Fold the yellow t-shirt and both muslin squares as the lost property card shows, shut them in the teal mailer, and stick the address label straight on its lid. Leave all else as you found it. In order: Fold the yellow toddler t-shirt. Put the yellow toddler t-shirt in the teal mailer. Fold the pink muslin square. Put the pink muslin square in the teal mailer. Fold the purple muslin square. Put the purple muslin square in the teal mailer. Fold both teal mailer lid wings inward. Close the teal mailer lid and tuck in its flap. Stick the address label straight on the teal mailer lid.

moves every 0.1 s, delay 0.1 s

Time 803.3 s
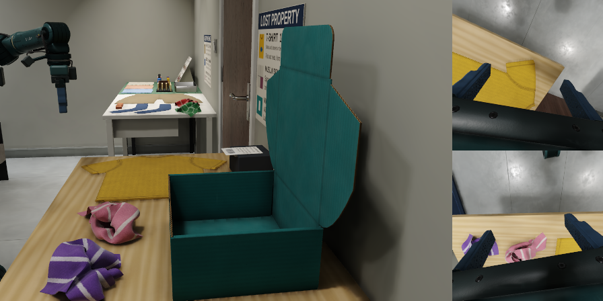C516 R376546453501600500466500594110e327510399 L377554550500600500466500594110e316512593

hold
B504500498
B514501492
B528501485
B541501478
B552501472
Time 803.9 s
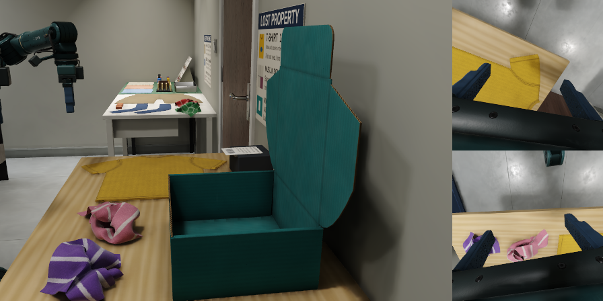C516 R381546453501600500469500595110e330510399 L385554550500600500469500595110e323512594

B559502468
B563502466
B563502466
B559501468
B552501472
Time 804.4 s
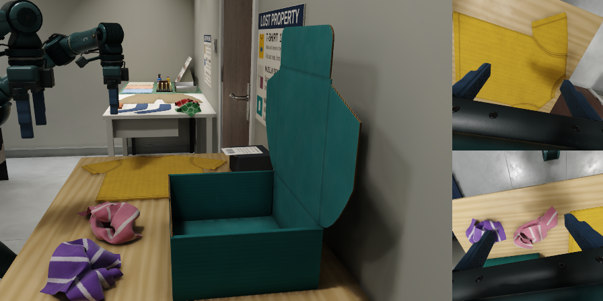C516 R402546451501600500479500598110e346510403 L416554547500600500479500598110e361512597

B543501477
B531501483
B516501491
hold
hold
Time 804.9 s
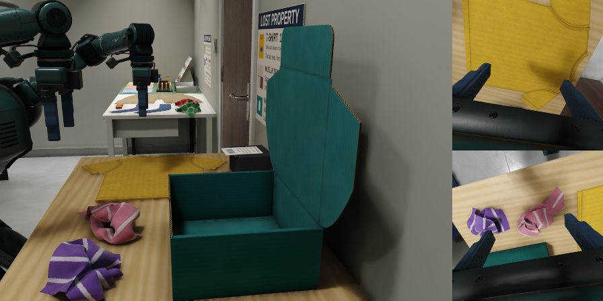C516 R417546448500600500487500599110e358510405 L439554543500600500486500599110e387512597

hold
hold
hold
hold
L502498501500500497500
L505496501500501493500
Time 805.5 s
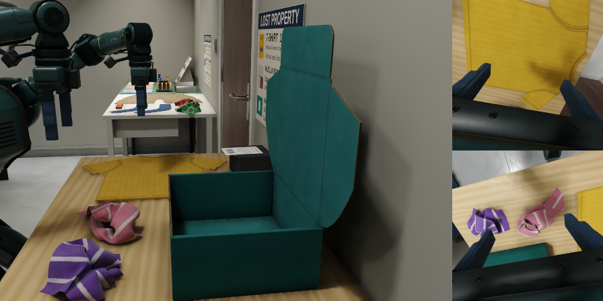C516 R416546448501600500487500599110e357510405 L438554543500600500486500599110e386512597

L508494502501501489500
L510493502501501487500
L510493503501502486500
L510492503501502485500
L510491503501502485500
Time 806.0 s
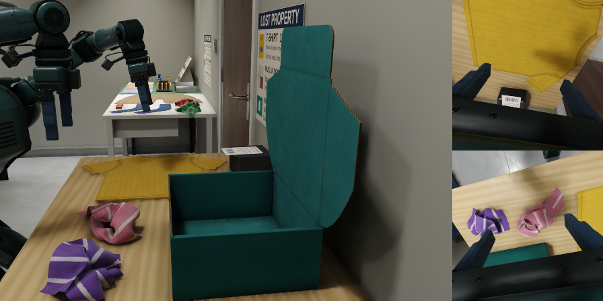C516 R416546448501600500487500599110e357510405 L442551544522598501489501599110e383509601

L510491503501501485500
L510492502501501485500
L510491502501501485500
L510491502501502486500
L511491503501502486500e490494508
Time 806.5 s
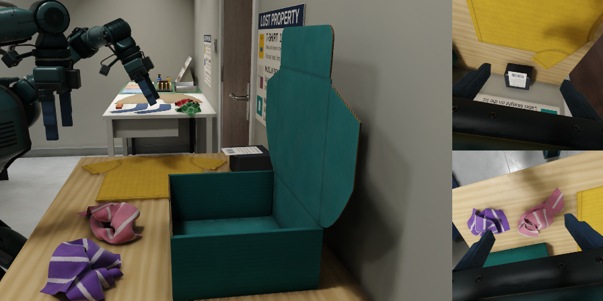C516 R416546448501600500487500599110e357510405 L448546545547588502492502600110e379506605

L510491503501502485500
L509491503501502485500
L509490503500501485500
L510490502500501486500
L510490502501502486500
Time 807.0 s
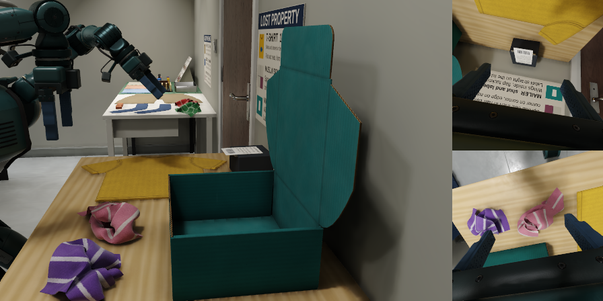C516 R416546448501600500487500599110e357510405 L452542547567574502495502600110e374504609

L509490503501502485500
L509490503501501485500
L509490503501501485500
L508491502501501487500
L507492502501501488500
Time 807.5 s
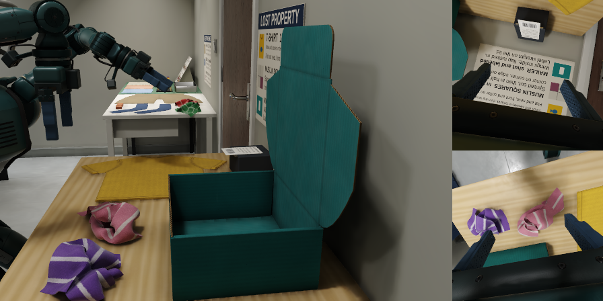C516 R416546448501600500487500599110e357510405 L458536548586552501499501600110e372504613

L505493501501501490500e497498501
L504495501500501493500
L502497500
hold
hold
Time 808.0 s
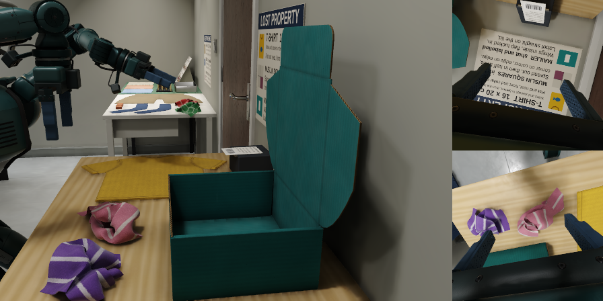C516 R416546448501600500487500599110e357510405 L460534549591541500500500600110e371503614

L501500498500503500500
L502500495500506500500
L504500493500509500500
L505500490500510500500
L505500490500511500500
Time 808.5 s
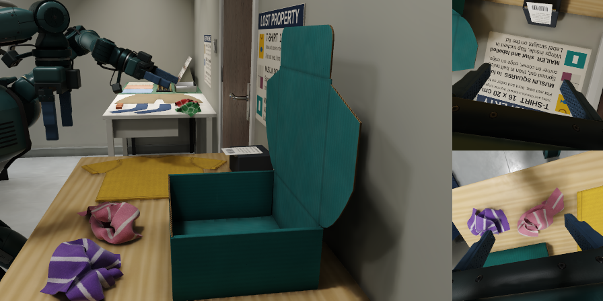C516 R416546448501600500487500599110e357510405 L461534547591541491510500600110e371505615

L504500491500510500500
L503499494500508499500
L502500495500506499500
hold
hold
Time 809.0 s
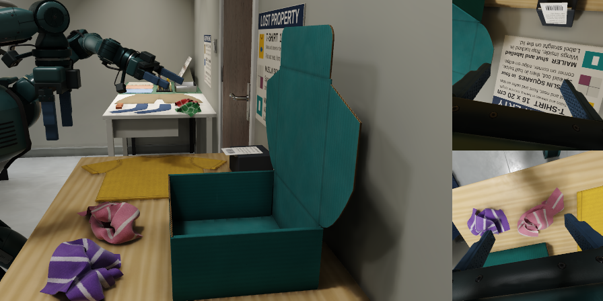C516 R416546448501600500487500599110e357510405 L463534543589540478524500597110e372508618

hold
hold
R500502503500501500500 L497502501500497503500
R500504506500503500495 L493505503499493505495
R501506510500504500500 L490507504498490507500
R501508512500505500493 L487510504497487508497
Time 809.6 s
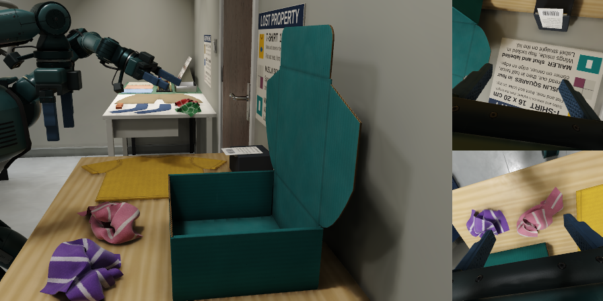C516 R417547449501600500489500599105e357510405 L461535544588544483518502598105e372507617

R501508513500505500500 L486510505496486509500
R500508513500505500497 L485510505497486509497
R500508513500505500500 L485510505497486509500
R501508513500506500496 L485510505497485509497e499490487
R501509513500506500500 L485510505497485510500e499491487
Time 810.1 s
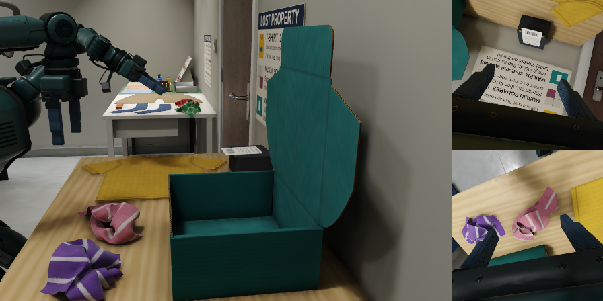C516 R417551456501600499499501600094e359507408 L453540546582557502492509599096e372503612

R501509513500505500496 L485510505497486510497e500494488
R501508513501505500500 L485510505497486509500
R501508513501505500497 L484509505497486509497
R501508513500505500500 L484509504497486509500
R501508513500505500496 L484510504496486510497
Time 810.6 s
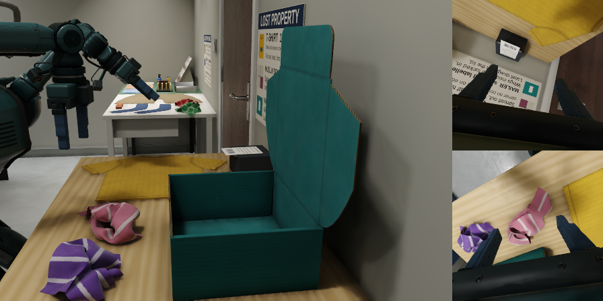C516 R418555463501600500507500600087e362504412 L446545549570569517467511594090e372500606

R501508513500506500500 L484511504496486510500
R501508513500506500497 L484510505497486509497
R501508513500505500500e509498506 L484510504497486509500
R501508513501505500496e512503502 L484510504497486509497
R501509513501505500500e511502503 L484510504497486510500
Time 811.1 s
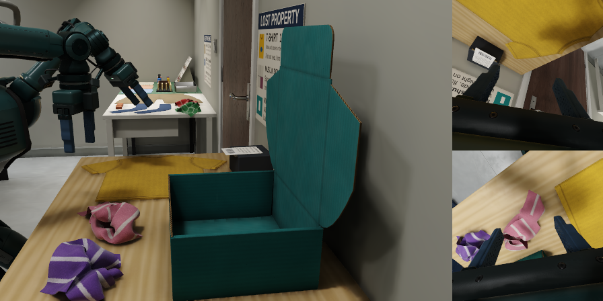C516 R418560470501600499518501598076e365501416 L436550551550582528440508580081e373499602

R501508513500505500497e511502504 L483510503497486510496
R500508514500505500500e513504504 L483509503497486509500
R501508513500505500496e514505503 L483510503497486509497
R501508513500505500500e512503505 L484511503495485507500
R501508513500506500497e512503505 L486512503494484504497
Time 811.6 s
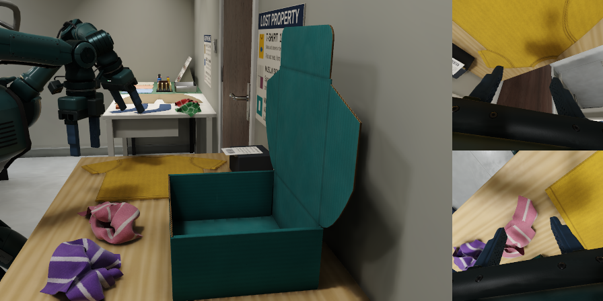C516 R418564477500600500526500596069e372502418 L428555553529590533423502563074e375500600

R501508513500506500500e513505504 L487512503494484501500
R501508513500505500496e514506504 L487512502494484500496
R501509513500505500500e512503506 L487512501493485501500
R501509513500505500496e512503506 L487512502493485501497
R501509512500505500500e513506504 L487513502493484501500
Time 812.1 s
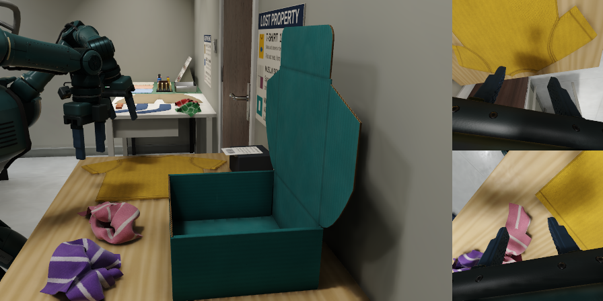C516 R419569484500600499537501593058e379504421 L421562554516595528407505536064e375501603

R500509512501505500497e513508503 L487513501494484501496
R500510511501505500500e512507504 L487512501494484501500
R500511510500505500496e511506504 L487512502493484500497
R500512508500505500500e510506504 L487512502493484500500
R500512508500504500497e509505504 L487512501493485501496
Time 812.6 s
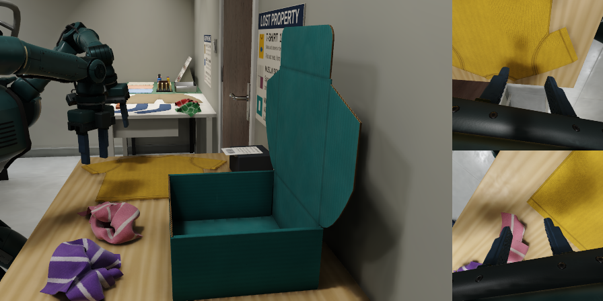C516 R419574490500600500545500589051e385507424 L414569555508598520400507506057e373502608

R500512506500504500500e508504504 L487512500493485501500
R500513506500504500496 L488512501493484501497
R500514505500504500500 L488512502494484501500e493500510
R499515504500503500496e507506502 L488513501494484501496
R499515503500503500500e508507502 L488512501493484500500
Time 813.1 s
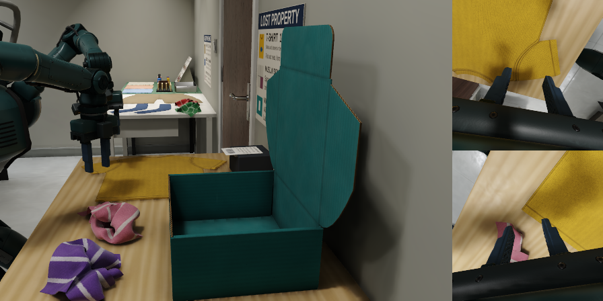C516 R419581493500600500552500585040e389509426 L407575555502599510403504477046e371503614

R499515504500504500497 L488513501493484501496
R499515505500504500500 L487516501494485501500
R499515504500504500497 L486521499496485501495
R500514503500504500500 L486524498497485500500
R500512503501503500500 L486527498499486500500
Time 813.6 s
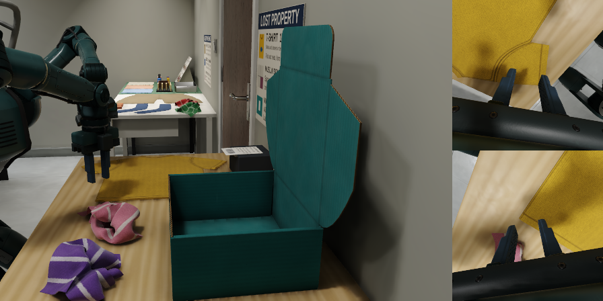C516 R419589496500600500558501582034e393511429 L400584555500600501414500450037e368505619

R499509503500502500500 L489523499500489500500
R499507502 L492517499500492500500
R500503501500501500500 L496509500
R500501500500501500497 L498504500500499500497
L500500499500500500497e498497497
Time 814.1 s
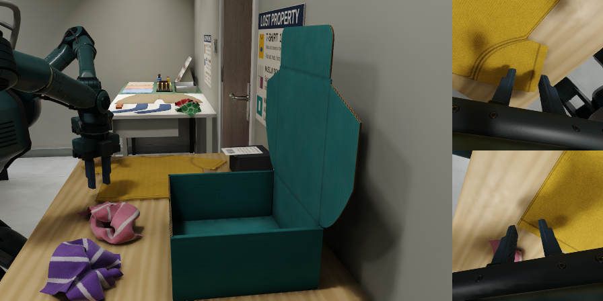C516 R419593497500600500560500580034e395512431 L396593555500600500422500437037e370505618

hold
hold
L500500501
hold
hold
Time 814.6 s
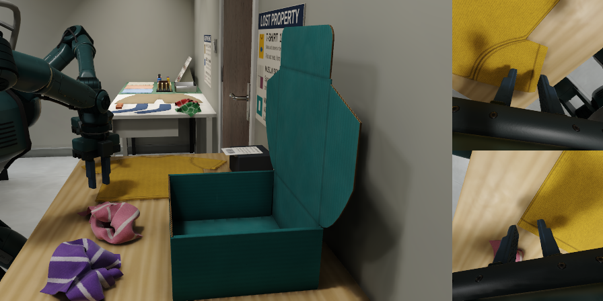C516 R419593497500600500560500580031e395512431 L396593555500600500422500437034e369505617

hold
R501503500 L499503500
R502507500500500500503 L499507500
R503511501 L499511501
R504513501501500500504 L499514501
R504513501 L498514501
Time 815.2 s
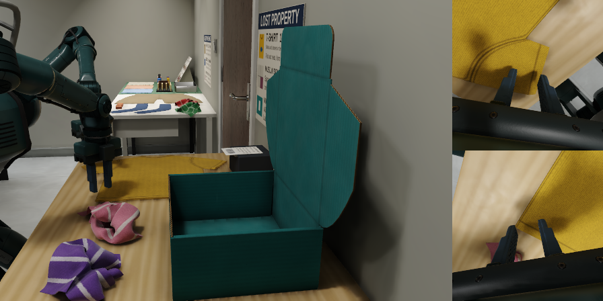C516 R420596497500600500560500580035e396513431 L395596555500600500422500437034e370505617

R503512501 L499512501
R502510501 L499509501
R502507501 L499506501
L499503500
R500501500
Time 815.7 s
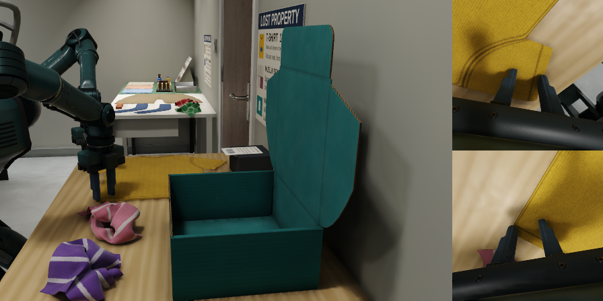C516 R421601497500600500561500580035e398515433 L395601556500600500422500437034e372507616

hold
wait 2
R500501500 L501501500
R500502500 L501502500
R500503500 L500503500
L500503500
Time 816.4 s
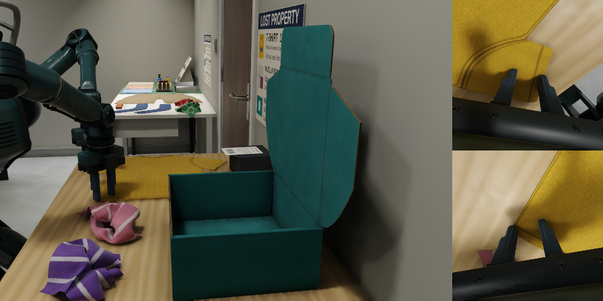C516 R421602497500600500561500580035e398515433 L395602556500600500422500437034e373507616

R500503500 L500503500
L500503500
L500503500
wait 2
R500503500500499500495 L500503500500500500496
L501503501
R501503501500500500493 L501503502500500500492
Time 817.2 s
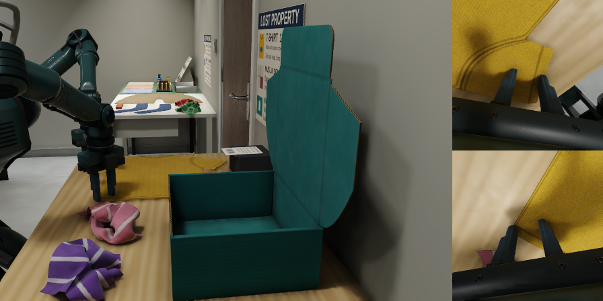C516 R421602497500600500560499580032e398515433 L395603556500600500422500437032e373508616

R502503502 L502503502
R502503502499500501496 L502502502500500500497
R502503502 L503503503
R502503502500500500495 L503503503501500500494
R502503503 L502502503
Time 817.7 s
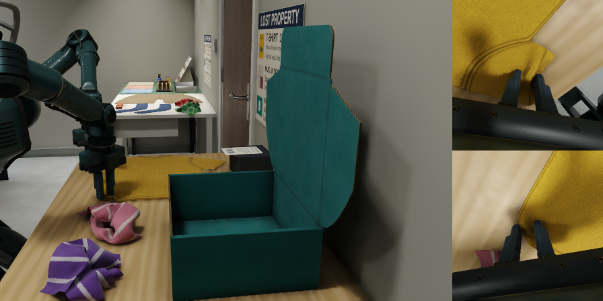C516 R422602498500600499560500580021e399515434 L396603556500600499422500437022e373508617

R502503502500500500496 L502503502500500501496
R502503503 L502503503
R502503502500500501494 L502503503500500500494
R502503502500500501494 L503503503501500500494
R502503502
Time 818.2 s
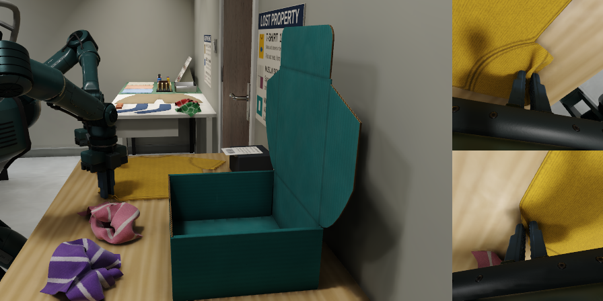C516 R423602499500600500560500580005e400515435 L397603557500600500422500437006e373509618

R502503502 L502503502500500500500
R502503502 L503503503
hold
R501503501
hold
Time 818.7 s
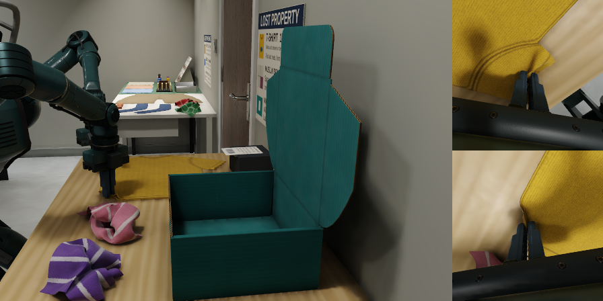C516 R423602500500600500560500580004e400516436 L398603558500600500422500437005e373509618

hold
hold
R501501501500502500500e503508496 L501498501500501501500
R501499501500505500500 L502494501500503501500
R502498500500507500500 L503491500500505501500
R502497500500507500500 L503490500500505501500
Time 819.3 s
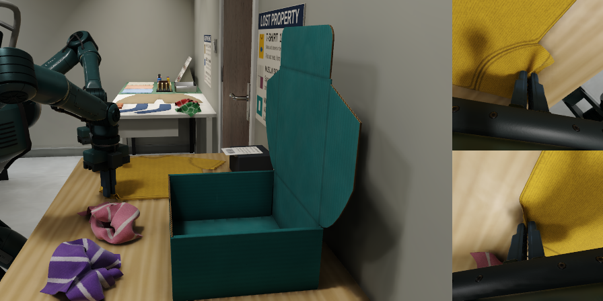C516 R424601500500600500564500577004e401518435 L398601558499600500420499440005e373509619

R502497500500507500500 L504491501500505502500
R502497500500508500500 L506491501500505502500
R502496501500509500500e500500498 L506490501500506502500
R502496501500509500500e501502498 L507488501499507502500
R503496500500510500500e500501499 L509488501499507502500
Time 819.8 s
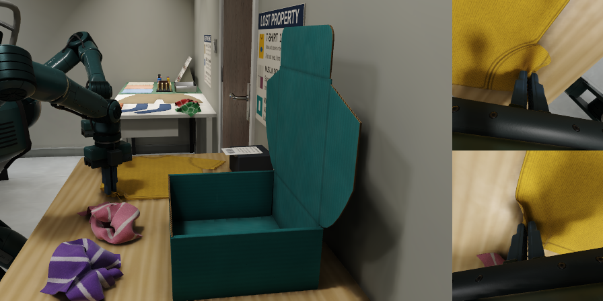C516 R424599501500600500574500567004e401517435 L401596559496600500415496448005e372510620

R504495500500512500500e500500500 L511488502499508503500
R505494501500513500500 L513487502499509503500
R506495501500513500500e501501500 L515487503499509503500
R506495501500514500495e501503500 L517488503499509503500
R507496501500516500500e502503500 L519488503499510503500
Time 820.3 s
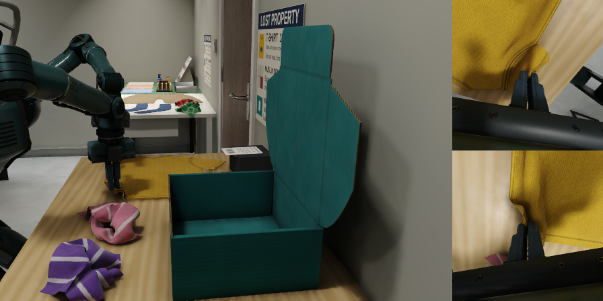C516 R427597501500600500587500549004e401517435 L408589560490600498408491462005e373512621

R508496501500516499500e502503501 L521490503499511503500
R509496501499517499500e503504501 L522491503498512503500
R509497501500517500500e504505501 L524494504498512504500
R509497502500517500500e504506501 L525496504498512504500
R509498501500518500500e504507501 L525499504498512503500
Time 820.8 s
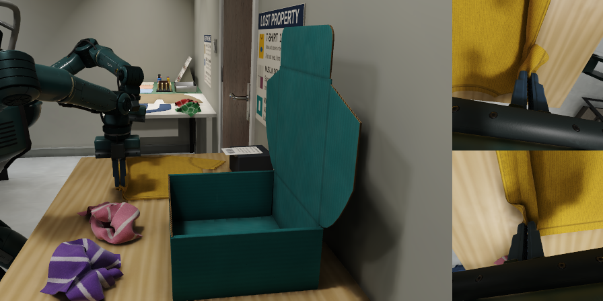C516 R431595501500600500598500520003e402519435 L419584561484599498403483482005e378515619

R509499502500518500500e505508501 L525501504497512503500
R509500501500517500500e505508501 L525503504497511503500
R509501501500517500500e505508501 L524506504497511503500
R508502501500516500500e505509501 L522508503497511503500
R508502501500516500500e505509501 L520510503497511503500
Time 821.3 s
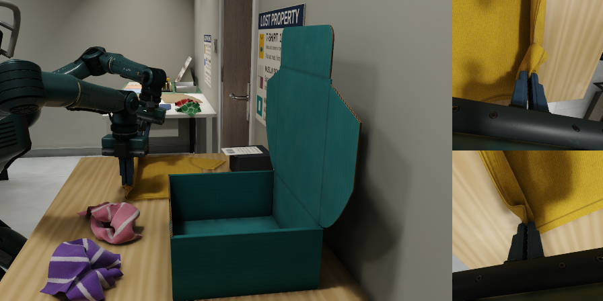C516 R435594502500600500600500491003e404523435 L431585563478597497403478502005e386522613

R507503501500515500500e504508501 L517511502498510503500
R506503501500514499500e504508501 L516511502498509502500
R504502501500513499500e503506501 L514512502497508502500
R504503501500512500500e503506501 L511512502497508502500
R504503501500511500500e503506501 L509511502498507502500
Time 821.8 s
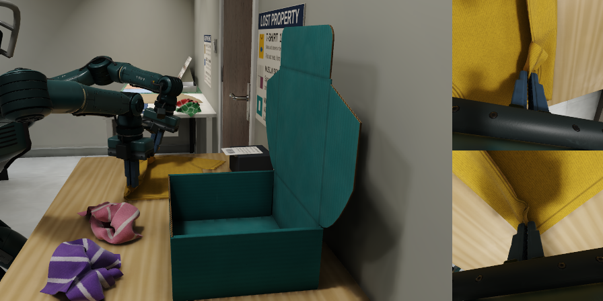C516 R439596502500600500593500463003e406527436 L441591564471596496406473522004e392530607

R503503501500510500500e503505502 L508510501498507502500
R502502500500509500500 L507510501498506501500
R502502500500508500500e502503502 L506510501498505501500
R502502500500508500500 L505508501498505501500
R501503500500507500500 L504508501498505501500
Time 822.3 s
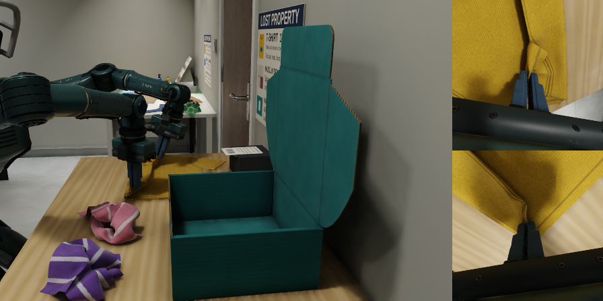C516 R440597503500600500585500448003e408529436 L445596565468595495410471534004e396535603

R501502500500506500500e501503500 L503507500499504501500
R500501500500506500500 L502506500499503501500
L501504500499502501500
R500500500
hold
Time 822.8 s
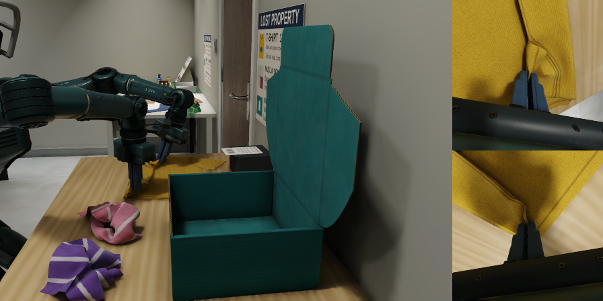C516 R441598503500600500580500440003e408530436 L446599565466594495413471540004e397539601

hold
R502501499500500500511 L502500500500500500509
R503501498500500500521 L504500499500500500519
R505500497 L505500498
R505500496 L505500497
R505501496 L506501497500500497500
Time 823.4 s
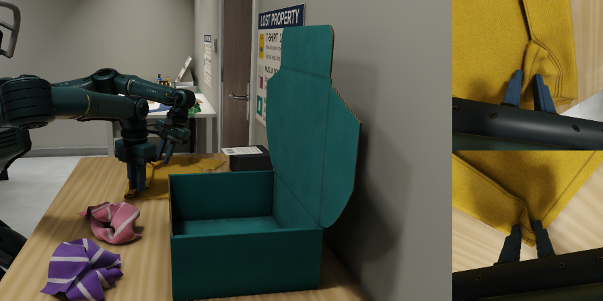C516 R442598502500600500580500440024e408530436 L447599565466594495413471540023e398539599

R505503496 L508502496501500494500
R505503496 L508501496501500492500
R505503496 L508501497501500492500
R505502496 L508501497501500492500
R505502497 L509502497501500492500
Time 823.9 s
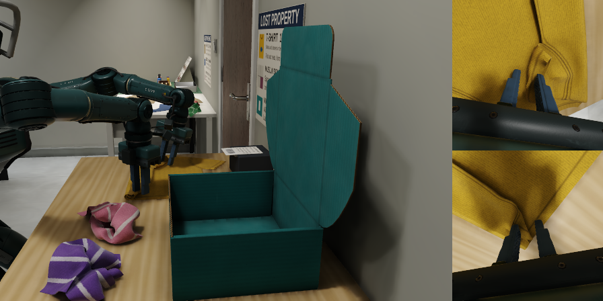C516 R444599500500600500580500440024e408531435 L450600563474597496411478539023e397538599

R505502496e500497502 L508501496501500492500
R505501496 L508500497501500492500
R505499497 L508500497501500492500
R505500496 L509500496501500492500
R505500496 L508500496501500492500
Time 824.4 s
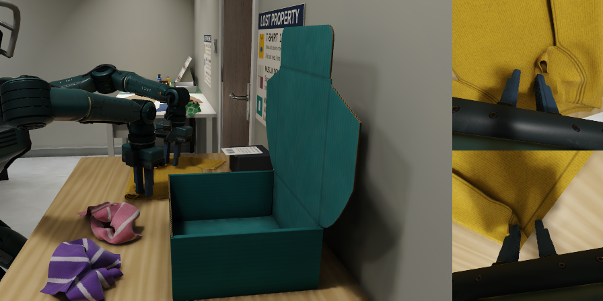C516 R447600498500600500580500440024e408530435 L455600561490599498408491539023e396536600

R505499496500500500503 L508499497501500492503
R505494497 L507494498501500495500
R505488497500500500505 L506488498501500498506
R504478497 L505478497
R503471497500500500503 L503471498500500500503
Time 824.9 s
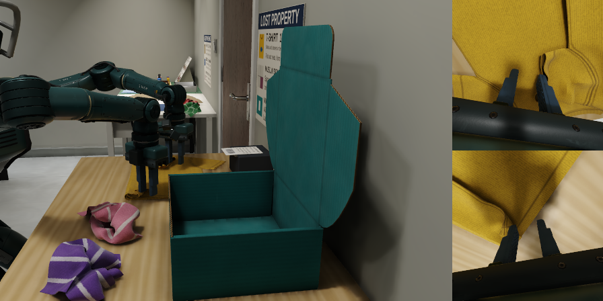C516 R450598496500600500580500440030e407530435 L459598560500600500408500539030e396533600

R502467499 L502467499
R501468500499500500503 L501468500500500500503
R500475500e497492502 L500475500
R500483500e499498500 L500482500
R500492500e499499500 L500492500
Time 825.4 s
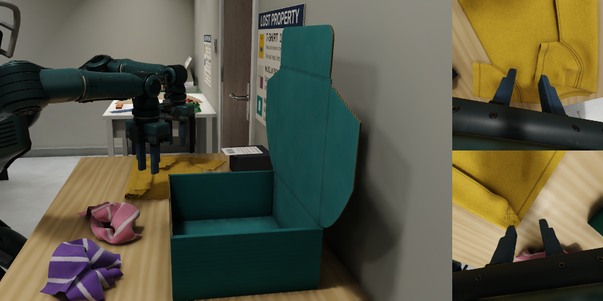C516 R451582495500600500580500440036e405523436 L460582559500600500408500539036e395528597

hold
hold
hold
R496492497500500500494
R492484493500500500485 L500500500
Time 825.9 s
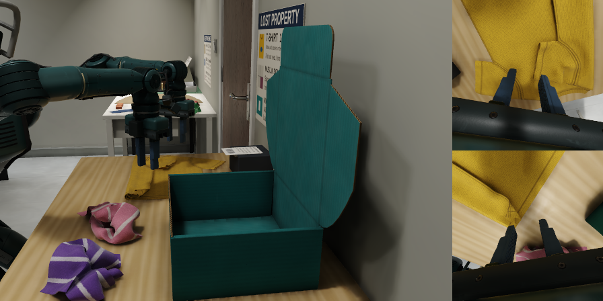C516 R451580495500600500580500440036e405523436 L460580559500600500408500539036e395527597

R488475489
R485470486500500500489
R483467485e485490484
R483468485500500500494e486492485
R484470487e487492488 L500500500
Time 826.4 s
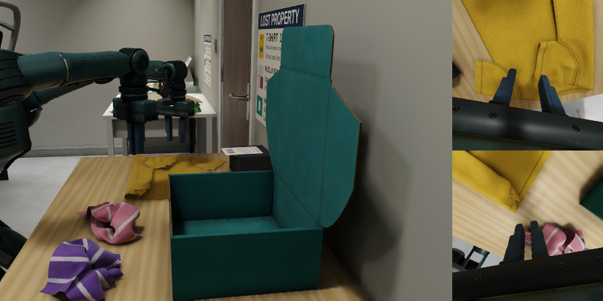C516 R445568490500600500580500440011e399518430 L460580559500600500408500539036e395527597

R486473488500500500495e488492491
R489479491e491494494
R492485493
R496492496
hold
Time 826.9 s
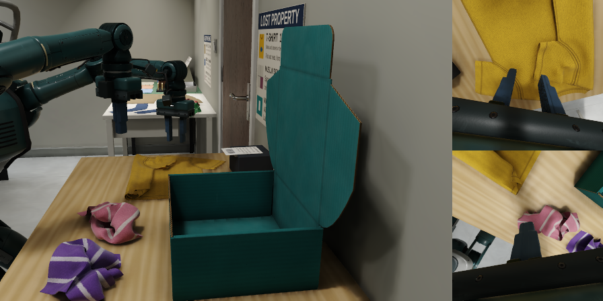C516 R437554484501600500580500440000e393515425 L460580559500600500408500539036e395527597

hold
hold
hold
R500500499
R500499496499501500500
R500497493499502499500
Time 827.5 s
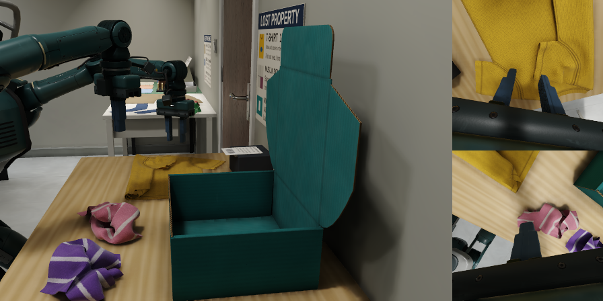C516 R437553483500600500580500440000e393515425 L460580559500600500408500539036e395527597

R501496490499503499500
R501495487499504498500e491494495
R500494484498504498500e488492494
R499492481498505498500e487493493
R499492478498506498500e486494491
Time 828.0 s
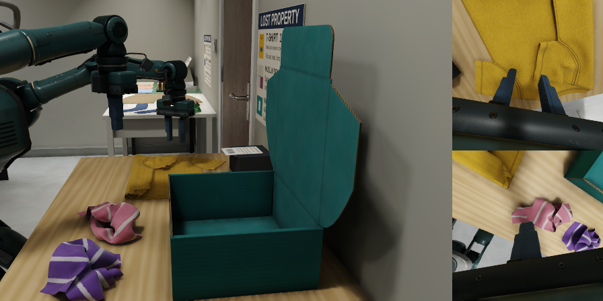C516 R437551477503600497576496435000e389512422 L460580559500600500408500539036e395527597

R499491476498507497500e483494490
R497491473498507497500e481494489
R496491471499508497500e479495487
R495490469499508497500e478496487
R494491467499509497500e477497486
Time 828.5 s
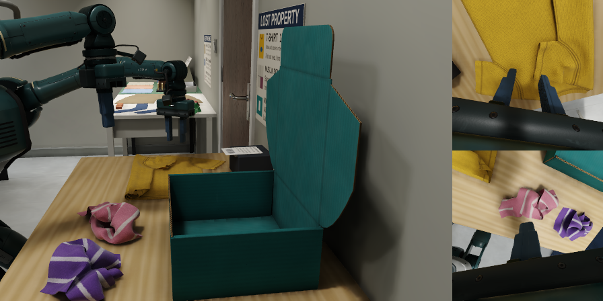C516 R436546463508600495566491425000e380510416 L460580559500600500408500539036e395527597

R492492466500509498500e476499486
R490493465501510498500e474500485
R488494465501510498500e473503484
R487496465502510498500e473505484
R486498466503510498500e473508484
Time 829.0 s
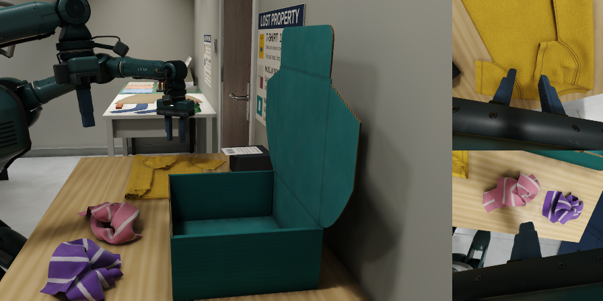C516 R431542444511599494552489415000e367510408 L460580559500600500408500539036e395527597

R485501467504509499500e473511484
R484504469505508499500e474513485
R483507472505508500500e476516485
R484509475506507500500e478519485
R485512479507506500500e480521486
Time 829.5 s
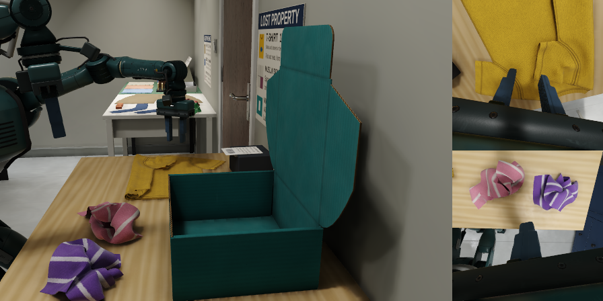C516 R422544428513599501537496407000e353516400 L460580559500600500408500539036e395527597

R486515483508505501500e483524487
R487517487508504501500e486525488
R489518491509502501500e489526489
R492519496509501501500e493527490
R494520501509499502500e498527492
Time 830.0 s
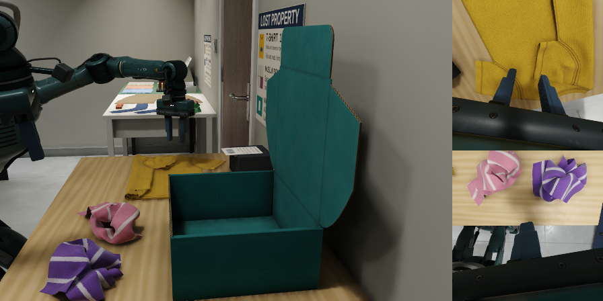C516 R416553420513598516531512406000e344529393 L460580559500600500408500539036e395527597

R496519506508497502500e501527493
R498518510507496501500e506525495
R500517514507495501500e509525496
R501515517507494502500e512524497
R502513520506492501500e515521498
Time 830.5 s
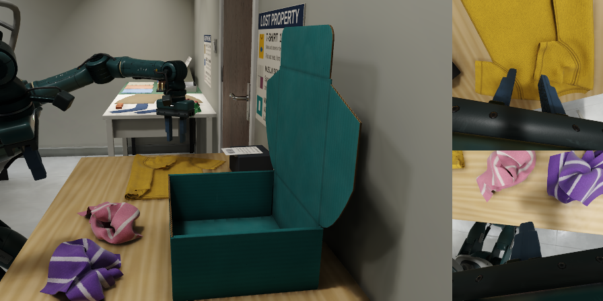C516 R415562425509595531536526410000e345543389 L460580559500600500408500539036e395527597

R503511522504491501500e517518499
R504508524503491501500e520514501
R504506525502490501500
R503504525501490500500
R503502524499490499500e520504504 Le500501500
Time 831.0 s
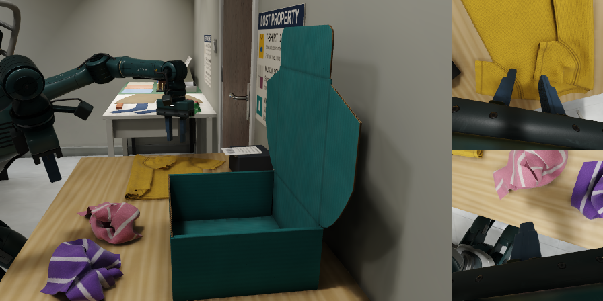C516 R416567437501593537550532420000e355552389 L460580559500600500408500539036e395527597

R502500524498490499500e520499505 Le499497499
R502498525497489499500e521496507
R501498523496490499500e520494507
R500498519496491499500e517492506 Le500499500
R500497518495492499500e516490507
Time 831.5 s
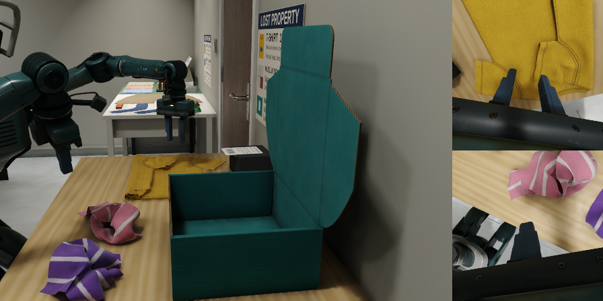C516 R417567449496595532564527428000e366552392 L460580559500600500408500539036e394526596

R499496516494492498500e515489507
R499495514494493498500e513486507
R498495511494494498500e511485507
R498495510493495498500e509485506
R498496508493495498500e508486506
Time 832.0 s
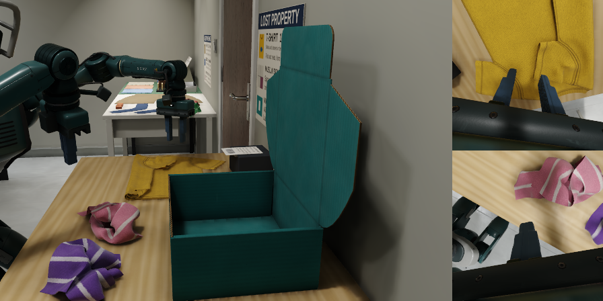C516 R417565456495597522573519434000e373546396 L460580559500600500408500539036e394526596

R498496506493496499500e506486505
R498496504494497499500e505485506
R499496504494497498500e504487505
R499496503494497498500e503487505
R498496502495498499500e501488504
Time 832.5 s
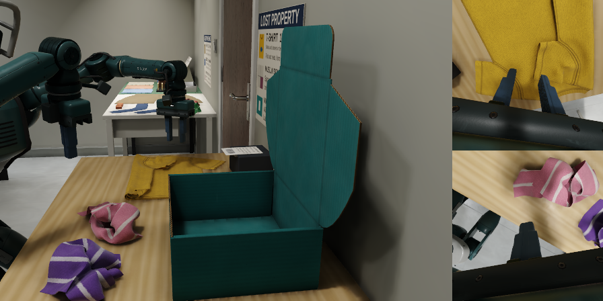C516 R416563460497599510578508438000e376538399 L460580559500600500408500539036e394526596

R498497501496499499500e500490503
R499497500496499499500
R499498500496499499500
R499498500e499493502
R500499500499500499500
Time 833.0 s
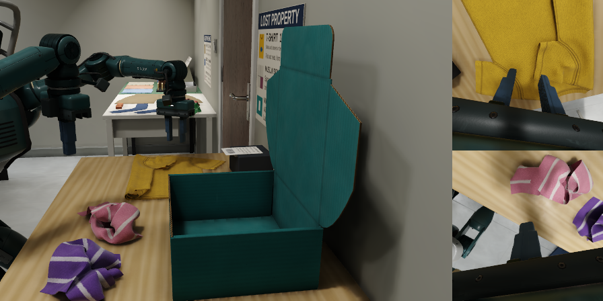C516 R415561460499600502580502440000e377534401 L460580559500600500408500539036e394526596

R500499500499500499500
hold
hold
B502500500
B512500500
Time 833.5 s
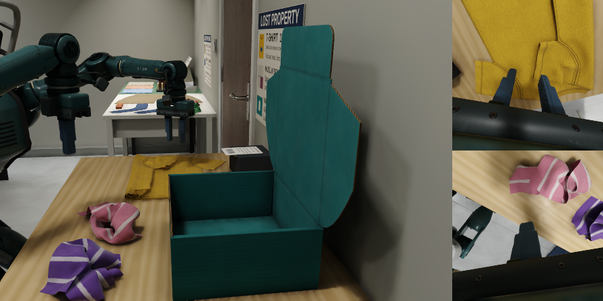C516 R415561460500600500580500440000e377532401 L460580559500600500408500539036e394526596

B527500500
B540500500
B543500500
B534500500
B516500500
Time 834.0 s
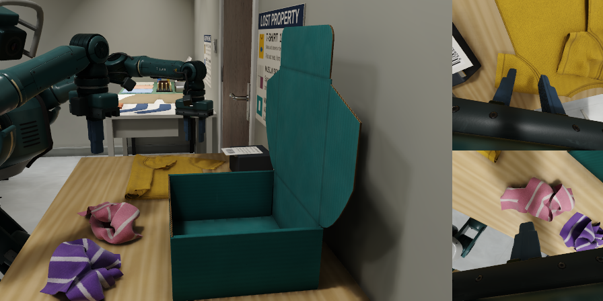C516 R430561462500600500580500440000e391532403 L475580561500600500408500539036e408526598

hold
hold
hold
hold
hold
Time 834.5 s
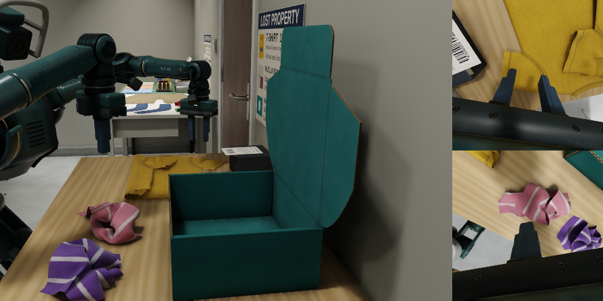C516 R433561463500600500580500440000e395532404 L478580562500600500408500539036e412526599

hold
R500505508
R500510517
R500515526
R501518532
R501519535
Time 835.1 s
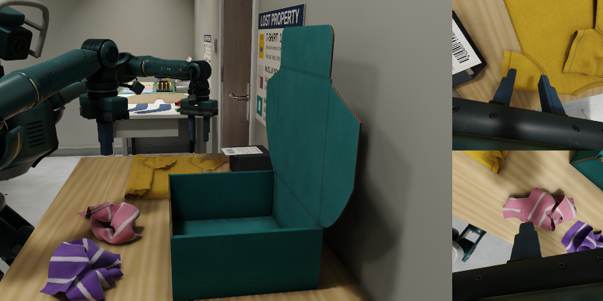C516 R433564469500600500580500440000e398531406 L478580562500600500408500539036e412526599

R501519535
R501519535e521490523
R501520535
R500520535
R500520535
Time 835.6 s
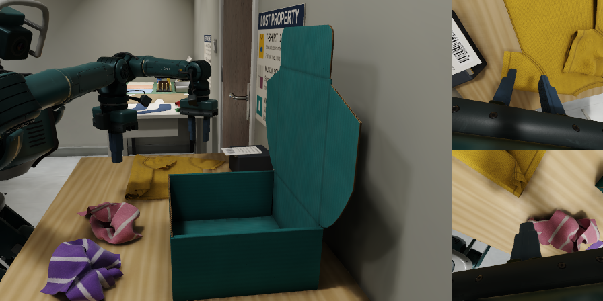C516 R434575488500600500580500440000e410526417 L478580562500600500408500539036e412526599

R501521533
R502524529
R502526522
R502527515e512506516
R502523510e508504510
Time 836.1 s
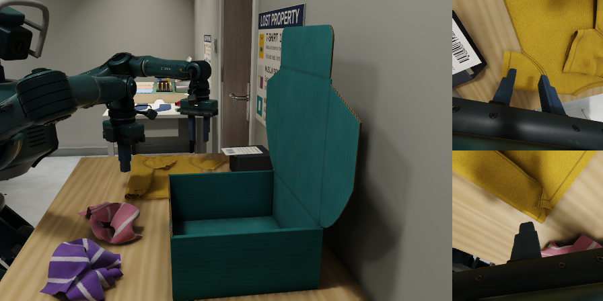C516 R434587504500600500580500440000e420527430 L478580562500600500408500539036e412526599

R502518506
R501514503
R500514500
R502512498
R506509496
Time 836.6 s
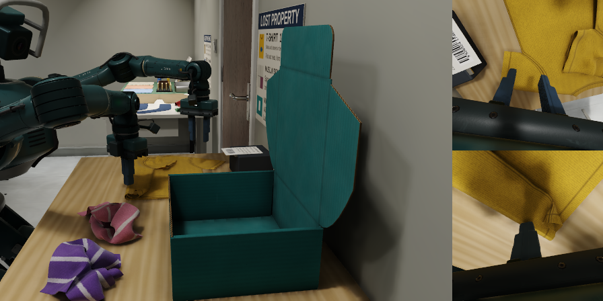C516 R435597507500600500580500440000e423530434 L478580562500600500408500539036e412526599

R509507493
R510505491
R511503491
R512502492
R512501492
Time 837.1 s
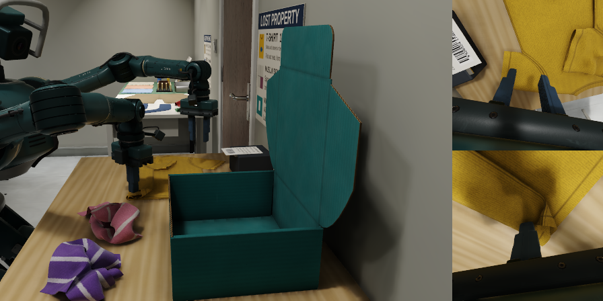C516 R440600504500600500580500440000e423532431 L478580562500600500408500539036e412526599

R512501492
R512501492
R512501492
R513500492
R512500492
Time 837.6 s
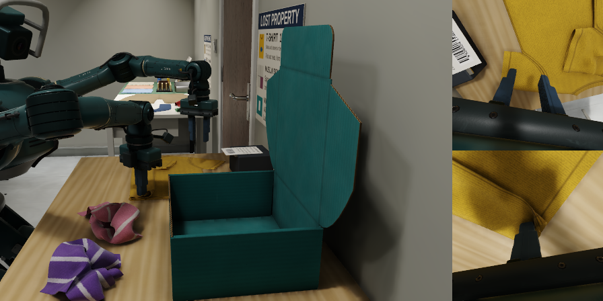C516 R446601499500600500580500440000e422534429 L478580562500600500408500539036e412526599

R512500492
R511499492
R510495493
R508491495
R507488497
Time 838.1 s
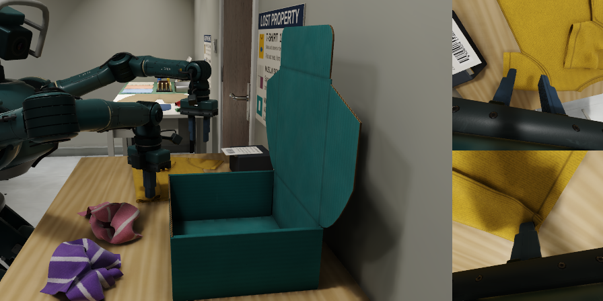C516 R452600495500600500580500440000e421535427 L478580562500600500408500539036e412526599

R505487498500500500510
R503488500500500500509
R502489503500500500518
R502486506e501491507
R502483508500500500520e501489508
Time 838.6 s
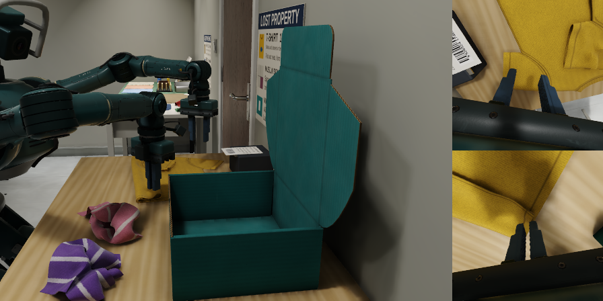C516 R454594495500600500580500440010e421533427 L478580562500600500408500539036e412526599

R501482507
R501484506500500500507
R501488505
R501491504
hold
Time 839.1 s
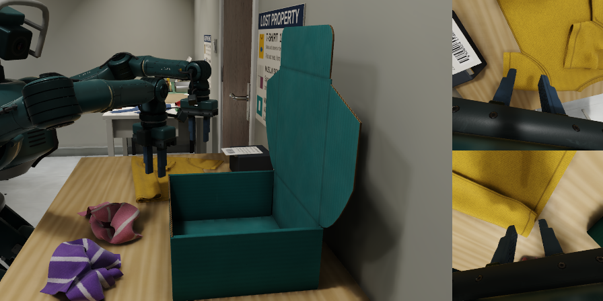C516 R455586498500600500580500440035e421529431 L478580562500600500408500539036e412526599

hold
hold
R509501502500499500500 L502503502500499500500
R518502504500498500497 L504507503
R528504505500496500500 L507511505500498500500
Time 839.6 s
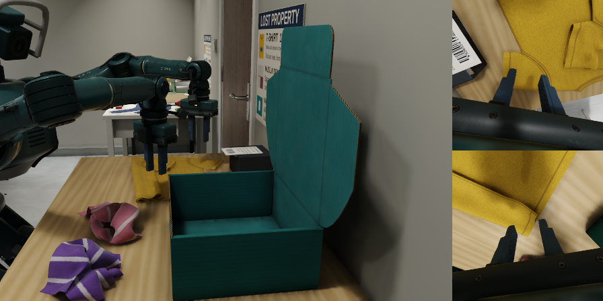C516 R455584499500600500580500440035e422528432 L478580562500600500408500539036e413526599

R535505506500496500500 L509513506500497500500
R538505507500496500500 L509514507500497500500
R538505507500495499500 L509515507500497500500
R538505507500495499500 L509514507500497500500
R538506507500496499497 L509514507500497500500
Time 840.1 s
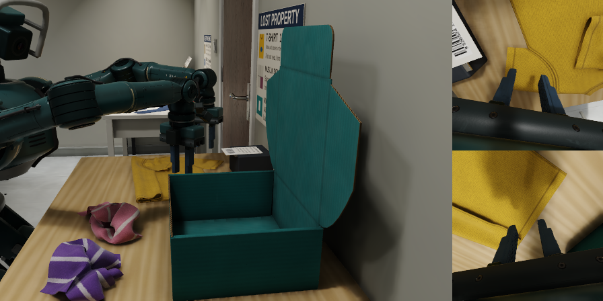C516 R473587502499600500584500446032e428532442 L483587565500600500406500534036e415531598

R533511506500497499500 L509513506500497500500
R526515505 L507512506500498500500
R519515504 L505509504500498500500
R513512503 L504507503
R507506501 L503503502
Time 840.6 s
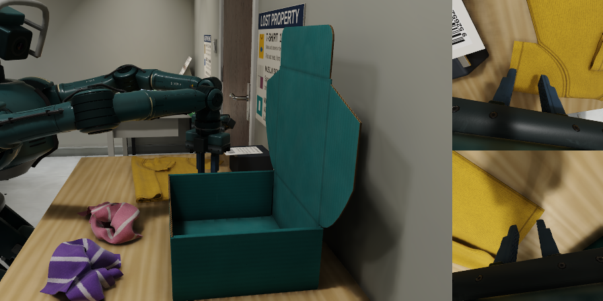C516 R488592505500600500587500450029e433537455 L486593568500600500405500530036e417536596

hold
R500500500
hold
L500501500
R500502500 L500503500
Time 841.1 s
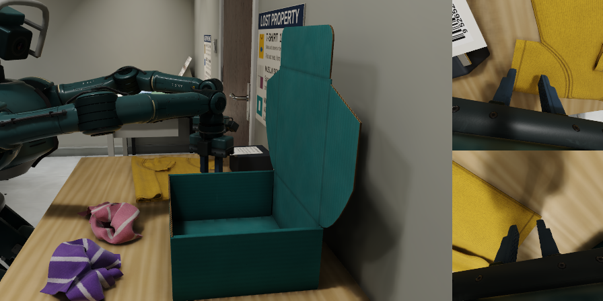C516 R490594505500600500587500450029e434538456 L487594569500600500404500530036e417537595

R500505500 L500506500
R500510500 L500509500
R500512499e500502499 L500512500
R500512499 L500512500
R500509499 L500510500
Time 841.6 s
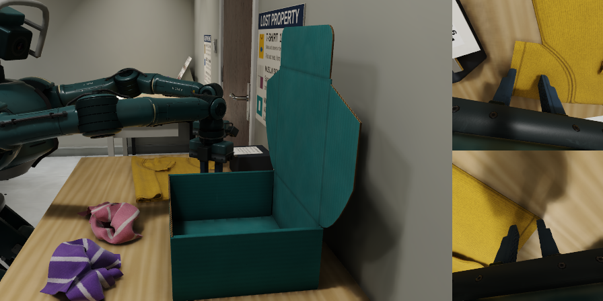C516 R490598505500600500587500450029e434539456 L487599569500600500404500530036e417539596

R501508500 L500508499
R501506500 L500506499
hold
L500501500
hold
hold
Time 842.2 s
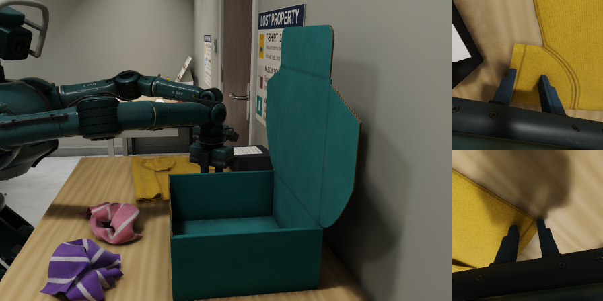C516 R491601505500600500587500450029e434541456 L487602568500600500404500530036e417540596

R500501500
R500502500 L500502500
R500504500 L500503500
R500504500 L500504500
R500504500 L500504500
L500504500
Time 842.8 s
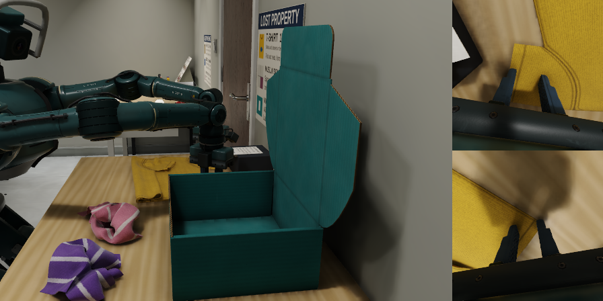C516 R491602505501600500587499450029e434541456 L487602568500600500404500529036e418541596

R500505500
hold
R500504500 L500505500500500500494
L499504501
R499504500500500501494 L498504501500500501494
R498504501 L497504501
R498504501500500501490 L497504501500500501495
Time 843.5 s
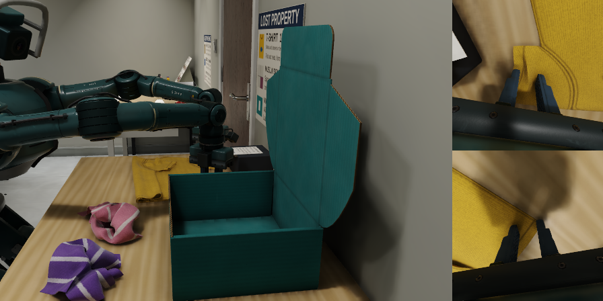C516 R490602505500600500587500450024e434541456 L487602568501600500404501529026e417540597

R498504501 L497504502
R498504501500500500497 L497504502501500501496
R497504502 L497504501
R497504502500500500492 L497504501500500500495
R496504503500499501492 L497505501
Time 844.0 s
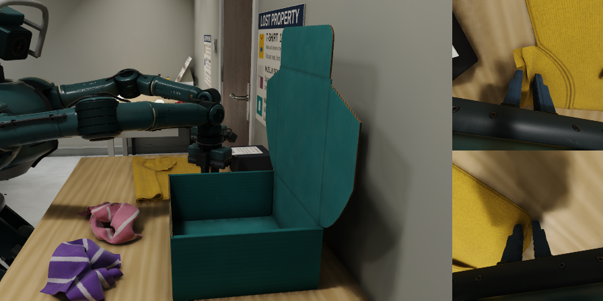C516 R489602506501600500586500450012e434541455 L486602569501600500404500529014e417540598

R496504502 L497504502500500501494
R496504502500500501495 L497504502500500501494
L497504501500500501500
R499505501 L497504501
L497504501
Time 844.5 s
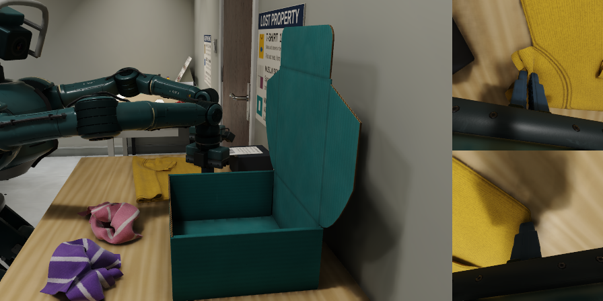C516 R488602506500600500586500450000e434541455 L484602569501600500404501529005e416539601

hold
R499504501 L499505501
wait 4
R500500501
R500495501500500500520
R501490500 L499504501
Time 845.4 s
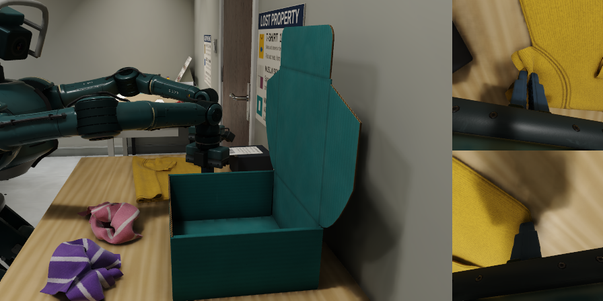C516 R488602506500600500586500450000e434541455 L484602569501600499404501529005e416538601

R503487499500500500540
R504490499
R503494499
hold
hold
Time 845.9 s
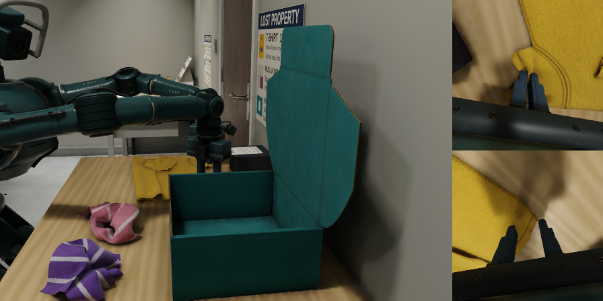C516 R489597506500600500586500450039e434539455 L484602569501600499404501529005e416538601

hold
R500502501
R500504501500500500497
R499507501
R498509501500500500497
R498509502
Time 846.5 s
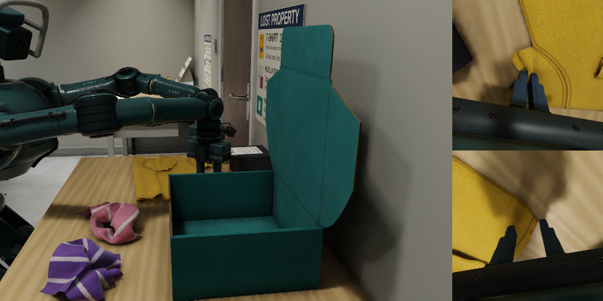C516 R489599506500600500586500450036e434539455 L484602569501600499404501529005e416538601

R499508502
R499507502
R499505501
hold
R500501500500500500497
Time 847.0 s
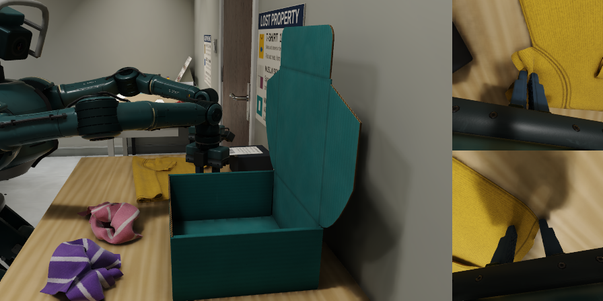C516 R488602507500600500586500450036e434541455 L484602569501600499404501529005e416538601

hold
hold
R501501500
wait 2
R500501500500500500503
R500502500
R501503500
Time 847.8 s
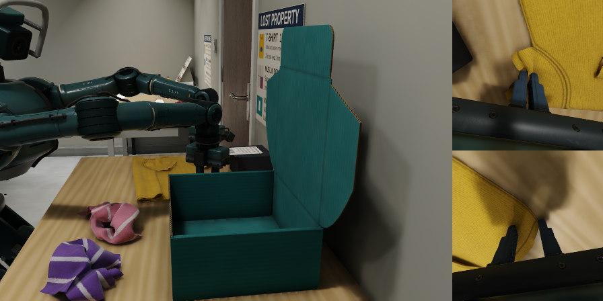C516 R488602507500600500586500450036e434541455 L484602569501600499404501529005e416538601

R501504500500500500497
hold
R500504500
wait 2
R501505500
R501505500499500500503
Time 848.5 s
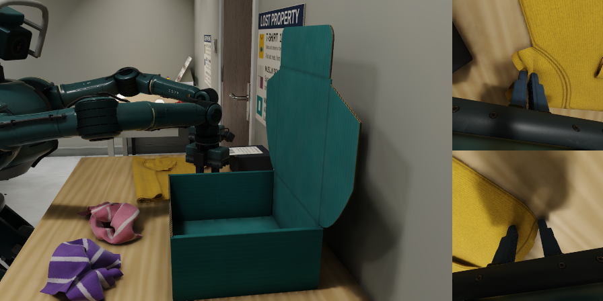C516 R488602507500600500586500450033e434541455 L484602569501600499404501529005e416538601

R500504500499500500497
R499505501
R498505501500500500490
R498504501
R499504500500500500497
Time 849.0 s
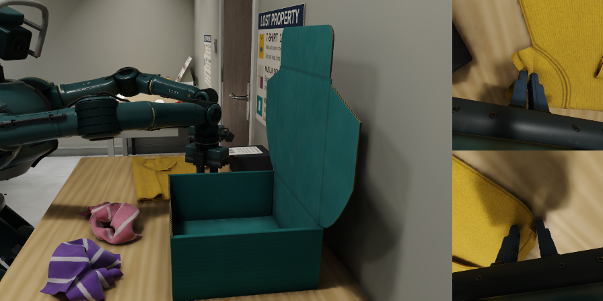C516 R487602507500600500587500450024e434541455 L484602569501600499404501529005e416538601

R498505501
R498505501500500501495
R497505501
R498505501499500500496
R498505501
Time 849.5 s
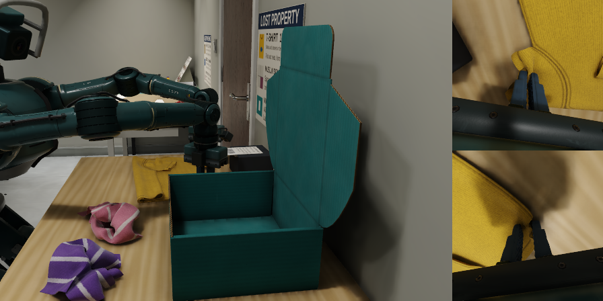C516 R486602508500600501586500450016e434541454 L484602569501600499404501529005e416538601

R498505501500500500493
R497505502500500501494
R498505501
R497505501
R497505501
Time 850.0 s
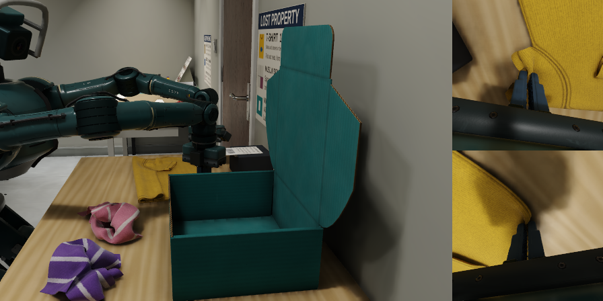C516 R485602509500600500586500450004e434540454 L484602569501600500404501529005e416538601

R498505501500500500495
hold
hold
hold
hold
R499504500500499501500
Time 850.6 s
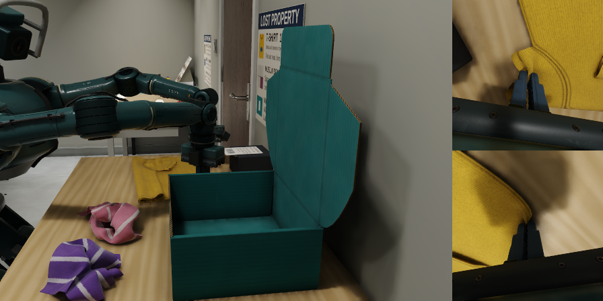C516 R485602509501600500586499450003e434540454 L484602569501600500404501529005e416538601

R499502500500497500500 L499501501501498500500
R500500500501495499500 L498497500502497500500
R499499500501494499500 L497494500502496499500
R499498499501493499500 L497492499501495499500
R499498499501493498500 L497492500501495499500
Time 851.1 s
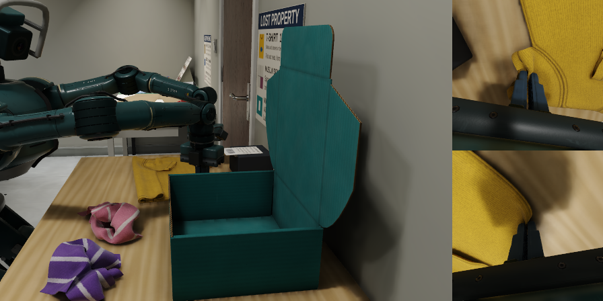C516 R484602509502600501590499456003e433540453 L483601569502600502403501525005e415537602

R499497500502492498500 L496491499501494498500
R498497500502491498500 L494491498501494498500
R498496500502491498500 L494490498502493498500
R498496500502490497500 L493489498502493498500
R498496499502489497500 L492488498502492497500
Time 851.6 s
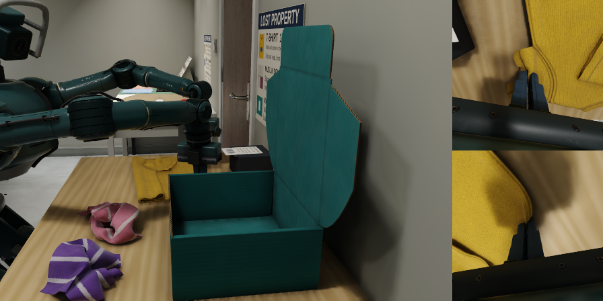C516 R484600509505600504595497469003e432540449 L481596569504600504401504515005e413532604

R497496499502488497500 L490488498501491497500
R496496499502487496500 L488489497501491497500
R495496498502486495500 L486489496502490497500
R495496499502485495500 L484489495502489496500
R495496499502484495500 L483490495502489496500
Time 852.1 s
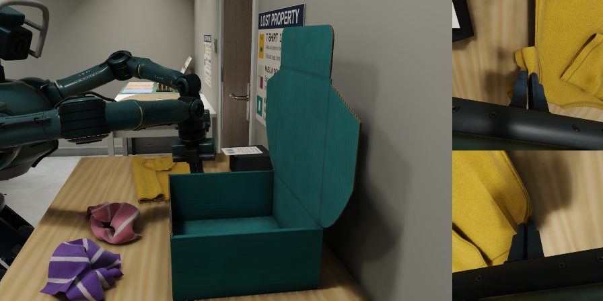C516 R482598508511599510599490493003e431539443 L474590567509599509401510497005e410525607

R494497499502483495500 L482492495502489496500
R493497498502483495500 L480494495502488495500
R493498498501484494500 L479495494501488495500e488482502
R493498499501484493500 L479497494501488495500
R494499499501483493500 L479500494501488495500
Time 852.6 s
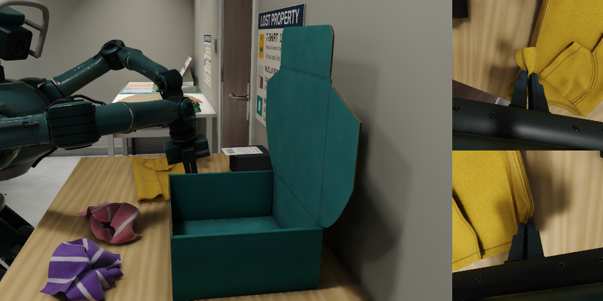C516 R479596507517597517595479523003e428540436 L464586564516598514405519476005e404516609

R494500498501483493500 L480503494501488495500
R494501498500484493500e494500489 L481504495501488495500
R494500498500485493500e494499490 L483506495501489495500
R495500499500486494500 L484507495500490495500
R495502499500486494500 L485508495500490495500
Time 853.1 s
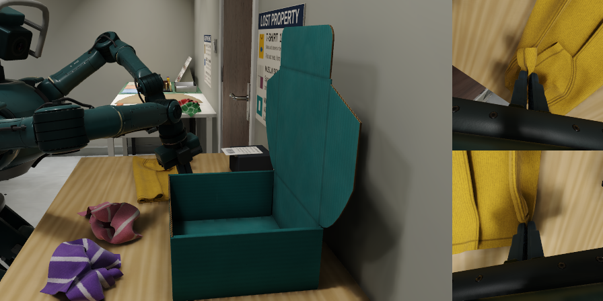C516 R475596506524594524581467549003e424541429 L454588562521596520414528457005e400510608

R496502499500487494500 L487509496500491495500
R497502499500488494500 L489510497500492496500
R497502499500489494500 L490509498500492496500
R497502500500490494500 L492509498500492496500
R498501500499491495500 L493508498500493496500
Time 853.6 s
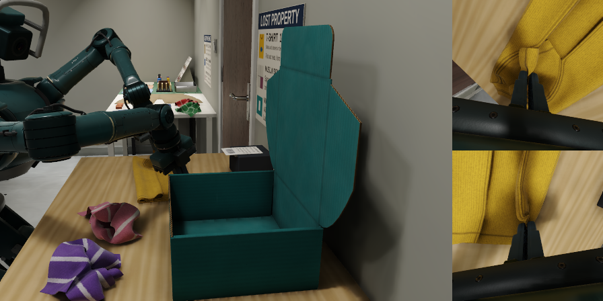C516 R474597506528591529564460565003e422543425 L448593560526593524425535444005e399507605

R499501500499492495500 L495508498500494497500
R498502500499493496500 L496507498500495497500e500496491
R498502499500493496500 L496507498500496497500
R499501499500494496500 L496506499500496497500
R499501500500494497500 L497506500500496498500
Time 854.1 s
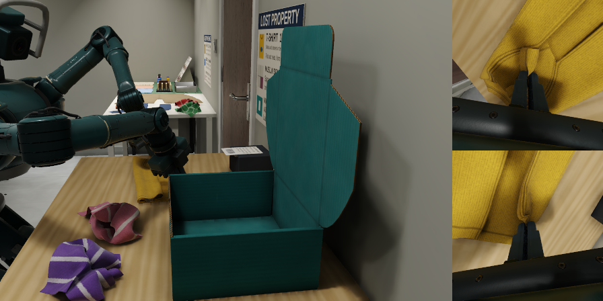C516 R473597506531590532552456573003e420544422 L445596559529592527432539438005e399505600

R499501500499495497500 L499505500500496498500
R500501500 L499503499
R500500500500499499500 L499501499
R500500500
hold
R500500500499500501511 L500500500499500500509
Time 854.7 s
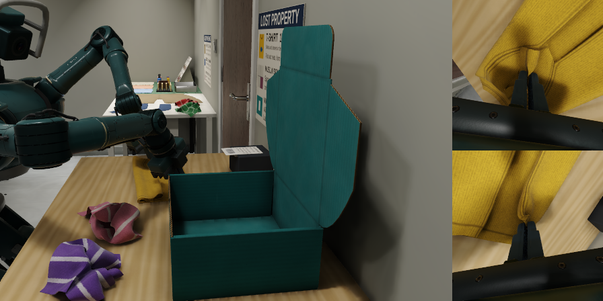C516 R473598506533588533545454577003e419545421 L444599559530591528437541434005e400505599

R500501499495500504500 L499501499496500503500
R499502498492500508500 L498501499493500507500
R498503497490500510500 L498501498492500509500
R497503497489500510506 L497500497491500510506
R496502496489500510500 L496500497491500510500
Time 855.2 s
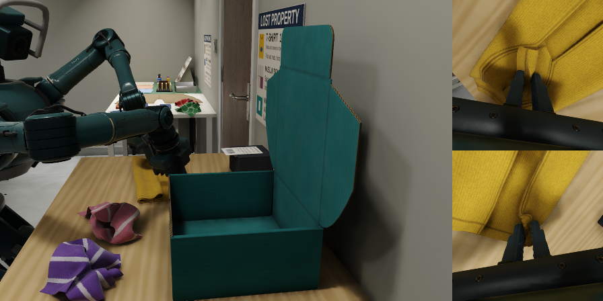C516 R472598505524594525549466581014e423543426 L444599558523595521434531431014e400508604

R497502496490500510505 L497501497491500510505
R497502496490500510500e509492520 L497501496492500509500
R496502496490500510505 L496501496492500509505
R496502496491500508500 L495500496493500508500
R496502495493500506500 L495500495495500506500
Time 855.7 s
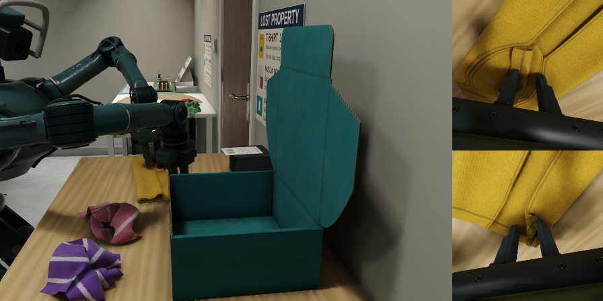C516 R470600503508599508553489584029e427539436 L442599556507600507431510429029e401514612

R496501495496500504500 L495500494497500503500
R495500495 L495501495
R495500495 L495500495
R495500494 L495500495
R495500494 L495500494
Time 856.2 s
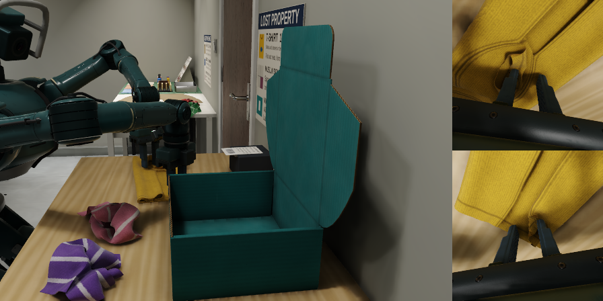C516 R468600501500600500553500585030e428539437 L439599554500600500431500428030e402516613

R495500495 L495500494
R495501495 L495500494
R495500495 L494500494
R494500495 L494500494
R494499495 L494499494
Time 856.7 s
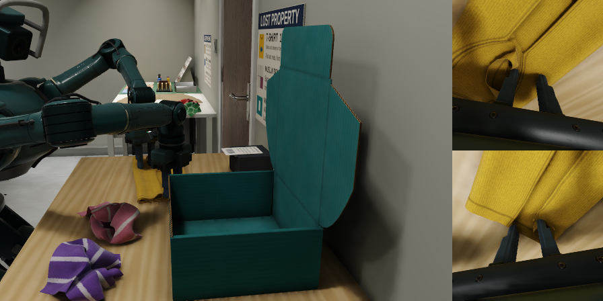C516 R465600498500600500553500585030e426539434 L436599551500600500430500428030e402515611

R495497494 L495496495
R495492494 L495492495
R496484496 L496484496
R497477498 L497477497e492488499
R499470499 L499470499
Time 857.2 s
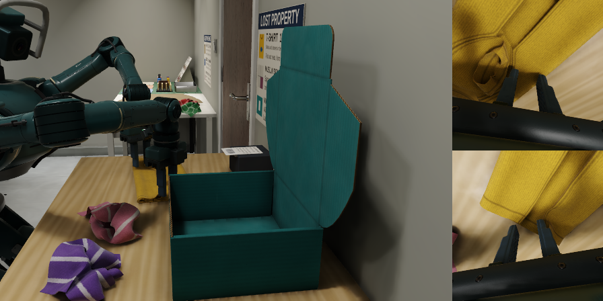C516 R462597495500600500553500585030e424538431 L434596548500600500430500428030e401513610

R500468499 L500468499
R500475500 L500474500
R500484500 L500484500
R501492500 L500493500
hold
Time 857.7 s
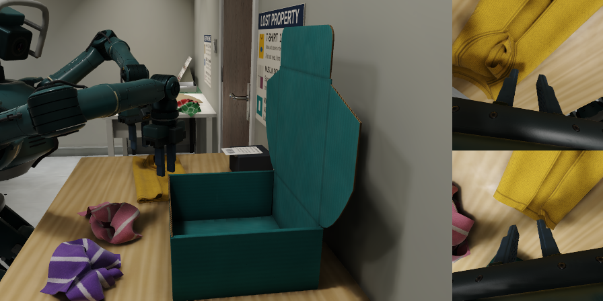C516 R462583495500600500553500585030e423533431 L433582547500600500430500428030e397508611

hold
hold
R496494496500501500504 L501501502500500500503
R491487491500502500511 L503503504500500500508
R487479485500503500500e487490486 L505504506
R484475482500504500509 L506504507500500500504
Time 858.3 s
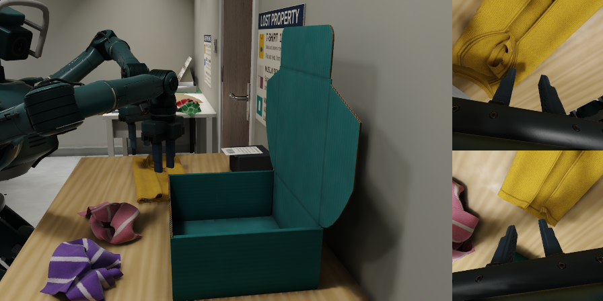C516 R461581494500600500554500584035e421531429 L434582548500600500430500428036e397508611

R483473480500504500500 L507505508
R483475478500504500503 L507505508500500500505
R482480476500505500500 L507505507
R481486473499506500503 L506505507500500500505
R481492471499506501500 L506505508
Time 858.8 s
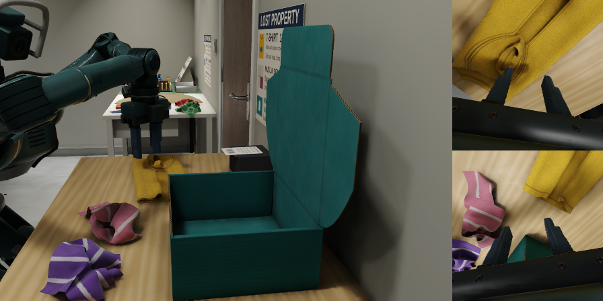C516 R452567482501600501560499580051e413528419 L437585552500600500430500428047e398511613

R481495469500506501500 L507505508500500500504
R480497468500506500500 L507505507
R481497467500505500505 L507505507500500500504
R482498470500505500500 L506504507
R484498474500505501500 L505504507
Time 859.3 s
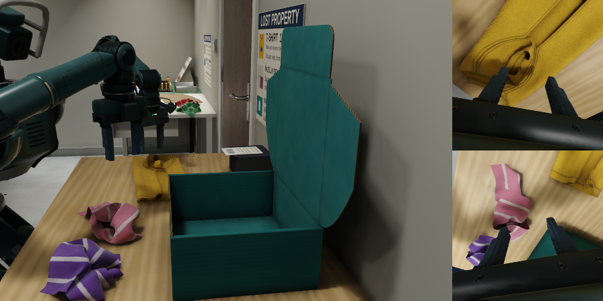C516 R442564465501600500569499573059e400533407 L441587556500600500430500428060e398513615

R488498479499504501500e483506488 L504504505
R492498485499503500500 L504503503
R495499492
L501500501500500500503
hold
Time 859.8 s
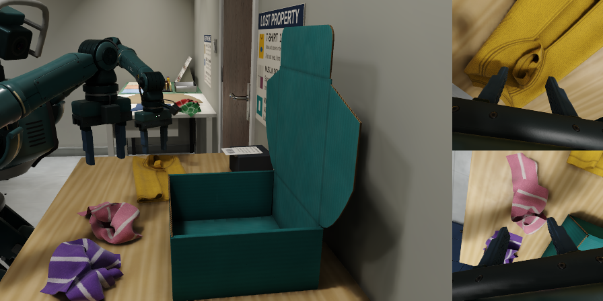C516 R436564456501600500573500568059e392537401 L443589558500600500430500428060e399514616

hold
hold
hold
hold
hold
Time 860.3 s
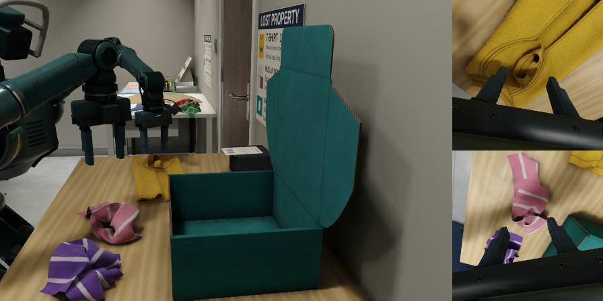C516 R436564456500600500573500568059e392537401 L443589558500600500430500428063e399514617

hold
L500500500500496500497
L501501501500492500494
L503501502500488500500
L504502503500485500497e498495496
L504502503501483500500e498494495
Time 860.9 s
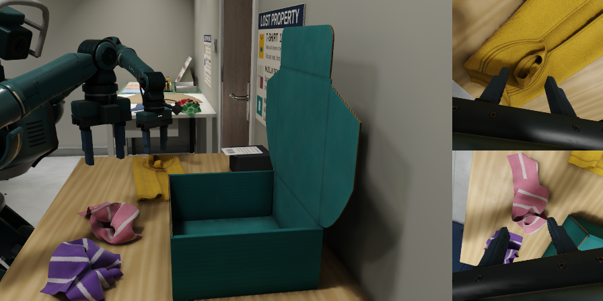C516 R436564456500600500573500568059e393537401 L444589559500600500440500420054e399514616

L503501503501483500497
L503501503500483500500
L504502503500483500497
L504502503500483500500
L503502503500484500497
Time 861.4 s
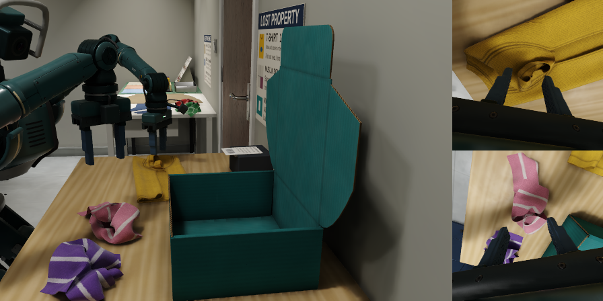C516 R436564456500600500573500568059e393537401 L446590561500600500468500405048e398512614

L503501503500484500500
L504501503500483500497
L504502503500483500500
L504502503500483500497
L504501503500484500500
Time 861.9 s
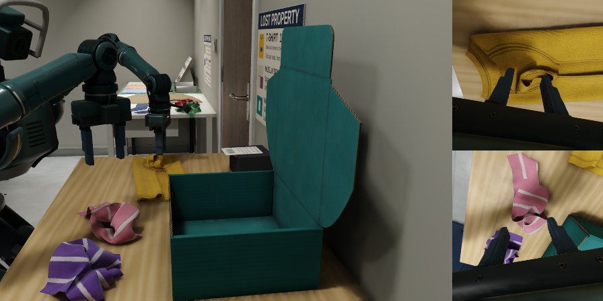C516 R436564456500600500573500568059e393537401 L448591562500600500498500400039e398511613

L503501503500484500497
L503501503500483500500e501504503
L504501503500483500497e503508506
L504502503500483500500e502506504
L504502503500484500497e501502501
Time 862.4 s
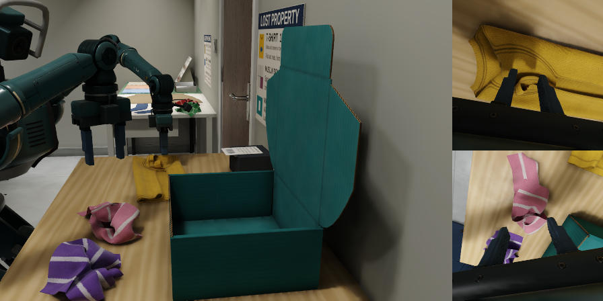C516 R436563456500600500573500568059e393537401 L450591564500600500529500404033e399512614

L504502503500484500500e501503502
L503502503500483500497e502506504
L503502503500484500500
L503501502500487500500
L502501502500490500500
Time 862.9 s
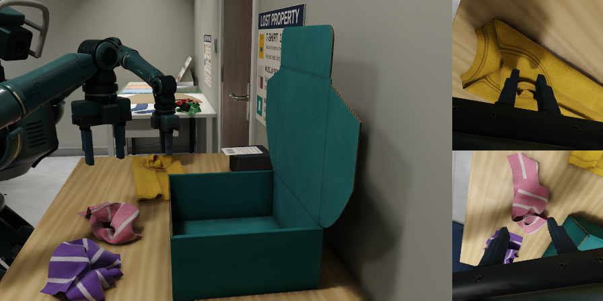C516 R436564456500600500573500568059e393537401 L451592565500600500556500417027e399514615

L501501501500492500500
L501505501
L501510500
L500513500
L499513500
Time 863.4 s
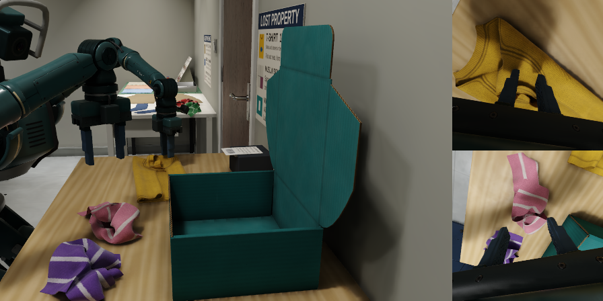C516 R436564456500600500573500568059e393537401 L452595566500600500563500422027e400515615

L498511499
L497508497e503507503
L494505495e502506504
L492502494500500500497e501504504
L491500492500500500496e500501501
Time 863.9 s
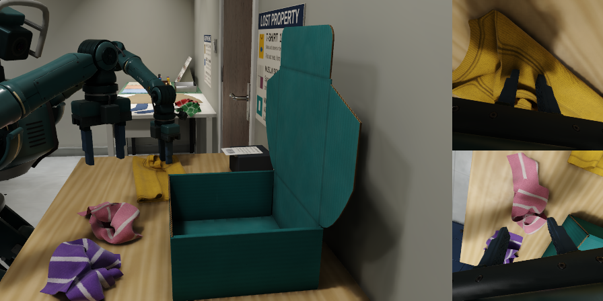C516 R436564456500600500573500568059e393537401 L451599565500600500563500422027e401518615

L490500492
L490499492500500500503
L490498492
L491498492
L491498492
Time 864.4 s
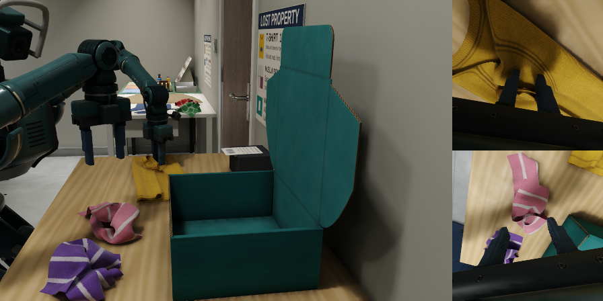C516 R436564456500600500573500568059e393537401 L445599560500600500563500422026e401517615

L490499492
L490500492
L490500492
L490500492
L490501492
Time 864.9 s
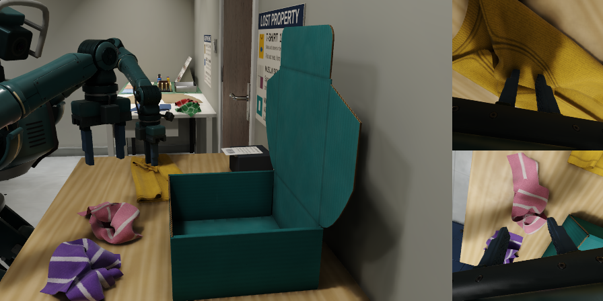C516 R436564456500600500573500568059e393537401 L440599556500600500563500422026e401515614

L491502492
L491502492
L490502492
L490501492
L491500492
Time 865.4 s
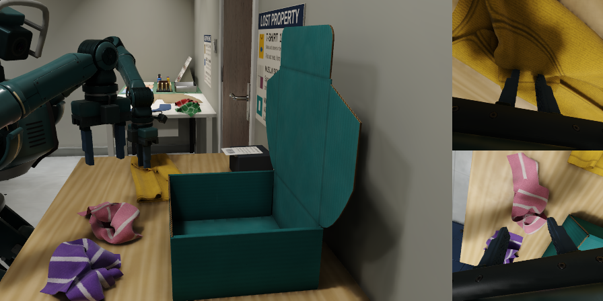C516 R436564456500600500573500568059e393537401 L435600552500600500563500422026e401514612

L491500493
L491498493
L492495494
L494492495
L496490496
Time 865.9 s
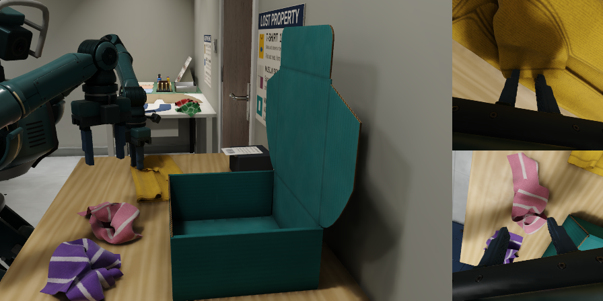C516 R436564456500600500573500568059e393537401 L430598548500600500563500422026e400512610

L497488497500500500503
L499488496500502500503
L501488496500504500503
L504484494500507500500
L505481493500509500500
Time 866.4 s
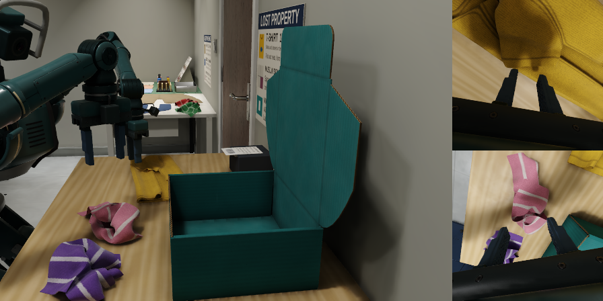C516 R436564456500600500573500568059e393537401 L430593546500600500561500421031e399510609

L505481493500509500500
L504483493500508500504
L504486494500506500500
L503490496500504500500
L501495498
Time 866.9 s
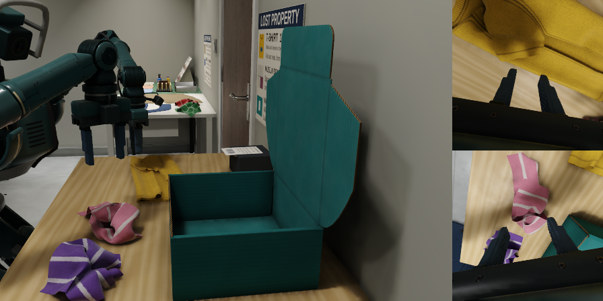C516 R436564456500600500573500568059e393537401 L432583543500600500548500412035e399508608

hold
L500500500
hold
L501500502
L503501508500502500500
L505502517500503500504
L507503527500504500500
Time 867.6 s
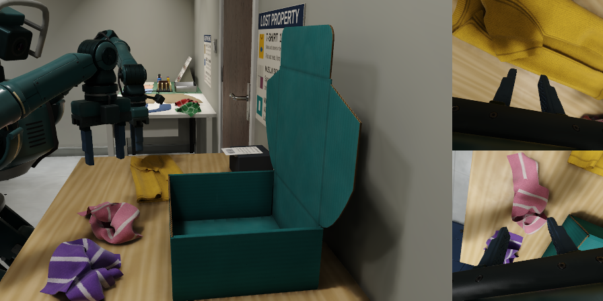C516 R436564456500600500573500568059e393537401 L433582544500600500546500411035e399509608

L510503534500506500503
L511503537500506500500e491507525
L511503536500506500500e490507523
L509503533500506500500e491508521
L509503530501505500503e492508518
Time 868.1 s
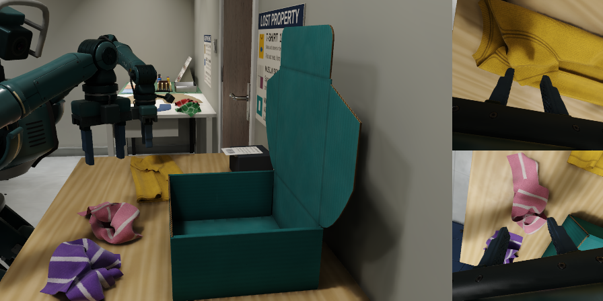C516 R436564456500600500573500568059e393537401 L438584560500600500537500407042e395512620

L507502524501504500500e494506513
L505502517500503500500
L503501509
hold
hold
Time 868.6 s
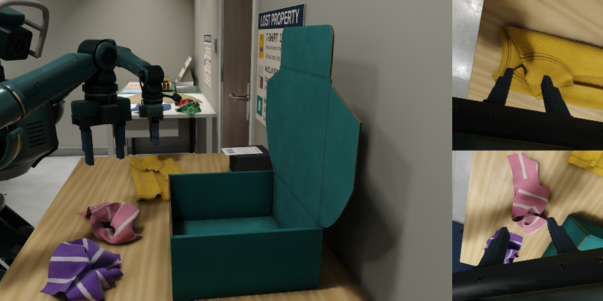C516 R436564456500600500573500568059e393537401 L441585571500600500531500405045e392516627

hold
hold
L501511495500500500493
L502522491500500500485
L503528489
L504525490
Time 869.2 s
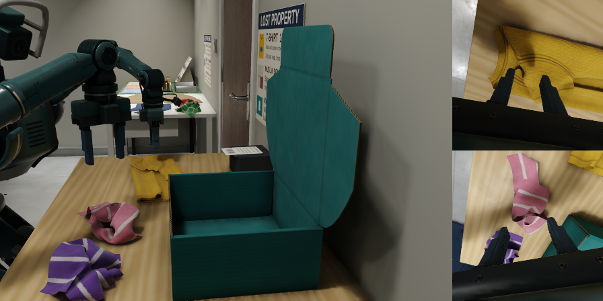C516 R436563456500600500573500568059e393537401 L441588570500600500531500405040e394517626

L503519493
L502512498
L500509500
L500508500
L502507501
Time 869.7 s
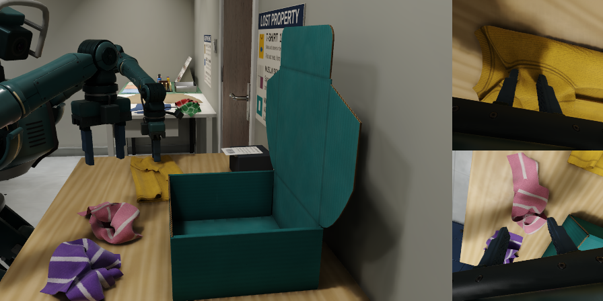C516 R436564456500600500573500568059e393537401 L442598567500600500531500405030e398521624

L503506502
L505504503
L506502504
L507501504
L508500505
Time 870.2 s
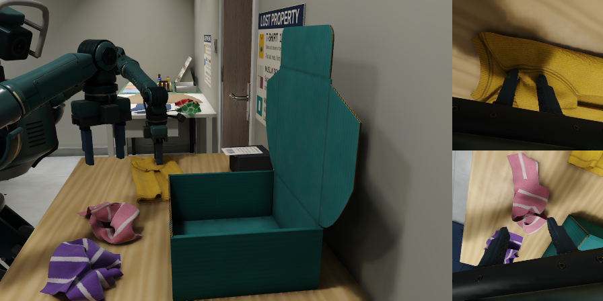C516 R436564456500600500573500568059e393537401 L444601568500600500531500405030e399522624

L508500505
L507501504
L507501504
L507500504
L505497504
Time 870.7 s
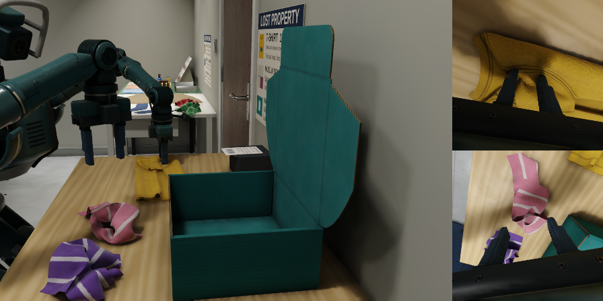C516 R436564456500600500573500568059e393537401 L448601570500600500531500405030e400524624

L503495502
L502493501
L501492500
L501491500
L501491500500500500503e498493498
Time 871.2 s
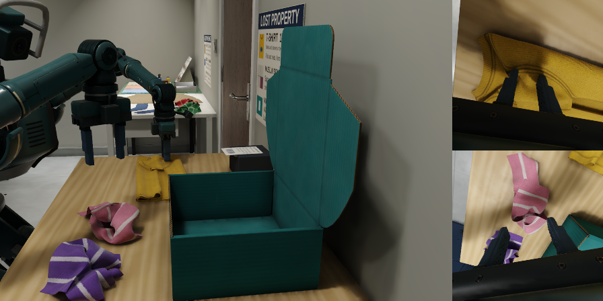C516 R436564456500600500573500568059e393537401 L450598571500600500531500405030e399523624

L500490499
L498488496500501500504
L497484493
L497481492500502500500
L497480492
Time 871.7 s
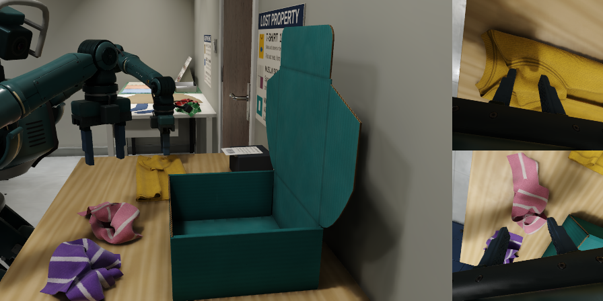C516 R436564456500600500573500568059e393537401 L449592570500600500530500405036e398520623

L497482492500501500504
L497486494500501500500
L498491496
L499495498
hold
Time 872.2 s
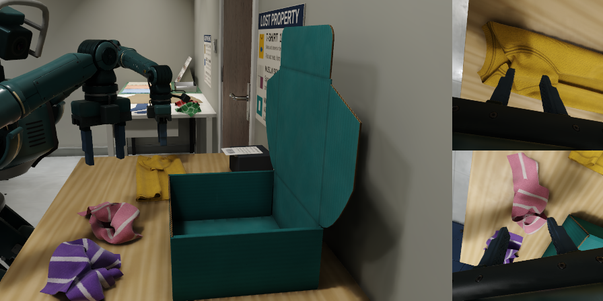C516 R436564456500600500573500568059e393537401 L448584566500600500528500404040e397516621

hold
hold
L499501501500504500500
L499502502500508500503
L499503503500513500500
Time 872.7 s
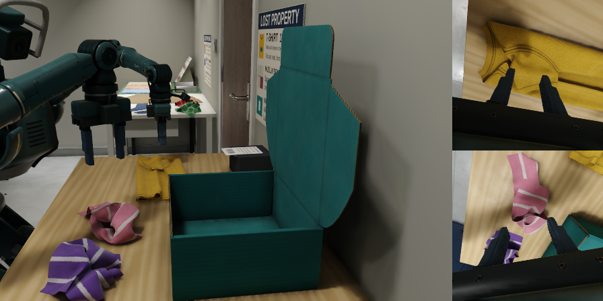C516 R436564456500600500573500568059e393537401 L448584566500600500524500403040e397516621

L498504503500516500505
L498504504500517500500
L498503504500516500500
L498503504501517500500
L498504504501517500504
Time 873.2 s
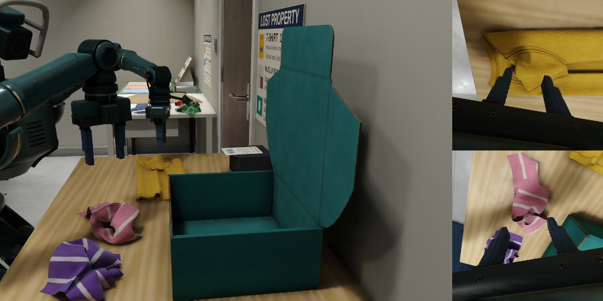C516 R436564456500600500573500568059e393537401 L447585568500600500496500400046e397519624

L498504504500517500500
L498504504500516500500
L498503503500516500500e498502504
L498504503500517500505
L498504504500517500500
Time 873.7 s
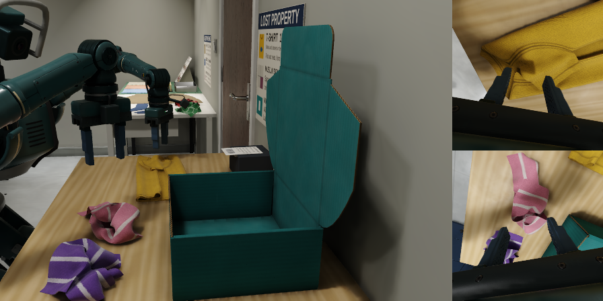C516 R436564456500600500573500568059e393537401 L446587570500600500466500406054e397521626

L498504504500517500500
L498503504500517500500
L498503504500517500504
L498503504500516500500
L498504504500516500500
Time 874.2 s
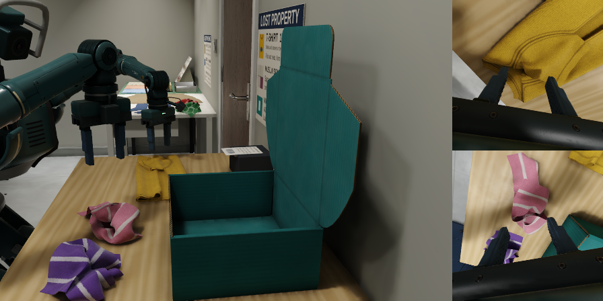C516 R436564456500600500573500568059e393537401 L445589572500600500441500419059e396524629

L498504503500517500500
L498504504500517500505
L498503504500517500500
L498503504500516500500e498502503
L498504503500516500500e498502503
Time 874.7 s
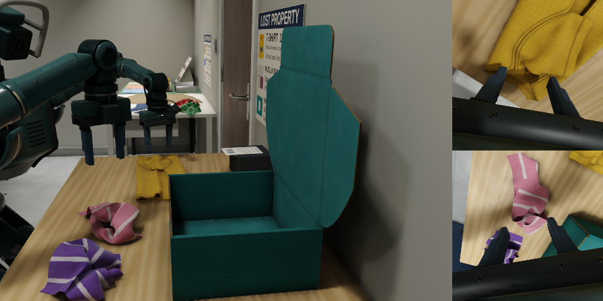C516 R436564456500600500573500568059e393537401 L444591574500600500417500444064e395527631

L498504504500517500504e498502503
L497504504500517500500
L498504504500516500500
L498506503500515500500
L499509503500513500500
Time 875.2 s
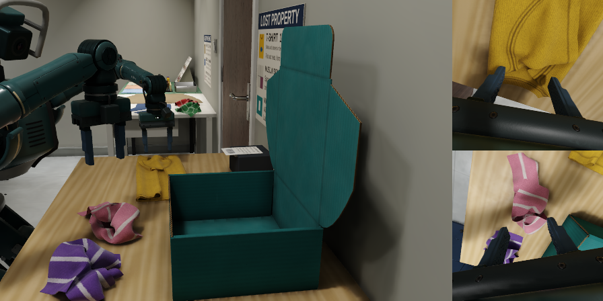C516 R436564456500600500573500568059e393537401 L442593576500600500404500471068e394528633

L499514502500508500500
L499518501
L500517500
L500513500
hold
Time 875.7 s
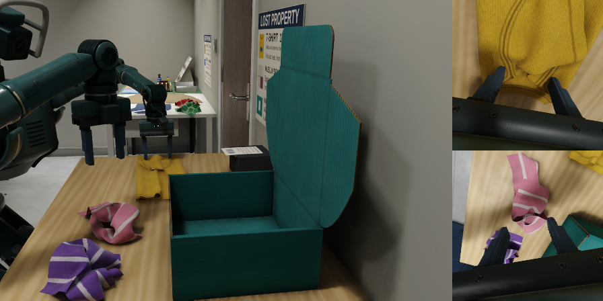C516 R436564456500600500573500568059e393537401 L442601577500600500402500480068e395532634

L500502500
hold
hold
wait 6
L500500500500500500506
hold
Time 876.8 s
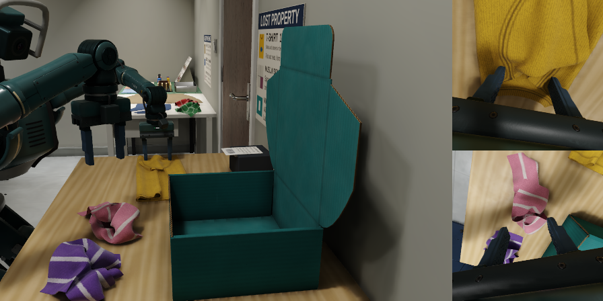C516 R436564456500600500573500568059e393537401 L442602577500600500402500480069e395533634

L500501500
hold
L500501500500500500505
L500500500
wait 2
L500501500500500500504
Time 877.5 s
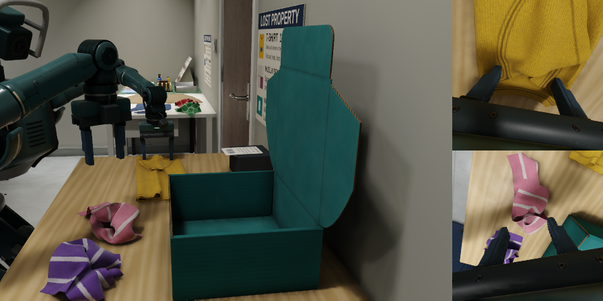C516 R436564456500600500573500568059e393537401 L442602577500600500402500480079e395533634

hold
L500501500500500500504
hold
hold
hold
L500500500500500500505
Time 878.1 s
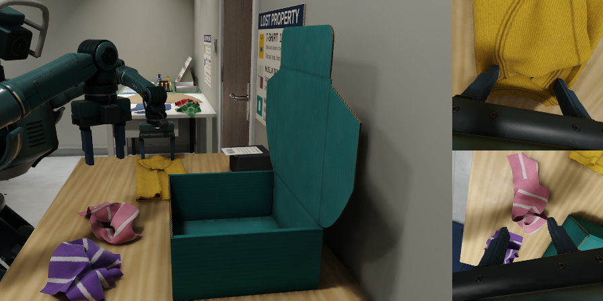C516 R436564456500600500573500568059e393537401 L442602577500600500402500480086e395533634

hold
L500501500
hold
L500501500500500500505
L500500500
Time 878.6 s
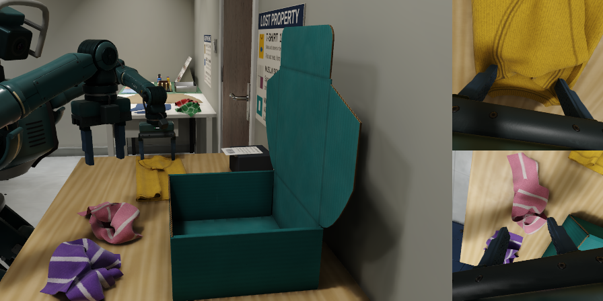C516 R436564456500600500573500568059e393537401 L442602577500600500402500480095e395533634

hold
hold
L500501500500500500504
hold
L500501500500500500505
hold
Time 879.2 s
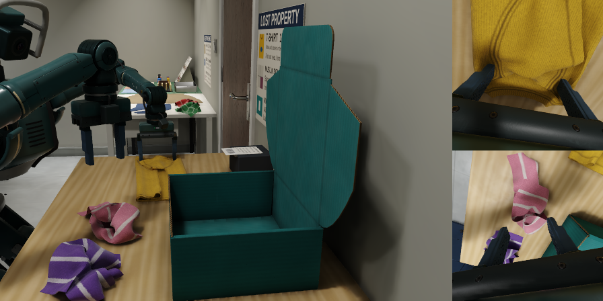C516 R436564456500600500573500568059e393537401 L442602577500600500402500480103e395533634

hold
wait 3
L500493499
L501485498500500500497
L502478493
L503476488500500500494
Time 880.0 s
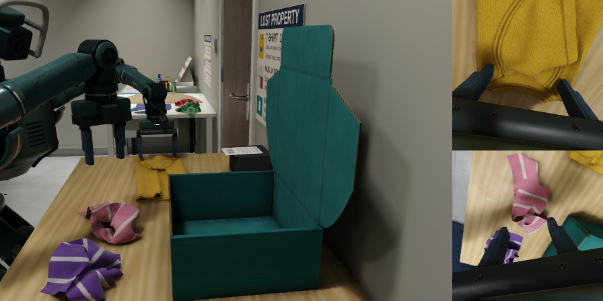C516 R436564456500600500573500568059e393537401 L442598576500600500402500480101e395532634

L505479480
L506484474500500500493
L506488470
L506489470500500500495
L506489472
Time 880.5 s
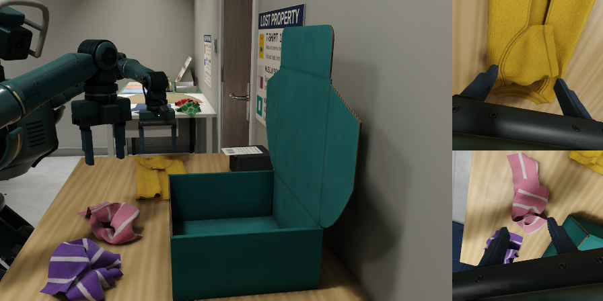C516 R436564456500600500573500568059e393537401 L445589564500600500402500480084e400527626

L506490475500500500497e510491478
L504492481
L503495486
L502498493
L501499497
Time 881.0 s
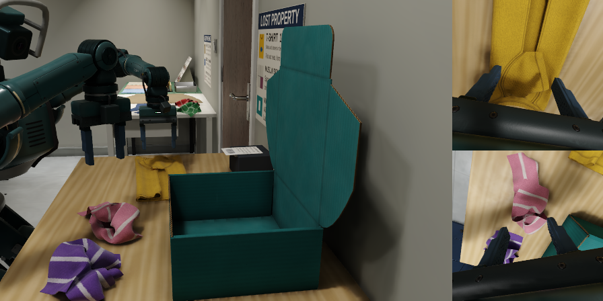C516 R436564456500600500573500568059e393537401 L447584553500600500402500480080e405524616

hold
hold
L501502495500500500497
L503505489500500500492
L505508481
L505509477500500500494
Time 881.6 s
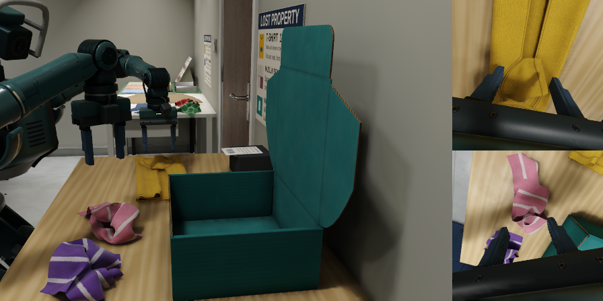C516 R436564456500600500573500568059e393537401 L448586550500600500402500480072e406524614

L505509474
L506509474500500500495
L506510475
L506510476500500499495
L506511478
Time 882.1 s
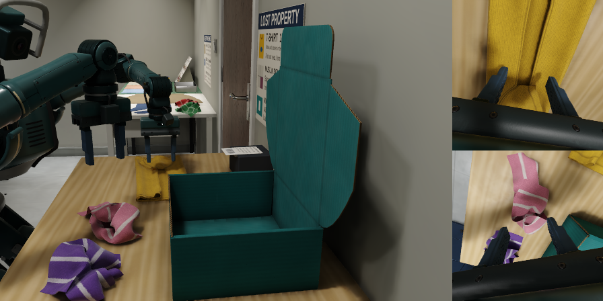C516 R436564456500600500573500568059e393537401 L451591537500600500402500480057e412527602

L505514481
L503517488
L501519495
L500517499
L500513500
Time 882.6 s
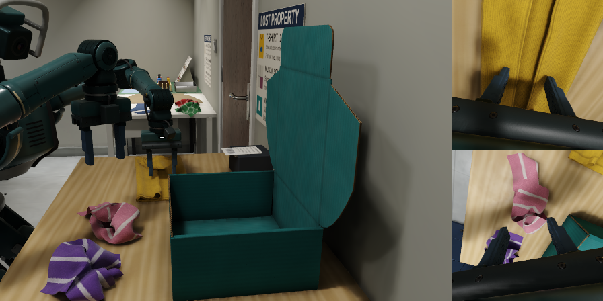C516 R436564456500600500573500568059e393537401 L453599530500600500402500480056e415531595

L500507500
hold
L500500500
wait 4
L500501500
hold
hold
L500501500500500501504
hold
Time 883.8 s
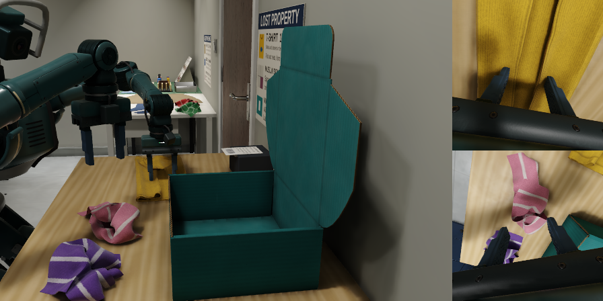C516 R436564456500600500573500568059e393537401 L453602530500600500402500480056e416533595

L500501500500500500504
hold
L500501500500500500505
hold
L500500500500500500504
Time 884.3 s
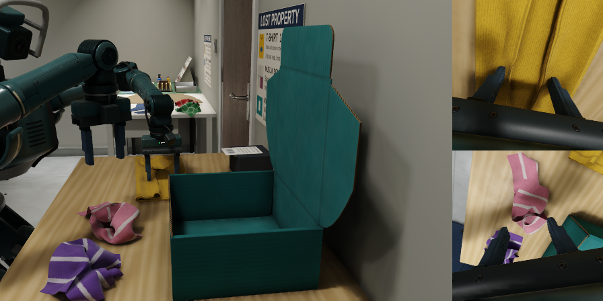C516 R436564456500600500573500568059e393537401 L453602530500600500402500480068e416533595

hold
L500501500500500500504
hold
L500501500500500500504
hold
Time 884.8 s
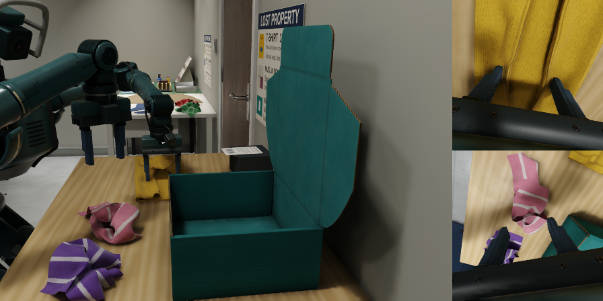C516 R436564456500600500573500568059e393537401 L453602530500600500402500480079e416533595

hold
hold
L500491499
L500482498500501500497
L501479496500505500500
L502483493500509500497
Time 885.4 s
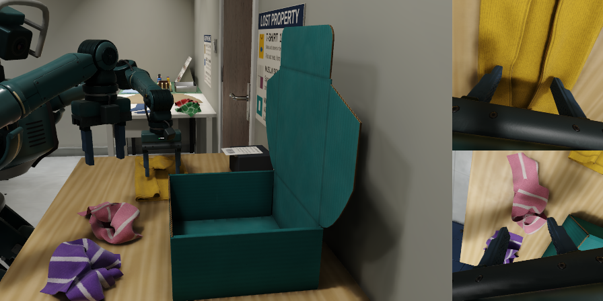C516 R436564456500600500573500568059e393537401 L453597529500600500402500481076e416532594

L502488491500513500500
L502493489500517500496
L503495489500518500500
L503496489500518500496
L503496489500518500500
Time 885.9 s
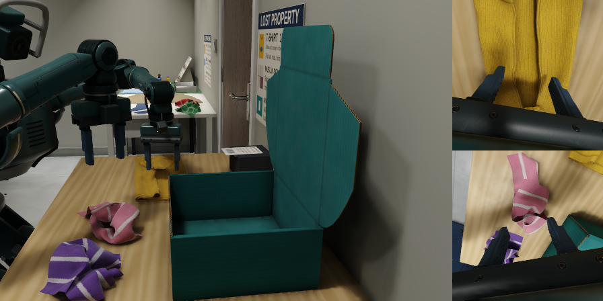C516 R436564456500600500573500568059e393537401 L454592524500600500400500509066e416531590

L503496489500518500496
L503496489500518500500
L502495489500518500496
L502495489500517500500
L503496489500517500497
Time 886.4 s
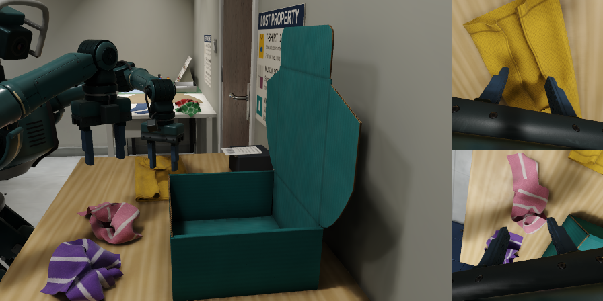C516 R436564456500600500573500568059e393537401 L455590518500600500409500541058e417532584

L503497489500518500500
L503498489500518500496
L502500489500518500500
L502502490500518500500
L502503490500518499500
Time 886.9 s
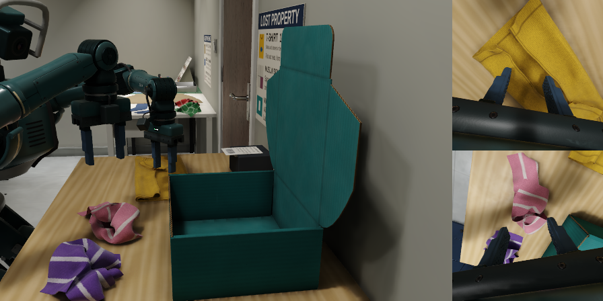C516 R436564456500600500573500568059e393537401 L457589512500600500427500568051e417534577

L503503491500517499494
L502503490500517500500
L502503490500518500497
L502503490500518500500
L502503491500517500500
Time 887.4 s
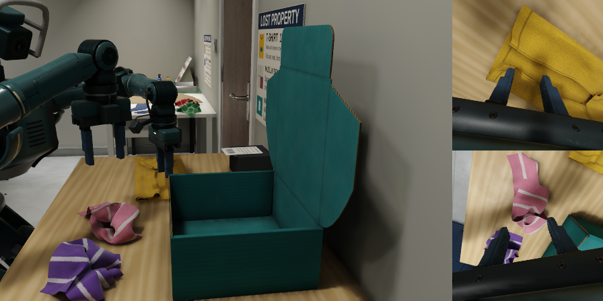C516 R436564456500600500573500568059e393537401 L458590507500600500453500588042e417536572

L502503491500516500500
L502503492500515500496
L502503494500512500500
L502502496500508500500
L501501497500504500500
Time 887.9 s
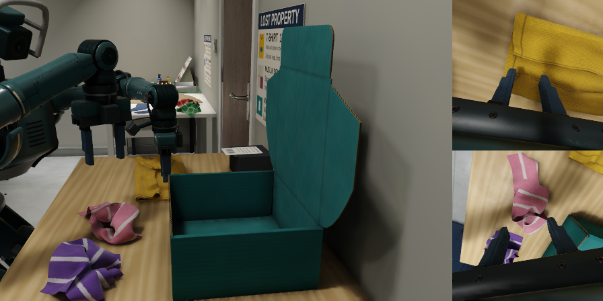C516 R436564456500600500573500568059e393537401 L459592503500600500477500597038e417539566

hold
hold
hold
L500504500
L499508499
L499513498500501500500
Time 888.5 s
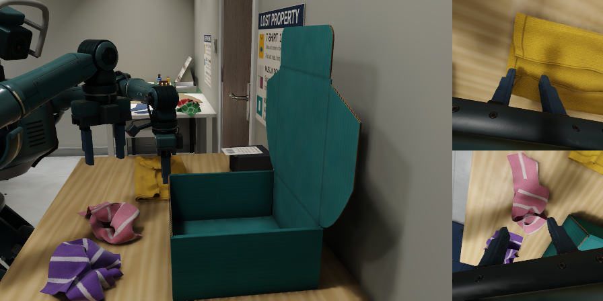C516 R436564456500600500573500568059e393537401 L459593503500600500479500598038e417539565

L499515497
L498516497
L498514497
L499511498500501500500
L500508499
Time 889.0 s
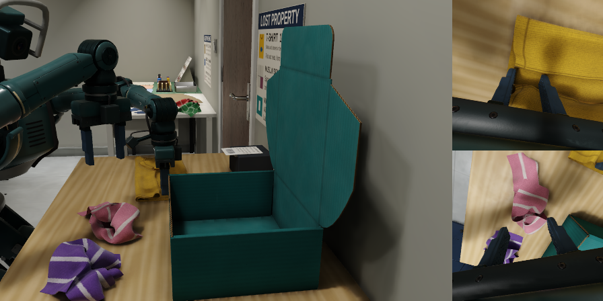C516 R436564456500600500573500568059e393537401 L458600501500600500480500598038e417543565

L500504499
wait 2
L500500500
hold
L500502500
L500503500
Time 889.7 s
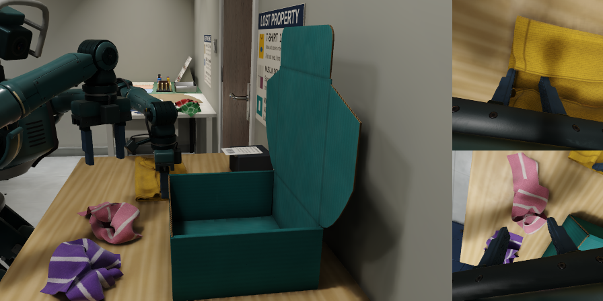C516 R436564456500600500573500568059e393537401 L458602501500600500481500598038e417544564

L500504500
L500504500
L500504500
L500504500500500500500
hold
L500504500500500500495
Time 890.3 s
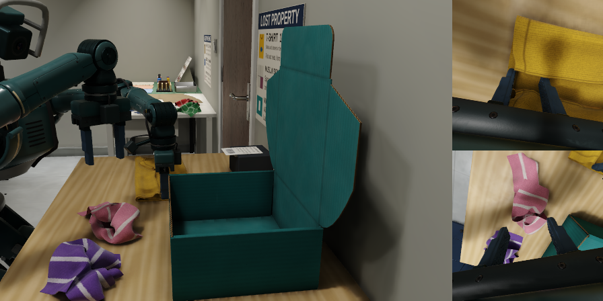C516 R436563456500600500573500568059e393537401 L458602501500600500481500598038e418545565

L500504501
L500504502500500500490
L499503503
L499503503501500501496
L499504504
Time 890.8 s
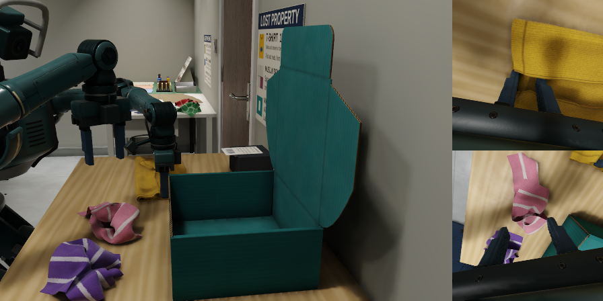C516 R436564456500600500573500568059e392537401 L458602502501600500481501598024e418544566

L499504503500500500496
L499504504500500500500
L499503503501500500495
L499503504
L500504504500500501492
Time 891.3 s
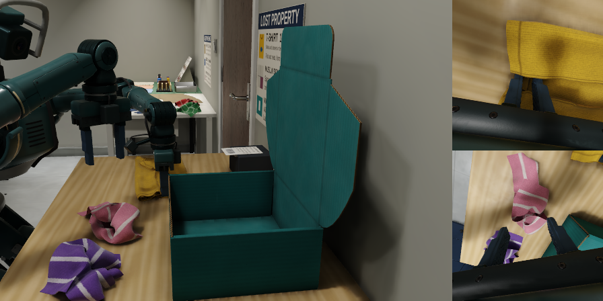C516 R436564456500600500573500568059e393537401 L458602503501600500481500598016e418544567

L499504505500500501492
L499504505
L499504504
L499504504
hold
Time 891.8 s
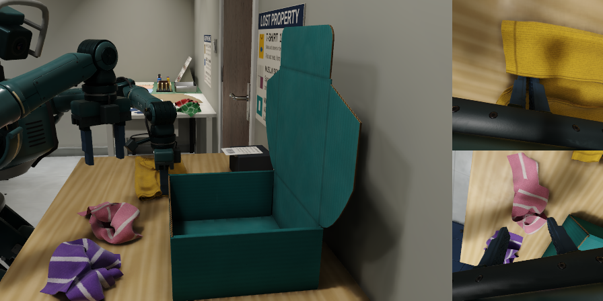C516 R436563456500600500573500568059e393537401 L457602504500600499481501598007e418544569

hold
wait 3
L500499502500500500500
L500494503499500500500
L499491504498500500495
L499491504497500500500
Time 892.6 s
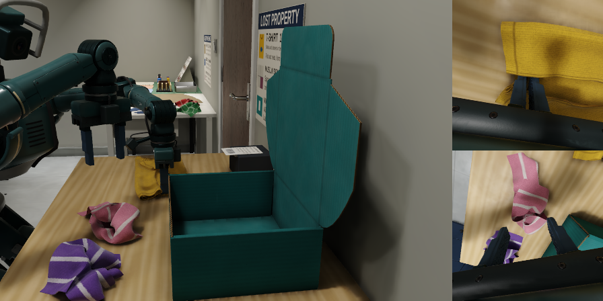C516 R436564456500600500573500568059e393537401 L457601505500600499481501598006e419543571

L499491504497500499500
L499490505497500499500
L499489506497500499500
L499488507497500500500
L499488508496500500500
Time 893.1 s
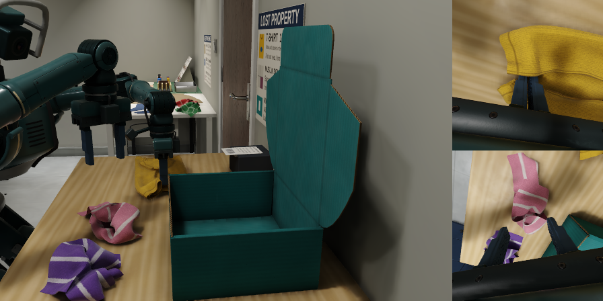C516 R436563456500600500573500568059e393537401 L457596508502600493481507598004e419541578

L498488509496500499500
L498487510496500499500
L497486512495500499500
L497485514495500499500
L497485516495500499500
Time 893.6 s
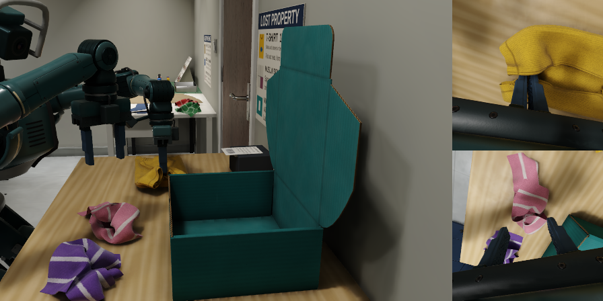C516 R436564456500600500573500568059e393537401 L456590513503599486481514597004e418538587

L496486518494500500500
L496486520494500499500
L496487523494500499500
L495487524493500499500
L495489526493500499500
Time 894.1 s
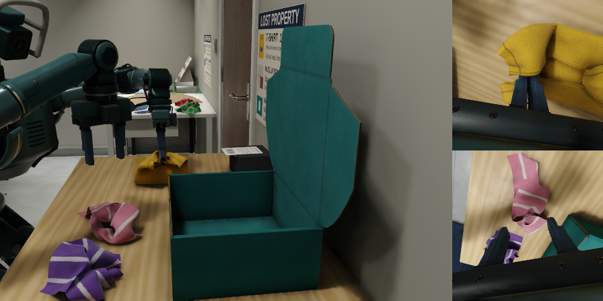C516 R436564456500600500573500568059e393537401 L454582523505597476481525595004e415537603

L494491527493500499500
L494493528493500499500
L494495529493500499500
L494497530493501499500
L495499527494500499500
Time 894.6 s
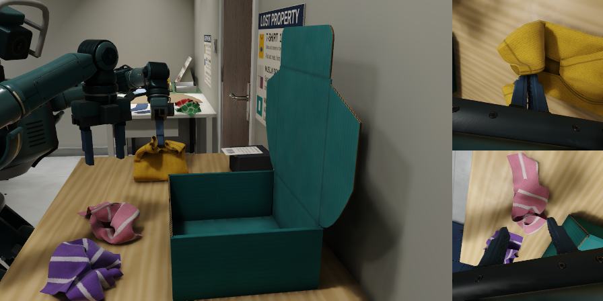C516 R436564456500600500573500568059e392537401 L451577537508593463482538591004e408540621

L497500517496500499500
L498500506
hold
hold
hold
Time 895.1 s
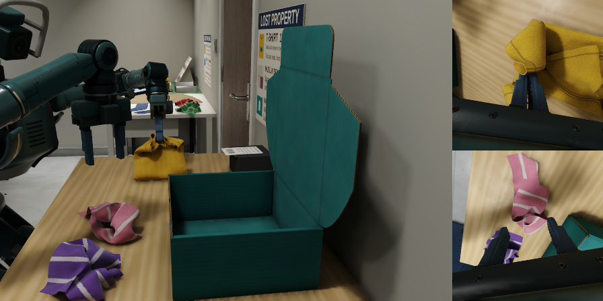C516 R436564456500600500573500568059e392537401 L449577545509590458483543588004e403543629

hold
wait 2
L498501511497500500500e490501512
L496503523494500499500
L495505528493500498500
L494506525494500499500
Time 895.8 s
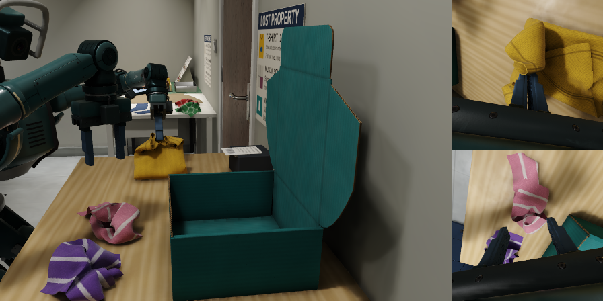C516 R436564456500600500573500568059e393537401 L448578551510588453483548586004e399544634

L495508522494500499500
L496509521494500499500
L496510520494500499500
L496510517495500499500
L497510515495500499500
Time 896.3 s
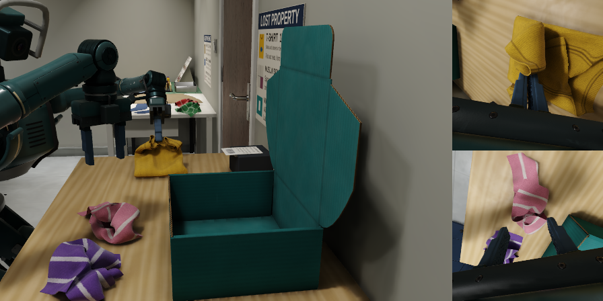C516 R436564456500600500573500568059e393537401 L446582562511582444484558580004e388551645

L497510513495500499500
L498510512495500499500
L498510510496500499500
L498509508496500499500
L498509507497500500500
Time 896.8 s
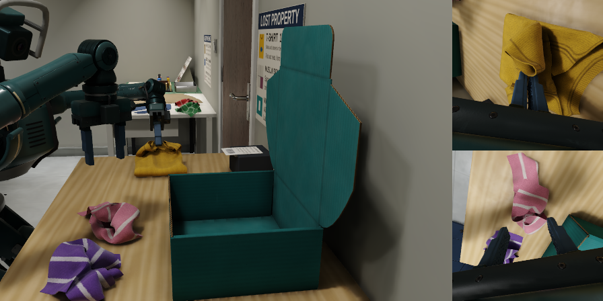C516 R436564456500600500573500568059e393537401 L444587568513576437485564575004e380556650

L499508506497500500500
L500507505497500499500
L499507505497500499500
L499507504497501499500
L499506503497500500500
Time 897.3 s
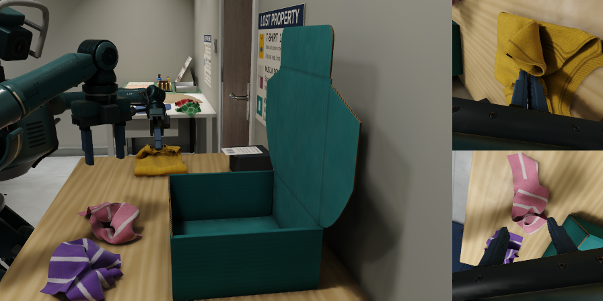C516 R436564456500600500573500568059e393537401 L444591571514573433486569571004e375559652

L499506503498500500500
hold
L500502501499500500500
hold
hold
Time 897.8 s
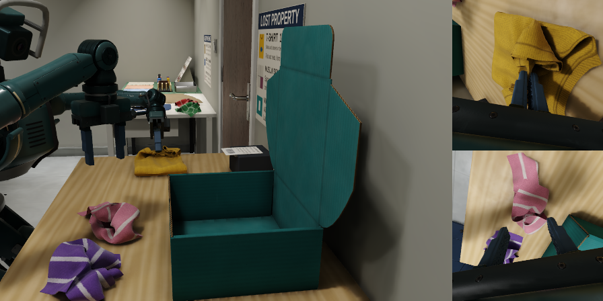C516 R436564456500600500573500568059e393537401 L444593572514571431486571569004e373561653

hold
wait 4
L500501501506500501510
L499503502513500502500
L499503503516500503500
L499503505516500503505e514486494
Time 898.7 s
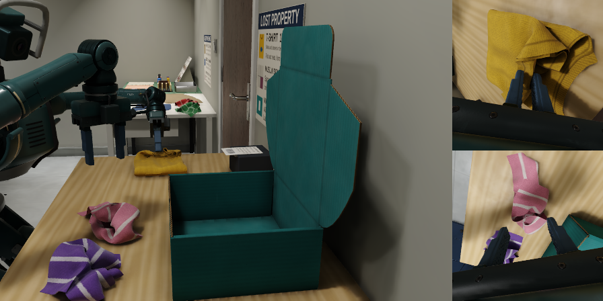C516 R436564456500600500573500568059e393537401 L443594573512578439485562577014e376559652

L500503506515500503500
L499503507515500503503
L499504507516500503500
L499504507515500503500
L499503507513500503500
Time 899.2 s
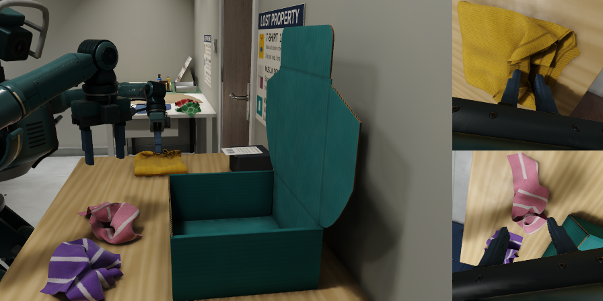C516 R436563456500600500573500568059e393537401 L443596576508592461483540590022e383553648

L499502507509499502500
L498501507505500501500
L498501508
L498500508
L498500508
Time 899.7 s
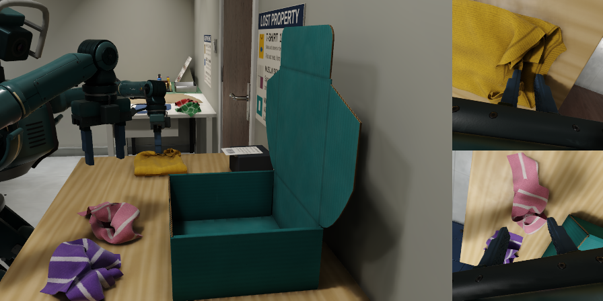C516 R436564456500600500573500568059e393537401 L442597580505597475482526595022e385551646

L498500508
L498500509
L498500509
L498500508
L499500509
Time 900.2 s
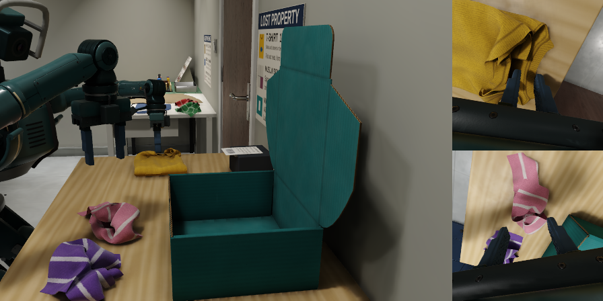C516 R436564456500600500573500568059e393537401 L441597585505597474482526595022e382552648

L499499509
L498496508
L498492507
L499484506
L500477504
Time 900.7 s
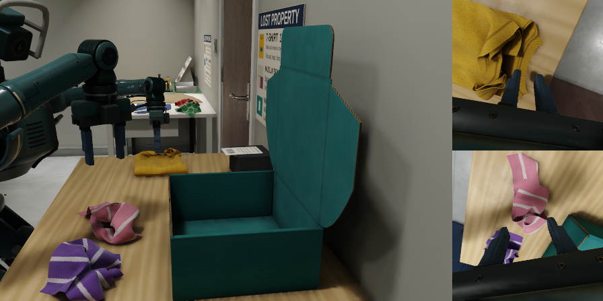C516 R436564456500600500573500568059e393537401 L440594589505597474482526595022e379552650

L500474502e500487499
L500476500
L500481500
L500488500
L500494500
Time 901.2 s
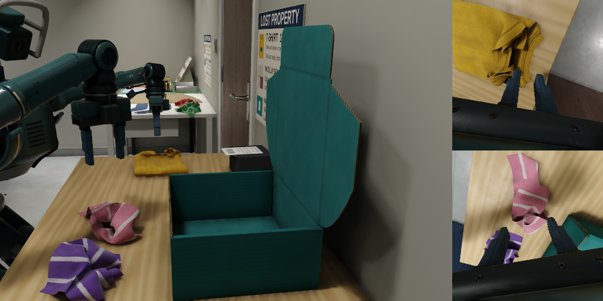C516 R436564456500600500573500568059e393537401 L440583590505597475482526595022e379547650

hold
hold
hold
R502501506500504500500
R503502512500508500500
R504504519500512501500
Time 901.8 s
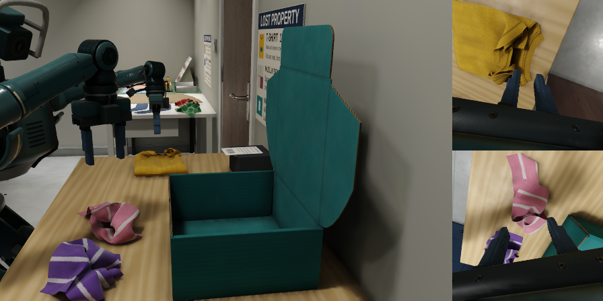C516 R436564456500600500574500567059e393537401 L440582589505597475482526595022e380546649

R505504523500515500497
R506505526500517500500
R506505526500517500500e514487513
R506504526500517500500
R506504526500517500500
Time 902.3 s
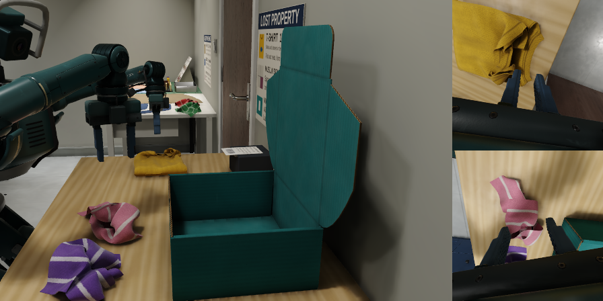C516 R439566468500600499590500545056e400531407 L440582589505597475482526595022e380546649

R506505526501517500500
R506505525501517500500
R506504525500517500500
R506504526500517500497
R506505526500517499500e512489519
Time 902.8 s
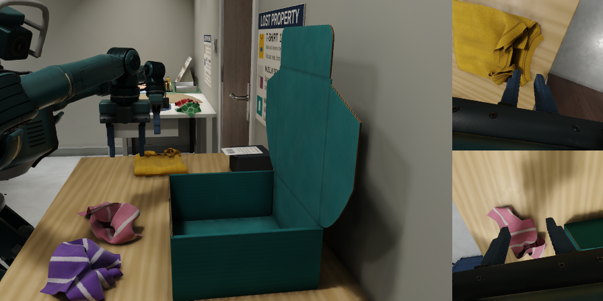C516 R442568482499600500599501515056e408526416 L440582589505597475482526595022e380546649

R506505525500517499500e511489520
R506504525500517500500e512490521
R506504526500517500500
R507505526500517500500
R507505526500517499497
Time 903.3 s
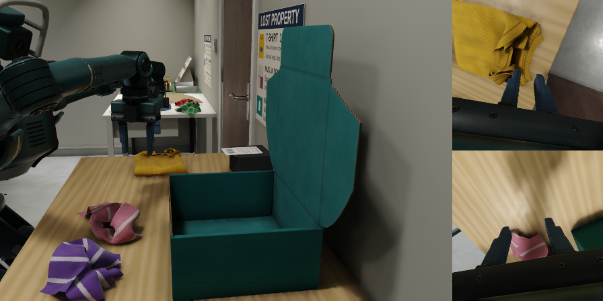C516 R445571496500600500599500483053e415521427 L440582589505597475482526595022e380546649

R506504525500517499500
R506504525500517500500
R506505525500517500500
R505506525501517500500
R503508523501517499500
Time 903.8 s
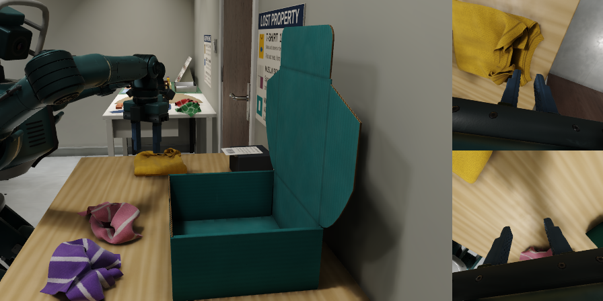C516 R448573508500600499590500456050e421518440 L440582589505597475482526595022e380546649

R503510522500517499497e505495521
R502511522500516500497
R501510522500516500500
R501511520500517500500
R502511521500517500500
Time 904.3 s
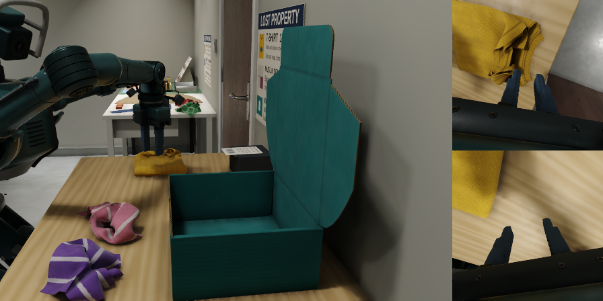C516 R449578521500600500570500429047e424517451 L440582590505597475482526595022e380546649

R501511521500517500500
R501511521500517499500
R501511521500517499500
R501511521500516500500
R501511519500515500500
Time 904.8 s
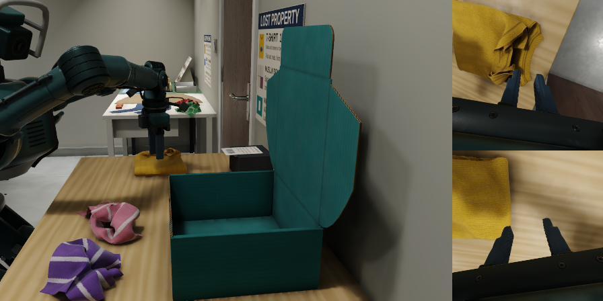C516 R450584533500600500545500411047e426517462 L440582589505597475482526595022e380546649

R501510517500514500500
R501507513500511500500
R501504510500508500500
R500502505
hold
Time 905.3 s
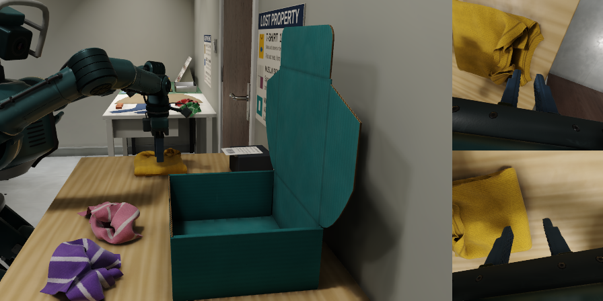C516 R450588541500600500524500403047e427519471 L440582589505597475482526595022e380546649

R500500500501500499500
hold
R501500500500500500500
hold
hold
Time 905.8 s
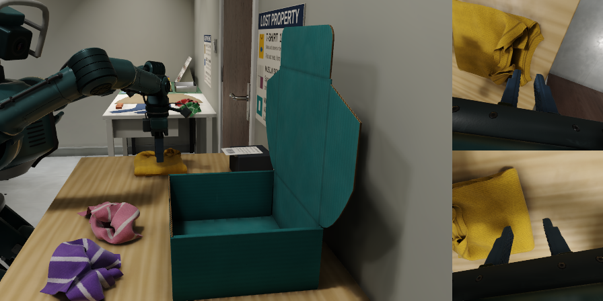C516 R450588541500600500523500403047e427519471 L440582589505597475482526595022e380546649

R499505500
R499510501
R499516502500501500500
R499519502
R499519502500501500500
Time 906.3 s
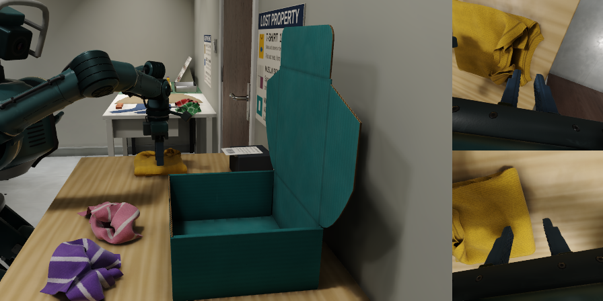C516 R450592542500600500522500402047e428520472 L440582589505597475482526595022e380546649

R499517503e502505505
R499514502e501503505
R500510501
R500505501
hold
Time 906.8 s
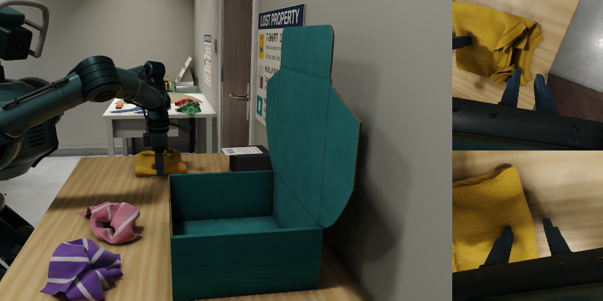C516 R450600543500600500521500402047e429523474 L440582590505597475482526595022e380546649

hold
hold
hold
hold
R500503500
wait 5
R500503500499501500496
R499503501
R499503502499500500495
hold
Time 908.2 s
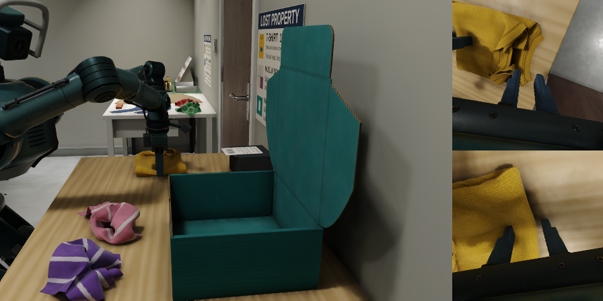C516 R450600543500600500521500402043e429523474 L440582589505597475482526595022e380546649

R500502501499500500495
R500503502
R500503502499500500494
R499503502
R499503502499500500496
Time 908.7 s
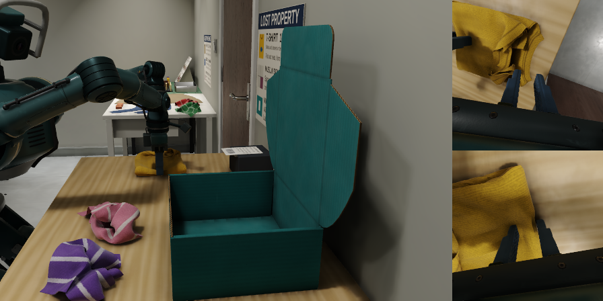C516 R450600545500600500521500402028e429523476 L440582589505597475482526595022e380546649

R500503502
R500503502500500500495
R499503502
R499503502499500500495
R499503502
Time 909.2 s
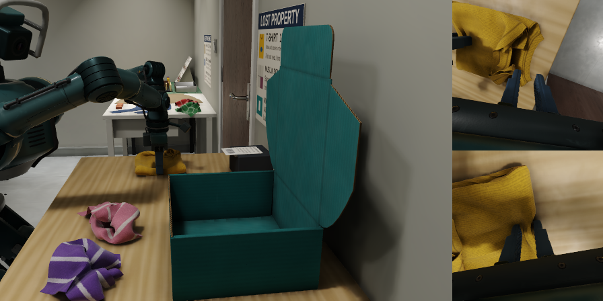C516 R449600546500600501521501402020e429523476 L440582589505597475482526595022e380546649

R500503503499500500492
R499503504500500500492
R499503504
R499503503
hold
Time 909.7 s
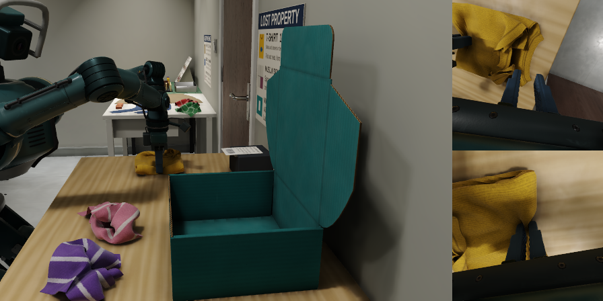C516 R449601547500600500520500402007e429524478 L440582589505597475482526595022e380546649

R499503502
hold
hold
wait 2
R500502500 L500499500
R500498500e501497501 L500495500e500495500
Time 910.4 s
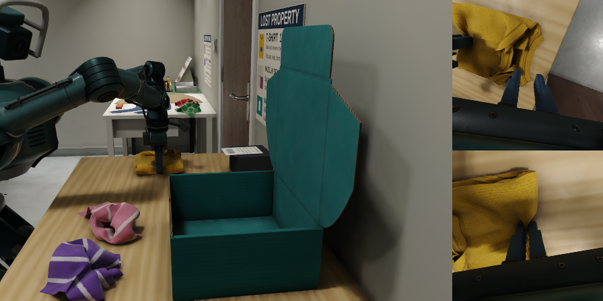C516 R449601548501600500520500402007e429524479 L440582589505597475482526595022e380546649

R500492500e501491501 L500489500e500489500
R500486501e501484501 L500484500e500483500
R500480501e500479501 L500479500e500479500
R500474500e499476500 L500475500e500477500
R500473500e499477499 L500474500e501477499
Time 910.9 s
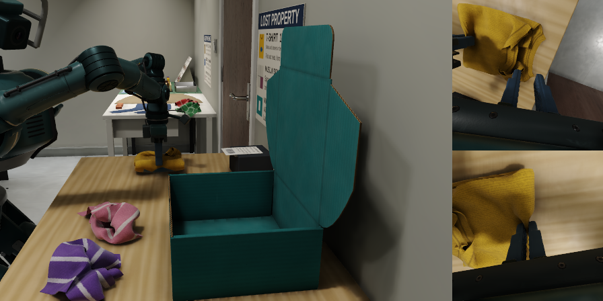C516 R449594548500600500521500402006e429518479 L440574589505597475482526595022e380540649

R500476500e500478499 L500476500e500479500
R500477500e500478500 L500477500e500478500
R500477499e500478500 L500478500e500478500
R500479500e500479500 L500480500e500479500
R500480500e500479500 L500480500e500479500
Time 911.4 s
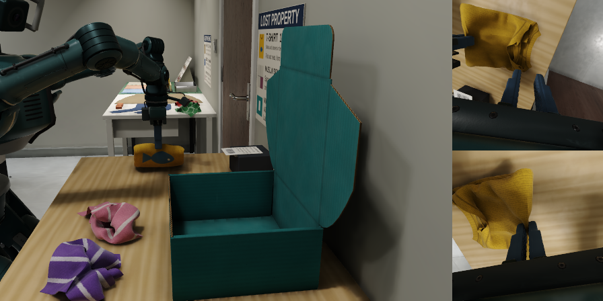C516 R449580548500600500520500402006e429506479 L440561589505597475482526595022e380528649

R500479500e500479501 L500479500e500479500
R500479500e500479500 L500479500e500479500
R500479500e500479500 L500480500e500479500
R500479500e500479500 L500480500e500479500
R500479500e500479500 L500479500e500479500
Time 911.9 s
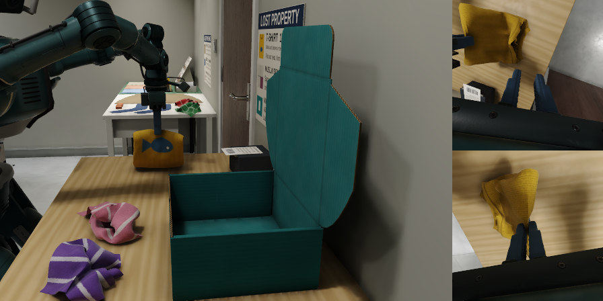C516 R449570548500600500521500402006e429494479 L440550589505597475482526595022e380517649

R500480500e500479500 L500479500e500479500
R500480500e500479500 L500479500e500479500
R500480500e500480500 L500480500e500480500
R500479500e500480500 L500480500e500480500
R500480500e500480500 L500481500e500480500
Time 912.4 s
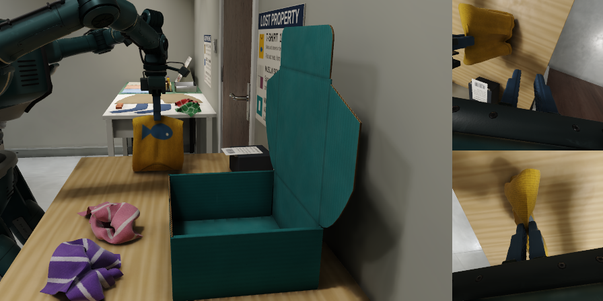C516 R449559548500600500521500402006e429483479 L440539589505597475482526595022e380505649

R500482500e501480500 L500482500e500480500
R500486500e501482501 L500486500e499482501
R500491500e501488501 L500491500e499488501
hold
hold
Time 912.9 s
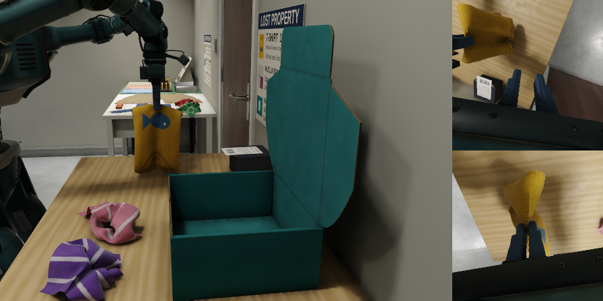C516 R449551548500600500521500402006e429474479 L440532589505597475482526595022e380496649

hold
hold
hold
hold
hold
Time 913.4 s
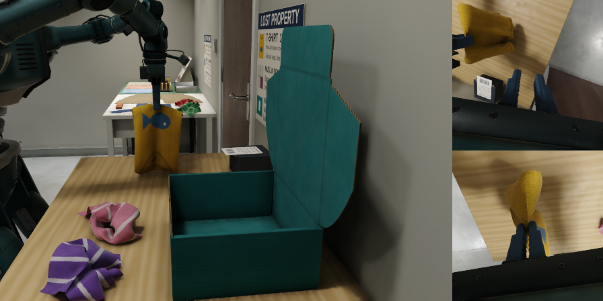C516 R449551548500600500521500402006e429474479 L440532589505597475482526595022e380496649

hold
hold
hold
hold
hold
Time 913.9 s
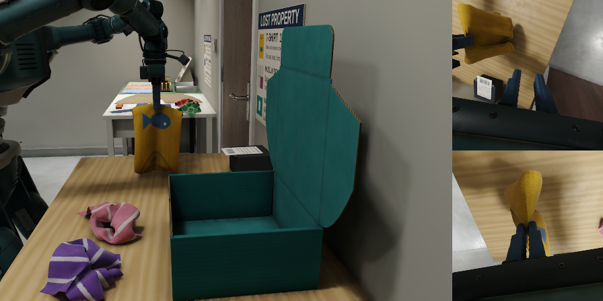C516 R449551548500600500521500402006e429474479 L440532589505597475482526595022e380496649

hold
hold
hold
hold
hold
hold
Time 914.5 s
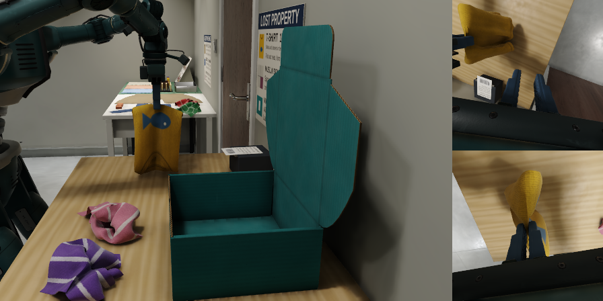C516 R449551548500600500521500402006e429474479 L440532589505597475482526595022e380496649

R501496499 L499501501501497500500
R501492498 L499502502502494501503
R502486497 L498503503503492502500
R503484497 L497504504503490502503
R504482497 L496505504503489502500
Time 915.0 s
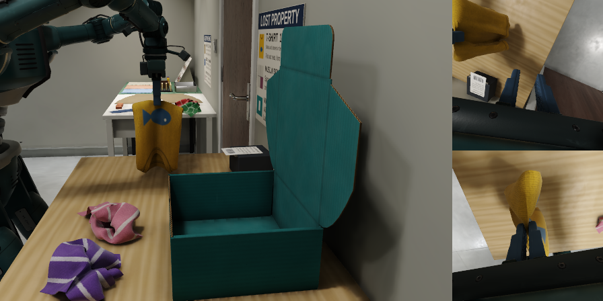C516 R449547547500600500520500402006e429473478 L440533590506597478473523594027e379496649

R503482497 L496505504503488502500
R502482496500501501500 L497505504504488502500
R503483496 L497504504504488502504
R503483496 L496504503503489503500
R503483497 L496505504503489503500
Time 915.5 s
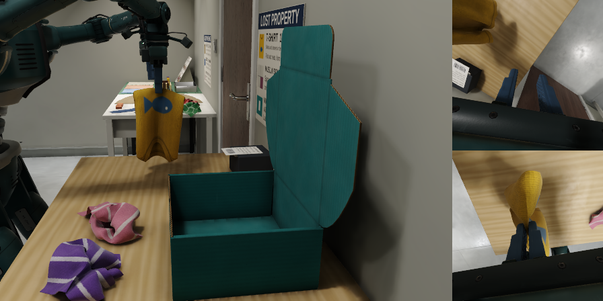C516 R451539545500600500520500402006e427470475 L438535592506599485455516588031e379496650

R503482497 L496505504504489502500
R503482497500501500500 L496505504504489502504
R503482496 L496504504503489502500
R503483496 L497504504503489502500
R503483496 L497504504504488502500
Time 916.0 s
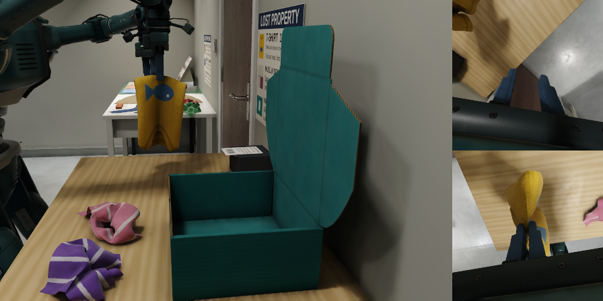C516 R453529543500600500519500402006e426466474 L436538595504600492435508576035e379496650

R503483497 L496505503504488503504
R503484497499501500500 L496504503503490502500
R502486497 L497504503502491502500e500495499
R501489498 L498503503502493501500e500496499
R501492498 L498502502502495501500
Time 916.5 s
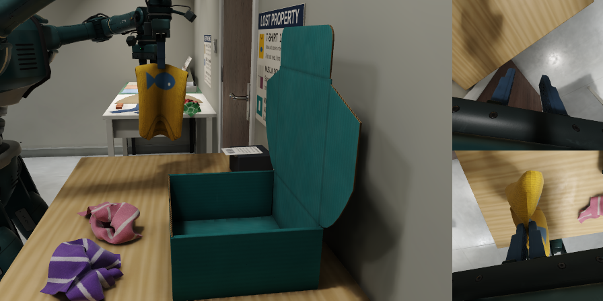C516 R454521542499600500518500402006e424464473 L434540596501600499422501562039e379495649

R501496499
hold
hold
hold
hold
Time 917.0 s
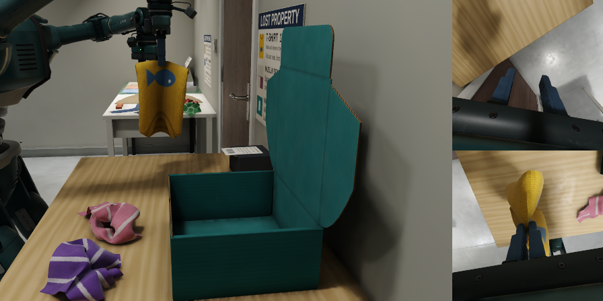C516 R454519541499600500518500402006e424463473 L433540597500600500420500560039e379494649

B500498500
B500493500
B500486500
B500480500
B500474500
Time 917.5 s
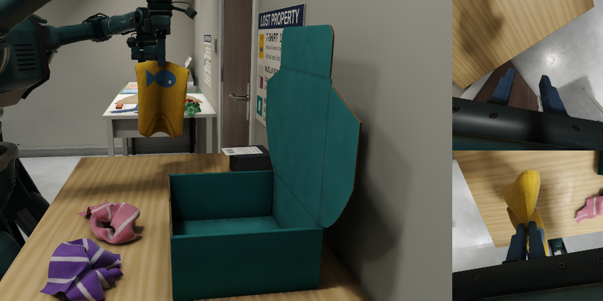C516 R455519538499600499518499402006e424463470 L434541593500600500420500560039e380494646

B500469500
B500466500
R500499499 B500465500
B500465500
B500467500
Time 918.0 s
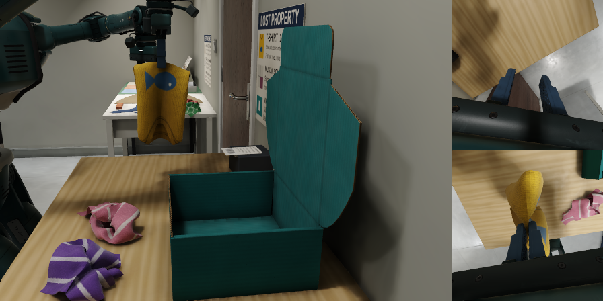C516 R457519521499600500518500402006e427463454 L436540576500600500420500560039e382494631

B500470500
B500474500
B500478500
B500485500
B500492500
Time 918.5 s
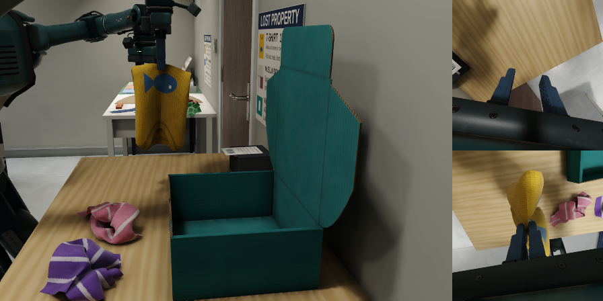C516 R459519508499600500518500402006e429463439 L438540563500600500420500560039e384494615

hold
hold
hold
hold
hold
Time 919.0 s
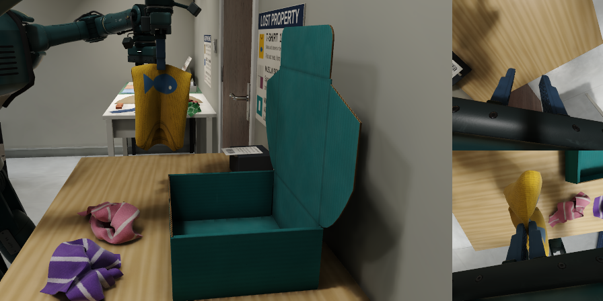C516 R459519506499600500518500402006e429463437 L439540561500600500420500560039e385494614

hold
hold
hold
hold
hold
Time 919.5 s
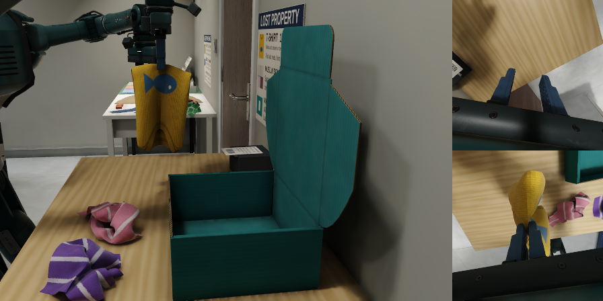C516 R459519506499600500518500402006e429463437 L439540561500600500420500560039e385494613

hold
hold
hold
hold
hold
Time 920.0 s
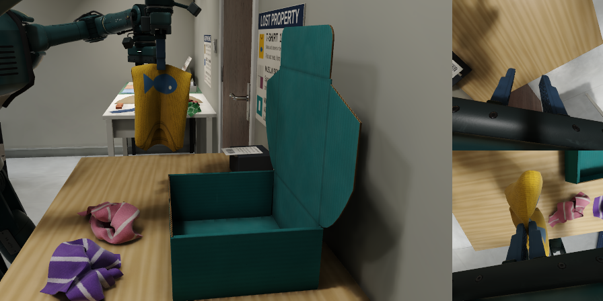C516 R459519506499600500518500402006e429463437 L439540561500600500420500560039e385494613

hold
hold
hold
hold
hold
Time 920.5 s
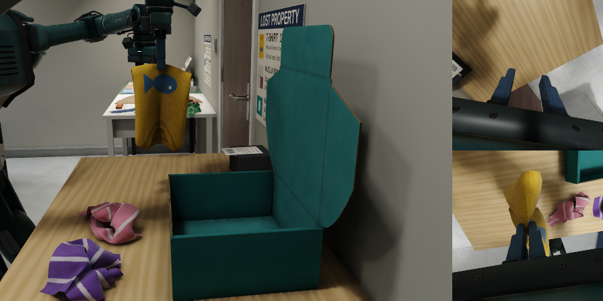C516 R459519506499600500518500402006e429463437 L439540561500600500420500560039e385494613

hold
hold
hold
hold
hold
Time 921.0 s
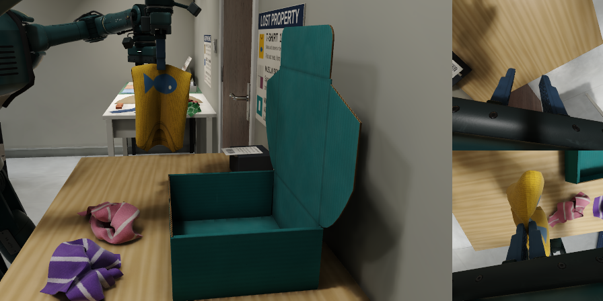C516 R459519506499600500518500402006e429463437 L439540561500600500420500560039e385494613

hold
hold
hold
hold
hold
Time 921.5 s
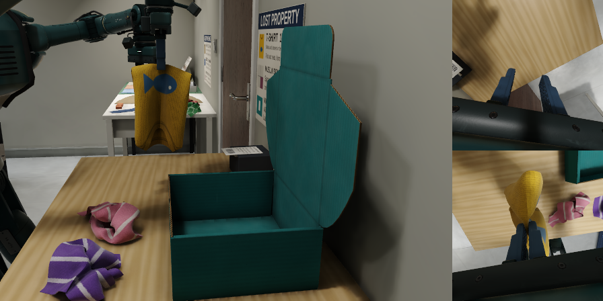C516 R459519506499600500518500402006e429463437 L439540561500600500420500560039e385494613

hold
hold
hold
hold
hold
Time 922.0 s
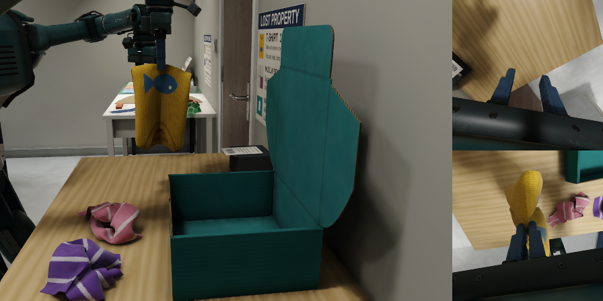C516 R459519506499600500518500402006e429463437 L439540561500600500420500560039e385494613

hold
hold
hold
hold
hold
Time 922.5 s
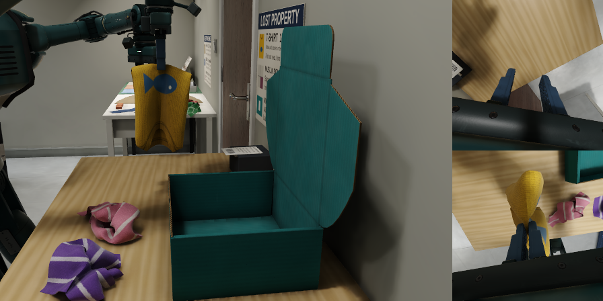C516 R459519506499600500518500402006e429463437 L439540561500600500420500560039e385494613

hold
hold
hold
hold
hold
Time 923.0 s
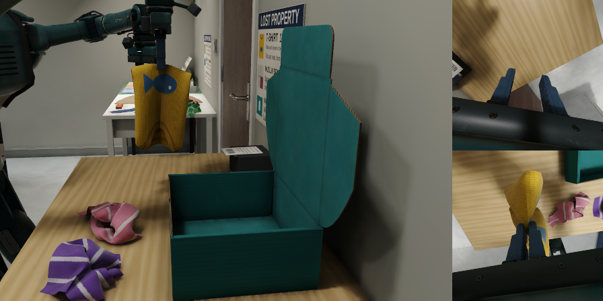C516 R459519506499600500518500402006e429463437 L439540561500600500420500560039e385494613

hold
hold
hold
R505499494
R511497487500501500500
R517496479
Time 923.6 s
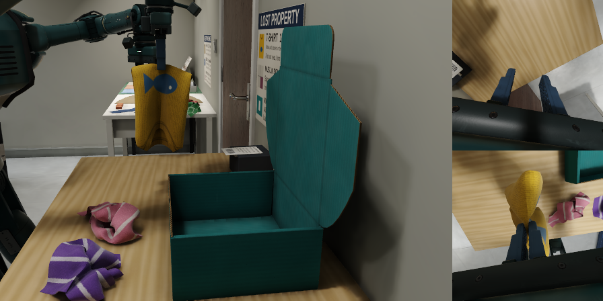C516 R460519505499600499518500402006e429463437 L439540561500600500420500560039e385494613

R521495474500501500500
R522495473500501500500
R522495473500502499500
R522496472
R521496471500501500500
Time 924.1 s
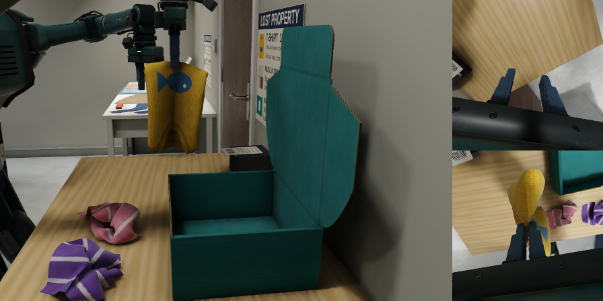C516 R470517492500600500516500401006e430465429 L439540561500600500420500560039e385494613

R521497471500501500500
R520498470
R519498470
R518499469
R518499469
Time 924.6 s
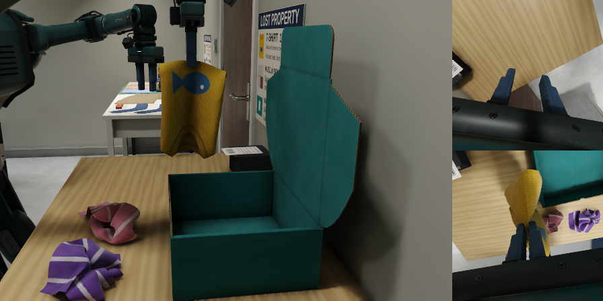C516 R481515477500600500514500401006e431467421 L439540561500600500420500560039e385494613

R518500469
R518500469
R517500469
R517500468e499503492
R516501469e499503493
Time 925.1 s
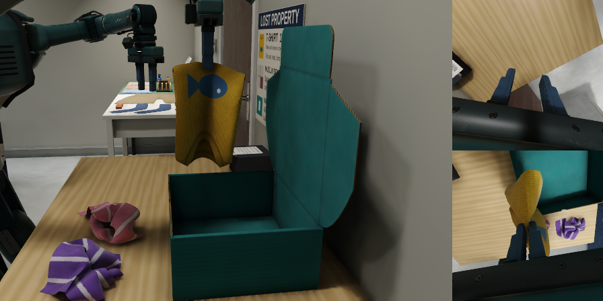C516 R491515460500600500514500401006e431470416 L439540561500600500420500560039e385494613

R515502469e500504493
R513504468
R511506467
R510508467
R508510467
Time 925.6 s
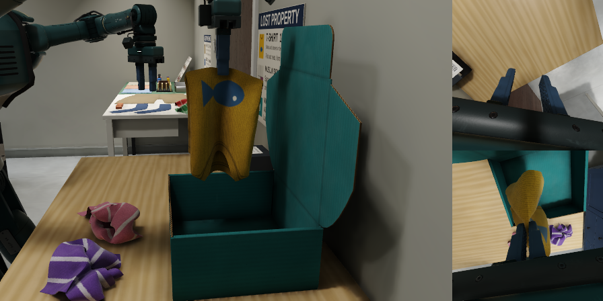C516 R497516445500600500514500401006e431473411 L439540561500600500420500560039e385494613

R506512468
R505512467
R505512467
R505513467
R505514469
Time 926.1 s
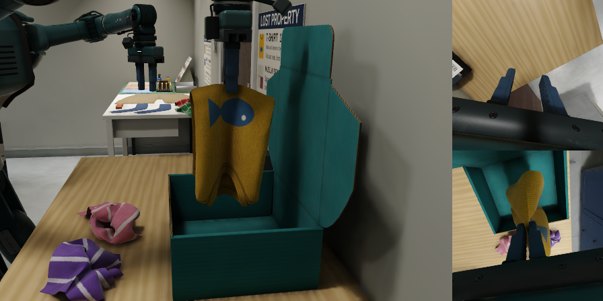C516 R501523426500600500514500401006e430477404 L439540561500600500420500560039e385494613

R504517472
R503521478
R503525484
R502529489
R501530493
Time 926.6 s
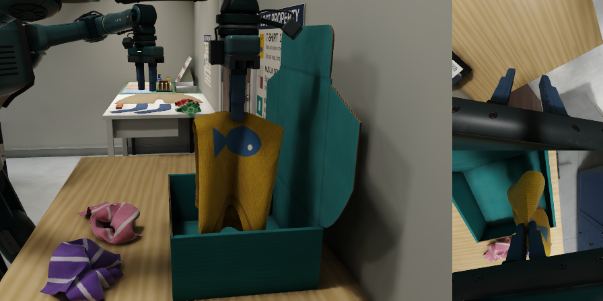C516 R503533412500600499514500401006e430483399 L439540561500600500420500560039e385494613

R500528496
R500522498501500500500
R500516499
R500511503
R499509508
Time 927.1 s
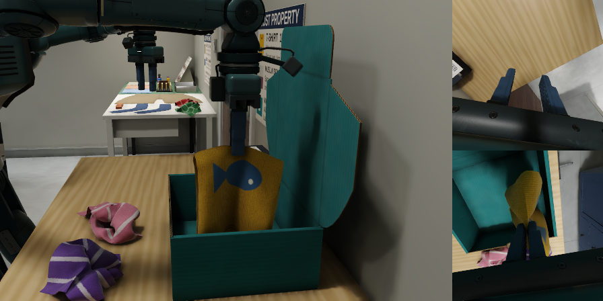C516 R504546410500600500514500401006e430489396 L439540561500600500420500560039e385494613

R498510513e500498502
R498512516
R497513517
R497513517
R497513517
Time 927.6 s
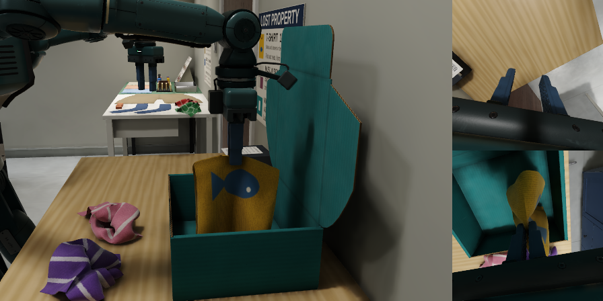C516 R503552417500600500514500401006e431489397 L439540561500600500420500560039e385494613

R498513517
R498514517
R498513517
R497513517
R497513517
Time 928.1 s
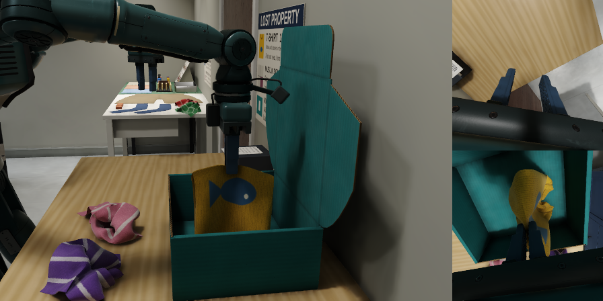C516 R502559425500600500514500401006e433491399 L439540561500600500420500560039e385494613

R497514517
R497513517
R498514516
R498515516
R498516515
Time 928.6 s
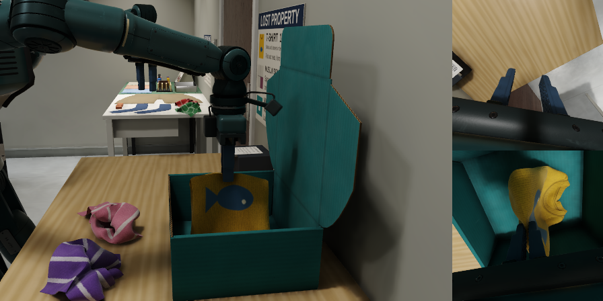C516 R500566434500600500514500401006e435494403 L439540561500600500420500560039e385494613

R498515514
R498516514
R498516514
R498517514
R498517514
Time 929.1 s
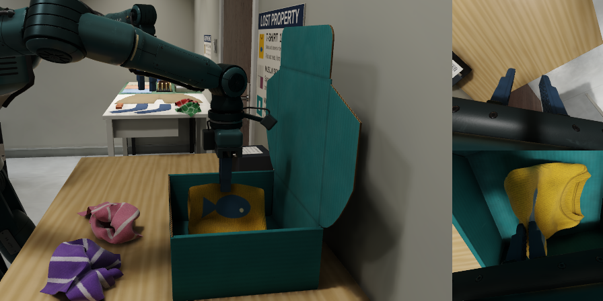C516 R499575442500600500514500401006e437498407 L439540561500600500420500560039e385494613

R498517513
R498518511
R499518510
R499519509
R499518508
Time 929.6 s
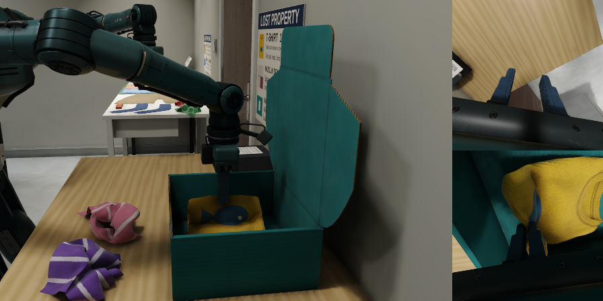C516 R498584449500600500514500401006e439503412 L439540561500600500420500560039e385494613

R499517507
R499513505
R499509504
R500504502
hold
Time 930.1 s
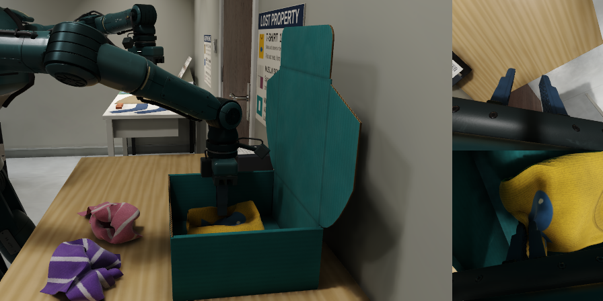C516 R498592452500600500514500401006e439507415 L439540561500600500420500560039e385494613

hold
hold
R500502501500500500508
R500504502500500500514
R500504503
R499501504
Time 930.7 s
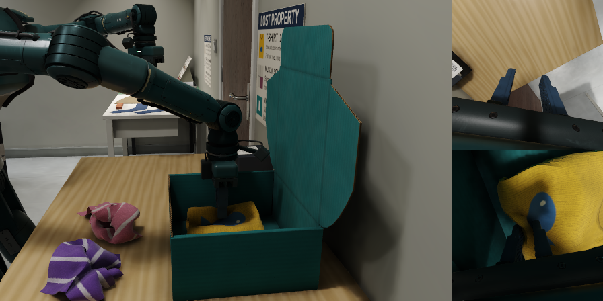C516 R498593453500600500514500401017e440508416 L439540561500600500420500560039e385494613

R499498505
R499495505
R500491503
R500486501
R500479500e499485497
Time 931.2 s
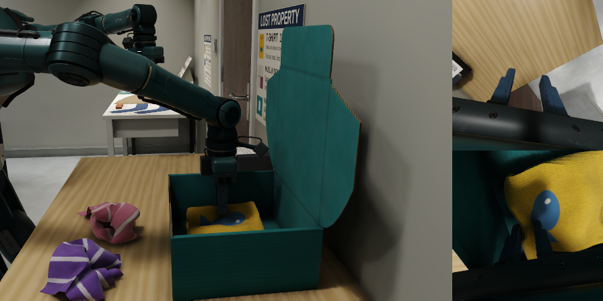C516 R498591455500600500514500401020e440507416 L439540561500600500420500560039e385494613

R500473499500500500507e498481495
R499471495
R498473492500500500516
R498474488
R499475485500500501512
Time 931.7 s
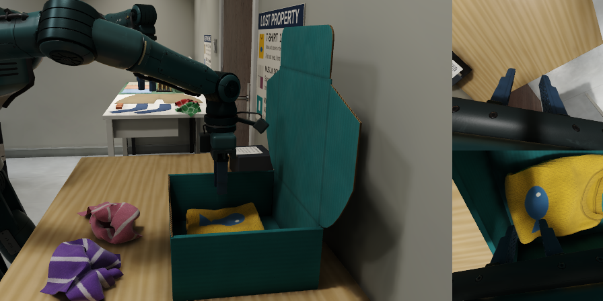C516 R497577452501600500514500401037e439498413 L439540561500600500420500560039e385495613

R499475483
R498476483500500500510
R498478485
R498480487500500500504
R498485489
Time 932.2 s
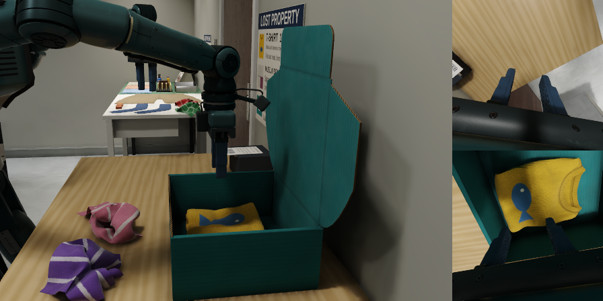C516 R496565444500600500514500401059e435492405 L439540561500600500420500560039e385495613

R499489492
R500494496
hold
hold
hold
R490500501
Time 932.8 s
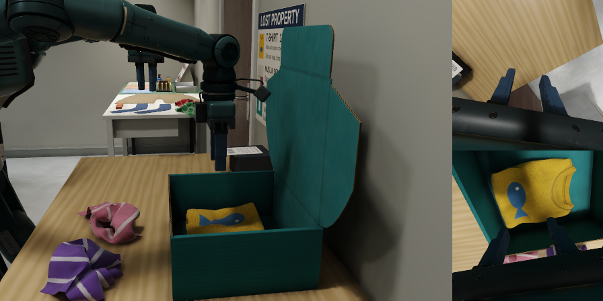C516 R496560441500600500514500401060e434490402 L439540561500600500420500560039e385495613

R480499503
R469497504
R462496506e486487481
R458497506
R458498506
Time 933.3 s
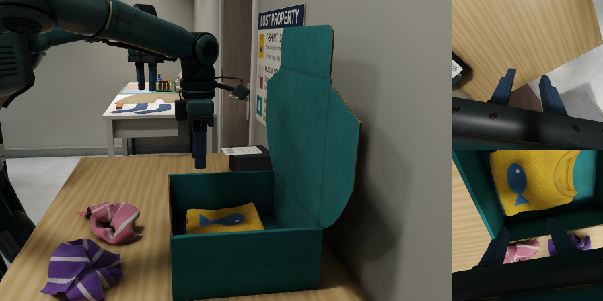C516 R484560443501600500514500401060e429486395 L439540561500600500420500560039e385495613

R459502506
R461507506
R461512506500500501500
R462516505
R465517505e496511490
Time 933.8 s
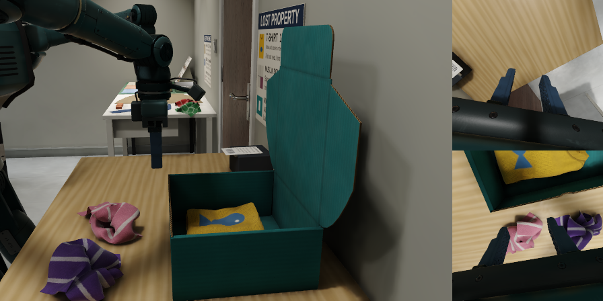C516 R463562446501600500514500401060e423484387 L439540561500600500420500560039e385495613

R470515504
R476512503
R483509503
R491505502
hold
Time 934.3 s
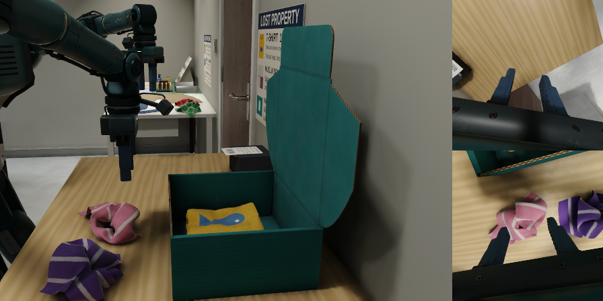C516 R449569448501600500514500401060e421488383 L439540561500600500420500560039e385494613

hold
hold
R497501502500496500500
R493502505500492500497
R490504509500487500500
R488505511500484500500
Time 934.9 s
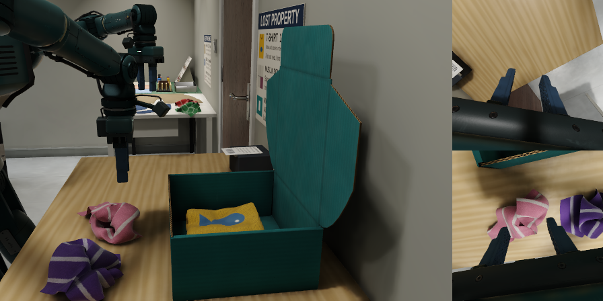C516 R447570449500600500520500402057e422488384 L439540561500600500420500560039e385494613

R487506511500483501500
R486505511500483501496
R486505511501483500500
R487505512501483500500
R487505512500483500500e508499512
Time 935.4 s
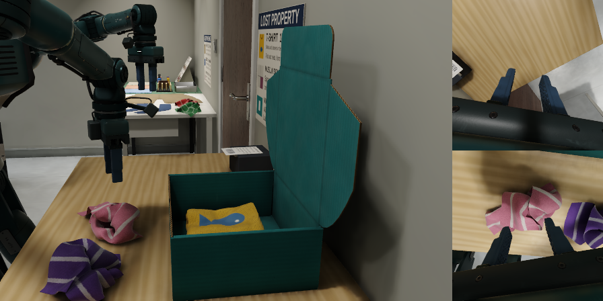C516 R441572454500600500545500411053e425489387 L439540561500600500420500560039e385494613

R487505511500483500496e507497510
R486505511500483500500
R486506511501483500500
R487506511501483500500
R487505511500483500496
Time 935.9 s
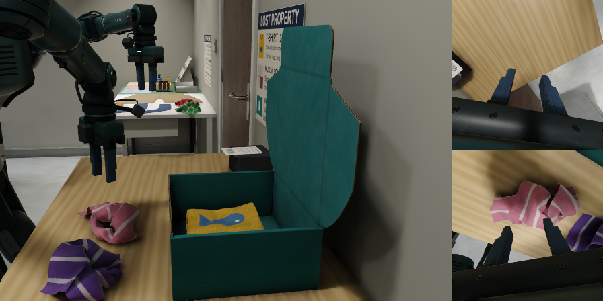C516 R433575461500600500573500432049e429489393 L439540561500600500420500560039e385494613

R487505511500483500500
R487507511500483500497
R487509509500483500500
R488511508500483500497e508503514
R489513508500483501500e508503514
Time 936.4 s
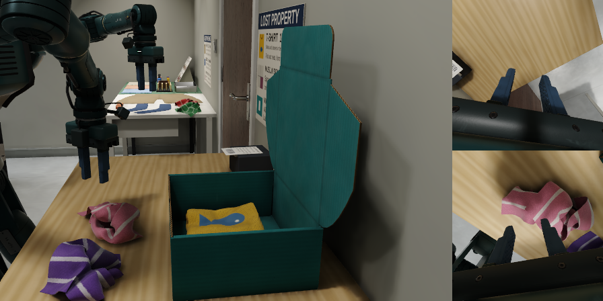C516 R426579467500600500591500458042e433491400 L439540561500600500420500560039e385494613

R489514508501483501497
R489514507501483500500
R489513507500483500500
R490513506500485500500
R492512506500487500496
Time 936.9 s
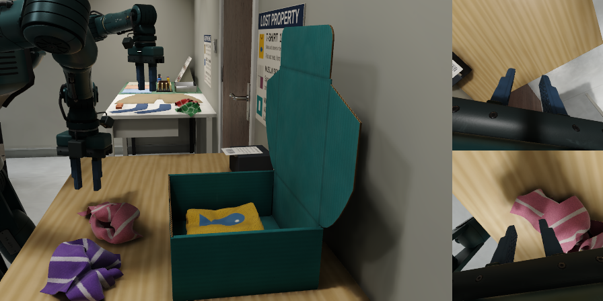C516 R420586471500600500599500488036e437494408 L439540561500600500420500560039e385494613

R493509504500489500500
R496506503500492500500
R497503502
R499501501501499500500
R500500500
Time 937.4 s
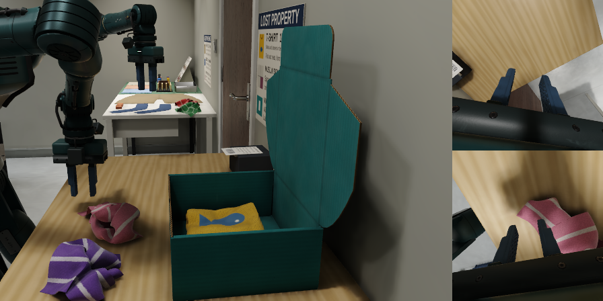C516 R417591473500600500600500505032e438497412 L439540561500600500420500560039e385494613

R500500500500500500500
R500500500
R500501500
R501504500500501500500
R501509500500502500500
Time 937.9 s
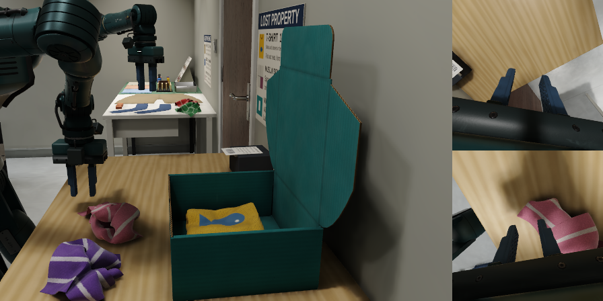C516 R417591473500600500600500505032e438497412 L439540561500600500420500560039e385494613

R501514501500503500500
R501517502500504500500e503509506
R501517501500504500500
R501515501500503500500
R501512501500503500500
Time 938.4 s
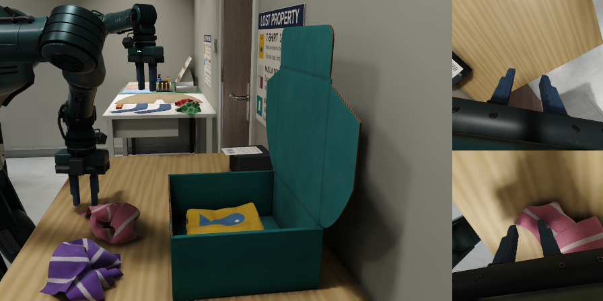C516 R418598474500600500600500500032e439502414 L439540561500600500420500560039e385494613

R501508501e499514497
R500504500e499509497
Re499505498
hold
hold
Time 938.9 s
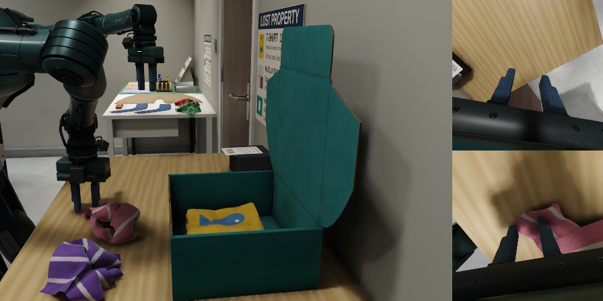C516 R418602474500600500600500497032e439507414 L439540561500600500420500560039e385494613

hold
R500501500
R500502500
R500503500
R500503500
R500503500
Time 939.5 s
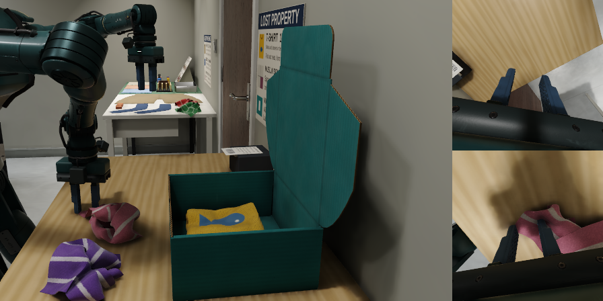C516 R418602474500600500600500497032e439507414 L439540561500600500420500560039e385495613

R500503500
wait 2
R500502500
R500502500500500500495
R501502500
R502502500500500501492
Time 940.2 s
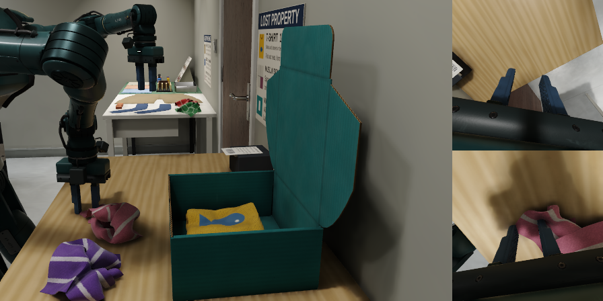C516 R418602474501600500600499497029e439508414 L439540561500600500420500560039e385495613

R502502499
R502503499500500501497
R503503499
R502502499500500501495
R503502499
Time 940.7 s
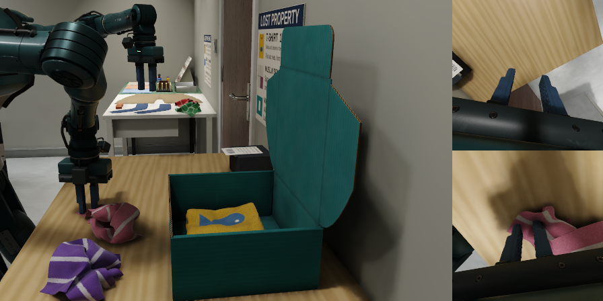C516 R419602474500600500600500497018e439507414 L438540561500600500420500560039e385494613

R502503500500500500493
R503503500500501500494
R502502499500500501495
R503502499
hold
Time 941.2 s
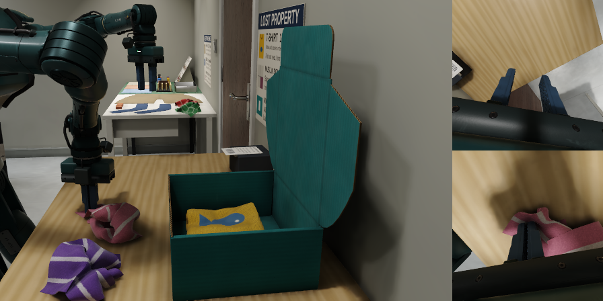C516 R420602474501600500600499497003e439507413 L439540561500600500420500560039e385495613

R502503499
hold
hold
R501502500
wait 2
R500498499
R500493499500500500518
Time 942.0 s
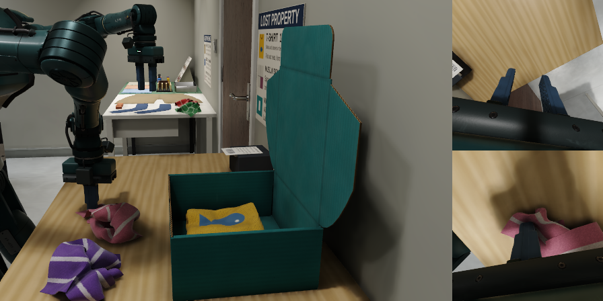C516 R421602474500600500600500497000e439507413 L439540561500600500420500560039e385495613

R497489500
R493487500500500500532
R491490501
R492495501
hold
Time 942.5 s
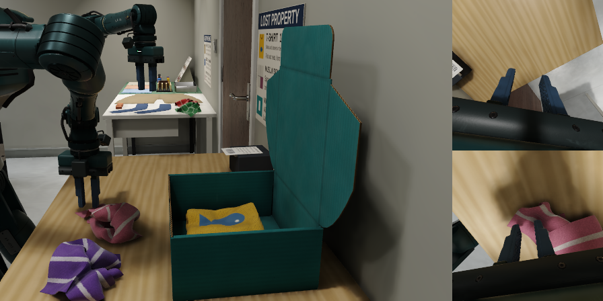C516 R419597474500600500600500497026e439504412 L439540561500600500420500560039e385495613

R498500500
hold
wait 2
R500502500
R499504500500500500497
R498506500
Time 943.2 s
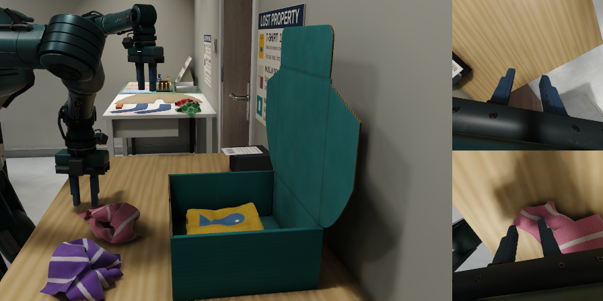C516 R418597474500600500600500497032e439505413 L439540561500600500420500560039e385494613

R498507500
R499508500
R499507500
R498505501
R499503501
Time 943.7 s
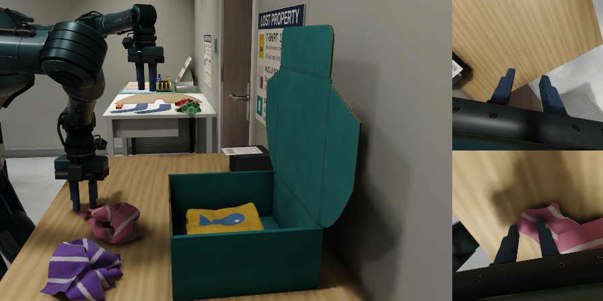C516 R417601474500600500600500497029e439507413 L439540561500600500420500560039e385495613

hold
R500501500
hold
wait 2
R500501500
R500502500
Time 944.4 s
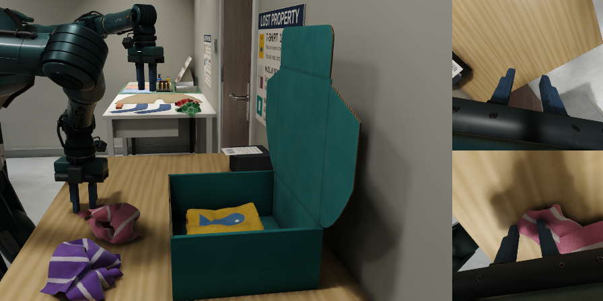C516 R417602474500600500600500497029e439508414 L439540561500600500420500560039e385495613

R500503500
R500503500500500500497
R499504500500500500496
hold
R499503500500500501503
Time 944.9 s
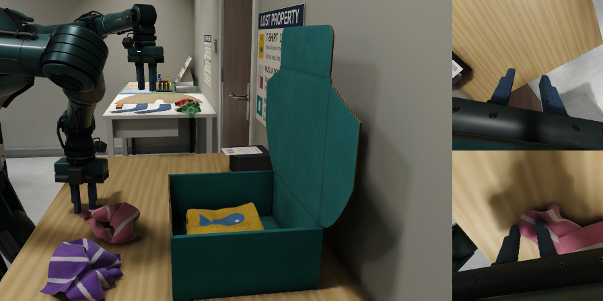C516 R417603474501600500600499497025e439509414 L439540561500600500420500560039e385494613

hold
hold
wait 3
R500503500500500500500
R500503499500500499500
R500503499500500498500
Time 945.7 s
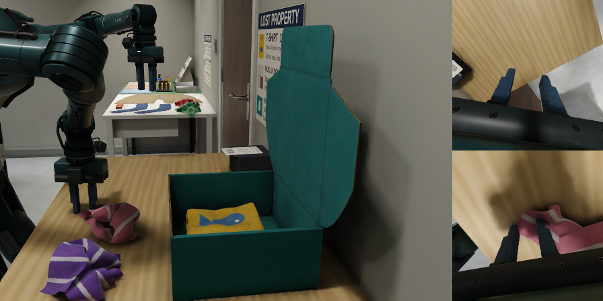C516 R417603474501600500600499497028e439509414 L438540561500600500420500560039e385495613

hold
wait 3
R500503500
hold
hold
R500503499500500500495
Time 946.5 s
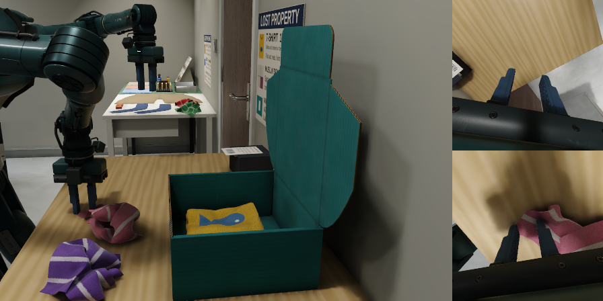C516 R417603474503600500600497497028e439509415 L439540561500600500420500560039e385494613

R501503499
R502503499500500500493
R503503499
R503503499500500499496
R503503499
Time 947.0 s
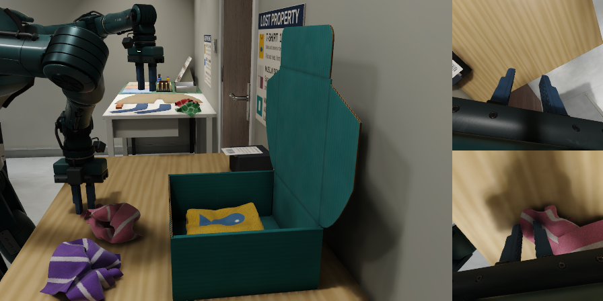C516 R417603474504600500600496497016e439509414 L438540561500600500420500560039e385495613

R503503499500500499497
hold
R504502499500500499494
R506503499500500499494
R505503499
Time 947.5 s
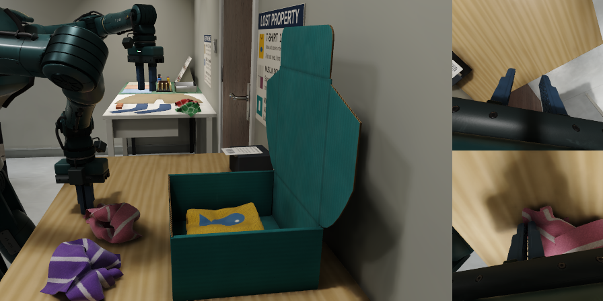C516 R418603474505600500600495497003e439509414 L439540561500600500420500560039e385495613

R503503499499501500495
R502502499
hold
hold
hold
R500497499500500502500
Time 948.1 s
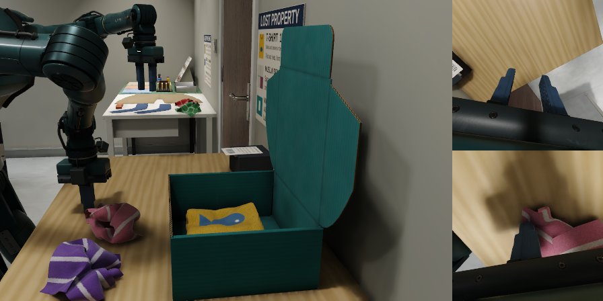C516 R419603474505600500600495497000e439509414 L439540561500600500420500560039e385495613

R500491499500500505500
R500486500
R500485501
R500491500
R500497500
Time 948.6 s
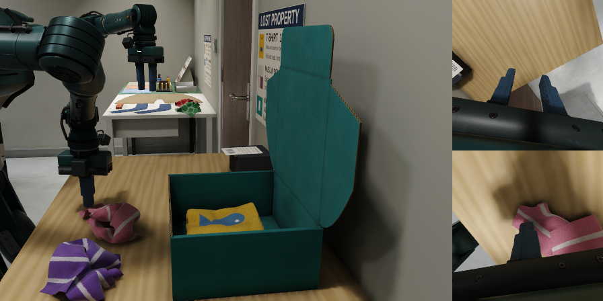C516 R419597474501600500600499497000e439505412 L439540561500600500420500560039e385495613

hold
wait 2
R502499501500499501525
R503499501500498501540
R504499501501498500540
R503500501500498500539
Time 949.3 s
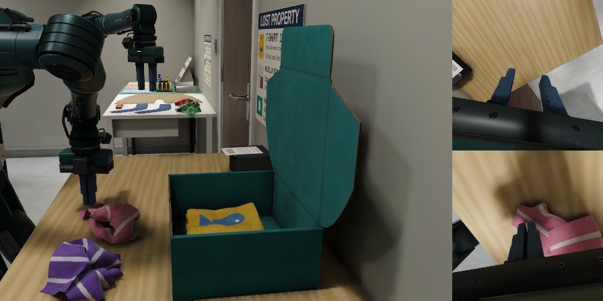C516 R420597474500600500600500498007e439504412 L439540561500600500420500560039e385494613

R502502501500498500500
R501504501
R500507500500500498500
R499509500
R499511500500500498500
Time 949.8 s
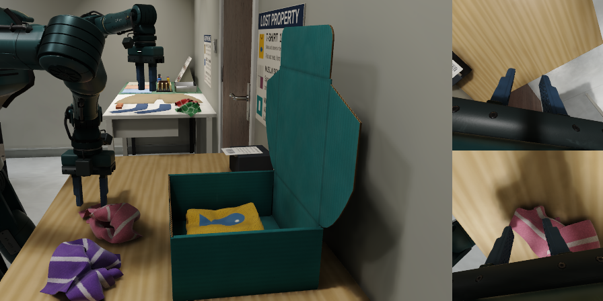C516 R421598475501600500600499500046e439505412 L439540561500600500420500560039e385495613

R500511500
R500507500
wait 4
R500502500
R500503500
R500503500
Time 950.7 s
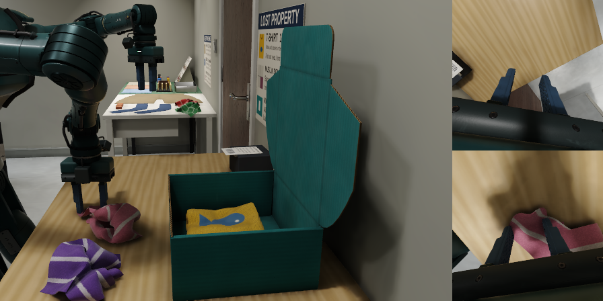C516 R421602475503600500600497500046e439508414 L439540561500600500420500560039e385495613

R500504499
hold
R500503500
hold
R500503500500500501494
R501503499
R501503499500500501496
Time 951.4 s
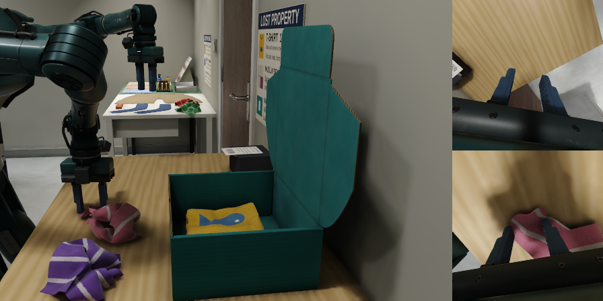C516 R421602475503600500600497500045e439508414 L438540561500600500420500560039e385495613

R502503499
R502503500500500501495
R503503500
R502503499500500500495
R502503499
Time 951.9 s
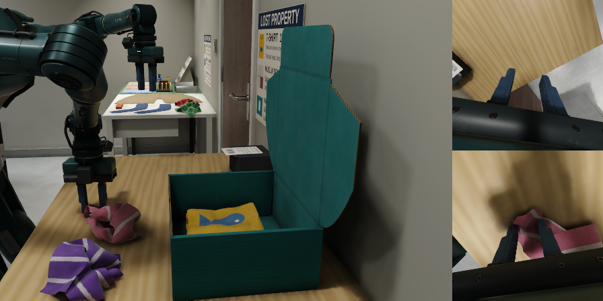C516 R422602475503600500600497500032e439508413 L439540561500600500420500560039e385495613

R502503499500500501495
R503503500
R502503500500500500495
R503503500
R502503499500500500495
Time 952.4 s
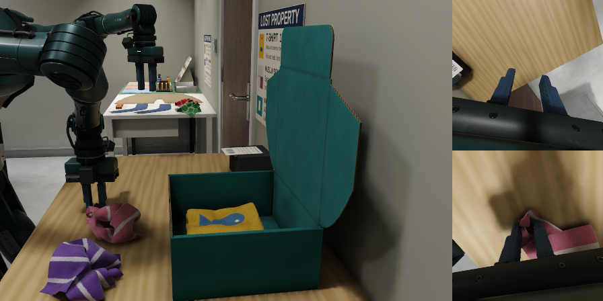C516 R423602475504600500600496500019e439508413 L438540561500600500420500560039e385495613

R503503499
R503503499500500500493
R505503500500500500493
R505503500
R505503499500500499500
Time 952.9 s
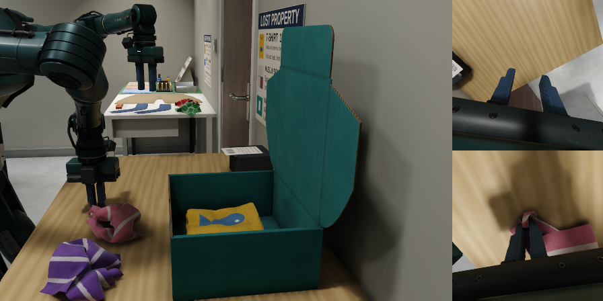C516 R424602475504600500600496501008e439508413 L438540561500600500420500560039e385495613

R504503499
hold
hold
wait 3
R503496501 L501501500498498501503
R504488504499500501500 L501501500495496502505
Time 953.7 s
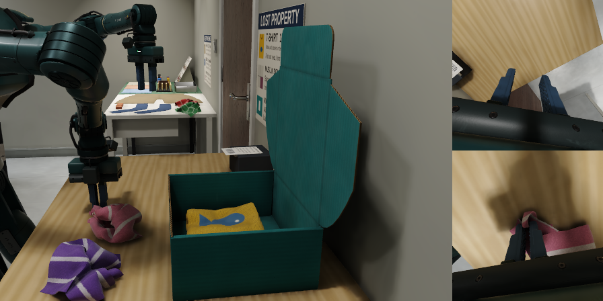C516 R426602475504600500600496501008e439508413 L438540561500600500420500560039e385495613

R505479507500500501495 L501502501491494503500
R505473509500500501500 L501502501489493503503
R505470509500500501500 L501502501489493504500
R505469509500499502500 L501502500489493504503
R506470509 L502503501489492504500
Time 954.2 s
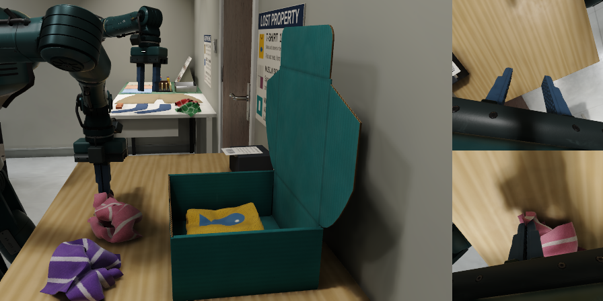C516 R428589479502600500600498501002e439501413 L439541561495598483414504550050e382497615

R506470509500499502500e498481504 L502502501489492504503
R507471509 L502502501489493504500
R509471510500499501500 L502501500489493504503
R509471509500499500500 L502501500489492504500
R510471509500498500500 L502502501489492504503
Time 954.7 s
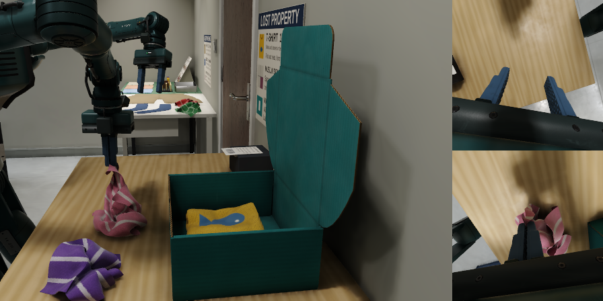C516 R432573484500600500600500502002e438492414 L440542561492592462407507537056e379501617

R510471509 L502502501489492504500
R510471509499498500500 L502502501489492504503
R511471509 L503501501488492503500
R511472509500499500500 L502501501488493503503
R511472509500499500500 L502501501489493504500
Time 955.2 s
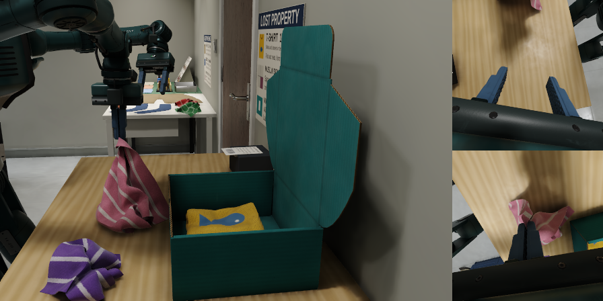C516 R437558488500600500600500505002e437485415 L442543562493582443402506521065e375504619

R511471509500498500500e497485506 L503501500489492504503
R511471509 L503501500489492504500
R511471509500498500500 L502502500489493504500
R511472509 L503503499489493503500
R511471509500499499500 L503503498488494502500
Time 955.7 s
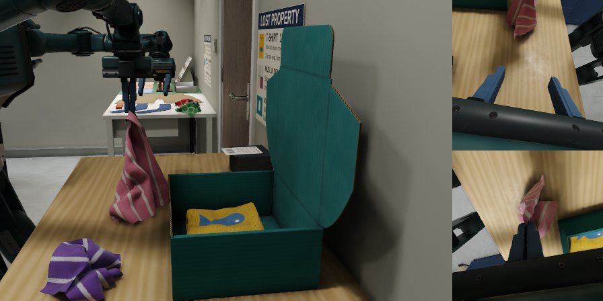C516 R442544493500600500600500508002e435478418 L443543562495569428400502508068e372507620

R511471508500499499500 L503503497487495501500
R510470507500498500500 L502504496486496500500
R510470506 L503504496486496499500
R509470505500499500500 L502505495486497499500
R509470504500499500500 L502505495487497499500
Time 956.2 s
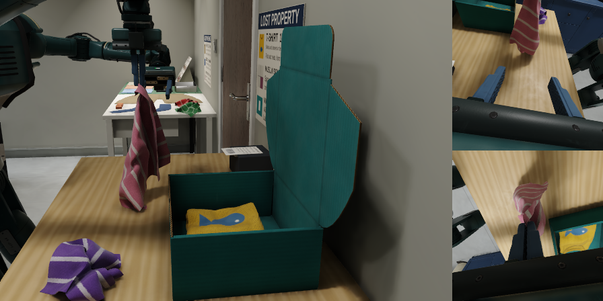C516 R448527497500600500599500511002e434473423 L445545560502548412400501498068e369511620

R508469503 L503506495487496499500
R508469502500499500500 L503506495486496500500e500507499
R507469502 L502506495486497500500
R507469502500499499500 L502505495486497499500
R507469501 L502505495487497499500
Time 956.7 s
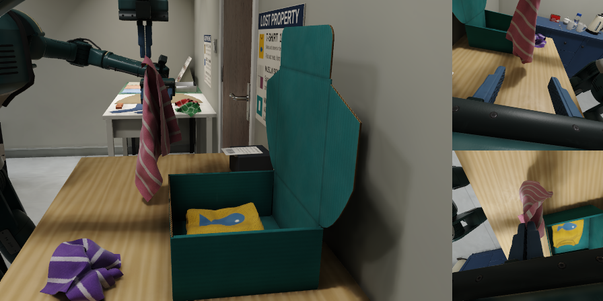C516 R452512498500600500599500512002e432467426 L446548558508527404400501492068e368515620

R507471501500499500500 L502504495488497499500
R507475501 L502504496489497499500
R505480501500499500500 L502504498491497500500
R503486501e494493506 L501503498493498500500
R502492500
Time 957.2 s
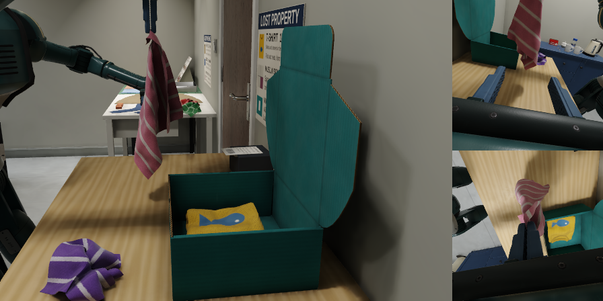C516 R455497499500600500599500514002e429463431 L447550556514506401401500486068e369521619

hold
hold
hold
hold
hold
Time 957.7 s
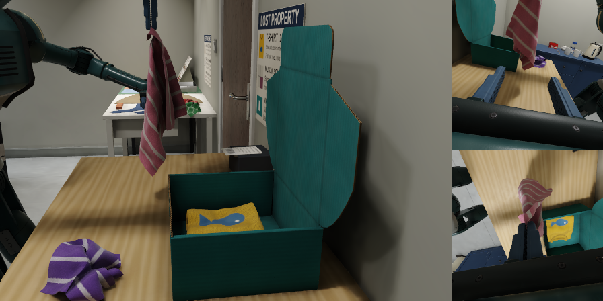C516 R455495498500600500599500514002e428462432 L447551555514504401401500486068e369522619

hold
hold
hold
hold
hold
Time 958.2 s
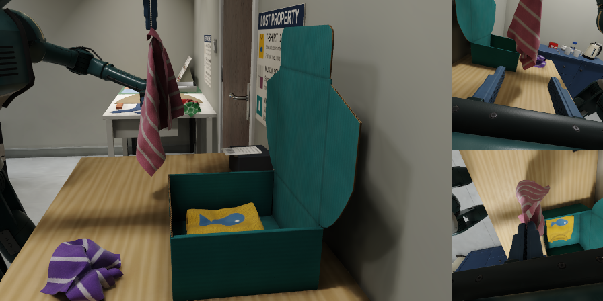C516 R455496498500600500599500514002e428462432 L447551555514504401401500486068e369522619

hold
hold
hold
hold
hold
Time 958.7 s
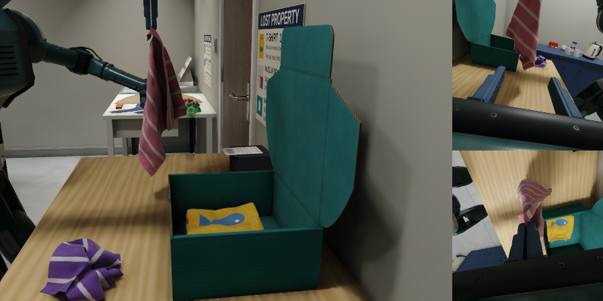C516 R455496498500600500599500514002e428462432 L447551555514504401401500486068e369522619

hold
hold
hold
hold
hold
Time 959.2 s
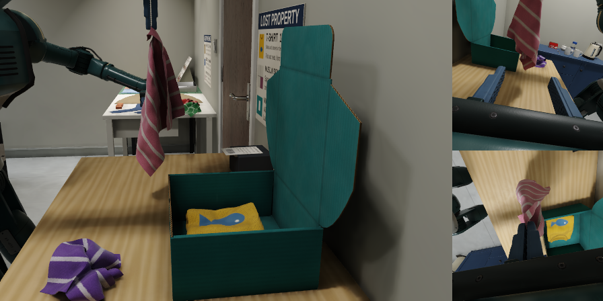C516 R455496498500600500599500514002e428462432 L447551555514504401401500486068e369522619

hold
hold
hold
hold
hold
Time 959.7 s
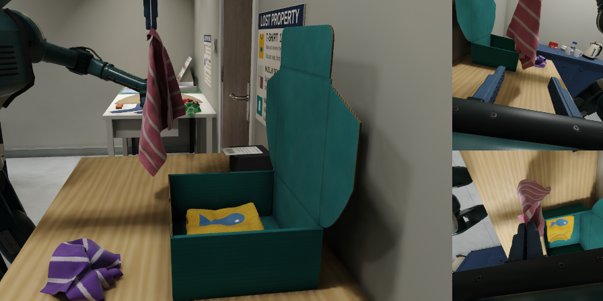C516 R455496498500600500599500514002e428462432 L447551555514504401401500486068e369522619

hold
hold
hold
hold
R500500500500497500500 L500499499
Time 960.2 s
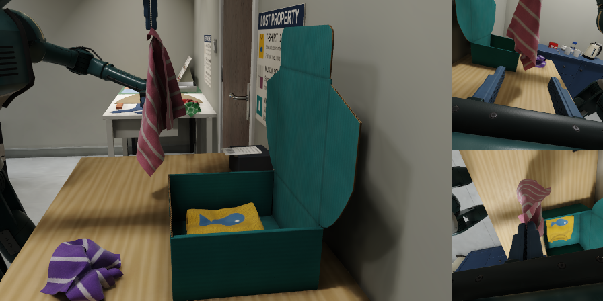C516 R455496498500600500599500514002e428462432 L447551555514504401401500486068e369522619

R500500500500493500500 L500499497
R500500500500489500500 L499499495501500500500
R500500500500487500500 L499499493
R500500500500486500500 L499498493501500500500
R500500500500486500500 L499498493501500500500
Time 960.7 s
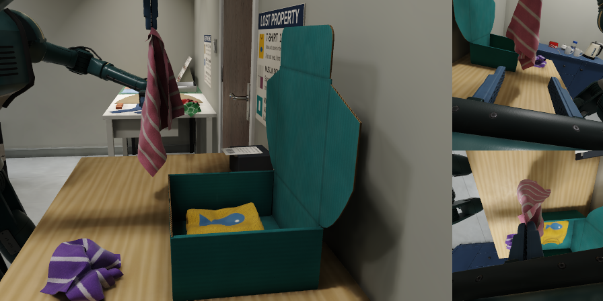C516 R455496498500600500595500530002e429463432 L447550553514505401401500486068e368522619

R500500500500486500500 L499498493501500500500
R500500500500486500500 L499498493501500500500
R500500500500486500500e498497500 L500498494501500500500
R500500500500486500500e496493500 L500498494501500500500
R500500500500486500500 L499498493501500500500
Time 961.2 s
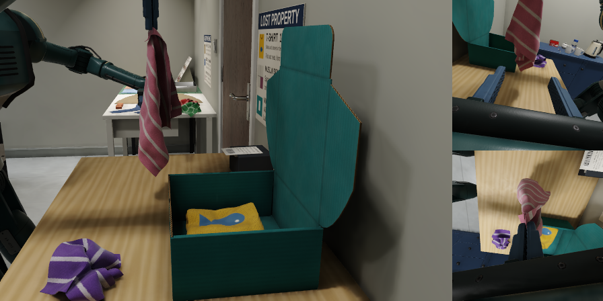C516 R455496498500600500586500551002e429463432 L446549550514506401401500486068e368521619

R500500500500486500500 L499498493502500500497
R500500500500486500500 L499499493502500501497
R500500500500485500500 L499499493
R500500500500485500500 L499498493501500500500
R500500500500486500500 L499498494
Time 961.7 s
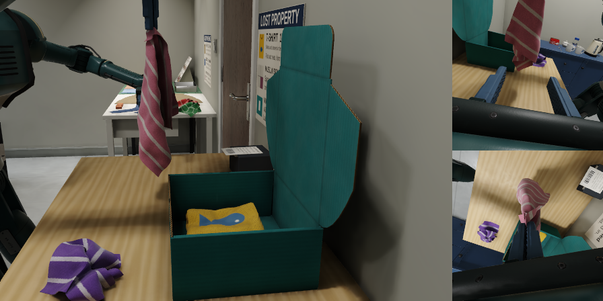C516 R455496498500600500567500574002e429463432 L446548546514509401401500486065e368521619

R500500500500486500500e500499501 L499498494501500500500e502495500
R500500500500486500500e498496500 L499498493
R500500500500486500500 L500498493501500500500
R500500500500486500500 L500499493
R500500500500486500500 L499498493501500500500
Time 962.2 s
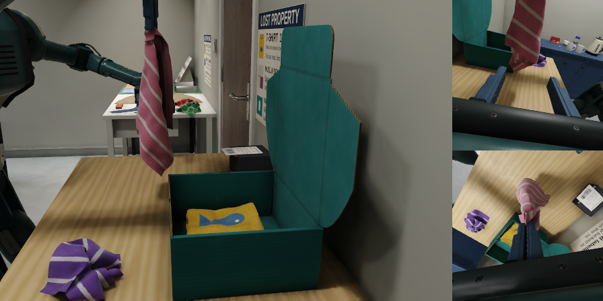C516 R455496498500600500546500589002e429463432 L445547542514511402401500486065e369519619

R500500500500486500500 L499498493502500500497
R499500500500486500500e497496500 L499498493
R500500500500486500500e495492500 L499498493
R500500500500486500500 L499498493501500500500
R500500500500486500500 L499498493
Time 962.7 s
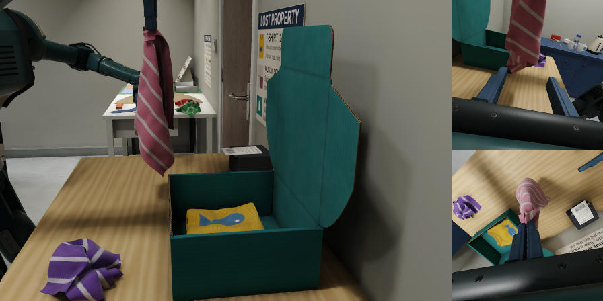C516 R455496499500600500522500598002e428462431 L445546539514513402401500486062e369519619

R500500500500486500500 L499499493501500501500
R500499500500486500500 L500499494501500501500
R500500500500486500500 L500498494501500500500
R500500500500486500500 L499498493501500500500
R500500500500486500500 L499498492501500500500
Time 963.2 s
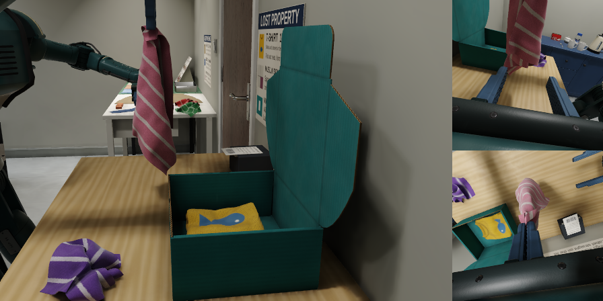C516 R455496499500600500499500600002e429463431 L445545535514515402401500486062e370518619

R500500500500486500500e497495501 L499499493502500500500
R500500500499487500500e495492501 L499499494
R500500500500488500500 L499498495501500500497
R500500500500491500500 L499498496
R500500500500494501500 L500499497
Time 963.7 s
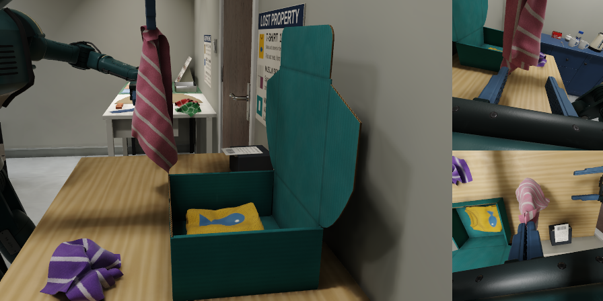C516 R455496499500600500473500596002e429462432 L444544532514517402401500486059e371518619

R500500500500496500500 L500500498
hold
R500500500500500500500
hold
hold
hold
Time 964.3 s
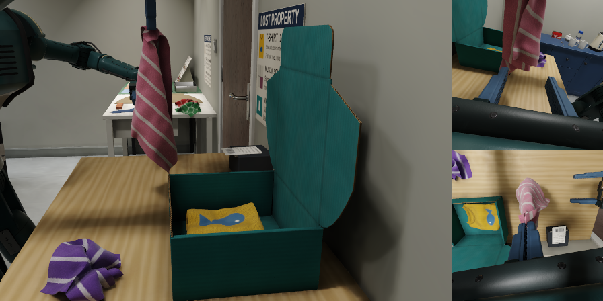C516 R455496498500600500469500595002e429463432 L444544531514517402401500486059e371518619

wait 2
L501500500
L503500499500503500500
L505499497501507500496
L508499495501511500500
L510499494501513500496
L511499494501515500500
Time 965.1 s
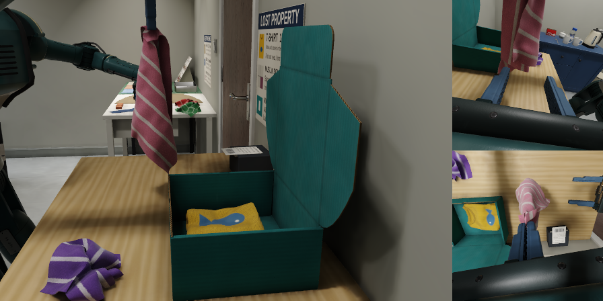C516 R455496499500600500469500595002e429463432 L445544530507518402400500493055e377519617

L511499494501515500497
L511499494500515500500
L510500494500514500497
L511500495501514500500
L511500495501515500500
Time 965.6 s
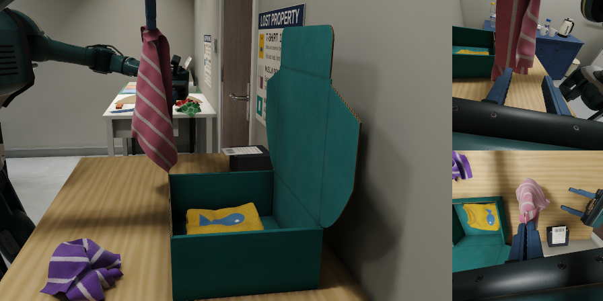C516 R455496498500600500469500595002e429463432 L452544527479519404402500522047e394521607

L511499495501515500500
L511499494501515500495
L509499493501514500500
L505501492501512500500
L500502489500507500500
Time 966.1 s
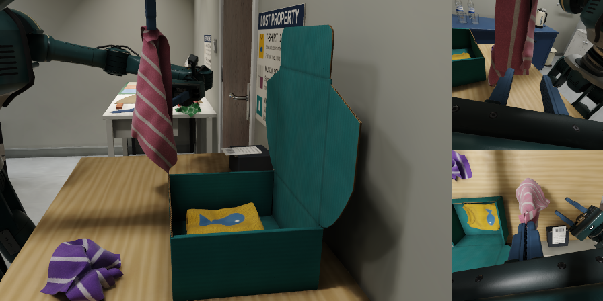C516 R455496498500600500469500595002e429463432 L457543524454520414412500547042e410521590

L495503486e503499496
L491504484
L490504483
L490505484
L491504485
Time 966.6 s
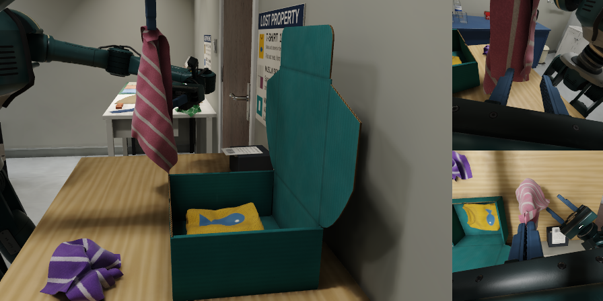C516 R455496499500600500469500595002e429463432 L455545517448520417415500553042e412521586

L493503489
L495502492
L497501496
hold
hold
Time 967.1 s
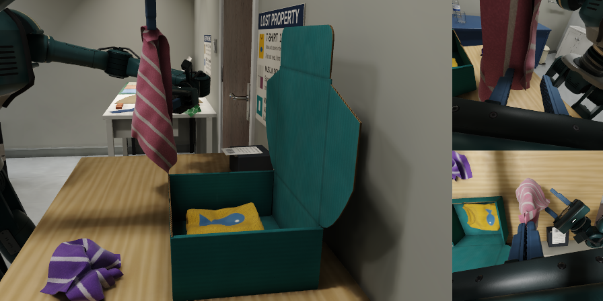C516 R455496498500600500469500595002e429463432 L451546511448520417415500553042e411522587

hold
L501500500500500500486
hold
hold
hold
L500500500500500500486
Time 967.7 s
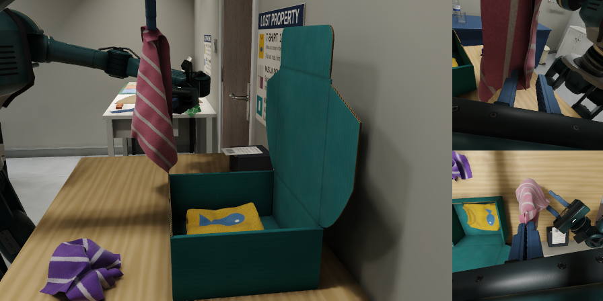C516 R455496498500600500469500595002e429463432 L451546511449520417415500553028e411522587

hold
hold
hold
L499500500500500500486
hold
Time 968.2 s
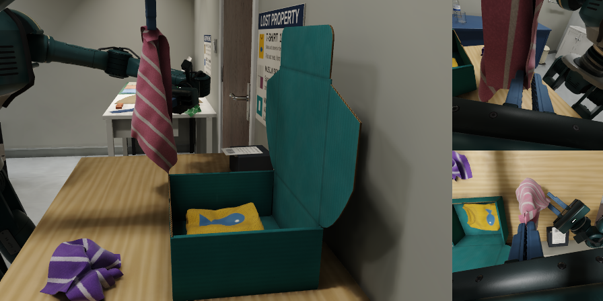C516 R455496498500600500469500595002e429463432 L451546511449520417415500553014e411522587

L500500500
hold
hold
hold
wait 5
R500501500500503500500 L500499503502499499500
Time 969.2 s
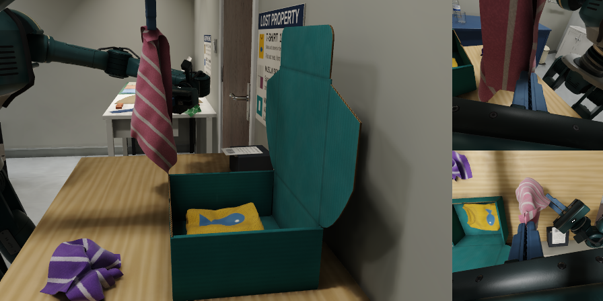C516 R455496498500600500469500595002e429463432 L451546511449520417415500553002e411522587

R500502499500507500500 L500497505505497498500
R499504498500510500500 L500496508507495497500
R499505498500512500500e498497496 L499495510509494496500
R500506498500514500500 L500494511510493496500
R500506498500515500500 L500494512510493496500
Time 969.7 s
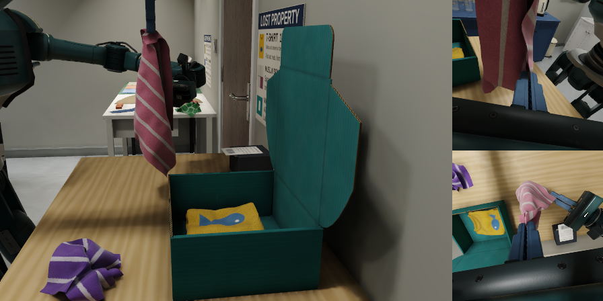C516 R455497498500600500485500599002e429463431 L451544515456532416411498546002e408518593

R499506498500514500500 L500494512509493496500
R499506497500514500500 L500494511509494496500
R500505498500514500500 L500494511510494496500
R500506498500514500500 L500494512510493496500e487481514
R500506498500514500500 L500494512510493496500
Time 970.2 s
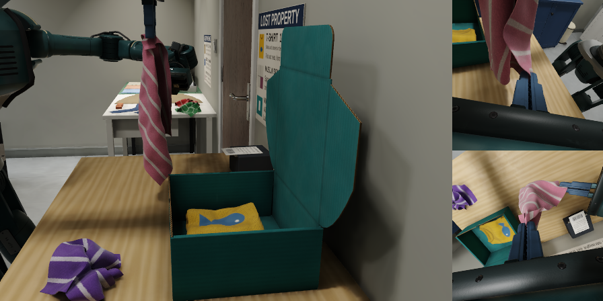C516 R455501497500600500511500599002e428462429 L451541521469550419406498534002e402510601

R499506498500514500500 L499494512510493496500
R499505498500514500500 L499494512510494496500
R500505498500514500500 L499494512509494496500
R500505498500515500500e498496497 L499493511510494497500
R500506498500515500500e497496497 L499493510511494498500
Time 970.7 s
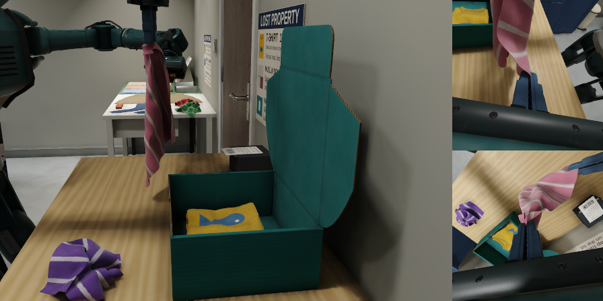C516 R455504496500600500536500593002e428462427 L450538527483565426403500522002e396501607

R499506498500514500500 L498493510511495499500
R499506497500514500500 L497493510511495500500
R499506498500514500500 L497492510512495500500
R499507498500514500500 L496492509512496500500
R499508498500514500500 L496492509512496500500
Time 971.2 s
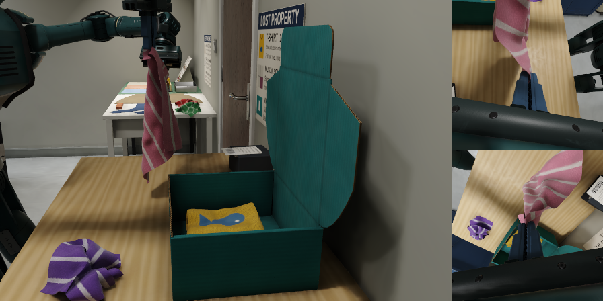C516 R454507495500600500559500581002e427461425 L449534533490580440401497513002e392494608

R499508498500514500500 L496492509512496499500
R498508498500514500500 L497492509512495499500
R497508498500514500500 L497491509511495500500
R498508498500514500500 L496491510511496500500e497483497
R498508498500514500500 L496492510512496500500
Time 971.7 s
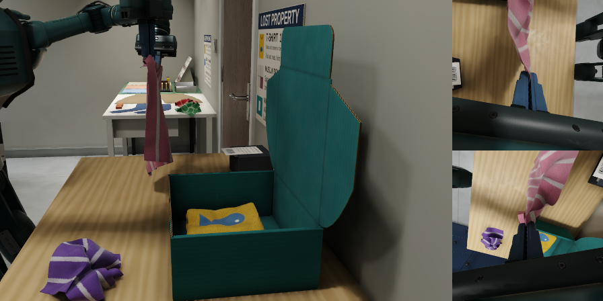C516 R453511494500600500576500565002e427461424 L447531537495590456400496505002e391487608

R498508498500514500500 L496492510512496500500
R497509498500514500500 L496492509512495500500
R498509498500514500500 L496491510512495499500
R498509498500514500500e497496499 L496491510511496499500
R498508498500514500500 L496491510511496500500
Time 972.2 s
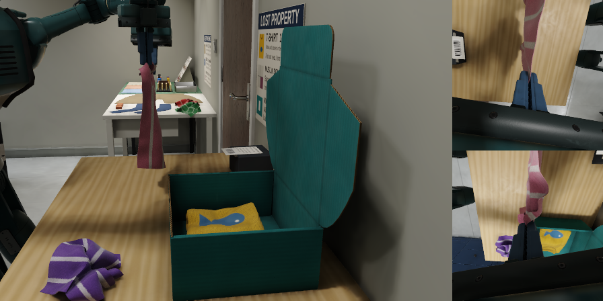C516 R452516493500600500591500541002e427461422 L445526543499597478400497495002e390479606

R497508498500514500500 L496491510511495500500
R498508498500513500500 L497491509511496500500
R499507498500512500500 L497492508510496500500
R499505499500509500500 L498494506508497500500
R499504499500507500500 L498496505505498500500
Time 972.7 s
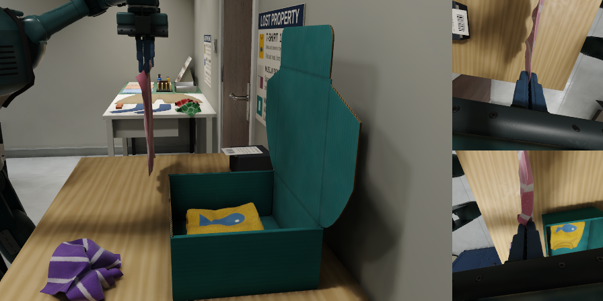C516 R451520492500600500598500518002e426460421 L443521548500600496401499487002e390473603

L499498503503499500500
L499499501
hold
hold
hold
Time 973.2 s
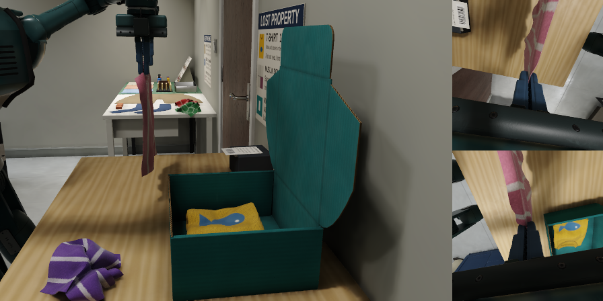C516 R451521492500600501599500514002e425459421 L443520548500600500401500486002e390471602

hold
hold
hold
hold
hold
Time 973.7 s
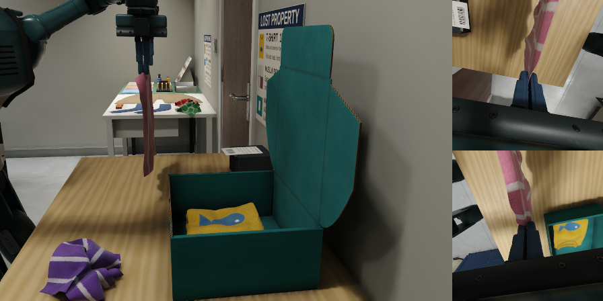C516 R451521492500600500599500514002e425459421 L443520548500600500401500486002e390471602

hold
hold
hold
hold
hold
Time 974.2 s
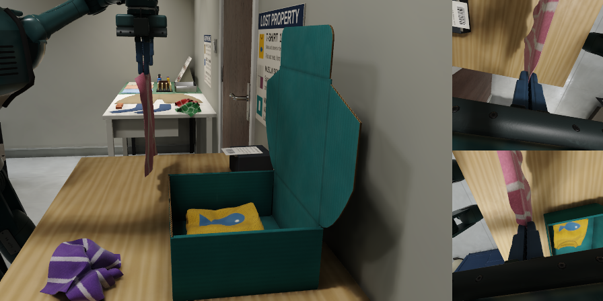C516 R451521492500600500599500514002e425459421 L443520548500600500401500486002e390471602

hold
R506502501 L506502501
R512504502 L513505502
R519508503 L520508503
R524510503 L524509503e511501491
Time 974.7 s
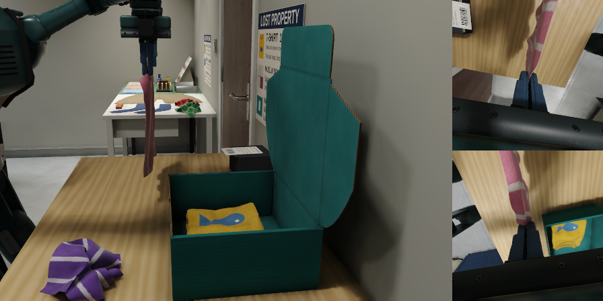C516 R454522492500600500599500514002e426460422 L446522549500600500401500486002e391472601

R526510503 L525509503
R526509504 L526509503
R526509504 L526510503
R526509504 L526510504
R526510504 L525510504
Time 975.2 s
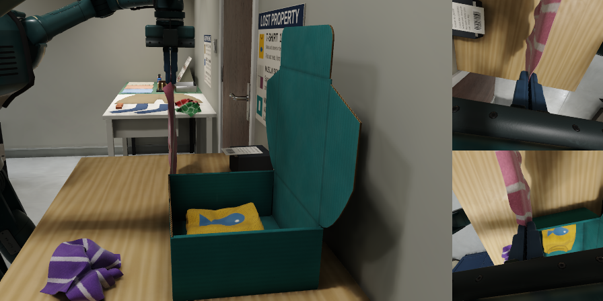C516 R468527494499600500599501514002e431466428 L460527551499600500401499486002e398474596

R525510504e506510516 L524511503
R522513503 L522513503
R518517503500500499500 L519517503
R513521502 L513521502
R507523501 L507523501
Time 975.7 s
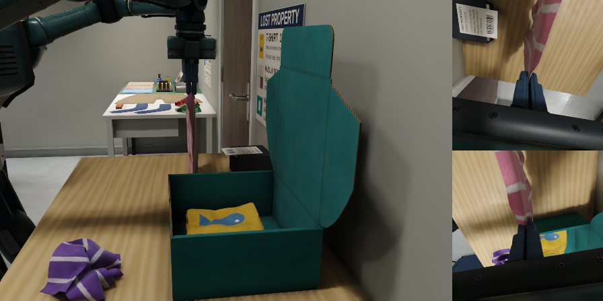C516 R479533496499600500599501514002e434473435 L470533552500600500401500486002e405478590

R499523500 L499523500
R491521498 L491522499
R485521497 L485521498
R481520497 L482519497e493502510
R480519497 L481519497e492501510
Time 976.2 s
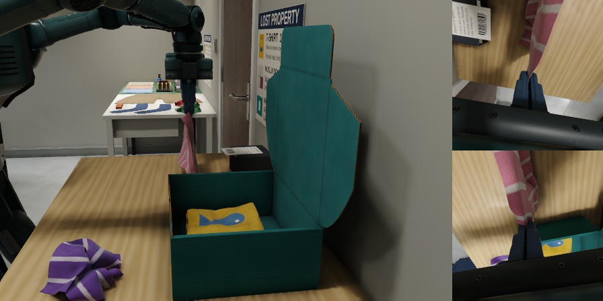C516 R477545496500600500599500514002e436477434 L469545552500600500401500486002e406483593

R480519497 L480519497
R480519497 L479518497
R479518497 L479518497
R479518497e499498495 L480518497
R480518496 L480519498
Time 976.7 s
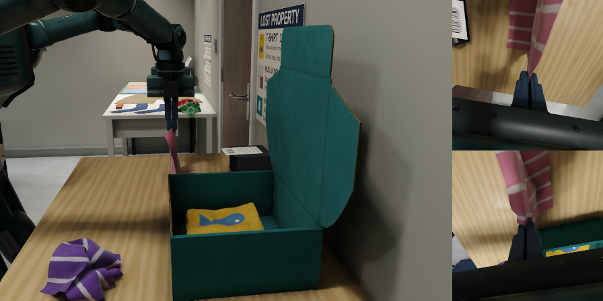C516 R465556494500600500599500514002e436478429 L457556550500600500401500486002e402485598

R479518497 L480519497
R479519497 L480519497
R479519497 L480518497
R479518497 L479518498
R480518497 L479518497
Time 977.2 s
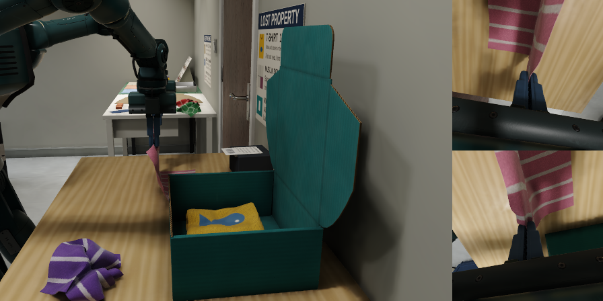C516 R455566492501600500599499514002e436478427 L447566549500600500401500486002e399488602

R480518497 L479519497
R479518497 L480519497e496503505
R479518496 L480518497
R479519497500500501500 L480518497
R480519497e501503507 L480519497
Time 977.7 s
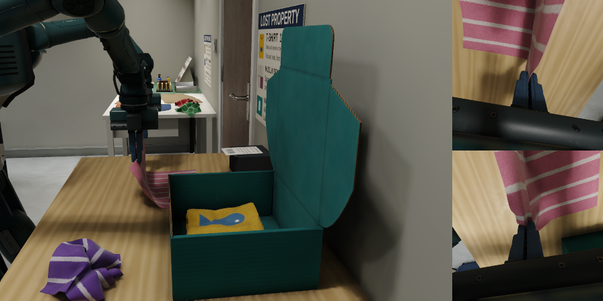C516 R444575491501600500599499514002e437479428 L436575547500600500401500486002e397491604

R480519497 L480519498
R480518497 L480518497
R479518497e504511503 L479518497
R480518497e505516501 L480519497
R480519496e505518501 L480519497
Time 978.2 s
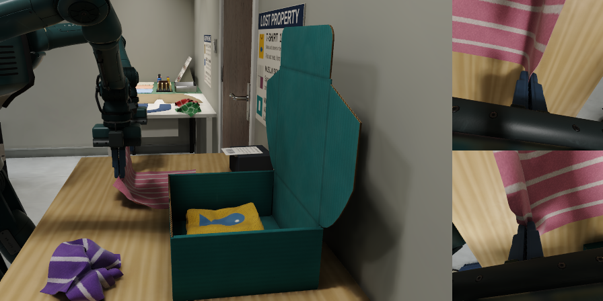C516 R433585490500600500599500515002e438482431 L425585546500600500401500486002e396495606

R480519497e505519501 L480519498e496519504
R480518497e505522499 L480519498
R480518497e504520501 L480519498
R481517497e503510502 L482517497e497518503
R483515497e502512507 L483515498e495522505
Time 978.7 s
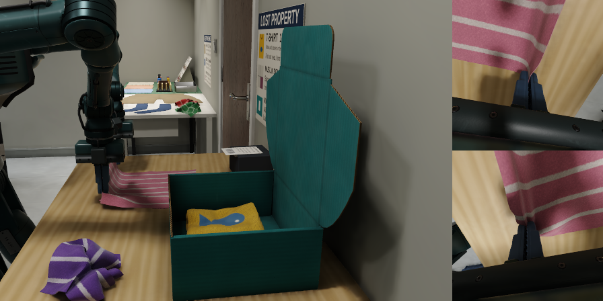C516 R423595488500600500599500514002e441493431 L415595544499600500401499486002e395503607

R487511499e502513504 L487512499e496517503
R490508499e501513502 L491508499
R495505499e501509498 L495505499
Re500505499
hold
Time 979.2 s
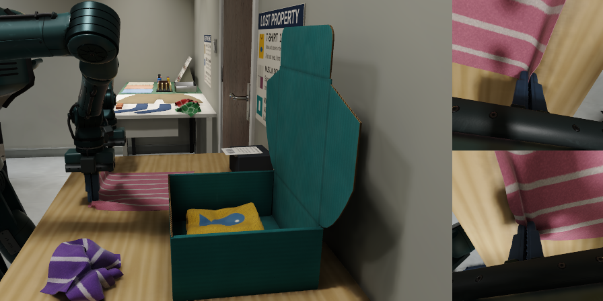C516 R418600487500600500599500514002e441499433 L409600543499600500401499486002e394510608

hold
hold
R501497500 L501496500
R502494500500500501500 L502493500
R503492500 L503491501500500501500
R504491500499501502500 L504491501
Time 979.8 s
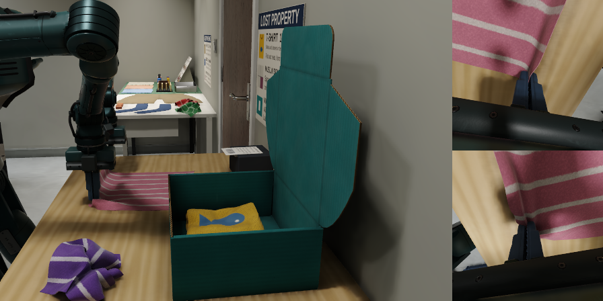C516 R418598487499600500599501514002e441498432 L410598543499600500401499486002e393509609

R504490500 L505491501500500502500
R505490501500500501500 L505490501
R506489501500500502500 L506489501500500502500
R507488501 L507489501
R509488501499500502500 L509488501500500502500
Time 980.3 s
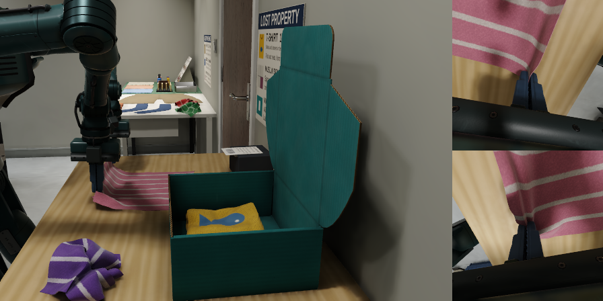C516 R421593488496600500599504514002e441495429 L413593544496600499401496486002e393506609

R510488501499500502500 L510487501500500502500
R512487501500500502500 L512486501500500503500
R513486501500500502500 L513486501500500503500
R516486502500500503500 L516486501499500503500
R517486502499500503500 L518487502499500503500
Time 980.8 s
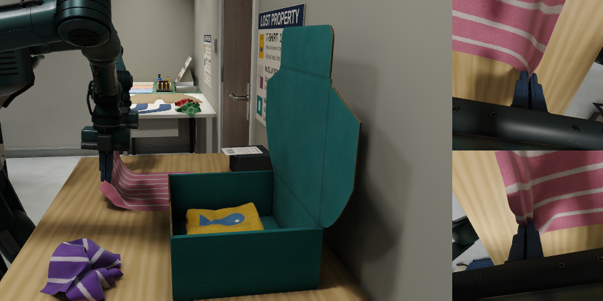C516 R427586488492600499599508514002e440491426 L419586544492600499401492486002e394502608

R520487502499500503500e499496496 L520487503500500503500
R522489502499500503500e499496498 L521488503500500503500
R524490503500500503500 L524489502500500503500e510493491
R525491503500500503500 L525492503500500503500
R527494503500500503500 L527494503500500503500
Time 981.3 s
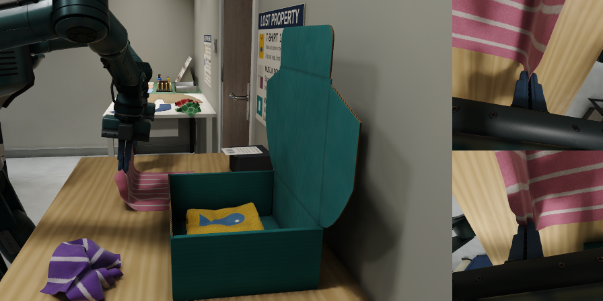C516 R438579489487599498598514514002e440490424 L430579545486599498402486486002e397499606

R528497503499500503500 L527497503499499504500
R528500503499500503500 L528499503499500504500
R527502503499500503500 L528502504500500503500
R527505503500500503500 L527505503500500503500
R526507503500500503500 L526507503500500503500
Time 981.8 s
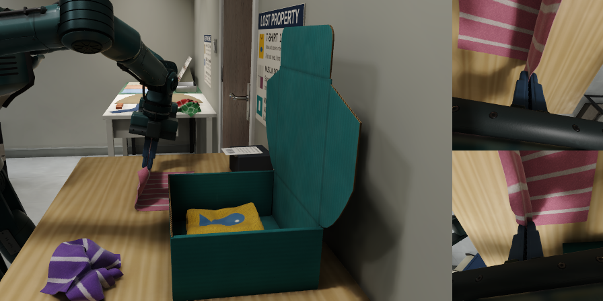C516 R452579491480598497597520514002e441495427 L445579547480598497403480486002e404500599

R525509503500500503500 L524510503500500503500
R523511503499500503500 L523511503500500503500
R521512502499500503500 L520512502499500503500
R518513502 L519513502499500502500
R517513502500500502500 L516514502500500502500
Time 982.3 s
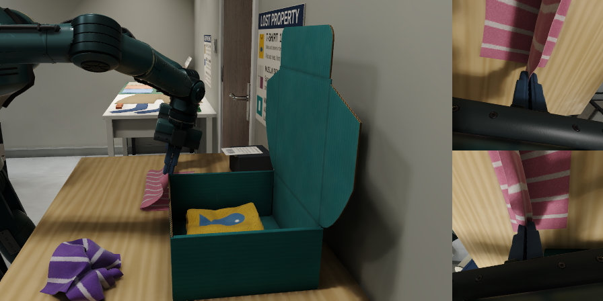C516 R464584492474596496596526513002e441503434 L457584548474597496404474487002e411506591

R515513502500500502500 L514514502500500502500
R513514502500500502500 L513513502500500502500
R510513501499500502500 L510512502500500502500
R506508500 L506507501
R502502500 L502503500
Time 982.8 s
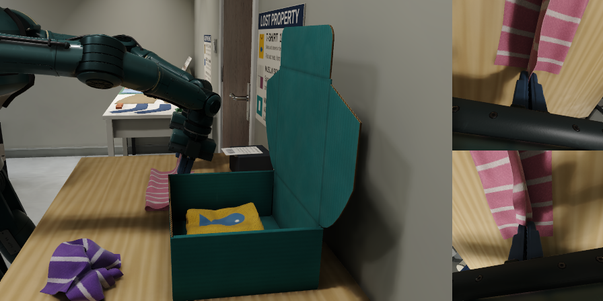C516 R471590493470595496594530513002e441511442 L463590549471596496405470487002e416512583

hold
hold
hold
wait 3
R497498499500500499500 L497497500
R492495499500500498500 L493494499500500499500
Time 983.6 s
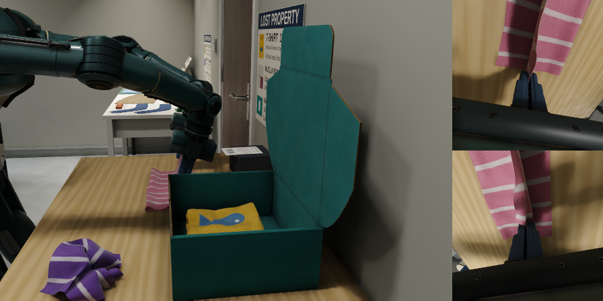C516 R471591493470595496594530513002e441512443 L464591549471596496405470487002e416512582

R488491498501500497500 L489491498500500497500
R485489497501500497500 L487489498501500497500
R483488497500500497500 L486487498501500497500e491484515
R483488497500500497500 L486487498500500497500
R483488497501500497500 L486488498500500496500
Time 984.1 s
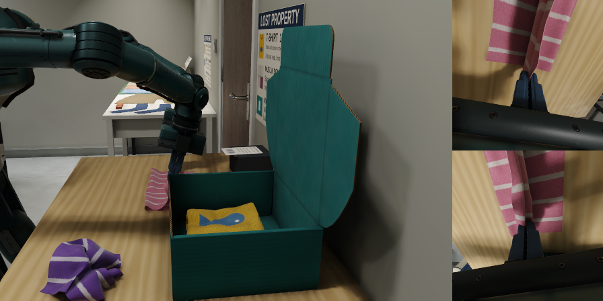C516 R465587492475597496596525514002e441505435 L458586548475597497404475487002e412507589

R483490497501500497500e499484487 L485489498501500496500
R483490497500500497500e498482490 L485488497501500497500
R483490497500500497500 L485488498500500497500
R483491498500500496500 L485489498500500497500
R482492497500500496500 L484490498500500496500
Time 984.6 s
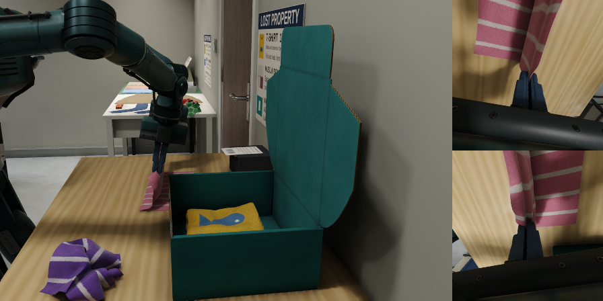C516 R456581491482598498597518514002e441496428 L451580547482598497403482486002e407502596

R481494497501500497500 L483492498501500496500
R481494497501500497500 L484492498501500496500
R482495498500500497500 L485493498501500497500
R485496498500500497500 L486494498500500497500e491492508
R488498499500500498500 L489496499
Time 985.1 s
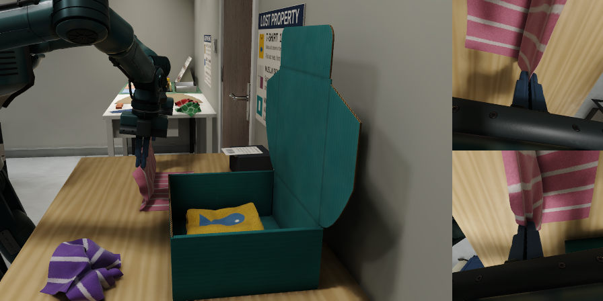C516 R447577489489599499598511514002e439490424 L442575546489599499402489486002e401498602

R492498499 L493497499500500499500
R498502500 L499501500
R505505500500500501500 L505506501500500501500
R511510501500500503500 L511511502500500503500
R514512502499500504500 L514513502500500504500
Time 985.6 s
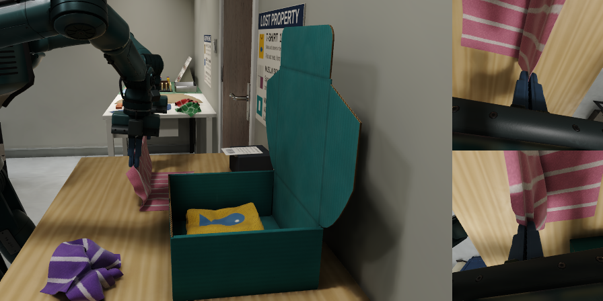C516 R443577489491600499599510514002e439489423 L439575546491600498401491486002e400497603

R515512502499500504500 L515514502500500504500
R515512502499500503500 L515514502499500504500
R514512502500500503500 L515514502499500504500
R515512502500500504500 L516514503500500504500
R515512502500500504500 L516513503500500504500
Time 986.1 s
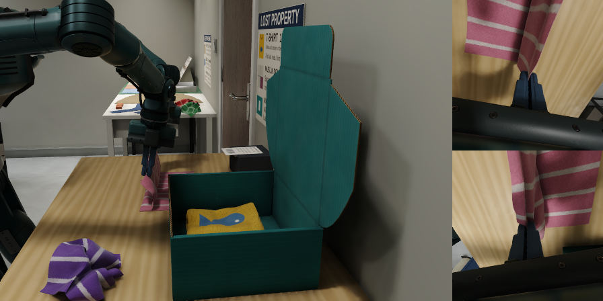C516 R451584490483599497598517514002e441497427 L447582547483598497403482486002e406502597

R515513502499500504500 L515513502500500503500
R515512502499500504500 L515514502499500503500
R515512502499500503500 L515514502499500504500
R515512502500500503500 L515514502500500504500
R514512502500500504500 L515513502500500504500
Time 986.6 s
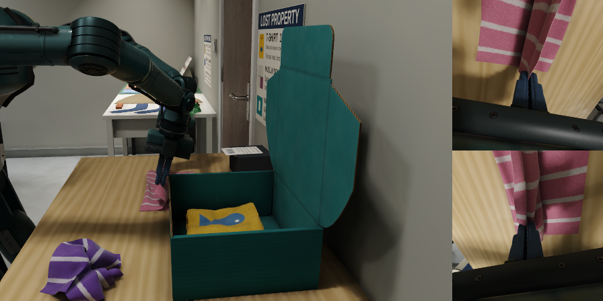C516 R459590491476597496596525514002e442505433 L456590548475597496404475487002e411508590

R515512502499500504500 L515513503500500504500
R515512502499500503500 L515513503500500504500
R514512502499500503500 L513513502500500503500
R512510502500500503500 L511512501499500503500
R510508502500500502500 L510509501
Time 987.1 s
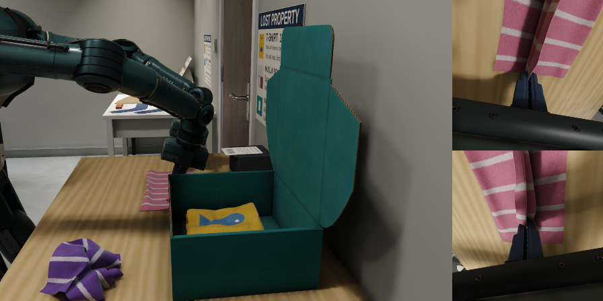C516 R466596492469595496594531514002e441514441 L463596549469595496406469487002e417516580

R507506501499500501500 L508506501500500502500
R504503500 L504503501
R501501500500500500500
hold
R500500500
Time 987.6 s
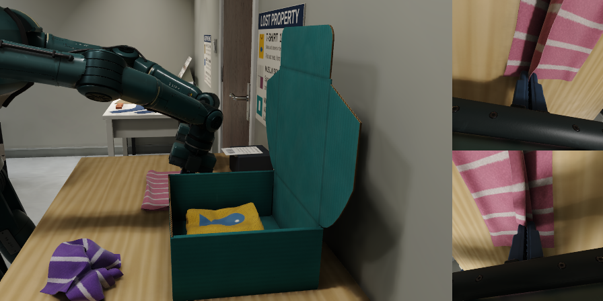C516 R470599492466594495593534513002e439518446 L467599549466594495407465487002e419519573

hold
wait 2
R502501500500500495512 L501501500501500494512
R503502499501500490500 L503502501502500489500
R504501499502500487500 L503501501502500487500
R504502499502500487509 L504502500502500487506
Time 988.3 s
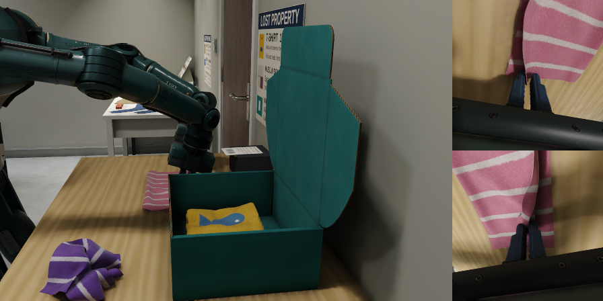C516 R471600493473596496595527514011e440516443 L467600550473596496405473486014e417517578

R506502499502500487500 L505502500502500487500
R506502499502500488504 L505502501501500487504
R506501499502500489500e501486492 L505501501501500489500
R507501499501500491500 L505501501501500492500e497493506
R507501499501500495500 L505501500501500495500
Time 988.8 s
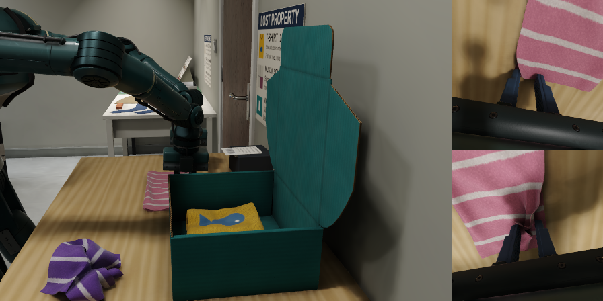C516 R473601492496600499599504514024e441509436 L470600550496600499401496486024e414513586

R508500499 L506500501500500498500
R508500499 L506500501
R508500500 L506500501
R508500500 L506500501
R509500499 L506500500
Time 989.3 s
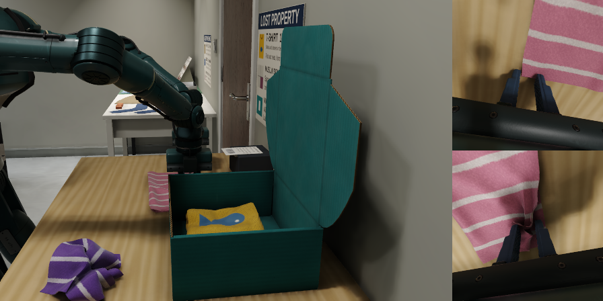C516 R477601492500600500599500514024e441509437 L473601550500600500401500486024e414513585

R509500499 L507500500
R509500499 L507500501
R508497499 L507497502
R507492500 L506492501
R506483500 L505483500
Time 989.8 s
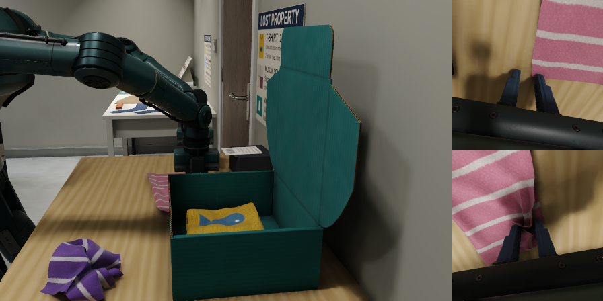C516 R482600491500600500599500514024e441511438 L476601551500600500401500486024e415514583

R505476500 L504476500
R502470499 L503470500
R500469500 L501469500
R500475499 L500474500
R500484500 L500483500
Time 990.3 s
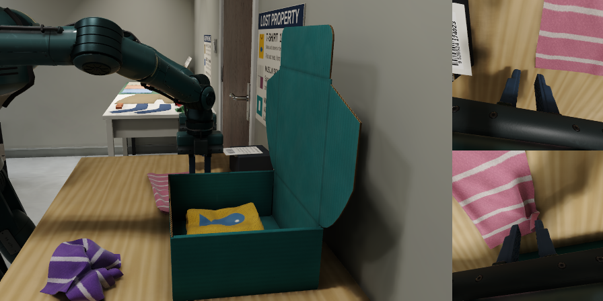C516 R484588491500600500599500514024e441503436 L478588551500600500401500486024e415507584

R500493500 L500493500
hold
R500500500
hold
L500500500
R500499500500501500503 L500500500500501500500
R497495497500504500500 L498500499500504500500
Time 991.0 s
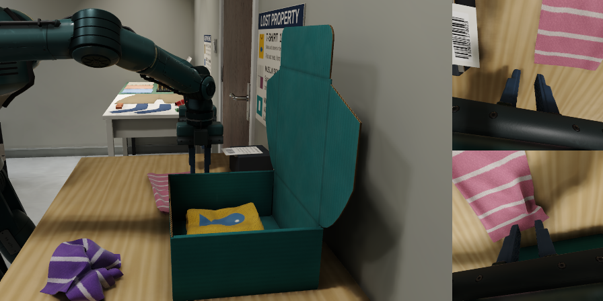C516 R484583491500600500599500514024e441501435 L478583551500600500401500486024e415505585

R493490494500507500503 L496500498500508500503
R489484491500512500500 L494501497500512500500
R486481490500515500503 L492501496500515500500
R486479489500516500500 L491502496500516500500
R485479488499516501504 L491501496500517500500
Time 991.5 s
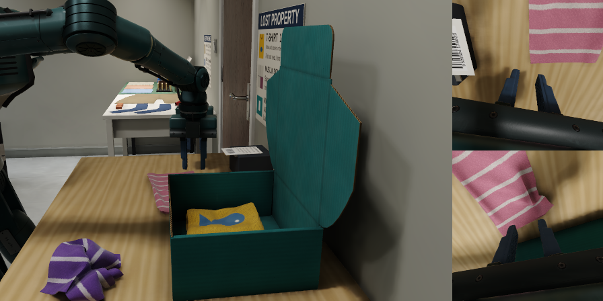C516 R481578488500600500600500501033e441495429 L476584550500600500400500499027e414505587

R485478488499516501500 L491501496500517500500
R485479488500516500503 L492501495500517500503
R486481487500516500500e492480484 L492501495500517500500
R486484485500516501500e492482484 L491502496500517500500e498497502
R486489482500516501500 L491502496500517500500
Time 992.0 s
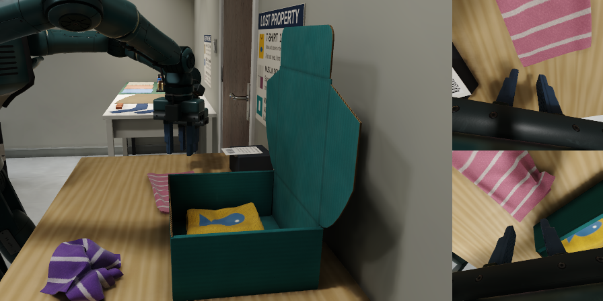C516 R472566481501600500595499469040e438484420 L471584547500600500406500533030e412505589

R486493478500516501500 L491501496500517500500
R487497475500516500500 L492501495500516500500
R488498474500516500503 L492501496500516501503
R487499474499516501500e489498474 L492502496500517501500
R487498474499516501500e489503472 L492503496500517500500
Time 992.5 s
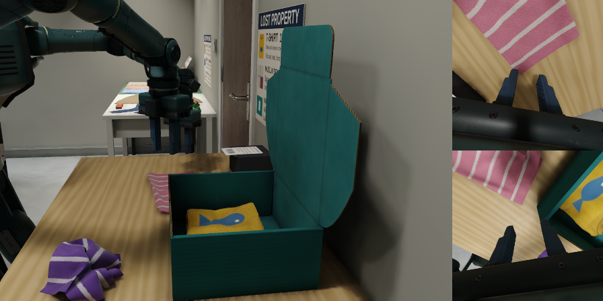C516 R465563470501600501582500443042e433479408 L466585545500600500420500560033e411504590

R487498474500516500500e488503472 L492504495500517500500
R488498474500516500500e487500475 L493506496500517500500
R487499475500516500500e486503474 L493509496500517500500
R487499475499516501500e485509471 L494511497500516500500
R487498474500516501500e484509473 L494510496500516500500
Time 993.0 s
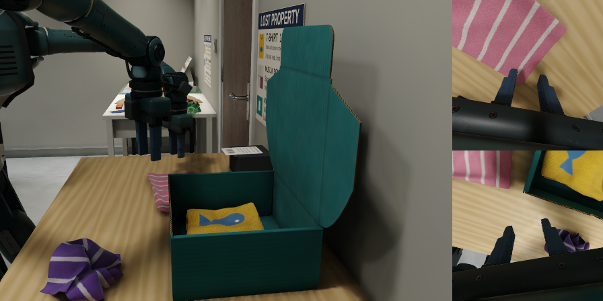C516 R459562456500600500562500421043e426480394 L462588543500600500443500582033e411505591

R487498474500516500500e482509473 L494510496500517500500
R488498477500515500500e482511474 L495509496500516500500
R490499480499513500503e485510480 L496509497500514500500
R492500484499510501500 L497507498500510500500
R494500488500507500500 L497505498500507500500
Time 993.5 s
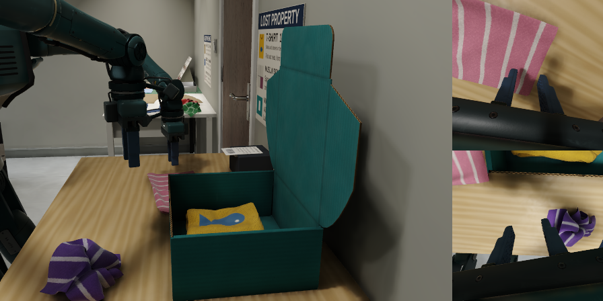C516 R452561443500600500538500407043e417485380 L460593541500600500468500595033e411507591

R497499493500504500500 L498502499500504500500
hold
R500500500
hold
hold
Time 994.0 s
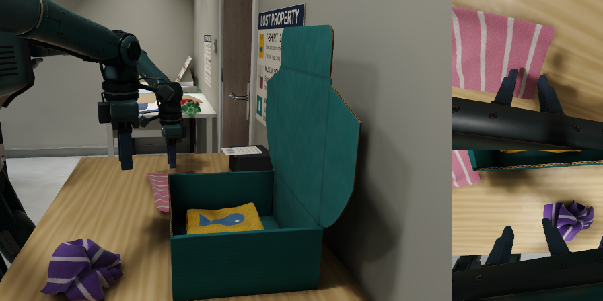C516 R451561440500600500531500405046e414486377 L459594541500600500475500597033e411508591

hold
L500503500
L500507500
L499510500
L499512500500500500503
L499512500
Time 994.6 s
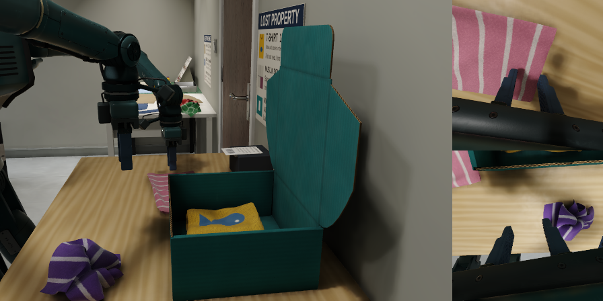C516 R451561440500600500531500405046e414486377 L459597541500600500475500597033e411509590

L499511499
L499509499
L499507500500500500503
hold
hold
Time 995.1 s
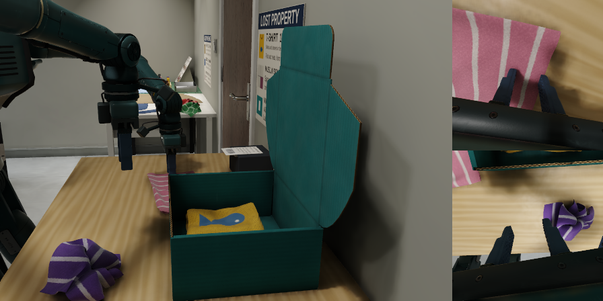C516 R451561440500600500531500405046e414486377 L458602540500600500475500597036e412512589

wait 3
L500501500
L500502500
L500504500
L500504500
L500505500500500500497
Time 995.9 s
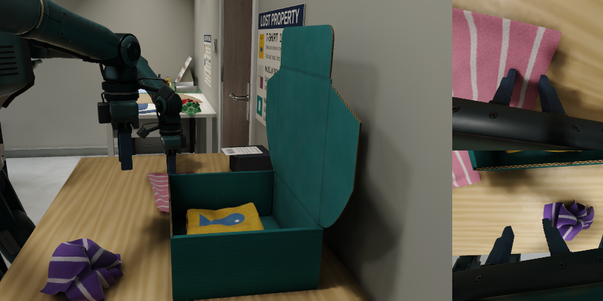C516 R451561440500600500531500405046e414486377 L458602540500600500475500597036e412513589

L500505500500500501496
hold
L500504500
L500504500500500500497
L500504499
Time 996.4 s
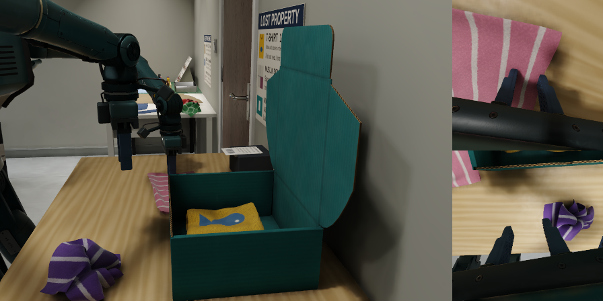C516 R451561440500600500531500405046e414486377 L458602540500600500475500597032e412513589

L500504498500500500495
L500503497
L500504497499500500495
L500504497
L499504497500500500495
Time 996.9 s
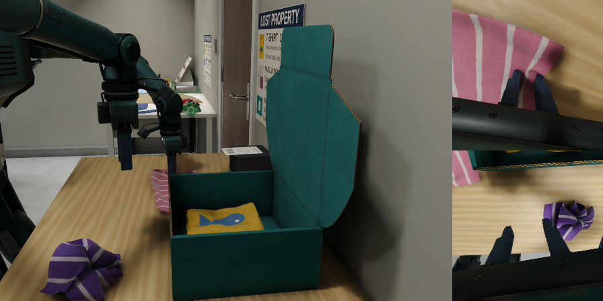C516 R451561440500600500531500405046e414486377 L459602539500600500475500597022e412513588

L500504497
L500504497500500501495
L500504497
L499504496499500500493
L499504496499500500493
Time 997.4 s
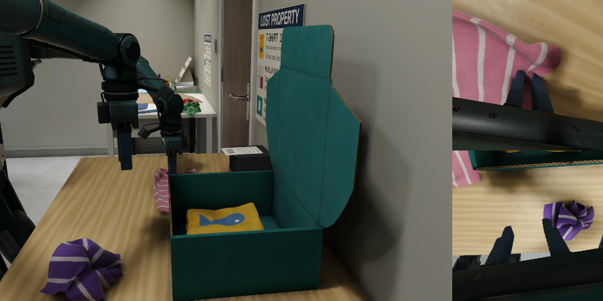C516 R451561440500600500531500405046e414486377 L459602538500600501475499597013e413513587

L499504497
L500504497
L500504497
hold
hold
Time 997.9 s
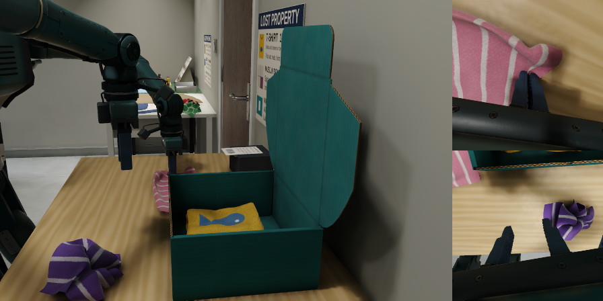C516 R451561440500600500531500405046e414486377 L460602537500600500475500597004e414513586

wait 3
L498501502
L496498505
L495494508500499500495
L495491510
L495493513
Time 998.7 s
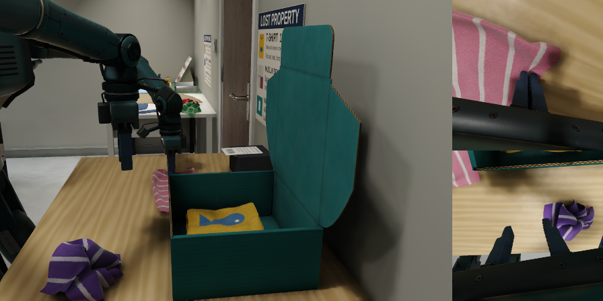C516 R451561440500600500531500405046e414486377 L459602538500600500475500597002e412512588

L493496514
L493498515
L493499516
L493499516500499500500
L493499516
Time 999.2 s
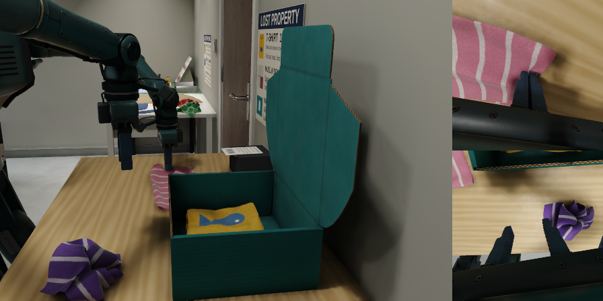C516 R451561440500600500531500405046e414486377 L455599546500600500474500597002e408510595

L493499515
L493500515
L493500515
L493499515
L494499514
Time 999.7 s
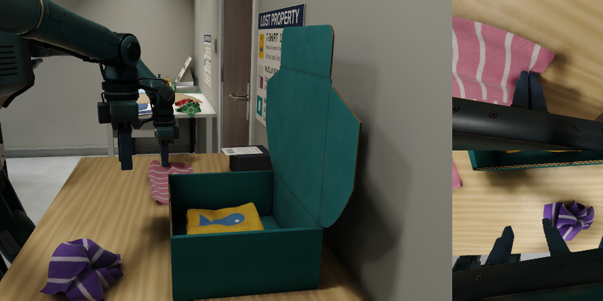C516 R451561440500600500531500405046e414486377 L451599554500600500473500596002e402509601

L494500513
L495500510500499501500
L497500507
L499500504
hold
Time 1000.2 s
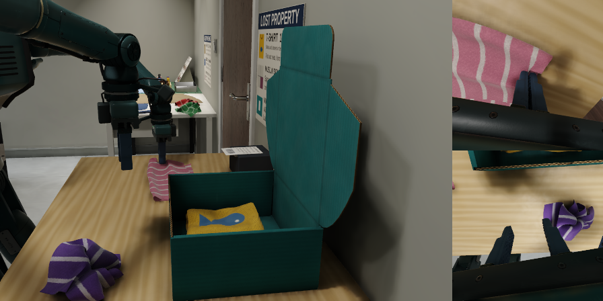C516 R451561440500600500531500405046e414486377 L448598560500600500472500596002e398509605

hold
hold
R503501509500500500497
R506501520
R510502531
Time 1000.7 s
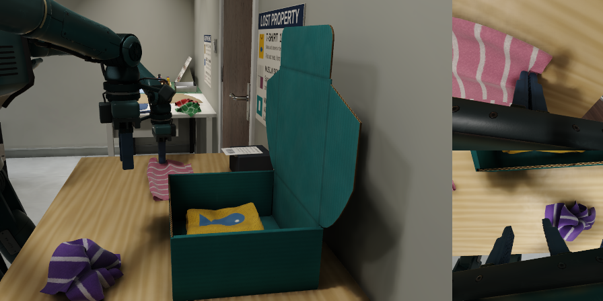C516 R452561442500600500531500405043e415486378 L448598560499600500472500596002e398509605

R512502538
R513503541
R513503541500500500497e524495538
R513503541
R513503542
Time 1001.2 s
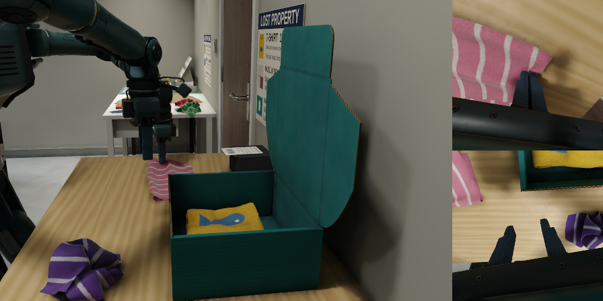C516 R457562460500600500531500405040e428483395 L448598560499600500472500596002e398509605

R513504541
R513507540500500500497
R513510540
R512513539500500499500
R512515538
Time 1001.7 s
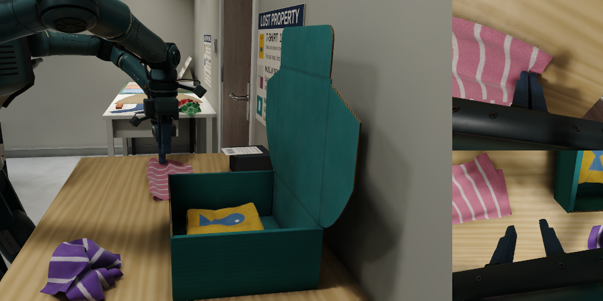C516 R464566484499600500531500405037e437486416 L448598560499600500472500596002e398509605

R512517537
R511517535
R509515531
R507511524
R506508517
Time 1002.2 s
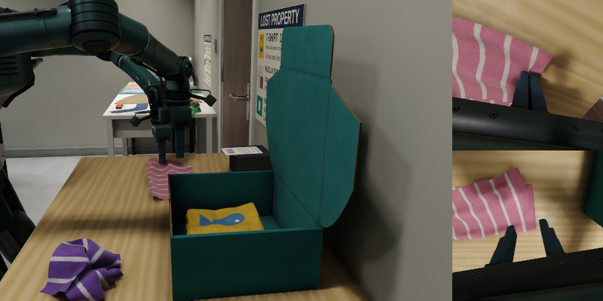C516 R469574502499600499531500405037e441494436 L448599560499600500472500596002e398509605

R503504509
R501501503
hold
R500500500
hold
L501500500500501499500
L503500500500502499500
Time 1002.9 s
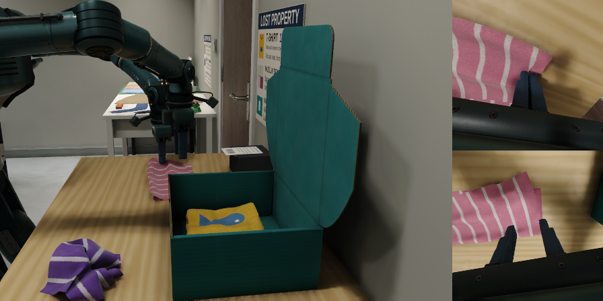C516 R471576506500600500531500405037e441497441 L448598560499600500472500596002e398509605

L504500499500503500500
L505500499500504500500
L505500499500504500500
L506501499500504500500
L506501498500504500500
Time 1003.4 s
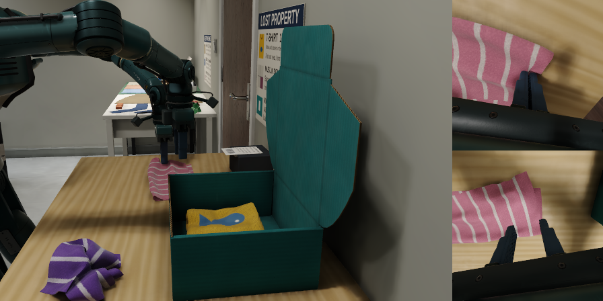C516 R471576506500600500531500405037e441497441 L450598560500600500478500597002e399509604

L506500498500504500500
L505500499500504500500
L505500499500504500500
L505501499500504500500
L505500499500504500500
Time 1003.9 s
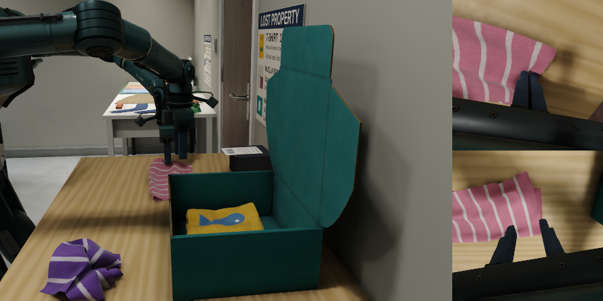C516 R471576506500600500531500405037e441497441 L453599559500600500485500599002e401510602

L504500500500503500500
L503500500500502500500
hold
hold
hold
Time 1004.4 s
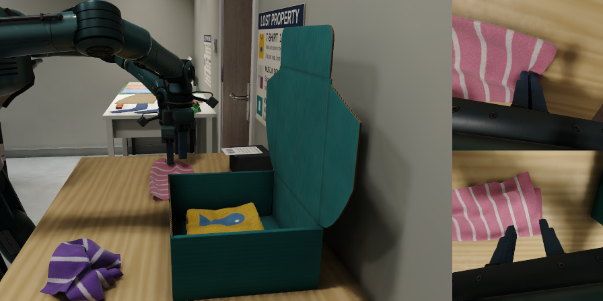C516 R471576506500600500531500405037e441497441 L455599559500600500490500599002e402510601

R502505502500500500494 L500501500
R504510504500500500488 L500502500
R506516505 L500503500
R508518506500500500493 L500503500
R508520507 L499503500
R509520507500500499493 L499503500
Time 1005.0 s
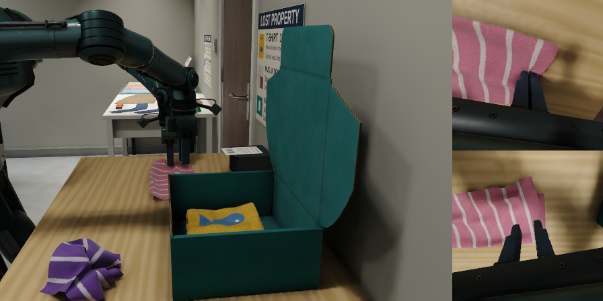C516 R473581508499600500531500405018e440502445 L455600559500600500489500599002e402510601

R509520507 L500504501
R509520507500500499497 L500504501
R508521508 L500503500
R507521507 L500503500
R505519505501500500500 L500503500
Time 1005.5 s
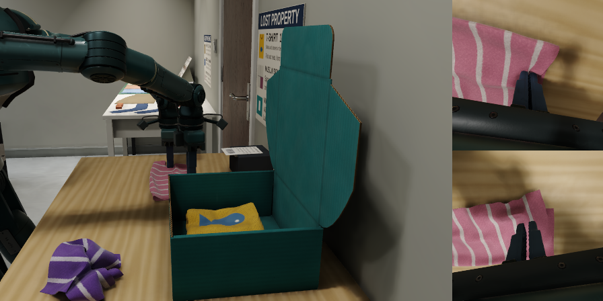C516 R477592511500600500531500405006e439511453 L455602559500600500489500599002e402511601

R503517503 L499503500
R502514502
R502511501500500500504 L499503500
R501506500500500500504
R500502501500500500497
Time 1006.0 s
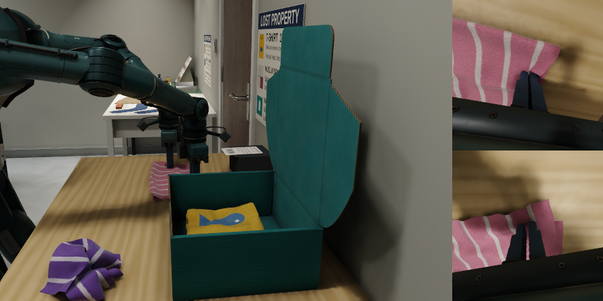C516 R479601513500600500531500405010e436518457 L455602559500600500489500599002e402512601

hold
hold
R500500500
hold
hold
R500497498500496500504
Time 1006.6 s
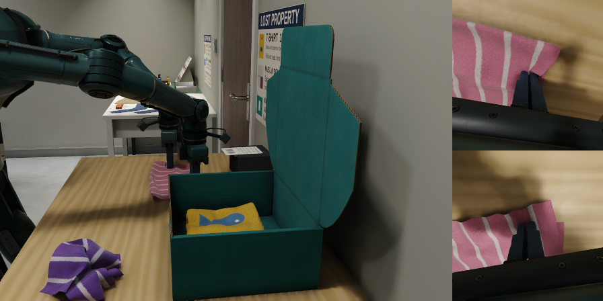C516 R479601513500600500531500405004e436518458 L455602559500600500489500599002e402512601

R499493497500492500506
R498490495500488500500
R497489494500485500504
R497491493500484500500
R497495492500484500505
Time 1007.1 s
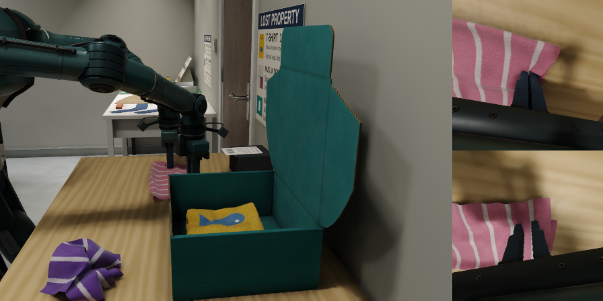C516 R478597511500600500549500413013e438515454 L455602559500600500489500599002e402512601

R497499492500483500500e503493491
R498500492500483500505
R497500493500483500500
R497501492500484500504
R498500492500484500500
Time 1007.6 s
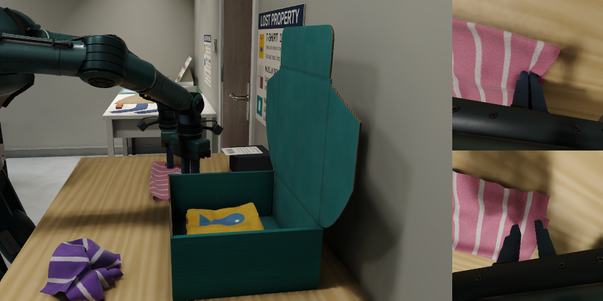C516 R476596507500600500573500432027e440512448 L455602559500600500489500599002e402512601

R498500493500484501505
R497500493500483501500
R497500493500483500504
R498500492500484500500
R498501493500484500500
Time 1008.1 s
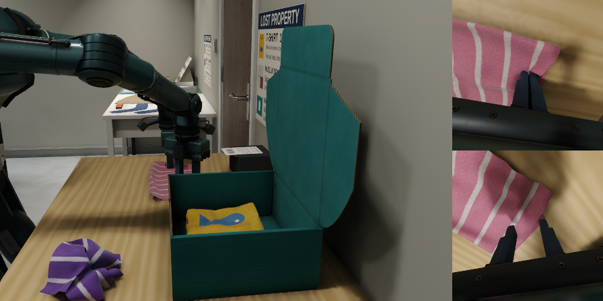C516 R475596503500600500590500457036e441511443 L455602559500600500489500599002e402512601

R498505494500485501500
R498508495500487502500
R498509497501490503500
R498509498501493502503
R500506499500496501500
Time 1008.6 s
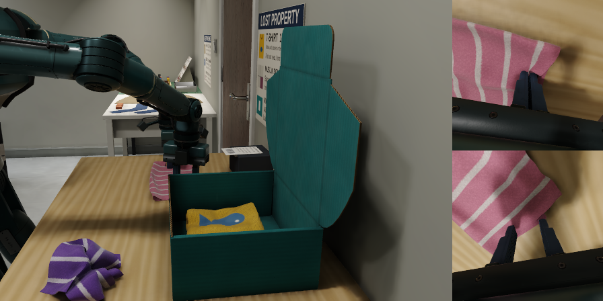C516 R474599500498600501597502478036e441513441 L455602559500600500489500599002e402512601

hold
hold
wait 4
R500501500
R500502500
R500503500
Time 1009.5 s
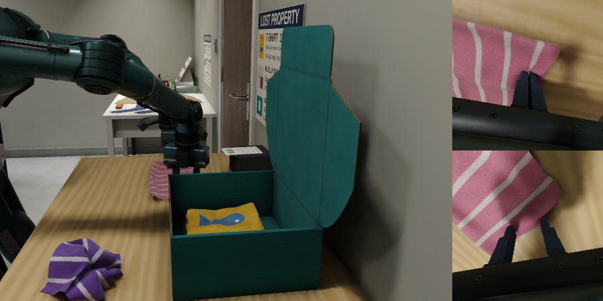C516 R474600500497600501598503481039e441514441 L455602559500600500489500599002e402512601

hold
R500502500
R500502500
R500503500
hold
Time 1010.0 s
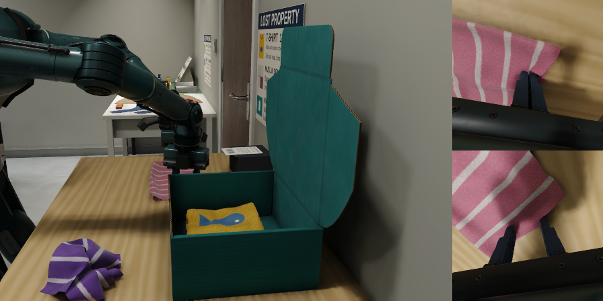C516 R474601500497600501598503481039e440515441 L455602559500600500489500599002e402512601

R500502500
R500502500500499500503
R499502500500496500500
R498503499500494500504
R497502499500494500500
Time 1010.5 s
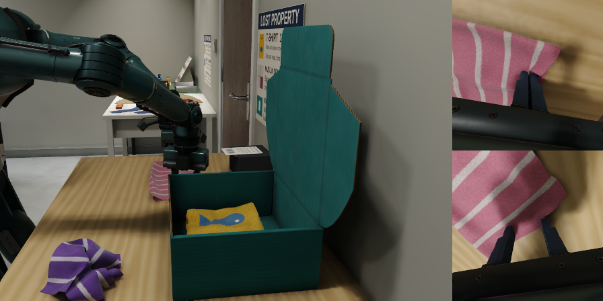C516 R474602500497600500599503485045e440515441 L455602559500600500489500599002e402512601

R497502499500494500504
R497502499500494500500
R498502498500495500504
R497502498500495501500
R497502498500496501503
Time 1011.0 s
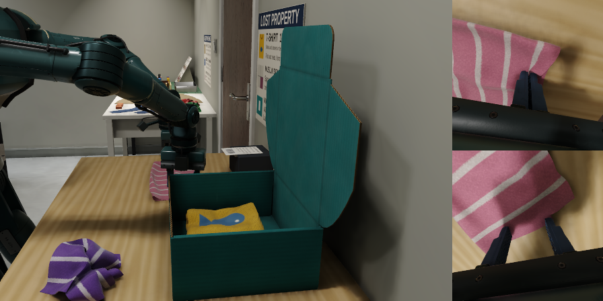C516 R472602499498600501600502494054e441515440 L455602559500600500489500599002e402512601

R497502499500496501500
R497502498499496500504
R497502498499496500500
R497502498500496500504
R497502499500497501500
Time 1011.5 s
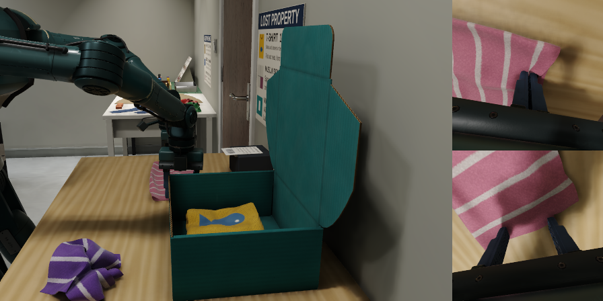C516 R471602499498600500600502502065e441514439 L455602559500600500489500599002e402512601

R498502499500497501504
R497502499500497501500
R498502499500497500500
hold
R499502499
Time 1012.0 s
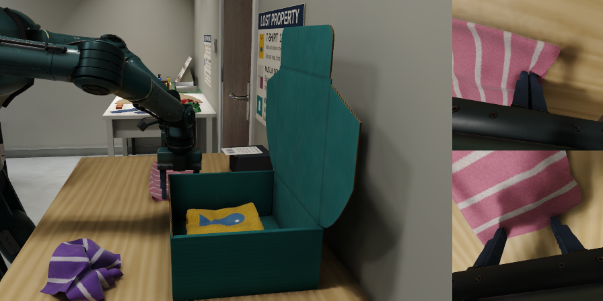C516 R470602498498600500600502507069e441514438 L455602559500600500489500599002e402512601

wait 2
R499500499
R499497499
R500494500
R501493501500501500490
R503495501500504500492
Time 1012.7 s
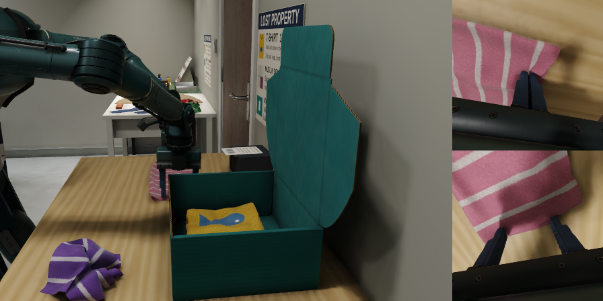C516 R470601498498600500600502507069e441513437 L455602559500600500489500599002e402512601

R504498500500508501485
R505500501500510501500
R504501501500510501491
R504501501500510500500
R505501501500510500493
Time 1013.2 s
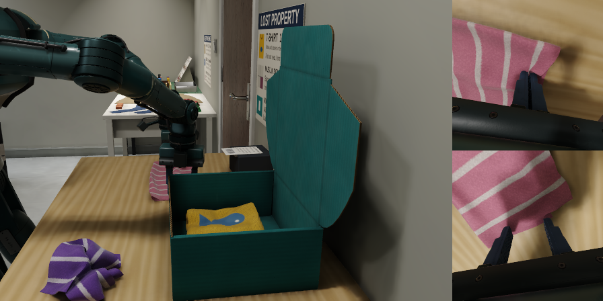C516 R472600498497600501600503494046e441513438 L455602559500600500489500599002e402512601

R505501501500509501500
R505501501500509501500
hold
hold
hold
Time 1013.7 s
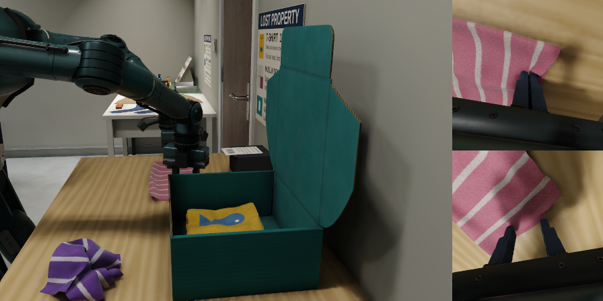C516 R474600499496600501598504478039e441514439 L455602559500600500489500599002e402512601

hold
R501502500
hold
R500502501
R500502500
R500503500
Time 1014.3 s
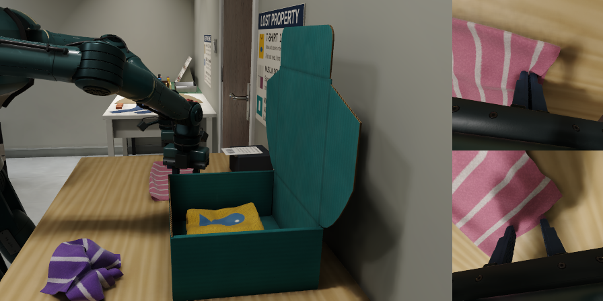C516 R474601499496600501598504478039e441514440 L455602559500600500489500599002e402512601

hold
R500502500
R500502500
R500503500
R500503500500498500503
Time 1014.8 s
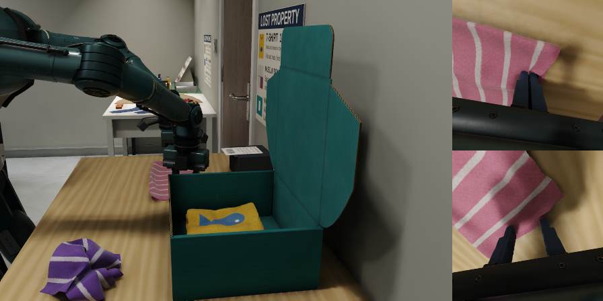C516 R474602499496600501598504478039e441515440 L455602559500600500489500599002e402512601

R499502500500496500500
R498502499500495500505
R497502499500495500500
R497502499500495500504
R497502499499496500500
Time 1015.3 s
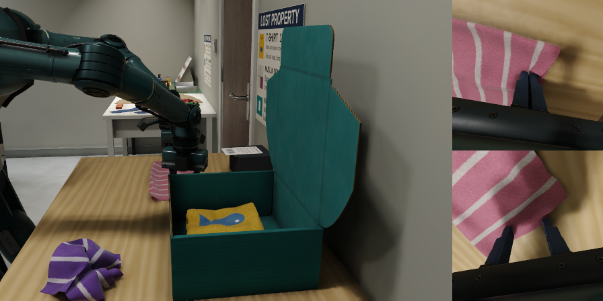C516 R473602499497600501599503485050e441515439 L455602559500600500489500599002e402512601

R497502499499496500504
R497502499500496501500
R497502499500496501504
R496502500500497501500
R497502500500497500503
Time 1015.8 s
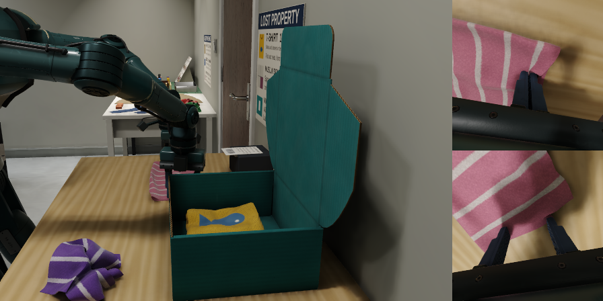C516 R472602498498600500600502492059e441515439 L455602559500600500489500599002e402512601

R497502499500497500500
R497502499500497501504
R496502499500497501500
R496502499500497501505
hold
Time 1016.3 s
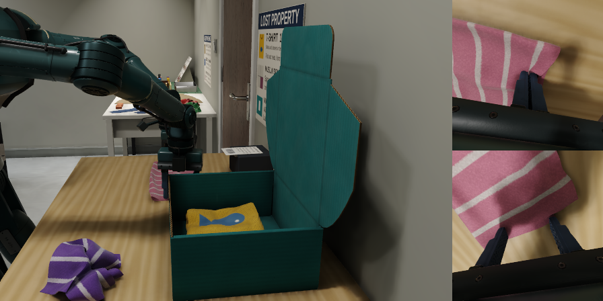C516 R470602498498600500600502497070e441514438 L455602559500600500489500599002e402512601

R498502500500499501497
R498502500
hold
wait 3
R499502500500499500503
R499503500
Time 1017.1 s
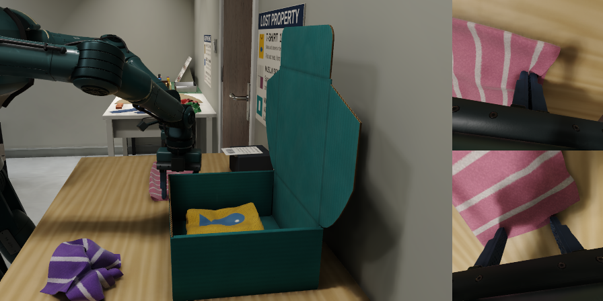C516 R470602498498600500600502499068e441514437 L455602559500600500489500599002e402512601

R499503500500500500500
R499503500499501500497
hold
R499504500
hold
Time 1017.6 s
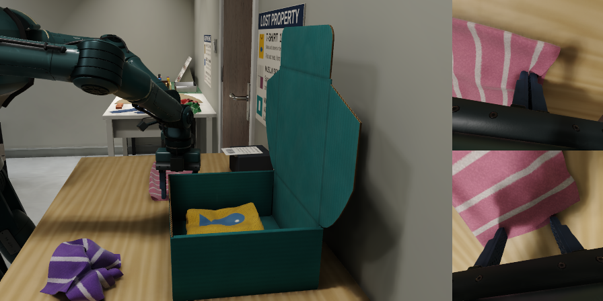C516 R470602498500600500600500499068e441514437 L455602559500600500489500599002e402512601

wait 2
R499503499500499501503
R499503499500499501506
R498504499
R498504499500499500505
R497503499500498501500
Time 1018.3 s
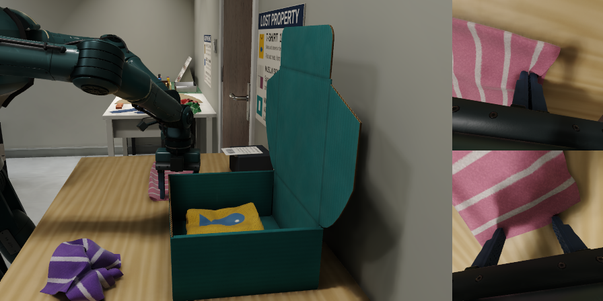C516 R470602498499600500600501500074e441514437 L455602559500600500489500599002e402512601

R497503498500498501505
R496504499
R497504499499499501504
R496503499499499501500
R496503499500499501504
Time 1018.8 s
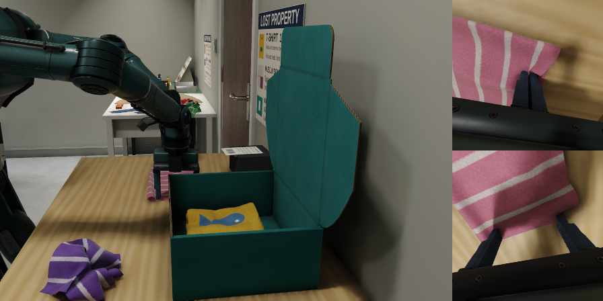C516 R468602497500600500600500502087e441513436 L455602559500600500489500599002e402512601

R496504499500499501500
R497504499500499501505
R496504498499499501500
R496504498499499501504
R496503499
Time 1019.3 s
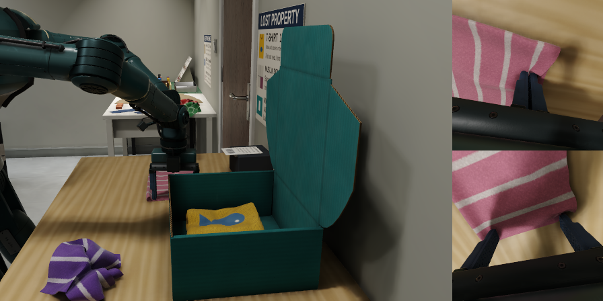C516 R467602497500600500600500504096e441513436 L455602559500600500489500599002e402512601

R497503499500499501500
hold
hold
hold
L500502501500500500510
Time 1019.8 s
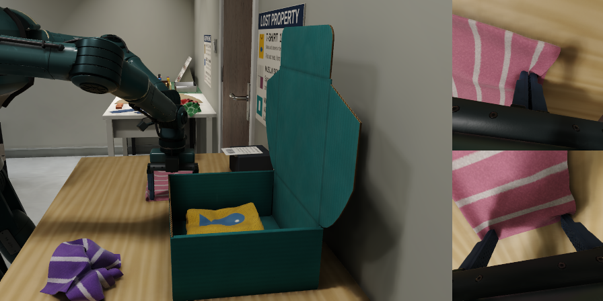C516 R466602497500600500600500505100e441513435 L455602559500600500489500599002e402512601

L500502502500500500507
L499502503500500500507
L499502504
L499502504500500500509
L500502504
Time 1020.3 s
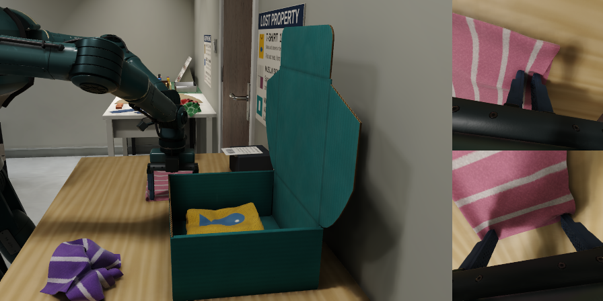C516 R466602497500600500600500505100e441513435 L455602560500600500490500599012e402512601

L500502504500500501505
L499502505
L499502504500500500505
L499502504
L500502504501500500505
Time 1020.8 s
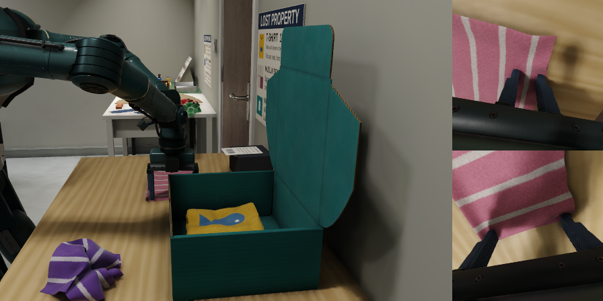C516 R466602497500600500600500505100e441513435 L455602561500600499490501599026e401512602

L500502504
L500502504
hold
hold
hold
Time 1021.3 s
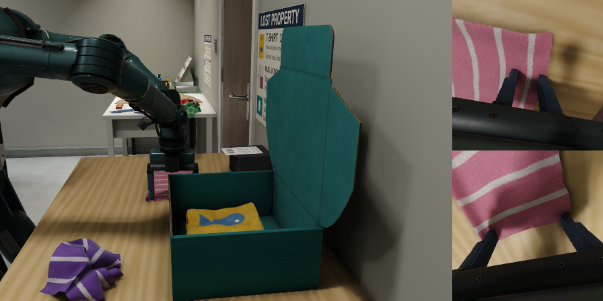C516 R466602497500600500600500505100e441513435 L455602563500600500490500599031e401512602

L499501501
R499498499 L499494501
R499492499499500501497 L500486501500499501500
R499485500 L500478501498498502500
R499481501 L498476503497495504500
R500484503500504500500 L497479504496491506500
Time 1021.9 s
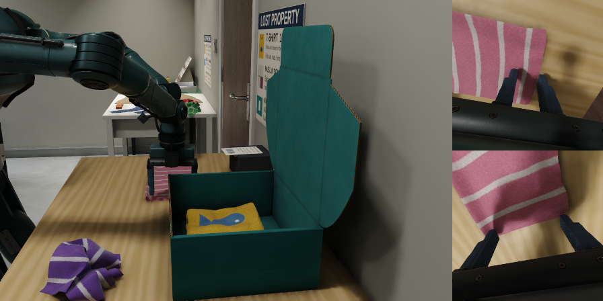C516 R466599497499600500600501505097e441511434 L454597563499600499488501599031e400509603

R499489506500509500497 L496484505495489509503
R499494507500511500500 L495487506494487511500
R499496508500512500500 L495487506493487511500
R499498508500513500500 L495488506493487510500
R498498508500513500495 L495487505493487510500
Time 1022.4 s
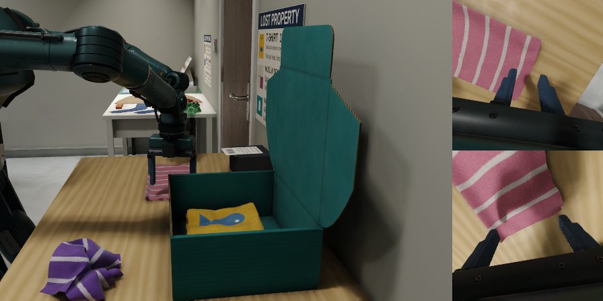C516 R465593500499600500599501488094e441508436 L452588566483598486466507594034e398508605

R498497508500512500500 L495487505493487511500
R498497508500512500497 L495487506494487511503
R499498508500512500500 L496487506494487511500
R499498508500512499497 L496487505493487511500
R498497508500512499500 L496486505493487510500
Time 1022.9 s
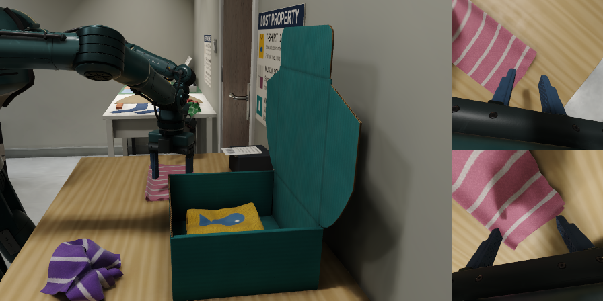C516 R465592504499600500594501466083e441507439 L450580569470590469443509582037e397508606

R498497508500512500497 L496486506494487510500
R499497508500512500500 L496486506494487511500
R499498508499512500500 L496486505493487511500
R498498508499513500500 L497486505493487510503
R498497508500513500495 L497486505493487510500
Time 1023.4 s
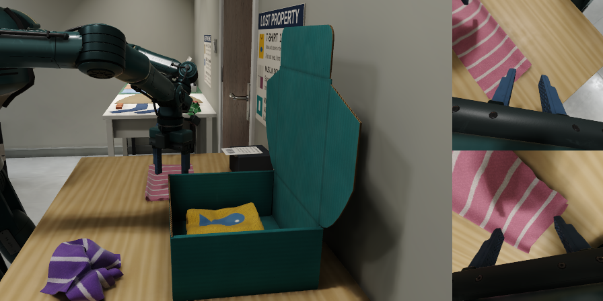C516 R464591509500600500584500446080e441507443 L448573572464579451424505565037e395509607

R498497508500512500500 L497487504492488510500
R499497508500512500497 L497487503491488508500
R499497509500512500500 L497488502489488505500
R499497509500512500500 L497489501488488504500e489502508
R498499509500512500500 L497490500487488503500
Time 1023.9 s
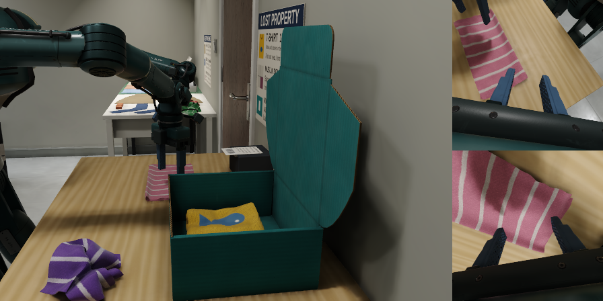C516 R463589513500600500569500428072e440506446 L446566573467564430411503545040e392511609

R498500510500512499496 L498490500487488503503
R498502512500512499500 L498490501486488503500
R498504514500513500500 L498489501486488502500
R498506514500513500500 L498489501487488502500
R497506515500512500500 L498489501487489503500
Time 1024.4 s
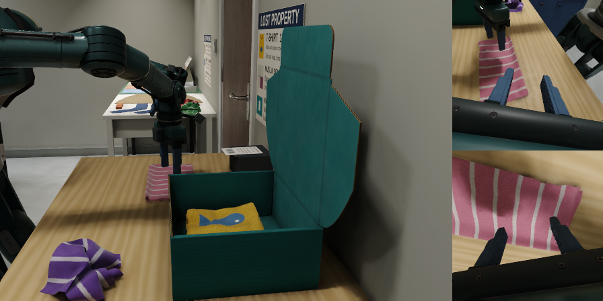C516 R462590519500600500551500414068e439507452 L445560574482543412403507523043e384513614

R497505515500512500500 L499489501487489503500
R498505515500512500496 L499490502486488503500
R498505514500512500500 L498489502486488503500
R497506514500512500500 L498489502487488503500
R498505513500511499500 L499490502488489502500
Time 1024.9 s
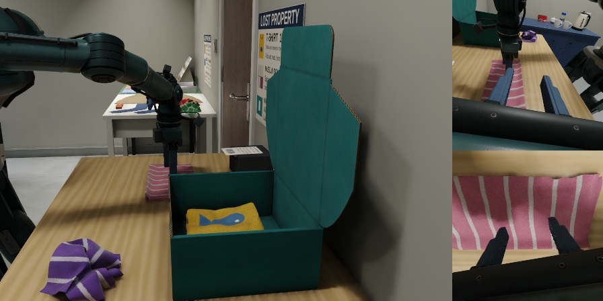C516 R460593527500600500531500405064e436511460 L444555575500519402400504501043e376516618

R499504512500510499500 L499491502489490502503
R499503510500508500500 L499493502491493502500
R499503507500506500500 L500495502494495501500
L500497501497497500500
R500500501
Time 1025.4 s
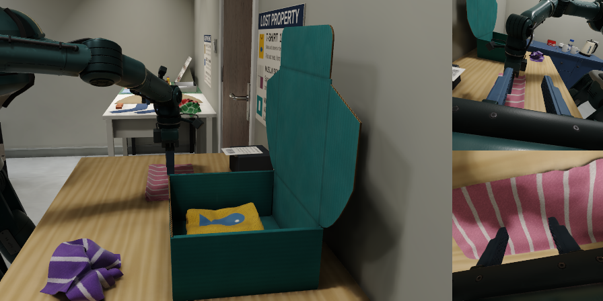C516 R460595532500600500516500401064e433513466 L444551576513504401401500487046e369517620

hold
hold
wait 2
R500505500
R500509501
R500512501
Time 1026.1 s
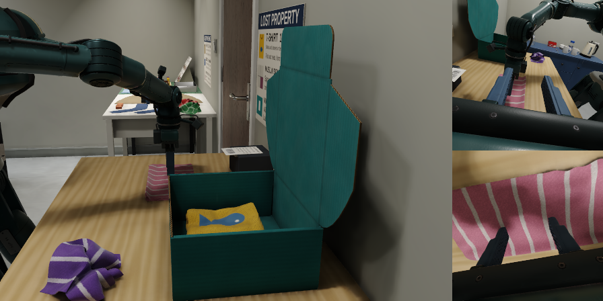C516 R460596532500600500516500401064e433514467 L444551576514503401401500486046e368517620

R500511501500501500500
R501511501
R500510501
R500507501
hold
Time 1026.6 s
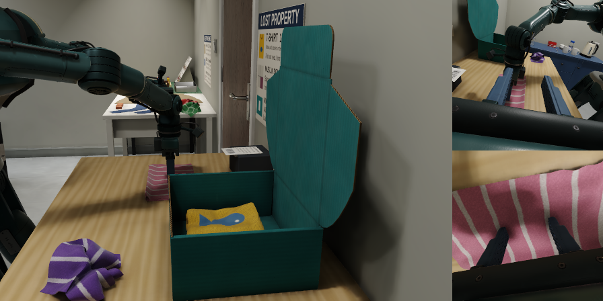C516 R460601532500600500515500401064e431518469 L444551576514504401401500486046e368517620

R500500500
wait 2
R500501500
R500503500
R500504500
R500504500500500500497
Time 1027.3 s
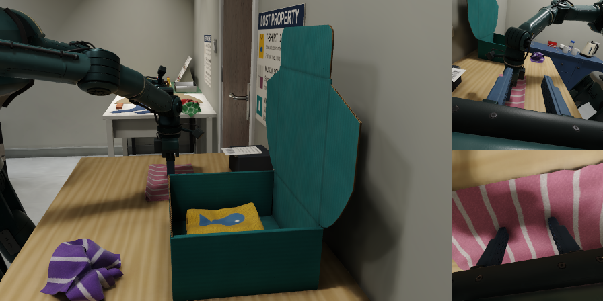C516 R460602532500600500515500401064e431519469 L444551576514503401401500486046e368517620

R500504500500500500496
R500504500500500500496
hold
R499504500500500500495
hold
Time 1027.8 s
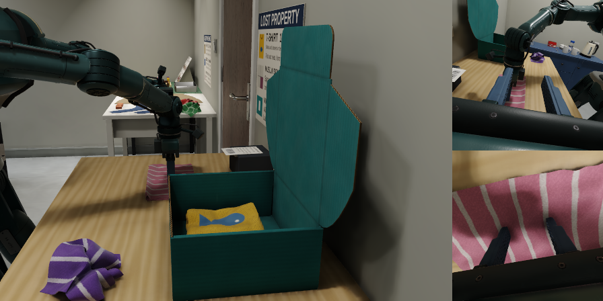C516 R460602533500600500515500401058e431519469 L444551576514504401401500486046e368517620

R499504500500500501495
hold
R499503499500500500495
hold
R500504499500500500495
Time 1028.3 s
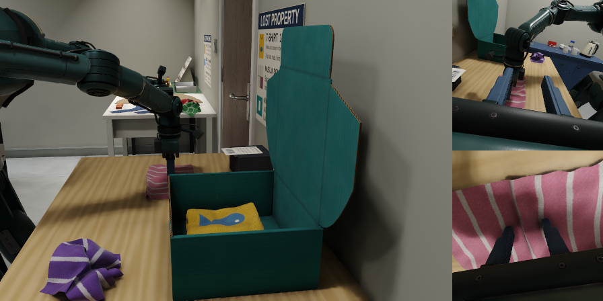C516 R460602533500600500515500401044e431519469 L444551576514503401401500486046e368517620

hold
R500504500500500501495
hold
R499503500500500500495
hold
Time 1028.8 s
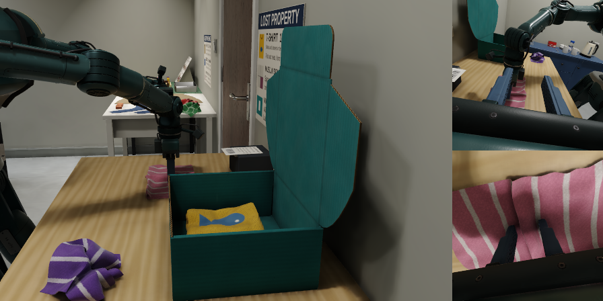C516 R460602533500600500515500401035e431519469 L444551576514504401401500486046e368517620

R499504500500500500495
hold
R499504499500500501495
hold
R500504499500500500495
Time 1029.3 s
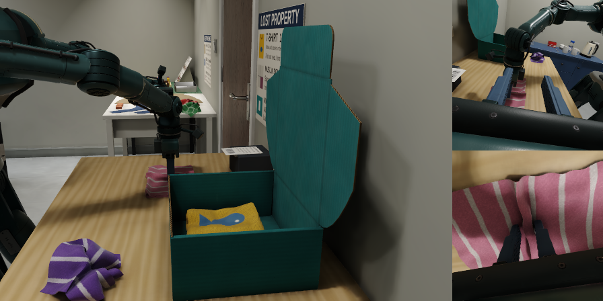C516 R460602533500600500515500401022e431519469 L444551576514504401401500486046e368517620

hold
R499504499500500500494
hold
R500504499499500501493
R500503499499500501493
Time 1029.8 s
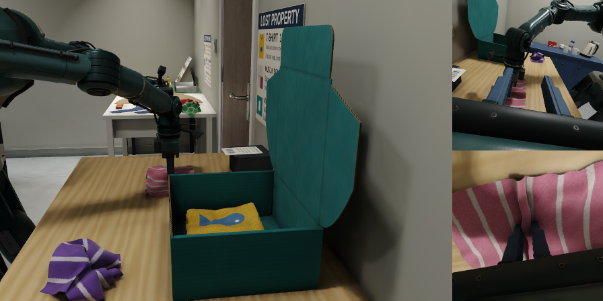C516 R460602533501600501515501401014e431519469 L444551576514503401401500486046e368517620

R500504499500500500495
hold
hold
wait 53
R500501499
R500497498
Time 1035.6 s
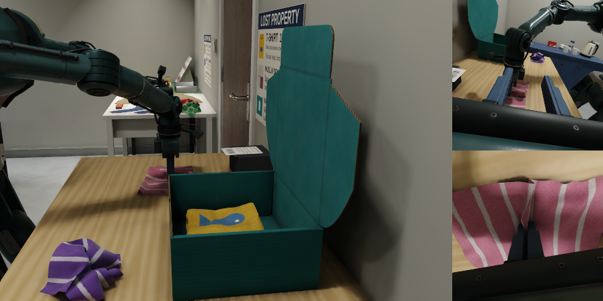C516 R460602533500600501515501401003e431519469 L444551576514503401401500486046e368517620

R500492499
R500487500 L500500500
R499485500
R500485499
R500485499
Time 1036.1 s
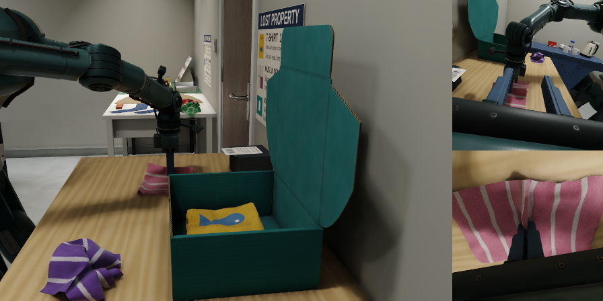C516 R460598533500600501515500401003e433516467 L444551576514503401401500486046e368517620

R500485500
R500486500
R500488500
R500491500
R500494500
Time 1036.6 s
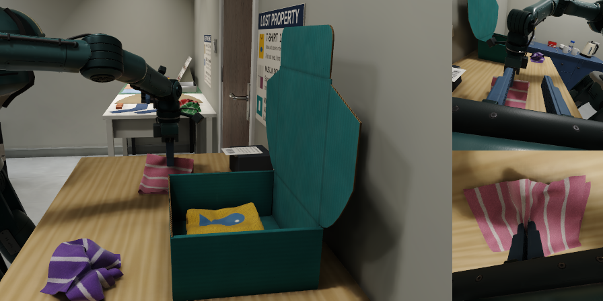C516 R460590532500600501515501401003e434511466 L444551576514503401401500486046e368517620

hold
R500499500
hold
hold
R500493500
R500485500
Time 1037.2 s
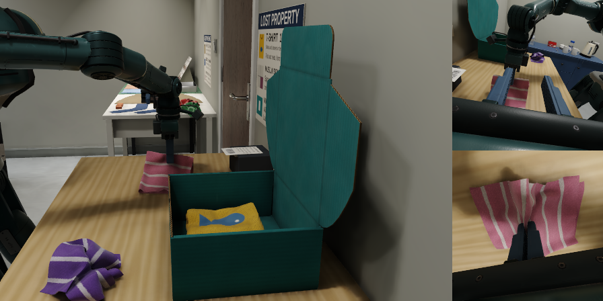C516 R460588532500600501515500401003e434510465 L444551576514503401401500486046e368517620

R500476500
R500471500
R500469499499500500500
R501469498
R501469497
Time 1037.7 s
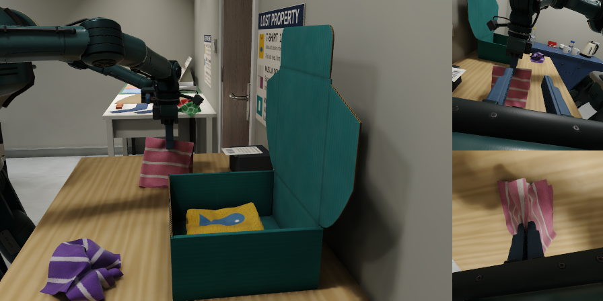C516 R460578532500600501515500401003e435502464 L444551576514503401401500486046e368517620

R502469495
R502470493
R503470491
R504471490
R505471489
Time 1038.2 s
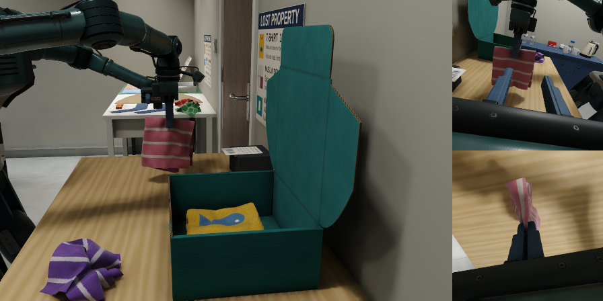C516 R460561530500600500515500401003e436493459 L444551576514503401401500486046e368517620

R505472488
R505472487
R506474485
R507477484
R508481482
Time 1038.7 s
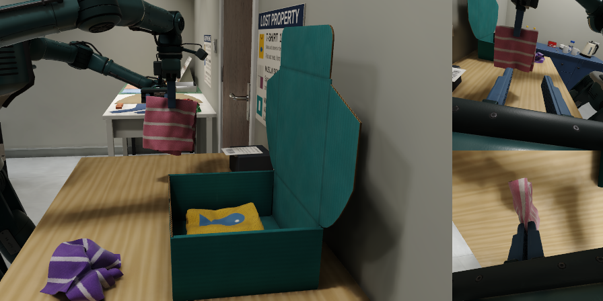C516 R463545523500600500515500401003e436485453 L444551576514503401401500486046e368517620

R508484480
R509488477
R511491475
R512495473
R513497472
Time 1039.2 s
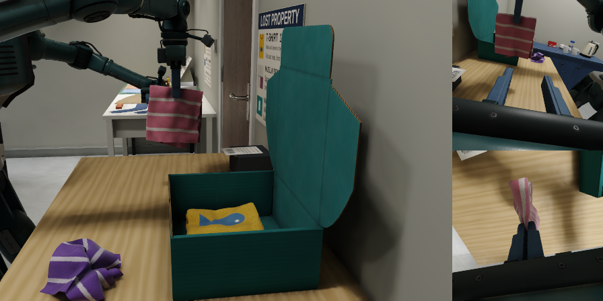C516 R468537512500600500515500401003e437481443 L444551576514503401401500486046e368517620

R513499471
R513499471
R513499471
R513498471
R514498471
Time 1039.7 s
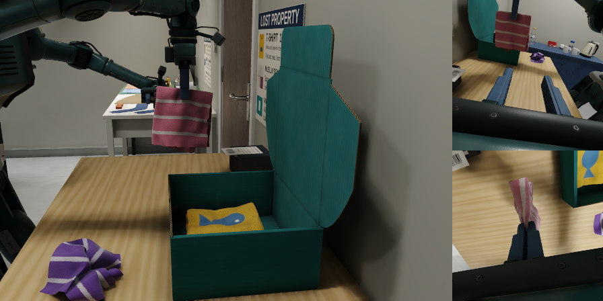C516 R475536496500600500515500401003e438481431 L444551576514503401401500486046e368517620

R514499471
R513499471
R513499471e497498483
R513499471
R513499472
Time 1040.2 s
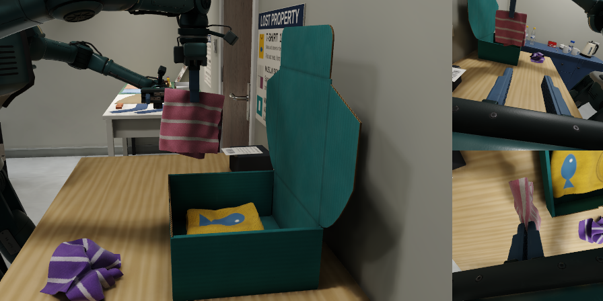C516 R482536481500600500515500401003e437482421 L444551576514503401401500486046e368517620

R512501471
R512503471
R512504472
R512506472
R511508472500501500500
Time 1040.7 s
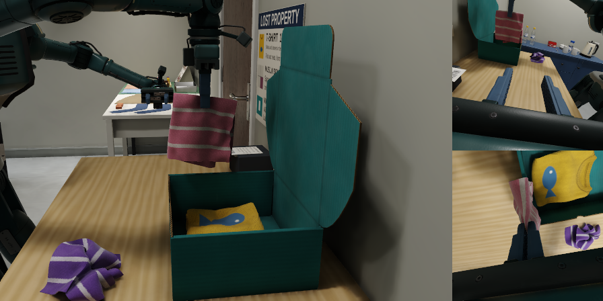C516 R488536467500600500515500401003e436483413 L444551576514503401401500486046e368517620

R511510472
R510510474
R509509477
R507506483
R504505488
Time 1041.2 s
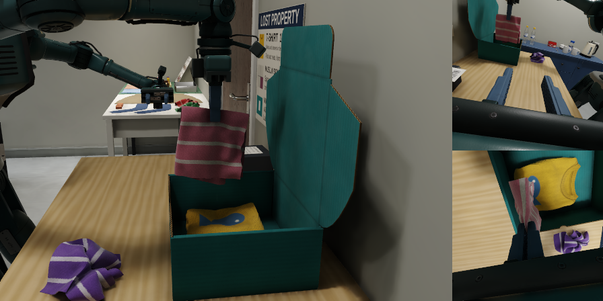C516 R494541452500600500514500401003e434487406 L444551576514503401401500486046e368517620

R502503493
hold
hold
hold
hold
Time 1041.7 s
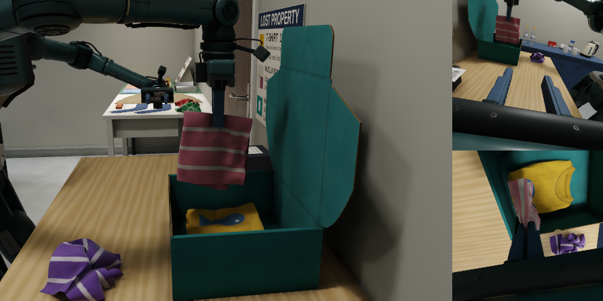C516 R495542448500600500514500401003e434488405 L444551576514503401401500486046e368517620

hold
R500499501
hold
hold
hold
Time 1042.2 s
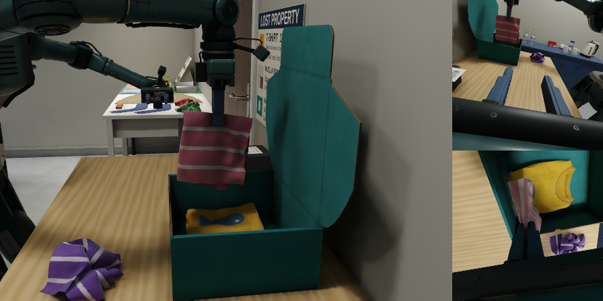C516 R495542449500600500514500401003e434487405 L444551576514503401401500486046e368517620

hold
hold
hold
hold
hold
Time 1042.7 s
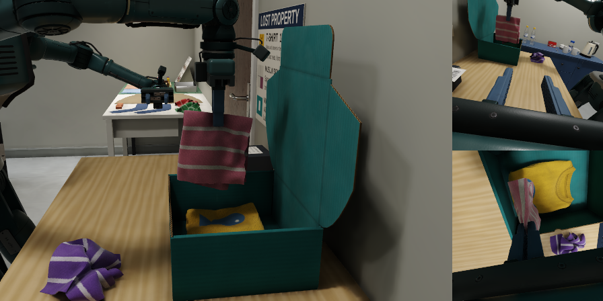C516 R495542449500600500514500401003e434487405 L444551576514503401401500486046e368517620

hold
hold
hold
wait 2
R501503502
R502507505
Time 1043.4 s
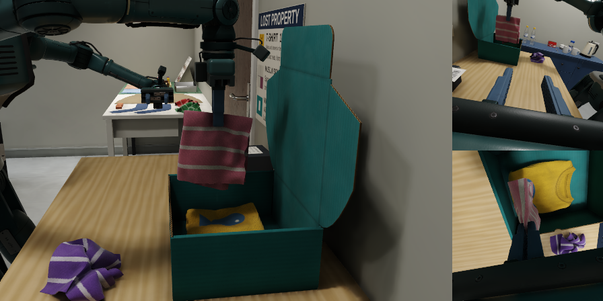C516 R495542449500600500514500401003e434487405 L444551576514503401401500486046e368517620

R502511507
R503513508
R503514509
R503514510
R503514509
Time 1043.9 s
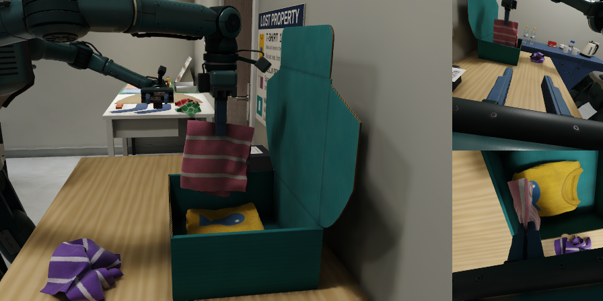C516 R497549453500600500514500401003e436490408 L444551576514504401401500486046e368517620

R503514508
R503514507
R503514505501500500500
R502514500502500500500
R501514495503500500500
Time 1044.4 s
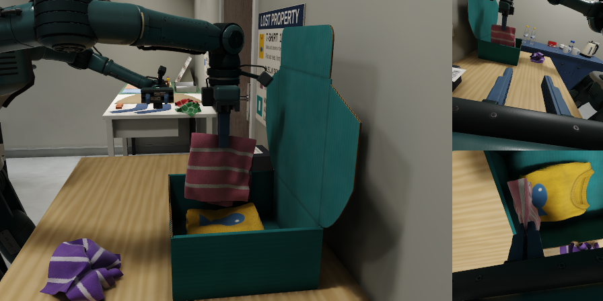C516 R498556456500600500514500401003e438494412 L444551576514503401401500486046e368517620

R501513492504500500500
R501513491504500501500
R502512490504500501500
R502512489505500501500
R501512489505500500500
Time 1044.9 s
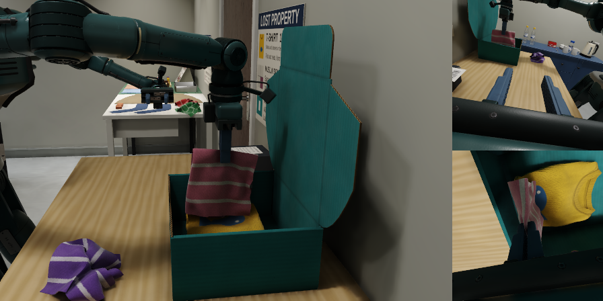C516 R499563452499600507514507401003e437498408 L444551576514503401401500486046e368517620

R502511489505500500500
R501511489505500501500
R502511489505500501500
R502511488505500501500
R502511488505500500500
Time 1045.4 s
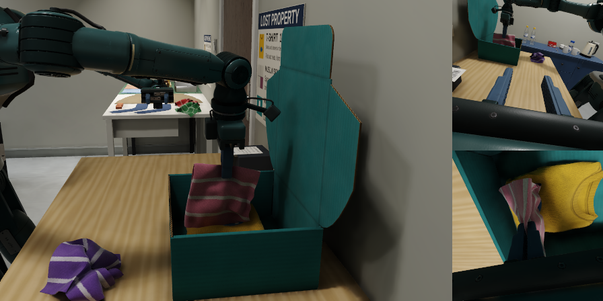C516 R500569446497599516514517402003e436503403 L444551576514503401401500486046e368517620

R501511489505500500500
R501511489505500501500
R502511489505500501500
R502511488506500501500
R502510488506500500500
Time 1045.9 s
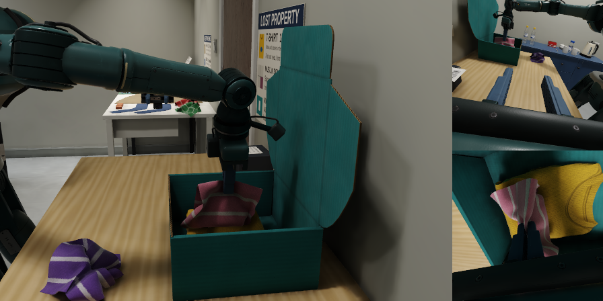C516 R501575440496597526514526404003e434508399 L444551576514503401401500486046e368517620

R501511489505500500500
R502511489505500501500
R502511489505500501500
R502511489505500501500
R502511489505501500500
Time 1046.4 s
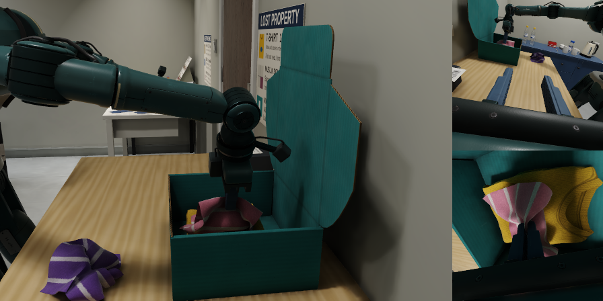C516 R502581434495594535513535407003e433513398 L444551576514503401401500486046e368517620

R502511489505500500500
R502510489505500501500
R501510490504500501500
R502509492504500500500
R501508493504500500500
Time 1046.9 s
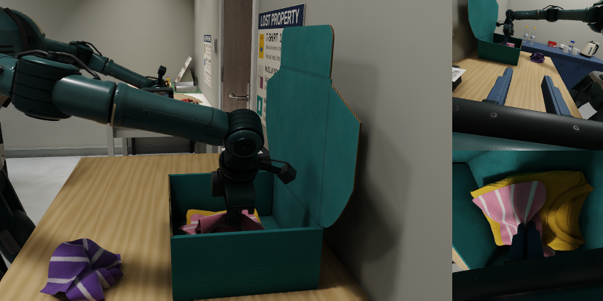C516 R502586428494590543513543411003e433518400 L444551576514503401401500486046e368517620

R501505496503500500500
R500504498
R500501500501500500500
hold
hold
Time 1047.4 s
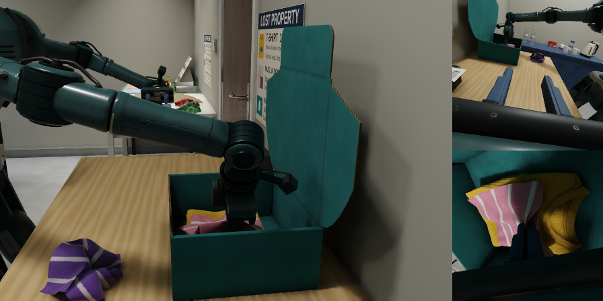C516 R503588427494588547513547413003e433521402 L444551576514503401401500486046e368517620

R500496503498500500500
R499491506496500500500
R499486508494500499500
R498484510492500499500
R498481512492500499500
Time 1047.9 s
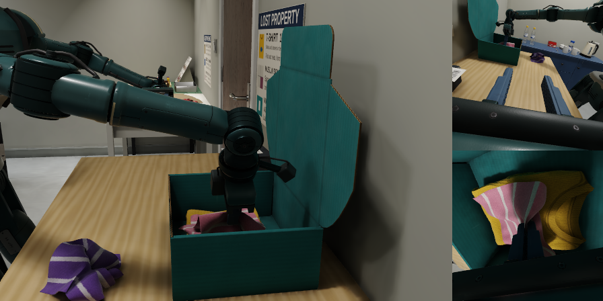C516 R502585429494591542513543410003e433518399 L444551576514503401401500486046e368517620

R498481512492500499500e501480497
R498481511492500499500
R498481511492500499500
R498481512492500499500
R498482512492500500500
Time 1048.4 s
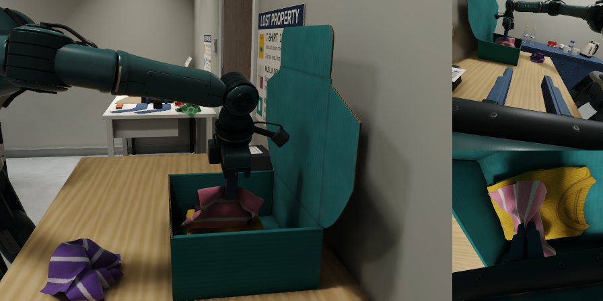C516 R502574435497596527514527405003e433508397 L444551576514503401401500486046e368517620

R498482513493500500500
R498482514493500499500
R497483514493500499500
R497483514493500499500
R498482514493499499500
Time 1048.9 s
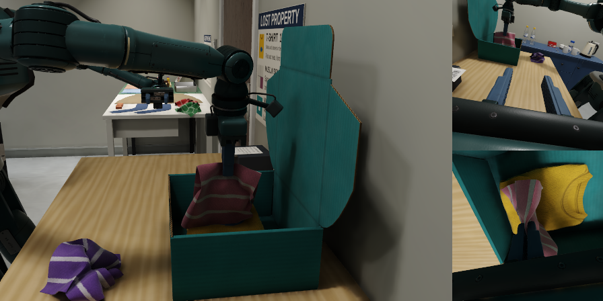C516 R500565442498599514514514402003e435501401 L444551576514503401401500486046e368517620

R498483514493499499500
R499483515493500499500
R498484515493500500500
R498487516495500500500
R498492515
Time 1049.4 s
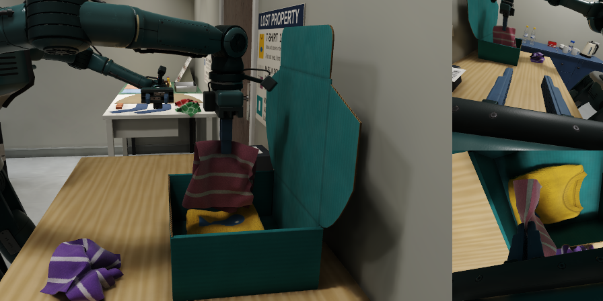C516 R499556449500600502514502401003e437495408 L444551576514503401401500486046e368517620

R498496513
R498498510500500500500
R499499506
hold
hold
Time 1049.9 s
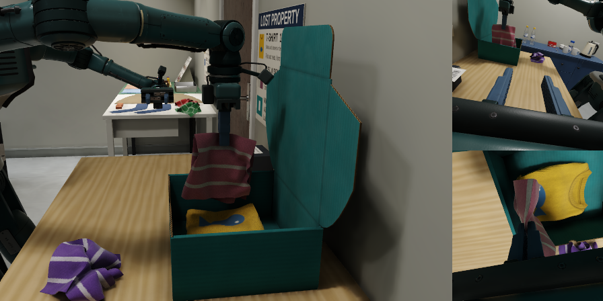C516 R499554456500600500514500401003e438493412 L444551576514503401401500486046e368517620

hold
hold
hold
hold
hold
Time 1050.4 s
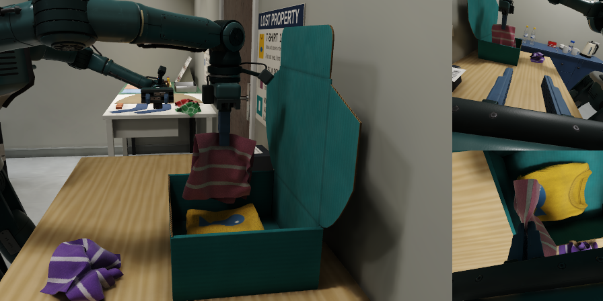C516 R499554456500600500514500401003e438493412 L444551576514503401401500486046e368517620

hold
hold
hold
hold
hold
R501500493
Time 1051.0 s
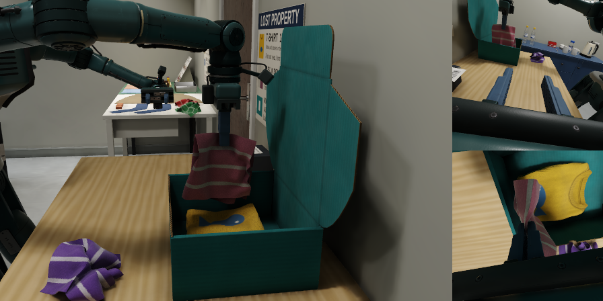C516 R499554456500600500514500401003e438493412 L444551576514503401401500486046e368517620

R503500485
R504500476
R504500471
R505500469
R505500469
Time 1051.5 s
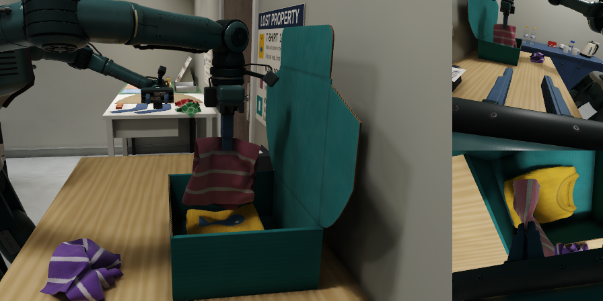C516 R500554445500600500514500401003e436494407 L444551576514503401401500486046e368517620

R505500469
R505500469
R505500469
R505501469
R505502469
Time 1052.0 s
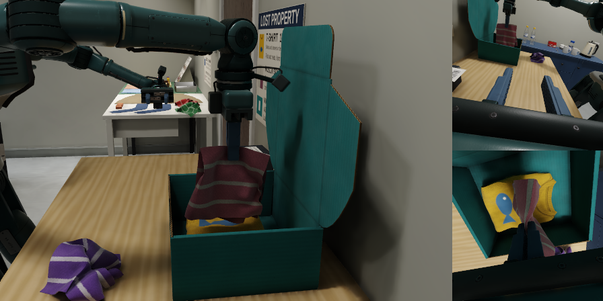C516 R503554430500600500514500401003e434495401 L444551576514503401401500486046e368517620

R505503469
R504503472
R503503475
R503502480
R502502485
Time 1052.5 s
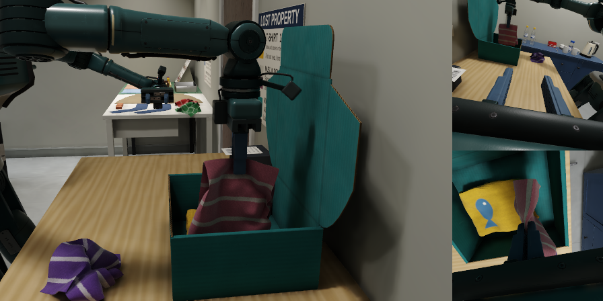C516 R505556414500600500514500401003e432497397 L444551576514503401401500486046e368517620

R501505492
R501508495
R501511498499500499500e500500500
R500513501
R499513506498500499500
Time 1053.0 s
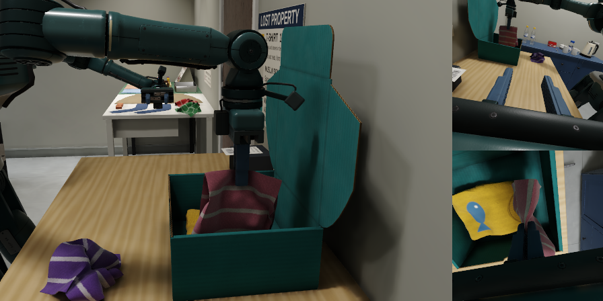C516 R506560410500600499514499401003e432498396 L444551576514504401401500486046e368517620

R498512510497500500500
R498509513497500500500
R498507515497500500500
R498506516496500499500
R497505517496500499500
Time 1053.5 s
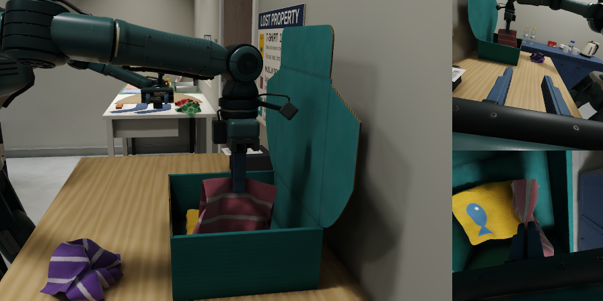C516 R505565416501600494514494401003e433499398 L444551576514503401401500486046e368517620

R497504516496500500500
R498505516496500500500
R498506515496500499500
R498507515496500499500
R498508515496500500500
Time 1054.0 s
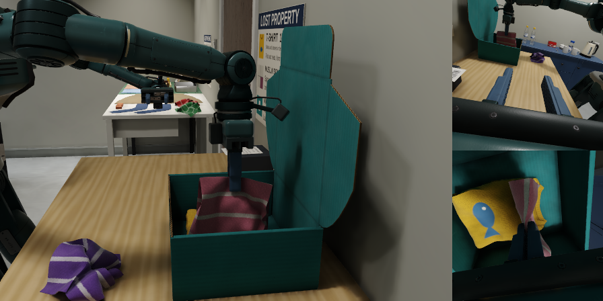C516 R503568425502599487514487402003e435499402 L444551576514503401401500486046e368517620

R498509515496500500500
R498509514496500499500
R498509514497500499500
R498510514497500500500
R498511513497500500500
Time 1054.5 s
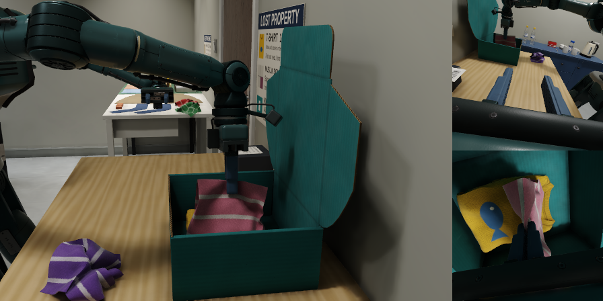C516 R502572432503598480514480403003e437500407 L444551576514504401401500486046e368517620

R498512513497500500500
R498513512498500499500
R498513511498500499500
R498514511
R499514510499500500500
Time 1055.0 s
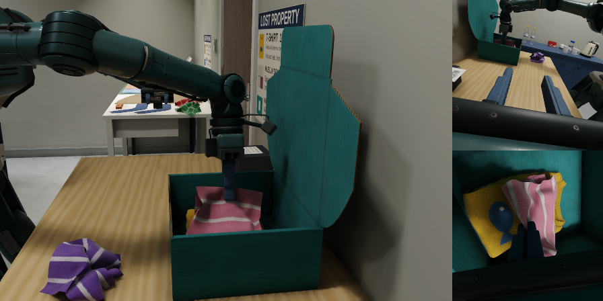C516 R501579439504597476514475404003e439503413 L444551576514504401401500486046e368517620

R499515509499500500500
R499514509
R499513508
R499509506
R499507504
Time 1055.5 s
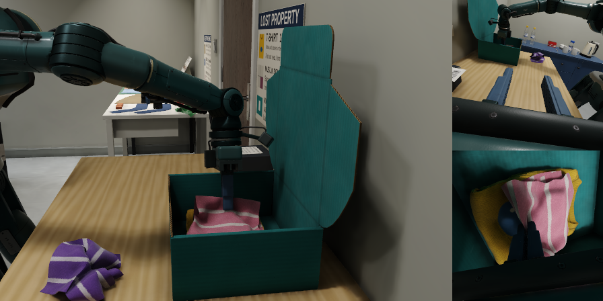C516 R501586444504597475514475404003e440507418 L444551576514504401401500486046e368517620

hold
hold
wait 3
R500500502
R500500505
R499500508
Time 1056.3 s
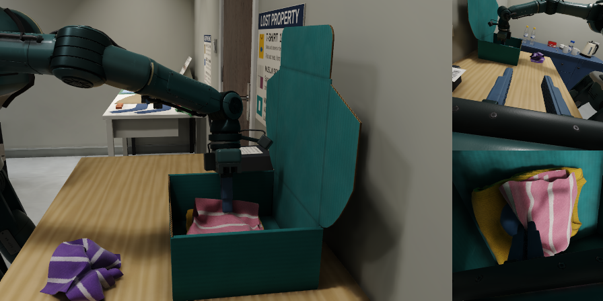C516 R501587444504597475514475404003e440508419 L444551576514503401401500486046e368517620

R499499509501500500500
R498499509
R499499509502500500500
R499499509
R499499508
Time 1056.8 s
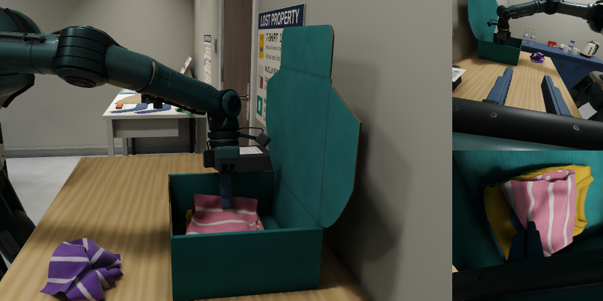C516 R500587449504597476514476404003e441508421 L444551576514503401401500486046e368517620

R499499507501500501500
R499499505
hold
hold
hold
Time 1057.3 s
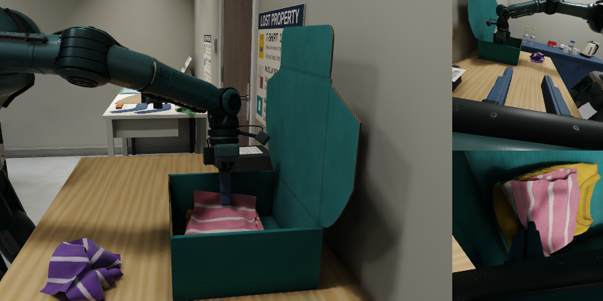C516 R500587452503597478514478403003e441508422 L444551576514503401401500486046e368517620

R500501500500500500511
R500501500500500500516
R500501501
R500500501500500500505
R500499501
R500498501
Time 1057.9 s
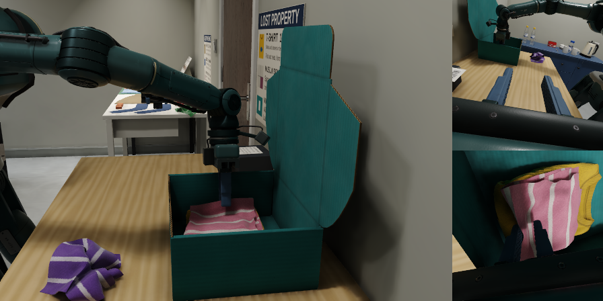C516 R500587452503597478514478404020e441509422 L444551576514503401401500486046e368517620

R500495502
R499491503
R499488504
R500487504500500500503
R500485504
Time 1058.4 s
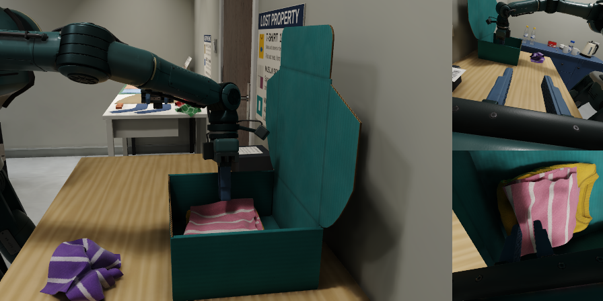C516 R499584453503597478514478404020e441507422 L444551576514503401401500486046e368517620

R500484504500500500505
R500486501502500499500
R500489498504500497508
R500487494506499496500
R501485491508499495503
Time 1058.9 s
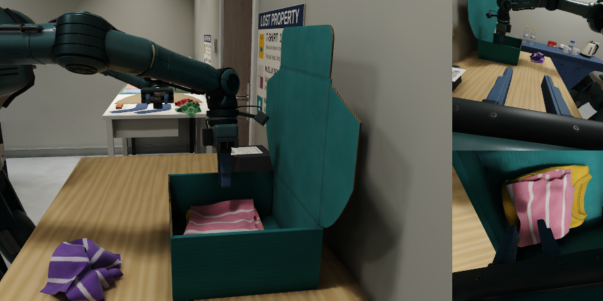C516 R499576455505598481513480403035e440502419 L444551576514503401401500486046e368517620

R502486487508499494500
R503489483508500493504e489491468
R504491480507499493500e488493469
R504491479507499493500e487495470
R504492481506499493500
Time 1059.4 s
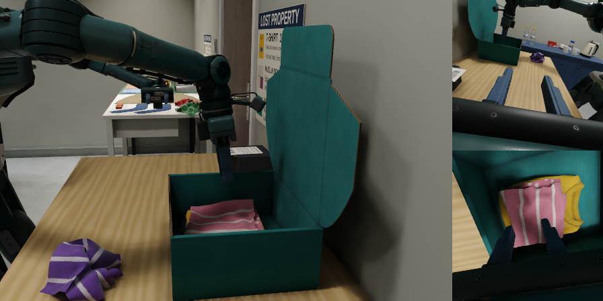C516 R501570448515599493513491401042e435498403 L444551576514503401401500486046e368517620

R504493483506500493504
R503495487505500495500
R502496490503500497500
hold
R500499499501500499500
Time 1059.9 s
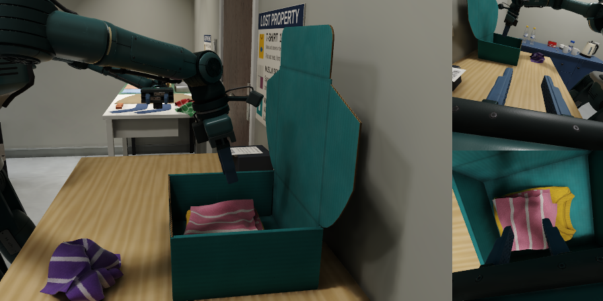C516 R503566439527596503514500401046e430497392 L444551576514503401401500486046e368517620

hold
R500500500500500500500
R500500499499499500503
R499502498499496501500
R499503496499493502506
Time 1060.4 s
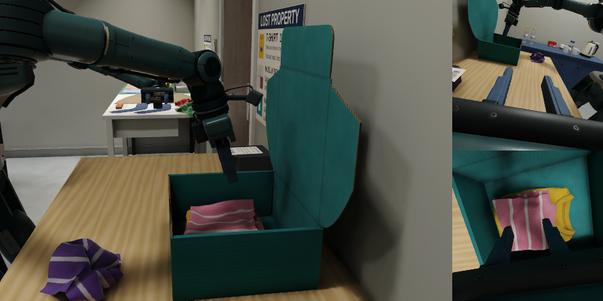C516 R503566438527596504514500401046e429497391 L444551576514503401401500486046e368517620

R498504494498489503500
R498505493497485503510
R498506492497484504500
R498505491496484504511
R498505491496484503500
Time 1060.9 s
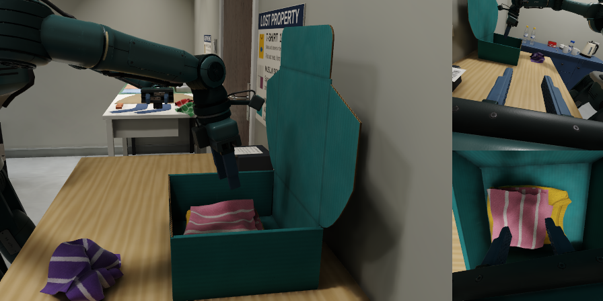C516 R502568435521598505535497406056e429499391 L444551576514503401401500486046e368517620

R497506492497484503504
R497506491497484504500
R498505491497484504504
R498505492496484503500
R498505492496484503504
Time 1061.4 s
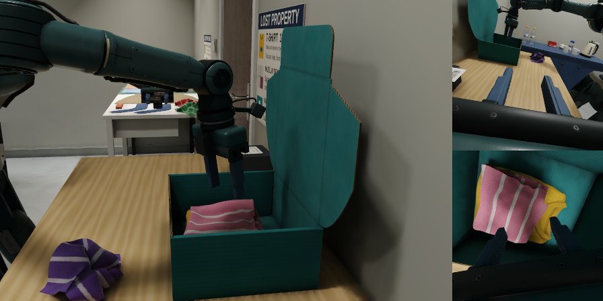C516 R500571431513599504561495421068e429501391 L444551576514504401401500486046e368517620

R497507491497484504500
R497509492497484504500
R498513494498484503500
R498517495498484503503
R498521495499484503500
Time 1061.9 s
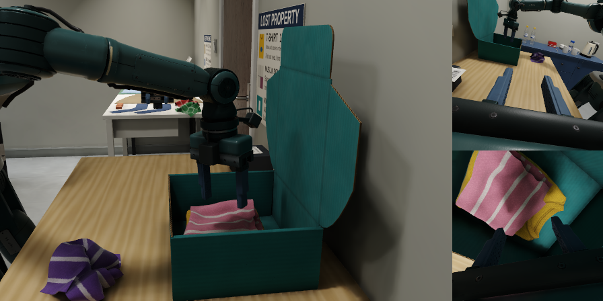C516 R499575427506600501582496443072e430503393 L444551576514504401401500486046e368517620

R498522496499484503500
R498521496500485503500
R498518497500486503500
R499514497499489502500
R499510498499493501503
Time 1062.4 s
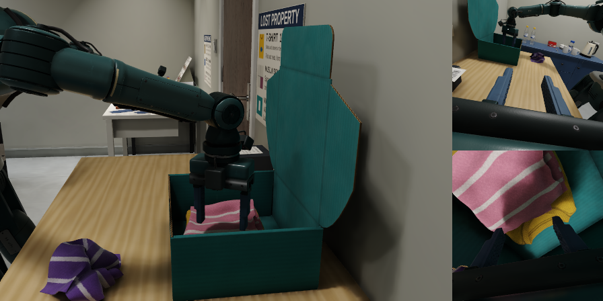C516 R498585424501600501594500466075e432509395 L444551576514504401401500486046e368517620

R500505499500496500500
hold
R500501500500500500500
hold
hold
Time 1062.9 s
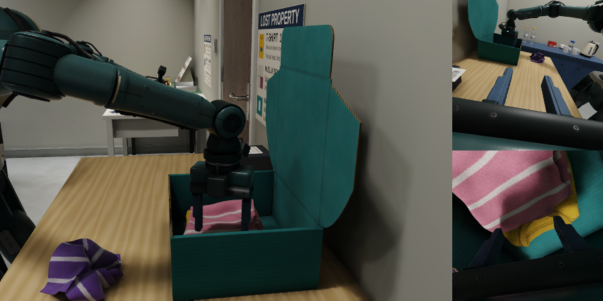C516 R498589424499600501597501475078e432511396 L444551576514503401401500486046e368517620

hold
R500502500500500500497
R500506500500501500495
R501510500
R501512500500502500497
R501512500500502500500
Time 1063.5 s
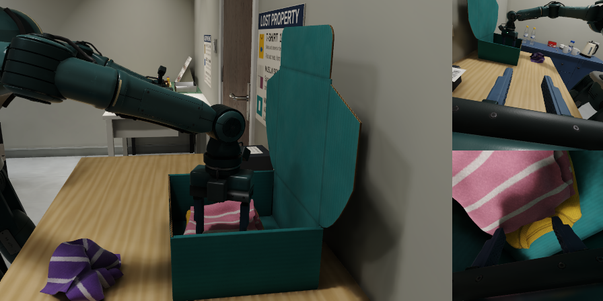C516 R498591424499600500597501474073e432512397 L444551576514503401401500486046e368517620

R501512499500502500500
R502512499
R501511500500501500497
R501508500500501500506
R501506500500501500490
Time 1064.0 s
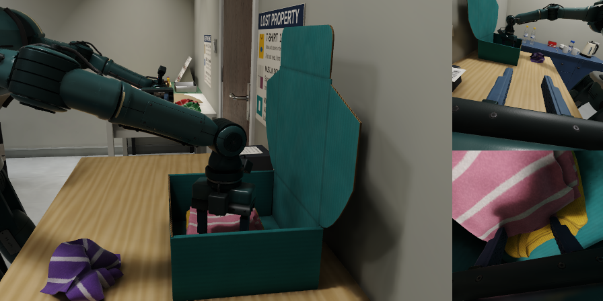C516 R498598424499600500596501471067e433515399 L444551576514504401401500486046e368517620

hold
R500502500500500500509
hold
hold
hold
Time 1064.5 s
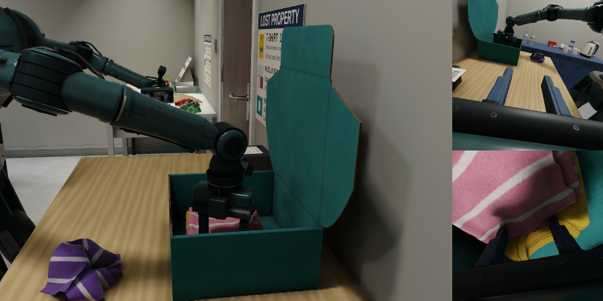C516 R499599424499600501595502470067e433516400 L444551576514503401401500486046e368517620

hold
hold
hold
R500502500
hold
R500502500
R500503500
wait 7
R499503500500500501500
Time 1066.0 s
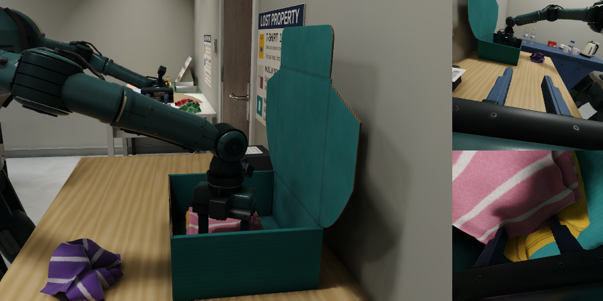C516 R499599424498600501595502470067e434517400 L444551576514503401401500486046e368517620

R499504500500500503500
hold
hold
R500502500500500500500
hold
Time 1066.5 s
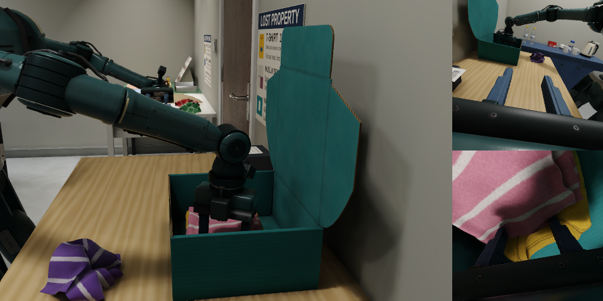C516 R498600424495600501595505470067e434517402 L444551576514503401401500486046e368517620

hold
R500503500500500501500
R500503500501500502500
R500503500
hold
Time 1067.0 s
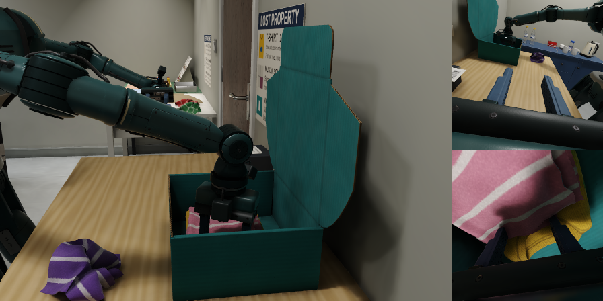C516 R498600424494600502595507470067e435518403 L444551576514503401401500486046e368517620

hold
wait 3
R500503500500500501500
R500504500500500503500
hold
hold
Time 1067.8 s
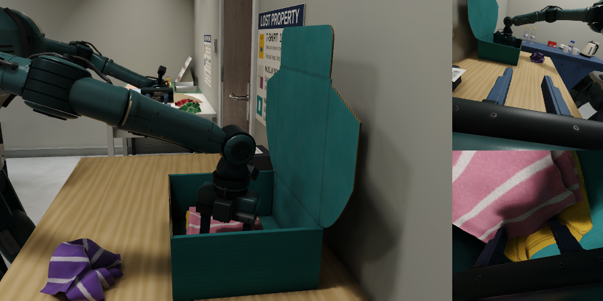C516 R498600424491600503595509470067e435519405 L444551576514503401401500486046e368517620

hold
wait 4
R499503500500500500504
R500503500500499500500
R502503500500498499506
R502504500499497499500
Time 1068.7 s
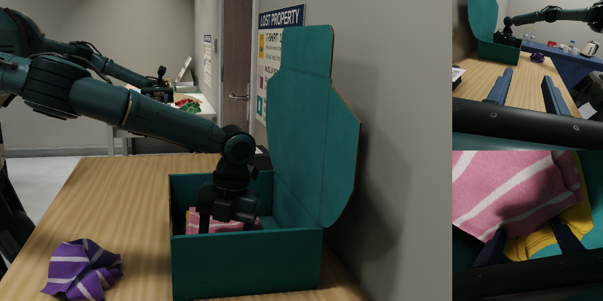C516 R498600424491600503595509470070e435519405 L444551576514503401401500486046e368517620

R502503500499496499505
R503503501
R503503501500497500505
R503503501500497500500
R503503501500497500505
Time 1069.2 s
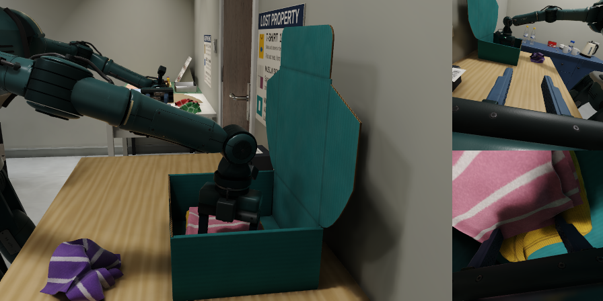C516 R500600424492600502597508475083e436519406 L444551576514503401401500486046e368517620

R503503501500497499500
R503503501500497499505
R503503501500497499500
R503503501500498500504
R503503501500498499500
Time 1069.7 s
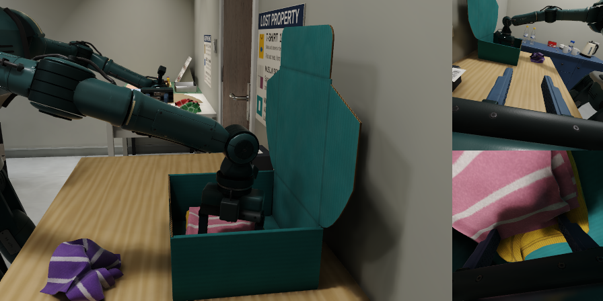C516 R501600424493600502598507480091e436520408 L444551576514503401401500486046e368517620

R503503501500498499500
hold
R502503501500499500500
hold
hold
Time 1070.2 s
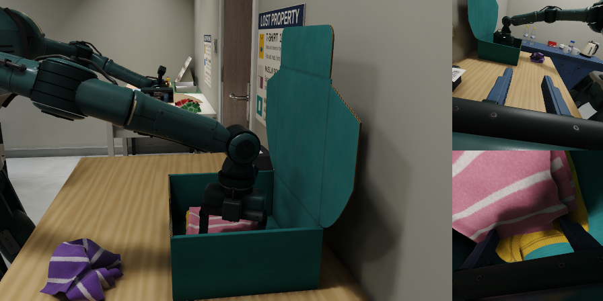C516 R502600424493600501598507483095e436520409 L444551576514503401401500486046e368517620

R501499500
R501495500
R501490499
R501485498500500500497
R501485496
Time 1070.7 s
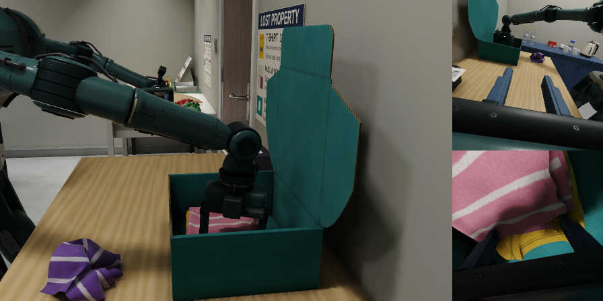C516 R502598424493600501598507483095e436519408 L444551576514503401401500486046e368517620

R501488495500499500489
R500494495500496499500
R500498496500492499493
R499501497500489499500
R499502497500489499492
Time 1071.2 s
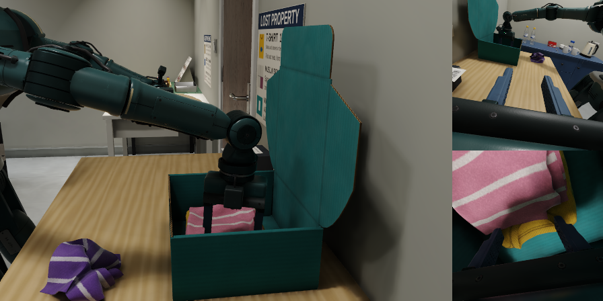C516 R502593422494600501599506487080e436516405 L444551576514503401401500486046e368517620

R499502497500489499500
R499501497500489499492
R499501498500489499500
R499501498500489499493
R499501497500489499500
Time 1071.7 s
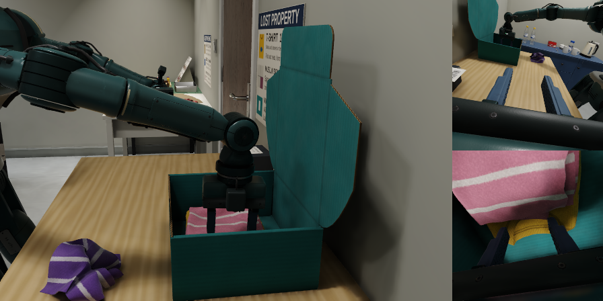C516 R502594420496600500600504508061e435516403 L444551576514503401401500486046e368517620

R499501497500490499500
R499501498500494500500
hold
hold
hold
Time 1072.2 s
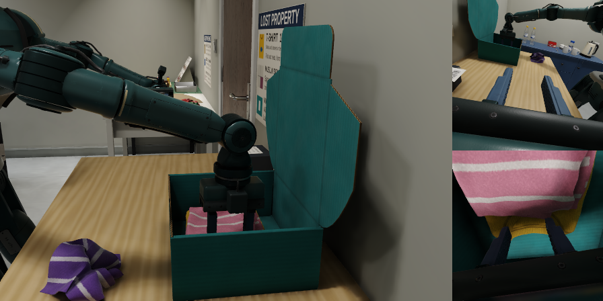C516 R501594419497600499597503523054e434516401 L444551576514503401401500486046e368517620

R500504500
R500508500500499499500
R499510500
R499509500500499500497
R499509500500500500500
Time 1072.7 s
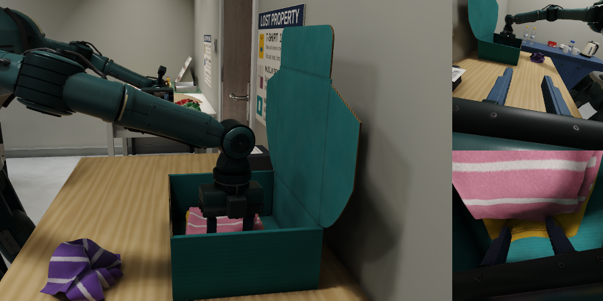C516 R501597419498600499597503524054e434517401 L444551576514503401401500486046e368517620

R499508501500500499500
R499506500
hold
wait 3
R500501500
R500503500
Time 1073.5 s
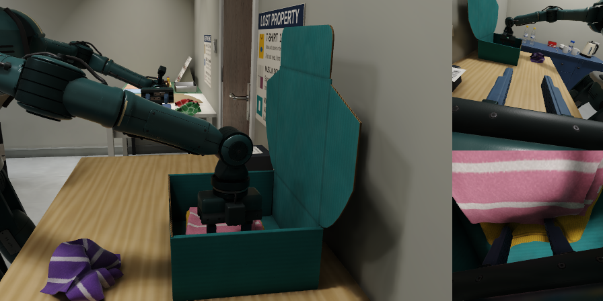C516 R501600419498600499597502524051e434519402 L444551576514503401401500486046e368517620

R500504500
R500503500
R500503500
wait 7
R499503499500500500500
R499503499501500498500
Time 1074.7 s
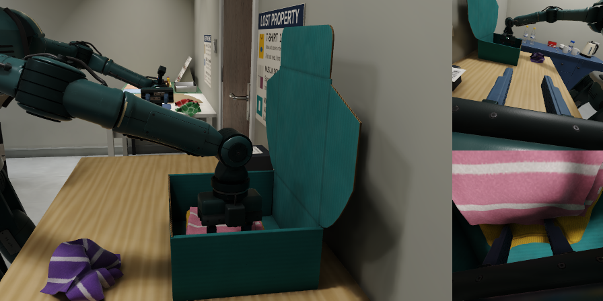C516 R501601420499600499597501524051e434519402 L444551576514503401401500486046e368517620

R499503499
R499503499500500499505
hold
R501503499500500500507
R502503499
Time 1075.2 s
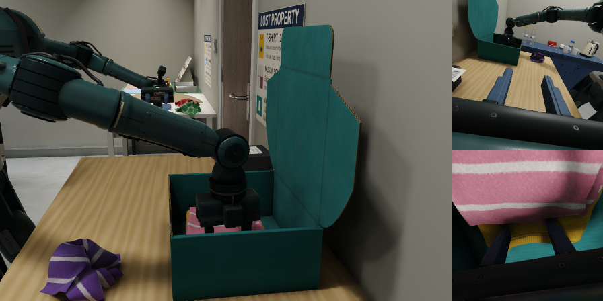C516 R501601419501600501597499524056e433519400 L444551576514503401401500486046e368517620

R502503500499500501505
R503503500499501500500
R503503500500501500505
R503503500
R502504500500500500505
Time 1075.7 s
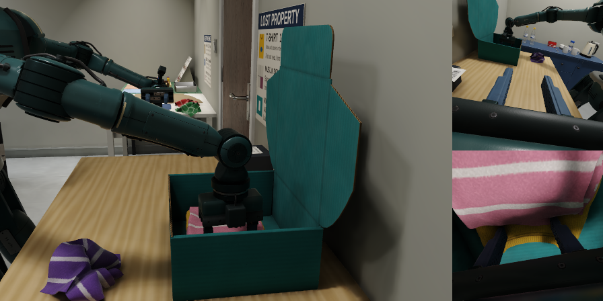C516 R502601420501600501597499523069e434519402 L444551576514503401401500486046e368517620

R503503500
R502503500499500500505
R503503500
R503503500
R502504500500501500500
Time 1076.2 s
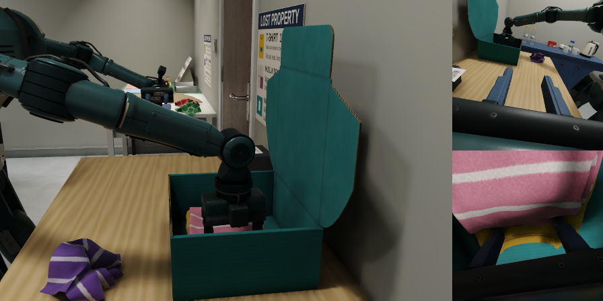C516 R503601420501600500597499522078e434520404 L444551576514503401401500486046e368517620

hold
R501503500
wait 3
R501501499
R501497499
R501491498
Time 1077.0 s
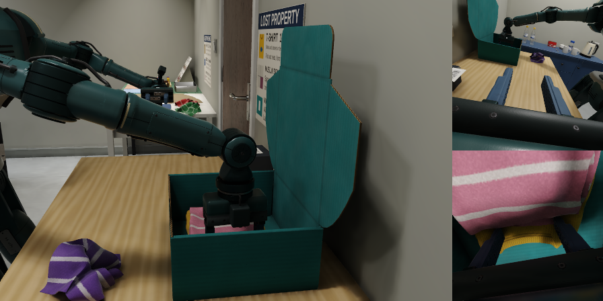C516 R504601420501600500598499522078e435520404 L444551576514503401401500486046e368517620

R500484497500500500492
R498473498500503500500
R496464501500507501488
R493460503502510502500
R490461506505511502494
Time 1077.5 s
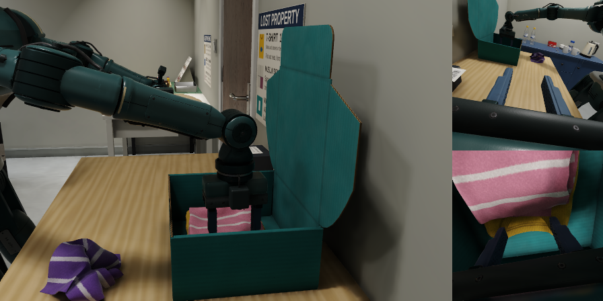C516 R503590419501600500599499517066e434514399 L444551576514503401401500486046e368517620

R489461508507512502500
R488461510508513503495
R488461510508513503500
R489464510508512503500
R493478506506508502500
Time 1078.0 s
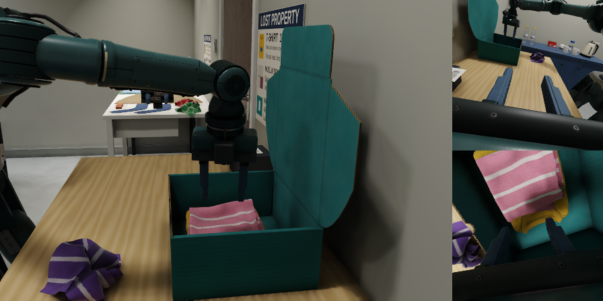C516 R498569423498599512600503495055e429505390 L444551576514503401401500486046e368517620

R497492502
hold
hold
R502507499498497499500
R504515497497494499500
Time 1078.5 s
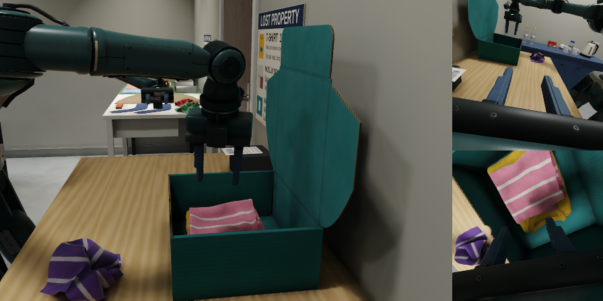C516 R496563425498598518599505488055e427503388 L444551576514503401401500486046e368517620

R506524496496490499500
R508528494495488498497
R509530494495488498500
R509530494495488498500
R509530494495488497500
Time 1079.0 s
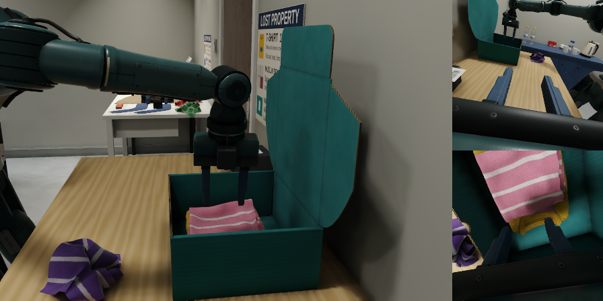C516 R499575423498599510600502505052e430508393 L444551576514504401401500486046e368517620

R509530494495488497500
R508530494495489498500
R507530496496490498500
R505528498
R502526499499498499500
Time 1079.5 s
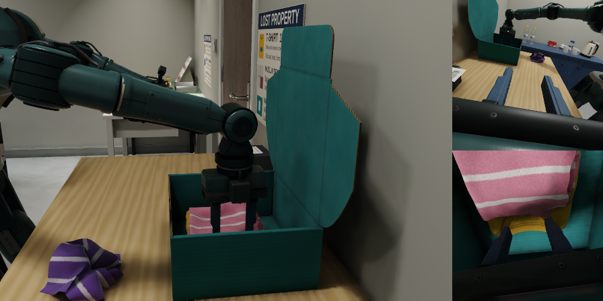C516 R503591420500600501597500525052e434515400 L444551576514504401401500486046e368517620

R500520500
R500514500
R500507500
hold
hold
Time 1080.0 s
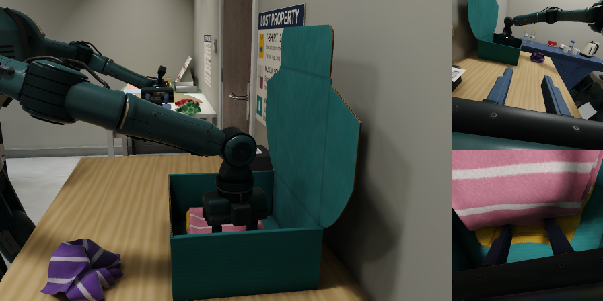C516 R504600419501600500596499527052e434520403 L444551576514504401401500486046e368517620

hold
R500501500
R501502500500500501500
R500503500
R500503500
R500503500
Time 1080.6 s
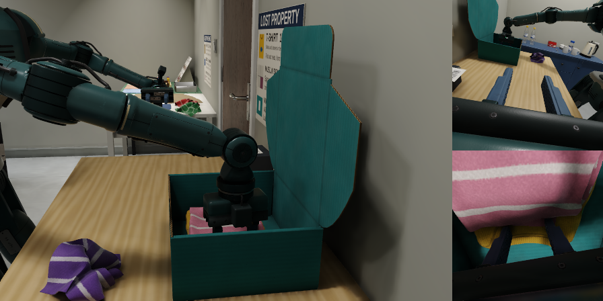C516 R504601419500600500596500527052e435521404 L444551576514503401401500486046e368517620

R500503500500500500504
R501501500
R502500500499501500507
R502501501
R502502501500500500505
R503502501
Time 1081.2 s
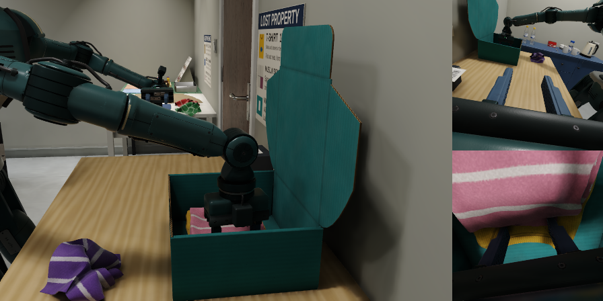C516 R504601420500600500596500526060e435521405 L444551576514503401401500486046e368517620

R503502501500500501504
R503503501
R502503501500501500505
R502503500
R503503500500500500505
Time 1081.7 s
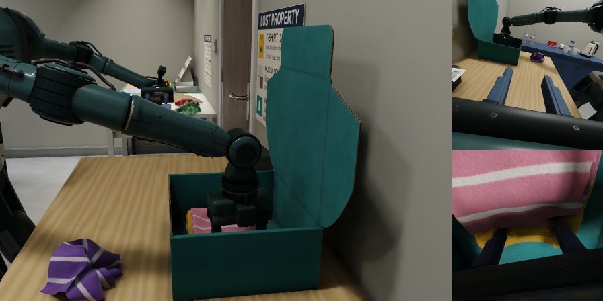C516 R506601420500600500597500526072e436522408 L444551576514503401401500486046e368517620

hold
R502503500
R502503500
hold
hold
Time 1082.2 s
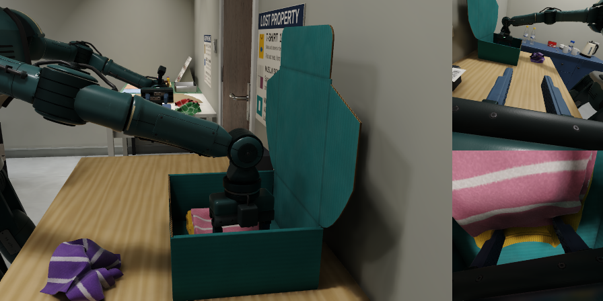C516 R507601420500600501597500526076e436522410 L444551576514503401401500486046e368517620

hold
R500500500
R500496499
R501491498
R500484498499501500495
R497475499499505500500
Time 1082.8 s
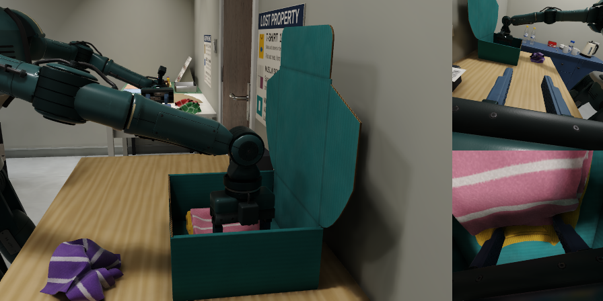C516 R507599420500600501597500526077e436521409 L444551576514503401401500486046e368517620

R495469499500509500496
R493468502502511501500
R491470504503512502496
R489472507504512502500
R488474509504513502497
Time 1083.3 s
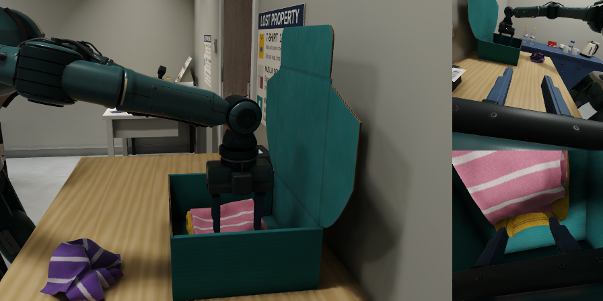C516 R504585420499600502599500511065e434512400 L444551576514503401401500486046e368517620

R488475509505513502500
R488475509505513502497
R488475509505513502500
R488476510505513503496
R488475510505513503500
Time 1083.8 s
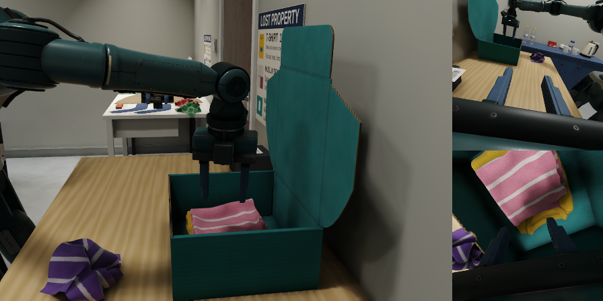C516 R498571425498599510599503487059e430506392 L444551576514503401401500486046e368517620

R489477509505512502500
R493485506503508501500
hold
hold
hold
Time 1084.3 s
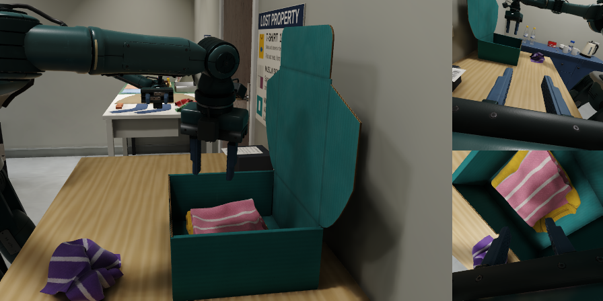C516 R494562429498599517595507471055e427503387 L444551576514503401401500486046e368517620

hold
hold
R492501499499497500500
R482502499498495499495
R473503498496493499500
R467504498495491499496
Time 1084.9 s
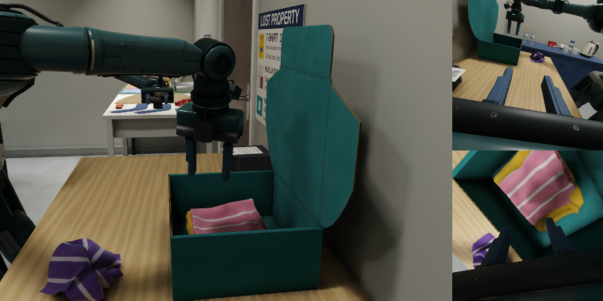C516 R490562428497599515597506475050e425503385 L444551576514503401401500486046e368517620

R464505498495490499500
R463505498495490498497e482495482
R463505498494490498500e483496484
R464505498495491499500
R466509497496491500500
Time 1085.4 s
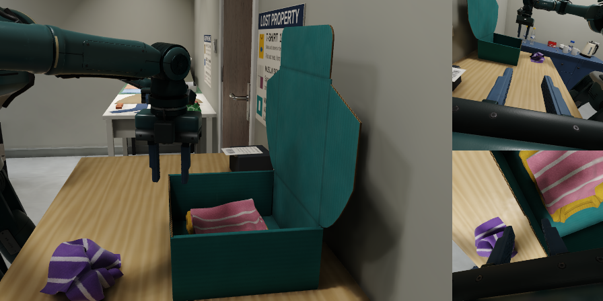C516 R472565427500600505600501491043e416502375 L444551576514503401401500486046e368517620

R468513497497492500500
R470518497498493500500
R472522497499494500497
R473524497500495500500
R474525497501495501500
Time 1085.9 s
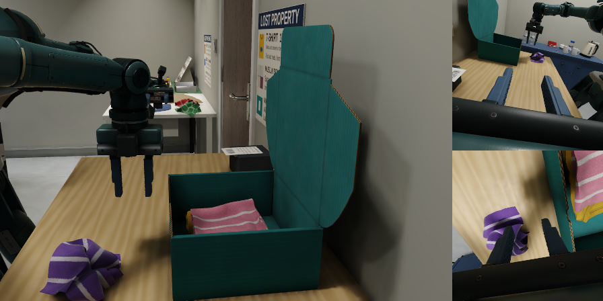C516 R456572426500600500600500505041e408504369 L444551576514503401401500486046e368517620

R475525497500495501500
R477526498500495500500
R484526499500496500500
R491526498
R496522499
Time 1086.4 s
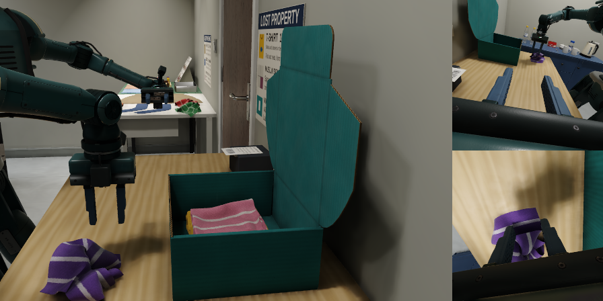C516 R444586424500600500599500514040e403509366 L444551576514503401401500486046e368517620

R498516499e503502502
R500509500e502498500
hold
R500500500
hold
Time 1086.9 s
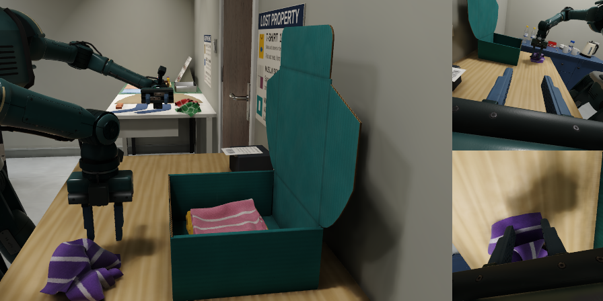C516 R443593424500600500599500514040e404510366 L444551576514503401401500486046e368517620

hold
hold
R500506500
R499511499
R498514499
R499514499
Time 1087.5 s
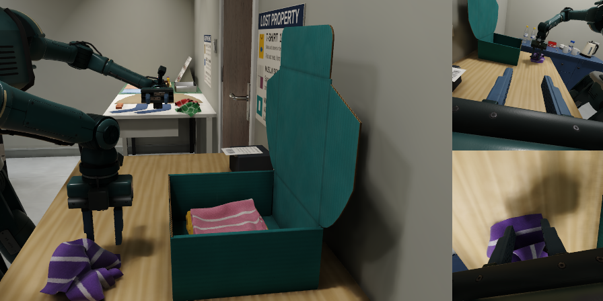C516 R443596423500600500599500514040e404510367 L444551576514503401401500486046e368517620

R499514498
R499513498
hold
R500502500
R500500500
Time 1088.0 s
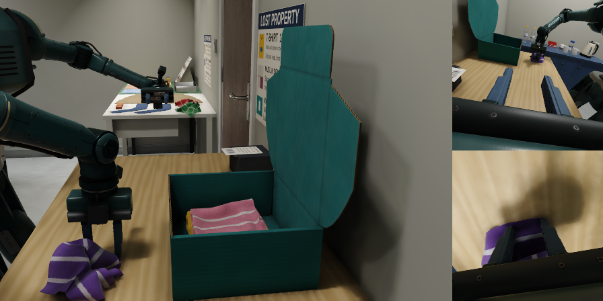C516 R442602423500600500599500514040e405512367 L444551576514503401401500486046e368517620

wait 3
R500501500
R500502500
R500503500
R500503501
R500504500
R500504500
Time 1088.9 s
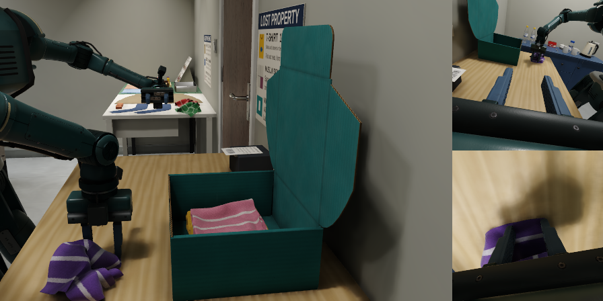C516 R442603423500600500599500514040e406513368 L444551576514503401401500486046e368517620

R499504500501500500494
R498503500
R497503499500500501492
R497503499
R497503499500500501496
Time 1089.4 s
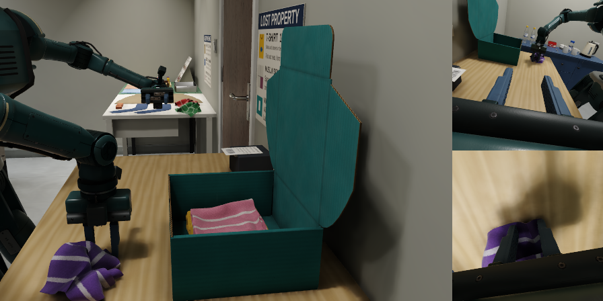C516 R442603423501600500599499514030e405513367 L444551576514503401401500486046e368517620

hold
R496504499500500501495
hold
R496503499500500501496
R495503498
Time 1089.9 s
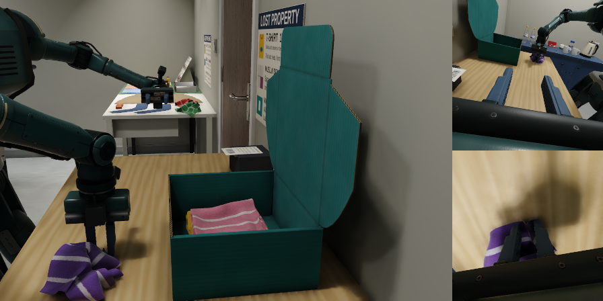C516 R441603423501600500599499514021e405513367 L444551576514503401401500486046e368517620

R496504498500500501495
R496504499
R496503499500500501493
R495503499500500501493
R496504498
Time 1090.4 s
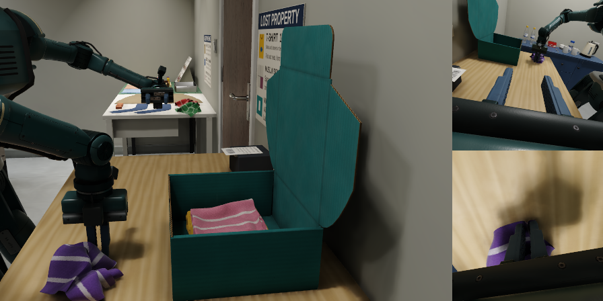C516 R440603423500600500599500514005e404513367 L444551576514503401401500486046e368517620

R496504499
R496504499
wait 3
R497503499
hold
hold
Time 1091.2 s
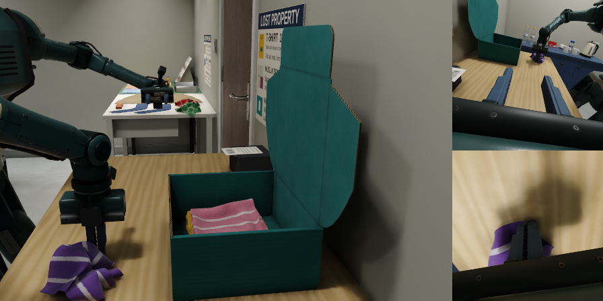C516 R439603423501600500599499514003e403513366 L444551576514503401401500486046e368517620

hold
R498495499500501501500 L500500499
R498486499500502501500 L500500498
R500475501500503500495 L500500497
R501468501499503500500 L500500497
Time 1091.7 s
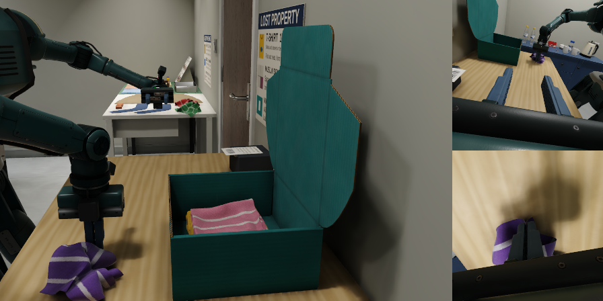C516 R439599422500600500599500513003e402512365 L444551575514503401401500486046e368517620

R500465502500503500500 L500500497
R500464502500504500500 L500500497
R501465504500505500500 L500500497
R501466506499506500500 L500501497
R501467508499509500500 L500501497
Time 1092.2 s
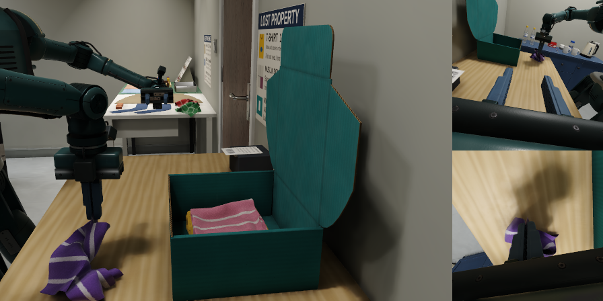C516 R439580424500600500600500505002e398508363 L444551574514503401401500486046e368517620

R501467510500511500500 L499500497
R501467513500513501500 L499500497
R501468514500513501500e511487507 L500500497
R502468514500513500500e511487507 L500500497e501497500
R502468514500513500500 L500500497
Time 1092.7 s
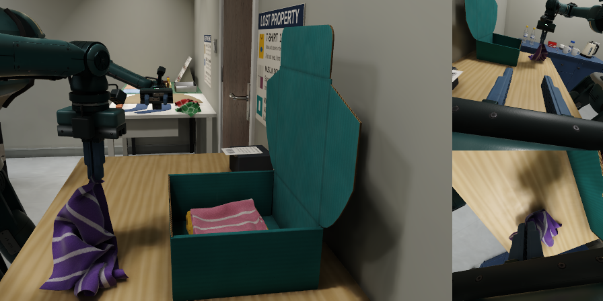C516 R439564430500600500599500486002e401503365 L444551572514503401401500486046e367517620

R501468515499513500500 L500500497
R502468515499513500500 L500500496
R502468515500513500500 L500500497
R502468514500513501500 L500500497
R501468515500513500500 L500500497
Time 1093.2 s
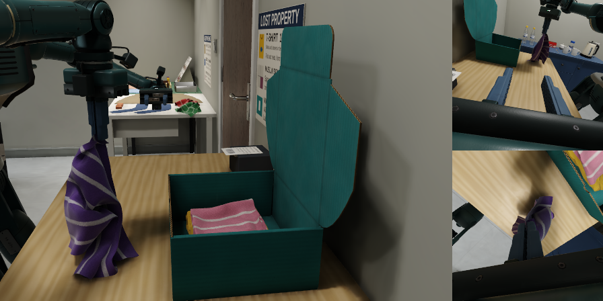C516 R440545438500600500592500461002e408497369 L444551570514504401401500486046e367517620

R502468516500513500500e512483512 L500500497
R502470517500513500500e513481516 L500500497
R503471518499514500500e514481517 L499500497
R503473521500514500500e514481519 L500500497
R503474523500513500500 L500500497
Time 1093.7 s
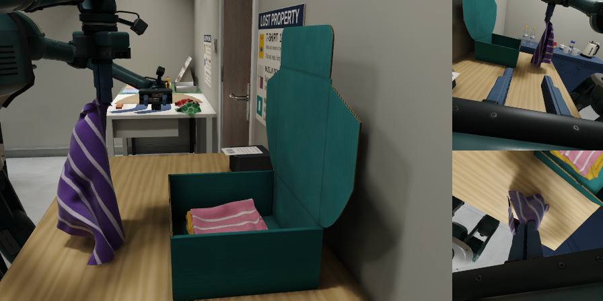C516 R441529447500600500579500439002e415488377 L444551569514504401401500486046e367517620

R503475524500513500500 L500500496
R504476526500513500500 L500500497
R504477527500513500500 L500500497
R505478527500514500500 L499500497
R505478527500514500500 L499500497
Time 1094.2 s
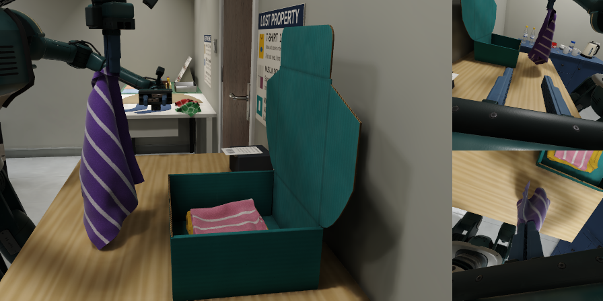C516 R442517459500600500565500424002e422479389 L444551567514504401401500486046e367517620

R504477527500513500500 L500500497
R504477528500513499500 L500500497
R504478528500513499500 L500500497
R505479528500514500500 L500500497
R507480528500514500500 L500500497
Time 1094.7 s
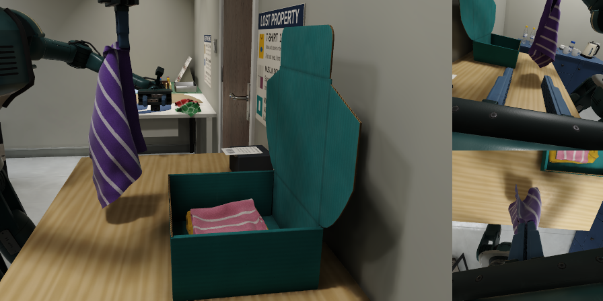C516 R445504476500600500542500409002e426469404 L443551565514503401401500486046e367517620

R509484529500513500500 L500500497
R511488529500512499500 L500500497
R512491528500511499500e500489530 L499500497
R513494525500509499500 L499500497
R511496520500507500500 L500500498
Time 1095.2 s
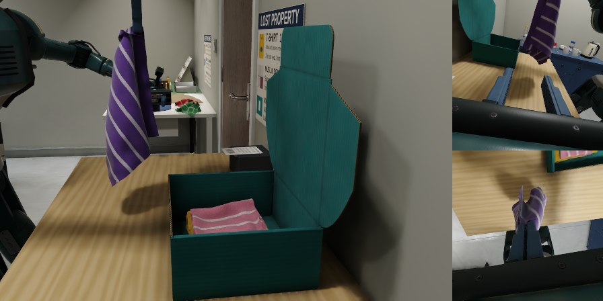C516 R450497491500600500520500402002e428463420 L443551563514503401401500486046e367517620

R508498514501505500500
R504499507501503500500 L500500499
R501500502 L500500499
hold
hold
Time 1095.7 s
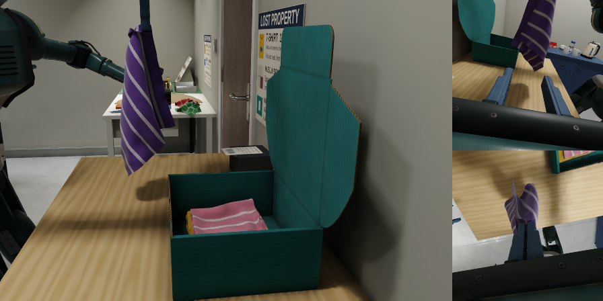C516 R452496496500600500514500401002e428462428 L443551563514504401401500486046e367517620

hold
hold
hold
hold
hold
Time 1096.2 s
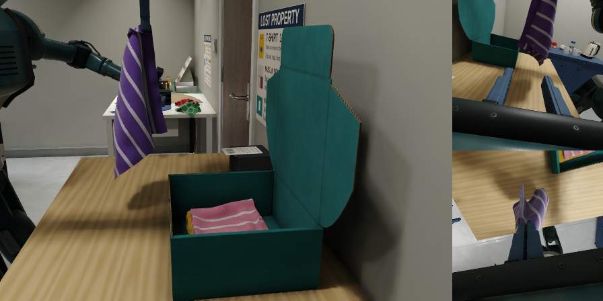C516 R452496496500600500514500401002e428462427 L443551563514504401401500486046e367517620

hold
hold
hold
hold
hold
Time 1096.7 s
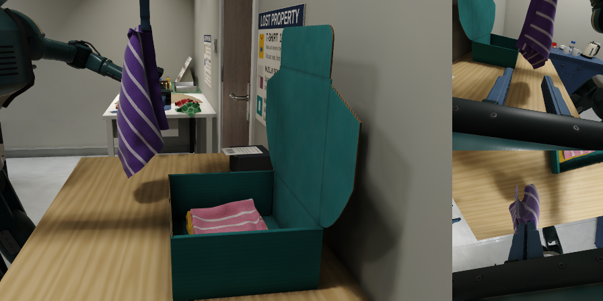C516 R452496496500600500514500401002e428462427 L443551563514504401401500486046e367517620

hold
hold
hold
hold
hold
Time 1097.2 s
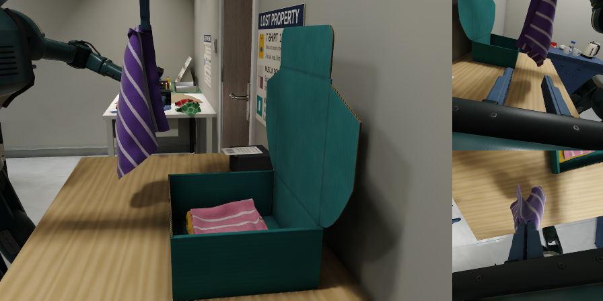C516 R452496496500600500514500401002e428462427 L443551563514504401401500486046e367517620

hold
hold
hold
hold
hold
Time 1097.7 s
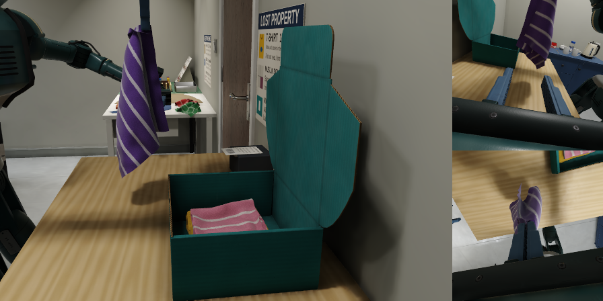C516 R452496496500600500514500401002e428462427 L443551563514504401401500486046e367517620

hold
hold
hold
hold
hold
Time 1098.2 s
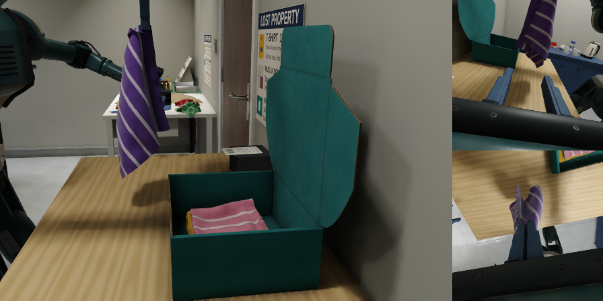C516 R452496496500600500514500401002e428462427 L443551563514504401401500486046e367517620

hold
hold
hold
hold
hold
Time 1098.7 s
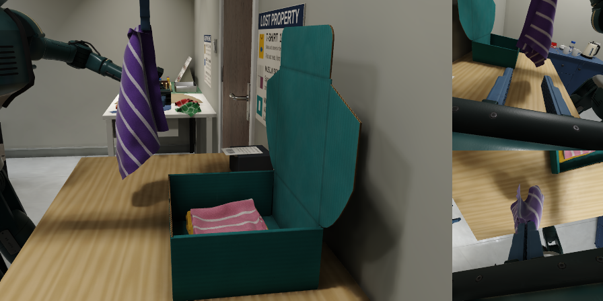C516 R452496496500600500514500401002e428462427 L443551563514504401401500486046e367517620

hold
hold
hold
hold
hold
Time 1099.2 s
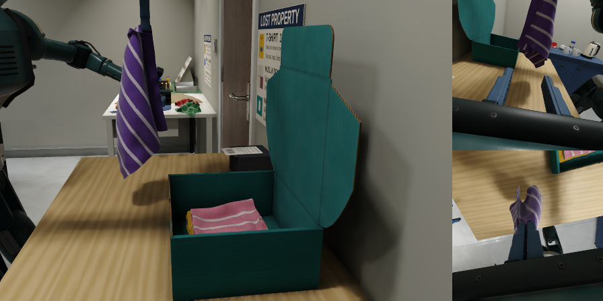C516 R452496496500600500514500401002e428462427 L443551563514504401401500486046e367517620

hold
hold
hold
hold
hold
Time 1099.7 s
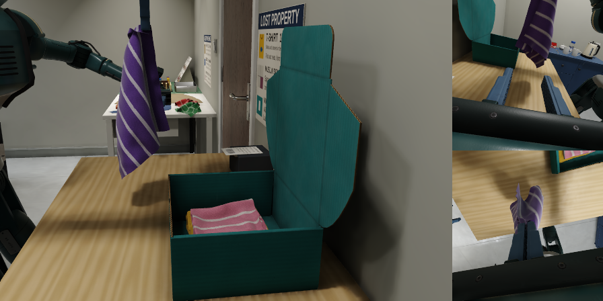C516 R452496496500600500514500401002e428462427 L443551563514504401401500486046e367517620

hold
hold
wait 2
R500500500500497500500 L500500498
R500500500500494500500 L500500495500500500497
R500500500500491500500 L500500491
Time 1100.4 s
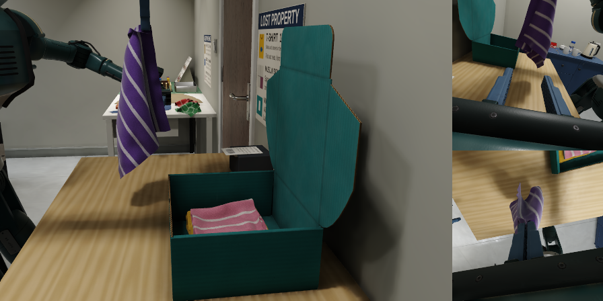C516 R452496496500600500516500401002e428462427 L443551563514504401401500486046e367517620

R500500500500489500500 L500500489501500500500
R500500500500487500500 L501501489
R500500500500487500500 L501501489
R500500500500487500500 L500501488
R500500500500487500500e498497500 L500500489501500500500
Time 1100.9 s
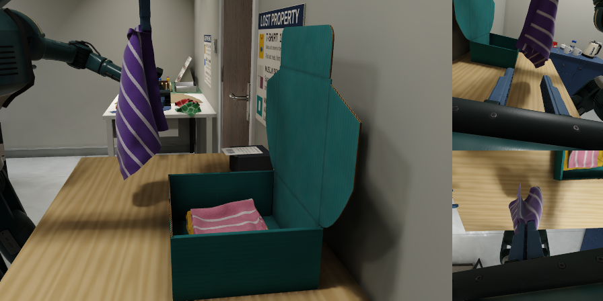C516 R452496496500600500533500406002e429463428 L444551558514504401401500486043e367517620

R500499500500487500500 L500500489
R500499500500488500500 L501500489501500500497
R500500500500488500500 L501501488
R500501500500487500500 L501501488
R500500500500487500500e498497500 L500501489501500501500
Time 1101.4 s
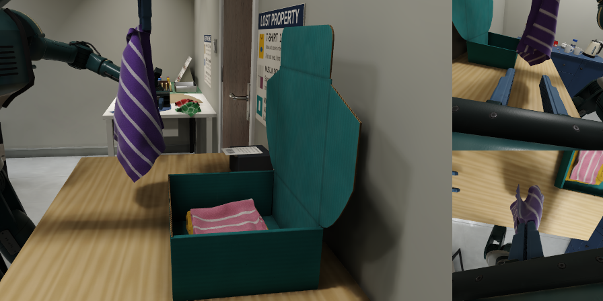C516 R452496496500600500556500417002e429463428 L444551551514506401401500486040e368517620

R500500500500487500500e495493500 L500500489
R500499500500488500500 L500500489501500500500e505497499
R500500500500488500500 L500500489501500500497
R500500500500487500500 L501500489
R500500500500487500500 L501501489
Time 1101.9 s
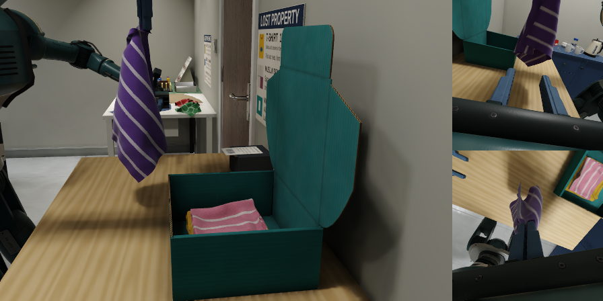C516 R452496496500600500573500432002e428462428 L444551545514507401401500486037e370517620

R500500500500487500500 L500501488
R500500500500487500500 L500501488501500500500
R500500500500487500500 L501500489
R500500500500487500500e498497500 L501500489501500500497
R500500500500488500500 L501500489
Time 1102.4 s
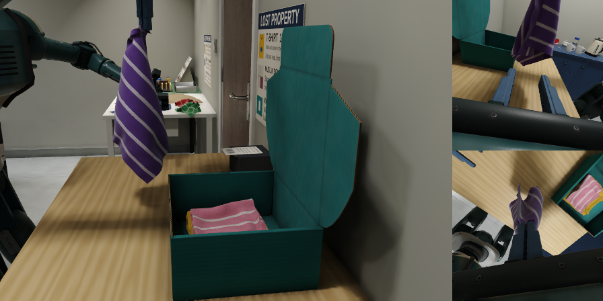C516 R452496496500600500588500452002e429463428 L444552539514509401401500486037e371518619

R500499500500488500500 L500501489
R500500500500487500500 L500501489501500500500
R500500500500487500500 L501501489
R500500500500487500500e498497500 L501500489
R500500500500487501500e495493500 L500500489
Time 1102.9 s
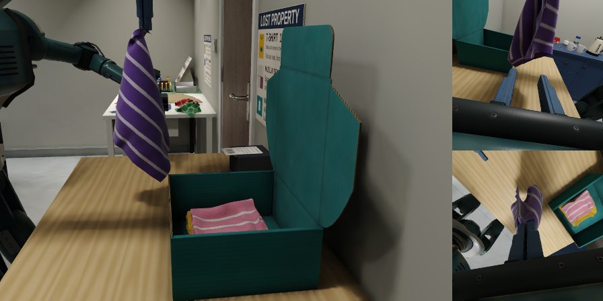C516 R452496496500600500596500473002e429463428 L444552533514510401401500486034e374518618

R500500500500488501500 L500500489501500500497
R500500500500488500500 L500501488
R500500500500487500500 L501501488501500500500
R500500500500487500500 L501500489
R500500500500488500500 L501500490
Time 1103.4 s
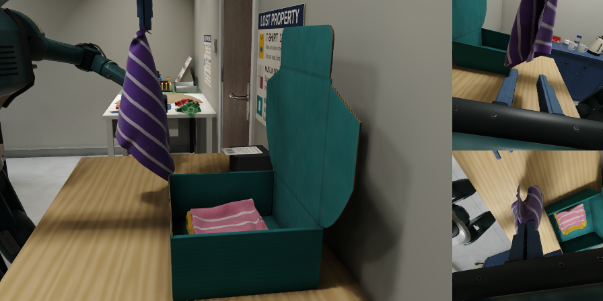C516 R452496496500600500600500494002e428462428 L445552528514511402401500486031e376519617

R500500500500490500500 L500500491501500500500
R500500500500492500500 L500501493
R500500500500494500500 L500500495
hold
L500500499
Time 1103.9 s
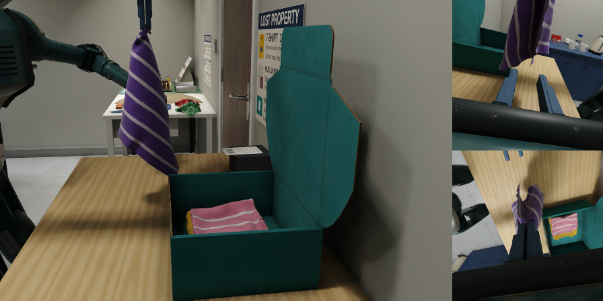C516 R452496496500600500599500513002e429463428 L445553523514512402401500486031e378520616

hold
hold
hold
hold
hold
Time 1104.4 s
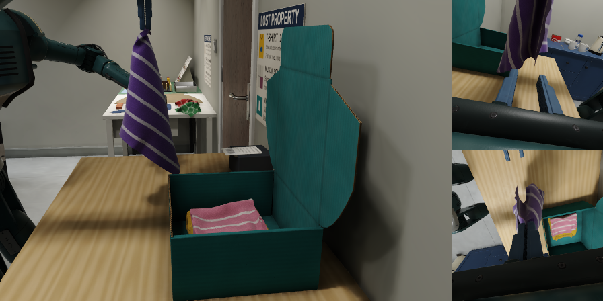C516 R452496496500600500599500514002e429463428 L445553523514512402401500486031e378520616

hold
hold
hold
hold
hold
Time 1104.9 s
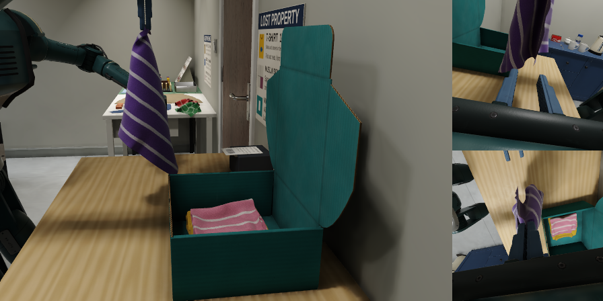C516 R452496496500600500599500514002e429463428 L445553523514512402401500486031e378520616

hold
hold
hold
hold
hold
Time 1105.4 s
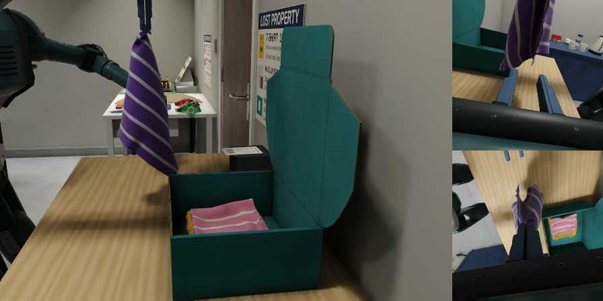C516 R452496496500600500599500514002e429463428 L445553523514512402401500486031e378520616

hold
hold
hold
hold
L500500499500500500497
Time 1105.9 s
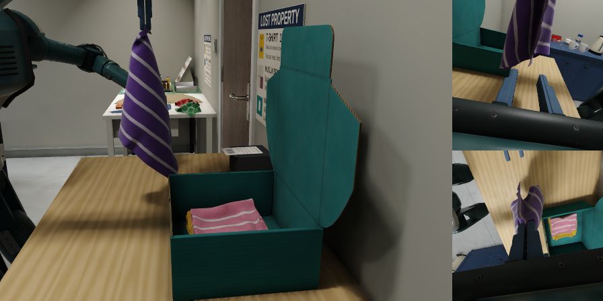C516 R452496496500600500599500514002e429463428 L445553523514512402401500486031e378520616

L501500496
L501501491
L501501485e509499496
L502501482
L502501480501500500500
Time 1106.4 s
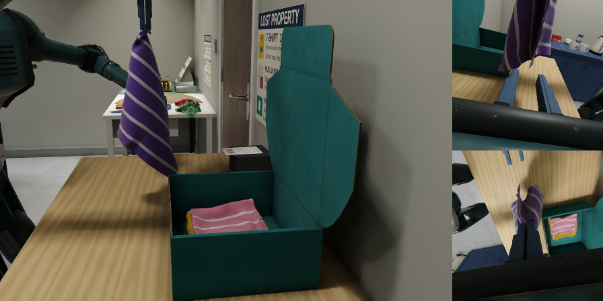C516 R452496496500600500599500514002e429463428 L445553520514512402401500486028e380520615

L502502480501500500496
L502502480
L502502481
L502501483
L502501484
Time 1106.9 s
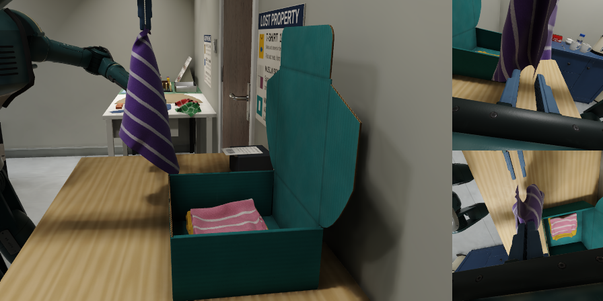C516 R452496496500600500599500514002e429463428 L446554509513513402401500486024e386522611

L502501487501499501500
L501501491501499501497
L501500496500500500500
hold
hold
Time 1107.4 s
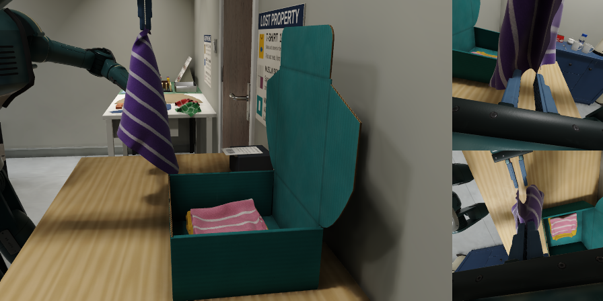C516 R452496496500600500599500514002e429463428 L447554503514514402401500486021e390523609

L500500500500500500491
hold
hold
hold
L500500500500500500488
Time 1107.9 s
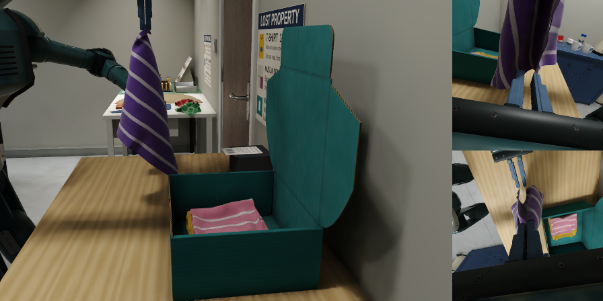C516 R452496496500600500599500514002e429463428 L447554503514514402401500486012e390523609

hold
hold
hold
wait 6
L499500504500500500510
L498499508500500500518
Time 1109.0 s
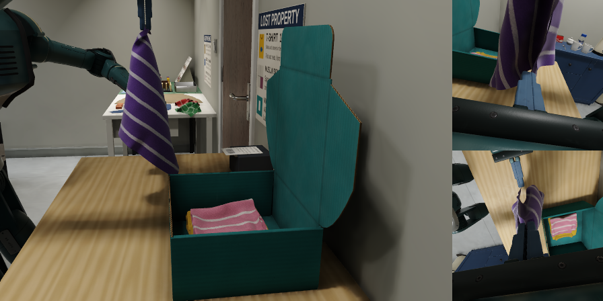C516 R452496496500600500599500514002e429463428 L447554503514514402401500486000e390523609

L497499511
L497500511500500500521
L498500510
L498500510500500500512
L498500510
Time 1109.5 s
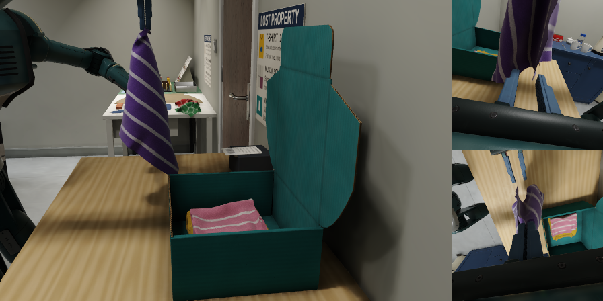C516 R452496496500600500599500514002e429463428 L446554508514514402401500486027e386522611

L498500510
L499499506
hold
hold
hold
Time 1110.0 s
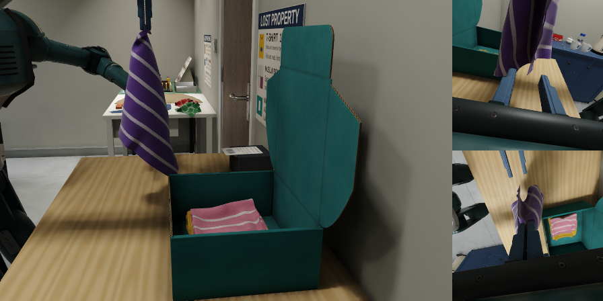C516 R452496496500600500599500514002e429463428 L445554512514514402401500486036e384521613

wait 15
L499500500500500500497
L499501497
L498502494500500500496
L497502491e505500497
L497502490
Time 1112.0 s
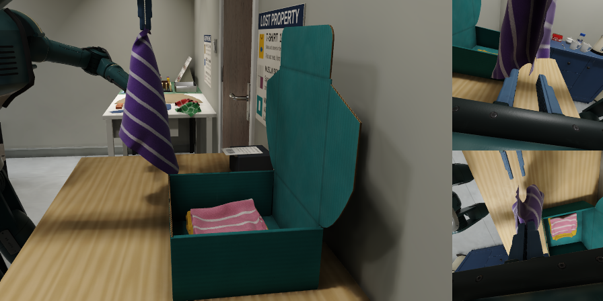C516 R452496496500600500599500514002e429463428 L445554510514514402401500486029e384522613

L498502488
L499502487
L501502487
L502502487500500500497
L502502488500500500497
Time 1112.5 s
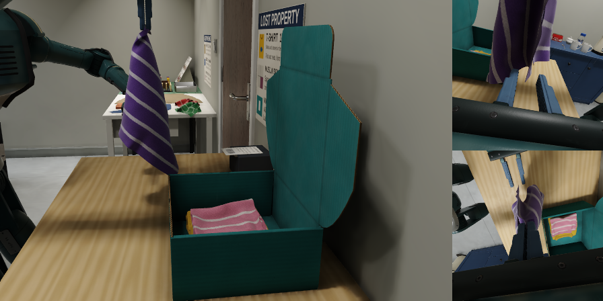C516 R452496496500600500599500514002e429463428 L444555504514514402401500486029e387523610

L501501490
L501501492
L501501494
hold
hold
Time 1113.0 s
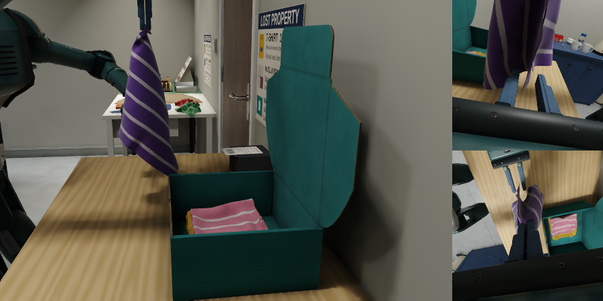C516 R452496496500600500599500514002e429463428 L445556499514514402401500486026e390525608

L500500500500500500488
hold
hold
hold
L500499500500500500486
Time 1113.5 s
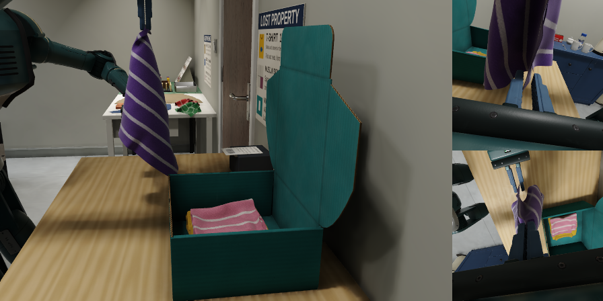C516 R452496496500600500599500514002e429463428 L445556499514514402401500486014e390525608

hold
L500500500
hold
hold
hold
hold
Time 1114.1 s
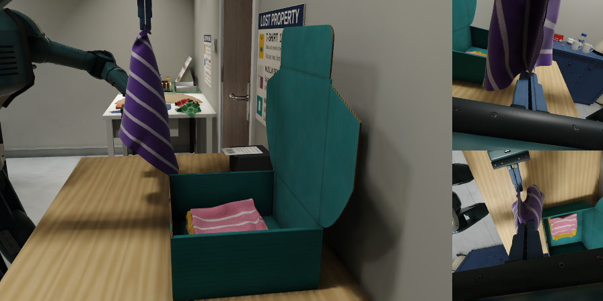C516 R452496496500600500599500514002e429463428 L445556499514514402401500486002e390525608

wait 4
R502501500500502500500 L501500505502500500500
R503503501500505500500 L503501510505500501500
R504504501500506500500 L504501514506500501500
R505504500500507500500 L504500515506500501500
R505505500500508500500 L504500516507500501500
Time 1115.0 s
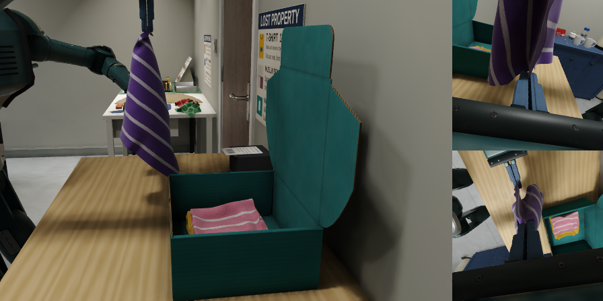C516 R454497496500600500600500507002e429464428 L446556503514520403401500486002e390521609

R505505500500509500500 L504500516508500501500
R506505501500509500500 L505499517509500501500e500477503
R506505501500509500500 L505498518509500501500e499477503
R506506501500510500500 L506498519509500501500e500476502
R507507500500511499500 L506498519509500502500
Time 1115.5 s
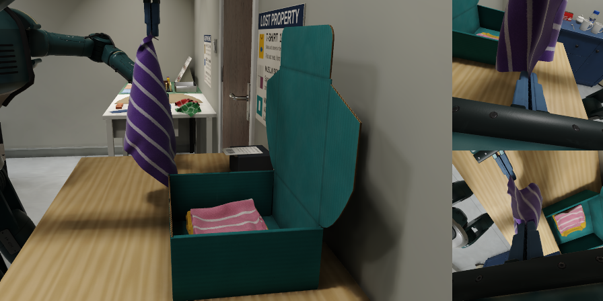C516 R457500496500600500600500491002e430464429 L448556512513535407401500486002e389511611

R507506500500511499500 L507496519510500502500
R507506500500511500500 L506495520511500501500
R507507501500512500500 L506495520511500501500
R508507501500512500500 L507494520511500502500
R509507501500513500500 L508493520512500502500
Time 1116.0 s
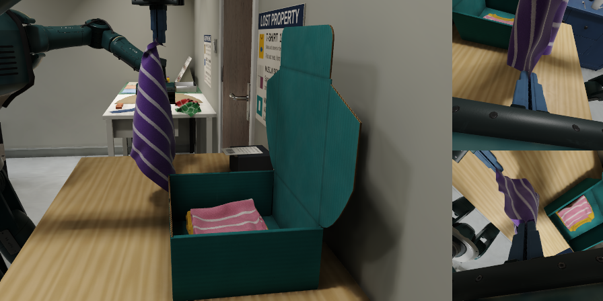C516 R460503496500600500595500470002e430465430 L452553523513552415401500486002e388499612

R509508501500513500500 L508493520512500502500
R508508501500513500500 L508493520512501502500
R508508501500513500500 L508492520512501502500
R508508501500514500500 L508491520513500502500e500485496
R509508501500514499500 L508490519513500502500e501489496
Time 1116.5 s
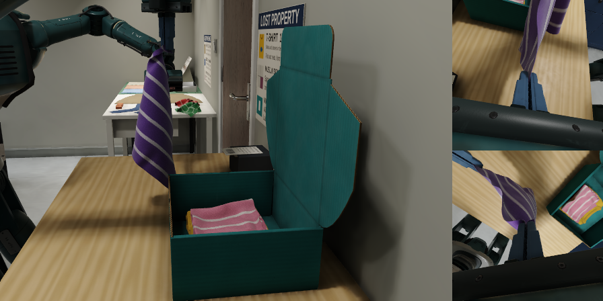C516 R465507497500600500586500448002e431467431 L456549534510569428401500486002e389488610

R509507501500514499500 L509490519513500501500e502491496
R509507500500513500500 L509489518512500501500
R508508500500513500500 L509488517512500502500
R508508501500513500500 L508488515512500502500
R509508501500514500500 L509487514512500502500
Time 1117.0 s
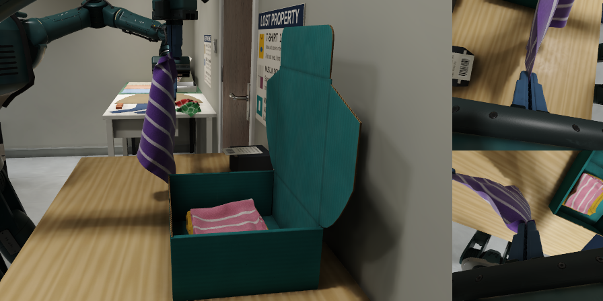C516 R469512497500600500570500429002e432468433 L460544543508584446401500486002e390482607

R509508501500513500500e500500504 L509486513512500502500e506490489
R508507501500513499500 L509486512512500502500e508493490
R507506501500512499500 L508486511512500501500e508489488
R507507501500512500500 L508486509511500501500
R508507500500512500500 L508486508511500502500
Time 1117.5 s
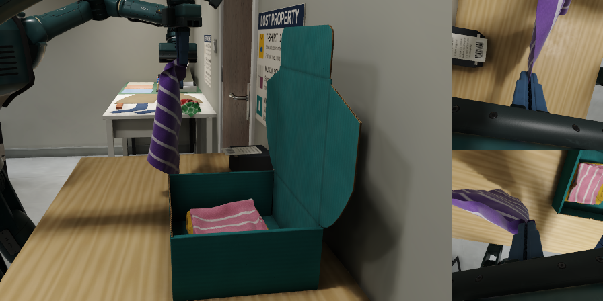C516 R474515498500600500551500414002e432469435 L465536550505594465401500486002e394476601

R508507500500512500500 L509487507511500502500
R507506501500511500500 L508487506510500501500
R506506501500510500500 L507487505509500501500
R506506501500510500500 L507487505509500501500
R506505500500509500500 L507489504509500501500e509497487
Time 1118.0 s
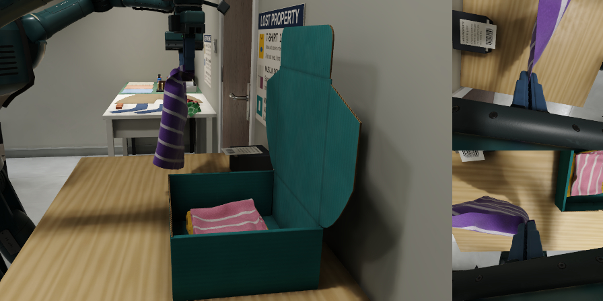C516 R477519498500600500535500406002e433471438 L469530553503598481401500486002e398470593

R506505500500508500500 L507489503508500501500e509499489
R505504500500508499500 L507490502507500501500
R505504501500508500500 L506491502507500501500
R504504500500507500500 L505492501506500501500
R504504500500506500500 L504492501505500501500
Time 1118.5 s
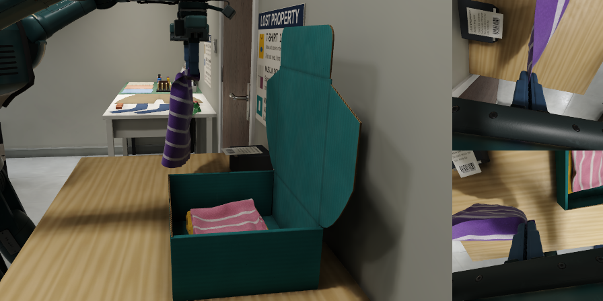C516 R480521498500600500518500402002e434472439 L472524555500600496401500486002e402468586

L503495500503500500500
L501498500
hold
hold
hold
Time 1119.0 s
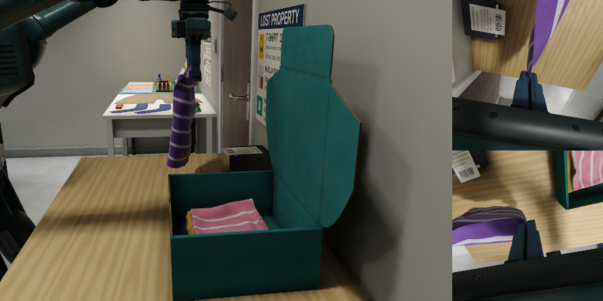C516 R481522498500600500514500401002e434473440 L473522555500600500401500486002e403466584

hold
hold
hold
hold
hold
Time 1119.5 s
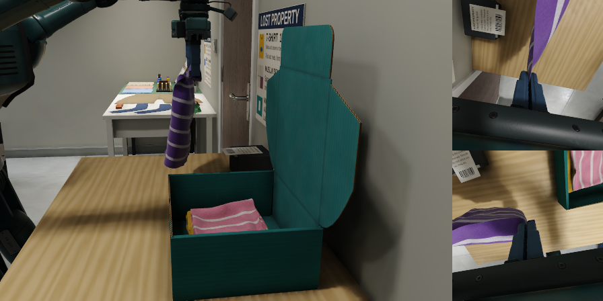C516 R481522498500600500514500401002e434473440 L473522555500600500401500486002e403466584

hold
hold
hold
hold
hold
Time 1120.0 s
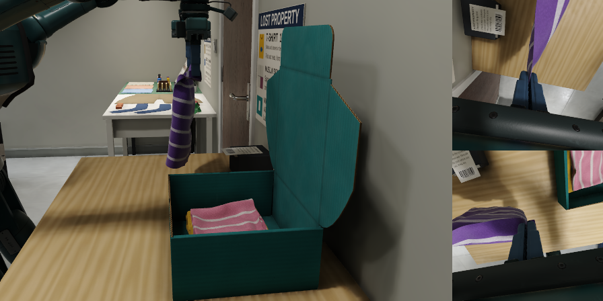C516 R481522498500600500514500401002e434473440 L473522555500600500401500486002e403466584

hold
hold
hold
hold
hold
hold
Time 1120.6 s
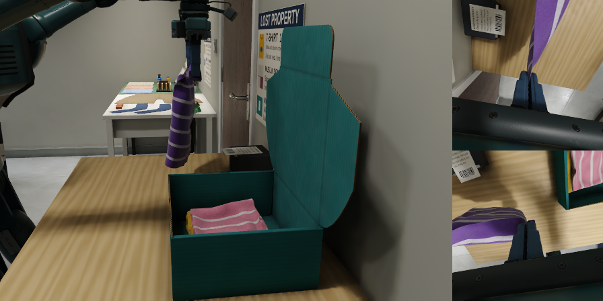C516 R481522498500600500514500401002e434473440 L473522555500600500401500486002e403466584

hold
hold
hold
R500500501500497500500
R501501501500494500500 L501501500
R501501500500490500500
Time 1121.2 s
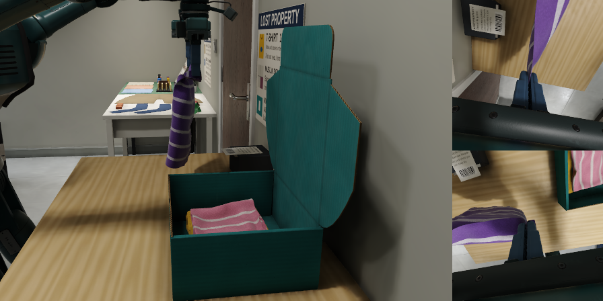C516 R481522498500600500516500401002e434473440 L473522555500600500401500486002e403466584

R501502500500488500500 L501502501
R500502500500486500500 L501502501
R500502500500486500500 L501502501
R501501500500486500500 L501502500
R501501500500486500500
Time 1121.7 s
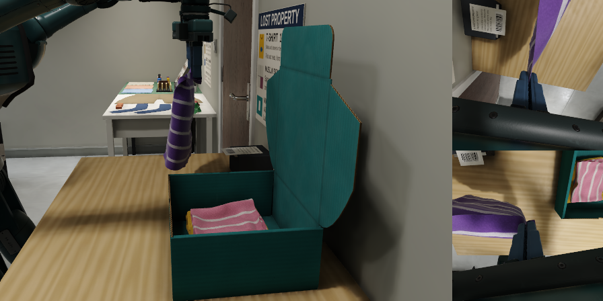C516 R481523499500600500539500408002e435474440 L474523555500600500401500486002e404467584

R501502500500486500500 L501502500
R501502500500486500500
R501502500500487500500 L501502501
R501501500500487500500
R501501500500486500500 L500502500
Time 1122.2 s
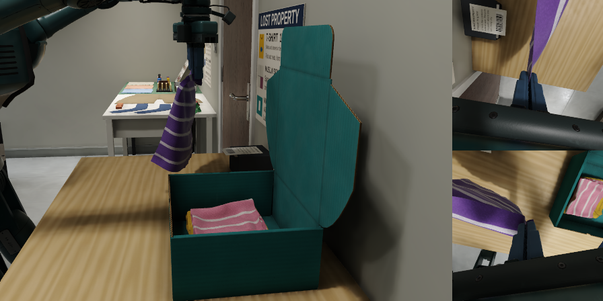C516 R482524499500600500561500421002e435476440 L474524555500600500401500486002e404467584

R501502500500486500500 L501502500
R501502500500486500500
R501502500500486500500 L501501500
R501501500500486500500 L500502500
R500501500500487500500
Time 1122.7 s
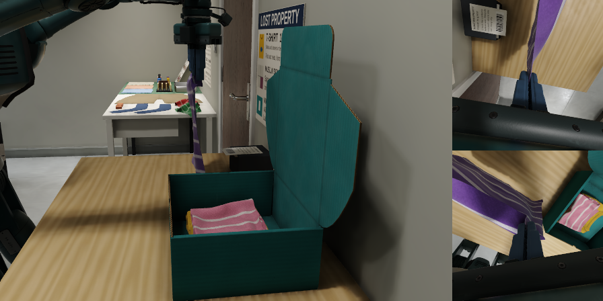C516 R482525499500600500579500439002e436477440 L475525555500600500401500486002e405468583

R501502500500487501500 L501502501
R501502500500486501500
R501502501500486500500 L501502500
R500502501500486500500 L501502500
R501502500500486500500 L501502500
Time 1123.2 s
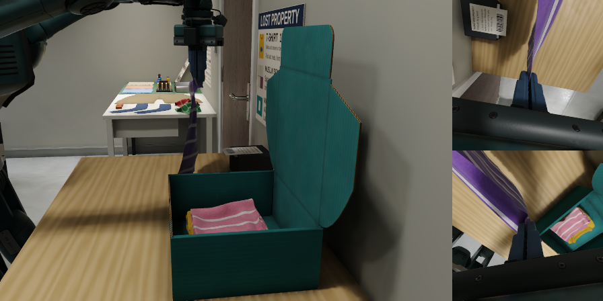C516 R483526499500600500592500460002e436478440 L475526555500600500401500486002e405468584

R501501500500486500500 L501502501
R501501500500486500500
R501502500500487500500 L500502501
R501502500500488500500 L501502500
R500502500500489500500
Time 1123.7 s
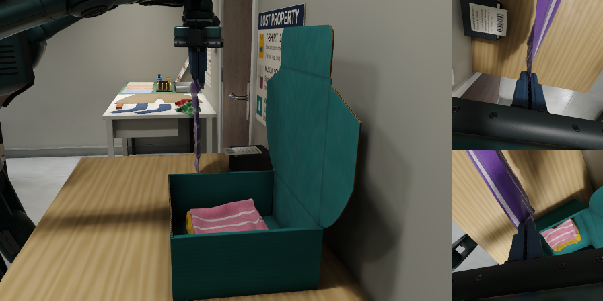C516 R483527499500600500598500482002e437480440 L476526556500600500401500486002e405469584

R500501500500491500500
R500501500500493500500 L500500500
hold
hold
hold
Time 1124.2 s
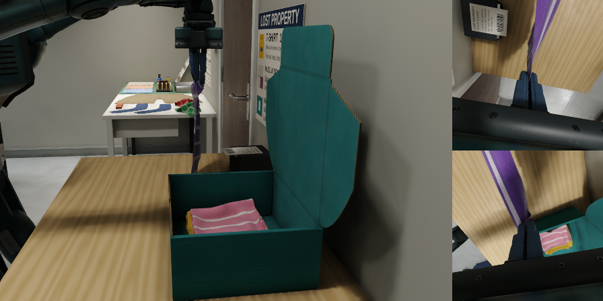C516 R483527499500600500600500497002e437480440 L476527556500600500401500486002e405469583

hold
hold
hold
hold
hold
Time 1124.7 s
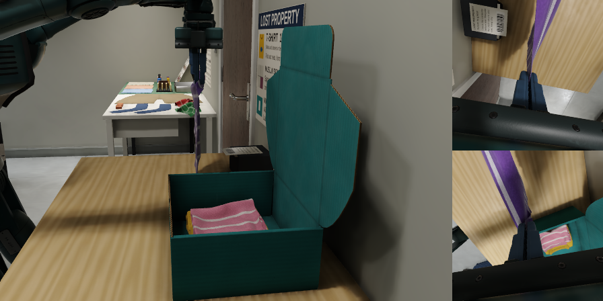C516 R483527499500600500600500496002e437480440 L476527556500600500401500486002e405469583

hold
hold
hold
R500505499 L499506500
R498511499 L497512500
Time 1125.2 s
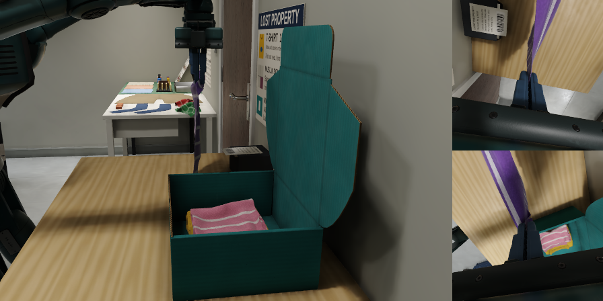C516 R483527499500600500600500496002e437480440 L476527556500600500401500486002e405469583

R496517499 L495517500
R493520499 L492519499
R488521498e501503488 L488520498
R485519497 L485519498
R483516497 L483517498e494507514
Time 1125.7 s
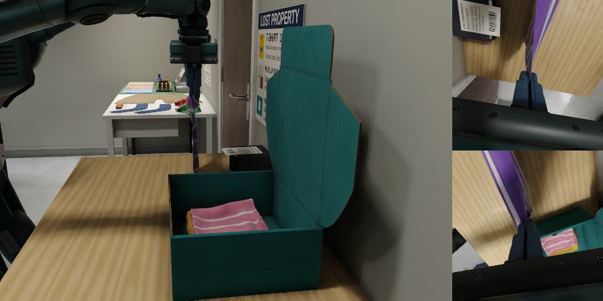C516 R480536498500600500600500496002e438483436 L472536555500600500401500486002e404471587

R482517498 L483516498e494507514
R482517498 L483517498
R482517497 L483517498
R482517497 L482516497
R482517497 L482516497
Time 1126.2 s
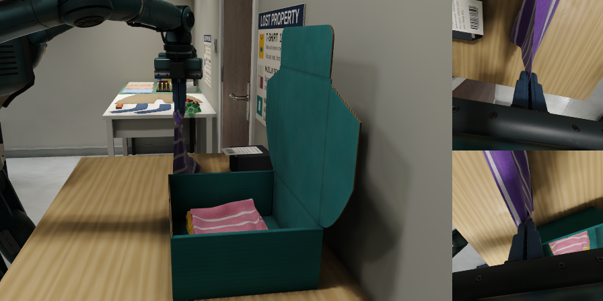C516 R470546497500600500600500496002e438484430 L462546554500600500401500486002e401474593

R483517497 L483517498
R483517497 L483517498e495507509
R482517497 L483517498e496512511
R482516498 L482517498e496511510
R483516497 L482517498e496507507
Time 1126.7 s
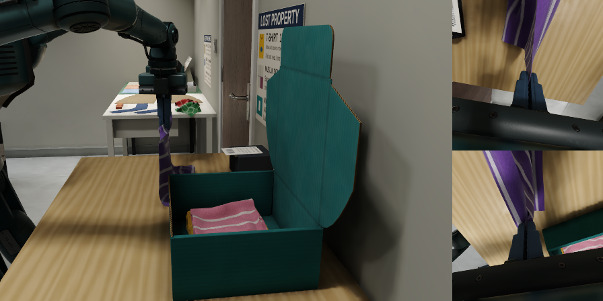C516 R461555496501600500600499497002e439486425 L453554552500600500401500486002e398477598

R483517497500500501500 L483517498e496505506
R482517497 L483516497e496505506
R482517498 L483516497e497510507
R482517497 L482517498e496516510
R482516497 L482517498
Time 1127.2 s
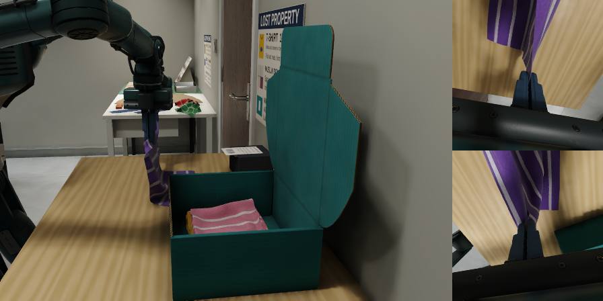C516 R452564494500600500600500497002e439489423 L444563551500600500401500486002e395481602

R483516497 L483517498
R483517497 L483517498
R482517497 L483517498
R482517498 L482517498e497511506
R482516497 L482517498e498515505
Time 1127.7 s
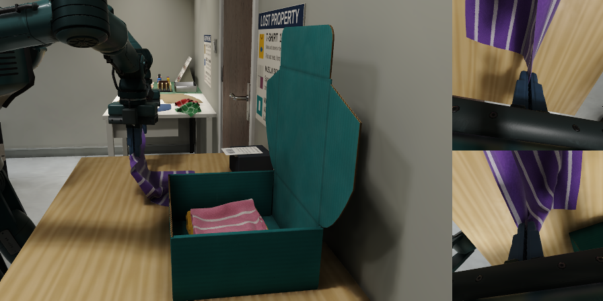C516 R443572493500600500600500497002e440492422 L435572550500600500401500486002e394486605

R482517497 L483517498e498514505
R483517497 L483516497e499511503
R483517497 L483516497e498514504
R482516497 L482517498e496519506
R482516497 L482517499
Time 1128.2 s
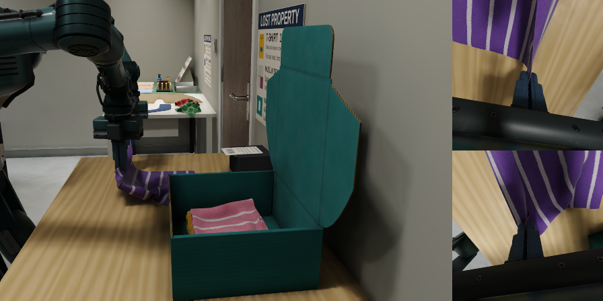C516 R434581492500600500600500497002e440496423 L426581548500600499401500486002e393493608

R483516498 L483517498
R483517498e502507505 L483517498501500500500
R482517497e501507507 L483517498e499514503
R482517497 L482517498e495521505
R482517497 L482517498
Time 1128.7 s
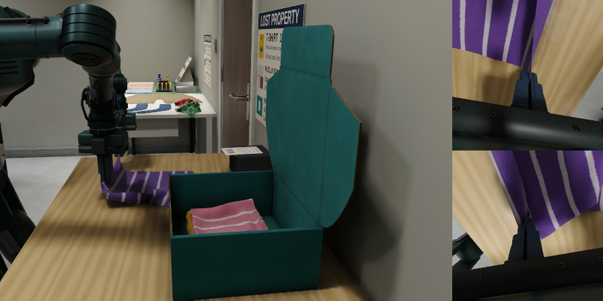C516 R424590490500600500600500497002e441500426 L416590547500600500401500486002e392500610

R483515497 L483516498
R484515497 L484516498
R486514498 L486514498
R489511498 L489510499
R492508498 L491508499e497509502
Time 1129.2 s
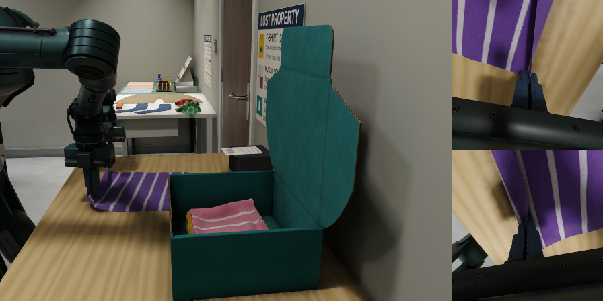C516 R417598489500600500600500497002e441506429 L409598546500600500401500486002e391508611

R496503499 Le497508501
R498501500
hold
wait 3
R504497500 L504497500
R508493499 L508493500
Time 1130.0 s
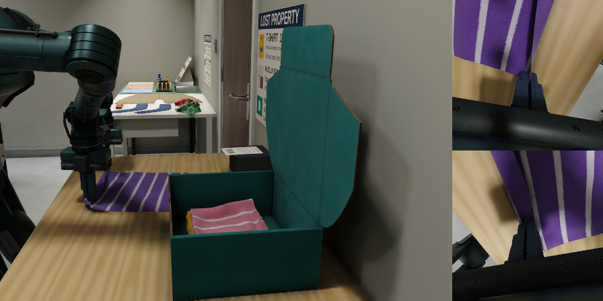C516 R415600489500600500600500497002e441508430 L407600546500600500401500486002e390510611

R512489499500501500500 L513489500500501500500
R515487499 L517487500
R517484500 L520485500500501500500
R519483500500501500500 L521483500500501500500
R519482500 L522482501500501500500
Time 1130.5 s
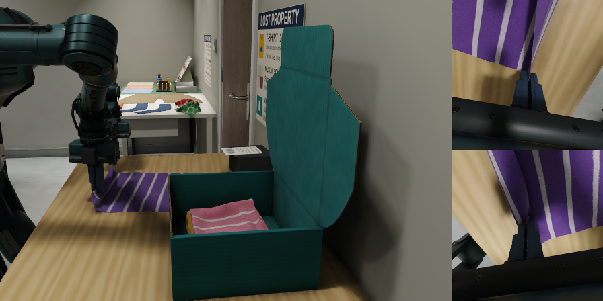C516 R421594489500600500600500496002e441503426 L414594546500600500401500487002e391507610

R520482499500501500500 L522482501500501500500
R520482499499501500500 L522482500500501500500
R519483499499501500500 L522483500500501500500e507487494
R519483500500501500500e498487495 L522483500501501500500e507488494
R518483499500501500500 L521483501501501500500e505491496
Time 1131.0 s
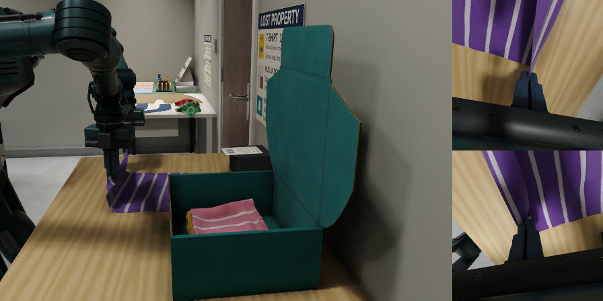C516 R431584489500600500600500494002e440497421 L425585546500600499401500489002e393501609

R517484499500501500500 L519485501500501500500e505493495
R515487499500502500500 L517487501500501500500
R514492500500508500500 L515492500500501501500
R513498500499514500500 L514498500500501503500
R514506500499516500500 L514505501500501503500
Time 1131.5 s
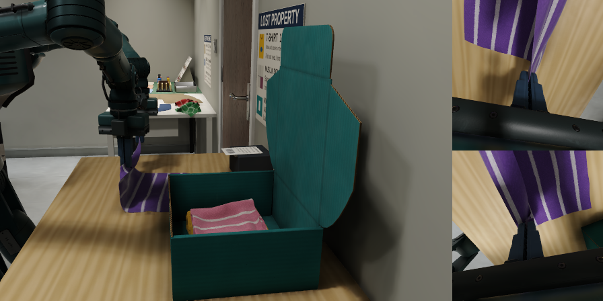C516 R440577489500600501599500488002e439493419 L435577546499600500400499491002e396498606

R515512500500516500500 L515511501500501503500
R516515500500517500500 L516514500500501503500
R517514500500517499500 L517514500500501504500
R517514500500517499500 L516514501500501504500
R516513500500517500500 L515513501500501503500
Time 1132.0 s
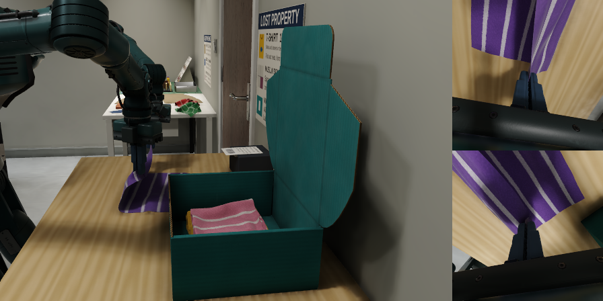C516 R448582489500600500591500459002e440497420 L443582546492600499401492493002e402501601

R515513500500516500500 L514512500500501503500
R514512500500516500500 L513512500500501503500
R514511500500517500500 L513511500500501503500
R513511501500517500500 L512511500500501503500
R512510501499516499500 L512510500500501504500
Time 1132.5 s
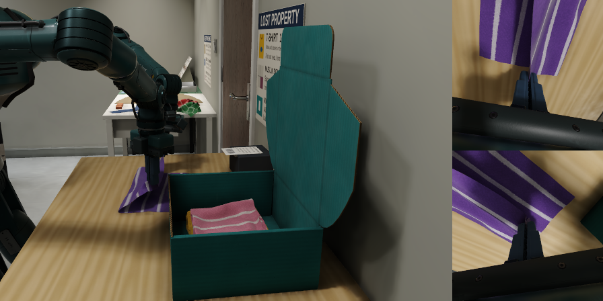C516 R456589488499600500574501433002e441502422 L451589546486599499401486494002e408506595

R511510500499516499500 L511509500500501504500
R511509500500517500500 L510508500500501503500
R510508501501517500500e501504506 L509508500500501503500
R508506501500516500500 L508507501500500503500
R508506500500516499500 L507506500500500503500
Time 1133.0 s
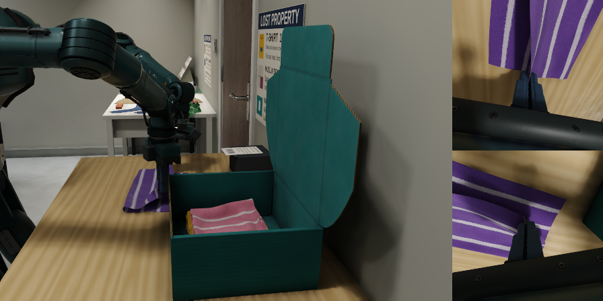C516 R461594489500600500551500414002e441505425 L456594546480598500402480496002e412510589

R506506500500517500500 L506505500500501504500
R506505500500517500500 L505505500500501504500
R505503500500516500500 L505504500499501503500
R504503500500516500500 L504504500499501503500
R503503500500517500500 L503502501500501504500
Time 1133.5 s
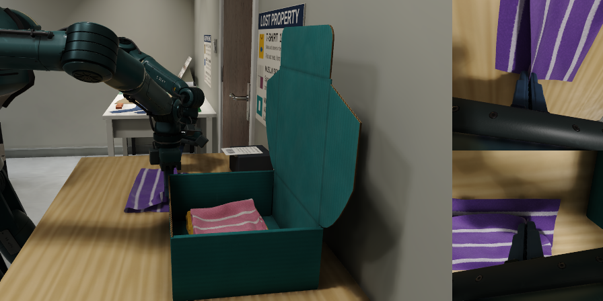C516 R465597489500600500523500403002e441507426 L460596546474596499404474497002e415514583

R502502500500516500500 L502501500500501504500
R501501500500510500500 L501501500
hold
hold
hold
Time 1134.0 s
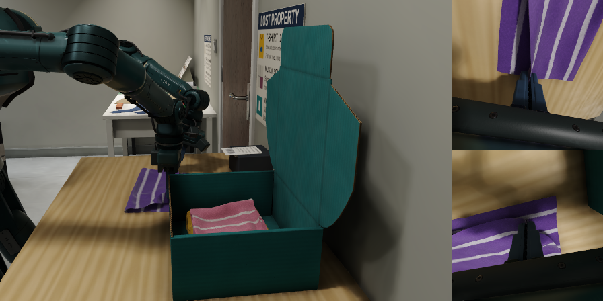C516 R466598489500600500502500400002e441507427 L461597546469595499405469499002e417516580

R502502500 L502501500
R504503499 L504503500
R506505499 L506504499
R508506499 L507505499
R508506499 L507505499
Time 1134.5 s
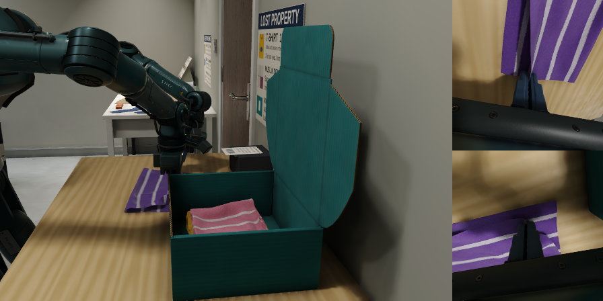C516 R468599488500600500502500400002e441509427 L462598546469595499405469499002e417517579

R507505499 L507505499
R505504499 L506504499
R504503499 L504503499500500500510
L504501500500500498500
R501501500 L505500500500500496518
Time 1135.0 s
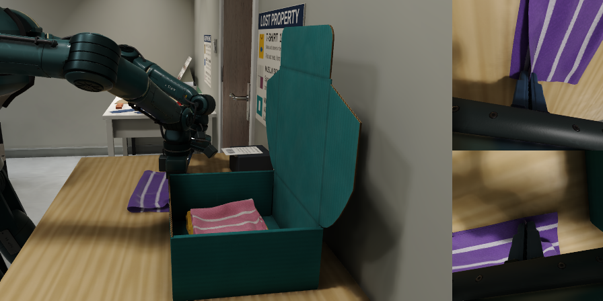C516 R471602488500600500502500400002e441511428 L465601546469595499405469499002e419519574

L506500501501500493500
L505501501501500491524
L505500500500500491500
L504500500500500491500
L502500500500500494500
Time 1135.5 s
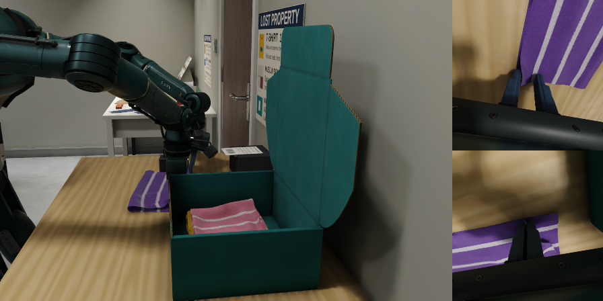C516 R471602488500600500502500400002e441511428 L468601546482598500402482498025e417517579

L500500500
hold
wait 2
R500501500
R500502500
R500503500
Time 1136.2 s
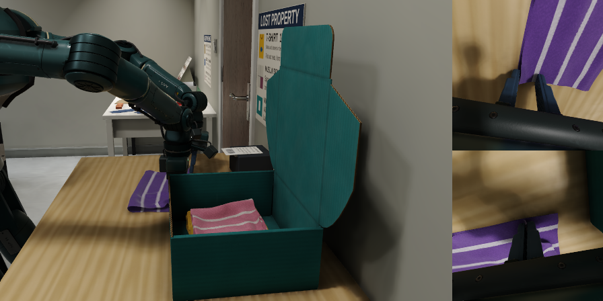C516 R471602488500600500502500400002e441511428 L468601546486599500401486498026e416516581

R500502499500500500510
R500502498500500500507
R500502497500500500509
R500502496
R500502496499500500507
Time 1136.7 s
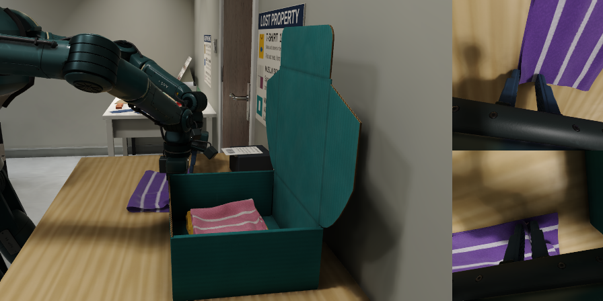C516 R471602488500600501502501400011e441511428 L468601546486599500401486498026e416516581

R500502496
R500502496500500500505
R500502495
R500502495500500500506
R500502496
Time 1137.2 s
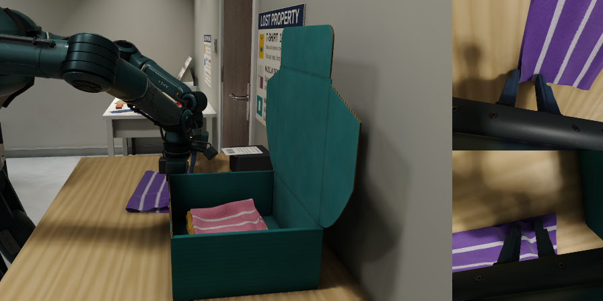C516 R471602486500600500502500400026e441511427 L468601546486599500401486498026e416516581

R500502496500500500505
R499502496
R499502496500500500505
R500502496
R500501496500500501503
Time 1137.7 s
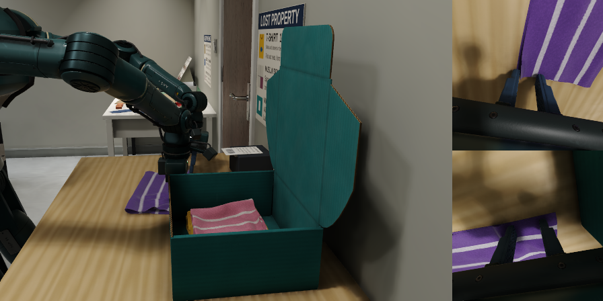C516 R471602484501600500502500400037e441511425 L468601546486599500401486498026e416516581

R500500497
R500499498
hold
hold
hold
R500495500 L500493500
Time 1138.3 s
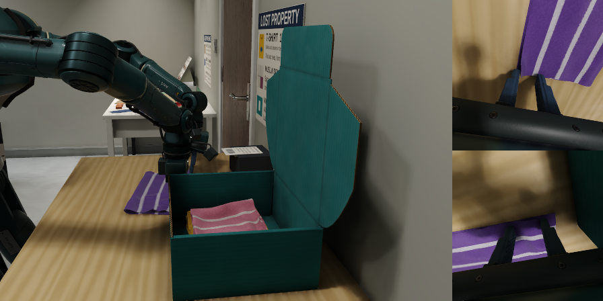C516 R471602483500600500502500400040e441511424 L468601546486599500401486498026e416516581

R500490500 L500486500
R499484502 L499480502
R498483503499500500504 L496477505500501499503e496482511
R496484507 L492476509500502498500
R493488512500501500504 L489478512499504498503
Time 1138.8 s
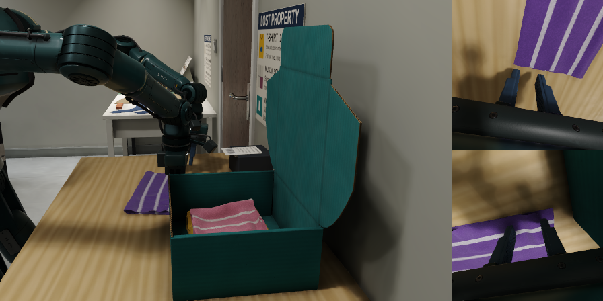C516 R471596484500600500502500400043e441507423 L468593547487599500401487499027e415511584

R491491516 L487480514499504498500
R490492517500500500504 L487479514500504498500
R489493517500500500500 L487479514500504498500
R489493518500501500503 L487480514500504498504
R489493518 L487480515500504498500
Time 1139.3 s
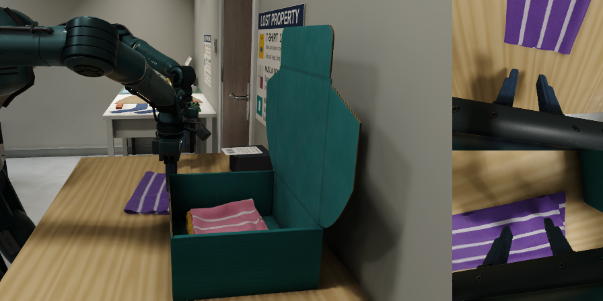C516 R466591491500600500501500400051e441504428 L461582554491600500401491506030e408503595

R489493518500500500504 L487480515500504498500
R490494518500500500500 L487480514499504498500
R490495518 L487480514499504498504
R491499518 L487480514500504498500
R492503519 L487480514500504498500
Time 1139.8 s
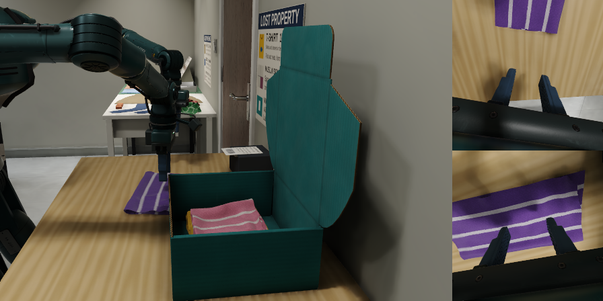C516 R460588501500600500500500400058e441503435 L454571561496600500401496513038e398497605

R494506518 L488481513500504498500
R495506516 L490483512500503498500
R496506512 L492487509500503498500
R497504509 L494491507500502499503
L497495504
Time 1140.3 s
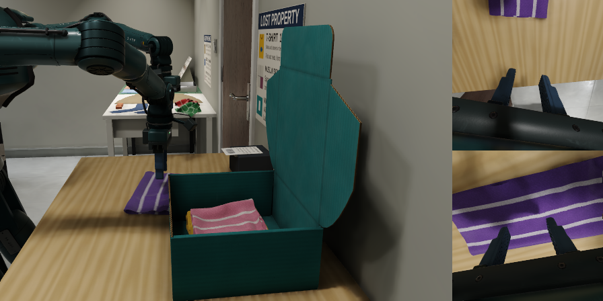C516 R457590510500600500501500400058e441505442 L448562568500600500402500520038e388494612

hold
R500500500
hold
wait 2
R500506499
R500511499
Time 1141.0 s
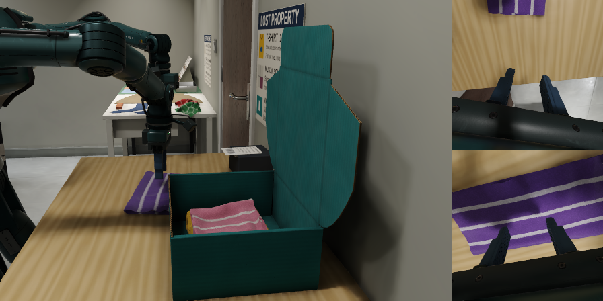C516 R456591511500600500500500400058e441506443 L448561569500600500402500520041e387494612

R500513499
R501513499
R501513498
R500512498
R500512499
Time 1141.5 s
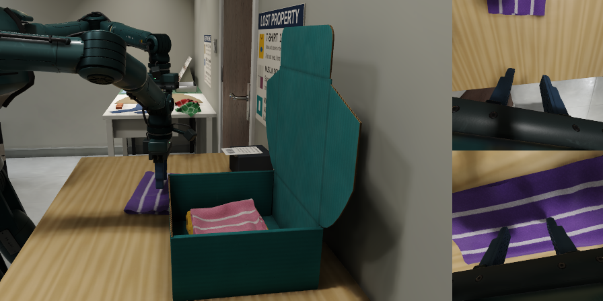C516 R457597510500600500500500400058e441510444 L448561569500600500402500520041e387494612

R500512499
R500508499
hold
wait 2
R500501500
R500502500
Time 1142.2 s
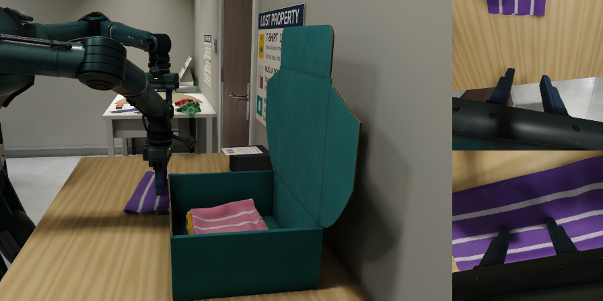C516 R457601510500600500501500400058e440512445 L448561569500600500402500520041e387494612

R500503500
R500504500
R500504500
R500505500
R500505500500500500497
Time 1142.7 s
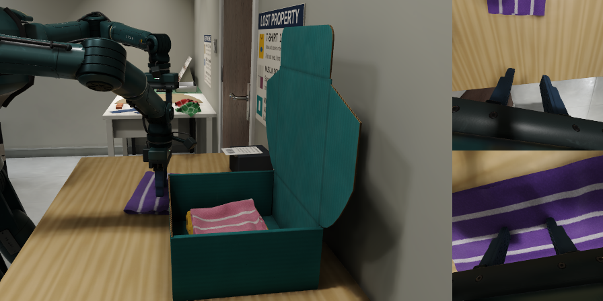C516 R457602510500600500500500400058e440513445 L447561569500600500402500520041e387494612

R500504500
hold
hold
R500503500500500500495
hold
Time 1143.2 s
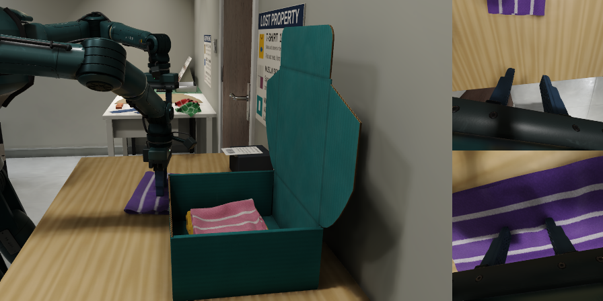C516 R457602510500600500500500400055e440513445 L447561569500600500402500520041e387494612

hold
hold
R500504499500500500495
hold
hold
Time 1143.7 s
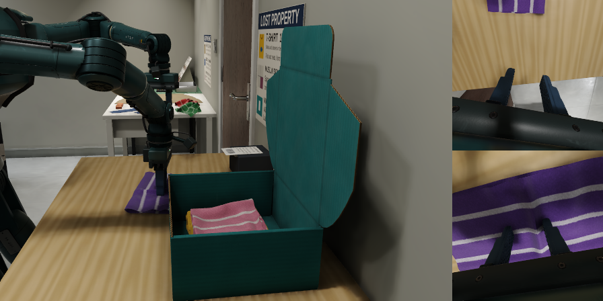C516 R457602510501600500500500400046e440513445 L447561569500600500402500520041e387494612

R500503500
R500503500500500501495
hold
R499504499
hold
R499504499500500500495
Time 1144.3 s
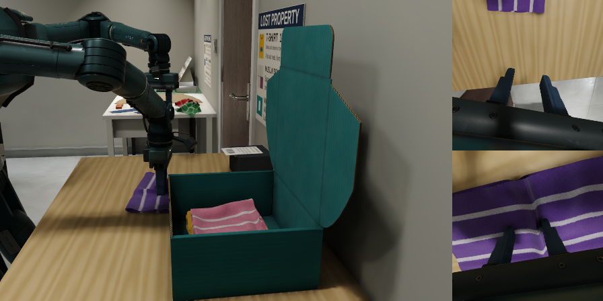C516 R457602510500600500500500400042e440513445 L447561569500600500402500520041e387494612

hold
hold
hold
R500503499500500500495
hold
R500504499
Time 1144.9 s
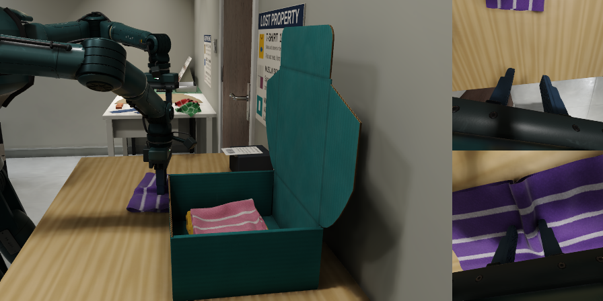C516 R457602510500600500500500400033e440513445 L447561569500600500402500520041e387494612

hold
R499504499500500501496
hold
hold
hold
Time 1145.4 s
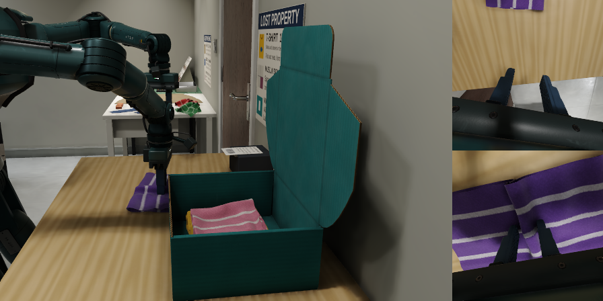C516 R457602510500600500500500400029e440513445 L447561569500600500402500520041e387494612

R499503500500500500495
hold
R500504500
hold
R499504500500500500495
hold
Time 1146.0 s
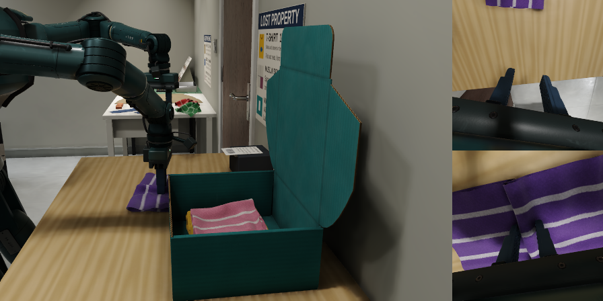C516 R457602510500600500500500400025e440513445 L447561569500600500402500520041e387494612

hold
R499503500
R499503500500500501494
hold
R500504499
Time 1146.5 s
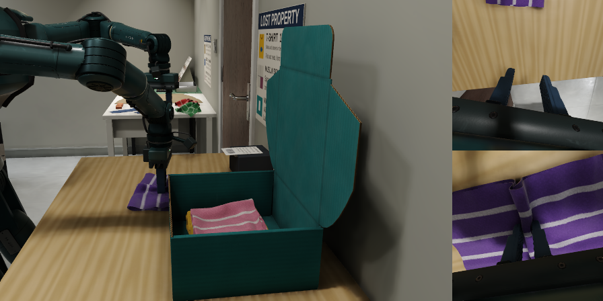C516 R457602510500600500500500400015e440513445 L447561569500600500402500520041e387494612

hold
R500504499500500500492
R500504500500500500492
R499504500500500500494
R499503499500500500494
R500503499500500500494
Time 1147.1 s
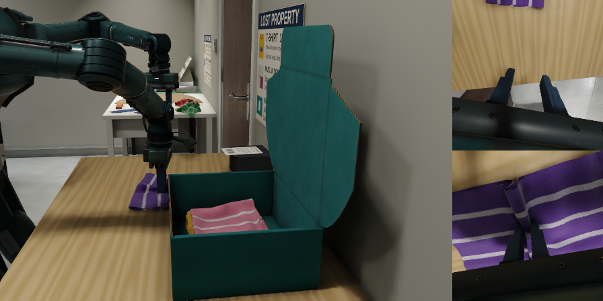C516 R457602510500600500500500400011e440513445 L447561569500600500402500520041e387494612

R500504499
hold
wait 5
R500500499
R500496499
R500492499500500501495
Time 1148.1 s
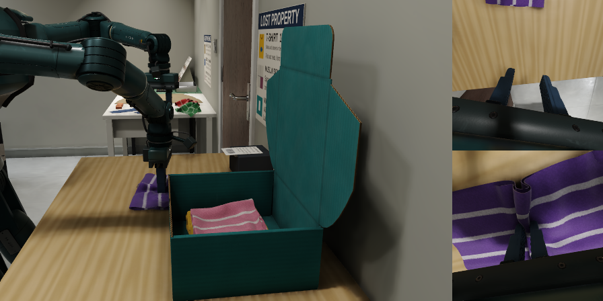C516 R457602510500600500500500400009e440513445 L447561569500600500402500520041e387494612

R500488500500500500495
R500485500
R500485500
R500485500
R499486500
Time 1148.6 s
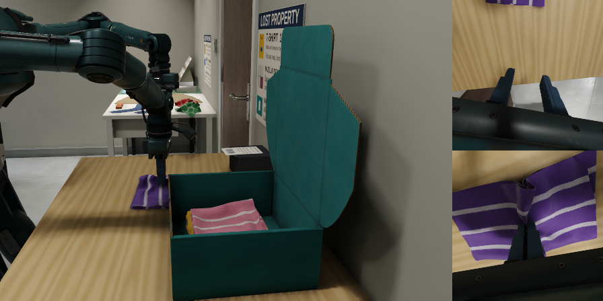C516 R457595510501600500500500400003e441509443 L448561569500600500402500520041e387494612

R500486500
R500488500
R500491500
R500494500
R500496500
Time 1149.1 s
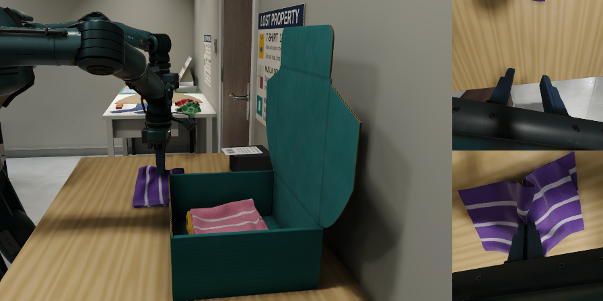C516 R457589510500600500500500400003e441505442 L448561569500600500402500520041e387494612

hold
hold
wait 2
R500496500
R500490500
R501483500
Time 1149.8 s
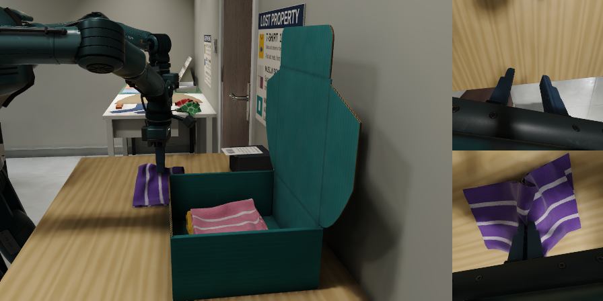C516 R457587510500600500500500400003e441504441 L448561569500600500402500520041e387494612

R500479500
R500477500
R500477500
R501477499
R502478499499500501500
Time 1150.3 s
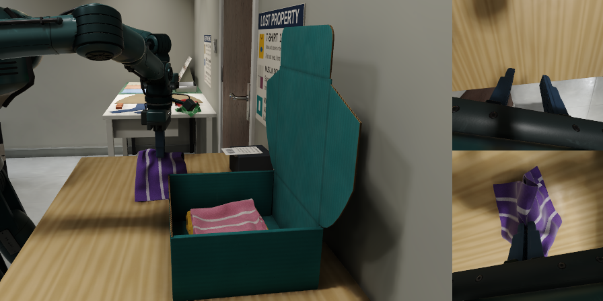C516 R457577510501600501500501400003e441498440 L448561569500600500402500520041e387494612

R504479498
R505480498
R507480496500499500500
R509481496500498500500
R511481495500498500500
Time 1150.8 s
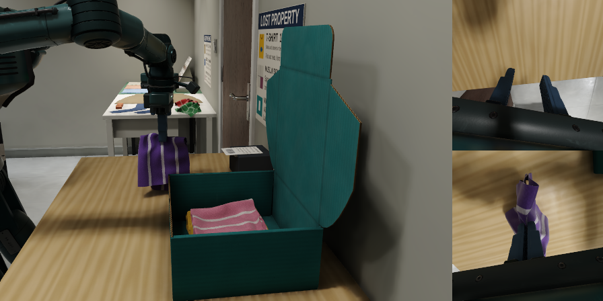C516 R459565508500600500501500400003e440493438 L448561569500600500402500520041e387494612

R512482494500498500500
R513483493500498500500
R514484493500498500500
R515486493500498500500
R516487493500498500500
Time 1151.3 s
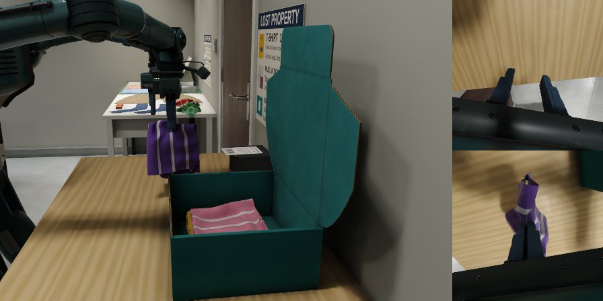C516 R466556505500600500505500400003e440490435 L448561569500600500402500520041e387494612

R517489493500498500500
R518491492500498499500
R519494492500498499500
R520495491500498500500
R520497491500498500500
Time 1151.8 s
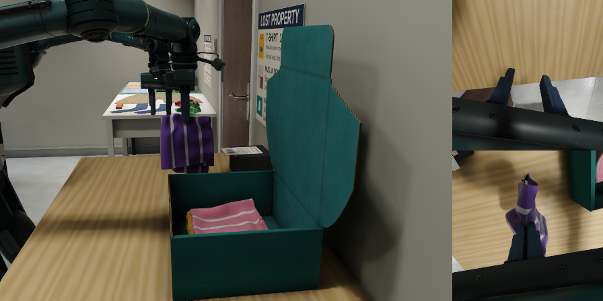C516 R475551501500600500509500400003e440489435 L448561569500600500402500520041e387494612

R520498491500498500500
R521499491500498500500
R521499492500498500500
R520499492500498499500
R517499493
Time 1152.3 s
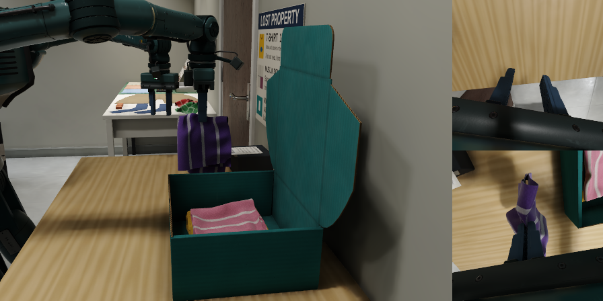C516 R485550496499600500512500401003e440491436 L448561569500600500402500520041e387494612

R513499494500499499500
R510499496500499500500
hold
hold
hold
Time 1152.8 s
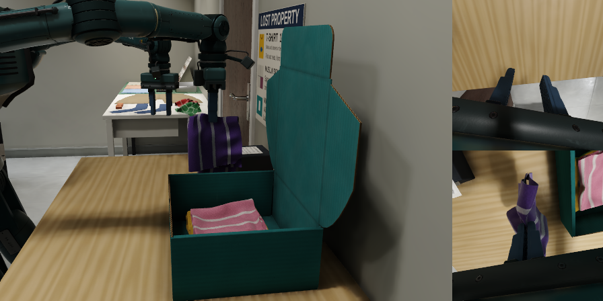C516 R491550494500600500514500401003e440492439 L448561569500600500402500520041e387494612

R500500500
hold
hold
hold
hold
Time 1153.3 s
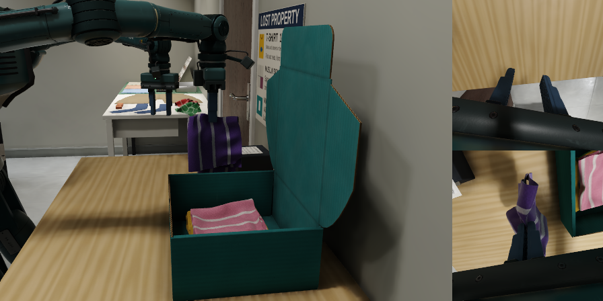C516 R491550494500600500514500401003e440492439 L448561569500600500402500520041e387494612

hold
hold
hold
hold
hold
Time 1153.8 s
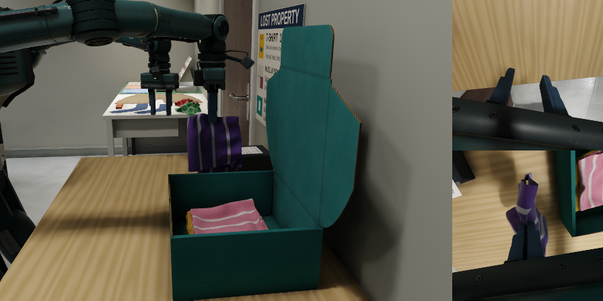C516 R491550494500600500514500401003e440492438 L448561569500600500402500520041e387494612

hold
R500497500
R500493499
R501488499
R501485499
R500484499
R500484498
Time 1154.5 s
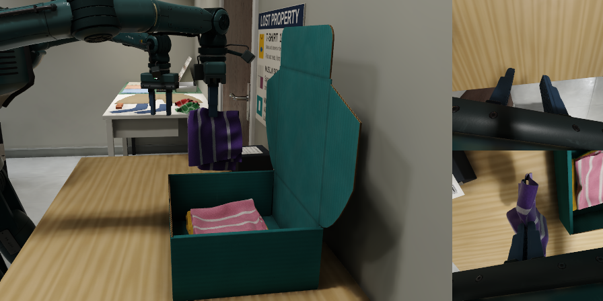C516 R492545493500600500514500401003e440490439 L448561569500600500402500520041e387494612

R500485498
R500487498
R500490499
R500493500
hold
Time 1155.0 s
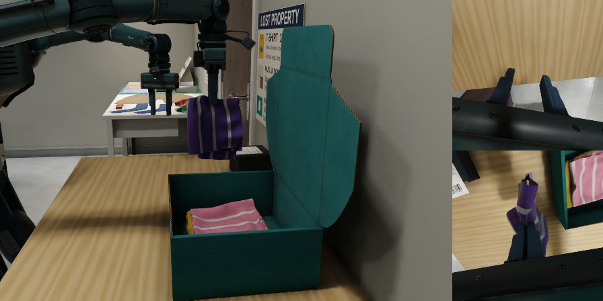C516 R492538492500600500514500401003e439487438 L448561569500600500402500520041e387494612

R500499500
hold
hold
hold
hold
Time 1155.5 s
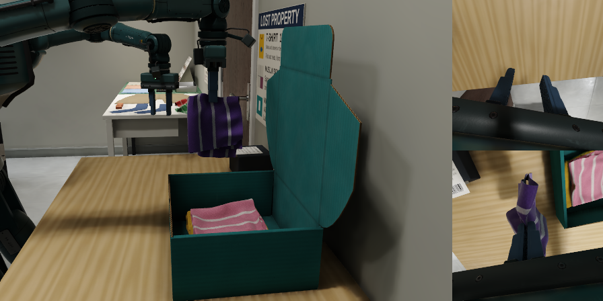C516 R492537492500600500514500401003e439486439 L448561569500600500402500520041e387494612

hold
hold
hold
hold
hold
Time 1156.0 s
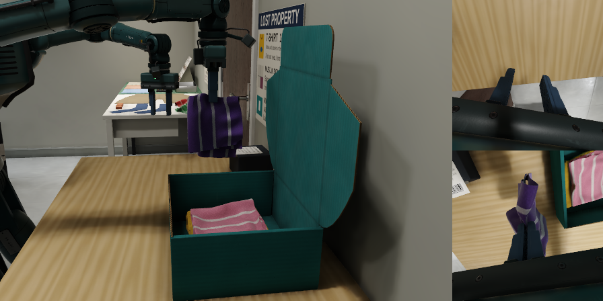C516 R492537492500600500514500401003e439486439 L448561569500600500402500520041e387494612

hold
R502499493
R503498484
R505496475
R505495470
R506495467
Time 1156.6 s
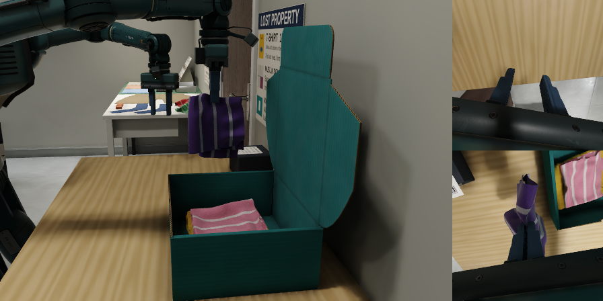C516 R493536487500600500514500401003e439486434 L448561569500600500402500520041e387494612

R506496467
R506499467
R506501467
R505503467e496498479
R504505467 Le499497500
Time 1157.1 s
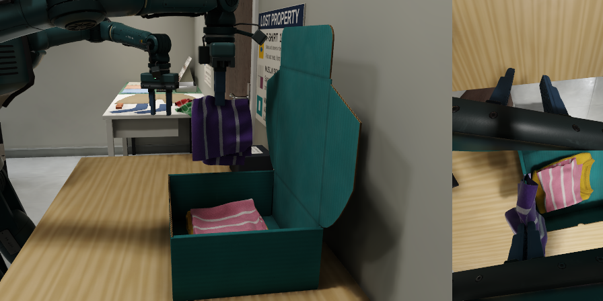C516 R496535468500600500514500401003e438485421 L448561569500600500402500520041e387494612

R504506467
R505507467
R505507468
R505507468
R504507468
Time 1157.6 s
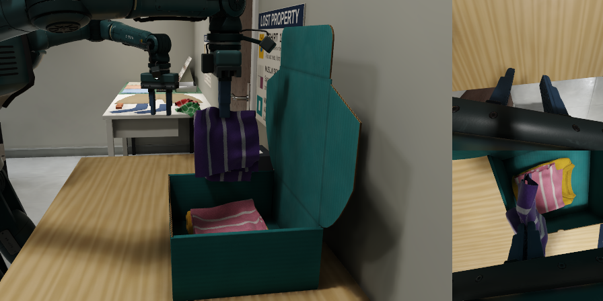C516 R499539450500600500514500401003e436486410 L448561569500600500402500520041e387493612

R504508467
R504509468
R505509468
R505510468
R505511469
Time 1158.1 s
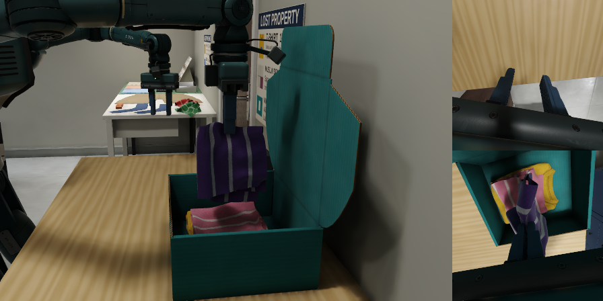C516 R501543433500600500514500401003e433489402 L448561569500600500402500520041e387493612

R504513469
R504513469
R504513469
R505513470
R504515471
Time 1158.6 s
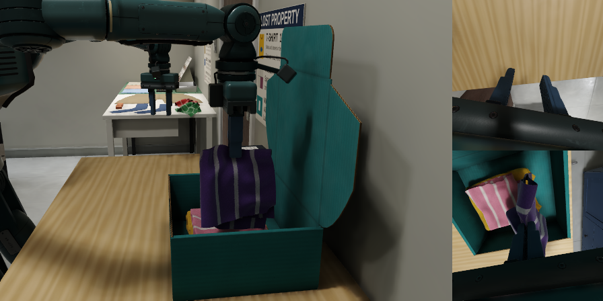C516 R503550417500600500514500401003e431493396 L448561569500600500402500520041e387493612

R504517474
R503520479
R503520485
R501518489
R501514493
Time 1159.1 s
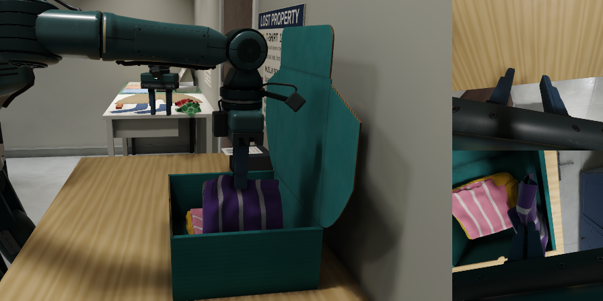C516 R505560405500600500514500401003e431499394 L448561569500600500402500520041e387493612

R500510498
R500508504
R499509508
R498510511499500500500
R498508514498500500500
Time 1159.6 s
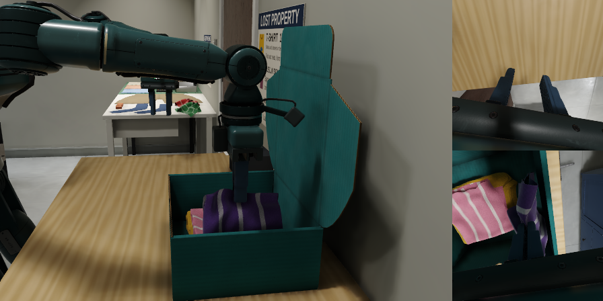C516 R505565406500600500514500401003e431501394 L448561569500600500402500520041e387493612

R498505516498500499500
R498504516497500499500
R498503516
R498502516497500500500e502495506
R497502516497500500500
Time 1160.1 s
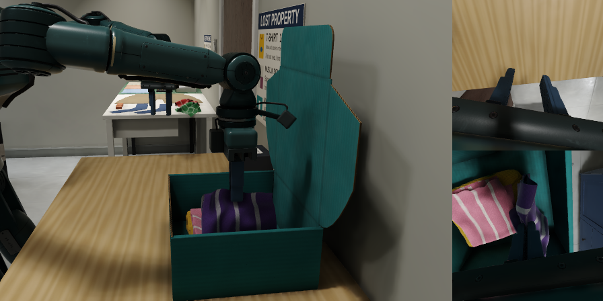C516 R504568414501600496514496401003e432502396 L448561569500600500402500520041e387493612

R497502517497499500500
R497503516497500500500
R498503516497500499500
R498503516497500499500
R498503516497500500500
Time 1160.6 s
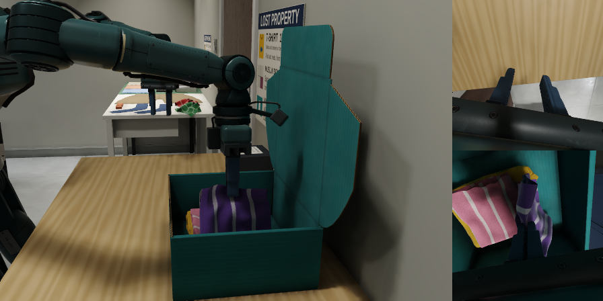C516 R503569422501600490514490401003e434500399 L448561569500600500402500520041e387493612

R498503515497500500500
R497505516496500500500
R497506515496500499500
R498506515496500499500
R498507514497500500500
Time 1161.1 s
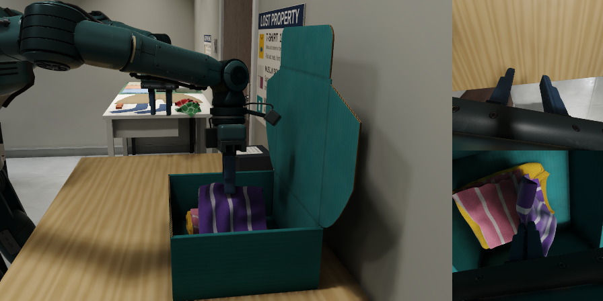C516 R501571431503599483514483402003e436500404 L448561569500600500402500520041e387493612

R498508515497500500500
R498508514497500499500
R498508514497500499500
R498509513497500500500
R498511512496500500500
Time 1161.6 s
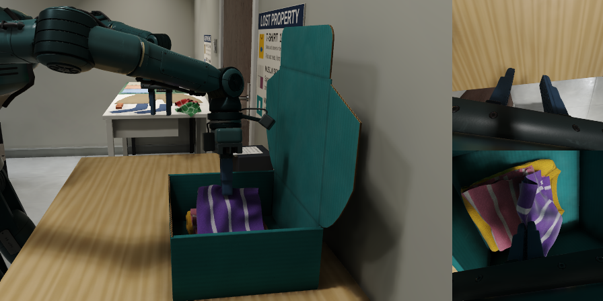C516 R500575438503597478513478403003e438502410 L448561569500600500402500520041e387493612

R499512511496500499500
R499512512496500499500
R499511512497500500500
R498511510497500500500
R498510508497500499500
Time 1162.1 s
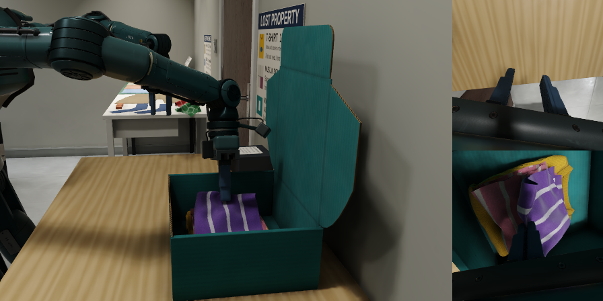C516 R500581444504596472513471405003e440505418 L448561569500600500402500520041e387493612

R499508506497499499500
R500506505
hold
hold
hold
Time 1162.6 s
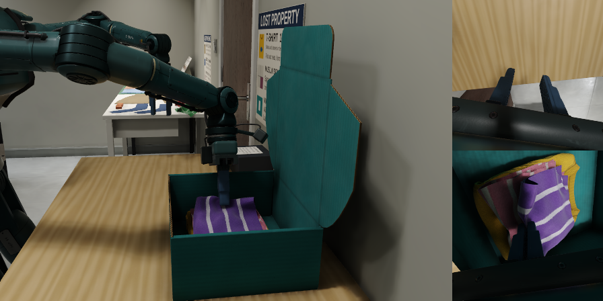C516 R499585447505595468514468406003e441507422 L448561569500600500402500520041e387493612

hold
R500500500
R500500500500500500511
R500501500
R500502501500500500519
R500502502
R499501504500500500508
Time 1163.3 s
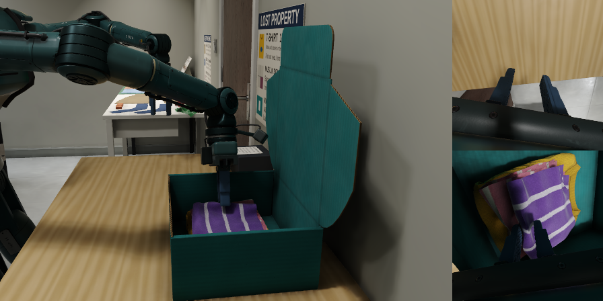C516 R499585448505595468514468406022e441507422 L448561569500600500402500520041e387493612

R499499504
R499498505
R500495505
R499492505
R499489505
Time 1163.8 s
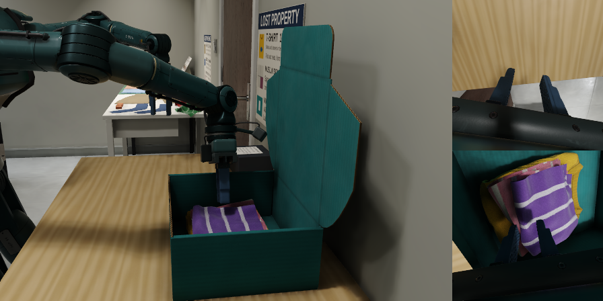C516 R499584450505595468514468406028e441507423 L448561569500600500402500520041e387493612

R499486506
R500484506
R499484505500500500505
R499487502501500500500
R500490499503500499509
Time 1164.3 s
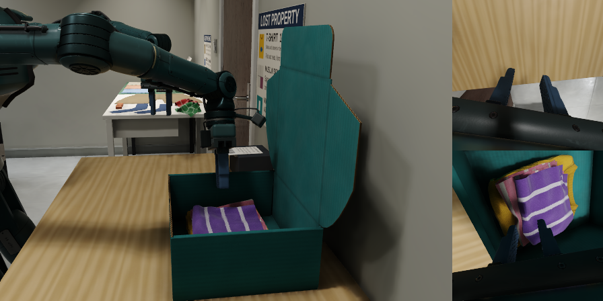C516 R498577453505595468514468406033e441503423 L448561569500600500402500520041e387493612

R501491497506500498500
R501489496509500497507
R501487493510499496500e494488474
R502488490510499495507
R504489486509499495500
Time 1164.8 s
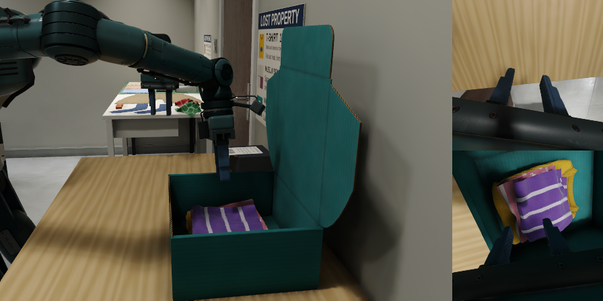C516 R499571450510598481513480403052e439499414 L448561569500600500402500520041e387493612

R506491481508499495507
R507491477508499494500
R508492476508499494505
R508492477508499494500
R507493479507499494503
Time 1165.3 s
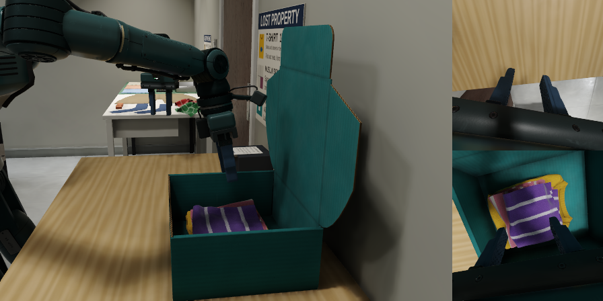C516 R502566440521598496514493401067e433497398 L447561569500600500402500520041e387493612

R506494483505500495500
R504495487504500497500
R503497492503500498500
hold
hold
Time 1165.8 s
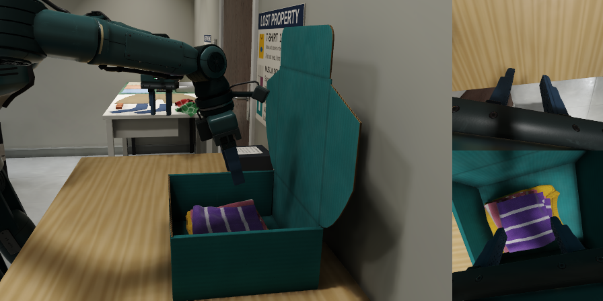C516 R505563432527596504514500401070e428497389 L448561569500600500402500520041e387493612

hold
hold
B500496500
B500492500
B500487500
B500483500
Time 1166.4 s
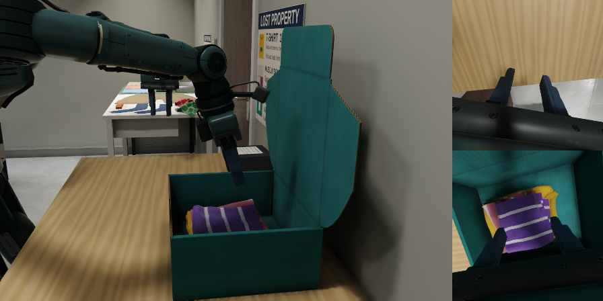C516 R505563430527596504514500401070e428498388 L448561567500600500402500520041e387493611

B500479500
B500476500
B500473500
B500470500
B500467500
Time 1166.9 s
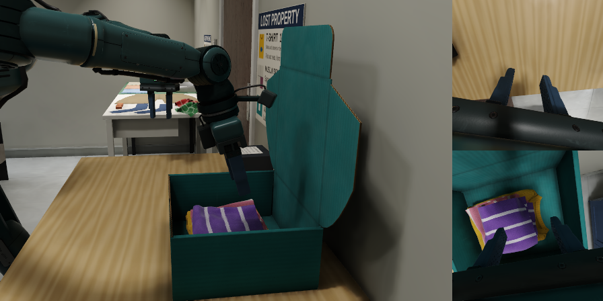C516 R507563418527596504514500401070e430498377 L450561555500600500402500520041e389493599

B500465500
B500463500
B500462500
B500461500
B500461500
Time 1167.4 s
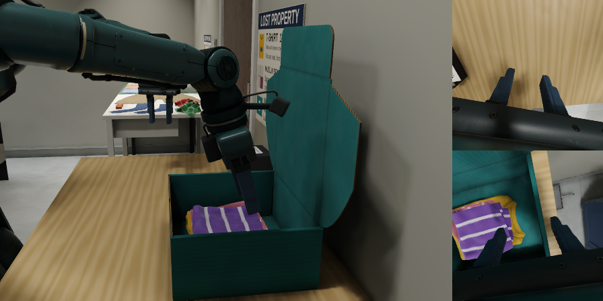C516 R509563399527596504514500401070e432498358 L452561536500600500402500520041e391493581

B500461500
B500461500
B500462500
B500464500
B500466500
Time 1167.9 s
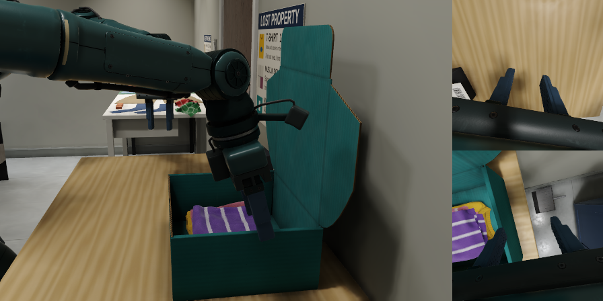C516 R512563379527596504514500401070e435498338 L455561515500600500402500520041e394493561

B500468501
B500470501
B500473500
B500477499
B500481500
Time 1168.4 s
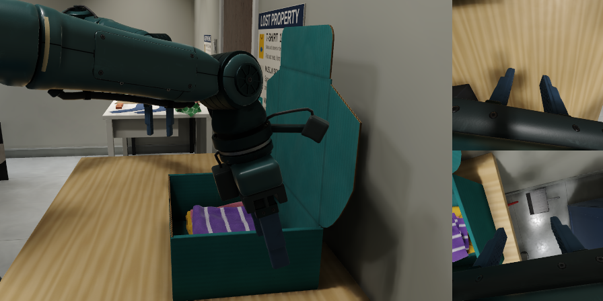C516 R515563363527596504514500401070e438498322 L457561500500600500402500520041e396493544

B500484500
B500488500
B500493500
B500497500
hold
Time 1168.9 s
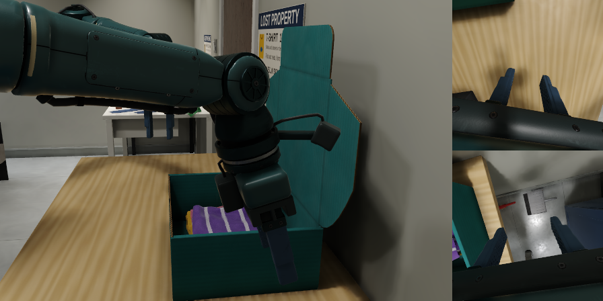C516 R516563357527596504514500401070e439498314 L458561493500600500402500520041e397493537

hold
hold
R501494500500498499500 L503495501498497500500
R501488500501496498497 L507490503496494500500
R501481500501493496500 L512483505495490499500
R502478500502492496500 L515480505494488499503
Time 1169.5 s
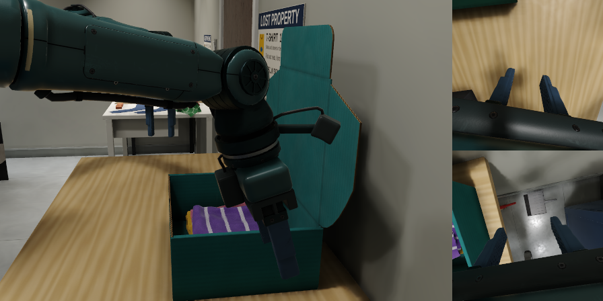C516 R516561357529596505517500401070e438497313 L460559494500600497401500516041e397493537

R502475501502491495500 L516478506493487499500
R502476500502491495496 L516478506492487499500
R502475501501491495500 L515478507492486499500
R502476500501491496500 L516478506492486498500
R503475501502491496500 L516478506493487498500
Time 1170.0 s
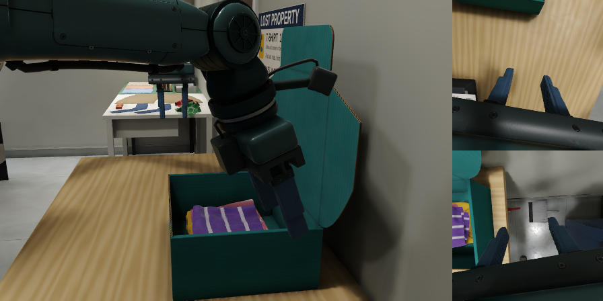C516 R517549357535593513532501405063e434494309 L468548497504599485400503492044e397492537

R504476502502491495496 L516478506493487499503
R504478503501491495500 L516478506493487499500
R505480504501491495500 L517479506492487499500
R507480505502491496500 L518479506492487499500
R508481506503491496497 L519481505493486499500
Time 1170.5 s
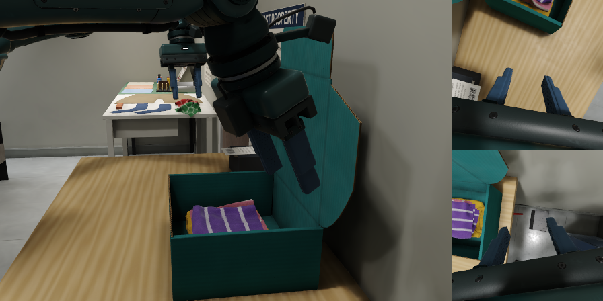C516 R519536358540589522548500412059e433492307 L476536500511596473405502468047e398490536

R509483508503491496500 L522482502493487498500e506493494
R511485509503491496500 L525483501493487496500
R512486511504491497500 L528485499493487495500
R512487512504491497497 L530488497493488494503
R513488511503491496500 L532489496493488494500
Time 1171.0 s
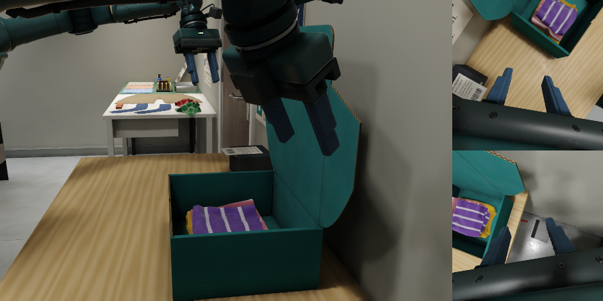C516 R523528362541585532560501420056e435492310 L487527501522591465414501448047e402488532

R513488511503491496500 L533489496493487494500
R513487511503491496500 L534489495493487494500
R512487512503491496500 L534490496494488494500
R512488511503492496500 L531490496494489494500
R511490509503493497497 L527491496495490494500
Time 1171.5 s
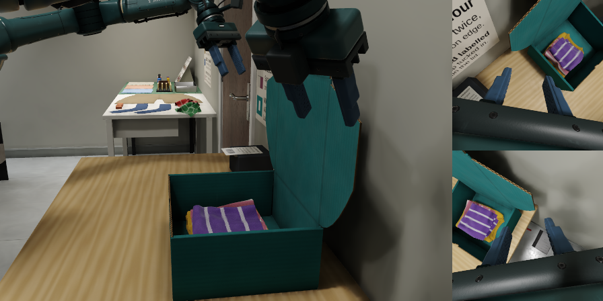C516 R530521369540580545574501433053e440492317 L506520499541583461430501429050e409488527

R508492507502495498500 L521493497496492496500
R505494506501496498500 L516495498497494497500
R503497503 L509497499498496498500
R501499501
hold
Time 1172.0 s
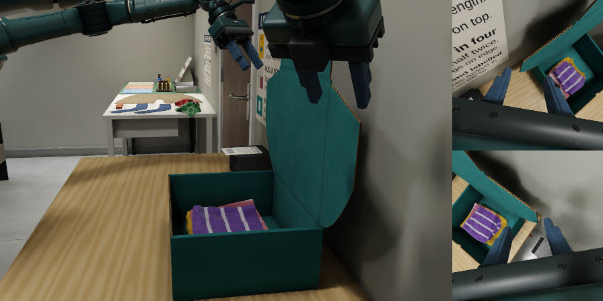C516 R534517372539577551580500440050e443492322 L516517497551577461439500420050e414489522

hold
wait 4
R500500499
hold
hold
hold
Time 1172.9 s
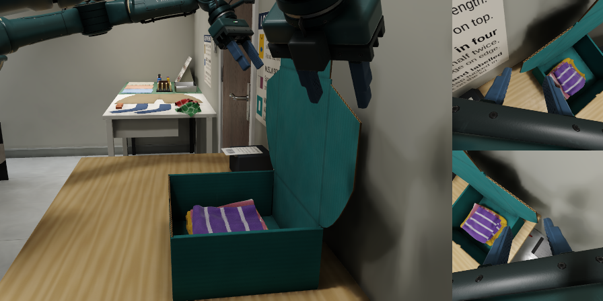C516 R534517372539577551580500440050e443492322 L516517497551577461440500420050e414488523

R504504502 L503505494
R507509504 L507509488
R509514508 L510514486
R509516510 L511516490
R508516511 L511517492
R508515511 L511516492
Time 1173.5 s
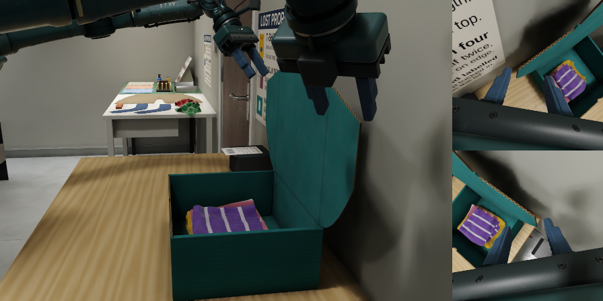C516 R537522375538577551580500440050e445494326 L520522493551577461440500420050e417491520

R508515510 L510515492
R507513509500500500497 L509513493500500500497
R504511507 L506511495
R501507505500500500494 L502507496500500500492
R496504502 L496504496
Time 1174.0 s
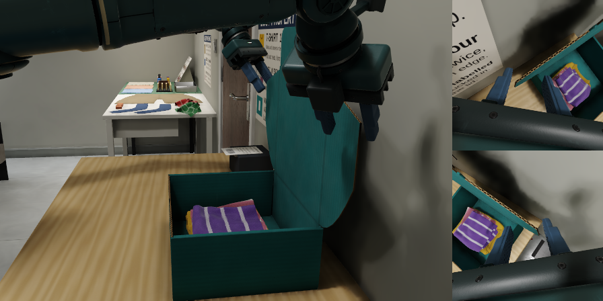C516 R541530380538577551580500440047e448497332 L525530489551577461440500420047e421494515

R490502501500500500492 L491501497501500500492
R487500500499500500500 L488499497
R486499502499500501490e493494486 L487499494501500501491e490493510
R486500503 L487499493e492493509
R485500504500499501490 L488499492500501501489e493494507
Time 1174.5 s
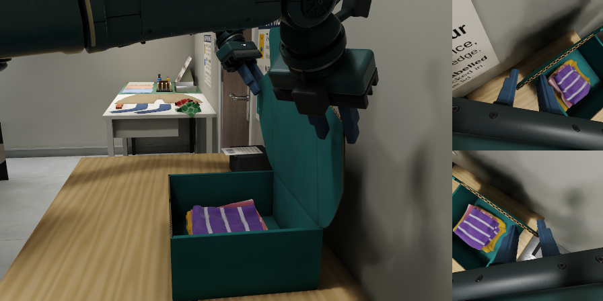C516 R536531380538578550580500439026e445497326 L520531487551578463440501420027e418493519

R485500506500499501500 L488499490500501501500
R486500507499500501491 L489500489500500501491
R486500509 L490499487500500501500
R488501509499501501500 L491500489501499501497
R490501509500505501500 L493500489500495501500
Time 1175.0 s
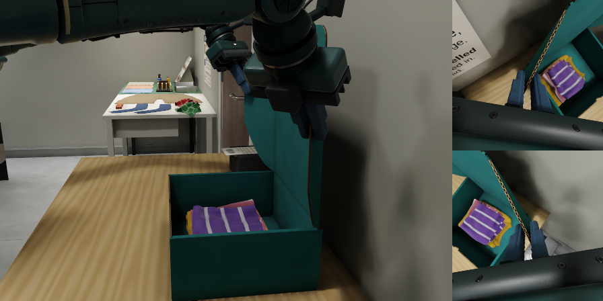C516 R529531383538579549580499440010e442495320 L514531483549579463440500420010e414490523

R493500506500508501500 L495499491500492500500
R495499503500506500500 L497498495500493500500
L499499498
hold
L501500500500500500496
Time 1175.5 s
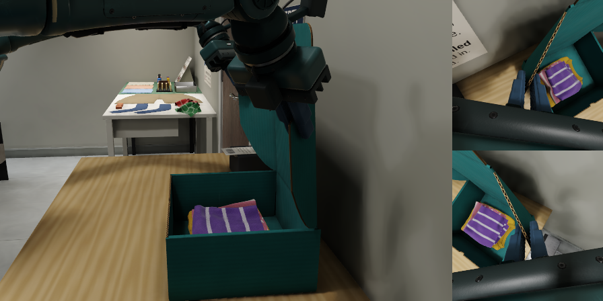C516 R526530385541579545574500433010e441494318 L512531480552579468447500415010e412488524

hold
L500500500
L500500502500499500503
hold
hold
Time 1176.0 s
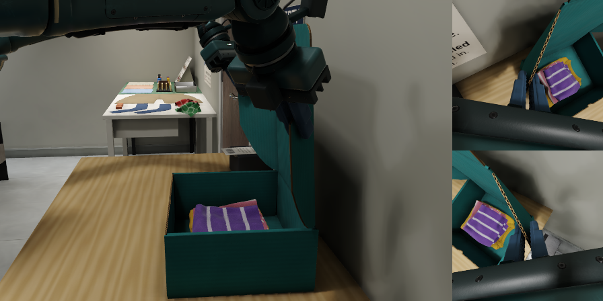C516 R526531385541579546575500434011e441494319 L512531480551579467447499415008e412488524

R500499499
hold
hold
R499500501500503499500 L499500498501498500500
R497500502499505499500 L498501496502496499500
R494501502498508498500 L496501494503494499500
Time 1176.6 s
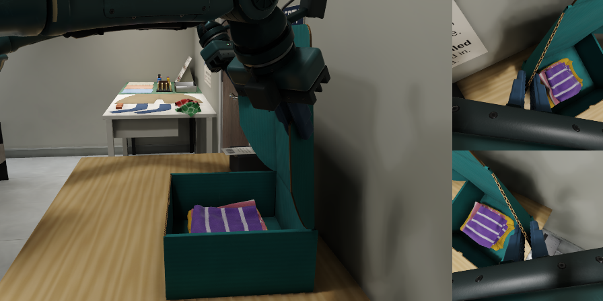C516 R525531385542579544573499432011e441494318 L512531479552580469449500414009e412487524

R492501503498510498500 L496501494503492499500
R492501504498510499500 L496501494502491499500
R492501504498510500500 L497501494500491500500
R492501505499510500500 L497500494500491501500
R492501505500511501500 L497500494500491501500
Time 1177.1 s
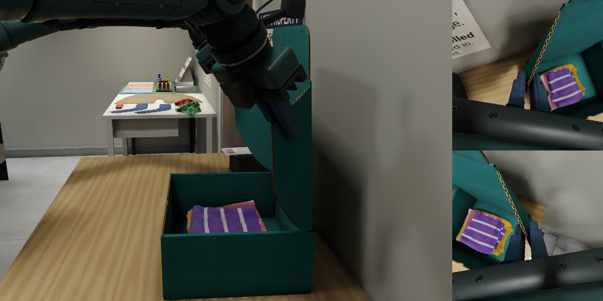C516 R522531387550580534560495420010e439490317 L510531477557580479462503408009e411483523

R493501505500511502500 L498500494500491501500
R493501505500510502500 L498500495500491502500
R494501504500508501500 L498500496500492502500
L499500497
R499501501
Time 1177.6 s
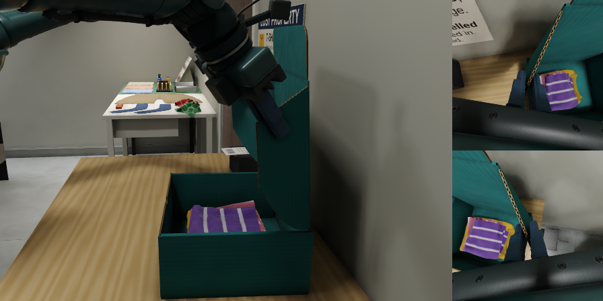C516 R518531389554580525546497411009e439487318 L508532474557581488476503403009e413479520

hold
R500500500500500500504 L500500499500500500505
R498500502500501500500 L500500498
R497500504500503501500 L500500496500499500500
R495500506499504502500 L499500493500498501500
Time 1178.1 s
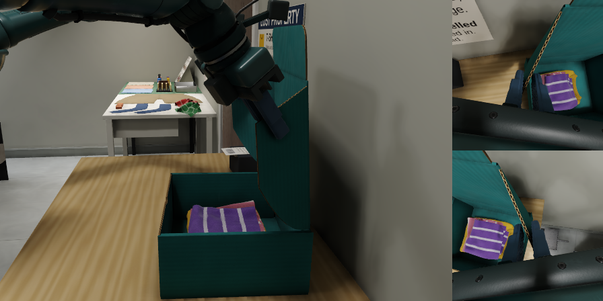C516 R518531389554581524545497411014e439487318 L509532474557581488476503403015e413479519

R494500507499505502500 L499501492500498501500
R494500507500506501500 L500501492500496501500
R496500507500507501500 L500500493499495501500
R497500506500508501500 L500500494499494501500
R497500506500509501500 L500500495499493500500
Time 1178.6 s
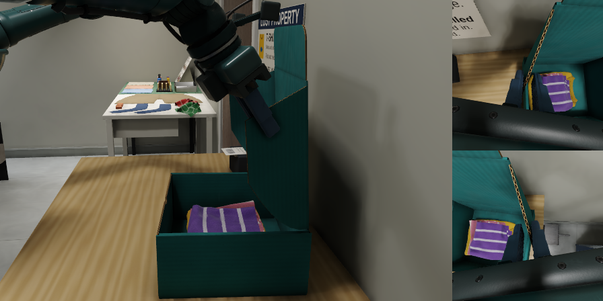C516 R515531392554582518536497407014e441485322 L508532470556582491483502402015e415478516

R497500505501510501500 L499500495500492500500
R497500505501510501500 L499500494500492501500
R497500505500510501500 L500499494499492501500
R498500506500510501500 L501499495499492501500
R498500506501510500500 L501500495499492501500
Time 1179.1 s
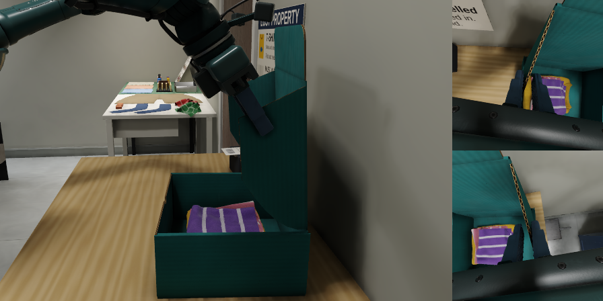C516 R514532395555583509518499402014e442483326 L508532467556583499497501400015e416475512

R498500505501510500500 L500500495499492500500
R499500505501510501500 L500500495500493500500
R499500506500509501500 L501500495500493501500
R499500506500509501500 L501500495499493501500
R499500505501508500500 L500500496499494501500
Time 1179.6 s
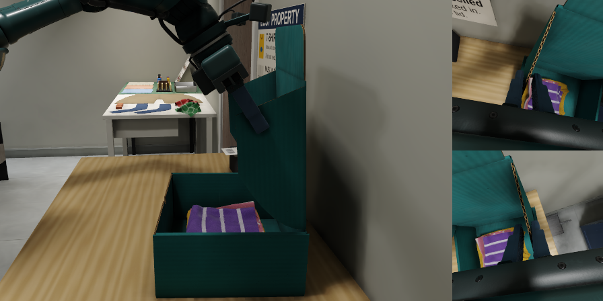C516 R513532398555584501501500400014e444482332 L509532465555584505510500401015e419474508

R499500503501506500500 L500500497500495500500
R499500502500504500500 L500500497500497500500
hold
R500500501
hold
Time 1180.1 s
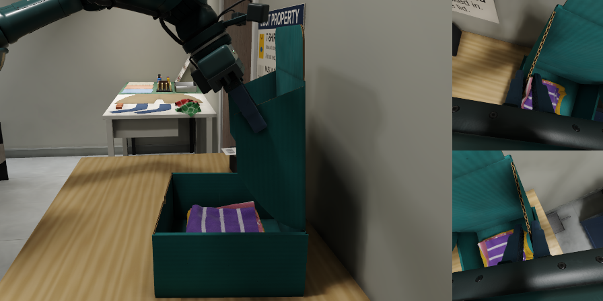C516 R513532399555584497492501400014e445481336 L508532464554584508516499401014e420473505

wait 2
R500500501500500501496 L500500500500500501496
R500500500500500502500 L500500500499500503500
R500500500501501503500 L500500499499501504497
R500500500501501504500 L500500499499501505500
R500500500500501504500 L500500498499501506497
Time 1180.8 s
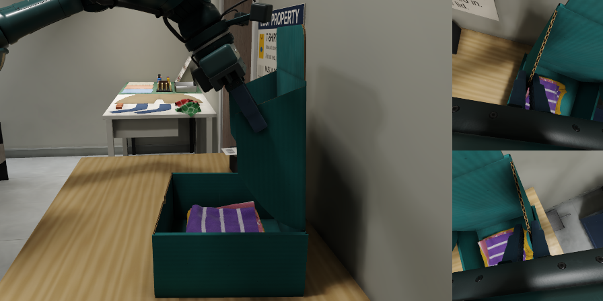C516 R513532399552585497492501400010e446481336 L509532464550586507516499401007e421474505

R500500501500500504497 L500500499499501506500
R500500500500500503500 L500500500500501505500
R500500500500500503497 L500500500499501505500
L499500499499501504500
R500500499500501502500 L499501500499500503500
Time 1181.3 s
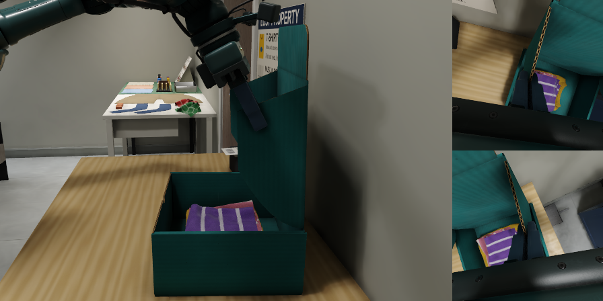C516 R513532399546588497492501400003e446481338 L509531463542590505514499401003e423475502

L499501499500500502500
L500501500
R500500500500500501505
L500501500499500500497
R498501500500501499500 L498502500499500499500
R496502500500501498500 L496503499500500498500
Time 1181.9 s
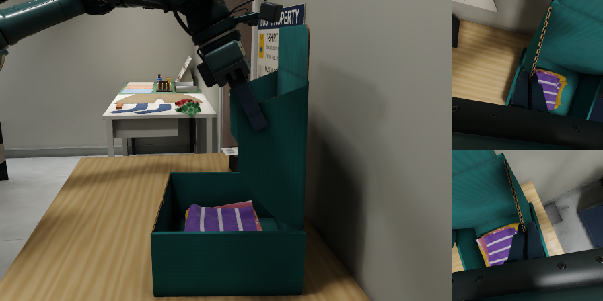C516 R513531399546589497492501400003e446481338 L509531463541591505513499401003e423476502

R494503500500500497500 L494504499500500497505
R494504499500500496500 L494504500500500496500
R493504499500500496500e497496494 L494505500500500496500e493494507
R493504499500501496500 L493505500500500495500
R492505500500501495500 L493506500500500495500
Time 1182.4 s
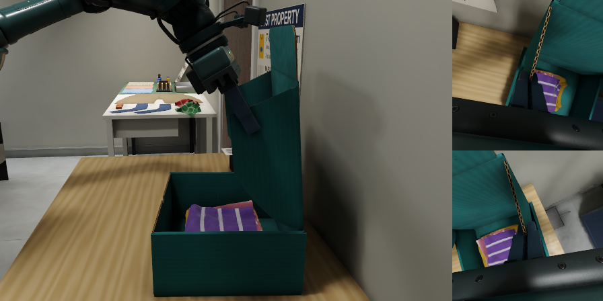C516 R510533399552585497492501400003e445481335 L506533463547588505513499401003e420474506

R492506500500500495500 L492506499500500495500
R491506500500500495500 L492507500500500495500
R491507500500500494500 L491507499500500494500
R490507500500500494500 L491508500500500494500
R490508499500500494500 L491508499500500494500
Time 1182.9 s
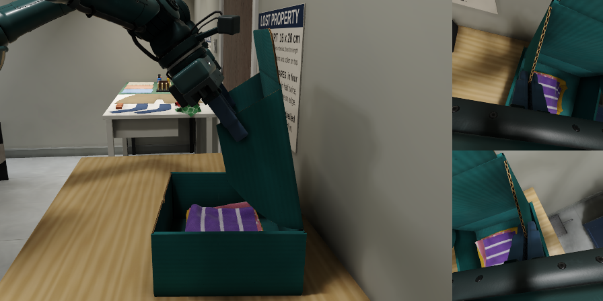C516 R506535399562579497491503400003e444480332 L501536463557582505513498401003e416472510

R490508499500500494500 L491509500500500494500
R490509500500500494500 L491509500500500493500
R491509500500501494500 L491510500500500493500
R491510500500500494500 L491510500500499494500
R491510500500500494500e501502500 L492511500500499494500e500511508
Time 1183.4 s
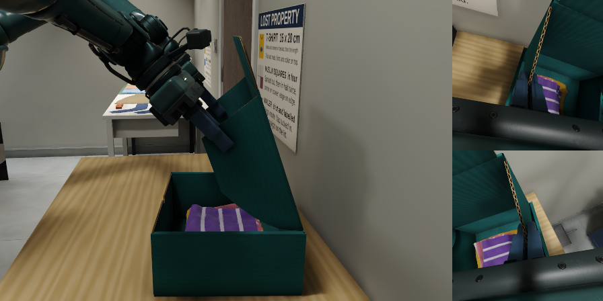C516 R501539399572569497492504400003e444482330 L496540463568573505512496401003e414473514

R491510499500500494500e501502501 L492511500500500494500e500515510
R492510500500500494500e502504502 L493511500500500493500
R493510500500500494500e503506502 L493510500500500494500
R493510500500500494500e503506503 L494510500500500494500
R493510500501500494500 L494510500500500494500
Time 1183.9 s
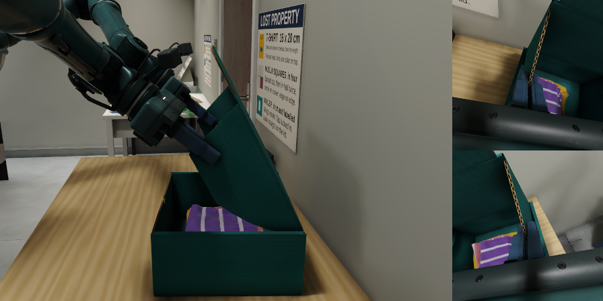C516 R496544399581559497493505400003e445484331 L492545463577563506512494401003e414479518

R494510500501501495500 L495510500500500494500
R494509500500501495500 L495509500500500495500
R495509500500500495500 L495509500500499495500
R495508500500500496500 L496509500500499495500
R496507500501500496500 L497508500500500496500
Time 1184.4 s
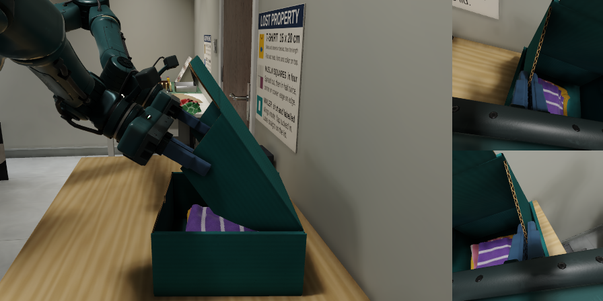C516 R493548399587549497493507400003e446488333 L489550463584554506511493401003e414485520

R496506500501500497500 L497507500500500497500e502504500
R497506500500500497500 L497507500500500497500
R497506500500500498500 L497506500500500497500
R498504500501500499500
L500502500
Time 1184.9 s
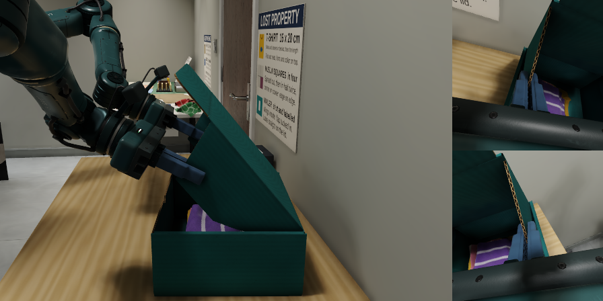C516 R491552399591542497494507400003e448492335 L487553463588547505510492401003e415489521

hold
hold
R500501498500500501511
R500501497500500501521
R500500496
R500499497500500500511
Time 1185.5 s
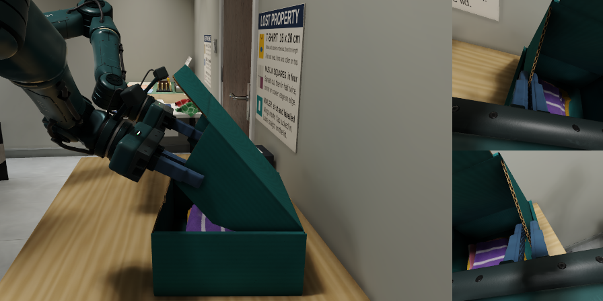C516 R491552398591542497494507400015e448492334 L487553463588546505510492401003e415490521

R501499497
R500499498
R494497498499499501500
R486493498498497503500e496490495
R478489497497495505500e493484492
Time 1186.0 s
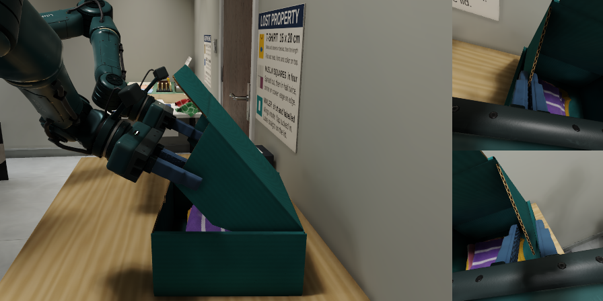C516 R490551397590543498494507400026e447491332 L487553463588546505510492401003e415490521

R473486497496495506505
R471484498495495507500
R473481498495495509504
R475479499495496511500
R477477499496497513505e485475491
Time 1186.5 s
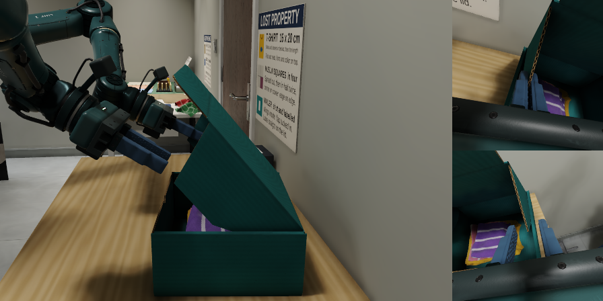C516 R478545396586551502502500400035e443483327 L487553463588546505510492401003e415490521

R480477500496497513500
R483477501495497513503
R489479502493493511500
R495481504492490508503
R499483504492488507500
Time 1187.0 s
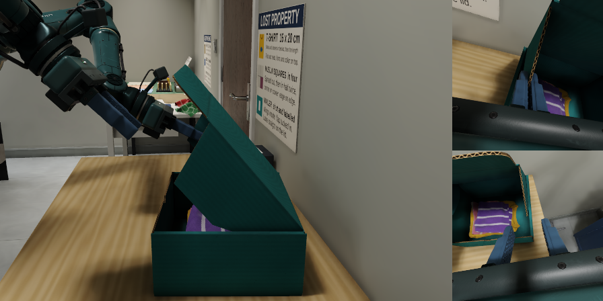C516 R466531396571571502512491401043e436472323 L487553463588546505510492401003e415490521

R501483505491487507504
R502483505491487507500
R502483505491487507503
R502483505491487507500
R502483505491487507503
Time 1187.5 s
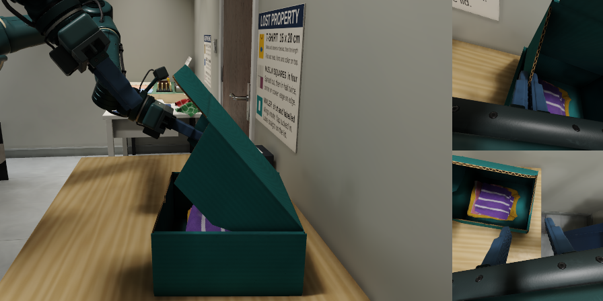C516 R466522398560580505536479409053e432468321 L487553463588546505510492401003e415490521

R502483504491487507500
R502483504491487507503e498492506
R502483504491487507500e498491508
R502483504491487507503
R503485505491487507500
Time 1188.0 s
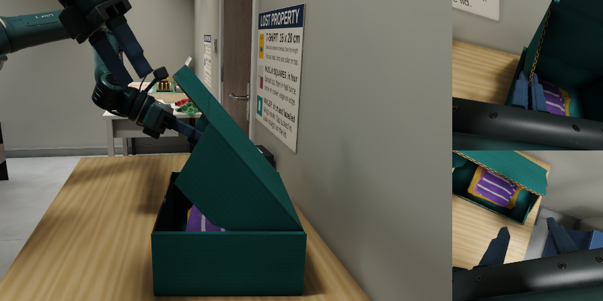C516 R467513400548588504559471425059e431464323 L487553463588546505510492401003e415490521

R506486506492487507503
R509490509493486507500
R512493511495486507500
R514495513496485507500
R515495513496485508505
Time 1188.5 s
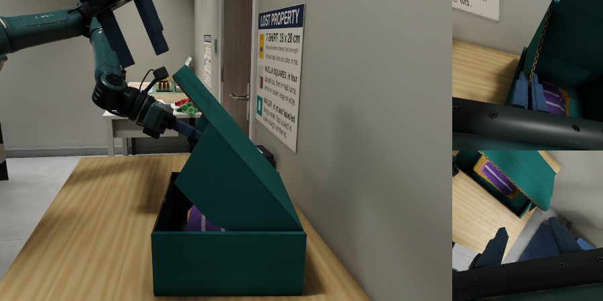C516 R470507404535594502579471446065e434463330 L487553463588546505510492401003e415490521

R515496513496485508500
R515496513496485507500
R515496512496485507500
R515495512496486507505
R516496513496486507500
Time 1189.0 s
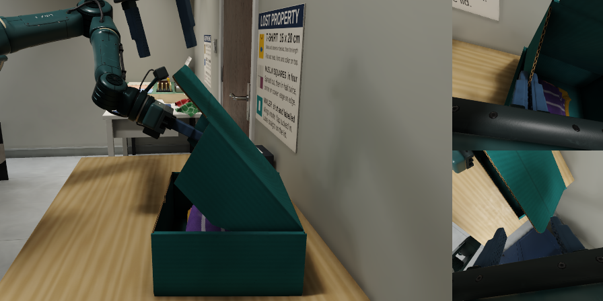C516 R477505410522597503593480470070e439465341 L487553463588546505510492401003e415490521

R517499514496486507500
R519504514497488507500
R521508515499491507500
R521510515500493506500
R520511514500494505500
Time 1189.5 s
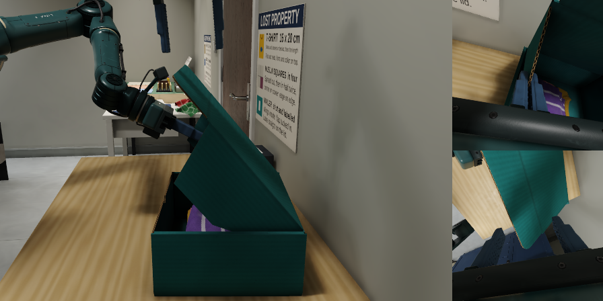C516 R486504417508600500599492494075e443469357 L487553463588547505510492401003e415490521

R516509511499496503500
R512507508499497502500
R507504504
hold
hold
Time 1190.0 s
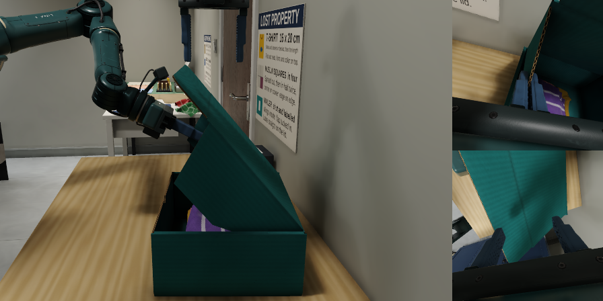C516 R494509423500600500600500502075e445474370 L487553463588547505510492401003e415490521

R500500500
hold
R500502500
R500504500
R499507500
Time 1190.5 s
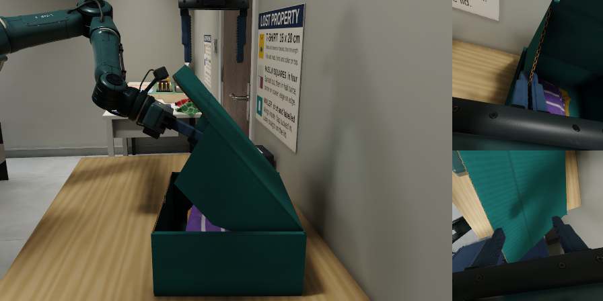C516 R494510423500600500600500502075e445474370 L487553463588547505510492401003e415490521

R499508500
R499509500
R499509500
R498510500
R498509500
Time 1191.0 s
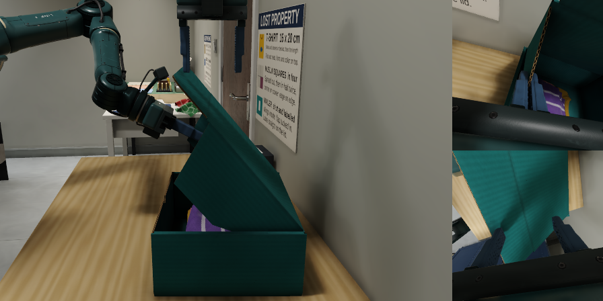C516 R493514423500600500600500502075e446476368 L487553463588547505510492401003e415490521

R498509500
R497509500
R497509500
R497510500
R498511500
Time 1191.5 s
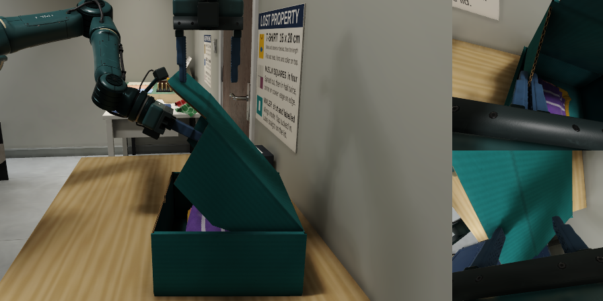C516 R492518423500600500600500502075e447477365 L487554463588547505510492401003e415490521

R498511500500500500500
R498512499
R499513499
R499513499
R500513500
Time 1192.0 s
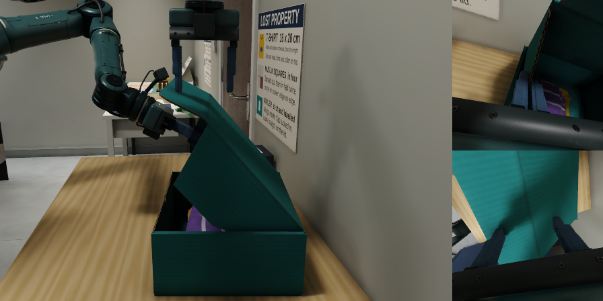C516 R490522423499600500600501502076e447479363 L487554463588547505510492401003e416490521

R500513500
R500513499e501501496
R501513499
R502512499
R502512499500500499500
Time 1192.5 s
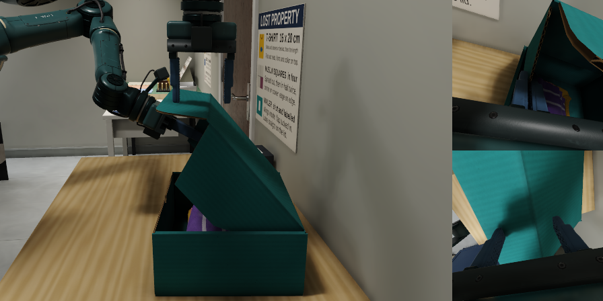C516 R489527423499600500600501502076e448480361 L487554463588547505510492401003e415490521

R503512499
R504512500
R504512500500500499497
R504512500
R505512500500500498494
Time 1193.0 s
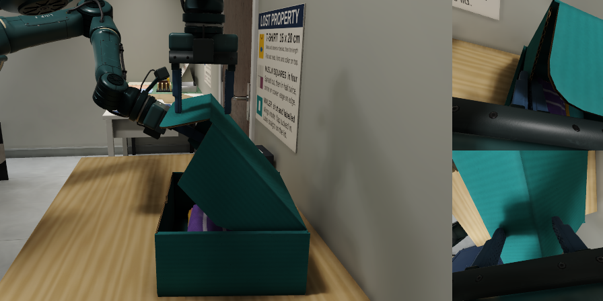C516 R490531423499600500600501502073e449482361 L487554463588547506511493401003e416490521

R505512500
R506511500500501499493
R506510500
R505510500500500499493
R504510500
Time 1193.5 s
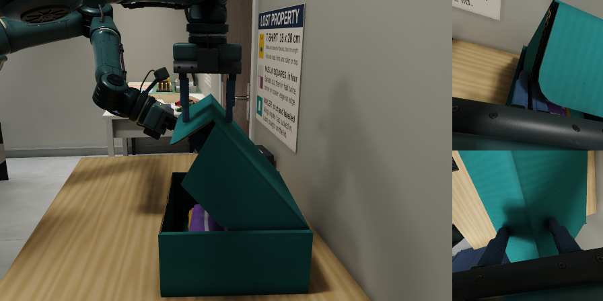C516 R492535423500600500600500502061e449484361 L487554463588547506511493401003e416490520

R503509500
hold
R501506500500500501497
hold
hold
R501506500500499499494
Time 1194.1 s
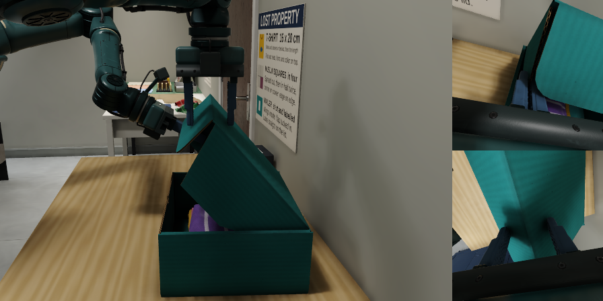C516 R493536423501600500600499503059e449485361 L487554463588547506511493401003e416490520

R501506500500497498490
R500506500500497497500
R500506501500498497494
R500506501500499497500
R500506501500499497500
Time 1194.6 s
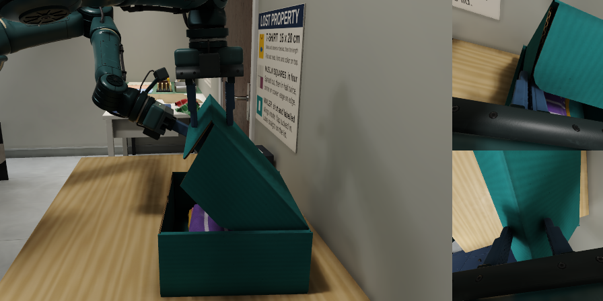C516 R494536423505600500600495505051e449484360 L487554463588547506511493401003e416490520

R500506500500499497500
L500498499
R500505501
R500505501500499500500
hold
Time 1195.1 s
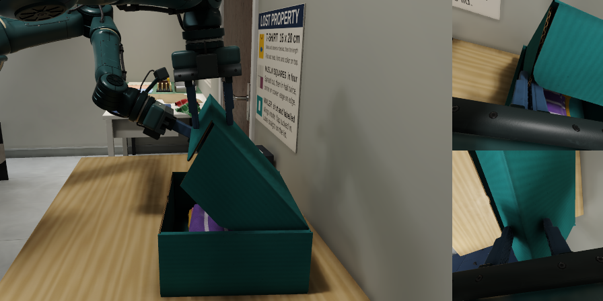C516 R494537423511599501599489505048e449484359 L487554463588547506511493401003e416490520

hold
hold
L499500501499500500510
R499503501 L498501502500500500519
L498503503
R500501501 L498504502499501500512
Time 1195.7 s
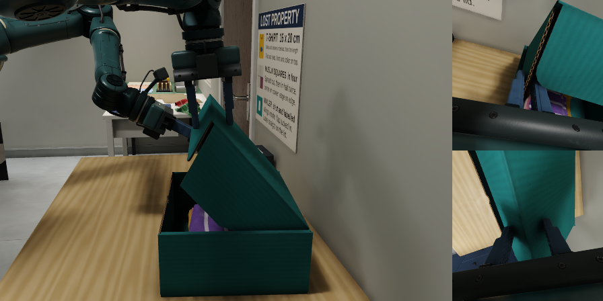C516 R494537423511599500599489505048e449484358 L487554464588547507511493401016e415490521

L498504502e499498500
L497504503500500501500e500495498
R500501500500500500497 L492500501500501501500e496499504
L485495500500503502500e488505515
L478491501500504503500e481509522
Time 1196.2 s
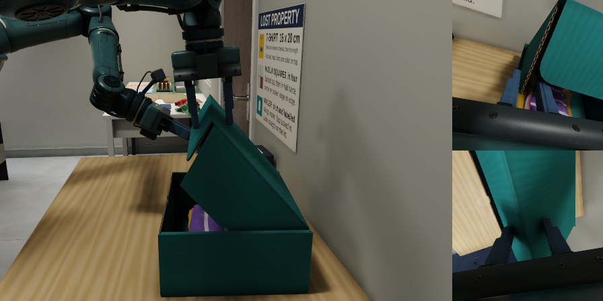C516 R494537423511599501599489505048e449484359 L484554464588547505510492401023e414489522

L474489503501505504504e477505523
L475491509503507504500e471502525
L479492515507509504500e466503527
R499502500500499499500 L482496521509510504500e461508528
R498504500500499498500 L484496524510511504500e458511525
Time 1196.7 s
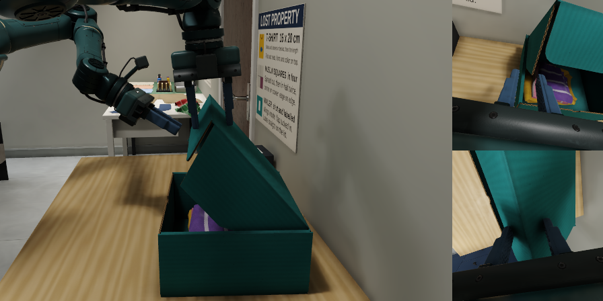C516 R494537423511599501599489505048e449484358 L472549469584554497497499400027e401492534

R496505500500500497500 L486497526511511504500e456510524
R496506500500500497500 L488499526511511503503e458511519
R496506500500500497500 L493502526512510501500e465511513
R495507500500500497500 L498505526513509500500e472512509
R495507499500500496500 L503507526514507499500
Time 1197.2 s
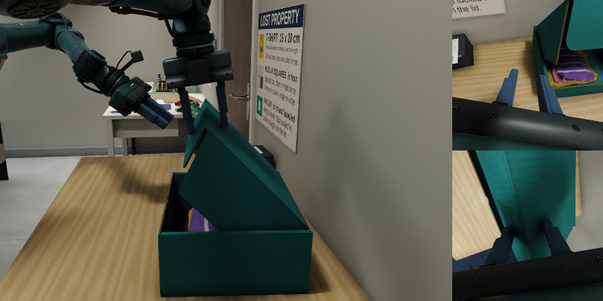C516 R492539423517599501598483505048e449483356 L466549482581558492478518404030e380498545

R495507499500499496500 L505509525514507499500
R495508499500499496500 L505510525515507499500
R494509499501500495500 L505508526515507498500
R494509499500500495500 L505509525514507498500
R495509499500500495500 L505509525514506498500e488509503
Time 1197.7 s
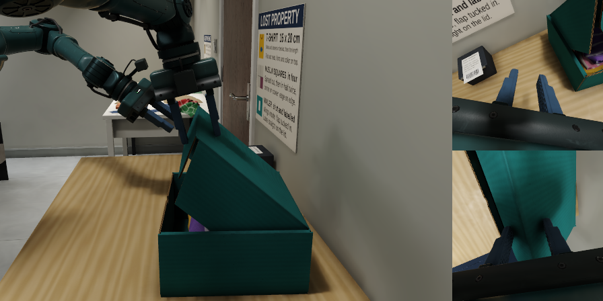C516 R489543423525597502597475505048e449483352 L468553496582557497467543416030e371501547

R495509499500500495500 L505509525514506498500e490511502
R495510499500500495500 L505509525514507499500
R495510499500500495500 L505508525514507499500
R495510499500500495500 L505508525514507498500
R495510499500499495500 L506509525514507498500
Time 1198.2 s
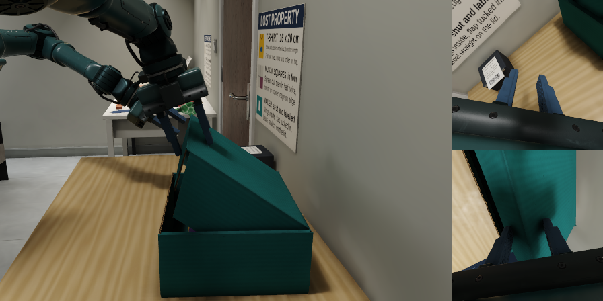C516 R486547423535594502594465505048e449483350 L471558508583555501459563434030e365505548

R496510499500499495500 L506510525514506499500
R496510499500500495500e499497500 L508512526515505499500
R496509500500500495500e499496501 L509513527515504499500e501508500
R497507500500500496500e500499501 L509512524512503500500e500514500
R497506500500500497500 L507511521510502500500e498516499
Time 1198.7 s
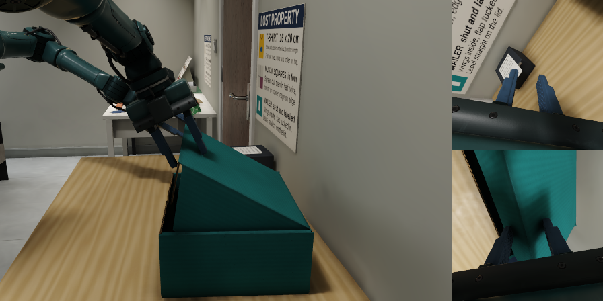C516 R484552423544590503590456505048e448482350 L475564522585552506455579457030e364507548

R498506500500500498500e501503500 L507509518510502500500e499517499
R498506500500499498500e501501501 L508509518510503500500e499519498
R498506500500499498500 L508511520511503500500e500521497
R498506500500500497500 L508512522511502499500e498522497
R498506500500500497500 L509511521511502499500e499524496
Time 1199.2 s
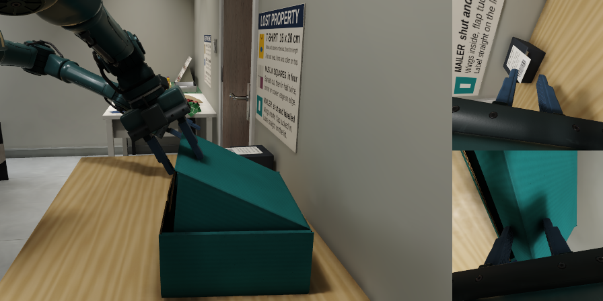C516 R483554423548588503588452505048e449482350 L479569531585551511454584473030e363516547

R499506500500500497500 L509511522511502500500e500524495
R499506500500500497500 L508509519510502500500e500520495
R499505500 L506507514507502499500e500515496
R499504500500500499500 L503504508504501500500e499508498
L501502503
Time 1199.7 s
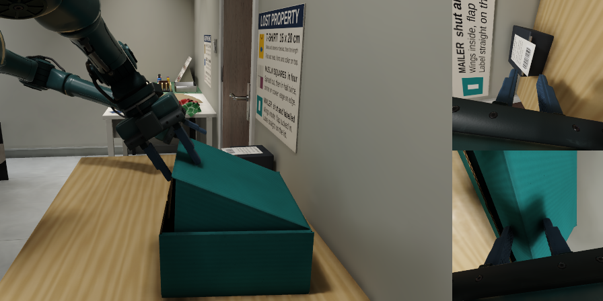C516 R482557423552585503585447504048e449483351 L483574541587547516454588490030e363527545

hold
hold
hold
R500502500500500499500
R499504500500500497500
R499506500500499497500
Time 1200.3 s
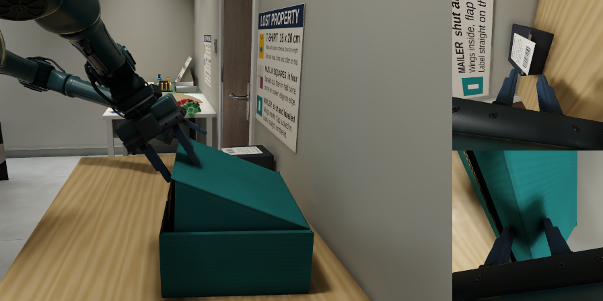C516 R481558423554584503584446504048e449483351 L483574542586547517454588491030e364528545

R499506500500499497500
R499506500500500498500
R499506500500500497500
R499506499500500497500
R499506499500500497500
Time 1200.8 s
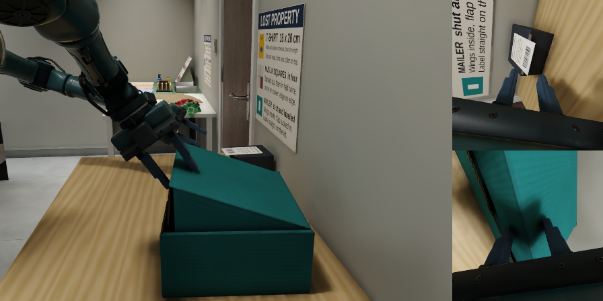C516 R481560423558581504581441504047e449485352 L483574542586547517454588491030e364528545

R499506500500500498500
R499506500500500498500
R500506500500500497500
R499506500500500498504
R498505500499500502500
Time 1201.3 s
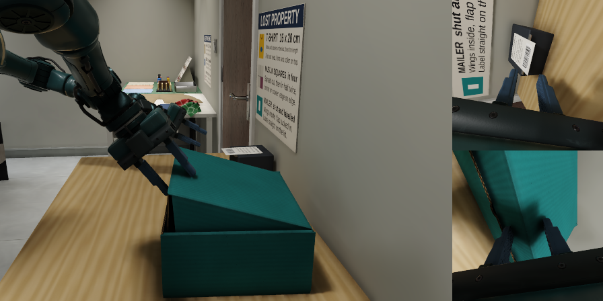C516 R480563423562578504578438504047e450486353 L483574542586547517454588491030e364528545

R497505499499500507507
R495505500499500512500
R494506500499500516504
R493507500499500518500
R494506500499500519500
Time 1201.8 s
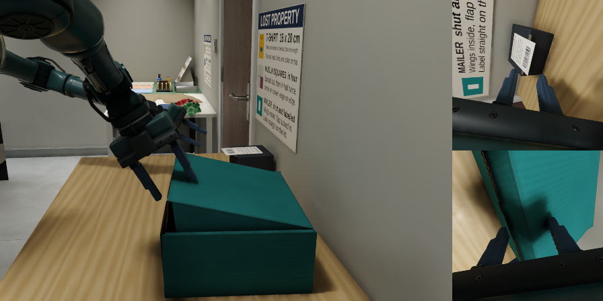C516 R478566422547588502588453505063e450488352 L483574542586547517454588491030e364528545

R495506500499500519500e501505498
R496505500500500519500
R497506500500500518500
R498506500499500516500
R499506500499500513500
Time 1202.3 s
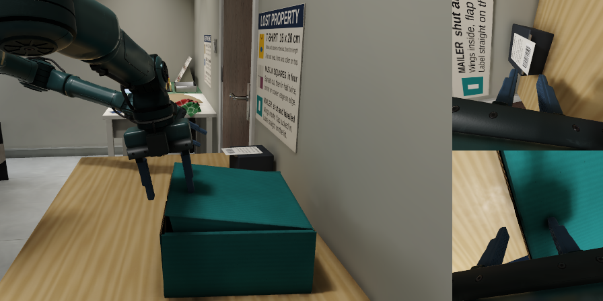C516 R475569422515599501599485506062e451492351 L483574542586547517454588491030e364528545

R499506501499500509500
R500506500500500507500
R500507500500500505500
R500506500
R500506500
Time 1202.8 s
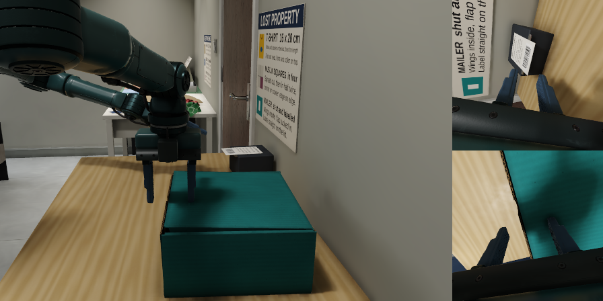C516 R475572422500600500600500506062e452497353 L483574542586547517454588491030e364528545

R500505500
R500505500
hold
R500502500
hold
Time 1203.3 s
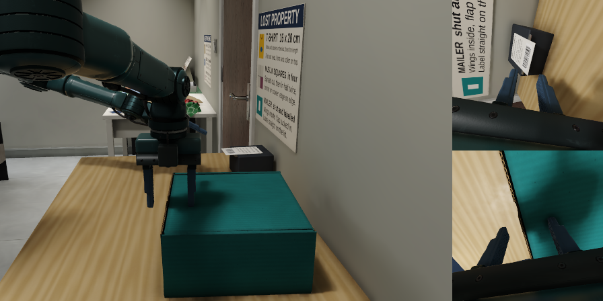C516 R475574422501600500600499506062e452498353 L483574542586547517454588491030e364528545

hold
R501494500500503500497
R503486501500506500495
R505479502500510499500
R507478502501513498497
R510482503501515497500
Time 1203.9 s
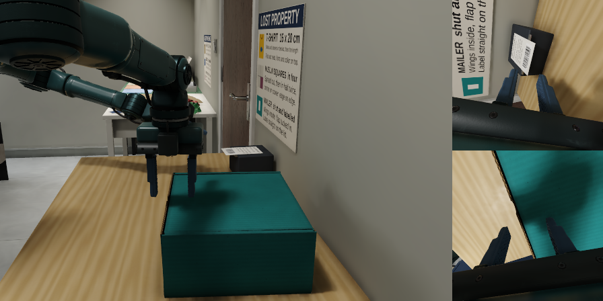C516 R476568423502600500600498495054e452496353 L483574542586547517454588491030e364528545

R512488503501517497500
R513490504502517496500
R513490504502517496495
R514490504502517497500
R514490504502518497497
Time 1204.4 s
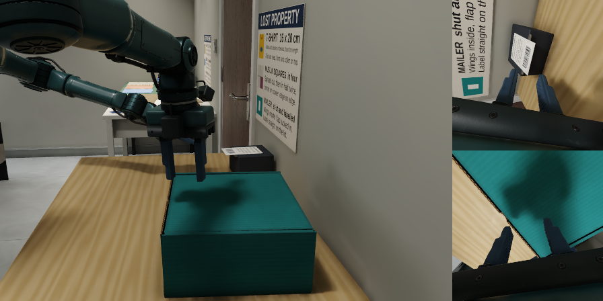C516 R483561424508600502593493465049e451492355 L483574542586547517454588491030e364528545

R513490504502517496500
R513490504501517496500
R513491504501517497500
R513491503502517497495
R514491503502517496500
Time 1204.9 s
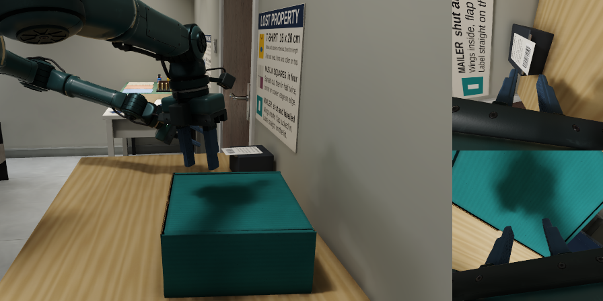C516 R490556427514599502577490437042e451489358 L483574542586547517454588491030e364528545

R514492504503517496500e498493507
R514494504504517496500
R515495504504516496496
R515496504504516496500
R515496504505516496500
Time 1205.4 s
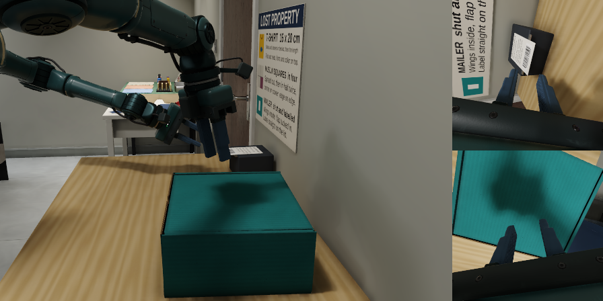C516 R497552429522598502554490416037e450487361 L483574542586547517454588491030e364528545

R515496504505517496500
R514496504505517496495
R514496505504516496500
R515495504504516496500
R514496504504515496500
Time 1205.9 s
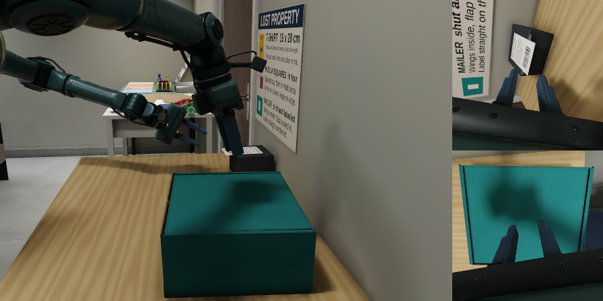C516 R505550431529596503526495403032e450487365 L483574542586547517454588491030e364528545

R512497503504513497500
R509497502503510497500
R507498502502508498497
R504499501501504499497
hold
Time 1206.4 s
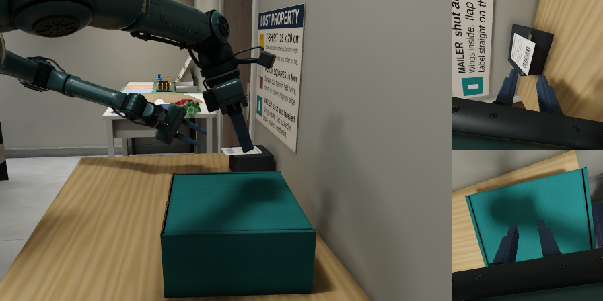C516 R510549432534594502506500400029e449487369 L483574542586547517454588491030e364528545

hold
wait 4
L500502497500501500500
L501505492499504501500
L501508485497506502500
L501509480496508502500
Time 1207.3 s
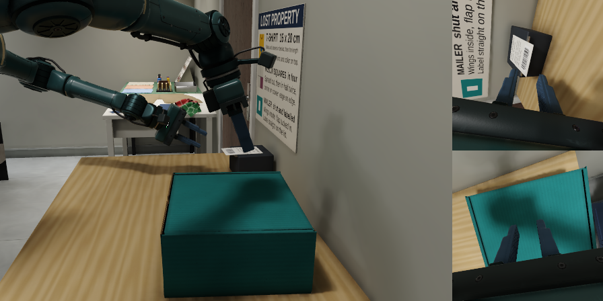C516 R510549432534594502506500400029e449488369 L483575540587548515453588492030e364528545

L500510474495511502500
L500510470494513501500
L500509468493513500500
L500507466493513499500
L501503467492513497500e505498500
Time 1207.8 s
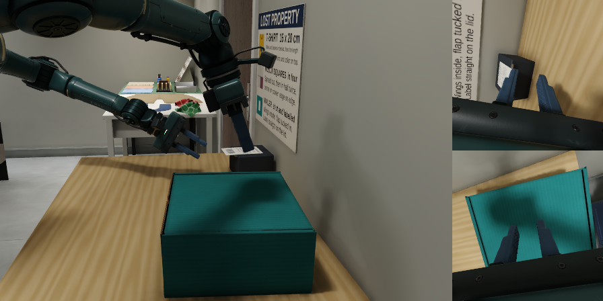C516 R510549432534594502506500400029e449488369 L483580526586550493450586493030e366527545

L501499469492512494500e505498500
L502496474492510492500
L503493479493507491500e508496500
L505490487494503489500e506496500
L506490496496499489500e506496500
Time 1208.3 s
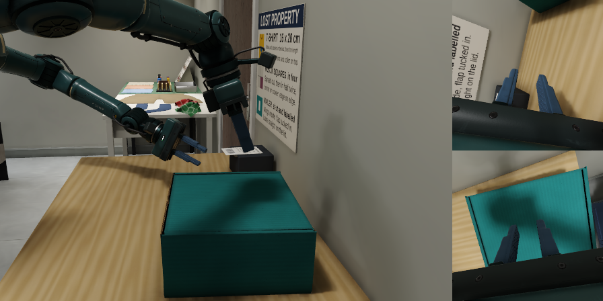C516 R510549432534594502506500400029e449488369 L484579512588537470458590490030e370525545

L507490506498495489500e507496500
L507492513500492490500e507495500
L506494520502489491500e507494500
L505496526503486492500e506494500
R500500500 L503499530505485494500e505495500
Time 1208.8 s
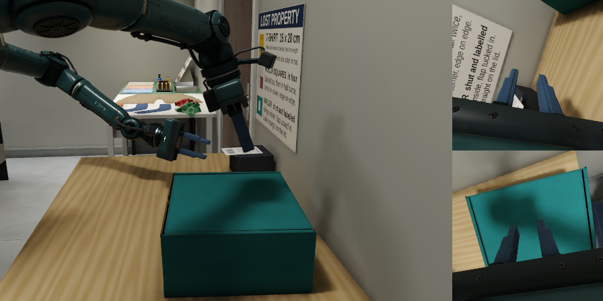C516 R510549432534594502506500400029e449488369 L488574516596519479477596485030e373523545

L500502533506485497500e504496500
L498503533507485499500e504496500
L496505531507486500500e504496500
L495505527507487501500e503497500
L495504523506489501500e503497500
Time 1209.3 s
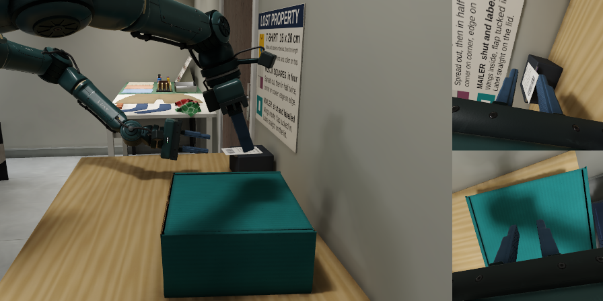C516 R510549432534594502506500400029e449488369 L488575531599515505486599490030e376521545

L496503517504492501500e502498500
L497502512503495501500e502498500
L498502506502497501500
hold
L500500500
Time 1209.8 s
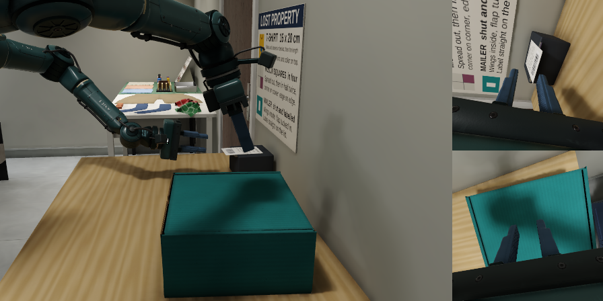C516 R510549432534594502506500400029e449488369 L486577541596516521485599497030e377520545

hold
hold
L501501500
L502502501
L504503501500500499497
L505504501
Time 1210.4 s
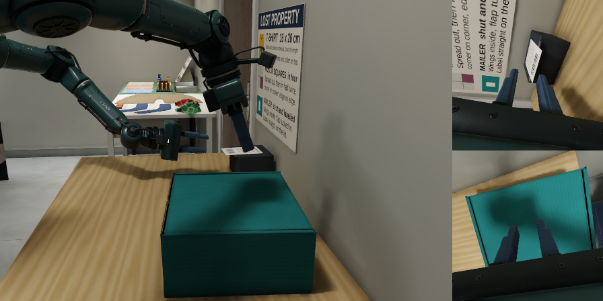C516 R510549432534594502506500400029e449488369 L486577541596516522485599497030e377520544

L505504501
L504504501
L504504501
L504504501500500499500
L504503502
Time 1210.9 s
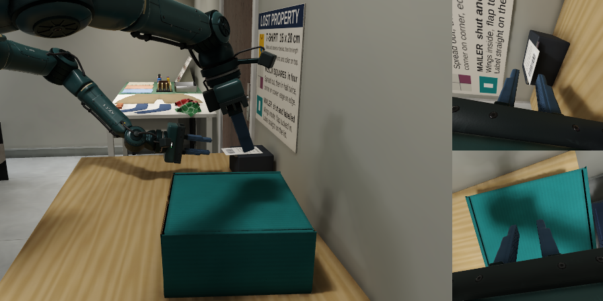C516 R510549432534594502506500400029e449488369 L489579541597515522486599497027e380522543

L504503501
L504504502
L505504501500500500497
L505504501
L505503501500500499500
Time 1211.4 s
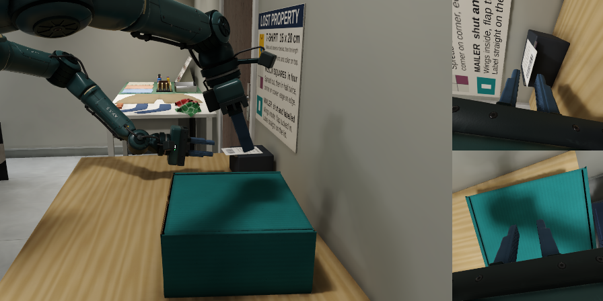C516 R510549432534594502506500400029e449488369 L491581542597514522487599497024e382523542

L504503502
L505502502
L505502501
L505503501501500499500
L505503501501500499496
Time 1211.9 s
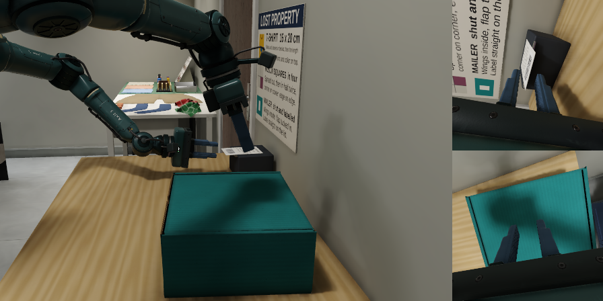C516 R510549432534594502506500400029e449488369 L494583543597513522488599497024e385525541

L505502501
L505501502
L505501502
L506501502
L506501501
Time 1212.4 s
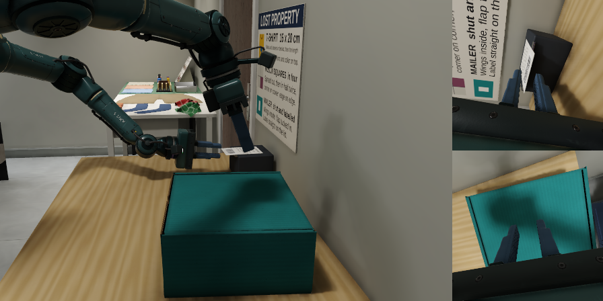C516 R510549432534594502506500400029e449488369 L496583544597512522489599498020e387526540

L506501501
L505501501500499499500
L505501501
L506501501500500500497
L506501501
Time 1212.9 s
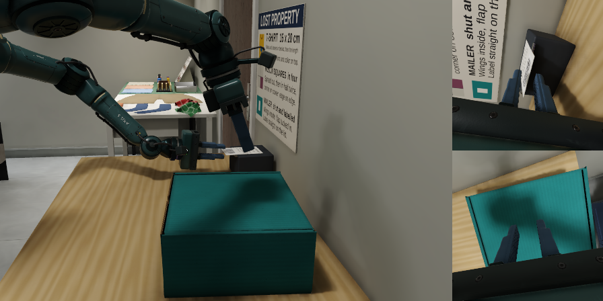C516 R510549432534594502506500400029e449488369 L499584544597511522489599498020e389528538

L505500502500500499500
L503500501
hold
L501500500
hold
hold
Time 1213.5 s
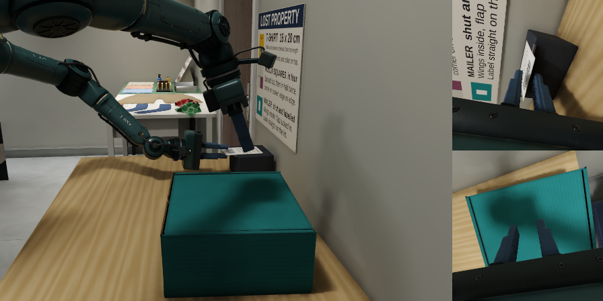C516 R510549432534594502506500400029e449488369 L501584545597510522490599498017e391529537

hold
L500500500500500500482
L501500501
hold
hold
hold
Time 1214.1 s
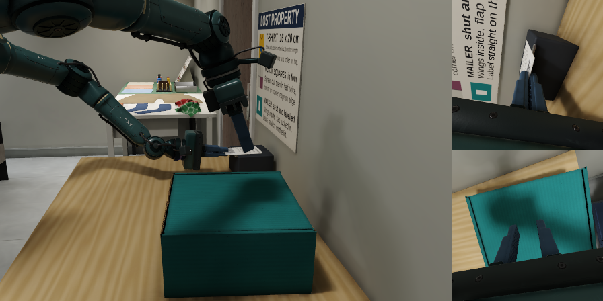C516 R510549432534594502506500400029e449488369 L502584545597510522490600498001e391529537

hold
hold
L500501499500500502500
L499499499500500503500
L499498499500500503500
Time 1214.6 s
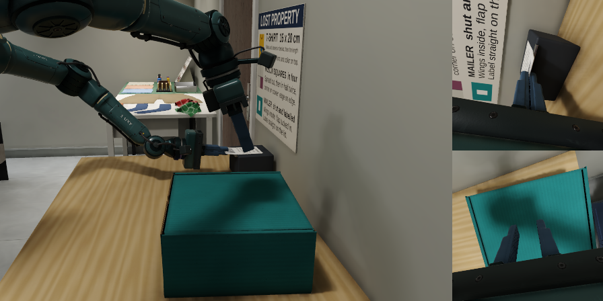C516 R510549432534594502506500400029e449488369 L502583545597511522490599497000e391529537

L498496499500500503500
L497495499499501503500
L496495499
L497495500500500502500
L498495499
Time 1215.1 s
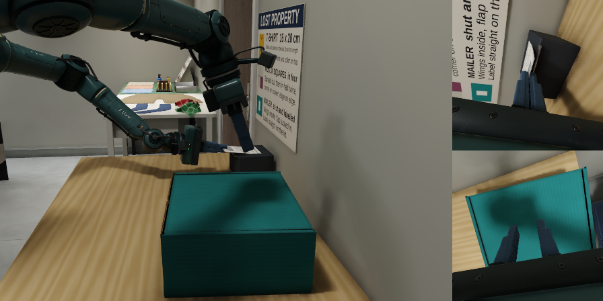C516 R510549432534594502506500400029e449488369 L500582545596515521485599496000e389526539

L497495499500500502500
L497495499
L497496500499500501500
L496496500
L496496499500500501500
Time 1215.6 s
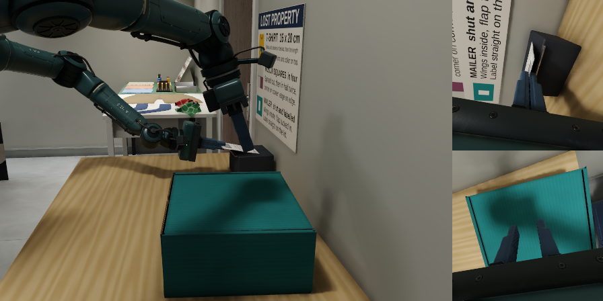C516 R510549432534594502506500400029e449488369 L499579544596518522482598496000e387523541

L497495499500500502500
L497495499
hold
L498498500500500501500
hold
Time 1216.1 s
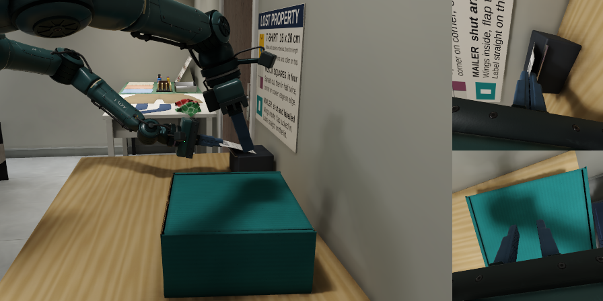C516 R510549432534594502506500400029e449488369 L497577544595520522480598496000e385521542

hold
hold
L498494496
L495487491500501499500
L493480487
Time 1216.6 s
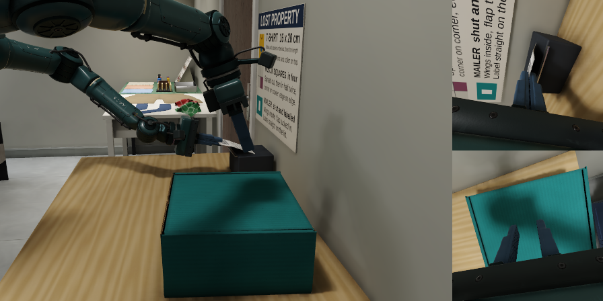C516 R510549432534594502506500400029e449488369 L497575543595521522480598496000e384520542

L492478483500501499500
L493478480500501499500
L494481477500502499500
L495485474
L496490471500502500500
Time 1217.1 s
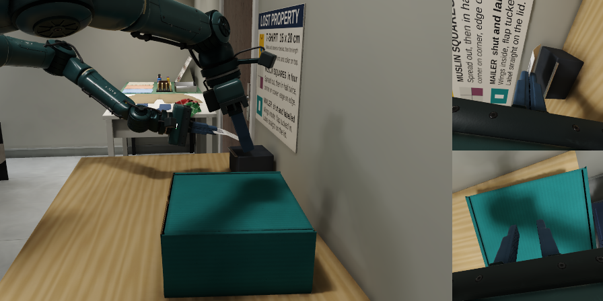C516 R510549432534594502506500400029e449488369 L493565533596519519481598496000e379516545

L497492470
L498494469500501499500e508498498
L498495467500502499500e511497497
L498494467e512499496
L497494468500501500500
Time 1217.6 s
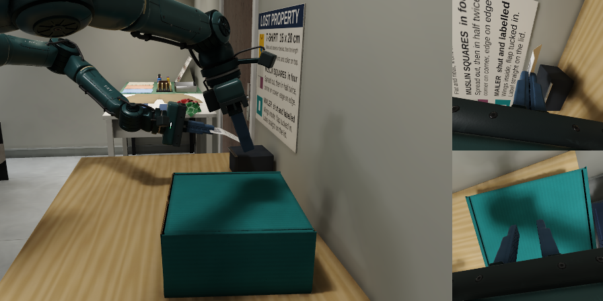C516 R510549432534594502506500400029e449488369 L491561518597519517481598497000e382514544

L497494468500501500500
L497495469500502500500
L498495468
L498495468500502500500
L498494467
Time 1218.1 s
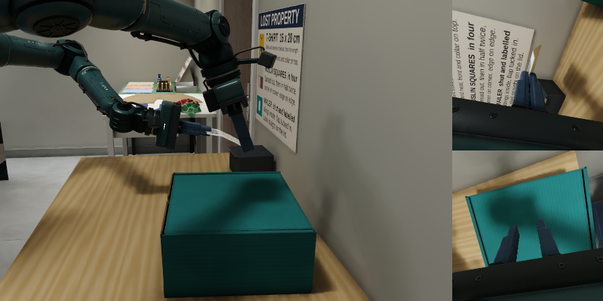C516 R510549432534594502506500400029e449487369 L490558500597519514481598497000e388515542

L498495468500501500500
L498496467500502500500
L499497468
L500498468500501500500
L501499468499501500500
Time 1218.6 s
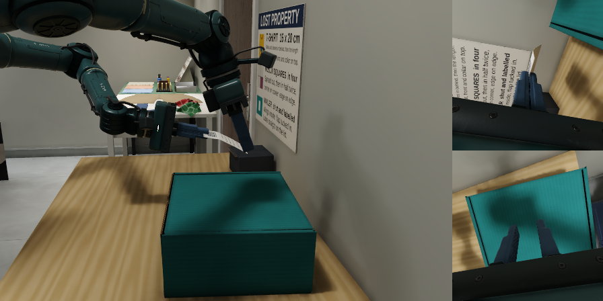C516 R510549432534594502506500400029e449487369 L489556483597519512481598498000e397517537

L502499467499502500500e523503483
L502500467500502500500e525499481
L502500467e527494479
L502500467500501500500e526494478
L502500467500502500500e526492475
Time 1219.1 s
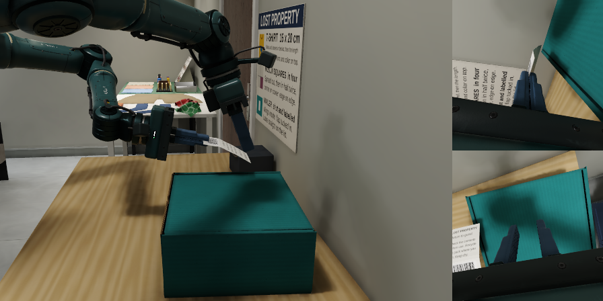C516 R510549432534594502506500400029e449487369 L489555465598519509481598498000e410518528

L502500467e523495476
L502500468500501500500e520501475
L502502468500501500500
L502503468e518501474
L503504468499501500500e519496470
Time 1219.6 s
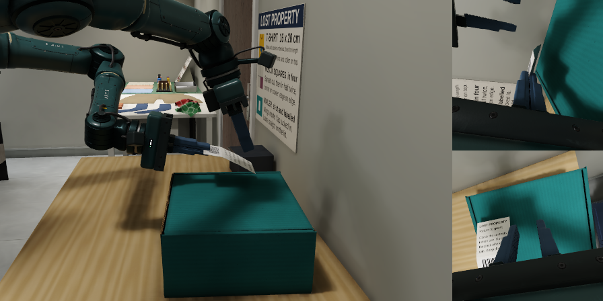C516 R510549432534594502506500400029e449487369 L491556448598519507481598499000e421517515

L503506468e517499469
L503507471500501500500e512505474
L503508475
L502506481
L501504486
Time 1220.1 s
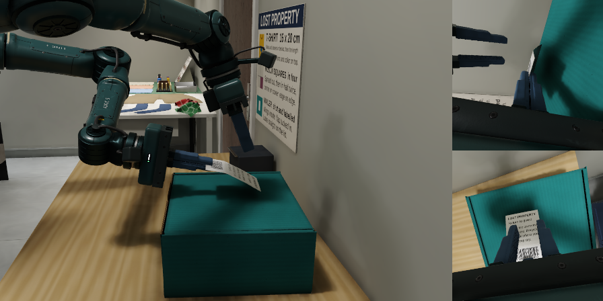C516 R510549432534594502506500400029e449487369 L492559433598519506481598499000e429518500

L501502493
hold
hold
hold
R501503500 L500501499
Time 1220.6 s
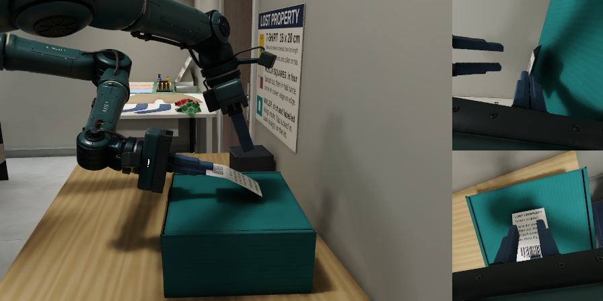C516 R510549432534594502506500400029e449487369 L492560431598519506481598499000e430520497

R501506500 L500503499500499500500
R502510500 L500505499
R502512500 L500506499500499500500
R503513501500500501500 L500507499500499500500
R503512501 L499507500
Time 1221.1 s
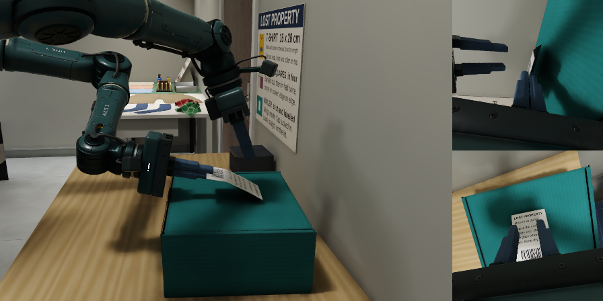C516 R511552432534594502506500400029e450490370 L493562430598519507481598499000e430521495

R503512501 L499508500
R502512500 L498508500
R502513500500500501500 L498508500
R503513500 L498507500
R503513501 L498507500
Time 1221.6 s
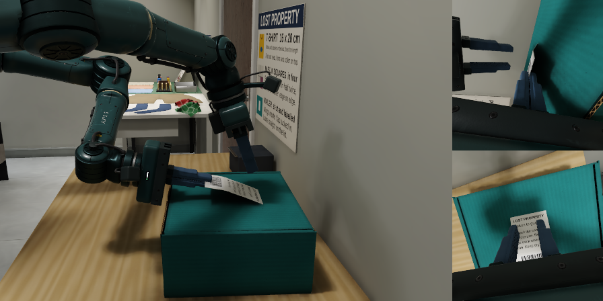C516 R512560432532595502506500400029e450494372 L492566430598519507481598498000e430524494

R503513501 L498507500
R503512500 L499506500
R503512500500500501500 L499505500
R502512500 L499504500
R502510501 L500503500
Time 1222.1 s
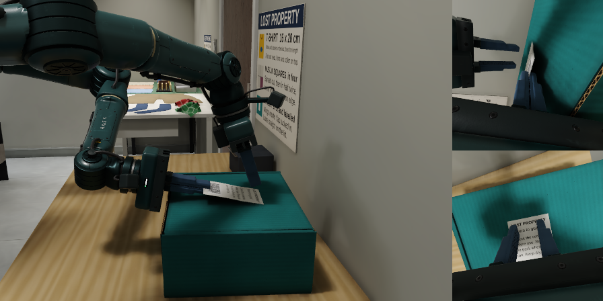C516 R514567432531595502506500400029e450499374 L491569430598519507481598499000e430526494

R502508500
R501506500
R501503500
hold
hold
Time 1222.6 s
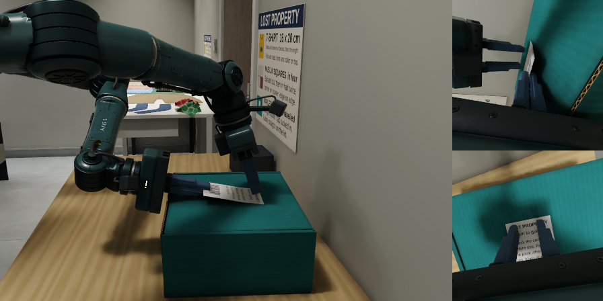C516 R514570432531595502506500400029e450501375 L491570430598519507481598498000e430526494

hold
R500501500
R500504500
R499505500
R499505500
R500505500
R500504500
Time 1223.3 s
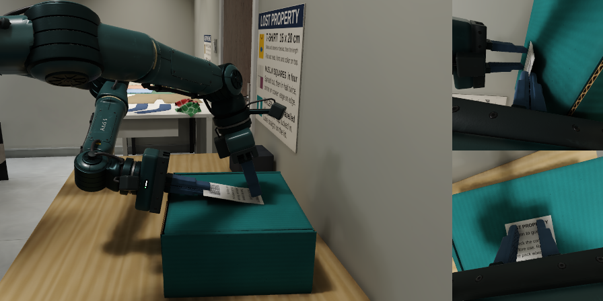C516 R514571433531595502506500400029e450502375 L491570430598519507481598498000e430526494

R500503500
R500502500
R500502500
R500502500
hold
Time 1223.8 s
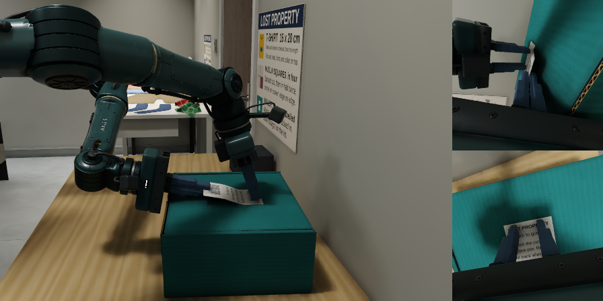C516 R514573432531595502506500400029e450503376 L491570430598519507481598499000e430526494

R500502500
R500503500
R500500500
hold
hold
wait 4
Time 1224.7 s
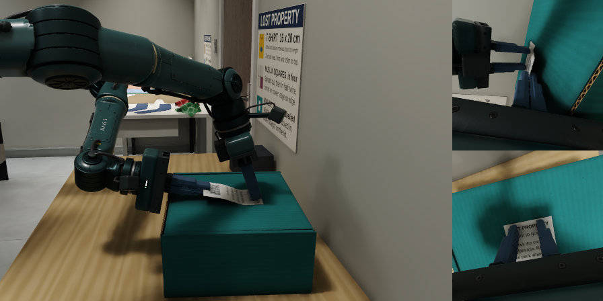C516 R514573432531595502506500400029e450503376 L491570430598519507481598499000e430526494

R500501500 L500500500500500500510
L500499500500500500509
L500497500500500500511
L500496500
L500497500
L498498500
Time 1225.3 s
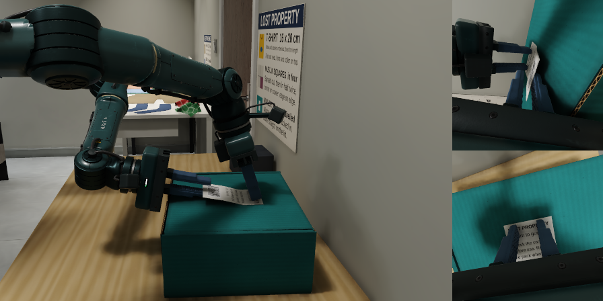C516 R514573432531595502506500400029e450503376 L491569430598519507481598499013e430525494

L496499500
L494499500
L491499500
L489499500
L487498501500500500508
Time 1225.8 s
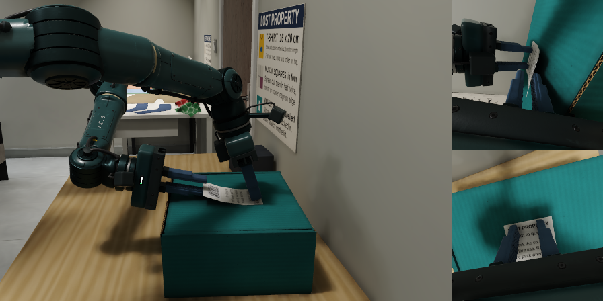C516 R514573432531595502506500400029e450503375 L489568430598519507481598499013e430525494

L486494504500500501500
L486490510500500502520
L485487517499500503500
L484485524498500503516
L486485530495500503500
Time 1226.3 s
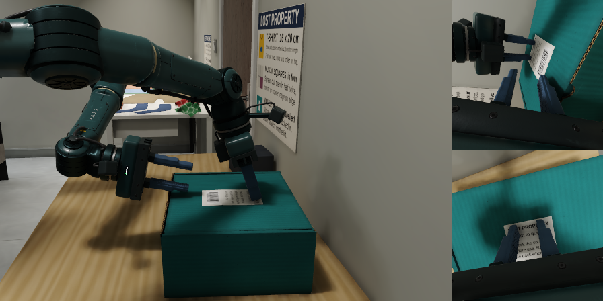C516 R514573432531595502506500400029e450503375 L482565433598521507479598499034e428523500

L490485533494500503515
L492486535493499503500
L493487535493499503514
L493488535493499503500
L494488536494500503510
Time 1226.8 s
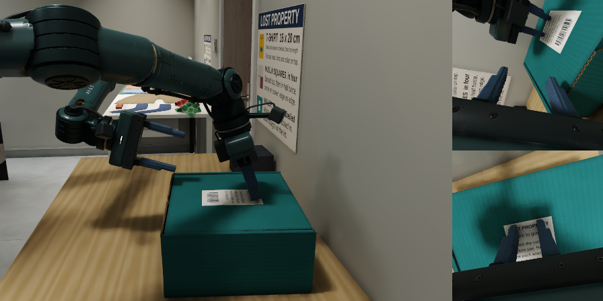C516 R514573432531595502506500400029e450503375 L475557451596528505473596488066e418515519

L494489537493499503500
L494491537493498503506
L495492537493497502500
L495492537493497502505
L496493535494498503500
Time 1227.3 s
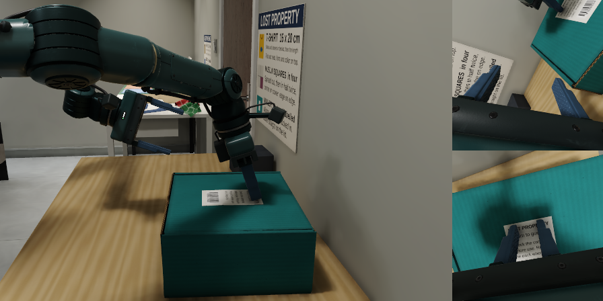C516 R514573432531595502506500400029e450503375 L472552468594533503469592476082e399509537

L496494531494498503503
L497495524495498502500
L498497517497499501500
L499498509
hold
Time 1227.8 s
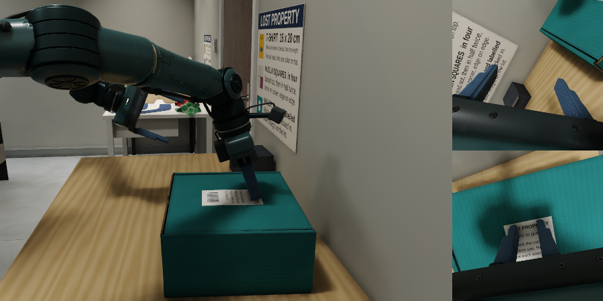C516 R514573432531595502506500400029e450503375 L470548485593537503466587465090e381506545

hold
hold
R500499500
R498496500
R492494499
R486494499
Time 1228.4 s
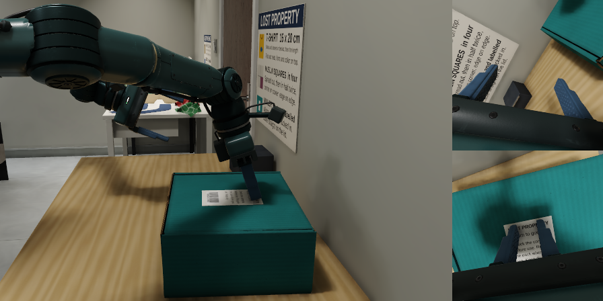C516 R514573432531595502506500400029e450503375 L469548486593537503466587465090e380506545

R483497498 L500500500
R483499499
R486503499500500501500
R490505500
R495506500
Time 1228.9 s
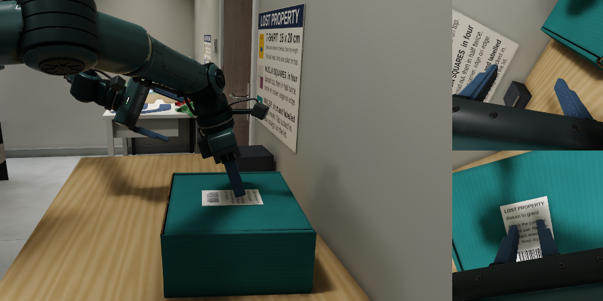C516 R507571432532595502506500400029e451498370 L470548486593537503466587465090e380506545

R498505500
R500503500
R500502500
hold
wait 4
R499499500
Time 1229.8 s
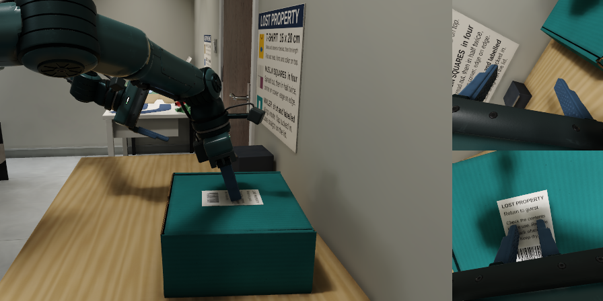C516 R505573432531595502506500400029e451499369 L469548486593537503466587465090e380506545

R497497499
R493494499
R487494499
R483497499
R482501499
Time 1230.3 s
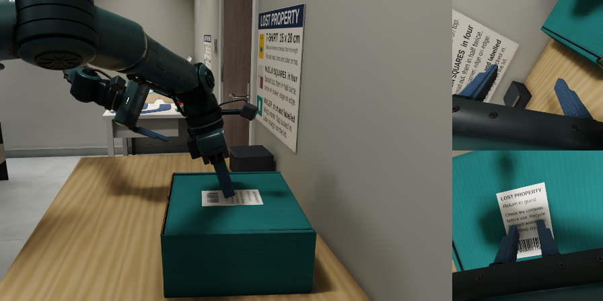C516 R502571432531595502506500400029e451496367 L470548486593537503466587465090e380506545

R486503499
R490505499
R495505500
R498504500
R499503500
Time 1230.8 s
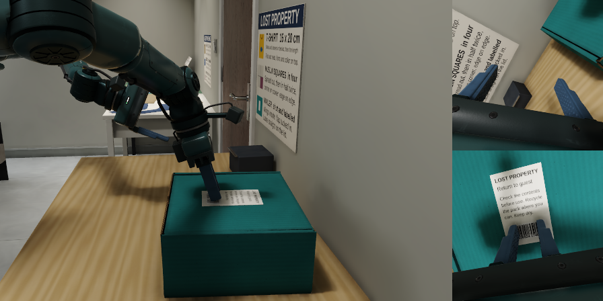C516 R495573431531595502506500400029e451495365 L470548486593537503466587465090e380506545

R500503500
hold
hold
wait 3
R501501500
R503501500
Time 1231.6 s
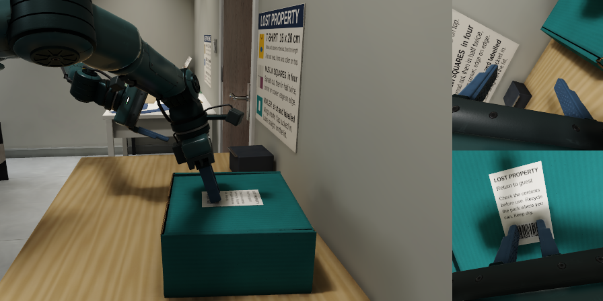C516 R495573431531595502506500400029e451495365 L469548486593537503466587465090e380506545

R505501500
R505500501
R505500501
R505500501
R504500500
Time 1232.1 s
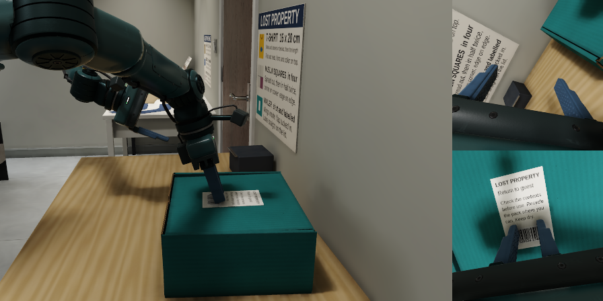C516 R497574432531595502506500400029e451496366 L470548486593537503466587465090e380506545

R503500500
hold
hold
hold
R500493500500500499503
R499485500500500499510
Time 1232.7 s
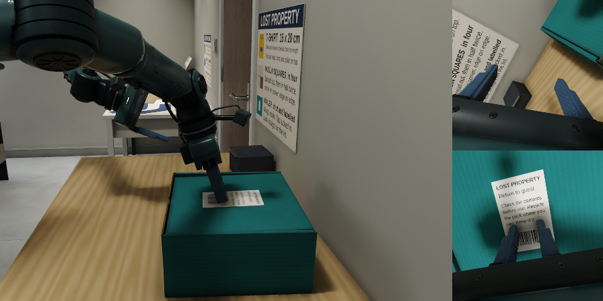C516 R498574432531595502506500400029e451497366 L470548486593537503466587465090e380506545

R497477498500500498500
R494473497500500497512
R492471495500500495500
R490472493500501494515
R489473493500500494500
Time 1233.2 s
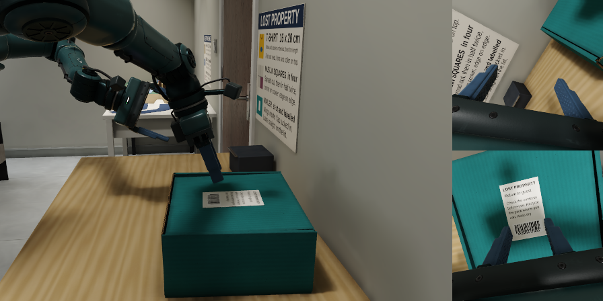C516 R496561430537593502506500400055e450489362 L470548486593537503466587465090e380506545

R490472493500500494515e493476488
R490472493500500494500e492476489
R490472492500500494515
R490472493500500494500
R490472493501500494512
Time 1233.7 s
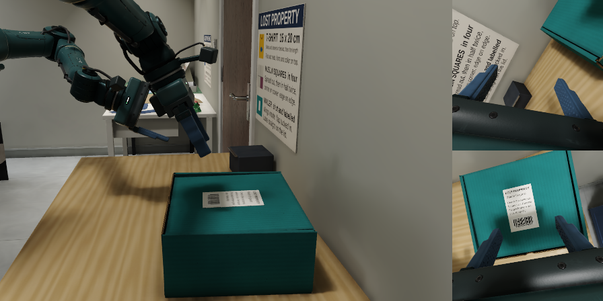C516 R490546426548588502506500400086e447477356 L470548486593537503466587465090e380506545

R490475494500500495500
R492478494500500495505
R494482496500500496500
R495487497
R497493498500500499500
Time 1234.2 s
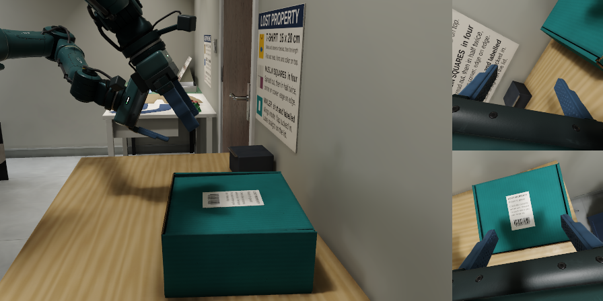C516 R486534424555583503506500400100e443469350 L470548486593537503466587465090e380506545

hold
hold
hold
hold
hold
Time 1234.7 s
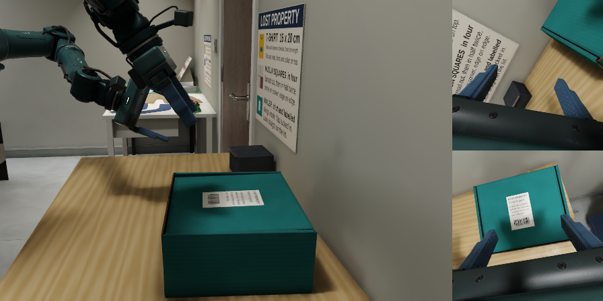C516 R485533423556583503506500400100e442468350 L470548486593537503466587465090e380506545

hold
hold
hold
hold
hold
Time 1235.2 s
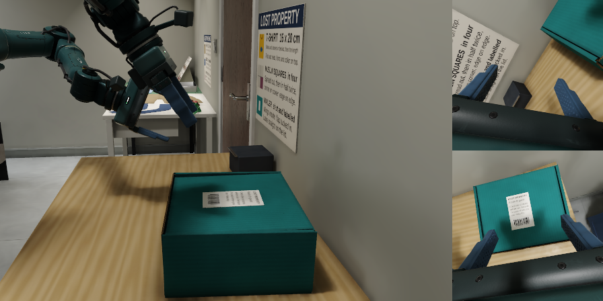C516 R485533423556583503506500400100e442468350 L470548486593537503466587465090e380506545

done
